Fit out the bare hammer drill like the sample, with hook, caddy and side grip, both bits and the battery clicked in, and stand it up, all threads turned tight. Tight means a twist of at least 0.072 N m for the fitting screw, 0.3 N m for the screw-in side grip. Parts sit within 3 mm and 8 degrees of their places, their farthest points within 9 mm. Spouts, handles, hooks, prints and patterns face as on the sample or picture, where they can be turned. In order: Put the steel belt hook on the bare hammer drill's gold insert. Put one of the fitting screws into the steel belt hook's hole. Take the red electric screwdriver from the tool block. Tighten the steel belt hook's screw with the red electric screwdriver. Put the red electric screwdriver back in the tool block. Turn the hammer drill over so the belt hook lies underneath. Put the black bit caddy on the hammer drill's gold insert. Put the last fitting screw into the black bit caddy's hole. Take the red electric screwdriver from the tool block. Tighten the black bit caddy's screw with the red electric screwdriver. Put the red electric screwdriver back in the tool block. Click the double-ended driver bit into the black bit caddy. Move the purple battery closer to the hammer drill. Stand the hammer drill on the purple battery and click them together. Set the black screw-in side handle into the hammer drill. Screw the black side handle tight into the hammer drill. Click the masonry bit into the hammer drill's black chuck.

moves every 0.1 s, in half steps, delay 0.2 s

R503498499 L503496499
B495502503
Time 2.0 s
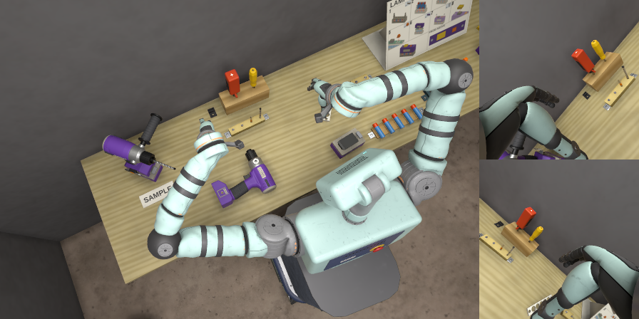C572 R555748375500600500465500594081t513490603i518589604m503590605e636710371 L473760351500600500535500406080t513510603i518411604m503410605e445744270

B484508511
B471515520
B461519526
B459519527
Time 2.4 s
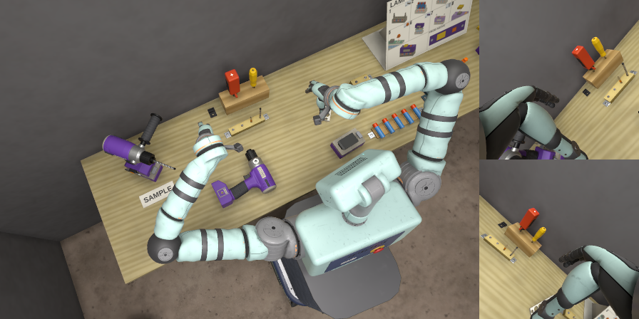C572 R551749369500600499462501593081t513490603i518589604m503590605e632709365 L470760342500600499538499407080t513510603i518411604m503410605e444743257

B466517523
B479511514
L505504526
R506506528
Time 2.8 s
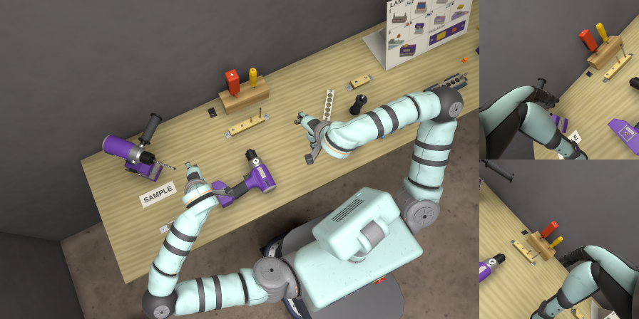C572 R543747345500600501456499590081t513490603i518589604m503590605e625710352 L464759313500600501544501410080t513510603i518411604m503410605e444744233

hold
hold
hold
hold
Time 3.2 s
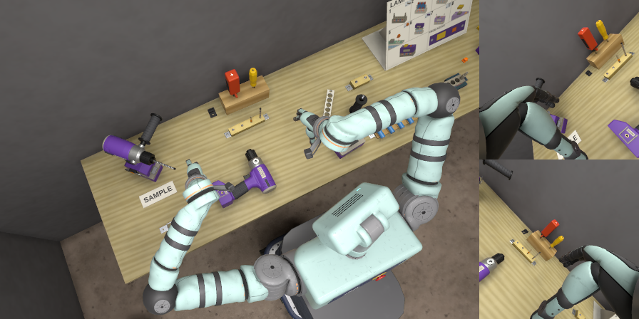C572 R544748351500600499456501590081t513490603i518589604m503590605e625710352 L464760319500600499544499410080t513510603i518411604m503410605e444744233

hold
hold
hold
hold
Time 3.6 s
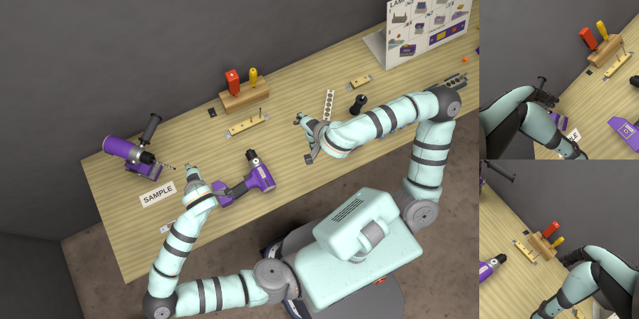C572 R543748348500600500456500590081t513490603i518589604m503590605e625710352 L464760316500600500544500410080t513510603i518411604m503410605e444744233

R504492495 L504492495
R504482491e503484493 L504482491e503484497
R505468493502500501500e505466487 L503468493502500501500e504468495
R504454495e507452483 L504452495e503456497
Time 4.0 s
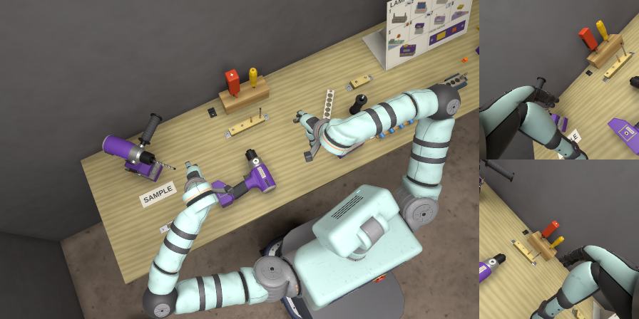C572 R543746348500600500456500590081t513490603i518589604m503590605e625708351 L464759316500600500544500410080t513510603i518411604m503410605e445742232

R506448496e505450483 L505446498e504452501
R504448500e504454484 L504448500e502456505
R502456501e503458488 L502454501e503460503
R502460501e502460490 L501460503e502460501
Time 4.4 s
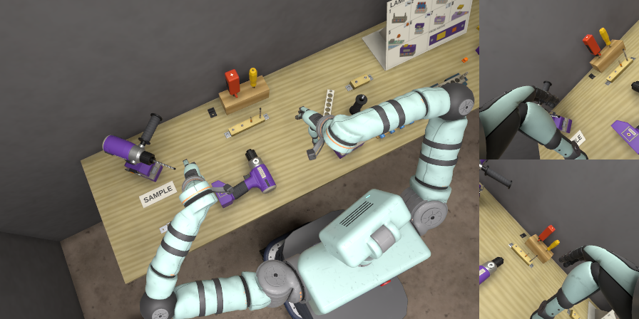C572 R544735347500600501456500590081t513490603i518589604m503590605e627697347 L465748315500600501544501410080t513510603i518411604m503410605e446732232

R502462501e504460491 L502462501e503460499
R502460501e502458490 L503460499e503460499
R503460499e502458490 L503458499e502460501
R504460500e501460492 L504460500e504460501
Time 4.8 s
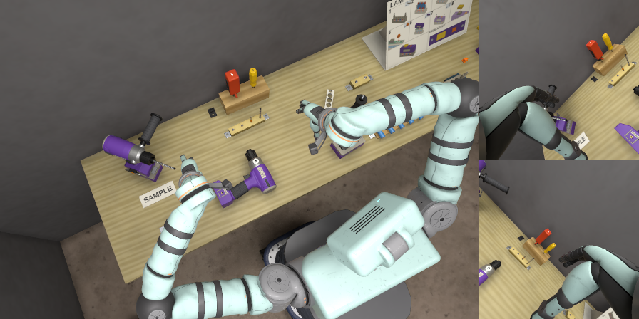C572 R544727348500600500456500590081t513490603i518589604m503590605e627687344 L464739316500600500544500410080t513510603i518411604m503410605e447723231

R504460501e500462494 L504460501e504460501
R501468503e500462496 L502466501e503460499
R501482503e499470497 L502480501e501468496
L502494501e502484501
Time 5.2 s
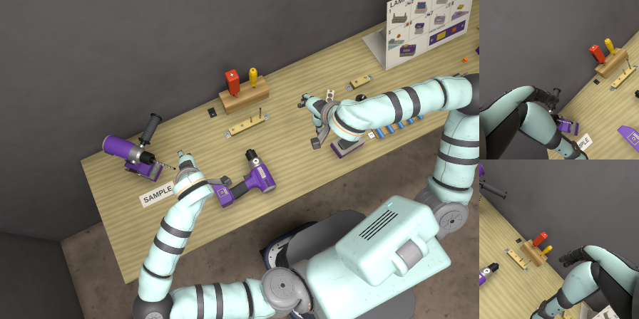C572 R543719348500600500456500590081t513490603i518589604m503590605e628678343 L464731316500600500544500410080t513510603i518411604m503410605e448714231

R503500499498500499500 L503498499498500499500
L503496499
hold
hold
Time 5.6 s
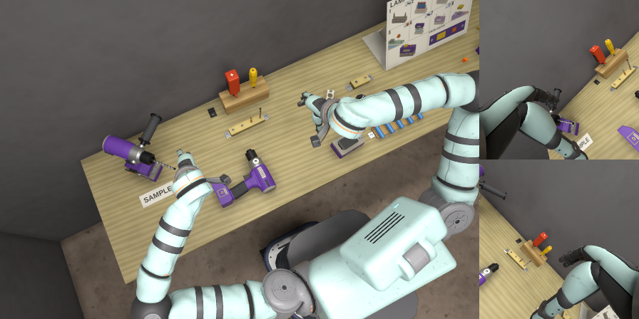C572 R543719348501600499456501590081t513490603i518589604m503590605e627677343 L464731316501600500544499410080t513510603i518411604m503410605e448712230

hold
R503498493497498503500
R497504486491496505500
R492510477482494508500e503510510
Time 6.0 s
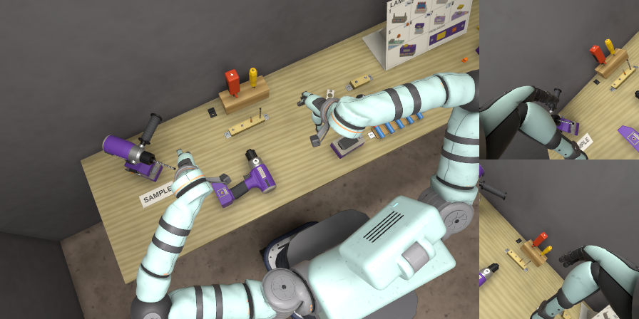C572 R543719348500600498455501590081t513490603i518589604m503590605e628677343 L464731316501600500544499410080t513510603i518411604m503410605e448712230

R487514467471494512500e506516513
R486514455463492517500e507524520
R482510443455490521500e509532525
R480502432445492525500e510536528
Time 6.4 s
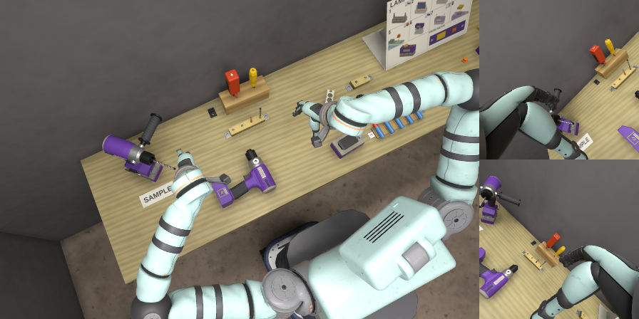C572 R540722340492597478450515586081t513490603i518589604m503590605e629681346 L464731316501600500544499410080t513510603i518411604m503410605e448712230

R480492425434494530500e514544529
R482474422424496534500e520550532
R486452423414502537500e522556532
R490426434405508537500e525558529
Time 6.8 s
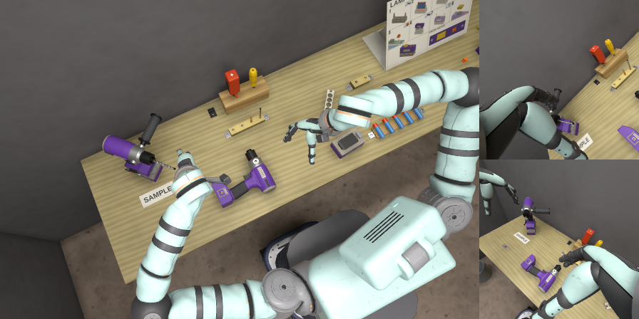C572 R534720323475572436440541569081t513490603i518589604m503590605e631689352 L464731316501600500544499410080t513510603i518411604m503410605e448712230

R495404453397512536500e529566529
R503386482387518534500e533570526
R513374520379524533500e539574522
R522376563372528529500e540578518
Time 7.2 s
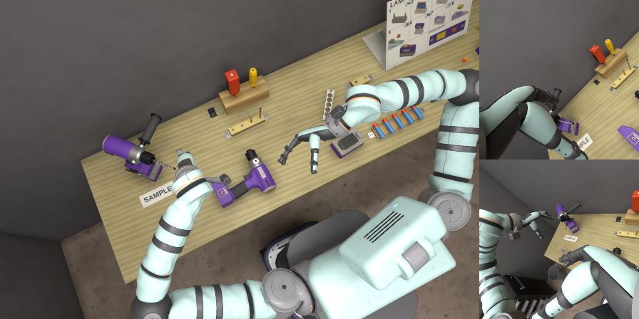C572 R531698311457500410431564533081t513490603i518589604m503590605e637702358 L464731316501600500544499410080t513510603i518411604m503410605e448712230

R533390601368530523500e542578513
R543416636365534519500e545578505
R552456661365536515500
R560498677363536508500
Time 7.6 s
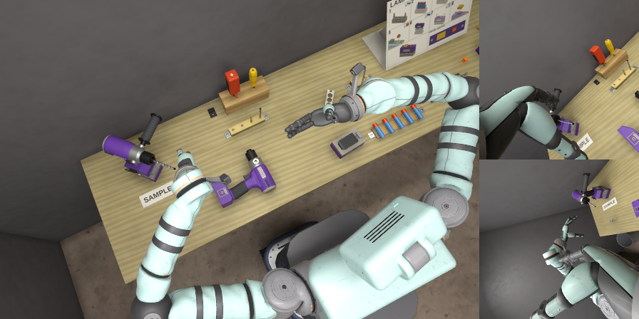C572 R537672334447423464422561486081t513490603i518589604m503590605e647717360 L464731316501600500544499410080t513510603i518411604m503410605e448712230

R572540682362536505500e548570487
R583580680363536503500e545576484
R599616673363536503500e548576476
R614640656363534508500e549574470
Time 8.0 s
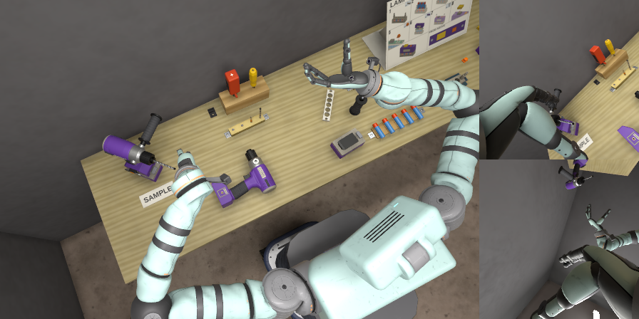C572 R552681377453436560412528460081t513490603i518589604m503590605e659732357 L464731316501600500544499410080t513510603i518411604m503410605e448712230

R624654625366532511500e549570464
R626656583373530511500e549560459
R625650543381528513500e548550455
R618636511392524511500e547542452
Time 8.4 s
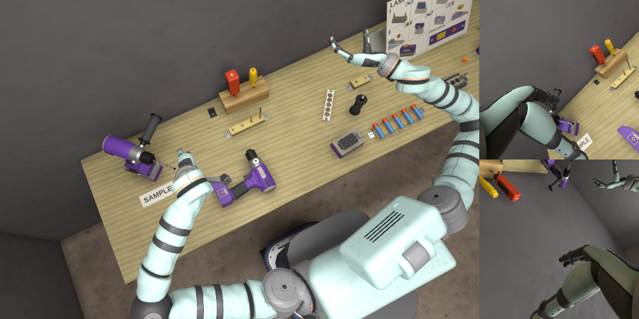C572 R578716406473518595404486475081t513490603i518589604m503590605e671747349 L464730316501600500544499410080t513510603i518411604m503410605e448712230

R609616486403520511500e543530452
R598596466412516510500e541524452
R587574455421514509500e538516455
R578556451432512507500e532510459
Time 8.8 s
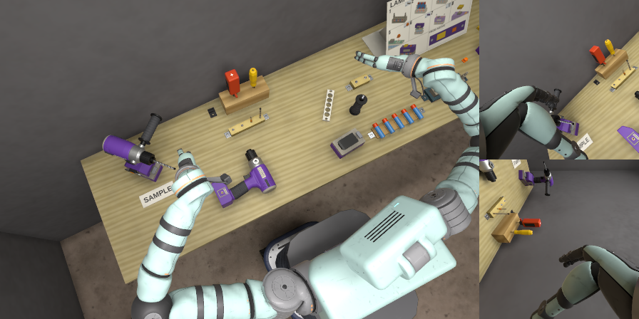C572 R602745404480577561405471506081t513490603i518589604m503590605e681755338 L465730316501600500544499410080t513510603i518411604m503410605e448712230

R566540453443508507500e528506462
R555526455454506507500e523502468
R544516460464504505500e522498472
R534508468471502503500e517496479
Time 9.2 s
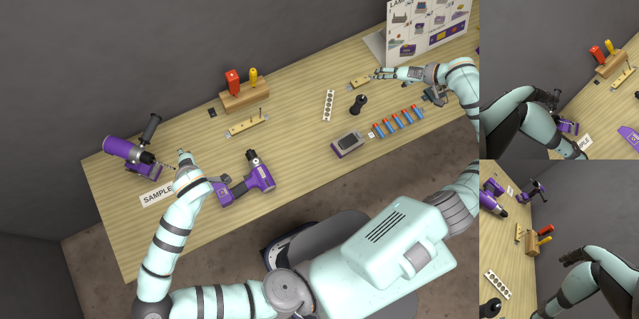C572 R617756393477594524407471525081t513490603i518589604m503590605e687757329 L465730316501600500544499410080t513510603i518411604m503410605e448712230

R524504477480502503500e510496487
R515500484488502502500e506498491
R506498491
R501498496498500499500
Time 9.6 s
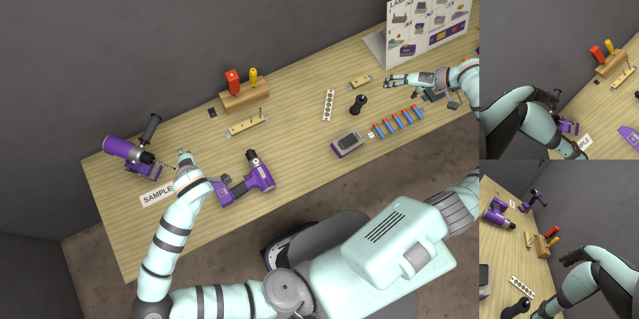C572 R623758387475596509409474531081t513490603i518589604m503590605e690757325 L465730316500600500544499410080t513510603i518411604m503410605e448712231

hold
hold
hold
hold
R500496496
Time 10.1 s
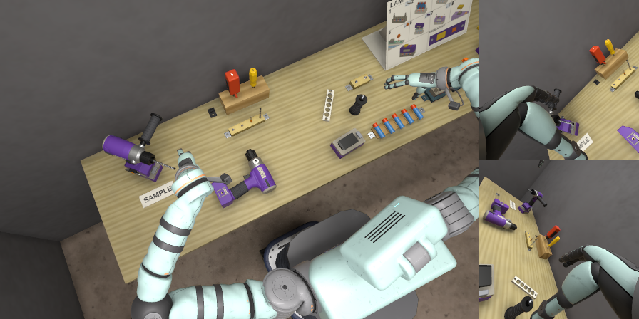C572 R623758387476597508409474531081t513490603i518589604m503590605e690757325 L465730316500600500544499410080t513510603i518411604m503410605e448712231

R500494496
R500494496
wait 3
Li499500500m500507500
Li497500500m500525495
Li496500500m501545478
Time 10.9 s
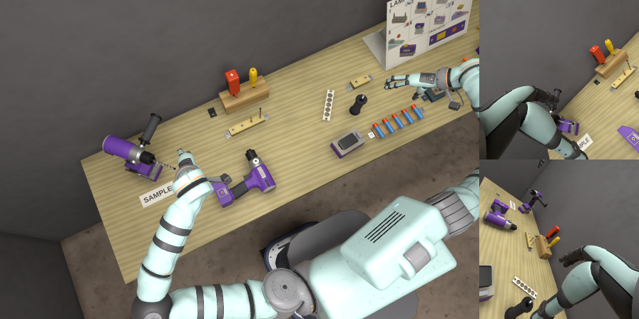C572 R623757387476597508409474531081t513490603i518589604m503590605e690756325 L464730316500600500544499410080t513510603i518411604m503411605e448712231

Li496500500m502545461
Lm501528463
Lm500510478
Lm501502494
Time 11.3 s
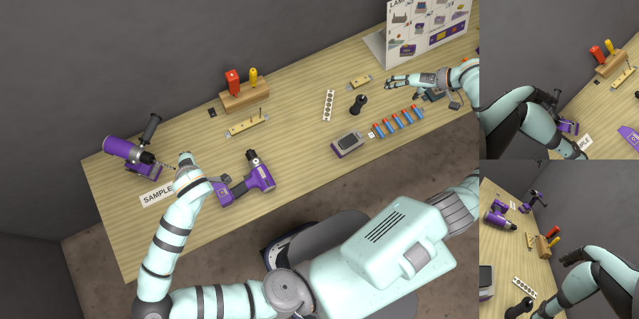C572 R623757387476597508409474531081t513490603i518589604m503590605e690756325 L465730316500600500544499410062t513510603i514411604m504459578e448712231

Lm500500497
hold
Lm500500498e496516511
Le492526514
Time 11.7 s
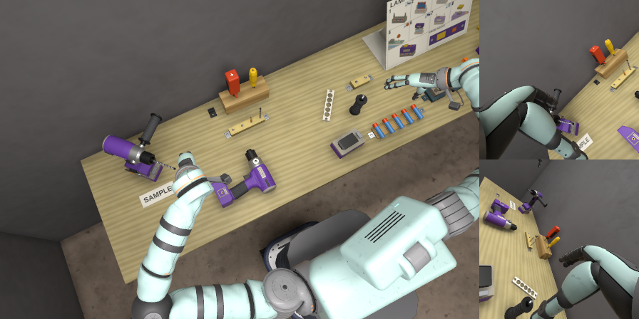C572 R623757387476597508409474531081t513490603i518589604m503590605e690756325 L465730316500600500544499410060t513511603i513412604m505463563e448712231

Le491530516
Le493528519
hold
hold
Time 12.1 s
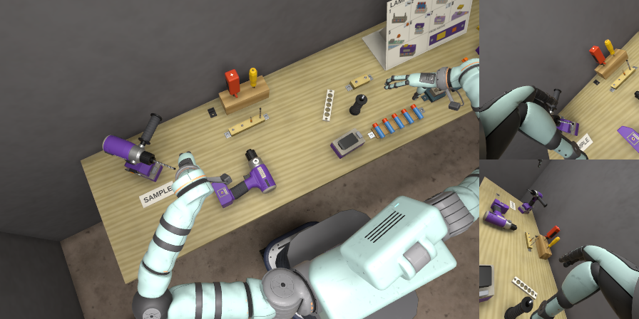C572 R623757387476597508409474531081t513490603i518589604m503590605e690756325 L465730316501600500544499410060t513511603i513412604m505463563e446718234

hold
L491514494502510501500t500496501i500505501
L480534490502520501500t500490501i500510501
L472550484500526500500t500489501i500512501
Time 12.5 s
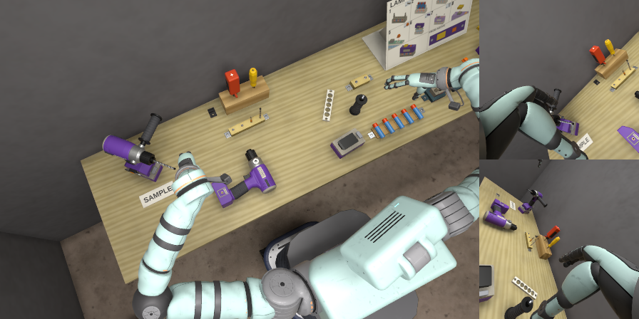C572 R623758387475597508409474531081t513490603i518589604m503590605e690756325 L464732316500600500541500409059t513510603i513414605m505463563e446719233

L467560480500532500500t500487500i500509499
L465564480500536500500t500488500i500508499e503536449
L467566480500536500500t500488500i500510500e502544462
L466566482500536500500t500487500i500512500
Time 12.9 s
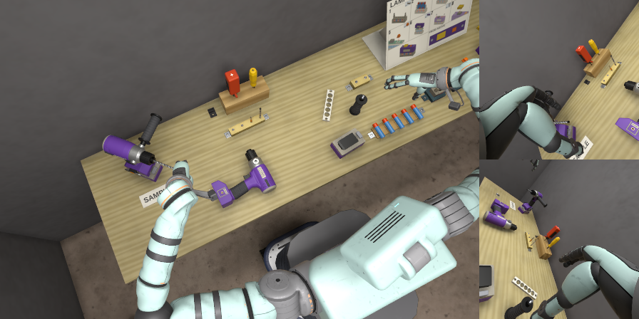C572 R623757386475597508409474531081t513490603i518589604m503590605e690756325 L457745313500600500519500402037t513495604i513427605m505463563e446726222

L464566481499536502500t500489500i500512500
L466568482499536502500t500490500i500512500
L466566482500536500500t500491500i500505500
L466566482500536500500t500495500i500505500
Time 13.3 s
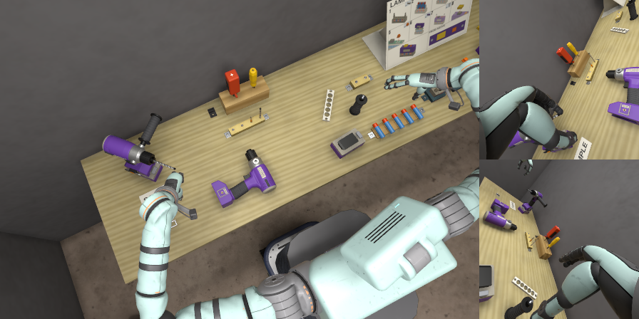C572 R623757386475597508409474531081t513490603i518589604m503590605e690756325 L449760309500600500491500400017t513482605i513441606m505463563e447737217

L466566482499536502500t500497500i500503500
L466566482499536502500t500498499i500504499
L469564481499536502500t501488497i502513496m500500498e507554516
L469564481499536502500t500499500i500502500m500500499
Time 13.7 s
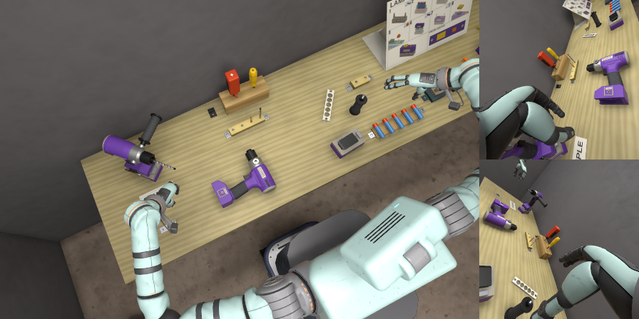C572 R623757386476597508409474531081t513490603i518589604m503590605e690756325 L441775306501600500464501407010t513477605i513446605m505463563e448750217

L466564482499536502500t500493498i500507498m500500499
L466564482499536502500t499504501i498494502m500500501
L468564483499536502500i499495501
L468564483499536502500
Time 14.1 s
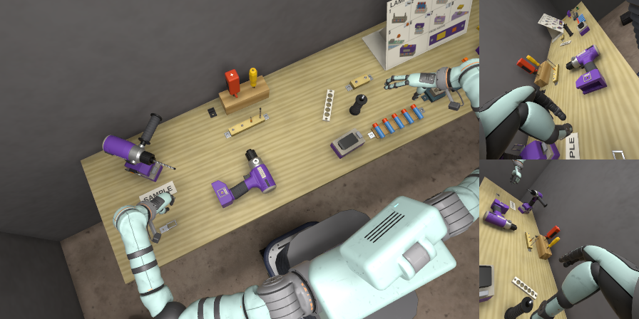C572 R623757386476597508409474531081t513490603i518589604m503590605e690756325 L434791302501600500440500420001t513471603i514452604m505463562e450760222

L465564484499536502500
L465564484499534502500
L470562484501532503500
L474558485501528503500
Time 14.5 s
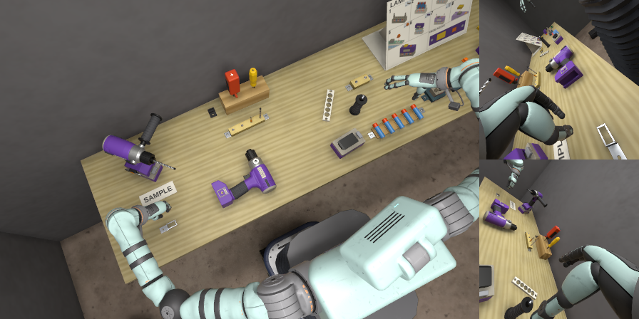C572 R623757386476597508409474531081t513490603i518589604m503590605e690756325 L426806299501600500420501440007t513475604i513447605m505463562e451765231

L478552489499522502500
L488546493499514502500
L497536497
L501518498
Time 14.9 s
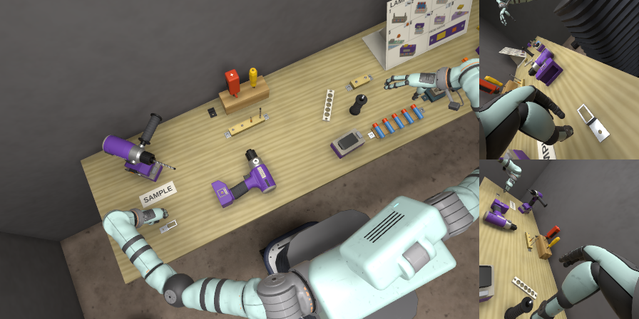C572 R623757387476597508409474531081t513490603i518589604m503590605e690756325 L422819296501600501411501454007t512475604i513447605m505463562e452768240

hold
hold
hold
L501498498
hold
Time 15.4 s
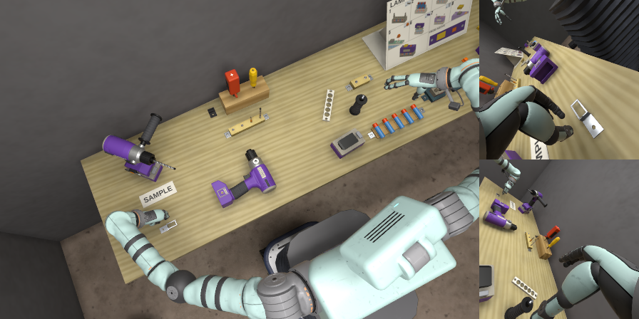C572 R623757386476597508409474531081t513490603i518589604m503590605e690756325 L421821296500600501411500455007t512475604i513447605m505463562e453769241

L505502493
L513512484497502501500
L518522477497504501500
L518528477
L513526484500502500500
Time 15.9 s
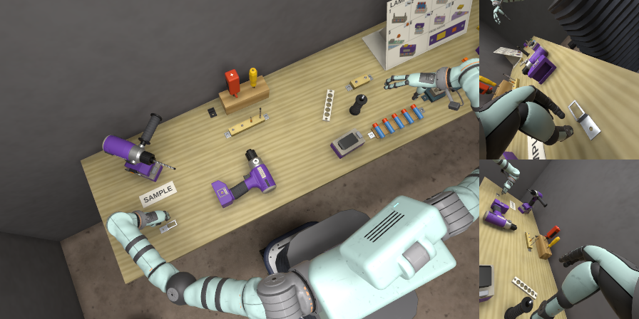C572 R623757387476597508409474531081t513490603i518589604m503590605e690756325 L423824294499600499410499455007t512475604i513447605m505463562e453771237

L506520491
L501514496
hold
hold
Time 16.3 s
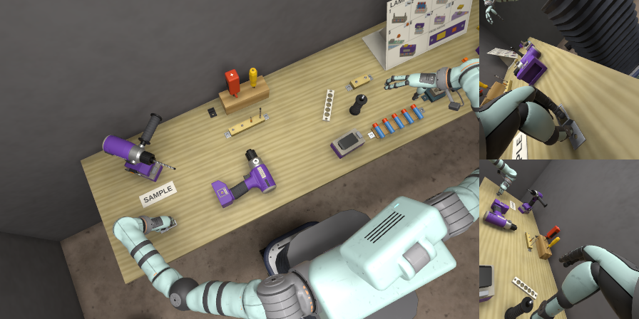C572 R623757386476597508409474531081t513490603i518589604m503590605e690756325 L425829291499600499410499457007t512475604i513447605m505463562e455773236

hold
hold
Lt500501501
Lt500497500i500505500
Lt500496500
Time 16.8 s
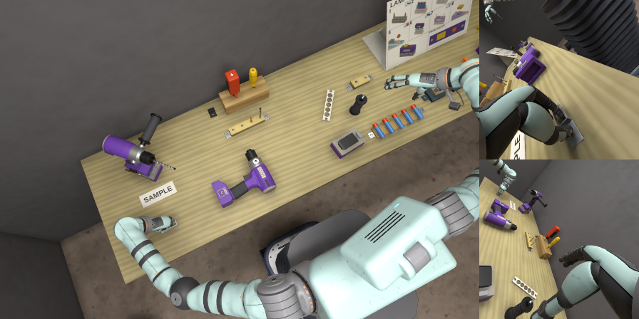C572 R623757386476597508409474531081t513490603i518589604m503590605e690756325 L425830292499600499410499457007t513474604i513447605m505463562e455773236

Lt500496500i501505500
Lt500497500i501506500
Lt500497500
Li500501500
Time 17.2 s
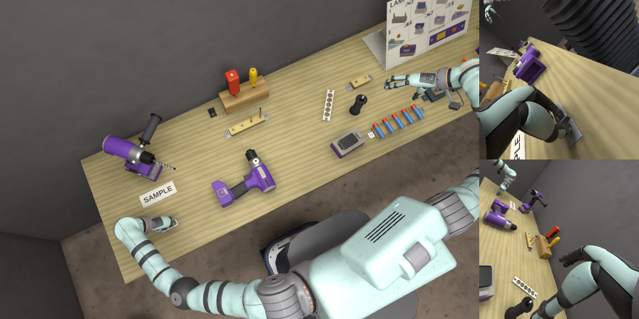C572 R623757386476597508409474531081t513490603i518589604m503590605e690756325 L425830292499600499410499457000t513470604i513451606m505463562e455773236

Lt500496500
hold
Lt500497500
Lt500497501
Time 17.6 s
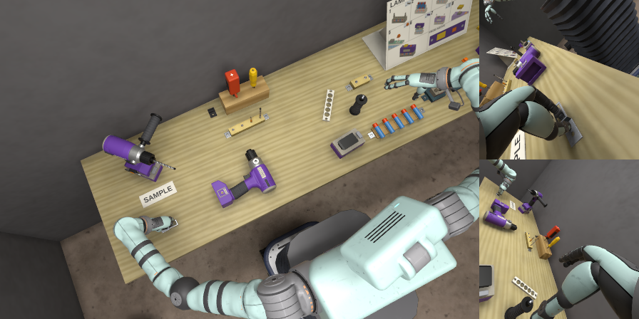C572 R623757387476597508409474531081t513490603i518589604m503590605e690756325 L425830292499600499410499457000t513467604i513452606m505463562e455773236

Lt500497500
Lt500499499i501506498m500500499
Lt500496498i501509497m500500497
hold
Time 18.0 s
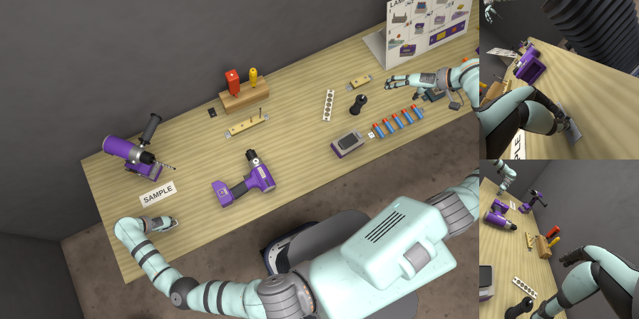C572 R623757386476597508409474531081t513490603i518589604m503590605e690756325 L425829292499600499410499457000t513464604i513452606m505463562e455773236

Lm500500497
Lm500500497
hold
Lm500500497
hold
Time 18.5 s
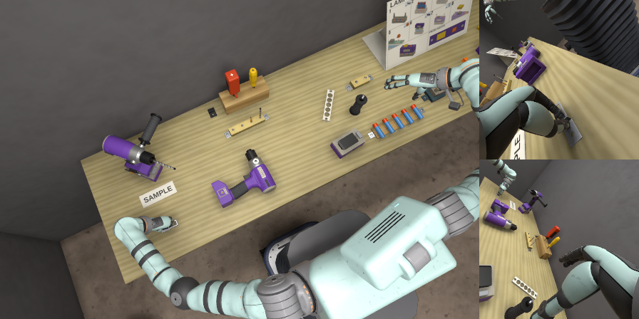C572 R623757386476597508409474531081t513490603i518589604m503590605e690756325 L425830292499600499410499457000t513465604i514454605m505463558e455773236

L501488498
L501468498t501495498m500500498
L514454508503500499500
L538452524505500498500
L558456534505498498500
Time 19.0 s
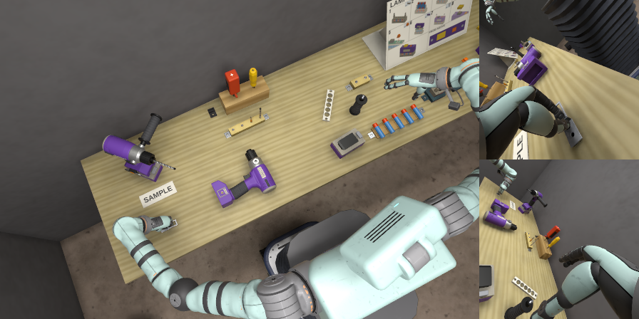C572 R623757387476597508409474531081t513490603i518589604m503590605e690756325 L425825292499600499410499457000t513465604i514454605m505463555e454772234

L572462542507496499500
L577464544507496499500
L580464543505498498500e510516497
L581464539505498498500
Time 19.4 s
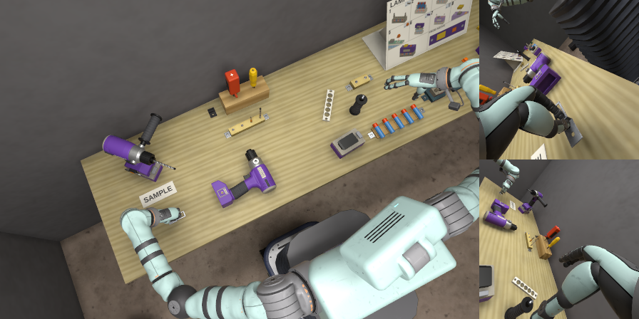C572 R623757386476597508409474531081t513490603i518589604m503590605e690756325 L439817300499600504411501455000t513465604i514454605m505463555e454772229

L583462535505496498500
L584462533504496500500
L585466536504498501500
L584472538504502501500
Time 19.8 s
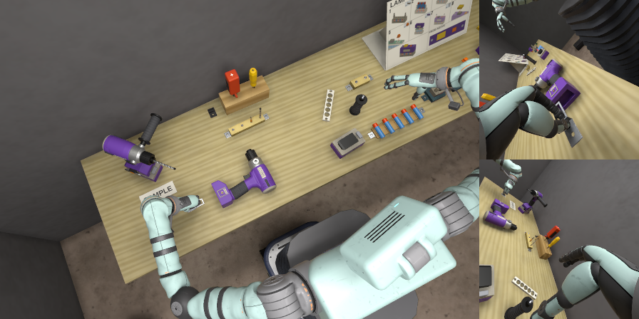C572 R623757387476597508409474531081t513490603i518589604m503590605e690756325 L457809309500600506412503453000t513465604i514454605m505463555e456775230

L581480541505504504500
L571490539504504506500e513520542
L559500535503504503500
L540514523503502503500
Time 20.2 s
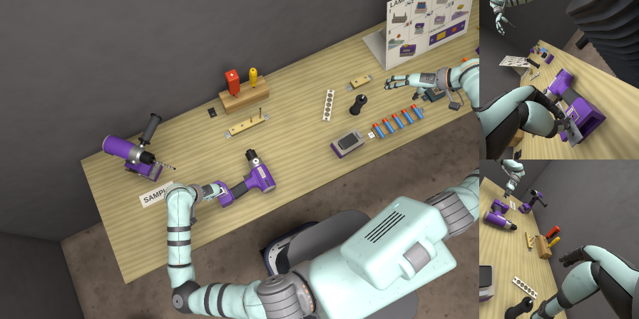C572 R623757387476597508409474531081t513490603i518589604m503590605e690756325 L474804318496600509411500454000t513465604i514454605m505463555e457777237

L518526509
L503524499
L500510496
hold
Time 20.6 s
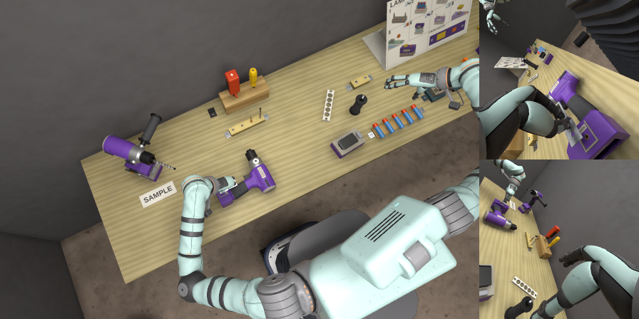C572 R623758387476597508409474531081t513490603i518589604m503590605e690756325 L482809323494599510411499455000t513465604i514454605m505463555e460781240

hold
hold
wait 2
L500496496
hold
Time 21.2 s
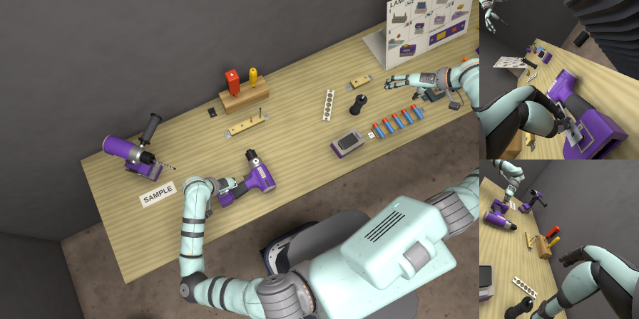C572 R623758387476597508409474531081t513490603i518589604m503590605e690756325 L481809323494599510411499455000t513465604i514454605m505463555e460781240

L499496497
L499496497
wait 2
L499502497497500501500
L499506497497498503500
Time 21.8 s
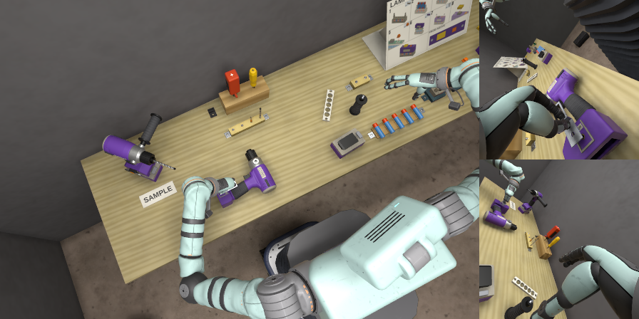C572 R623757387476597508409474531081t513490603i518589604m503590605e690756325 L481809322494599510411499455000t513465604i514454605m505463555e460781240

L501506498497498503500
L501508498495498502500
L501508498497498503500
L501506498
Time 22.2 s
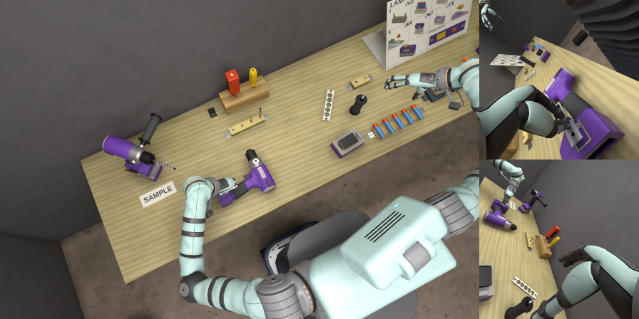C572 R623757387476597508409474531081t513490603i518589604m503590605e690756325 L481811322492599507411496454000t513465604i514454605m505463555e460781240

L501506498
L499504497
L500500496
L502498494
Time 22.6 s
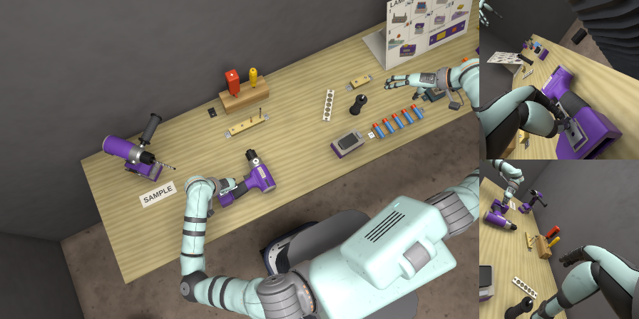C572 R623757387476597508409474531081t513490603i518589604m503590605e690756325 L481813322491599506411495454000t513465604i514454605m505463555e460782240

L502498494
L502498494
L503496493
L501496492498500499500
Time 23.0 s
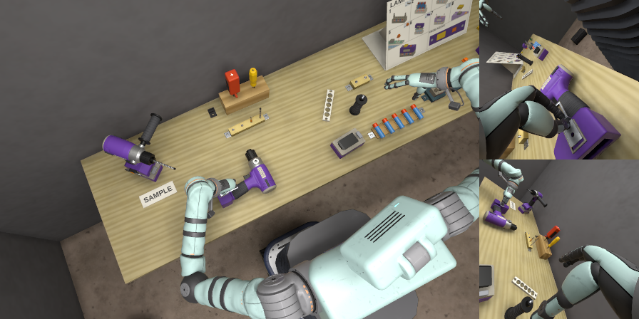C572 R623757387476597508409474531081t513490603i518589604m503590605e690756325 L482813322491599506411495454000t513465604i514454605m505463555e460782240

L500498496493500495500
L498500499488500493500
L499500502485500494500
L497498501487500495500
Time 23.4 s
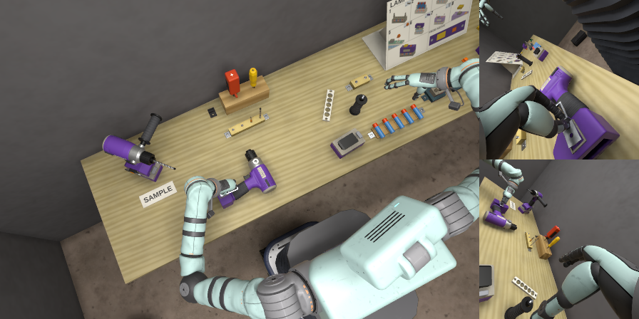C572 R623757386476597508409474531081t513490603i518589604m503590605e690756325 L482813321494600501411495454000t513465604i514454605m505463555e460780241

L497498501
L497498501
L496498499
L493498497
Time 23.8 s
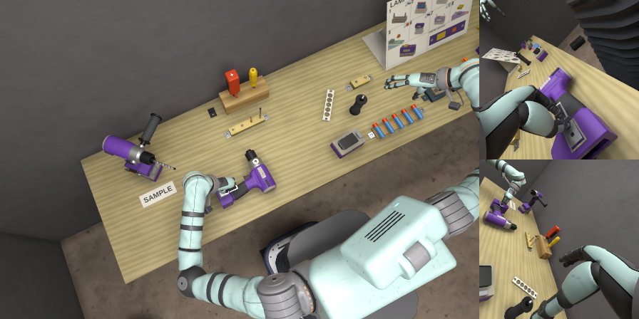C572 R623758387475597508409474531081t513490603i518589604m503590605e690756325 L481813322496600495411495454000t514465604i514454605m505463555e459779244

L493498497
L495496496
L495496496
hold
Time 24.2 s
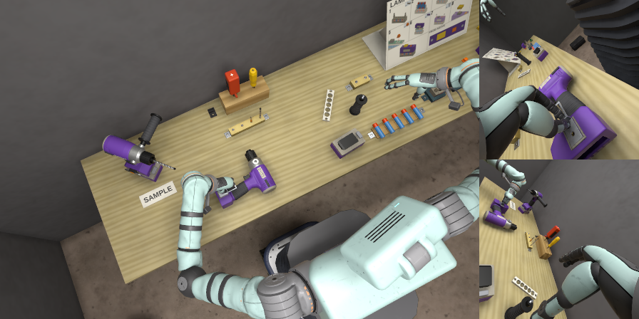C572 R623758387475597508409474531081t513490603i518589604m503590605e690756325 L480813321496600496411495454000t513465604i514454605m505463555e459779244

hold
L499498497
Li501504499
Lt500498500i500501500
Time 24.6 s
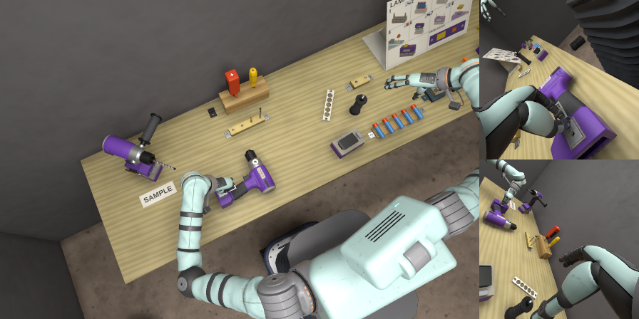C572 R623757387475597508409474531081t513490603i518589604m503590605e690756325 L480813321496600496411495454000t513465604i514454605m505463555e458778244

Lt500501500i500499500
Lt500502500
Lt500502500i500498500
Lt500503500i499497500
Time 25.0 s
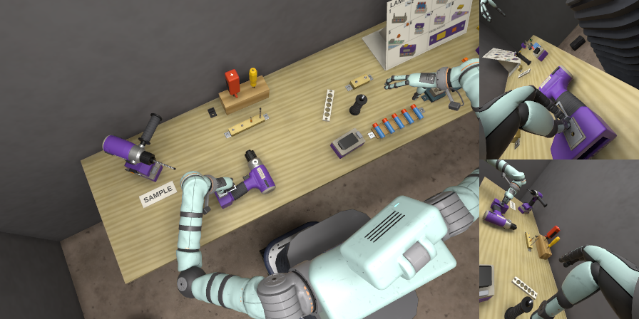C572 R623757387476597508409474531081t513490603i518589604m503590605e690756325 L480813321496600496411495454000t513466604i514453605m505463555e459778244

Lt500506500i499494500m500500501
Lt500506500m500499503
Lt500506500m500500504
hold
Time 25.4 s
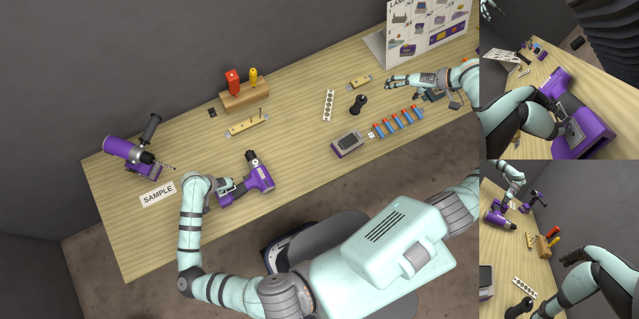C572 R623757387476597508409474531081t513490603i518589604m503590605e690756325 L480813321496600496411495454003t513471604i513448605m505463555e458778244

L501494498m500500503
L501476498
L497458497m500500502
L488452491501494498500m500500502e488482493
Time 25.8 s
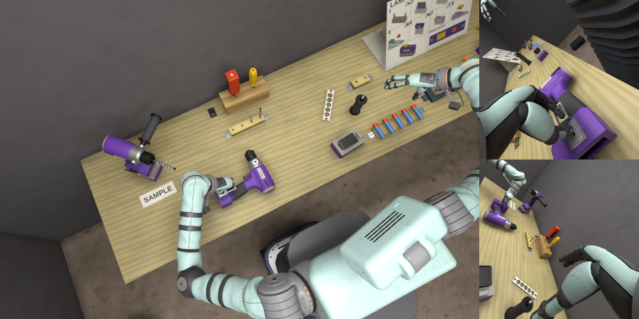C572 R623757387476597508409474531081t513490603i518589604m503590605e690756325 L480811321496600496411495455007t513474604i513447605m505463559e458777244

L477454482504488495500
L464468473507480494500
L453480466509472493500m500500501
L448486464510468491500
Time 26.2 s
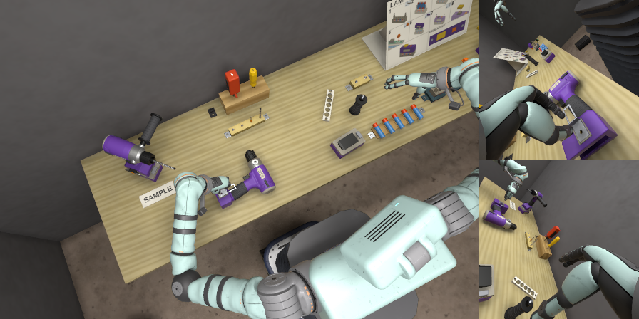C572 R623758387475597508409474531081t513490603i518589604m503590605e690756325 L475802318499600498416498446007t513474604i513447605m505463561e455774238

L448488464510470491500
L447486466511470494500
L447486466511468494500e514506443
L450488465509468493500e517508447
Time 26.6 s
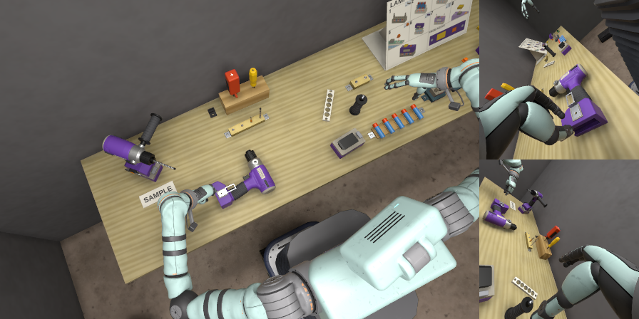C572 R623757386475597508409474531081t513490603i518589604m503590605e690756325 L464800311505600507431509428007t513474604i513447605m506463562e456773223

L450488465509470493500e516506450
L451488465509472493500
L455488467509472493500
L460490471509474495500
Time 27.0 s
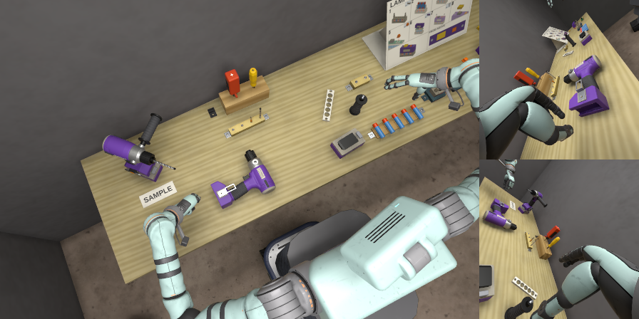C572 R623758386475597508409474531081t513490603i518589604m503590605e690756325 L453797304508598516450518415007t513474604i513447605m506463562e459775212

L465492475507480494500
L473492481506484496500
L480492486503488497500
L490494492503492499500
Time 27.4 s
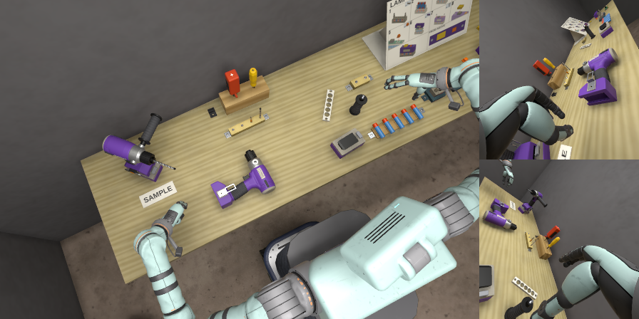C572 R623757386476597508409474531081t513490603i518589604m503590605e690756325 L445796299509597523466525409007t513474604i513447605m506463562e462776206

hold
hold
hold
hold
hold
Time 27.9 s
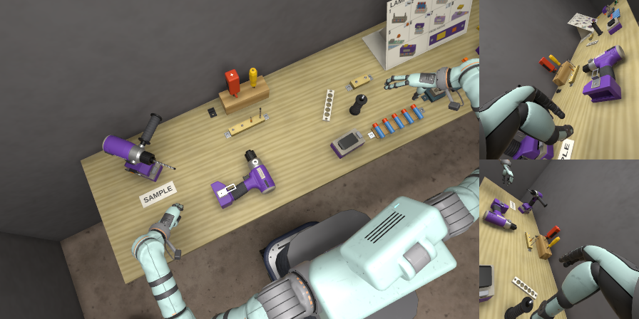C572 R623757386476597508409474531081t513490603i518589604m503590605e690756325 L443795298509597525469526409007t513474604i513447605m506463562e463776205

hold
L503496499
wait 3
Lt500502501i500498500
Lt499509502i499489502
Lt499521502i499477501
Lt500530500i500470499
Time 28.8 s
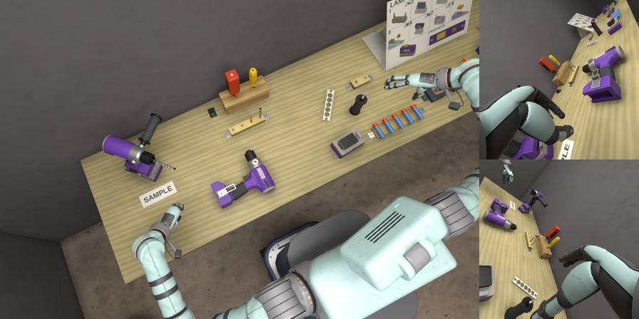C572 R623757386476597508409474531081t513490603i518589604m503590605e690756325 L443795298509597525469526409011t513477605i513444606m505463562e463776205

Lt500528497i501475496
hold
hold
Lt500503499
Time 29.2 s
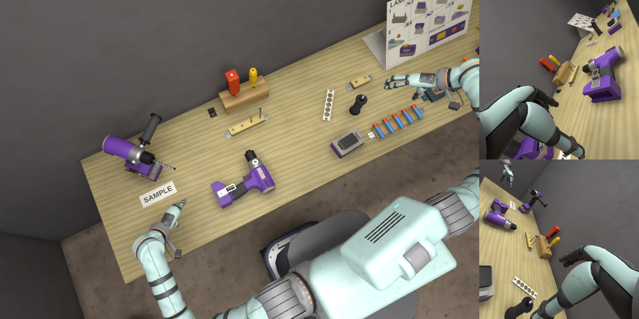C572 R623757386476597508409474531081t513490603i518589604m503590605e690756325 L443795298509597525469526409056t512507604i513415605m505463562e463776205

hold
hold
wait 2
B500496500
B500485500
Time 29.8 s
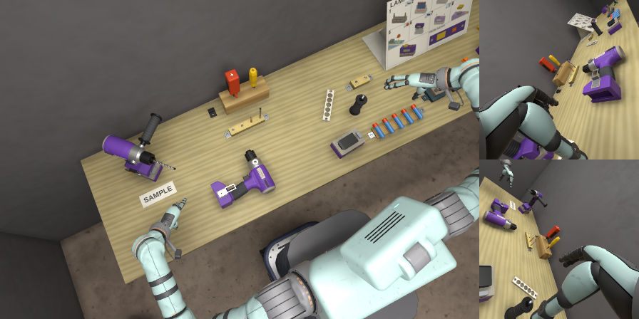C572 R623757386476597508409474531081t513490603i518589604m503590605e690756325 L443795298509597525469526409059t512510603i513415605m505463562e463776205

L504496500 B500472500
B500460500
B501450500
B501443500
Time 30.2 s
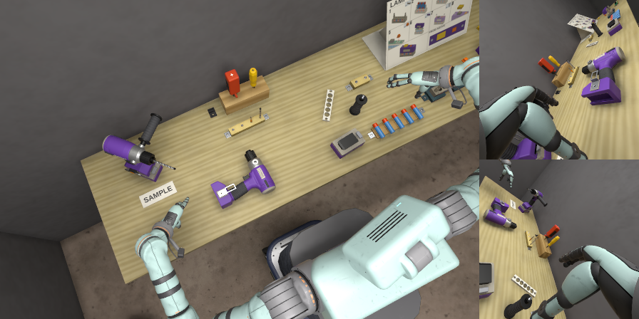C572 R629757389476597509408475531081t513490603i518589604m503590605e700757330 L450796301509596525469527409059t512510603i513415605m505463562e473776210

B501440500
B501439500
B501442500
B500447500
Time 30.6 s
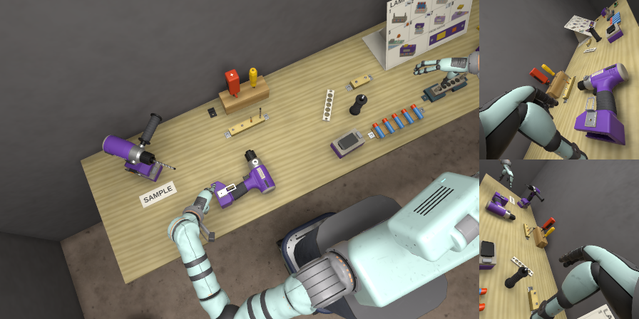C572 R654758402475597508409474531081t513490603i518589604m503590605e723756342 L474795314508597525469526409059t512510603i513415605m505463562e496776222

B500455500
B501466500
B501479500
B500491500
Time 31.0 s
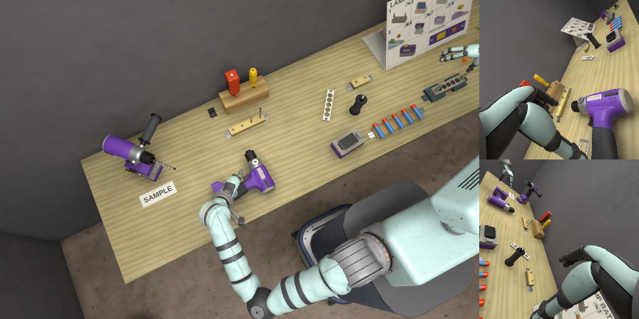C572 R674758412475597508409474531081t513490603i518589604m503590605e741756351 L495795324508597525469526409059t512510603i513415605m505463562e514776231

hold
hold
hold
hold
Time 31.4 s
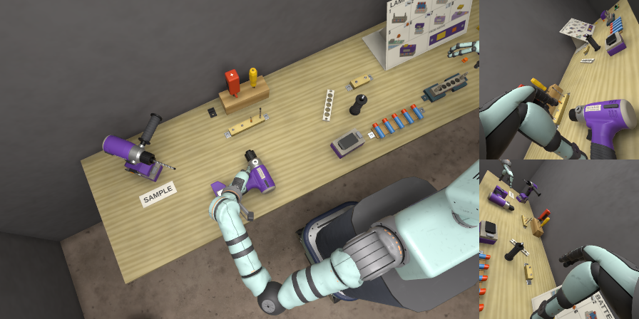C572 R676757413476597508408474531081t513490603i518589604m503590605e743756352 L496795325509596525469526409059t512510603i513415605m505463562e516776232

hold
hold
hold
hold
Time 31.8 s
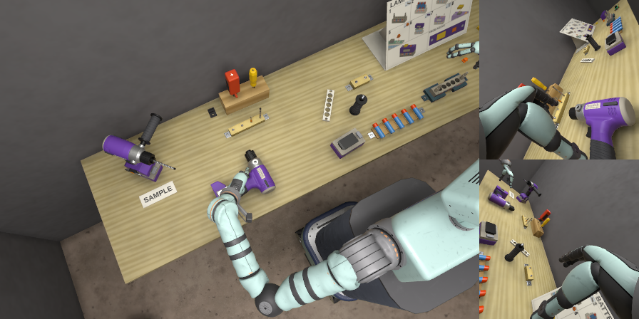C572 R676758413475597508409474531081t513490603i518589604m503590605e743756352 L497795325508597525469526409059t512510603i513415605m505463562e516776232

hold
hold
hold
hold
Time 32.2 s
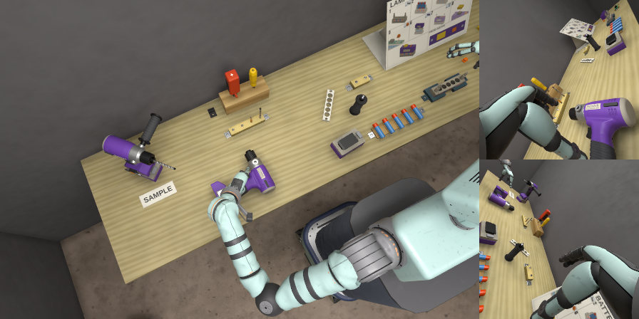C572 R676757413476597508409474531081t513490603i518589604m503590605e743756352 L497795325509597525469526409059t512510603i513415605m505463562e516776232

hold
hold
hold
hold
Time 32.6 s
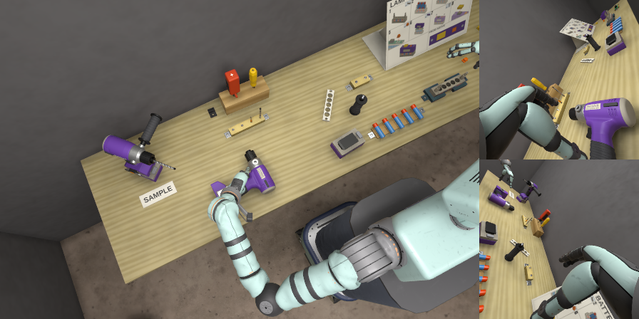C572 R676757413476597508409474531081t513490603i518589604m503590605e743756352 L497795325509597525469526409059t512510603i513415605m505463562e516776232

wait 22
L499498502t500498501i500501500
L497502518499492504500t501491500i500505499
L493510538494484509500t501487496i500511491
L490516556492478510500t500488494i500509490
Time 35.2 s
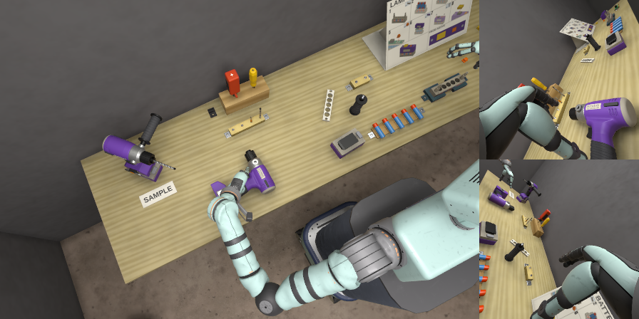C572 R676757413476597508409474531081t513490603i518589604m503590605e743756352 L496796327507597524471525408056t512509604i513417606m505463562e516776233

L488520568491472512500t499491493i500509487
L485520574490470515500t498497493i500509492e489512565
L485520576490470515500t503505492i501510495m500501501e493516572
L487522577490470515500i501510499e497516578
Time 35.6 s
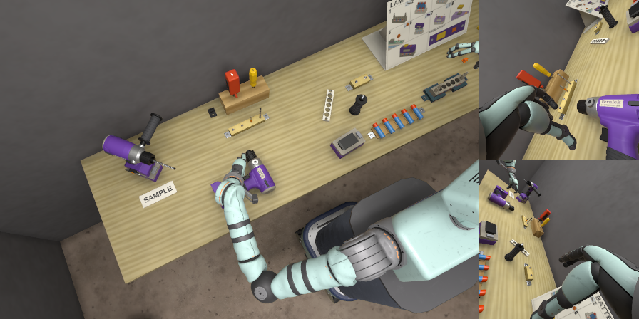C572 R676757413476597508409474531081t513490603i518589604m503590605e743756352 L493801341495598517488516402029t509489604i513431593m505462562e513778244

L487522577491470516500t500502489i501511500e503518583
L485520576491468516500t500494492i500505500e510516588
L485522576490468515500t501490495i501505500e514514594
L486522578490470515500t501490498
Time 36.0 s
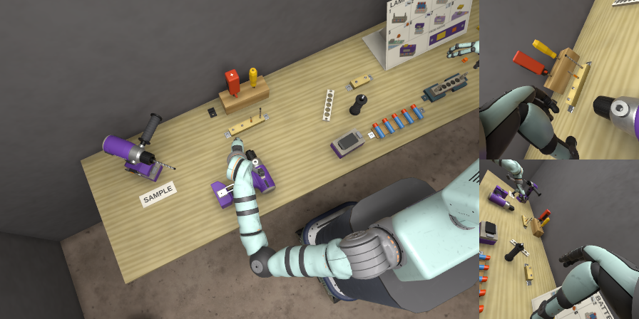C572 R676757413476597508409474531081t513490603i518589604m503590605e743756352 L489807358481598506509508401025t513491593i514443592m505463563e513781263

L486522578490470515500t501490499
L485522574491470516500t500498500i500502499m500500499
L487522570492472514500t500499499i501504498m500500497
L489524560493476512500t500499500i499500500m499500500
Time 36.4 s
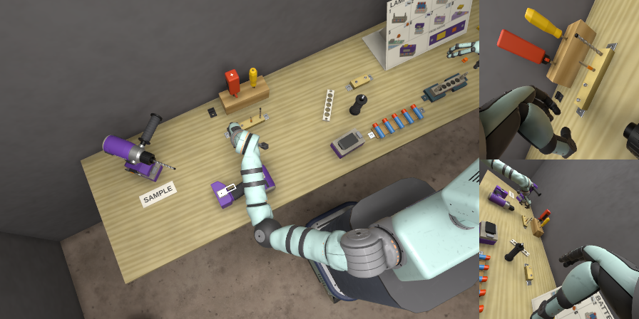C572 R676758414476597508409474531081t513490603i518589604m503590605e743756352 L485812375471595492531502405013t514480591i515445592m505463563e518781285

L492528546494482510500t501496500i500499501m500500501
L497532525498490506500t501496500
L500532504t500499500i500501500
L499520497t500498500i500499500
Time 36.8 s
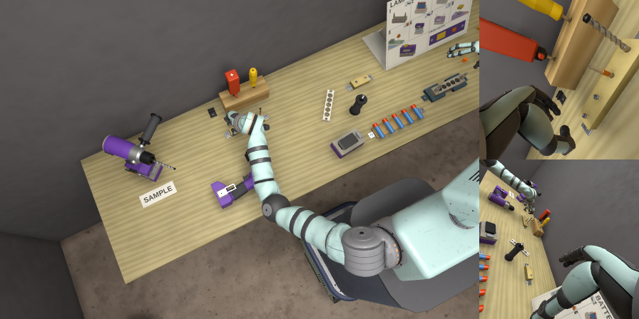C572 R676758414476597508409474531081t513490603i518589604m503590605e743756352 L483819385467593484544500410011t514478591i515446592m505464562e523779299

L500506496500500500500
Li500499500
hold
L501500498
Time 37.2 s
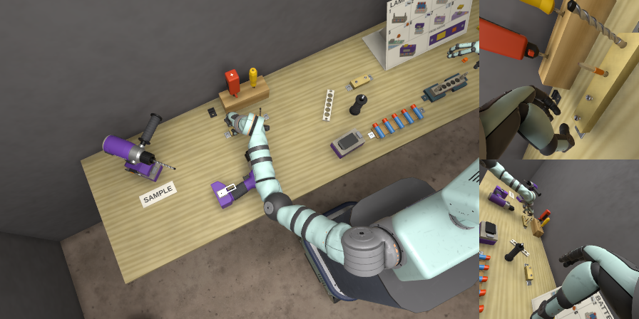C572 R676757413476597508409474531081t513490603i518589604m503590605e743756352 L483822385467593484544500410009t514476591i515445592m505463563e524779299

L506510500
L511520500499500502500
L509522499
L503518497
L501508498
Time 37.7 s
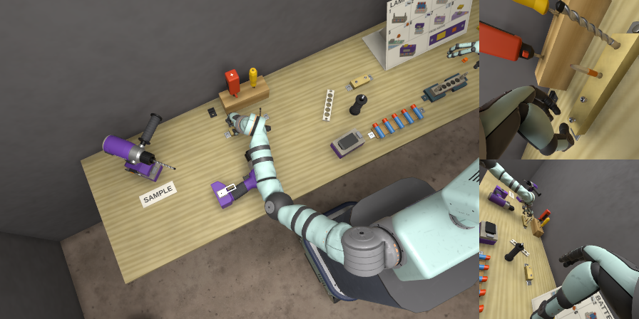C572 R676758414475597508409474531081t513490603i518589604m503590605e743756352 L484825386466592483544500410009t514476591i515445592m505463563e526780300

hold
L499498497
hold
hold
hold
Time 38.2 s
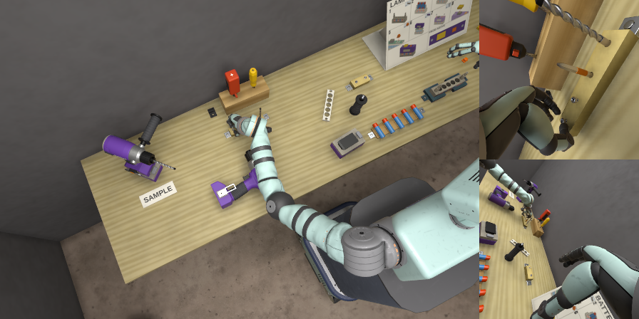C572 R676758414475597508409474531081t513490603i518589604m503590605e743756352 L485827386466592483544500410009t514476591i515445592m505463563e526781300

L501496496501500498500t500496500i500505500
hold
L500498496t500496500i500505500
Li501505500
Lt500498500i501505500
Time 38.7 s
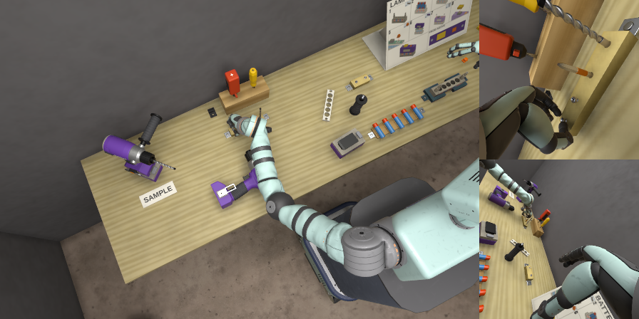C572 R676758414475597508409474531081t513490603i518589604m503590605e743756352 L485827386467593483544500410004t514473591i515449592m505463563e526781300

Li501505500
Lt500497500i500505500
Lt500500499i500501499
Lt500498498i500503498m500500498
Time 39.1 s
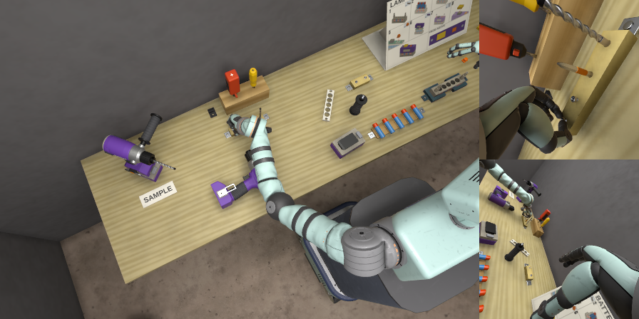C572 R676758414475597508409474531081t513490603i518589604m503590605e743756352 L485827385467593483544500410000t514471591i516454593m506463563e526781300

Lm500500497
Lt501496498i501504498
Lt501497499i501503499m500500497
Lm500500497
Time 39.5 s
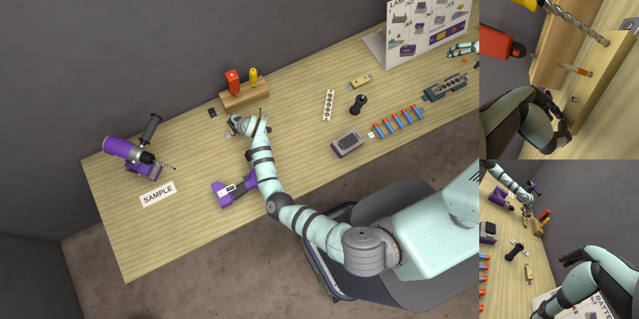C572 R676758414475597508409474531081t513490603i518589604m503590605e743756352 L485827386467593483544500410000t514471590i516454592m506463560e526781300

hold
L499494497
L499476497
L499456493
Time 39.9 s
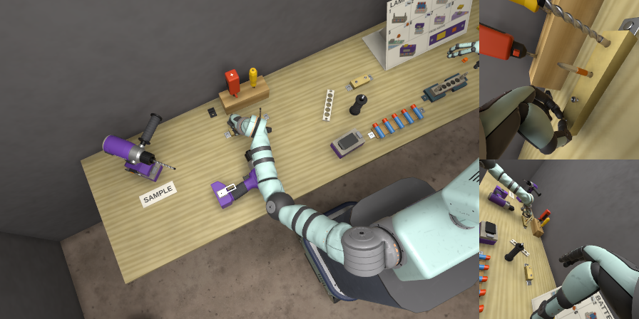C572 R676758414475597508409474531081t513490603i518589604m503590605e743756352 L485827386467593483544500410000t515471590i516454592m506463557e526781300

L497450471
L492456445
L488466422
L486476406
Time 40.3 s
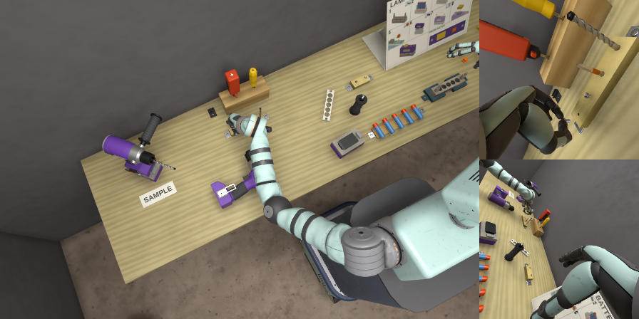C572 R676758414475597508409474531081t513490603i518589604m503590605e743756352 L484818380466593484544500410000t515471591i516454592m506463557e523782293

L484478401
L484478401t500497499i500504498e478504409
L484480401t500496499m500500499
L484480401
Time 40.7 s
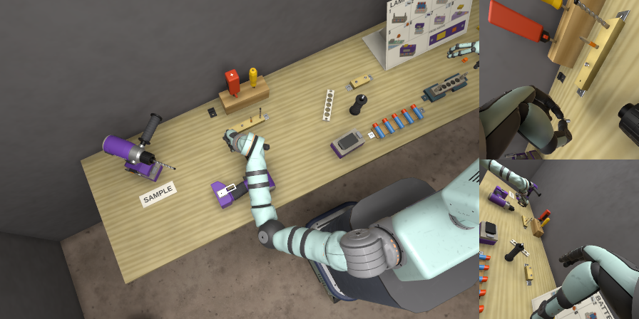C572 R676757413475597508409474531081t513490603i518589604m503590605e743756352 L481813359466593484544501410000t515471591i516455592m506463557e518785274

L486480402m500499498
L486480402t501495498
L485480403
L485482408
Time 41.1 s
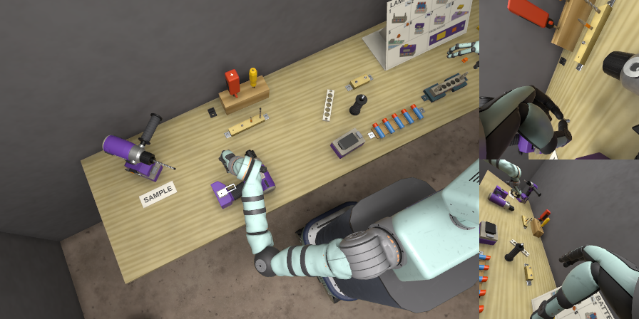C572 R676757413475597508409474531081t513490603i518589604m503590605e743756352 L478809338466593484544501410000t515471591i516455592m506463555e516784253

L487490419
L491500436
L495516464t500496498
L499528487t500497498i501503498m500501501
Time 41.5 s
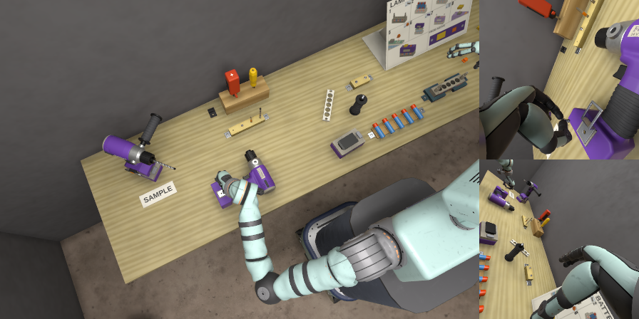C572 R676757413476597508409474531081t513490603i518589604m503590605e743756352 L476807320466593484544500410000t515471591i516455592m506462555e517779236

L499520497
hold
Lm500500501
hold
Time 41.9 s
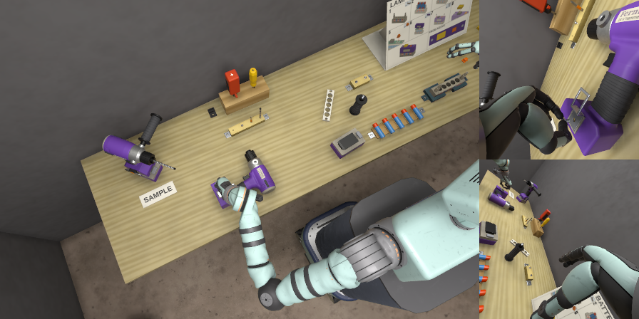C572 R676758414476597508409474531081t513490603i518589604m503590605e743756352 L475811319467593484544500410000t515471591i516455592m506463556e518781235

L501498498
L500502500
L499504502
L498504499
L499504497
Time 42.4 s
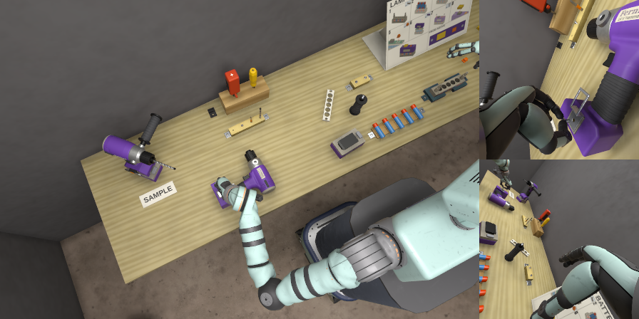C572 R676757413476597508409474531081t513490603i518589604m503590605e743756352 L475812319467593483544500410000t515471591i516455592m506463557e518781236

hold
hold
hold
L501498498501500503500
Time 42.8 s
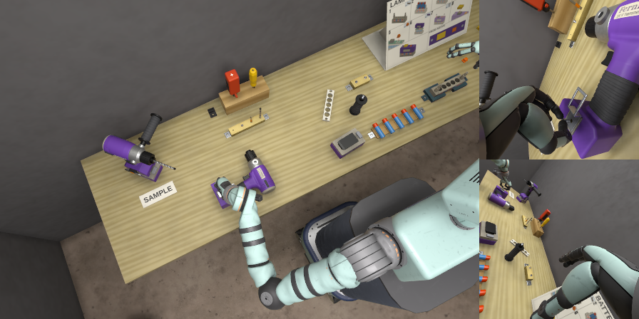C572 R676757413476597508409474531081t513490603i518589604m503590605e743756352 L475813319467593483544500410000t515471591i516455592m506463557e519781236

L501500498
L501500498
L501500498
hold
L501500498
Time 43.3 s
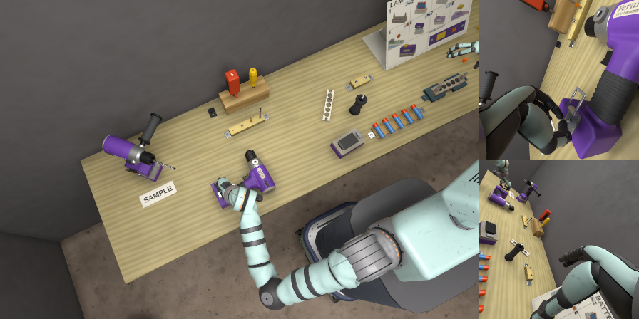C572 R676758413476597508409474531081t513490603i518589604m503590605e743756352 L475813319466592484544501410000t515471591i516455592m506463557e519782235

L501500498
L501500498
hold
hold
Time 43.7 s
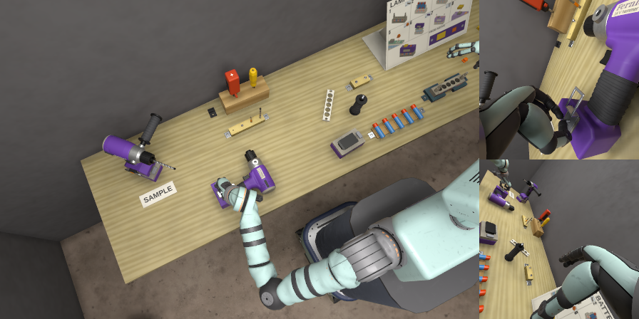C572 R676758413476597508409474531081t513490603i518589604m503590605e743756352 L475814319466592484544501410000t515471591i516455592m506463557e519782235

L501498498
L501500498
hold
L499500497
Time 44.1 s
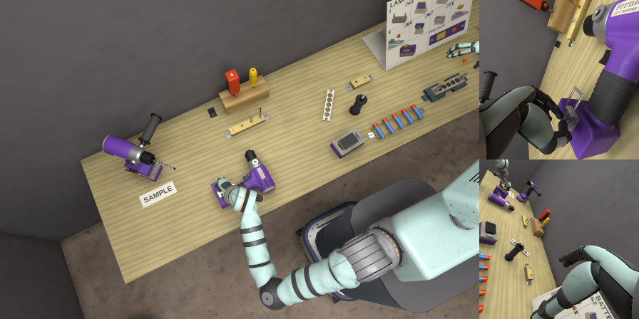C572 R676758413476597508409474531081t513490603i518589604m503590605e743756352 L475814319466592484544501410000t515472591i516455592m506463557e520782235

hold
L501498498
hold
hold
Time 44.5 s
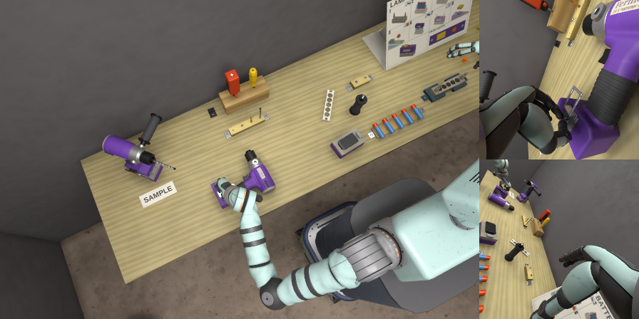C572 R676758413476597508409474531081t513490603i518589604m503590605e743756352 L475815319466592484544501410000t515471591i516455592m506463557e520782235

Lt501498499i500501499
Lt501500500i500501500
Lt500501500i500499500
Lt500502500i500498500
Lt500503500i500497500
Lt499507501i499491500m500500502
Lt500504500m500500504
Lt500502500i499494500m500500504
Lm500500503
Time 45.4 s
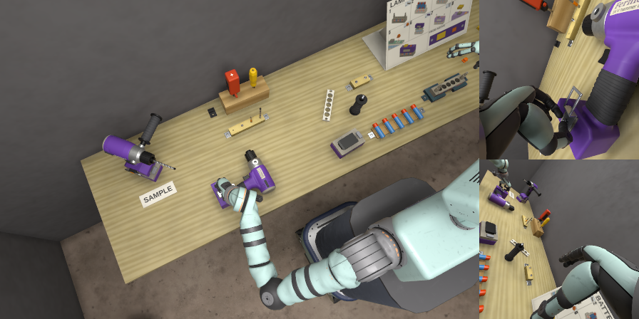C572 R676758413476597508409474531081t513490603i518589604m503590605e743756352 L475815319466592484544501410006t514476591i516449592m506463558e520782235

Lm500500502
L501492498
L501484498
L501478498
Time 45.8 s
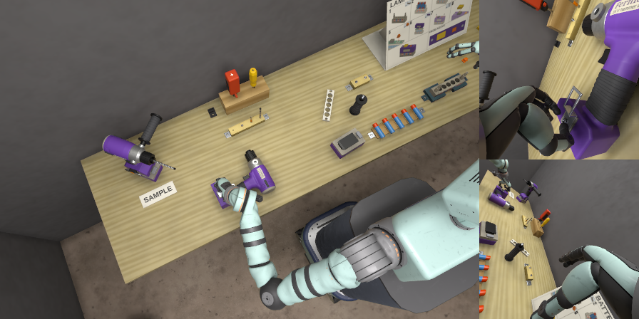C572 R676758413476597508409474531081t513490603i518589604m503590605e743756352 L475815319466592484544501410009t515476591i515446592m506463562e519782235

L501474498
L501474498
L499476497
L499482497
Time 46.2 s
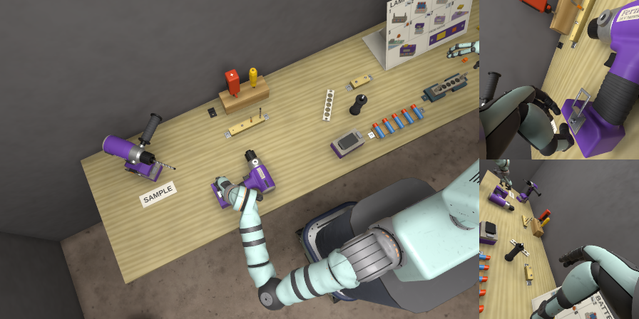C572 R676758413476597508409474531081t513490603i518589604m503590605e743756352 L475810319466592484544501410009t515476591i515446592m506463562e518780235

hold
hold
hold
L506480507501502498500
L514462519502506494500
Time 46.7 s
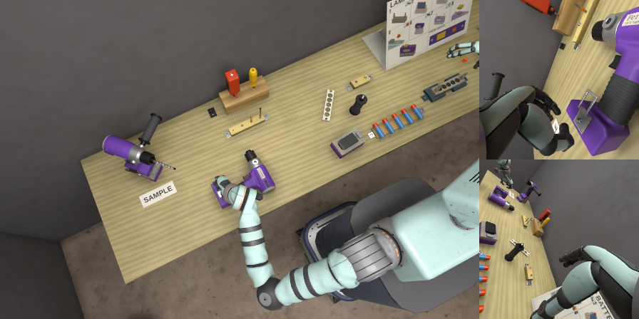C572 R676758413476597508409474531081t513490603i518589604m503590605e743756352 L475808319466592484544501410009t515476591i515446592m506463562e517780235

L526458538506510491500
L537462558507514488500
L543462569509516484500
L545462570511518483500
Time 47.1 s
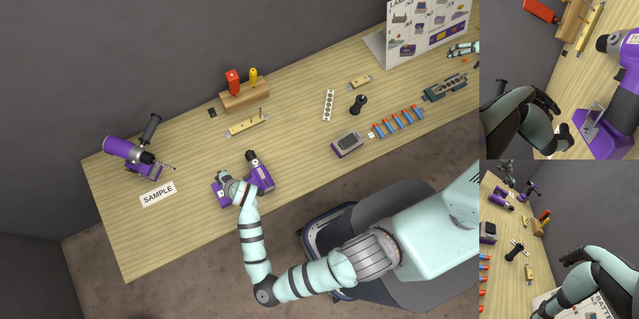C572 R676757413476597508409474531081t513490603i518589604m503590605e743756352 L479801326469594488539501408009t515476591i515446592m506463562e513777242

L545464570511520483500
L545464570510518485500e491500561
L545464570510518485500e494502562
L543464569511518483500e496498563
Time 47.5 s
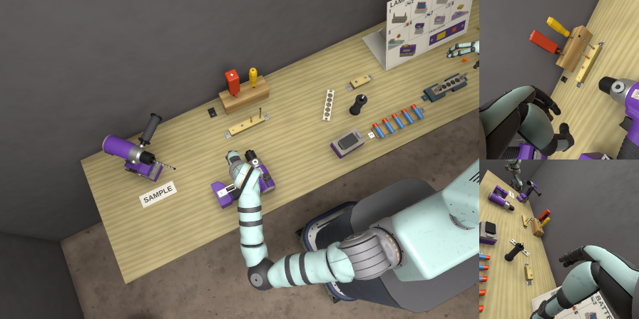C572 R676757413476597508409474531081t513490603i518589604m503590605e743756352 L489794343480598498526504404009t515476591i515446592m506463562e510776254

L542464566511518483500e499496562
L541466564510518485500e501496561
L536470555509514488500
L531476547506512490500
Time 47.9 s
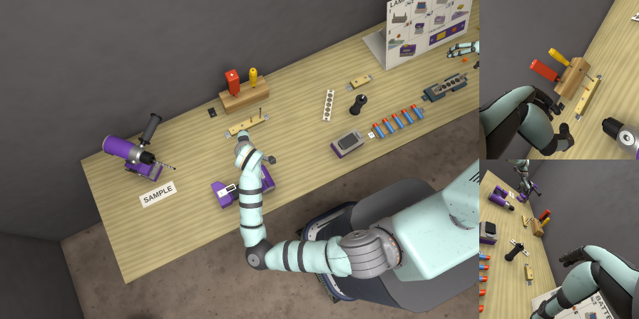C572 R676757413476597508409474531081t513490603i518589604m503590605e743756352 L499786359493599508514508401009t515476591i515446592m506463562e510775268

L524480536506510491500
L517484526505508493500
L510488513504504495500
hold
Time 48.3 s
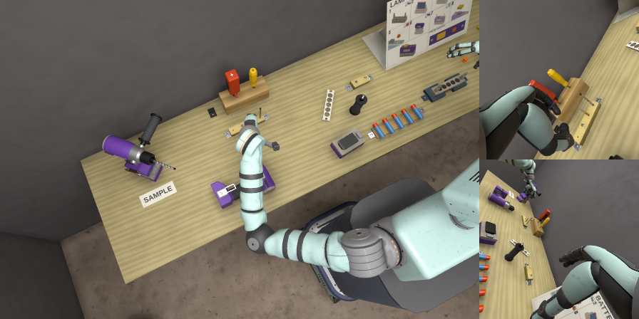C572 R676758414476597508409474531081t513490603i518589604m503590605e743756352 L506782369501599512505512401009t515476591i515446592m506463562e510774276

hold
hold
L499498497
hold
L497500497
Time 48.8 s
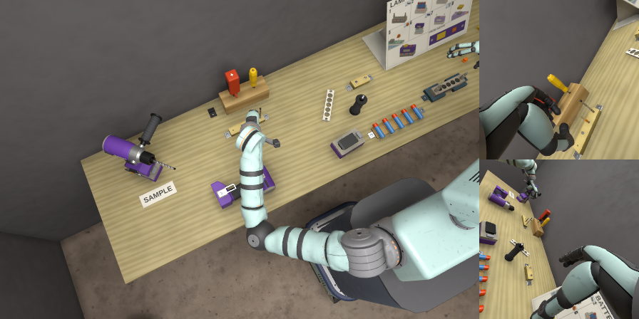C572 R676757413476597508409474531081t513490603i518589604m503590605e743756352 L506781370502599513505513401009t515476591i515446592m506463562e510774277

hold
L499498497
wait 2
Lt500500501i499498502m500500501
Lt500506507i499492508m499499510
Lt500518513i501479513m498488530
Lt500526513i504471511m499469540
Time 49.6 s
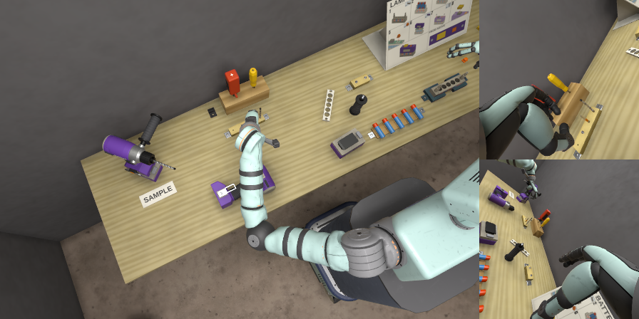C572 R676757413476597508409474531081t513490603i518589604m503590605e743756352 L506781370502599513505513401010t515476591i515444593m506463562e510774277

Lt499526507i504476505m500451533
Lt498518501i505488500m501461516
Lt498510497i503495498m501475502
Lt499505498m501488499
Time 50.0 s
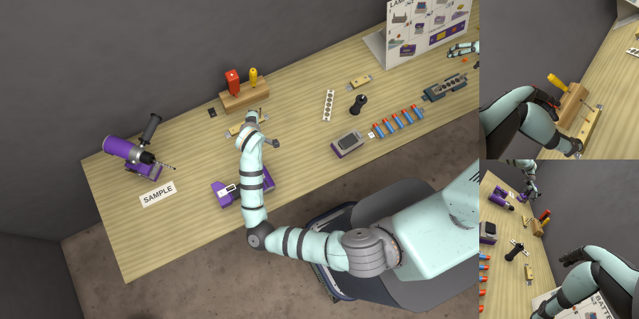C572 R676757413476597508409474531081t513490603i518589604m503590605e743756352 L506781370502599513505513401069t514503605i517415605m504429605e510774277

hold
hold
Lt500501500
hold
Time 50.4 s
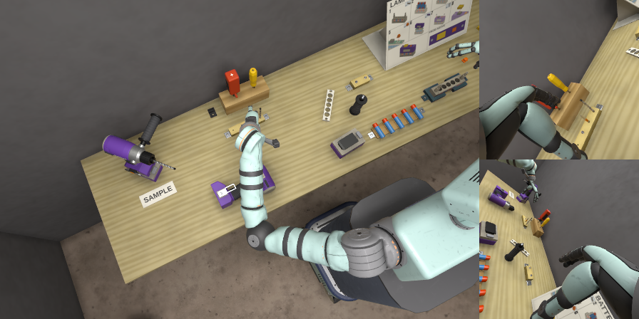C572 R676757413476597508409474531081t513490603i518589604m503590605e743756352 L506781370502599513505513401080t513510603i520414605m505410605e510774277

B502504500
B506514500
B512528500
B517540501
B520547501
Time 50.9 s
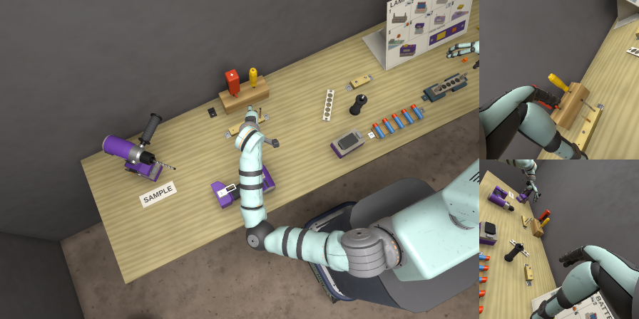C572 R674758413475596508409473531081t513490603i518589604m503590605e736756352 L504780370501599513504513401080t513511603i520414605m505410605e503774276

B520549501
B518544500
B514533500
B508519500
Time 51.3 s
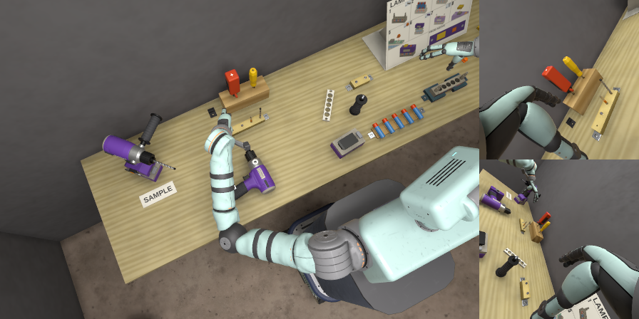C572 R647757412476597508408475531081t513490603i518589604m503590605e714756351 L477782368503599513505513401080t513511603i520414605m505410605e481774275

hold
hold
hold
hold
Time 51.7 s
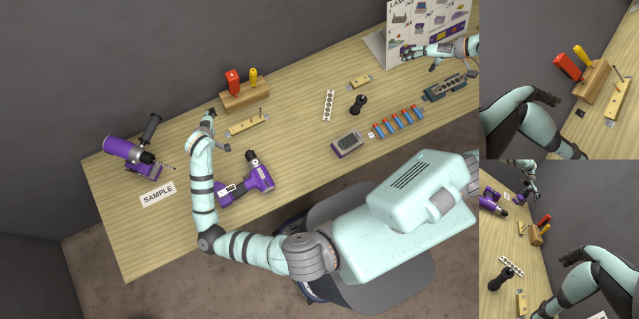C572 R641757411476597508408474531081t513490603i518589604m503590605e709757350 L471782368502599513505513401080t513511603i520414605m505410605e476774274

hold
hold
hold
hold
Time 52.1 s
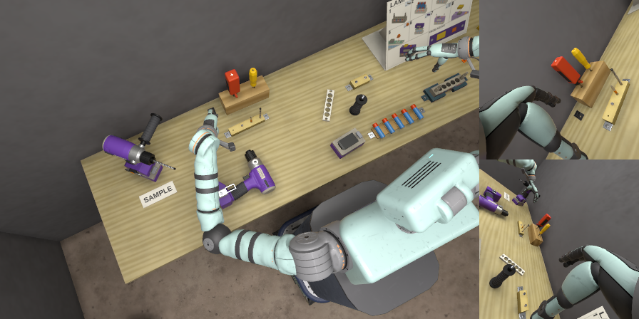C572 R642758412476597508408474531081t513490603i518589604m503590605e709756350 L472782368502599513505513401080t513511603i520414605m505410605e476774275

hold
hold
hold
hold
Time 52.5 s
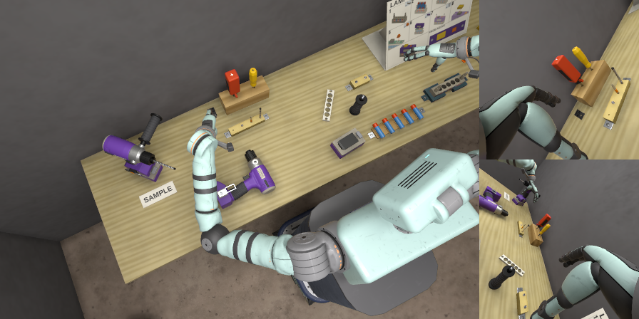C572 R642757411475597508409474531081t513490603i518589604m503590605e709756350 L472781368502599513505513401080t513511603i520414605m505410605e476774274

hold
hold
hold
hold
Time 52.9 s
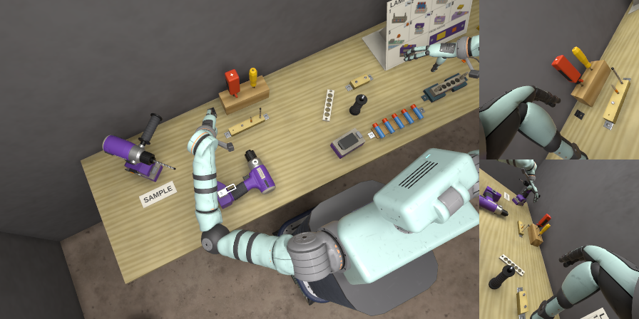C572 R642757412476597508408474531081t513490603i518589604m503590605e709756350 L472782368502599513505513401080t513511603i520414605m505410605e476774274

hold
hold
hold
hold
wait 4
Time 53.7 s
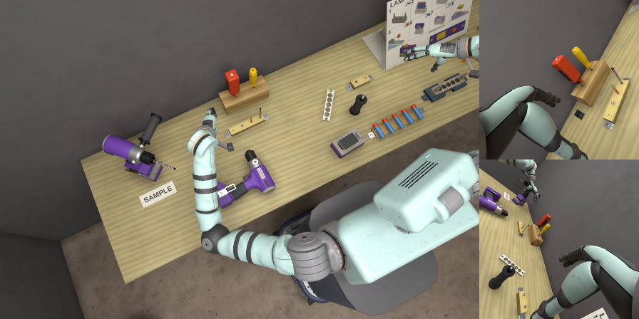C572 R642757412476597508408474531081t513490603i518589604m503590605e709756350 L472781368502599513505513401080t513511603i520412605m505410605e476774274

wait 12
L505488519498496499500t500491502i500504501m500504500
L509478542496490500500t500490502i500510501m500510500
L515470560496486500500t500491501i500510500m500512500
L517464571496482500500t500495500m500505500
L519460577494480500500t500496500i500500499m500505500
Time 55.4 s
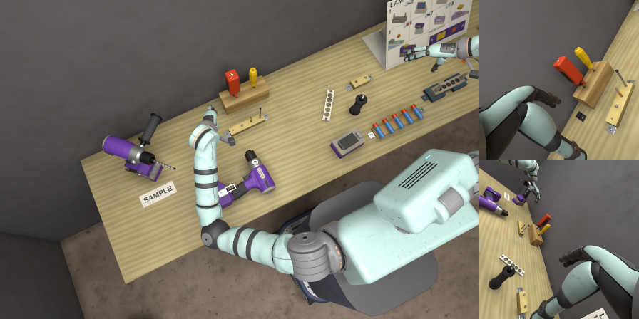C572 R642757411476597508408474531081t513490603i518589604m503590605e709756350 L473779375502599511510511401073t513503605i520420607m505416605e477770284

L518460578494480500500m500502500
L518458578495482502500t500493501i500502501m500505500
L516458578495482502500t500499500i500501500m500501500
L515460575496482500500t500496500i500502500m500502500
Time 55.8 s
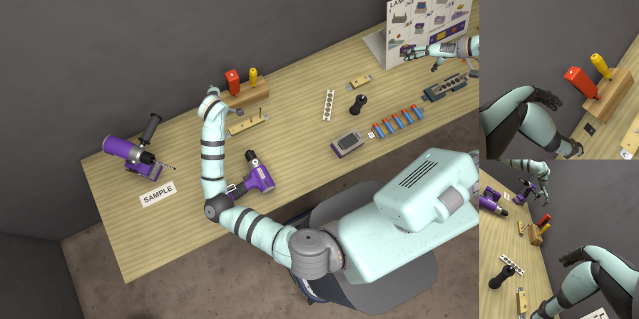C572 R642758412476597508408474531081t513490603i518589604m503590605e709756350 L477771392501600506524505403064t513499605i520422605m505422605e482760303

L515466571496482500500t500496500i500502500
L515478560497484501500t500502500i500499500m500499500
L510494545499488502500m500499500
L504512523499494502500
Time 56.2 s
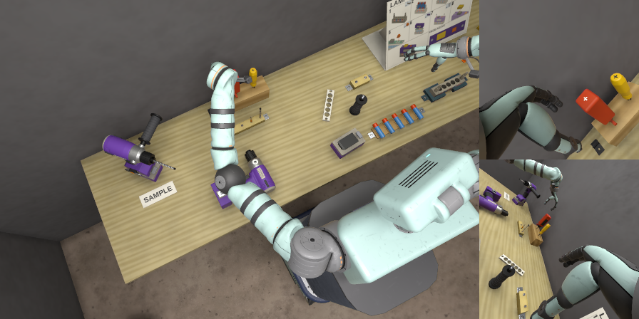C572 R642758412476597508408474531081t513490603i518589604m503590605e709756350 L480764409500600501537501407057t513494605i520425606m505425605e492747319

L500522504
L500518496
hold
hold
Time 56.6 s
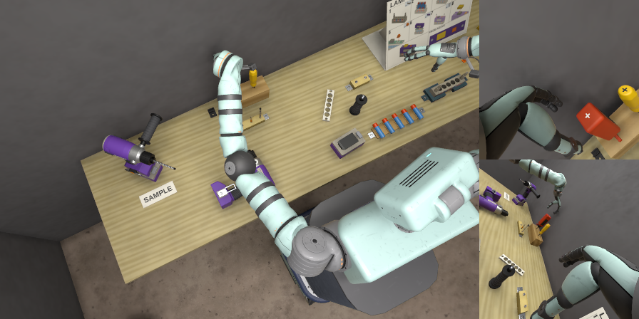C572 R642758412475597508409474531081t513490603i518589604m503590605e709756350 L481767414500600500541500409062t513498605i520423606m505424605e495746322

hold
hold
hold
L498496495
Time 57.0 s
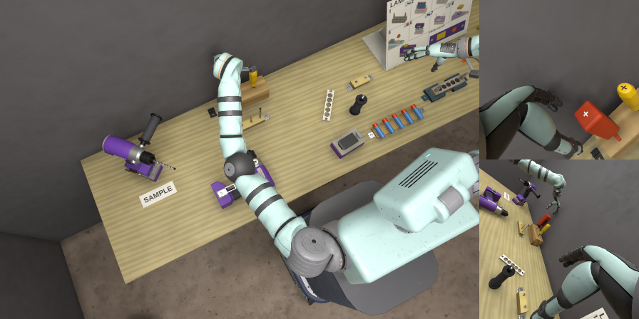C572 R642758412475597508408474531081t513490603i518589604m503590605e709756350 L481767414499600500540500409062t513498605i520423606m505424605e495746322

hold
hold
hold
L511506504
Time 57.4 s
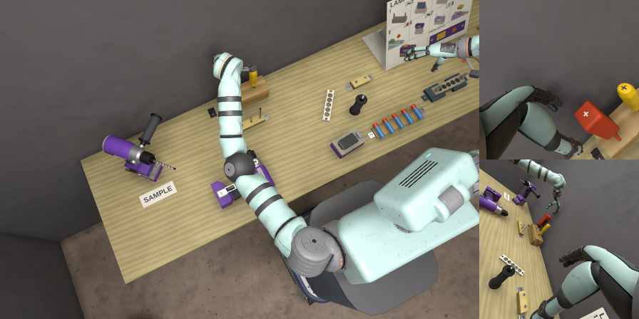C572 R642758412475597508408474531081t513490603i518589604m503590605e709756350 L481767413500600500540500409062t513498605i520423606m505424605e495747322

L523518513501498498500
L526526517
L522534515500498500500
L512542507
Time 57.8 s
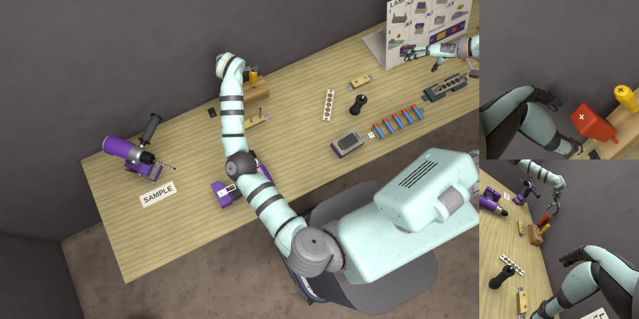C572 R642758412475597508408474531081t513490603i518589604m503590605e709756350 L484770416500600500541500409062t513498605i520423606m505424605e498747324

L504546500
L500546496
L498540495
L500530496
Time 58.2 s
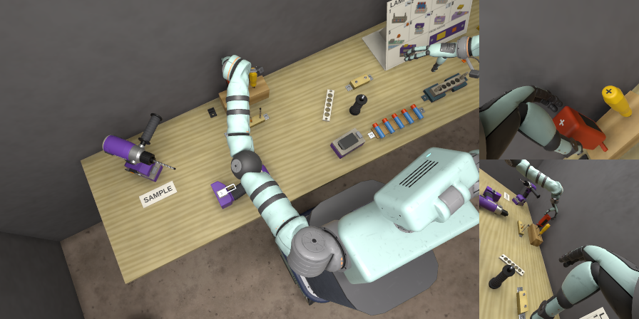C572 R642758412475597508409474531081t513490603i518589604m503590605e709756350 L487780418500600500542500409062t513498605i520423606m505424605e500752324

L501520498
L501510498
hold
hold
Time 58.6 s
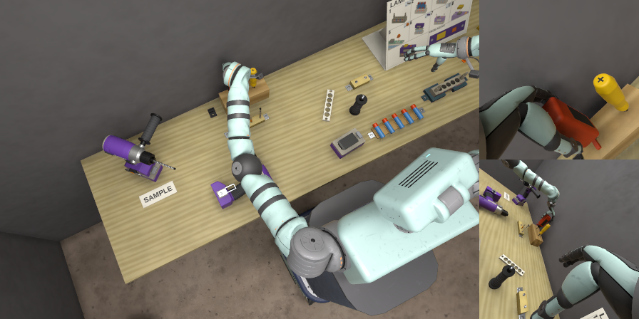C572 R642758412475597508408474531081t513490603i518589604m503590605e709756350 L487787418500600500542500409062t513498605i520423606m505424605e501754323

L498496495
Li500501500m500503500
Lt500497500i500503500m500505500
hold
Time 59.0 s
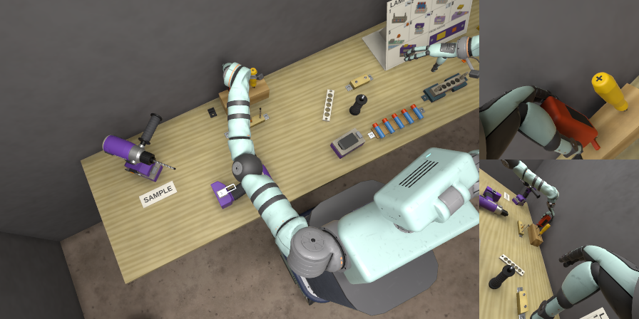C572 R642758412475597508408474531081t513490603i518589604m503590605e709756350 L487787418500600500542500409062t513498605i520423606m505424605e500754323

Li500503500m500505500
Lt500497500i500503500m500505500
Li500503500m500505500
Li500503500m500505500
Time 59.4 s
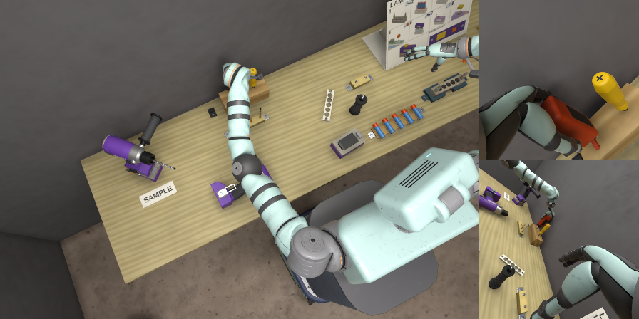C572 R642758412475597508408474531081t513490603i518589604m503590605e709756350 L487787418500600500542500409055t513495605i520426606m505429605e500754323

Lt500497500i500503500m500505500
Li500504500m500505500
Lm500505500
Lt500497500i500504500m500505500
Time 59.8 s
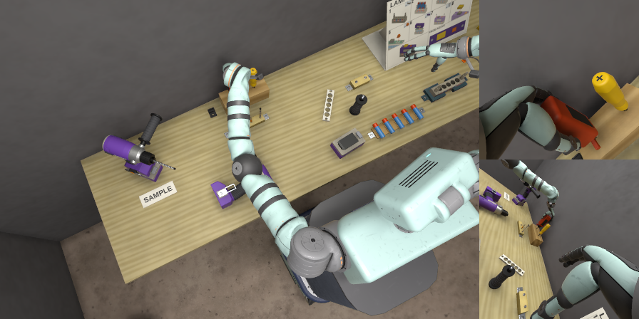C572 R642758412475597508408474531081t513490603i518589604m503590605e709756350 L487787418500600500542500409047t513493605i520430606m505435605e500754323

Li500505500m500503500
Lt500497500i501505500m500500499
Lt500501500i501506500m500499500
Li500506500
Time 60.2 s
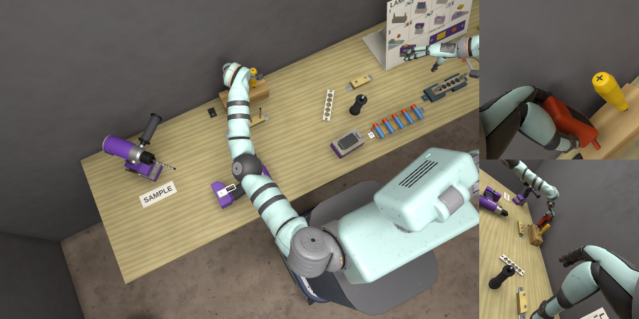C572 R642758412475597508408474531081t513490603i518589604m503590605e709756350 L487787418500600500542500409041t513491605i520435606m505439606e500754323

Li500507500
Lt500497499i499503499m500502499
Lt500490499i499504499m500504499
Lt501484498i499506498m500507498
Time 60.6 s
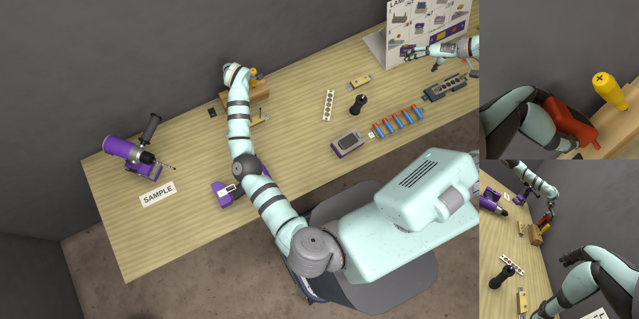C572 R642758412475597508408474531081t513490603i518589604m503590605e709756350 L487787418500600500542500409041t513492605i520440606m505438606e500754323

Lt501484498i499507498
Lt501483498i499510498m500508498
hold
hold
hold
Ri501500500
Rm501500500
Ri502500500m502500500
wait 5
Rt500505501i500492501m500494500 L500472496
Rt500511501m500489500 L500450496
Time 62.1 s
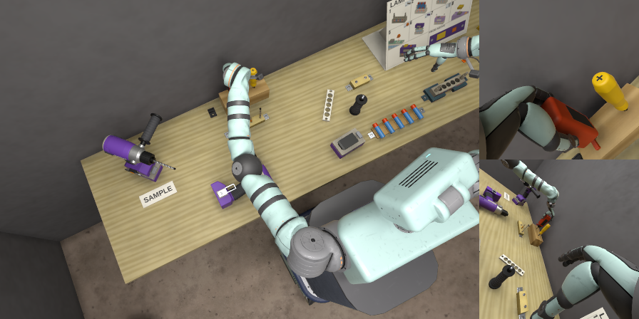C572 R642758412475597508408474531081t513490603i520589604m505590605e709756350 L487787418500600500542500409037t513490605i520441606m505440605e500754323

Rt500508501m500488500 L500438496
Rt500506500i500495500m500495500 L501434496
Rt500501500i500499500 L501434496
R497498497t500510501i500495501m500496500 L499436493
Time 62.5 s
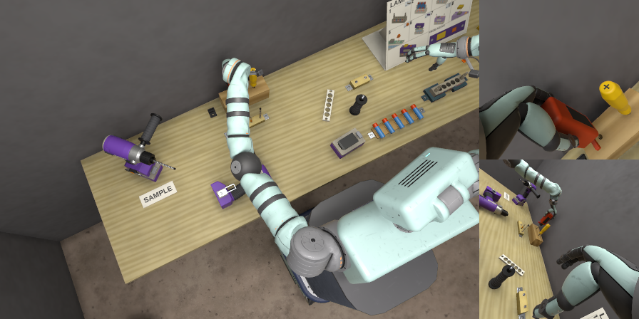C572 R642758412475597508408474531069t513499605i520581605m505579605e709756350 L487778418500600500542500409037t513490605i520441606m505440605e500749324

R481502493497500501500t500502500i500498500m500498500 L498434484500504500500
R461508484496498500500t500508500i500496500m500496500 L495432470500508500500
R434518476493498501500t501516499i500492500m500492499 L493446452500514500500
R414524472490498503500t500501500i500501500m500499500 L491466436500518500500
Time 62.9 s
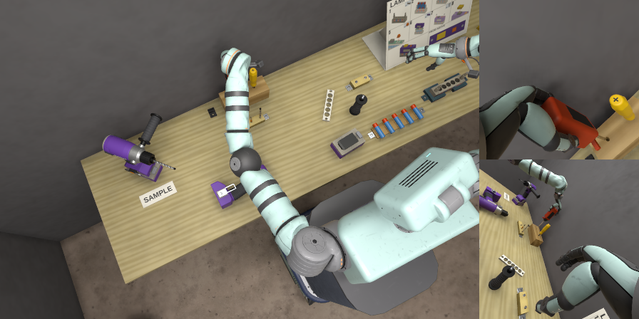C572 R639759411475597507408474531060t513504605i520577606m505576605e708756351 L487764416500600500540500408037t513490605i520441606m505440605e498745324

R407526469490498504500t500494500i500502500m500502500e470516533 L491482430500518500500
R406528467490498504500e465524533 L491492430498520499500
R407528463488502502500m500503500e462522535 L493496432499520497500
R410528462488506502500e458522535 L494496435499520497500
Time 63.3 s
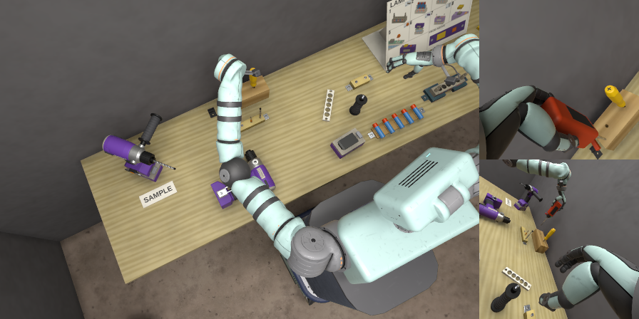C572 R620765405474596499408475532056t513506605i520576606m505575605e703759358 L485758403499600501528501404037t513490605i520441606m505440605e488751315

R411528458490508503500e457524532 L494496435498520499500
R410528455490510503500e451526532 L493498432498518499500
R410528455491514501500e444528533 L493498432498518499500
R413528454489514500500e435532532 L494496435498518499500
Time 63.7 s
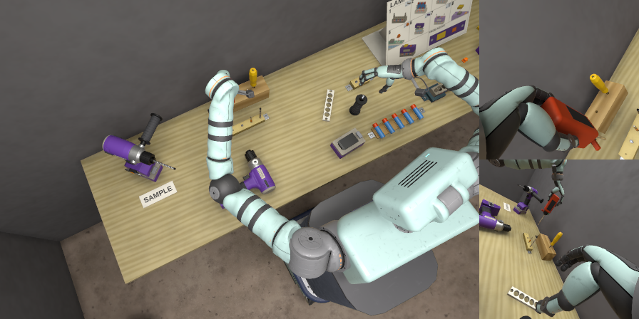C572 R600772397473596492410478538062t513502605i520576606m505577605e693764365 L484758389500600500513500401037t512490605i520441606m505440605e481757304

R413528452489514500500e427536531 L493496437499518497500t502483498
R412528452489516500500e421538526 L493496437499520497500
R413528452492516499500e416538522 L493498437500520500500
R416528451492516499500e410536516 L493496437500518500500
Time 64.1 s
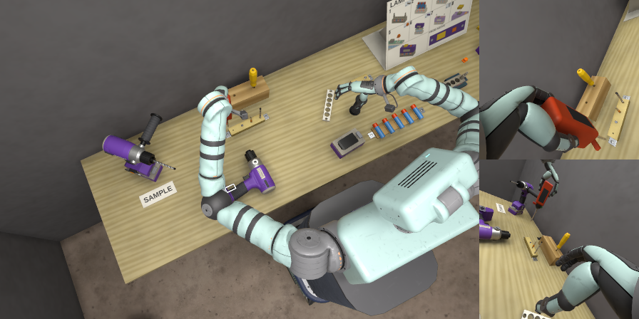C572 R581779387472595487415482549062t513502605i520576606m505577605e678771371 L482758375500600500499500400037t513490605i520441606m505440605e476760294

R416528451490516498500e406536508 L496496436498518499500
R417528449489516500500e405534501 L497496436498518499500
R418528448491516501500e404534492 L497496438498518499500
R418526448492516499500e405532485 L496496440498518499500
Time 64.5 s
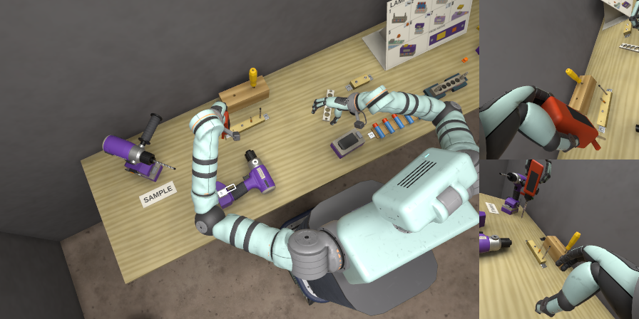C572 R561786376472595483421487560062t513502605i520576606m505577605e658779373 L480758362500600501485501401037t513490605i520441606m505440605e472761282

R420526446492516499500 L496496440498518499500
R421526445494514500500 L496496440498518499500
R424526444494514500500 L497496443499518497500
R424524442494514500500 L497496443499516497500
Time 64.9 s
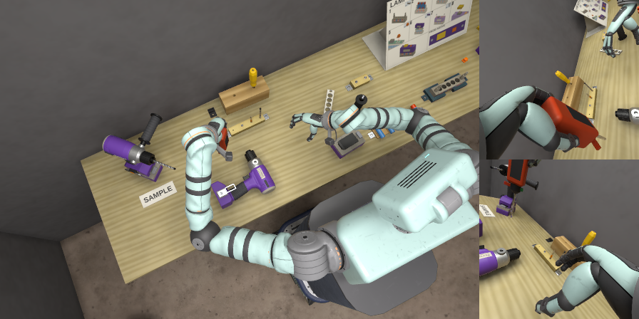C572 R543793364471594480429493570062t513502605i520576606m505577605e637785369 L479758349499600500472500404037t513490605i520441606m505440605e469762271

R426524438496512500500e421494477 L498496445498516499500
R428524437497512501500e425488478 L497496447500516500500
R430522438499512502500e426498459 L497496447500516500500
R430522433499512502500e425496451 L497496447498516499500
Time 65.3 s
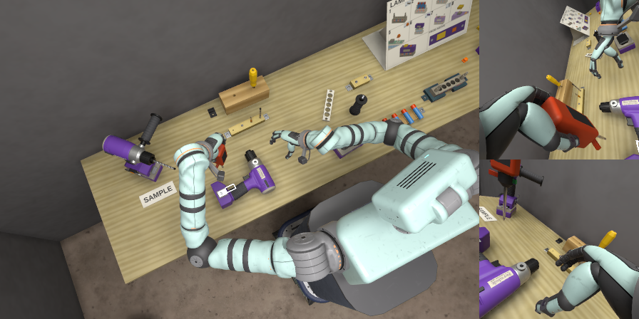C572 R525799351470593480436496577062t513502605i520576606m505577605e618785362 L478758337500600501460501408037t513490605i520441606m505440605e469762261

R432522432499510502500e425474466 L499496450498514499500
R436522433499510502500e426454481 L500498452498514499500
R446522446499508502500e432448486 L499502461498512499500
R459526458500506500500e445452487 L499508470500510500500
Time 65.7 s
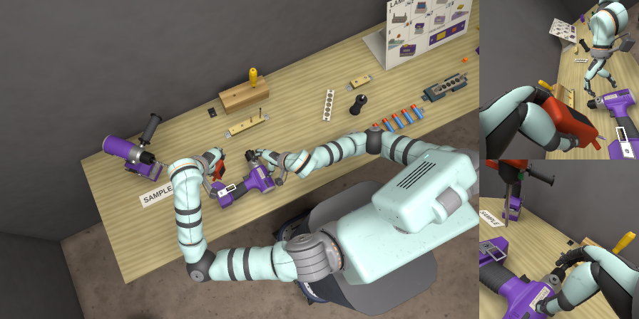C572 R509804336468593482443496582062t513502605i520576606m505577605e601780354 L476758326500600501450500414037t513490605i520441606m505440605e469762252

R477530476498504499500e465464495 L503520482
R494530493e486478503 L505528493
R504518501e496488505 L504516500498500499500
hold
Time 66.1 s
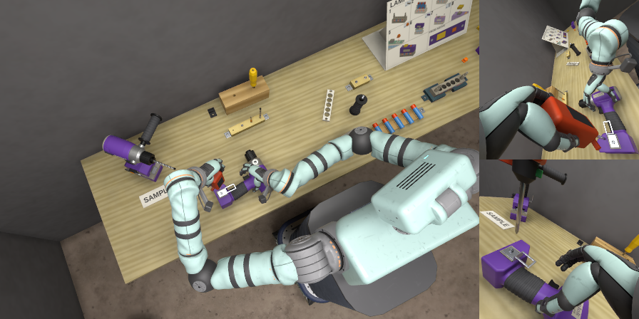C572 R500811328467593484447496585062t513502605i520576606m505577605e593773352 L476762320500600501445501417037t513490605i520441606m505440605e471766248

hold
L503494497t501483498i500509498m499508497
hold
hold
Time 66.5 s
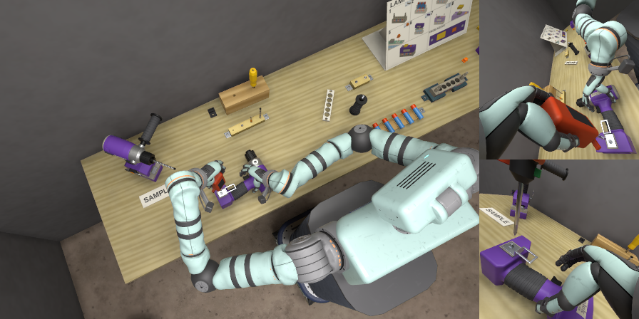C572 R501813329467593483447496584062t513502605i520576606m505577605e593772353 L476764320500600500445500417037t513490605i520441606m505440605e471766248

L506494500
R506496502
L506494500
hold
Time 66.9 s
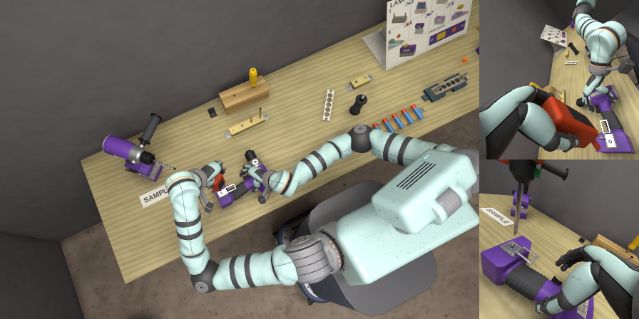C572 R500813329467593483447496584062t513502605i520576606m505577605e594772353 L476764320501600500445500417037t513490605i521441606m505440605e471766248

hold
hold
R498512495501500503500e491492496 L503504499499500502500
R492530493e483482495 L503514497497500503500
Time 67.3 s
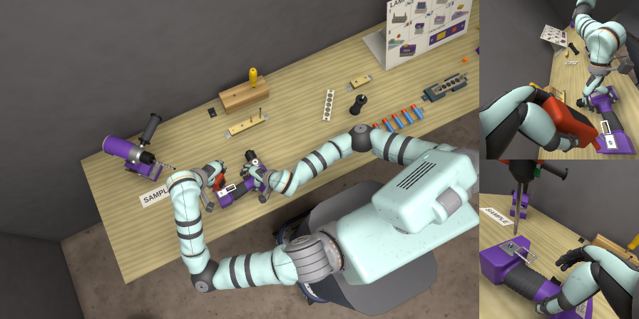C572 R501813329467593483447496584062t513502605i520576606m505577605e594772353 L476764320500600500445500417037t513490605i521441606m505440605e471766248

R488536493e477480488 L503514497
R488536491e476484484 L503510499
R492530493e483492483 L503504499
R495520496
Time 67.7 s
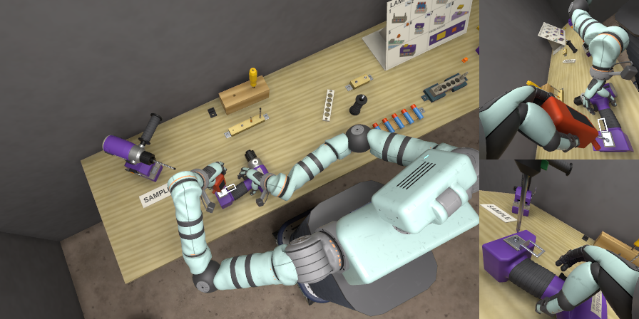C572 R498821327466593484447495585062t513502605i520576606m505577605e590769351 L476768320499600499445498417037t513490605i521441606m505440605e472769248

R499508497
hold
hold
hold
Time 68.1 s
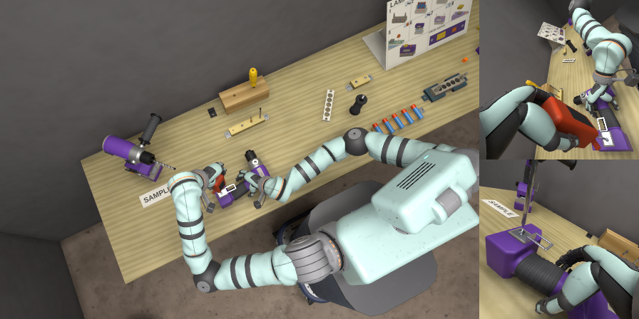C572 R497824327466593484447495584062t513502605i520576606m505577605e589769349 L476768320499600499445498417037t513490605i521441606m505440605e473769248

Rt500501500i500499500m500497500 L503494499
Rt500503500i500497500m500495500
Rm500495500
Rt500503500i500497500m500495500
Rt500503500i500497500m500495500
Ri500496500m500495500
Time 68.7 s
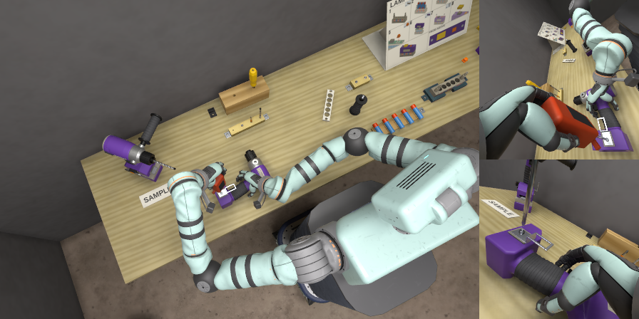C572 R497824327466593484447495584056t513505605i520574606m505572605e589769349 L476768320499600499445498417037t513490605i521441606m505440605e473769248

Rt499503500m500495500
Rt499503500i500496500m500495500
Rt500503500i500496500m500501500
Rt500503500i500496500m500501500
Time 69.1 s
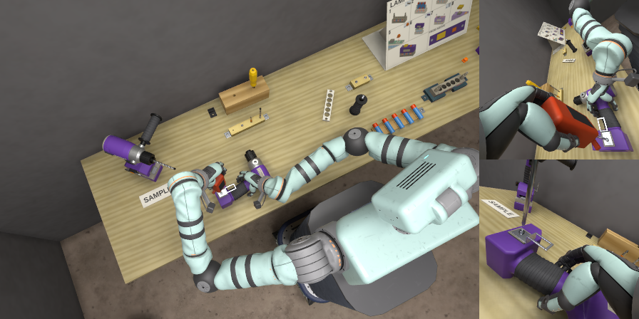C572 R497824327466593484447495584049t513507605i520570606m505567605e589769349 L476768320499600499445498417037t513490605i521441606m505440605e473769248

Rt500504500i500495500
Ri500495500
Rt500504500i500494500
Rt500504500i500499500
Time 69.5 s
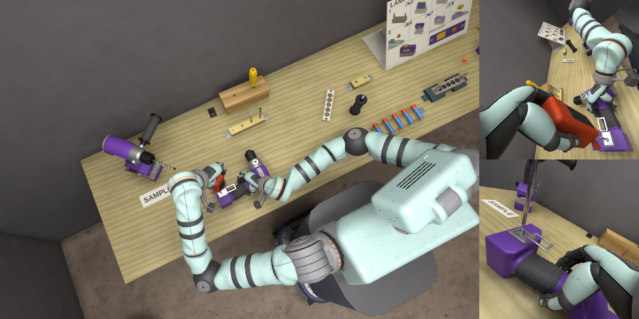C572 R497824327466593484447495584043t513511605i520565606m505568605e589769349 L476768320499600499445498417037t513490605i521441606m505440605e473769248

Rt500507499i500496499m500496499
Rt502522495i499488497m500489497
Rt503535488i498480495m499483495
Rt504538485i498478494m499484495
Rt504539484i498476493m499483495
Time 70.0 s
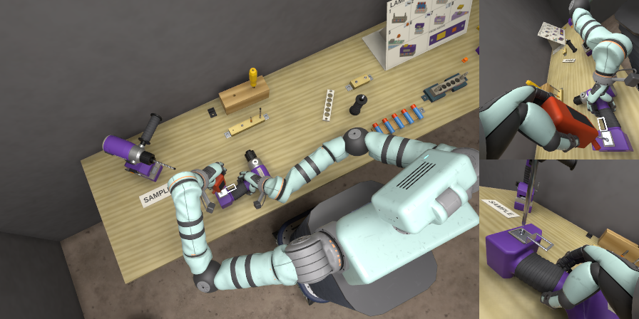C572 R497824327466593484447495584036t513515605i520563605m506563604e589769349 L476768320499600499445498417037t513490605i521441606m505440605e473769248

hold
hold
Lt500483498i498509498
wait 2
L505496498
L505500498
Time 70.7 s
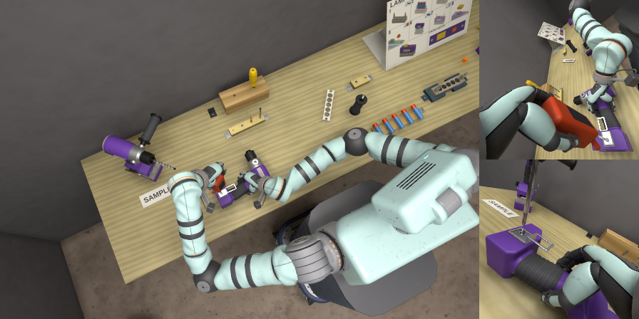C572 R497824327466593484447495584035t513515605i520563605m506563604e589769349 L476768320499600499445498417037t513490605i520441606m505440605e473769248

L504500500
L504498500
hold
hold
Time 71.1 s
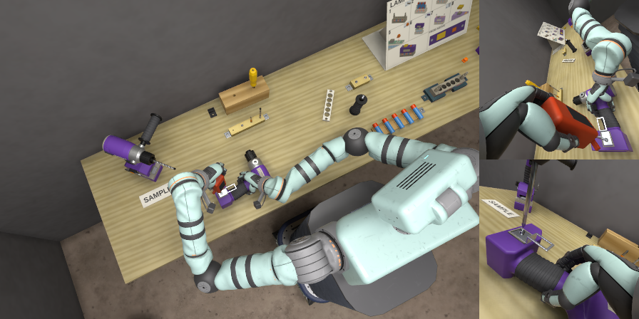C572 R497824327466593484447495584035t513515605i520563605m506563604e589769349 L476769320499600499445499417037t513490605i520441606m505440605e473770248

hold
L503496499
L503498499
L503498499
L503498499
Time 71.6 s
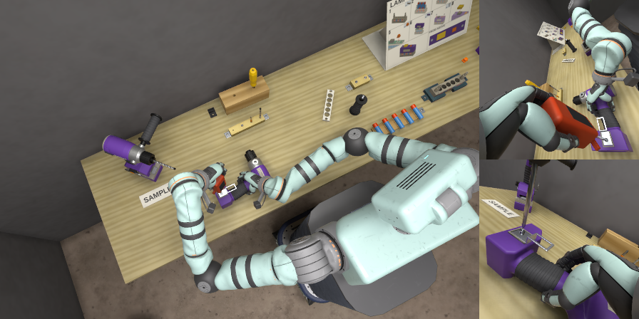C572 R497824327466593484447495584035t513515605i520563605m506563604e589769349 L476770320499600499445498417037t513490605i520441606m505440605e473770248

L504498500
L504498500
hold
hold
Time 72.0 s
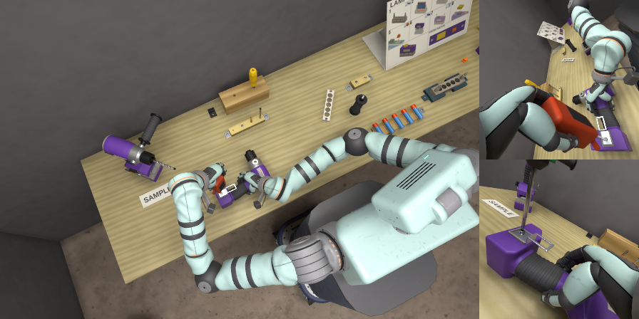C572 R497824327466593484447495584035t513515605i520563605m506563604e589769349 L476770320499600499445498417037t513490605i520441606m505440605e474771248

hold
L503498499t501475495i499513497m500511496
L503502499t502469492i498516495m500514494
L504504500t502468492
L504506500t502467491i498517495m500515494
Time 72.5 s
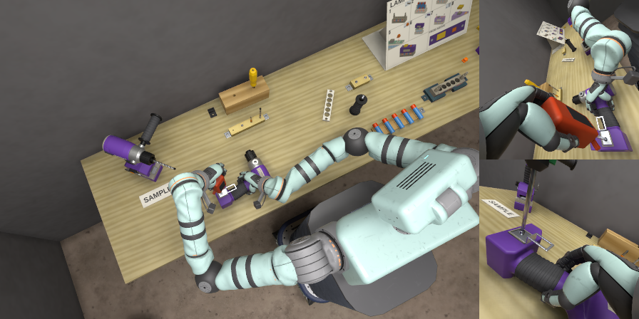C572 R497824327466593484447495584035t513515605i520563605m506563604e589769349 L476771320499600499445499417036t512490605i520441606m505441605e474771248

hold
hold
hold
hold
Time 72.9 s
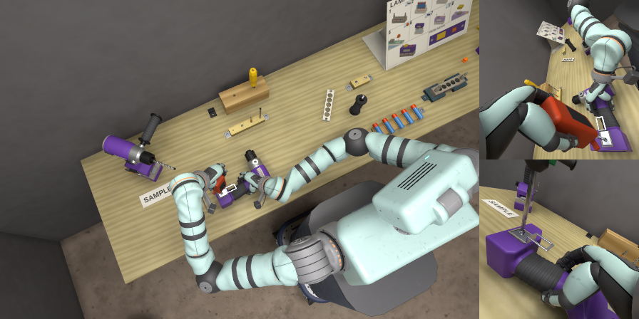C572 R497824327466593484447495584035t513515605i520563605m506563604e589769349 L477771320499600499445498417036t512490605i520441605m506441604e474771248

L501506498
hold
hold
hold
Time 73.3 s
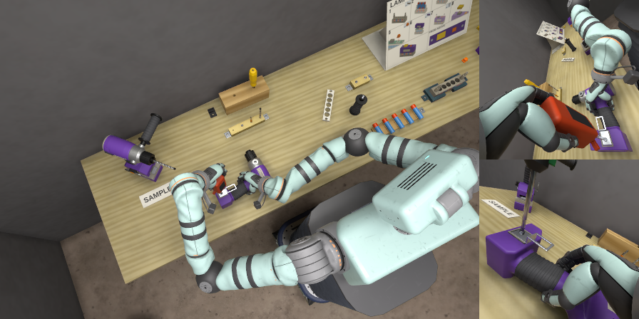C572 R497824327466593484447495584035t513515605i520563605m506563604e589769349 L476771320499600499445498417036t512490604i520441605m506441604e474771248

hold
hold
L502506501t504467491m499515495
hold
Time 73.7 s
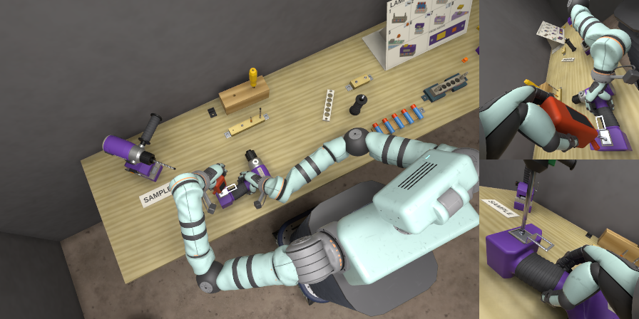C572 R497824327466593484447495584035t513515605i520563605m506563604e589769349 L476771320499600499445499417036t512490605i520441605m506441604e474772248

L501506498
hold
hold
hold
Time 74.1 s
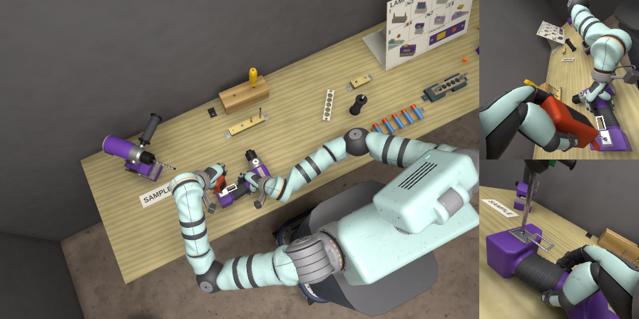C572 R497824327466593484447495585035t513515605i520563605m506563604e589769349 L477771320499600499445499417036t513490605i520441605m506441604e474772248

hold
hold
hold
L503506499
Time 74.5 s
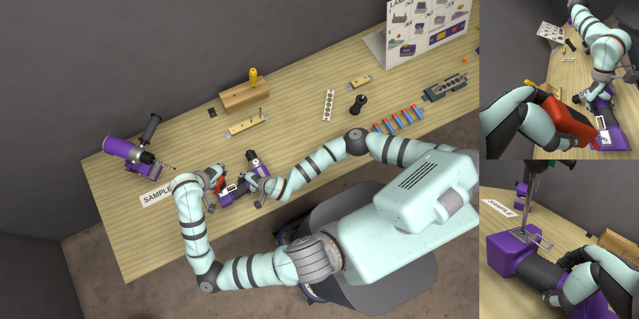C572 R497824327466593484447495585035t513515605i520563605m506563604e589769349 L476772320499600499445499417036t513490605i520441605m506441605e474772248

Rt504539484m499485496
hold
hold
L501506498
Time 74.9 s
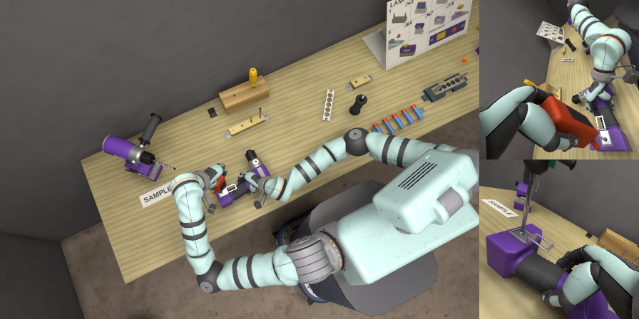C572 R497824327466593484447495585035t513515605i520563605m506563605e589769349 L477772320499600499445499417036t513489605i520441605m506441605e474772248

hold
hold
hold
L501506498
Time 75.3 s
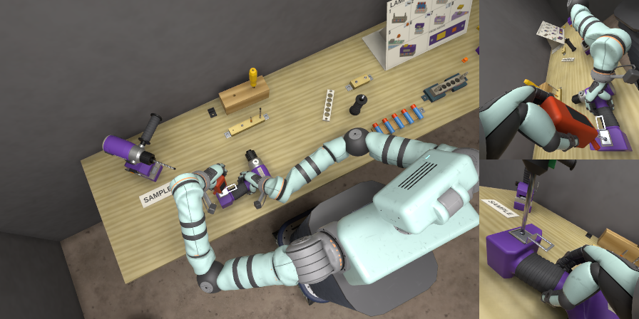C572 R497824327466593484447495585035t513515605i520563605m505563605e589769349 L477772320499600499445499417036t513489605i520441605m506441605e474772248

hold
hold
L501506498
hold
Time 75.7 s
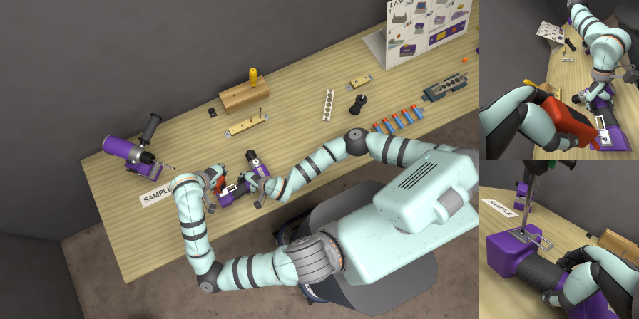C572 R497824327466593484447495585035t513515605i520563605m505563605e589769349 L477772320499600499445499417036t513489605i520441605m506441605e474772248

hold
hold
L501506498
hold
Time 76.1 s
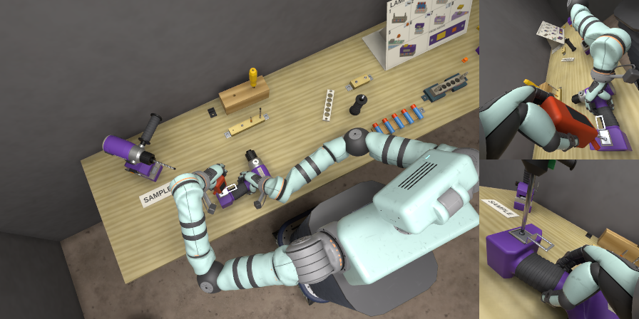C572 R497824327466593484447495585035t513515605i520563605m505563605e589769349 L476772320499600499445499417036t513489605i520441605m506441605e474772247

hold
hold
hold
hold
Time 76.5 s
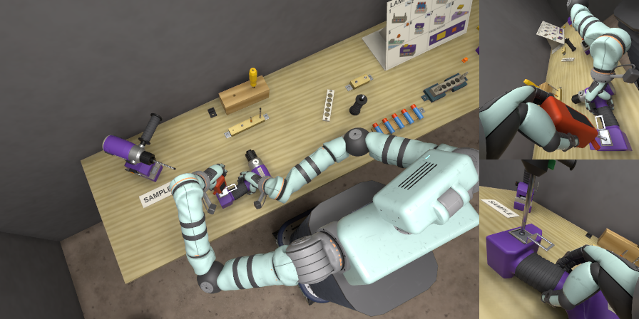C572 R497824327466593484447495585035t513515605i520563605m505563605e589769349 L476772320499600499445499417036t513490605i520441605m506441605e474772247

L503506499
hold
L501506498
hold
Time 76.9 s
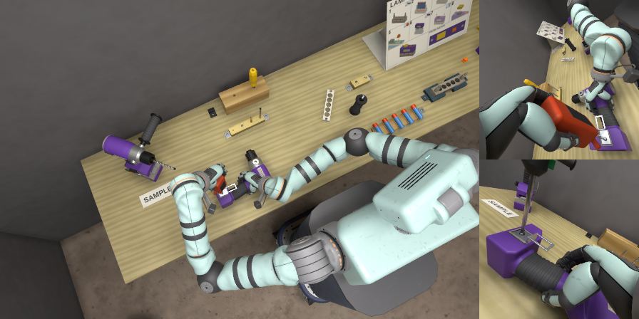C572 R497824327466593484447495585035t513515605i520563605m505563605e589769349 L477772320499600499445499417036t515490605i520441606m505442604e474772247

hold
Lt498467491
hold
L503506497t488468491i500519494m500511496
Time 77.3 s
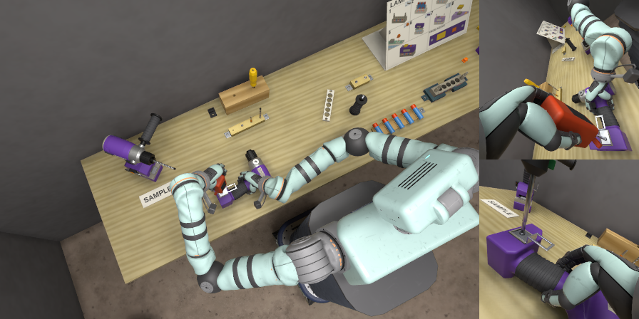C572 R497824327466593484447495585035t513515605i520563605m505563605e589769349 L476772320499600499445499416035t521489604i519440606m505443604e475772247

hold
Lt486468491
hold
Lt485468491
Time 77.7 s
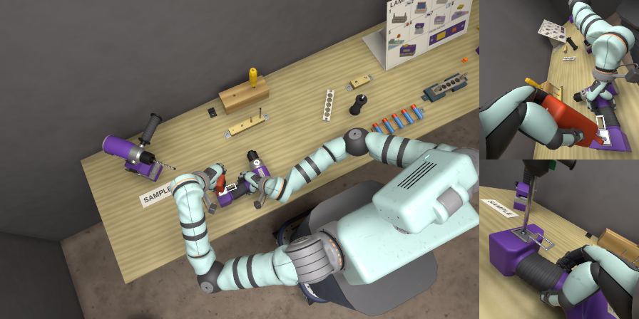C572 R497824327466593484447495585035t515515605i520563605m505562605e589769349 L476772321499600500446499416034t523489604i519440606m504444604e475773247

hold
Rt500540483i498476492
Lt485468491i500517496m501511496
L503504497t484472493i500515497m501509497
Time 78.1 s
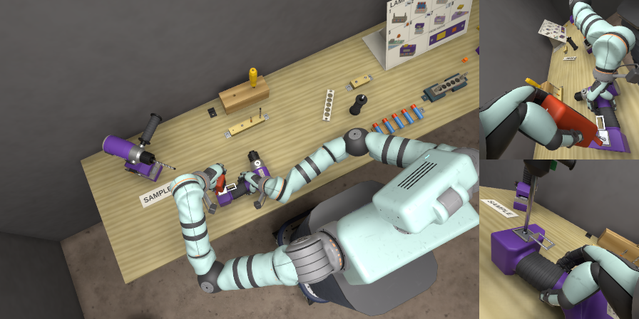C572 R497824327466593484447495585035t516515605i520563605m505561605e589769349 L476772321499600500446499416035t520489604i519440606m504443604e475773247

L503502497t485475494i500514497
L504500495497494501500t486477495i501513497m500508498
L504496495497478501500t486478495
Rt498540484m500487496 L503494497499470502500t487479495m501507498
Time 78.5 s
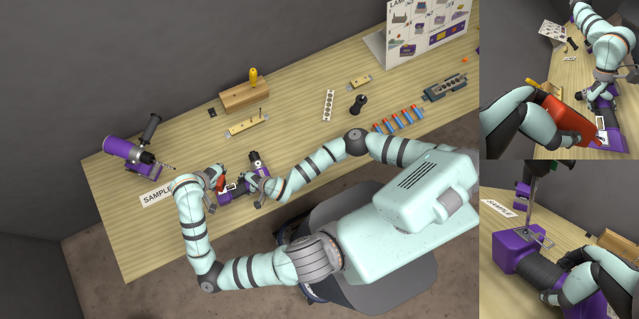C572 R497824327466593484448495585035t516514605i520563605m505561605e588769349 L476772321499600500448499415036t519489605i519439606m505442604e475773247

L505494498499468502500t488479496i500512498e506508491
L505492498497466501500t490480496
L505492498498466499500i499511498
L505490498500466500500i499510497
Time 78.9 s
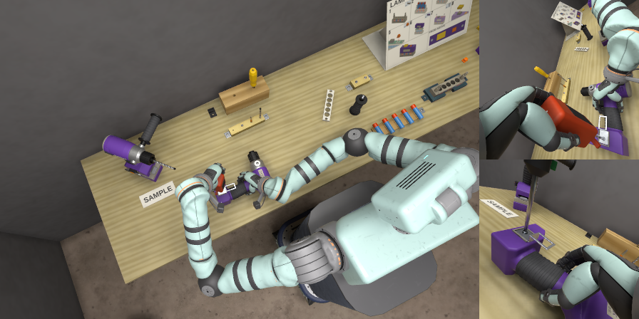C572 R496824327466593484447495585035t515514605i520563605m505561605e589769349 L476772320499600499471499404036t513490605i522440606m506441605e476774244

L505488498499468502500t495480496e499496491
L503486499499478502500t498481497i498509498e497492497
L503482499t500481497i498508498m499510497
L504482500
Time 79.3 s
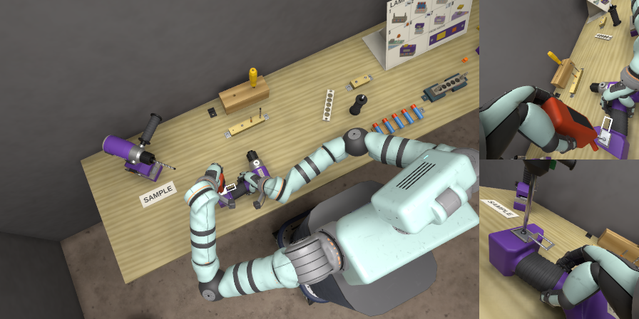C572 R496824327466593484447495585035t514514605i520562605m505562605e589769349 L476771320499600499496499400036t508490604i522442606m507440605e476773242

Lt503481497
hold
Lt505481497
Rt500537487i497479494m500487496
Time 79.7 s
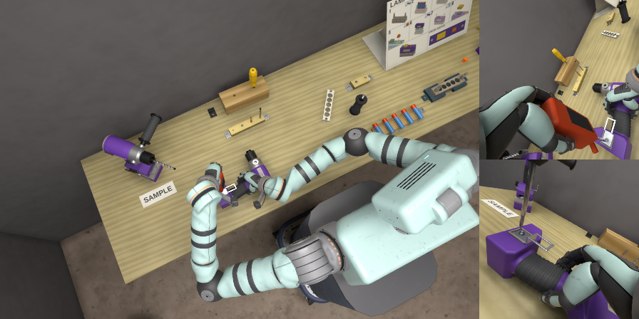C572 R497824327466593484447496585035t512515605i520562605m506562605e589769349 L476769320499600499498499400036t507490604i521442606m507440605e475771242

Rt500517496i499490498m500494498 Lt505481497i498509498
Rt501500500i501500500m499500500
Rt501499500i501501500m500501500 L503494499500498500500t505481497
Rt500499500i500502500m500501500
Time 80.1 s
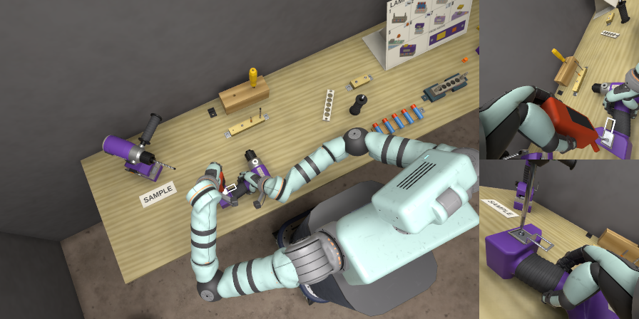C572 R497824327466593484447496585036t512514605i520563605m506563605e589769349 L476770320499600499497499400036t510490604i521441606m506440605e475771242

Rt500499500i500502500m500502500
Rt500497500i500504500m500504500
Rt500491499i500509500m499510500
Rt500490500i500511500m499516500
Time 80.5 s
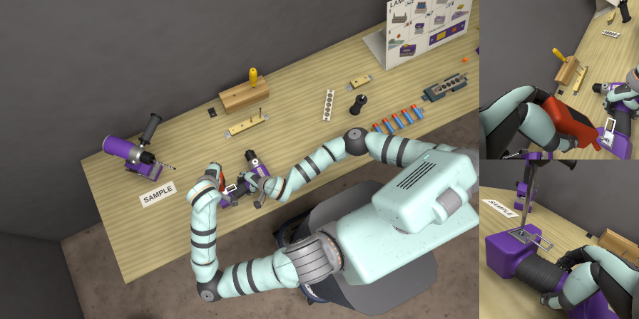C572 R497824327466593484447495584041t512512605i520565605m506565605e589769349 L476769320499600499498499400037t512490605i521441606m506440605e475771242

Rt500493500i500507500m499510500
Rt500498500i500502500m500503500
R506488500m500497500 Lt503480497m498510496
R510476502
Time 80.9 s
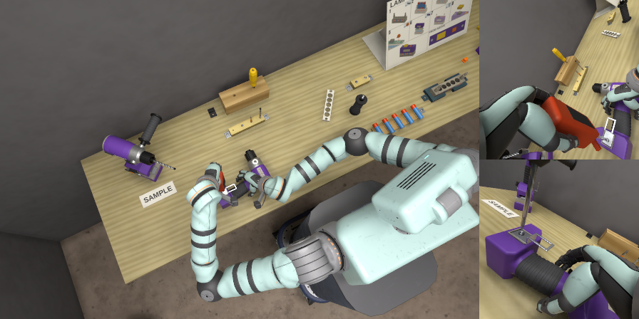C572 R497824327466593484447495584062t512503605i520575606m505578605e589769349 L476769320499600499498499400037t512490605i521441606m506440605e475771242

R514466503e501482520
R517462505m500499500e498468527
R517460507e499468525
R515462506e501478518
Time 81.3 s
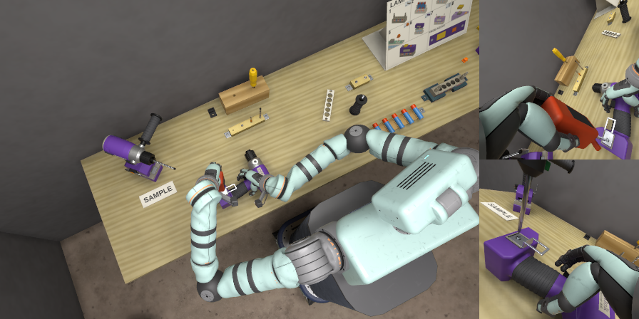C572 R498819327466593484447495584059t512504604i520575606m505575605e589765354 L476770320499600499498499400037t514490605i521441606m505441605e475771242

R514470503e501482513
R511478500e498480510
R506486500e496486505
Re497494501
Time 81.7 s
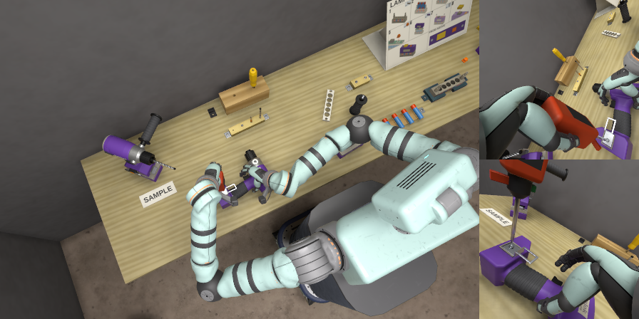C572 R501812329466593484447495584059t512504604i520575606m505575605e590760358 L476769320499600499498499400037t514490605i520441606m505441605e475771242

hold
hold
Re501510496
Re511538489
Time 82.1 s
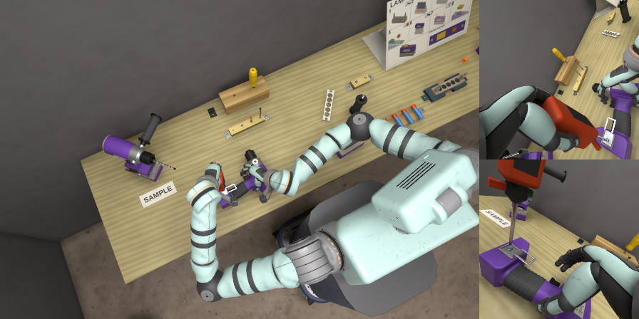C572 R501811329466593484447495584059t512504604i520575606m505575605e590759358 L476770320499600499498499400037t514490605i520441606m505441605e475771242

Re520564478
Re523572470
Re521568463
Re518562455 Lt500480497m500509497
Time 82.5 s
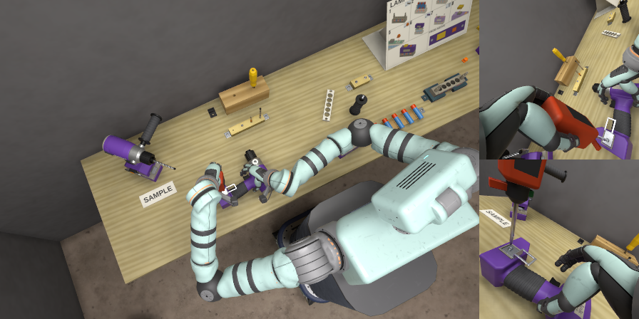C572 R501811329466593483447496584059t512504604i520575606m505575605e594771354 L476769320499600499498499400037t514490605i520441606m505441605e475771242

Re511540468
hold
hold
hold
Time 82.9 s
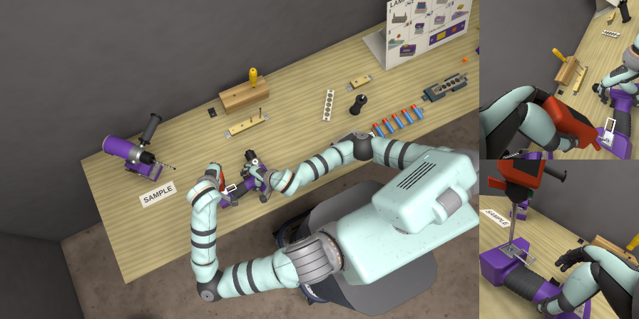C572 R501812329466593483447496584059t512504604i520575606m505575605e597780348 L476770320499600499498499400037t513490605i520441606m505441605e475771242

hold
R509492504 L506474502
R516484513e507486526 L506456511
R534468533501496503500e526484547 L508464529500496500500
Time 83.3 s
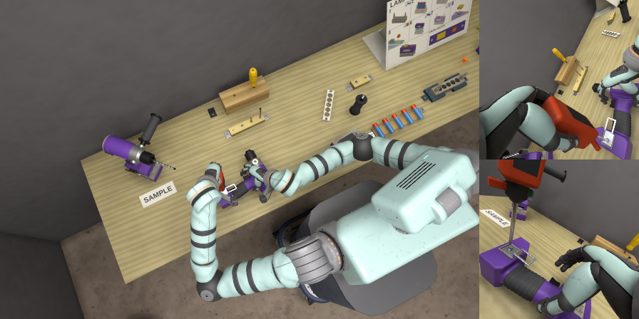C572 R502811329466593484447495584059t512504604i520575606m505575605e597780349 L476768321499600499498499400037t513490605i520441606m505441605e474769242

R552454553501492503500 L509478547500492500500
R561446563501490503500 L511486558500492500500e487490553
R565444565501488503500 L510490560500492500500
R569448564502488501500 L510492560502492501500
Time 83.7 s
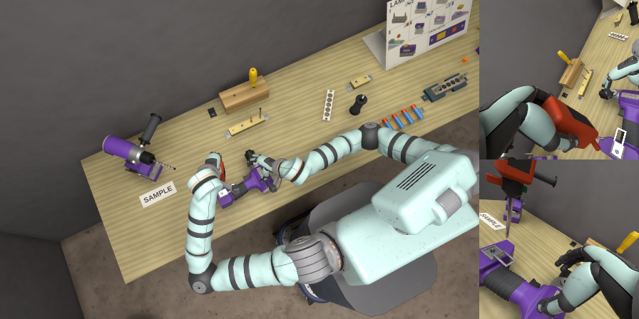C572 R511802340465592483443493582059t512504604i520575606m505575605e606778361 L477763330500600498503498400037t513490605i520441606m505441605e470763251

R572456563503488497500 L511492558502492501500
R577464561504488495500e577474555 L511494558502492501500e501500561
R581470561506488496500e583470551 L511494558502492501500e505504562
R586476560506488496500 L511492558500492500500e506500561
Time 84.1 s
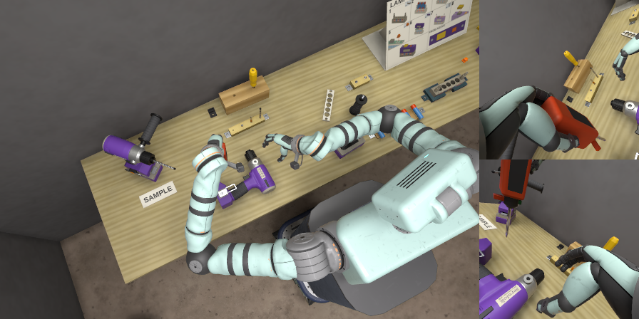C572 R526793354467593482435492576059t512504604i520575606m505575605e623774374 L479763344500600498509498400037t513490605i520441606m505441605e468761263

R588480559507486494500 L511492558500492500500
R589484557507486492500 L511492558502492501500
R590486555508488490500 L511492558502492501500
R591490554508488490500 L512494556502492501500
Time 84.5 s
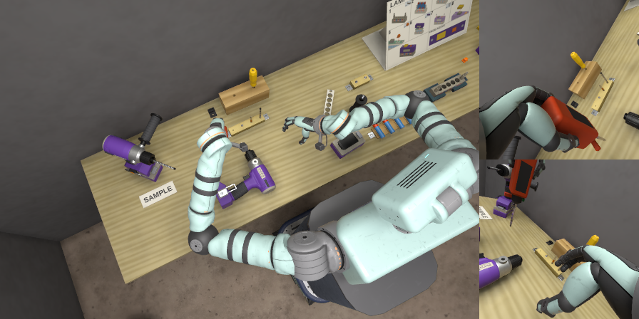C572 R545789368473595484428491569059t512504604i520575606m505575605e644768381 L480762357500600498515498401037t513490605i520441606m505441605e470760276

R591492554507486492500 L511494554502492501500
R591492554507486492500 L510492556502492501500e522502558
R591494552510488491500 L510492556502492501500
R592496550510488491500 L510494556500492500500
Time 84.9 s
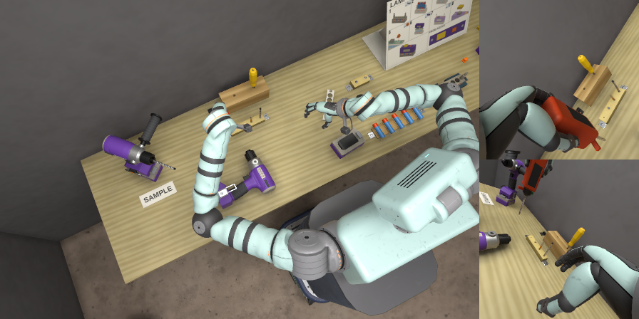C572 R565788380480597488421491561059t512504604i520575606m505575605e666760382 L482762370500600498521498402037t513490605i520441606m505441605e473759288

R592494550509488493500 L510494556500492500500
R593494548509490493500 L510494556502492501500
R594494544511490494500 L510494556502492501500
R593494542510488496500 L508494555502492501500
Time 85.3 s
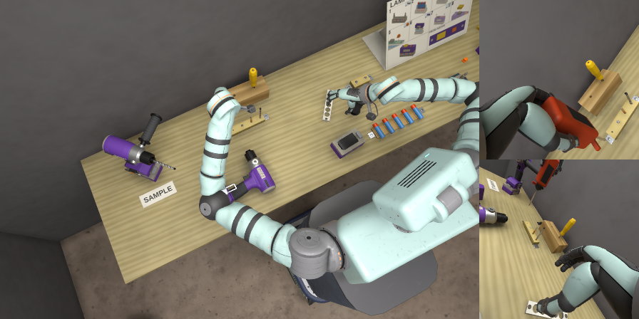C572 R585787392486599494415491553059t512504604i520575606m505575605e685750376 L483761383500600498527498404037t513490605i520441606m505441605e478756300

R594492540510488497500 L510494556503492499500
R597492539511490500500 L510494556503492499500
R598492535510490502500 L510494556502492501500
R601490528509490504500 L507494557502492501500
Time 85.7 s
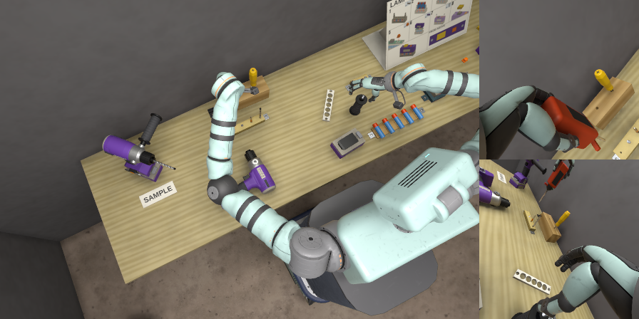C572 R607786402488599501411489545059t512504604i520575606m505575605e701738365 L485761396501600499533498406037t513490605i520441606m505441605e484753310

R602488524509490506500 L507494557500492500500
R602488519507490509500 L508494555502492501500
R597488515506492511500e516444455 L509496553502492501500
R577488512507492509500e508460469 L507500542502494501500
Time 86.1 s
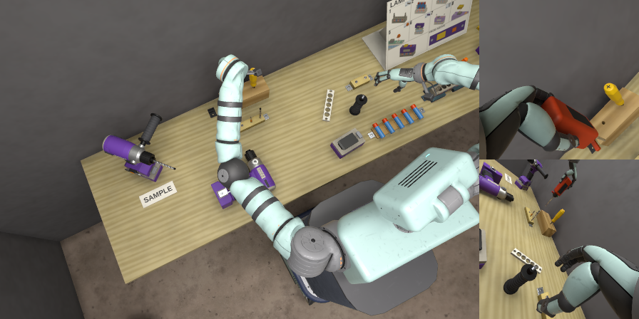C572 R629785408482598505409481537059t512504604i520575606m505575605e710722352 L486760409501600498539498408037t513490605i520441606m505441605e493746320

R556490505506492507500e506486479 L503504529502496501500
R545492501502496505500 L502508522
R529494497501498503500 L504518512502498501500
R513494494 L501526503
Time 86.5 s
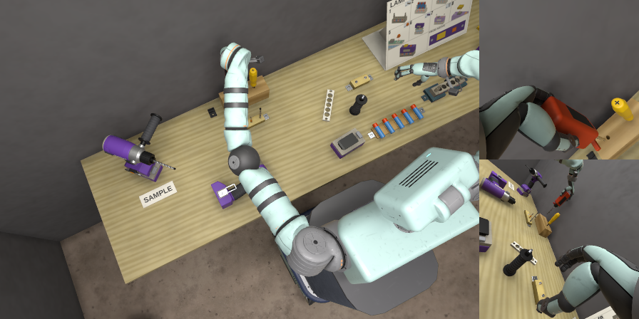C572 R643783412476597508409475533059t512504604i520575606m505575605e712718346 L487762417501600499542498409037t513490605i520441606m505441605e500741326

L501518498
L500504496
hold
hold
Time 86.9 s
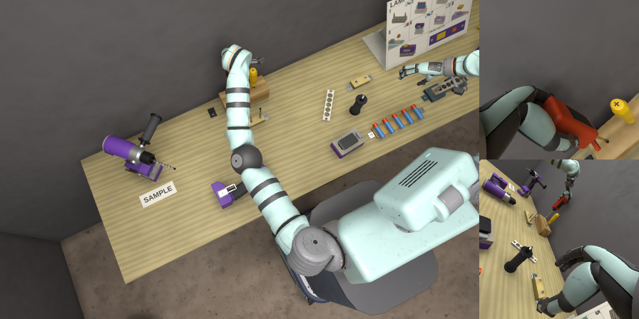C572 R644783412476597509409474532059t512504604i520575606m505575605e713720345 L487766418501600499543499410037t513490605i520441606m505441605e500743326

hold
hold
R500494494 L499494493
R497494490
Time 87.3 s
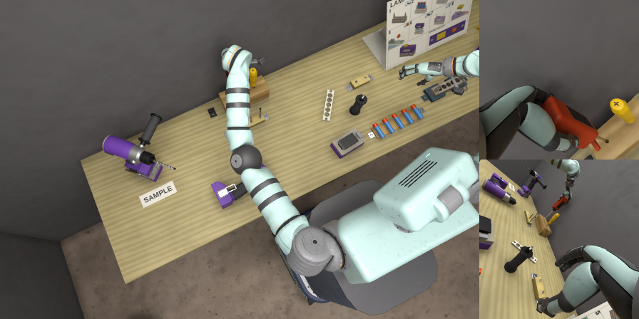C572 R644783412476597508409474532059t512504604i520575606m505575605e713720345 L488766418501600499543499410037t513490605i520441606m505441605e500743326

R497494490
L498496495
hold
Lt502480497i499511497
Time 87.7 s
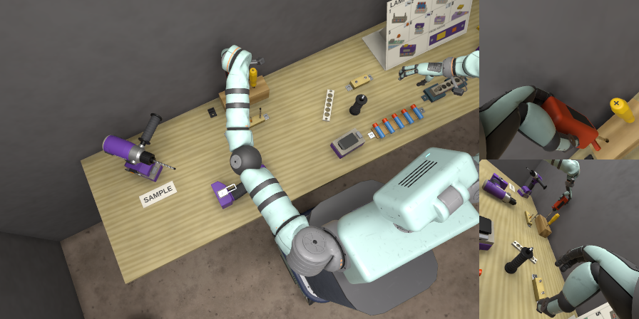C572 R644783411476597509409474532059t512504604i520575606m505575605e713720345 L487766418501600499543499410037t513490605i520441606m505441605e500743326

L500496496
L500500496
L497506497501502498500
L497508497
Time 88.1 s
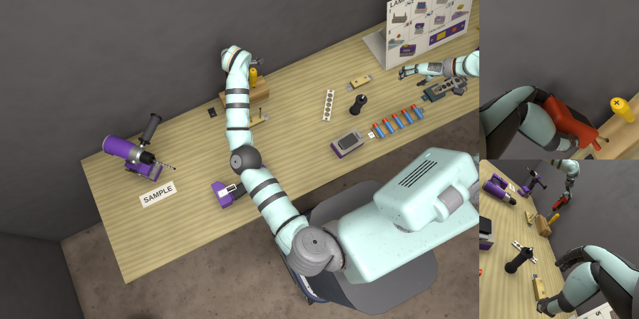C572 R644783411476597508409474532059t512504604i520575606m505575605e713720345 L487767418501600499543499410036t513490605i521441606m505441605e500743326

L497510497
L500510496
L500510496
L500508496
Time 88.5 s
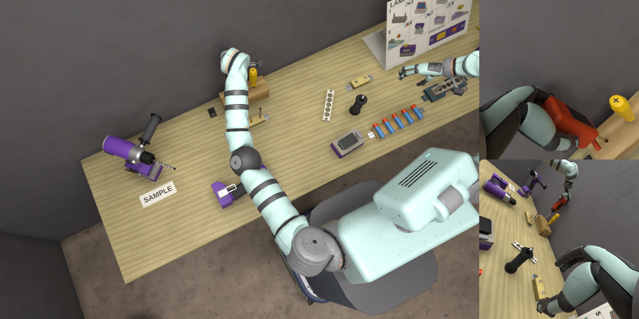C572 R644783411476597508409474532059t512504604i520575606m505575605e713720345 L487770418502600499542499409036t513490605i521441606m505441605e500745325

L500504496
hold
L500496496
hold
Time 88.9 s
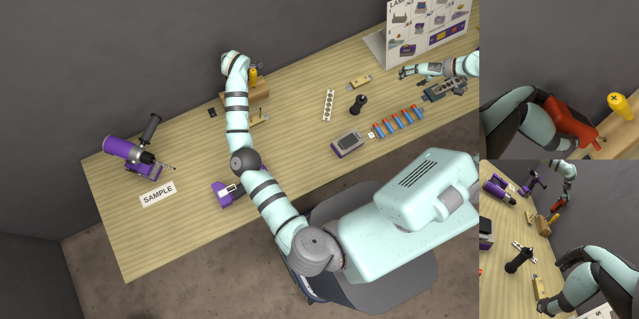C572 R644783411476597508409474532059t512504604i520575606m505575605e713720345 L487773418502600499542499409036t513490605i521441606m505441605e500746325

hold
L500508496
L500524496
L500532496
L498546495
L496554499
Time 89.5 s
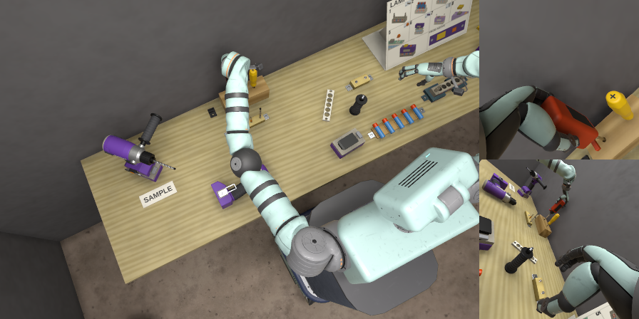C572 R644783411476597509409474532059t512504604i520575606m505575605e713720345 L487774418501600500542500409036t514491605i521441605m505442604e500748325

L496536499
L500522496
L503510493
R504494491 L503502493
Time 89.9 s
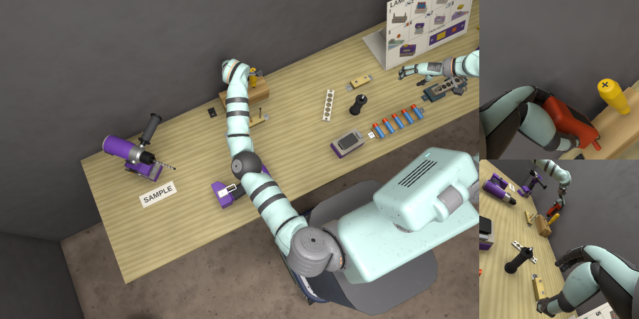C572 R644783412476597508409475532059t512504604i520575606m505575605e713720345 L486786419502600499542499409037t514491605i521441606m505441605e500752324

hold
hold
hold
hold
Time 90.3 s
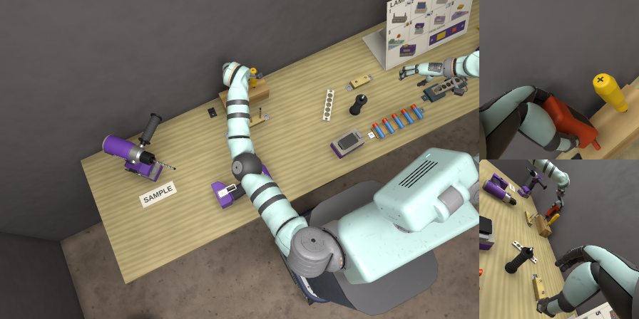C572 R644783411476597508409474532059t512504604i520575606m505575605e713720345 L487787418501600500542499409037t514491605i521441606m505441605e500753324

hold
L500496496t500490499i499505499m500504499
L500496496t501500500i500501500m500501500
Lt500501500i500499500m500499500
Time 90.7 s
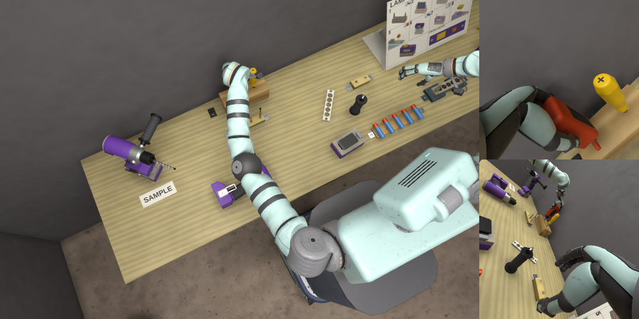C572 R644783411476597508409474532059t512504604i520575606m505575605e713720345 L487787418502600500542499409037t514491605i521441606m505441605e500753324

Lt500501500i500498500m500498500
Lt500501500i500498500m500498500
Lt500502500i500497500m500497500
L500496496t499507500i500488500m500489500
Lt499509500i500485500m500485500
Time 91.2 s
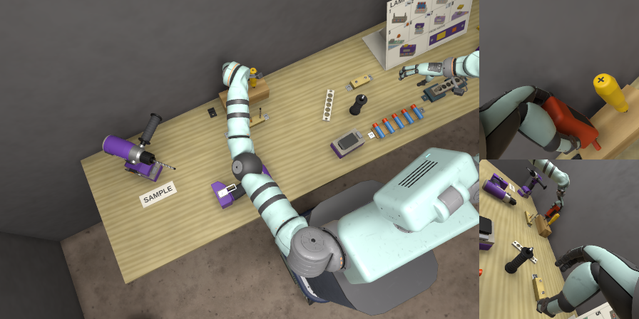C572 R644783411476597508409474532059t512504604i520575606m505575605e713720345 L487787418502600500542499409042t514493605i521438606m505438605e501753324

Lt499506500
Lt500501500i499494499
L500484496t500497500
L499462497m500497500
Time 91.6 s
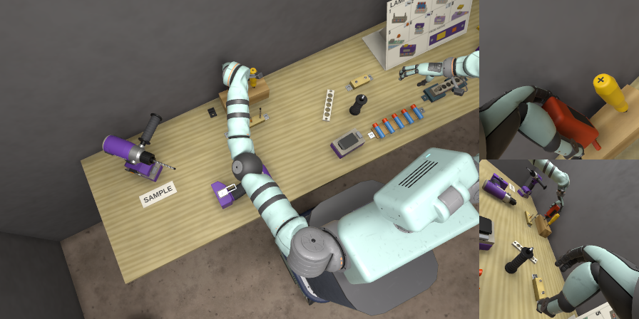C572 R644783411476597508409474532059t512504604i520575606m505575605e713720345 L487787418502600500542499409063t513501605i521424606m505426605e500753324

L499446497
L499440497m500497500
L510438496500502500500
L531440493499506502500m500497500
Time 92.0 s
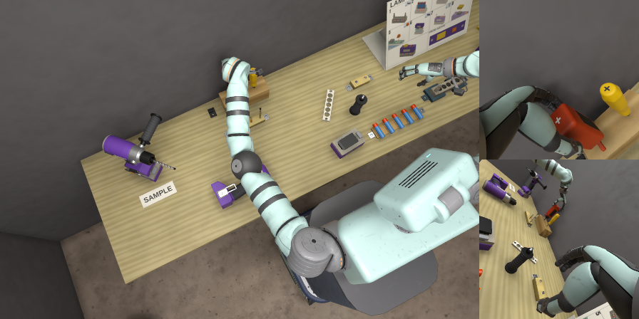C572 R644783411476597508409474532059t512504604i520575606m505575605e713720345 L487777418502600500542499409061t513498605i520424605m505424606e500749325

L554456483500506504500m500499500
L579484469502502505500m500501500
L587512455506498507500
L579532443510490506500
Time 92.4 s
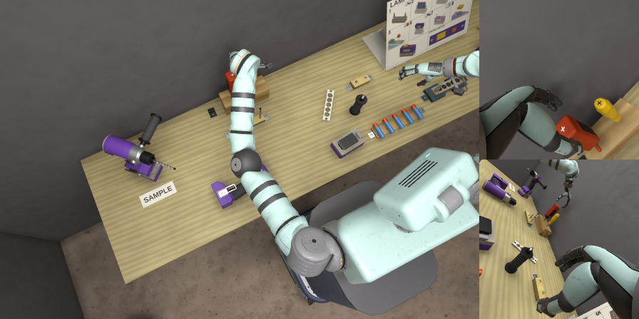C572 R644783411476597508409474532059t512504604i520575606m505575605e713720345 L499769415499600500539501408062t513498605i520424605m505422605e500751324

L566550438508488501500e494568465
L550566445
L534572453497498497500
L523568464493502495500
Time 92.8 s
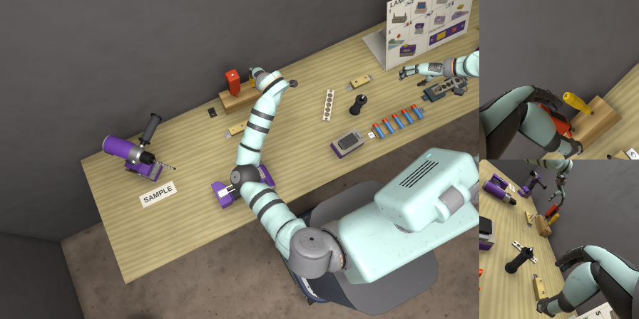C572 R644783411476597508409474532059t512504604i520575606m505575605e713720345 L513780404495600506545508411062t513498605i520424605m505423605e499766316

L517558474491504494500
L510546480493502495500
L506528485495502496500
L504510491
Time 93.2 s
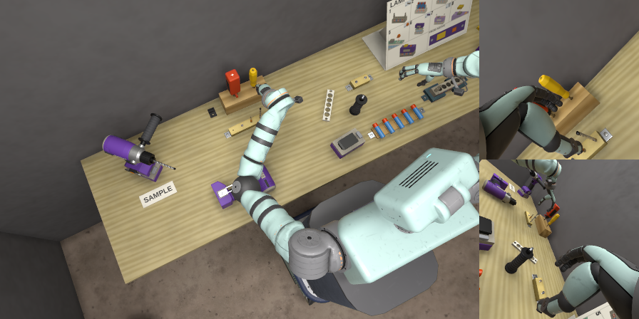C572 R644783411476597508409474532059t512504604i520575606m505575605e713720345 L517793398499600502544502410062t513498605i520424605m505423605e499774311

hold
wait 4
L496498499
hold
hold
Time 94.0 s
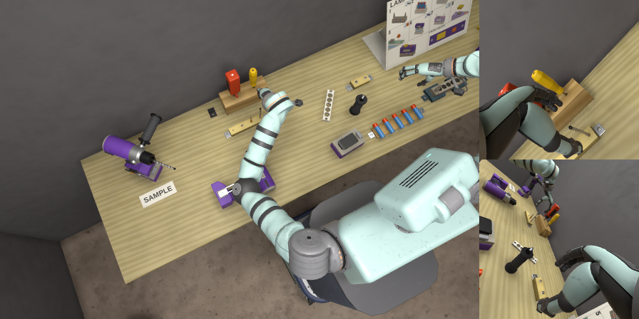C572 R644783411476597508409474532059t512504604i520575606m505575605e713720345 L518795397500600500543500410062t513498605i520424605m505423605e499775311

hold
B498502500
B491508500
B482515500
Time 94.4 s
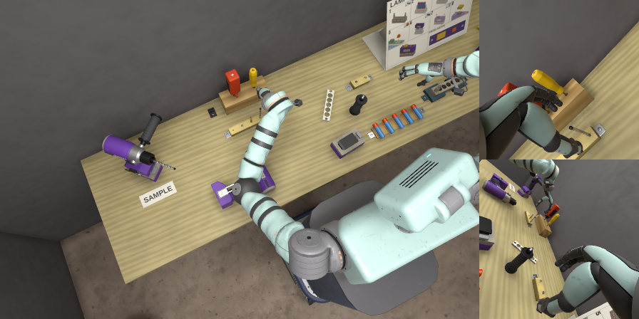C572 R644783411476597508409474532059t512504604i520575606m505575605e713720344 L518795397500600500543500410062t513498605i520424605m505423605e499775310

R498490484502500501500 L496492488 B473523501
R497486480 B465530501
B459535500
B454538500
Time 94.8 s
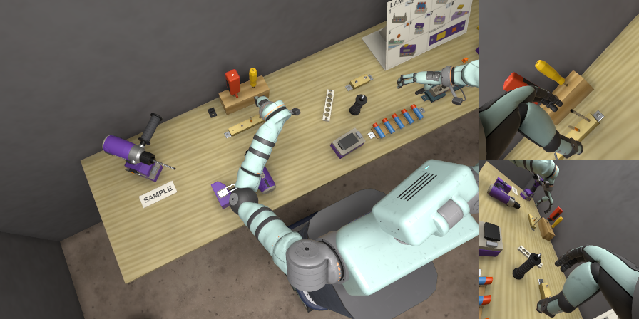C572 R640783397475597508409474532059t512504604i520575606m505575605e710720330 L514795383500600500543500410062t513498605i520424605m505423605e495775295

B452540501
B452540501
B454538501
B458536501
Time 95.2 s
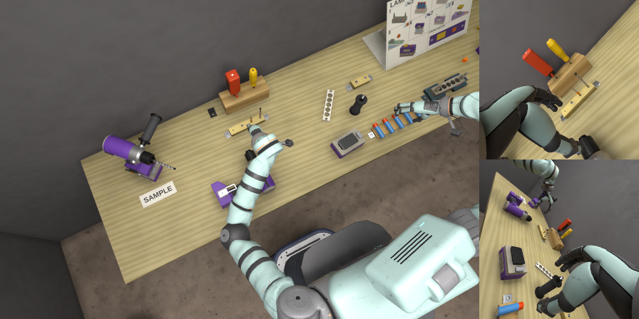C572 R634782370475597509409474532059t512504604i520575606m505575605e703720304 L507795356500600501543501410062t513498605i520424605m505423605e489775269

B463532500
L499500502 B470525500
B478518500
B488511500
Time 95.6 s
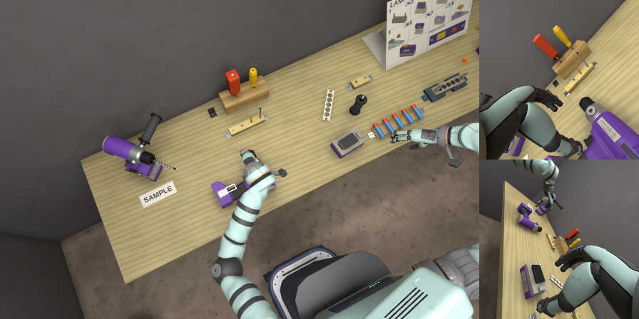C572 R628782348475597509409474531059t512504604i520575606m505575605e698720283 L501795334500600501544501410062t513498605i520424605m505423605e484775248

hold
hold
R501502507
hold
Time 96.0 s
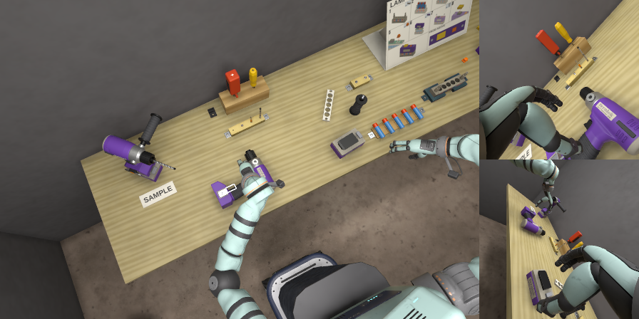C572 R627782344475597509409474532059t512504604i520575606m505575605e697720279 L501795331500600500544500410062t513498605i520424605m505423605e483775244

hold
hold
hold
hold
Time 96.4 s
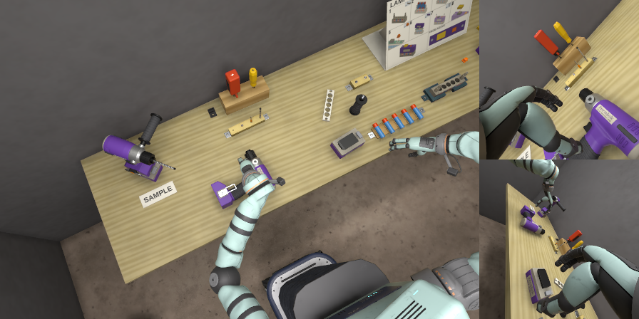C572 R627782345475597509409474531059t512504604i520575606m505575605e697720279 L501795331500600500543500410062t513498605i520424605m505423605e483775244

hold
L501520503t500505500i500495500m500496500
L501540503t500506500i500494500m500494500
L502548501500498500500
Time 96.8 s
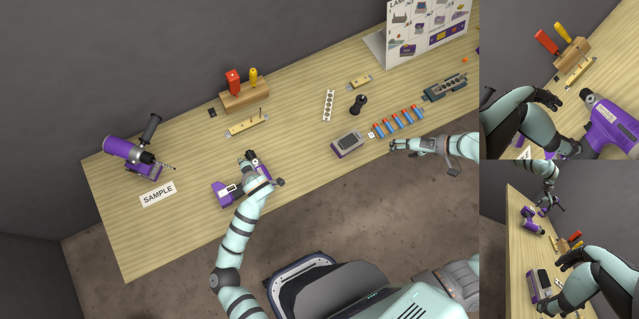C572 R627783345475597508409474532059t512504604i520575606m505575605e697720279 L501797331500600500544500410063t513499605i520423605m505423605e483775244

L500548500
L500542500
L500530500
L499516497
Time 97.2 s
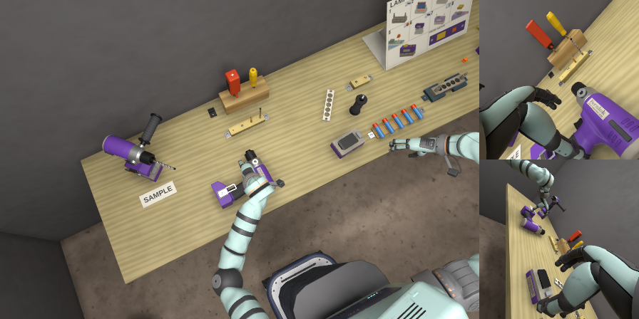C572 R627783345475597509409474532059t512504604i520575606m505575605e697720279 L501808332500600500544500410074t513504605i520418605m505417605e485778243

hold
hold
hold
L500514496
L499530493
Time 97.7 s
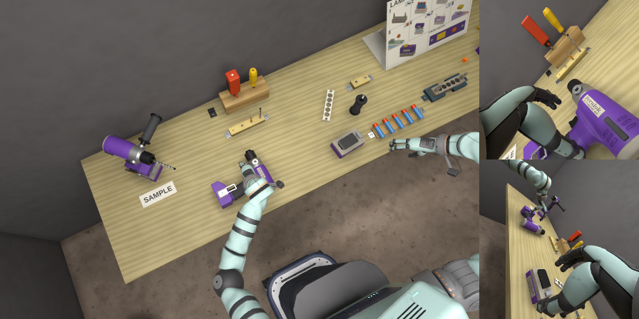C572 R627783345475597509409474532059t512504604i520575606m505575605e697720279 L501810332500600500544500410074t513504605i520418605m505417605e485779242

L500540496503498499500
L500544496
L500544496
L499538497
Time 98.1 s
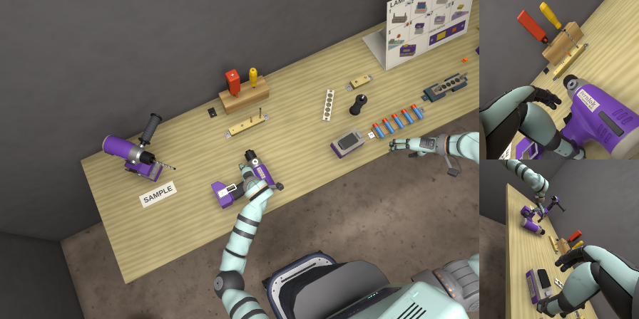C572 R627783345475597508409474532059t512504604i520575606m505575605e697720279 L501818332500600501545501411074t513504605i520418605m505417605e486782240

L499528497
L499520497
hold
L499500497
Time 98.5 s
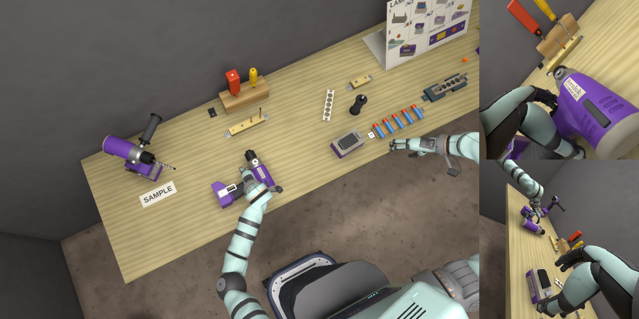C572 R627783345475597508409474532059t512504604i520575606m505575605e697720279 L501826332500600501545501411074t513504605i520418605m505417605e487784239

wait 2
Lt500498500i500504500m500502500
Lt500496500i500506500m500505500
Lt500496500i500506500
Lt500496500i500506500m500505500
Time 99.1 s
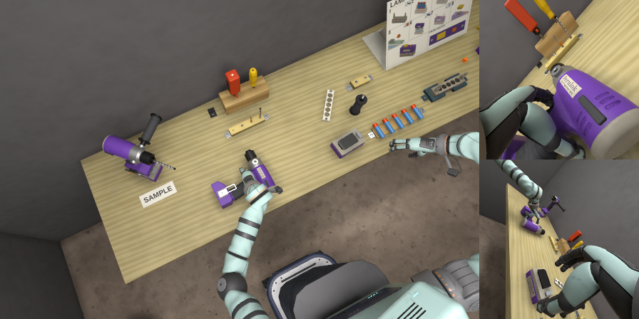C572 R627783345475597508409474532059t512504604i520575606m505575605e697720279 L501827332500600501545501411069t513502605i520421605m505419605e488784239

Lt500496500i500506500m500505500
Lt500496500i500506500m500505500
Lt500496500i500506500m500505500
Lt500496500i500505500m500505500
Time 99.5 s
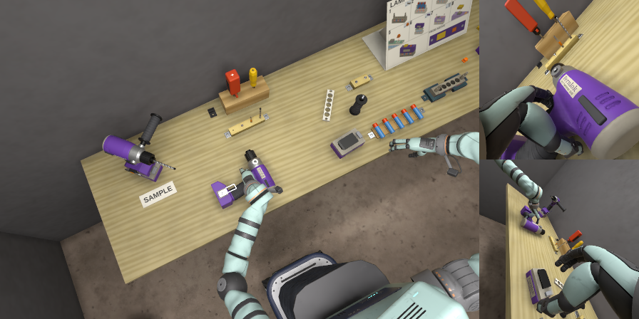C572 R627783345475597508409474532059t512504604i520575606m505575605e697720279 L501827332500600501545501411058t513497605i520428605m505425605e488784239

Lt500496500i500505500m500505500
Lt500496500i500500501m500505500
Lt500501500i500499500m500505500
Lm500505500
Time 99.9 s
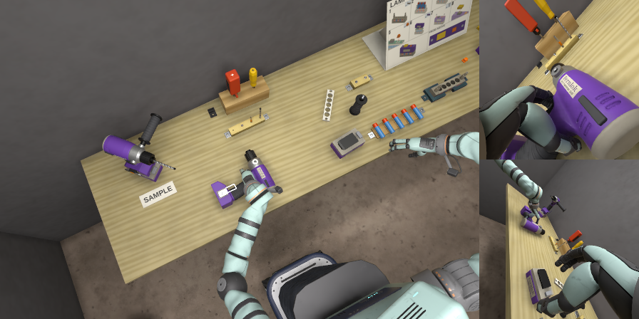C572 R627783345475597508409474532059t512504604i520575606m505575605e697720279 L501827332500600501545501411050t513494605i520431605m505431605e488784239

Lt499500500m500501500
Lt500484499i499507499m500507498
Lt502468494i499515498m500514495
Lt503458488i498520496m500519493
Lt503462489
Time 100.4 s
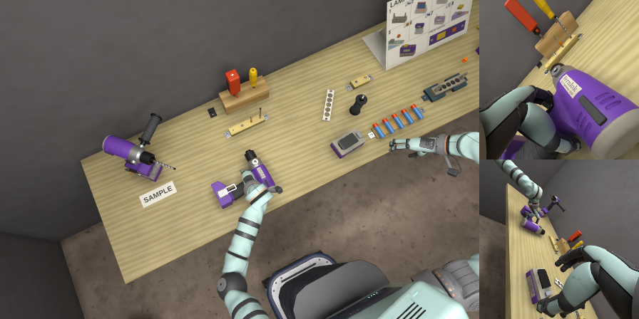C572 R627783345475597508409474532059t512504604i520575606m505575605e697720279 L501827332500600501545501411045t513491605i520433605m505435605e488784239

Lt503460487i498522495m499519494
Lm499518495
hold
Li498520496
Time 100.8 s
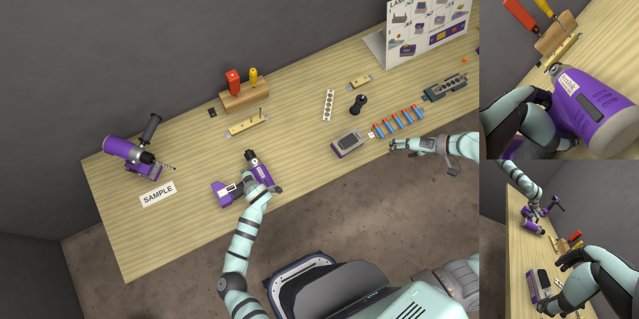C572 R627783345475597508409474532059t512504604i520575606m505575605e697720279 L501828332500600500545500411039t513489604i520435604m505439604e488784239

hold
Re508526497
Re517558490
Re514570491
Re511580489 Le496494505
Re507592488
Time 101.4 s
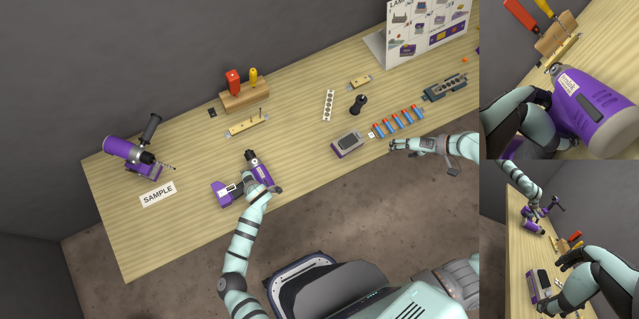C572 R627783345475597508409474531059t512504604i520575606m505575605e699730277 L501828332500600501545500411040t513489604i520434604m505439604e488784239

Re497600492
Re489596496
Re489558500
hold
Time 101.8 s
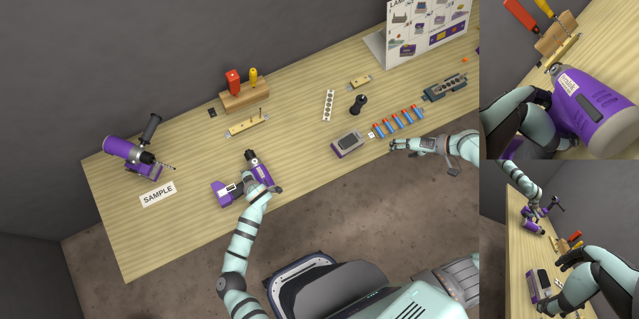C572 R627783345475597508409474532059t512504604i520575606m505575605e699751275 L501828332500600501545500411040t513489604i520434604m505439604e487784239

hold
hold
Rt501494500i500506500m500506500 L500468496
R498496495t501492500i500508500m500508500 L501446496
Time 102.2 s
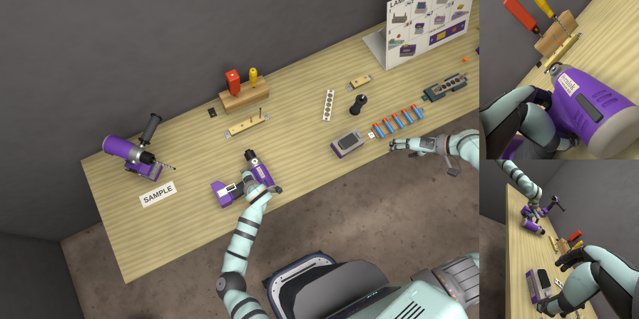C572 R627783345475597508409474532059t512504604i520575606m505575605e699753275 L501828332500600501545500411040t513489604i520434604m505439604e487784239

R488498497494502504500m500507500 L502434501502500494500
R474500500488504508500 L505426504505500487500
R456504502482506512500t500499500 L510432508509500478500
R442508505479506515500 L513444512512500470500
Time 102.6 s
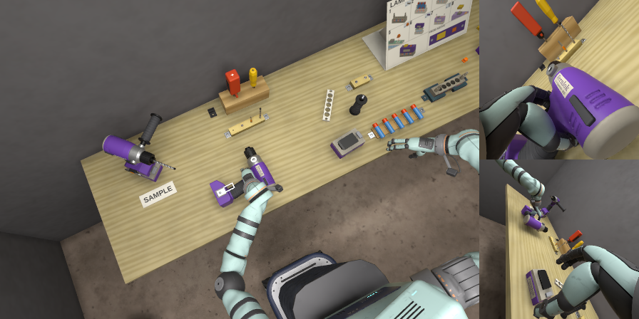C572 R625783345473596505410473533074t513496604i521582606m505582605e698753277 L502818332504600501545499411040t512489604i520435604m506438604e485782240

R437508507475508518500 L510456513514500469500
R435508506473510519500 L510460513514500469500e493494497
R433510506473510519500 L511464511512500470500t505461487e494496498
R431510505473508519500 L512464509513500473500e498498499
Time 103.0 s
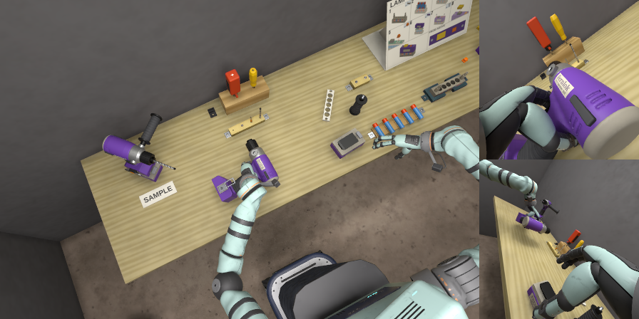C572 R612785347462592490415470543074t513496604i520583606m505583605e692757285 L505809336526596510545497411040t512489604i520435604m506438604e484781239

R431510505473508519500 L510468508512500475500e499502497
R432508507473510519500 L507470509512500477500
R432510507473510519500 L507472509512500477500
R431510505473510519500 L505472509512502477500
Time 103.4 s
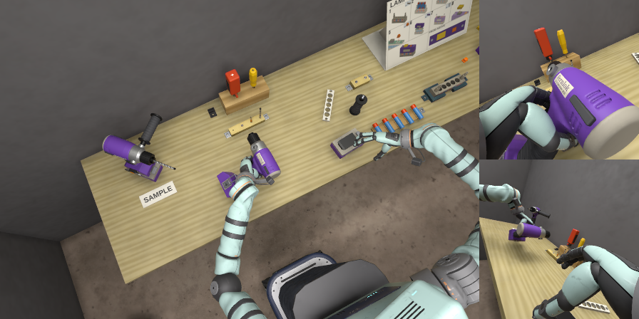C572 R596788349448582474423469555074t513496604i520583606m505583605e683765293 L508803339546587518544495410040t512489604i520435604m505438604e484782239

R431510505473510519500 L506474507511502478500
R433510506475510520500 L506474507511500478500
R434510504475510520500 L506474507511500478500
R432512503473508519500 L506474507511500478500
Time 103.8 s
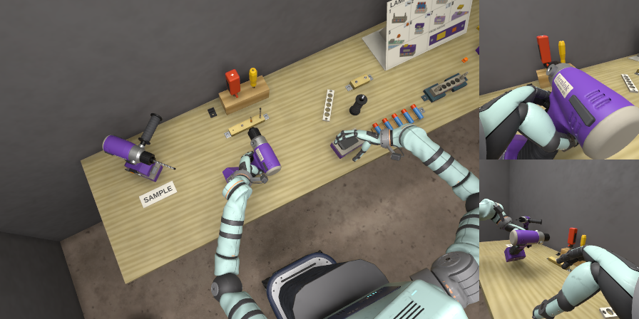C572 R580791350435566462432472567074t513496604i520583606m505583605e672773297 L510799342561575524542494409040t512489604i520435604m505438604e485783238

R431512505473508519500 L505476504511500478500
R431512505473510519500 L505476504512500477500
R431510505473510519500 L505478504512500477500
R431510505473510519500 L506478502512500475500
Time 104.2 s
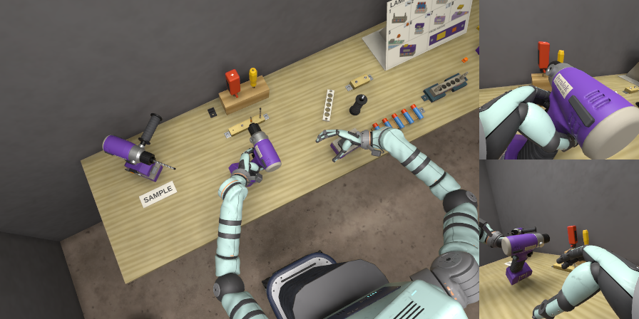C572 R565794352424546454440478577074t513496604i520583606m505583605e659781300 L512794345574561529541494409040t512489604i519435604m505438604e486784238

R432512503473510519500 L506478500515500474500
R432512503473510519500 L507480499513498473500
R435512502474510517500 L506484496513498473500
R436510503474510516500 L504484495513500473500
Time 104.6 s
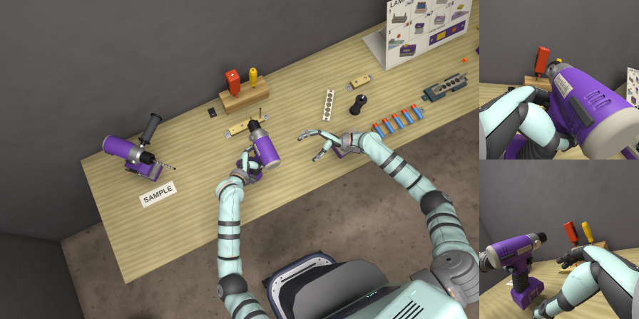C572 R549796354416523451448487584074t513496604i520583606m505583605e644788299 L514791347584541534540495408039t511489604i519435604m505438604e490787237

R440508500477508514500 L504490495512500475500
R446506496482506512500 L506494496511498478500t507461486m499517495e513508499
R456502491491504507500 L504504495507498488500
R465498486497504503500 L502512494e502498501
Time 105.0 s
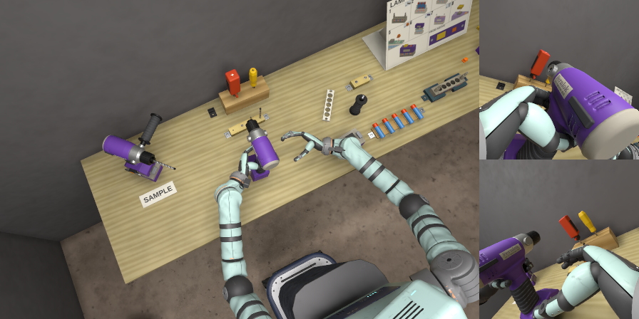C572 R534799355411504454454498589074t513496604i520583606m505583605e630791298 L515789347591519538539495408039t511489604i519435604m505438604e494791236

R481496488 L501506496e497496503
R497494492 Le498496506
hold
hold
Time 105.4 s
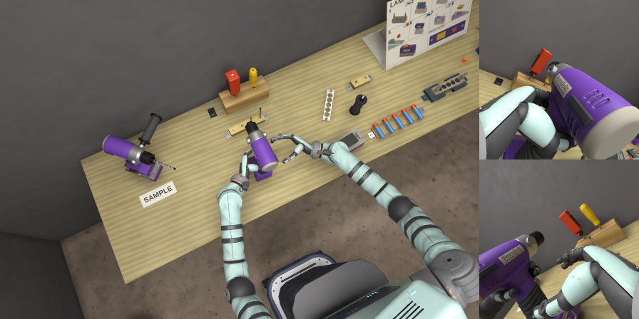C572 R528799353410500456456500590074t513496604i520583606m505583605e626792297 L516792347591515538540495408039t511489604i519435604m504438604e494791235

hold
hold
R503496497 L502492494
L502490494
L502490494
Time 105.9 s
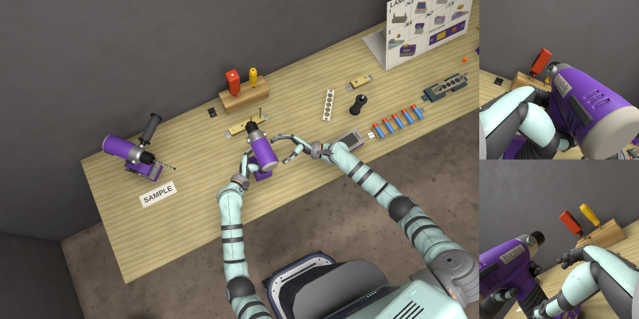C572 R528799353410500456456500590074t513496604i520583606m505583605e626792297 L516792347591515538540495408039t511489604i519435604m504438604e494791235

hold
hold
hold
L501504496504496500500e506502500
L501516496510492497500e515510495
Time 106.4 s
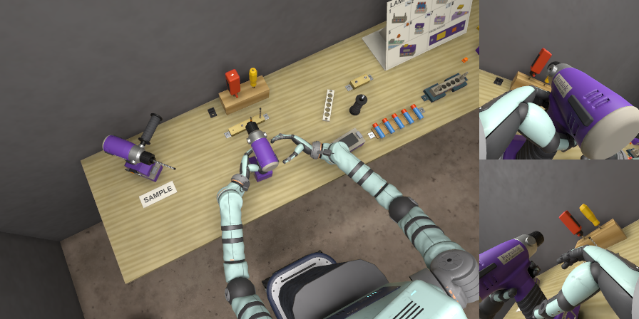C572 R528799353410500456456500590074t513496604i520583606m505583605e626792297 L516792347591515538540495408039t511489604i519435604m504438604e494791235

L501520496510492497500e515510495
L501522496508492497500e518508499
L501518496e516506502
L501512496e511502504
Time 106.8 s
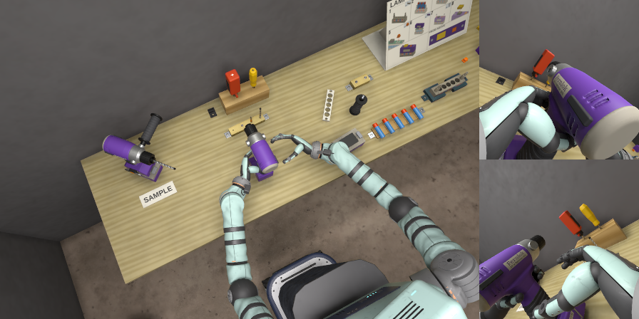C572 R528799353410500456456500590074t513496604i520583606m505583605e626792297 L516796347589510544544499410039t512489604i519435604m504438604e497794233

L501502496e504498506
Le500496504
R501496498
hold
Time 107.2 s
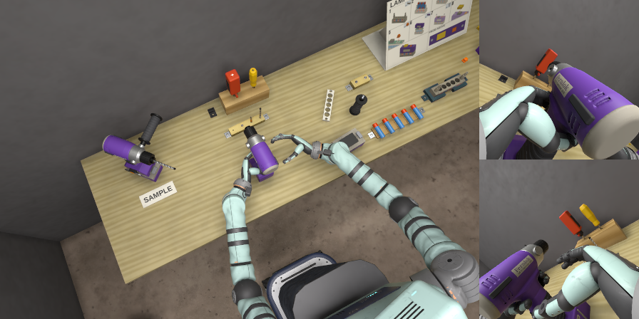C572 R529799353410500456456500590074t513496604i520583606m505583605e626792297 L516799347589509545545500411039t512489604i519435604m505438604e499795234

L501494498
hold
L501494498
hold
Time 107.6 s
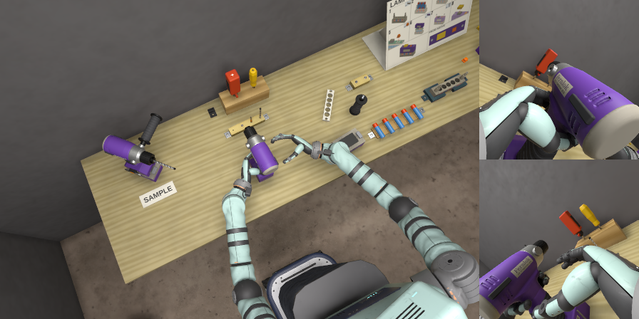C572 R528799353410500456456500590074t513496604i520583606m505583605e626792297 L516799347589509545545500411039t513489604i519435604m505439604e499795234

L501492496
hold
L501494496501500503500
hold
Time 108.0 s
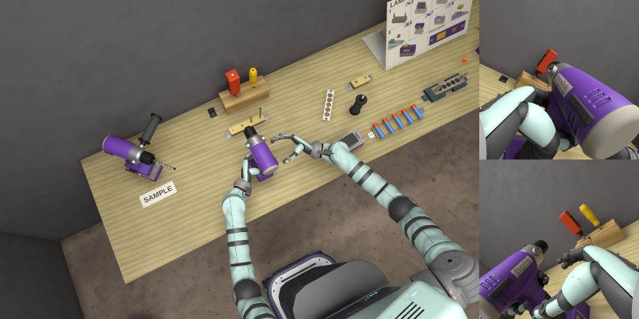C572 R528799353410500456456500590074t513496604i520583606m505583605e626792297 L516799347589509545545499411039t512489604i519435604m504439604e499795233

Lt506462488i499518497m500515496
L501496498501500498500t502481497i500509499m500508498
Lt499500500i500500501m500501500
Lt500501500i500499500m500499500
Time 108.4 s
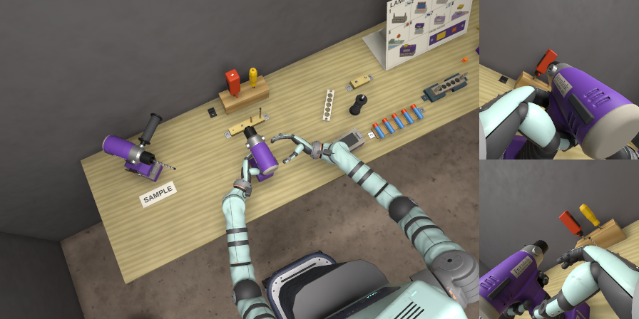C572 R528799353410500456456500590074t513496604i520583606m505583605e626792297 L516799347589509545545500411039t513489604i519435604m505439605e499795234

L501496496499500502500t500501500i500498500m500498500
Lt500501500i500498500m500498500
Lt500502500i500497500m500497500
Lt500507500i501491501m500489500
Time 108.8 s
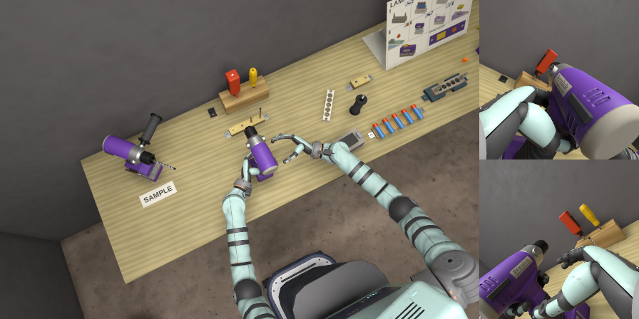C572 R529799353410500456456500590074t513496604i520583606m505583605e626792297 L516799347589509545545500411045t513492604i519433604m505436605e499795234

Lt500510500i501485500m500481500
Li501486500m500485500
Li500494500m501492500
Li500501500m501499500
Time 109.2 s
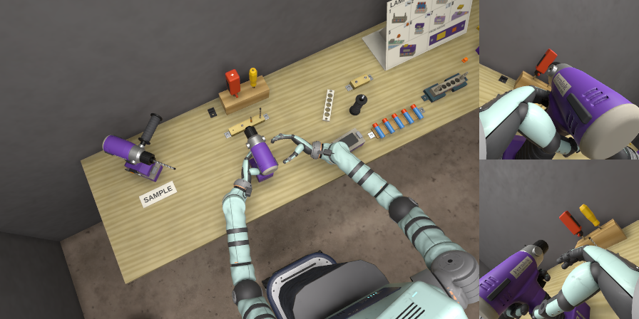C572 R529799353410500456456500590074t513496604i520583606m505583605e626792297 L516799347589509545545500411064t512499604i520421605m505423605e499795234

hold
hold
Lt500499500
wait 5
L500498500
hold
hold
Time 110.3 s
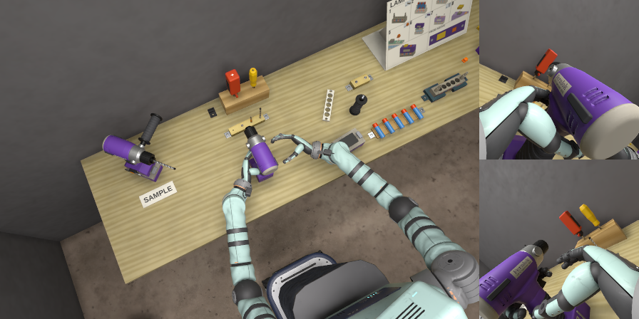C572 R529799353410500456456500590074t513496604i520583606m505583605e626792297 L516799347589509545545500411069t513502604i520420605m506419605e499794234

R497496497 L498496495
R484496487 L485498490
R468498478500502500500 L470500484
R455498473500504500500 L461500478
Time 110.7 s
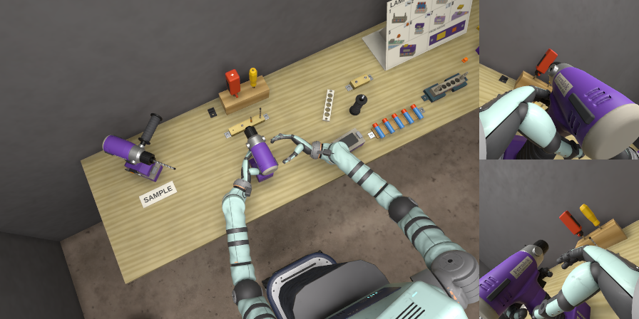C572 R527799352410500456456500590074t513496604i520583606m505583605e625792297 L515799346589509545545500411069t513502604i520420605m506419605e499795233

R448496473 L458498477
R450496474 L453496477
R454496475 L453496477
R464496481 L460498477
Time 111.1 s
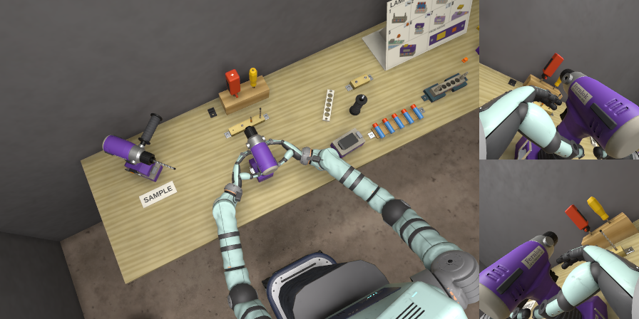C572 R516799347410500457457500590074t513496604i520583606m505583605e619793295 L505800342589509545545500411069t513502604i520420605m506419605e494795230

R477496487 L465498480
R490496492 L472496484
R498496495 L483496489
L491496494
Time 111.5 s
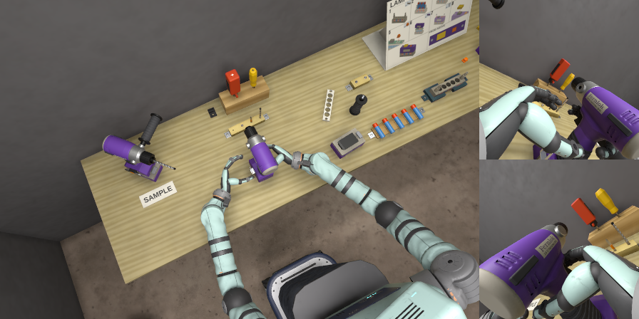C572 R510799344410500457457500590074t513496604i520583606m505583605e614792294 L497800338589509545545500411069t513502604i520420605m506419605e491795227

hold
hold
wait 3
R502498501
L503496499498500499500
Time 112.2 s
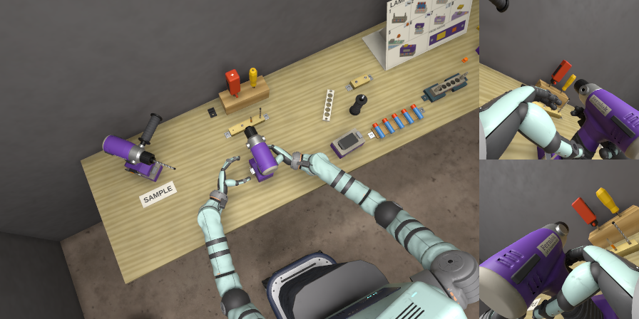C572 R510799344410500457457500590074t513496604i520583606m505583605e614792294 L495800337589509545545500411069t513502604i520420605m506419605e490794227

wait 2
Rt500503500i500498500m500498500
Rt500506500i500496500m500495500
hold
Rt500505500i500496500m500495500
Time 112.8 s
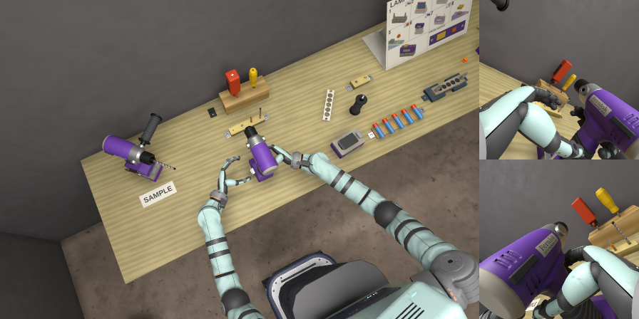C572 R510800345410500457457500590072t513497604i520582606m505582605e614792294 L496800337589509545545499411069t513502604i520420605m506419605e490794227

Rt500505500i500496500m500495500
Rt500505500m500495500
Rt500505500i500496500m500495500
Rt499500500i500496500m500495500
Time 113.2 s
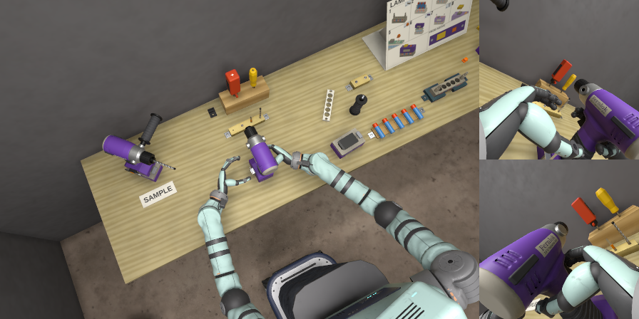C572 R510800345410500457457500590060t513504604i520576606m505576605e614792294 L496800337589509545545499411069t513502604i520420605m506419605e490794227

Rm500495500
Rt500499500i500496500m500495500
Ri500496500m500495500
Ri500496500m500495500
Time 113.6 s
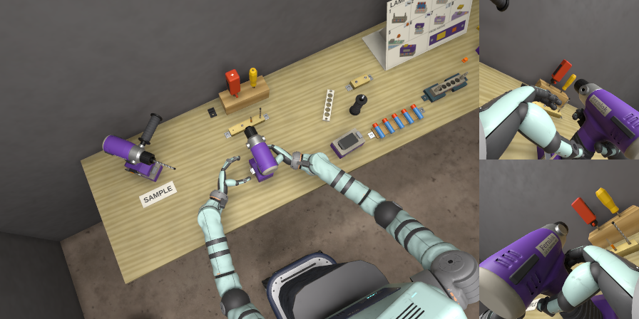C572 R510800344410500457457500590054t513504604i520572606m505570605e614792294 L496800337589509545545499411069t513502604i520420605m506419605e490794227

Ri500495500m500495500
Ri500495500m500495500
Ri500495500m500499500
Rt500516499i499494499m500494498
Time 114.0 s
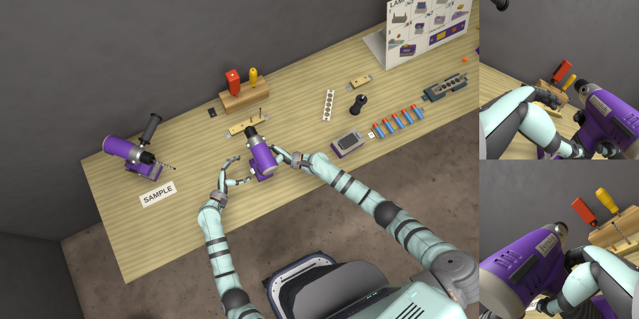C572 R510800345410500457457500590049t513504604i520567606m505564606e614792294 L496800338589509545545499411069t513502604i520420605m506419605e490794227

Rt502532495i498487497m500487495
Rt503543489i498481496m499481493
Rt503540489i498481496
Rt503540487i498478495m499482494
hold
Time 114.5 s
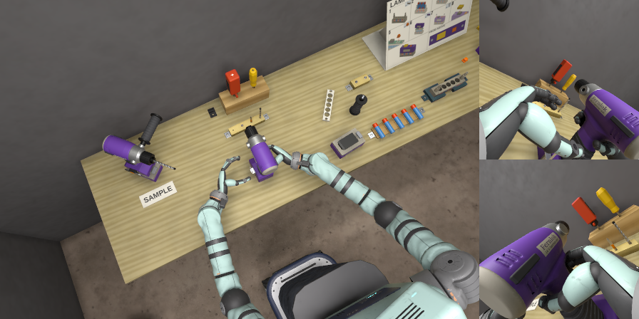C572 R510799344410500457457500590040t513509604i520565605m505560604e614792294 L495800337589509545545499411069t513502604i520420605m506419605e490794227

Rt504540487
hold
R503494499
R503480499
R501462498
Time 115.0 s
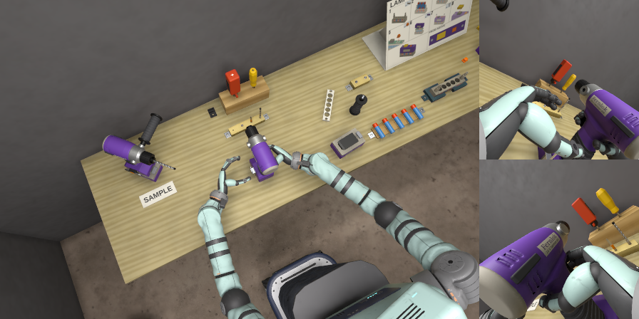C572 R510799344410500457457500590040t512509604i520564605m504559604e614792294 L496800337589509545545499411069t513502604i520420605m506419605e490794227

R501454498
R501456496
R502470494
hold
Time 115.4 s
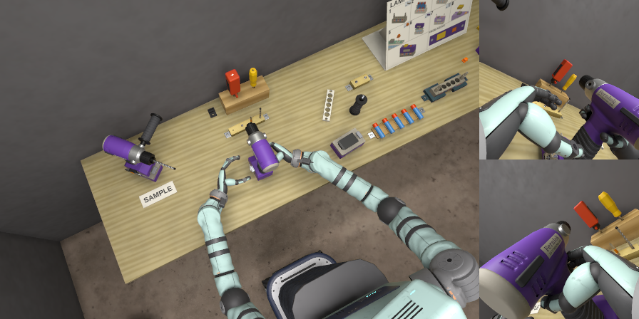C572 R510793345410500457457501590039t510509604i519563605m504559604e618790297 L495800338589509545545499411069t513502604i520420605m506419605e490794227

hold
hold
hold
hold
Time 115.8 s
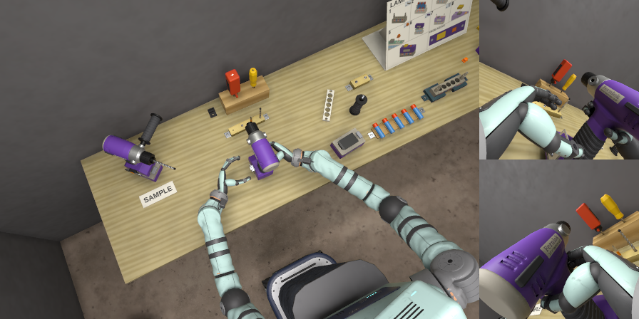C572 R510792345410500457457500590039t510509604i519563605m504559604e618790297 L495800338589509545545499411069t513502604i520420605m506419605e490794227

Re486508488
Re480512481
Rt508540487i499480495m501483495
R501490496
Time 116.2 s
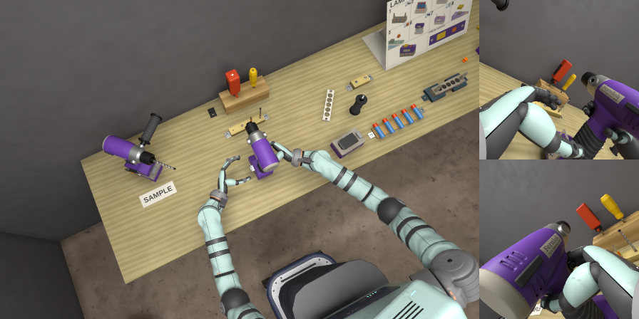C572 R510792345410500457457500590039t510509604i519563605m504559604e616792295 L496800338589509545545499411069t513502604i520420605m506419605e490794227

hold
hold
R503492497 L486482488
R503492497503500499500 L470470477502502501500
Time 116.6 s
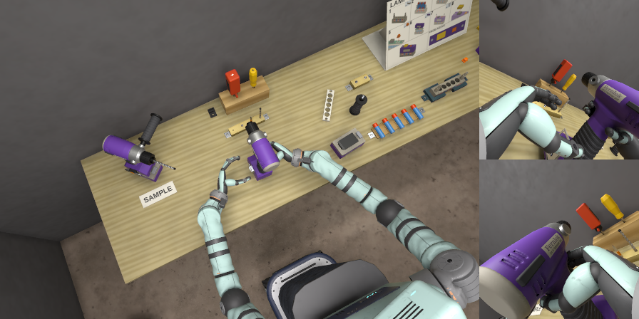C572 R510792345410500457457500590039t512509604i520563604m505560604e616792295 L495800338589509545545499411069t513502604i520420605m506419605e490794227

R502492494506500490500 L463468464503504510500
R502490494511500478500 L463472453501506518500
R504490495513500473500 L465478447502508522500
R508492497514500469500 L470482445504508527500
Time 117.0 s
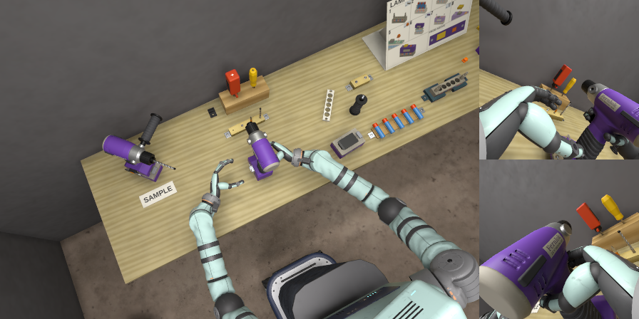C572 R510792344410508457457500590039t512509604i520562604m505560604e619789299 L488795331589515543543503410069t513502604i520420605m506419605e483793221

R510492497515500467500e527430561 L471482443503508529500
R510492497515500467500e513444542 L471482443503510531500
R508494497517500468500e501464524 L471484439502512533500
R506498496517502468500 L470484436504512534500
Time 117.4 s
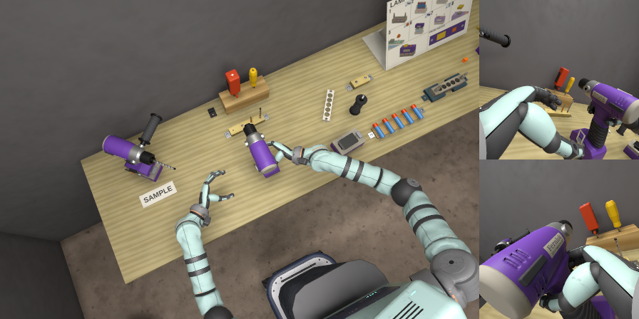C572 R511794344415534460457501590039t512509604i520562604m505560604e626776310 L480792319586534538536513407069t513502604i520420605m506419605e475791212

R506498496517502468500 L470484436504510532500
R508500497517500468500 L471482437504510532500
R507500499516498470500 L471482437502512533500
R507502499516500470500 L471484439501512535500
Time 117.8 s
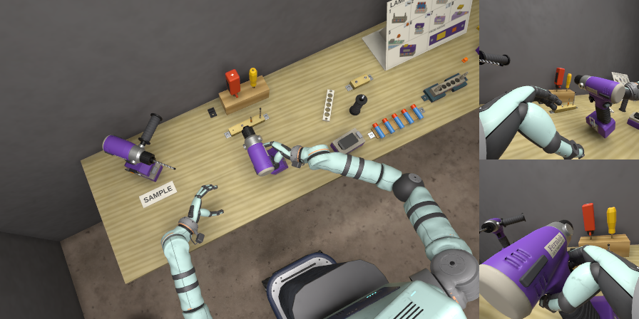C572 R512796344426558466458500591039t513509604i520562604m505560604e625773312 L473790305577554533524523406069t513502604i520420605m506419605e469787201

R508502497516500470500 L471484439504512534500
R506502496516498472500 L471484437504510534500
R506504496516498470500 L474484436502510533500
R508504497516500470500i498482496 L474484436502512533500
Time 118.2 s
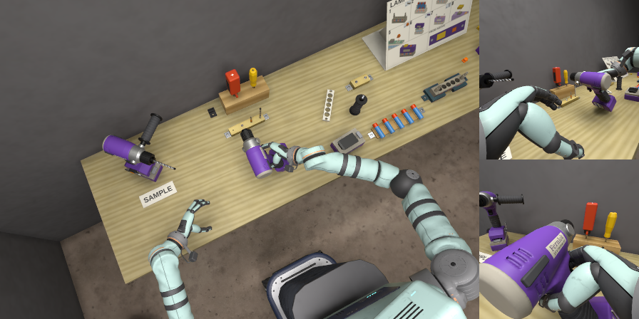C572 R513800345441576473458499591039t513509604i520562604m505560604e621769314 L465788291563573528509529405069t512502604i520420605m506419605e464782190

R508504497516500470500 L473484438502512533500
R508508497517498468500 L473484439502510533500
R507510494518498466500 L474486440503510531500
R507510494517498468500e462478502 L476486441503510531500
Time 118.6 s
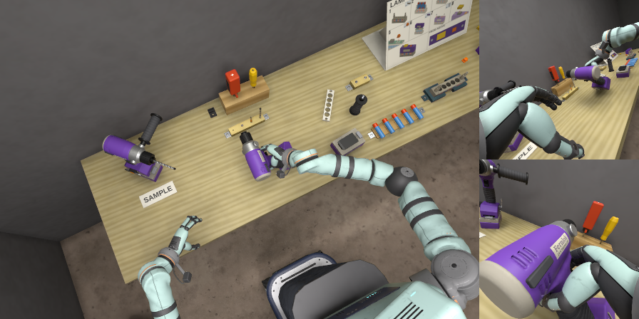C572 R515804344461590483457499590039t514509604i520562604m505560605e616766315 L458786278544586525494531405069t512502604i520420605m506419605e461777180

R509510495515500467500e461480500 L477486445503510529500
R507512492515500467500e458486496 L478488448502508527500
R507514492515498467500e458490492 L481490451500508526500
R507514492514498469500e459492490 L484488455501508524500
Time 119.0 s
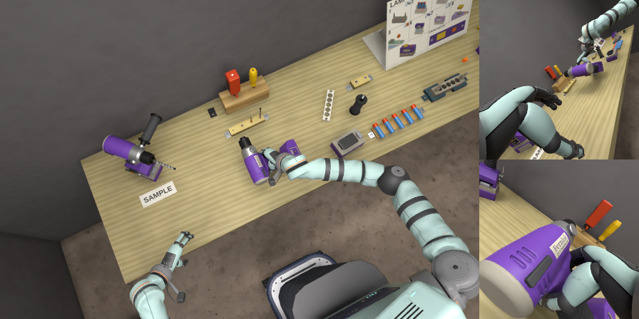C572 R516809344485599493456499590039t515509604i520562604m505559605e608762315 L451784266525593525480530407069t512502604i520420605m506419605e462773170

R507510494513500473500e461492489 L486490460502506522500
R507512494512500477500t501540487i498483496e466496488 L488492465501506518500
R504514495509500484500e475502488 L493492475500504511500
R504518495506500491500e483506489 L499494487500502506500
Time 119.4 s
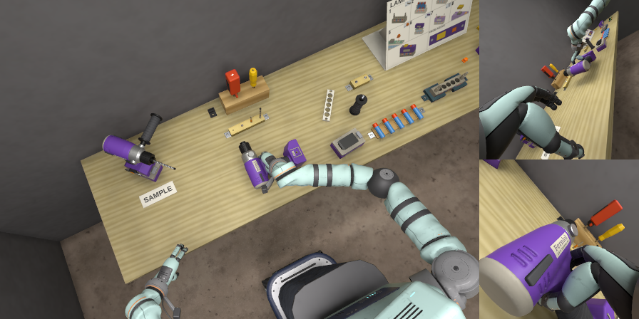C572 R518814343506600502456500590039t516509604i521561604m505559604e601762312 L447783257511596525471527408069t512502604i520420605m506419605e463772164

R505508498e491504494
Re496498499
R503490497
hold
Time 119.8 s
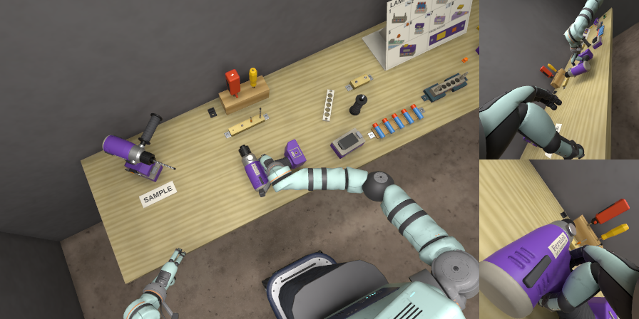C572 R518818343510599504456500590038t514509604i521561604m506559605e599763311 L446783256508597525469526409069t513502604i520420605m506419605e463771163

hold
hold
hold
L503496497
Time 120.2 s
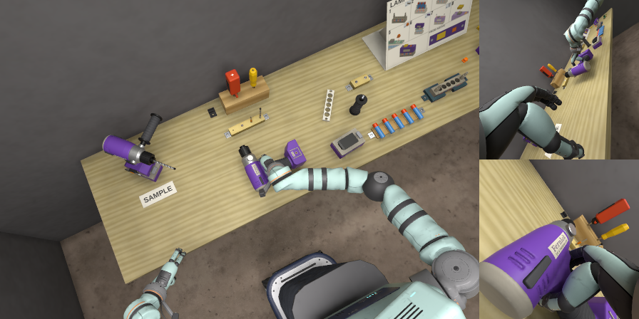C572 R518819343510599504456500590038t514509604i521561604m506559605e599763311 L446783256508597525469526409069t512502604i520420605m506419605e463771163

R505486498
Rt502540487i497485497
R503488499
hold
hold
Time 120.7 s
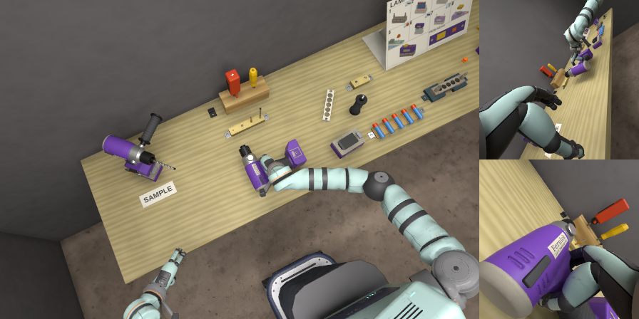C572 R518818343510599504456500590039t514509604i521561604m505559605e599763311 L446783255508597525469526409069t513502604i520420605m506419605e463771163

hold
hold
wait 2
R501498496503498493500
R501506496505498483500
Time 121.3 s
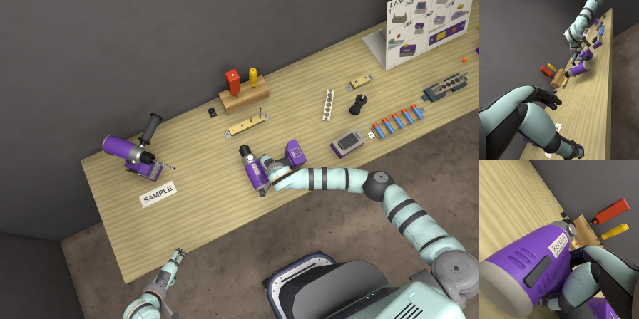C572 R518818343510599504456500590039t514509604i520562604m505559605e599763311 L446783255508597525469526409069t513502604i520420605m506419605e463771163

R500510496506498479500
R500512496506498481500
R500512496504498484500t501540487i498484497
R501512496504498489500
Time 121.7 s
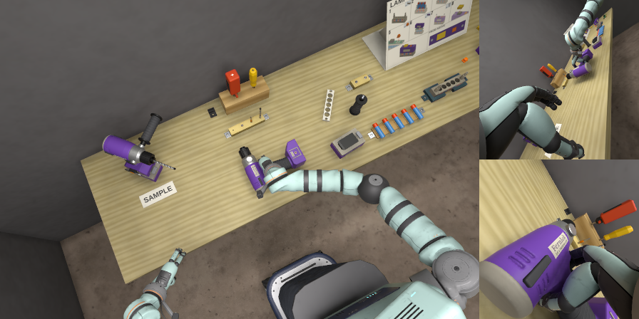C572 R518822343522597507454504589039t514509604i520562604m505559605e592763307 L446783255508597525469526409069t513502604i520420605m506419605e463771163

R503508499
R503504499
R503498497
hold
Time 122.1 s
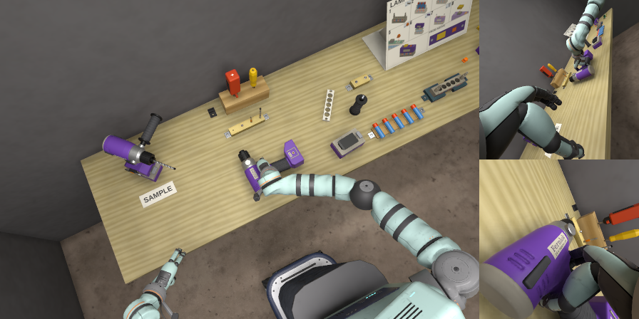C572 R518826343528596509454505589038t513510604i521561604m505560605e589764304 L446783255508597525469526409069t512502604i520420605m506419605e463771163

hold
hold
R503490499
hold
hold
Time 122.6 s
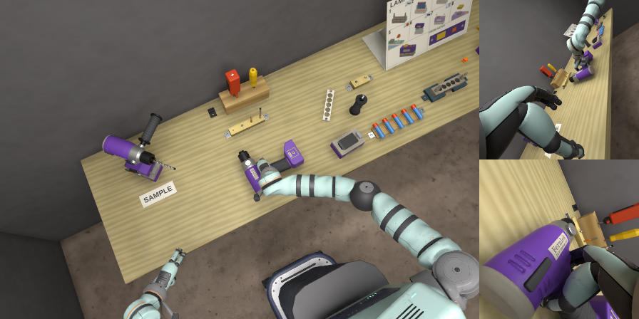C572 R518827343528596509454505589038t512510604i521561604m506560605e589764304 L446783255508596525469526409069t513502604i520420605m506419605e463771163

hold
R503490497
hold
hold
hold
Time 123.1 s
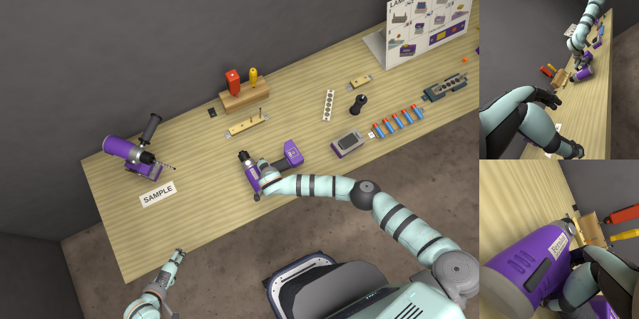C572 R518826343528596509454505589038t512510604i521561604m506560605e589764305 L446783255508597525469526409069t512502604i520420605m506419605e463771163

hold
R503496497t502522497i499492499m499491498
Rt500501500i500499500m500499500
R503494497500500500500t500499500i500501500m500501500
R503496499t500499500i500502500m500501500
Rt500500499i500502500m500501500
Rt500499500i500503500m500502500
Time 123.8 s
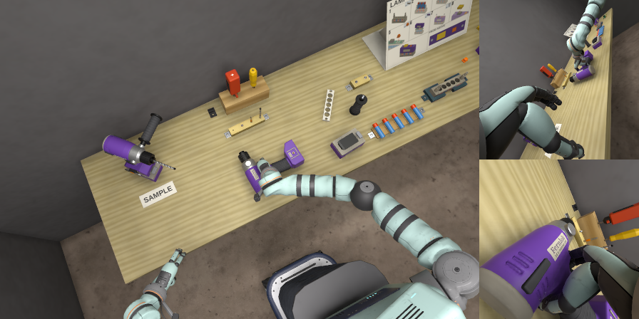C572 R519826343528596509454505589044t512506604i521563605m506562605e589764304 L446783255508596525469526409069t513502604i520420605m506419605e463771163

Rt500496500i500510501m500512500
Rt500490500i499517500m500517500
Rt501492500
Rt501497501i499507500
Rt501501501i500501500m500502500
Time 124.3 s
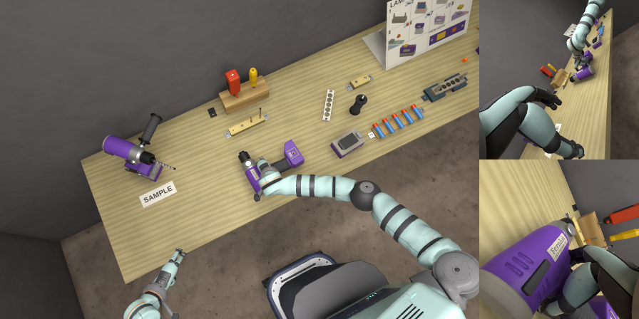C572 R518826343528596509454505589063t512500604i521576605m506574605e589764304 L446783255508596525469526409069t513502604i520420605m506419605e463771163

hold
R499486497t500502500i500499500
R493470495
R491458494
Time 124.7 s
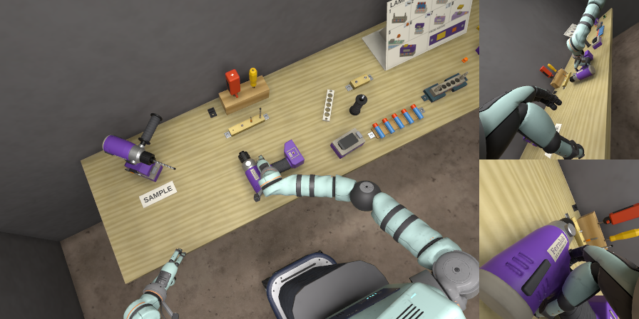C572 R518826343528596509454505589068t513499605i520579605m506579605e589764304 L446783255508596525469526409069t513502604i520420605m506419605e463771163

R491450494
R508444501501498503500
R541444510501496507500
R569450517501494509500
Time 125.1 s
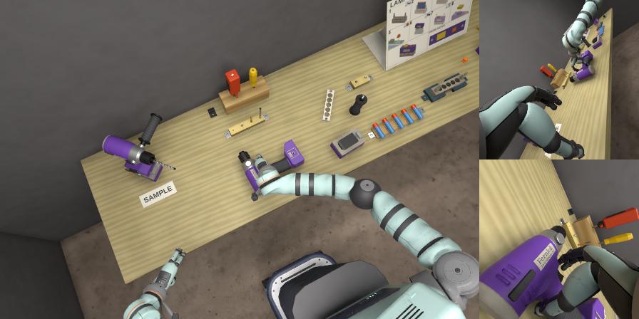C572 R516817342528596509454505589066t513500604i520579605m506579605e590760307 L446783255508596525469526409069t512502604i520420605m506419605e463771163

R584456521501494509500e598490546
R592462524500494511500e605488540
R594466525500494511500e607488530
R592470524498492510500
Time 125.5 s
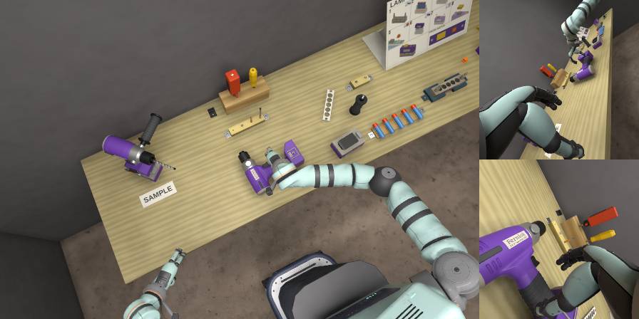C572 R531807346520597512450500586066t513500604i520579605m506579605e612759317 L446783255508596525469526409069t512502604i520420605m506419605e463771163

R594472523496490509500
R594474523494490509500
R596474523493488508500
R596476523493486508500
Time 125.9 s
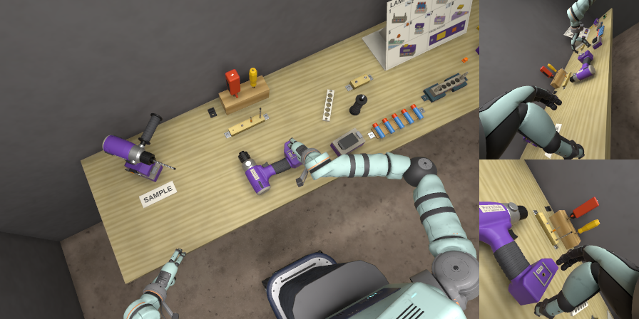C572 R550801352511599512444497583066t513500604i520579605m506579605e636755320 L446783255509596525469526409069t512502604i520420605m506419605e463771163

R596478523492484510500
R594480523494484510500
R590484523497484512500
R582488522500486515500
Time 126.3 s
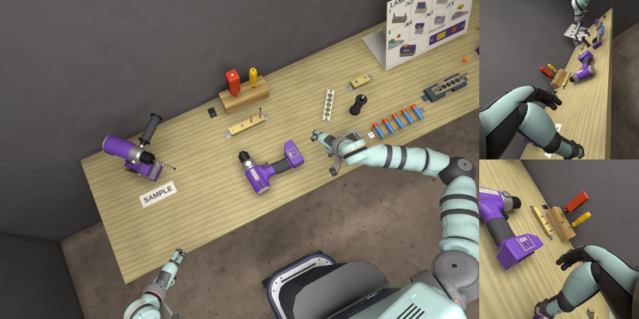C572 R571796357504600507435497576066t513500604i520579605m506579605e659749315 L446783255508596525469526409069t512502604i520420605m506419605e463771163

R574490519504488517500
R561492516505490515500
R547494512504494512500
R531496508503496508500
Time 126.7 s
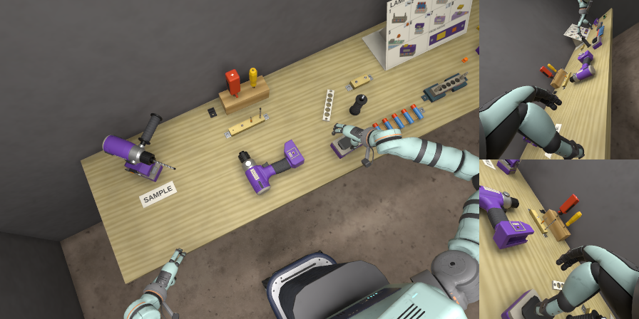C572 R588794362491599508428488569066t513500604i520579605m506579605e674745307 L446783255508596525469526409069t513502604i520420605m506419605e463771163

R514498503
hold
hold
hold
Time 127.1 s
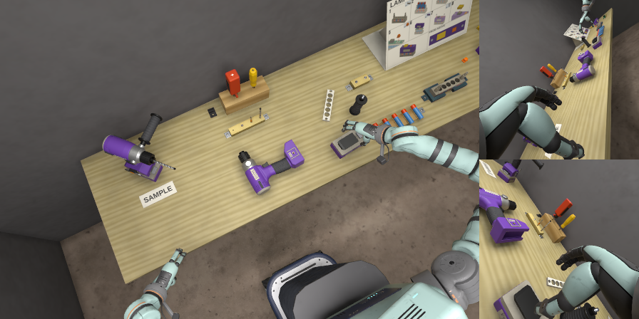C572 R593794364486599510427483566066t513500604i520579605m506579605e677744305 L446783255508597525469526409069t513502604i520420605m506419605e463771163

hold
hold
R501500496
hold
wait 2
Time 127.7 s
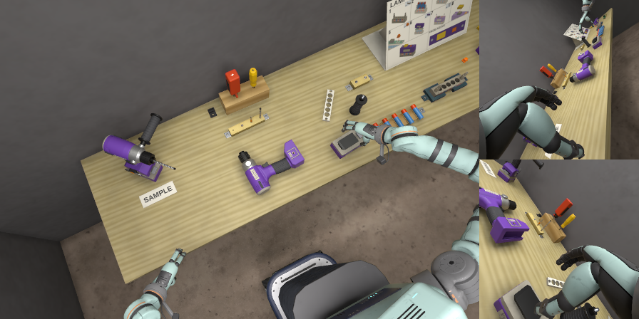C572 R593794363487599510427483567066t513500604i520579605m506579605e677744305 L446783255508597525469526409069t513502604i520420605m506419605e463771163

B502502500
R501498498 B506507500
L498498499 B512514500
B519521500
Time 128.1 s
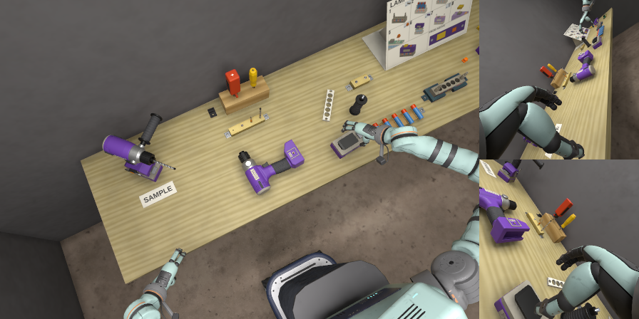C572 R592794364486599510427483567066t513500604i520579605m506579605e676744306 L445782256508597525469526409069t513502604i520420605m506419605e461771164

B526528500
B532534500
B536539500
B539543500
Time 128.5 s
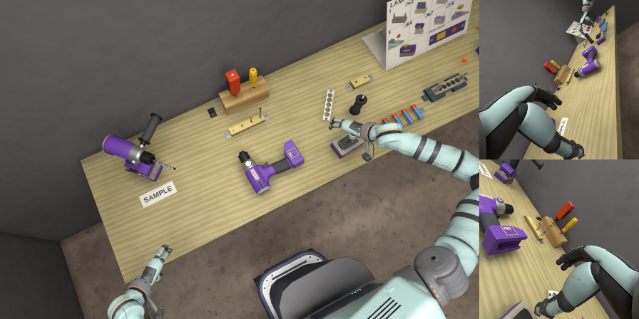C572 R576794368486599510427483566066t513500604i520579605m506579605e660744310 L430782260508596525469526409069t513502604i520420605m506419605e446771168

B542547500
B544548500
B545549500
B545549500
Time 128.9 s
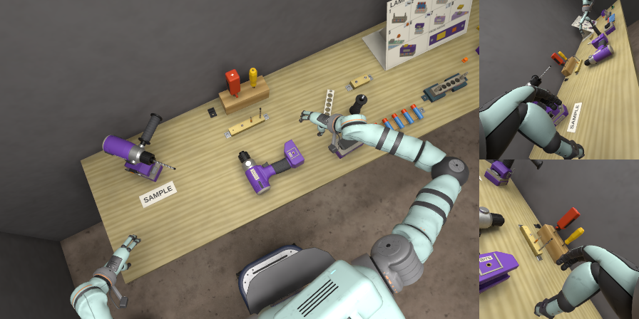C572 R549794376486599510427483567066t513500604i520579605m506579605e634744318 L403783268508597525469526409069t513502604i520420605m506419605e420771176

B544547500
B541544500
R505496498 B537541499
B533537499
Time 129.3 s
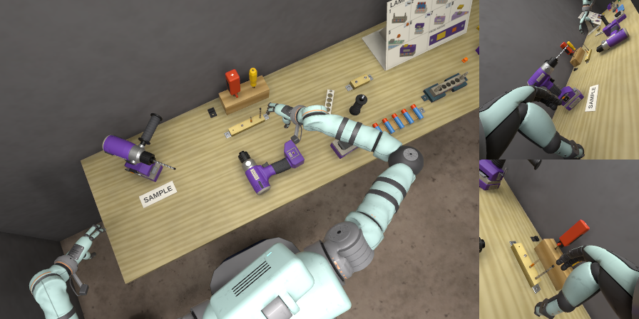C572 R521794384487599510427484567066t513500604i520579605m506579605e607744326 L375783276509597525469526409069t513502604i520420605m506419605e392771184

B528531500
B522525500
B516518500
B510510500
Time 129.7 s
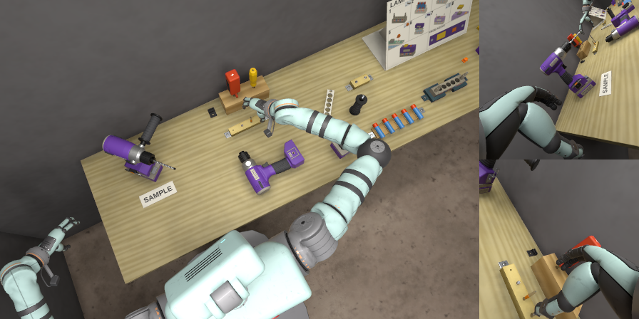C572 R503794389487599510427484567066t513500604i520579605m506579605e589744330 L356783281509596525469526409069t512502604i520420605m506419605e374771188

hold
hold
hold
hold
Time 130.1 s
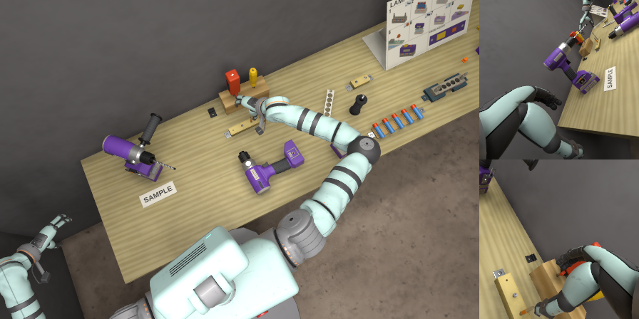C572 R500794390487599510427484567066t513500604i520579605m506579605e585743331 L354783282508597525469526409069t513502604i520420605m506419605e371771190

hold
R471508503496506499500t500501500i500498500m500499500
R448520505494512500500t500507500i500492500m500493500
R432528509492516499500t500512500i500487500m500488500
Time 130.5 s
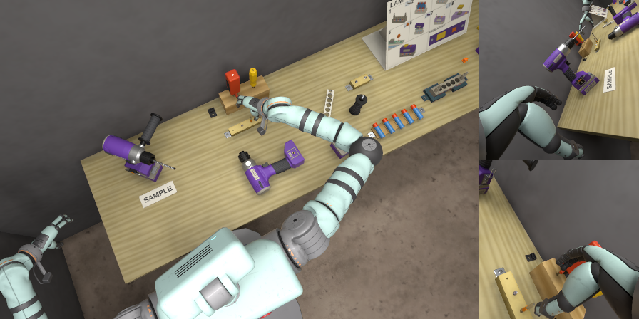C572 R498795390487599509428485568066t513500604i520579605m506578605e583745333 L354783282508597525469526409069t513502604i520420605m506419605e370771190

R422534516490520498500t500512500i500487500m500488500
R421542526493526495500t500511500i500488500m500488500
R424544539497530492500t500511500i500489500m500488500
R433546549500530489500t500510500i500495500m500495500
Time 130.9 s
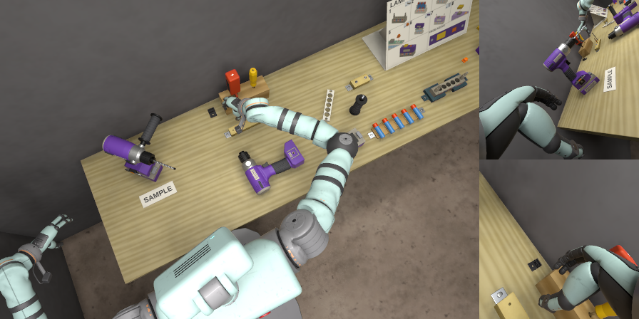C572 R482803394490599503440491579040t513512605i520564605m506566605e566756340 L354783282508597525469526409069t513502604i520420605m506419605e371771190

R445544556502528490500t500503500i500495500m500495500
R464542552504524495500t500503500i500498500
R483540543505518498500t500502499m500497499
R497538525504510500500t501512497i499494499m500494498
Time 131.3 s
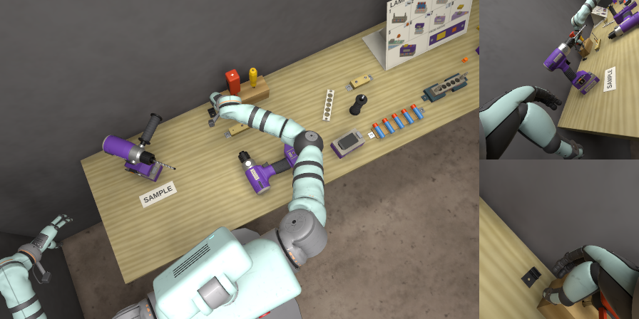C572 R469814406497600504457495590026t513519605i520557605m506558605e544762344 L353783282508597525469526409069t513502604i520420605m506419605e371771190

R503534508t500502500i500499500m500499500
R506520502t500508498i500496499m500496499
Rt499496501i500503500m500502501
R503498499m500502501
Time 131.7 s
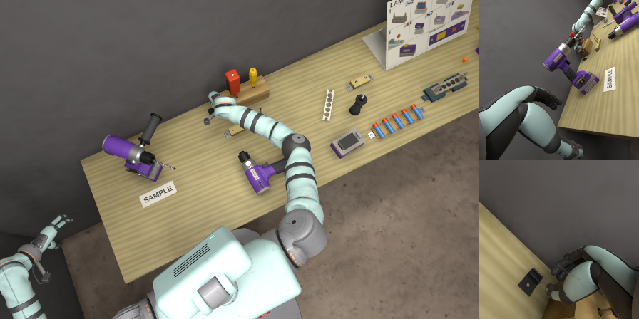C572 R468821409498600506461494592016t513526604i520554605m506555605e539765343 L354783282508596525469526409069t513502604i520420605m506419605e371771190

Ri500503501
Rt500497501
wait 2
R504496500
hold
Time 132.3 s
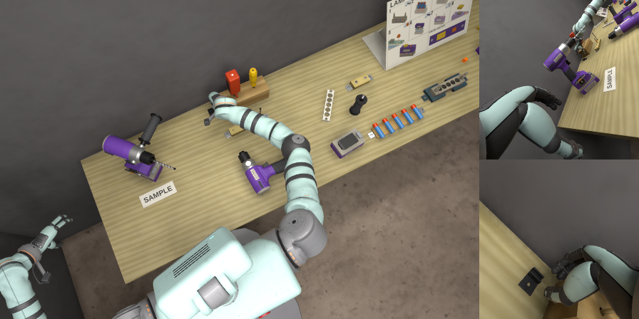C572 R468821409498600506461493592022t513522604i520557605m506556605e539766343 L353783282508596525469526409069t512502604i520420605m506419605e371771190

hold
hold
R489506500
R477518499
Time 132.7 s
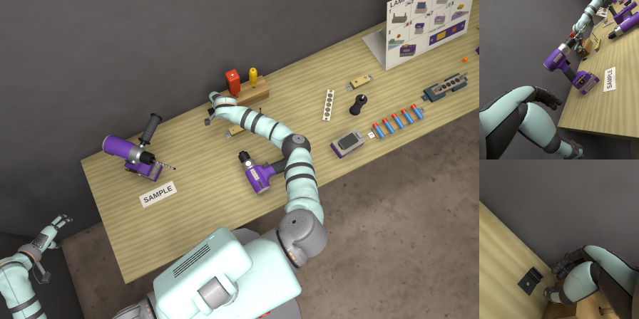C572 R469821409498600506461493592022t513522605i520557605m506556605e539766343 L353783282508596525469526409069t512502604i520420605m506419605e371771190

R476524501502502501500
R478524502
R489520500
R499516497
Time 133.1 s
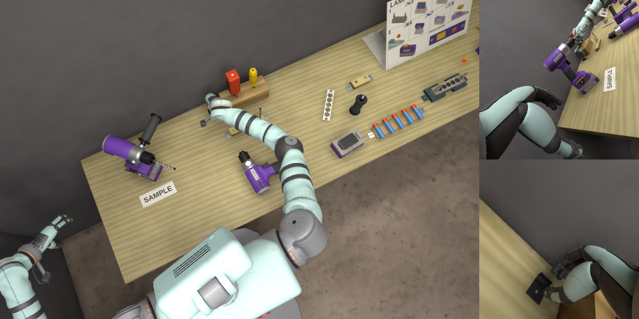C572 R463827410497600507462493592022t513522605i520557605m506556605e532768342 L353783282508597525469526409069t512502604i520420605m506419605e371771190

hold
R503500499
hold
hold
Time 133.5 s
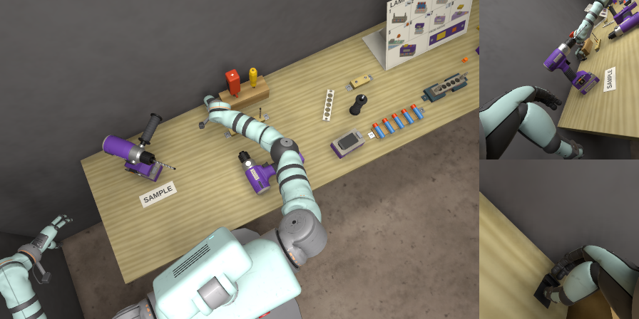C572 R463829410497600507461493592022t513522605i520557605m506556605e530769341 L354783282508596525469526409069t512502604i520420605m506419605e371771190

Rt500503500i500497500m500497500
Rt500506500i500495500m500494500
Ri500494500
Rt500505500i500494500m500494500
Rt500505500i500494500m500500499
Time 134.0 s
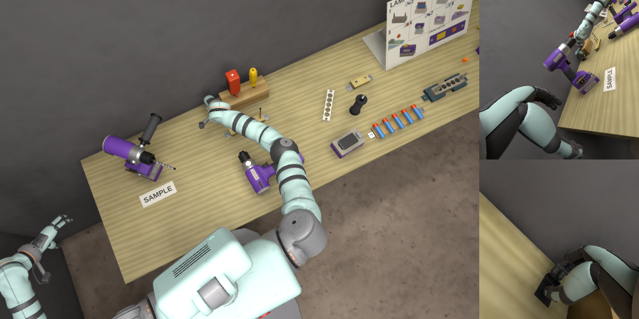C572 R463829410497600507461493592016t513525605i520554606m506553606e530769341 L353783282508596525469526409069t513502604i520420605m506419605e371771190

Rt500505500i500499500
Rt500504499i500497499m500497499
Rt501508497i499495498m499494498
Rt501508497i499494498m499493498
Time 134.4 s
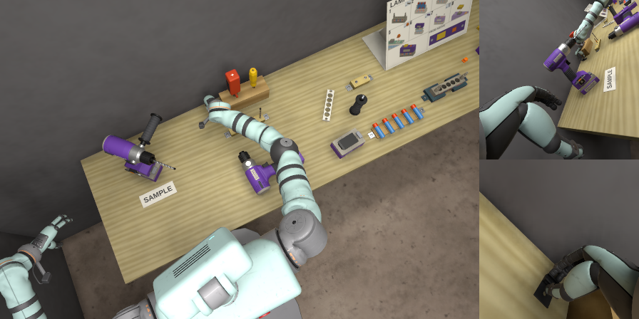C572 R463829410497600507461493592012t512527605i520551606m506552605e530769341 L353783282508596525469526409069t513502604i520420605m506419605e371771190

Rt501510497i499493498m499493498
Ri499494498
hold
hold
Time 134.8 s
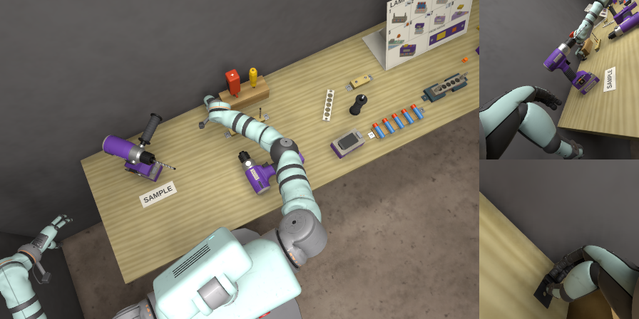C572 R463829410497600507461493592010t513528605i520550606m505550605e530769341 L353783282508596525469526409069t513502604i520420605m506419605e371771190

R504488495
R505476493
R505470493
R507470492
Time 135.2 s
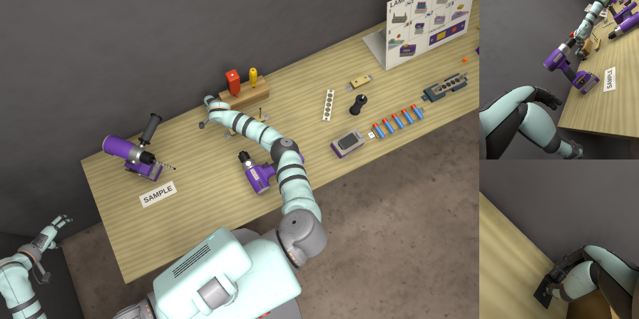C572 R463828409497600507462493592010t513527605i520549605m505549606e532768341 L353783282509596525469526409069t513502604i520420605m506419605e371771190

R505474493
R504480495
hold
hold
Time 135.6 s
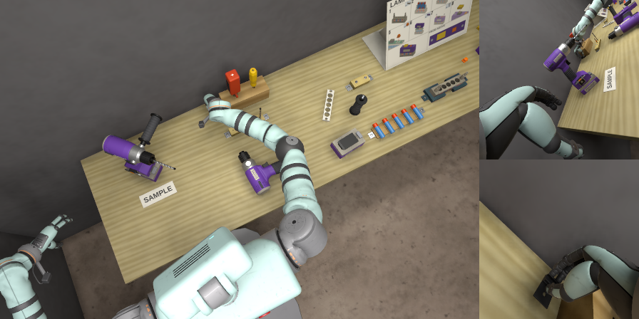C572 R464822408497600507461493592010t513527605i520549605m505549606e535767342 L354783282508596525469526409069t513502604i520420605m506419605e371771190

hold
R503496499m500496498
hold
Re496510494
Re491528486
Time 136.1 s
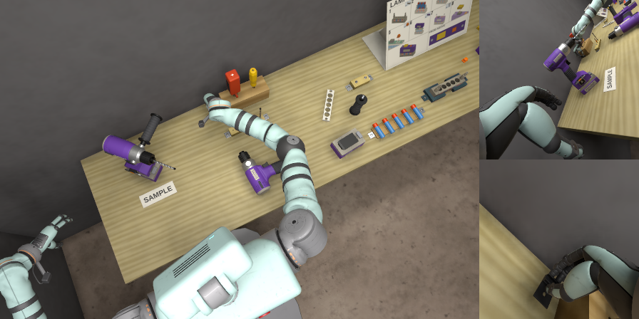C572 R464822408497600507461493592010t513527605i520549605m505549605e535767342 L353783282508596525469526409069t513502604i520420605m506419605e371771190

Re487540478
Re484540476
Re481536477
hold
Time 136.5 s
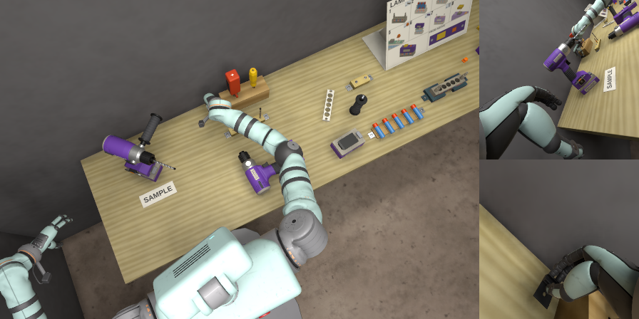C572 R464822408497600507461493592010t513527605i520549605m505549605e533774338 L353783282508596525469526409069t513502604i520420605m506419605e371771190

hold
hold
R510482487501490498500
R519466473501482496500
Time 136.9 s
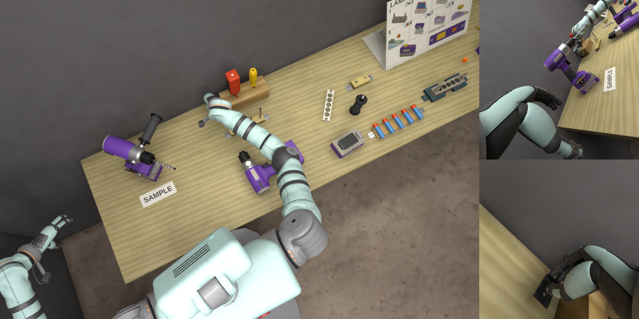C572 R464822408497600507461493592010t513527605i520549605m505549605e532777337 L353783282508596525469526409069t512502604i520420605m506419605e371771190

R527456465500474494500
R530448458500468494500e552498499
R533446455500466494500e556494499
R535448456500466494500
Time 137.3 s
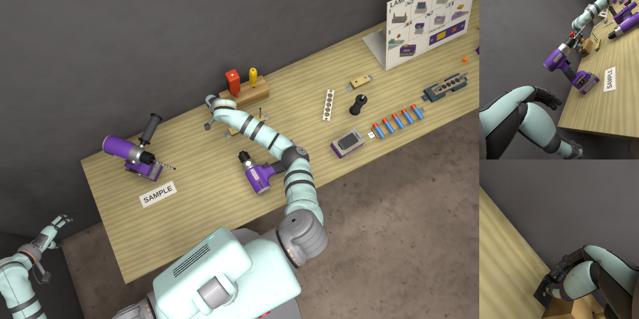C572 R468813401500600508445494583010t513527605i520549605m505549605e543777336 L354783282508596525469526409069t512502604i520420605m506419605e371771190

R539456455502466494500
R544464455502466494500
R548472455500464496500
R554478457500464496500
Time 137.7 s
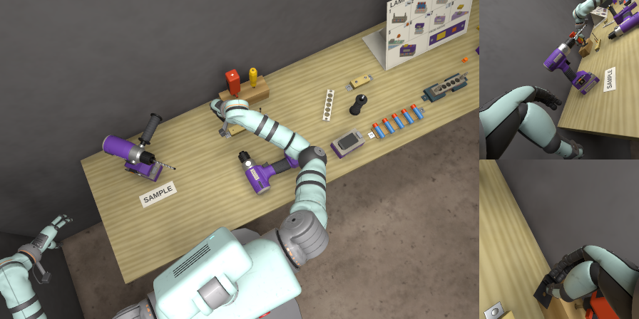C572 R477804391503599511425495566010t513527605i520549605m505549605e557774336 L353783282509596525469526409069t512502604i520420605m506419605e371771190

R558486458501464498500
R560492457500464500500
R563498456500466500500
R564502459500466500500
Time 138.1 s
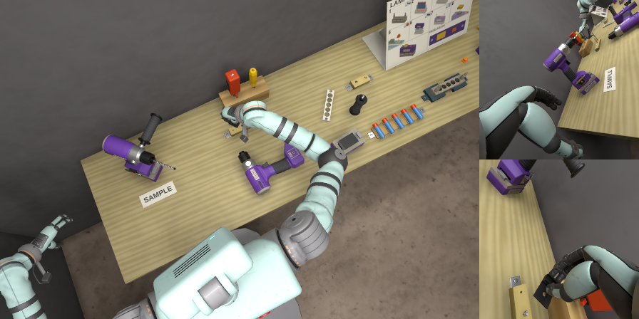C572 R489801382501599513410496543010t513527605i520549605m505549605e572770331 L354783282509596525469526409069t513502604i520420605m506419605e371771190

R566506460498464499500
R568506458499464497500
R568504458499464497500e550484462
R568502460498464499500
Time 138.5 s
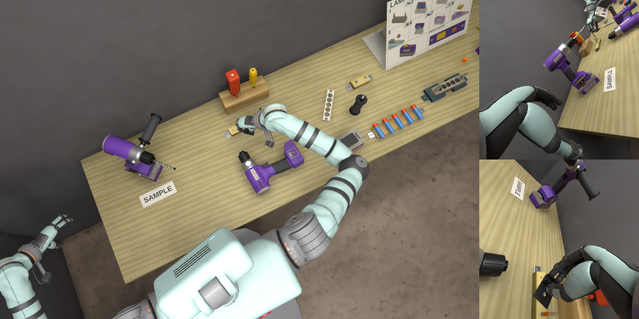C572 R503802373499599513402496518010t513527605i520549605m505549605e586765323 L354783282508596525469526409069t513502604i520420605m506419605e371771190

R566502458498464499500
R566498458499464497500
R566494460500466496500
R564492459500466496500
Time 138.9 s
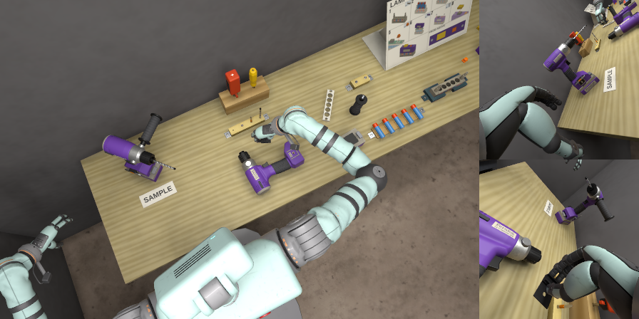C572 R517803364496599513400497490010t513527605i520549605m505549605e595761315 L354783282508596525469526409069t513502604i520420605m506419605e371771190

R561488460500466496500
R561488462500468496500
R553494465500470496500
R544502470500476496500
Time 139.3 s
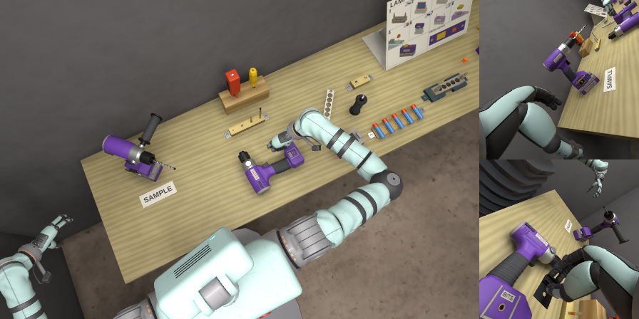C572 R531801356496599512406501466010t513527605i520549605m505549605e602754308 L354783282508596525469526409069t512502604i520420605m506419605e371771190

R526516483501486498500
R509526495m500497499
R501518498
hold
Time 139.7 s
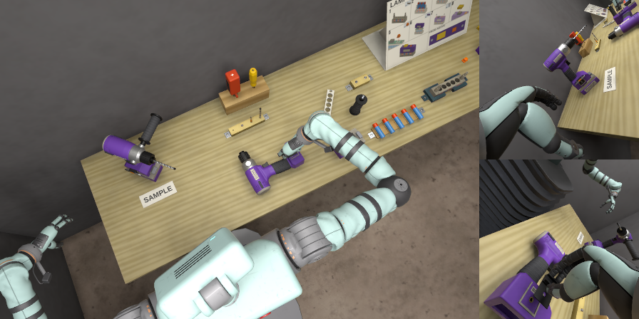C572 R536805352496599513411502455010t512527605i520549605m505550605e604754305 L354783282508596525469526409069t512502604i520420605m506419605e371771190

R501498498499500497500
hold
hold
hold
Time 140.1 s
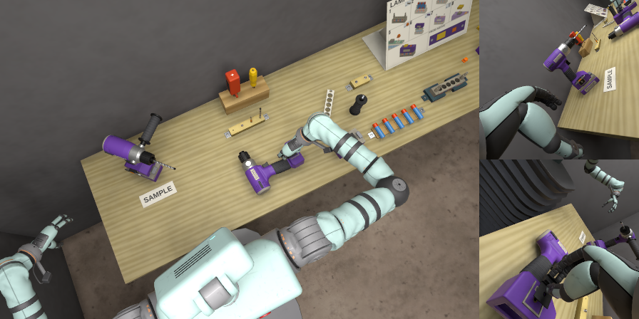C572 R536806352497599512411503455010t512527605i520549605m505550606e604754305 L354783282508597525469526409069t512502604i520420605m506419605e370771190

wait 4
R499504502504500500500
R499512504509500499500
R499512502
R503508499503500499500t502511497m500496499
R503506499
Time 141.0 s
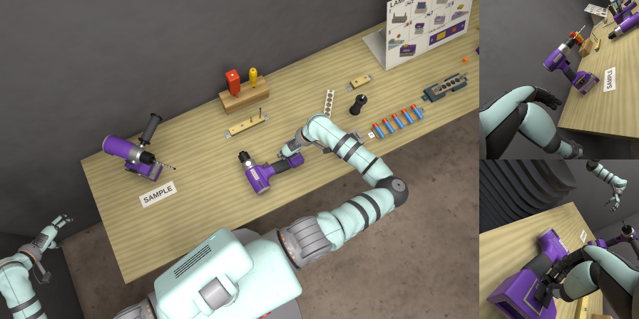C572 R536808353497599516411505455010t512527605i520549605m505550606e604756305 L354783282508597525469526409069t512502604i520420605m506419605e371771190

R501504498
hold
R503498497
R504498495
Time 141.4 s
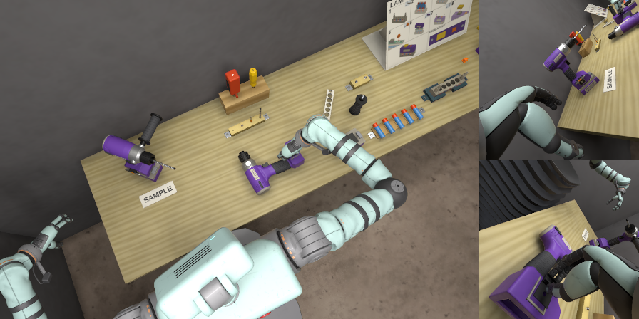C572 R536809353498599516411506455010t513527605i520550605m506550606e604757304 L354783282508597525469526409069t513502604i520420605m506419605e371771190

R503498493
R503498493
R504498495498500499500
R501498498493502497500
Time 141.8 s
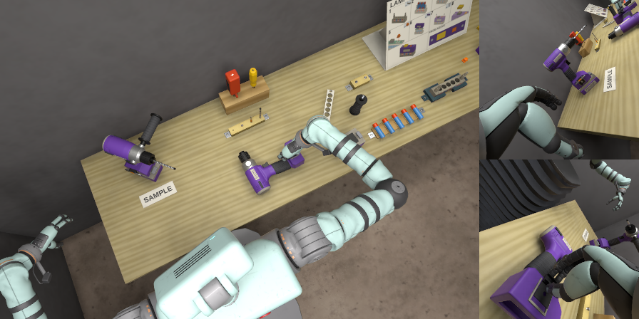C572 R537809352498599516411506455010t513528605i520550605m506550606e604757303 L354783282508597525469526409069t513502604i520420605m506419605e371771190

R499498502488502493500
R499500502486502492500
R499500502488502493500
R501498503
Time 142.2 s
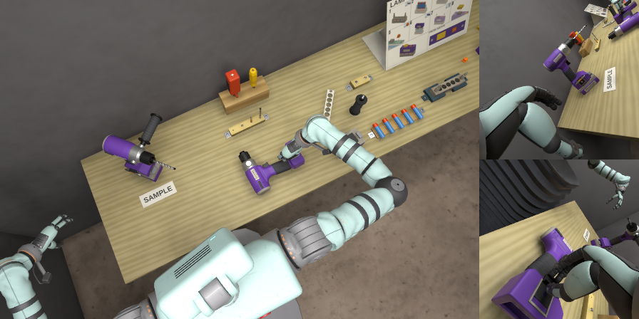C572 R537810352502599510411506456010t513528605i520550605m506550606e603755307 L354783282508597525469526409069t513502604i520420605m506419605e371771190

R501498503498500499500
R503498503
R505498504
R506498502
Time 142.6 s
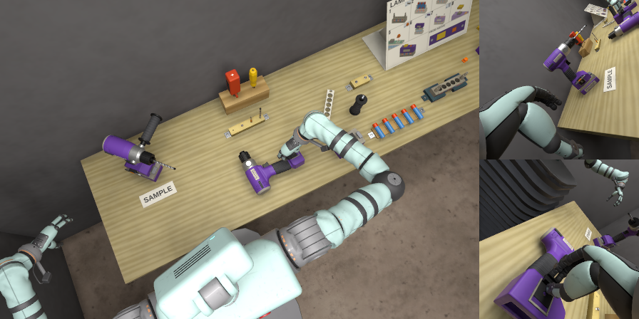C572 R537810353504600505410506456010t513528605i520550605m506550606e602755309 L354783282508597525469526409069t512502604i520420605m506419605e371771190

R507498503
hold
hold
hold
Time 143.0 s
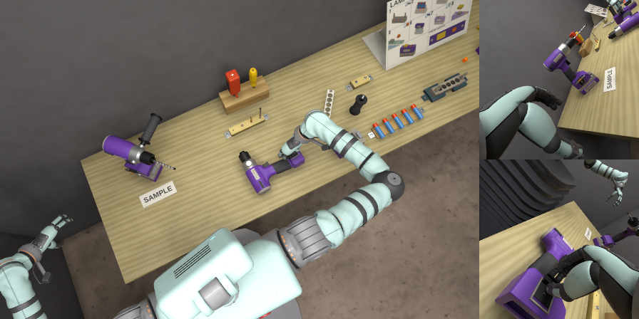C572 R538809353504600505410506456010t513528605i520550605m506550606e602755309 L354783282508596525469526409069t512502604i520420605m506419605e371771190

R504498501
hold
R504498500
hold
hold
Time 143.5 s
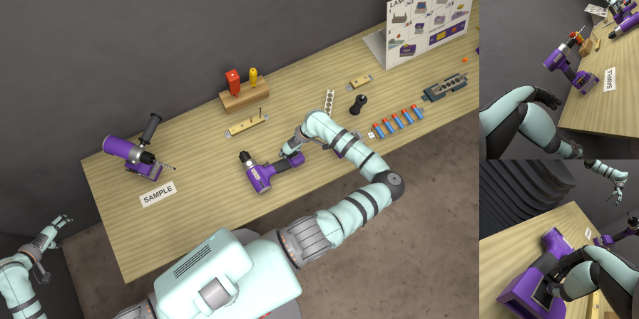C572 R538809354504600505410506456010t513528605i520550605m506550606e602754309 L354783282508596525469526409069t513502604i520420605m506419605e371771190

hold
Rt501505498i499497499m500497499
Rt500501500i500500501m500499500
Rt500499500i500501500m500501500
Rt500499500i500502500m500502500
Rt500498500i500503499m500503500
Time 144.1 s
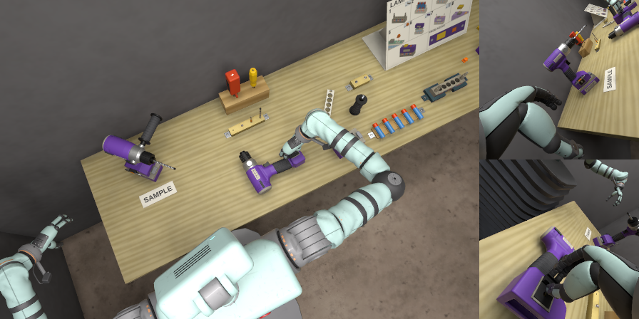C572 R538809354504600505410506456012t513526605i520550606m506551606e602754309 L354783282508597525469526409069t513502604i520420605m506419605e371771190

Rt500497500i500503500m500503500
Rt500493500i500506500m500507500
Rt500492500m500505499
hold
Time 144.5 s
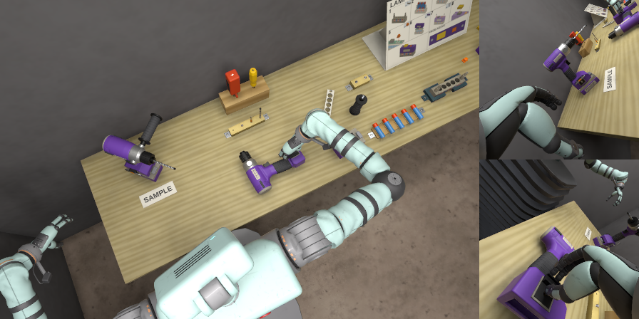C572 R539809354504600505410506456018t512524605i520554606m506555606e602754309 L354783282508597525469526409069t512502604i520420605m506419605e371771190

Rt501495499
hold
hold
R501486498t500503501
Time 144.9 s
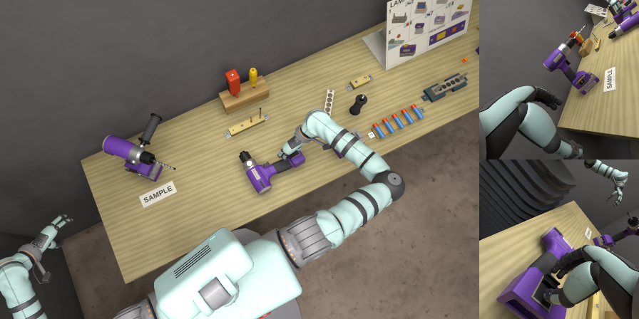C572 R539810354504600505410506456028t513517604i520558606m506558605e602754309 L354783282508597525469526409069t513502604i520420605m506419605e371771190

R501464498
R500448500499502502500
R500438506499508504500
R497434512499518508500
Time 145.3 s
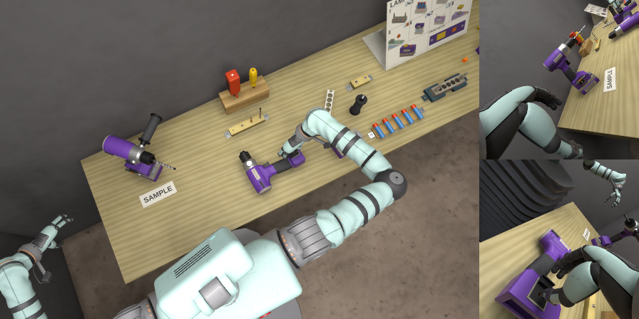C572 R538803354504600505410506457026t513520605i520558606m506558605e603750309 L354783282508597525469526409069t513502604i520420605m506419605e370771190

R496436520498526510500e507480494
R495438524497530512500e507482492
R495440524499530514500
R495438524499530514500
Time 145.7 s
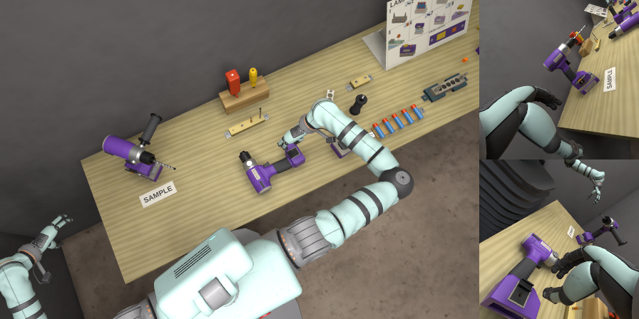C572 R537789358498600504404499473025t513520605i520558606m506558605e604744309 L354783282508597525469526409069t512502604i520420605m506419605e370771190

R495438524499532514500
R495440524499532514500
R495440524499530513500
R495440524499530513500
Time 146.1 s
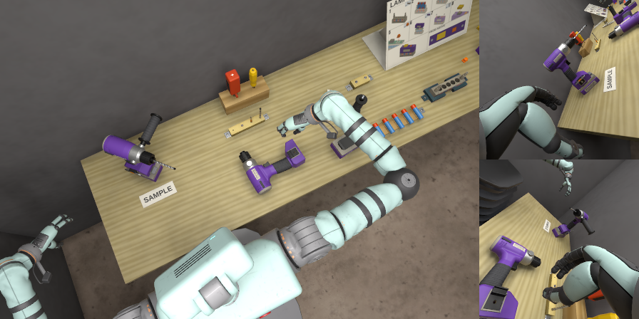C572 R536776364488599504401488497025t513520605i520558606m506558605e606740307 L354783282508597525469526409069t512502604i520420605m506419605e370772190

R496442522497530514500
R496448520497526512500
R495454517500524511500
R497462514501520509500
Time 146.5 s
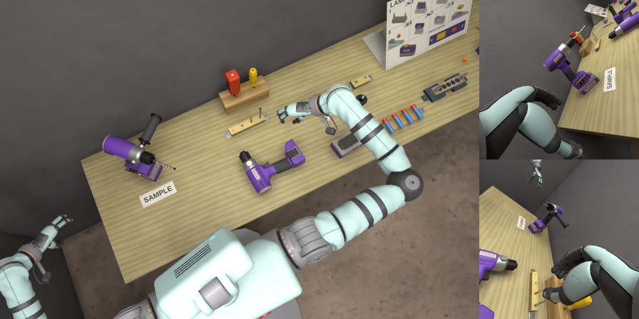C572 R534764369480598506404479519025t513520605i520558606m506558605e606736306 L354783282508597525469526409069t512502604i520420605m506419605e370772190

R498470510500514506500
R498480506499510504500
R500490500
hold
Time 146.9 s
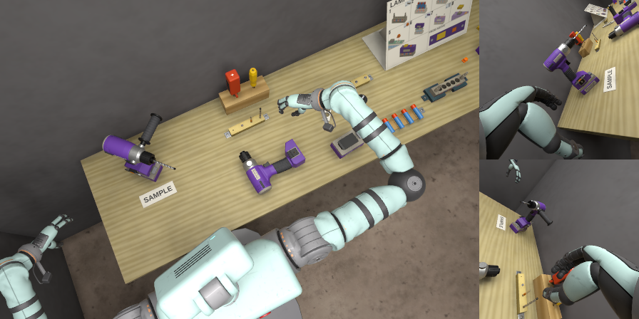C572 R533758372476597508408474531025t513520605i520558606m506558605e606734305 L354783282508597525469526409069t513502604i520420605m506419605e370772190

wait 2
Lt500501500i499498500m499505500
Lt500504500i497495500m498523493
Lt500507499i495493499m499540475
Lt500507499i494493499m500537462
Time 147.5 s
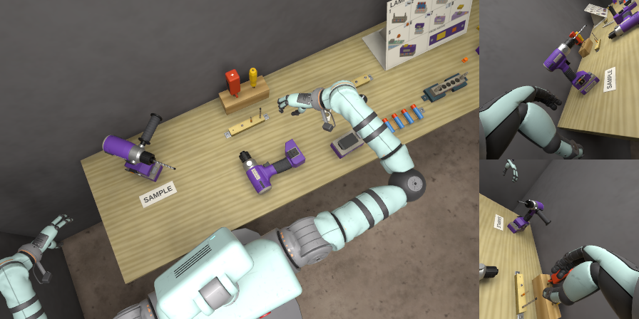C572 R533758372476597508408474531025t513520605i520558606m506558605e606734305 L354783282508597525469526409069t512502604i519419605m505422605e370772190

hold
Lm501507482
Lt500501500
Lm500501495
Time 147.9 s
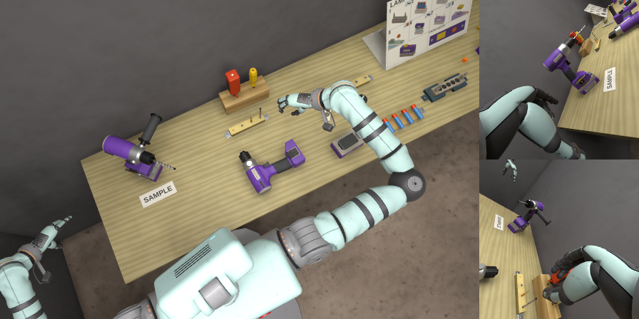C572 R533758372476597508408474531025t513520605i520558606m506558605e606734305 L354783282508597525469526409060t512509603i513411604m505462569e370772190

Lm500500496
hold
hold
hold
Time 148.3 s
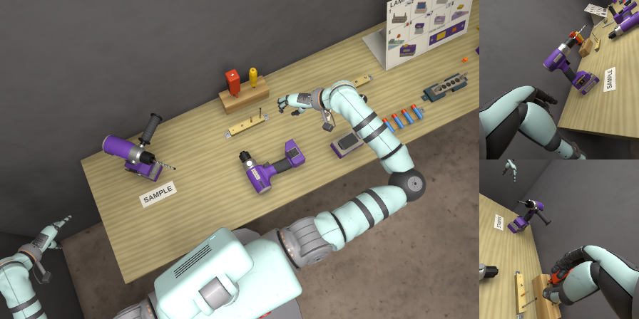C572 R533758372476597508408474531025t513520605i520558606m506558605e606734305 L354783282508597525469526409060t512510603i513411604m505463562e370772190

B499496500
B497488500
B495479500
B494471500
B492464499
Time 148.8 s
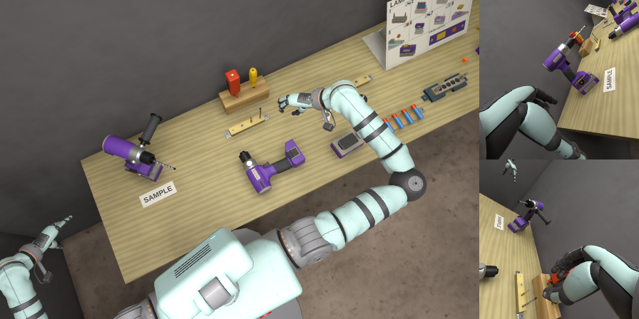C572 R535757373476597508408475531025t513520605i520558606m506558605e611734306 L356783283509596525469527409060t512510603i513411604m505463562e375771191

B490457499
B489450500
B488445500
B487441499
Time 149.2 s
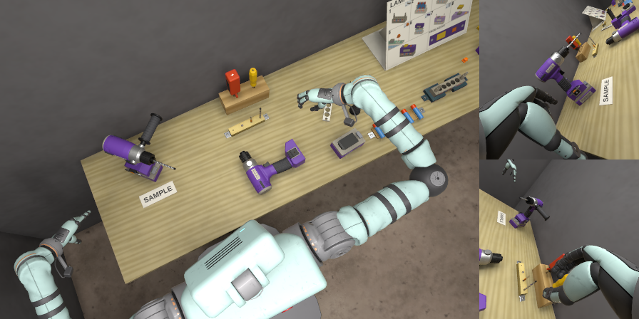C572 R554758377476597508408474531025t513520605i520558606m506558605e630734311 L374783287509597525469526409060t512510603i513411604m505463562e394771196

B486437499
B485435499
B484434499
B485433500
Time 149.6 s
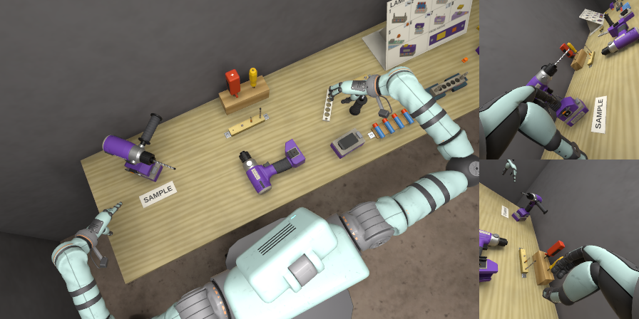C572 R581757383476597508409475531025t513520605i520558606m506558605e658734317 L401783294509596525469526409060t512510603i513411604m505463562e421771203

B485434500
B486436499
B486439499
B487443500
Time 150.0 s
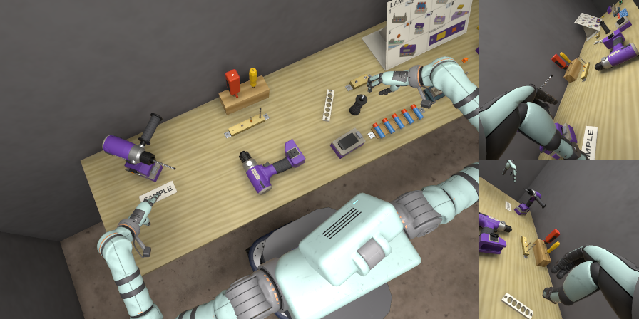C572 R611758390475597508409474531025t513520605i520558606m506558605e687734324 L431783301508597525468526409060t512510603i513411604m505463562e450772210

B488448500
B490454499
B491461499
B493468500
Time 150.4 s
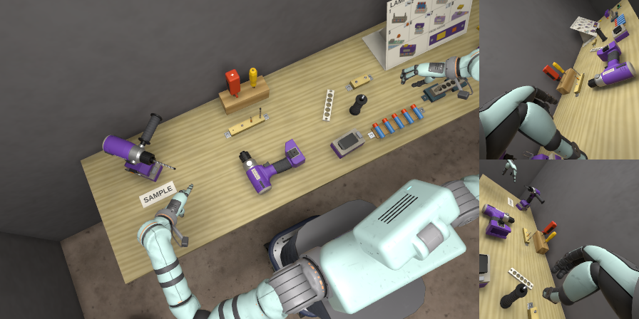C572 R636758396475597508409474532025t513520605i520558606m506558605e711734329 L456782307508597525468526409060t512510603i513411604m505463562e474772216

B495475500
B497484500
B498493500
hold
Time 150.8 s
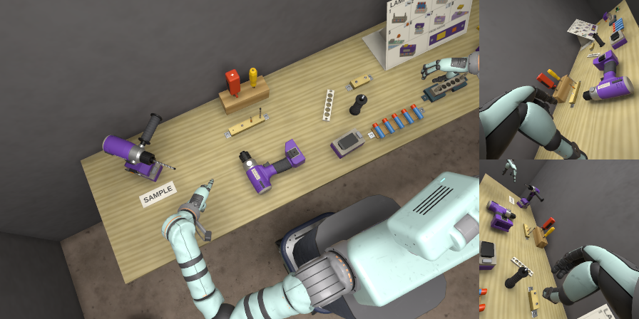C572 R650758399475597508409474532025t513520605i520558606m506558605e722734332 L469782311508597525468526409060t512510603i513411604m505463562e485772219

hold
hold
hold
hold
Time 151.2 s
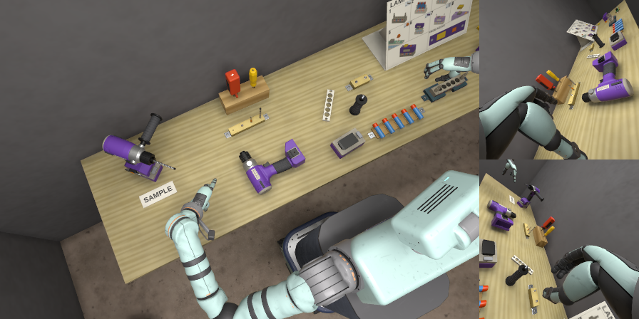C572 R649757399476597508409475532025t513520605i520558606m506558605e722734332 L469783311509596525468526409060t512510603i513411604m505463562e485772219

hold
hold
hold
hold
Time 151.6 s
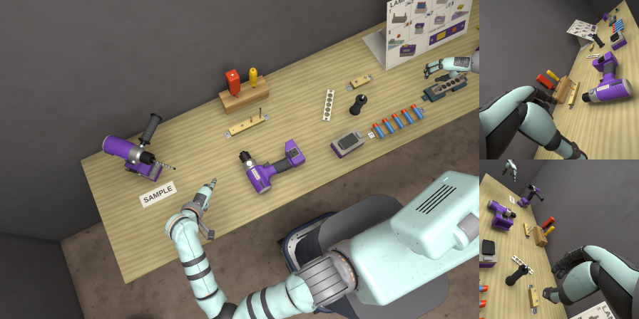C572 R650758400476597508409474532025t513520605i520558606m506558605e722734332 L470783311508597525468526409060t512510603i513411604m505463562e485772219

hold
hold
hold
hold
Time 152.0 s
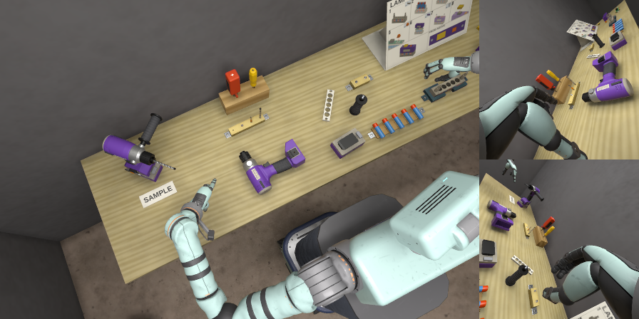C572 R650758399476597508409474532025t513520605i520558606m506558605e722734332 L469783311509597525468526409060t512510603i513411604m505463562e485772219

hold
hold
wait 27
L509506521499494504500t501496501i500504501
L516516547495486507500t501491500i500511498
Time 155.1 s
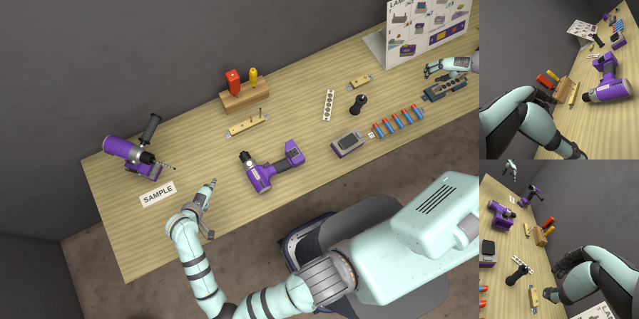C572 R650758399476597508409474532025t513520605i520558606m506558605e722734332 L469783311509597525468526409060t512510603i513411604m505463562e485772219

L521524566492480510500t501487495i500516490
L526530579491476512500t500486489i500515487e491516555
L529532585493472512500t499488487i500511489e494522569
L530532587493472512500t500490490i501510495e498524579
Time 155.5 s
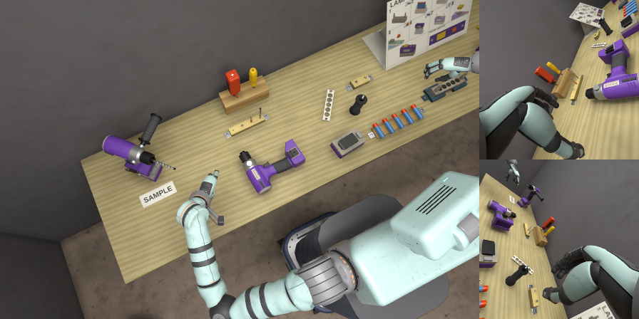C572 R650758399476597508409474532025t513520605i520558606m506558605e722734332 L473789325499598520480519404038t513497600i513428596m505463562e483774228

L530532587493474512500t501490495i501510499e503526590
L530532587491474512500t501490498i501512500e511528597
L529534589490472513500t501489500i500505500
L527532588492472514500i501505500
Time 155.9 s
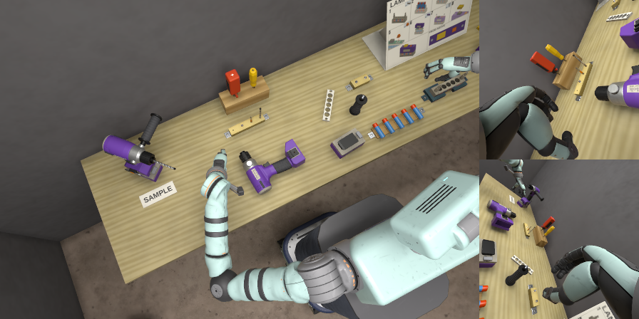C572 R650758399476597508409474532025t513520605i520558606m506558605e722734332 L479797344487599511499511401020t514485591i514440592m505463562e484779247

L529532589492472514500t500500499i501504498m500500499
L530534587492472514500t499506500i500502500m501500500
L530534587492474514500t500501500i500501500
L530532587493474512500t500498500m500500501
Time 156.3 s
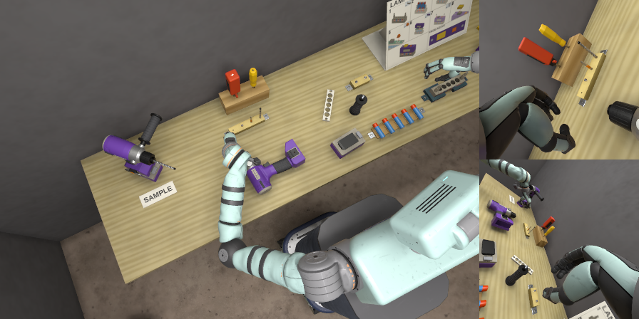C572 R650758400476597508409474532025t513520605i520558606m506558605e722734332 L484805364476597500519505402013t514480590i515445591m505463562e491783270

L527532584493474512500
L524534579493476512500t500496500i500501500
L523534567494480510500t501492497i502508496m500500498
L517534550494484509500t501498500i499500500m500500499
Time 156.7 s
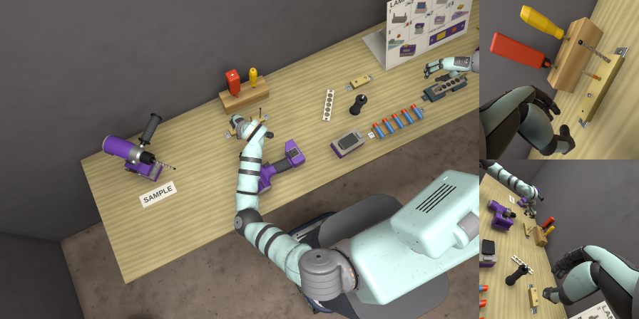C572 R650758400476597508409474532025t513520605i520558606m506558605e722734332 L490813382469594488537501407011t514478591i515445591m505463563e504781293

L509534525i499498501m500500501
L502532505501498503500t500502501i499496502m500500501
L499520497
hold
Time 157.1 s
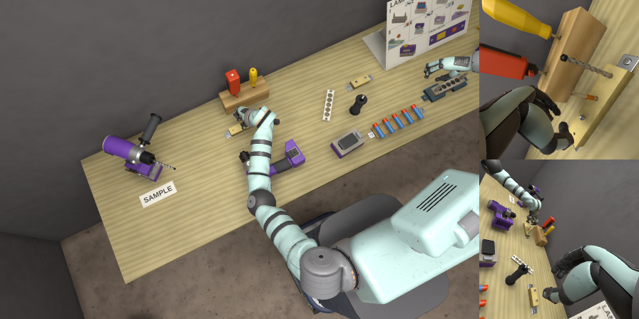C572 R650758400476597508409474532025t513520605i520558606m506558605e723734332 L492820390466593483544500410008t515475590i515446592m505464562e511777301

hold
hold
hold
hold
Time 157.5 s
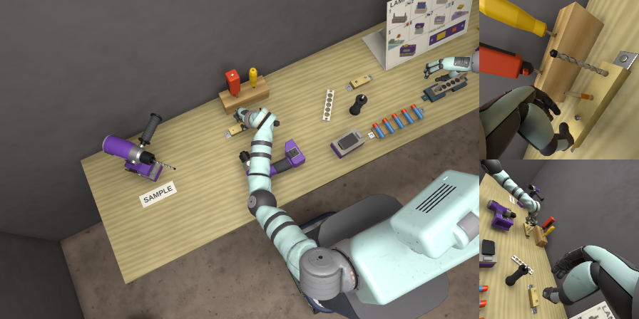C572 R650758400476597508409474532025t513520605i520558606m506558605e722734332 L492821389466593484544500410008t515476590i515445592m505463562e511778301

L497498497
hold
hold
hold
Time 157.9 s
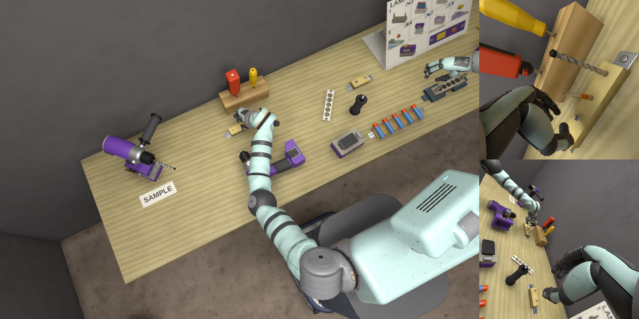C572 R650758400476597508409474532025t513520605i520558606m506558605e722734332 L492822389466593484544500410008t515476590i515445592m505463562e511778301

L507508499
L515520500
L511522500
L504518500
L501508498
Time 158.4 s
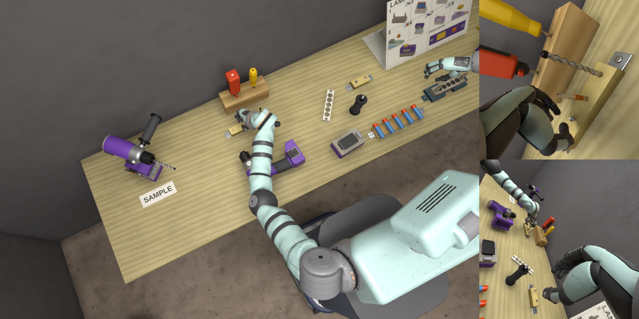C572 R650758400476597508409474532025t513520605i520558606m506558605e722734332 L494825390466593483544500410008t515476590i515445592m505463562e513778302

hold
hold
L498498495501498498500t500497500i500503500
Lt500495500i500505500
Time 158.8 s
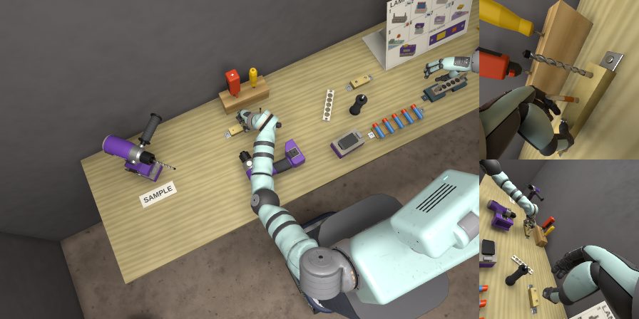C572 R650758400476597508409474532025t513520605i520558606m506558605e722734332 L494827390466593484544500410008t515476590i515445592m505463562e514778302

L499496497500500500500
Li501505500
Li501505500
Li501505500
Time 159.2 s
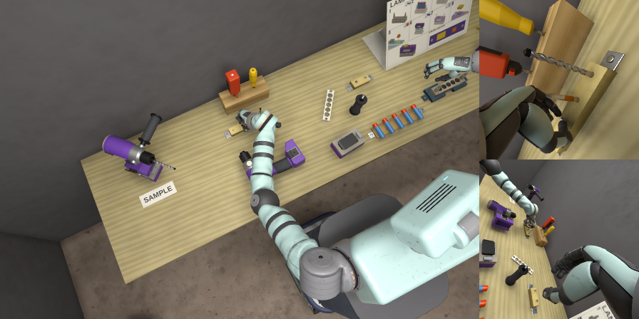C572 R650758400476597508409474532025t513520605i520558606m506558605e722734332 L494827390467593483545500411002t515471590i515450592m505464562e514778302

Lt500498500i501505500
L500498496t500501500i500501500
Lt500498498i500502498m500500499
Lm500500497
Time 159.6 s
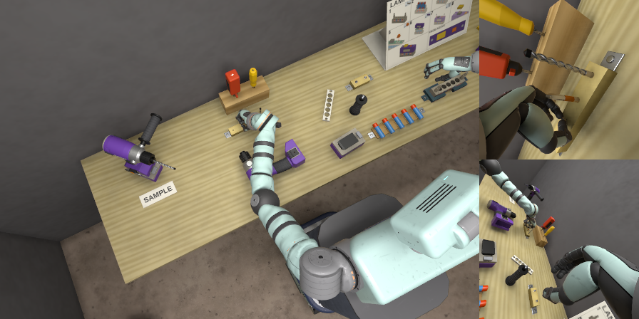C572 R650758400476597508409474532025t513520605i520558606m506558605e722734332 L494827390467593483545500411000t515471591i516454592m505464562e514779302

Lt500496498i500504498
Lm500500497
Lm500500497
hold
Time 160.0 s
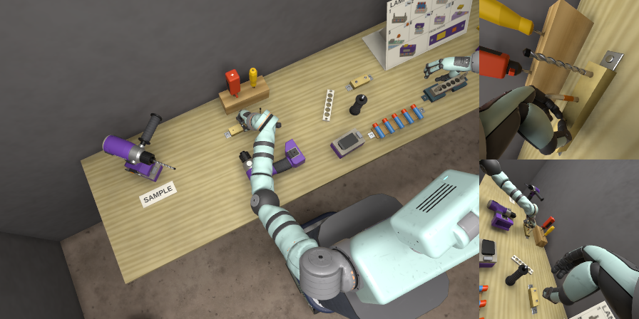C572 R650758400476597508409474532025t513520605i520558606m506558605e722734332 L494827390467593483545500411000t514471590i516454592m505463559e514779302

L499494497m500500497
L499476497
L500456494
L504448478499498497500
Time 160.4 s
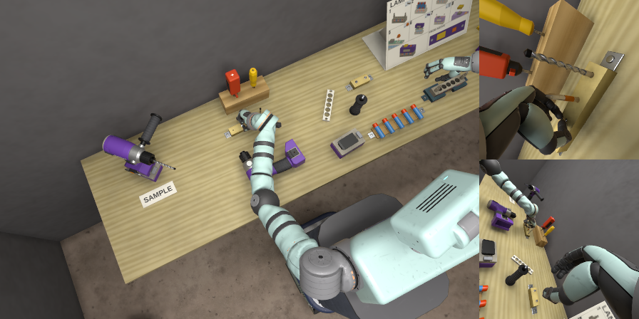C572 R650758400476597508409474532025t513520605i520558606m506558605e722734332 L494825390467593483545500411000t514471590i516454592m505463556e513778302

L511448461
L530454447498500495500e490528466
L551462438497504492500e501534464
L567468441495506491500e519538473
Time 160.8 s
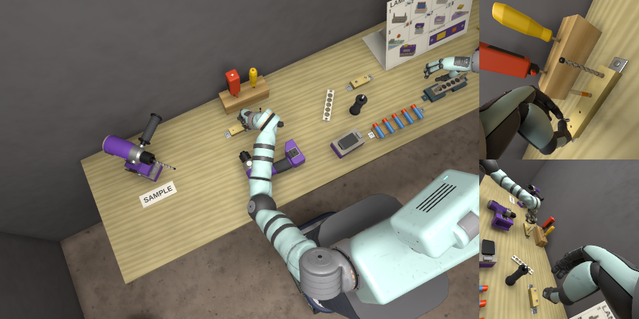C572 R650758400476597508409474532025t513520605i520558606m506558605e722734332 L497815383469594483545498411000t514471590i516454592m505463556e511783296

L577470449495508491500e533536483
L579472454495508491500e541534489
L581470455497510492500e534524490
L579468454500512496500e513514490
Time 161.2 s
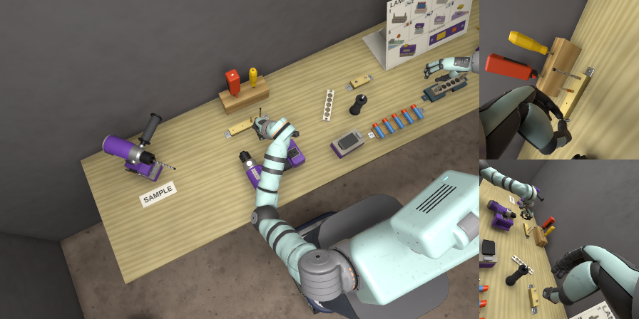C572 R650758400476597508409474532025t513520605i520558606m506558605e722734332 L513808371474595482539493408000t514471590i516454592m505463556e516791291

L577466453503512497500e507510492
L574464454507512499500e505508493
L570464455510512502500e514510493
L561472460510510502500e514512491
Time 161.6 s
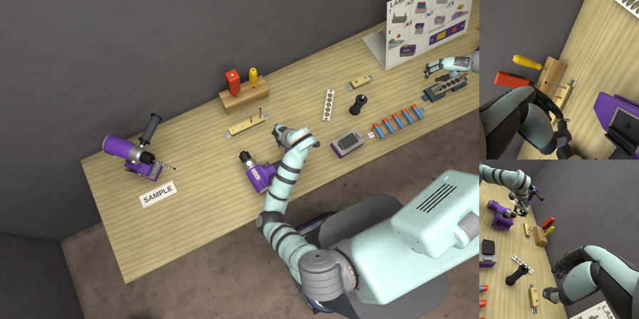C572 R650758400476597508409474532025t513520605i520558606m506558605e722734332 L530801362474596488531496405000t514471590i516454592m505463556e518794288

L549486468508508501500e511510489
L527508481504506500500e498506488
L507524492e486502488
L499518497500500500500
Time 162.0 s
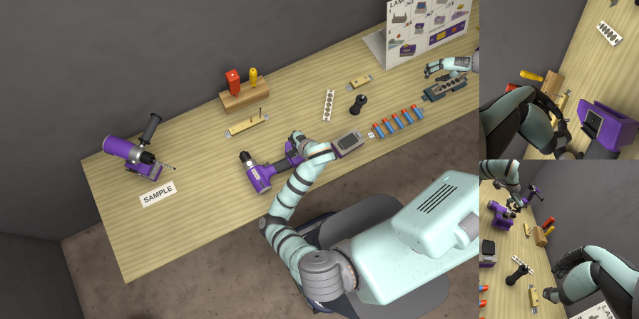C572 R650758400475597508409474532025t513520605i520558606m506558605e722734332 L541799356472596496524503403000t514471590i516454592m505463556e519796285

L499504497
hold
hold
L501504498
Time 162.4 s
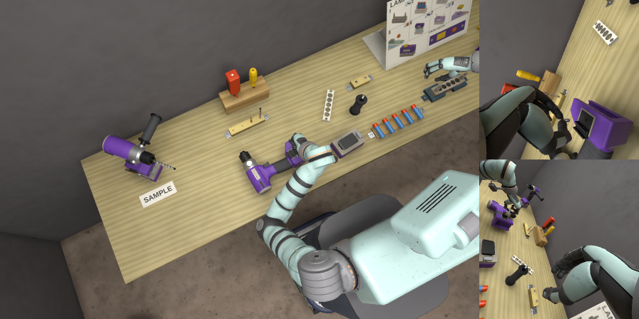C572 R650758400476597508409474532025t513520605i520558606m506558605e722734332 L541801356472596496524503403000t514471590i516454592m505463556e518796284

L501512498
L503516499
L503516499
L503516499
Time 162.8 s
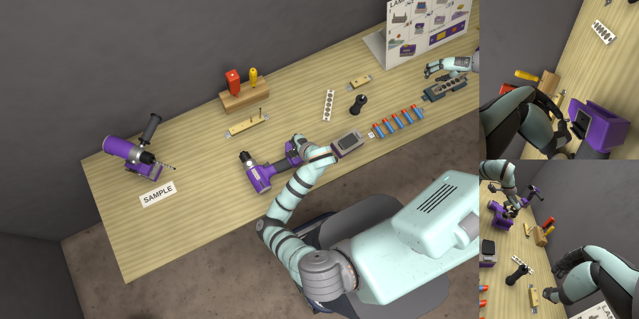C572 R650758400476597508409474532025t513520605i520558606m506558605e722734332 L541804356472596496524503403000t514471590i516454592m505463556e518796284

L503514499
L501512498
L501510498
hold
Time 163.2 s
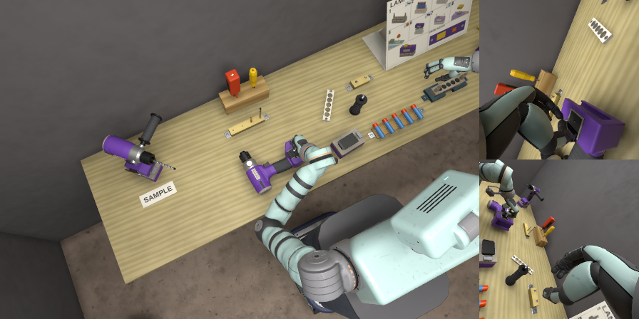C572 R650758400476597508409474532025t513520605i520558606m506558605e722734332 L542808356472596496524503403000t514471590i516454592m505463556e517796283

hold
hold
L497498497
L497500497500498500500
hold
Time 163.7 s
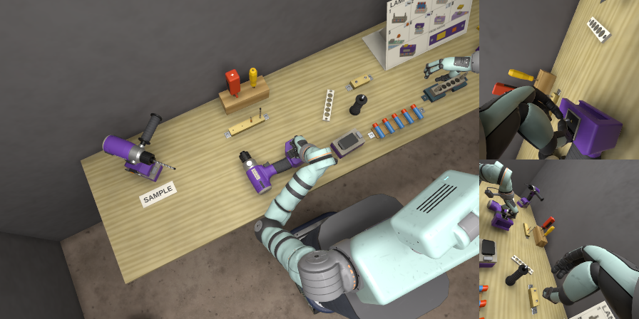C572 R650758400476597508409474532025t513520605i520558606m506558605e722734332 L542809356472596496524503403000t514471590i516454592m505463556e516796282

L499500497
hold
L499500497
L501500498
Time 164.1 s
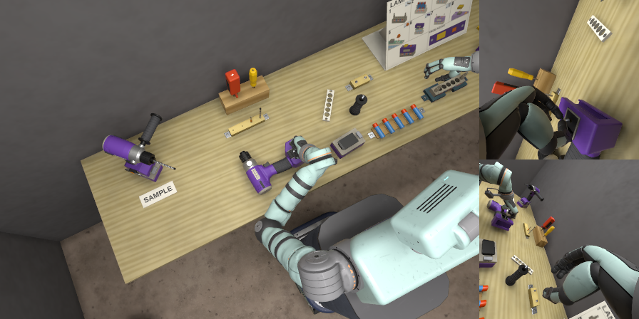C572 R650758400476597508409474532025t513520605i520558606m506558605e722734332 L542809356472596495525503403000t514471590i516454592m505463556e516796282

L501500498
hold
hold
L500500496t500498500
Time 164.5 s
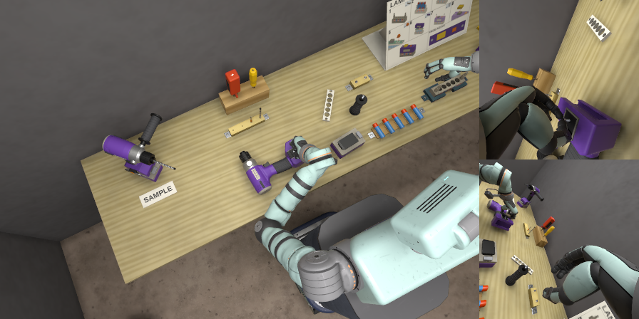C572 R650758400476597508409474532025t513520605i520558606m506558605e722734332 L542810356472596495525503403000t514471590i516455592m505463556e516796282

hold
L499500497m500500501
Lt500497499i500502499
hold
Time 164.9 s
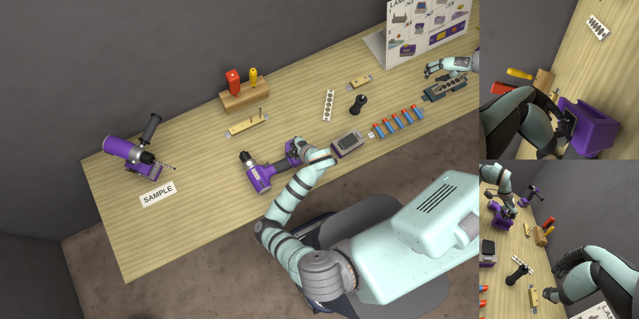C572 R650758400476597508409474532025t513520605i520558606m506558605e722734332 L542810356472596495525503403000t514471591i516455592m505463556e516796282

L499498497i500502500
Lt500498499
Li500502499
Lt501497499i501502499
Li501503498
Li500502499
Lt500501500i499497500m500500502
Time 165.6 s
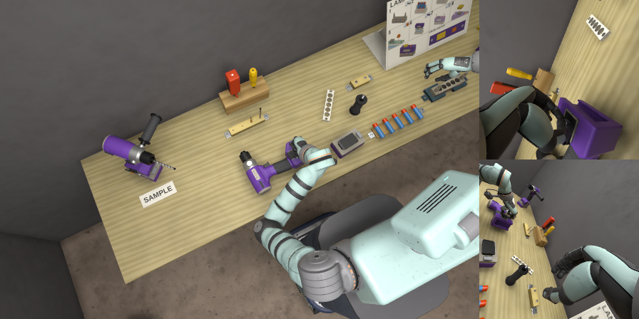C572 R650758400476597508409474532025t513520605i520558606m506558605e722734332 L542811356472596495525503403000t515467590i517458591m505463557e516796282

Lt500506501i499491501m500500504
Lt500508501i499488501m500500502
Li499490501m500500502
Lm500500503
hold
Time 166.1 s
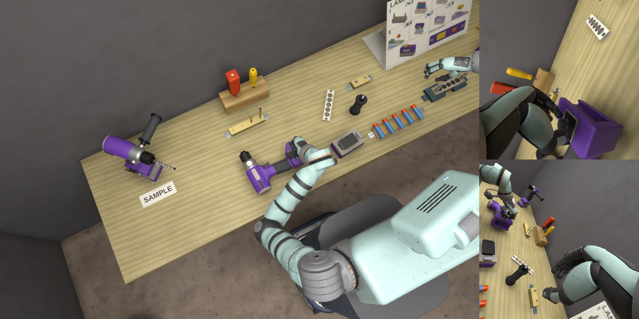C572 R650758400476597508409474532025t513520605i520558606m506558605e722734332 L542811356472596495525503403004t515473590i515449592m505463559e516796282

Lt500501500
L499494497
L499488497
L499480497
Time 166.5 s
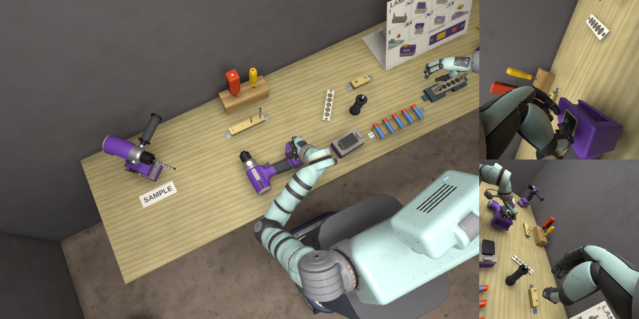C572 R650758400476597508409474532025t513520605i520558606m506558605e722734332 L542811356472596495525503403008t515475590i515445592m505464562e516796282

L499474497
L499474497
L499478497
L499480497
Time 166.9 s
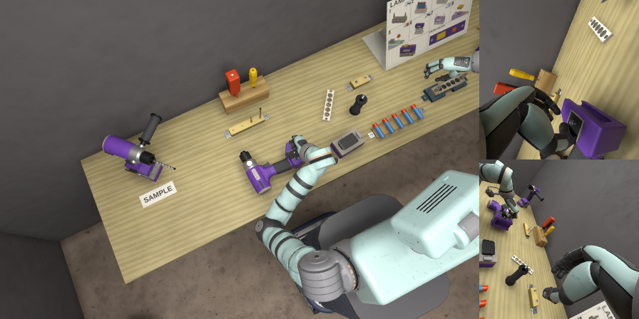C572 R650758400476597508409474532025t513520605i520558606m506558605e722734332 L542806356472596495525503403008t515476590i515445592m505464562e518797283

hold
hold
L485480494501502498500
L466462488500506494500
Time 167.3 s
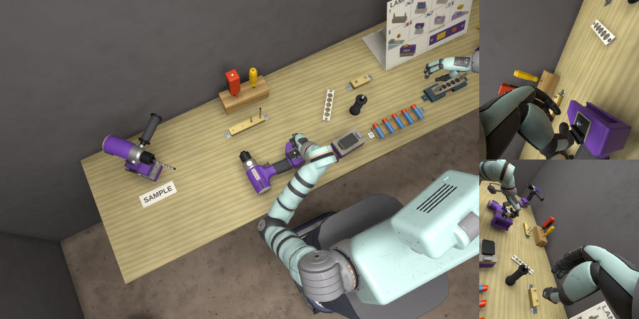C572 R650758400476597508409474532025t513520605i520558606m506558605e722734332 L542804356472596495525503403008t515476590i515445592m505464562e520797284

L439460480499512491500e452488481
L418464474499516487500e428480465
L408464465499520482500
L408460461500522483500
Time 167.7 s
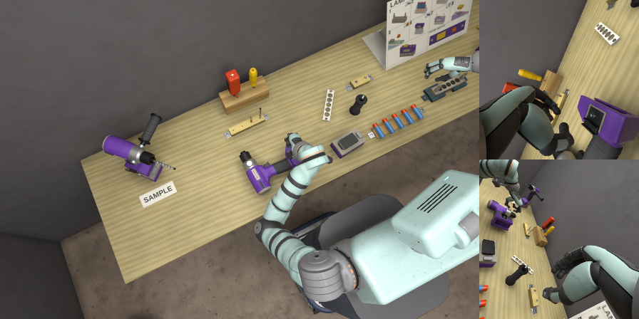C572 R650758400475597508409474532025t513520605i520558606m506558605e722734332 L532797354477597497519501402008t515476590i515445592m505464562e510794279

L412458456500524483500
L416454451500526483500
L419452448503526482500e454476443
L422452447503526482500e463478447
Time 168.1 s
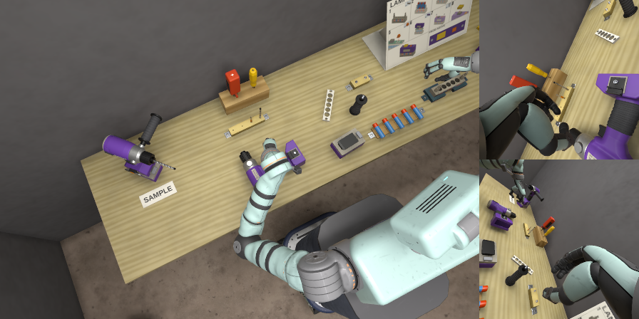C572 R650758399476597508409474532025t513520605i520558606m506558605e722734332 L513789345490600500501500400008t515476590i515445592m505464562e495789266

L425450446504524484500e465474452
L425448446507522488500e467470452
L426450442510518491500e473472455
L429448441511516494500e478474457
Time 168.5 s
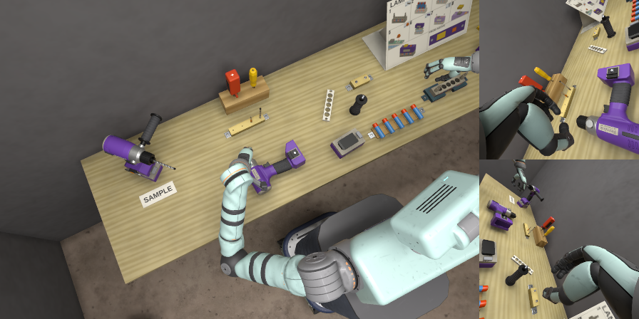C572 R650758400475597508409474532025t513520605i520558606m506558605e722734332 L496778334503600504482505402008t515476590i515445592m505464562e487783254

L435448442514512497500e481478460
L439448443515508500500e486480464
L445454448514504501500e490484470
L455460456513502501500e493486475
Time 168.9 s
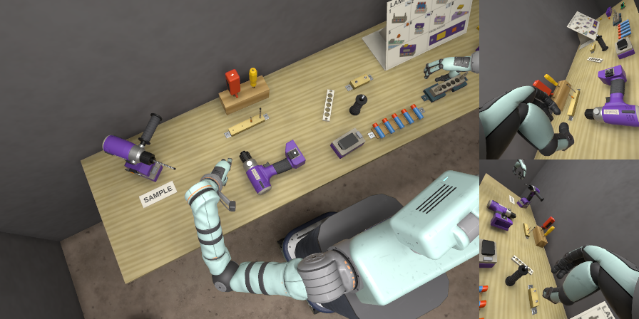C572 R650758399476597508409474532025t513520605i520558606m506558605e722734332 L481766321508599514471516406008t515476590i515445592m505464562e483778245

L464470466511502500500e494488483
L474476474508502501500e496490488
L487486484e498494495
hold
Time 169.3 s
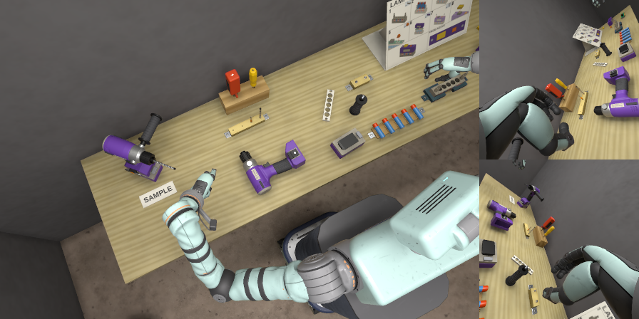C572 R650758399476597508409474532025t513520605i520558606m506558605e722734332 L471758313508597524469525408008t515476590i515445592m505464562e482776240

hold
hold
hold
hold
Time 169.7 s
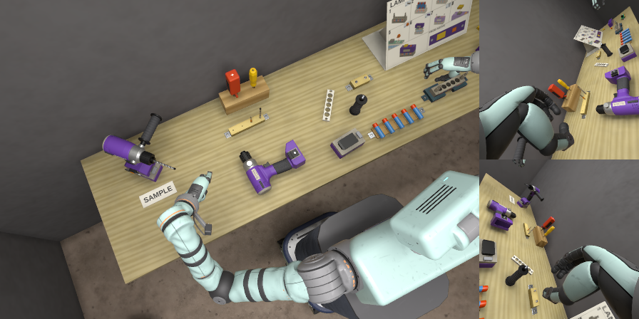C572 R650758400476597508409474532025t513520605i520558606m506558605e722734332 L470758312508597525469526409008t515476590i515445592m505464562e482775240

B501506500
B503516500
B505527500
B506537500
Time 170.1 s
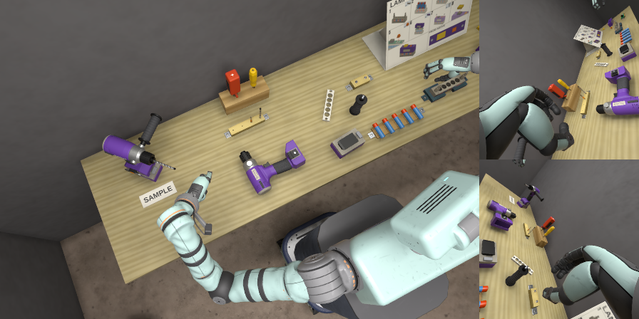C572 R649758399475597508409474532025t513520605i520558606m506558605e719734331 L469757311507597524468525409008t515476590i515445592m505464562e479775239

L485504494 B508546501
L491500494501500498500 B509553501
B510559500
B511562500
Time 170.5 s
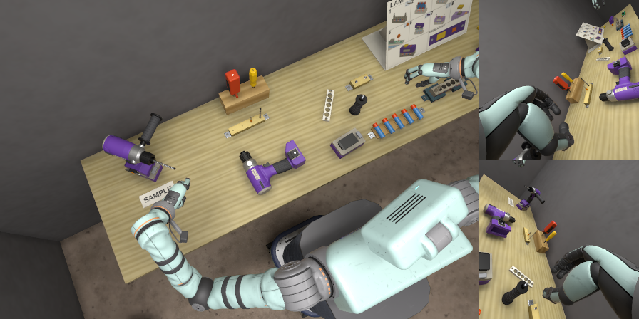C572 R627757393476597508409474531025t513520605i520558606m506558605e700734326 L448757305508597525469526409008t515476590i515445592m505464562e460775233

B511563501
B511562501
B511560500
B510555500
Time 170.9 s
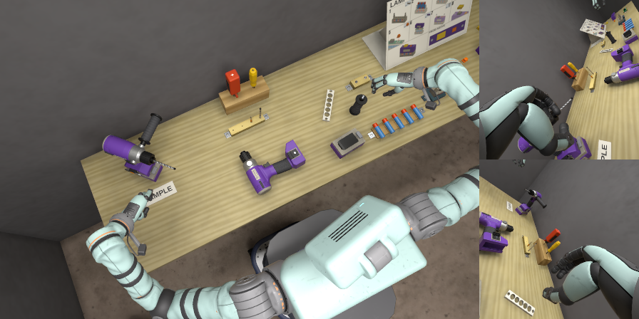C572 R600758385476597508409474531025t513520605i520558606m506558605e673734318 L421758297508597525469526408008t515476590i515445592m505464562e433775226

B508549501
B507540501
B506531500
B504520500
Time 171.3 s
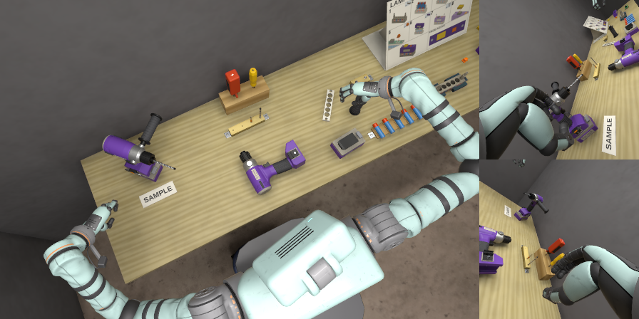C572 R577757379476597508408475531025t513520605i520558606m506558605e652734312 L398758290509596525469526409008t515476590i515445592m505464562e411775219

B501509500
hold
hold
hold
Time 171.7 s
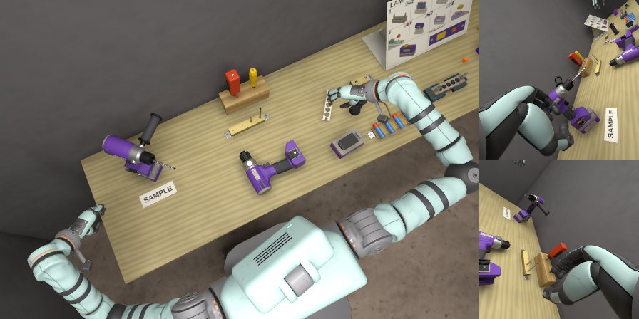C572 R573757378476597508409475531025t513520605i520558606m506558605e646735310 L394758289508597525469526408008t515476590i515445592m505464562e406775218

hold
hold
Re499510504
Re494544509
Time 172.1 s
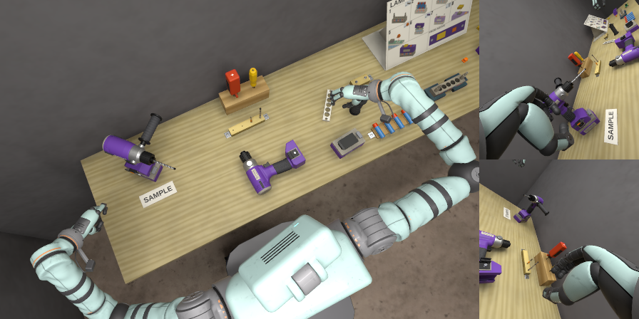C572 R573758378476597508409474531025t513520605i520558606m506558605e646734310 L394757289508597525469526408008t515476590i515445592m505464562e406775218

Re490574513
Re478586522
Re471586525
Re464576524
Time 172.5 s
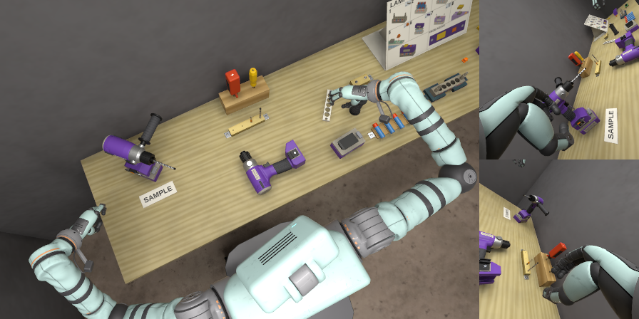C572 R573758377475597508409474531025t513520605i520558606m506558605e644748313 L395758289508597525469526408008t515476590i515445592m505464562e406776218

Re471556519
hold
hold
hold
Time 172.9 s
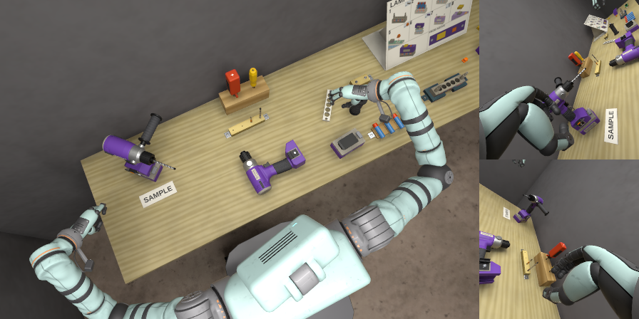C572 R573758378475597508409474531025t513520605i520558606m506558605e638760317 L394758289508597525469526408008t515476590i515445592m505464562e406775218

hold
R478498511499506497500t500499500i500502500m499502500
R452500524497514497500t500493500i500508500m499507500
R432500535495520496500t499487500i500513500m500513500e471486546
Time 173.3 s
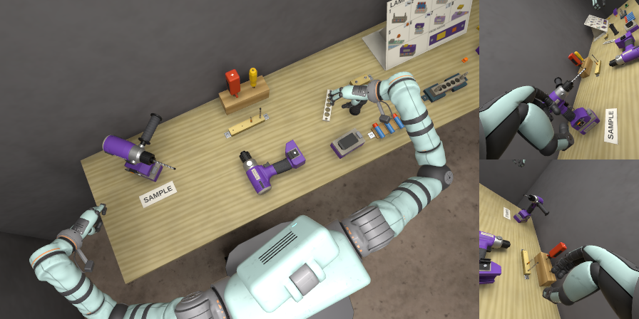C572 R571758379476597508409475533025t513520605i520558606m506558605e638759319 L395757289508597525469526408008t515476590i515445592m505464562e406775218

R421500542496524494500t500483500i500517500m500516500e461484555
R415500546496526494500m500513500e452480561
R413500545496526494500t500492499e442484563
R413500545498526495500e432488563
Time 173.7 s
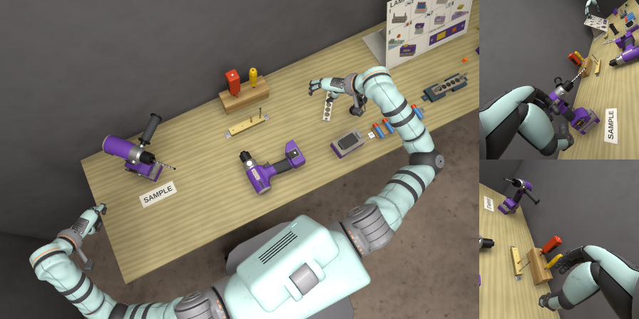C572 R555759388482598507415481549056t513505605i520574606m505574606e629754330 L394757289508597525469526408008t515476590i515445592m505464562e406775218

R410500546497526497500e422492561
R410500546495528496500e412490559
R412500547496528494500e406492553
R412500547498526495500
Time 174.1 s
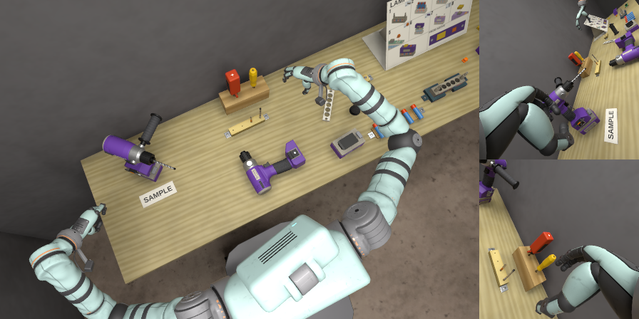C572 R535760398488599505426488566062t513502604i520577606m505577606e612752344 L394757289508597525469526408008t515476590i515445592m505464562e406775217

R410500546498526495500
R413502545496526494500
R413502545496526494500
R415502546498526495500
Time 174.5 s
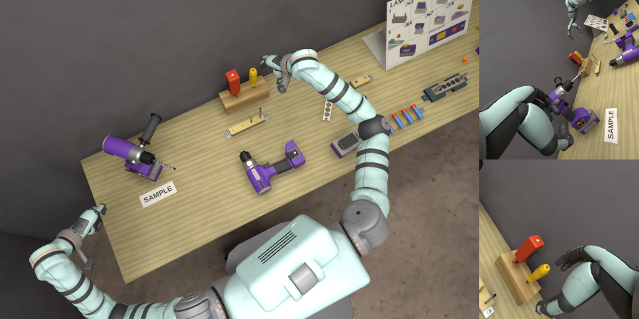C572 R516761409494600503439494579062t513502604i520577606m505577606e590748353 L394758289508597525469526408008t515476590i515445592m505464562e406775217

R420502543498526495500
R432508535498522495500
R446514528500516496500
R471524514501510498500
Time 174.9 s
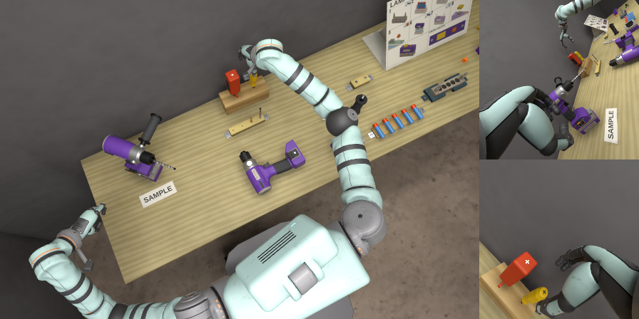C572 R498762418500600500455500589062t513502604i520577606m505577606e566741354 L394758289508597525469526408008t515476590i515445592m505464562e406775217

R494530504
R504520500
hold
hold
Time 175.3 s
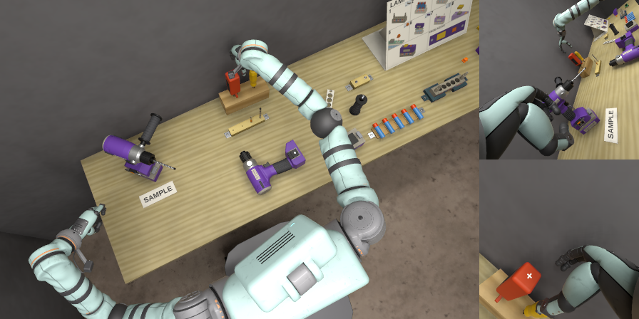C572 R494768421501600500459500591062t513502604i520577606m505577606e560742353 L394758289508597525469526408008t515476590i515445592m505464562e406775217

hold
R488506493500498500500
R474516490
R472526489499498502500
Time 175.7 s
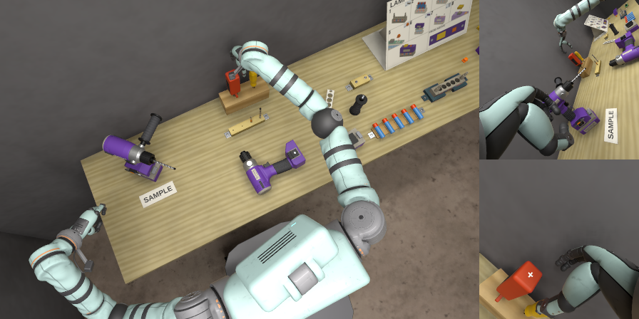C572 R493769420500600500458500591062t513502604i520577606m505577606e559742353 L394757289508597525469526408008t515476590i515445592m505464562e406775217

R475534488501496503500
R488540493
R498544495
R503546497
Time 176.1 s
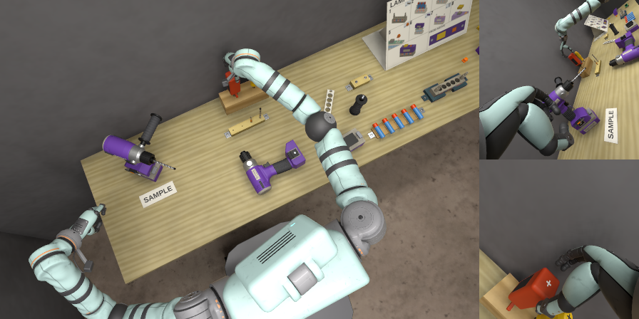C572 R487776418500600500456500590062t513502604i520577606m505577606e556746352 L394758289508597525469526408008t515476590i515445592m505464562e406775217

R503540499
R503530499
R503520497
R503508497
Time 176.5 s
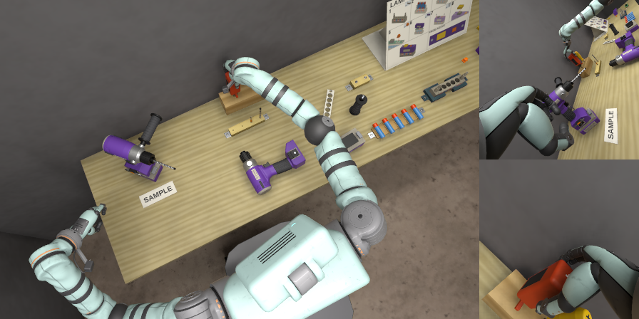C572 R487786418500600500456500590062t513502604i520577606m505577606e556750351 L394757289508597525469526408008t515476590i515445592m505464562e406775217

hold
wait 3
R505498498
hold
hold
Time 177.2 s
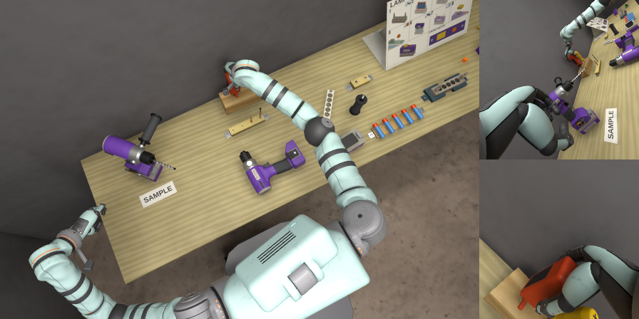C572 R487787418500600500456500590062t513502604i520577606m505577606e556751351 L394758289508597525469526408008t515476590i515445592m505464562e406775217

hold
Rt500506500i500497500m500495500
hold
Rt500506500i500497500m500495500
Rt500505500i500497500m500495500
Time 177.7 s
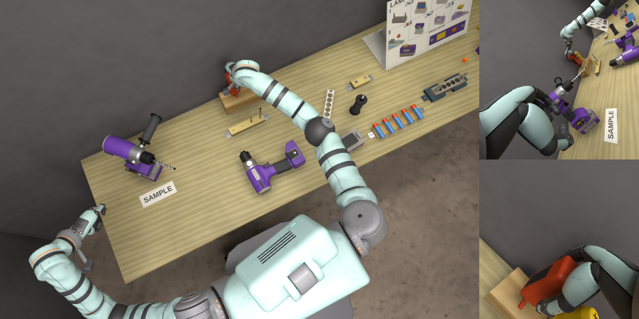C572 R487787418500600500456500590056t513506604i520575606m505574606e556751351 L394758289508597525469526408008t515476590i515445592m505464562e406775217

Rt500505500i500497500m500495500
Rt500505500i500497500m500495500
Rt500504500i500497500m500495500
Rt500504500i500496500m500494500
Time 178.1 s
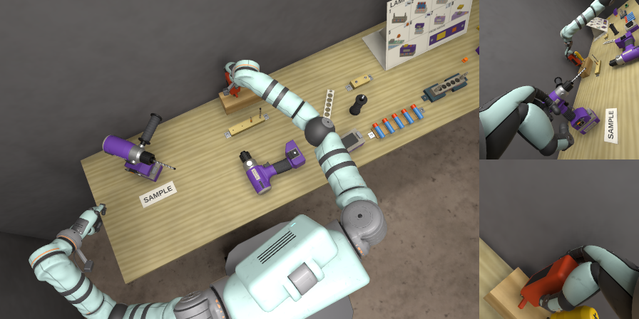C572 R487787418500600500456500590046t513511604i520571606m505568606e556751351 L394758289508597525469526408008t515476590i515445592m505464562e406775217

Rt500499500i500496500m500494500
Ri500496500m500499500
Ri500495499
Ri500495499
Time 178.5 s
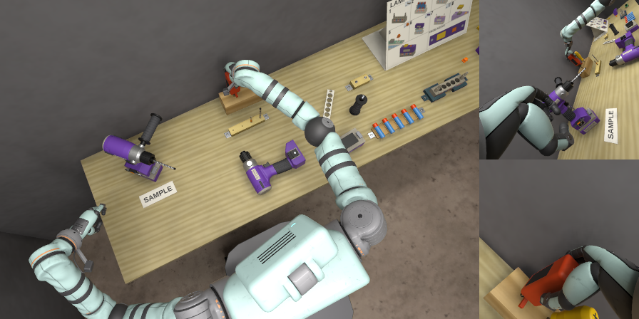C572 R487787418500600500456500590042t513511604i520567606m505564606e556751351 L394758289508597525469526408008t515476590i515445592m505464562e406775217

Ri500494500
hold
Rt500505500i499500500m500497499
Rt501511499i499498499m500495498
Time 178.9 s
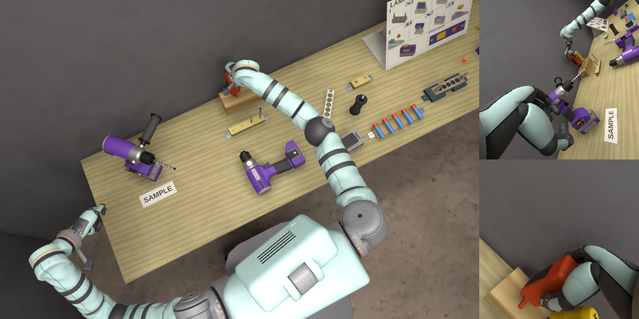C572 R487787418500600500456500590041t513510604i520562606m505564606e556751351 L394758289508597525469526408008t515476590i515445592m505464562e406775217

Rt501517498i499495499m500492498
Ri500493499
Rt501516498i500492499m500492498
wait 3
Lt500501501i499499502m500500501
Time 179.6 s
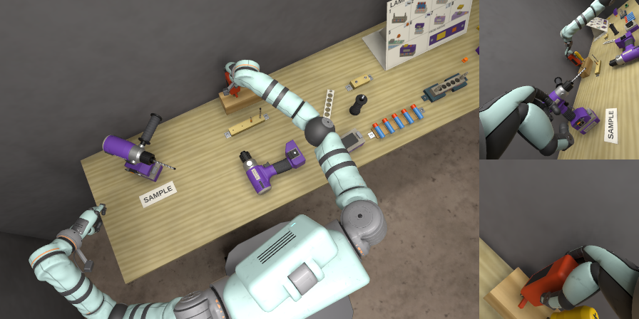C572 R487787418500600500456500590037t513513605i520563605m505563605e556751351 L394758289508597525469526408009t515476591i515445592m505464562e406775217

Lt500506507i499492508m499499510
Lt500518513i501479513m499492527
Lt499527512i504471510m499468539
Lt500528507i505475504m500450533
Lt498520501i505486500m501460518
Lm501475503
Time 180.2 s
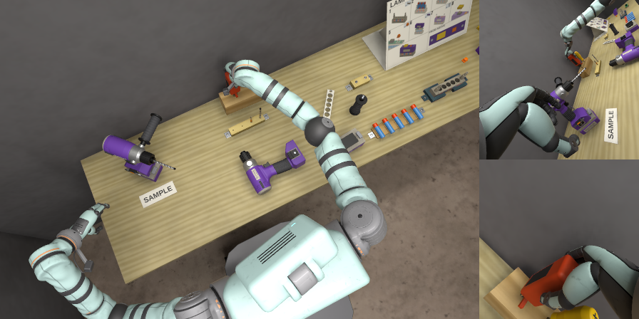C572 R487787418500600500456500590037t513513605i520563605m506563605e556751351 L394758289508597525469526408060t514500605i517416605m504439602e406775217

Lm501488499
hold
hold
hold
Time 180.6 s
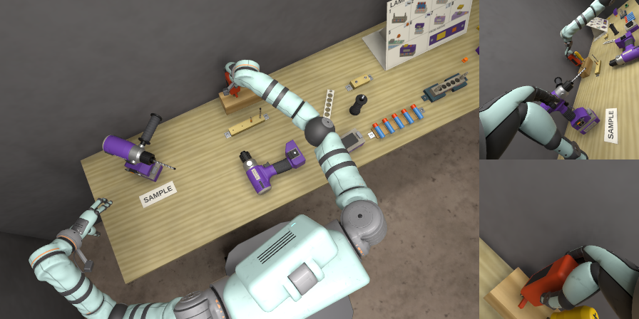C572 R487787418500600500456500590037t513513605i520563605m506563605e556751351 L394758289508597525469526408080t513510603i520412605m505412605e406775217

R504474500 Lt500491501i500506500m500506500
R504450500 Li500511500m500512500
R503438497 Lt500492501i500510500m500512500
R503434497 Lt500494500i500504500m500505500
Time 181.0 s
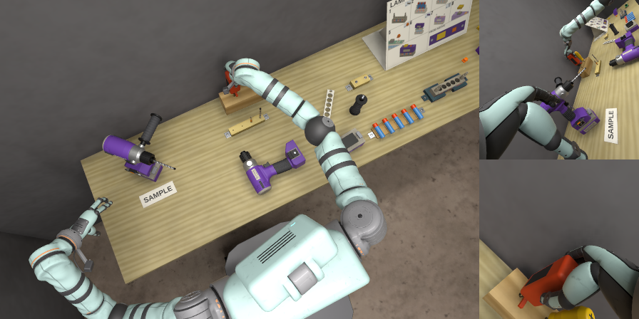C572 R488783418500600500456500590037t513513605i520563605m506563605e556749351 L394758289508597525469526408074t513504604i520419606m506416605e406775217

R503436497 Lt500497500i500501500
R504438495 L504496500t500493500i500503500m500502500
R508436490500496500500 L518496509500498500500t500499500i500501500m500501500
R513432484498490499500 L535496525498496499500m500502500
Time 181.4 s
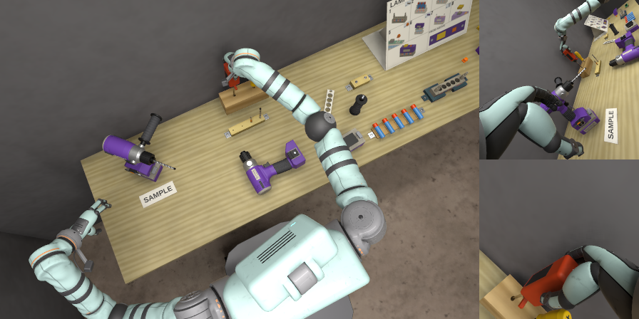C572 R488770418500600500456500590037t513513605i520563605m506563605e555743352 L394757289508597525469526408063t513499604i520424605m505421605e406775217

R522444477498482499500 L556496542497494497500e501506530
R529462466501478498500 L575496556495492496500e500506543
R532478463501476498500e546508508 L582496563495492496500e500502549
R533488461498474499500 L582496563495492496500e500500554
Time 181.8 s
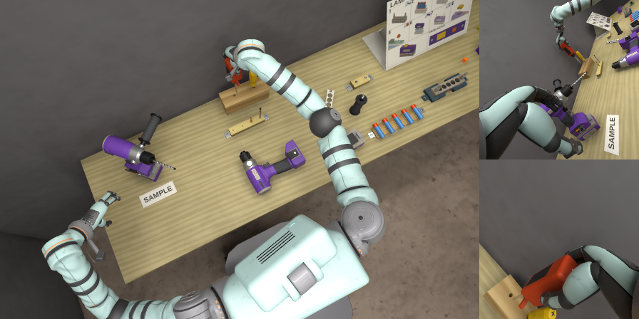C572 R491759413501600500446500584037t513513605i520563605m506563605e561741354 L405758298509597522474524406062t513498604i520424605m505423605e406776223

R533490460498472499500 L582500559496490494500e504500555
R535492456499470497500 L584504555495490491500e506500556
R537494450497468497500 L585510551494490489500e510502556
R539494447497464497500 L585516547493490486500e515506553
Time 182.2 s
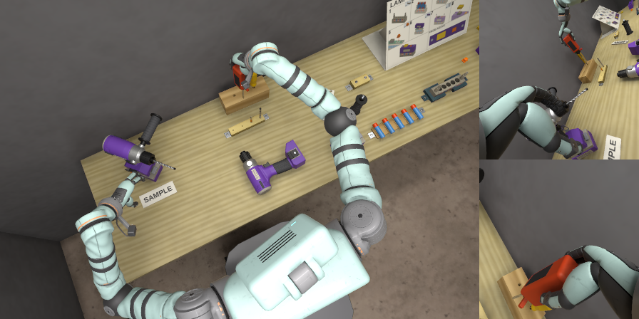C572 R498757405502600501429501571037t513513605i520563605m506563605e572744355 L423758312512598518482520404062t513498604i520424605m505423605e406775234

R541492447499464497500 L583520540493490486500e519510549
R541492447498464499500 L579522534493490484500e523514546
R541494447496464499500 L575524528492492482500e525520540
R539494447497464497500 L572528525492492482500e529522535
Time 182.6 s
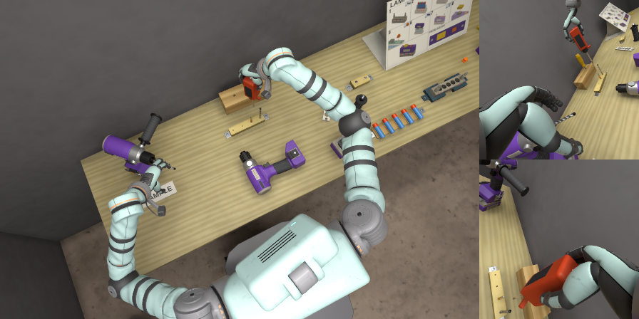C572 R507756394503600501413502549037t513513605i520563605m506563605e584747354 L441763322521597513491515402062t513498604i520424605m505423605e410777245

R539494445497464497500 L572530520492492482500e533526530
R539492445497462497500 L571532517494492483500e538530528
R539492445497462497500 L573534516494490483500e543536526
R539494447497464497500 L575536517495488485500e549538524
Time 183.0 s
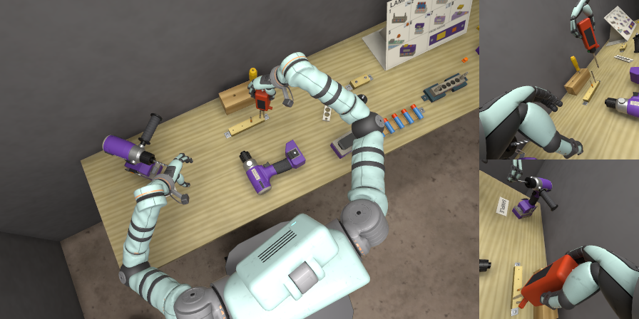C572 R515756382505600502403505524037t513513605i520563605m506563605e593748352 L457771327533594509499510400062t513498604i520424605m505423605e417782252

R539492447497464497500 L579538517495488485500e556540520
R539492447497464497500 L584542516497488486500
R535494450499466497500 L587544515498486488500
R532494452498470499500 L587542515499484493500
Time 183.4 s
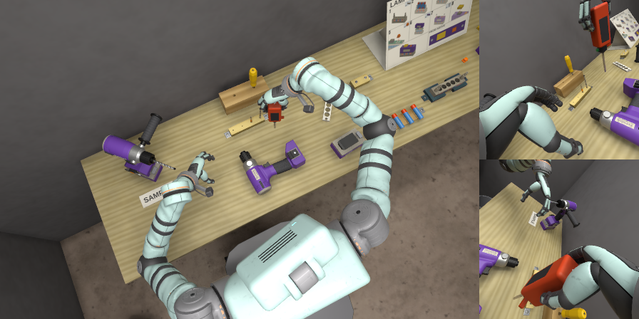C572 R524755371507600503400507496037t513513605i520563605m506563605e601748350 L476780332543590509509505401062t513498604i520424605m505423605e429791257

R530494456496472499500 L585544513500484496500e575536511
R527494459497474497500 L586544511501484496500e572532507
R524494462499476497500 L588544512503484499500e543510515
R522494466499478497500 L586544511502484501500e516488530
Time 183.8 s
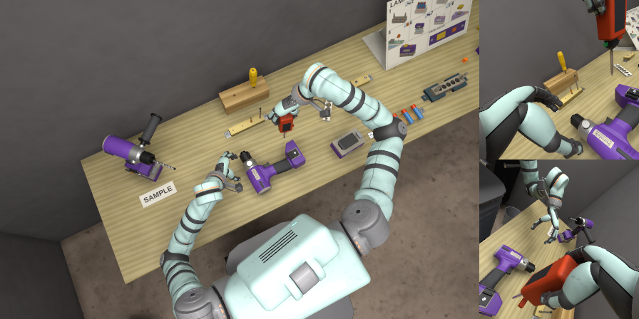C572 R531755362507600504404508475037t513513605i520563605m506563605e607747348 L495790335545588514522504402062t513498604i520424605m505423605e444798259

R520496465499478497500 L580544510501484503500e510478540
R520498467498480499500 L576544509501484503500e516476545
R517502473498482499500 L566542507500486500500e530488532
R513508477499486497500 L552540506500490500500e538502513
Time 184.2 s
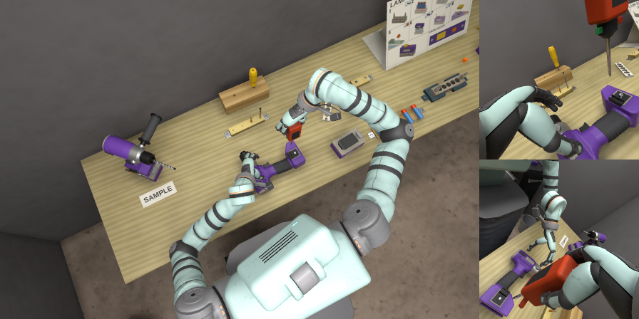C572 R536755355508600505409509459037t513513605i520563605m506563605e611747346 L514801339542589520534505406062t513498604i520424605m505423605e449795267

R506518485499492497500 L529538503e523506503
R501524492 L507534499500498500500e501504496
R498516495 L497520497
R497502497
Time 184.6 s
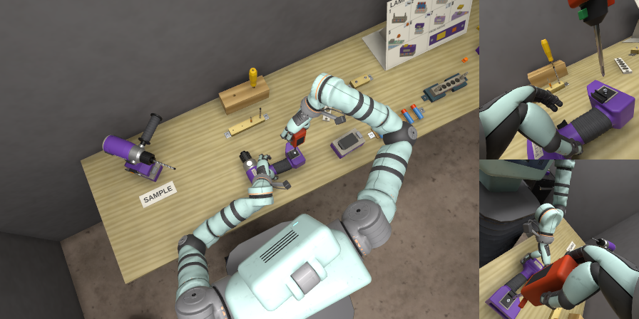C572 R539759352508600504412509453037t513513605i520563605m506563605e613750344 L522810340540589522538505408062t513498604i520424605m505423605e454796269

hold
hold
hold
hold
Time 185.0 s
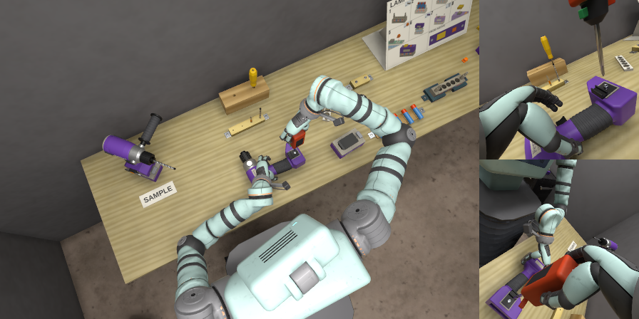C572 R538760352509600504412510453037t513513605i520563605m506563605e613750344 L521811340541589522539505408062t513498604i520424605m505423605e453796268

R497494497
R493494495
Rm499493499
hold
hold
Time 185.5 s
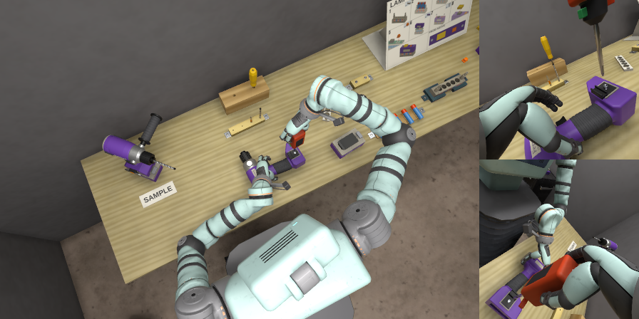C572 R538760352509600504412510453037t513513605i520563605m506563605e612750344 L521811340541589522539505408062t513498604i520424605m505423605e453796268

R501506498501500498500 L506512502
R500516500 L510528506502500501500
R500516500501500498500 L512534507
R501510498 L514536508
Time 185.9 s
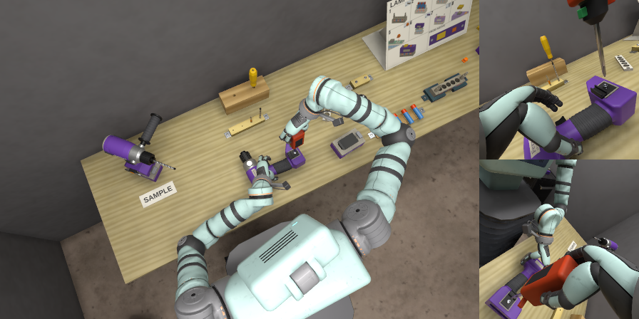C572 R538762352509599504412510453037t513513605i520563605m505563606e612752344 L522814341540589522539505408062t513498604i520424605m505423605e454796268

L513530505
R497498497 L510520502
R497496497 L504508500
hold
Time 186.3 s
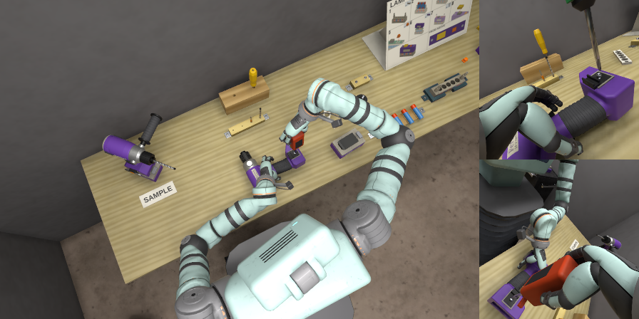C572 R538765353510599505413511453037t513513605i520563605m505563606e612753344 L525821343540589522539506408062t513498604i520424605m506423605e456796269

hold
Lt500497500i500503500m500503500
Lt500495500i500505500m500505500
Lm500505500
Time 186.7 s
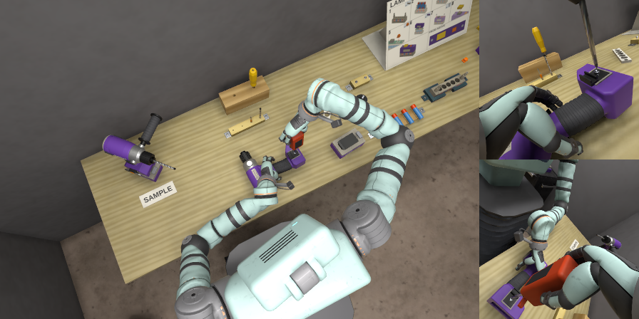C572 R538765353510599505413511453037t513513605i520563605m505563606e612753343 L526822343540589522539506408061t513498604i520424605m506424605e456796269

Lt500495500i500505500m500505500
Lt500495500i500505500m500505500
Li500505500m500505500
Lt500496500i500505500m500505500
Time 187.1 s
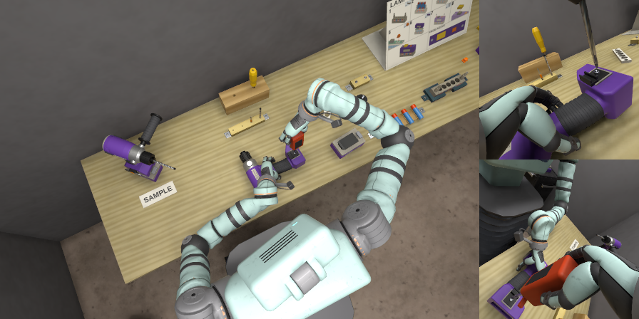C572 R538765353510599505412511453037t513513605i520563605m505563606e612753343 L526822343540589522539506408049t513492604i520430605m505430605e456796269

Lt500496500i500505500m500501500
Lt500496500i500505500m500499500
Lt500496500i500505500
Lt500494499i500503499m500504499
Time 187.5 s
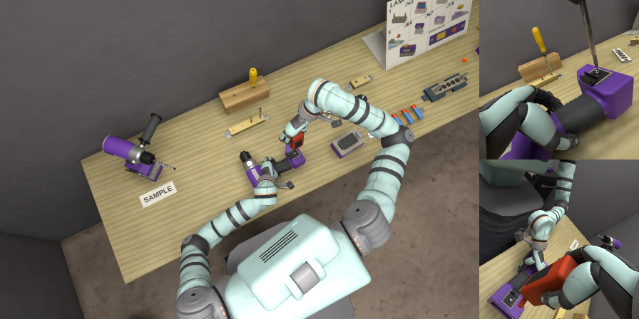C572 R538765353510599505412511453037t513513605i520563605m505563606e612753344 L526822343540589522538506408041t513488605i520436605m506432605e456796269

Lt501479496i499510498m499512497
Rt500515497i499492498 Lt503466489i498517496m499518495
Lt503462486i498520495m499517495
Lt504461485i498522494m499517495
Li498523494
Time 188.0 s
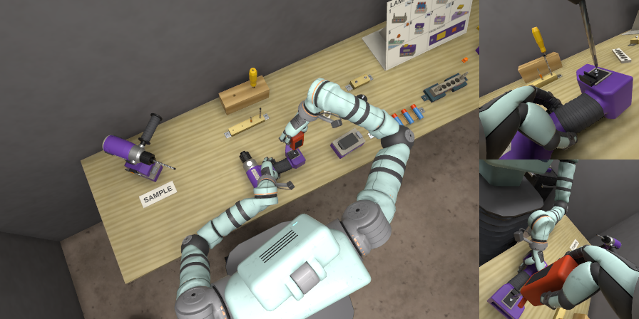C572 R538765353510599505412511453037t513513605i520563605m505563606e612753344 L526822343540589522538506408036t513485604i519437605m505437604e456796269

hold
Lt504461484
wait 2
R496496500
R494498504
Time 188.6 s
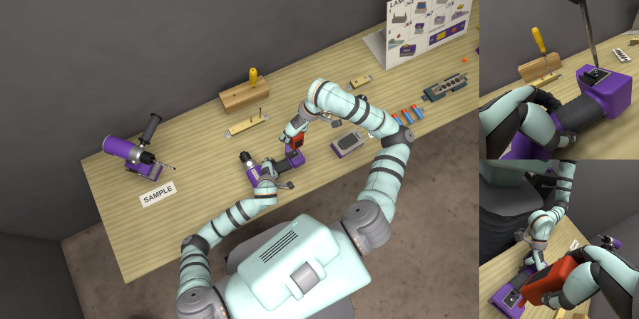C572 R538765353510599505412511453037t512513605i520563605m505563606e612753344 L526822343540589522538506408035t513485604i519437606m505437604e456796269

R495500502
hold
R499496497
hold
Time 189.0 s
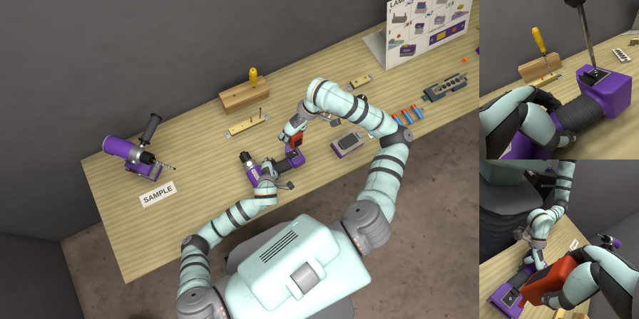C572 R537765354510599505412511453037t512513605i520563605m505563606e612753344 L526822343540589522538506408035t513485604i519437606m505437604e456796269

R500496496 L499498497
hold
hold
R499496497
R499498497
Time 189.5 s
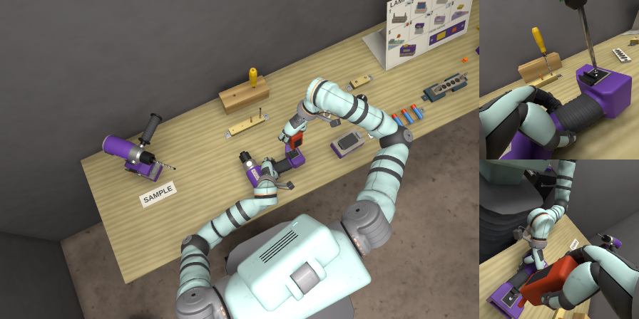C572 R537766354510599505412511453037t512513605i520563605m505563606e612754344 L526822343540589522538506408035t513485604i519437606m505437604e456796269

R499500497
R499500497
R499498497
R499498497
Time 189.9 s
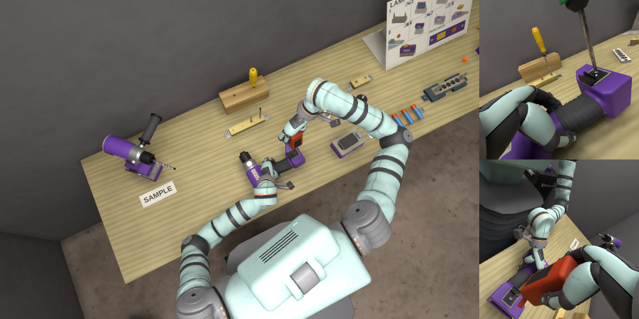C572 R537767354510599505412511453037t512513605i520563605m505563606e612754343 L526822343540589522538506408035t513485604i519437606m505437604e456796269

hold
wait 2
R500498496t502523495i498488498m500488497
R500502496t503529491i498485496m500485495
R499506497t503530491 Lt503461484i499523493
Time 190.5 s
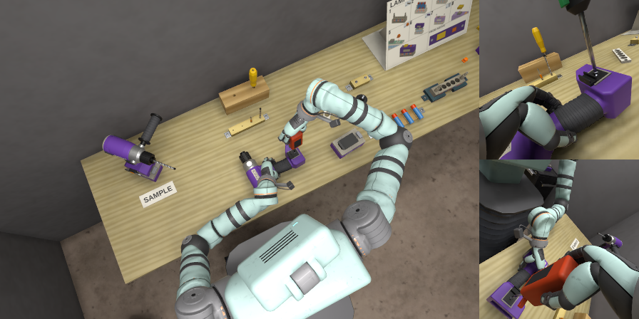C572 R537767354510599505412511453037t512513605i520563605m505563606e612755343 L526822343540589522538506408035t513485604i519437606m505437604e456796269

R501508498t503531491i499483496m500484495
hold
hold
hold
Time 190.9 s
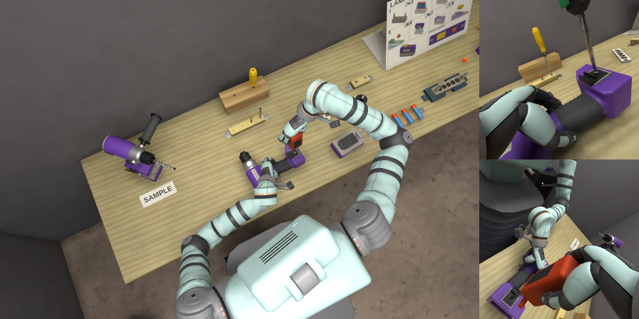C572 R538768354510599505412511453036t512513604i520562605m505562605e612755343 L526822343540589522539506408035t513485604i520437606m505437605e457796269

R501506498
R501508498
hold
hold
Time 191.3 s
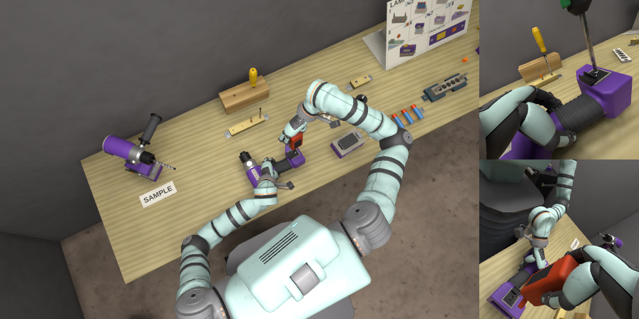C572 R538768354510599505412511453036t512513604i520561605m506562605e612755343 L526822343540589522539506408035t513485604i520437606m506437605e457796269

hold
hold
hold
R501506498
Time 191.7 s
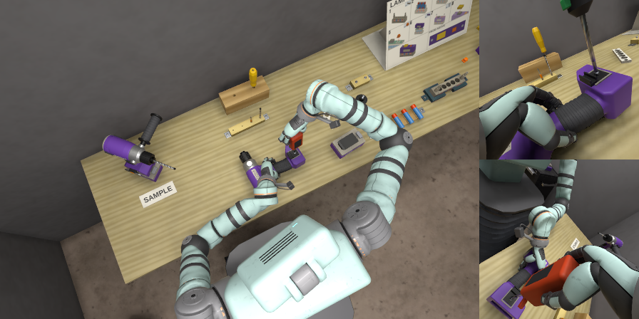C572 R538768354510599505413511453036t512513604i520561605m506562605e612755343 L526822343540589522539506408035t513485604i520437606m506437605e457796269

hold
R501508498
hold
hold
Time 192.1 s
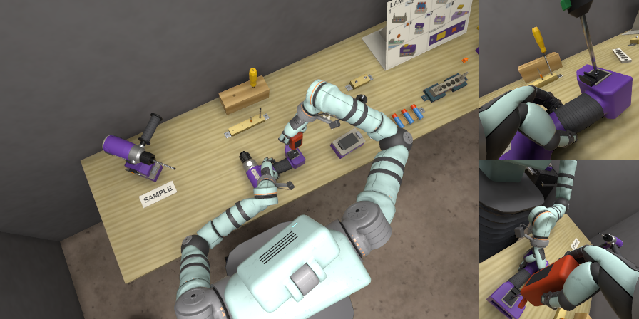C572 R538768354510599505412511453036t512513604i520561605m506562605e612756343 L526822343540589522539506408035t513485604i520437606m506437605e457796269

Rt505532490
hold
Lt502461484m499516496
R501506498
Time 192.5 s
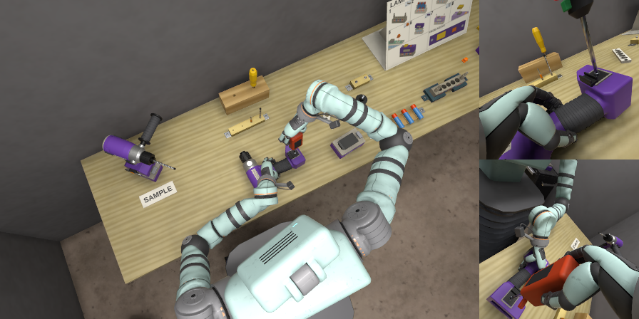C572 R538768354510599505412511453036t512513604i520562605m506562605e612756343 L526822343540589522539506408035t513485604i520437606m506437605e457796269

R501508498
hold
hold
hold
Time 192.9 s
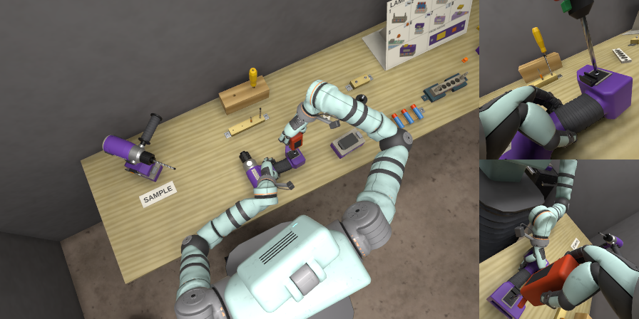C572 R538769354510599505412511453036t513514604i521562605m506562605e612756343 L526822343540589522539506408035t513485604i520437606m506437605e457796269

hold
hold
R501508498
hold
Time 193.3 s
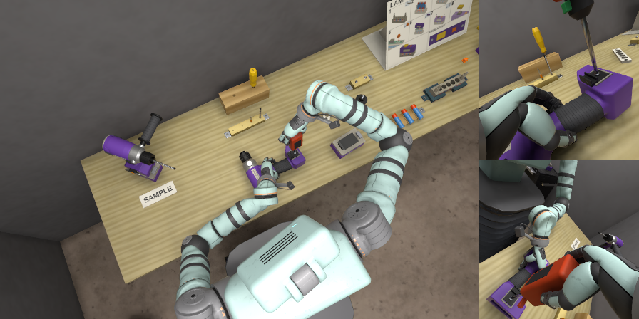C572 R538769354510599505412511453036t513514604i521562605m506562605e612756343 L526822343540589522539506408035t513485604i520437606m506437605e457796269

hold
hold
hold
Rt512532491i497487497
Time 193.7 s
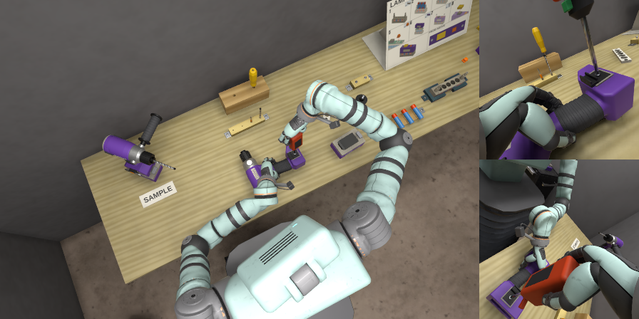C572 R538769354509599505413511452036t508513604i521560605m506562606e612756343 L526822343540589522538506408035t511484604i520437606m506436605e457796269

Rt518532491i497488497m497482494 Lt508463485m498519494
Rt519532491
Rt520532490
Lt509463484i497523492
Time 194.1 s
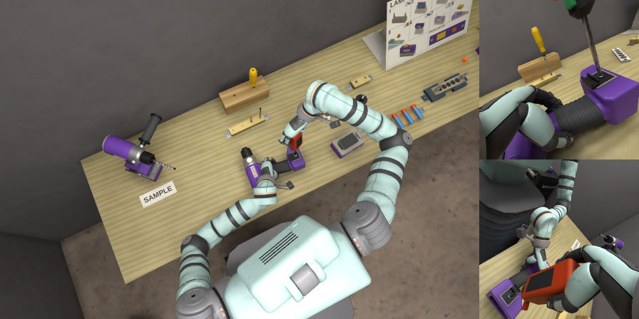C572 R538769353509600504413510451035t503514603i521559605m508563606e612756343 L525822343540589521538505408035t509484604i521437606m507435606e456796269

Rt521533490
L501498498503498499500t510463484m497519493
Rt522534489m496482494
hold
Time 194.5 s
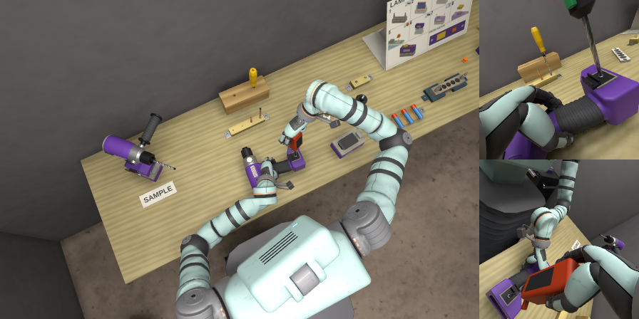C572 R538769354509600504413510451035t505513604i521559605m508563605e612756343 L525822343540589521538505407035t509484604i520437606m507435606e456796269

R500506500t520530491i497489497m497484495 Lt511463485
R500502500t519527493i497490497m497486496
R499500502501498498500t518525494i497491498 Lt512462485
R499498502501486498500t517524495m497487497
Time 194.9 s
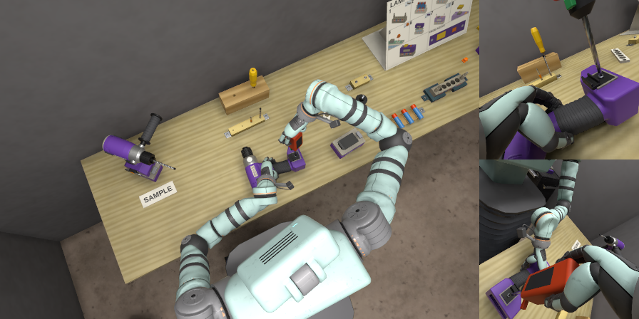C572 R538769354509600504414510450036t506513604i521559605m507563606e612756343 L526822343541589521537505407035t509484604i520437605m507435605e456796269

R498496499499478497500t516523495i497492498m498488497
R499496497499474497500t515522496 Lt513462484
R499496497499474497500t514522496i498492498
R497494497499474497500t513521496
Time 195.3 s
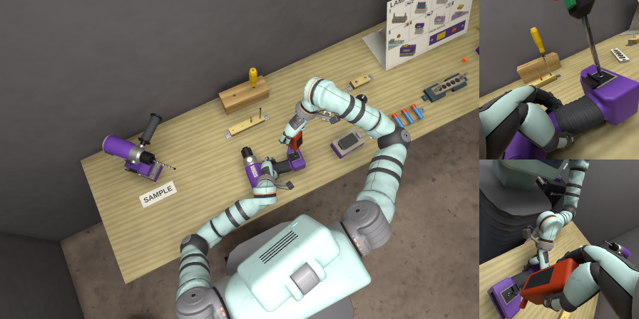C572 R538768354509599504422510438037t509512604i520560605m505563606e609754345 L526822343541589521537505407035t510484604i520437605m507436605e456796269

R497492497499472497500m499490497
R499492497499472497500
R499492497499472497500t509521496
R498490495499472497500e491460512
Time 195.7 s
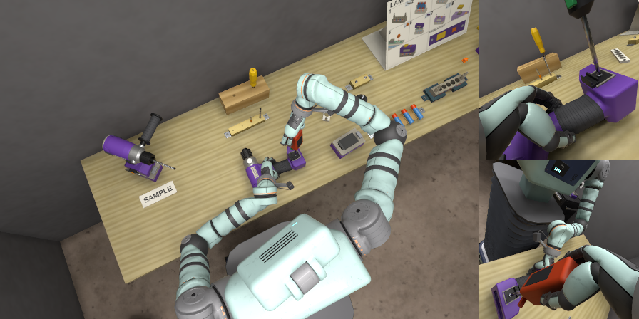C572 R538768354510599504439509421037t514512605i519561605m504562606e606751347 L526822343540589522537506407035t512484604i520437605m506436605e456796269

R498486495498478499500e507430509
R498482495t504520496m500492498e511428504 Le499498504
R500482496e511452500
Rt501519496e504476500
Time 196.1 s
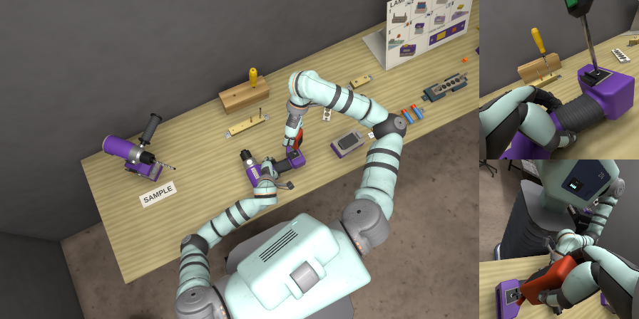C572 R537768354510599504455508411037t518513605i519562605m504561605e606739349 L526822343540589522538506408035t514484604i520437605m506437605e456796269

hold
hold
Rt501519496
Lm498516495
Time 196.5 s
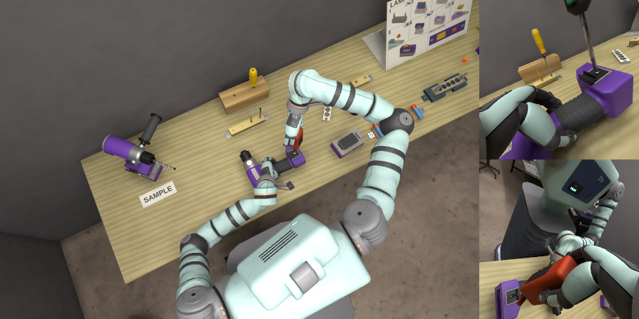C572 R538767354510599504455508411037t516513605i519562605m504562606e607736349 L526822343540589523538507408035t515485604i520437605m506437605e456796269

R496490494501498498500e500480500
R498492495503496499500t501519496i500490498e505448498
R501492498502498501500e509444495
Re503470497
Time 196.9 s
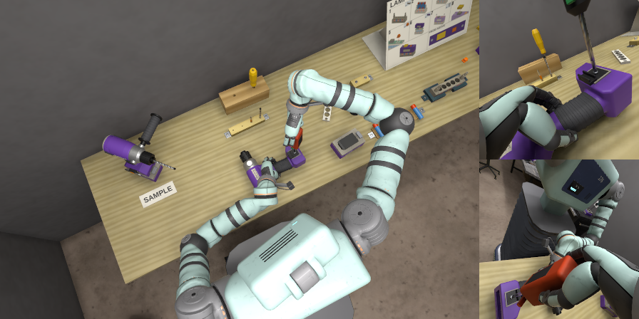C572 R537766354510599504456509410037t515513605i519562605m504562606e607731349 L526821343540589523538507408035t515485604i520437605m505437605e456796269

Rt500519496
hold
Lt505461484
hold
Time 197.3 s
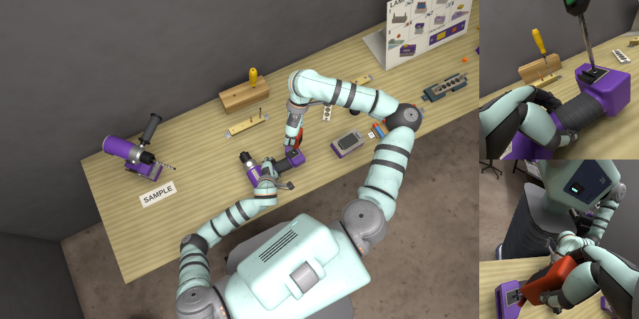C572 R538767354510599505457508410037t514513605i519562605m504562606e608728348 L526822343540589523538507408035t516485604i520437605m505437605e456796269

hold
R498488495502504501500
R498486495502510501500
R500490496503512499500t500518496
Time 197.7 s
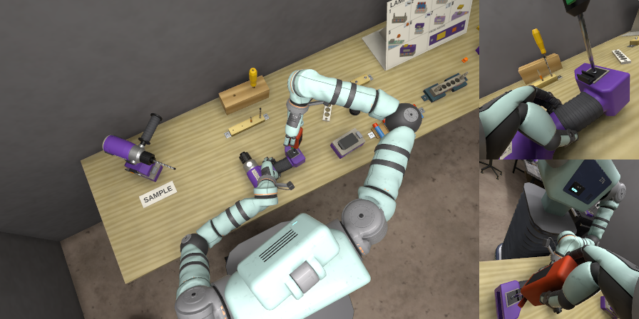C572 R538767354510599505456508411037t514513605i519562605m504562606e608727348 L526822343540589523538507408035t516485604i520437605m505437605e456796269

R499492497503512499500
R499494497502512501500 Lt504461484m500515495
R499494497500512500500
R498492495500514500500
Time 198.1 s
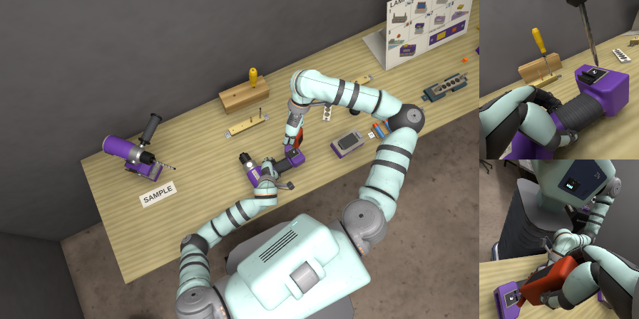C572 R538765354510599506448510415037t514513605i519562605m504562606e610727347 L526822343540589523538506408035t516485604i519437605m504438605e456796269

R498490495502514501500
R499490497502514501500t499519496m501491497 Lt502461485
R499490497502512501500
R500492496502506501500
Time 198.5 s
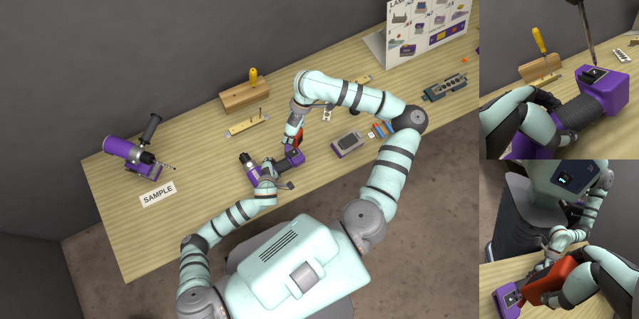C572 R537764354510599505440510421037t513513605i519562605m504562606e612726346 L526822343540589523538506408035t516485604i520437605m505438605e456796269

R498494495
hold
hold
Lt501469490i499518495m500511497
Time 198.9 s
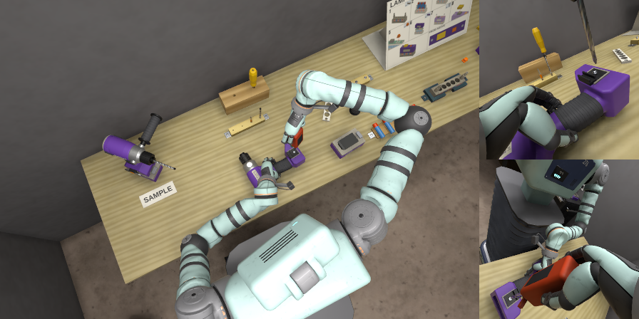C572 R537764354510599505436510424037t512513604i520562605m505563606e613726346 L526822343540589523539506408035t515485604i519437605m505438605e456796269

Lt500489498i500506499m500504499
Lt500501500i500499500m500499500
Lt500501500
Lt500501500i500498500m500498500
Lt500501500i500498500m500498500
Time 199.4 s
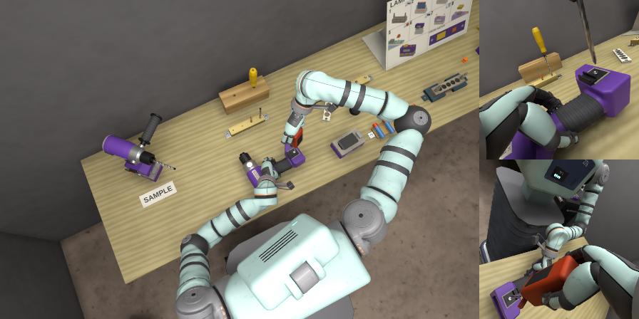C572 R537764354510599505436510423037t512513604i520562605m505563606e613726346 L526822343540589523539506408039t515488605i520436605m505436605e456796269

Rt502518497m499489497 Lt500505499i500494500m500494500
Lt499511499i500489500m500488500
Lt498509500
Lt498505500i500495500m500494500
L497496497t499500500m500499500
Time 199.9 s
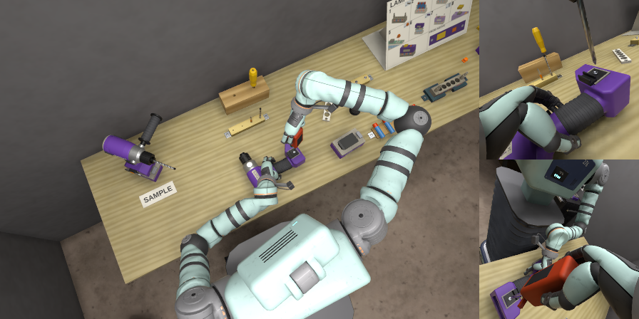C572 R537764354510599505436510423037t512513605i520562605m505562606e613726346 L526822343540589523539506408058t514496604i520426605m506426605e456796269

L494486493
L488474491
L485466490
L483464489
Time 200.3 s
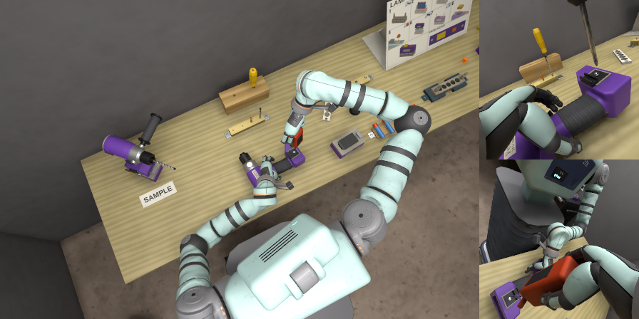C572 R537764354510599505436510423037t512513605i520562605m505562606e613726346 L524819343541589522539506408059t513496604i520425605m506425605e455796269

L483464489e487492499
L486466488t499500500e488492502
L488472491
L492482493
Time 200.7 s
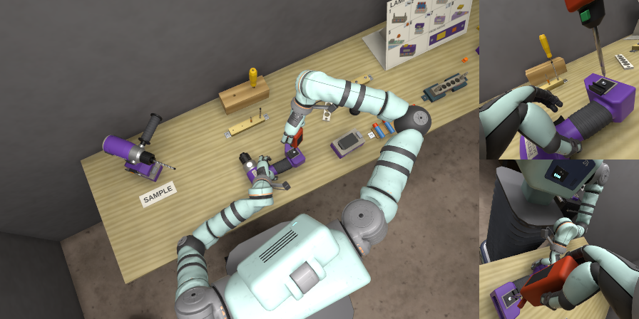C572 R537764354510599505436510423037t512513605i520562605m505562606e613725346 L521812341541589523538506408059t513496604i520425605m506425605e453796268

L497488497
L499494497
hold
hold
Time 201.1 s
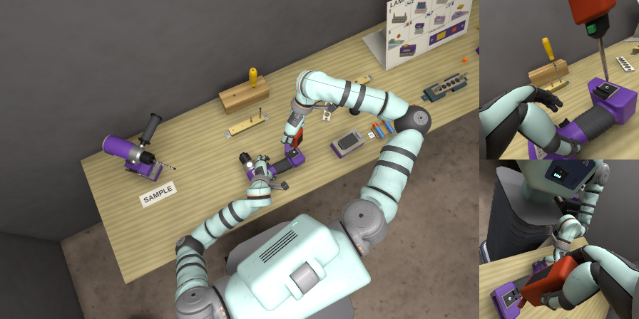C572 R537764354510599505436510423037t512513605i520562605m505562606e613725346 L520810340540589522539506408059t512496604i520425605m506425605e452796268

Le510508491
Le529524475
Le545534462
Le551532460
Le534518475
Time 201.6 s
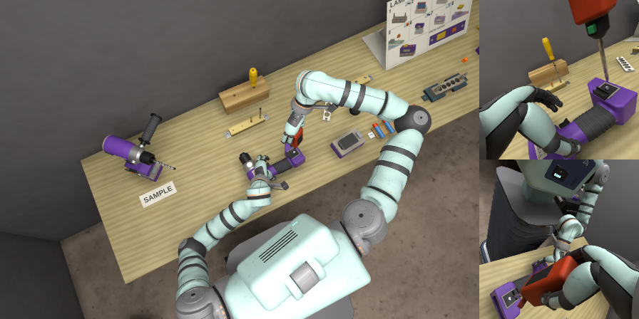C572 R537764354510599505436510423037t512513605i520562605m505562606e613726346 L520810340541589522538506408059t512496604i520425605m506425605e458800263

hold
hold
hold
R499480497
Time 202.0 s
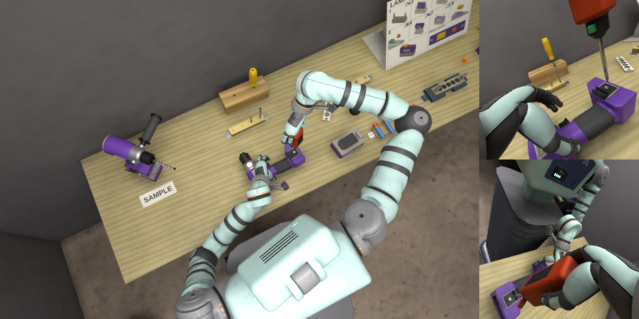C572 R537764354510599505436510423037t512513605i520562605m505562606e613725346 L520810340541589522538506408059t512496604i520425605m506425605e462803260

R500466496
R500466496
R500472496
R499482497
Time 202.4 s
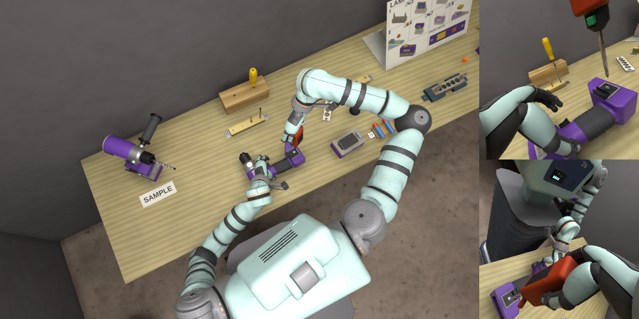C572 R537760354510599505436510423037t512513605i520562605m505562606e612723346 L520810340540589522539506408059t512496604i520425605m506425605e462803260

hold
hold
hold
hold
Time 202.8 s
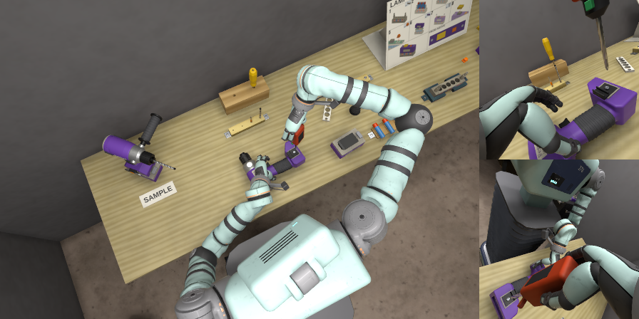C572 R537758354510599505436510423037t512513605i520562605m505562606e612723346 L520810340540589522539506408059t512496604i520425605m506425605e462803260

R498494495e496524505 Le497500501
Re492548510
Re489562511
Re483562510
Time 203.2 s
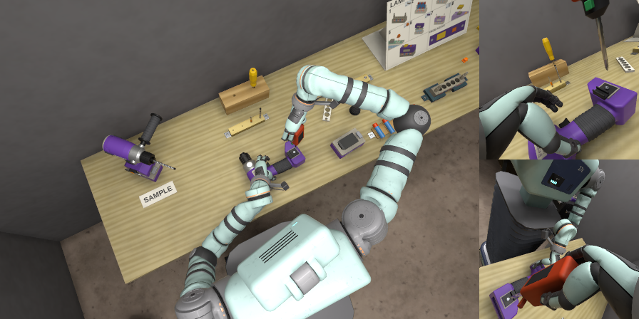C572 R537758354510599505436510423037t512513605i520562605m505562606e611728347 L520810340540589523539506408059t512496604i520425605m506425605e462803260

Re479562509
Re475558507
Re481542505
hold
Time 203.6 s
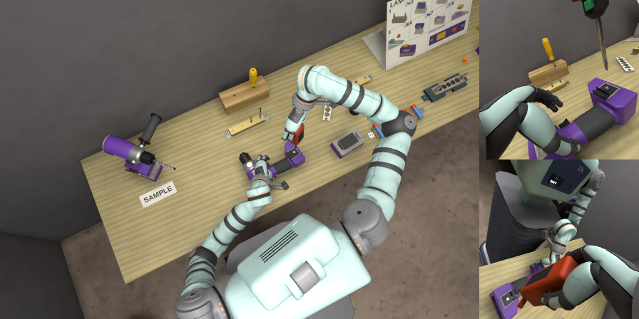C572 R537758354509599505436510424037t512512605i519562605m505562606e607741349 L520810340540589522539506408059t512496604i520425605m506425605e462803260

hold
hold
R492498503502510501500 L484486496501504498500
R485500511502522501500 L468476494503508499500e457488504
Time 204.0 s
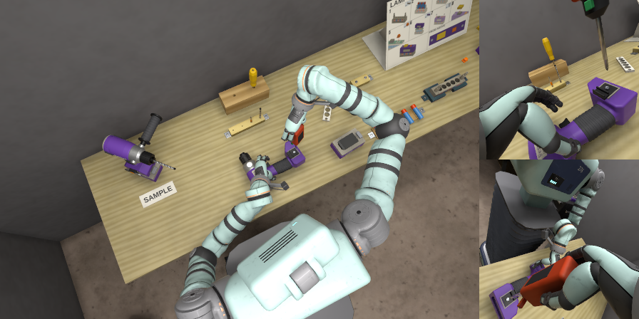C572 R537758354510599505436510424037t512512605i519562605m505562606e606743349 L520810340540589522539506408059t512496604i520425605m506425605e462803260

R479500515504528501500 L453468494503510499500e426474518
R475502518506532502500 L444462495503512499500e409462522
R475504520504536500500 L440460493503514499500e416464511
R475502520504536500500 L440458493501514498500e431470500
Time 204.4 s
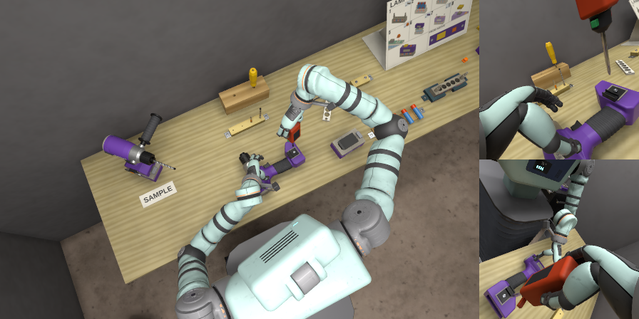C572 R533759358510599505422511438037t512512605i519562605m505562606e605746349 L511804339543588521532507405059t512496604i520425605m506425605e448798262

R475502520506536502500 L442458494501512498500e439472495
R475502520506536502500 L443458492503512499500
R475502520506536502500 L439458491503514499500
R473502524506536502500t500519496i500491498m500490496e483514504 L435458489501514498500
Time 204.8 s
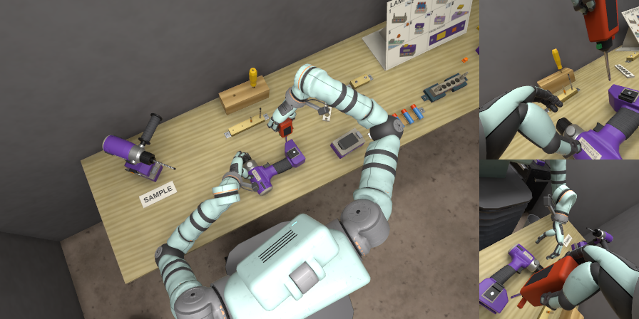C572 R528761363511599505408512462037t512512605i519562605m505562606e603748349 L498795338546587518522508403059t512496604i520425605m506425605e434791261

R471502525504536501500 L434458487500514500500
R469502529504538501500 L431456483501512503500
R468500530504538501500 L428456480501512503500
R468498532504536501500 L428456475500514504500
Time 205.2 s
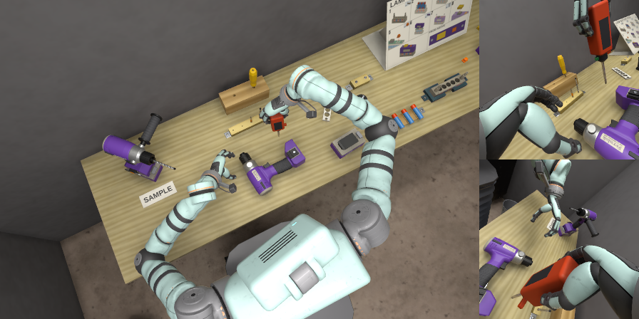C572 R521763370511599505401512490037t512512605i520562605m505562605e599750350 L483786336547587514512509401059t512496604i520425605m506425605e420783257

R466496536503536503500 L423456471500514506500
R465496540503536503500 L420454468500512506500
R463496543501534503500e458502509 L418454463501512509500e455452450
R462494545501532503500 L418456458500512511500e461454446
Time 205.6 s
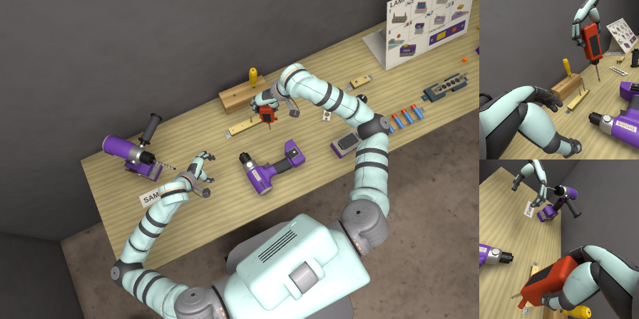C572 R514763379511599503402510518037t512512605i520561605m505562605e593749352 L466777330545589509502510400059t512496604i520425605m506425605e407772248

R462494545503532503500 L416460456499510513500e465452441
R462492545502532505500 L415464453499510513500e471454439
R464492546502532505500 L416470451501510513500e480464438
R466492547502532505500t502519497i499492499 L415476449503508514500e487472435
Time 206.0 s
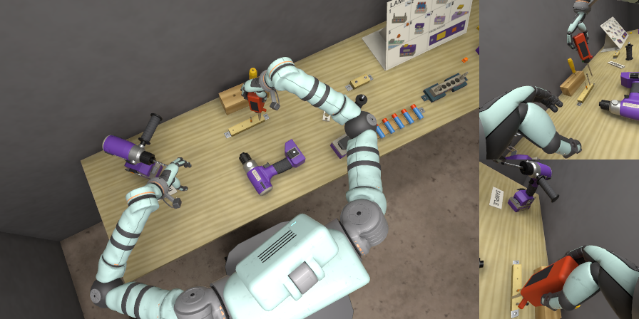C572 R505763389509600500409508542037t511512605i520561605m505562605e583748354 L447768320537593506492510401059t512496604i520425605m506425605e400761234

R466490547502532505500 L412484450502508516500e492478434
R468492548503532503500 L412494450504510517500e499490437
R471492546505532504500 L412508450507510516500e508508436
R474488543505532504500 L414520451509508514500e516524439
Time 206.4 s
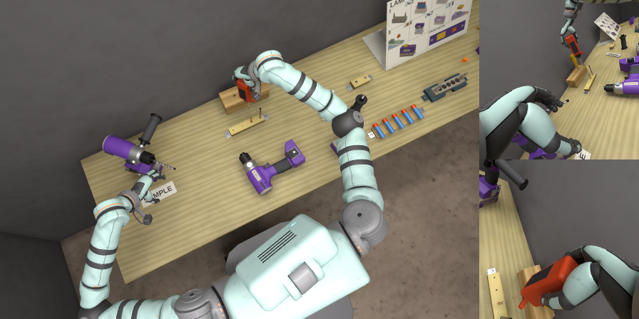C572 R497763401506600499422505563037t512512605i520562605m505562605e573746355 L428765309527596507484512402059t512496604i520425605m506425605e398757219

R478488539503532503500 L419534450511508515500e524540445
R481490538504532501500 L422546452513506516500e529550454
R481490536506530502500 L425552455513506516500e533554461
R485494533504528501500 L428552458514506514500e535554473
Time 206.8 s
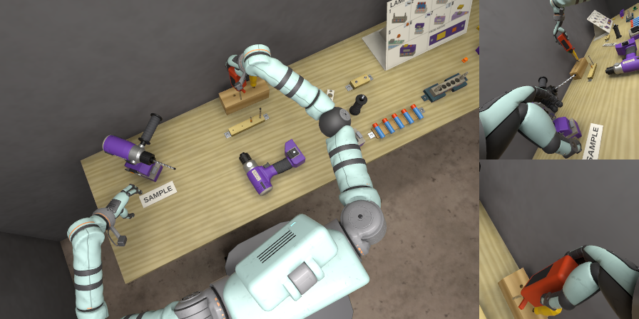C572 R491761410503600500440502580037t512512605i520562605m505562605e563741354 L409771299517597515476519405059t512496604i520425605m506425605e403764206

R489496528504524501500 L438546462513506512500e531546482
R491504522504520501500 L450540469509506510500
R497518514502512501500 L473524481504502506500
R501526503 L492508493501500503500
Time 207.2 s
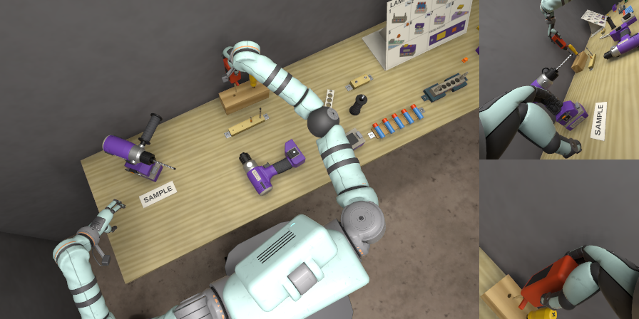C572 R488762417502600501456500590037t512512605i520562605m505562605e555738353 L394781292510596524469526409059t512496604i520425605m506425605e410774201

R505516498
R505502498
hold
hold
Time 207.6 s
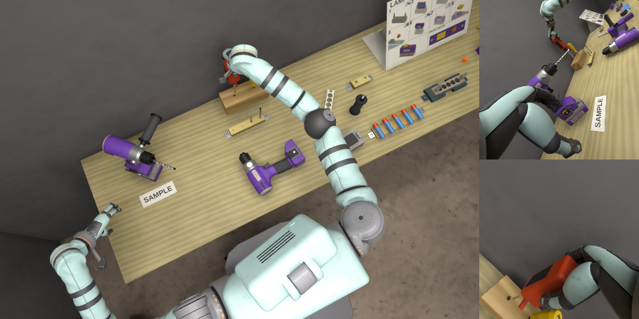C572 R487767418502600501457500590037t512512605i520562605m505562605e555740352 L393783291509596525469527409059t512496604i520425605m506425605e410775200

hold
hold
R505494498 L505496498
R507494499t503519496i499491498m500490497 L507496499
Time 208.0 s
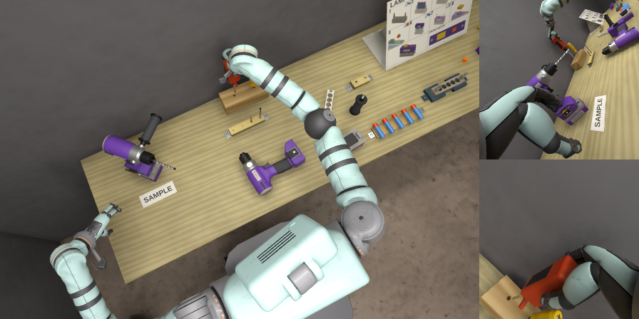C572 R487767418503600502457500590037t512512605i520562605m505562605e555740352 L393783291509596525469526409059t512496604i520425605m506425605e410775200

R507494499
hold
hold
R501500498499500502500 L503496499
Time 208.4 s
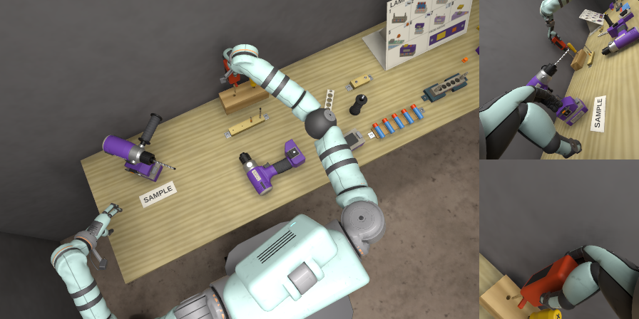C572 R488767418502600501457500590037t514512605i520562605m505562605e555740352 L393783291509596525469526409059t512496604i520425605m506425605e410775200

R501506498
R501510498501500503500
R501510498
R503508499t500519496
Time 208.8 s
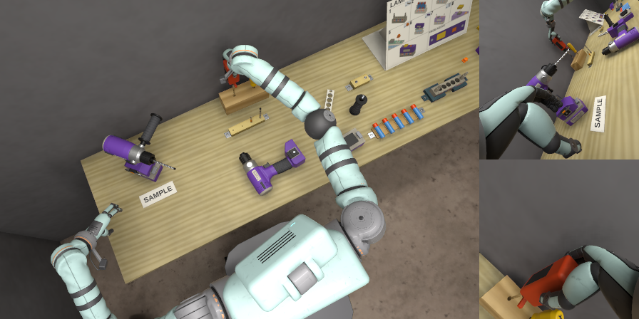C572 R487769418501600501457499590037t514512605i520562605m505562605e555741352 L393783291509596525469526409059t512496604i520425605m506425605e410775200

R503508497
R503508497
R503506497
R503502497
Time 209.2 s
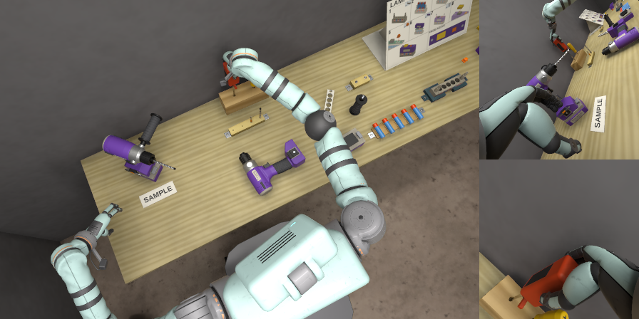C572 R487772418501600502457499590037t513512605i520562605m505562605e555743352 L393783291509596525469526409059t512496604i520425605m506425605e410775200

hold
hold
hold
R503508497
R503522497
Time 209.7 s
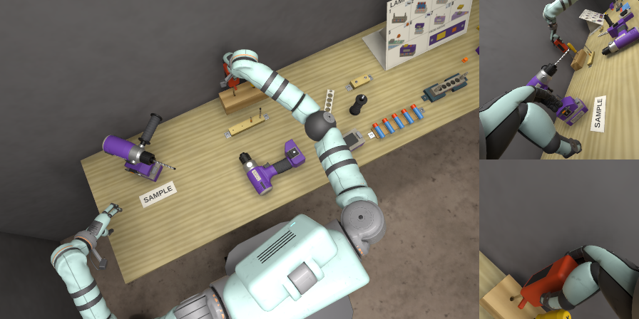C572 R487773418501600502457499590037t513512605i520562605m505562605e555744352 L393783291509596525469526409059t512496604i520425605m506425605e410775200

R503532497
R503536499
R504534500
R505530498
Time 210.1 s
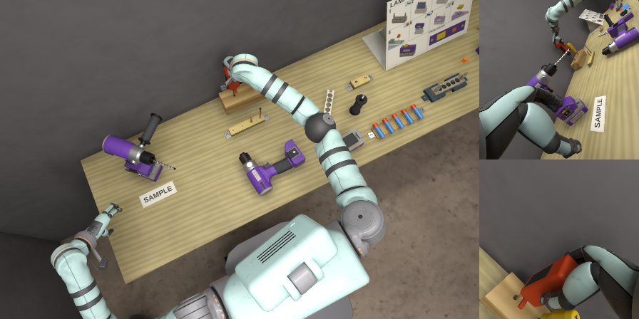C572 R487780418501600502457499590037t513512605i520562605m505562605e556747351 L393783291509596525469526409059t512496604i520425605m506425605e410775200

R503524497
R503516497
R503504497
hold
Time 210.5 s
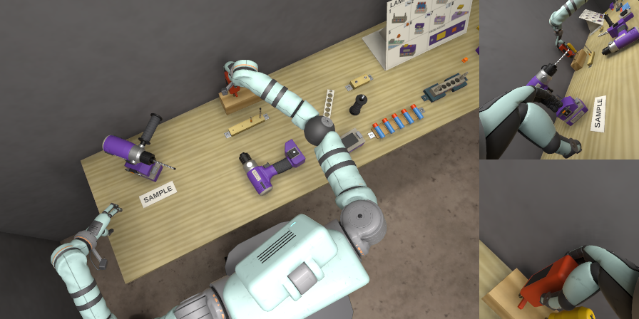C572 R487787418501600502457499590037t513512605i520562605m505562605e556751351 L393783291509596525469526409059t512496604i520425605m506425605e410775200

hold
R503496497t500515498i499493499m499493498
Rt500505500i500498500m500498500
Rt500499500i500501500m500501500
Rt500499500i500501500
Rt500499500i500502500m500502500
Rt500498500i500502500m500502500
Rt500495500i500507500m500507500
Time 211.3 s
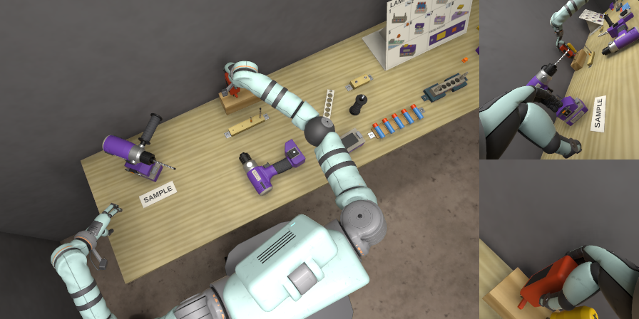C572 R487787418501600502457499590042t513510605i520564606m505564606e556751351 L393783291509596525469526409059t512496604i520425605m506425605e410775200

Rt500491500i500512500m500512500
Rt500493500i500511500
hold
hold
hold
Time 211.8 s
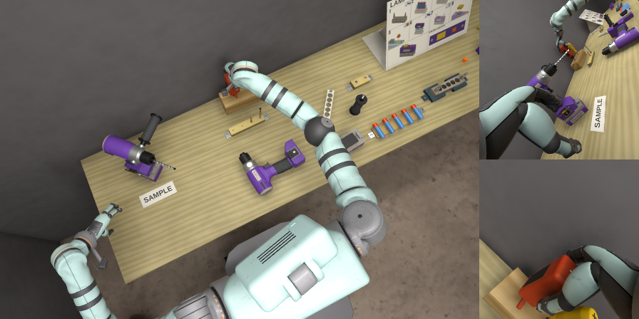C572 R487787418501600502457499590060t513502605i520575606m505575606e556751351 L393783291509596525469526409059t512496604i520425605m506425605e410775200

R503494499
R503478499
R503462497
R505452498
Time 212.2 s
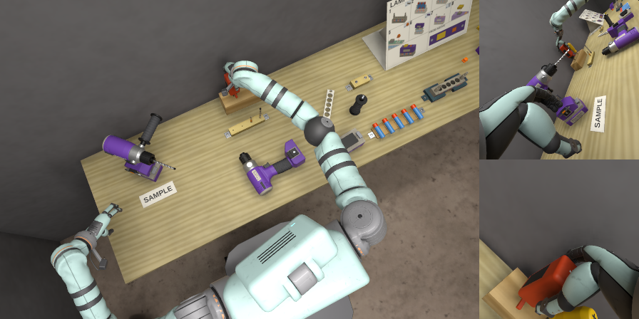C572 R487785418501600502457499590062t513501605i520576606m505576606e556750351 L393783291509596525469526409059t512496604i520425605m506425605e410775200

R504446500
R504446500
R505448498
R503458497
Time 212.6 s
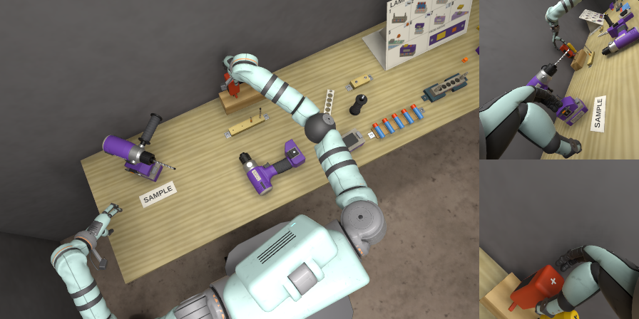C572 R487775418501600502457499590062t513501605i520576606m505576606e555745352 L393783291509596525469526409059t512496604i520425605m506425605e410775200

R503470499
R503484499
hold
R503496497
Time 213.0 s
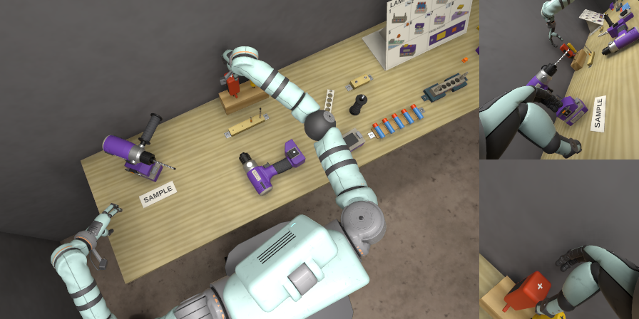C572 R487768418501600502457499590062t513501605i520576606m505576606e555742352 L393783291509596525469526409059t512496604i520425605m506425605e410775200

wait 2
Re491508496
R503496499e480522490
Re473528487
Re472528484
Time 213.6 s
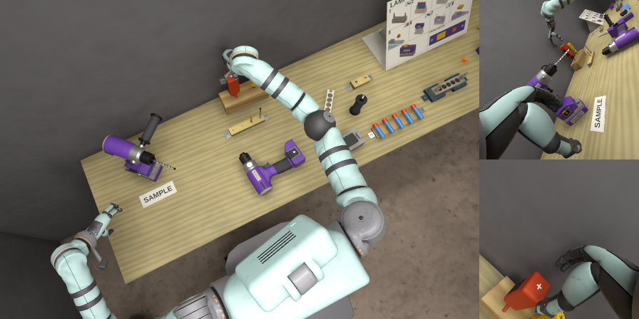C572 R487768418501600502457499590062t513501605i520576606m505576606e553744351 L393783291509596525469526409059t512496604i520425605m506425605e410775200

Re469526481
Re471522482
hold
R505498498500500500500
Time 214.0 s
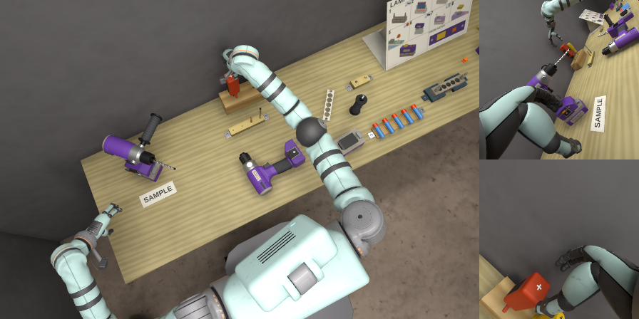C572 R487768418501600501457499590062t513501605i520576606m505576606e547750348 L393783291509596525469526409059t512496604i520425605m506425605e410775200

hold
R503498499
hold
R500496494503498499500 L503496499
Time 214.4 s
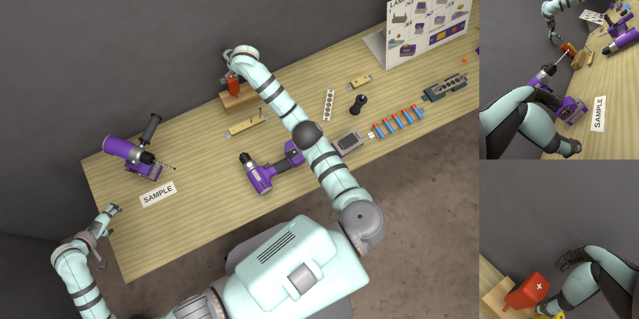C572 R487768418501600501457499590062t513501605i520576606m505576606e547750348 L393783291509596525469526409059t512496604i520425605m506425605e410775200

R492498482506492496500 L503488499
R483500467509486493500 L503480499
R476502454513480488500 L503476499
R470508445517476485500 L503472497
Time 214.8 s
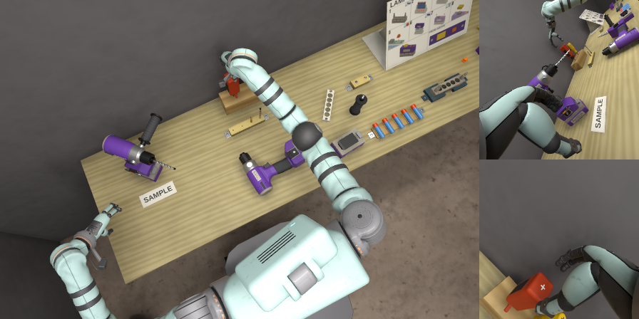C572 R485769414504600506452497588062t513501605i520576606m505576606e546753347 L393781291509596525469526409059t512496604i520425605m506425605e409774200

R467516437517476483500 L503468497
R465522432517476483500 L504466500
R462530429517474483500 L504466500
R463536427516474483500e500526485 L503466499
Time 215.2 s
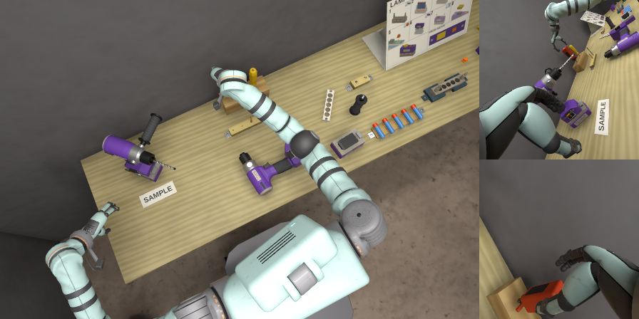C572 R477772402513597521436492576062t513501605i520576606m505576606e545762343 L393775291509596525469526409059t512496604i520425605m506425605e407770200

R463538425516474483500e501522487 L503464499
R462540422516474483500e499516491 L504464500
R460542422516474483500e496510494 L505466498
R460540423515476484500e488512487 L503466497499500502500
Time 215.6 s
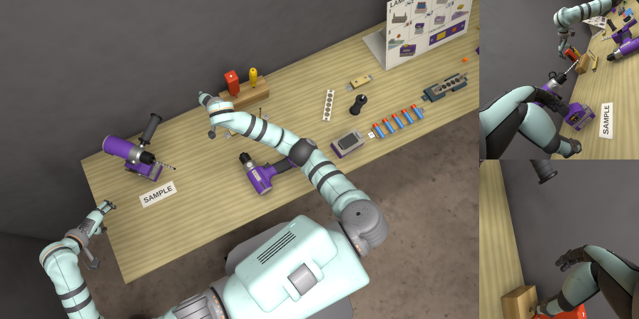C572 R468781385521590537421493561062t513501605i520576606m505576606e546768340 L393768291509596525469526409059t512496604i520425605m506425605e405765200

R460538423515476484500e480516479 L503468499
R463534427514474486500e478514478 L504470500
R466528435513478488500e480510481 L503474499
R473522444511482489500e481504484 L503476499
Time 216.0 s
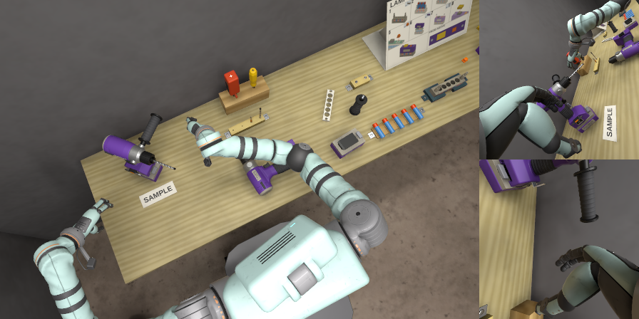C572 R459790369522582552410497544062t513501605i520576606m505576606e542772336 L393761291508597524469526409059t512496604i520425605m506425605e403760201

R478518457507484492500 L504480500
R483512467506488496500 L504486500
hold
R501498496 L503494499
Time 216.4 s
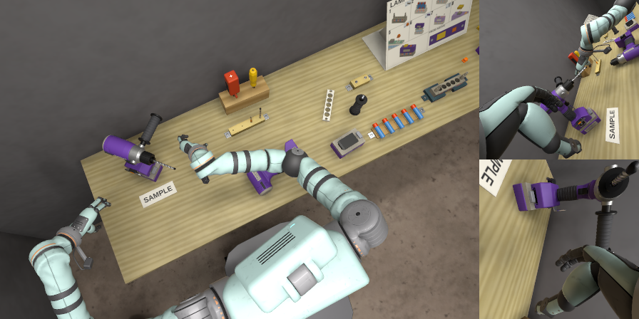C572 R453795359521577561405500533062t513501605i520576606m505576606e539773333 L393758291508597524469526409059t512496604i520425605m506425605e402758201

R503496499500500500500
hold
hold
Rt500499500i499503500m500495499
Rt500495500i497507500m499480491
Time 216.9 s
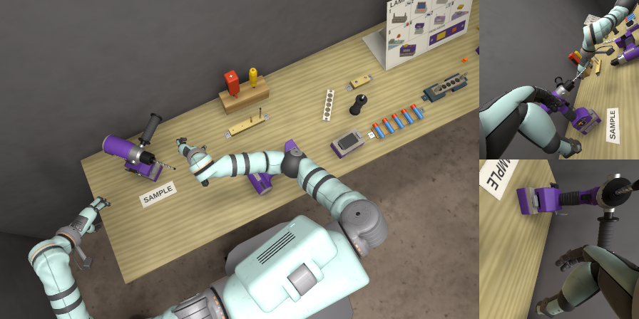C572 R453795359521576561405500532062t513501605i520576606m505576606e538773333 L393757291508597524469526409059t512496604i520425605m506425605e402757201

Rt500491499i494510499m499464472
Rt500490498i494510498m500467461
Rm501481467
Rt500495499m500494485
Rm501498494
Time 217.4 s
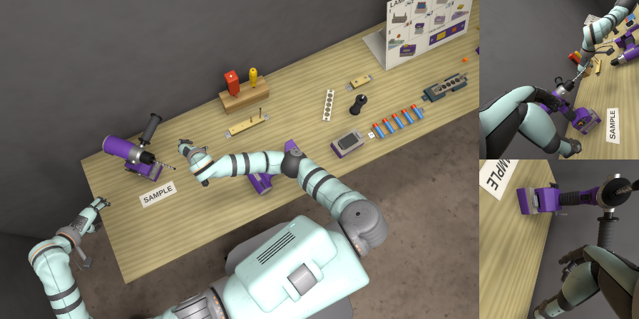C572 R453795359521576561405500532058t513493604i514588604m504539574e538773333 L393757291508597524469526409059t512496604i520425605m506425605e402757201

Rt500499500m500500497
hold
hold
hold
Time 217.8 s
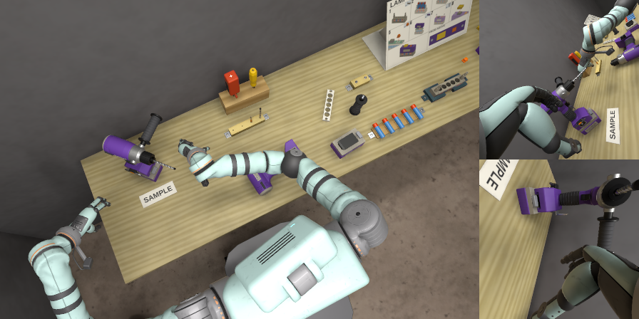C572 R453795359521576561405500532061t513489603i513589604m505537563e538773333 L393757291508597524469526409059t512496604i520425605m506425605e402757201

B500498500
B502490500
B504478500
L511494504 B505466500
B507456500
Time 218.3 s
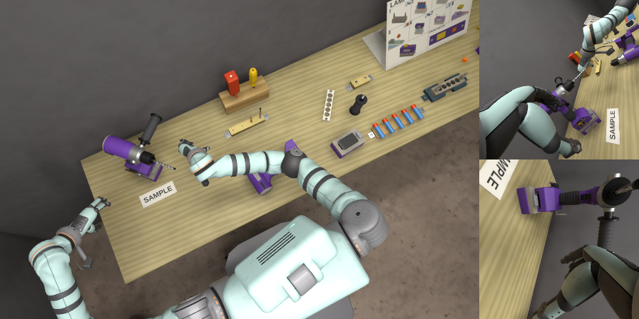C572 R454795360521576562405500532061t513490603i513589604m505537563e543773336 L395758292509596525469526409059t512496604i520425605m506425605e406757204

B509448499
B509442499
B509439500
B510439500
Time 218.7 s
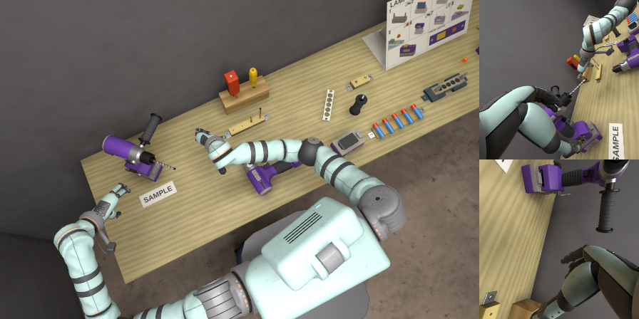C572 R473795373521576561405500532061t513490603i513589604m505537563e561773349 L413757305508597524468526409059t512496604i520425605m506425605e424757217

B510442500
B508447500
B507455499
B506465499
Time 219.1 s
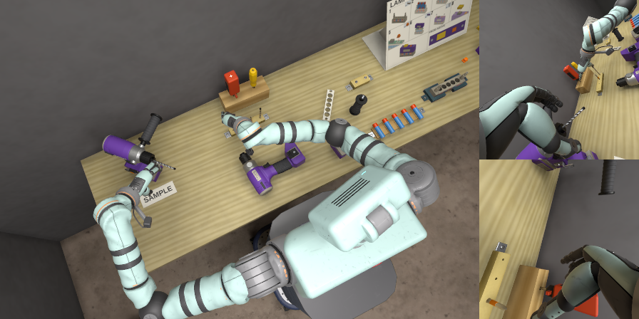C572 R495795388521576561405500532061t513490603i513589604m505537563e582773363 L435757320508597524468526409059t512496604i520425605m506425605e445757232

B504477500
B502490500
hold
hold
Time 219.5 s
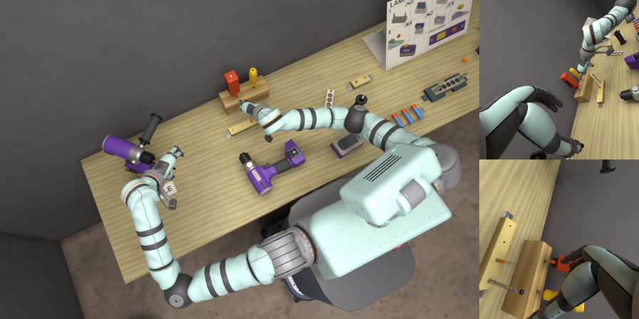C572 R507795397520577561405499532061t513490603i513589604m505537563e591773370 L448757329508597524468525409059t512496604i520425605m506425605e455757238

hold
hold
hold
hold
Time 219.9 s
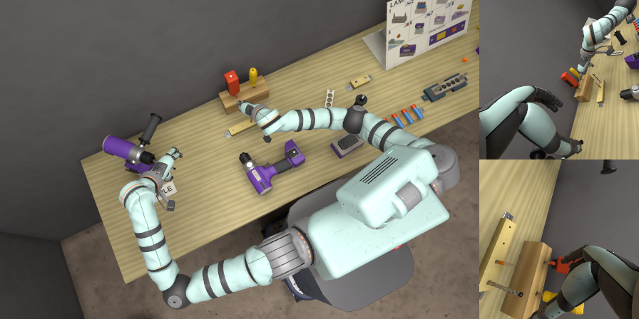C572 R505795396521576561405500532061t513490603i513589604m505537563e591773370 L445758328509597525469526409059t512496604i520425605m506425605e454757238

hold
hold
hold
hold
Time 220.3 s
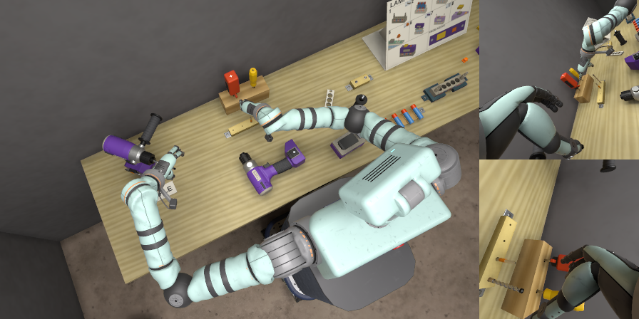C572 R506795396521576561405500532061t513490603i513589604m505537563e591773370 L446757329508597524468526409059t512496604i520425605m506425605e454757238

hold
hold
hold
hold
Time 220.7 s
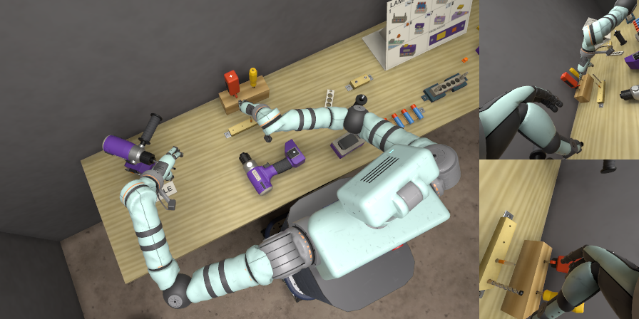C572 R505795396521576561405500532061t513490603i513589604m505537563e591773370 L446757328508597524468526409059t512496604i520425605m506425605e454757238

hold
hold
hold
hold
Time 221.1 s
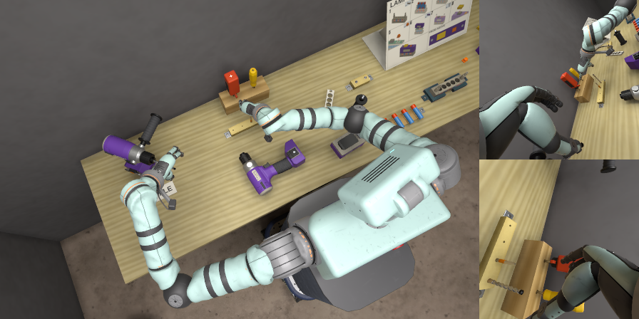C572 R505795396521576561405500532061t513490603i513589604m505537563e591773370 L446757328508597524468526409059t512496604i520425605m506425605e454757238

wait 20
R498518499t500509500i499491500
R494540498t500513497i499485493
R494548498t500516490i500484489
R496546499t500513487i500488487
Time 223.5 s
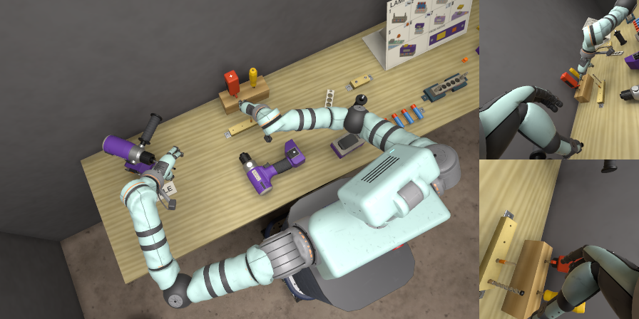C572 R505798396521576561405500533054t513494604i513584605m505537563e591774369 L446757328508597524468526409059t512496604i520425605m506425605e454757239

R499538497t500510490i501490493
R503530499t501511494i501490497
R503516499t501510498i501490499
Rt502511499i501494499
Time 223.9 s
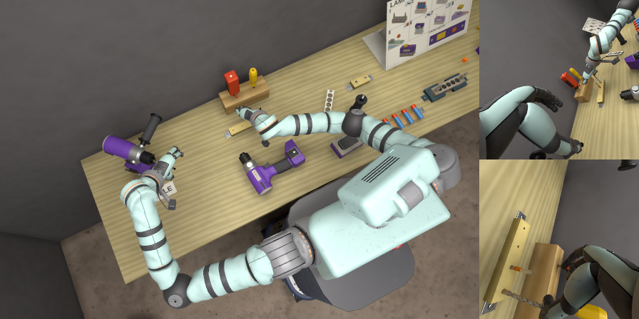C572 R504808396521576561405500532029t513510592i513566592m505537563e591776367 L446757328508597524468526409059t512496604i520425605m506425605e454757238

Rt501509500i501495500
Rt500505500
Rt499495500i500497500m500500499
Rt500495500i500498500m500499500
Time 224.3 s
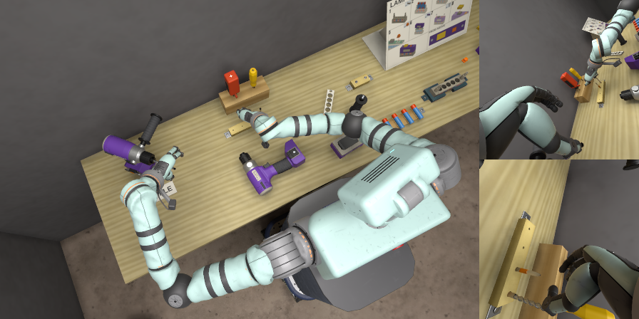C572 R504810396521576561405500532013t514522591i514558591m505537563e591776367 L446757328508597524468526409059t512496604i520425605m506425605e454757238

Rt500501500i500498500
Rt500503500
Rt500504500
Rt500501499i500497499m500501500
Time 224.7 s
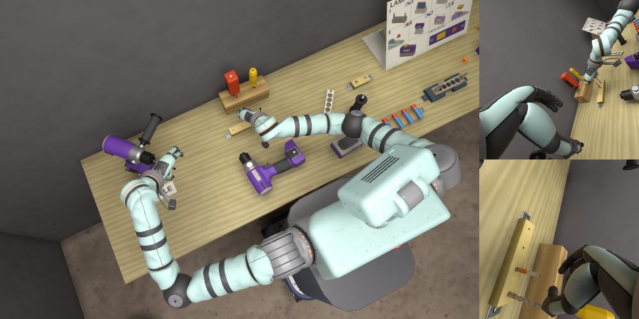C572 R504809396521576561405500532013t514520591i514556592m505536562e591776367 L446757328508597524468526409059t512496604i520425605m506425605e454757239

Rt501505498i501494498m500500498
Rt500500499i500499500m500501500
Rt500503499i500497499m500500499
Rt500499501i499503501m500500501
R504500500t500500501m500500501
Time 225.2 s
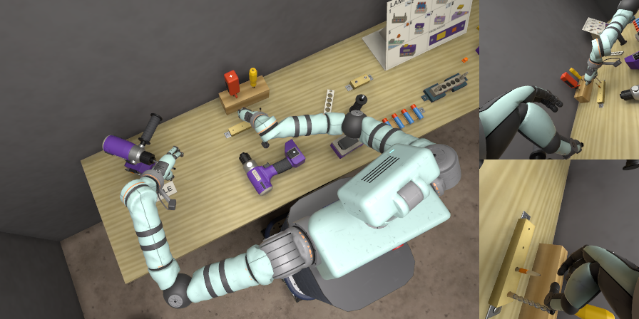C572 R504809396521576561405500532007t514525589i515552591m505536561e591776367 L446757328508597524468526409059t512496604i520425605m506425605e454757239

R504512500
R505526498498498499500
R503532497
R503532499
R503526499
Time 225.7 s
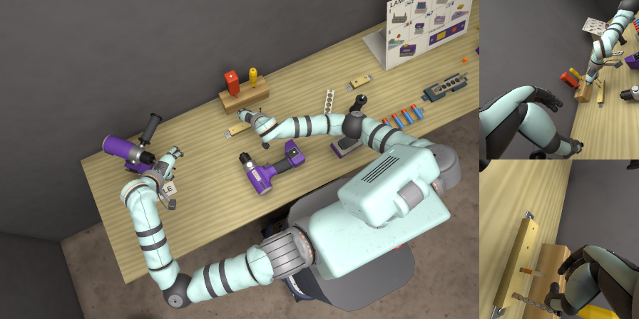C572 R504814396521577561405501532009t514524590i515555591m505536562e591777366 L446757328508597524468526409059t512496604i520425605m506425605e454757238

R503518499
hold
hold
hold
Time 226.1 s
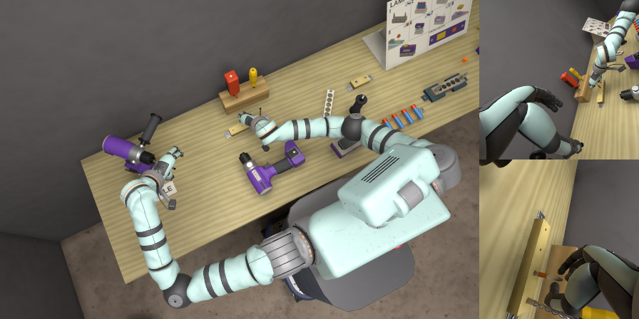C572 R504820396521577561405501532009t514524590i515555591m505536562e591778365 L446757328508597524468526409059t512496604i520425605m506425605e454757238

hold
hold
R502498501
hold
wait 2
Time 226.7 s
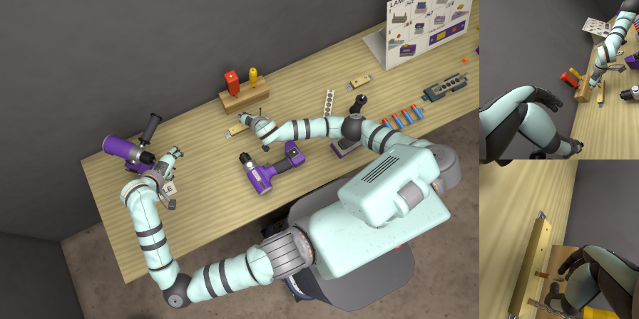C572 R504820396521577561405501532009t514524590i515555591m505536562e591778365 L446757328508597524468526409059t512496604i520425605m506425605e454757239

R504496500t500505500i500495500
hold
hold
Ri501495500
Ri500495500
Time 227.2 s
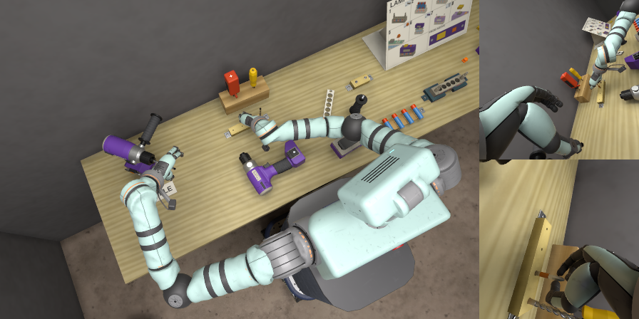C572 R504820396521577561405501532003t514528590i515551592m505536562e591778365 L446757328508597524468526409059t512496604i520425605m506425605e454757238

Ri500495500
Rt500503500i500495500
Rt500499500i500499500
Rt501502499i501498498m500500499
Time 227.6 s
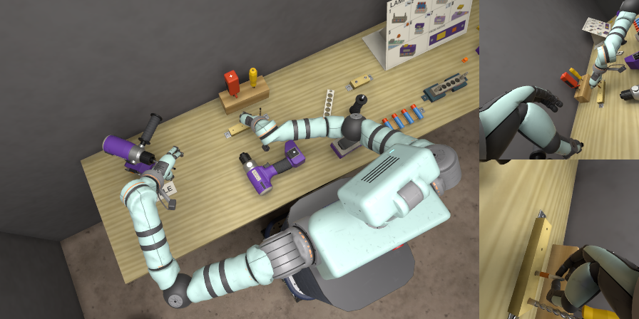C572 R504820396521577561405501532000t514529591i515546592m505536562e591778365 L446757328508597524468526409059t512496604i520425605m506425605e454757239

Rt501504497i501496496m500500498
Rt501505497i501495497m500500497
Rt501506497i501495498
Rm500500497
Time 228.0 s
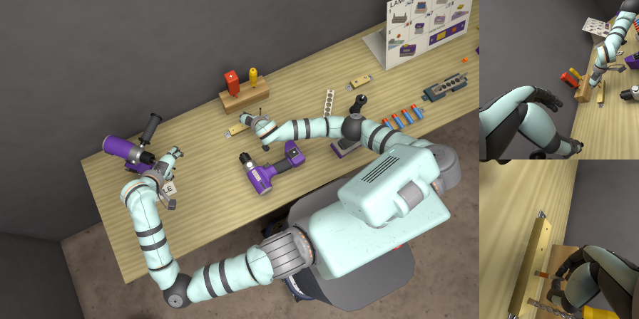C572 R504820396521577561405501532000t515530590i516545591m505536561e591778365 L446757328508597524468526409059t512496604i520425605m506425605e454757239

Rt500503499i500498499
Rt500502500m500500497
R503484499i500498499e498492506
R503462499e498486510
R503452497496498500500m500501499e500486511
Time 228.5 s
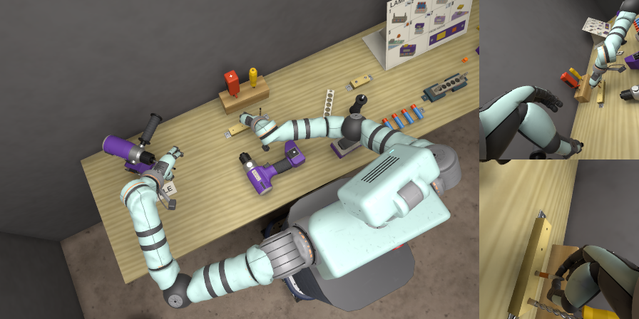C572 R504819396521577561405501532000t515530590i516545591m505536557e591778366 L446757328508597524468526409059t512496604i520425605m506425605e454757238

R503452493489496500500e502486512
R504462489481494499500
R506478485474490496500
R507490481469486496500
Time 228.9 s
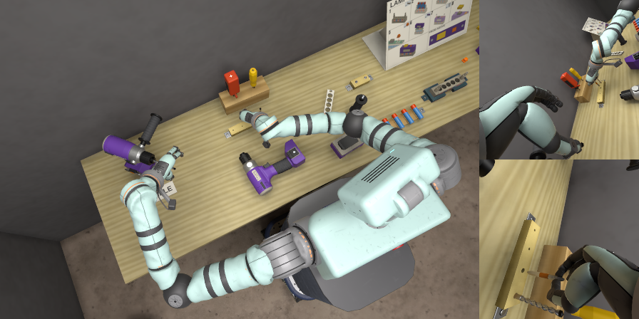C572 R504810395519580556404502529000t514530591i516545591m505537556e592775368 L446757328508597524468526409059t512496604i520425605m506425605e454757238

R508494480467486497500
R511494478467488496500
R514494475467488496500
R517492473467488497500
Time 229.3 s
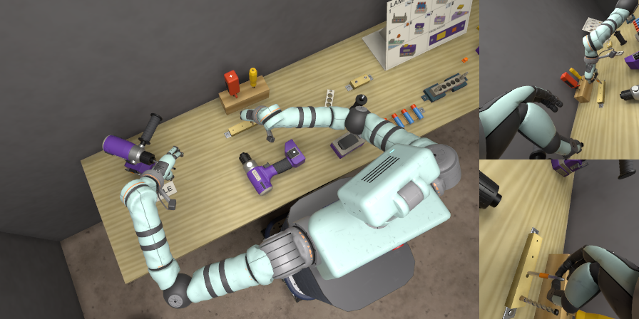C572 R505809391517591538402511518000t514530591i516545591m505537556e593774370 L446757328508597524468526409059t512496604i520425605m506425605e454757238

R518490471467488497500
R521490470465486495500t501503498e506490511
R521488470465486495500t501504498i500497499e508480518
R521488470467488496500t501505497m500500499e508482518
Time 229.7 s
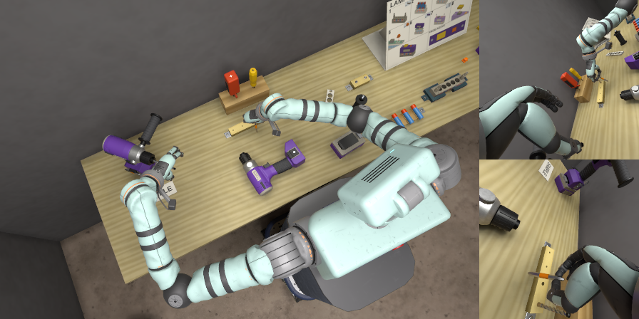C572 R508808384518597516402517505000t514530591i516545591m505537556e596774372 L446757328508597524468526409059t512496604i520425605m506425605e454757238

R523488468467488496500i501496498m500500498
R524488467465488495500t501505497i501495497
R524488467465488495500m500500498
R527490470465488495500t501506498i501494497
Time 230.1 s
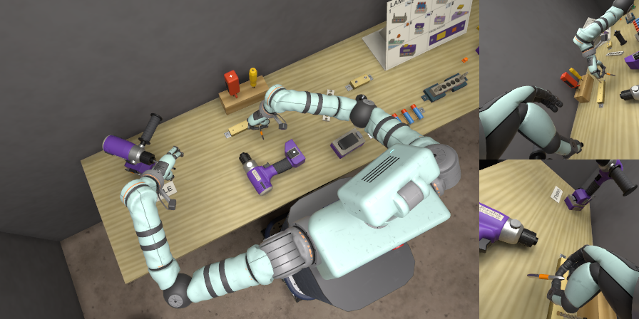C572 R513806376521598493403520490000t515531590i516545592m505537554e598772375 L446758328508597524468526409059t512496604i520425605m506425605e454757238

R529492471465488495500
R530492469465488495500
R533492470465488495500
R537494472467488496500
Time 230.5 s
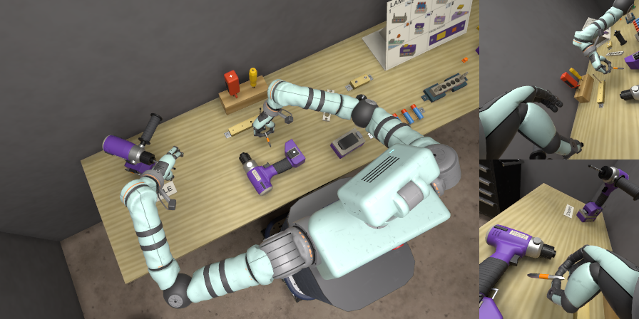C572 R518804369526592470405519476000t515531590i516545592m505537553e599773375 L446757328508597524468526409059t512496604i520425605m506425605e454757238

R538496474467488496500
R542496476466488493500e509516493
R544500477466488493500e511520489
R541504478470490494500
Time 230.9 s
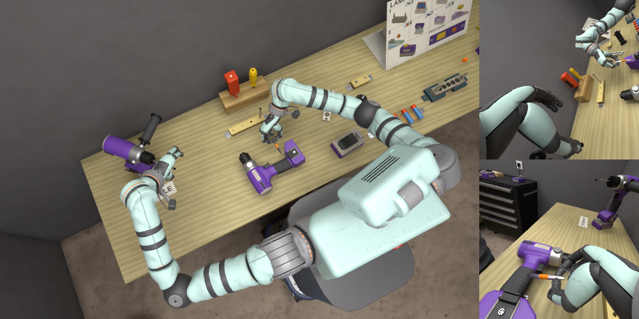C572 R526803362533580451408515463000t515531590i516545592m505537553e603776374 L446757328508597524468526409059t512496604i520425605m506425605e454757238

R538510481474492494500
R529518488483494495500
R513528494492496499500t500504498i500496498
R503526497t500502499i500498499m500500501
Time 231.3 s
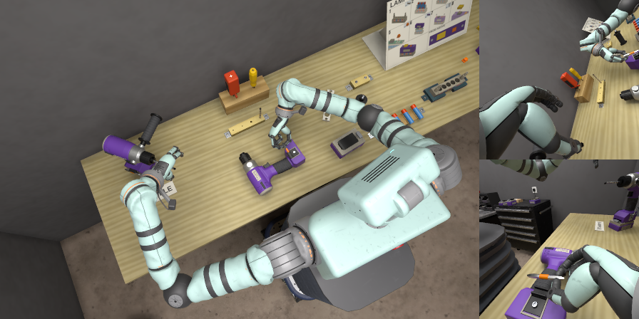C572 R535805357540567438412510454000t515531590i516545592m505537553e606779373 L446757328508597524468526409059t512496604i520425605m506425605e454757238

R503512497i500497499
Rt501502499m500500502
R503496499500500500500
Rm500500502
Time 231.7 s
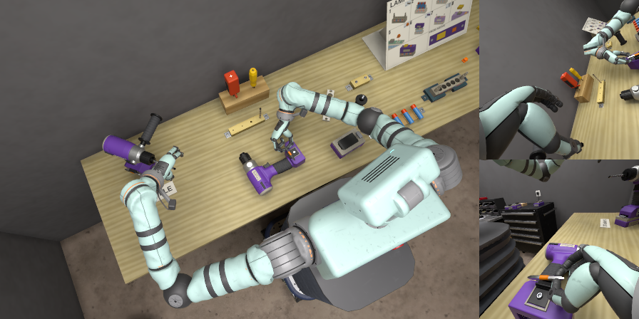C572 R536809357541565437412509453000t514531590i516545592m505537554e606781372 L446758328508597524468526409059t512496604i520425605m506425605e454757238

hold
R504500500497502497500
R504506500490506494500
R504508500488506493500
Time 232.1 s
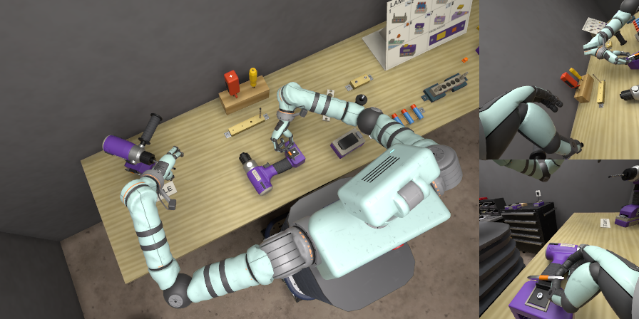C572 R536809357541565436412509453000t515530590i516545592m505537556e605781372 L446757328508597524468526409059t512496604i520425605m506425605e454757238

R504508500490506494500
R504508500493504497500
R505508498
R504504500
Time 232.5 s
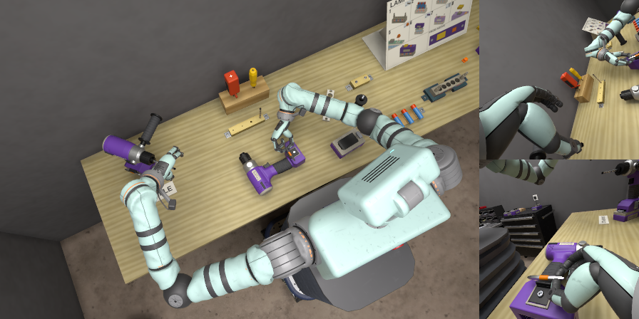C572 R536811357542557429411510456000t515530590i516545592m505537556e605782371 L446757328508597524468526409059t512496604i520425605m506425605e454757238

R503500499
hold
hold
Rt500502499i500498498
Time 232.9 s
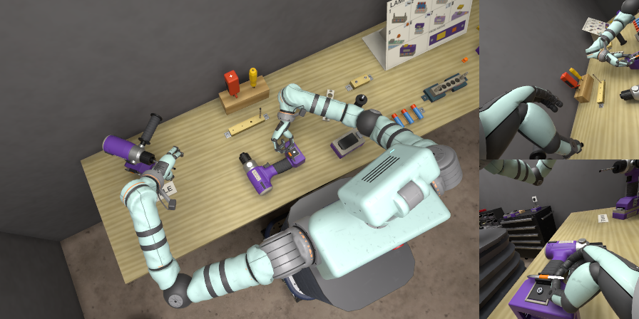C572 R536813357541557429411510456000t515530590i516545592m505537556e605782370 L446757328508597524468526409059t512496604i520425605m506425605e454757238

Rt500501500i500499500
Rt500499500i500501500
Rt500498500i500501500
Rt500498500i500502500
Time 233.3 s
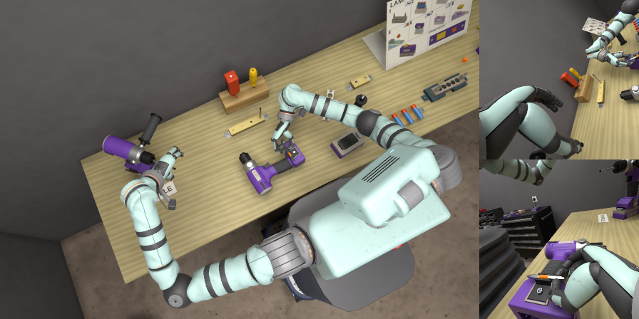C572 R536813357541557429411510456000t515530590i516546592m505537556e605782370 L446757328508597524468526409059t512496604i520425605m506425605e454757238

Rt500497500i499503500
Rt500496500i499506500m500500501
Rt500497500m500500502
Rt500499500i500504499m500501503
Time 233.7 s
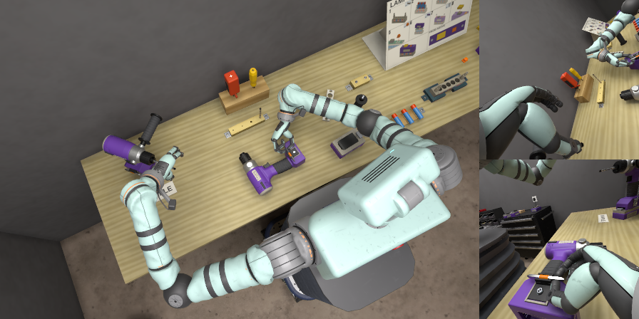C572 R536813357541557429411510456003t515527590i515548592m505537556e605782370 L446757328508597524468526409059t512496604i520425605m506425605e454757238

Rm500501503
R503496499m500500502
R504486500502500501500m500499503
R505478498507498503500m500499503
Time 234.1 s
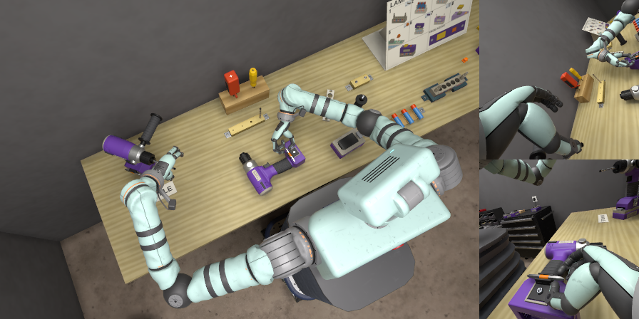C572 R536813357541557429411510456007t514526590i515553592m505538559e605782370 L446757328508597524468526409059t512496604i520425605m506425605e454757238

R509478495516496509500
R511482494523494513500
R511488494525494514500
R511490494526494515500
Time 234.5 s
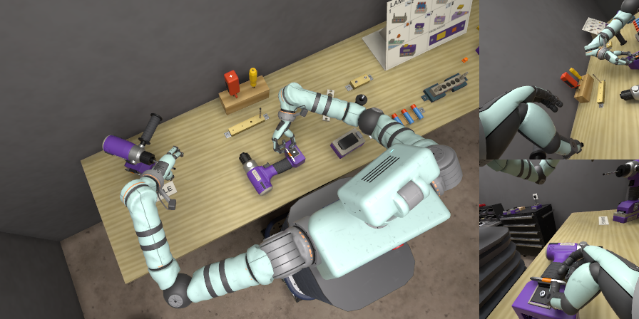C572 R537809357540565435411510455007t514526590i515553592m505537562e609782372 L446757328508597524468526409059t512496604i520425605m506425605e454757238

R511490494528492516500e517510496
R511490494526492515500
R512492492526494515500
R512494492526494515500
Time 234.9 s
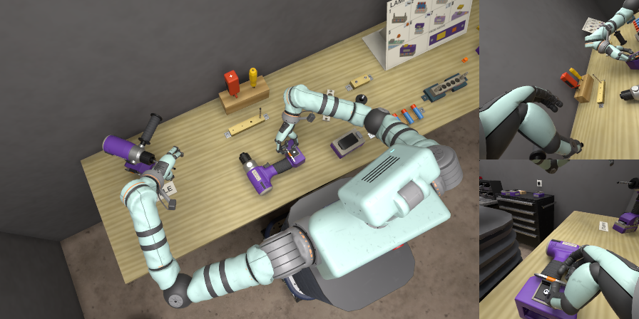C572 R539808356535581452413509452007t514526590i515553592m505537562e613784372 L446757328508597524468526409059t512496604i520425605m506425605e454757238

R514494493527492513500
R513496494527492513500
R510502496518496509500
R506508496510498506500
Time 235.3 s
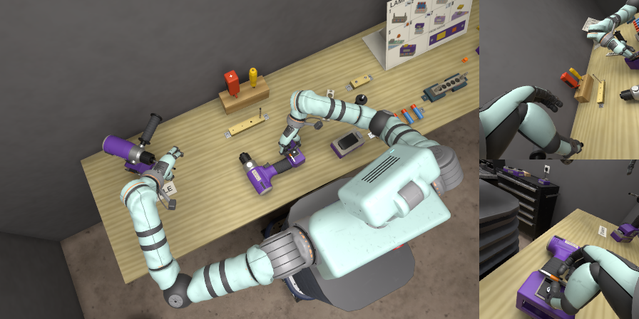C572 R541808355527592472414510450007t514526590i515553592m505537562e618786371 L446757328508597524468526409059t512496604i520425605m506425605e454757239

hold
R503500499
hold
hold
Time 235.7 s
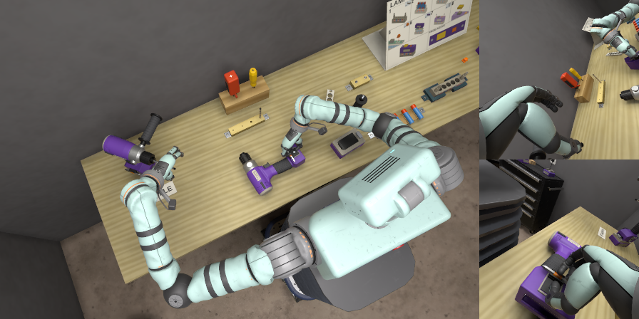C572 R542809355524595479415510449007t514526590i515553592m505537562e619787370 L446757328508597524468526409059t512496604i520425605m506425605e454757239

R506500500
R506504500
R504506500499500502500e499510491
R504506500e497510490
R504504500
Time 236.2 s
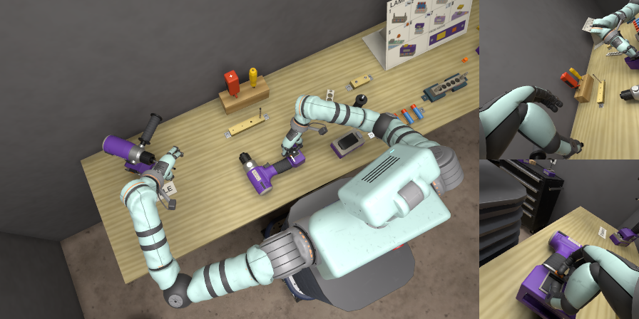C572 R542810355523595479415510449007t514526590i515553592m505537562e619788369 L446757328508597524468526409059t512496604i520425605m506425605e454757239

R504508500
R504510500
R506512500i499501502
Ri499501503
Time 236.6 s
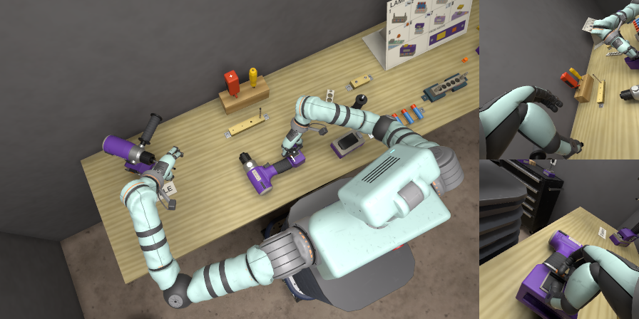C572 R542811355522595479414509449006t514526590i515552589m505537562e620789368 L446757328508597524468526409059t512496604i520425605m506425605e454757239

R506510502i498502504
Ri498504505
Ri498505506
Ri498506506
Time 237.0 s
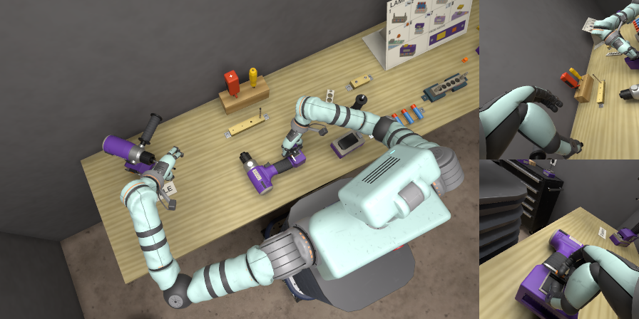C572 R542812355522595479414508449005t514526590i516549588m505537562e620789368 L446757328508597524468526409059t512496604i520425605m506425605e454757239

Ri498507506
R504504500i497508506
R504498500i497509506
R504494500i497509506
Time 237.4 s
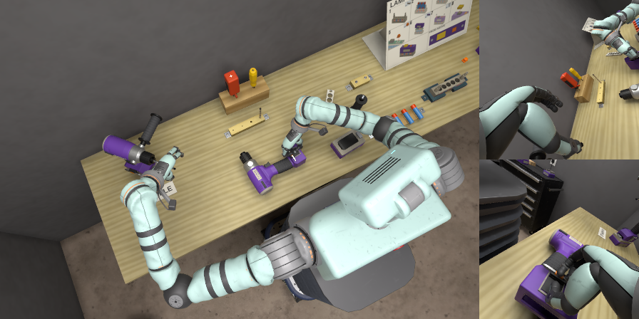C572 R542811355522595479414508449005t514526590i515550590m505537562e620789368 L446757328508597524468526409059t512496604i520425605m506425605e454757239

R503488499
R501482498i498507503
R501482498
R501486496i500497497
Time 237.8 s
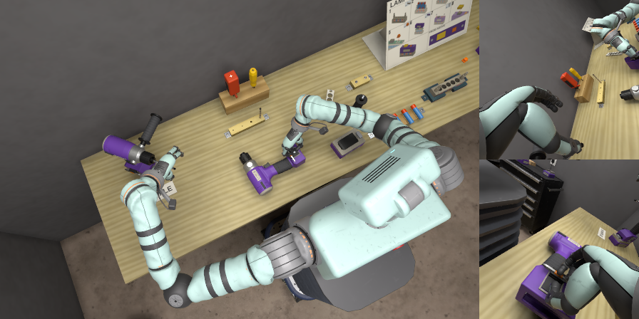C572 R542809355523595479414509449009t514526590i513558596m505537562e619788370 L446757329508597524468526409059t512496604i520425605m506425605e454757239

Ri501494496
hold
hold
R507476505500502500500
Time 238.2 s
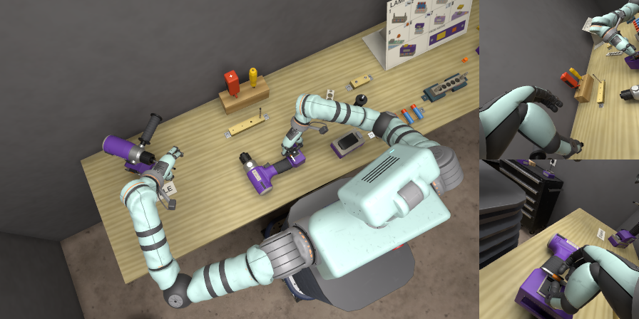C572 R542807355523595479415509449008t515526590i514554593m505537562e619787371 L446757328508597524468526409059t512496604i520425605m506425605e454757238

R515456510502506501500e508482518
R536462527506516502500e537490515
R558474545507526505500e565496509
R571480554506530507500e581498502
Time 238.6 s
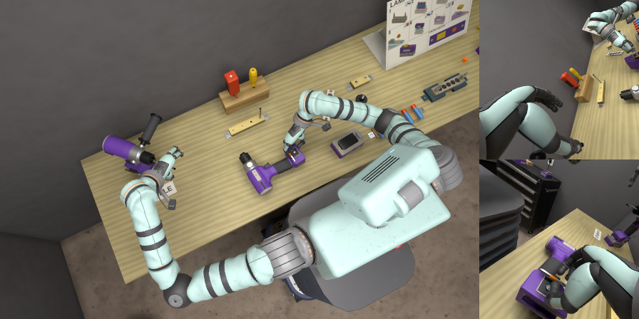C572 R545801358521596480411510455007t515526590i515553592m505537562e623784373 L446758328508597524468526409059t512496604i520425605m506425605e454757239

R574482558509532506500e584498495
R573484559509534506500e582498490
R573486559509534506500e579498484
R573486559509534504500e577496479
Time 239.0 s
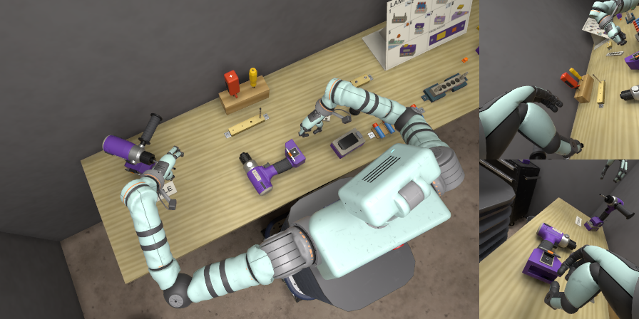C572 R560797371511598481403507478007t515526590i515553592m505537562e642784372 L446757328508597524468526409059t512496604i520425605m506425605e454757238

R572486557509534504500e571494474
R574486558509534506500e568496471
R574486558509534506500e562498469
R573486559510534506500e553498470
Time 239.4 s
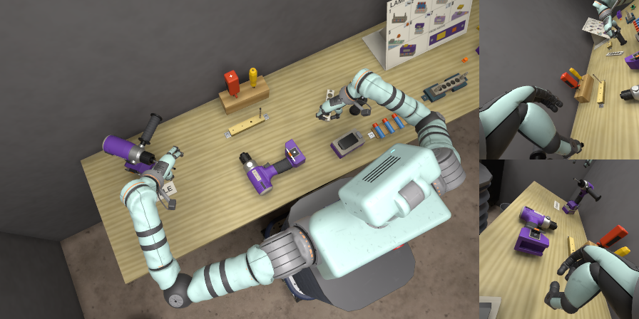C572 R576795385502599486400503505007t515526590i515553592m505537562e659783367 L446757328508597524468526409059t512496604i520425605m506425605e454757239

R571486559510536506500e548498467
R572486557509534504500e541498467
R572484557509534504500e534498468
R570486556509534506500e529502471
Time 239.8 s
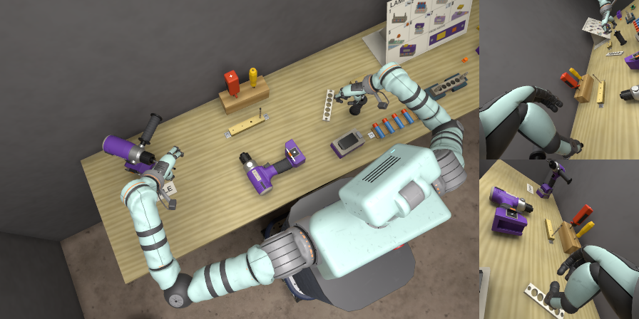C572 R592792398495600493405497532007t515526590i515553592m505537562e670783359 L446757328508597524468526409059t512496604i520425605m506425605e454757239

R566488555509532506500e523504475
R560488550509530504500e514504480
R552490542507526503500e510504485
R541492532506520502500e507504488
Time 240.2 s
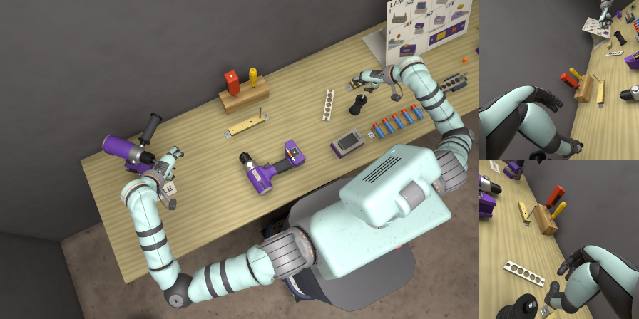C572 R606789411490599502416490553007t515526590i515553592m505537562e675783354 L446757328508597524468526409059t512496604i520425605m506425605e454757239

R530492523506514502500
R517496511504508501500
R506498502
hold
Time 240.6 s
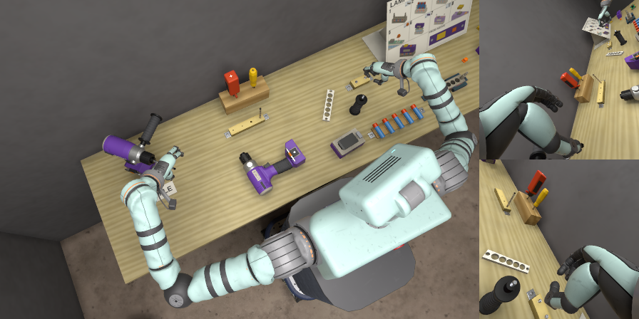C572 R613788416488599506423487562007t515526590i515553592m505537562e676784352 L446757328508597524468526409059t512496604i520425605m506425605e454757239

hold
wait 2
R499498497
hold
hold
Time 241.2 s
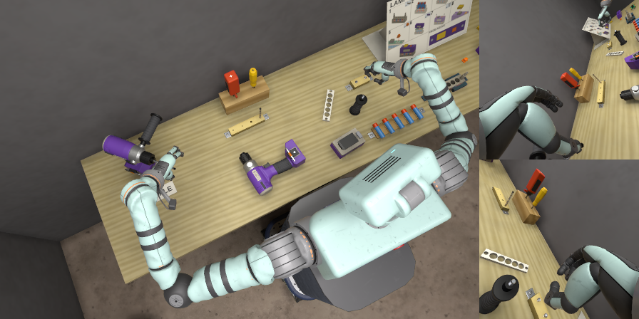C572 R613788417488599506423487562007t515526590i515553592m505537562e676784352 L446757328508597524468526409059t512496604i520425605m506425605e454757239

hold
Rt500500501i500501501m500500501
Rt500494507i499508508m499500510
Rt500481513i501521513m499509527
Rt501470513i504530511m498532540
Rt500471507i506527504m500551533
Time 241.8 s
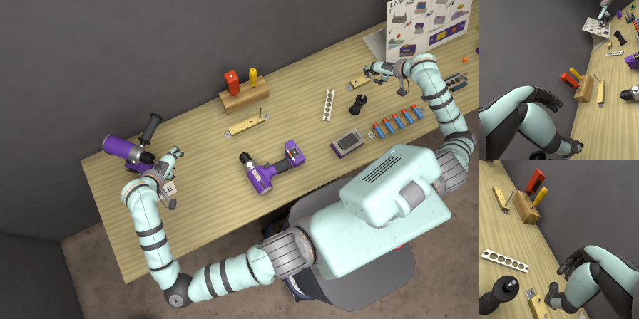C572 R612788417488599506423487562017t515520597i514562600m504537573e676784352 L446757328508597524468526409059t512496604i520425605m506425605e454757239

Rt498481500i503515499m501540517
Rt498490498i503506499m502525503
Rm501511499
hold
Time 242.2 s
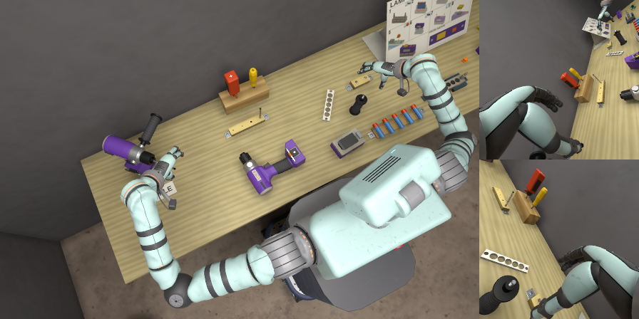C572 R612788417488599506423487562081t514492604i519589604m505583606e676784352 L446757328508597524468526409059t512496604i520425605m506425605e454757239

hold
hold
B497501500
B487505500
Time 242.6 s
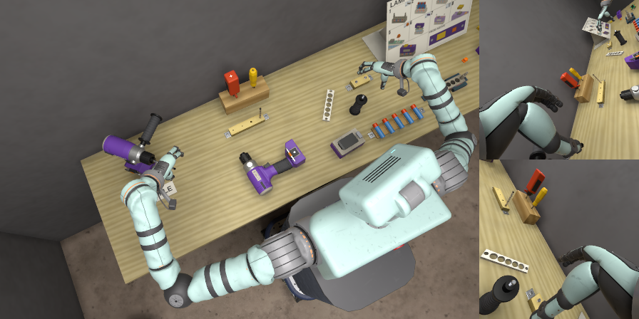C572 R612788417488599506423487562081t513489603i520588605m505589605e676784352 L446757328508597524468526409059t512496604i520425605m506425605e454757239

R502496494 B474511500
B462517499
B453520499
B448522499
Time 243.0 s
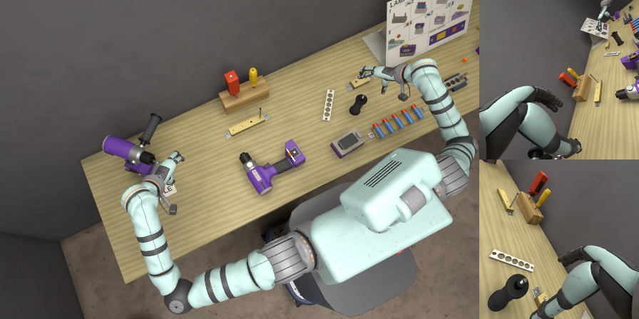C572 R613789407488599506423487562081t513489603i520588605m505589605e677784340 L447757319508597524468525409059t512496604i520425605m506425605e455758227

B447522500
B451521500
B459517499
B470513499
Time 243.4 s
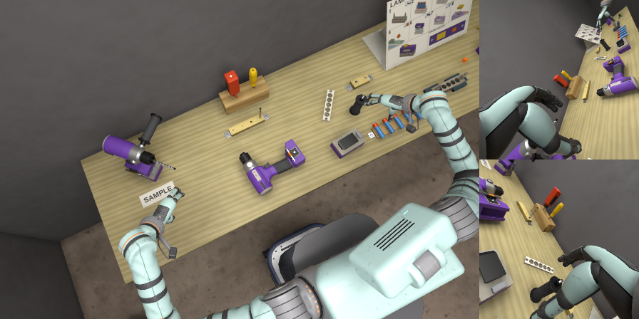C572 R615788379488599507423487562081t513489603i520588605m505589605e678784316 L448757291508597525468526409059t512496604i520425605m506425605e456757203

B483507500
hold
hold
R501504509
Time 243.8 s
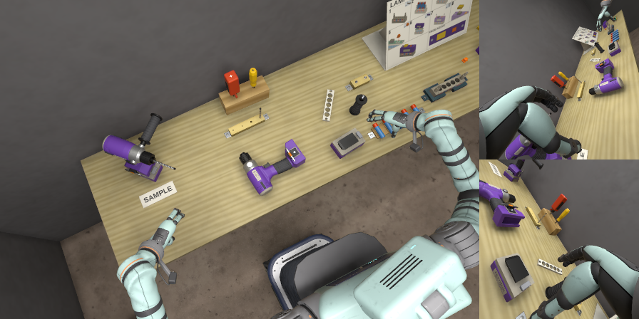C572 R615787370488599507423487562081t513489603i520588605m505589605e679784306 L449757282508597525468526409059t512496604i520425605m506425605e456757194

hold
hold
hold
hold
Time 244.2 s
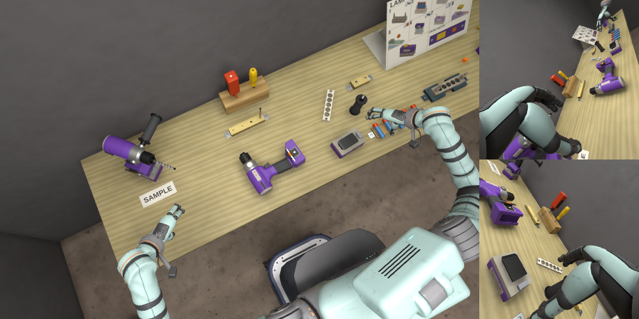C572 R615789372488599506423487562081t513489603i520588605m505589605e679784306 L449757284508597524468526409059t512496604i520425605m506425605e456757194

hold
hold
hold
R489510500499508497500t500501500i500501499m500499500
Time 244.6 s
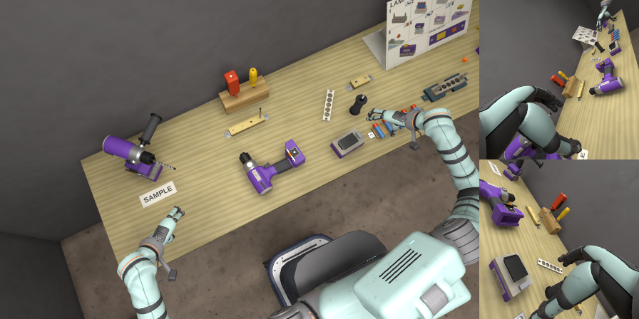C572 R615788371488599506423487562081t513489603i520588605m505589605e679784306 L449757284508597524468526409059t512496604i520425605m506425605e456757194

R477524499498516495500
R468534500494522493500
R462540502492528493500
R459544505494528493500i500503499e457524511
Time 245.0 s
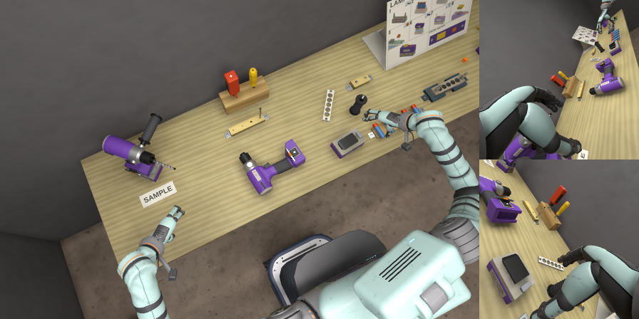C572 R611794372493600505430492571081t513490603i520585605m505589605e676786307 L449757284508597524468526409059t512496604i520425605m506425605e456757194

R462542504495526491500e453526509
R470542501496522494500
R478540500498516495500
R492538499499508497500
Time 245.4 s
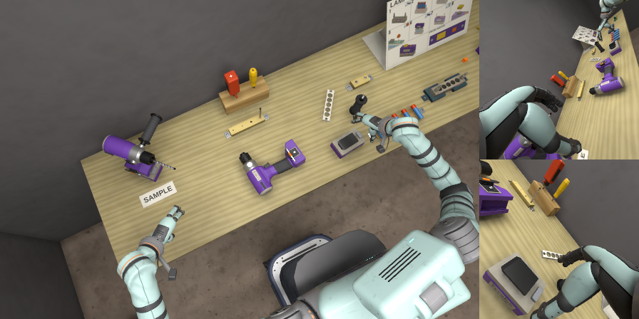C572 R602804373499600501445499584081t513490603i520587605m505588605e667791309 L449757284508597524468526409059t512496604i520425605m506425605e456757194

R500532500
R503518499
hold
hold
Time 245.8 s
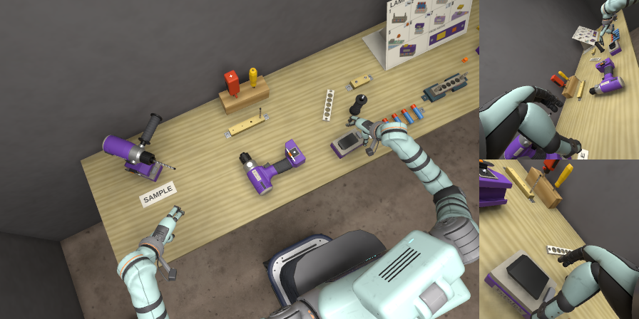C572 R601811373500600500448500585081t513490603i520587605m505588605e665794307 L449757284508597524468526409059t512496604i520425605m506425605e456757194

hold
R488508491
R479520483
R481532484
R486540488
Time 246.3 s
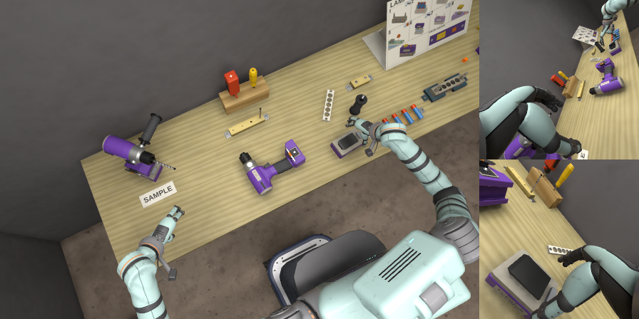C572 R599813372500600500448500585081t513490603i520587605m505588605e663795306 L449757284508597524468526409059t512496604i520425605m506425605e456757194

R492544493
R499542497
R503534499
R503522497
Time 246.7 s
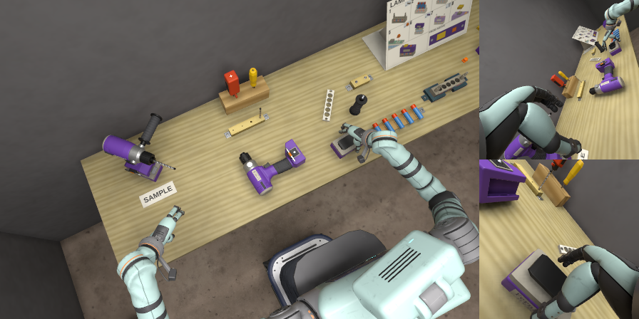C572 R596822369500600500448500585081t513490603i520587605m505588605e662798302 L449757284508597524468526409059t512496604i520425605m506425605e456757194

R503510499
hold
hold
hold
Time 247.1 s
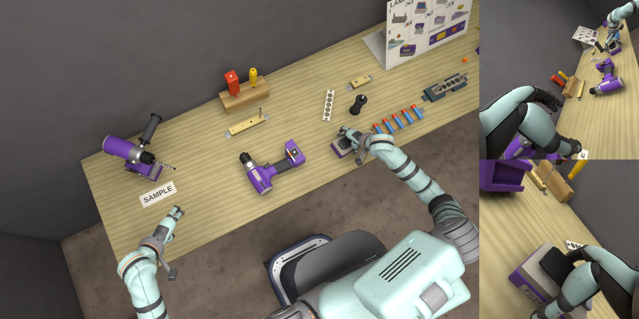C572 R596827369500600500448500585081t513490603i520587605m505588605e662799301 L449757284508597524468526409059t512496604i520425605m506425605e456757194

Rt499510501i501500500m500494500
hold
Rm500494500
Rt500506500m500494500
Rt500501500m500494500
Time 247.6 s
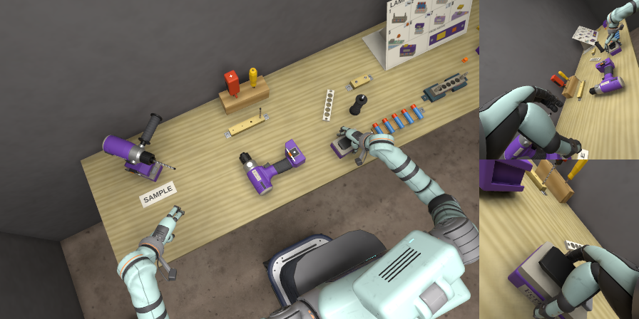C572 R596827369500600500448500585074t513499604i520587605m505583605e662799301 L449757284508597524468526409059t512496604i520425605m506425605e456757194

Ri499500500m500495500
Rm500495500
Rt500508500i499498500m500498500
Rt501519500i500494502m500494500
Rt501528498i500489502m500490499
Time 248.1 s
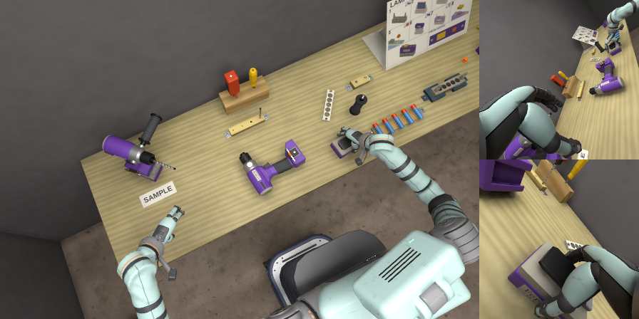C572 R596827370500600500448500585071t513499604i520587605m505577605e662799301 L449757284508597524468526409059t512496604i520425605m506425605e456757194

Rt502529498i500489502m500488499
Rt502529497i499489502m500486499
Ri499492501
Ri500493501
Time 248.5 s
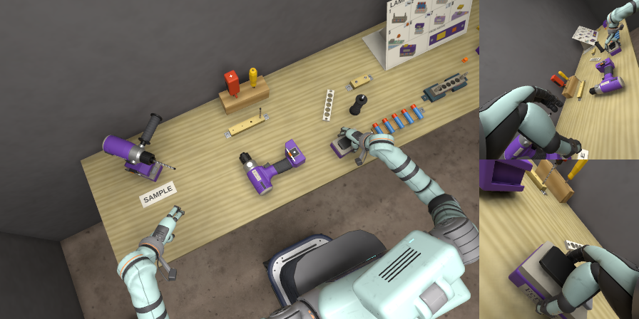C572 R596827370500600500448500585064t513503604i520581606m505578605e661799301 L449757284508597524468526409059t512496604i520425605m506425605e456757194

Rt501528497
R503486497
R503464499
R498452499500494500500
R494456500500484500500
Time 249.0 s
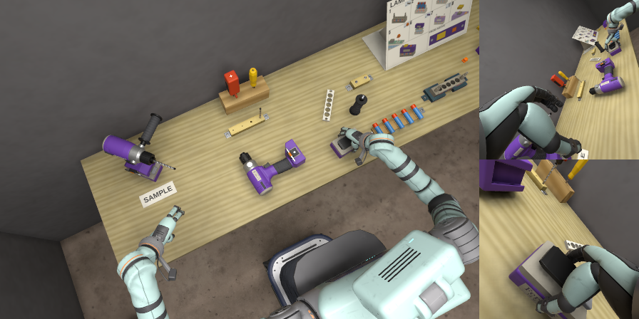C572 R596825369500600500448500585064t513503604i520581606m506578605e662798302 L449757284508597524468526409059t512496604i520425605m506425605e456757194

R488468502500476500500
R486482503500470500500
R486492503499466502500
R485494505499464502500
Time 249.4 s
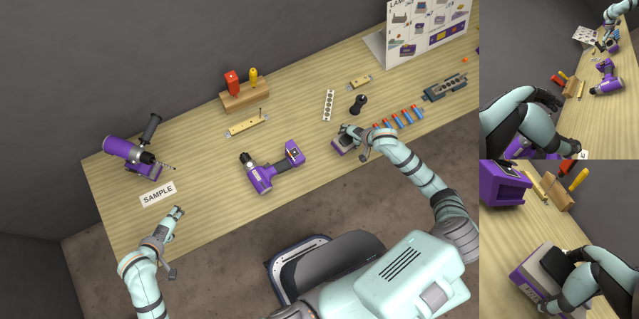C572 R594818370501600500437501577064t513503604i520581606m506578605e663794307 L449757284508597524468526409059t512496604i520425605m506425605e456757194

R485494505502464501500
R486492503502466501500
R484494502500466500500e487492521
R484494502499466502500
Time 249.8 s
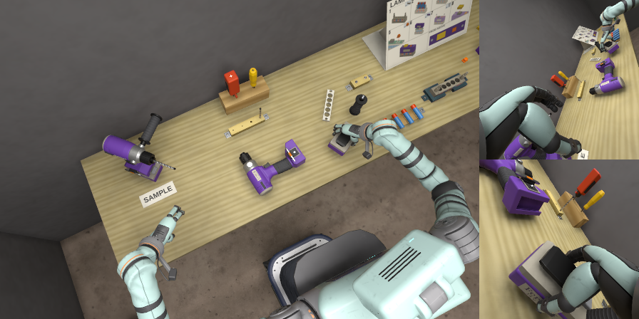C572 R591818371500600500418500557064t513503604i520581606m506578605e663791312 L449757284508597524468526409059t512496604i520425605m506425605e457757194

R486494503499466502500
R486494503500466500500
R486494503500466500500
R486494503500466500500
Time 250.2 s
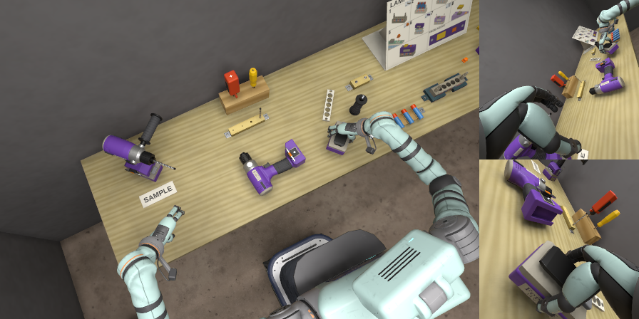C572 R587818372500600500406500534064t513503604i520581606m506578605e660789317 L449757284508597524468526409059t512496604i520425605m506425605e456757194

R484494502500466500500
R484494502500466500500
R484494502500464500500
R486494503500464500500
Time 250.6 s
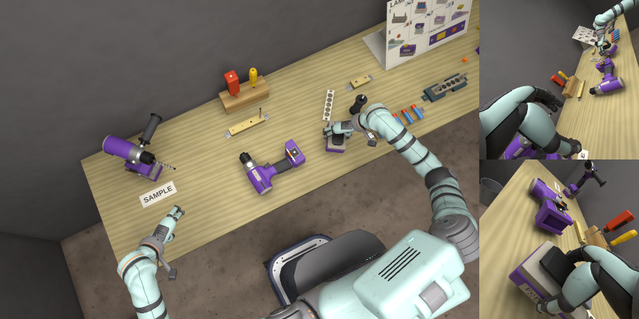C572 R583818373500600500400500507064t513503604i520581606m506578605e655786323 L449757284508597524468526409059t512496604i520425605m506425605e456757194

R486494503502466501500
R486492503502466501500
R486494503500468500500
R486498503500470500500
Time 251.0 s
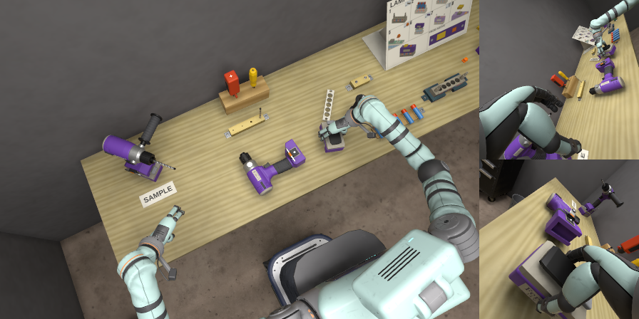C572 R579818374500600500402500480064t513503604i520581606m506578605e648782328 L449757284508597524468526409059t512496604i520425605m506425605e456757194

R488506502500474500500
R493518501500480500500
R496526499500488500500
R501530498
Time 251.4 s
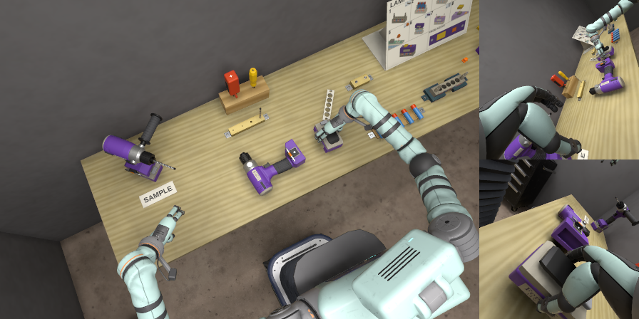C572 R576820375500600500409500459064t513503604i520581606m506578605e641780331 L449757284508597524468526409059t512496604i520425605m506425605e457757194

R503524499
Rt502527497i500495501m499484498
hold
hold
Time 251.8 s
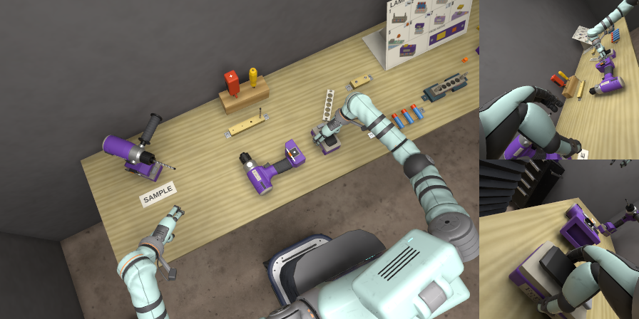C572 R576827375500600500410500456064t513503604i520581606m506578605e639782330 L449757284508597524468526409059t512496604i520425605m506425605e457757194

hold
R503500499t501514500i500497501m500492500
Rt499500500i500499500m500500501
Rt500499500i500501500m500501500
Rt500499500m500502500
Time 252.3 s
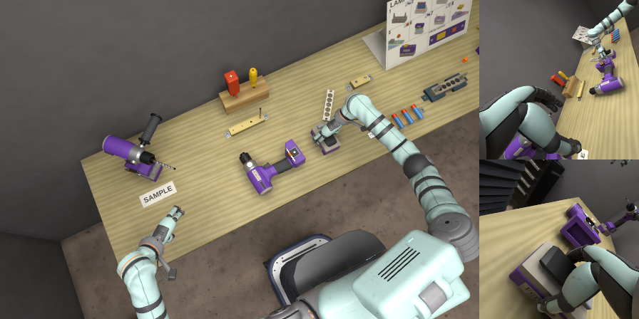C572 R575827375500600500410500456066t513502604i520583606m505579605e639782330 L448757284508597524468526409059t512496604i520425605m506425605e457757194

Rt500499500i500502500m500502500
Rt500498500i500502500m500503500
Rt500489499i500503499m500508500
Rt500488498i500503499m500507500
Rt500492499i500504499
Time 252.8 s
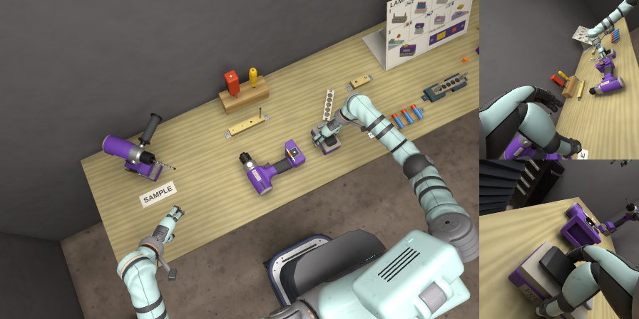C572 R576827375500600500410500456075t513497604i520586605m505583606e639782330 L448757284508597524468526409059t512496604i520425605m506425605e456757194

R503498499t500499500
R503486499
R503468499i500501500
R501452498
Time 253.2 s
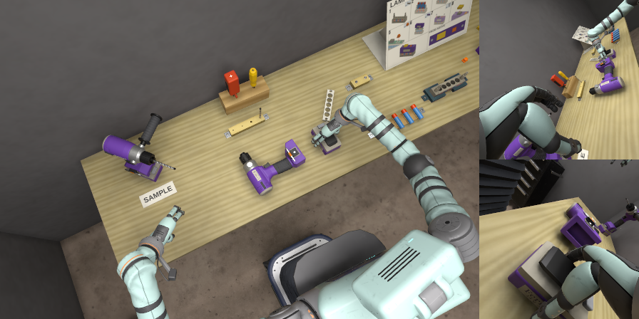C572 R576826375500600500410500456081t513490603i520588605m505588606e639782330 L449757284508597524468526409059t512496604i520425605m506425605e456757194

R501444498t500501500
R503444499e504486510
R504450500
R503464499i500499501
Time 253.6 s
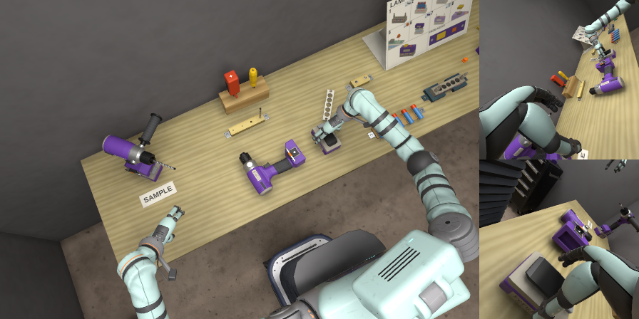C572 R576815375500600500410500456081t513491604i520589604m505588606e641778332 L449757284508597524468526409059t512496604i520425605m506425605e456758194

R501482498
hold
hold
R492490493500510500500t500505501i500498500m500498500
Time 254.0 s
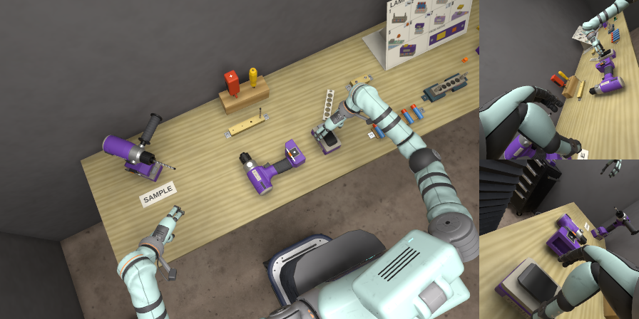C572 R576811375500600500410500456081t513491604i520587605m505588606e642777333 L449757284508597524468526409059t512496604i520425605m506425605e456758194

R478480485501520498500i500496500m500496500
R467472480503526499500t500504501i500497500
R461468478503530499500t500503501i500503499m500500499
R458468475501532498500t500511501i500502499m500497500
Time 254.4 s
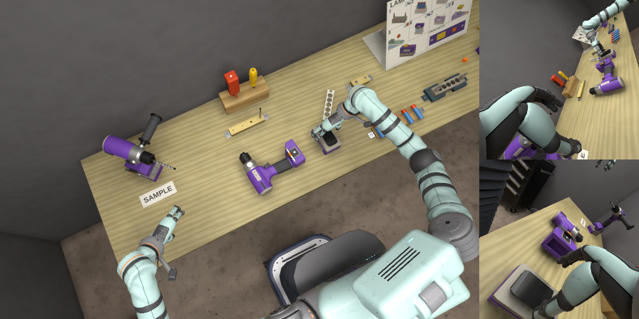C572 R571807372501600501405501468075t513495604i520580607m505585606e643777333 L449757284508597524468526409059t512496604i520425605m506425605e456758194

R457468474500534500500t500500499i500503498m500498500
R454472475502534501500t500505501m500496501
R450478474503534499500t500494499i500506498m500499500e475506497
R448484473503534499500i500503498
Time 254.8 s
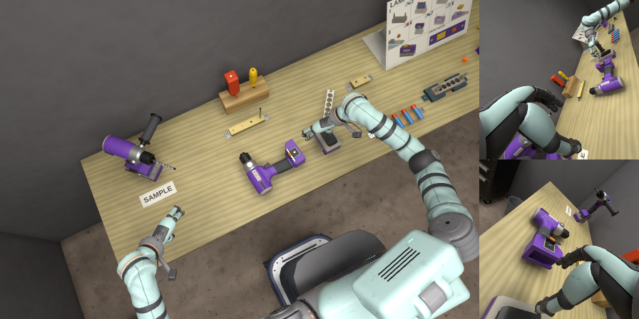C572 R561801367503600501400503493069t513500605i520579607m505582605e641777333 L449757284508597524468526409059t512496604i520425605m506425605e456758194

R447488472504534500500t500496499i501503498
R444492469504534500500i501502499m500501500
R442496468504534500500i501503498
R443500471506534500500i500503498
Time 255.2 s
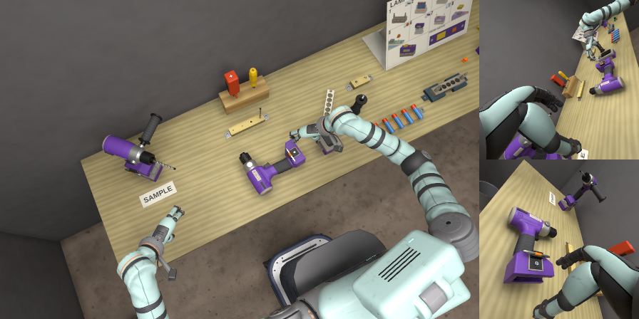C572 R548799361505600503402504520072t513496604i520579607m505582605e633779333 L449757284508597524468526409059t512496604i520425605m506425605e457757194

R445500471506534500500i500503498e442512488
R449502471504534500500i500503498
R454502471504534500500i500504498
R460502471504534501500i500504498
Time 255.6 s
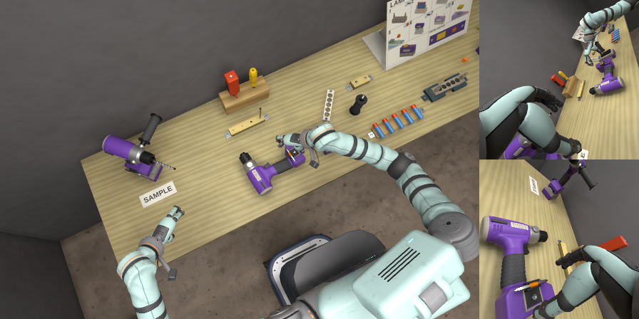C572 R535800355507600506411504545072t513496604i520579607m505583606e622781330 L448758284508597524468526409059t512496604i520425605m506425605e456757194

R464502473504534501500i500504498
R469502475504534501500
R472504474503534503500i501503498e457500485
R474504473503534503500i501503498e462490493
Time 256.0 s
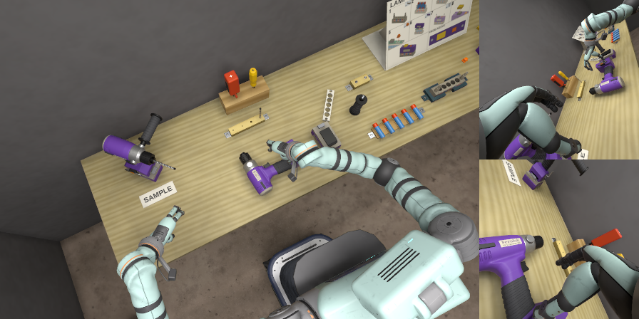C572 R527801349508599506426502567072t513496604i519579607m505583606e610782326 L448757284508597524468526409059t512496604i520425605m506425605e456757194

R479506477501532503500i501503498e465486497
R482510480502528501500i500504498e469486496
R485516483502522501500i500504498e474496490
R493524491501512503500i500504498e487504488
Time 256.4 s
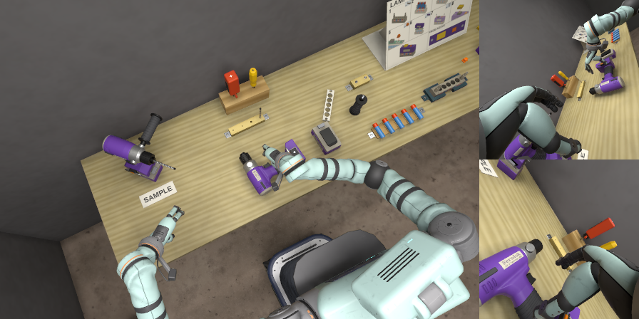C572 R521803344508600506444500583072t513496604i520579607m505583606e603780324 L448757284508597524468526409059t512496604i520425605m506425605e456757194

R500530496i500504498e500506494
R504518500500500500500i500503498
R504504500i500503498
Ri501503498
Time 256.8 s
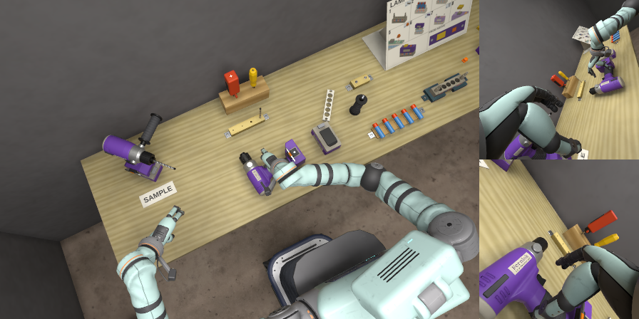C572 R520809343508600506449499586072t513496604i519579607m505583606e602781323 L449757284508597524468526409059t512496604i520425605m506425605e456757194

Ri501504498
R503498499i501504498
R503512497i500504498
R503530497i500504498
R505540498
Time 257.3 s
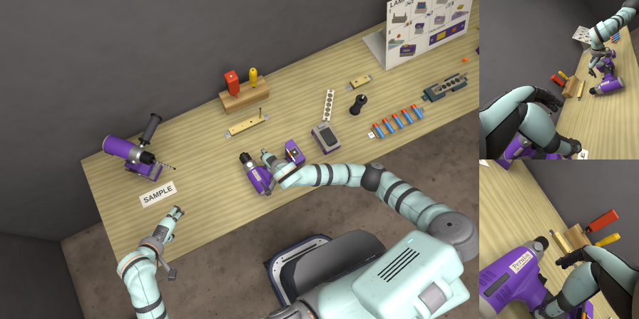C572 R520810342508600506448499586072t513496604i520579607m505583606e602782323 L448757284508597524468526409059t512496604i520425605m506425605e456757194

R505544498i500503498
R503544499i500503498
R503540499i500503498
R503530499i500504498
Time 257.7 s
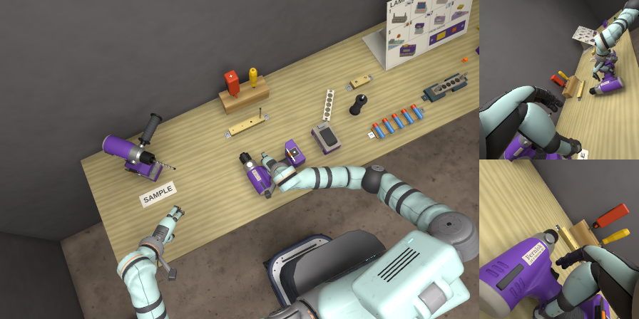C572 R520820342508600506448499586072t513496604i519579607m505583606e604784321 L449757284508597524468526409059t512496604i520425605m506425605e456757194

R503518499i501504498
R503508499i501504498
Ri501503498
Ri500501498
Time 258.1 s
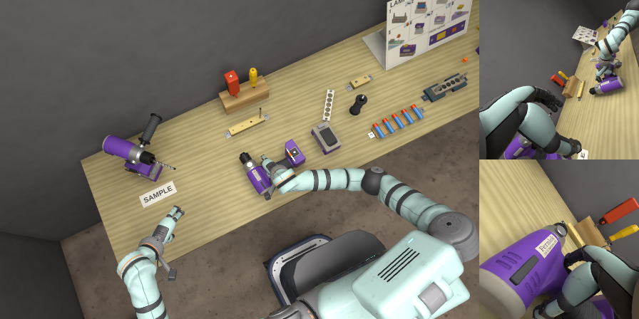C572 R520826342508600506448499586072t513496604i520579607m505583606e604785320 L448757284508597524468526409059t512496604i520425605m506425605e456757194

Ri500502498
Ri500504498
Ri500504499
Ri500502500
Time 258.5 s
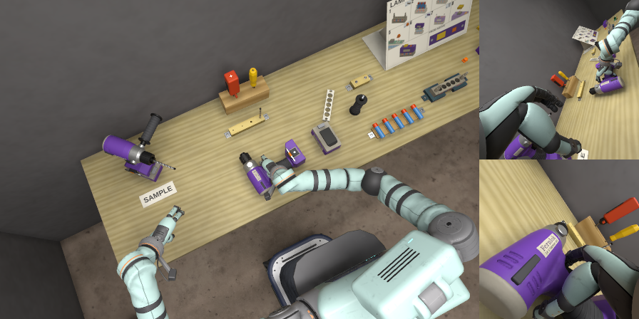C572 R520826342508600506448499586073t513496604i520581606m505583606e604785320 L449757284508597524468526409059t512496604i520425605m506425605e456757194

R504494500
hold
hold
hold
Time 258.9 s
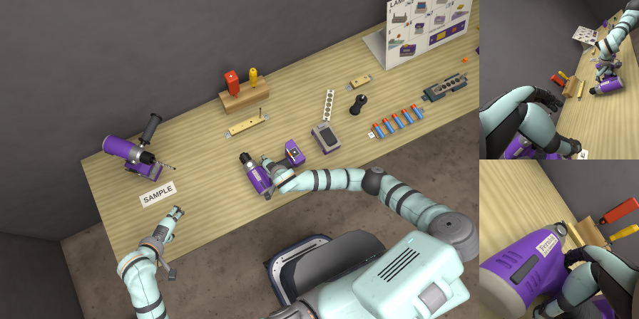C572 R520825342508600506448499586074t513496604i520583605m505583606e604785320 L449757284508597524468526409059t512496604i520425605m506425605e456757194

Rt500506500i500496500m500496500
hold
Rt500506500i500496500m500496500
Rt500505500i500496500m500495500
Rt500506500i500496500m500495500
R503498499i500496500m500495500
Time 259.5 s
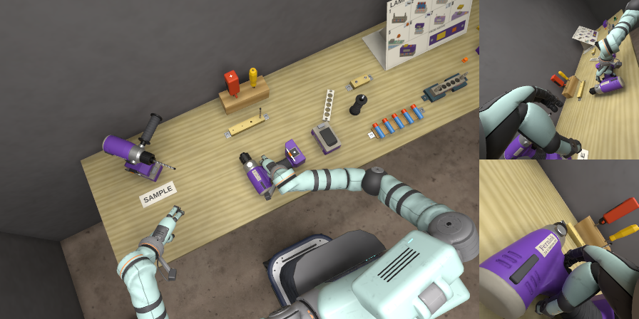C572 R520825342508600506448499586063t513503604i520578606m505578605e604785320 L448757284508597524468526409059t512496604i520425605m506425605e456757194

Rt500505500i500496500m500495500
Rt500499500i500496500m500495500
Rt500499500i500496500m500495500
Ri500496500m500495500
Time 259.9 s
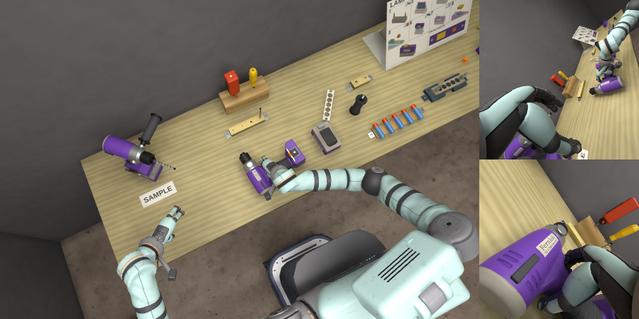C572 R520825342508600506448499586054t513506604i520573606m505572606e604785320 L449757284508597524468526409059t512496604i520425605m506425605e456757194

Ri500496500m500495500
Ri500495500m500495500
Rm500495500
Rt500508500m500497499
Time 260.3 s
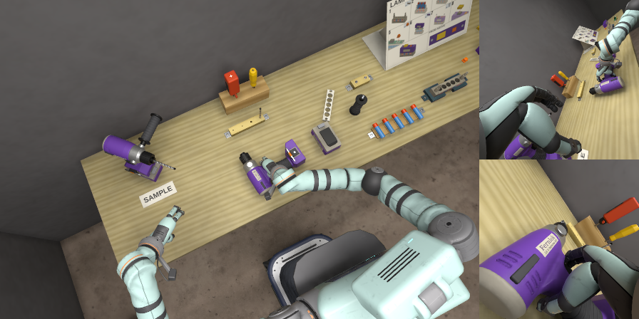C572 R520826342508600506448499586050t513504604i520568606m505566606e604785320 L448758284508597524468526409059t512496604i520425605m506425605e456757194

Rt501525497i499491499m500490497
Rt503539491i499484497m500484494
Rt503541489i498481496m500482494
Rt504541487i498478495m499480493
Ri498478495
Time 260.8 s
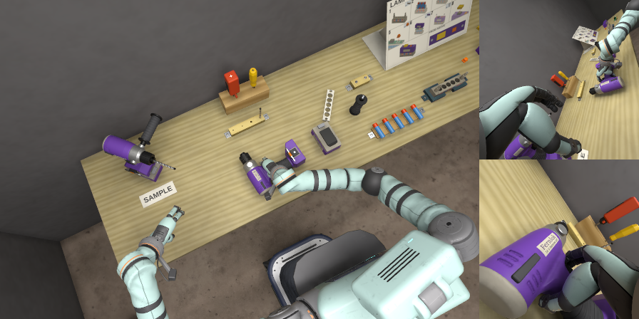C572 R520826342508600506448499586042t513510604i520566605m506562604e604785320 L449757284508597524468526409059t512496604i520425605m506425605e456757194

hold
Rm500483494
hold
hold
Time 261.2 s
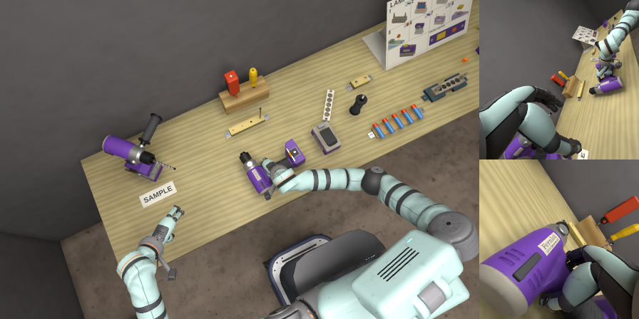C572 R520826342508600505448500586040t513510604i520565605m505561604e604785320 L448757284508597524468526409059t512496604i520425605m506425605e457757194

R501488498
hold
hold
R503488497
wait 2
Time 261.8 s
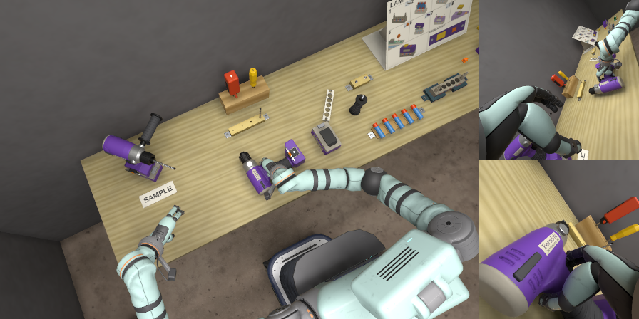C572 R520826342508600505448500586041t513510604i520565605m506561604e604785320 L448758284508597524468526409059t512496604i520425605m506425605e457757194

R503468499e498490510
R503444497e497486514
R501432492496496505500
R502422484489494511500
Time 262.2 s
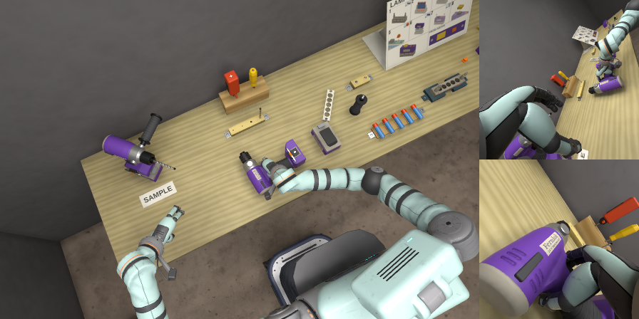C572 R520822342508600505448499586040t514510604i520565605m506561604e604784322 L448758284508597524468526409059t512496604i520425605m506425605e456757194

R503428475481492514500e512490513
R503444471475488518500e520480525
R501454470473488519500e525484525
R501456470473488519500t502540486m499483495e521496513
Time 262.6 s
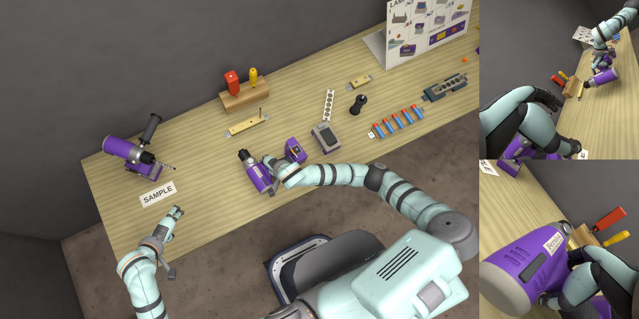C572 R520809338499600494444504582040t514510604i520565605m506561604e607782325 L448757284508597524468526409059t512496604i520425605m506425605e457757194

R502458468472486521500e519504506
R502456468472488521500e519504501
R502458468473488519500e517506500
R502458468474486522500e513506499
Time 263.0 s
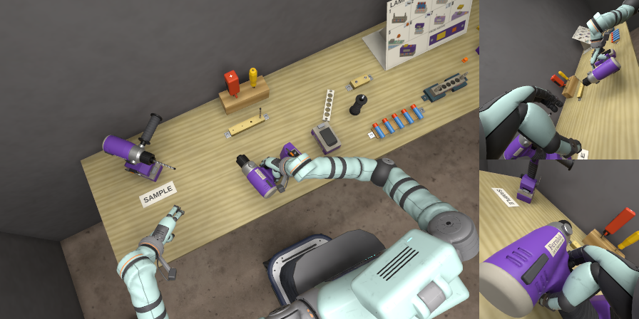C572 R519802331486595472434512575040t512511604i520565604m505562605e612782326 L448758284508597524468526409059t512496604i520425605m506425605e457757194

R502460468472488521500e512510496
R501458470473488519500e509508495
R499460470473488519500e507510492
R500460468472488521500e506512490
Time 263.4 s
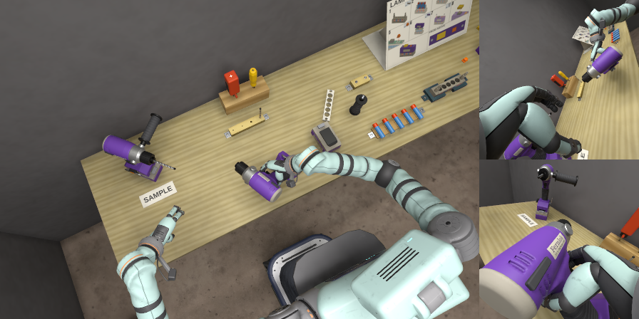C572 R518794323476583451426517565040t511511604i519564604m505562605e615785325 L448758284508597524468526409059t512496604i520425605m506425605e457757194

R500460468474486522500e504514489
R502462468475486520500e503514488
R501462470473488519500e500514485
R499462470472488521500t508539487i499481496m499481493e497516481
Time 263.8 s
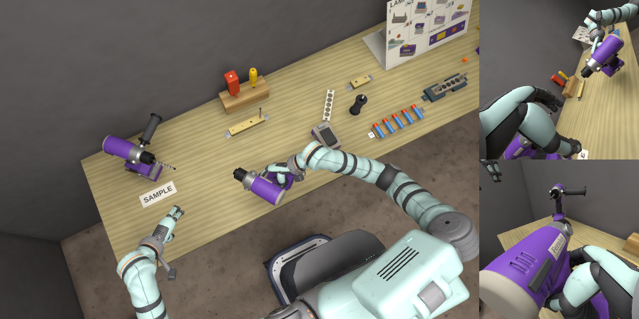C572 R517787315470566431417517553040t510511604i519564604m505562605e616788322 L448758284508597524468526409059t512496604i520425605m506425605e457757194

R500462468474488522500e495516481
R500464468475488520500e500510489
R498464467475486520500e501500498
R500466468475488520500t508540486m501483494e502500501
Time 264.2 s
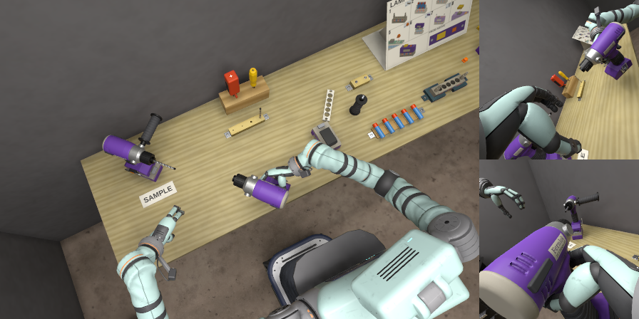C572 R516779308468545416410513542039t511511604i519564604m504561604e616791319 L448758284508597524468526409059t512496604i520425605m506425605e457757194

R500468472478490517500e502500501
R501472477481490514500e495504496
R501476481485492511500e494504493
R501482486490496509500e497502497
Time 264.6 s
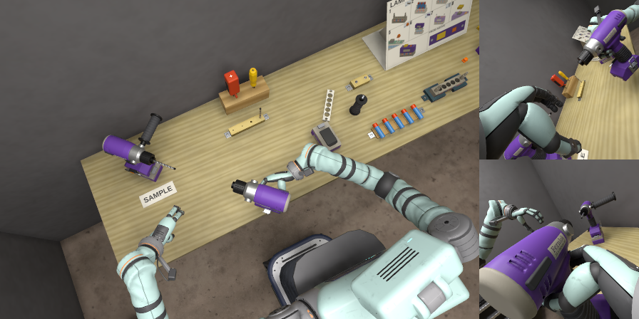C572 R516773301471524407405508531039t511511604i520564604m505561604e616792318 L448758284508597524468526409059t512496604i520425605m506425605e456757194

R503486493495498507500e500498500
R505492498499498502500
hold
hold
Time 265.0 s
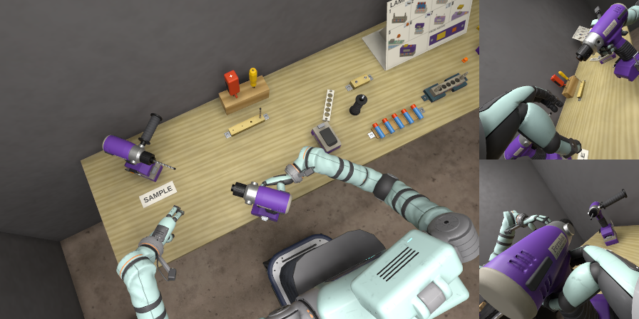C572 R515770299473515405404505528039t512511604i520564604m505561604e616792317 L448757284508597524468526409059t512496604i520425605m506425605e456757194

hold
R503492497
B500500497
B502499490
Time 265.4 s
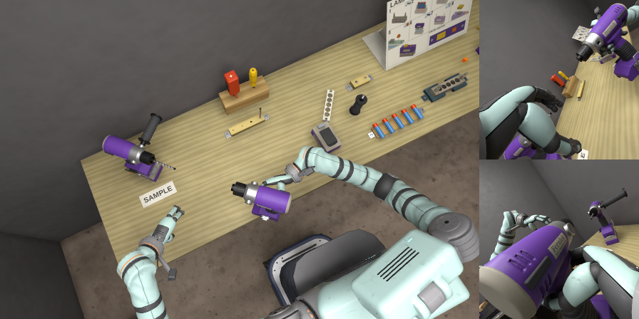C572 R515770299474515405404505527038t512511604i520563604m505560604e616792317 L448758284508597524468526409059t512496604i520425605m506425605e457757194

B504498479
B506498467
Rt508540486m499485496 B509497456
B511496447
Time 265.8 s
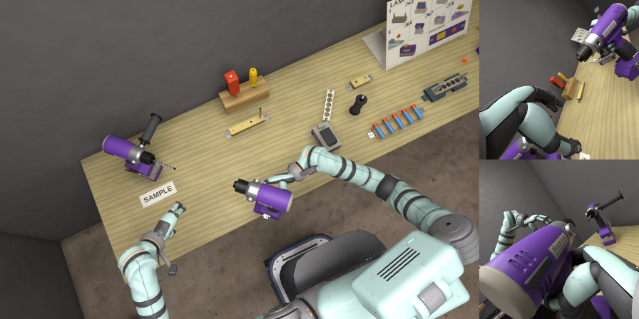C572 R518770302469515406405505532037t511511604i520562604m505560603e620792317 L451757291509597524464526410059t512496604i520425605m506425605e454757204

R504494501504500501500 B512495439
B512495433
B513494428
B514494425
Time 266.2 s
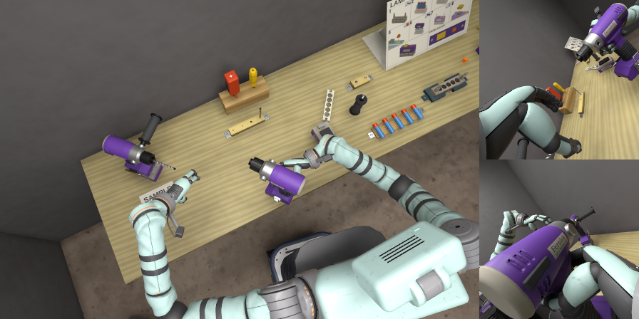C572 R530770319454516413412505548037t513511604i519562604m504560604e634792314 L462758319513597522449526418059t512496604i520425605m506425605e450757233

B515494424
B515494425
B514494427
B513494431
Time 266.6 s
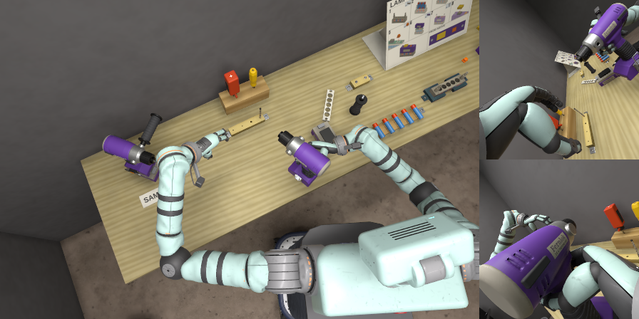C572 R551770335435516426426505567037t513511604i519562604m504559604e651792307 L484758351518597518431526432059t512496604i520425605m506425605e453757271

B512494436
B511495443
B509496452
B507497462
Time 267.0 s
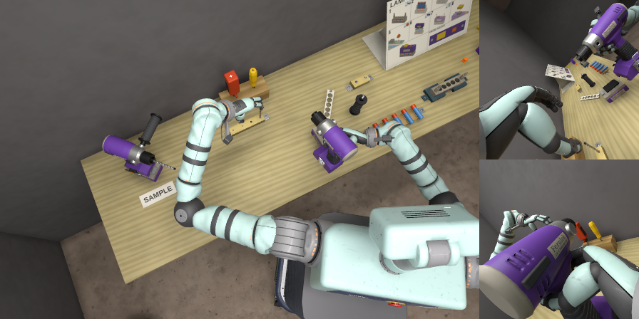C572 R572770346421516441441505581037t513511604i519562604m505559604e664792298 L510758375521597514419526447059t512496604i520425605m506425605e462757302

B505498473
B503499484
hold
hold
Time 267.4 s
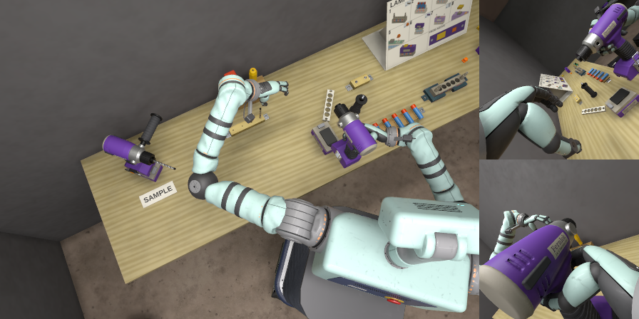C572 R584770349415516450450505586037t513511604i519562604m505559604e669792293 L525758385523597512414525456059t512496604i520425605m506425605e469757315

L516518498501510498500t500497500i500501500m500501500 B500500500
R503494497e509492506 L535542503500520496500t500492500i500507500m500507500
R506496500e515490506 L549558511500528494500t500487500i500512500m500512500
R506496500e515490506 L555568513500534494500t500487500i500512500m500512500
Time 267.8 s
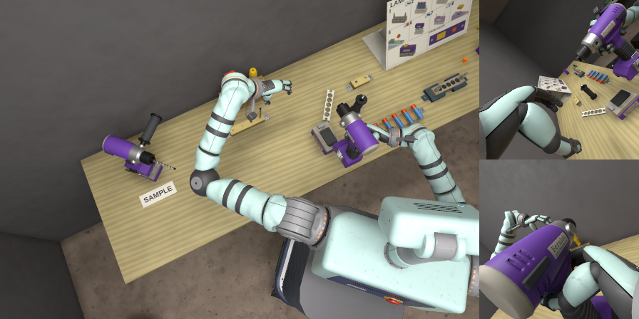C572 R584770349415516450450504587037t513511604i519562604m505559604e670792293 L528761385525596510412527462057t512495604i520425605m506425605e471761317

R503496499e509494504 L558574510500536494500t500489500i500512500m500512500
Re503496503 L559574509501536492500t500490500i500512500m500512500
R502494494 L557574508501536492500t500491500i500511500m500512500
R502494494 L556576510501536492500t500492500i500506500m500505500
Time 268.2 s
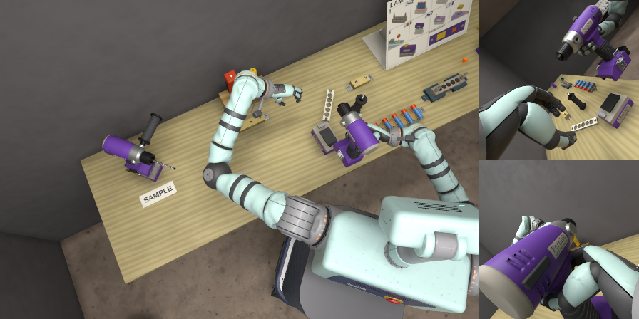C572 R584771350415515450450505587037t513511604i519562604m505559604e671791294 L540777389531595503406531485029t512482604i520440605m506440605e482772325

R503496497500500500500 L558576510503534493500t500497500i500504500m500504500
R503496499 L560574511502534494500t500498500
R503496499 L558574510500534494500i500502499m500502499
R503496497 L556572512500534494500t501491497i499506498m499505498
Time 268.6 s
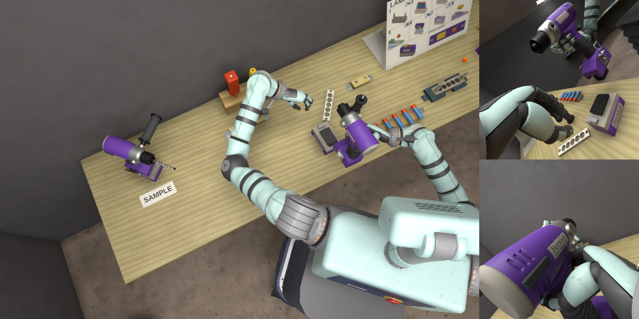C572 R584771350415515450450505587037t513511604i519562604m505559604e671791293 L553795392537593494408538512013t513474604i520448606m506448605e496779334

R502502494 L546566508502528494500t500499500i500501500m500501500
R502508494 L535556503501522496500t501493498i500503499m500503499
R501520496t506540486i500484497m500486496 L520548499t501490497i499504499m500504498
R501526496 L507536499502502501500t500502501i500498501m500498501
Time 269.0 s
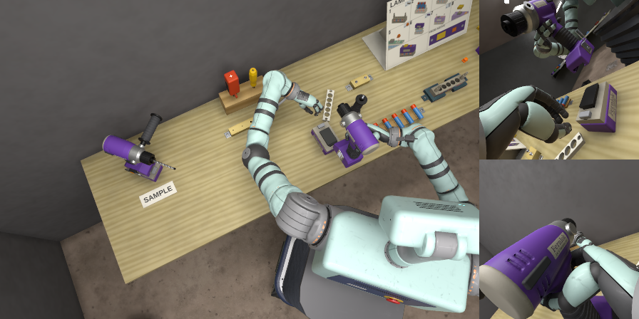C572 R585773350415515450450505587037t513511604i519562604m505559604e671792292 L564812394540590484416543533006t513470603i519452605m505451604e512780342

R500516496 L501518496
L500502496
hold
hold
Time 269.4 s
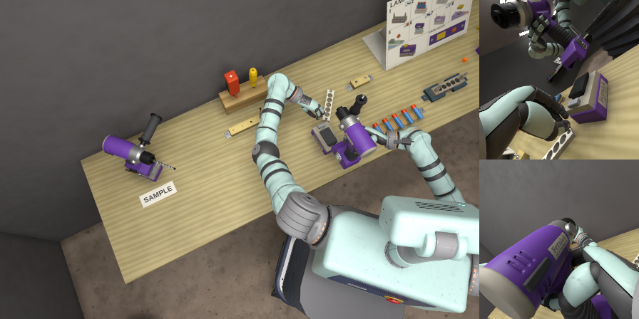C572 R585778350415515450450505587037t512512604i519562604m505560604e670794291 L566819395539590483417543536006t513470604i519451605m505450605e515781343

hold
hold
R503494497 L501496496
R503496497
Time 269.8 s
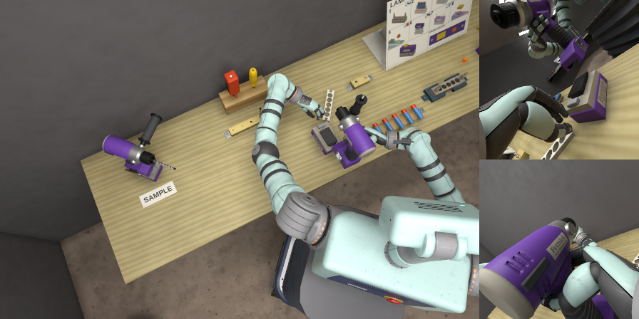C572 R585778350415515450450505587036t511512604i520561604m505559604e670794291 L566819395539591483417542536009t513472604i520450606m505449605e515781343

hold
hold
hold
R499504497502500501500 L503506493
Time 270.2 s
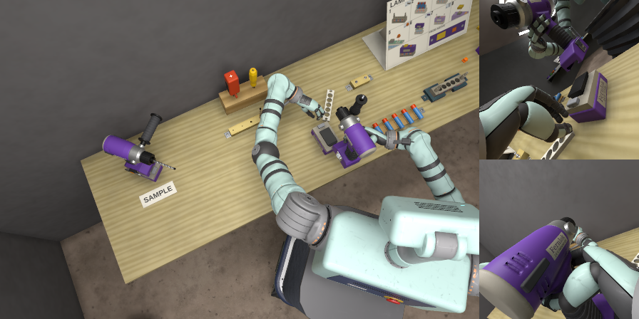C572 R585779350415515450450505587036t511512604i519562604m505559604e670794291 L566819395539591483417542536009t513472604i520450606m505449605e515781343

R496514500503498503500e495500502 L504516489
R495520502503496503500e497494507 L505520487
R497520503503496503500e493496508 L505522487
R499516502 L506518490
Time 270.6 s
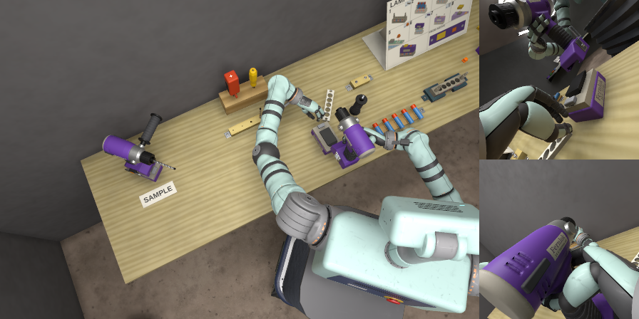C572 R584782351415513449449504586037t511512604i519562604m505559604e669794291 L566822394539591483417542536009t513472604i520450606m505449605e516782342

R501512498t509539486i499484498 L506512491
R501504496 L503504493
hold
hold
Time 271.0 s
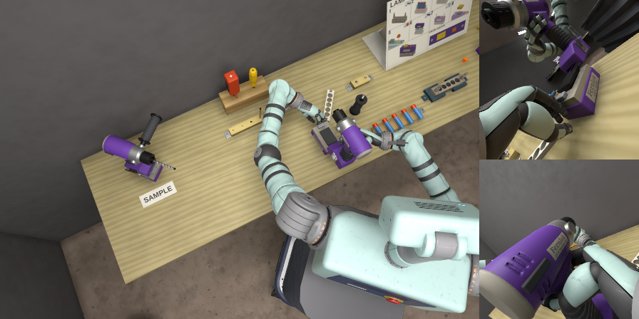C572 R583787351415512448448503585037t511512604i519563604m505559604e667795290 L567826392539590483417543536009t513472604i520450606m505449605e517784341

hold
R503494499506498500500
R502496501509496499500
R500498500
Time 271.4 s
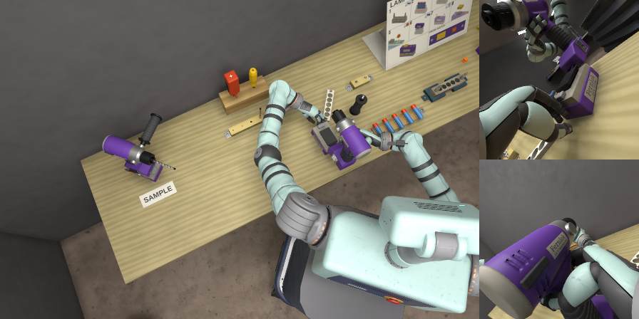C572 R583787351416513448448502585037t513512604i519564604m505559604e667795291 L567826392539591483417542536009t513472604i520450606m505449605e517784341

R501498498
R500496500
R499496504
R495496507
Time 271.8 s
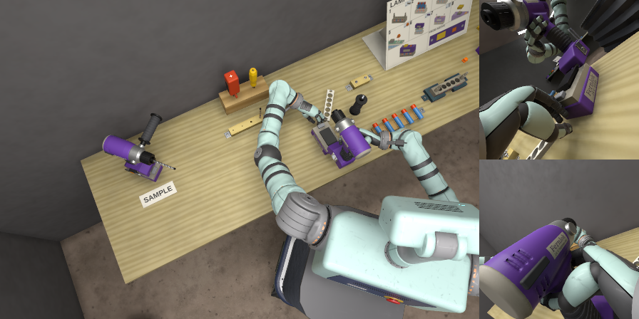C572 R583788352416514447447500585037t513511604i519564604m505559604e666794291 L567826392539591483417542536009t513472604i520450606m505449605e517784341

R494496509
R494494510
R493494512
R492494514 Li501499499
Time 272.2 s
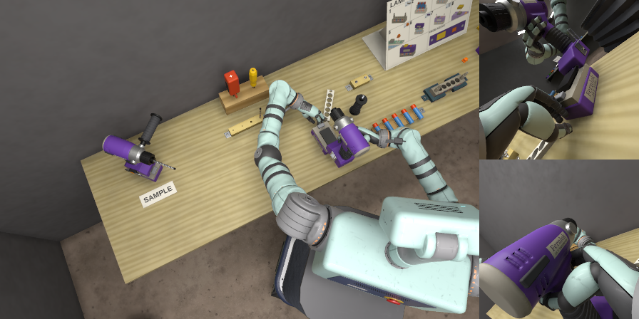C572 R582788354416514447447500584037t514511604i519564604m505559604e664793294 L567826392539591484417542536009t513472604i520450606m505449605e517783341

R494494515
hold
hold
R501494496 Li500498501
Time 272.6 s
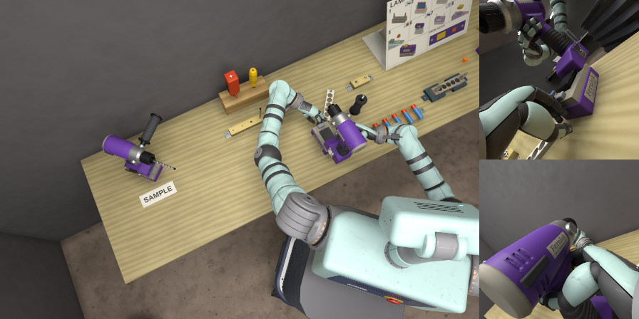C572 R580788358416514447446500584037t514511604i519564605m505559604e662792296 L567826392539591483417542536009t513472604i520450604m505449605e517783341

hold
R501494498
R494494509t505540486m499488497
R490492520
R487494527
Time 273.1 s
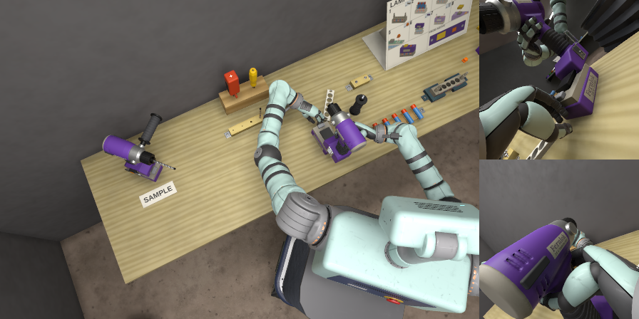C572 R580788359416514447447500585037t514511604i519564605m505559604e661791297 L567826392539591483417542536010t513472604i520449605m505449605e517783341

R484494530 Li501498501
R484494528
R485494526
R488494523
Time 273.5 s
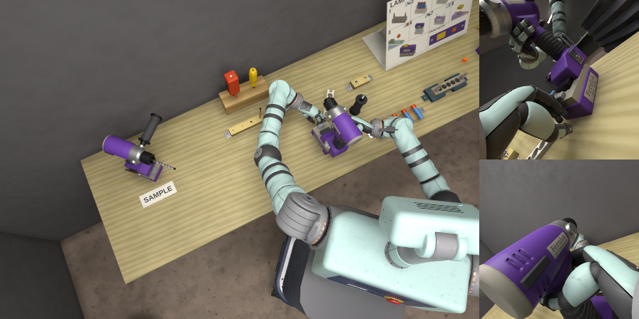C572 R577788365417514447446500584038t513511604i519564605m505559605e656787303 L567826392539591483417542536010t513472604i520449605m505449605e517783341

R491494518
R494494509e492484514
Re501492507
hold
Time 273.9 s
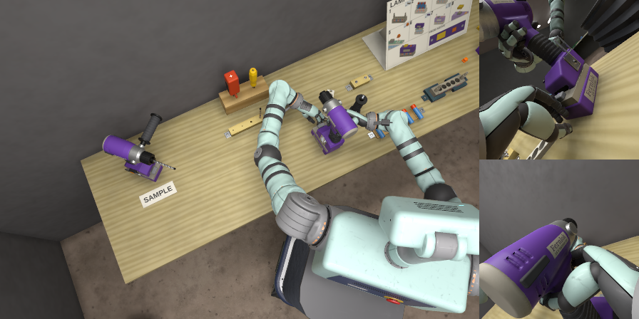C572 R574788370416514447446500584038t514511604i519564605m505559605e652783306 L567826392539591483417542536009t513472604i520450606m505449605e517783341

hold
R501494496 Li500498500
hold
hold
Rt504540485i500482496 Li500497501
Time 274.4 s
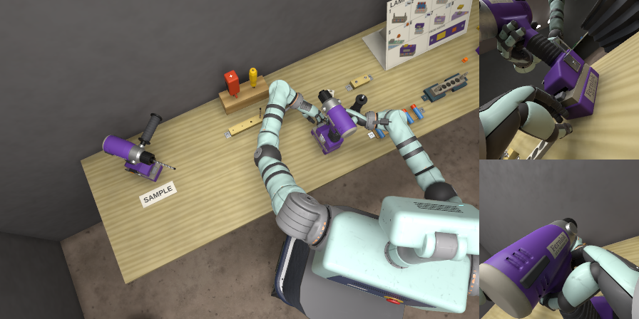C572 R574788370416514447447500585038t513511604i519564605m505559605e652783306 L567826392539591483417543536009t513472604i520451605m505449605e517784341

R501496498500500500500t503535489i500484497m500489497
Rt501515498i500494500m500495499 Li501496501
Rt501500500i499502501m500501500
Rt501499500i499502500
Rt501500500i500502500m500502500
Rt501500500i500502500m500502500 Li501496501
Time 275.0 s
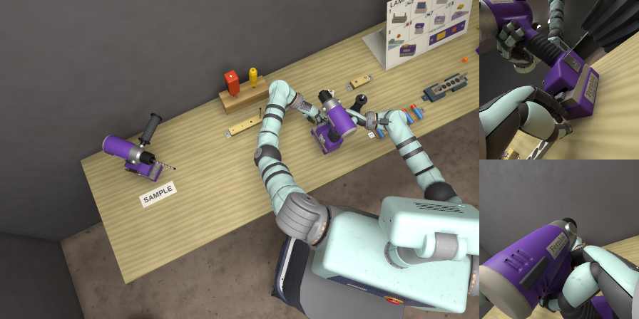C572 R574788371416514447447501585042t512508604i518564605m505560605e652783307 L567826392539591483417543536009t513472604i520450605m505449605e517784341

Rt501498500i500505500m500505500
Rt501494500i501512500m500513500
Rt501491500i502515500m500516500 Li501496501
Rt501492500i502510500m500513500
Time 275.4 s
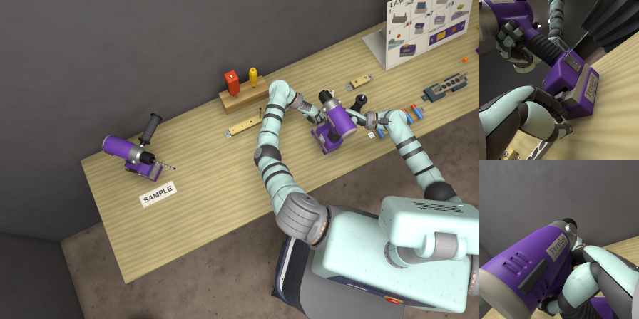C572 R574788371416514447447500585051t513504604i518570605m505565605e652783307 L567826392539591483417543536009t513472604i520450605m505449605e517784341

Rt500496500i501503500 Li501496500
Rt500501500
R504496495t499503501
R514494501
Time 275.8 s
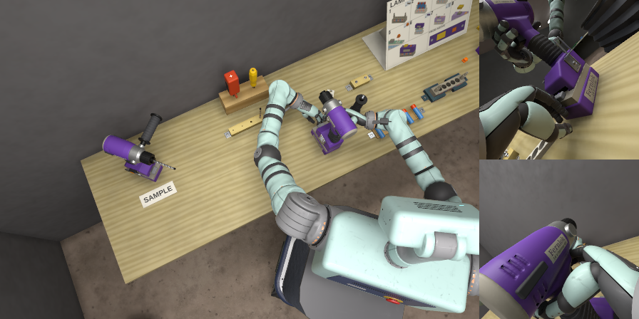C572 R574788371416514447447500585069t513497604i520579605m505578605e652783307 L567826392539591483417542536010t513472604i520450605m505449605e517784341

R528492511
R536490519 Li501496501
R541490521501500503500
R539490520
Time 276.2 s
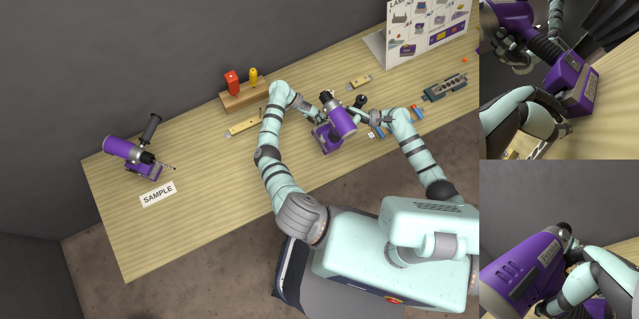C572 R579787374416514447447500585066t512500605i520579605m505578605e654781308 L567826392539591483417542536010t513472604i520449605m505449605e517784341

R533492515500500500500 Li501497501
R520492508
R509494499 Li501497501
hold
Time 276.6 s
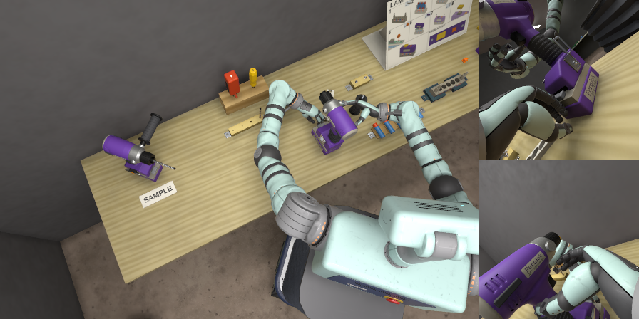C572 R585786378416513447447500585066t512500605i520579605m505578605e655777311 L567826392539591483417542536010t513472604i520448605m505449605e517784341

Li500498501
R501496496i500497501m501498501
R516496502500502500500t500506500i500491501m501492501
R536494508501504498500t500511500i500487500m500488500 Li500499500
R541502495498514495500
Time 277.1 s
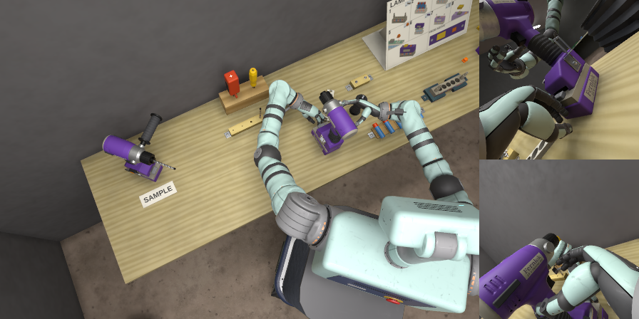C572 R587786379416514448447500585063t512501605i520576606m506576606e655777311 L567826392539591483417542536010t513472604i520448606m505449605e517784341

R537512472497524492500t500509500i500497500
R534520453496530490500t500503500i500498500m500498500 Li500501500
R530522447496532490500t500503500
R521524442496532490500t500503500i500496500m500497500
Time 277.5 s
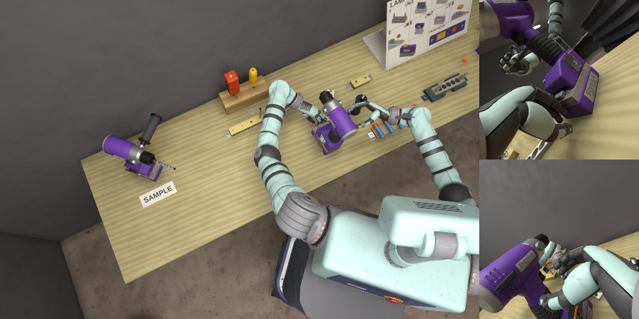C572 R595789375409518462462505592043t513512605i520567606m505566605e668786301 L567826392539591483417542536010t513472604i520448606m505449605e517784341

R515530437496532488500t500500499i500499500m500499500 L501496496499502502500
R503538428499530487500t500500499
R491544421501530487500m500501500
R479544429501530487500e479554412 Li500500499
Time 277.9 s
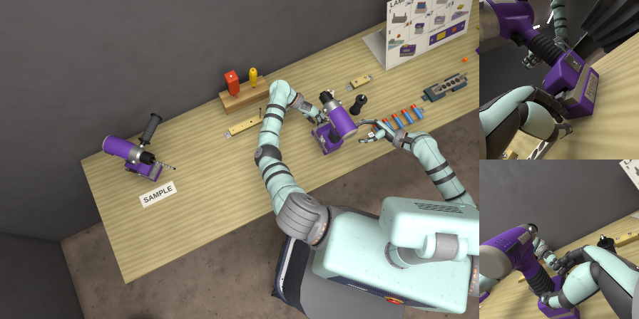C572 R598797362405527485487510599039t513513604i520565605m505565605e680794283 L567826392538591483417542536010t513472604i520449606m505449605e518783341

R473544444503530486500
R471544458505532487500t500500501
R471542471506534490500
R471538482506534490500e406530428 Li501498501
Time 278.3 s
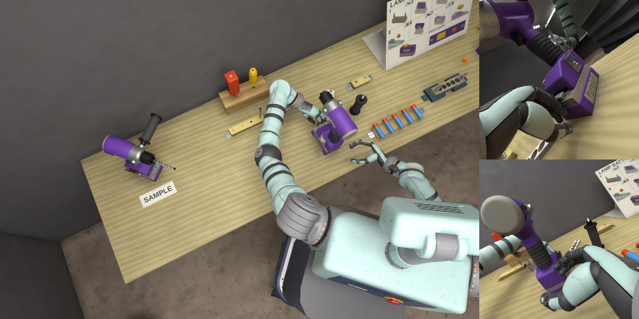C572 R593807350407535508512508599040t513513604i520565605m505565605e669807262 L567826392538591483417542536009t513472604i520451604m505449605e518783341

R471536486507530488500
R471530497506526490500 Li501498501
R473524509505520493500
R477514519502512494500e453498505
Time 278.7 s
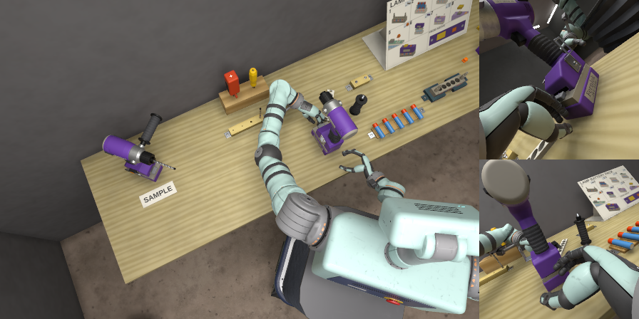C572 R586816349414541531535502594040t513513605i520565605m505565605e648812248 L567826392538591483417542536010t513472604i520450605m505449605e518783341

R483504526e486498529
R490498520e500498528
Re501500513
Li500499500
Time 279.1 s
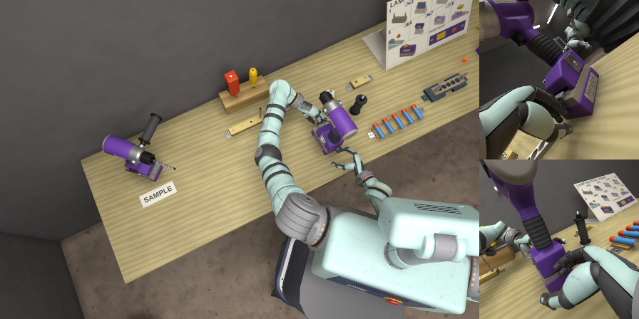C572 R582818354417543536540500592040t513513605i520565605m505565605e642811251 L567826392538591483417542536010t513472604i520449605m505449605e518783341

hold
hold
R499496502 L502496494i500498501
R497496507e505498515 L504496491
R496498509e510498519 L505496487
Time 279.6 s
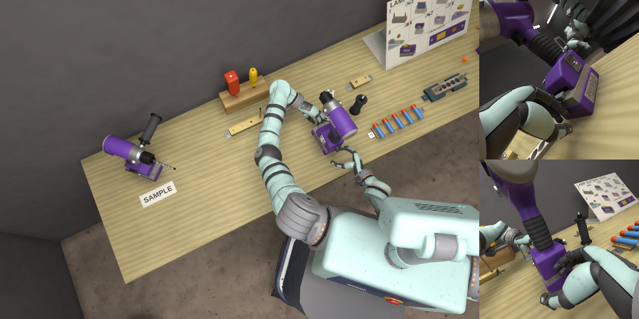C572 R582818354417543536540500592040t513513605i520565605m505565605e642812251 L567826392538591483417542536010t513472604i520450605m505449605e518783341

R495498507i501504500e510498519 L507498488
R493498506i501507501e504498517 L505498487i501493501
R493498508i501509501e500498515 L505500487i502491502
R492498510i502511502m500503501e501498518 L505500487i503488503
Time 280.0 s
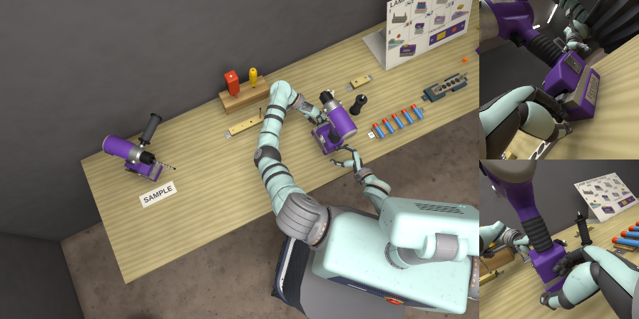C572 R582818355417543536540500592036t513513605i519559604m505564605e643811254 L568826391538591483417542536006t513472604i518456604m505449605e517784340

Ri502513501m501505501e507498520 L508500486i503485504
R491498507i502516501m501507501 Li504483504
Ri503518501 Li504481504m501497501
Ri503520502m501509502 Li505479504
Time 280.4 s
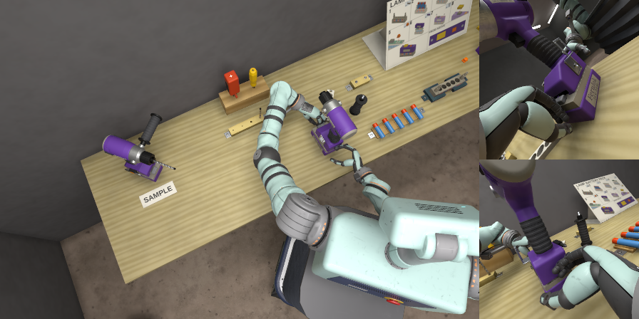C572 R582818356418543537541500591034t513513605i519557604m505561604e644811254 L568826390539590482417543535004t513472604i518459603m505452605e517784340

Ri503521502m501510502 Li506477504m501496501
Ri503523501m501510502 Li506476504
R493498501i503524500m501511501 L506500491i507474504m501496501
R498498495i504526500m501511501 L504500495i507473504
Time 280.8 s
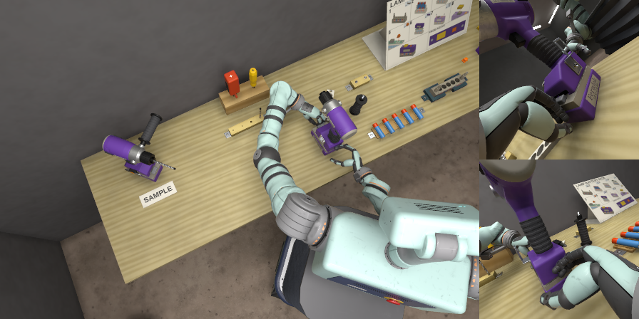C572 R582818356418543537541500591035t513513605i519558604m505562605e644811254 L568826390539590482417543535005t513472604i518458603m505450605e517784340

R501498492i504526500 L503498499i507473504
R504498491i504524499 L501498503i507475503m500501500
R505498487i503523499 L499496508i506478502m499502500
R509498484i503520498m499496500 L497494512
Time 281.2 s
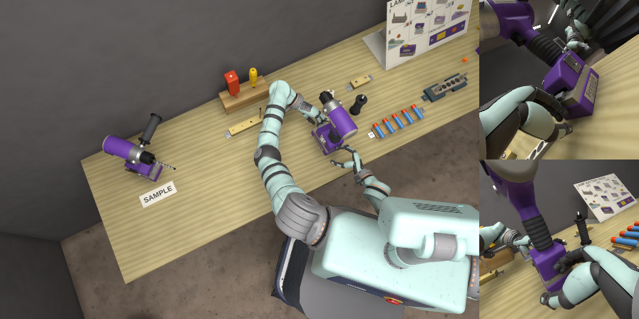C572 R582818354417543536540500592044t513513605i520566606m506572606e645812252 L567826392539591482417542536012t513472604i521446606m506447606e518783341

R507496488m499494500 L497494507i504486501
Ri501507498m499494499 Li502492500
Ri500501499m500496499 Li500497500
Ri500497500 Li499500500
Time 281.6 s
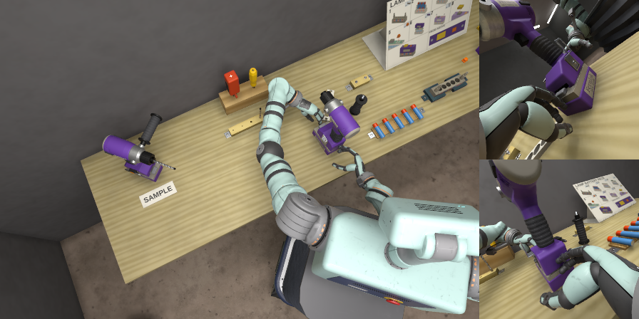C572 R583818351417543536540500592049t513513605i522581605m505568606e646812250 L566826394538591483417542536017t513472604i524436607m505449606e519781343

R501498498i500494501 Li499503500
Ri499491501 Li498506500
Ri498488501 Li497510499
Ri498490500 Li497510499
Ri499493500 L501496498i498508499
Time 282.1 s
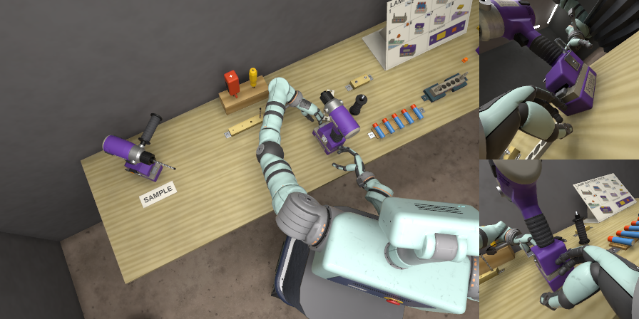C572 R583818351417543536540500592045t513513605i521574605m505566605e646812251 L566826394538591483417542536015t513472604i522439607m505449606e519781343

R505496487 L499478502i499505499
R512496475 L496456505
R522494477501498496500 L486444499502494501500
R532488485499496491500 L473440487503488503500
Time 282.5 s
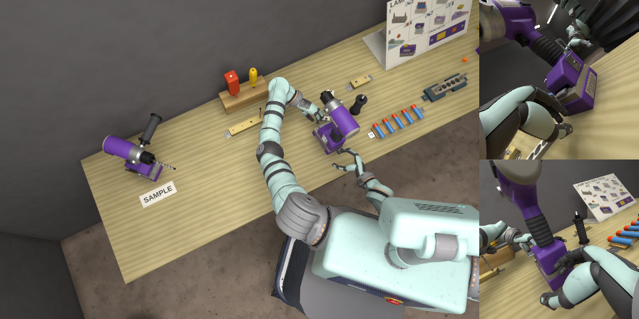C572 R584818350417543536540500592041t513513605i520566605m505566605e647812248 L566823395538591483417542536010t513472604i520449606m505449606e518780344

R540478497498492484500e559496526 L455438471507482505500
R550472509498488478500 L441438459508476507500
R558468517498486473500 L439438454505472509500
R563464521497486469500 L444436458503472508500
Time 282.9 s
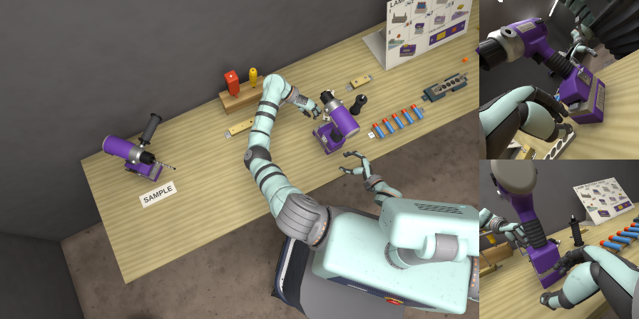C572 R592815348420551532535497593041t513513605i520566605m505566605e659811252 L558811391536593491412537528010t513472604i520449605m505449606e500782334

R566464522497486469500 L452436468501472507500
R566464522496484468500 L461436478499474504500
R564464523496484468500 L471438486497476503500
R564464523497486469500 L476438495495478502500
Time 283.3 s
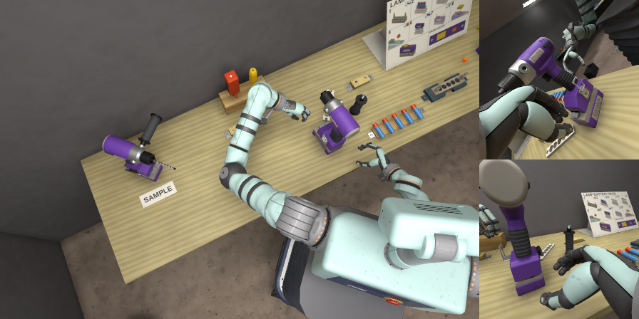C572 R606809353431569522524492597041t513513605i520566605m505566605e676804266 L546797384531595501405531509010t513472604i520449605m505449606e484778322

R565464522497486469500 L479438498495480502500e476470495
R565462522496484466500 L482438501495480502500e479470498
R565464522496484466500 L484440502494480500500e478468500
R565466522497484469500 L482440501496480500500e479466498
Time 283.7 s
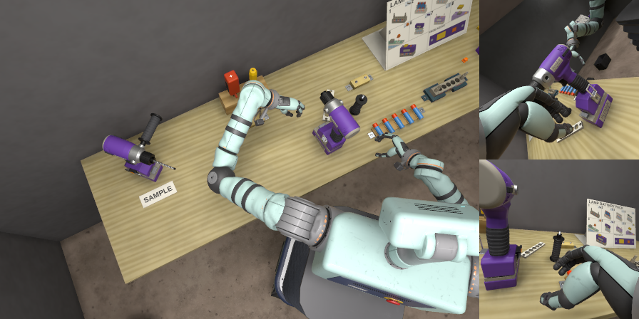C572 R620802358448584513510491599041t513513605i520566605m505566605e689791278 L541784383529596503405529492010t513472604i520449605m505449606e478771320

R565464522497484469500 L480440501497478501500
R563464521496486468500 L477442499497478501500
R561466520496486468500 L471446497499478502500
R559466519497486469500 L468448494501480503500
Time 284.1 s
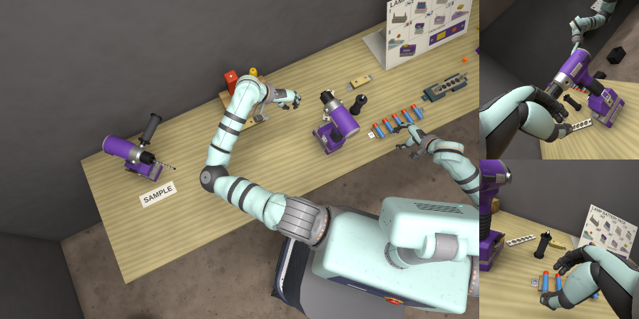C572 R635795363469595506495492600041t513513605i520566605m505566605e698777286 L536771384528596504407528475010t513472604i520449605m505449606e473763319

R553470517498488473500 L469456492504482501500
R548476515498488478500 L471464493504484501500
R538480513499490480500 L475470492503488503500
R529484509498494484500 L481476494503490503500
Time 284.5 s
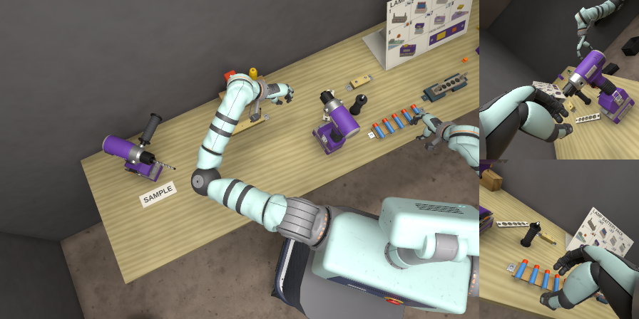C572 R648789368490600501484497599041t513513605i520566605m505566605e703767290 L529761384525596509412527462010t513472604i520449605m505449606e468757314

R516490502499496491500 L491486496
R507494499
L501496496
hold
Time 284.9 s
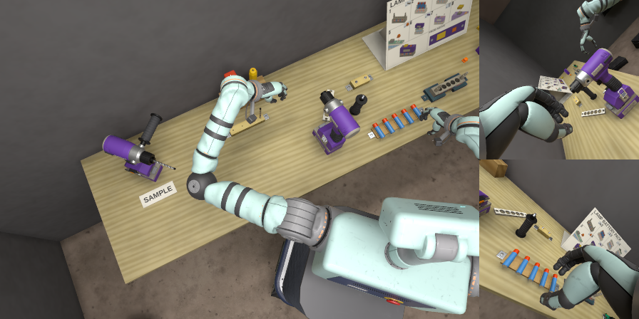C572 R654787370500600500479500598041t513513605i520566605m505566605e704763291 L525758383523596512414526457010t513472604i520449605m505449606e467755312

hold
hold
R501498498
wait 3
B501498504
B503493514
B506487525
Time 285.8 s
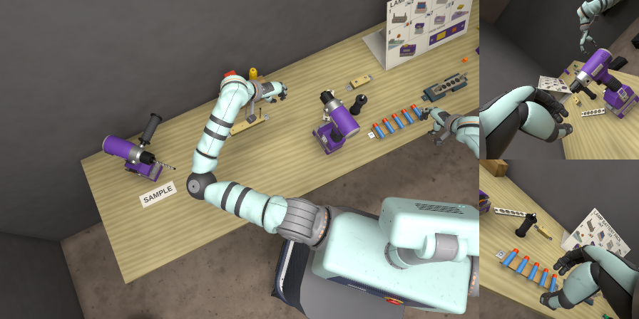C572 R653787370500600501479499598041t513513605i520566605m505566605e704763292 L525758383523596512414526457010t513472604i520449605m505449606e467755312

B509481536
B512475546
B514471555
B516468563
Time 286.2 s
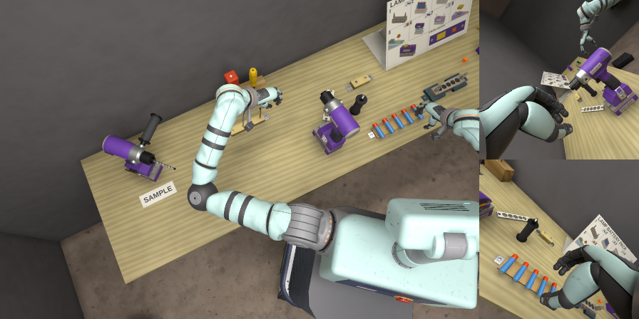C572 R649786377500600501469499595041t513513605i520566605m505566605e708763305 L521758377522596515419526448010t513472604i520449605m505449606e471755300

B518465569
B519463572
B520462575
B520461577
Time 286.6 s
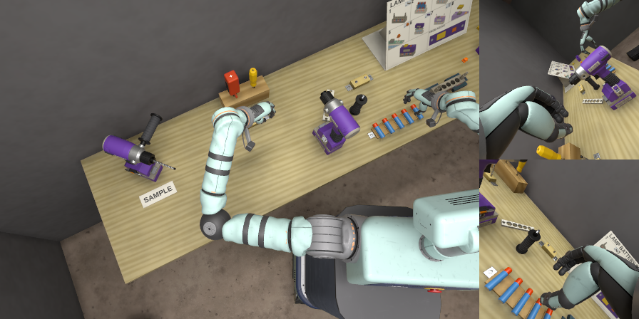C572 R640787391500600500450499586041t513513605i520566605m505566605e713763332 L514758363518596519431526432010t513472604i520449605m505449606e481755278

B520461576
B519463572
R501498498 B518465568
B516468562
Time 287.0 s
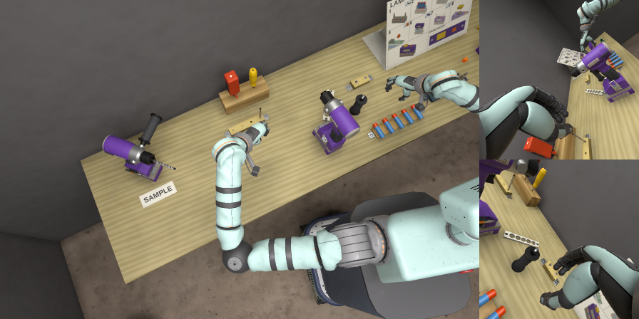C572 R627787403499600500431499572041t513513605i520566605m505566605e711763363 L511757347513597523449526418010t513472604i520449605m505449606e498755256

B514472555
B512477546
B509482536
B506487525
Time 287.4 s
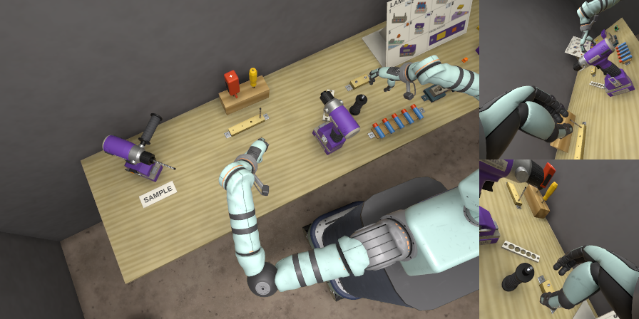C572 R616787410499600500420499560041t513513605i520566605m505566605e705763384 L511757335509597524464526411010t513472604i520449605m505449606e514755243

B503492514
hold
hold
hold
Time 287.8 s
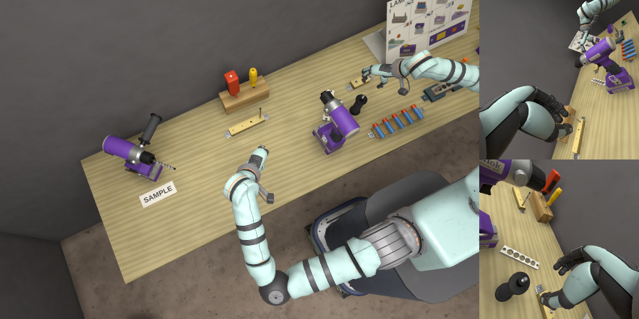C572 R612787412499600500417499555041t513513605i520566605m505566605e703763391 L511758332508597525468526409010t513472604i520449605m505449606e519755240

hold
hold
hold
hold
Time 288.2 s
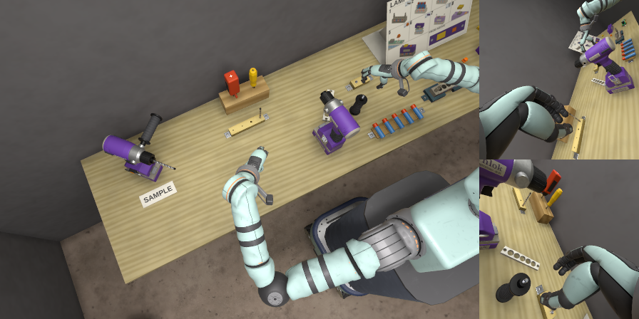C572 R612787411500600500417500555041t513513605i520566605m505566605e702763391 L511758331508596525468526409010t513472604i520449605m505449606e519755240

hold
hold
hold
R499512497
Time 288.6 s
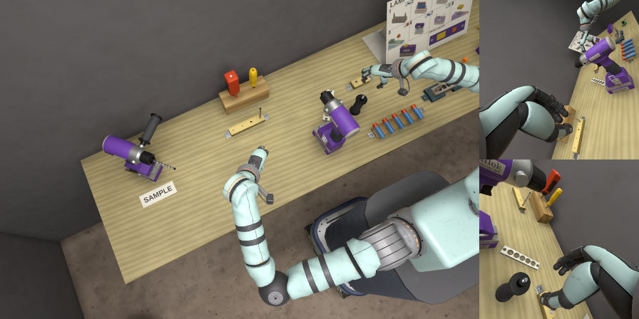C572 R612787412500600500417499555041t513513605i520566605m505566605e703763391 L511758331508597525468526409010t513472604i520449605m505449606e519755240

R497528497t501509498i500496499m500496499
R500530496t500502499i500498500m500498500
R501524496500500500500t500507499i500496500m500496500
R503514499t501516496i499491499m500491498
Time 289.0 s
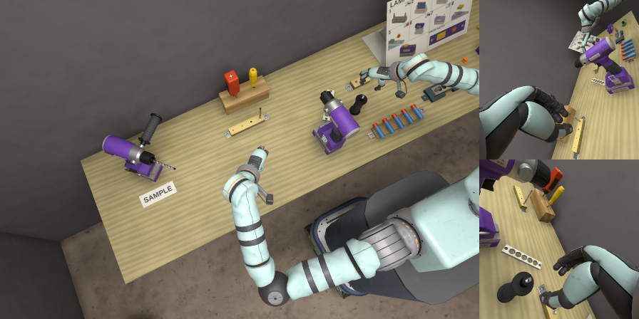C572 R611792411499600500417500555033t513517604i520563605m505563605e702766389 L511758331508597525468526409010t513472604i520449605m505449606e519755240

R503502499t500503500i500498500m500499500
Rt500495501i500502500m500502501
hold
R501500496
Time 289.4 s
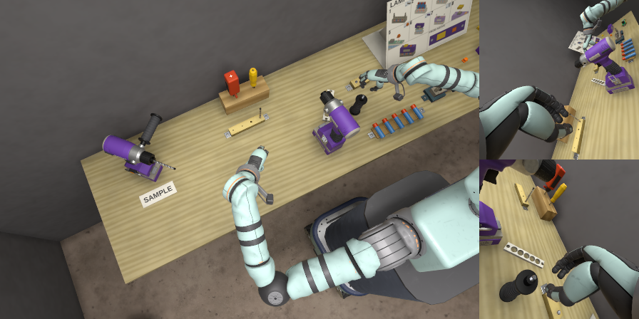C572 R611794411500600500417500555025t513523603i520560605m505560605e702767389 L511758331508597525468526409010t513472604i520449605m505449606e519755240

R494510487
R487522478
R487532478
R491538484
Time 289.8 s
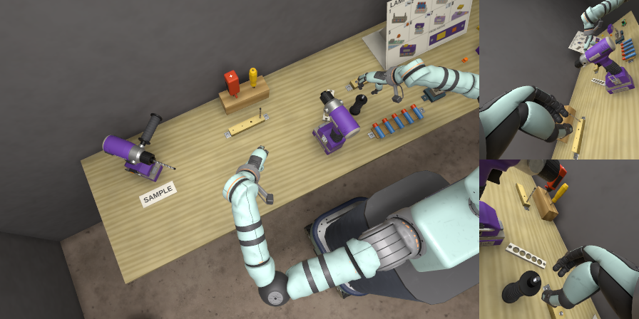C572 R609797409500600500417500555034t513516604i520563605m505563605e701769388 L511758331508597525468526409010t513472604i520449605m505449606e519755240

R497534490
R503524497500500500500
R504510500
hold
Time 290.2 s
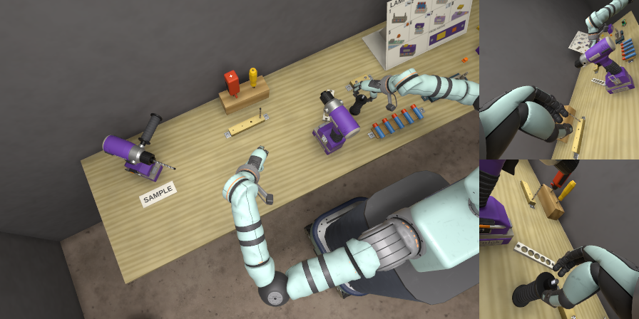C572 R608804406500600500417500555034t513516604i520563605m505563605e700774386 L511758331508597525468526409010t513472604i520449605m505449606e519755240

R503498499
hold
Rt500503500i500498500m500497500
Rt500505500i500496500m500495500
Rt500505500m500494500
Rt500505500i500496500m500494500
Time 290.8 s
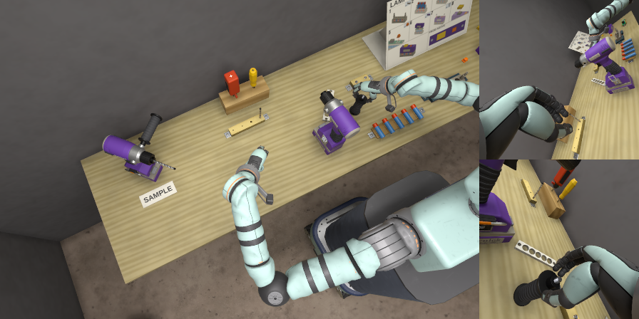C572 R608805406500600500417500555030t513518604i520561605m505560606e700774385 L511758331508597525468526409010t513472604i520449605m505449606e519755240

Rt500504500i500496500m500494500
Rt500504500i500496500m500494500
Rt500504500i500496500m500494500
Rt500504500i500496500m500494500
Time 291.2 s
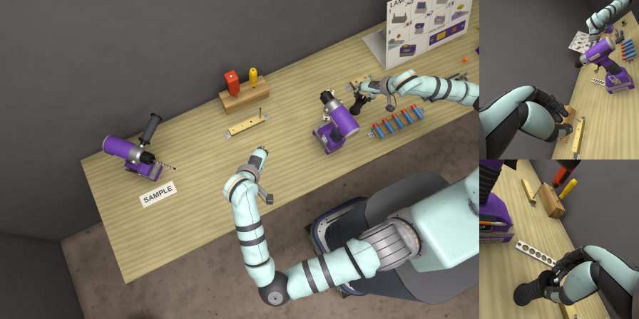C572 R608805406500600500417500555019t513523604i520556605m505553606e700774385 L511758331508597525468526409010t513472604i520449605m505449606e519755240

Rt500504500i500496500m500494499
Rt500499500i500496500m500499499
Ri500496500
Ri500496500
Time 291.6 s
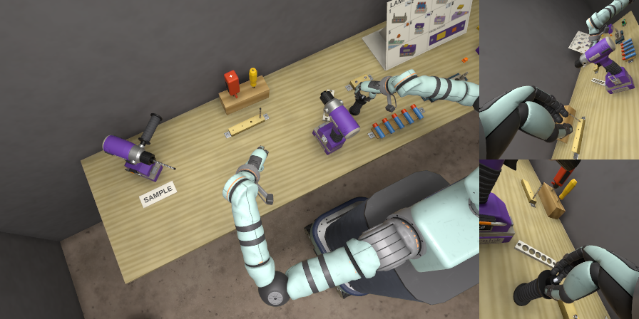C572 R608805406500600500417500555014t513525605i520552605m506550606e700774386 L511758331508597525468526409010t513472604i520449605m505449606e519755240

Rt499503499i500501500m500499499
Rt500510498i499498499m500496499
Rt501514496i499497498m500494498
Rt501514496i499495498m499493497
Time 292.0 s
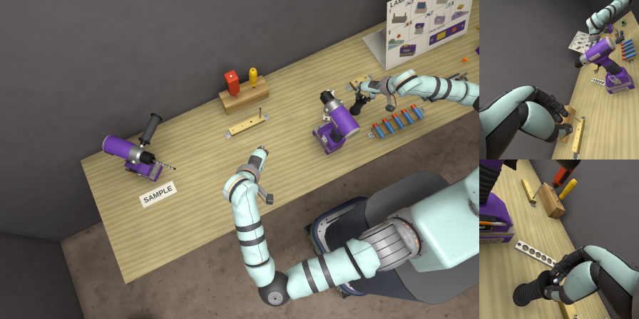C572 R608805406500600500417500555013t513524605i520551605m506550605e700774386 L511758331508597525468526409010t513472604i520449605m505449606e519755240

Ri499494498
Rt501513496m499493497
hold
hold
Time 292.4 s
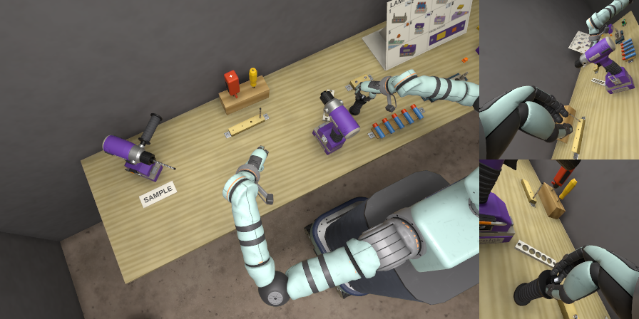C572 R608805407500600500417500555011t513526604i520550605m505549605e700774386 L511758331508597525468526409010t513472604i520449605m505449606e519755240

R503474499 Lt500506500i500495500m500495500
R500452500497502501500 L504496501498498499500t500511500i500489500m500489500
R492454503489506506500t501515496i499493498m500492497 L504498510495494491500t500516500i500484500m500484500
R484466507482510512500t501516495m500491496 L507500520490488483500t500518500i500482500m500482500
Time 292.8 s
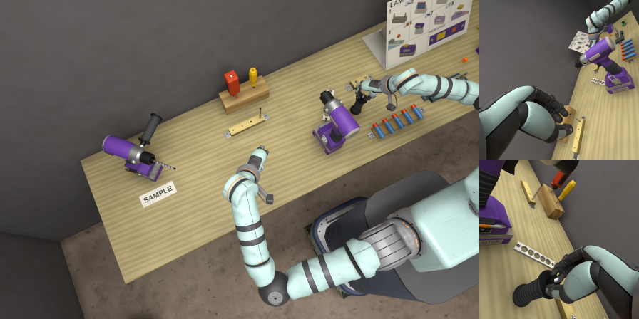C572 R608800407500600499417500556011t513526604i520550605m505549605e700771387 L511758332508597524469526408018t513476605i520445605m505445606e519755240

R480476512478512517500t502517494i499492497 L509502527487484480500t500517500i500483500m500483500
R478484513475514520500t502518494m499490495 L509502532485482479500
R476490512472514521500 L509502532484480476500
R477492510473514519500 L509504532484480474500
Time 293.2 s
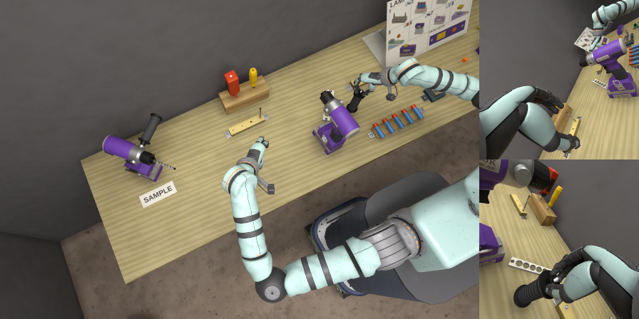C572 R602795408488598483422501563010t513527604i520550605m505549605e697771388 L512759337521597516483520404058t513495605i520425606m505425606e516749244

R477492510475514518500 L509504532484480474500
R477490510477514519500 L509502532484482476500
R479490509478512517500 L509502532484482476500
R481488510481512516500 L509504532484480476500
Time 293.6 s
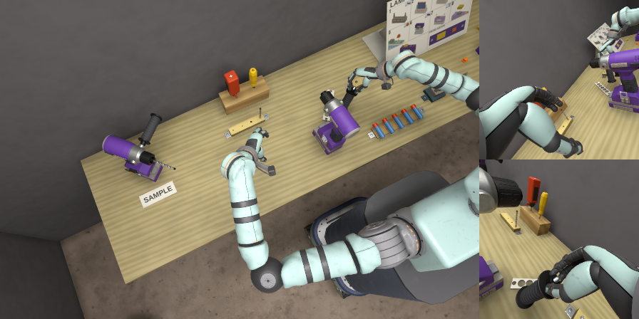C572 R596794411472590467429504571010t513527604i520550605m504549605e694773387 L514760345538592508500508400062t513498605i520423606m505423606e513744250

R482488512481510514500 L509504532484480476500
R481488510482510512500 L509504532484480474500
R482488508484510513500 L509504532484480474500
R482488508484510513500 L509504532484480476500
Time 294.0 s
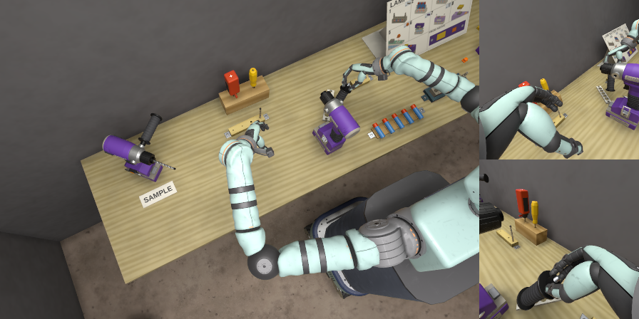C572 R591792413460581457435508575010t513527604i520550605m504549605e690774386 L516762352554584503516493401062t513498605i520423606m505423606e512743259

R483486510485508511500 L511504532484480476500
R483486510487508512500 L512504530484480476500
R482486508487508512500 L510506530484480476500
R484486509487508512500 L509506532484480476500
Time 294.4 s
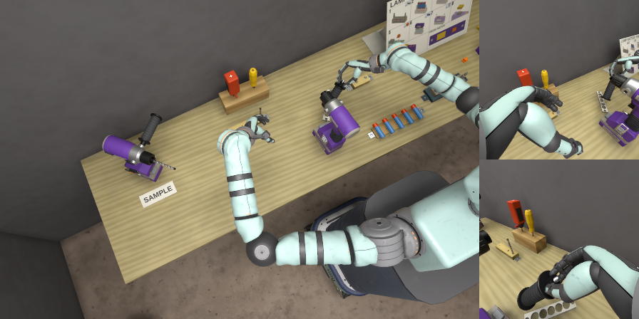C572 R585789415450571451439511578010t513527604i520550605m504549605e686774385 L518763359569572502527476407062t513498605i520423606m505423606e511744267

R484486509487508512500 L509506532484480476500
R484486507486508509500 L510506530484480476500
R485484505485508511500t501518494i498492497 L510506530484480474500
R483484504484510513500 L512504530484480474500
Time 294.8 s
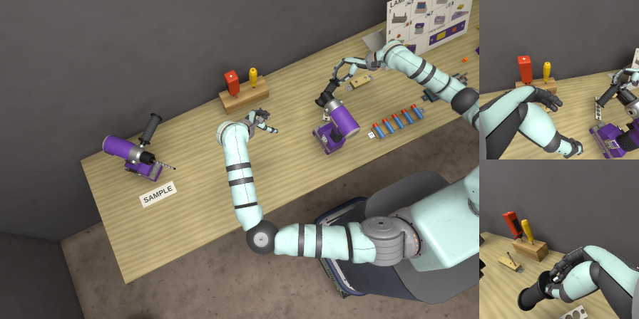C572 R581787417442561447442516580010t513527604i520550605m504549605e683774385 L519765367581558505535459416062t513498605i520423606m505423606e511745274

R483486504485510511500 L512504529484480476500
R483484504485508511500 L512506529484480476500
R484482502482510512500 L510506530484480476500
R485482500481512514500 L510506530484480476500
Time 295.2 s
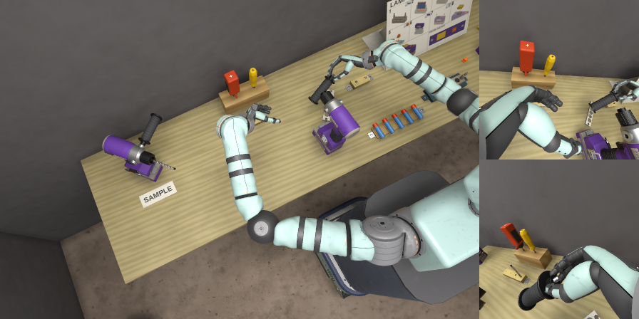C572 R576784418433549444446521582010t513527605i520550605m504549605e679775384 L521766374590542512537441428062t513498605i520423606m505423606e512746281

R484482498479510515500 L512506529484480476500
R484482496476510516500 L512504529484480476500
R485480494476512516500 L512504529484480476500
R484480491475514518500 L512504529484480476500
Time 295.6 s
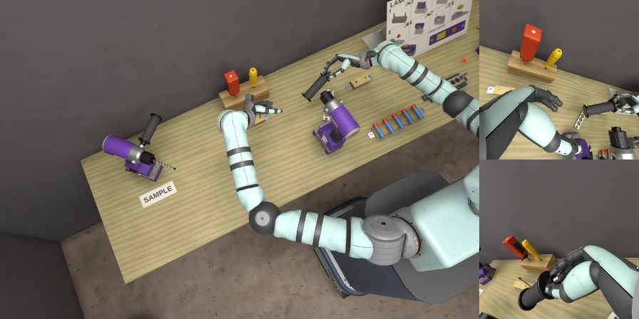C572 R571780418424532443450529582010t513527605i520550605m504549605e676776382 L523768381594526521534426442062t513498605i520423606m505423606e514747287

R486478488474514517500t500518494 L512506529484482476500
R485478483471514519500 L511504526486482477500
R487478484471514519500 L514504525487482480500
R488478482473512519500 L514504525487482480500
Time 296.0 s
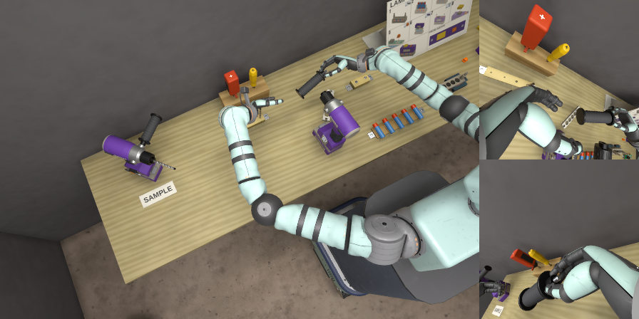C572 R567776416416511447455539580010t513526605i520550605m504549605e675780379 L525769388594512532526414456062t513498605i520423606m505423606e516748293

R489480485476510516500 L513502522488484482500
R492484488480510513500 L514502519489488485500e513514522
R495488491487506510500 L521500517494492489500e513522522
R499490493493504506500 L525498514496496494500
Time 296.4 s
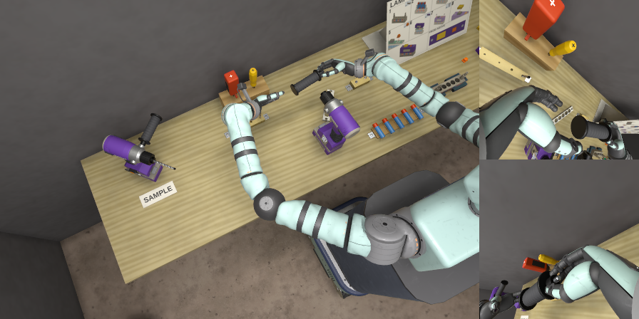C572 R564772414411491455456549576011t513526605i520550605m504549605e673783375 L527770394591502542517407467062t513498605i520423606m505423606e517750297

R501494496497502503500 L519498507
hold
R503496497
hold
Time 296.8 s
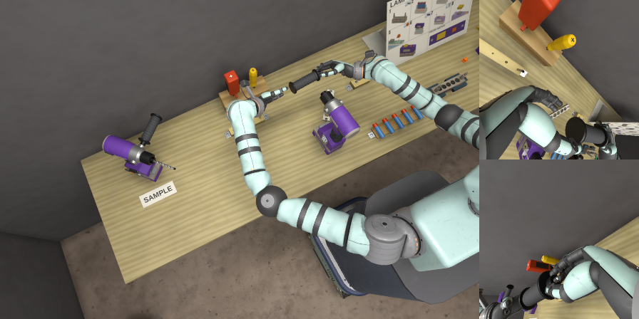C572 R563771413411488456456550575010t513526605i520550605m504549605e673784375 L530771396590500544515406470062t513498605i520423606m505423606e518752298

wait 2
L517496500500494500500
L532498502502490501500
L536498506502492501500
L537496510501494498500
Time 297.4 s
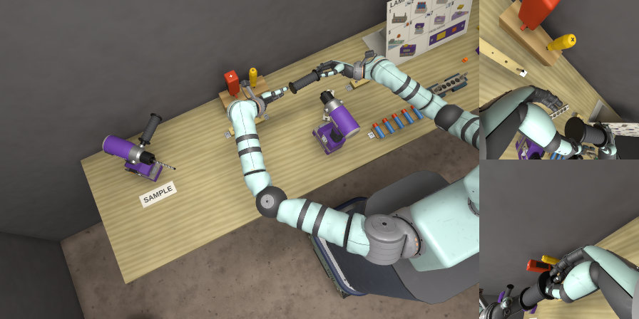C572 R563771413411488456456550575010t513526605i520550605m504549605e673784374 L532771397589500546516406470062t513498605i520423606m505423606e518753296

L537498515
L535498516
L529496514
L522496509
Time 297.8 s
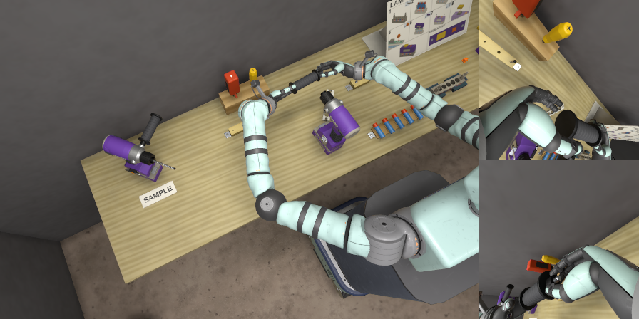C572 R563771413411488456456550575010t513526605i520550605m504549605e673784374 L540771400587499550516406470062t513498605i520423606m505423606e519754297

L512496503
hold
L503496497
hold
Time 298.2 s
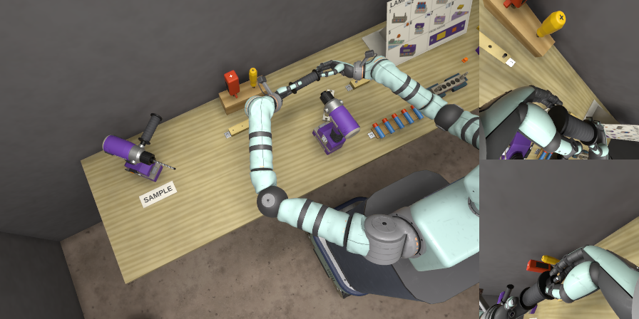C572 R563771413411488456456550575010t513526605i520550605m504549605e673784374 L543771402587499550516406470062t513498605i520423606m505423606e519754298

Lt500497500i500501500m500502500
Lt500495500i500504500m500505500
hold
Lt500495500i500504500m500505500
Lt500496500i500504500m500505500
Lt500496500i500504500m500505500
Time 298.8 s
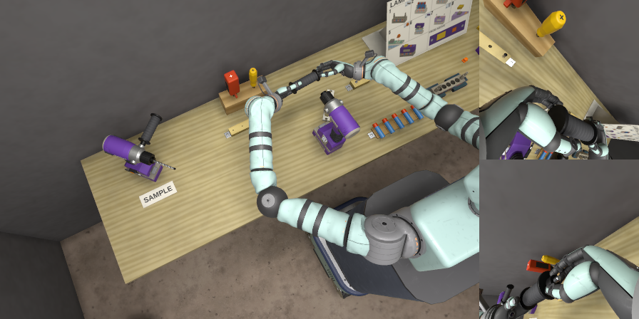C572 R563771413411488456456550575010t513526605i520550605m504549605e673784374 L543771402587499550516406470054t513494605i520427606m505427606e519754298

Lt500496500i500504500m500505500
Lt500496500i500504500m500506500
Lt500496500i500504500m500506500
Lt500496500i500505500m500506500
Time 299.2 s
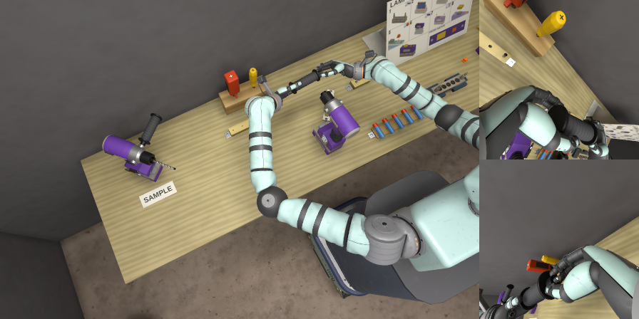C572 R563771413411488456456550575010t513526605i520550605m504549605e673784374 L543771402587499550516406470045t513490605i520431606m505433606e519754298

Lt500496500i500505500m500506500
Lt500496500i500506500m500506500
Lt500496500i500506500m500506500
Lt500496500i500506500m500506500
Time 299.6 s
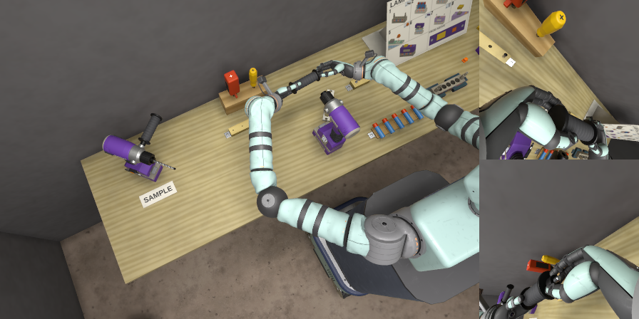C572 R563771413411488456456550575011t513526605i520550605m504549605e673784374 L543771402587499550516406470034t513485605i520437606m505440606e519754298

Lt499500500i500506500m500501499
Li500506500m500501499
Li500506500
Lt501491499i500503499m500506499
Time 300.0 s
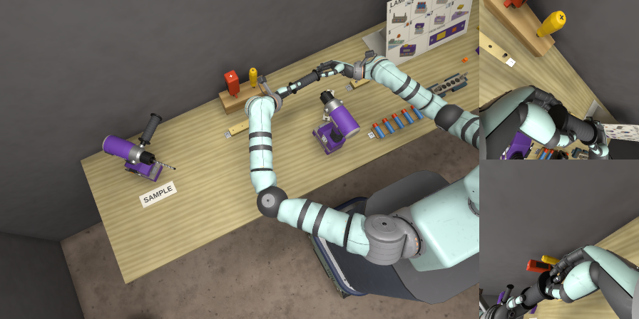C572 R563771413411488456456550575011t512526605i520550605m504549605e673784374 L543771402587499550516406470028t513484605i520443606m505443606e519754298

Lt501484497i499505498m500508498
Lt502482496i499506497m500509497
Li499508497m500510496
hold
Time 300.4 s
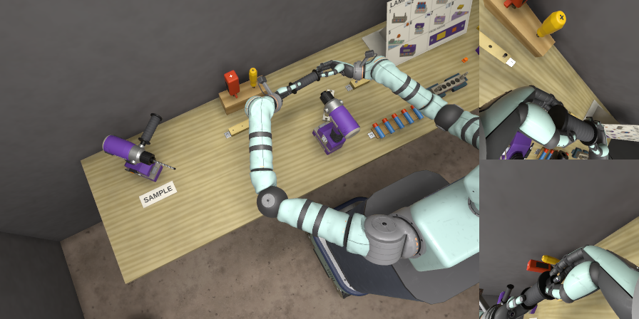C572 R563771413411488456456550575011t512526605i520550605m504549605e673784374 L543771402587499550516406470025t513482604i520444606m505444606e519754298

Lt501486497
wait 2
Rt500509497i499496499m500495498
Rt501500500i500500501m500499500
Rt500499500i500501500m500501500
Rt500499500i500502500m500502500
Rt500499500i500502499m500503500
Rt500498500i500503500m500503500
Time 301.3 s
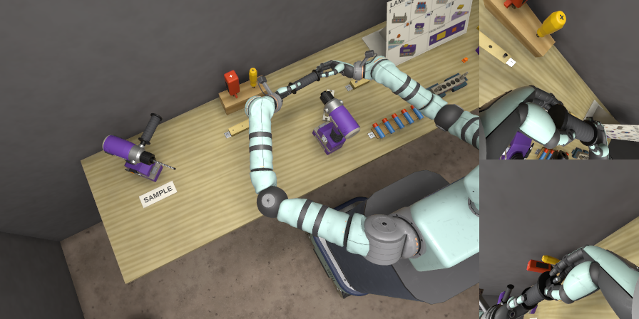C572 R563771413411488456456550575014t512524605i520551605m504550605e673784374 L543771402587499550517406470024t513481604i521445605m506444606e519754298

Rt500493499i500509500m500511500
Rm501510500
Ri500507500
hold
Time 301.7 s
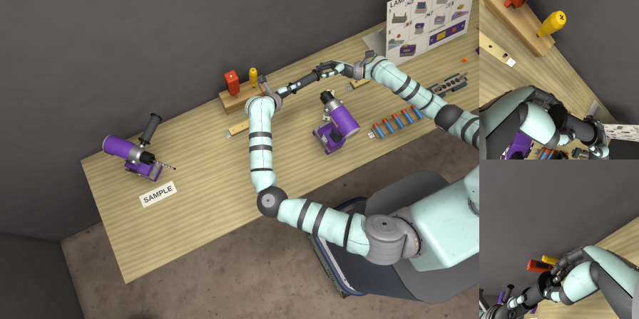C572 R563771413411488456456550575027t512519604i520558605m504558605e673784374 L543771402587499550516406470024t513481604i521445605m506444606e519754298

hold
hold
R514498503
R530500512
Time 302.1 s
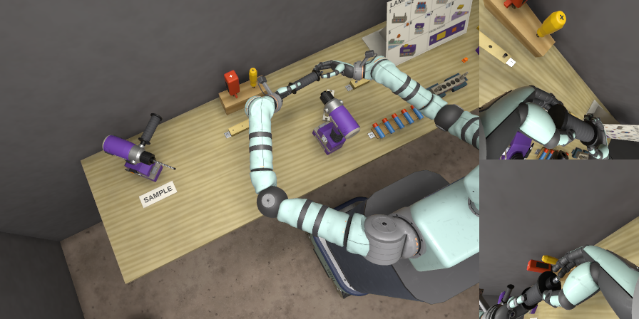C572 R563771413411488456456550575032t512517604i520561605m505562605e673784374 L543771402587499550516406470024t513481604i521445605m506444606e519754298

R541502516
R545502518
R534500512
R517498505
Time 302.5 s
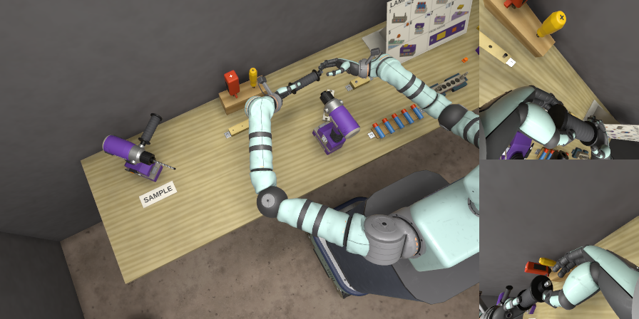C572 R570772416411488456456550575032t512517604i520561605m505562605e678785375 L543771402587499550516406470024t513481604i521445605m506444606e519754298

hold
hold
hold
hold
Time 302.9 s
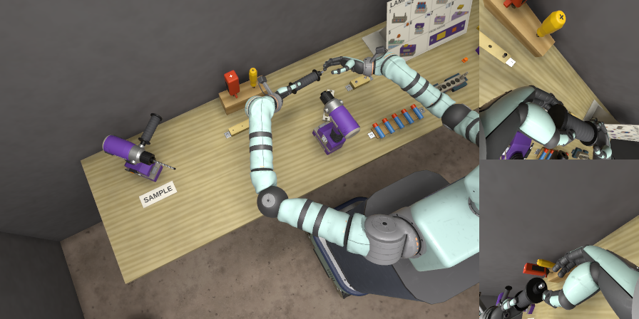C572 R572772417411488456456550575032t512517604i520561605m505562605e679785375 L543771402587499550516406470024t513481604i521445605m506444606e519754298

R505494493509494499500t500494500i500506500m500506500 L497496490499498497500
R504492489517486500500t500488500i500512500m500512500 L491498479498496495500
R504492484522482500500t500483500i500517500m500517500 L484500470497494492500
R506490481526478500500t501482500i500518500m500518500 L479502466495492491500
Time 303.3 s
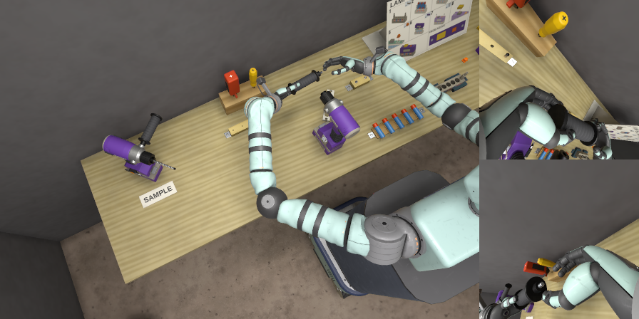C572 R572772416413491451453545576042t512512604i520566605m505567605e679785376 L542771400586498551515405471024t513481604i521445605m506444606e518754296

R507490481529476499500t501484500i500513500m500516500 L479502466496492490500
R507490481529476499500 L479502466496494490500
R505488483528476500500i500504499 L483502467495496491500
R504488484528478500500 L488500471494496493500
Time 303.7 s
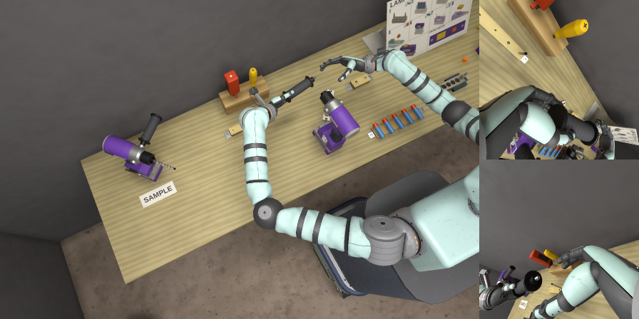C572 R573771412423503436440530574081t513492604i520585605m505586605e678782378 L536772393583494556510404475024t513481604i521445605m506444606e516754288

R502488484530478499500 L491498475496496494500
R501488486530476499500 L493500475496498494500
R501486486529476499500i500501500 L494498476495498496500
R501488487529478499500 L496498479494500498500t502485497i498508498
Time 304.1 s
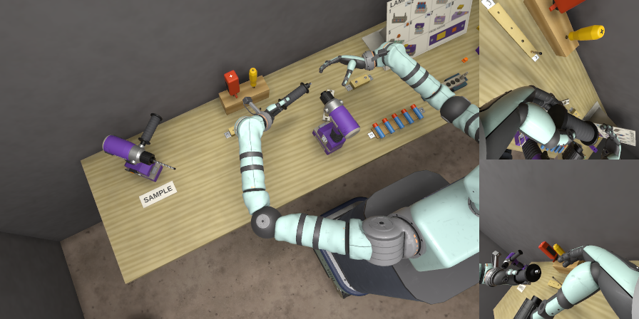C572 R574769408436519426427514567081t513492604i520587605m505588605e675778380 L533773387581492559505402479024t513481604i521445605m506444606e514754282

R501488487529478499500 L497498480496500499500
R499484487530478499500 L499498480497500497500
R499484487530478499500 L501498481497502497500
R499486487529478499500 L502498484496502499500
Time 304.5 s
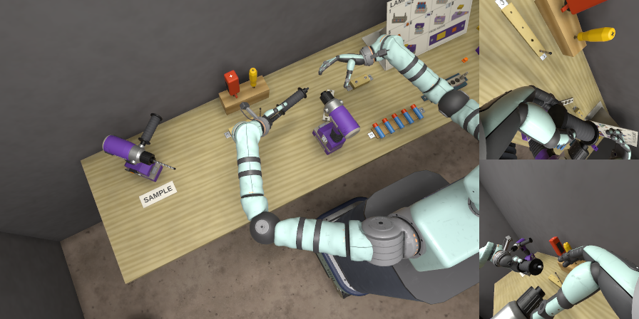C572 R573768406449537422417501555081t513491604i520588605m505588605e671772383 L532774383580493559504402483024t514481604i520444605m506444606e514753279

R499486487529478499500 L502498484496502500500
R498486488530478499500 L502498484496502500500
R498486488530478499500 L504498484496502499500
R499486487528478500500 L504498484496502499500
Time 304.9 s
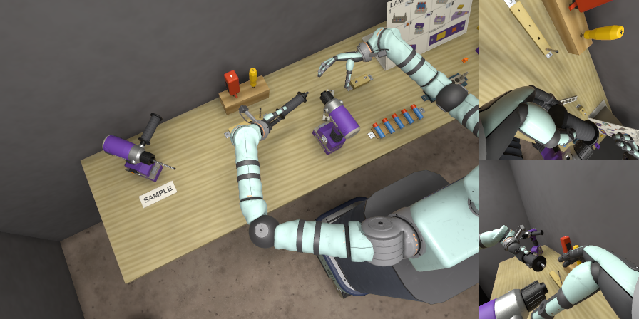C572 R573766403462555425408490539081t513491604i520588605m505588605e667766385 L532774379581494559503401486024t514481604i520444605m506444606e513752276

R499486487528478500500 L504496484496502499500
R497486486530478499500 L504496484496504499500
R498486484530476499500 L505498483496504500500
R500486485529476499500 L505498483496502500500
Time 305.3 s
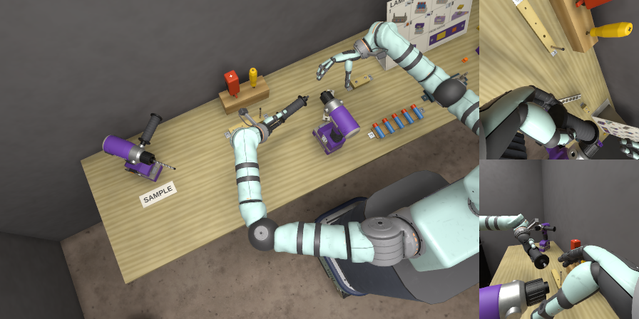C572 R572764401475571434403484520081t513491604i520588605m505588605e662760386 L532775376582495557501401489024t514481604i520444605m506444606e513751275

R500488485529478499500 L505496483496502499500t500486497
R499488482530478499500 L505496483496504499500
R499486482530478499500 L507498483496504500500
R499488482529478499500 L507498483496504500500
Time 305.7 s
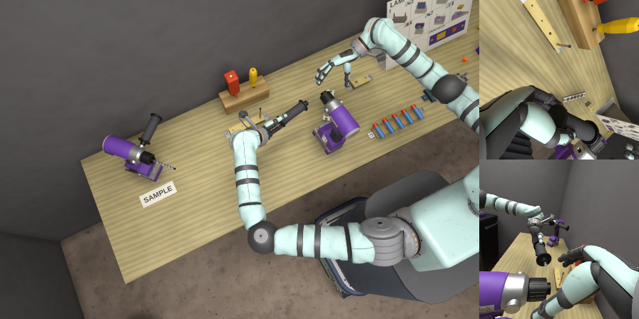C572 R571762398486584448402483498081t513491604i520588605m505588605e658754386 L532775372583496556501400493024t514481604i520444605m506444606e512750272

R499488480529478499500 L507496483496504499500
R499488480530478499500 L507496481496504499500
R500488478530478499500 L507496481497504501500
R501488477529478499500 L508498480497504501500
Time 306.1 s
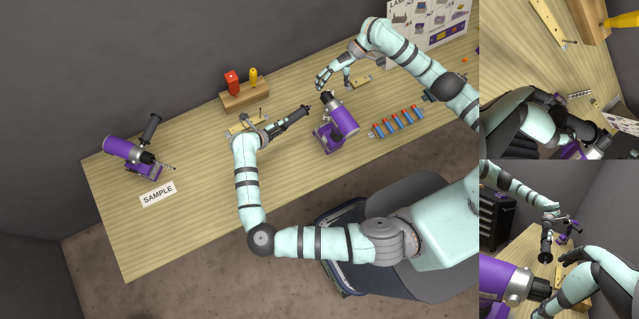C572 R570761395494594467403486478081t513491604i520588605m505588605e655750386 L533775369585498553500400496024t514481604i520444605m506444606e512748270

R500490478529478499500 L508498480496506500500
R500492478529478499500 L509496482496506500500
R499494480524482499500 L510496485498504499500
R500496483520486499500 L512496487498504499500t499486497
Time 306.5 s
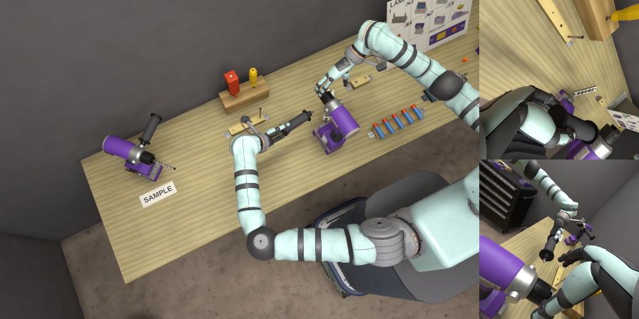C572 R570760391499599488409494459081t513491604i520588605m505588605e653747385 L534776365586500550501400499024t514481604i520444605m506444606e512747268

R503502488513490499500 L519496497
R505508493509494499500 L524496505
R503506497 L517496505
L508496501
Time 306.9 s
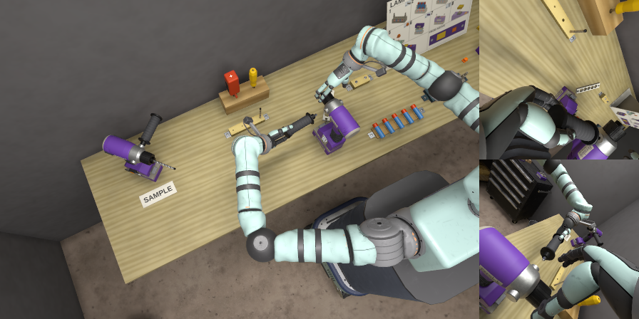C572 R569761389500600500412500452081t513491604i520588605m505588605e652747385 L537776364587500549500400500024t514481604i520444605m506444606e512747268

R503498497
hold
R506496496
R513498484 L510494502499502502500
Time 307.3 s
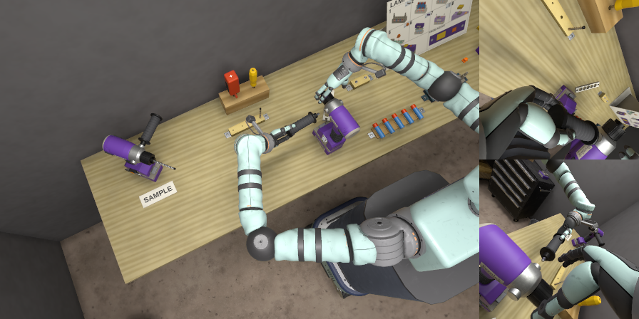C572 R569761389500600500412500452081t513491604i520588605m505588605e652747384 L538776364587500549500400500024t513481604i520444605m506444606e512747268

R521500470e523504513 L517494507499504504500
R528500462e530506516 L517494507499502504500
R531504454497498501500 L514494503499502504500
R530506452 L508494501
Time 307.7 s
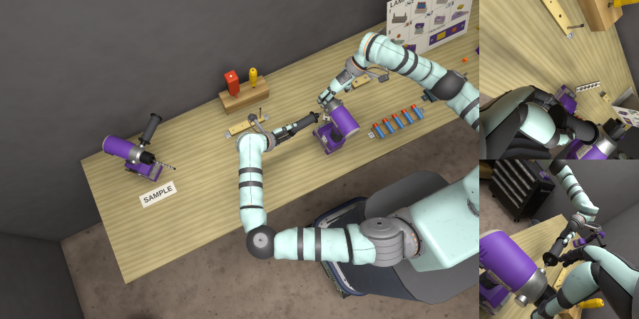C572 R573762384500600501412500452081t513491604i520588605m505588605e657749387 L540776365588502547502400501024t513481604i520444605m506444606e512747270

R527510455
R520524467
R514540482
R507546492
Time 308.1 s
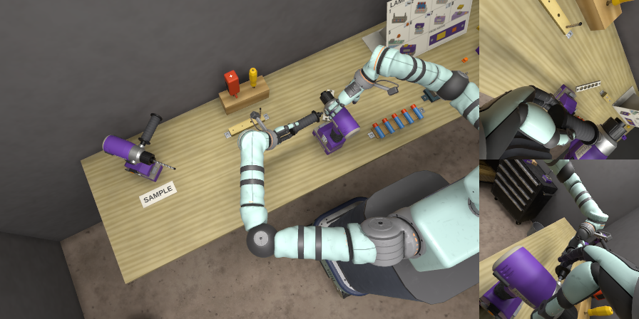C572 R578765374500600500413500451081t513491604i520588605m505588605e662755388 L541775366588503547503400501024t513481604i520444605m506444606e512746271

R503542497 L504496500
R503532499
R504522500
hold
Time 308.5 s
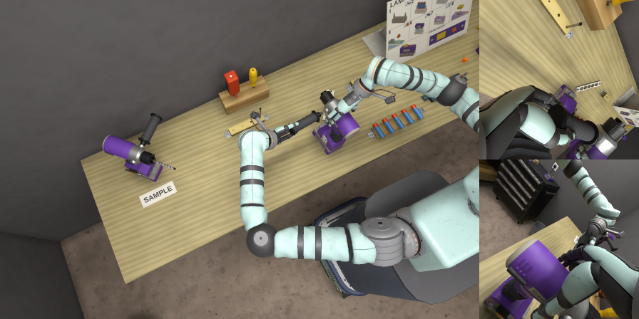C572 R578775374500600499413499451081t513491604i520588605m505588605e664761386 L541775366588503547503400501024t513481604i520444605m506444606e512746271

R503500499
R503498499
hold
Rt500505501i500495501m500497500
Rt500507501i500493501m500495500
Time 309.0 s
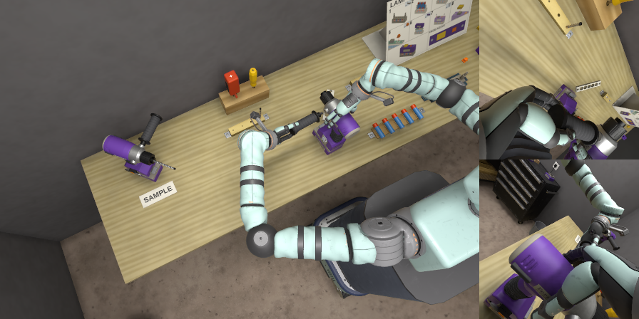C572 R578777374500600499413500451081t513492604i520588605m505588605e664762386 L541775366588503547503400501024t513481604i520444605m506444606e512746271

Rm500495500
Rt499504500i500495500m500495500
Rt499503500i500496500m500495500
Rt499503500m500495500
Rt500503500i500496500m500495500
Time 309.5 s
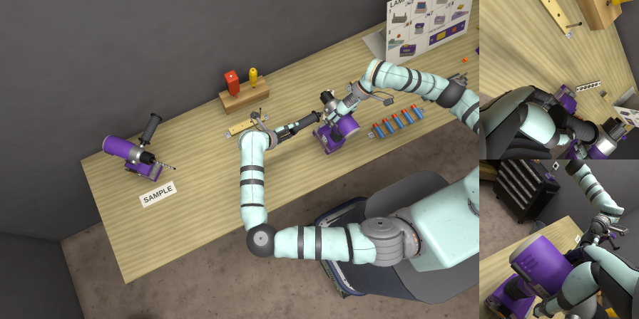C572 R578777374500600499413500451069t513499605i520579606m505582605e664762386 L541775366588503547503400501024t513481604i520444605m506444606e512746271

Rt500503500m500495500
Rt500503500i500496500m500495500
Rt500503500i500496500m500495500
Rt500503500m500495500
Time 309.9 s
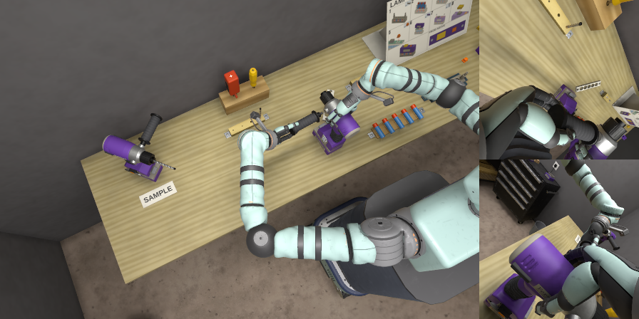C572 R578777374500600499413500451061t513502605i520575606m505576605e664762386 L541775366588503547503400501024t513481604i520444605m506444606e512746271

Rt500503500i500496500m500495500
Rt500503500i500496500m500495500
Ri500496500m501500500
Rt500506500i500498500m500497500
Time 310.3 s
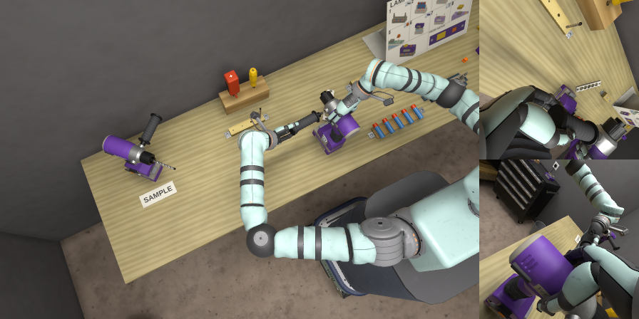C572 R578777374500600499413500451053t513505605i520570606m505570605e664762386 L541775366588503547503400501024t513481604i520444605m506444606e512746271

Rt501522498i499491499m500489498
Rt503536492i499483497m499482495
Rt503539489i499480496m499480494
Rt503540488i499478496m499477493
hold
Ri498478496
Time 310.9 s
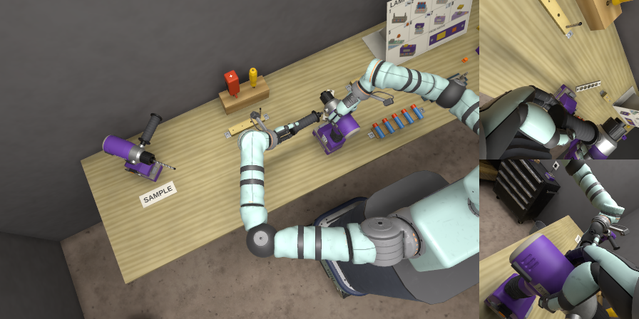C572 R578777374500600499413500451047t513509605i520569605m505568605e664762386 L541775366588503547503400501024t513481604i520444605m506444606e512746271

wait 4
R503492499
R503490499
hold
hold
L507496499
L509496499
L508496501
L508496501
L508496501
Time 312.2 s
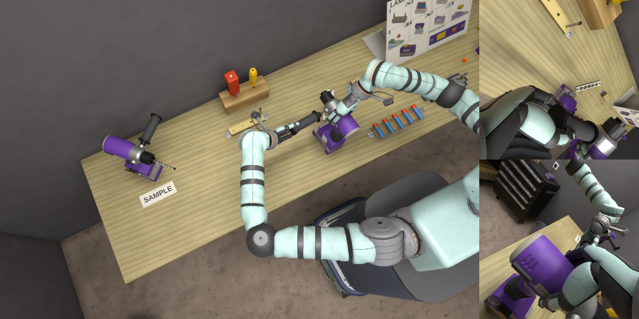C572 R578777374500600499413500451047t513509605i520569605m505568605e664762386 L541775366588503547503400501024t513481604i520444605m506444606e512746271

L510494502
L510494502
L510496502
L508496501
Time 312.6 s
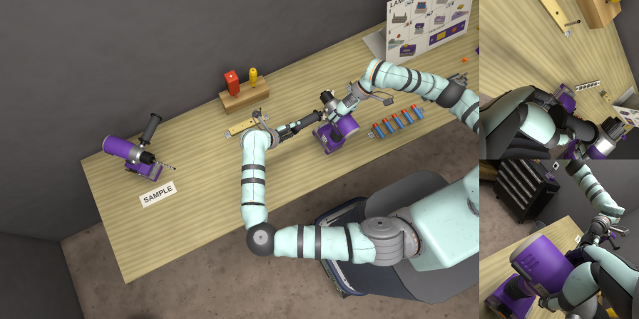C572 R578777374500600499413500451047t513509605i520569605m505568605e664762386 L543775367588503547503400501024t513481604i520444605m506444606e512747271

L509496499
L509496499
L508496501
L508496501
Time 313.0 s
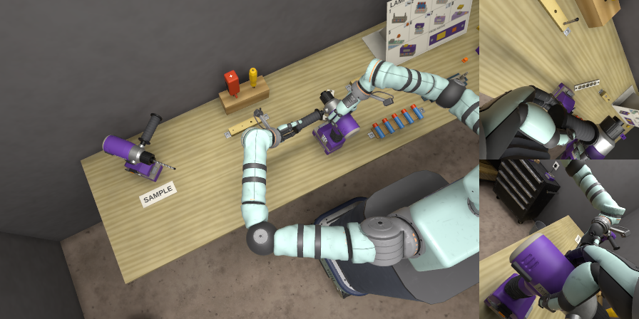C572 R578777374500600499413500451047t513509605i520569605m505568605e664762386 L544775367588503547503400501024t513481604i520444605m506444606e512747272

L509494499t500485496m499511496
L509494499t500483496i499509498m499512496
Lt501481495i499511497m499513495
Lt501480495
hold
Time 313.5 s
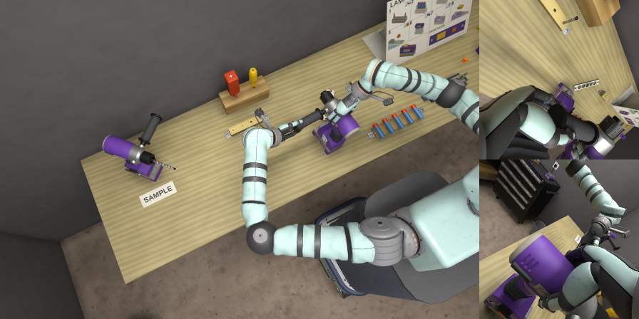C572 R578777374500600499413499451047t513508605i520568605m505568605e664762386 L544775368588503547503400501024t514481604i521445605m505444606e512747272

L507496499505500504500
L507496499536500519500
L507496499568502536500
L507496499582504543500
L507496499585504545500
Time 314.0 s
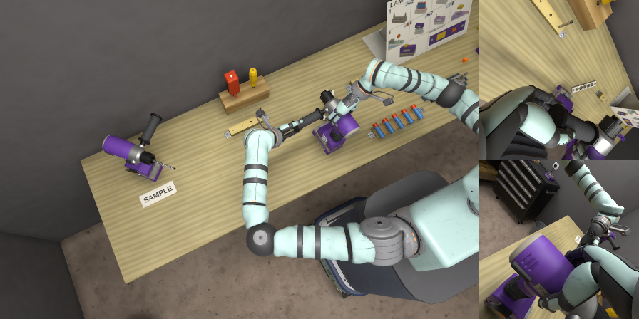C572 R578777374500600499413499451047t513508605i520568605m505568605e664762386 L544775368588503547513402483023t514481604i521445605m505444606e512750266

L507496499586504543500
L507496499586504543500
L507494499585502545500
L505494498586502543500
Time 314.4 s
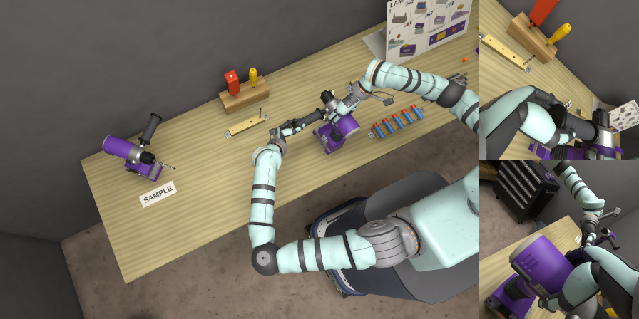C572 R578777374500600499413499451047t513508605i520568605m505568605e665762386 L544775368589504546539440430023t514481604i521445605m505444606e519767256

Rt502541487i499480496m500479493 L505496498586504543500
L505496498586504543500
L505496498588504544500
L505496498585504545500t499483495i498509497m500512495
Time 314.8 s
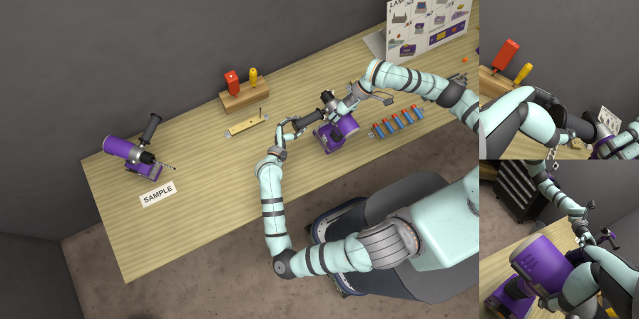C572 R578777374500600499413499451047t513508605i520568605m505568605e664762386 L544775368588504547546509412024t514481604i521445605m505444606e541796260

L505496498584504544500t499481495i498510497
L505496498581504541500t499480494i498511497m500513495
L505496498550504526500
hold
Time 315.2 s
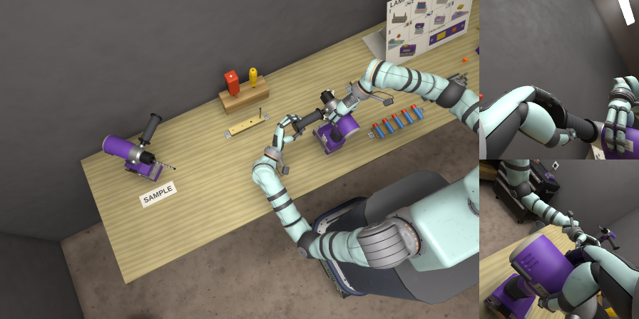C572 R578777374500600499413499451047t513508604i520568605m505568605e664762386 L544775368588503548531573439024t514481604i520445605m505444606e555804278

L505496498t500483496i499509498m499511496
L505496498499502502500t500486497i499507498m499510497
Lt500489497i499506498m499508497
L505496498498500499500t500496499i499502499m500503499
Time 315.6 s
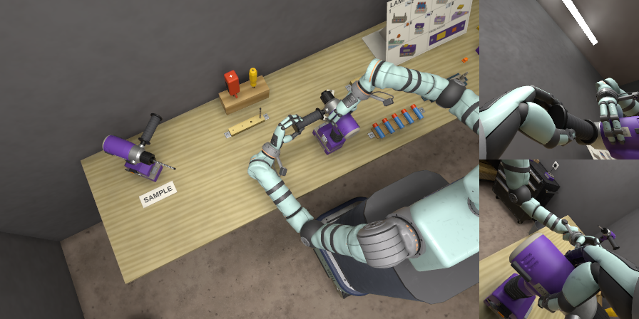C572 R578777374500600499413499451047t513508604i520568605m505568605e664762386 L544775368588502548525583450024t513481604i521445606m505444606e555803281

L503496497495500496500t500501500i500499500m501500500
L501496496494498493500m501499500
L501496498488498491500t500501500i500498500m501498500
L501496498457500474500t500502500i500497500m500498500
L501496498422500458500t500505500i500493500m500493500
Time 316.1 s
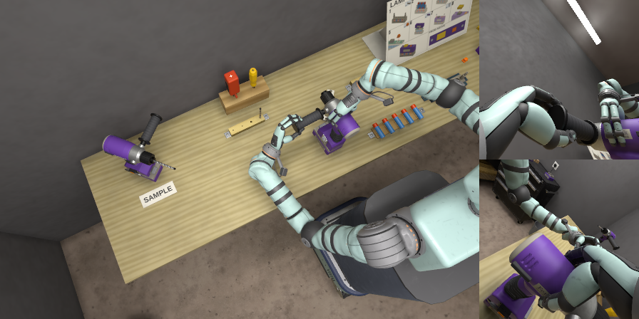C572 R578777374500600499413499451047t513508604i520568605m505568605e664762386 L544775368587500549529580447028t513484604i521444605m506443606e556804279

L501496496408500450500t500507500i500492500m500492499
Rt501540488i498479496 L503498497407498448500t500506500
L503498497405498447500t500501500
L505498498404500449500t500497500
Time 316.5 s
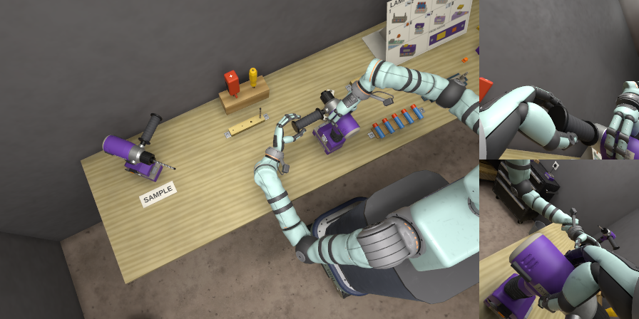C572 R578777374500600499413499451047t513508604i520568605m505568605e664762386 L544775368588500548546526415040t513489604i521436605m506436606e542796260

L505498498404500449500e386338493
L503498497404498449500
L501498496404498449500
L500498496404500449500
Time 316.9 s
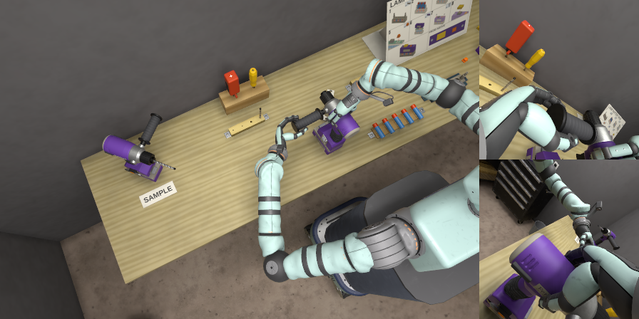C572 R578777374500600499413500451047t512508604i520568605m505568605e664762386 L545775368588499548540447426041t513488604i521435605m506434605e517763256

L501496496404500449500
L503494497411500454500
L503494497447502472500
L505494498481502493500
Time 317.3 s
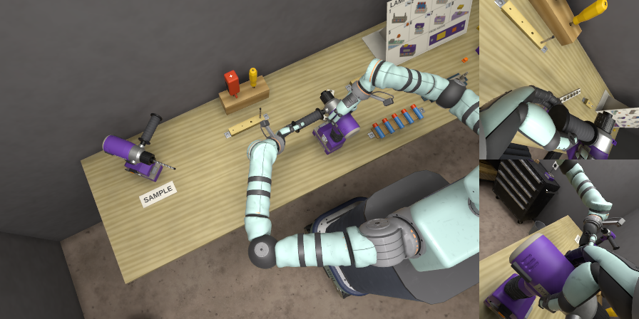C572 R578777374500600499413499451047t512508604i520568605m505568605e664762386 L544776368587499549508402484040t513487604i521434605m506434605e512747269

hold
hold
hold
hold
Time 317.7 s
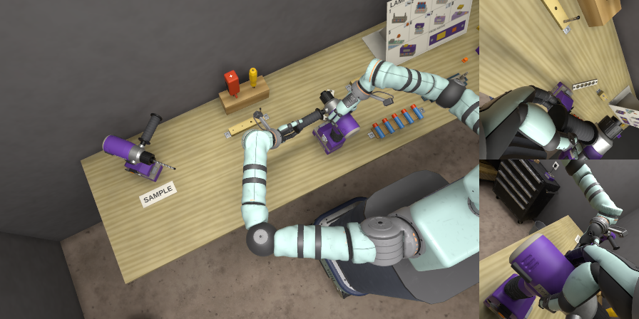C572 R578777374500600499413499451047t512508604i520568605m505568605e664762386 L544776367587501549500400501040t513487604i521434605m506434605e512746271

hold
L505496498
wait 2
L504496500504500501500t500497500i499503500m500502500
L504496500506500502500t500495500i499505500m500505500
L503496499506500502500i500505500
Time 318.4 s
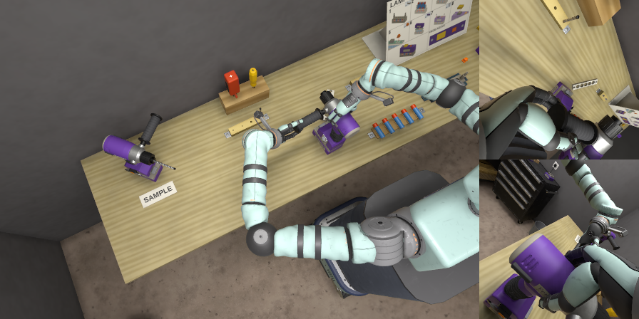C572 R578777374500600499413499451047t512508604i520568605m505568605e664762386 L544776368587500549501400500040t513487604i521435605m506434605e512746271

L503498499507500503500t500496500i500505500m500505500
L503498499507500505500t500496500i500505500m500505500
L503496499512500507500t500501500i500505500m500505500
L504496500544500524500i500505500m500505500
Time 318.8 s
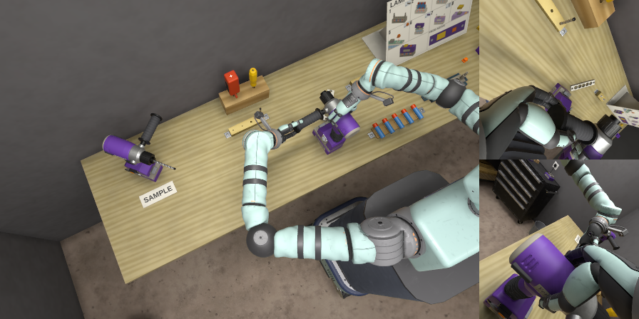C572 R578777374500600499413499451047t512508604i520568605m505568605e664762386 L544776368587500548503400495030t513483604i520440605m506439605e512747270

L504496500578500542500i500505500m500505500
L503496497592500550500i500506500m500499500
L503494497596500551500i500504500e534596447
L504494500596500551500t500491499i499503499m499503499
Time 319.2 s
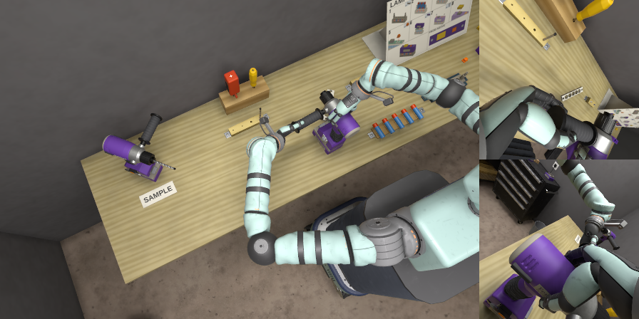C572 R578777374500600499413499451047t512508604i520568605m505568605e664762386 L544776368588500548524413456027t514485605i520446606m506444605e514755260

L504494500596498551500t500484497i499506498m499508498
L503494499595498549500t501478495i498509497m499510497
L501496498595498549500t500480495i499510496
L501496498596498551500i498511496m500510496
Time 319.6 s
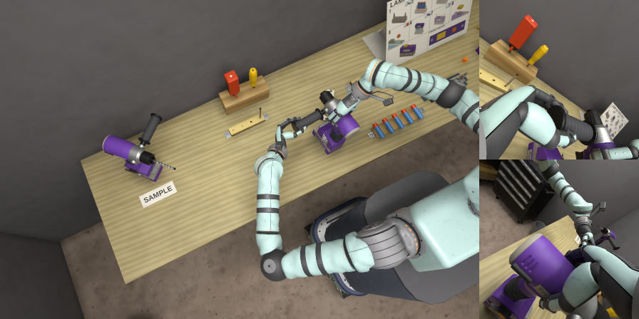C572 R578777374500600499413499451047t512509604i520568605m505568605e664762386 L544775368588501548547477415025t514483604i520447606m505445605e530785256

L503496499596500551500
L503498499596502551500
L503498499591502547500
L501496498557500529500
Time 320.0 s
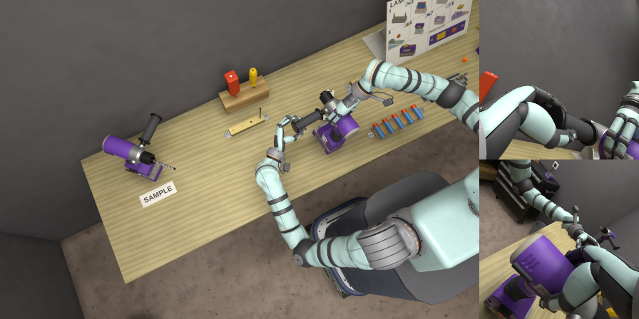C572 R578777374500600499413500451047t512509604i519569605m505568605e664762386 L544775368587501549540555427024t514482604i520447605m505445605e554804273

L501496498522500511500
hold
hold
Rt503540488m500478492 L503496499500500500500
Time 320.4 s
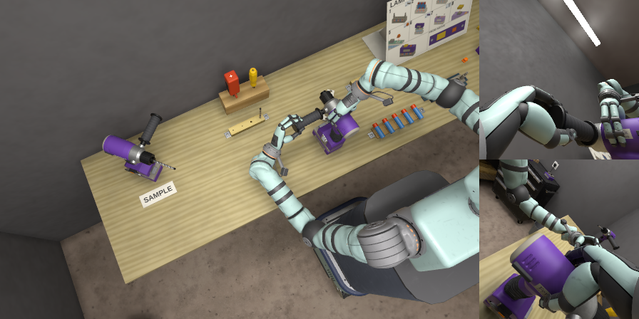C572 R578777374500600499413500451047t512509604i519569605m505568605e664762386 L544775368587500549528583452023t515482604i520446605m505445605e557804281

hold
L503496499
hold
Lt498484496i499509497m500508497
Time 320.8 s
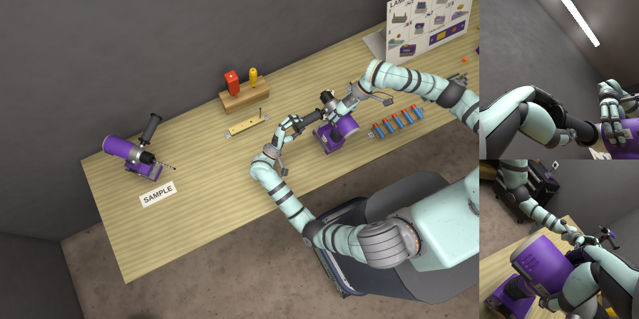C572 R578777374500600499413500451047t513509604i520569605m505568605e664762386 L545775368587500550528583452023t514482604i520446605m505445605e557804281

L501496498498502499500t499493499i500504499m500504499
L500498500494502498500t500501500i500499500m500499500e501498507
L500498500493502497500t500501500e505500509
L503496499491502494500t500502500i499498500m500499500e505502504
L503496499463502479500t500502500i499498500m500498500
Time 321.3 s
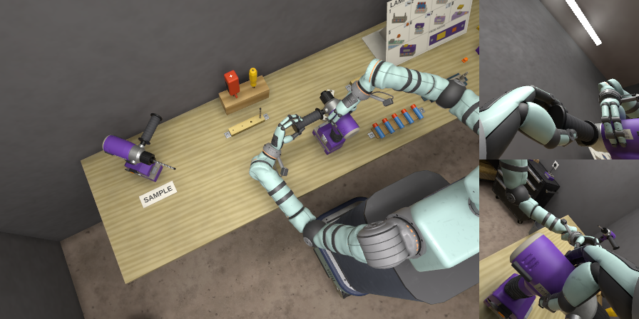C572 R578777374500600499413500451047t513509604i520569605m505568605e664762386 L544775368587500549529581449027t515484604i520444606m505443606e558804281

L503496499428502460500t500504500i499496500m500495500
L503496497410500451500t499506500i500489500m500492500
L503498497406500449500t499506500i500491500e415454412
L503498497406500449500t499502500i501494500
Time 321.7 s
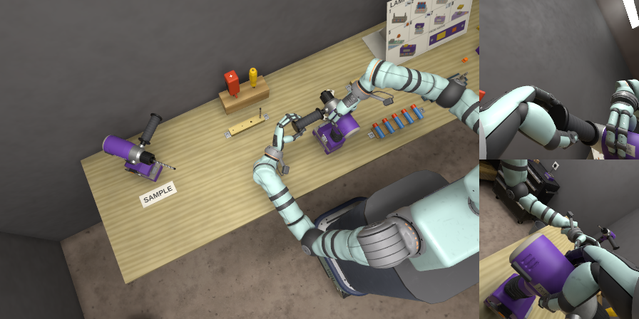C572 R578777374500600499413499451047t513509604i520568605m505568605e664762386 L544775369588500548544540420035t514487604i519440606m505439606e552803268

L503498497405498447500t499498500
L505498498404500449500
L503498497404500449500t499497500e402362508
L501498496404498449500
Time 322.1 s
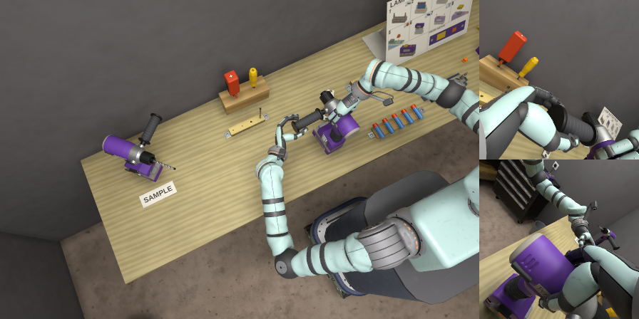C572 R578777374500600499413499451047t513509604i520568605m505568605e664762386 L544775369588499548543459420041t513489604i520434606m505435606e526779256

L503498497404498449500
L503496497404500449500
L501494496408500450500
L503494497437502468500
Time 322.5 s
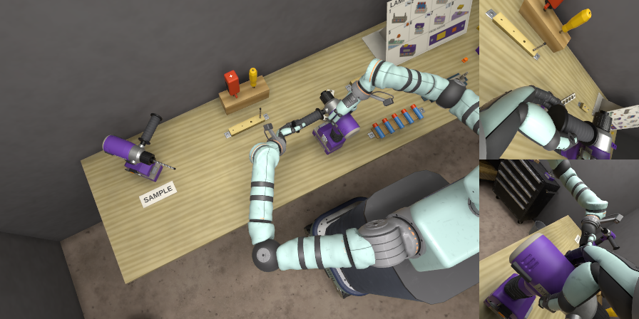C572 R578777374500600499413499451047t513509604i520568605m505568605e664762386 L544776368587499549514405473040t513487604i520434606m505435606e514755265

L503494497477502488500
hold
hold
L505496498503500503500t500498500i500503500m500502500
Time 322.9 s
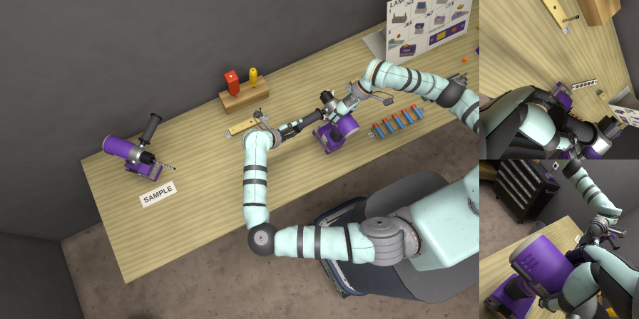C572 R578777374500600499413499451047t513509604i520568605m505568605e664762386 L544776368587500549499400500040t513487604i520434606m505435606e512751271

L507496499505500504500t500495500i500506500m500506500
L505496498507500505500i500506500
L503496497507502505500t500495500i500507500m500506500
L503496497507502505500t500501500i500507500m500506500
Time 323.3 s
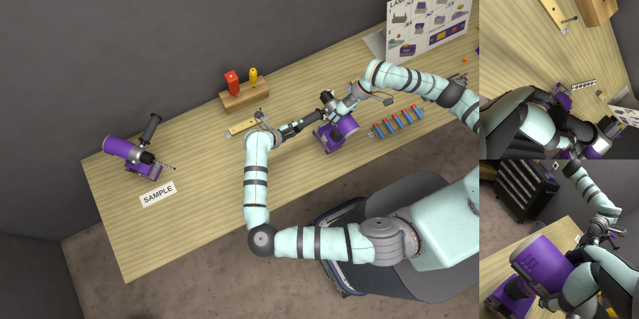C572 R578777374500600499413499451047t513509604i520568605m505568605e664762386 L544776368587500549502400497032t513484605i520439606m505439606e512751271

L505496498512500507500t500501500i500508500m500506500
L504496500545500522500i500508500m500506500
L504496500579500540500t500498500i499503499m500501499e517558447
L503494497592500550500t500490499i499505498m500503498
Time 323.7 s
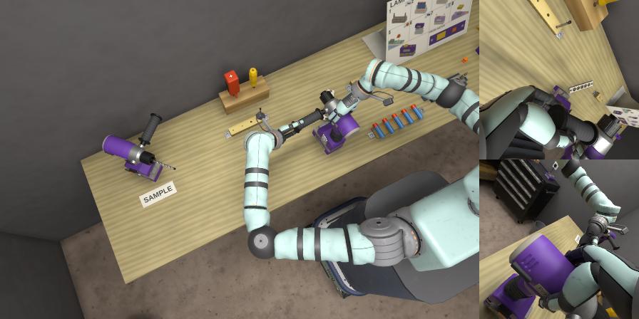C572 R578777374500600499413499451047t513509604i520568605m505568605e664762386 L544776368588500548511403480027t513485605i521445606m505445606e513753267

L505492498594500551500t501482497i498508497m500506497
L504492500594500551500t501479494i498511496m500509496
L504494500597500549500t501482495e596648491
L503494499597500549500
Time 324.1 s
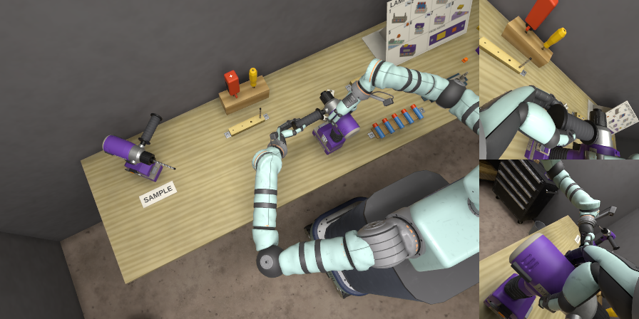C572 R578777374500600499413499451047t513509604i520568605m505568605e664762386 L544775368588501547541449424024t513481604i520445606m505445605e522773256

L503494499594500551500
L503494499594500551500
L505494498596502551500
L505494498596502551500
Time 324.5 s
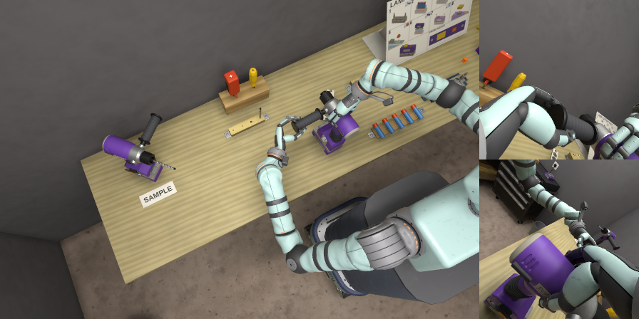C572 R578777374500600499413499451047t512509604i520569605m505568605e664762386 L544775368587501548546528416024t513482604i520446606m506445605e548801265

L503494497591502547500
L503494497557502529500
hold
hold
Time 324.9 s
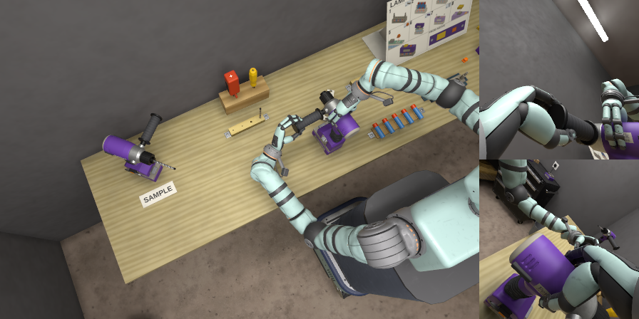C572 R578777374500600499413499451047t512509604i520569605m505568605e664762386 L544775368587499549529582450024t514482604i520445606m506445605e559804282

L503494499501502503500
hold
hold
L503494499496502500500t500487497i499508498m499506498
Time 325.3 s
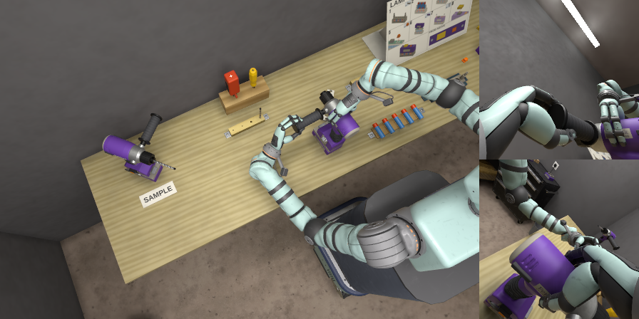C572 R578777374500600499413499451047t512509604i520569605m505568605e664762386 L544775368587499549528583452024t514482604i520445606m506445605e558804282

L503494499494502500500t500495499i500503499m500502499
L503494499494502500500t500501500i500499500m500499500
L503494499487502495500t500501500i500499500
Rt504540488m499477492 L504496500455504478500t500502500i499498500m500498500
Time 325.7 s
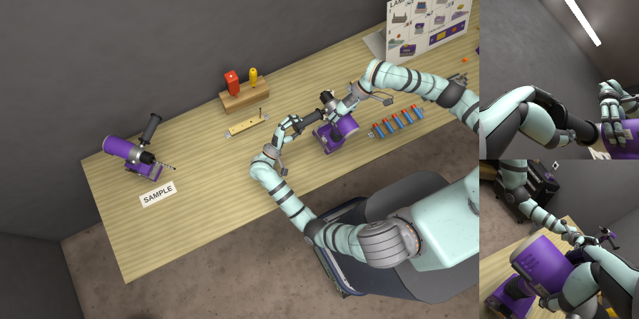C572 R578777374500600499413499451047t512509604i520569605m505568605e664762386 L544775368587500549529581449026t513483604i521445606m506444605e558804281

L504496500422502458500t500502500i499497500m500498500
L503496497406500449500t501505500i499493500m500492500
L504496495404500449500t501506500i500491500m500492500e403444414
L505496498404500449500t500504500m500493500
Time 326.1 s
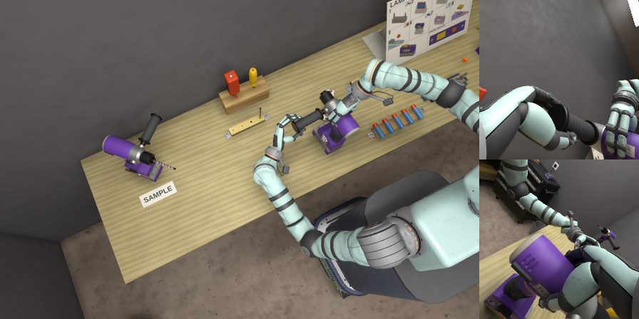C572 R578777374500600499413499451047t513509604i520569605m505568605e664762386 L544775368588500548545537418032t513486604i520441606m506441605e550802267

L506498500404500449500t499500500
L505500498404500449500t499497500
L503500497403500451500
L503498497403500451500e433376538
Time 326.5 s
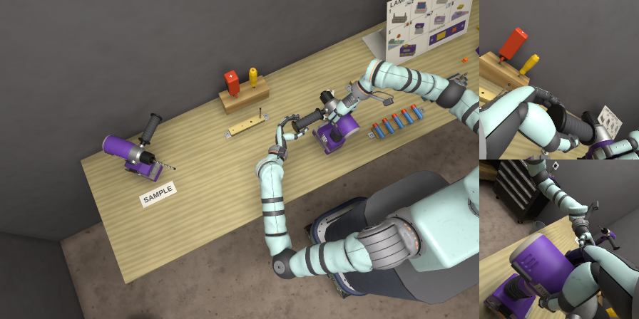C572 R578777374500600499413499451047t513509604i520568605m505568605e664762386 L545775369588499547542456421042t513489604i520434606m506434605e524777256

L501496496403500451500
L502496494403500451500
L502494494411500454500
L503494497445500471500
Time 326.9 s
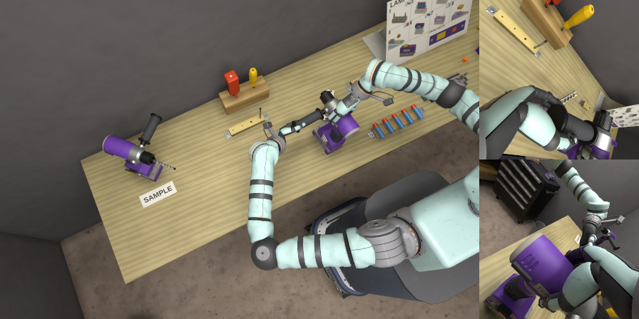C572 R578777374500600499413499451047t513509604i520569605m505568605e664762386 L545776368588500548513404475040t513487604i520434606m506434605e513754266

L505494498481500493500
hold
hold
L504496500504500501500t500497500i500504499m500503500
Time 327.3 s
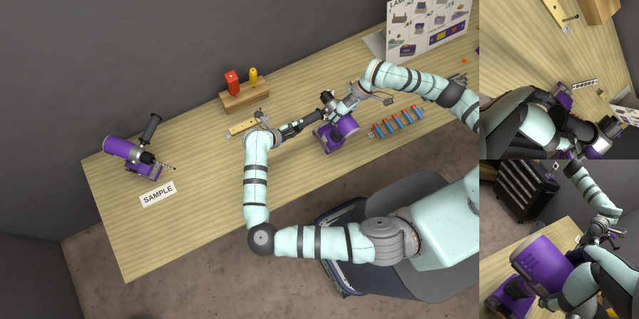C572 R578777374500600499413499451047t513509604i520568605m505568605e664762386 L545776368588500548500400500040t513487604i520434606m506434605e512749271

L504496500506500502500t500495500i500506499m500505500
L503496499507502505500
L503496499507502505500t500496500i500504500m500505500
L504498500507500503500t500496500i500504500m500505500
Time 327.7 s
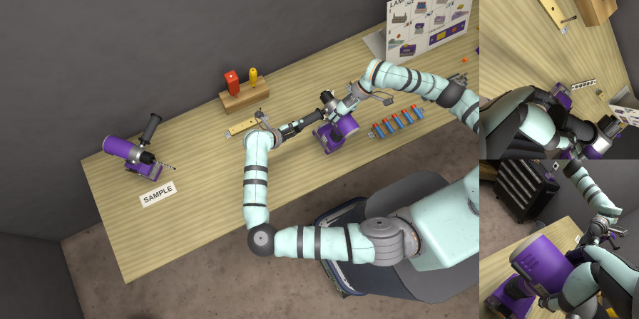C572 R578777374500600499413499451047t513509604i520569605m505568605e664762386 L544776368588500548502400497032t513484604i520439605m506438605e512750271

L504498500512500507500t500501500m500505500
L503496499544500524500i500504500m500505500
L503496499578500542500i500503500m500505500e516556444
L503496497593500548500i500503500m500499500
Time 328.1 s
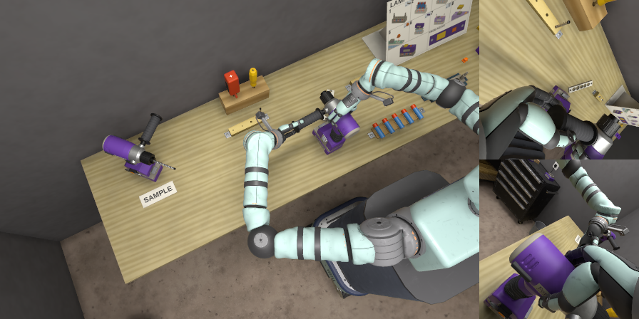C572 R578777374500600499413499451047t513509604i520569605m505568605e664762386 L544776368588500547511403480028t513484604i520443605m506443605e513752267

L503494497595500549500i500504501
L504492500597500549500t500498500i500499500m500502499
L504494500597500549500t500491499i500503499m500507498
L503494499595498549500t501484497i499506497m499510497
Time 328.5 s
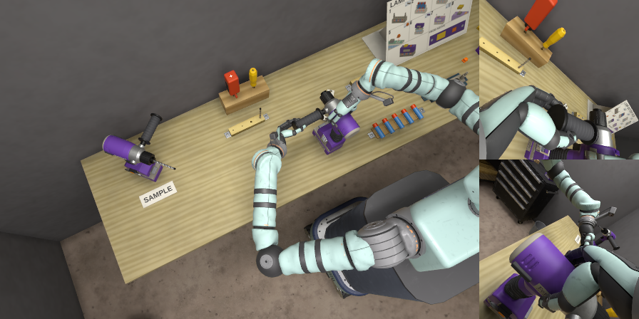C572 R578777374500600499413499451047t513509604i520568605m505568605e664762386 L544775369588501547540450424028t513485604i520444606m506443605e522773256

L503494499595498549500t501480495i499509497m499510496
L503496499596500551500t501484497i499507498m500509497
L503496497596500551500t500483496i499507498m500509497
L503494497597502549500t500483496i499508498
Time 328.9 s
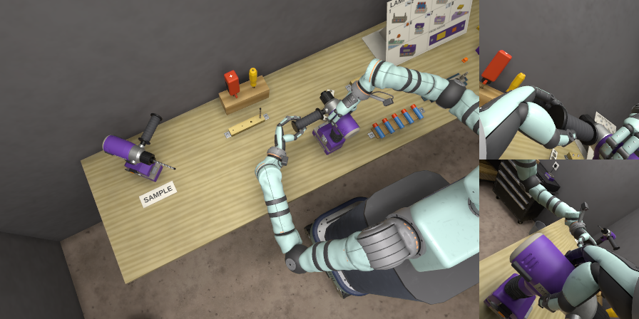C572 R578777374500600499413499451047t513509604i520569605m505568605e664762386 L544775368588501548545528416024t514482604i520445605m505445605e548800265

L505494498589502546500m500510496
L503494499557500529500
L503494499
Rt502540488m500477491 L503494497503502503500
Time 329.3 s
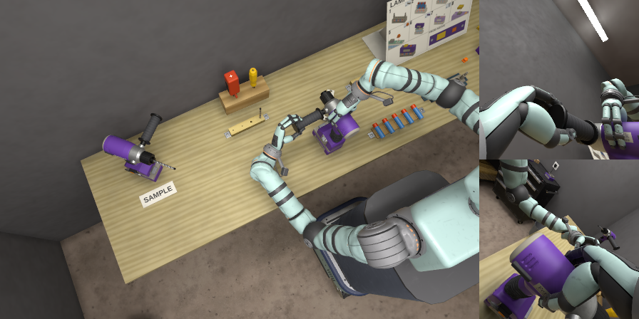C572 R578777374500600499413499451047t513509604i520569605m505568605e664762386 L544775368587500549528582450024t514481604i520445605m506445606e558804282

hold
Lt499488497i499507498m499508497
L503494497498502499500t500496499i499502499m500503499
L503494497494502498500t500501500i500499500m500499500
L503496499493502497500t500501500i500498500m500498500
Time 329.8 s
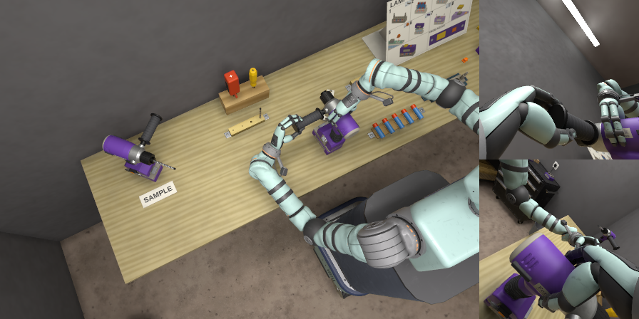C572 R578777374500600499413499451047t513509604i520569605m506568605e664762386 L544775368587500549527583451024t514482604i521445605m506445606e558804282

L503496499487502495500t500501500i500498500m500498500
L504496500455502478500t500502500i500497500m500498500
L505496498421500460500t500505500i500493500m500493500
L503496497407498452500t500506500i500492500m500492499e439476411
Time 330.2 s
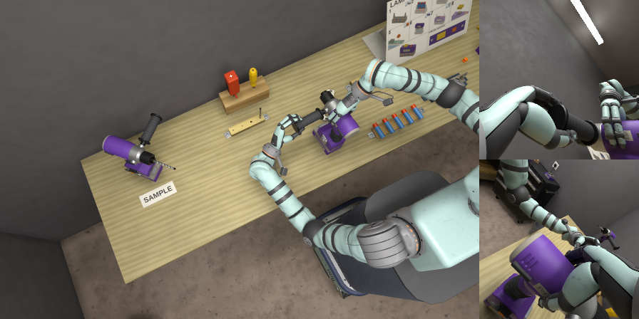C572 R578777374500600499413499451047t513509604i520568605m506568605e664762386 L544775369588500547531575442029t514484604i521443605m506443606e556804277

L503498497406498449500
L503498497404500449500t499501500
L503498497404500449500t499498500m500499500
L505498498404498449500t499497500
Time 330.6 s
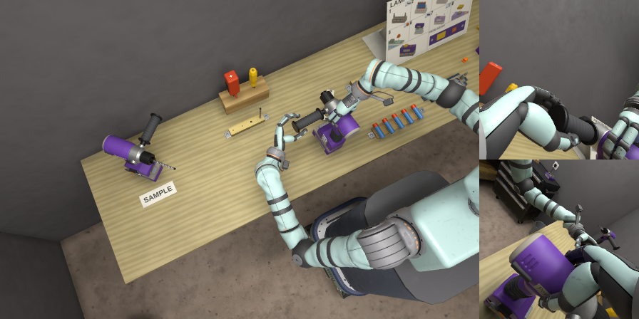C572 R578777374500600499413499451047t513509604i520568605m506568605e664762386 L545775369588500547547506412042t514490604i521435605m506435605e537792259

L503498497403498451500
L501498496403500451500
L501498496403500451500
L503496497403498451500
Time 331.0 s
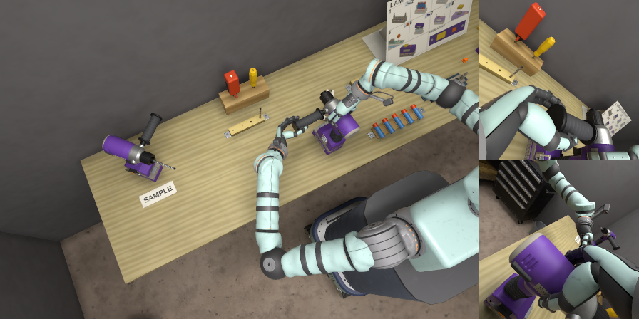C572 R578777374500600499413500451047t513509604i520568605m506568605e664762386 L545776368588500547533430437040t513487604i521435605m506434605e516761260

L503494497411500454500
L503494497446500474500
L505494498481500493500
hold
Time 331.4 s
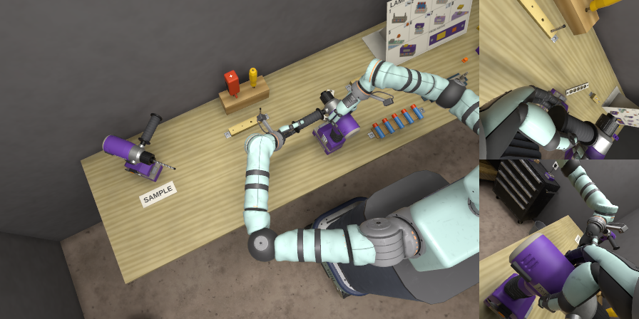C572 R578777374500600499413499451047t513509604i520568605m506568605e664762386 L544776368588500548502400496040t513487604i521435605m506434605e512749271

hold
L505496498504502501500t500497500i499503500m500503500
L505496498507500503500t500495500i499505500m500505500
L505496498507500505500
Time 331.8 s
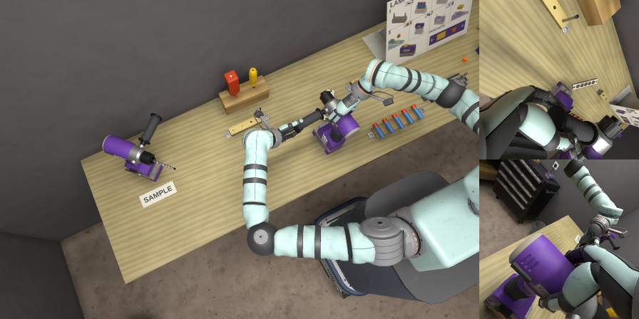C572 R578777374500600499413499451047t513509604i520568605m506568605e664762386 L544776368588500548500400500040t513487604i520435605m506434605e512749272

L503496497507500505500t500496500i500504500m500505500
L503496497507500503500t500501500i500504500m500505500
L503496497513500505500i500504500m500505500e503516493
L503496499544500524500i500504500m500505500
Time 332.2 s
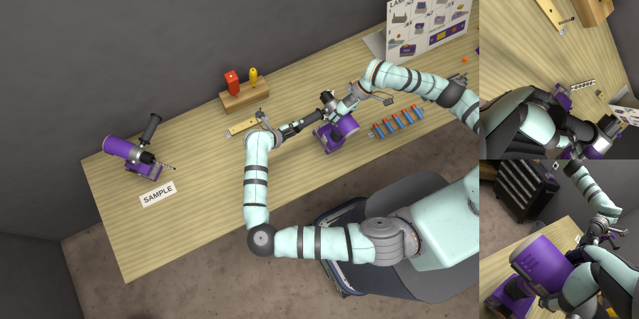C572 R578777374500600499413499451047t513509604i520568605m506568605e664762386 L545776368588500548503400495031t513483604i520440605m506440605e512749270

L504496500578500542500i500504500m500502500
L504494500592500550500i500504500m500499500
L503494499595500549500i500504500e543602451
L503494499595500549500t500493499i500502499m500504499
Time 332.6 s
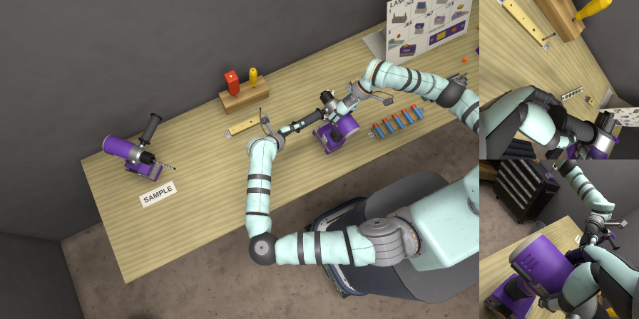C572 R578777374500600499413499451047t513509604i520568605m506568605e664762386 L545776368588500547524414456028t513485604i520444605m506444605e515759260

L503494497595500549500t501485497i499505498m499508497
L505496498597500549500t501479495i499507497m499511496
L504496500597498549500t501482496i499508498
L504496500595500549500t500482496i499508498
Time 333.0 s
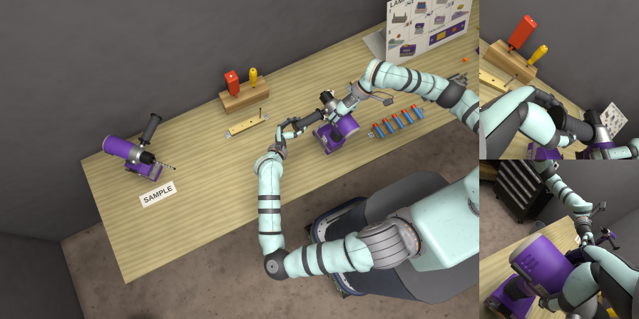C572 R578777374500600499413499451047t512509604i520568605m506568605e664762386 L544775368588501547546478414025t514482604i520446605m505444605e533788257

L504496500595502549500
L504496500597502549500t498483496
L504496500591502547500m500510496
L503496499557502529500
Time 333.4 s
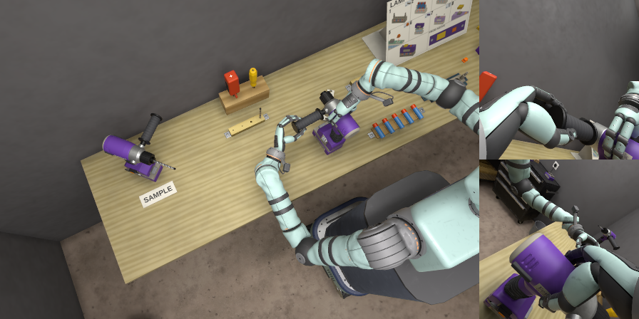C572 R578777374500600499413500451047t513509604i520569605m506568605e664762385 L545775368588501548540556427023t515481604i520446605m505444605e556804274

L503496499522502511500
hold
hold
L503496499500500500500
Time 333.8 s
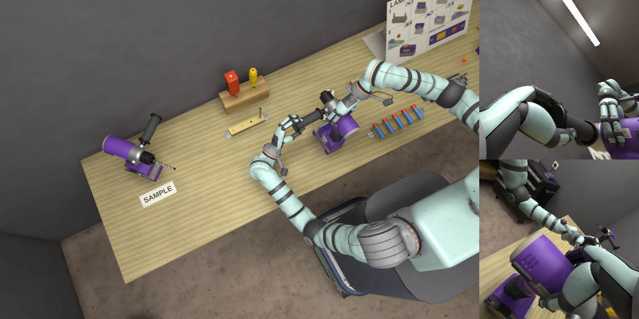C572 R578777374500600499413500451047t513509604i520569605m506568605e664762385 L545775368587500549527583452023t515481604i520446605m505444605e558804281

hold
Lt497484496
hold
Lt497486497i499507498m500509497
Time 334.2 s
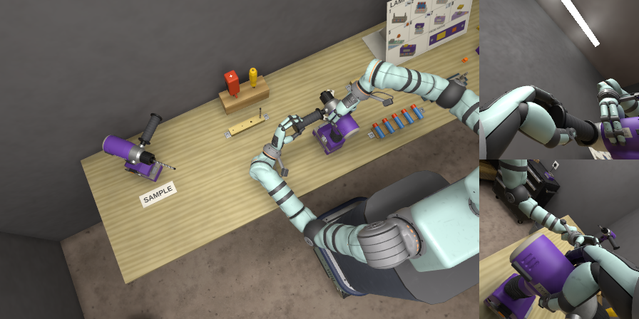C572 R578777374500600499413500451047t513509604i520569605m506568605e664762385 L545775368587500550528583452023t515481604i520446605m505444605e558804281

L504496500498504499500t499494499i500503499m500504499
L504496501496506499500t500501500i500499500m500499500
L504494501494504498500
L504494500491502494500t500502500i499499500m500499500
L504496500463504479500t500502500i499498500m500498500
L504496500428504460500t500504500i500495500m500495500
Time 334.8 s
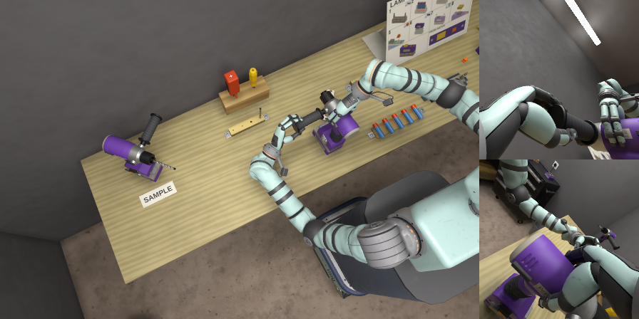C572 R578777374500600499413500451047t513509604i520568605m506568605e664762386 L544775368587500549529581448027t515483604i520444605m506442606e558804280

L503496497410500451500t499506500i500490500m500492500
L503496497406500449500t498506500i500492500m500494499
L505496498406500449500t498502500
L507498499404500449500t499499500i500499500
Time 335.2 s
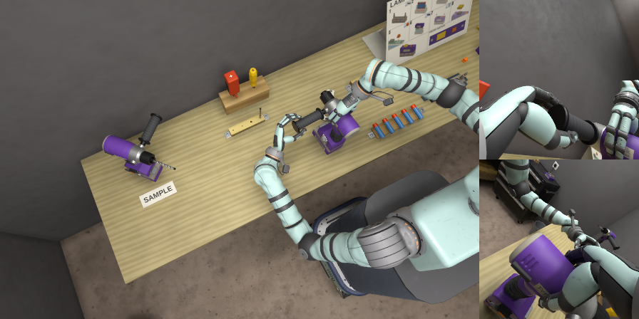C572 R578777374500600499413499451047t513509604i520568605m506568605e664762386 L544775368588500548545531416038t514488604i520437606m506436606e545799262

L507498499404500449500
L503500497402500448500t500498500
L501498496402500450500
L501496496403500451500
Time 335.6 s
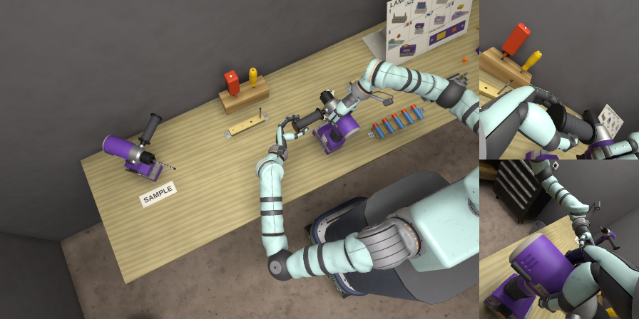C572 R578777374500600499413500451047t513509604i520568605m506568605e664762386 L545775368588499547541451423041t513488604i520434605m506435605e519768256

L501496496403500451500
L503496497407500452500
L503494497437500468500
hold
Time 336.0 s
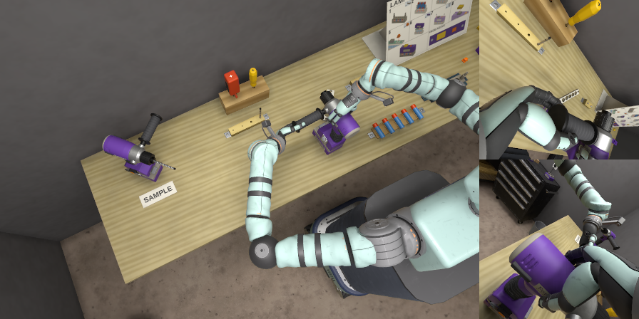C572 R578777374500600499413499451047t513509604i520568605m506568605e664762386 L545776368588499548510402481040t513487604i520434605m506434605e512749269

L506494496
hold
Lt500498500i500502500m500501500
Lt500495500i500505500m500505500
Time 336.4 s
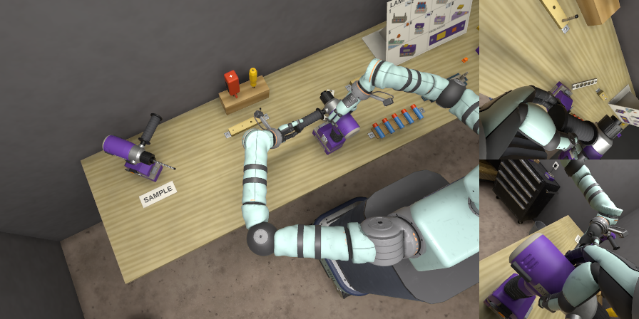C572 R578777374500600499413500451047t513509604i520568605m506568605e664762386 L545776368588500548500400500040t513487604i520434605m506434605e512747271

L504496500504500501500i500505500
L504496500507500505500t499495500i500506500m500505500
L505496498507500505500t499496500i500506500m500505500
L503496497507500503500t499501500i500506500m500504500
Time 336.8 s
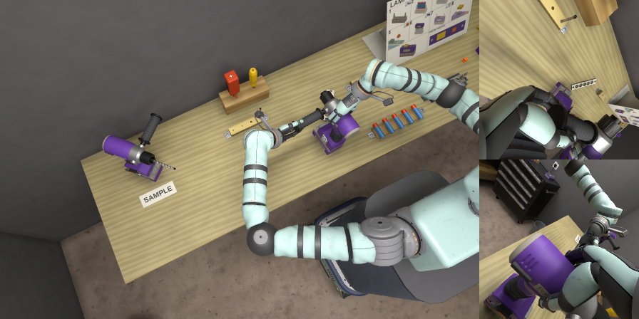C572 R578777374500600499413499451047t513509604i520568605m506568605e664762386 L545776368588500548502400497031t513483605i520439606m506439605e512748271

L503496497511500504500i500506500m500505500
L504496500537500521500i500504500m500505500e505526476
L504496500571500539500t500497500i500502500m500501500
L504494500591500547500t501489498i499504498m500502499
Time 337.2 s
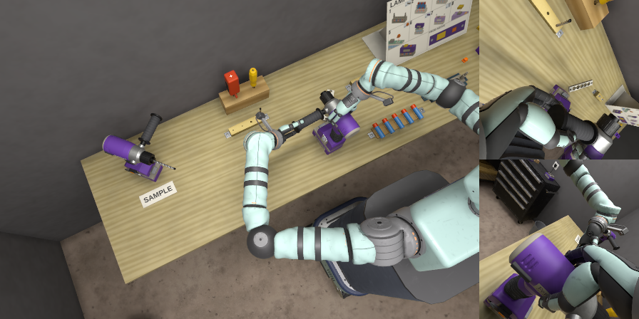C572 R578777374500600499413499451047t513509604i520568605m506568605e664762386 L545776368588500548510402483028t513485605i520445606m506444605e512750268

L504494500597500549500t501481496i499508498m500505498
L504494500597500549500t501479495i499510497m499508497
L504494500597500549500t501482495
L503494499596498551500t501482495i498512496m499510496
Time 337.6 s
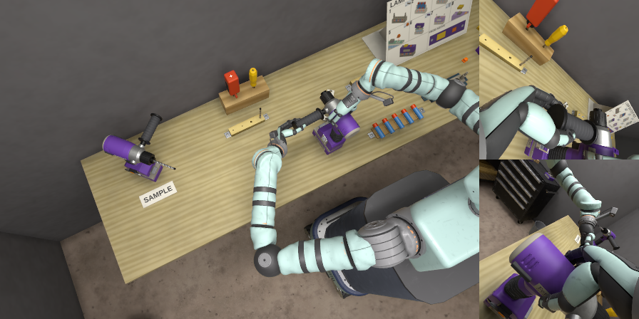C572 R578777374500600499413499451047t513509604i520568605m506568605e664762386 L545775368588500547540446426024t513481604i520444606m505444605e520769256

L503494499595498549500
L503494499595500549500
L503496497597500549500
L503494497597502549500
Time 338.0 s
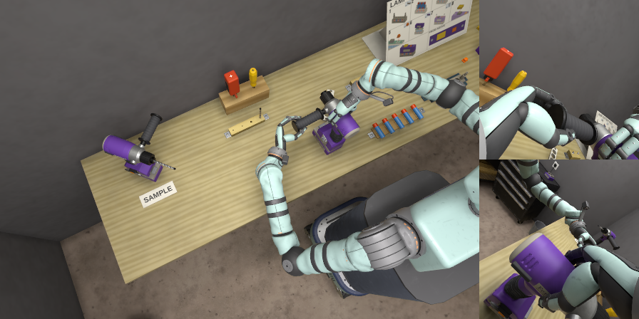C572 R578777374500600499413499451047t513509604i520568605m506568605e664762385 L545775368588501548546524415024t513481604i520445605m504444605e545799263

L503494497592502550500
L503494497564500534500
L503494499527502513500
hold
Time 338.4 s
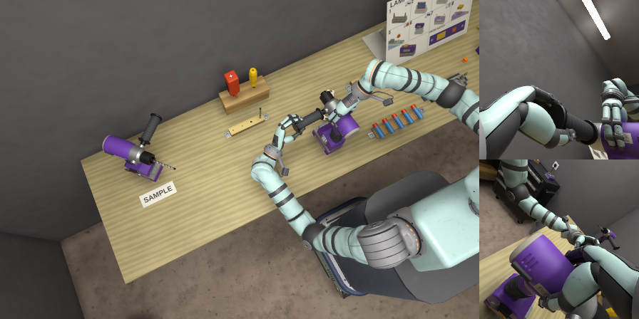C572 R578777374500600499413499451047t513509604i520568605m506568605e664762385 L545775368587500549528582450024t513481604i520445605m504444605e557804280

L503494497
Lt500484496i499510497m500507497
L503494497498502499500t500493499i499504499m500503499
L503494499494502498500t500501500i500499500m500499500
L504494500493502497500t500501500
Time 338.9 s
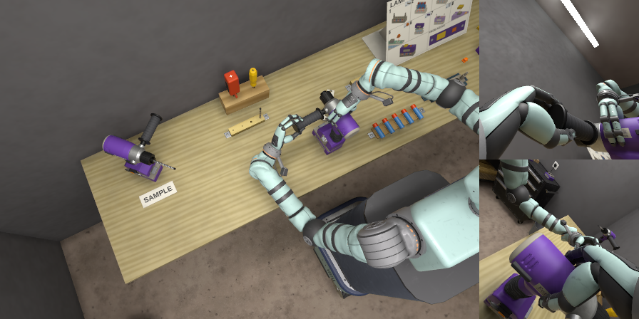C572 R578777374500600499413499451047t513509604i520568605m506568605e664762385 L545775368587499549528583451024t513481604i521445605m504444605e557804281

L505494498491502496500t500501500i500498500m500498500
L503496497464502481500t500502500i500498500m500498500
L503496499427500462500t500504500i500495500m500495500
L504496500409500453500t500506500i500492500m500493500
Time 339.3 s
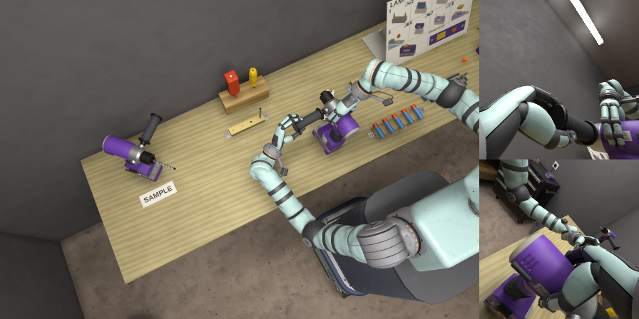C572 R578777374500600499413499451047t513509604i520568605m506568605e664762385 L545775368588500548533573440029t513484604i520443606m504442605e556804277

L503496497406500449500t500506500m501494500
L503498497404500449500t500502500m501496500
L505498498404500449500t500499500e369370450
L505498498404500449500t500497500
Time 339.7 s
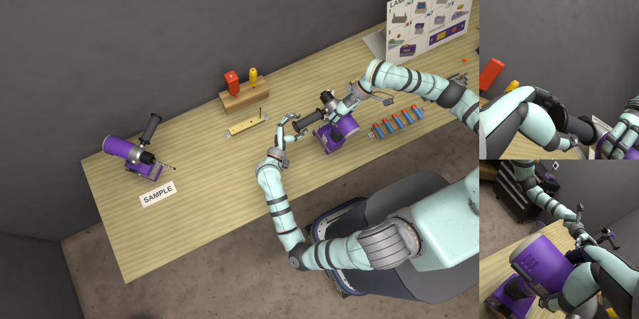C572 R578777374500600499413499451047t513509604i520568605m506568605e664762385 L545775368588500547547500412042t513490604i520435606m505435605e537792258

L505500498403500451500
L501498496403498451500
L500496496403498451500
L501496496402500450500
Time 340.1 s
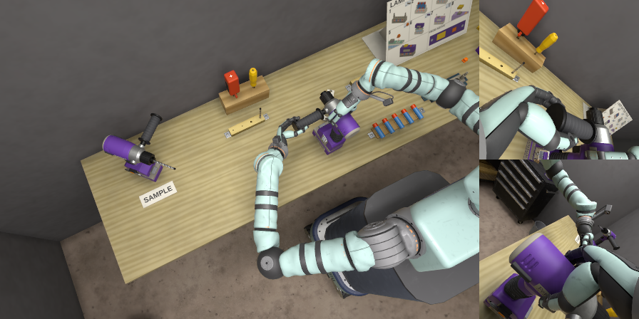C572 R578777374500600499413500451047t513509604i520568605m506568605e664762386 L545776368588499547532426440040t513487604i520435606m505435605e516760259

L503496497405500451500
L503494497437500468500
hold
L505494498496502499500
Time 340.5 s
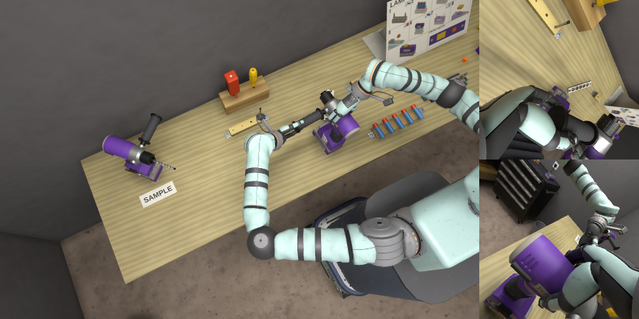C572 R578777374500600499413499451047t513509604i520568605m506568605e664762386 L545776368588500548501400498040t513487604i520435606m505435605e512747271

Rt504540488i499480496m498477491
hold
Lt500498500i500502500m500501500
L505496498503500503500t500495500i500506500m500505500
L505496498505498504500
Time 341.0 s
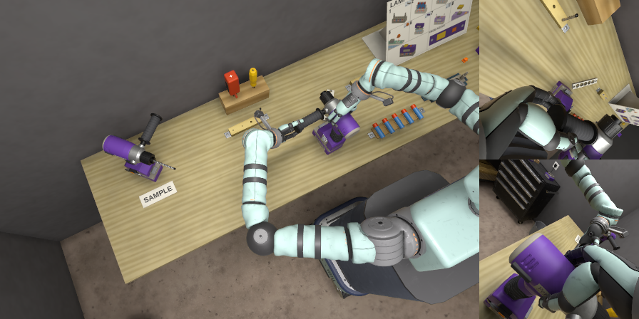C572 R578777374500600499413500451047t513509604i521568605m504568605e664762386 L545776368588500548500400500040t513487604i520435606m505435605e512747272

L503496497507498503500t500495500i500506500m500505500
L503498497507500503500t500496500i500506500m500505500
L503498497507500505500t500501500i500506500m500505500
L503498497509498506500i500506500m500505500
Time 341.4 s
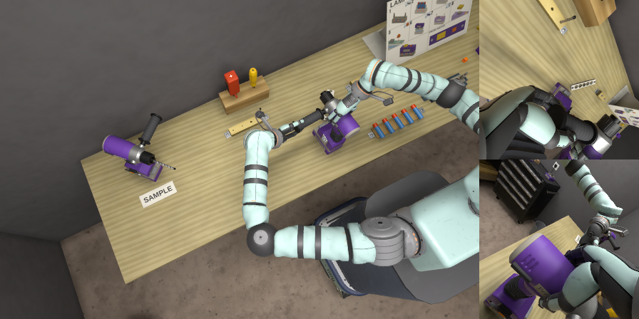C572 R578777374500600499413499451047t513509604i521568605m504568605e664762386 L545776368588500548502400496030t513483605i520441606m505440605e512747270

L505496498536498519500i500502500m500505500
R505490498 L504496500571500539500t499495499i499503499m500500499e511546451
L503494499590500549500t500487498i499505498m500502499
L503494499596500551500t500480495i498509497m500505497
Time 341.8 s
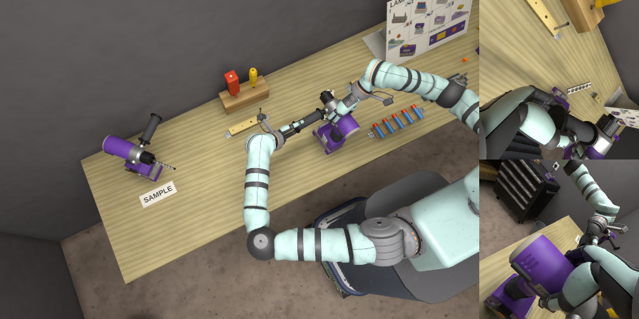C572 R578777374500600499413499451047t513509604i521568605m504568605e664762386 L545776368587500549514404476027t513485605i521445606m505445606e513752264

L504494500596500551500t501479495i499510497m500508497
L504494500596500551500i498511497m500509497
L503494499596500551500
L501496498596498551500i498512496
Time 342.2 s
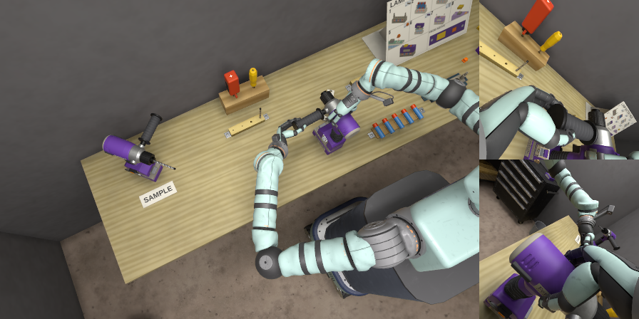C572 R578777374500600499413500451047t513508604i521568605m504568605e664762386 L545775369588501548543455422024t513481604i520445606m506444605e524776255

L501496496596498551500t501482495
L503496497596500551500
L503494497596502551500
L503494497592502550500
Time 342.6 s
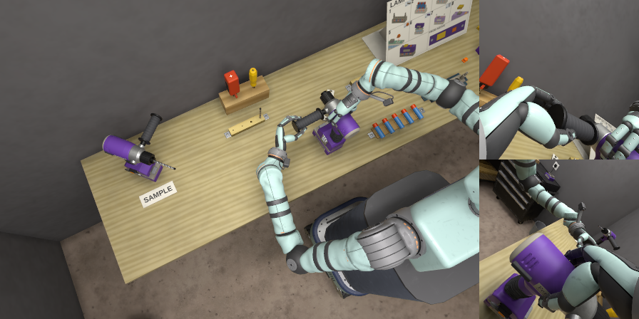C572 R578777374500600499413500451047t513509604i521568605m504568605e664762385 L545775368587501549546534418024t513481604i520445606m506444605e551802267

L503494497564500534500
L501494496526500515500
L501494496
hold
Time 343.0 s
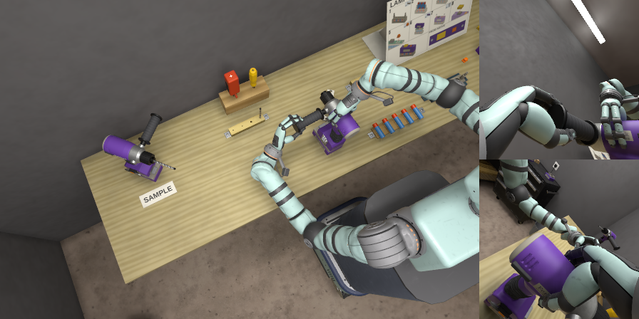C572 R578777374500600499413500451047t513509604i521568605m504568605e664762385 L545775368587499550528583452024t514481604i520445606m506444605e558804281

L503496497500500500500
hold
hold
hold
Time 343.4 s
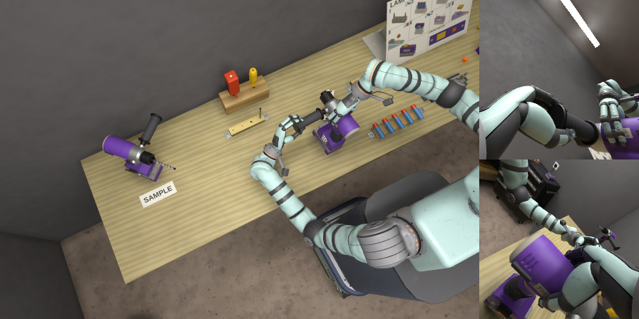C572 R578777374500600499413500451047t513509604i521568605m504568605e664762385 L545775368586499550529583453024t514481604i520445606m506444605e558804281

Lt500483496i498511497
L503494499496502500500t500492499i499505499m500504499
L503494499494504500500t500501500i500499500m500500501
Rt502540488i498479496 L503494499494504500500m500499500
L503496499487502495500t500501500i500498500m500498500
L503496497456502476500t500501500i500498500m500498499
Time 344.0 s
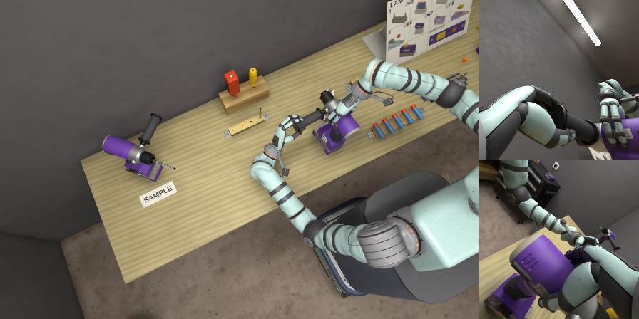C572 R578777374500600499413500451047t513509604i521568605m504568605e664762385 L545775368587500549529582450026t513483604i521444606m506443606e557804280

L503496497422500458500t500503500i500497500m500497500
L503496497408500450500t500507500i500491500m500492500
L503498499405500447500t500505500
L503498499404500449500t500502500
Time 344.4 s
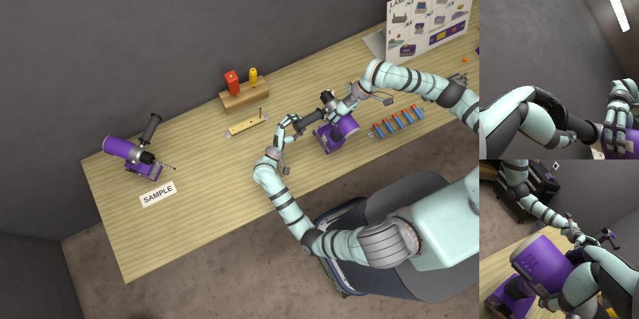C572 R578777374500600499413500451047t513509604i520568605m504568605e664762386 L545775368588500548543546422031t513485604i521441606m506441605e549801265

L505498498404500449500t500499500
L505498498404500449500i499500500
L503500497404498449500
L501498496404498449500
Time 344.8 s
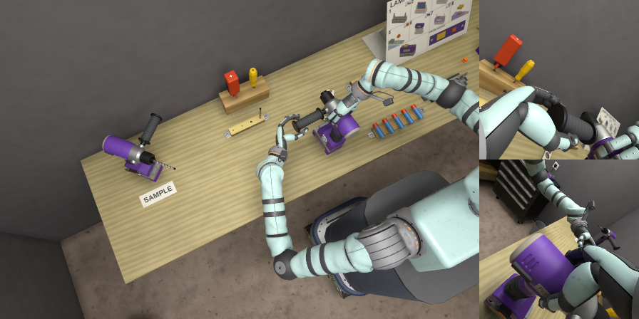C572 R578777374500600499413500451047t513509604i520568605m504568605e664762386 L545775368588499548544466417041t513488604i521434606m506434606e522772255

L501496496404498449500
L501496496403500451500
L502496494411502454500
L505494498445502471500
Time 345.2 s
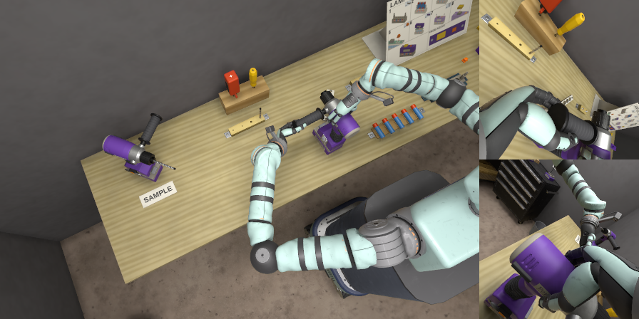C572 R578777374500600499413500451047t513509604i520568605m504568605e664762386 L545776368587499549518407467041t513488604i520434606m506434606e512749265

hold
hold
hold
L503496497504500501500t500497500i500504500m499503500
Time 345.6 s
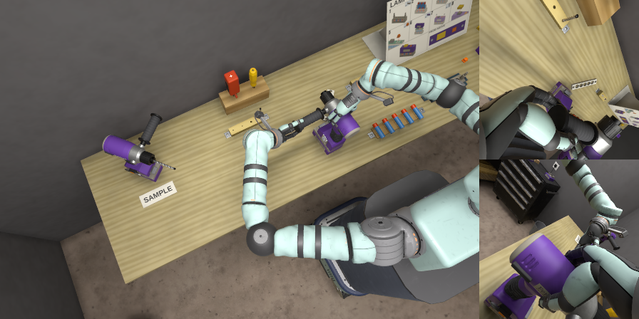C572 R578777374500600499413500451047t513509604i520568605m504568605e664762386 L545776368587500549500400500041t513488604i520434606m506434606e512746271

L504496500506500502500t500495500i500506500m499506500
L504496500507500505500i500507500
L503494499507500505500t500495500i500507500m500506500
L503494497505502504500t500501500i500507500m500506500
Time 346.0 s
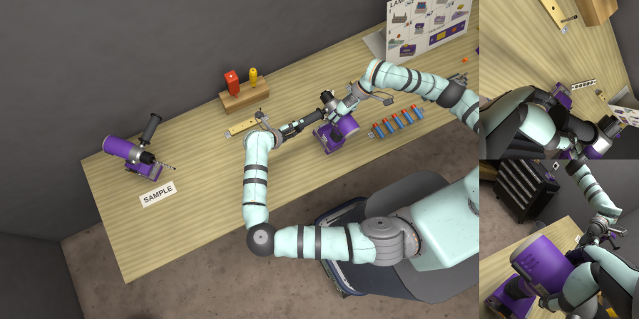C572 R578777374500600499413499451047t513509604i520568605m504568605e664762386 L545776368587500548501400497034t513485605i520438606m505438606e512747271

L505496498512502507500i500507500m500506500
L504496500545500522500i500502500m500506500
L504496501579500540500i500501499m500503500e512550444
L503494499592500550500t500492499i500507498m500503498
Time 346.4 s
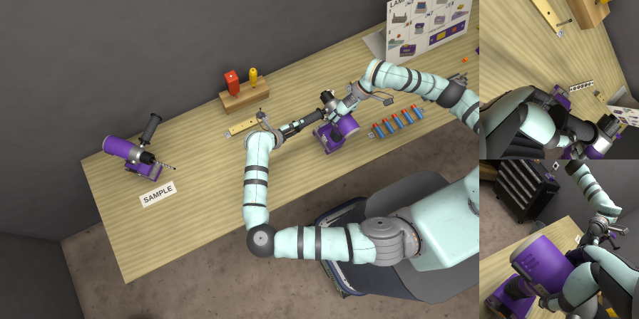C572 R578777374500600499413499451047t513509604i520568605m504568605e664762386 L545776368588500548508401487028t513485605i520444606m505444606e512749267

L503492497594500551500t500484497i499511497m500506497
L504490500597500549500t501479495i498513496m500508496
L504492500597500549500t501483496
L503494499594500551500t502486497i498511497m500508497
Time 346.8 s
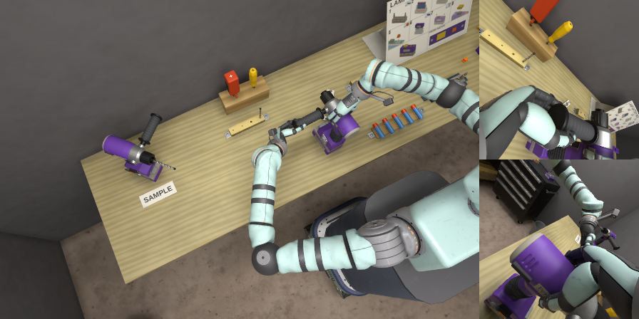C572 R578777374500600499413499451047t513509604i520568605m504568605e665762386 L545775369588500547538441429024t512482604i521445606m505445605e519768256

L503494497594500551500t502489498i499510497m500507497
L505494498597500549500
L505494498597500549500t502486497i499511497
L505492498594502551500t502483496m500508497
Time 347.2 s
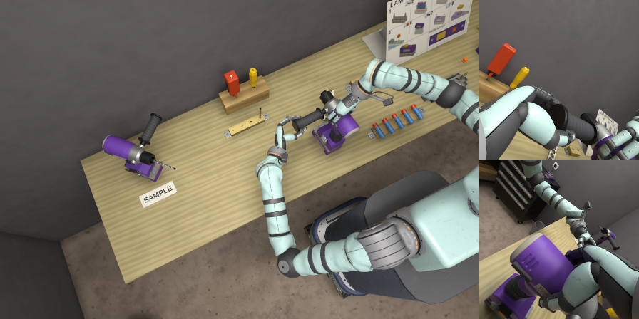C572 R578777374500600499413499451047t512509604i520568605m504568605e664762386 L544775369588501548547518414024t513483604i520445606m505446605e546799263

L505492498588502548500t502481495i498512496
L505492498557502529500
L504494500521502513500
hold
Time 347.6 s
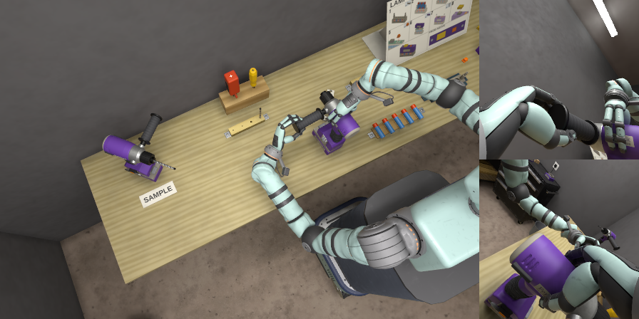C572 R578777374500600499413499451047t512509604i520568605m504568605e664762385 L545775368587499549530580448024t513482604i521445606m505446605e557804280

hold
L505492498498502499500t501487497i498509497m500506497
L505492498494502498500t500495499i499503499m500502499e506500507
L503494497493502497500t501500500i500499500m500499500e510502508
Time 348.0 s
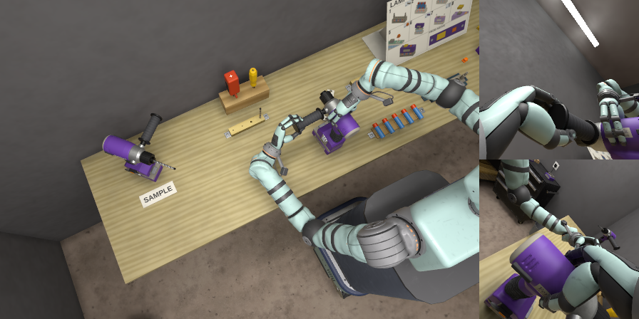C572 R578777374500600499413500451047t512509604i520568605m504568605e664762386 L545775369587500548527583451024t513482604i521446606m505446605e557804281

L503496497487500495500t501500500i500498500m500498500e506502500
L503496497455500478500t501501500i500498500m500498500
L503496499421500460500t501502500i500497500m500498500
L503496497408500450500t501505500i500493500m500493500
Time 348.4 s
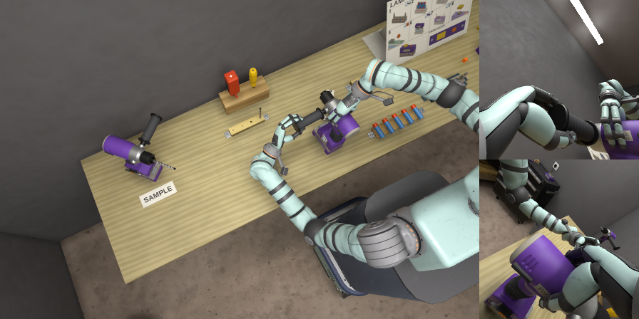C572 R578777374500600499413499451047t512509604i520568605m504568605e664762385 L545775369588500548531575442028t513485604i521444606m505444605e558805278

L503498497406500449500t501506500i500490500m500491500
L504500500404500449500t500504500i499493499e382416429
L505500498404498449500t499500500
L503498497404498449500t499497500
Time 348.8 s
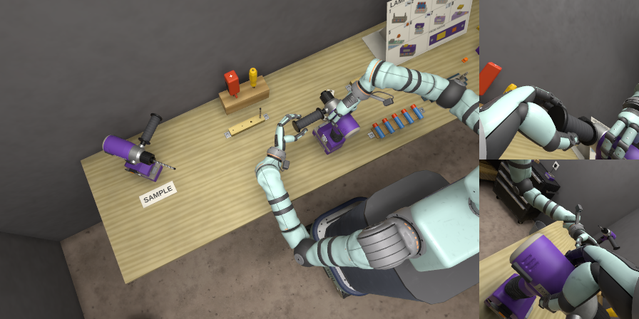C572 R578777374500600499413500451047t512509604i520568605m504568605e664762385 L545775369588500547547507412040t514489604i521436606m505437605e539794260

L503498497404500449500
L503498497403500451500
L501498496403500451500
L501496496403498451500e470422563
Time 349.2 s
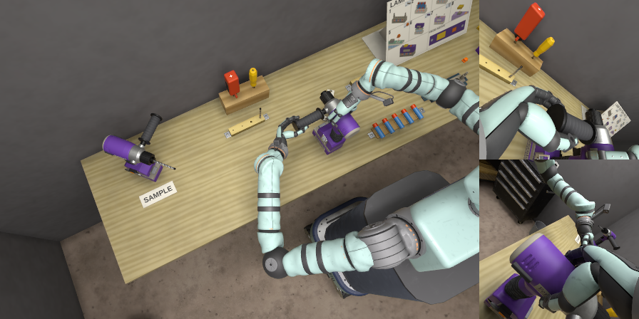C572 R578777374500600499413500451047t512509604i520568605m504568605e664762386 L545776369588499547533431436040t513488604i520434605m505435605e517764260

L504494495411500454500
L504494495445500471500
hold
hold
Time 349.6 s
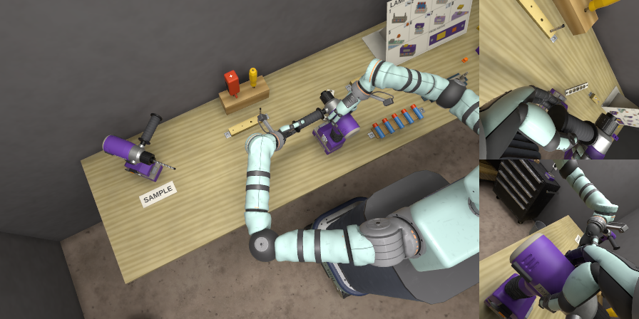C572 R578777374500600499413500451047t512509604i520568605m504568605e664762386 L545776368588499548501400496040t513487604i520434605m505435605e513751271

hold
L504496500503502503500t500497500i500502500m500502500
L504496500505502504500t500495500i500504500m500505500
L504496500507500503500
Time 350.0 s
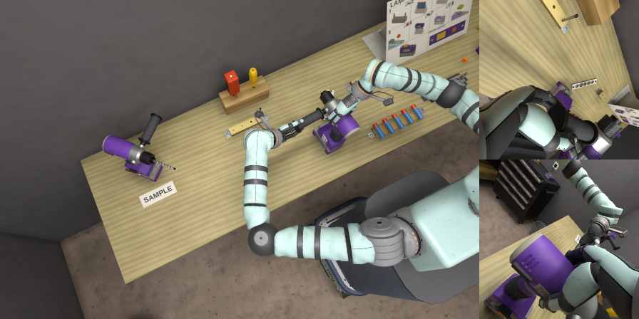C572 R578777374500600499413500451047t512509604i520568605m504568605e664762386 L545776368588500548500400499040t513487604i520434605m505435605e513751272

L505496498507500503500t500496500i500504500m500505500
L503496497507500505500t500496500i500504500m500504500
L503496499512500507500t500501500m500504500
L504496500544500524500t500502500i500503500m500504500
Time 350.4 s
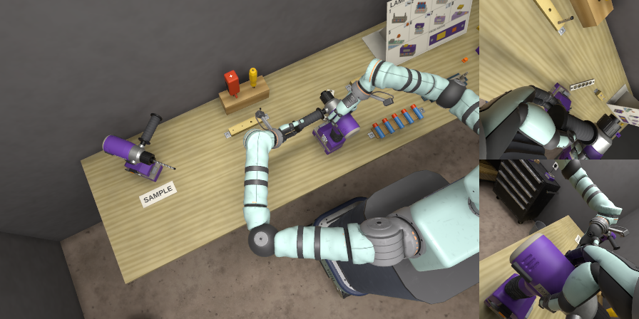C572 R578777374500600499413500451047t512509604i520568605m504568605e664762386 L545776368588500548503400495031t513483604i520439605m505440605e513752271

L504498500576500541500i500503500m500504500
L503494499593500548500i500503500m500499500e531582444
L503494499597500549500i500503500
L503494499597500549500i500503500
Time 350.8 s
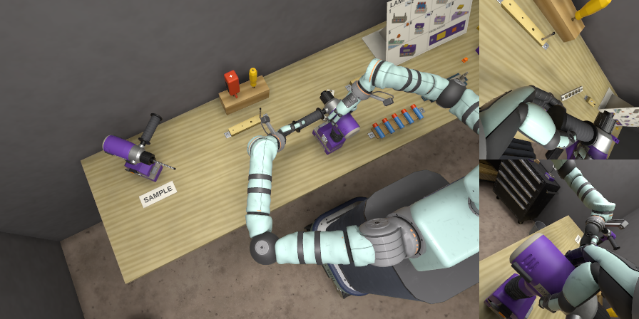C572 R578777374500600499413500451047t512509604i520568605m504568605e664762386 L545776369588501547524413456029t513485604i520443605m505444605e516762261

L503494499597500549500i500503500
L503494499595498549500t500496500i500501500m500502500
L504496500595498549500t500488498i499503499m500505498
Rt502540488i498478495m501477491 L505496498597500549500t501481496i499506498m500508497
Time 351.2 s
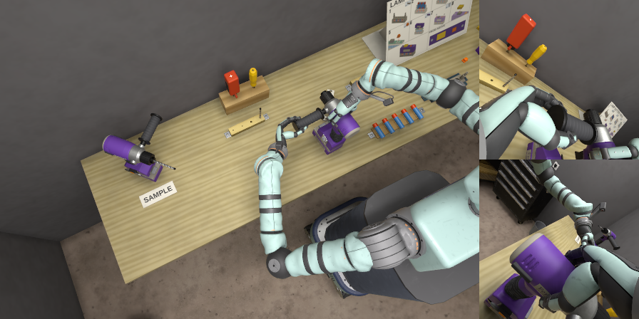C572 R578777374500600499413500451047t512509604i520568605m504568605e664762386 L545775369588501547546478414029t513485604i520445605m505442605e535790258

L505496498597502549500t500481496i499507498m500508497
L504496500597502549500i499509497m499509497
L504496500590500545500
L504494500558500528500
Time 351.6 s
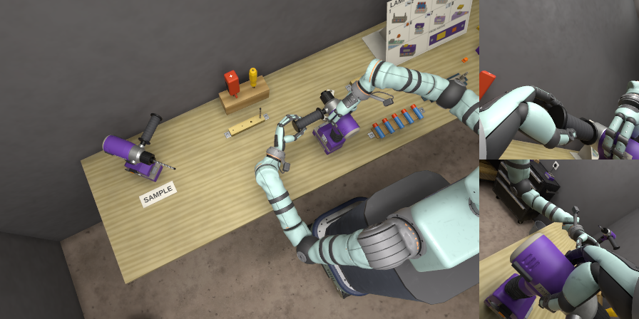C572 R578777374500600499413500451047t512509604i519568605m505568605e664762385 L545775368588501547539556427024t515481604i520445605m506444605e556804275

L503494499522502511500
hold
hold
L503496497500500500500
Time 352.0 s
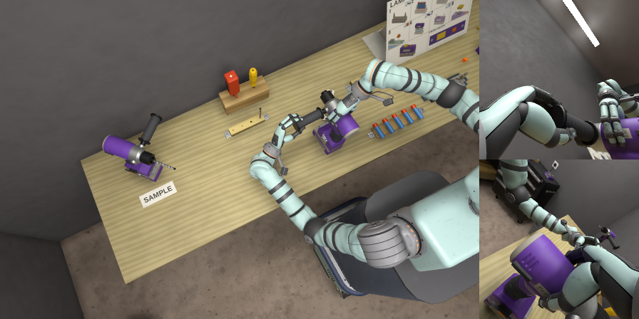C572 R578777374500600499413500452047t513509604i519568605m506568605e664762385 L545775369588500548527583451023t515481604i520445605m505444605e558803283

hold
hold
hold
L504494500498502499500t498486496i499508498m500508497
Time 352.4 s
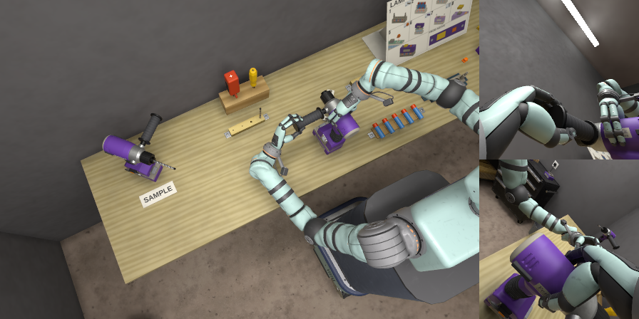C572 R578777374500600500413500452047t513509604i519568605m506568605e664762385 L545775369587500549527583451023t515480604i520445605m505444605e558804282

L504494500494504498500t499494499i500503499m500503499
L503494499493504497500t500501500i500499500m500499500
L503496499488502493500m500499500
L504496500458500477500t501501500i500498500m500498500
L504496500421500460500t500502500i500498500m500498500
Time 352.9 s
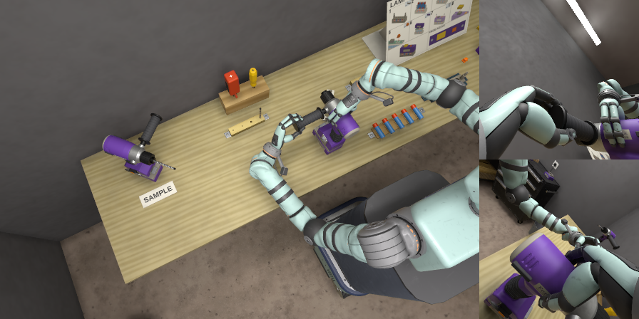C572 R578777374500600499413500452047t513509604i519568605m506568605e664762385 L545775369588500548528580447026t514482604i520444605m505443605e558804281

L503496497407500452500t500504500i500495500m500495500
L503496497406500449500t500505500i500493500m500493500
L503496497405500447500i500493500
L505498498404500449500t499503500
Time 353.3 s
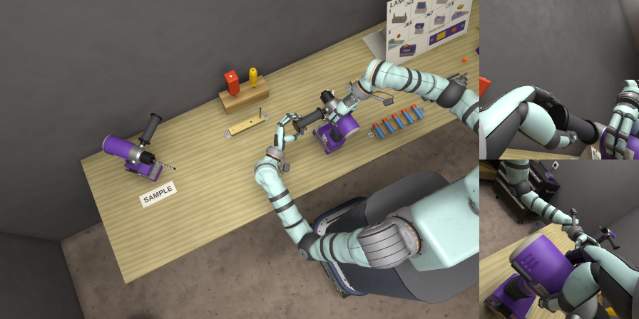C572 R578777374500600499413500451047t513509604i520568605m506568605e664762385 L545775369588501547545527415033t514486604i520440605m505439605e544798263

L505498498405500451500t499500500m501499500
L503498497403498451500t499498500e410362516
L501498496403498451500
L501496496403500451500
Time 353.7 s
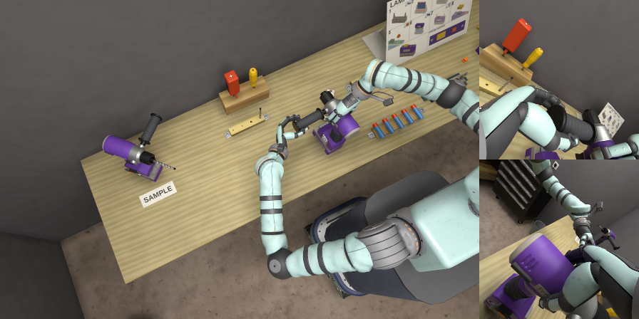C572 R578777374500600499413500451047t512509604i520568605m506568605e664762386 L545775369589500547539447425042t513489604i520435605m505435605e519769257

L501496496402500450500
L503494497411500454500
L503492497447500472500
L505494498481500493500
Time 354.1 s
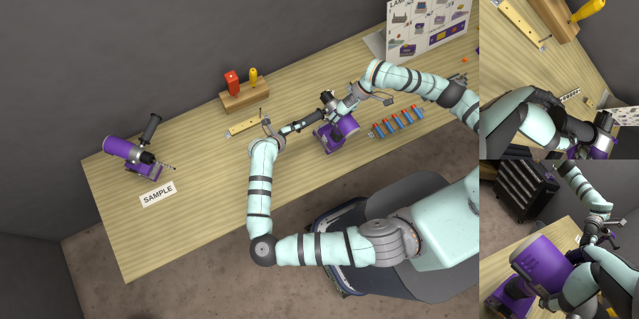C572 R578777374500600499413500451047t512509604i520568605m506568605e664762386 L545776368588500548508402484040t513487604i520435605m506435605e512751270

hold
hold
L503496497
hold
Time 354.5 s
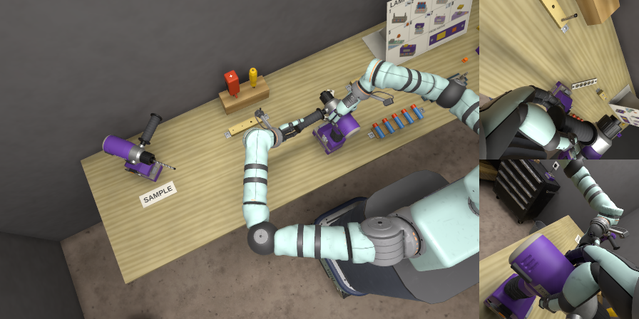C572 R578777374500600499413500451047t512509604i520568605m506568605e664762386 L545776368588500548500400500040t513487604i520435605m506435605e512749272

hold
L503496497
hold
Rt504541488i498479496m499478492
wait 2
L506496496502500501500t500495500i500505500m500505500
L506496496506498502500
L504496495507498503500t500495500m500505500
L504496495507498503500t500496500i500504500m500505500
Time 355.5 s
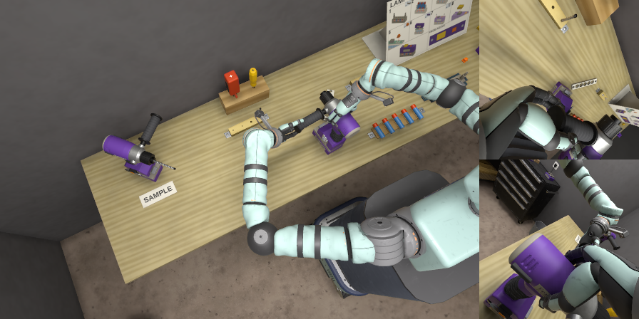C572 R578777374500600499413500451047t512509604i520568605m506568605e664762386 L545776368588500548501400499036t513485604i520437605m506437605e512749271

L504496495507498505500t500501500i500504500m500505500
L504496495512498507500m500505500
L505498498542500523500i500504500m500505500
L504496500575500543500i500504500m500499500
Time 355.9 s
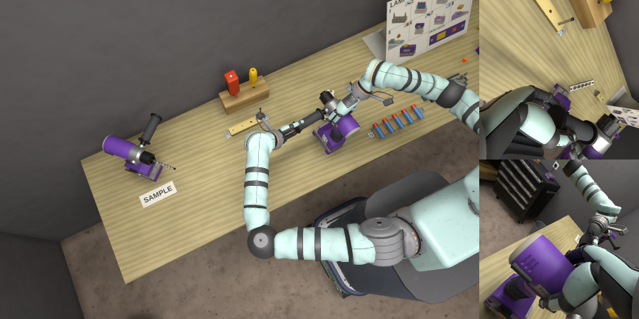C572 R578777374500600499413500451047t512509604i520568605m506568605e664762386 L545776368587500549504400493029t513483605i520442605m506442605e512750268

L503494499591500552500e526574441
L503494499596500551500i500504500
L503494499594500551500t500494499i499501500m500504499
L503494499594498551500t500487498i499504499m499508498
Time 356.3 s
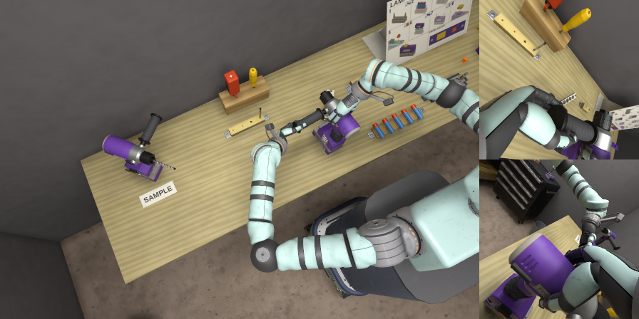C572 R578777374500600499413500451047t512509604i520568605m506568605e664762386 L545776368587501549533426442029t513485605i520445605m506443605e518765257

Rt505540488 L503494499594498551500t501480495i498507497m499511496
L503496499596500551500i499508497
L504498500596500551500t500481495i499509497m500511496
L504498500594500551500
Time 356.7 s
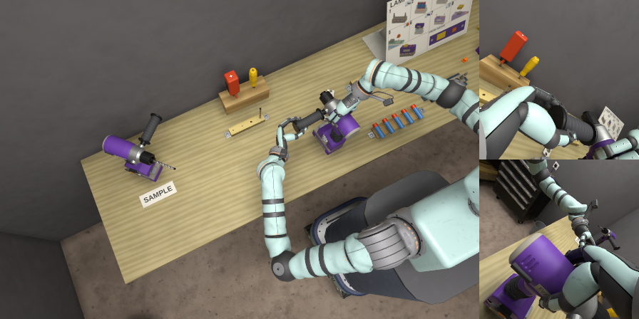C572 R578777374500600499413500451047t512509604i520568605m506568605e664762385 L545775368587501549549498413024t514482604i520446605m505445605e541795259

L503496497594502551500
L503496497588502548500t498483495
L503496499557500529500
L503496499522502509500
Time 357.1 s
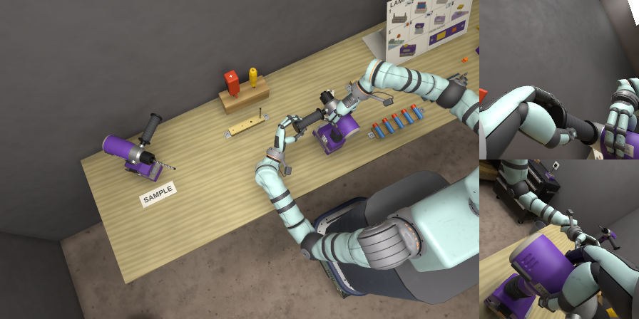C572 R578777374500600499413500451047t513509604i520569605m506568605e664762385 L545775368587501550535571438023t515481604i520446605m506444605e558804278

hold
hold
L503496499500500500500
hold
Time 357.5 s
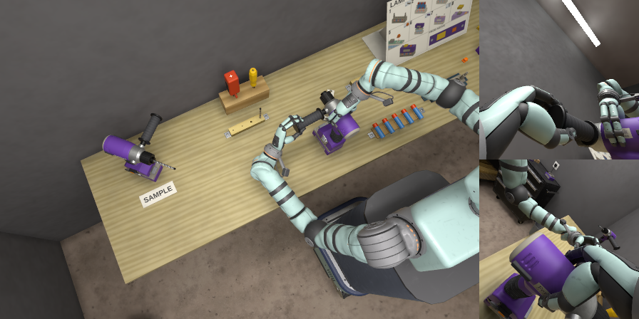C572 R578777374500600500413500451047t514509604i520569605m506568605e664762385 L545775368586500550528583452023t515481604i520446605m506444605e559804281

Lt497483496
hold
Lt497486497i499508498m499510496
L503496497498502499500t499494499i499503499m500504499
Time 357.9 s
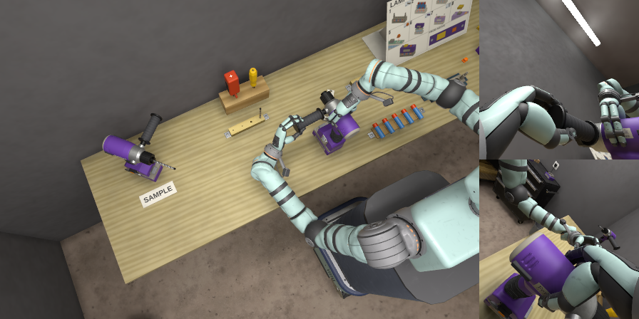C572 R578777374500600500413500451047t514509604i520569605m506568605e664762385 L545775368586500551529583452023t514481604i520446605m506444606e559804281

L503496497494504498500t501500500i500499500m500499500
L503496499493504497500t501501500
L503496499491502494500t501502500i500498500m500499500
L503496499463502479500t500502500i500498500m500498500
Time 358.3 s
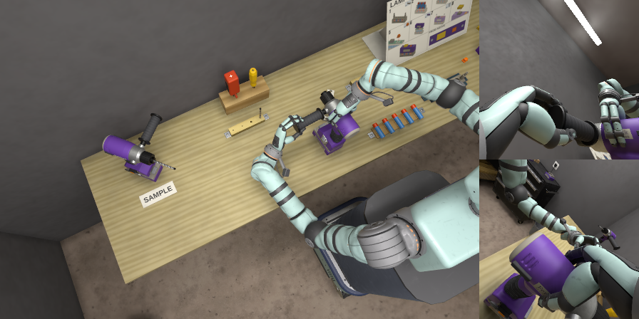C572 R578777374500600499413500451047t514509604i520568605m506568605e664762385 L545775368586500550529581449026t514482604i520444605m506442606e558804280

L504496500428502460500t500504500i500495500m500495500
L505496498411502449500t499506500i500492500m500492499
L503496497407500448500t499504500
L505498498407500448500t498501500
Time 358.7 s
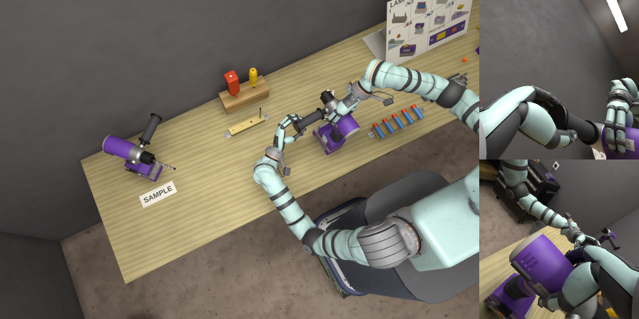C572 R578777374500600499413500451047t514509604i520568605m506568605e664762386 L545775368587501549543549424032t515485604i520440605m506439606e551802266

L507498499407500448500m500499500
L505498498405500447500
L503498497405500447500
L501498496404498449500
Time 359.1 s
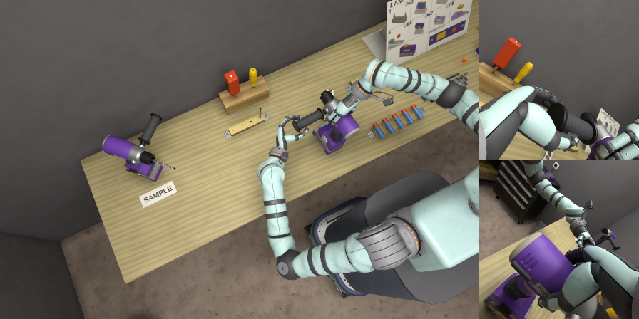C572 R578777374500600499413500451047t514509604i520568605m506568605e664762386 L545775368588500548546469417040t513487604i520435605m506434605e523775254

Rt502540488 L501498496404498449500
L501496496404500449500
L503494497408502450500
L505494498438502467500
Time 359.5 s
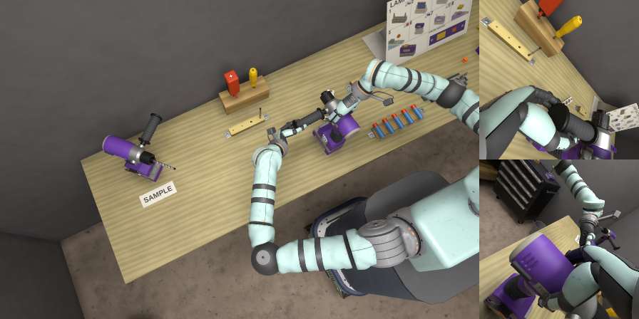C572 R578777374500600499413500451047t514509604i520568605m506568605e664762386 L545776368587499550520409464040t513487604i520435605m506434605e513751264

L505494498477500488500
hold
hold
L505496498504502501500t500498500i500502500m500502500
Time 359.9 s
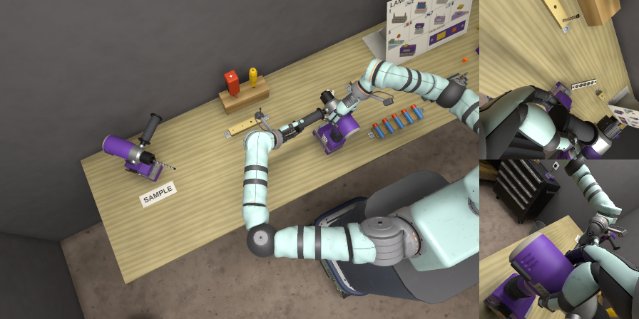C572 R578777374500600499413500451047t514509604i520568605m506568605e664762386 L545776368587500550500400500040t513487604i520435605m506434605e512747270

L506496500505502504500t500495500i500505500m500505500
L506496500507502505500m500505500
L504496500507502503500t500495500i500505500m500505500
L504496500507502503500t500501500i500505500m500505500
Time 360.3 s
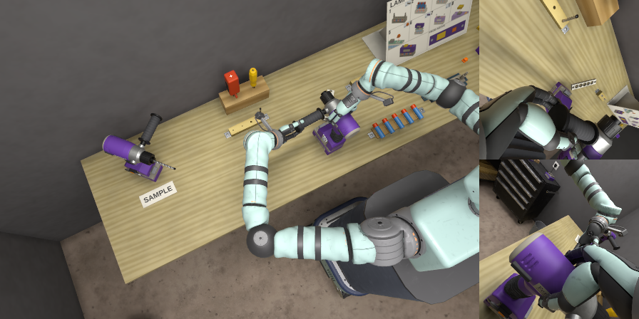C572 R578777374500600499413500451047t513509604i520568605m506568605e664762386 L545776368587500549502400498035t513485604i520438605m506437605e512747270

L504496500512502507500i500505500m500505500
L504496500542502523500i500505500m500505500e506528470
L503496499576500541500i500505500m500505500
L503494499593500548500t500494499i499502499m500502499
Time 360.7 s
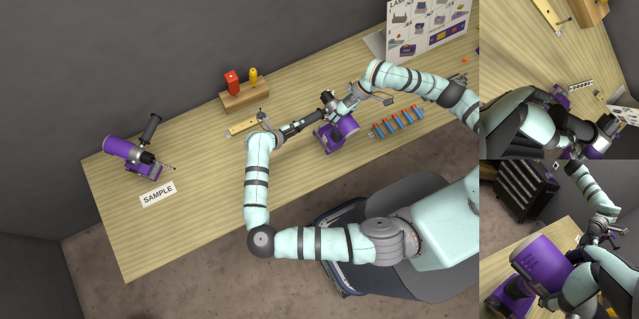C572 R578777374500600499413500451047t513509604i520568605m506568605e664762386 L545776368588500547507401487029t513484604i521443605m506443605e512750267

L504494500597500549500t501483497i498507498m499506497
L504492500597500549500t502473493i498512496m499511495
L504492500597500549500t502473491i498514495m499513494
L503494499595498549500i498516495m500515494
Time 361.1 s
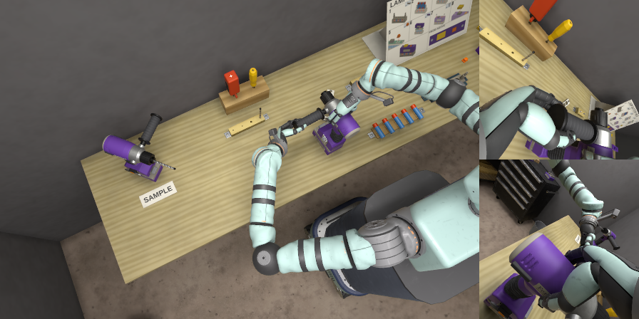C572 R578777374500600499413500451047t513509604i520568605m506568605e665762386 L545776369589500547538441429024t513482604i520444605m505444605e520770256

L503494497595498549500
L503494497594500551500
L505494498596502551500t503474492
L505494498597502549500
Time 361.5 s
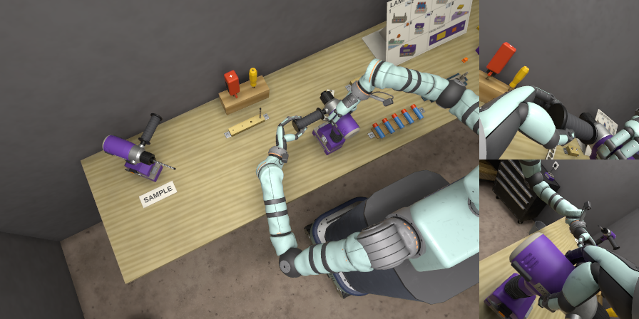C572 R578777374500600499413500451047t513509604i520569605m506568605e664762385 L545775368588500548547518414023t512481604i520445605m505445605e547800263

L505492498591502547500
L505492498556502531500
hold
L503494497503502503500
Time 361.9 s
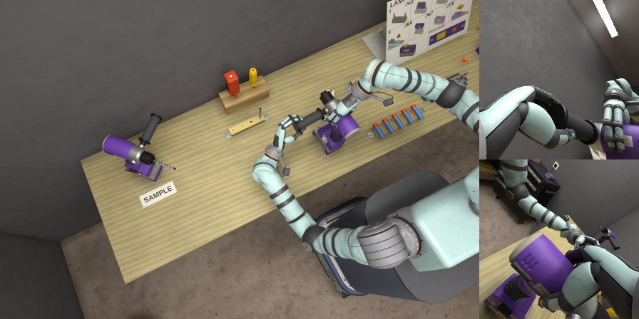C572 R578777374500600499413500451047t513509604i520568605m506568605e664762385 L545775368587499549530580448023t513481604i520445605m505445605e558804281

hold
hold
L503494497497502501500t501480494i498511496m499511495
L503494497494502498500t500493499i499504499m500504499
L503494497493502497500t500501500i500499500m500499500
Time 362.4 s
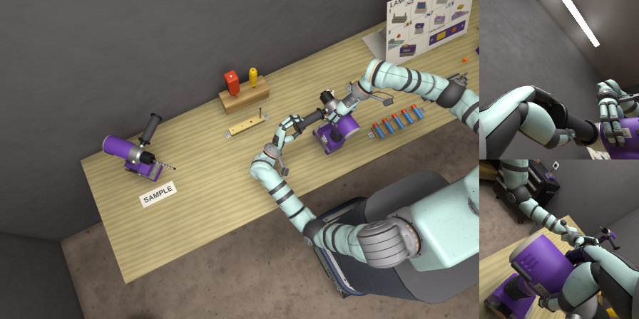C572 R578777374500600499413500451047t513509604i520568605m506568605e664762385 L545775368587499548528583451023t513481604i520445605m505445605e558804281

L503494499487502495500t501501500i500499500
L503496499455502478500t501501500i500498500m500498500
L504496500421502460500t501501500i500497500m500498500
L503496497407500452500t501504500i500492500m500493500
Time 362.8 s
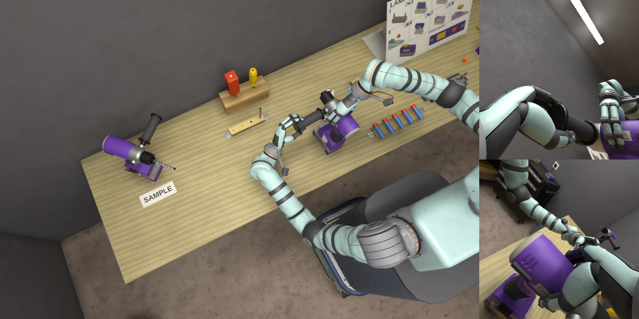C572 R578777374500600499413500451047t513509604i520568605m506568605e664762386 L545775369588500547532575442028t512484604i520444605m505444605e556804276

L503496497404498449500t501506500i500491500m500491500
L505498498404498449500t501505500i500494500m500493500
L505500498404500449500t500501500e370362459
L505498498403500451500t500498500
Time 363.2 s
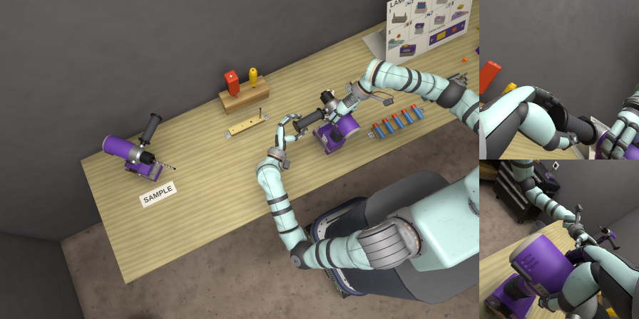C572 R578777374500600499413500451047t513509604i520568605m506568605e664762386 L545775369588500547547506412039t513488604i520436606m505436605e535790257

L503498497403500451500
L501498496403500451500
L501498496403500451500
L502496494403500451500
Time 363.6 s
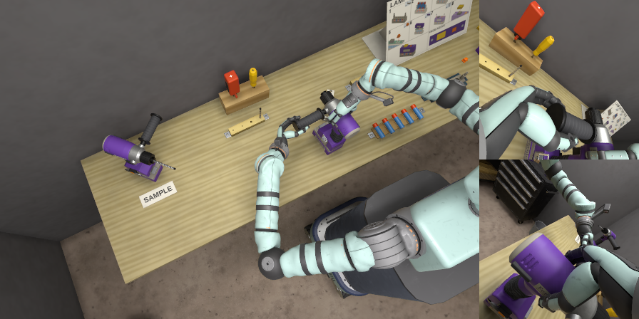C572 R578777374500600499413500451047t513509604i520568605m506568605e665762386 L546776369588499547533430437040t513488604i520435606m505434606e515759260

L504494495410500455500
L503494497446500474500
L505494498481500493500
hold
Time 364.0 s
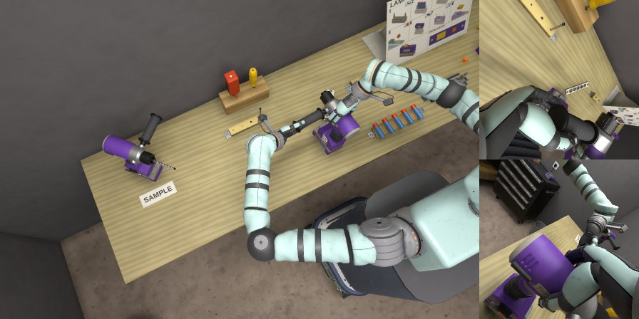C572 R578777374500600499413500451047t513509604i520568605m506568605e664762386 L545776368588500548502400496040t513487604i520435606m505434606e512747271

hold
L503496499504500501500t500497500i500503500m500503500
L504496500506500502500t500495500i500506500m500506500
L504496500507500503500
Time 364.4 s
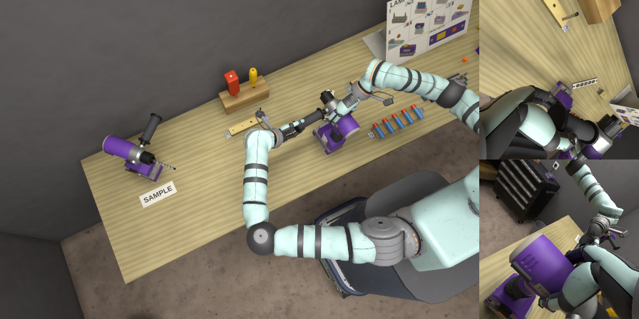C572 R578777374500600499413500451047t513509604i520568605m506568605e664762386 L545776368588500548500400500040t513487604i520435606m505434606e512747272

L503496499507500503500t500496500i500506500m500506500
L503496497507500503500t500496500i500506500m500506500
L503496497512500507500t500501500i500506500m500506500
L503498499544500524500i500506500m500506500
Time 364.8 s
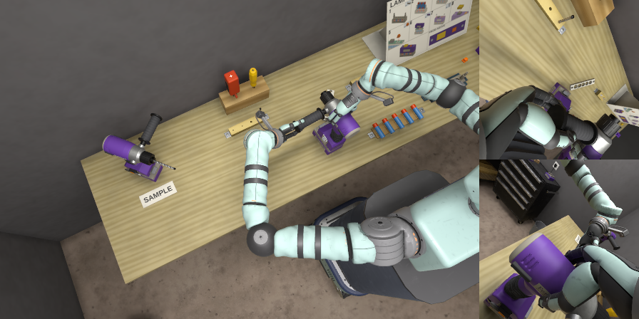C572 R578777374500600499413500451047t513509604i520568605m506568605e664762386 L545776368588500548502400495029t513483604i520441606m505441606e512748270

L504496500578500542500t500495499i499503499m500503499e513550447
L505494498592500550500t500482496i499506498m500506497
L503494499597500549500t501471492i498510496m499510495
L504494500597500549500t501470490i498513495m499513494
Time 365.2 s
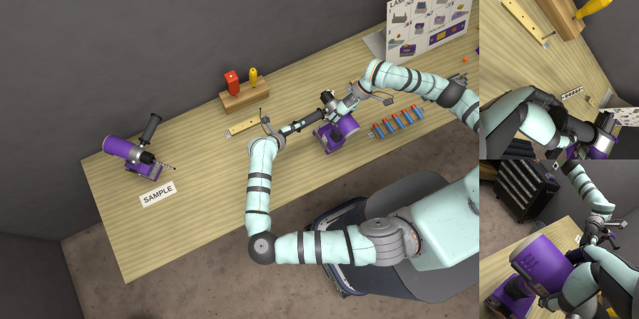C572 R578777374500600499413500451047t513509604i520568605m506568605e665762385 L545776369588500547524413456026t514484604i520446606m505445606e514756260

L504494500597498549500i498514495m499514494
L503496499597498549500
L503496499591498547500
L503498499570498535500
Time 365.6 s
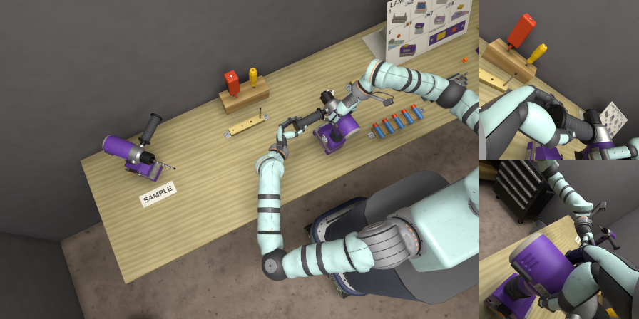C572 R578777374500600499413500451047t513509604i520568605m506568605e664762385 L545775369588501547546478414022t514480604i520446605m504444605e532786256

L503498499547500523500
L501496498536502517500
L501496498533502515500
L501496498532502517500
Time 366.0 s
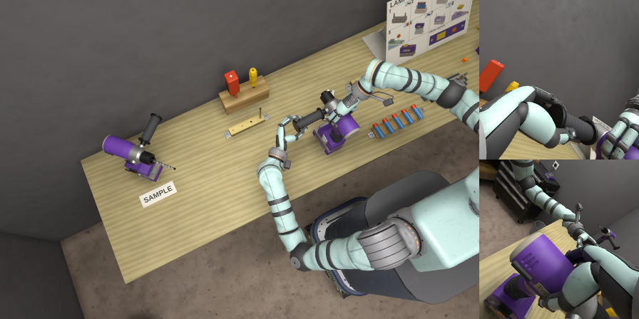C572 R578777374500600499413500451047t513509604i520569605m506568605e664762385 L545775369587500548546530417022t514480604i521445605m504444605e549801265

Ri499479496m498477492 L503496499536502519500t500474491
L503494499559502530500
L503494497576502541500
L503494497553500528500
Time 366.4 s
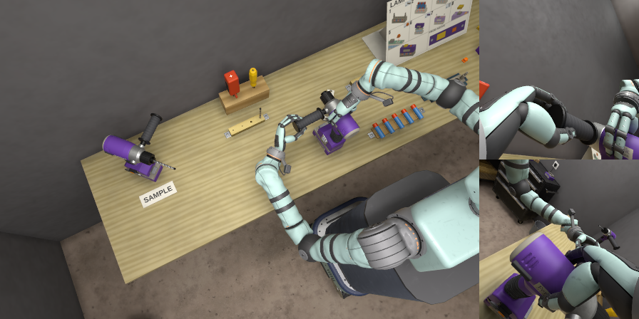C572 R578777374500600500413500451047t513509604i520569605m505568605e664762385 L545775369588500548539558429022t514480604i521445605m504444606e556804275

L501494498520500510500
L501494496
L501494496502502501500
Lt499474491m501515493
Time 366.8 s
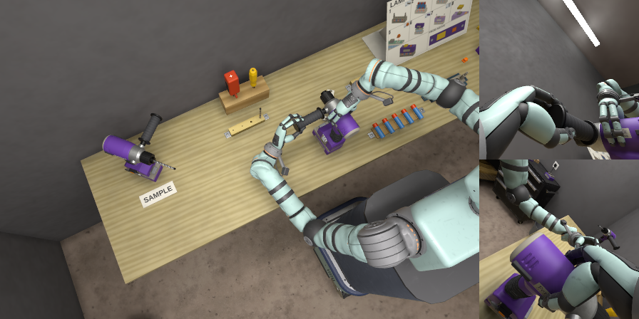C572 R578777374500600499413500451047t513509604i520569605m504568605e664762385 L545775369587500549528583451022t514480604i521445605m504444606e558804281

hold
L505496498500500500500
hold
hold
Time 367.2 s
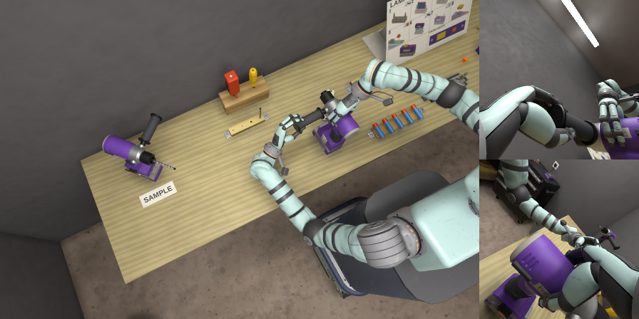C572 R578777374500600499413500451047t513509604i520569605m504568605e664762385 L545775369587499549528583452023t513480604i521446605m506444606e558804281

hold
L505496498500500500500
hold
hold
hold
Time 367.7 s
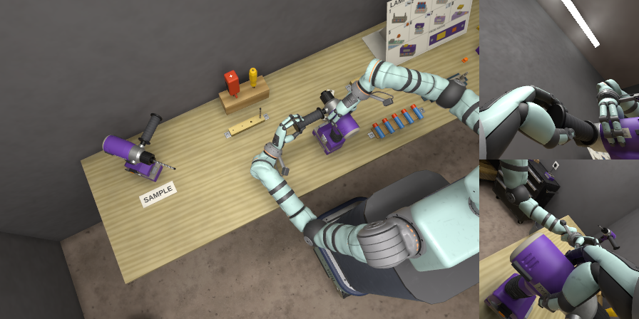C572 R578777374500600499413500451047t513509604i520568605m504568605e664762385 L545775369587499549528583452023t513480604i521446605m506443606e558804281

Lt500475492m499515494
L501496498497502501500t500488497i499507498m499507497
Rt501540489 L501494498496504500500t500501500i500499500m500501500e499498508
L501494496494502498500m500499500e505500509
L501496496488500493500t500501500i500498500m500498500e506502500
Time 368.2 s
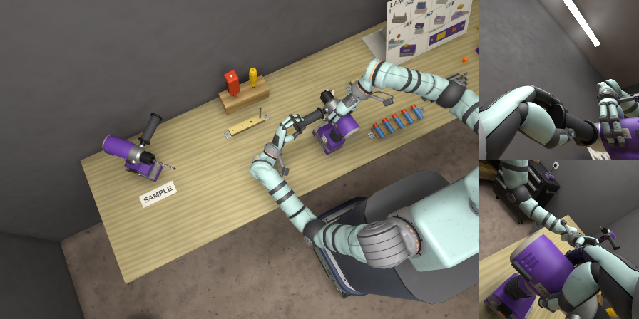C572 R578777374500600499413500451047t513509604i520568605m504568605e664762385 L545775369588500548528582450024t513481604i521445605m506443606e558804282

L501496498455500478500t500501500i500498500m500498500
L501496498421502460500t500502500i500497500m500497500
L503496497408500450500t500506500i499491500m500492500
L503498497404498449500t501506500m500493500
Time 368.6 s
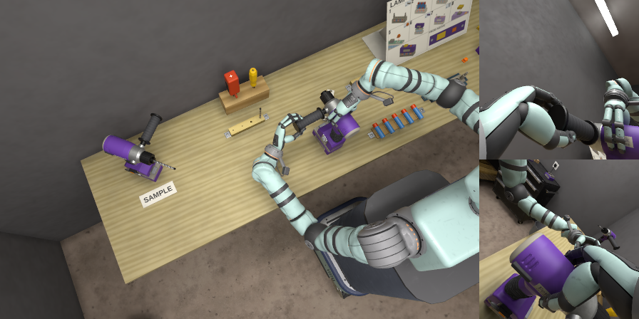C572 R578777374500600499413500451047t512509605i520568605m504568605e664762385 L545775369588500547539555426030t512484604i521442605m506440606e556804273

L503498497404500449500t501504500m500496499e385418428
L505498498404500449500t501500500
L505498498406498449500t500498500
L503500497404498449500
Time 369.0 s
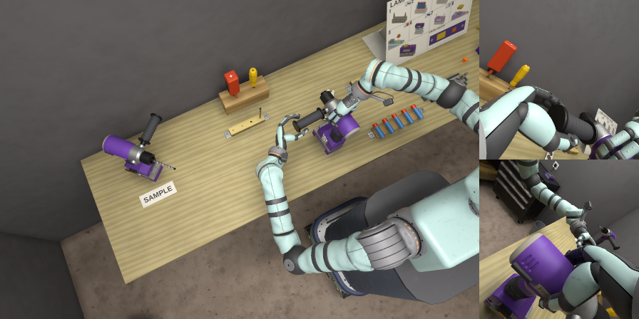C572 R578777374500600499413500451047t512509605i520568605m504568605e664762385 L545775369588500547545476414042t513489604i520434605m506435605e532787257

L503498497402500448500
L501498496403500451500
L501496496403500451500
L504494495411500454500
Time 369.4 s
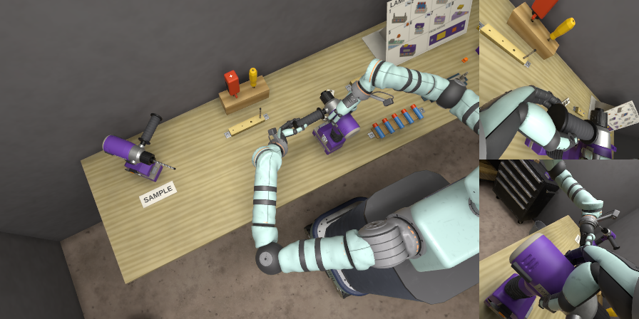C572 R578777374500600499413500451047t512509605i520568605m504568605e665762385 L545776368588499548522412458040t513487604i520434605m506435605e515760263

L503492497445500471500
hold
hold
Rt503541488
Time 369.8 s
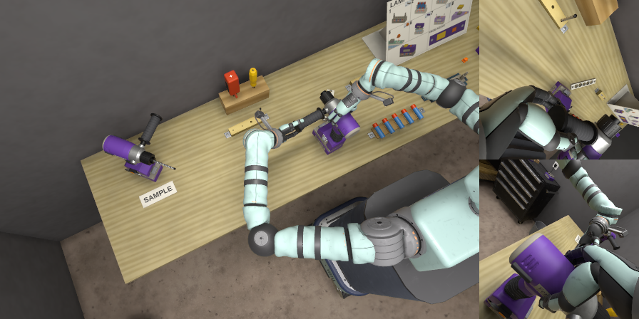C572 R578777374500600499413500451047t512509605i520568605m504568605e664762385 L545776368587499548500400500040t513487604i520434605m506435605e513751271

L505496498t500497500i500503500m500503500
L505496498503502503500t500495500i500505500m500505500
L505496498505500504500i500505500
L505496498506500502500t500496500i500506500m500505500
L503498497507500503500t500496500i500506500m500505500
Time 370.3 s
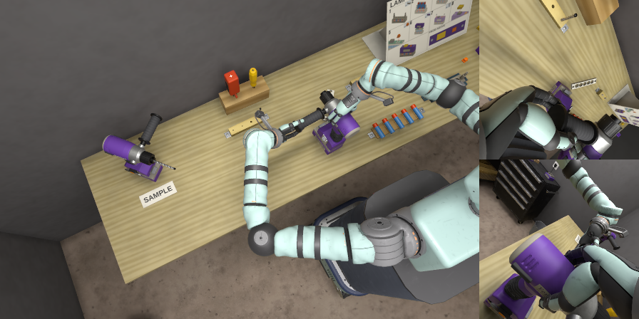C572 R578777374500600499413500451047t512509604i520568605m504568605e665762385 L545776368588500548501400498034t513484604i520437605m506438605e513751271

L503498497507500505500t500501500i500506500m500505500
L505496498512500507500i500506500m500505500
L504496500544500524500i500506500m500505500e509534473
L504496500578500542500t500493499i499503499m499502499
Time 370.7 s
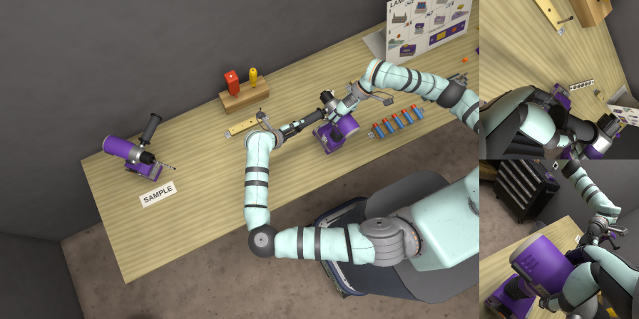C572 R578777374500600499413500451047t512509604i520568605m504568605e664762385 L545776368588500548504400493028t513484605i520444606m506443605e513752270

L503494497592500550500t501481496i498507498m499505498
L505492498597500549500t502471491i498511495m499509495
L504494500597500549500t502471491i498514495m500511495
L502494501597498549500t500473491i498516495m500513495e598644492
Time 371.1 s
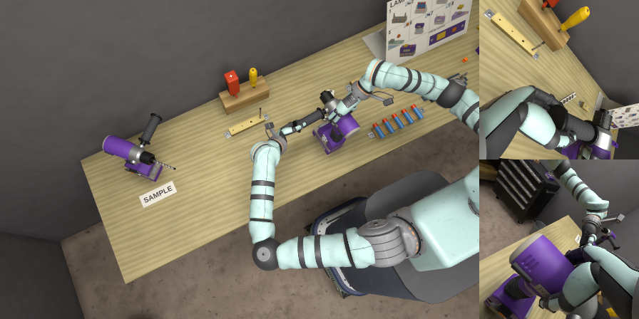C572 R578777374500600499413500451047t512509604i520568605m504568605e665762385 L545776368588501547532426441024t514482604i520445606m505445605e519768258

L503494499597498549500t498474491i498517494m500513495
L503494499595500549500
L503494497596500551500t493474491
L505492498595500549500t488474491
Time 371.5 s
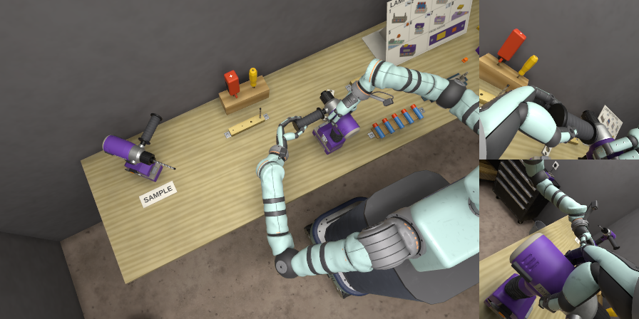C572 R578777374500600499413500451047t512509605i520568605m504568605e664762385 L545775369588501548548497412021t522479604i520444606m504446605e543796261

L505496498571502537500
R503496499 L503498499489500496500t484479492m501513494
R503496497 Lt482481492m501515493
hold
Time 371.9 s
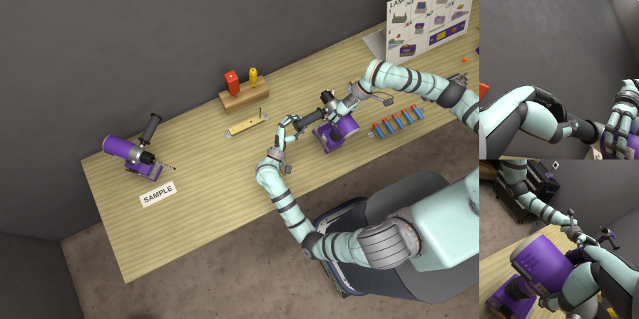C572 R578777374500600500413500451047t513509605i520569605m504568605e664762385 L545775369587501550542552426016t525474603i521446605m504445605e554804269

Lt485479492i497513495
hold
L504496501500500500500
hold
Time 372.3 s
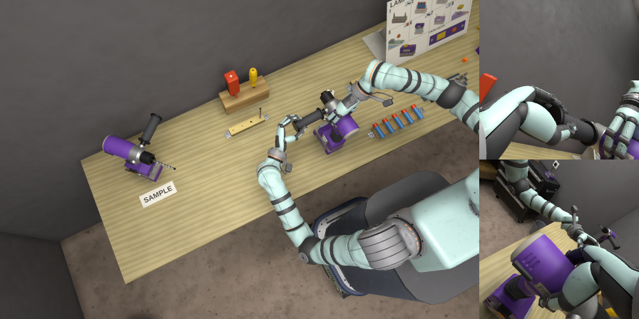C572 R578777373500600500413500451047t513509605i520569605m504568605e664762385 L545775369587501550546540420018t520476603i520447605m504444605e553803267

L503498499
hold
Lt490480493i499511496m501515493
Lt495491498i500505499m501507498
Lt500501500i500499500m499500500
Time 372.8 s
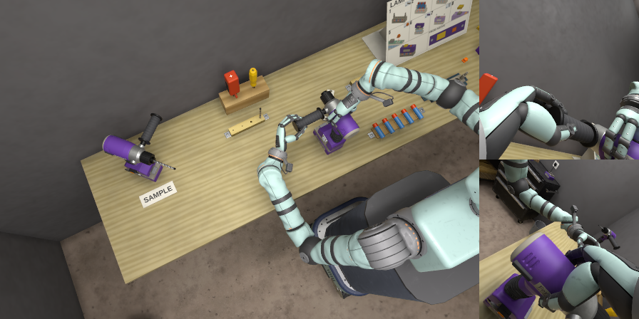C572 R578777373500600500413500451047t513509605i520569605m504568605e664762385 L545774369586500551547539421019t521477603i521447605m505444606e553803267

Lm499499500
Lt499502500i499498500m499498500
Lt498502500i499498500m500498500
Lt498504500i500497500m500496500
Lt495510501i500488500m501491500
Lt493517501i500483500m501486500
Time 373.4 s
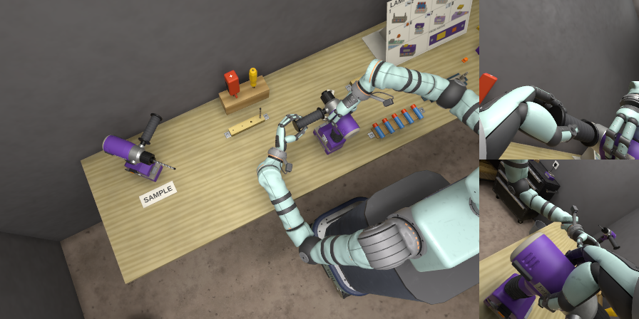C572 R578777374500600500413500451047t513509605i520568605m504568605e664762385 L545775369586501550546540421025t520480604i520443605m503441606e553803267

Lt494514501i500484500m501487500
Li500491500
Lt498503500m501496499
hold
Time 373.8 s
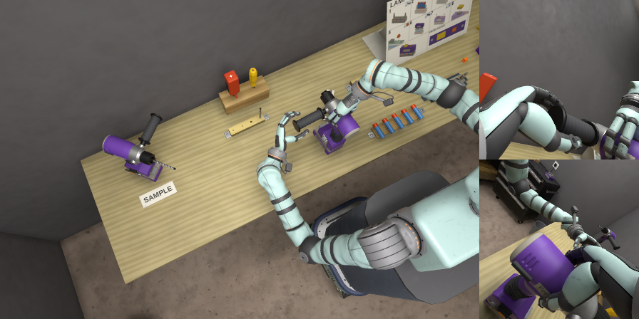C572 R578777374500600499413500451047t513509605i520568605m504568605e664762385 L545775369586501550546540420056t514495605i520426605m504427606e553803267

hold
hold
L503498499498504499500m500501500
L501500498493506495500t500494500i500506500m500507500
L501500498479504487500t500489500i500511500m500511500
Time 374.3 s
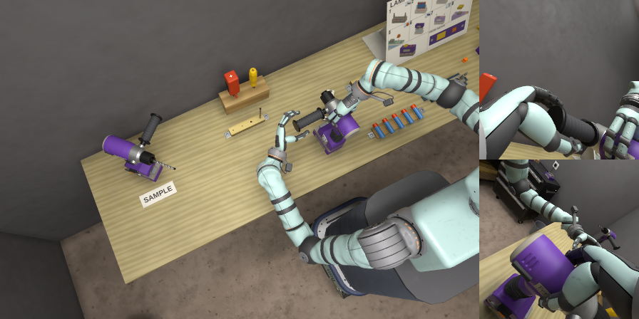C572 R578777374500600499413500451047t513509605i520568605m504568605e664762385 L545775369587501549545539420058t513496605i520426606m505425605e552803268

Rt501540488m501478492 L501498498468502483500m500505500
L503496497477500488500t500497500i500504500m500505500
Lt500497500i500502500m500503500
L503496499498500499500i500502500m500502500
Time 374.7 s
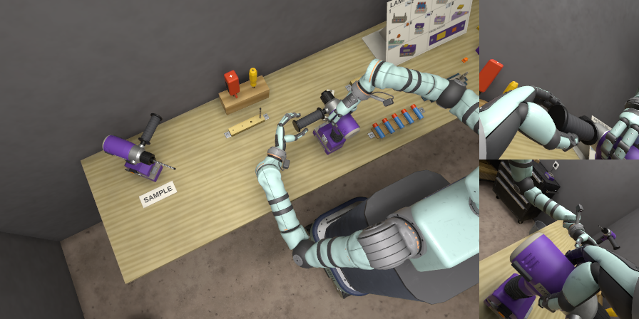C572 R578777374500600499413500451047t512509605i521568605m506568605e664762385 L545775369588500547546520414040t513487605i520436606m505433605e546799263

R503494497 Lt500488498i499507499m500505499
Lt501480496i499511498m500509498
Lt501483496i499508498m500507498
L502496494502496501500t502478493i499509497m500508497
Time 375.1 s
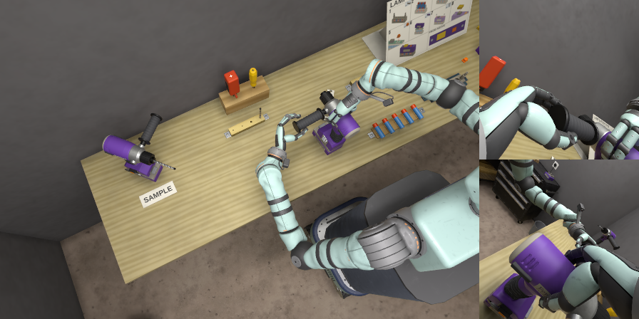C572 R578777374500600499413500451047t512509605i521568605m506568605e664762385 L545775369588500547546519413029t513482604i519442605m505439604e546799263

L503494493502494501500t503475491i499511497m500508497
L503494493500496500500t503473490i499514496m500510497
Lt503472489i498517495m499513496
Lt503472489i498518495m499514496
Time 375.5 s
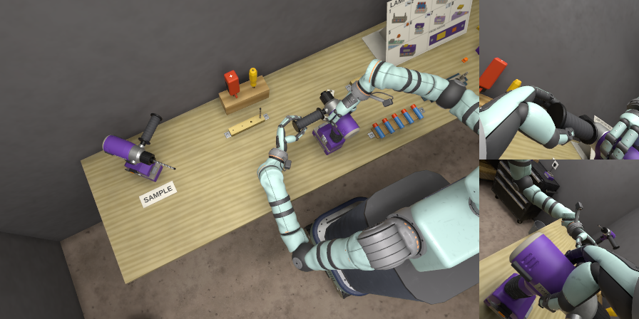C572 R578777374500600499412500452047t513509605i521568605m506568605e664762385 L545775368587500550549519415023t513478603i520442604m505442603e547800261

Lt503471489
Lt504471488
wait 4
L503494499514500508500
Rt503540488i497479495 L503494499528500516500
L503494497532500517500
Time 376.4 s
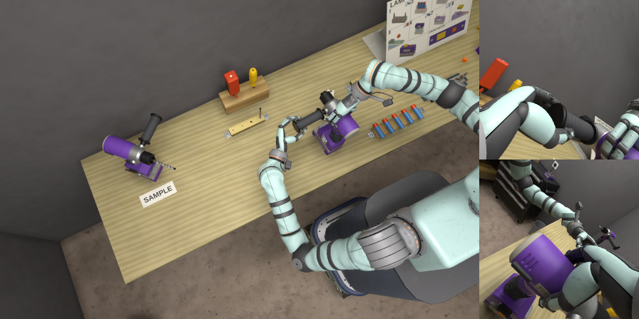C572 R578777374500600499413500451047t513509605i521568605m506568605e664762385 L545775368586500550549521415023t513479604i520443605m504443604e549801262

L503494497531500519500
L503492497531502519500
L503492497530502516500t497470488i499518494m501511495
L503492497528502516500t494470488
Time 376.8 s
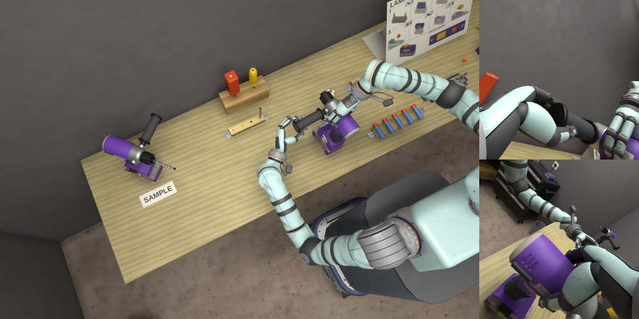C572 R578777373500600499413500451047t513509605i520568605m506568605e664762385 L545775368586500551545545423022t519479604i519443605m503445604e556804269

L503492497526502515500
L503494497520502510500t491471488
L503494497512502507500
L503494497509502506500t489471488
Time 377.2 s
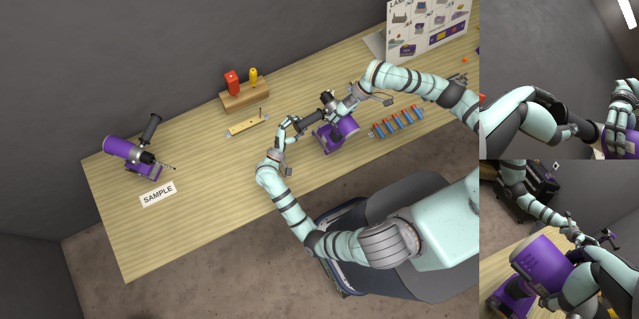C572 R578777373500600499413499451047t513509605i520568605m506568605e664762385 L545775368586500551539563433021t521478604i520443605m503446604e559805274

L503494497509502506500
L503494497509502506500t488471488
L503494497509502506500
Lt486471488
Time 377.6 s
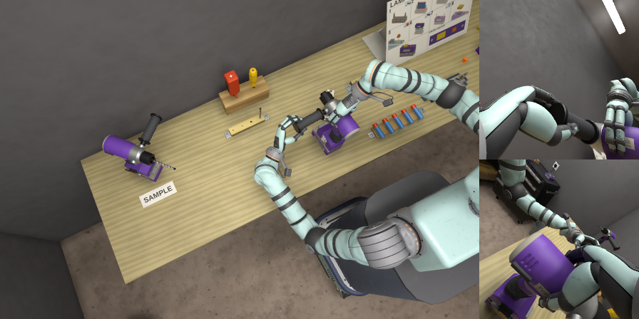C572 R578777373500600499413499451047t513509605i520568605m506568605e664762385 L545775368586500551537568437021t521478604i520443605m503446604e559805275

hold
Lt485471488m502511495
hold
Lt490477491i499513496m501509496
Lt495492498i500505499m500503499
Lt500501500i500499500m499500500
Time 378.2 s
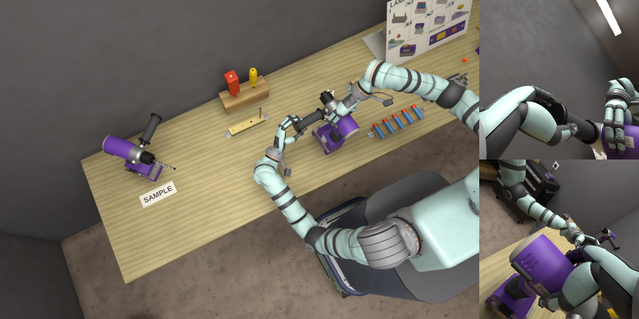C572 R578777373500600499413499451047t513509605i520568605m506568605e664762385 L545775368586500551537569438021t521478604i520443605m504445604e559805276

Li500499500m500499500
Lt500502500i500498500m500498500
Lt500502500i500497500m500498500
L504496500502500501500t498506500i500494500m500494500
Lt494512500i500489500m501487500
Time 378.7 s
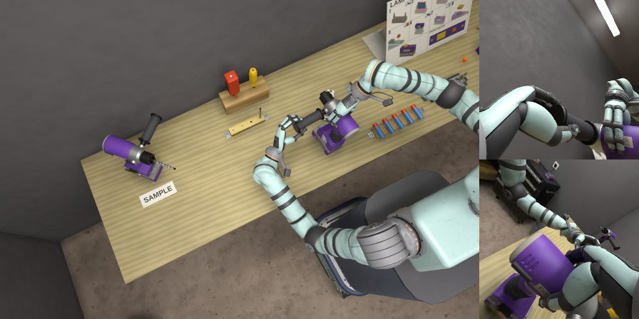C572 R578777373500600499413500451047t513509605i520568605m506568605e664762385 L545775368587500550536570438026t521481604i520442605m503443604e559805276

Lt493515501i500486500m502483501
Lm502488501
Lt496506500
hold
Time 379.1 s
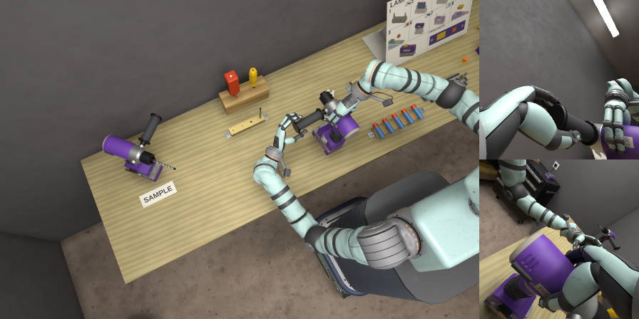C572 R578777373500600499413500451047t513509605i520568605m506568605e664762385 L545775368586500550536571439051t516493605i520429606m504429605e559805276

hold
hold
L487496488
L471496480
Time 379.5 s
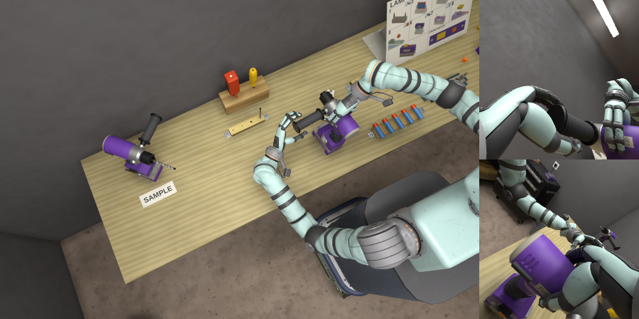C572 R578777373500600499413500451047t513509605i520568605m506568605e664762385 L545775368586500550536571439058t513496604i520426605m505426606e559805276

L467496476
L467496476
L473496481
Rt504540488i499480496m498477492 L482496486
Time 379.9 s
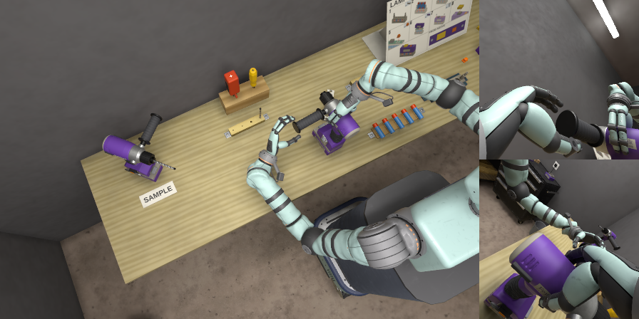C572 R578777373500600499413500451047t512509605i520568605m506568605e664762385 L537775363586500550536571439058t513496604i520426605m505426606e555803274

L492494493
hold
hold
hold
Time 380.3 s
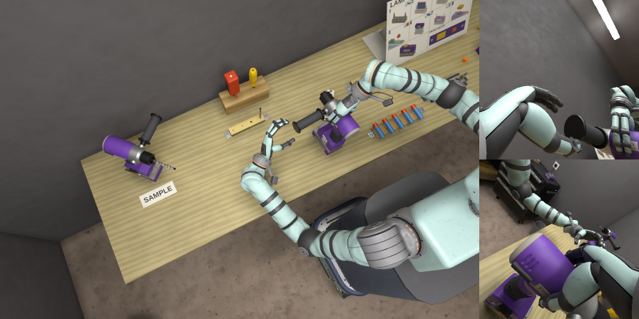C572 R578777373500600499413500451047t513509605i520568605m505568605e664762385 L534775361586500550536571439058t513496604i520426605m505426606e553802273

hold
R504482500500498500500
R503472497500494500500
R503470497499484502500i498479496m499479494
R504472495499474502500
R503466493501470503500
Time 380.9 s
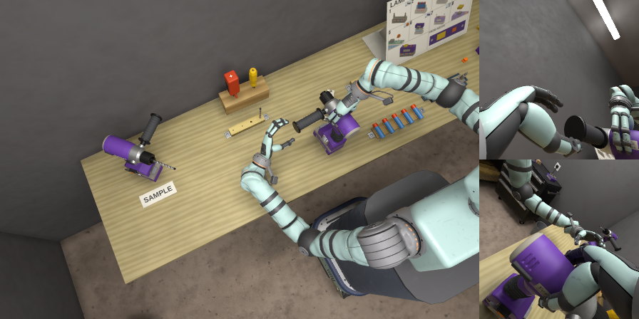C572 R578776374501600499415500447047t513509605i520568605m505568605e663760386 L534775362586500550536571439058t513496604i520426605m505426606e553803273

R502470494501470503500
R503480497500470500500
R503486497500470500500
R503486497499470502500
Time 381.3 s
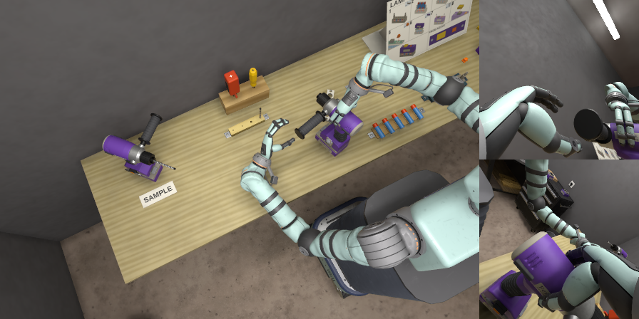C572 R578773373500600500429500430047t514509605i520569605m505568606e659756385 L534775361586500550536571439058t513496604i520426605m505426606e553803273

R504486495499470502500
R506486496499470502500
R504486495500470500500
R504492495500472500500
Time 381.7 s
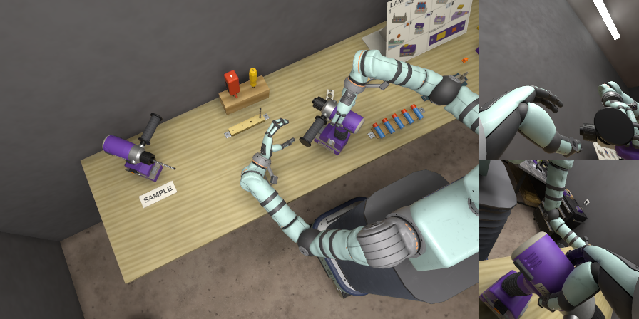C572 R578773373500600499447500415047t514509605i520569605m505568606e655754384 L534775362586500550536571439058t513496604i520426605m505426606e553803273

R503498497499476502500
R503502497499486502500
R505502498
R505496498
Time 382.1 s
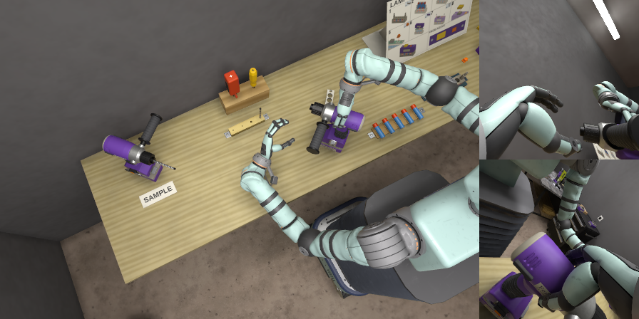C572 R578775373500600499465499406047t514509605i520569605m505568606e651752382 L534775362586500550536571439058t513496604i520426605m505426606e553803273

hold
hold
R503490497
hold
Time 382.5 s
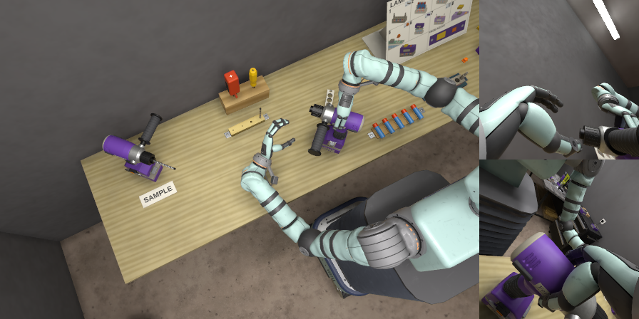C572 R578777373500600499466499406047t514509605i520569605m505568606e651753382 L534775361586500550536571439058t513496604i520426605m505426606e553803273

hold
R508492497
R512496496
hold
hold
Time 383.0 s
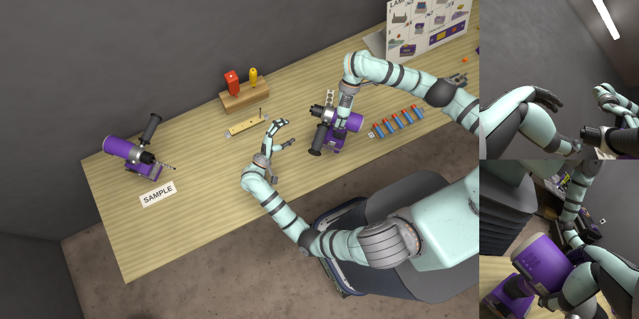C572 R579777372500600499466499406047t514509605i520569605m505568606e652754382 L534775361586500550536571439058t513496604i520426605m505426606e553803273

hold
L490500492498500506500
L480502486493498512500
L483506489489498522500
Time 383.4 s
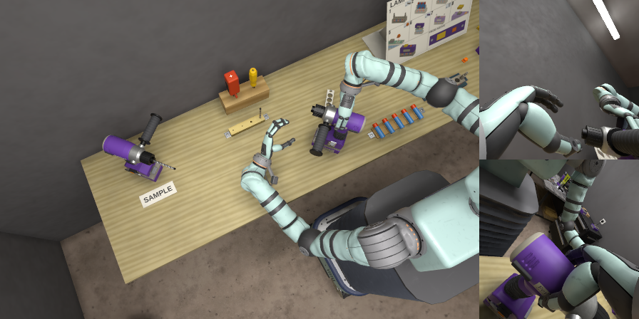C572 R579777372500600499466499406047t514509605i520569605m505568606e653754382 L534775361587500550535571439058t513496604i520426605m505426606e552802273

L491510494484498528500
L499512497483498532500
L501512498483498532500
L500512500483496532500
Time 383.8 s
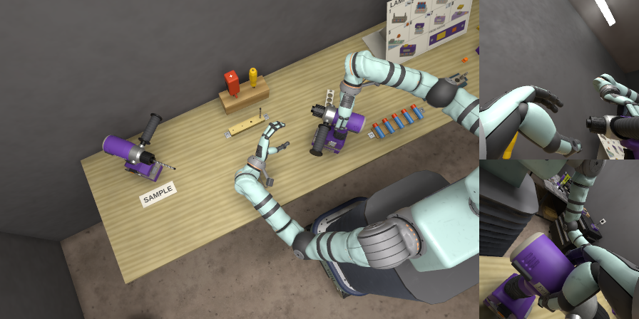C572 R579777372500600499466499406047t514509605i520568605m505568606e653754382 L530778360584520550524570432058t513496604i520426605m505426606e545799269

L500512500483496532500
L502514501482496534500
L502514501482498534500
L500512500481498531500
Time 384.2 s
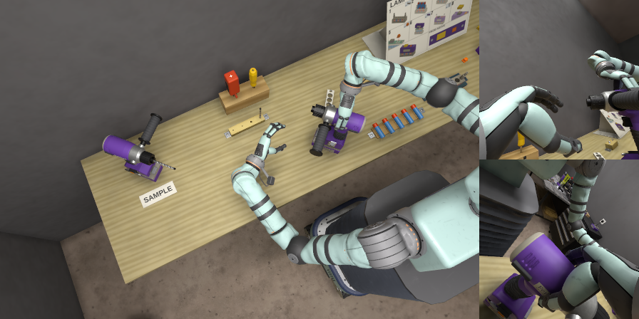C572 R579777372500600499466499406047t514509605i520568605m505568606e653754382 L530783360574547548509564424058t513496604i520426605m505426606e540795266

L502514501481496531500
L502514501483496532500
L502514501483498532500
L502512501483498532500e485486500
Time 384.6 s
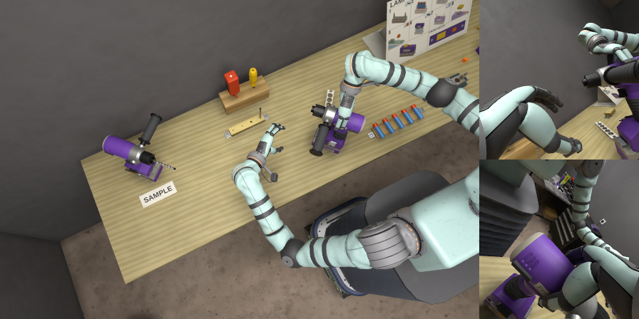C572 R579777372500600499466499406047t514509605i520568605m505568606e653754382 L529787360559570541497553415058t513496604i520426605m505426606e536791264

L502514501483496532500e488488504
L502514501482496534500
L504514501482498534500
L504514501483498532500
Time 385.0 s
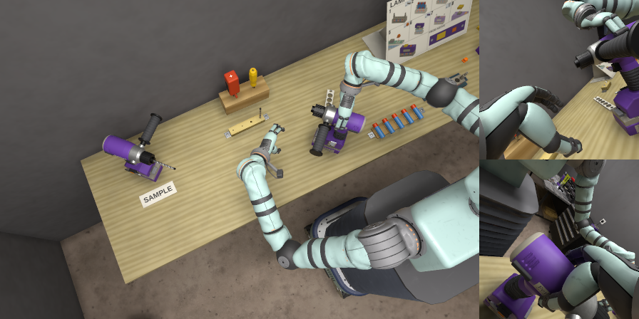C572 R579777372500600499466499406047t514509605i520568605m505568606e653754382 L528792360539587531487539409058t513496604i520426605m505426606e532788263

L504514501484498530500
L502512501485498526500
L502510501488498523500
L503508499490498520500
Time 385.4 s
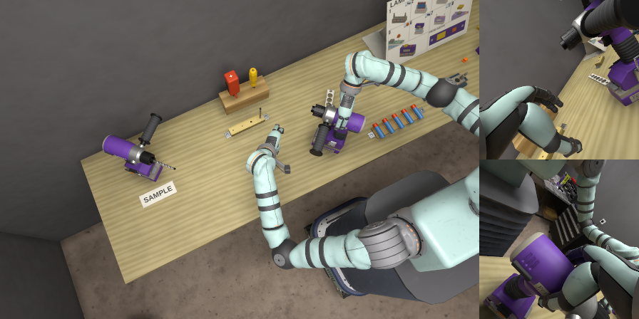C572 R579777372500600499466499406047t514509605i520568605m505568606e653754382 L527796361516597520481522404058t513496604i520426605m505426606e529784264

L504504500492498514500
L504500500
L503498499499500502500
hold
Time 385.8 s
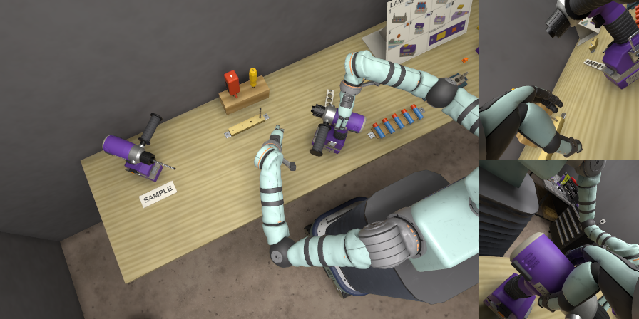C572 R579777372500600499466499406047t514509605i520568605m505568606e653754382 L527799361503599513481513403058t513496604i520426605m505426606e528783265

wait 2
Lt500501500i499497500m500504499
Lt500506500i497493500m499519492
Lt499511500i494488499m499532477
Lt499512499i494488498m500532465
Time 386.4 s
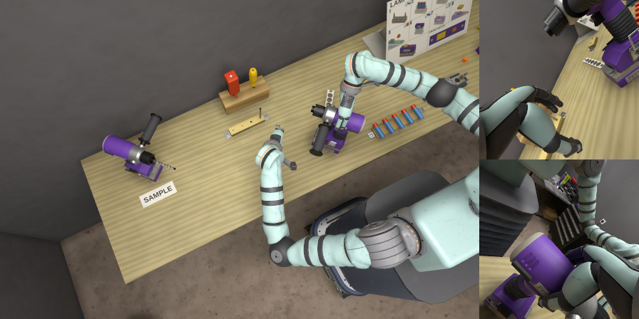C572 R579777372500600499466499406047t514509605i520568605m505568606e653754382 L527799361503599513481513403058t513498604i519423606m505431604e528783265

Lt500509499m501520466
hold
Li499499500
Lm500500496
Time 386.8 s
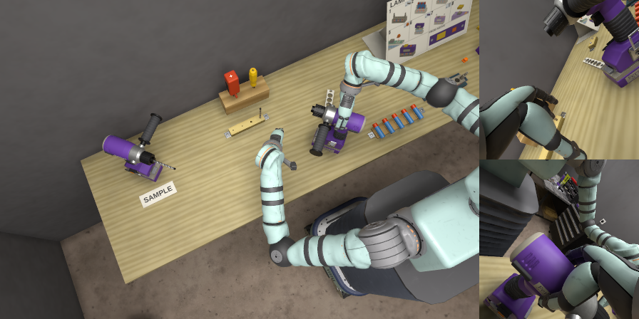C572 R579777372500600499466499406047t514509605i520568605m505568606e653754382 L527799361503599513481513403060t513510603i513411604m505463566e528783265

hold
Lm500500499
hold
R505492498
R508492497 B501502500
R512492496 B503503500
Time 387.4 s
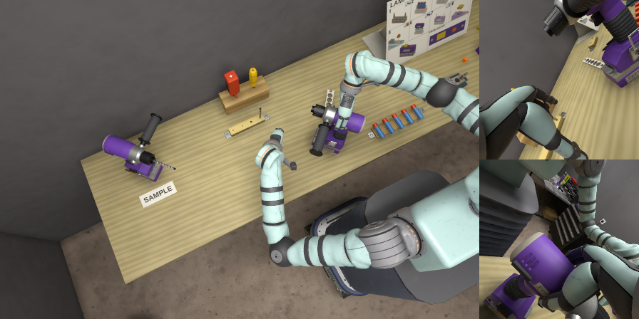C572 R579777372500600499466499406047t513509605i520569605m504568606e653754383 L527799361503599513481513403060t513510603i513411604m505464562e528783265

R513492494 B504504500
R515492495 B504505500
R519492495 B505506500
R520492493 B506507500
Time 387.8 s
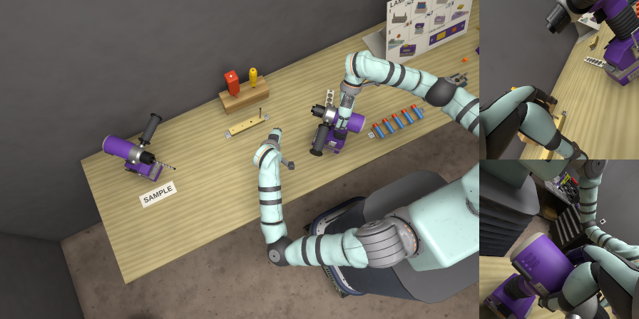C572 R579777373500600499466499406047t513509605i520569605m504568606e653755384 L525799362503599513481513403060t513510603i513411604m505464562e526783266

R522492494 B506508500
R525492493 B507509500
R527492491 B508509500
R529492492 B509510500
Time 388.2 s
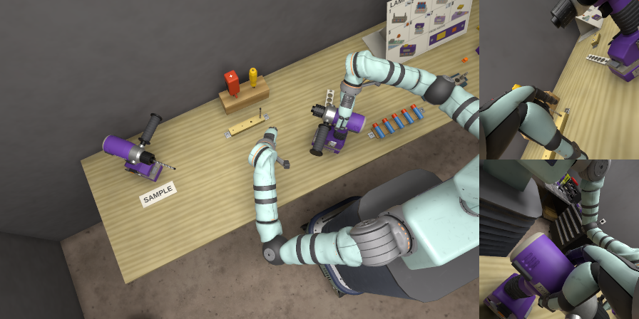C572 R579777372500600499466499406047t513509605i520569605m504568606e653757387 L520799362503599513481513403060t513510603i513411604m505464562e521783267

R531492493 B509511500
R532492491e521516502 B510511500
R532492489e525518501 B510512501
R534492490e526508506 B510512501
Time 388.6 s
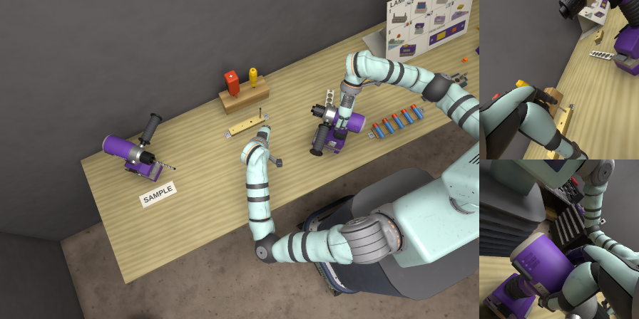C572 R579777373500600499466499406047t513509605i520569605m504568606e652760390 L514799364503599513481513403060t513510603i513411604m505464562e516783268

R534492490e527504509 B510512500
R534492490e527504509 B511513500
R534492490e527504507 B511513500
R532492489e530504506 B510512500
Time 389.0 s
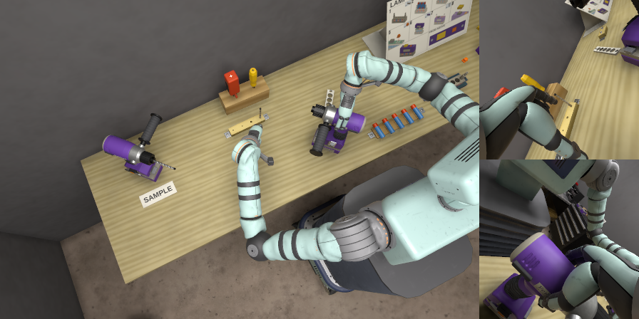C572 R579777372500600499466499406047t513509605i520568605m504568606e651762393 L507799366503599513481513403060t513510603i513411604m505464562e508783270

R533492492e527502507 B510512500
R533492492e527502507 B510512500
R532492491e526502504 B510512500
R530492490e525502503 B509511500
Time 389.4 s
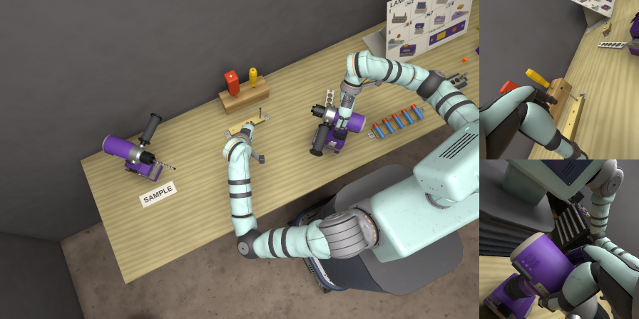C572 R579777373500600499466499406047t513509605i520568605m504568606e650764396 L500799367503599513481513403060t513510603i513411604m505464562e502783271

R527492491e525500503 B509510501
R527492491e522500504 L503496497e504506506 B508510501
R525492493e520500504 B508509500
R522492494e518500503 B507508500
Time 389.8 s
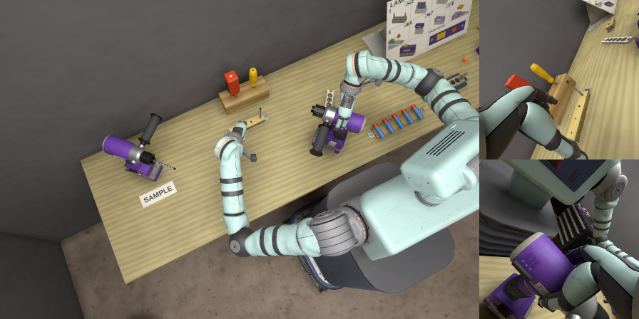C572 R579777372500600499466499406047t514509605i520568605m505568606e650764398 L494799369503599513481513403060t513510603i513411604m505464562e496783273

R519492495e518500503 B506508500
R517492494e514498503 B505507500
R516492493e512498503 B505505500
R512492496e510498502 B504504500
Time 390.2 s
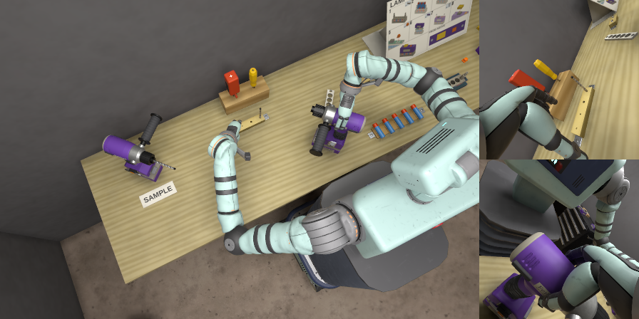C572 R579777372500600499466499406047t514509605i520568605m505568606e649765399 L490799370503599513481513403060t513510603i513411604m505464562e492784274

R510492497e508498501 B503503500
R508492497e506498502 B502502500
Re504498501
hold
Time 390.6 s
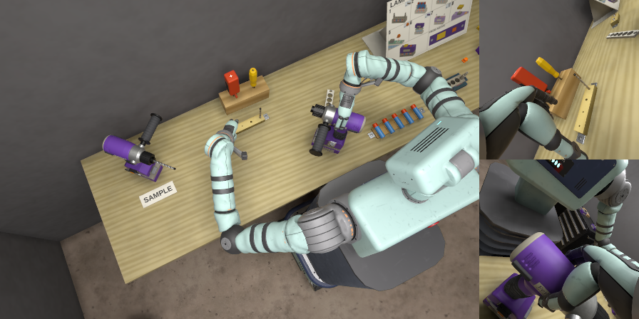C572 R579777373500600499466499406047t514509605i520568605m505568605e649765400 L488799370503599513481513403060t513510603i513411604m505464562e490783275

hold
hold
R503486499 L504496501t500497501
L515494521497498501500t500491500i500506501
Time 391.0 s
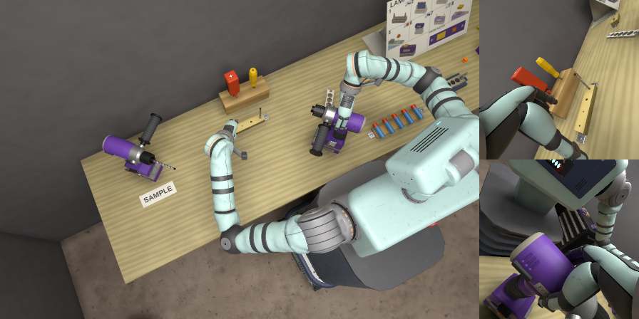C572 R579777372500600499466499406047t514509605i520568605m505568606e649765400 L488799370503599513481513403060t513510603i513411604m505464562e490784275

L530492544495494502500t500488496i500511498
L544492563493492501500t500486490i500511495
L552490575490490503500t500488487i500512488
L552488579490490503500t500489490i500511489e516492599
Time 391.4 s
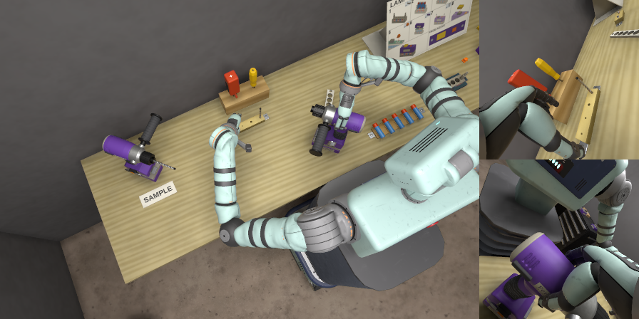C572 R579777373500600499466499406047t514509605i520569605m505568606e649765400 L493798379502600509484509402042t513498601i513422603m505464562e490783285

L551488577490490503500t500489494i500510492e526492597
L545496565493492501500t501490498i501510497
L535506548495494502500t501489499i501509499
L520520525497496501500t500495499i500502499
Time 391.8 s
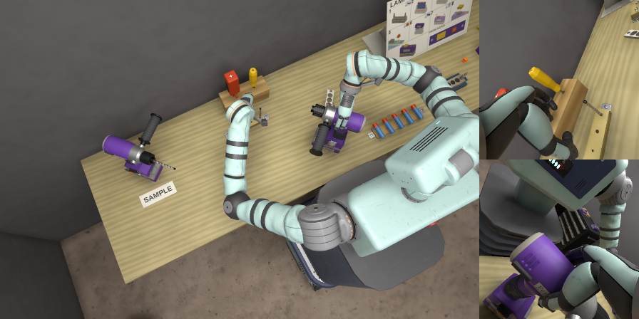C572 R579777373500600499466499406047t514509605i520569605m505568606e649765400 L503797396501600501491501400023t513485591i513435592m505464562e494780305

L509528506t500495498i501506497m500500498
L501518496t500503500i501504500m501500500
Lt500502501i500504501
Lt500500501i500502502m500500501
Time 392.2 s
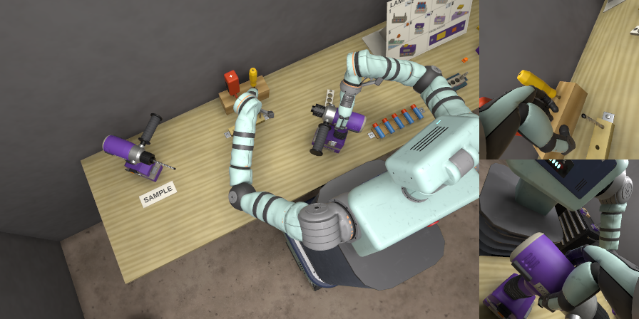C572 R579777373500600499466499406047t514509605i520569605m505568606e649765400 L506803400500600500493500400013t514478590i514442590m505464561e497782308

Lt500497500
Lt500494498i501506498m500500499
Lt500499500i500501500m500499500
Rt504540488 Lt501499500m500500501
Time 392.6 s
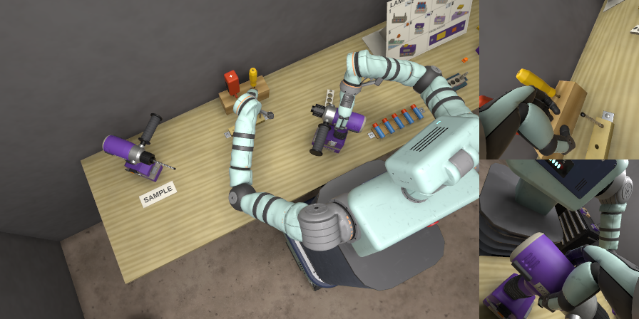C572 R579777373500600499466499406047t514509605i520569605m505568606e649765400 L506803400500600500493500400011t514478590i514445592m505464562e497782308

Lm500500501
hold
Li500499500
hold
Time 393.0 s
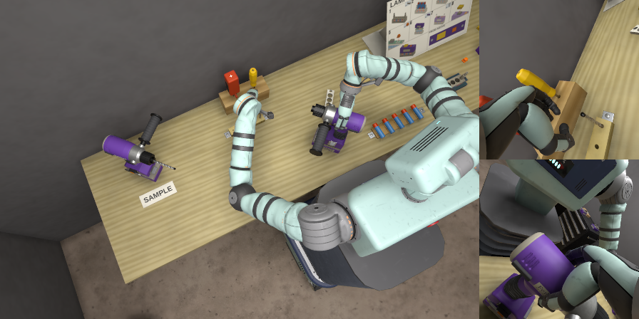C572 R579777373500600499466499406047t514509605i520569605m505568606e649765400 L506803400500600500493500400010t515476590i514444592m505463563e497782307

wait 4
L501496498
hold
L501496496
hold
L503498497
L515504495
L526514495
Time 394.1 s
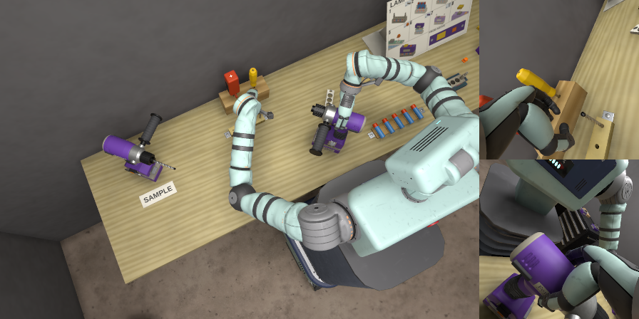C572 R579777373500600499466499406047t514509605i520569605m505568606e649765400 L506803400500600500493500400010t515477590i514444592m505463563e497782307

L530524495
L528532494
L517538494
L508540497
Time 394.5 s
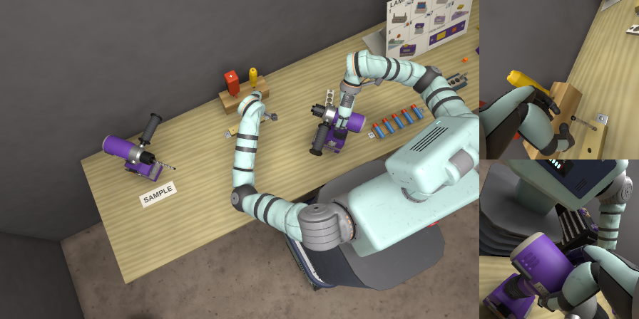C572 R579777373500600499466499406047t514509605i520569605m505568606e649765400 L511808399500600500493500400010t515477590i514444592m505463563e500785306

L501540496
L501534498
L501526496
L503516497
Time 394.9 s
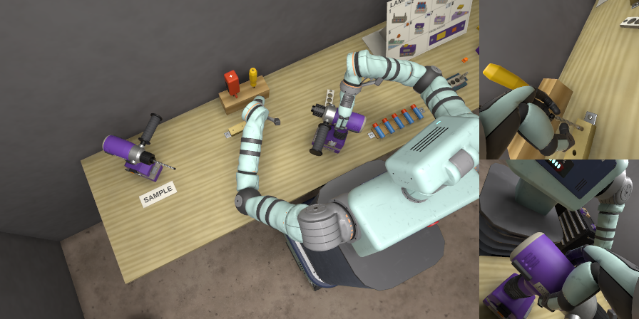C572 R579777373500600499466499406047t514509605i520569605m505568606e649765400 L512817399500600500493500400010t515477590i514444592m505463563e502788305

L503506497
hold
L501496498
hold
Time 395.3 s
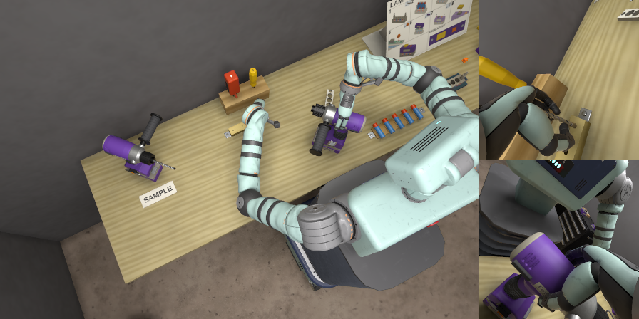C572 R579777373500600499466499406047t514509605i520569605m505568606e649765400 L512821399500600500493500400010t515477590i514444592m505463563e503789304

Lt500497500i501503500
Rt502540487m500480494 Lt500495500i501505500
hold
Li500505500
Li500505500
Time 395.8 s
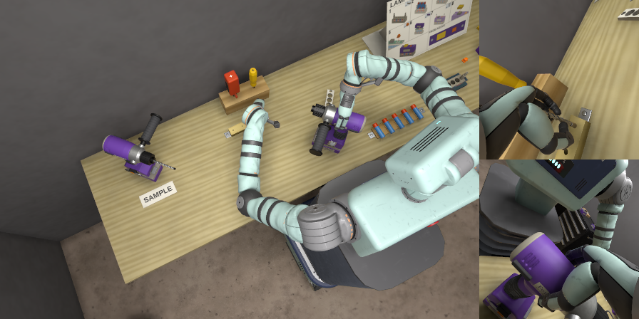C572 R579777373500600499466499406047t514509605i520569605m505568606e649765400 L512821399500600500493500400004t515473590i515448592m505463563e503789304

Li500505500
Lt500499500i501505500
Lt500497500i501505499
Lt500496500i501505499
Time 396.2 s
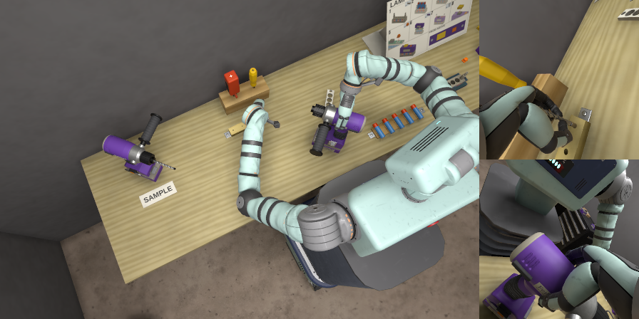C572 R579777373500600499466499406047t514509605i520569605m505568606e649765400 L512821399500600500493500400000t515471590i515453592m506464563e503789304

Lt500499499i500502499m500500499
Lt500497498i500503498m500500498
Lt501495496i501505496m500500497
hold
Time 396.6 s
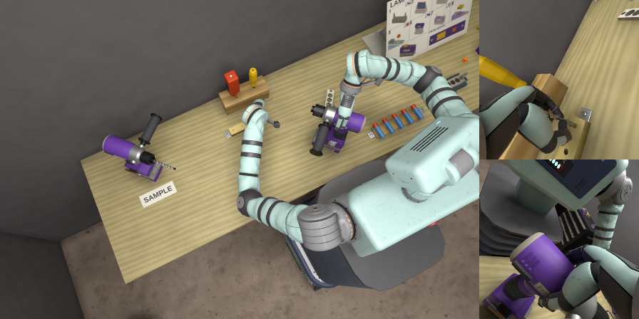C572 R579777373500600499466499406047t514509604i520569605m505568606e649765400 L512821399500600500493500400000t515471591i516455592m506463562e503789304

Lt501494497i501506497m500500497
Lm500500497
hold
Lm500500497
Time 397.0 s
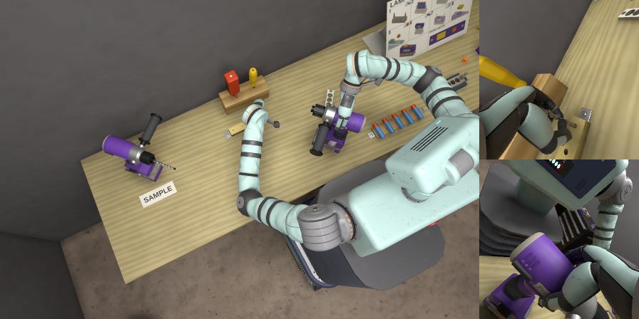C572 R579777373500600499466499406047t514509604i520569605m505568606e649765400 L512821399500600500493500400000t515470590i516455592m506463558e503789304

L501492496
L501472496
L501450496m500500498
L504440495498498495500
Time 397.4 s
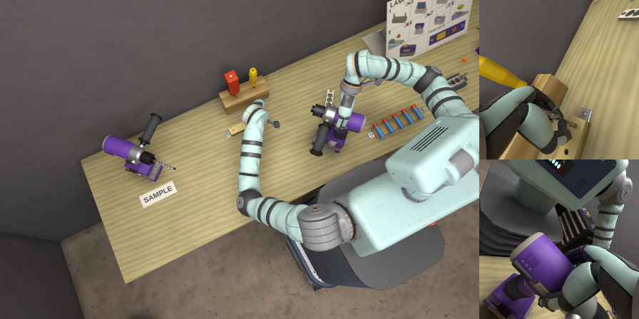C572 R579777373500600499466499406047t514509604i520569605m505568606e649765400 L512819399500600500493500400000t515470590i516455592m506463556e502789304

L506440496494498489500
L510446496489498478500m500499498
L514458493486496471500
L516466491483496467500
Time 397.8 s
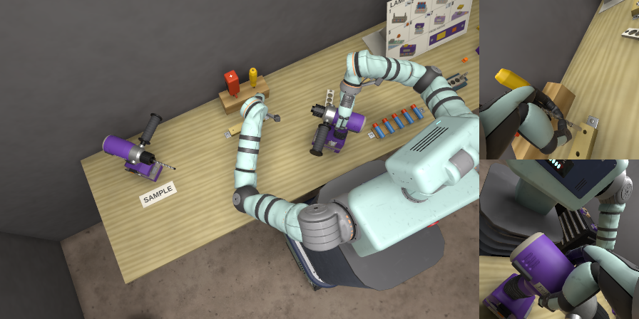C572 R579777373500600499466499406047t514509604i520569605m505568606e649765400 L513807399509599495494496400000t515470590i516456592m506463554e499784308

L516468493483496467500
L516470493483496467500
L516472491483496467500e501486520
L516472491483498467500
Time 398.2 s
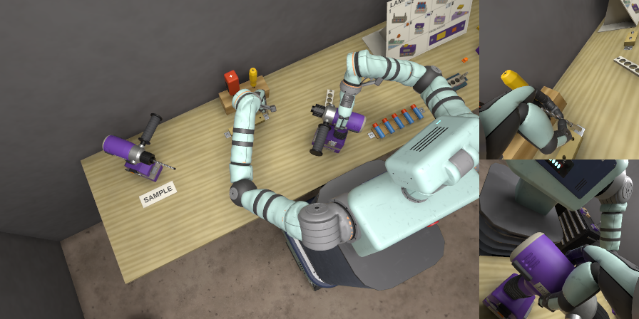C572 R579777373500600499466499406047t514509604i520569605m505568606e649765400 L518800397534593484495484401000t515470590i516456592m506462553e497779312

L516472491483498467500
L516474491483496467500
L516474491483496467500
L516474491483496467500
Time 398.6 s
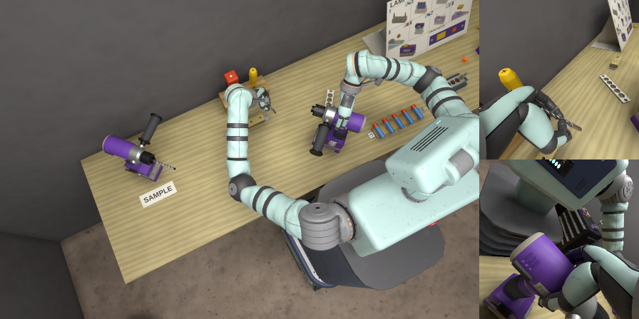C572 R579777373500600499466499406047t514509604i520569605m505568606e649765400 L522794396556578473492473404000t515470590i516456592m506462553e496776315

L516472491484496470500
L517472490484496470500
L517476490483496467500
L519476490483496467500
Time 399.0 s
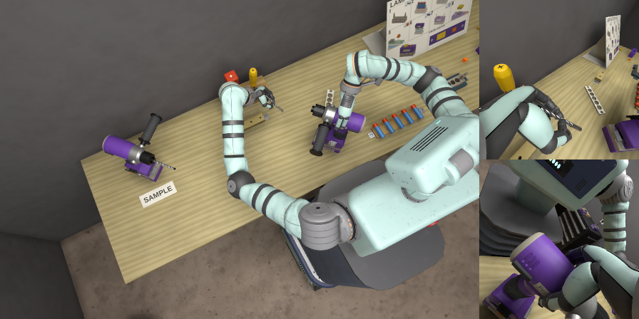C572 R579777373500600499466499406047t514509604i520569605m505568606e649765400 L525788394574558466487463408000t515470590i516456592m506462553e496774316

L519474490483496467500
L519474490483496467500
L519474490483496467500
L519476490483496467500
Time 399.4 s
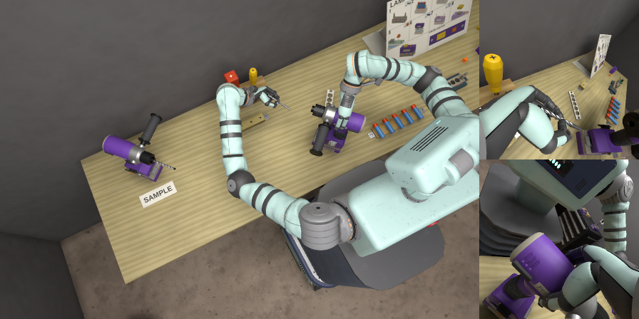C572 R579777373500600499466499406047t514509604i520569605m505568606e649765400 L530783392587533463480455413000t515470590i516456592m506462553e496774316

L520476488484496470500
L522478487487496473500e512518496
Rt504540488m500479494 L527482487490498477500
L533488483493500486500
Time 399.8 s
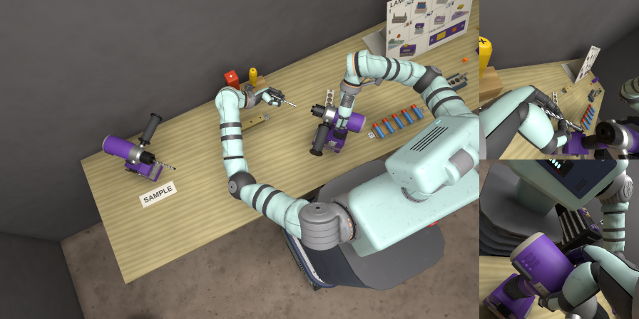C572 R579777373500600499466499406047t514509604i520569605m505568606e649765400 L534777391593507463471451418000t515470590i516456592m506462553e497777315

L535494484
L524496488
hold
hold
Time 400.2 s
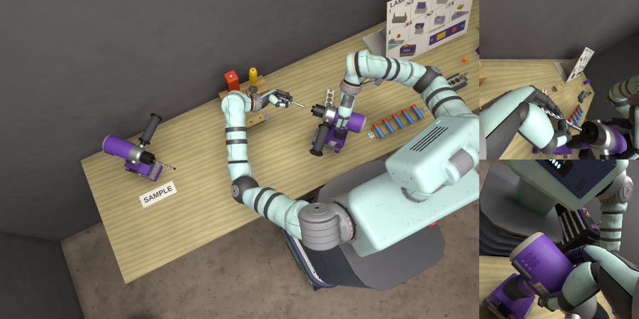C572 R579777373500600499466499406047t514509605i520569605m506568606e649765400 L540776388593501463468450419000t515470590i516456592m506462553e499781313

hold
hold
L507498494501494498500
L511500489501490498500
L512500487500490500500
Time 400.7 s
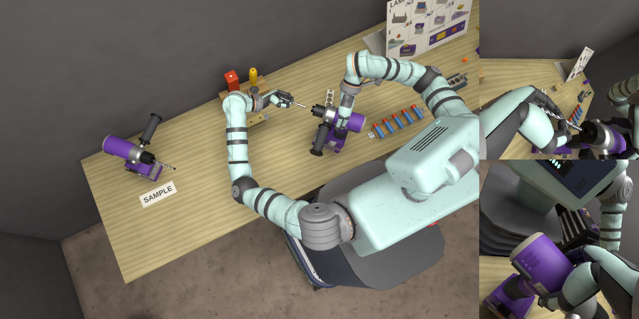C572 R579777373500600499466499406047t514509605i520569605m506568606e649765400 L541776388594500465469450419000t515470590i516456592m506462553e499781312

L509498488500490500500
L510498491
L511498494
L511498494
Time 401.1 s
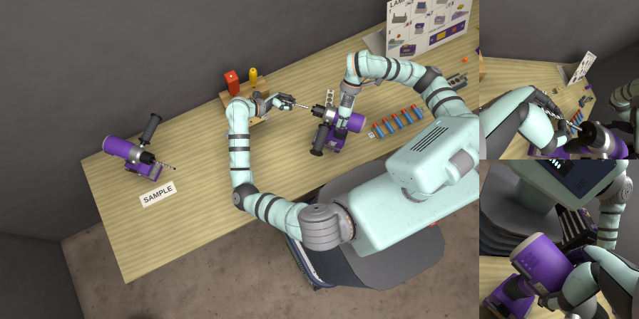C572 R579777373500600499466499406047t514509605i520569605m506568606e649765400 L543777387596500471475450417000t515470590i516456592m506462553e500785307

L511496494
L511496494
L509496493
L509496493
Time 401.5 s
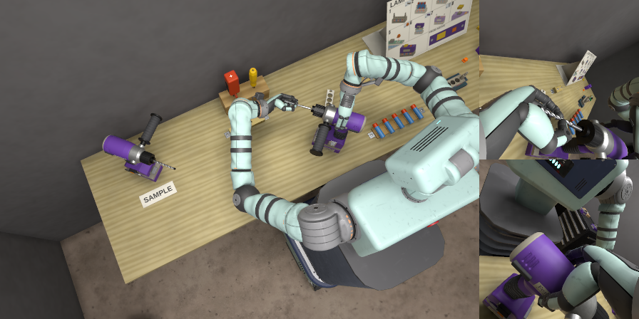C572 R579777373500600499466499406047t514509605i520569605m506568606e649765400 L545777386596500471475450417000t515470590i516456592m506462553e500785307

L511496494
L511496494
L509498495
L507498494
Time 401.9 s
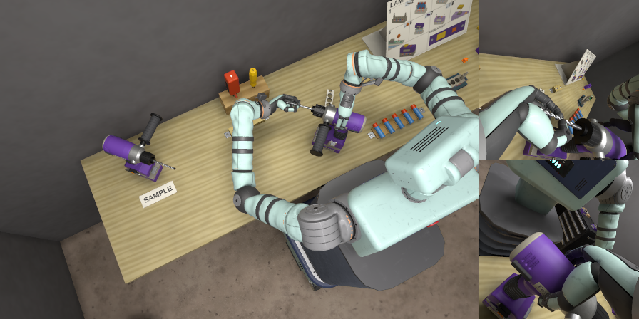C572 R579777373500600499466499406047t514509605i520569605m506568606e649765400 L546777385596500471475450417000t515470590i516456592m506462553e500786306

L506496496
hold
hold
L507496494t501492497i502508495m500500501
L509496493t501486493i503514490
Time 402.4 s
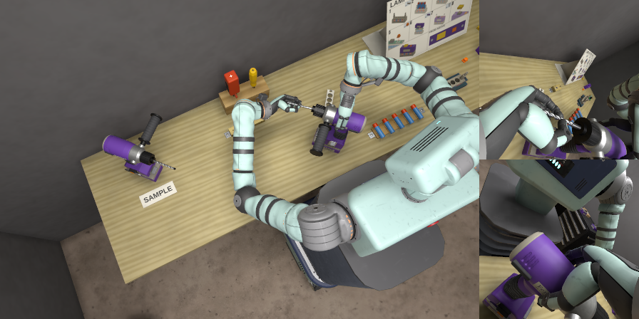C572 R579777373500600499466499406047t515509605i520569605m506568606e649765400 L547777385596499471475450417000t515470590i516456592m506462553e501786306

L511496494t503479488i505519484
L514496493t503479487
R499488497 L514496493i505520483
R496488500 L514496493
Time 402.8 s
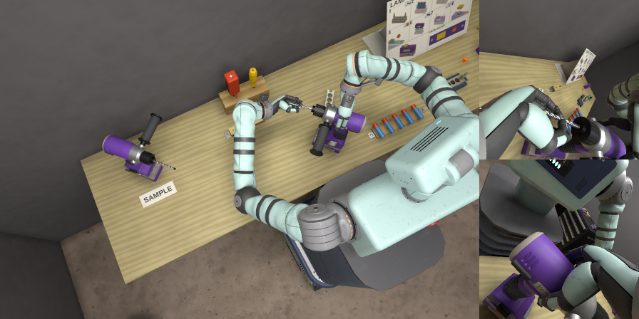C572 R579777373500600499466499406047t515509605i520569605m506568606e649765400 L548777385596500471475450417000t515470590i516455592m506462553e501787306

R493488501 L514496493m500500499
R493488501 L514498491
hold
L511498494
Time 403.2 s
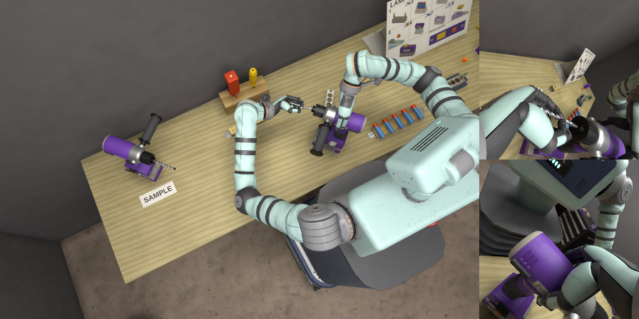C572 R579777373500600499466499406047t516509605i521569605m506568606e648765400 L549777384596500471475450417000t515470590i516455592m506462553e501787305

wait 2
R498488499 L509498495
R501488498 L506498496
R501488496 L503498497
R503488497 L501498496
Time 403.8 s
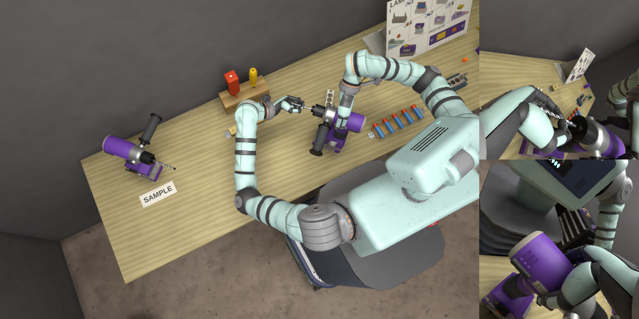C572 R579777373500600499467499406047t516509605i521569605m507568606e649765400 L549777384596500471475450417000t515470590i516455592m506462552e501787306

hold
Rm499479493
hold
hold
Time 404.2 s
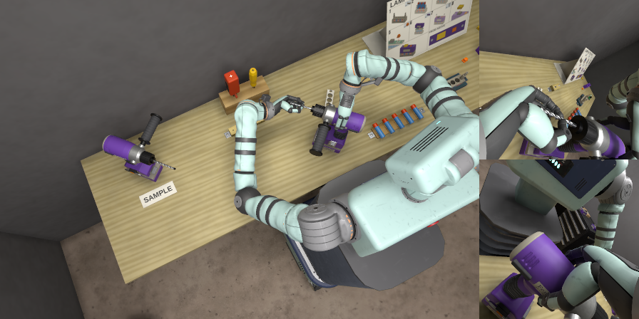C572 R579777373500600499466499406047t515509605i520569605m506568606e649765400 L549777384596500471474450417000t515470590i516455592m506462552e501787306

Lt501489494i502512492
Lt500500499i500501500
Lt500501500i500499500
Lt500502500i500498500
Lt500502500i500497500
Lt500503500i499497500
Lt499508501i498489500m500501504
Lt499511501i498487499m500501505
Lt499508501i499490499m500500506
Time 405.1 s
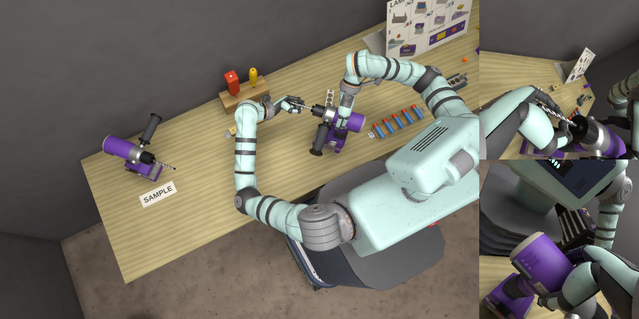C572 R579777373500600499466499406047t515509605i520569605m506568606e649765400 L549777384596500471474450417003t515473590i516452592m506462552e501787305

Lt499503500m500500505
Lm500500505
hold
L493496501
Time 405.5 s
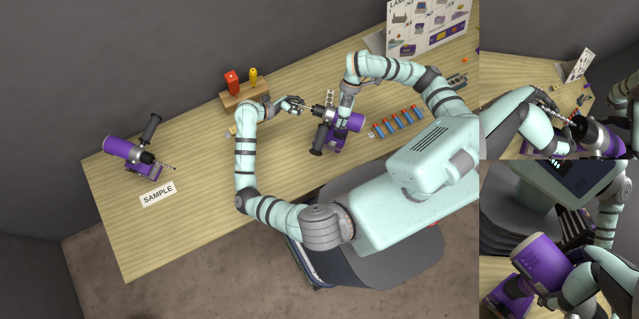C572 R579777373500600499466499406047t515509605i520569605m506568606e649765400 L549777384596500471474450417017t514481591i514441591m506463559e501787305

L478496506
L463496511e496488516
R501488496 L453498516
Rt504540487 L455498516
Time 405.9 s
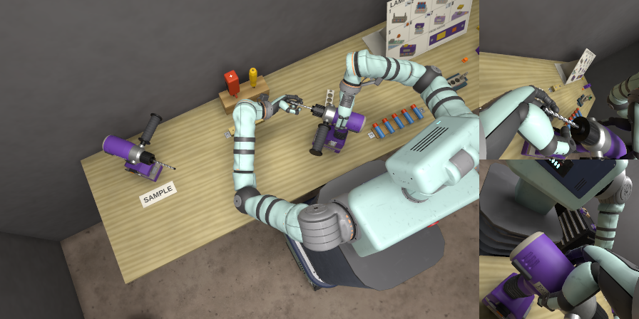C572 R579777373500600499466499406047t515509605i520569605m506568606e649765400 L546777385596500471474450417016t514481591i514440591m506463562e500785307

L460496514
L473496509
L491496501
hold
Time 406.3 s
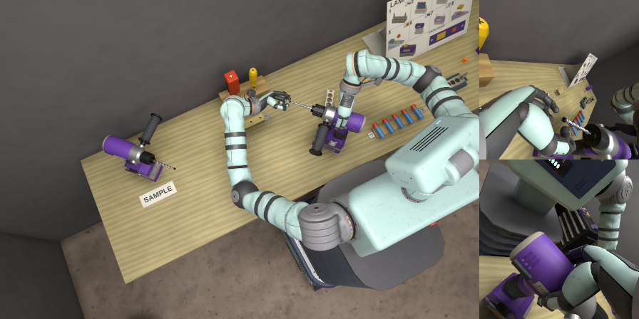C572 R579777373500600499466499406047t516509605i520569605m506568606e649765400 L536777389596499471474450417016t514481591i514440591m506463562e498781310

hold
L501496496
R501500496t501521497i499489499m499489498
Rt499500500i500499500m500499500
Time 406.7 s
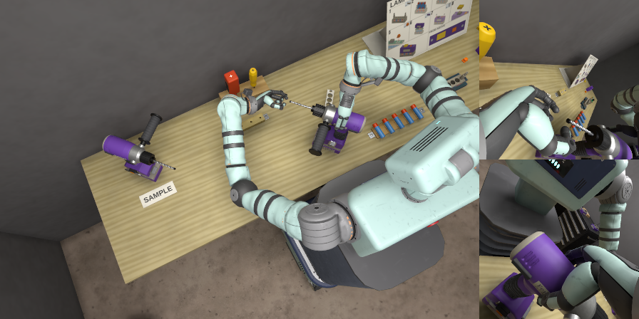C572 R579777373500600499466499406047t516509605i520569605m506568606e649765400 L535777390596500471474450417016t514481591i514440591m506463562e498781310

Rt499499500i500501500m500501500
Rt500499500i500502500m500502500
R502498501t500499500i500502500m500502500
Rt500499500i500503500m500503500
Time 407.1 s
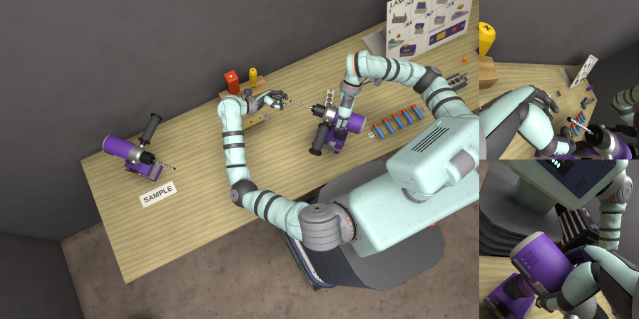C572 R579777372500600499466499406051t516506605i520570605m506569606e649765400 L535777389596500471475450417016t514481591i514440591m506463562e498781310

Rt499493500i500509500m500508500
Rt498490500i500514500m500512500
Rt497489499m500513499
Rm500508499
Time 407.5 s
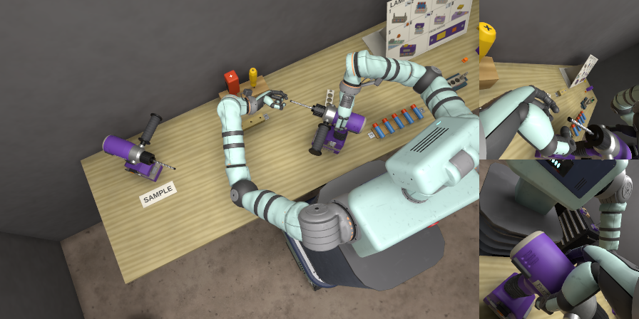C572 R579777373500600499466499406061t516502605i520577606m506574606e649765400 L535777389596500471474450417016t514481591i514440591m506463562e498781310

Rt499497500i499500500
Rt499499500
R501484498 L501494498
R501464498 L500488500
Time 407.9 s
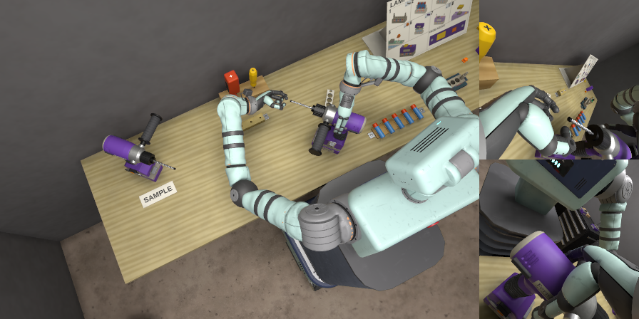C572 R579777373500600499466499406079t513493604i520585605m506585605e649765400 L535777389596500471474450417016t514481591i514440591m506463562e498781310

R503450497 L500482500
R503444497 L498480499
R507440503499504502500e499464513 L498476499
R519436512499510502500e514464512 L498468499
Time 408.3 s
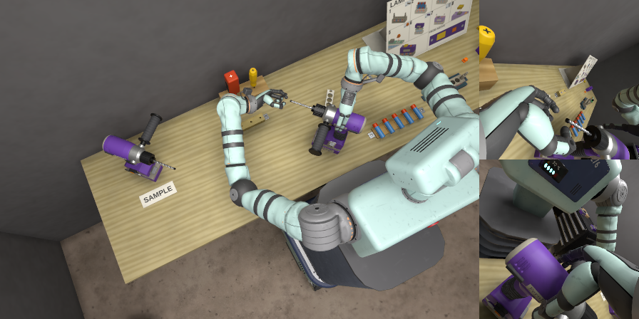C572 R579769372500600499466499406079t513494604i520585606m506585605e648757403 L535775390596500471474450417016t514481591i514440591m506463562e497780311

R534444522499518504500 L498458499
R549458535498528506500 L501450498
R557468540496532505500 L505446498
R559472541496532505500 L505446498
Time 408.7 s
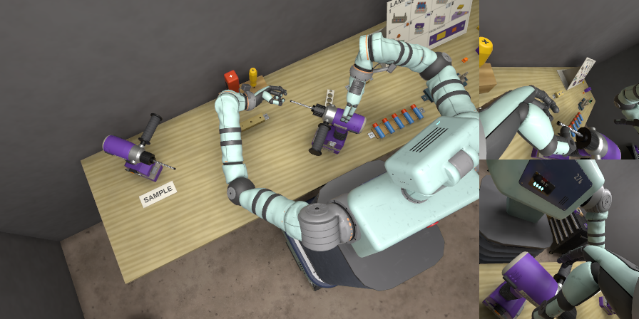C572 R584757377497600499456498410079t513494604i520585606m506585605e657751405 L534767390596500471474450417016t514481591i514440591m506463562e495776312

R552474538499530504500 L503450499
R544478530499526504500e556496488 L501456498
R535482525499522504500e541498489 L499466497
R527486519499516502500e532498491 L499472497
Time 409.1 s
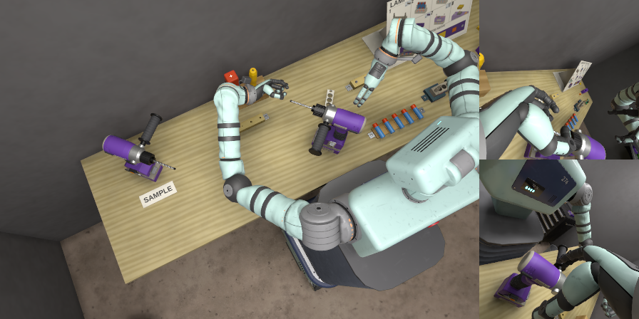C572 R596752386493600498436494423079t513494604i520585606m506585605e673749403 L534756390596500471475450417016t514481591i514440591m506463562e492771314

R517490511500510500500 L499480497
R507494503
R503496499
R501496498500500500500
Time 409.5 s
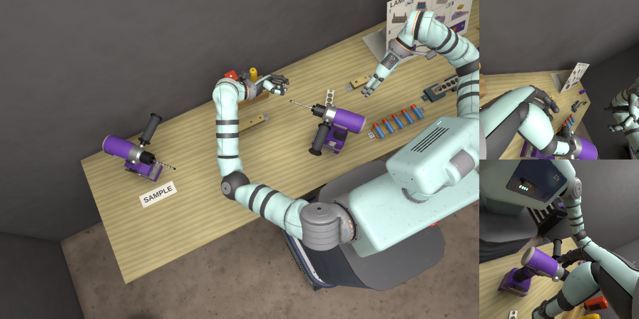C572 R601749390491600498428492431079t513494604i520585606m506585605e678749402 L534752390596500471475450417016t514481591i514440591m506463562e491769314

hold
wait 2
R499500497
R497502497
hold
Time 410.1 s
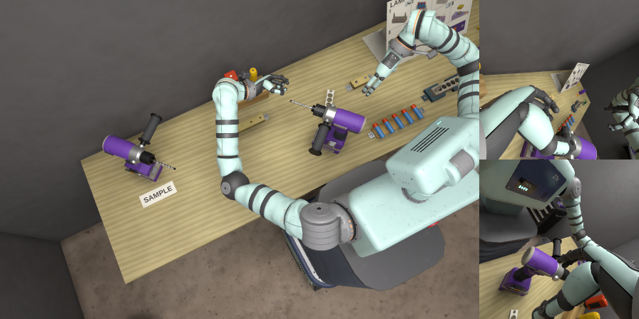C572 R601749390491600498428492431079t513494604i520585606m506585605e678749402 L534752390596500471475450417016t514481591i514440591m506463562e491769314

hold
R501496496
hold
hold
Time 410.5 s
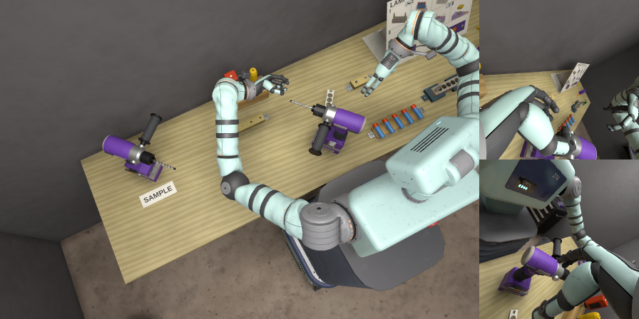C572 R600750390491600498428492431079t513494604i520585606m506585605e678749402 L534752390596500471475450417016t514481591i514440591m506463562e491769314

hold
hold
hold
hold
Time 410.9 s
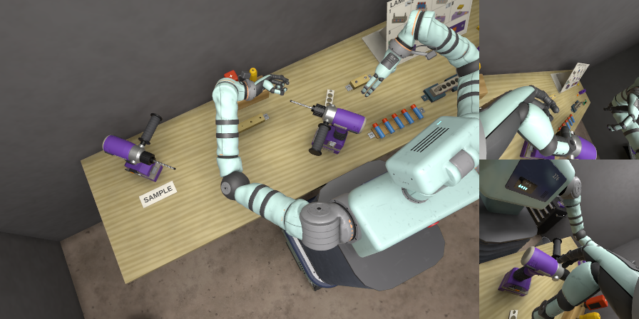C572 R600750390491600498428492431079t513494604i520585606m506585605e678749402 L534752390596500471475450417016t514481591i514440591m506463562e491769314

hold
hold
hold
hold
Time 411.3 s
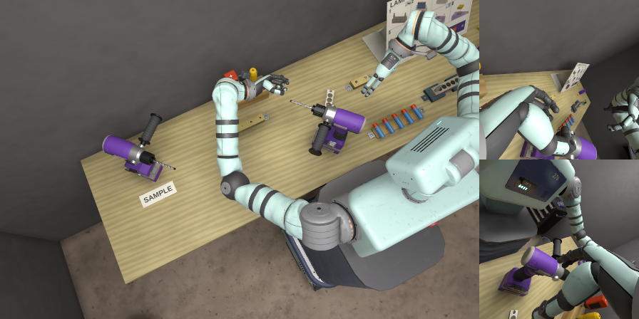C572 R600750390491600498428492431079t513494604i520585606m506585605e678749402 L534752390596500471475450417016t514481591i514440591m506463562e491769314

done
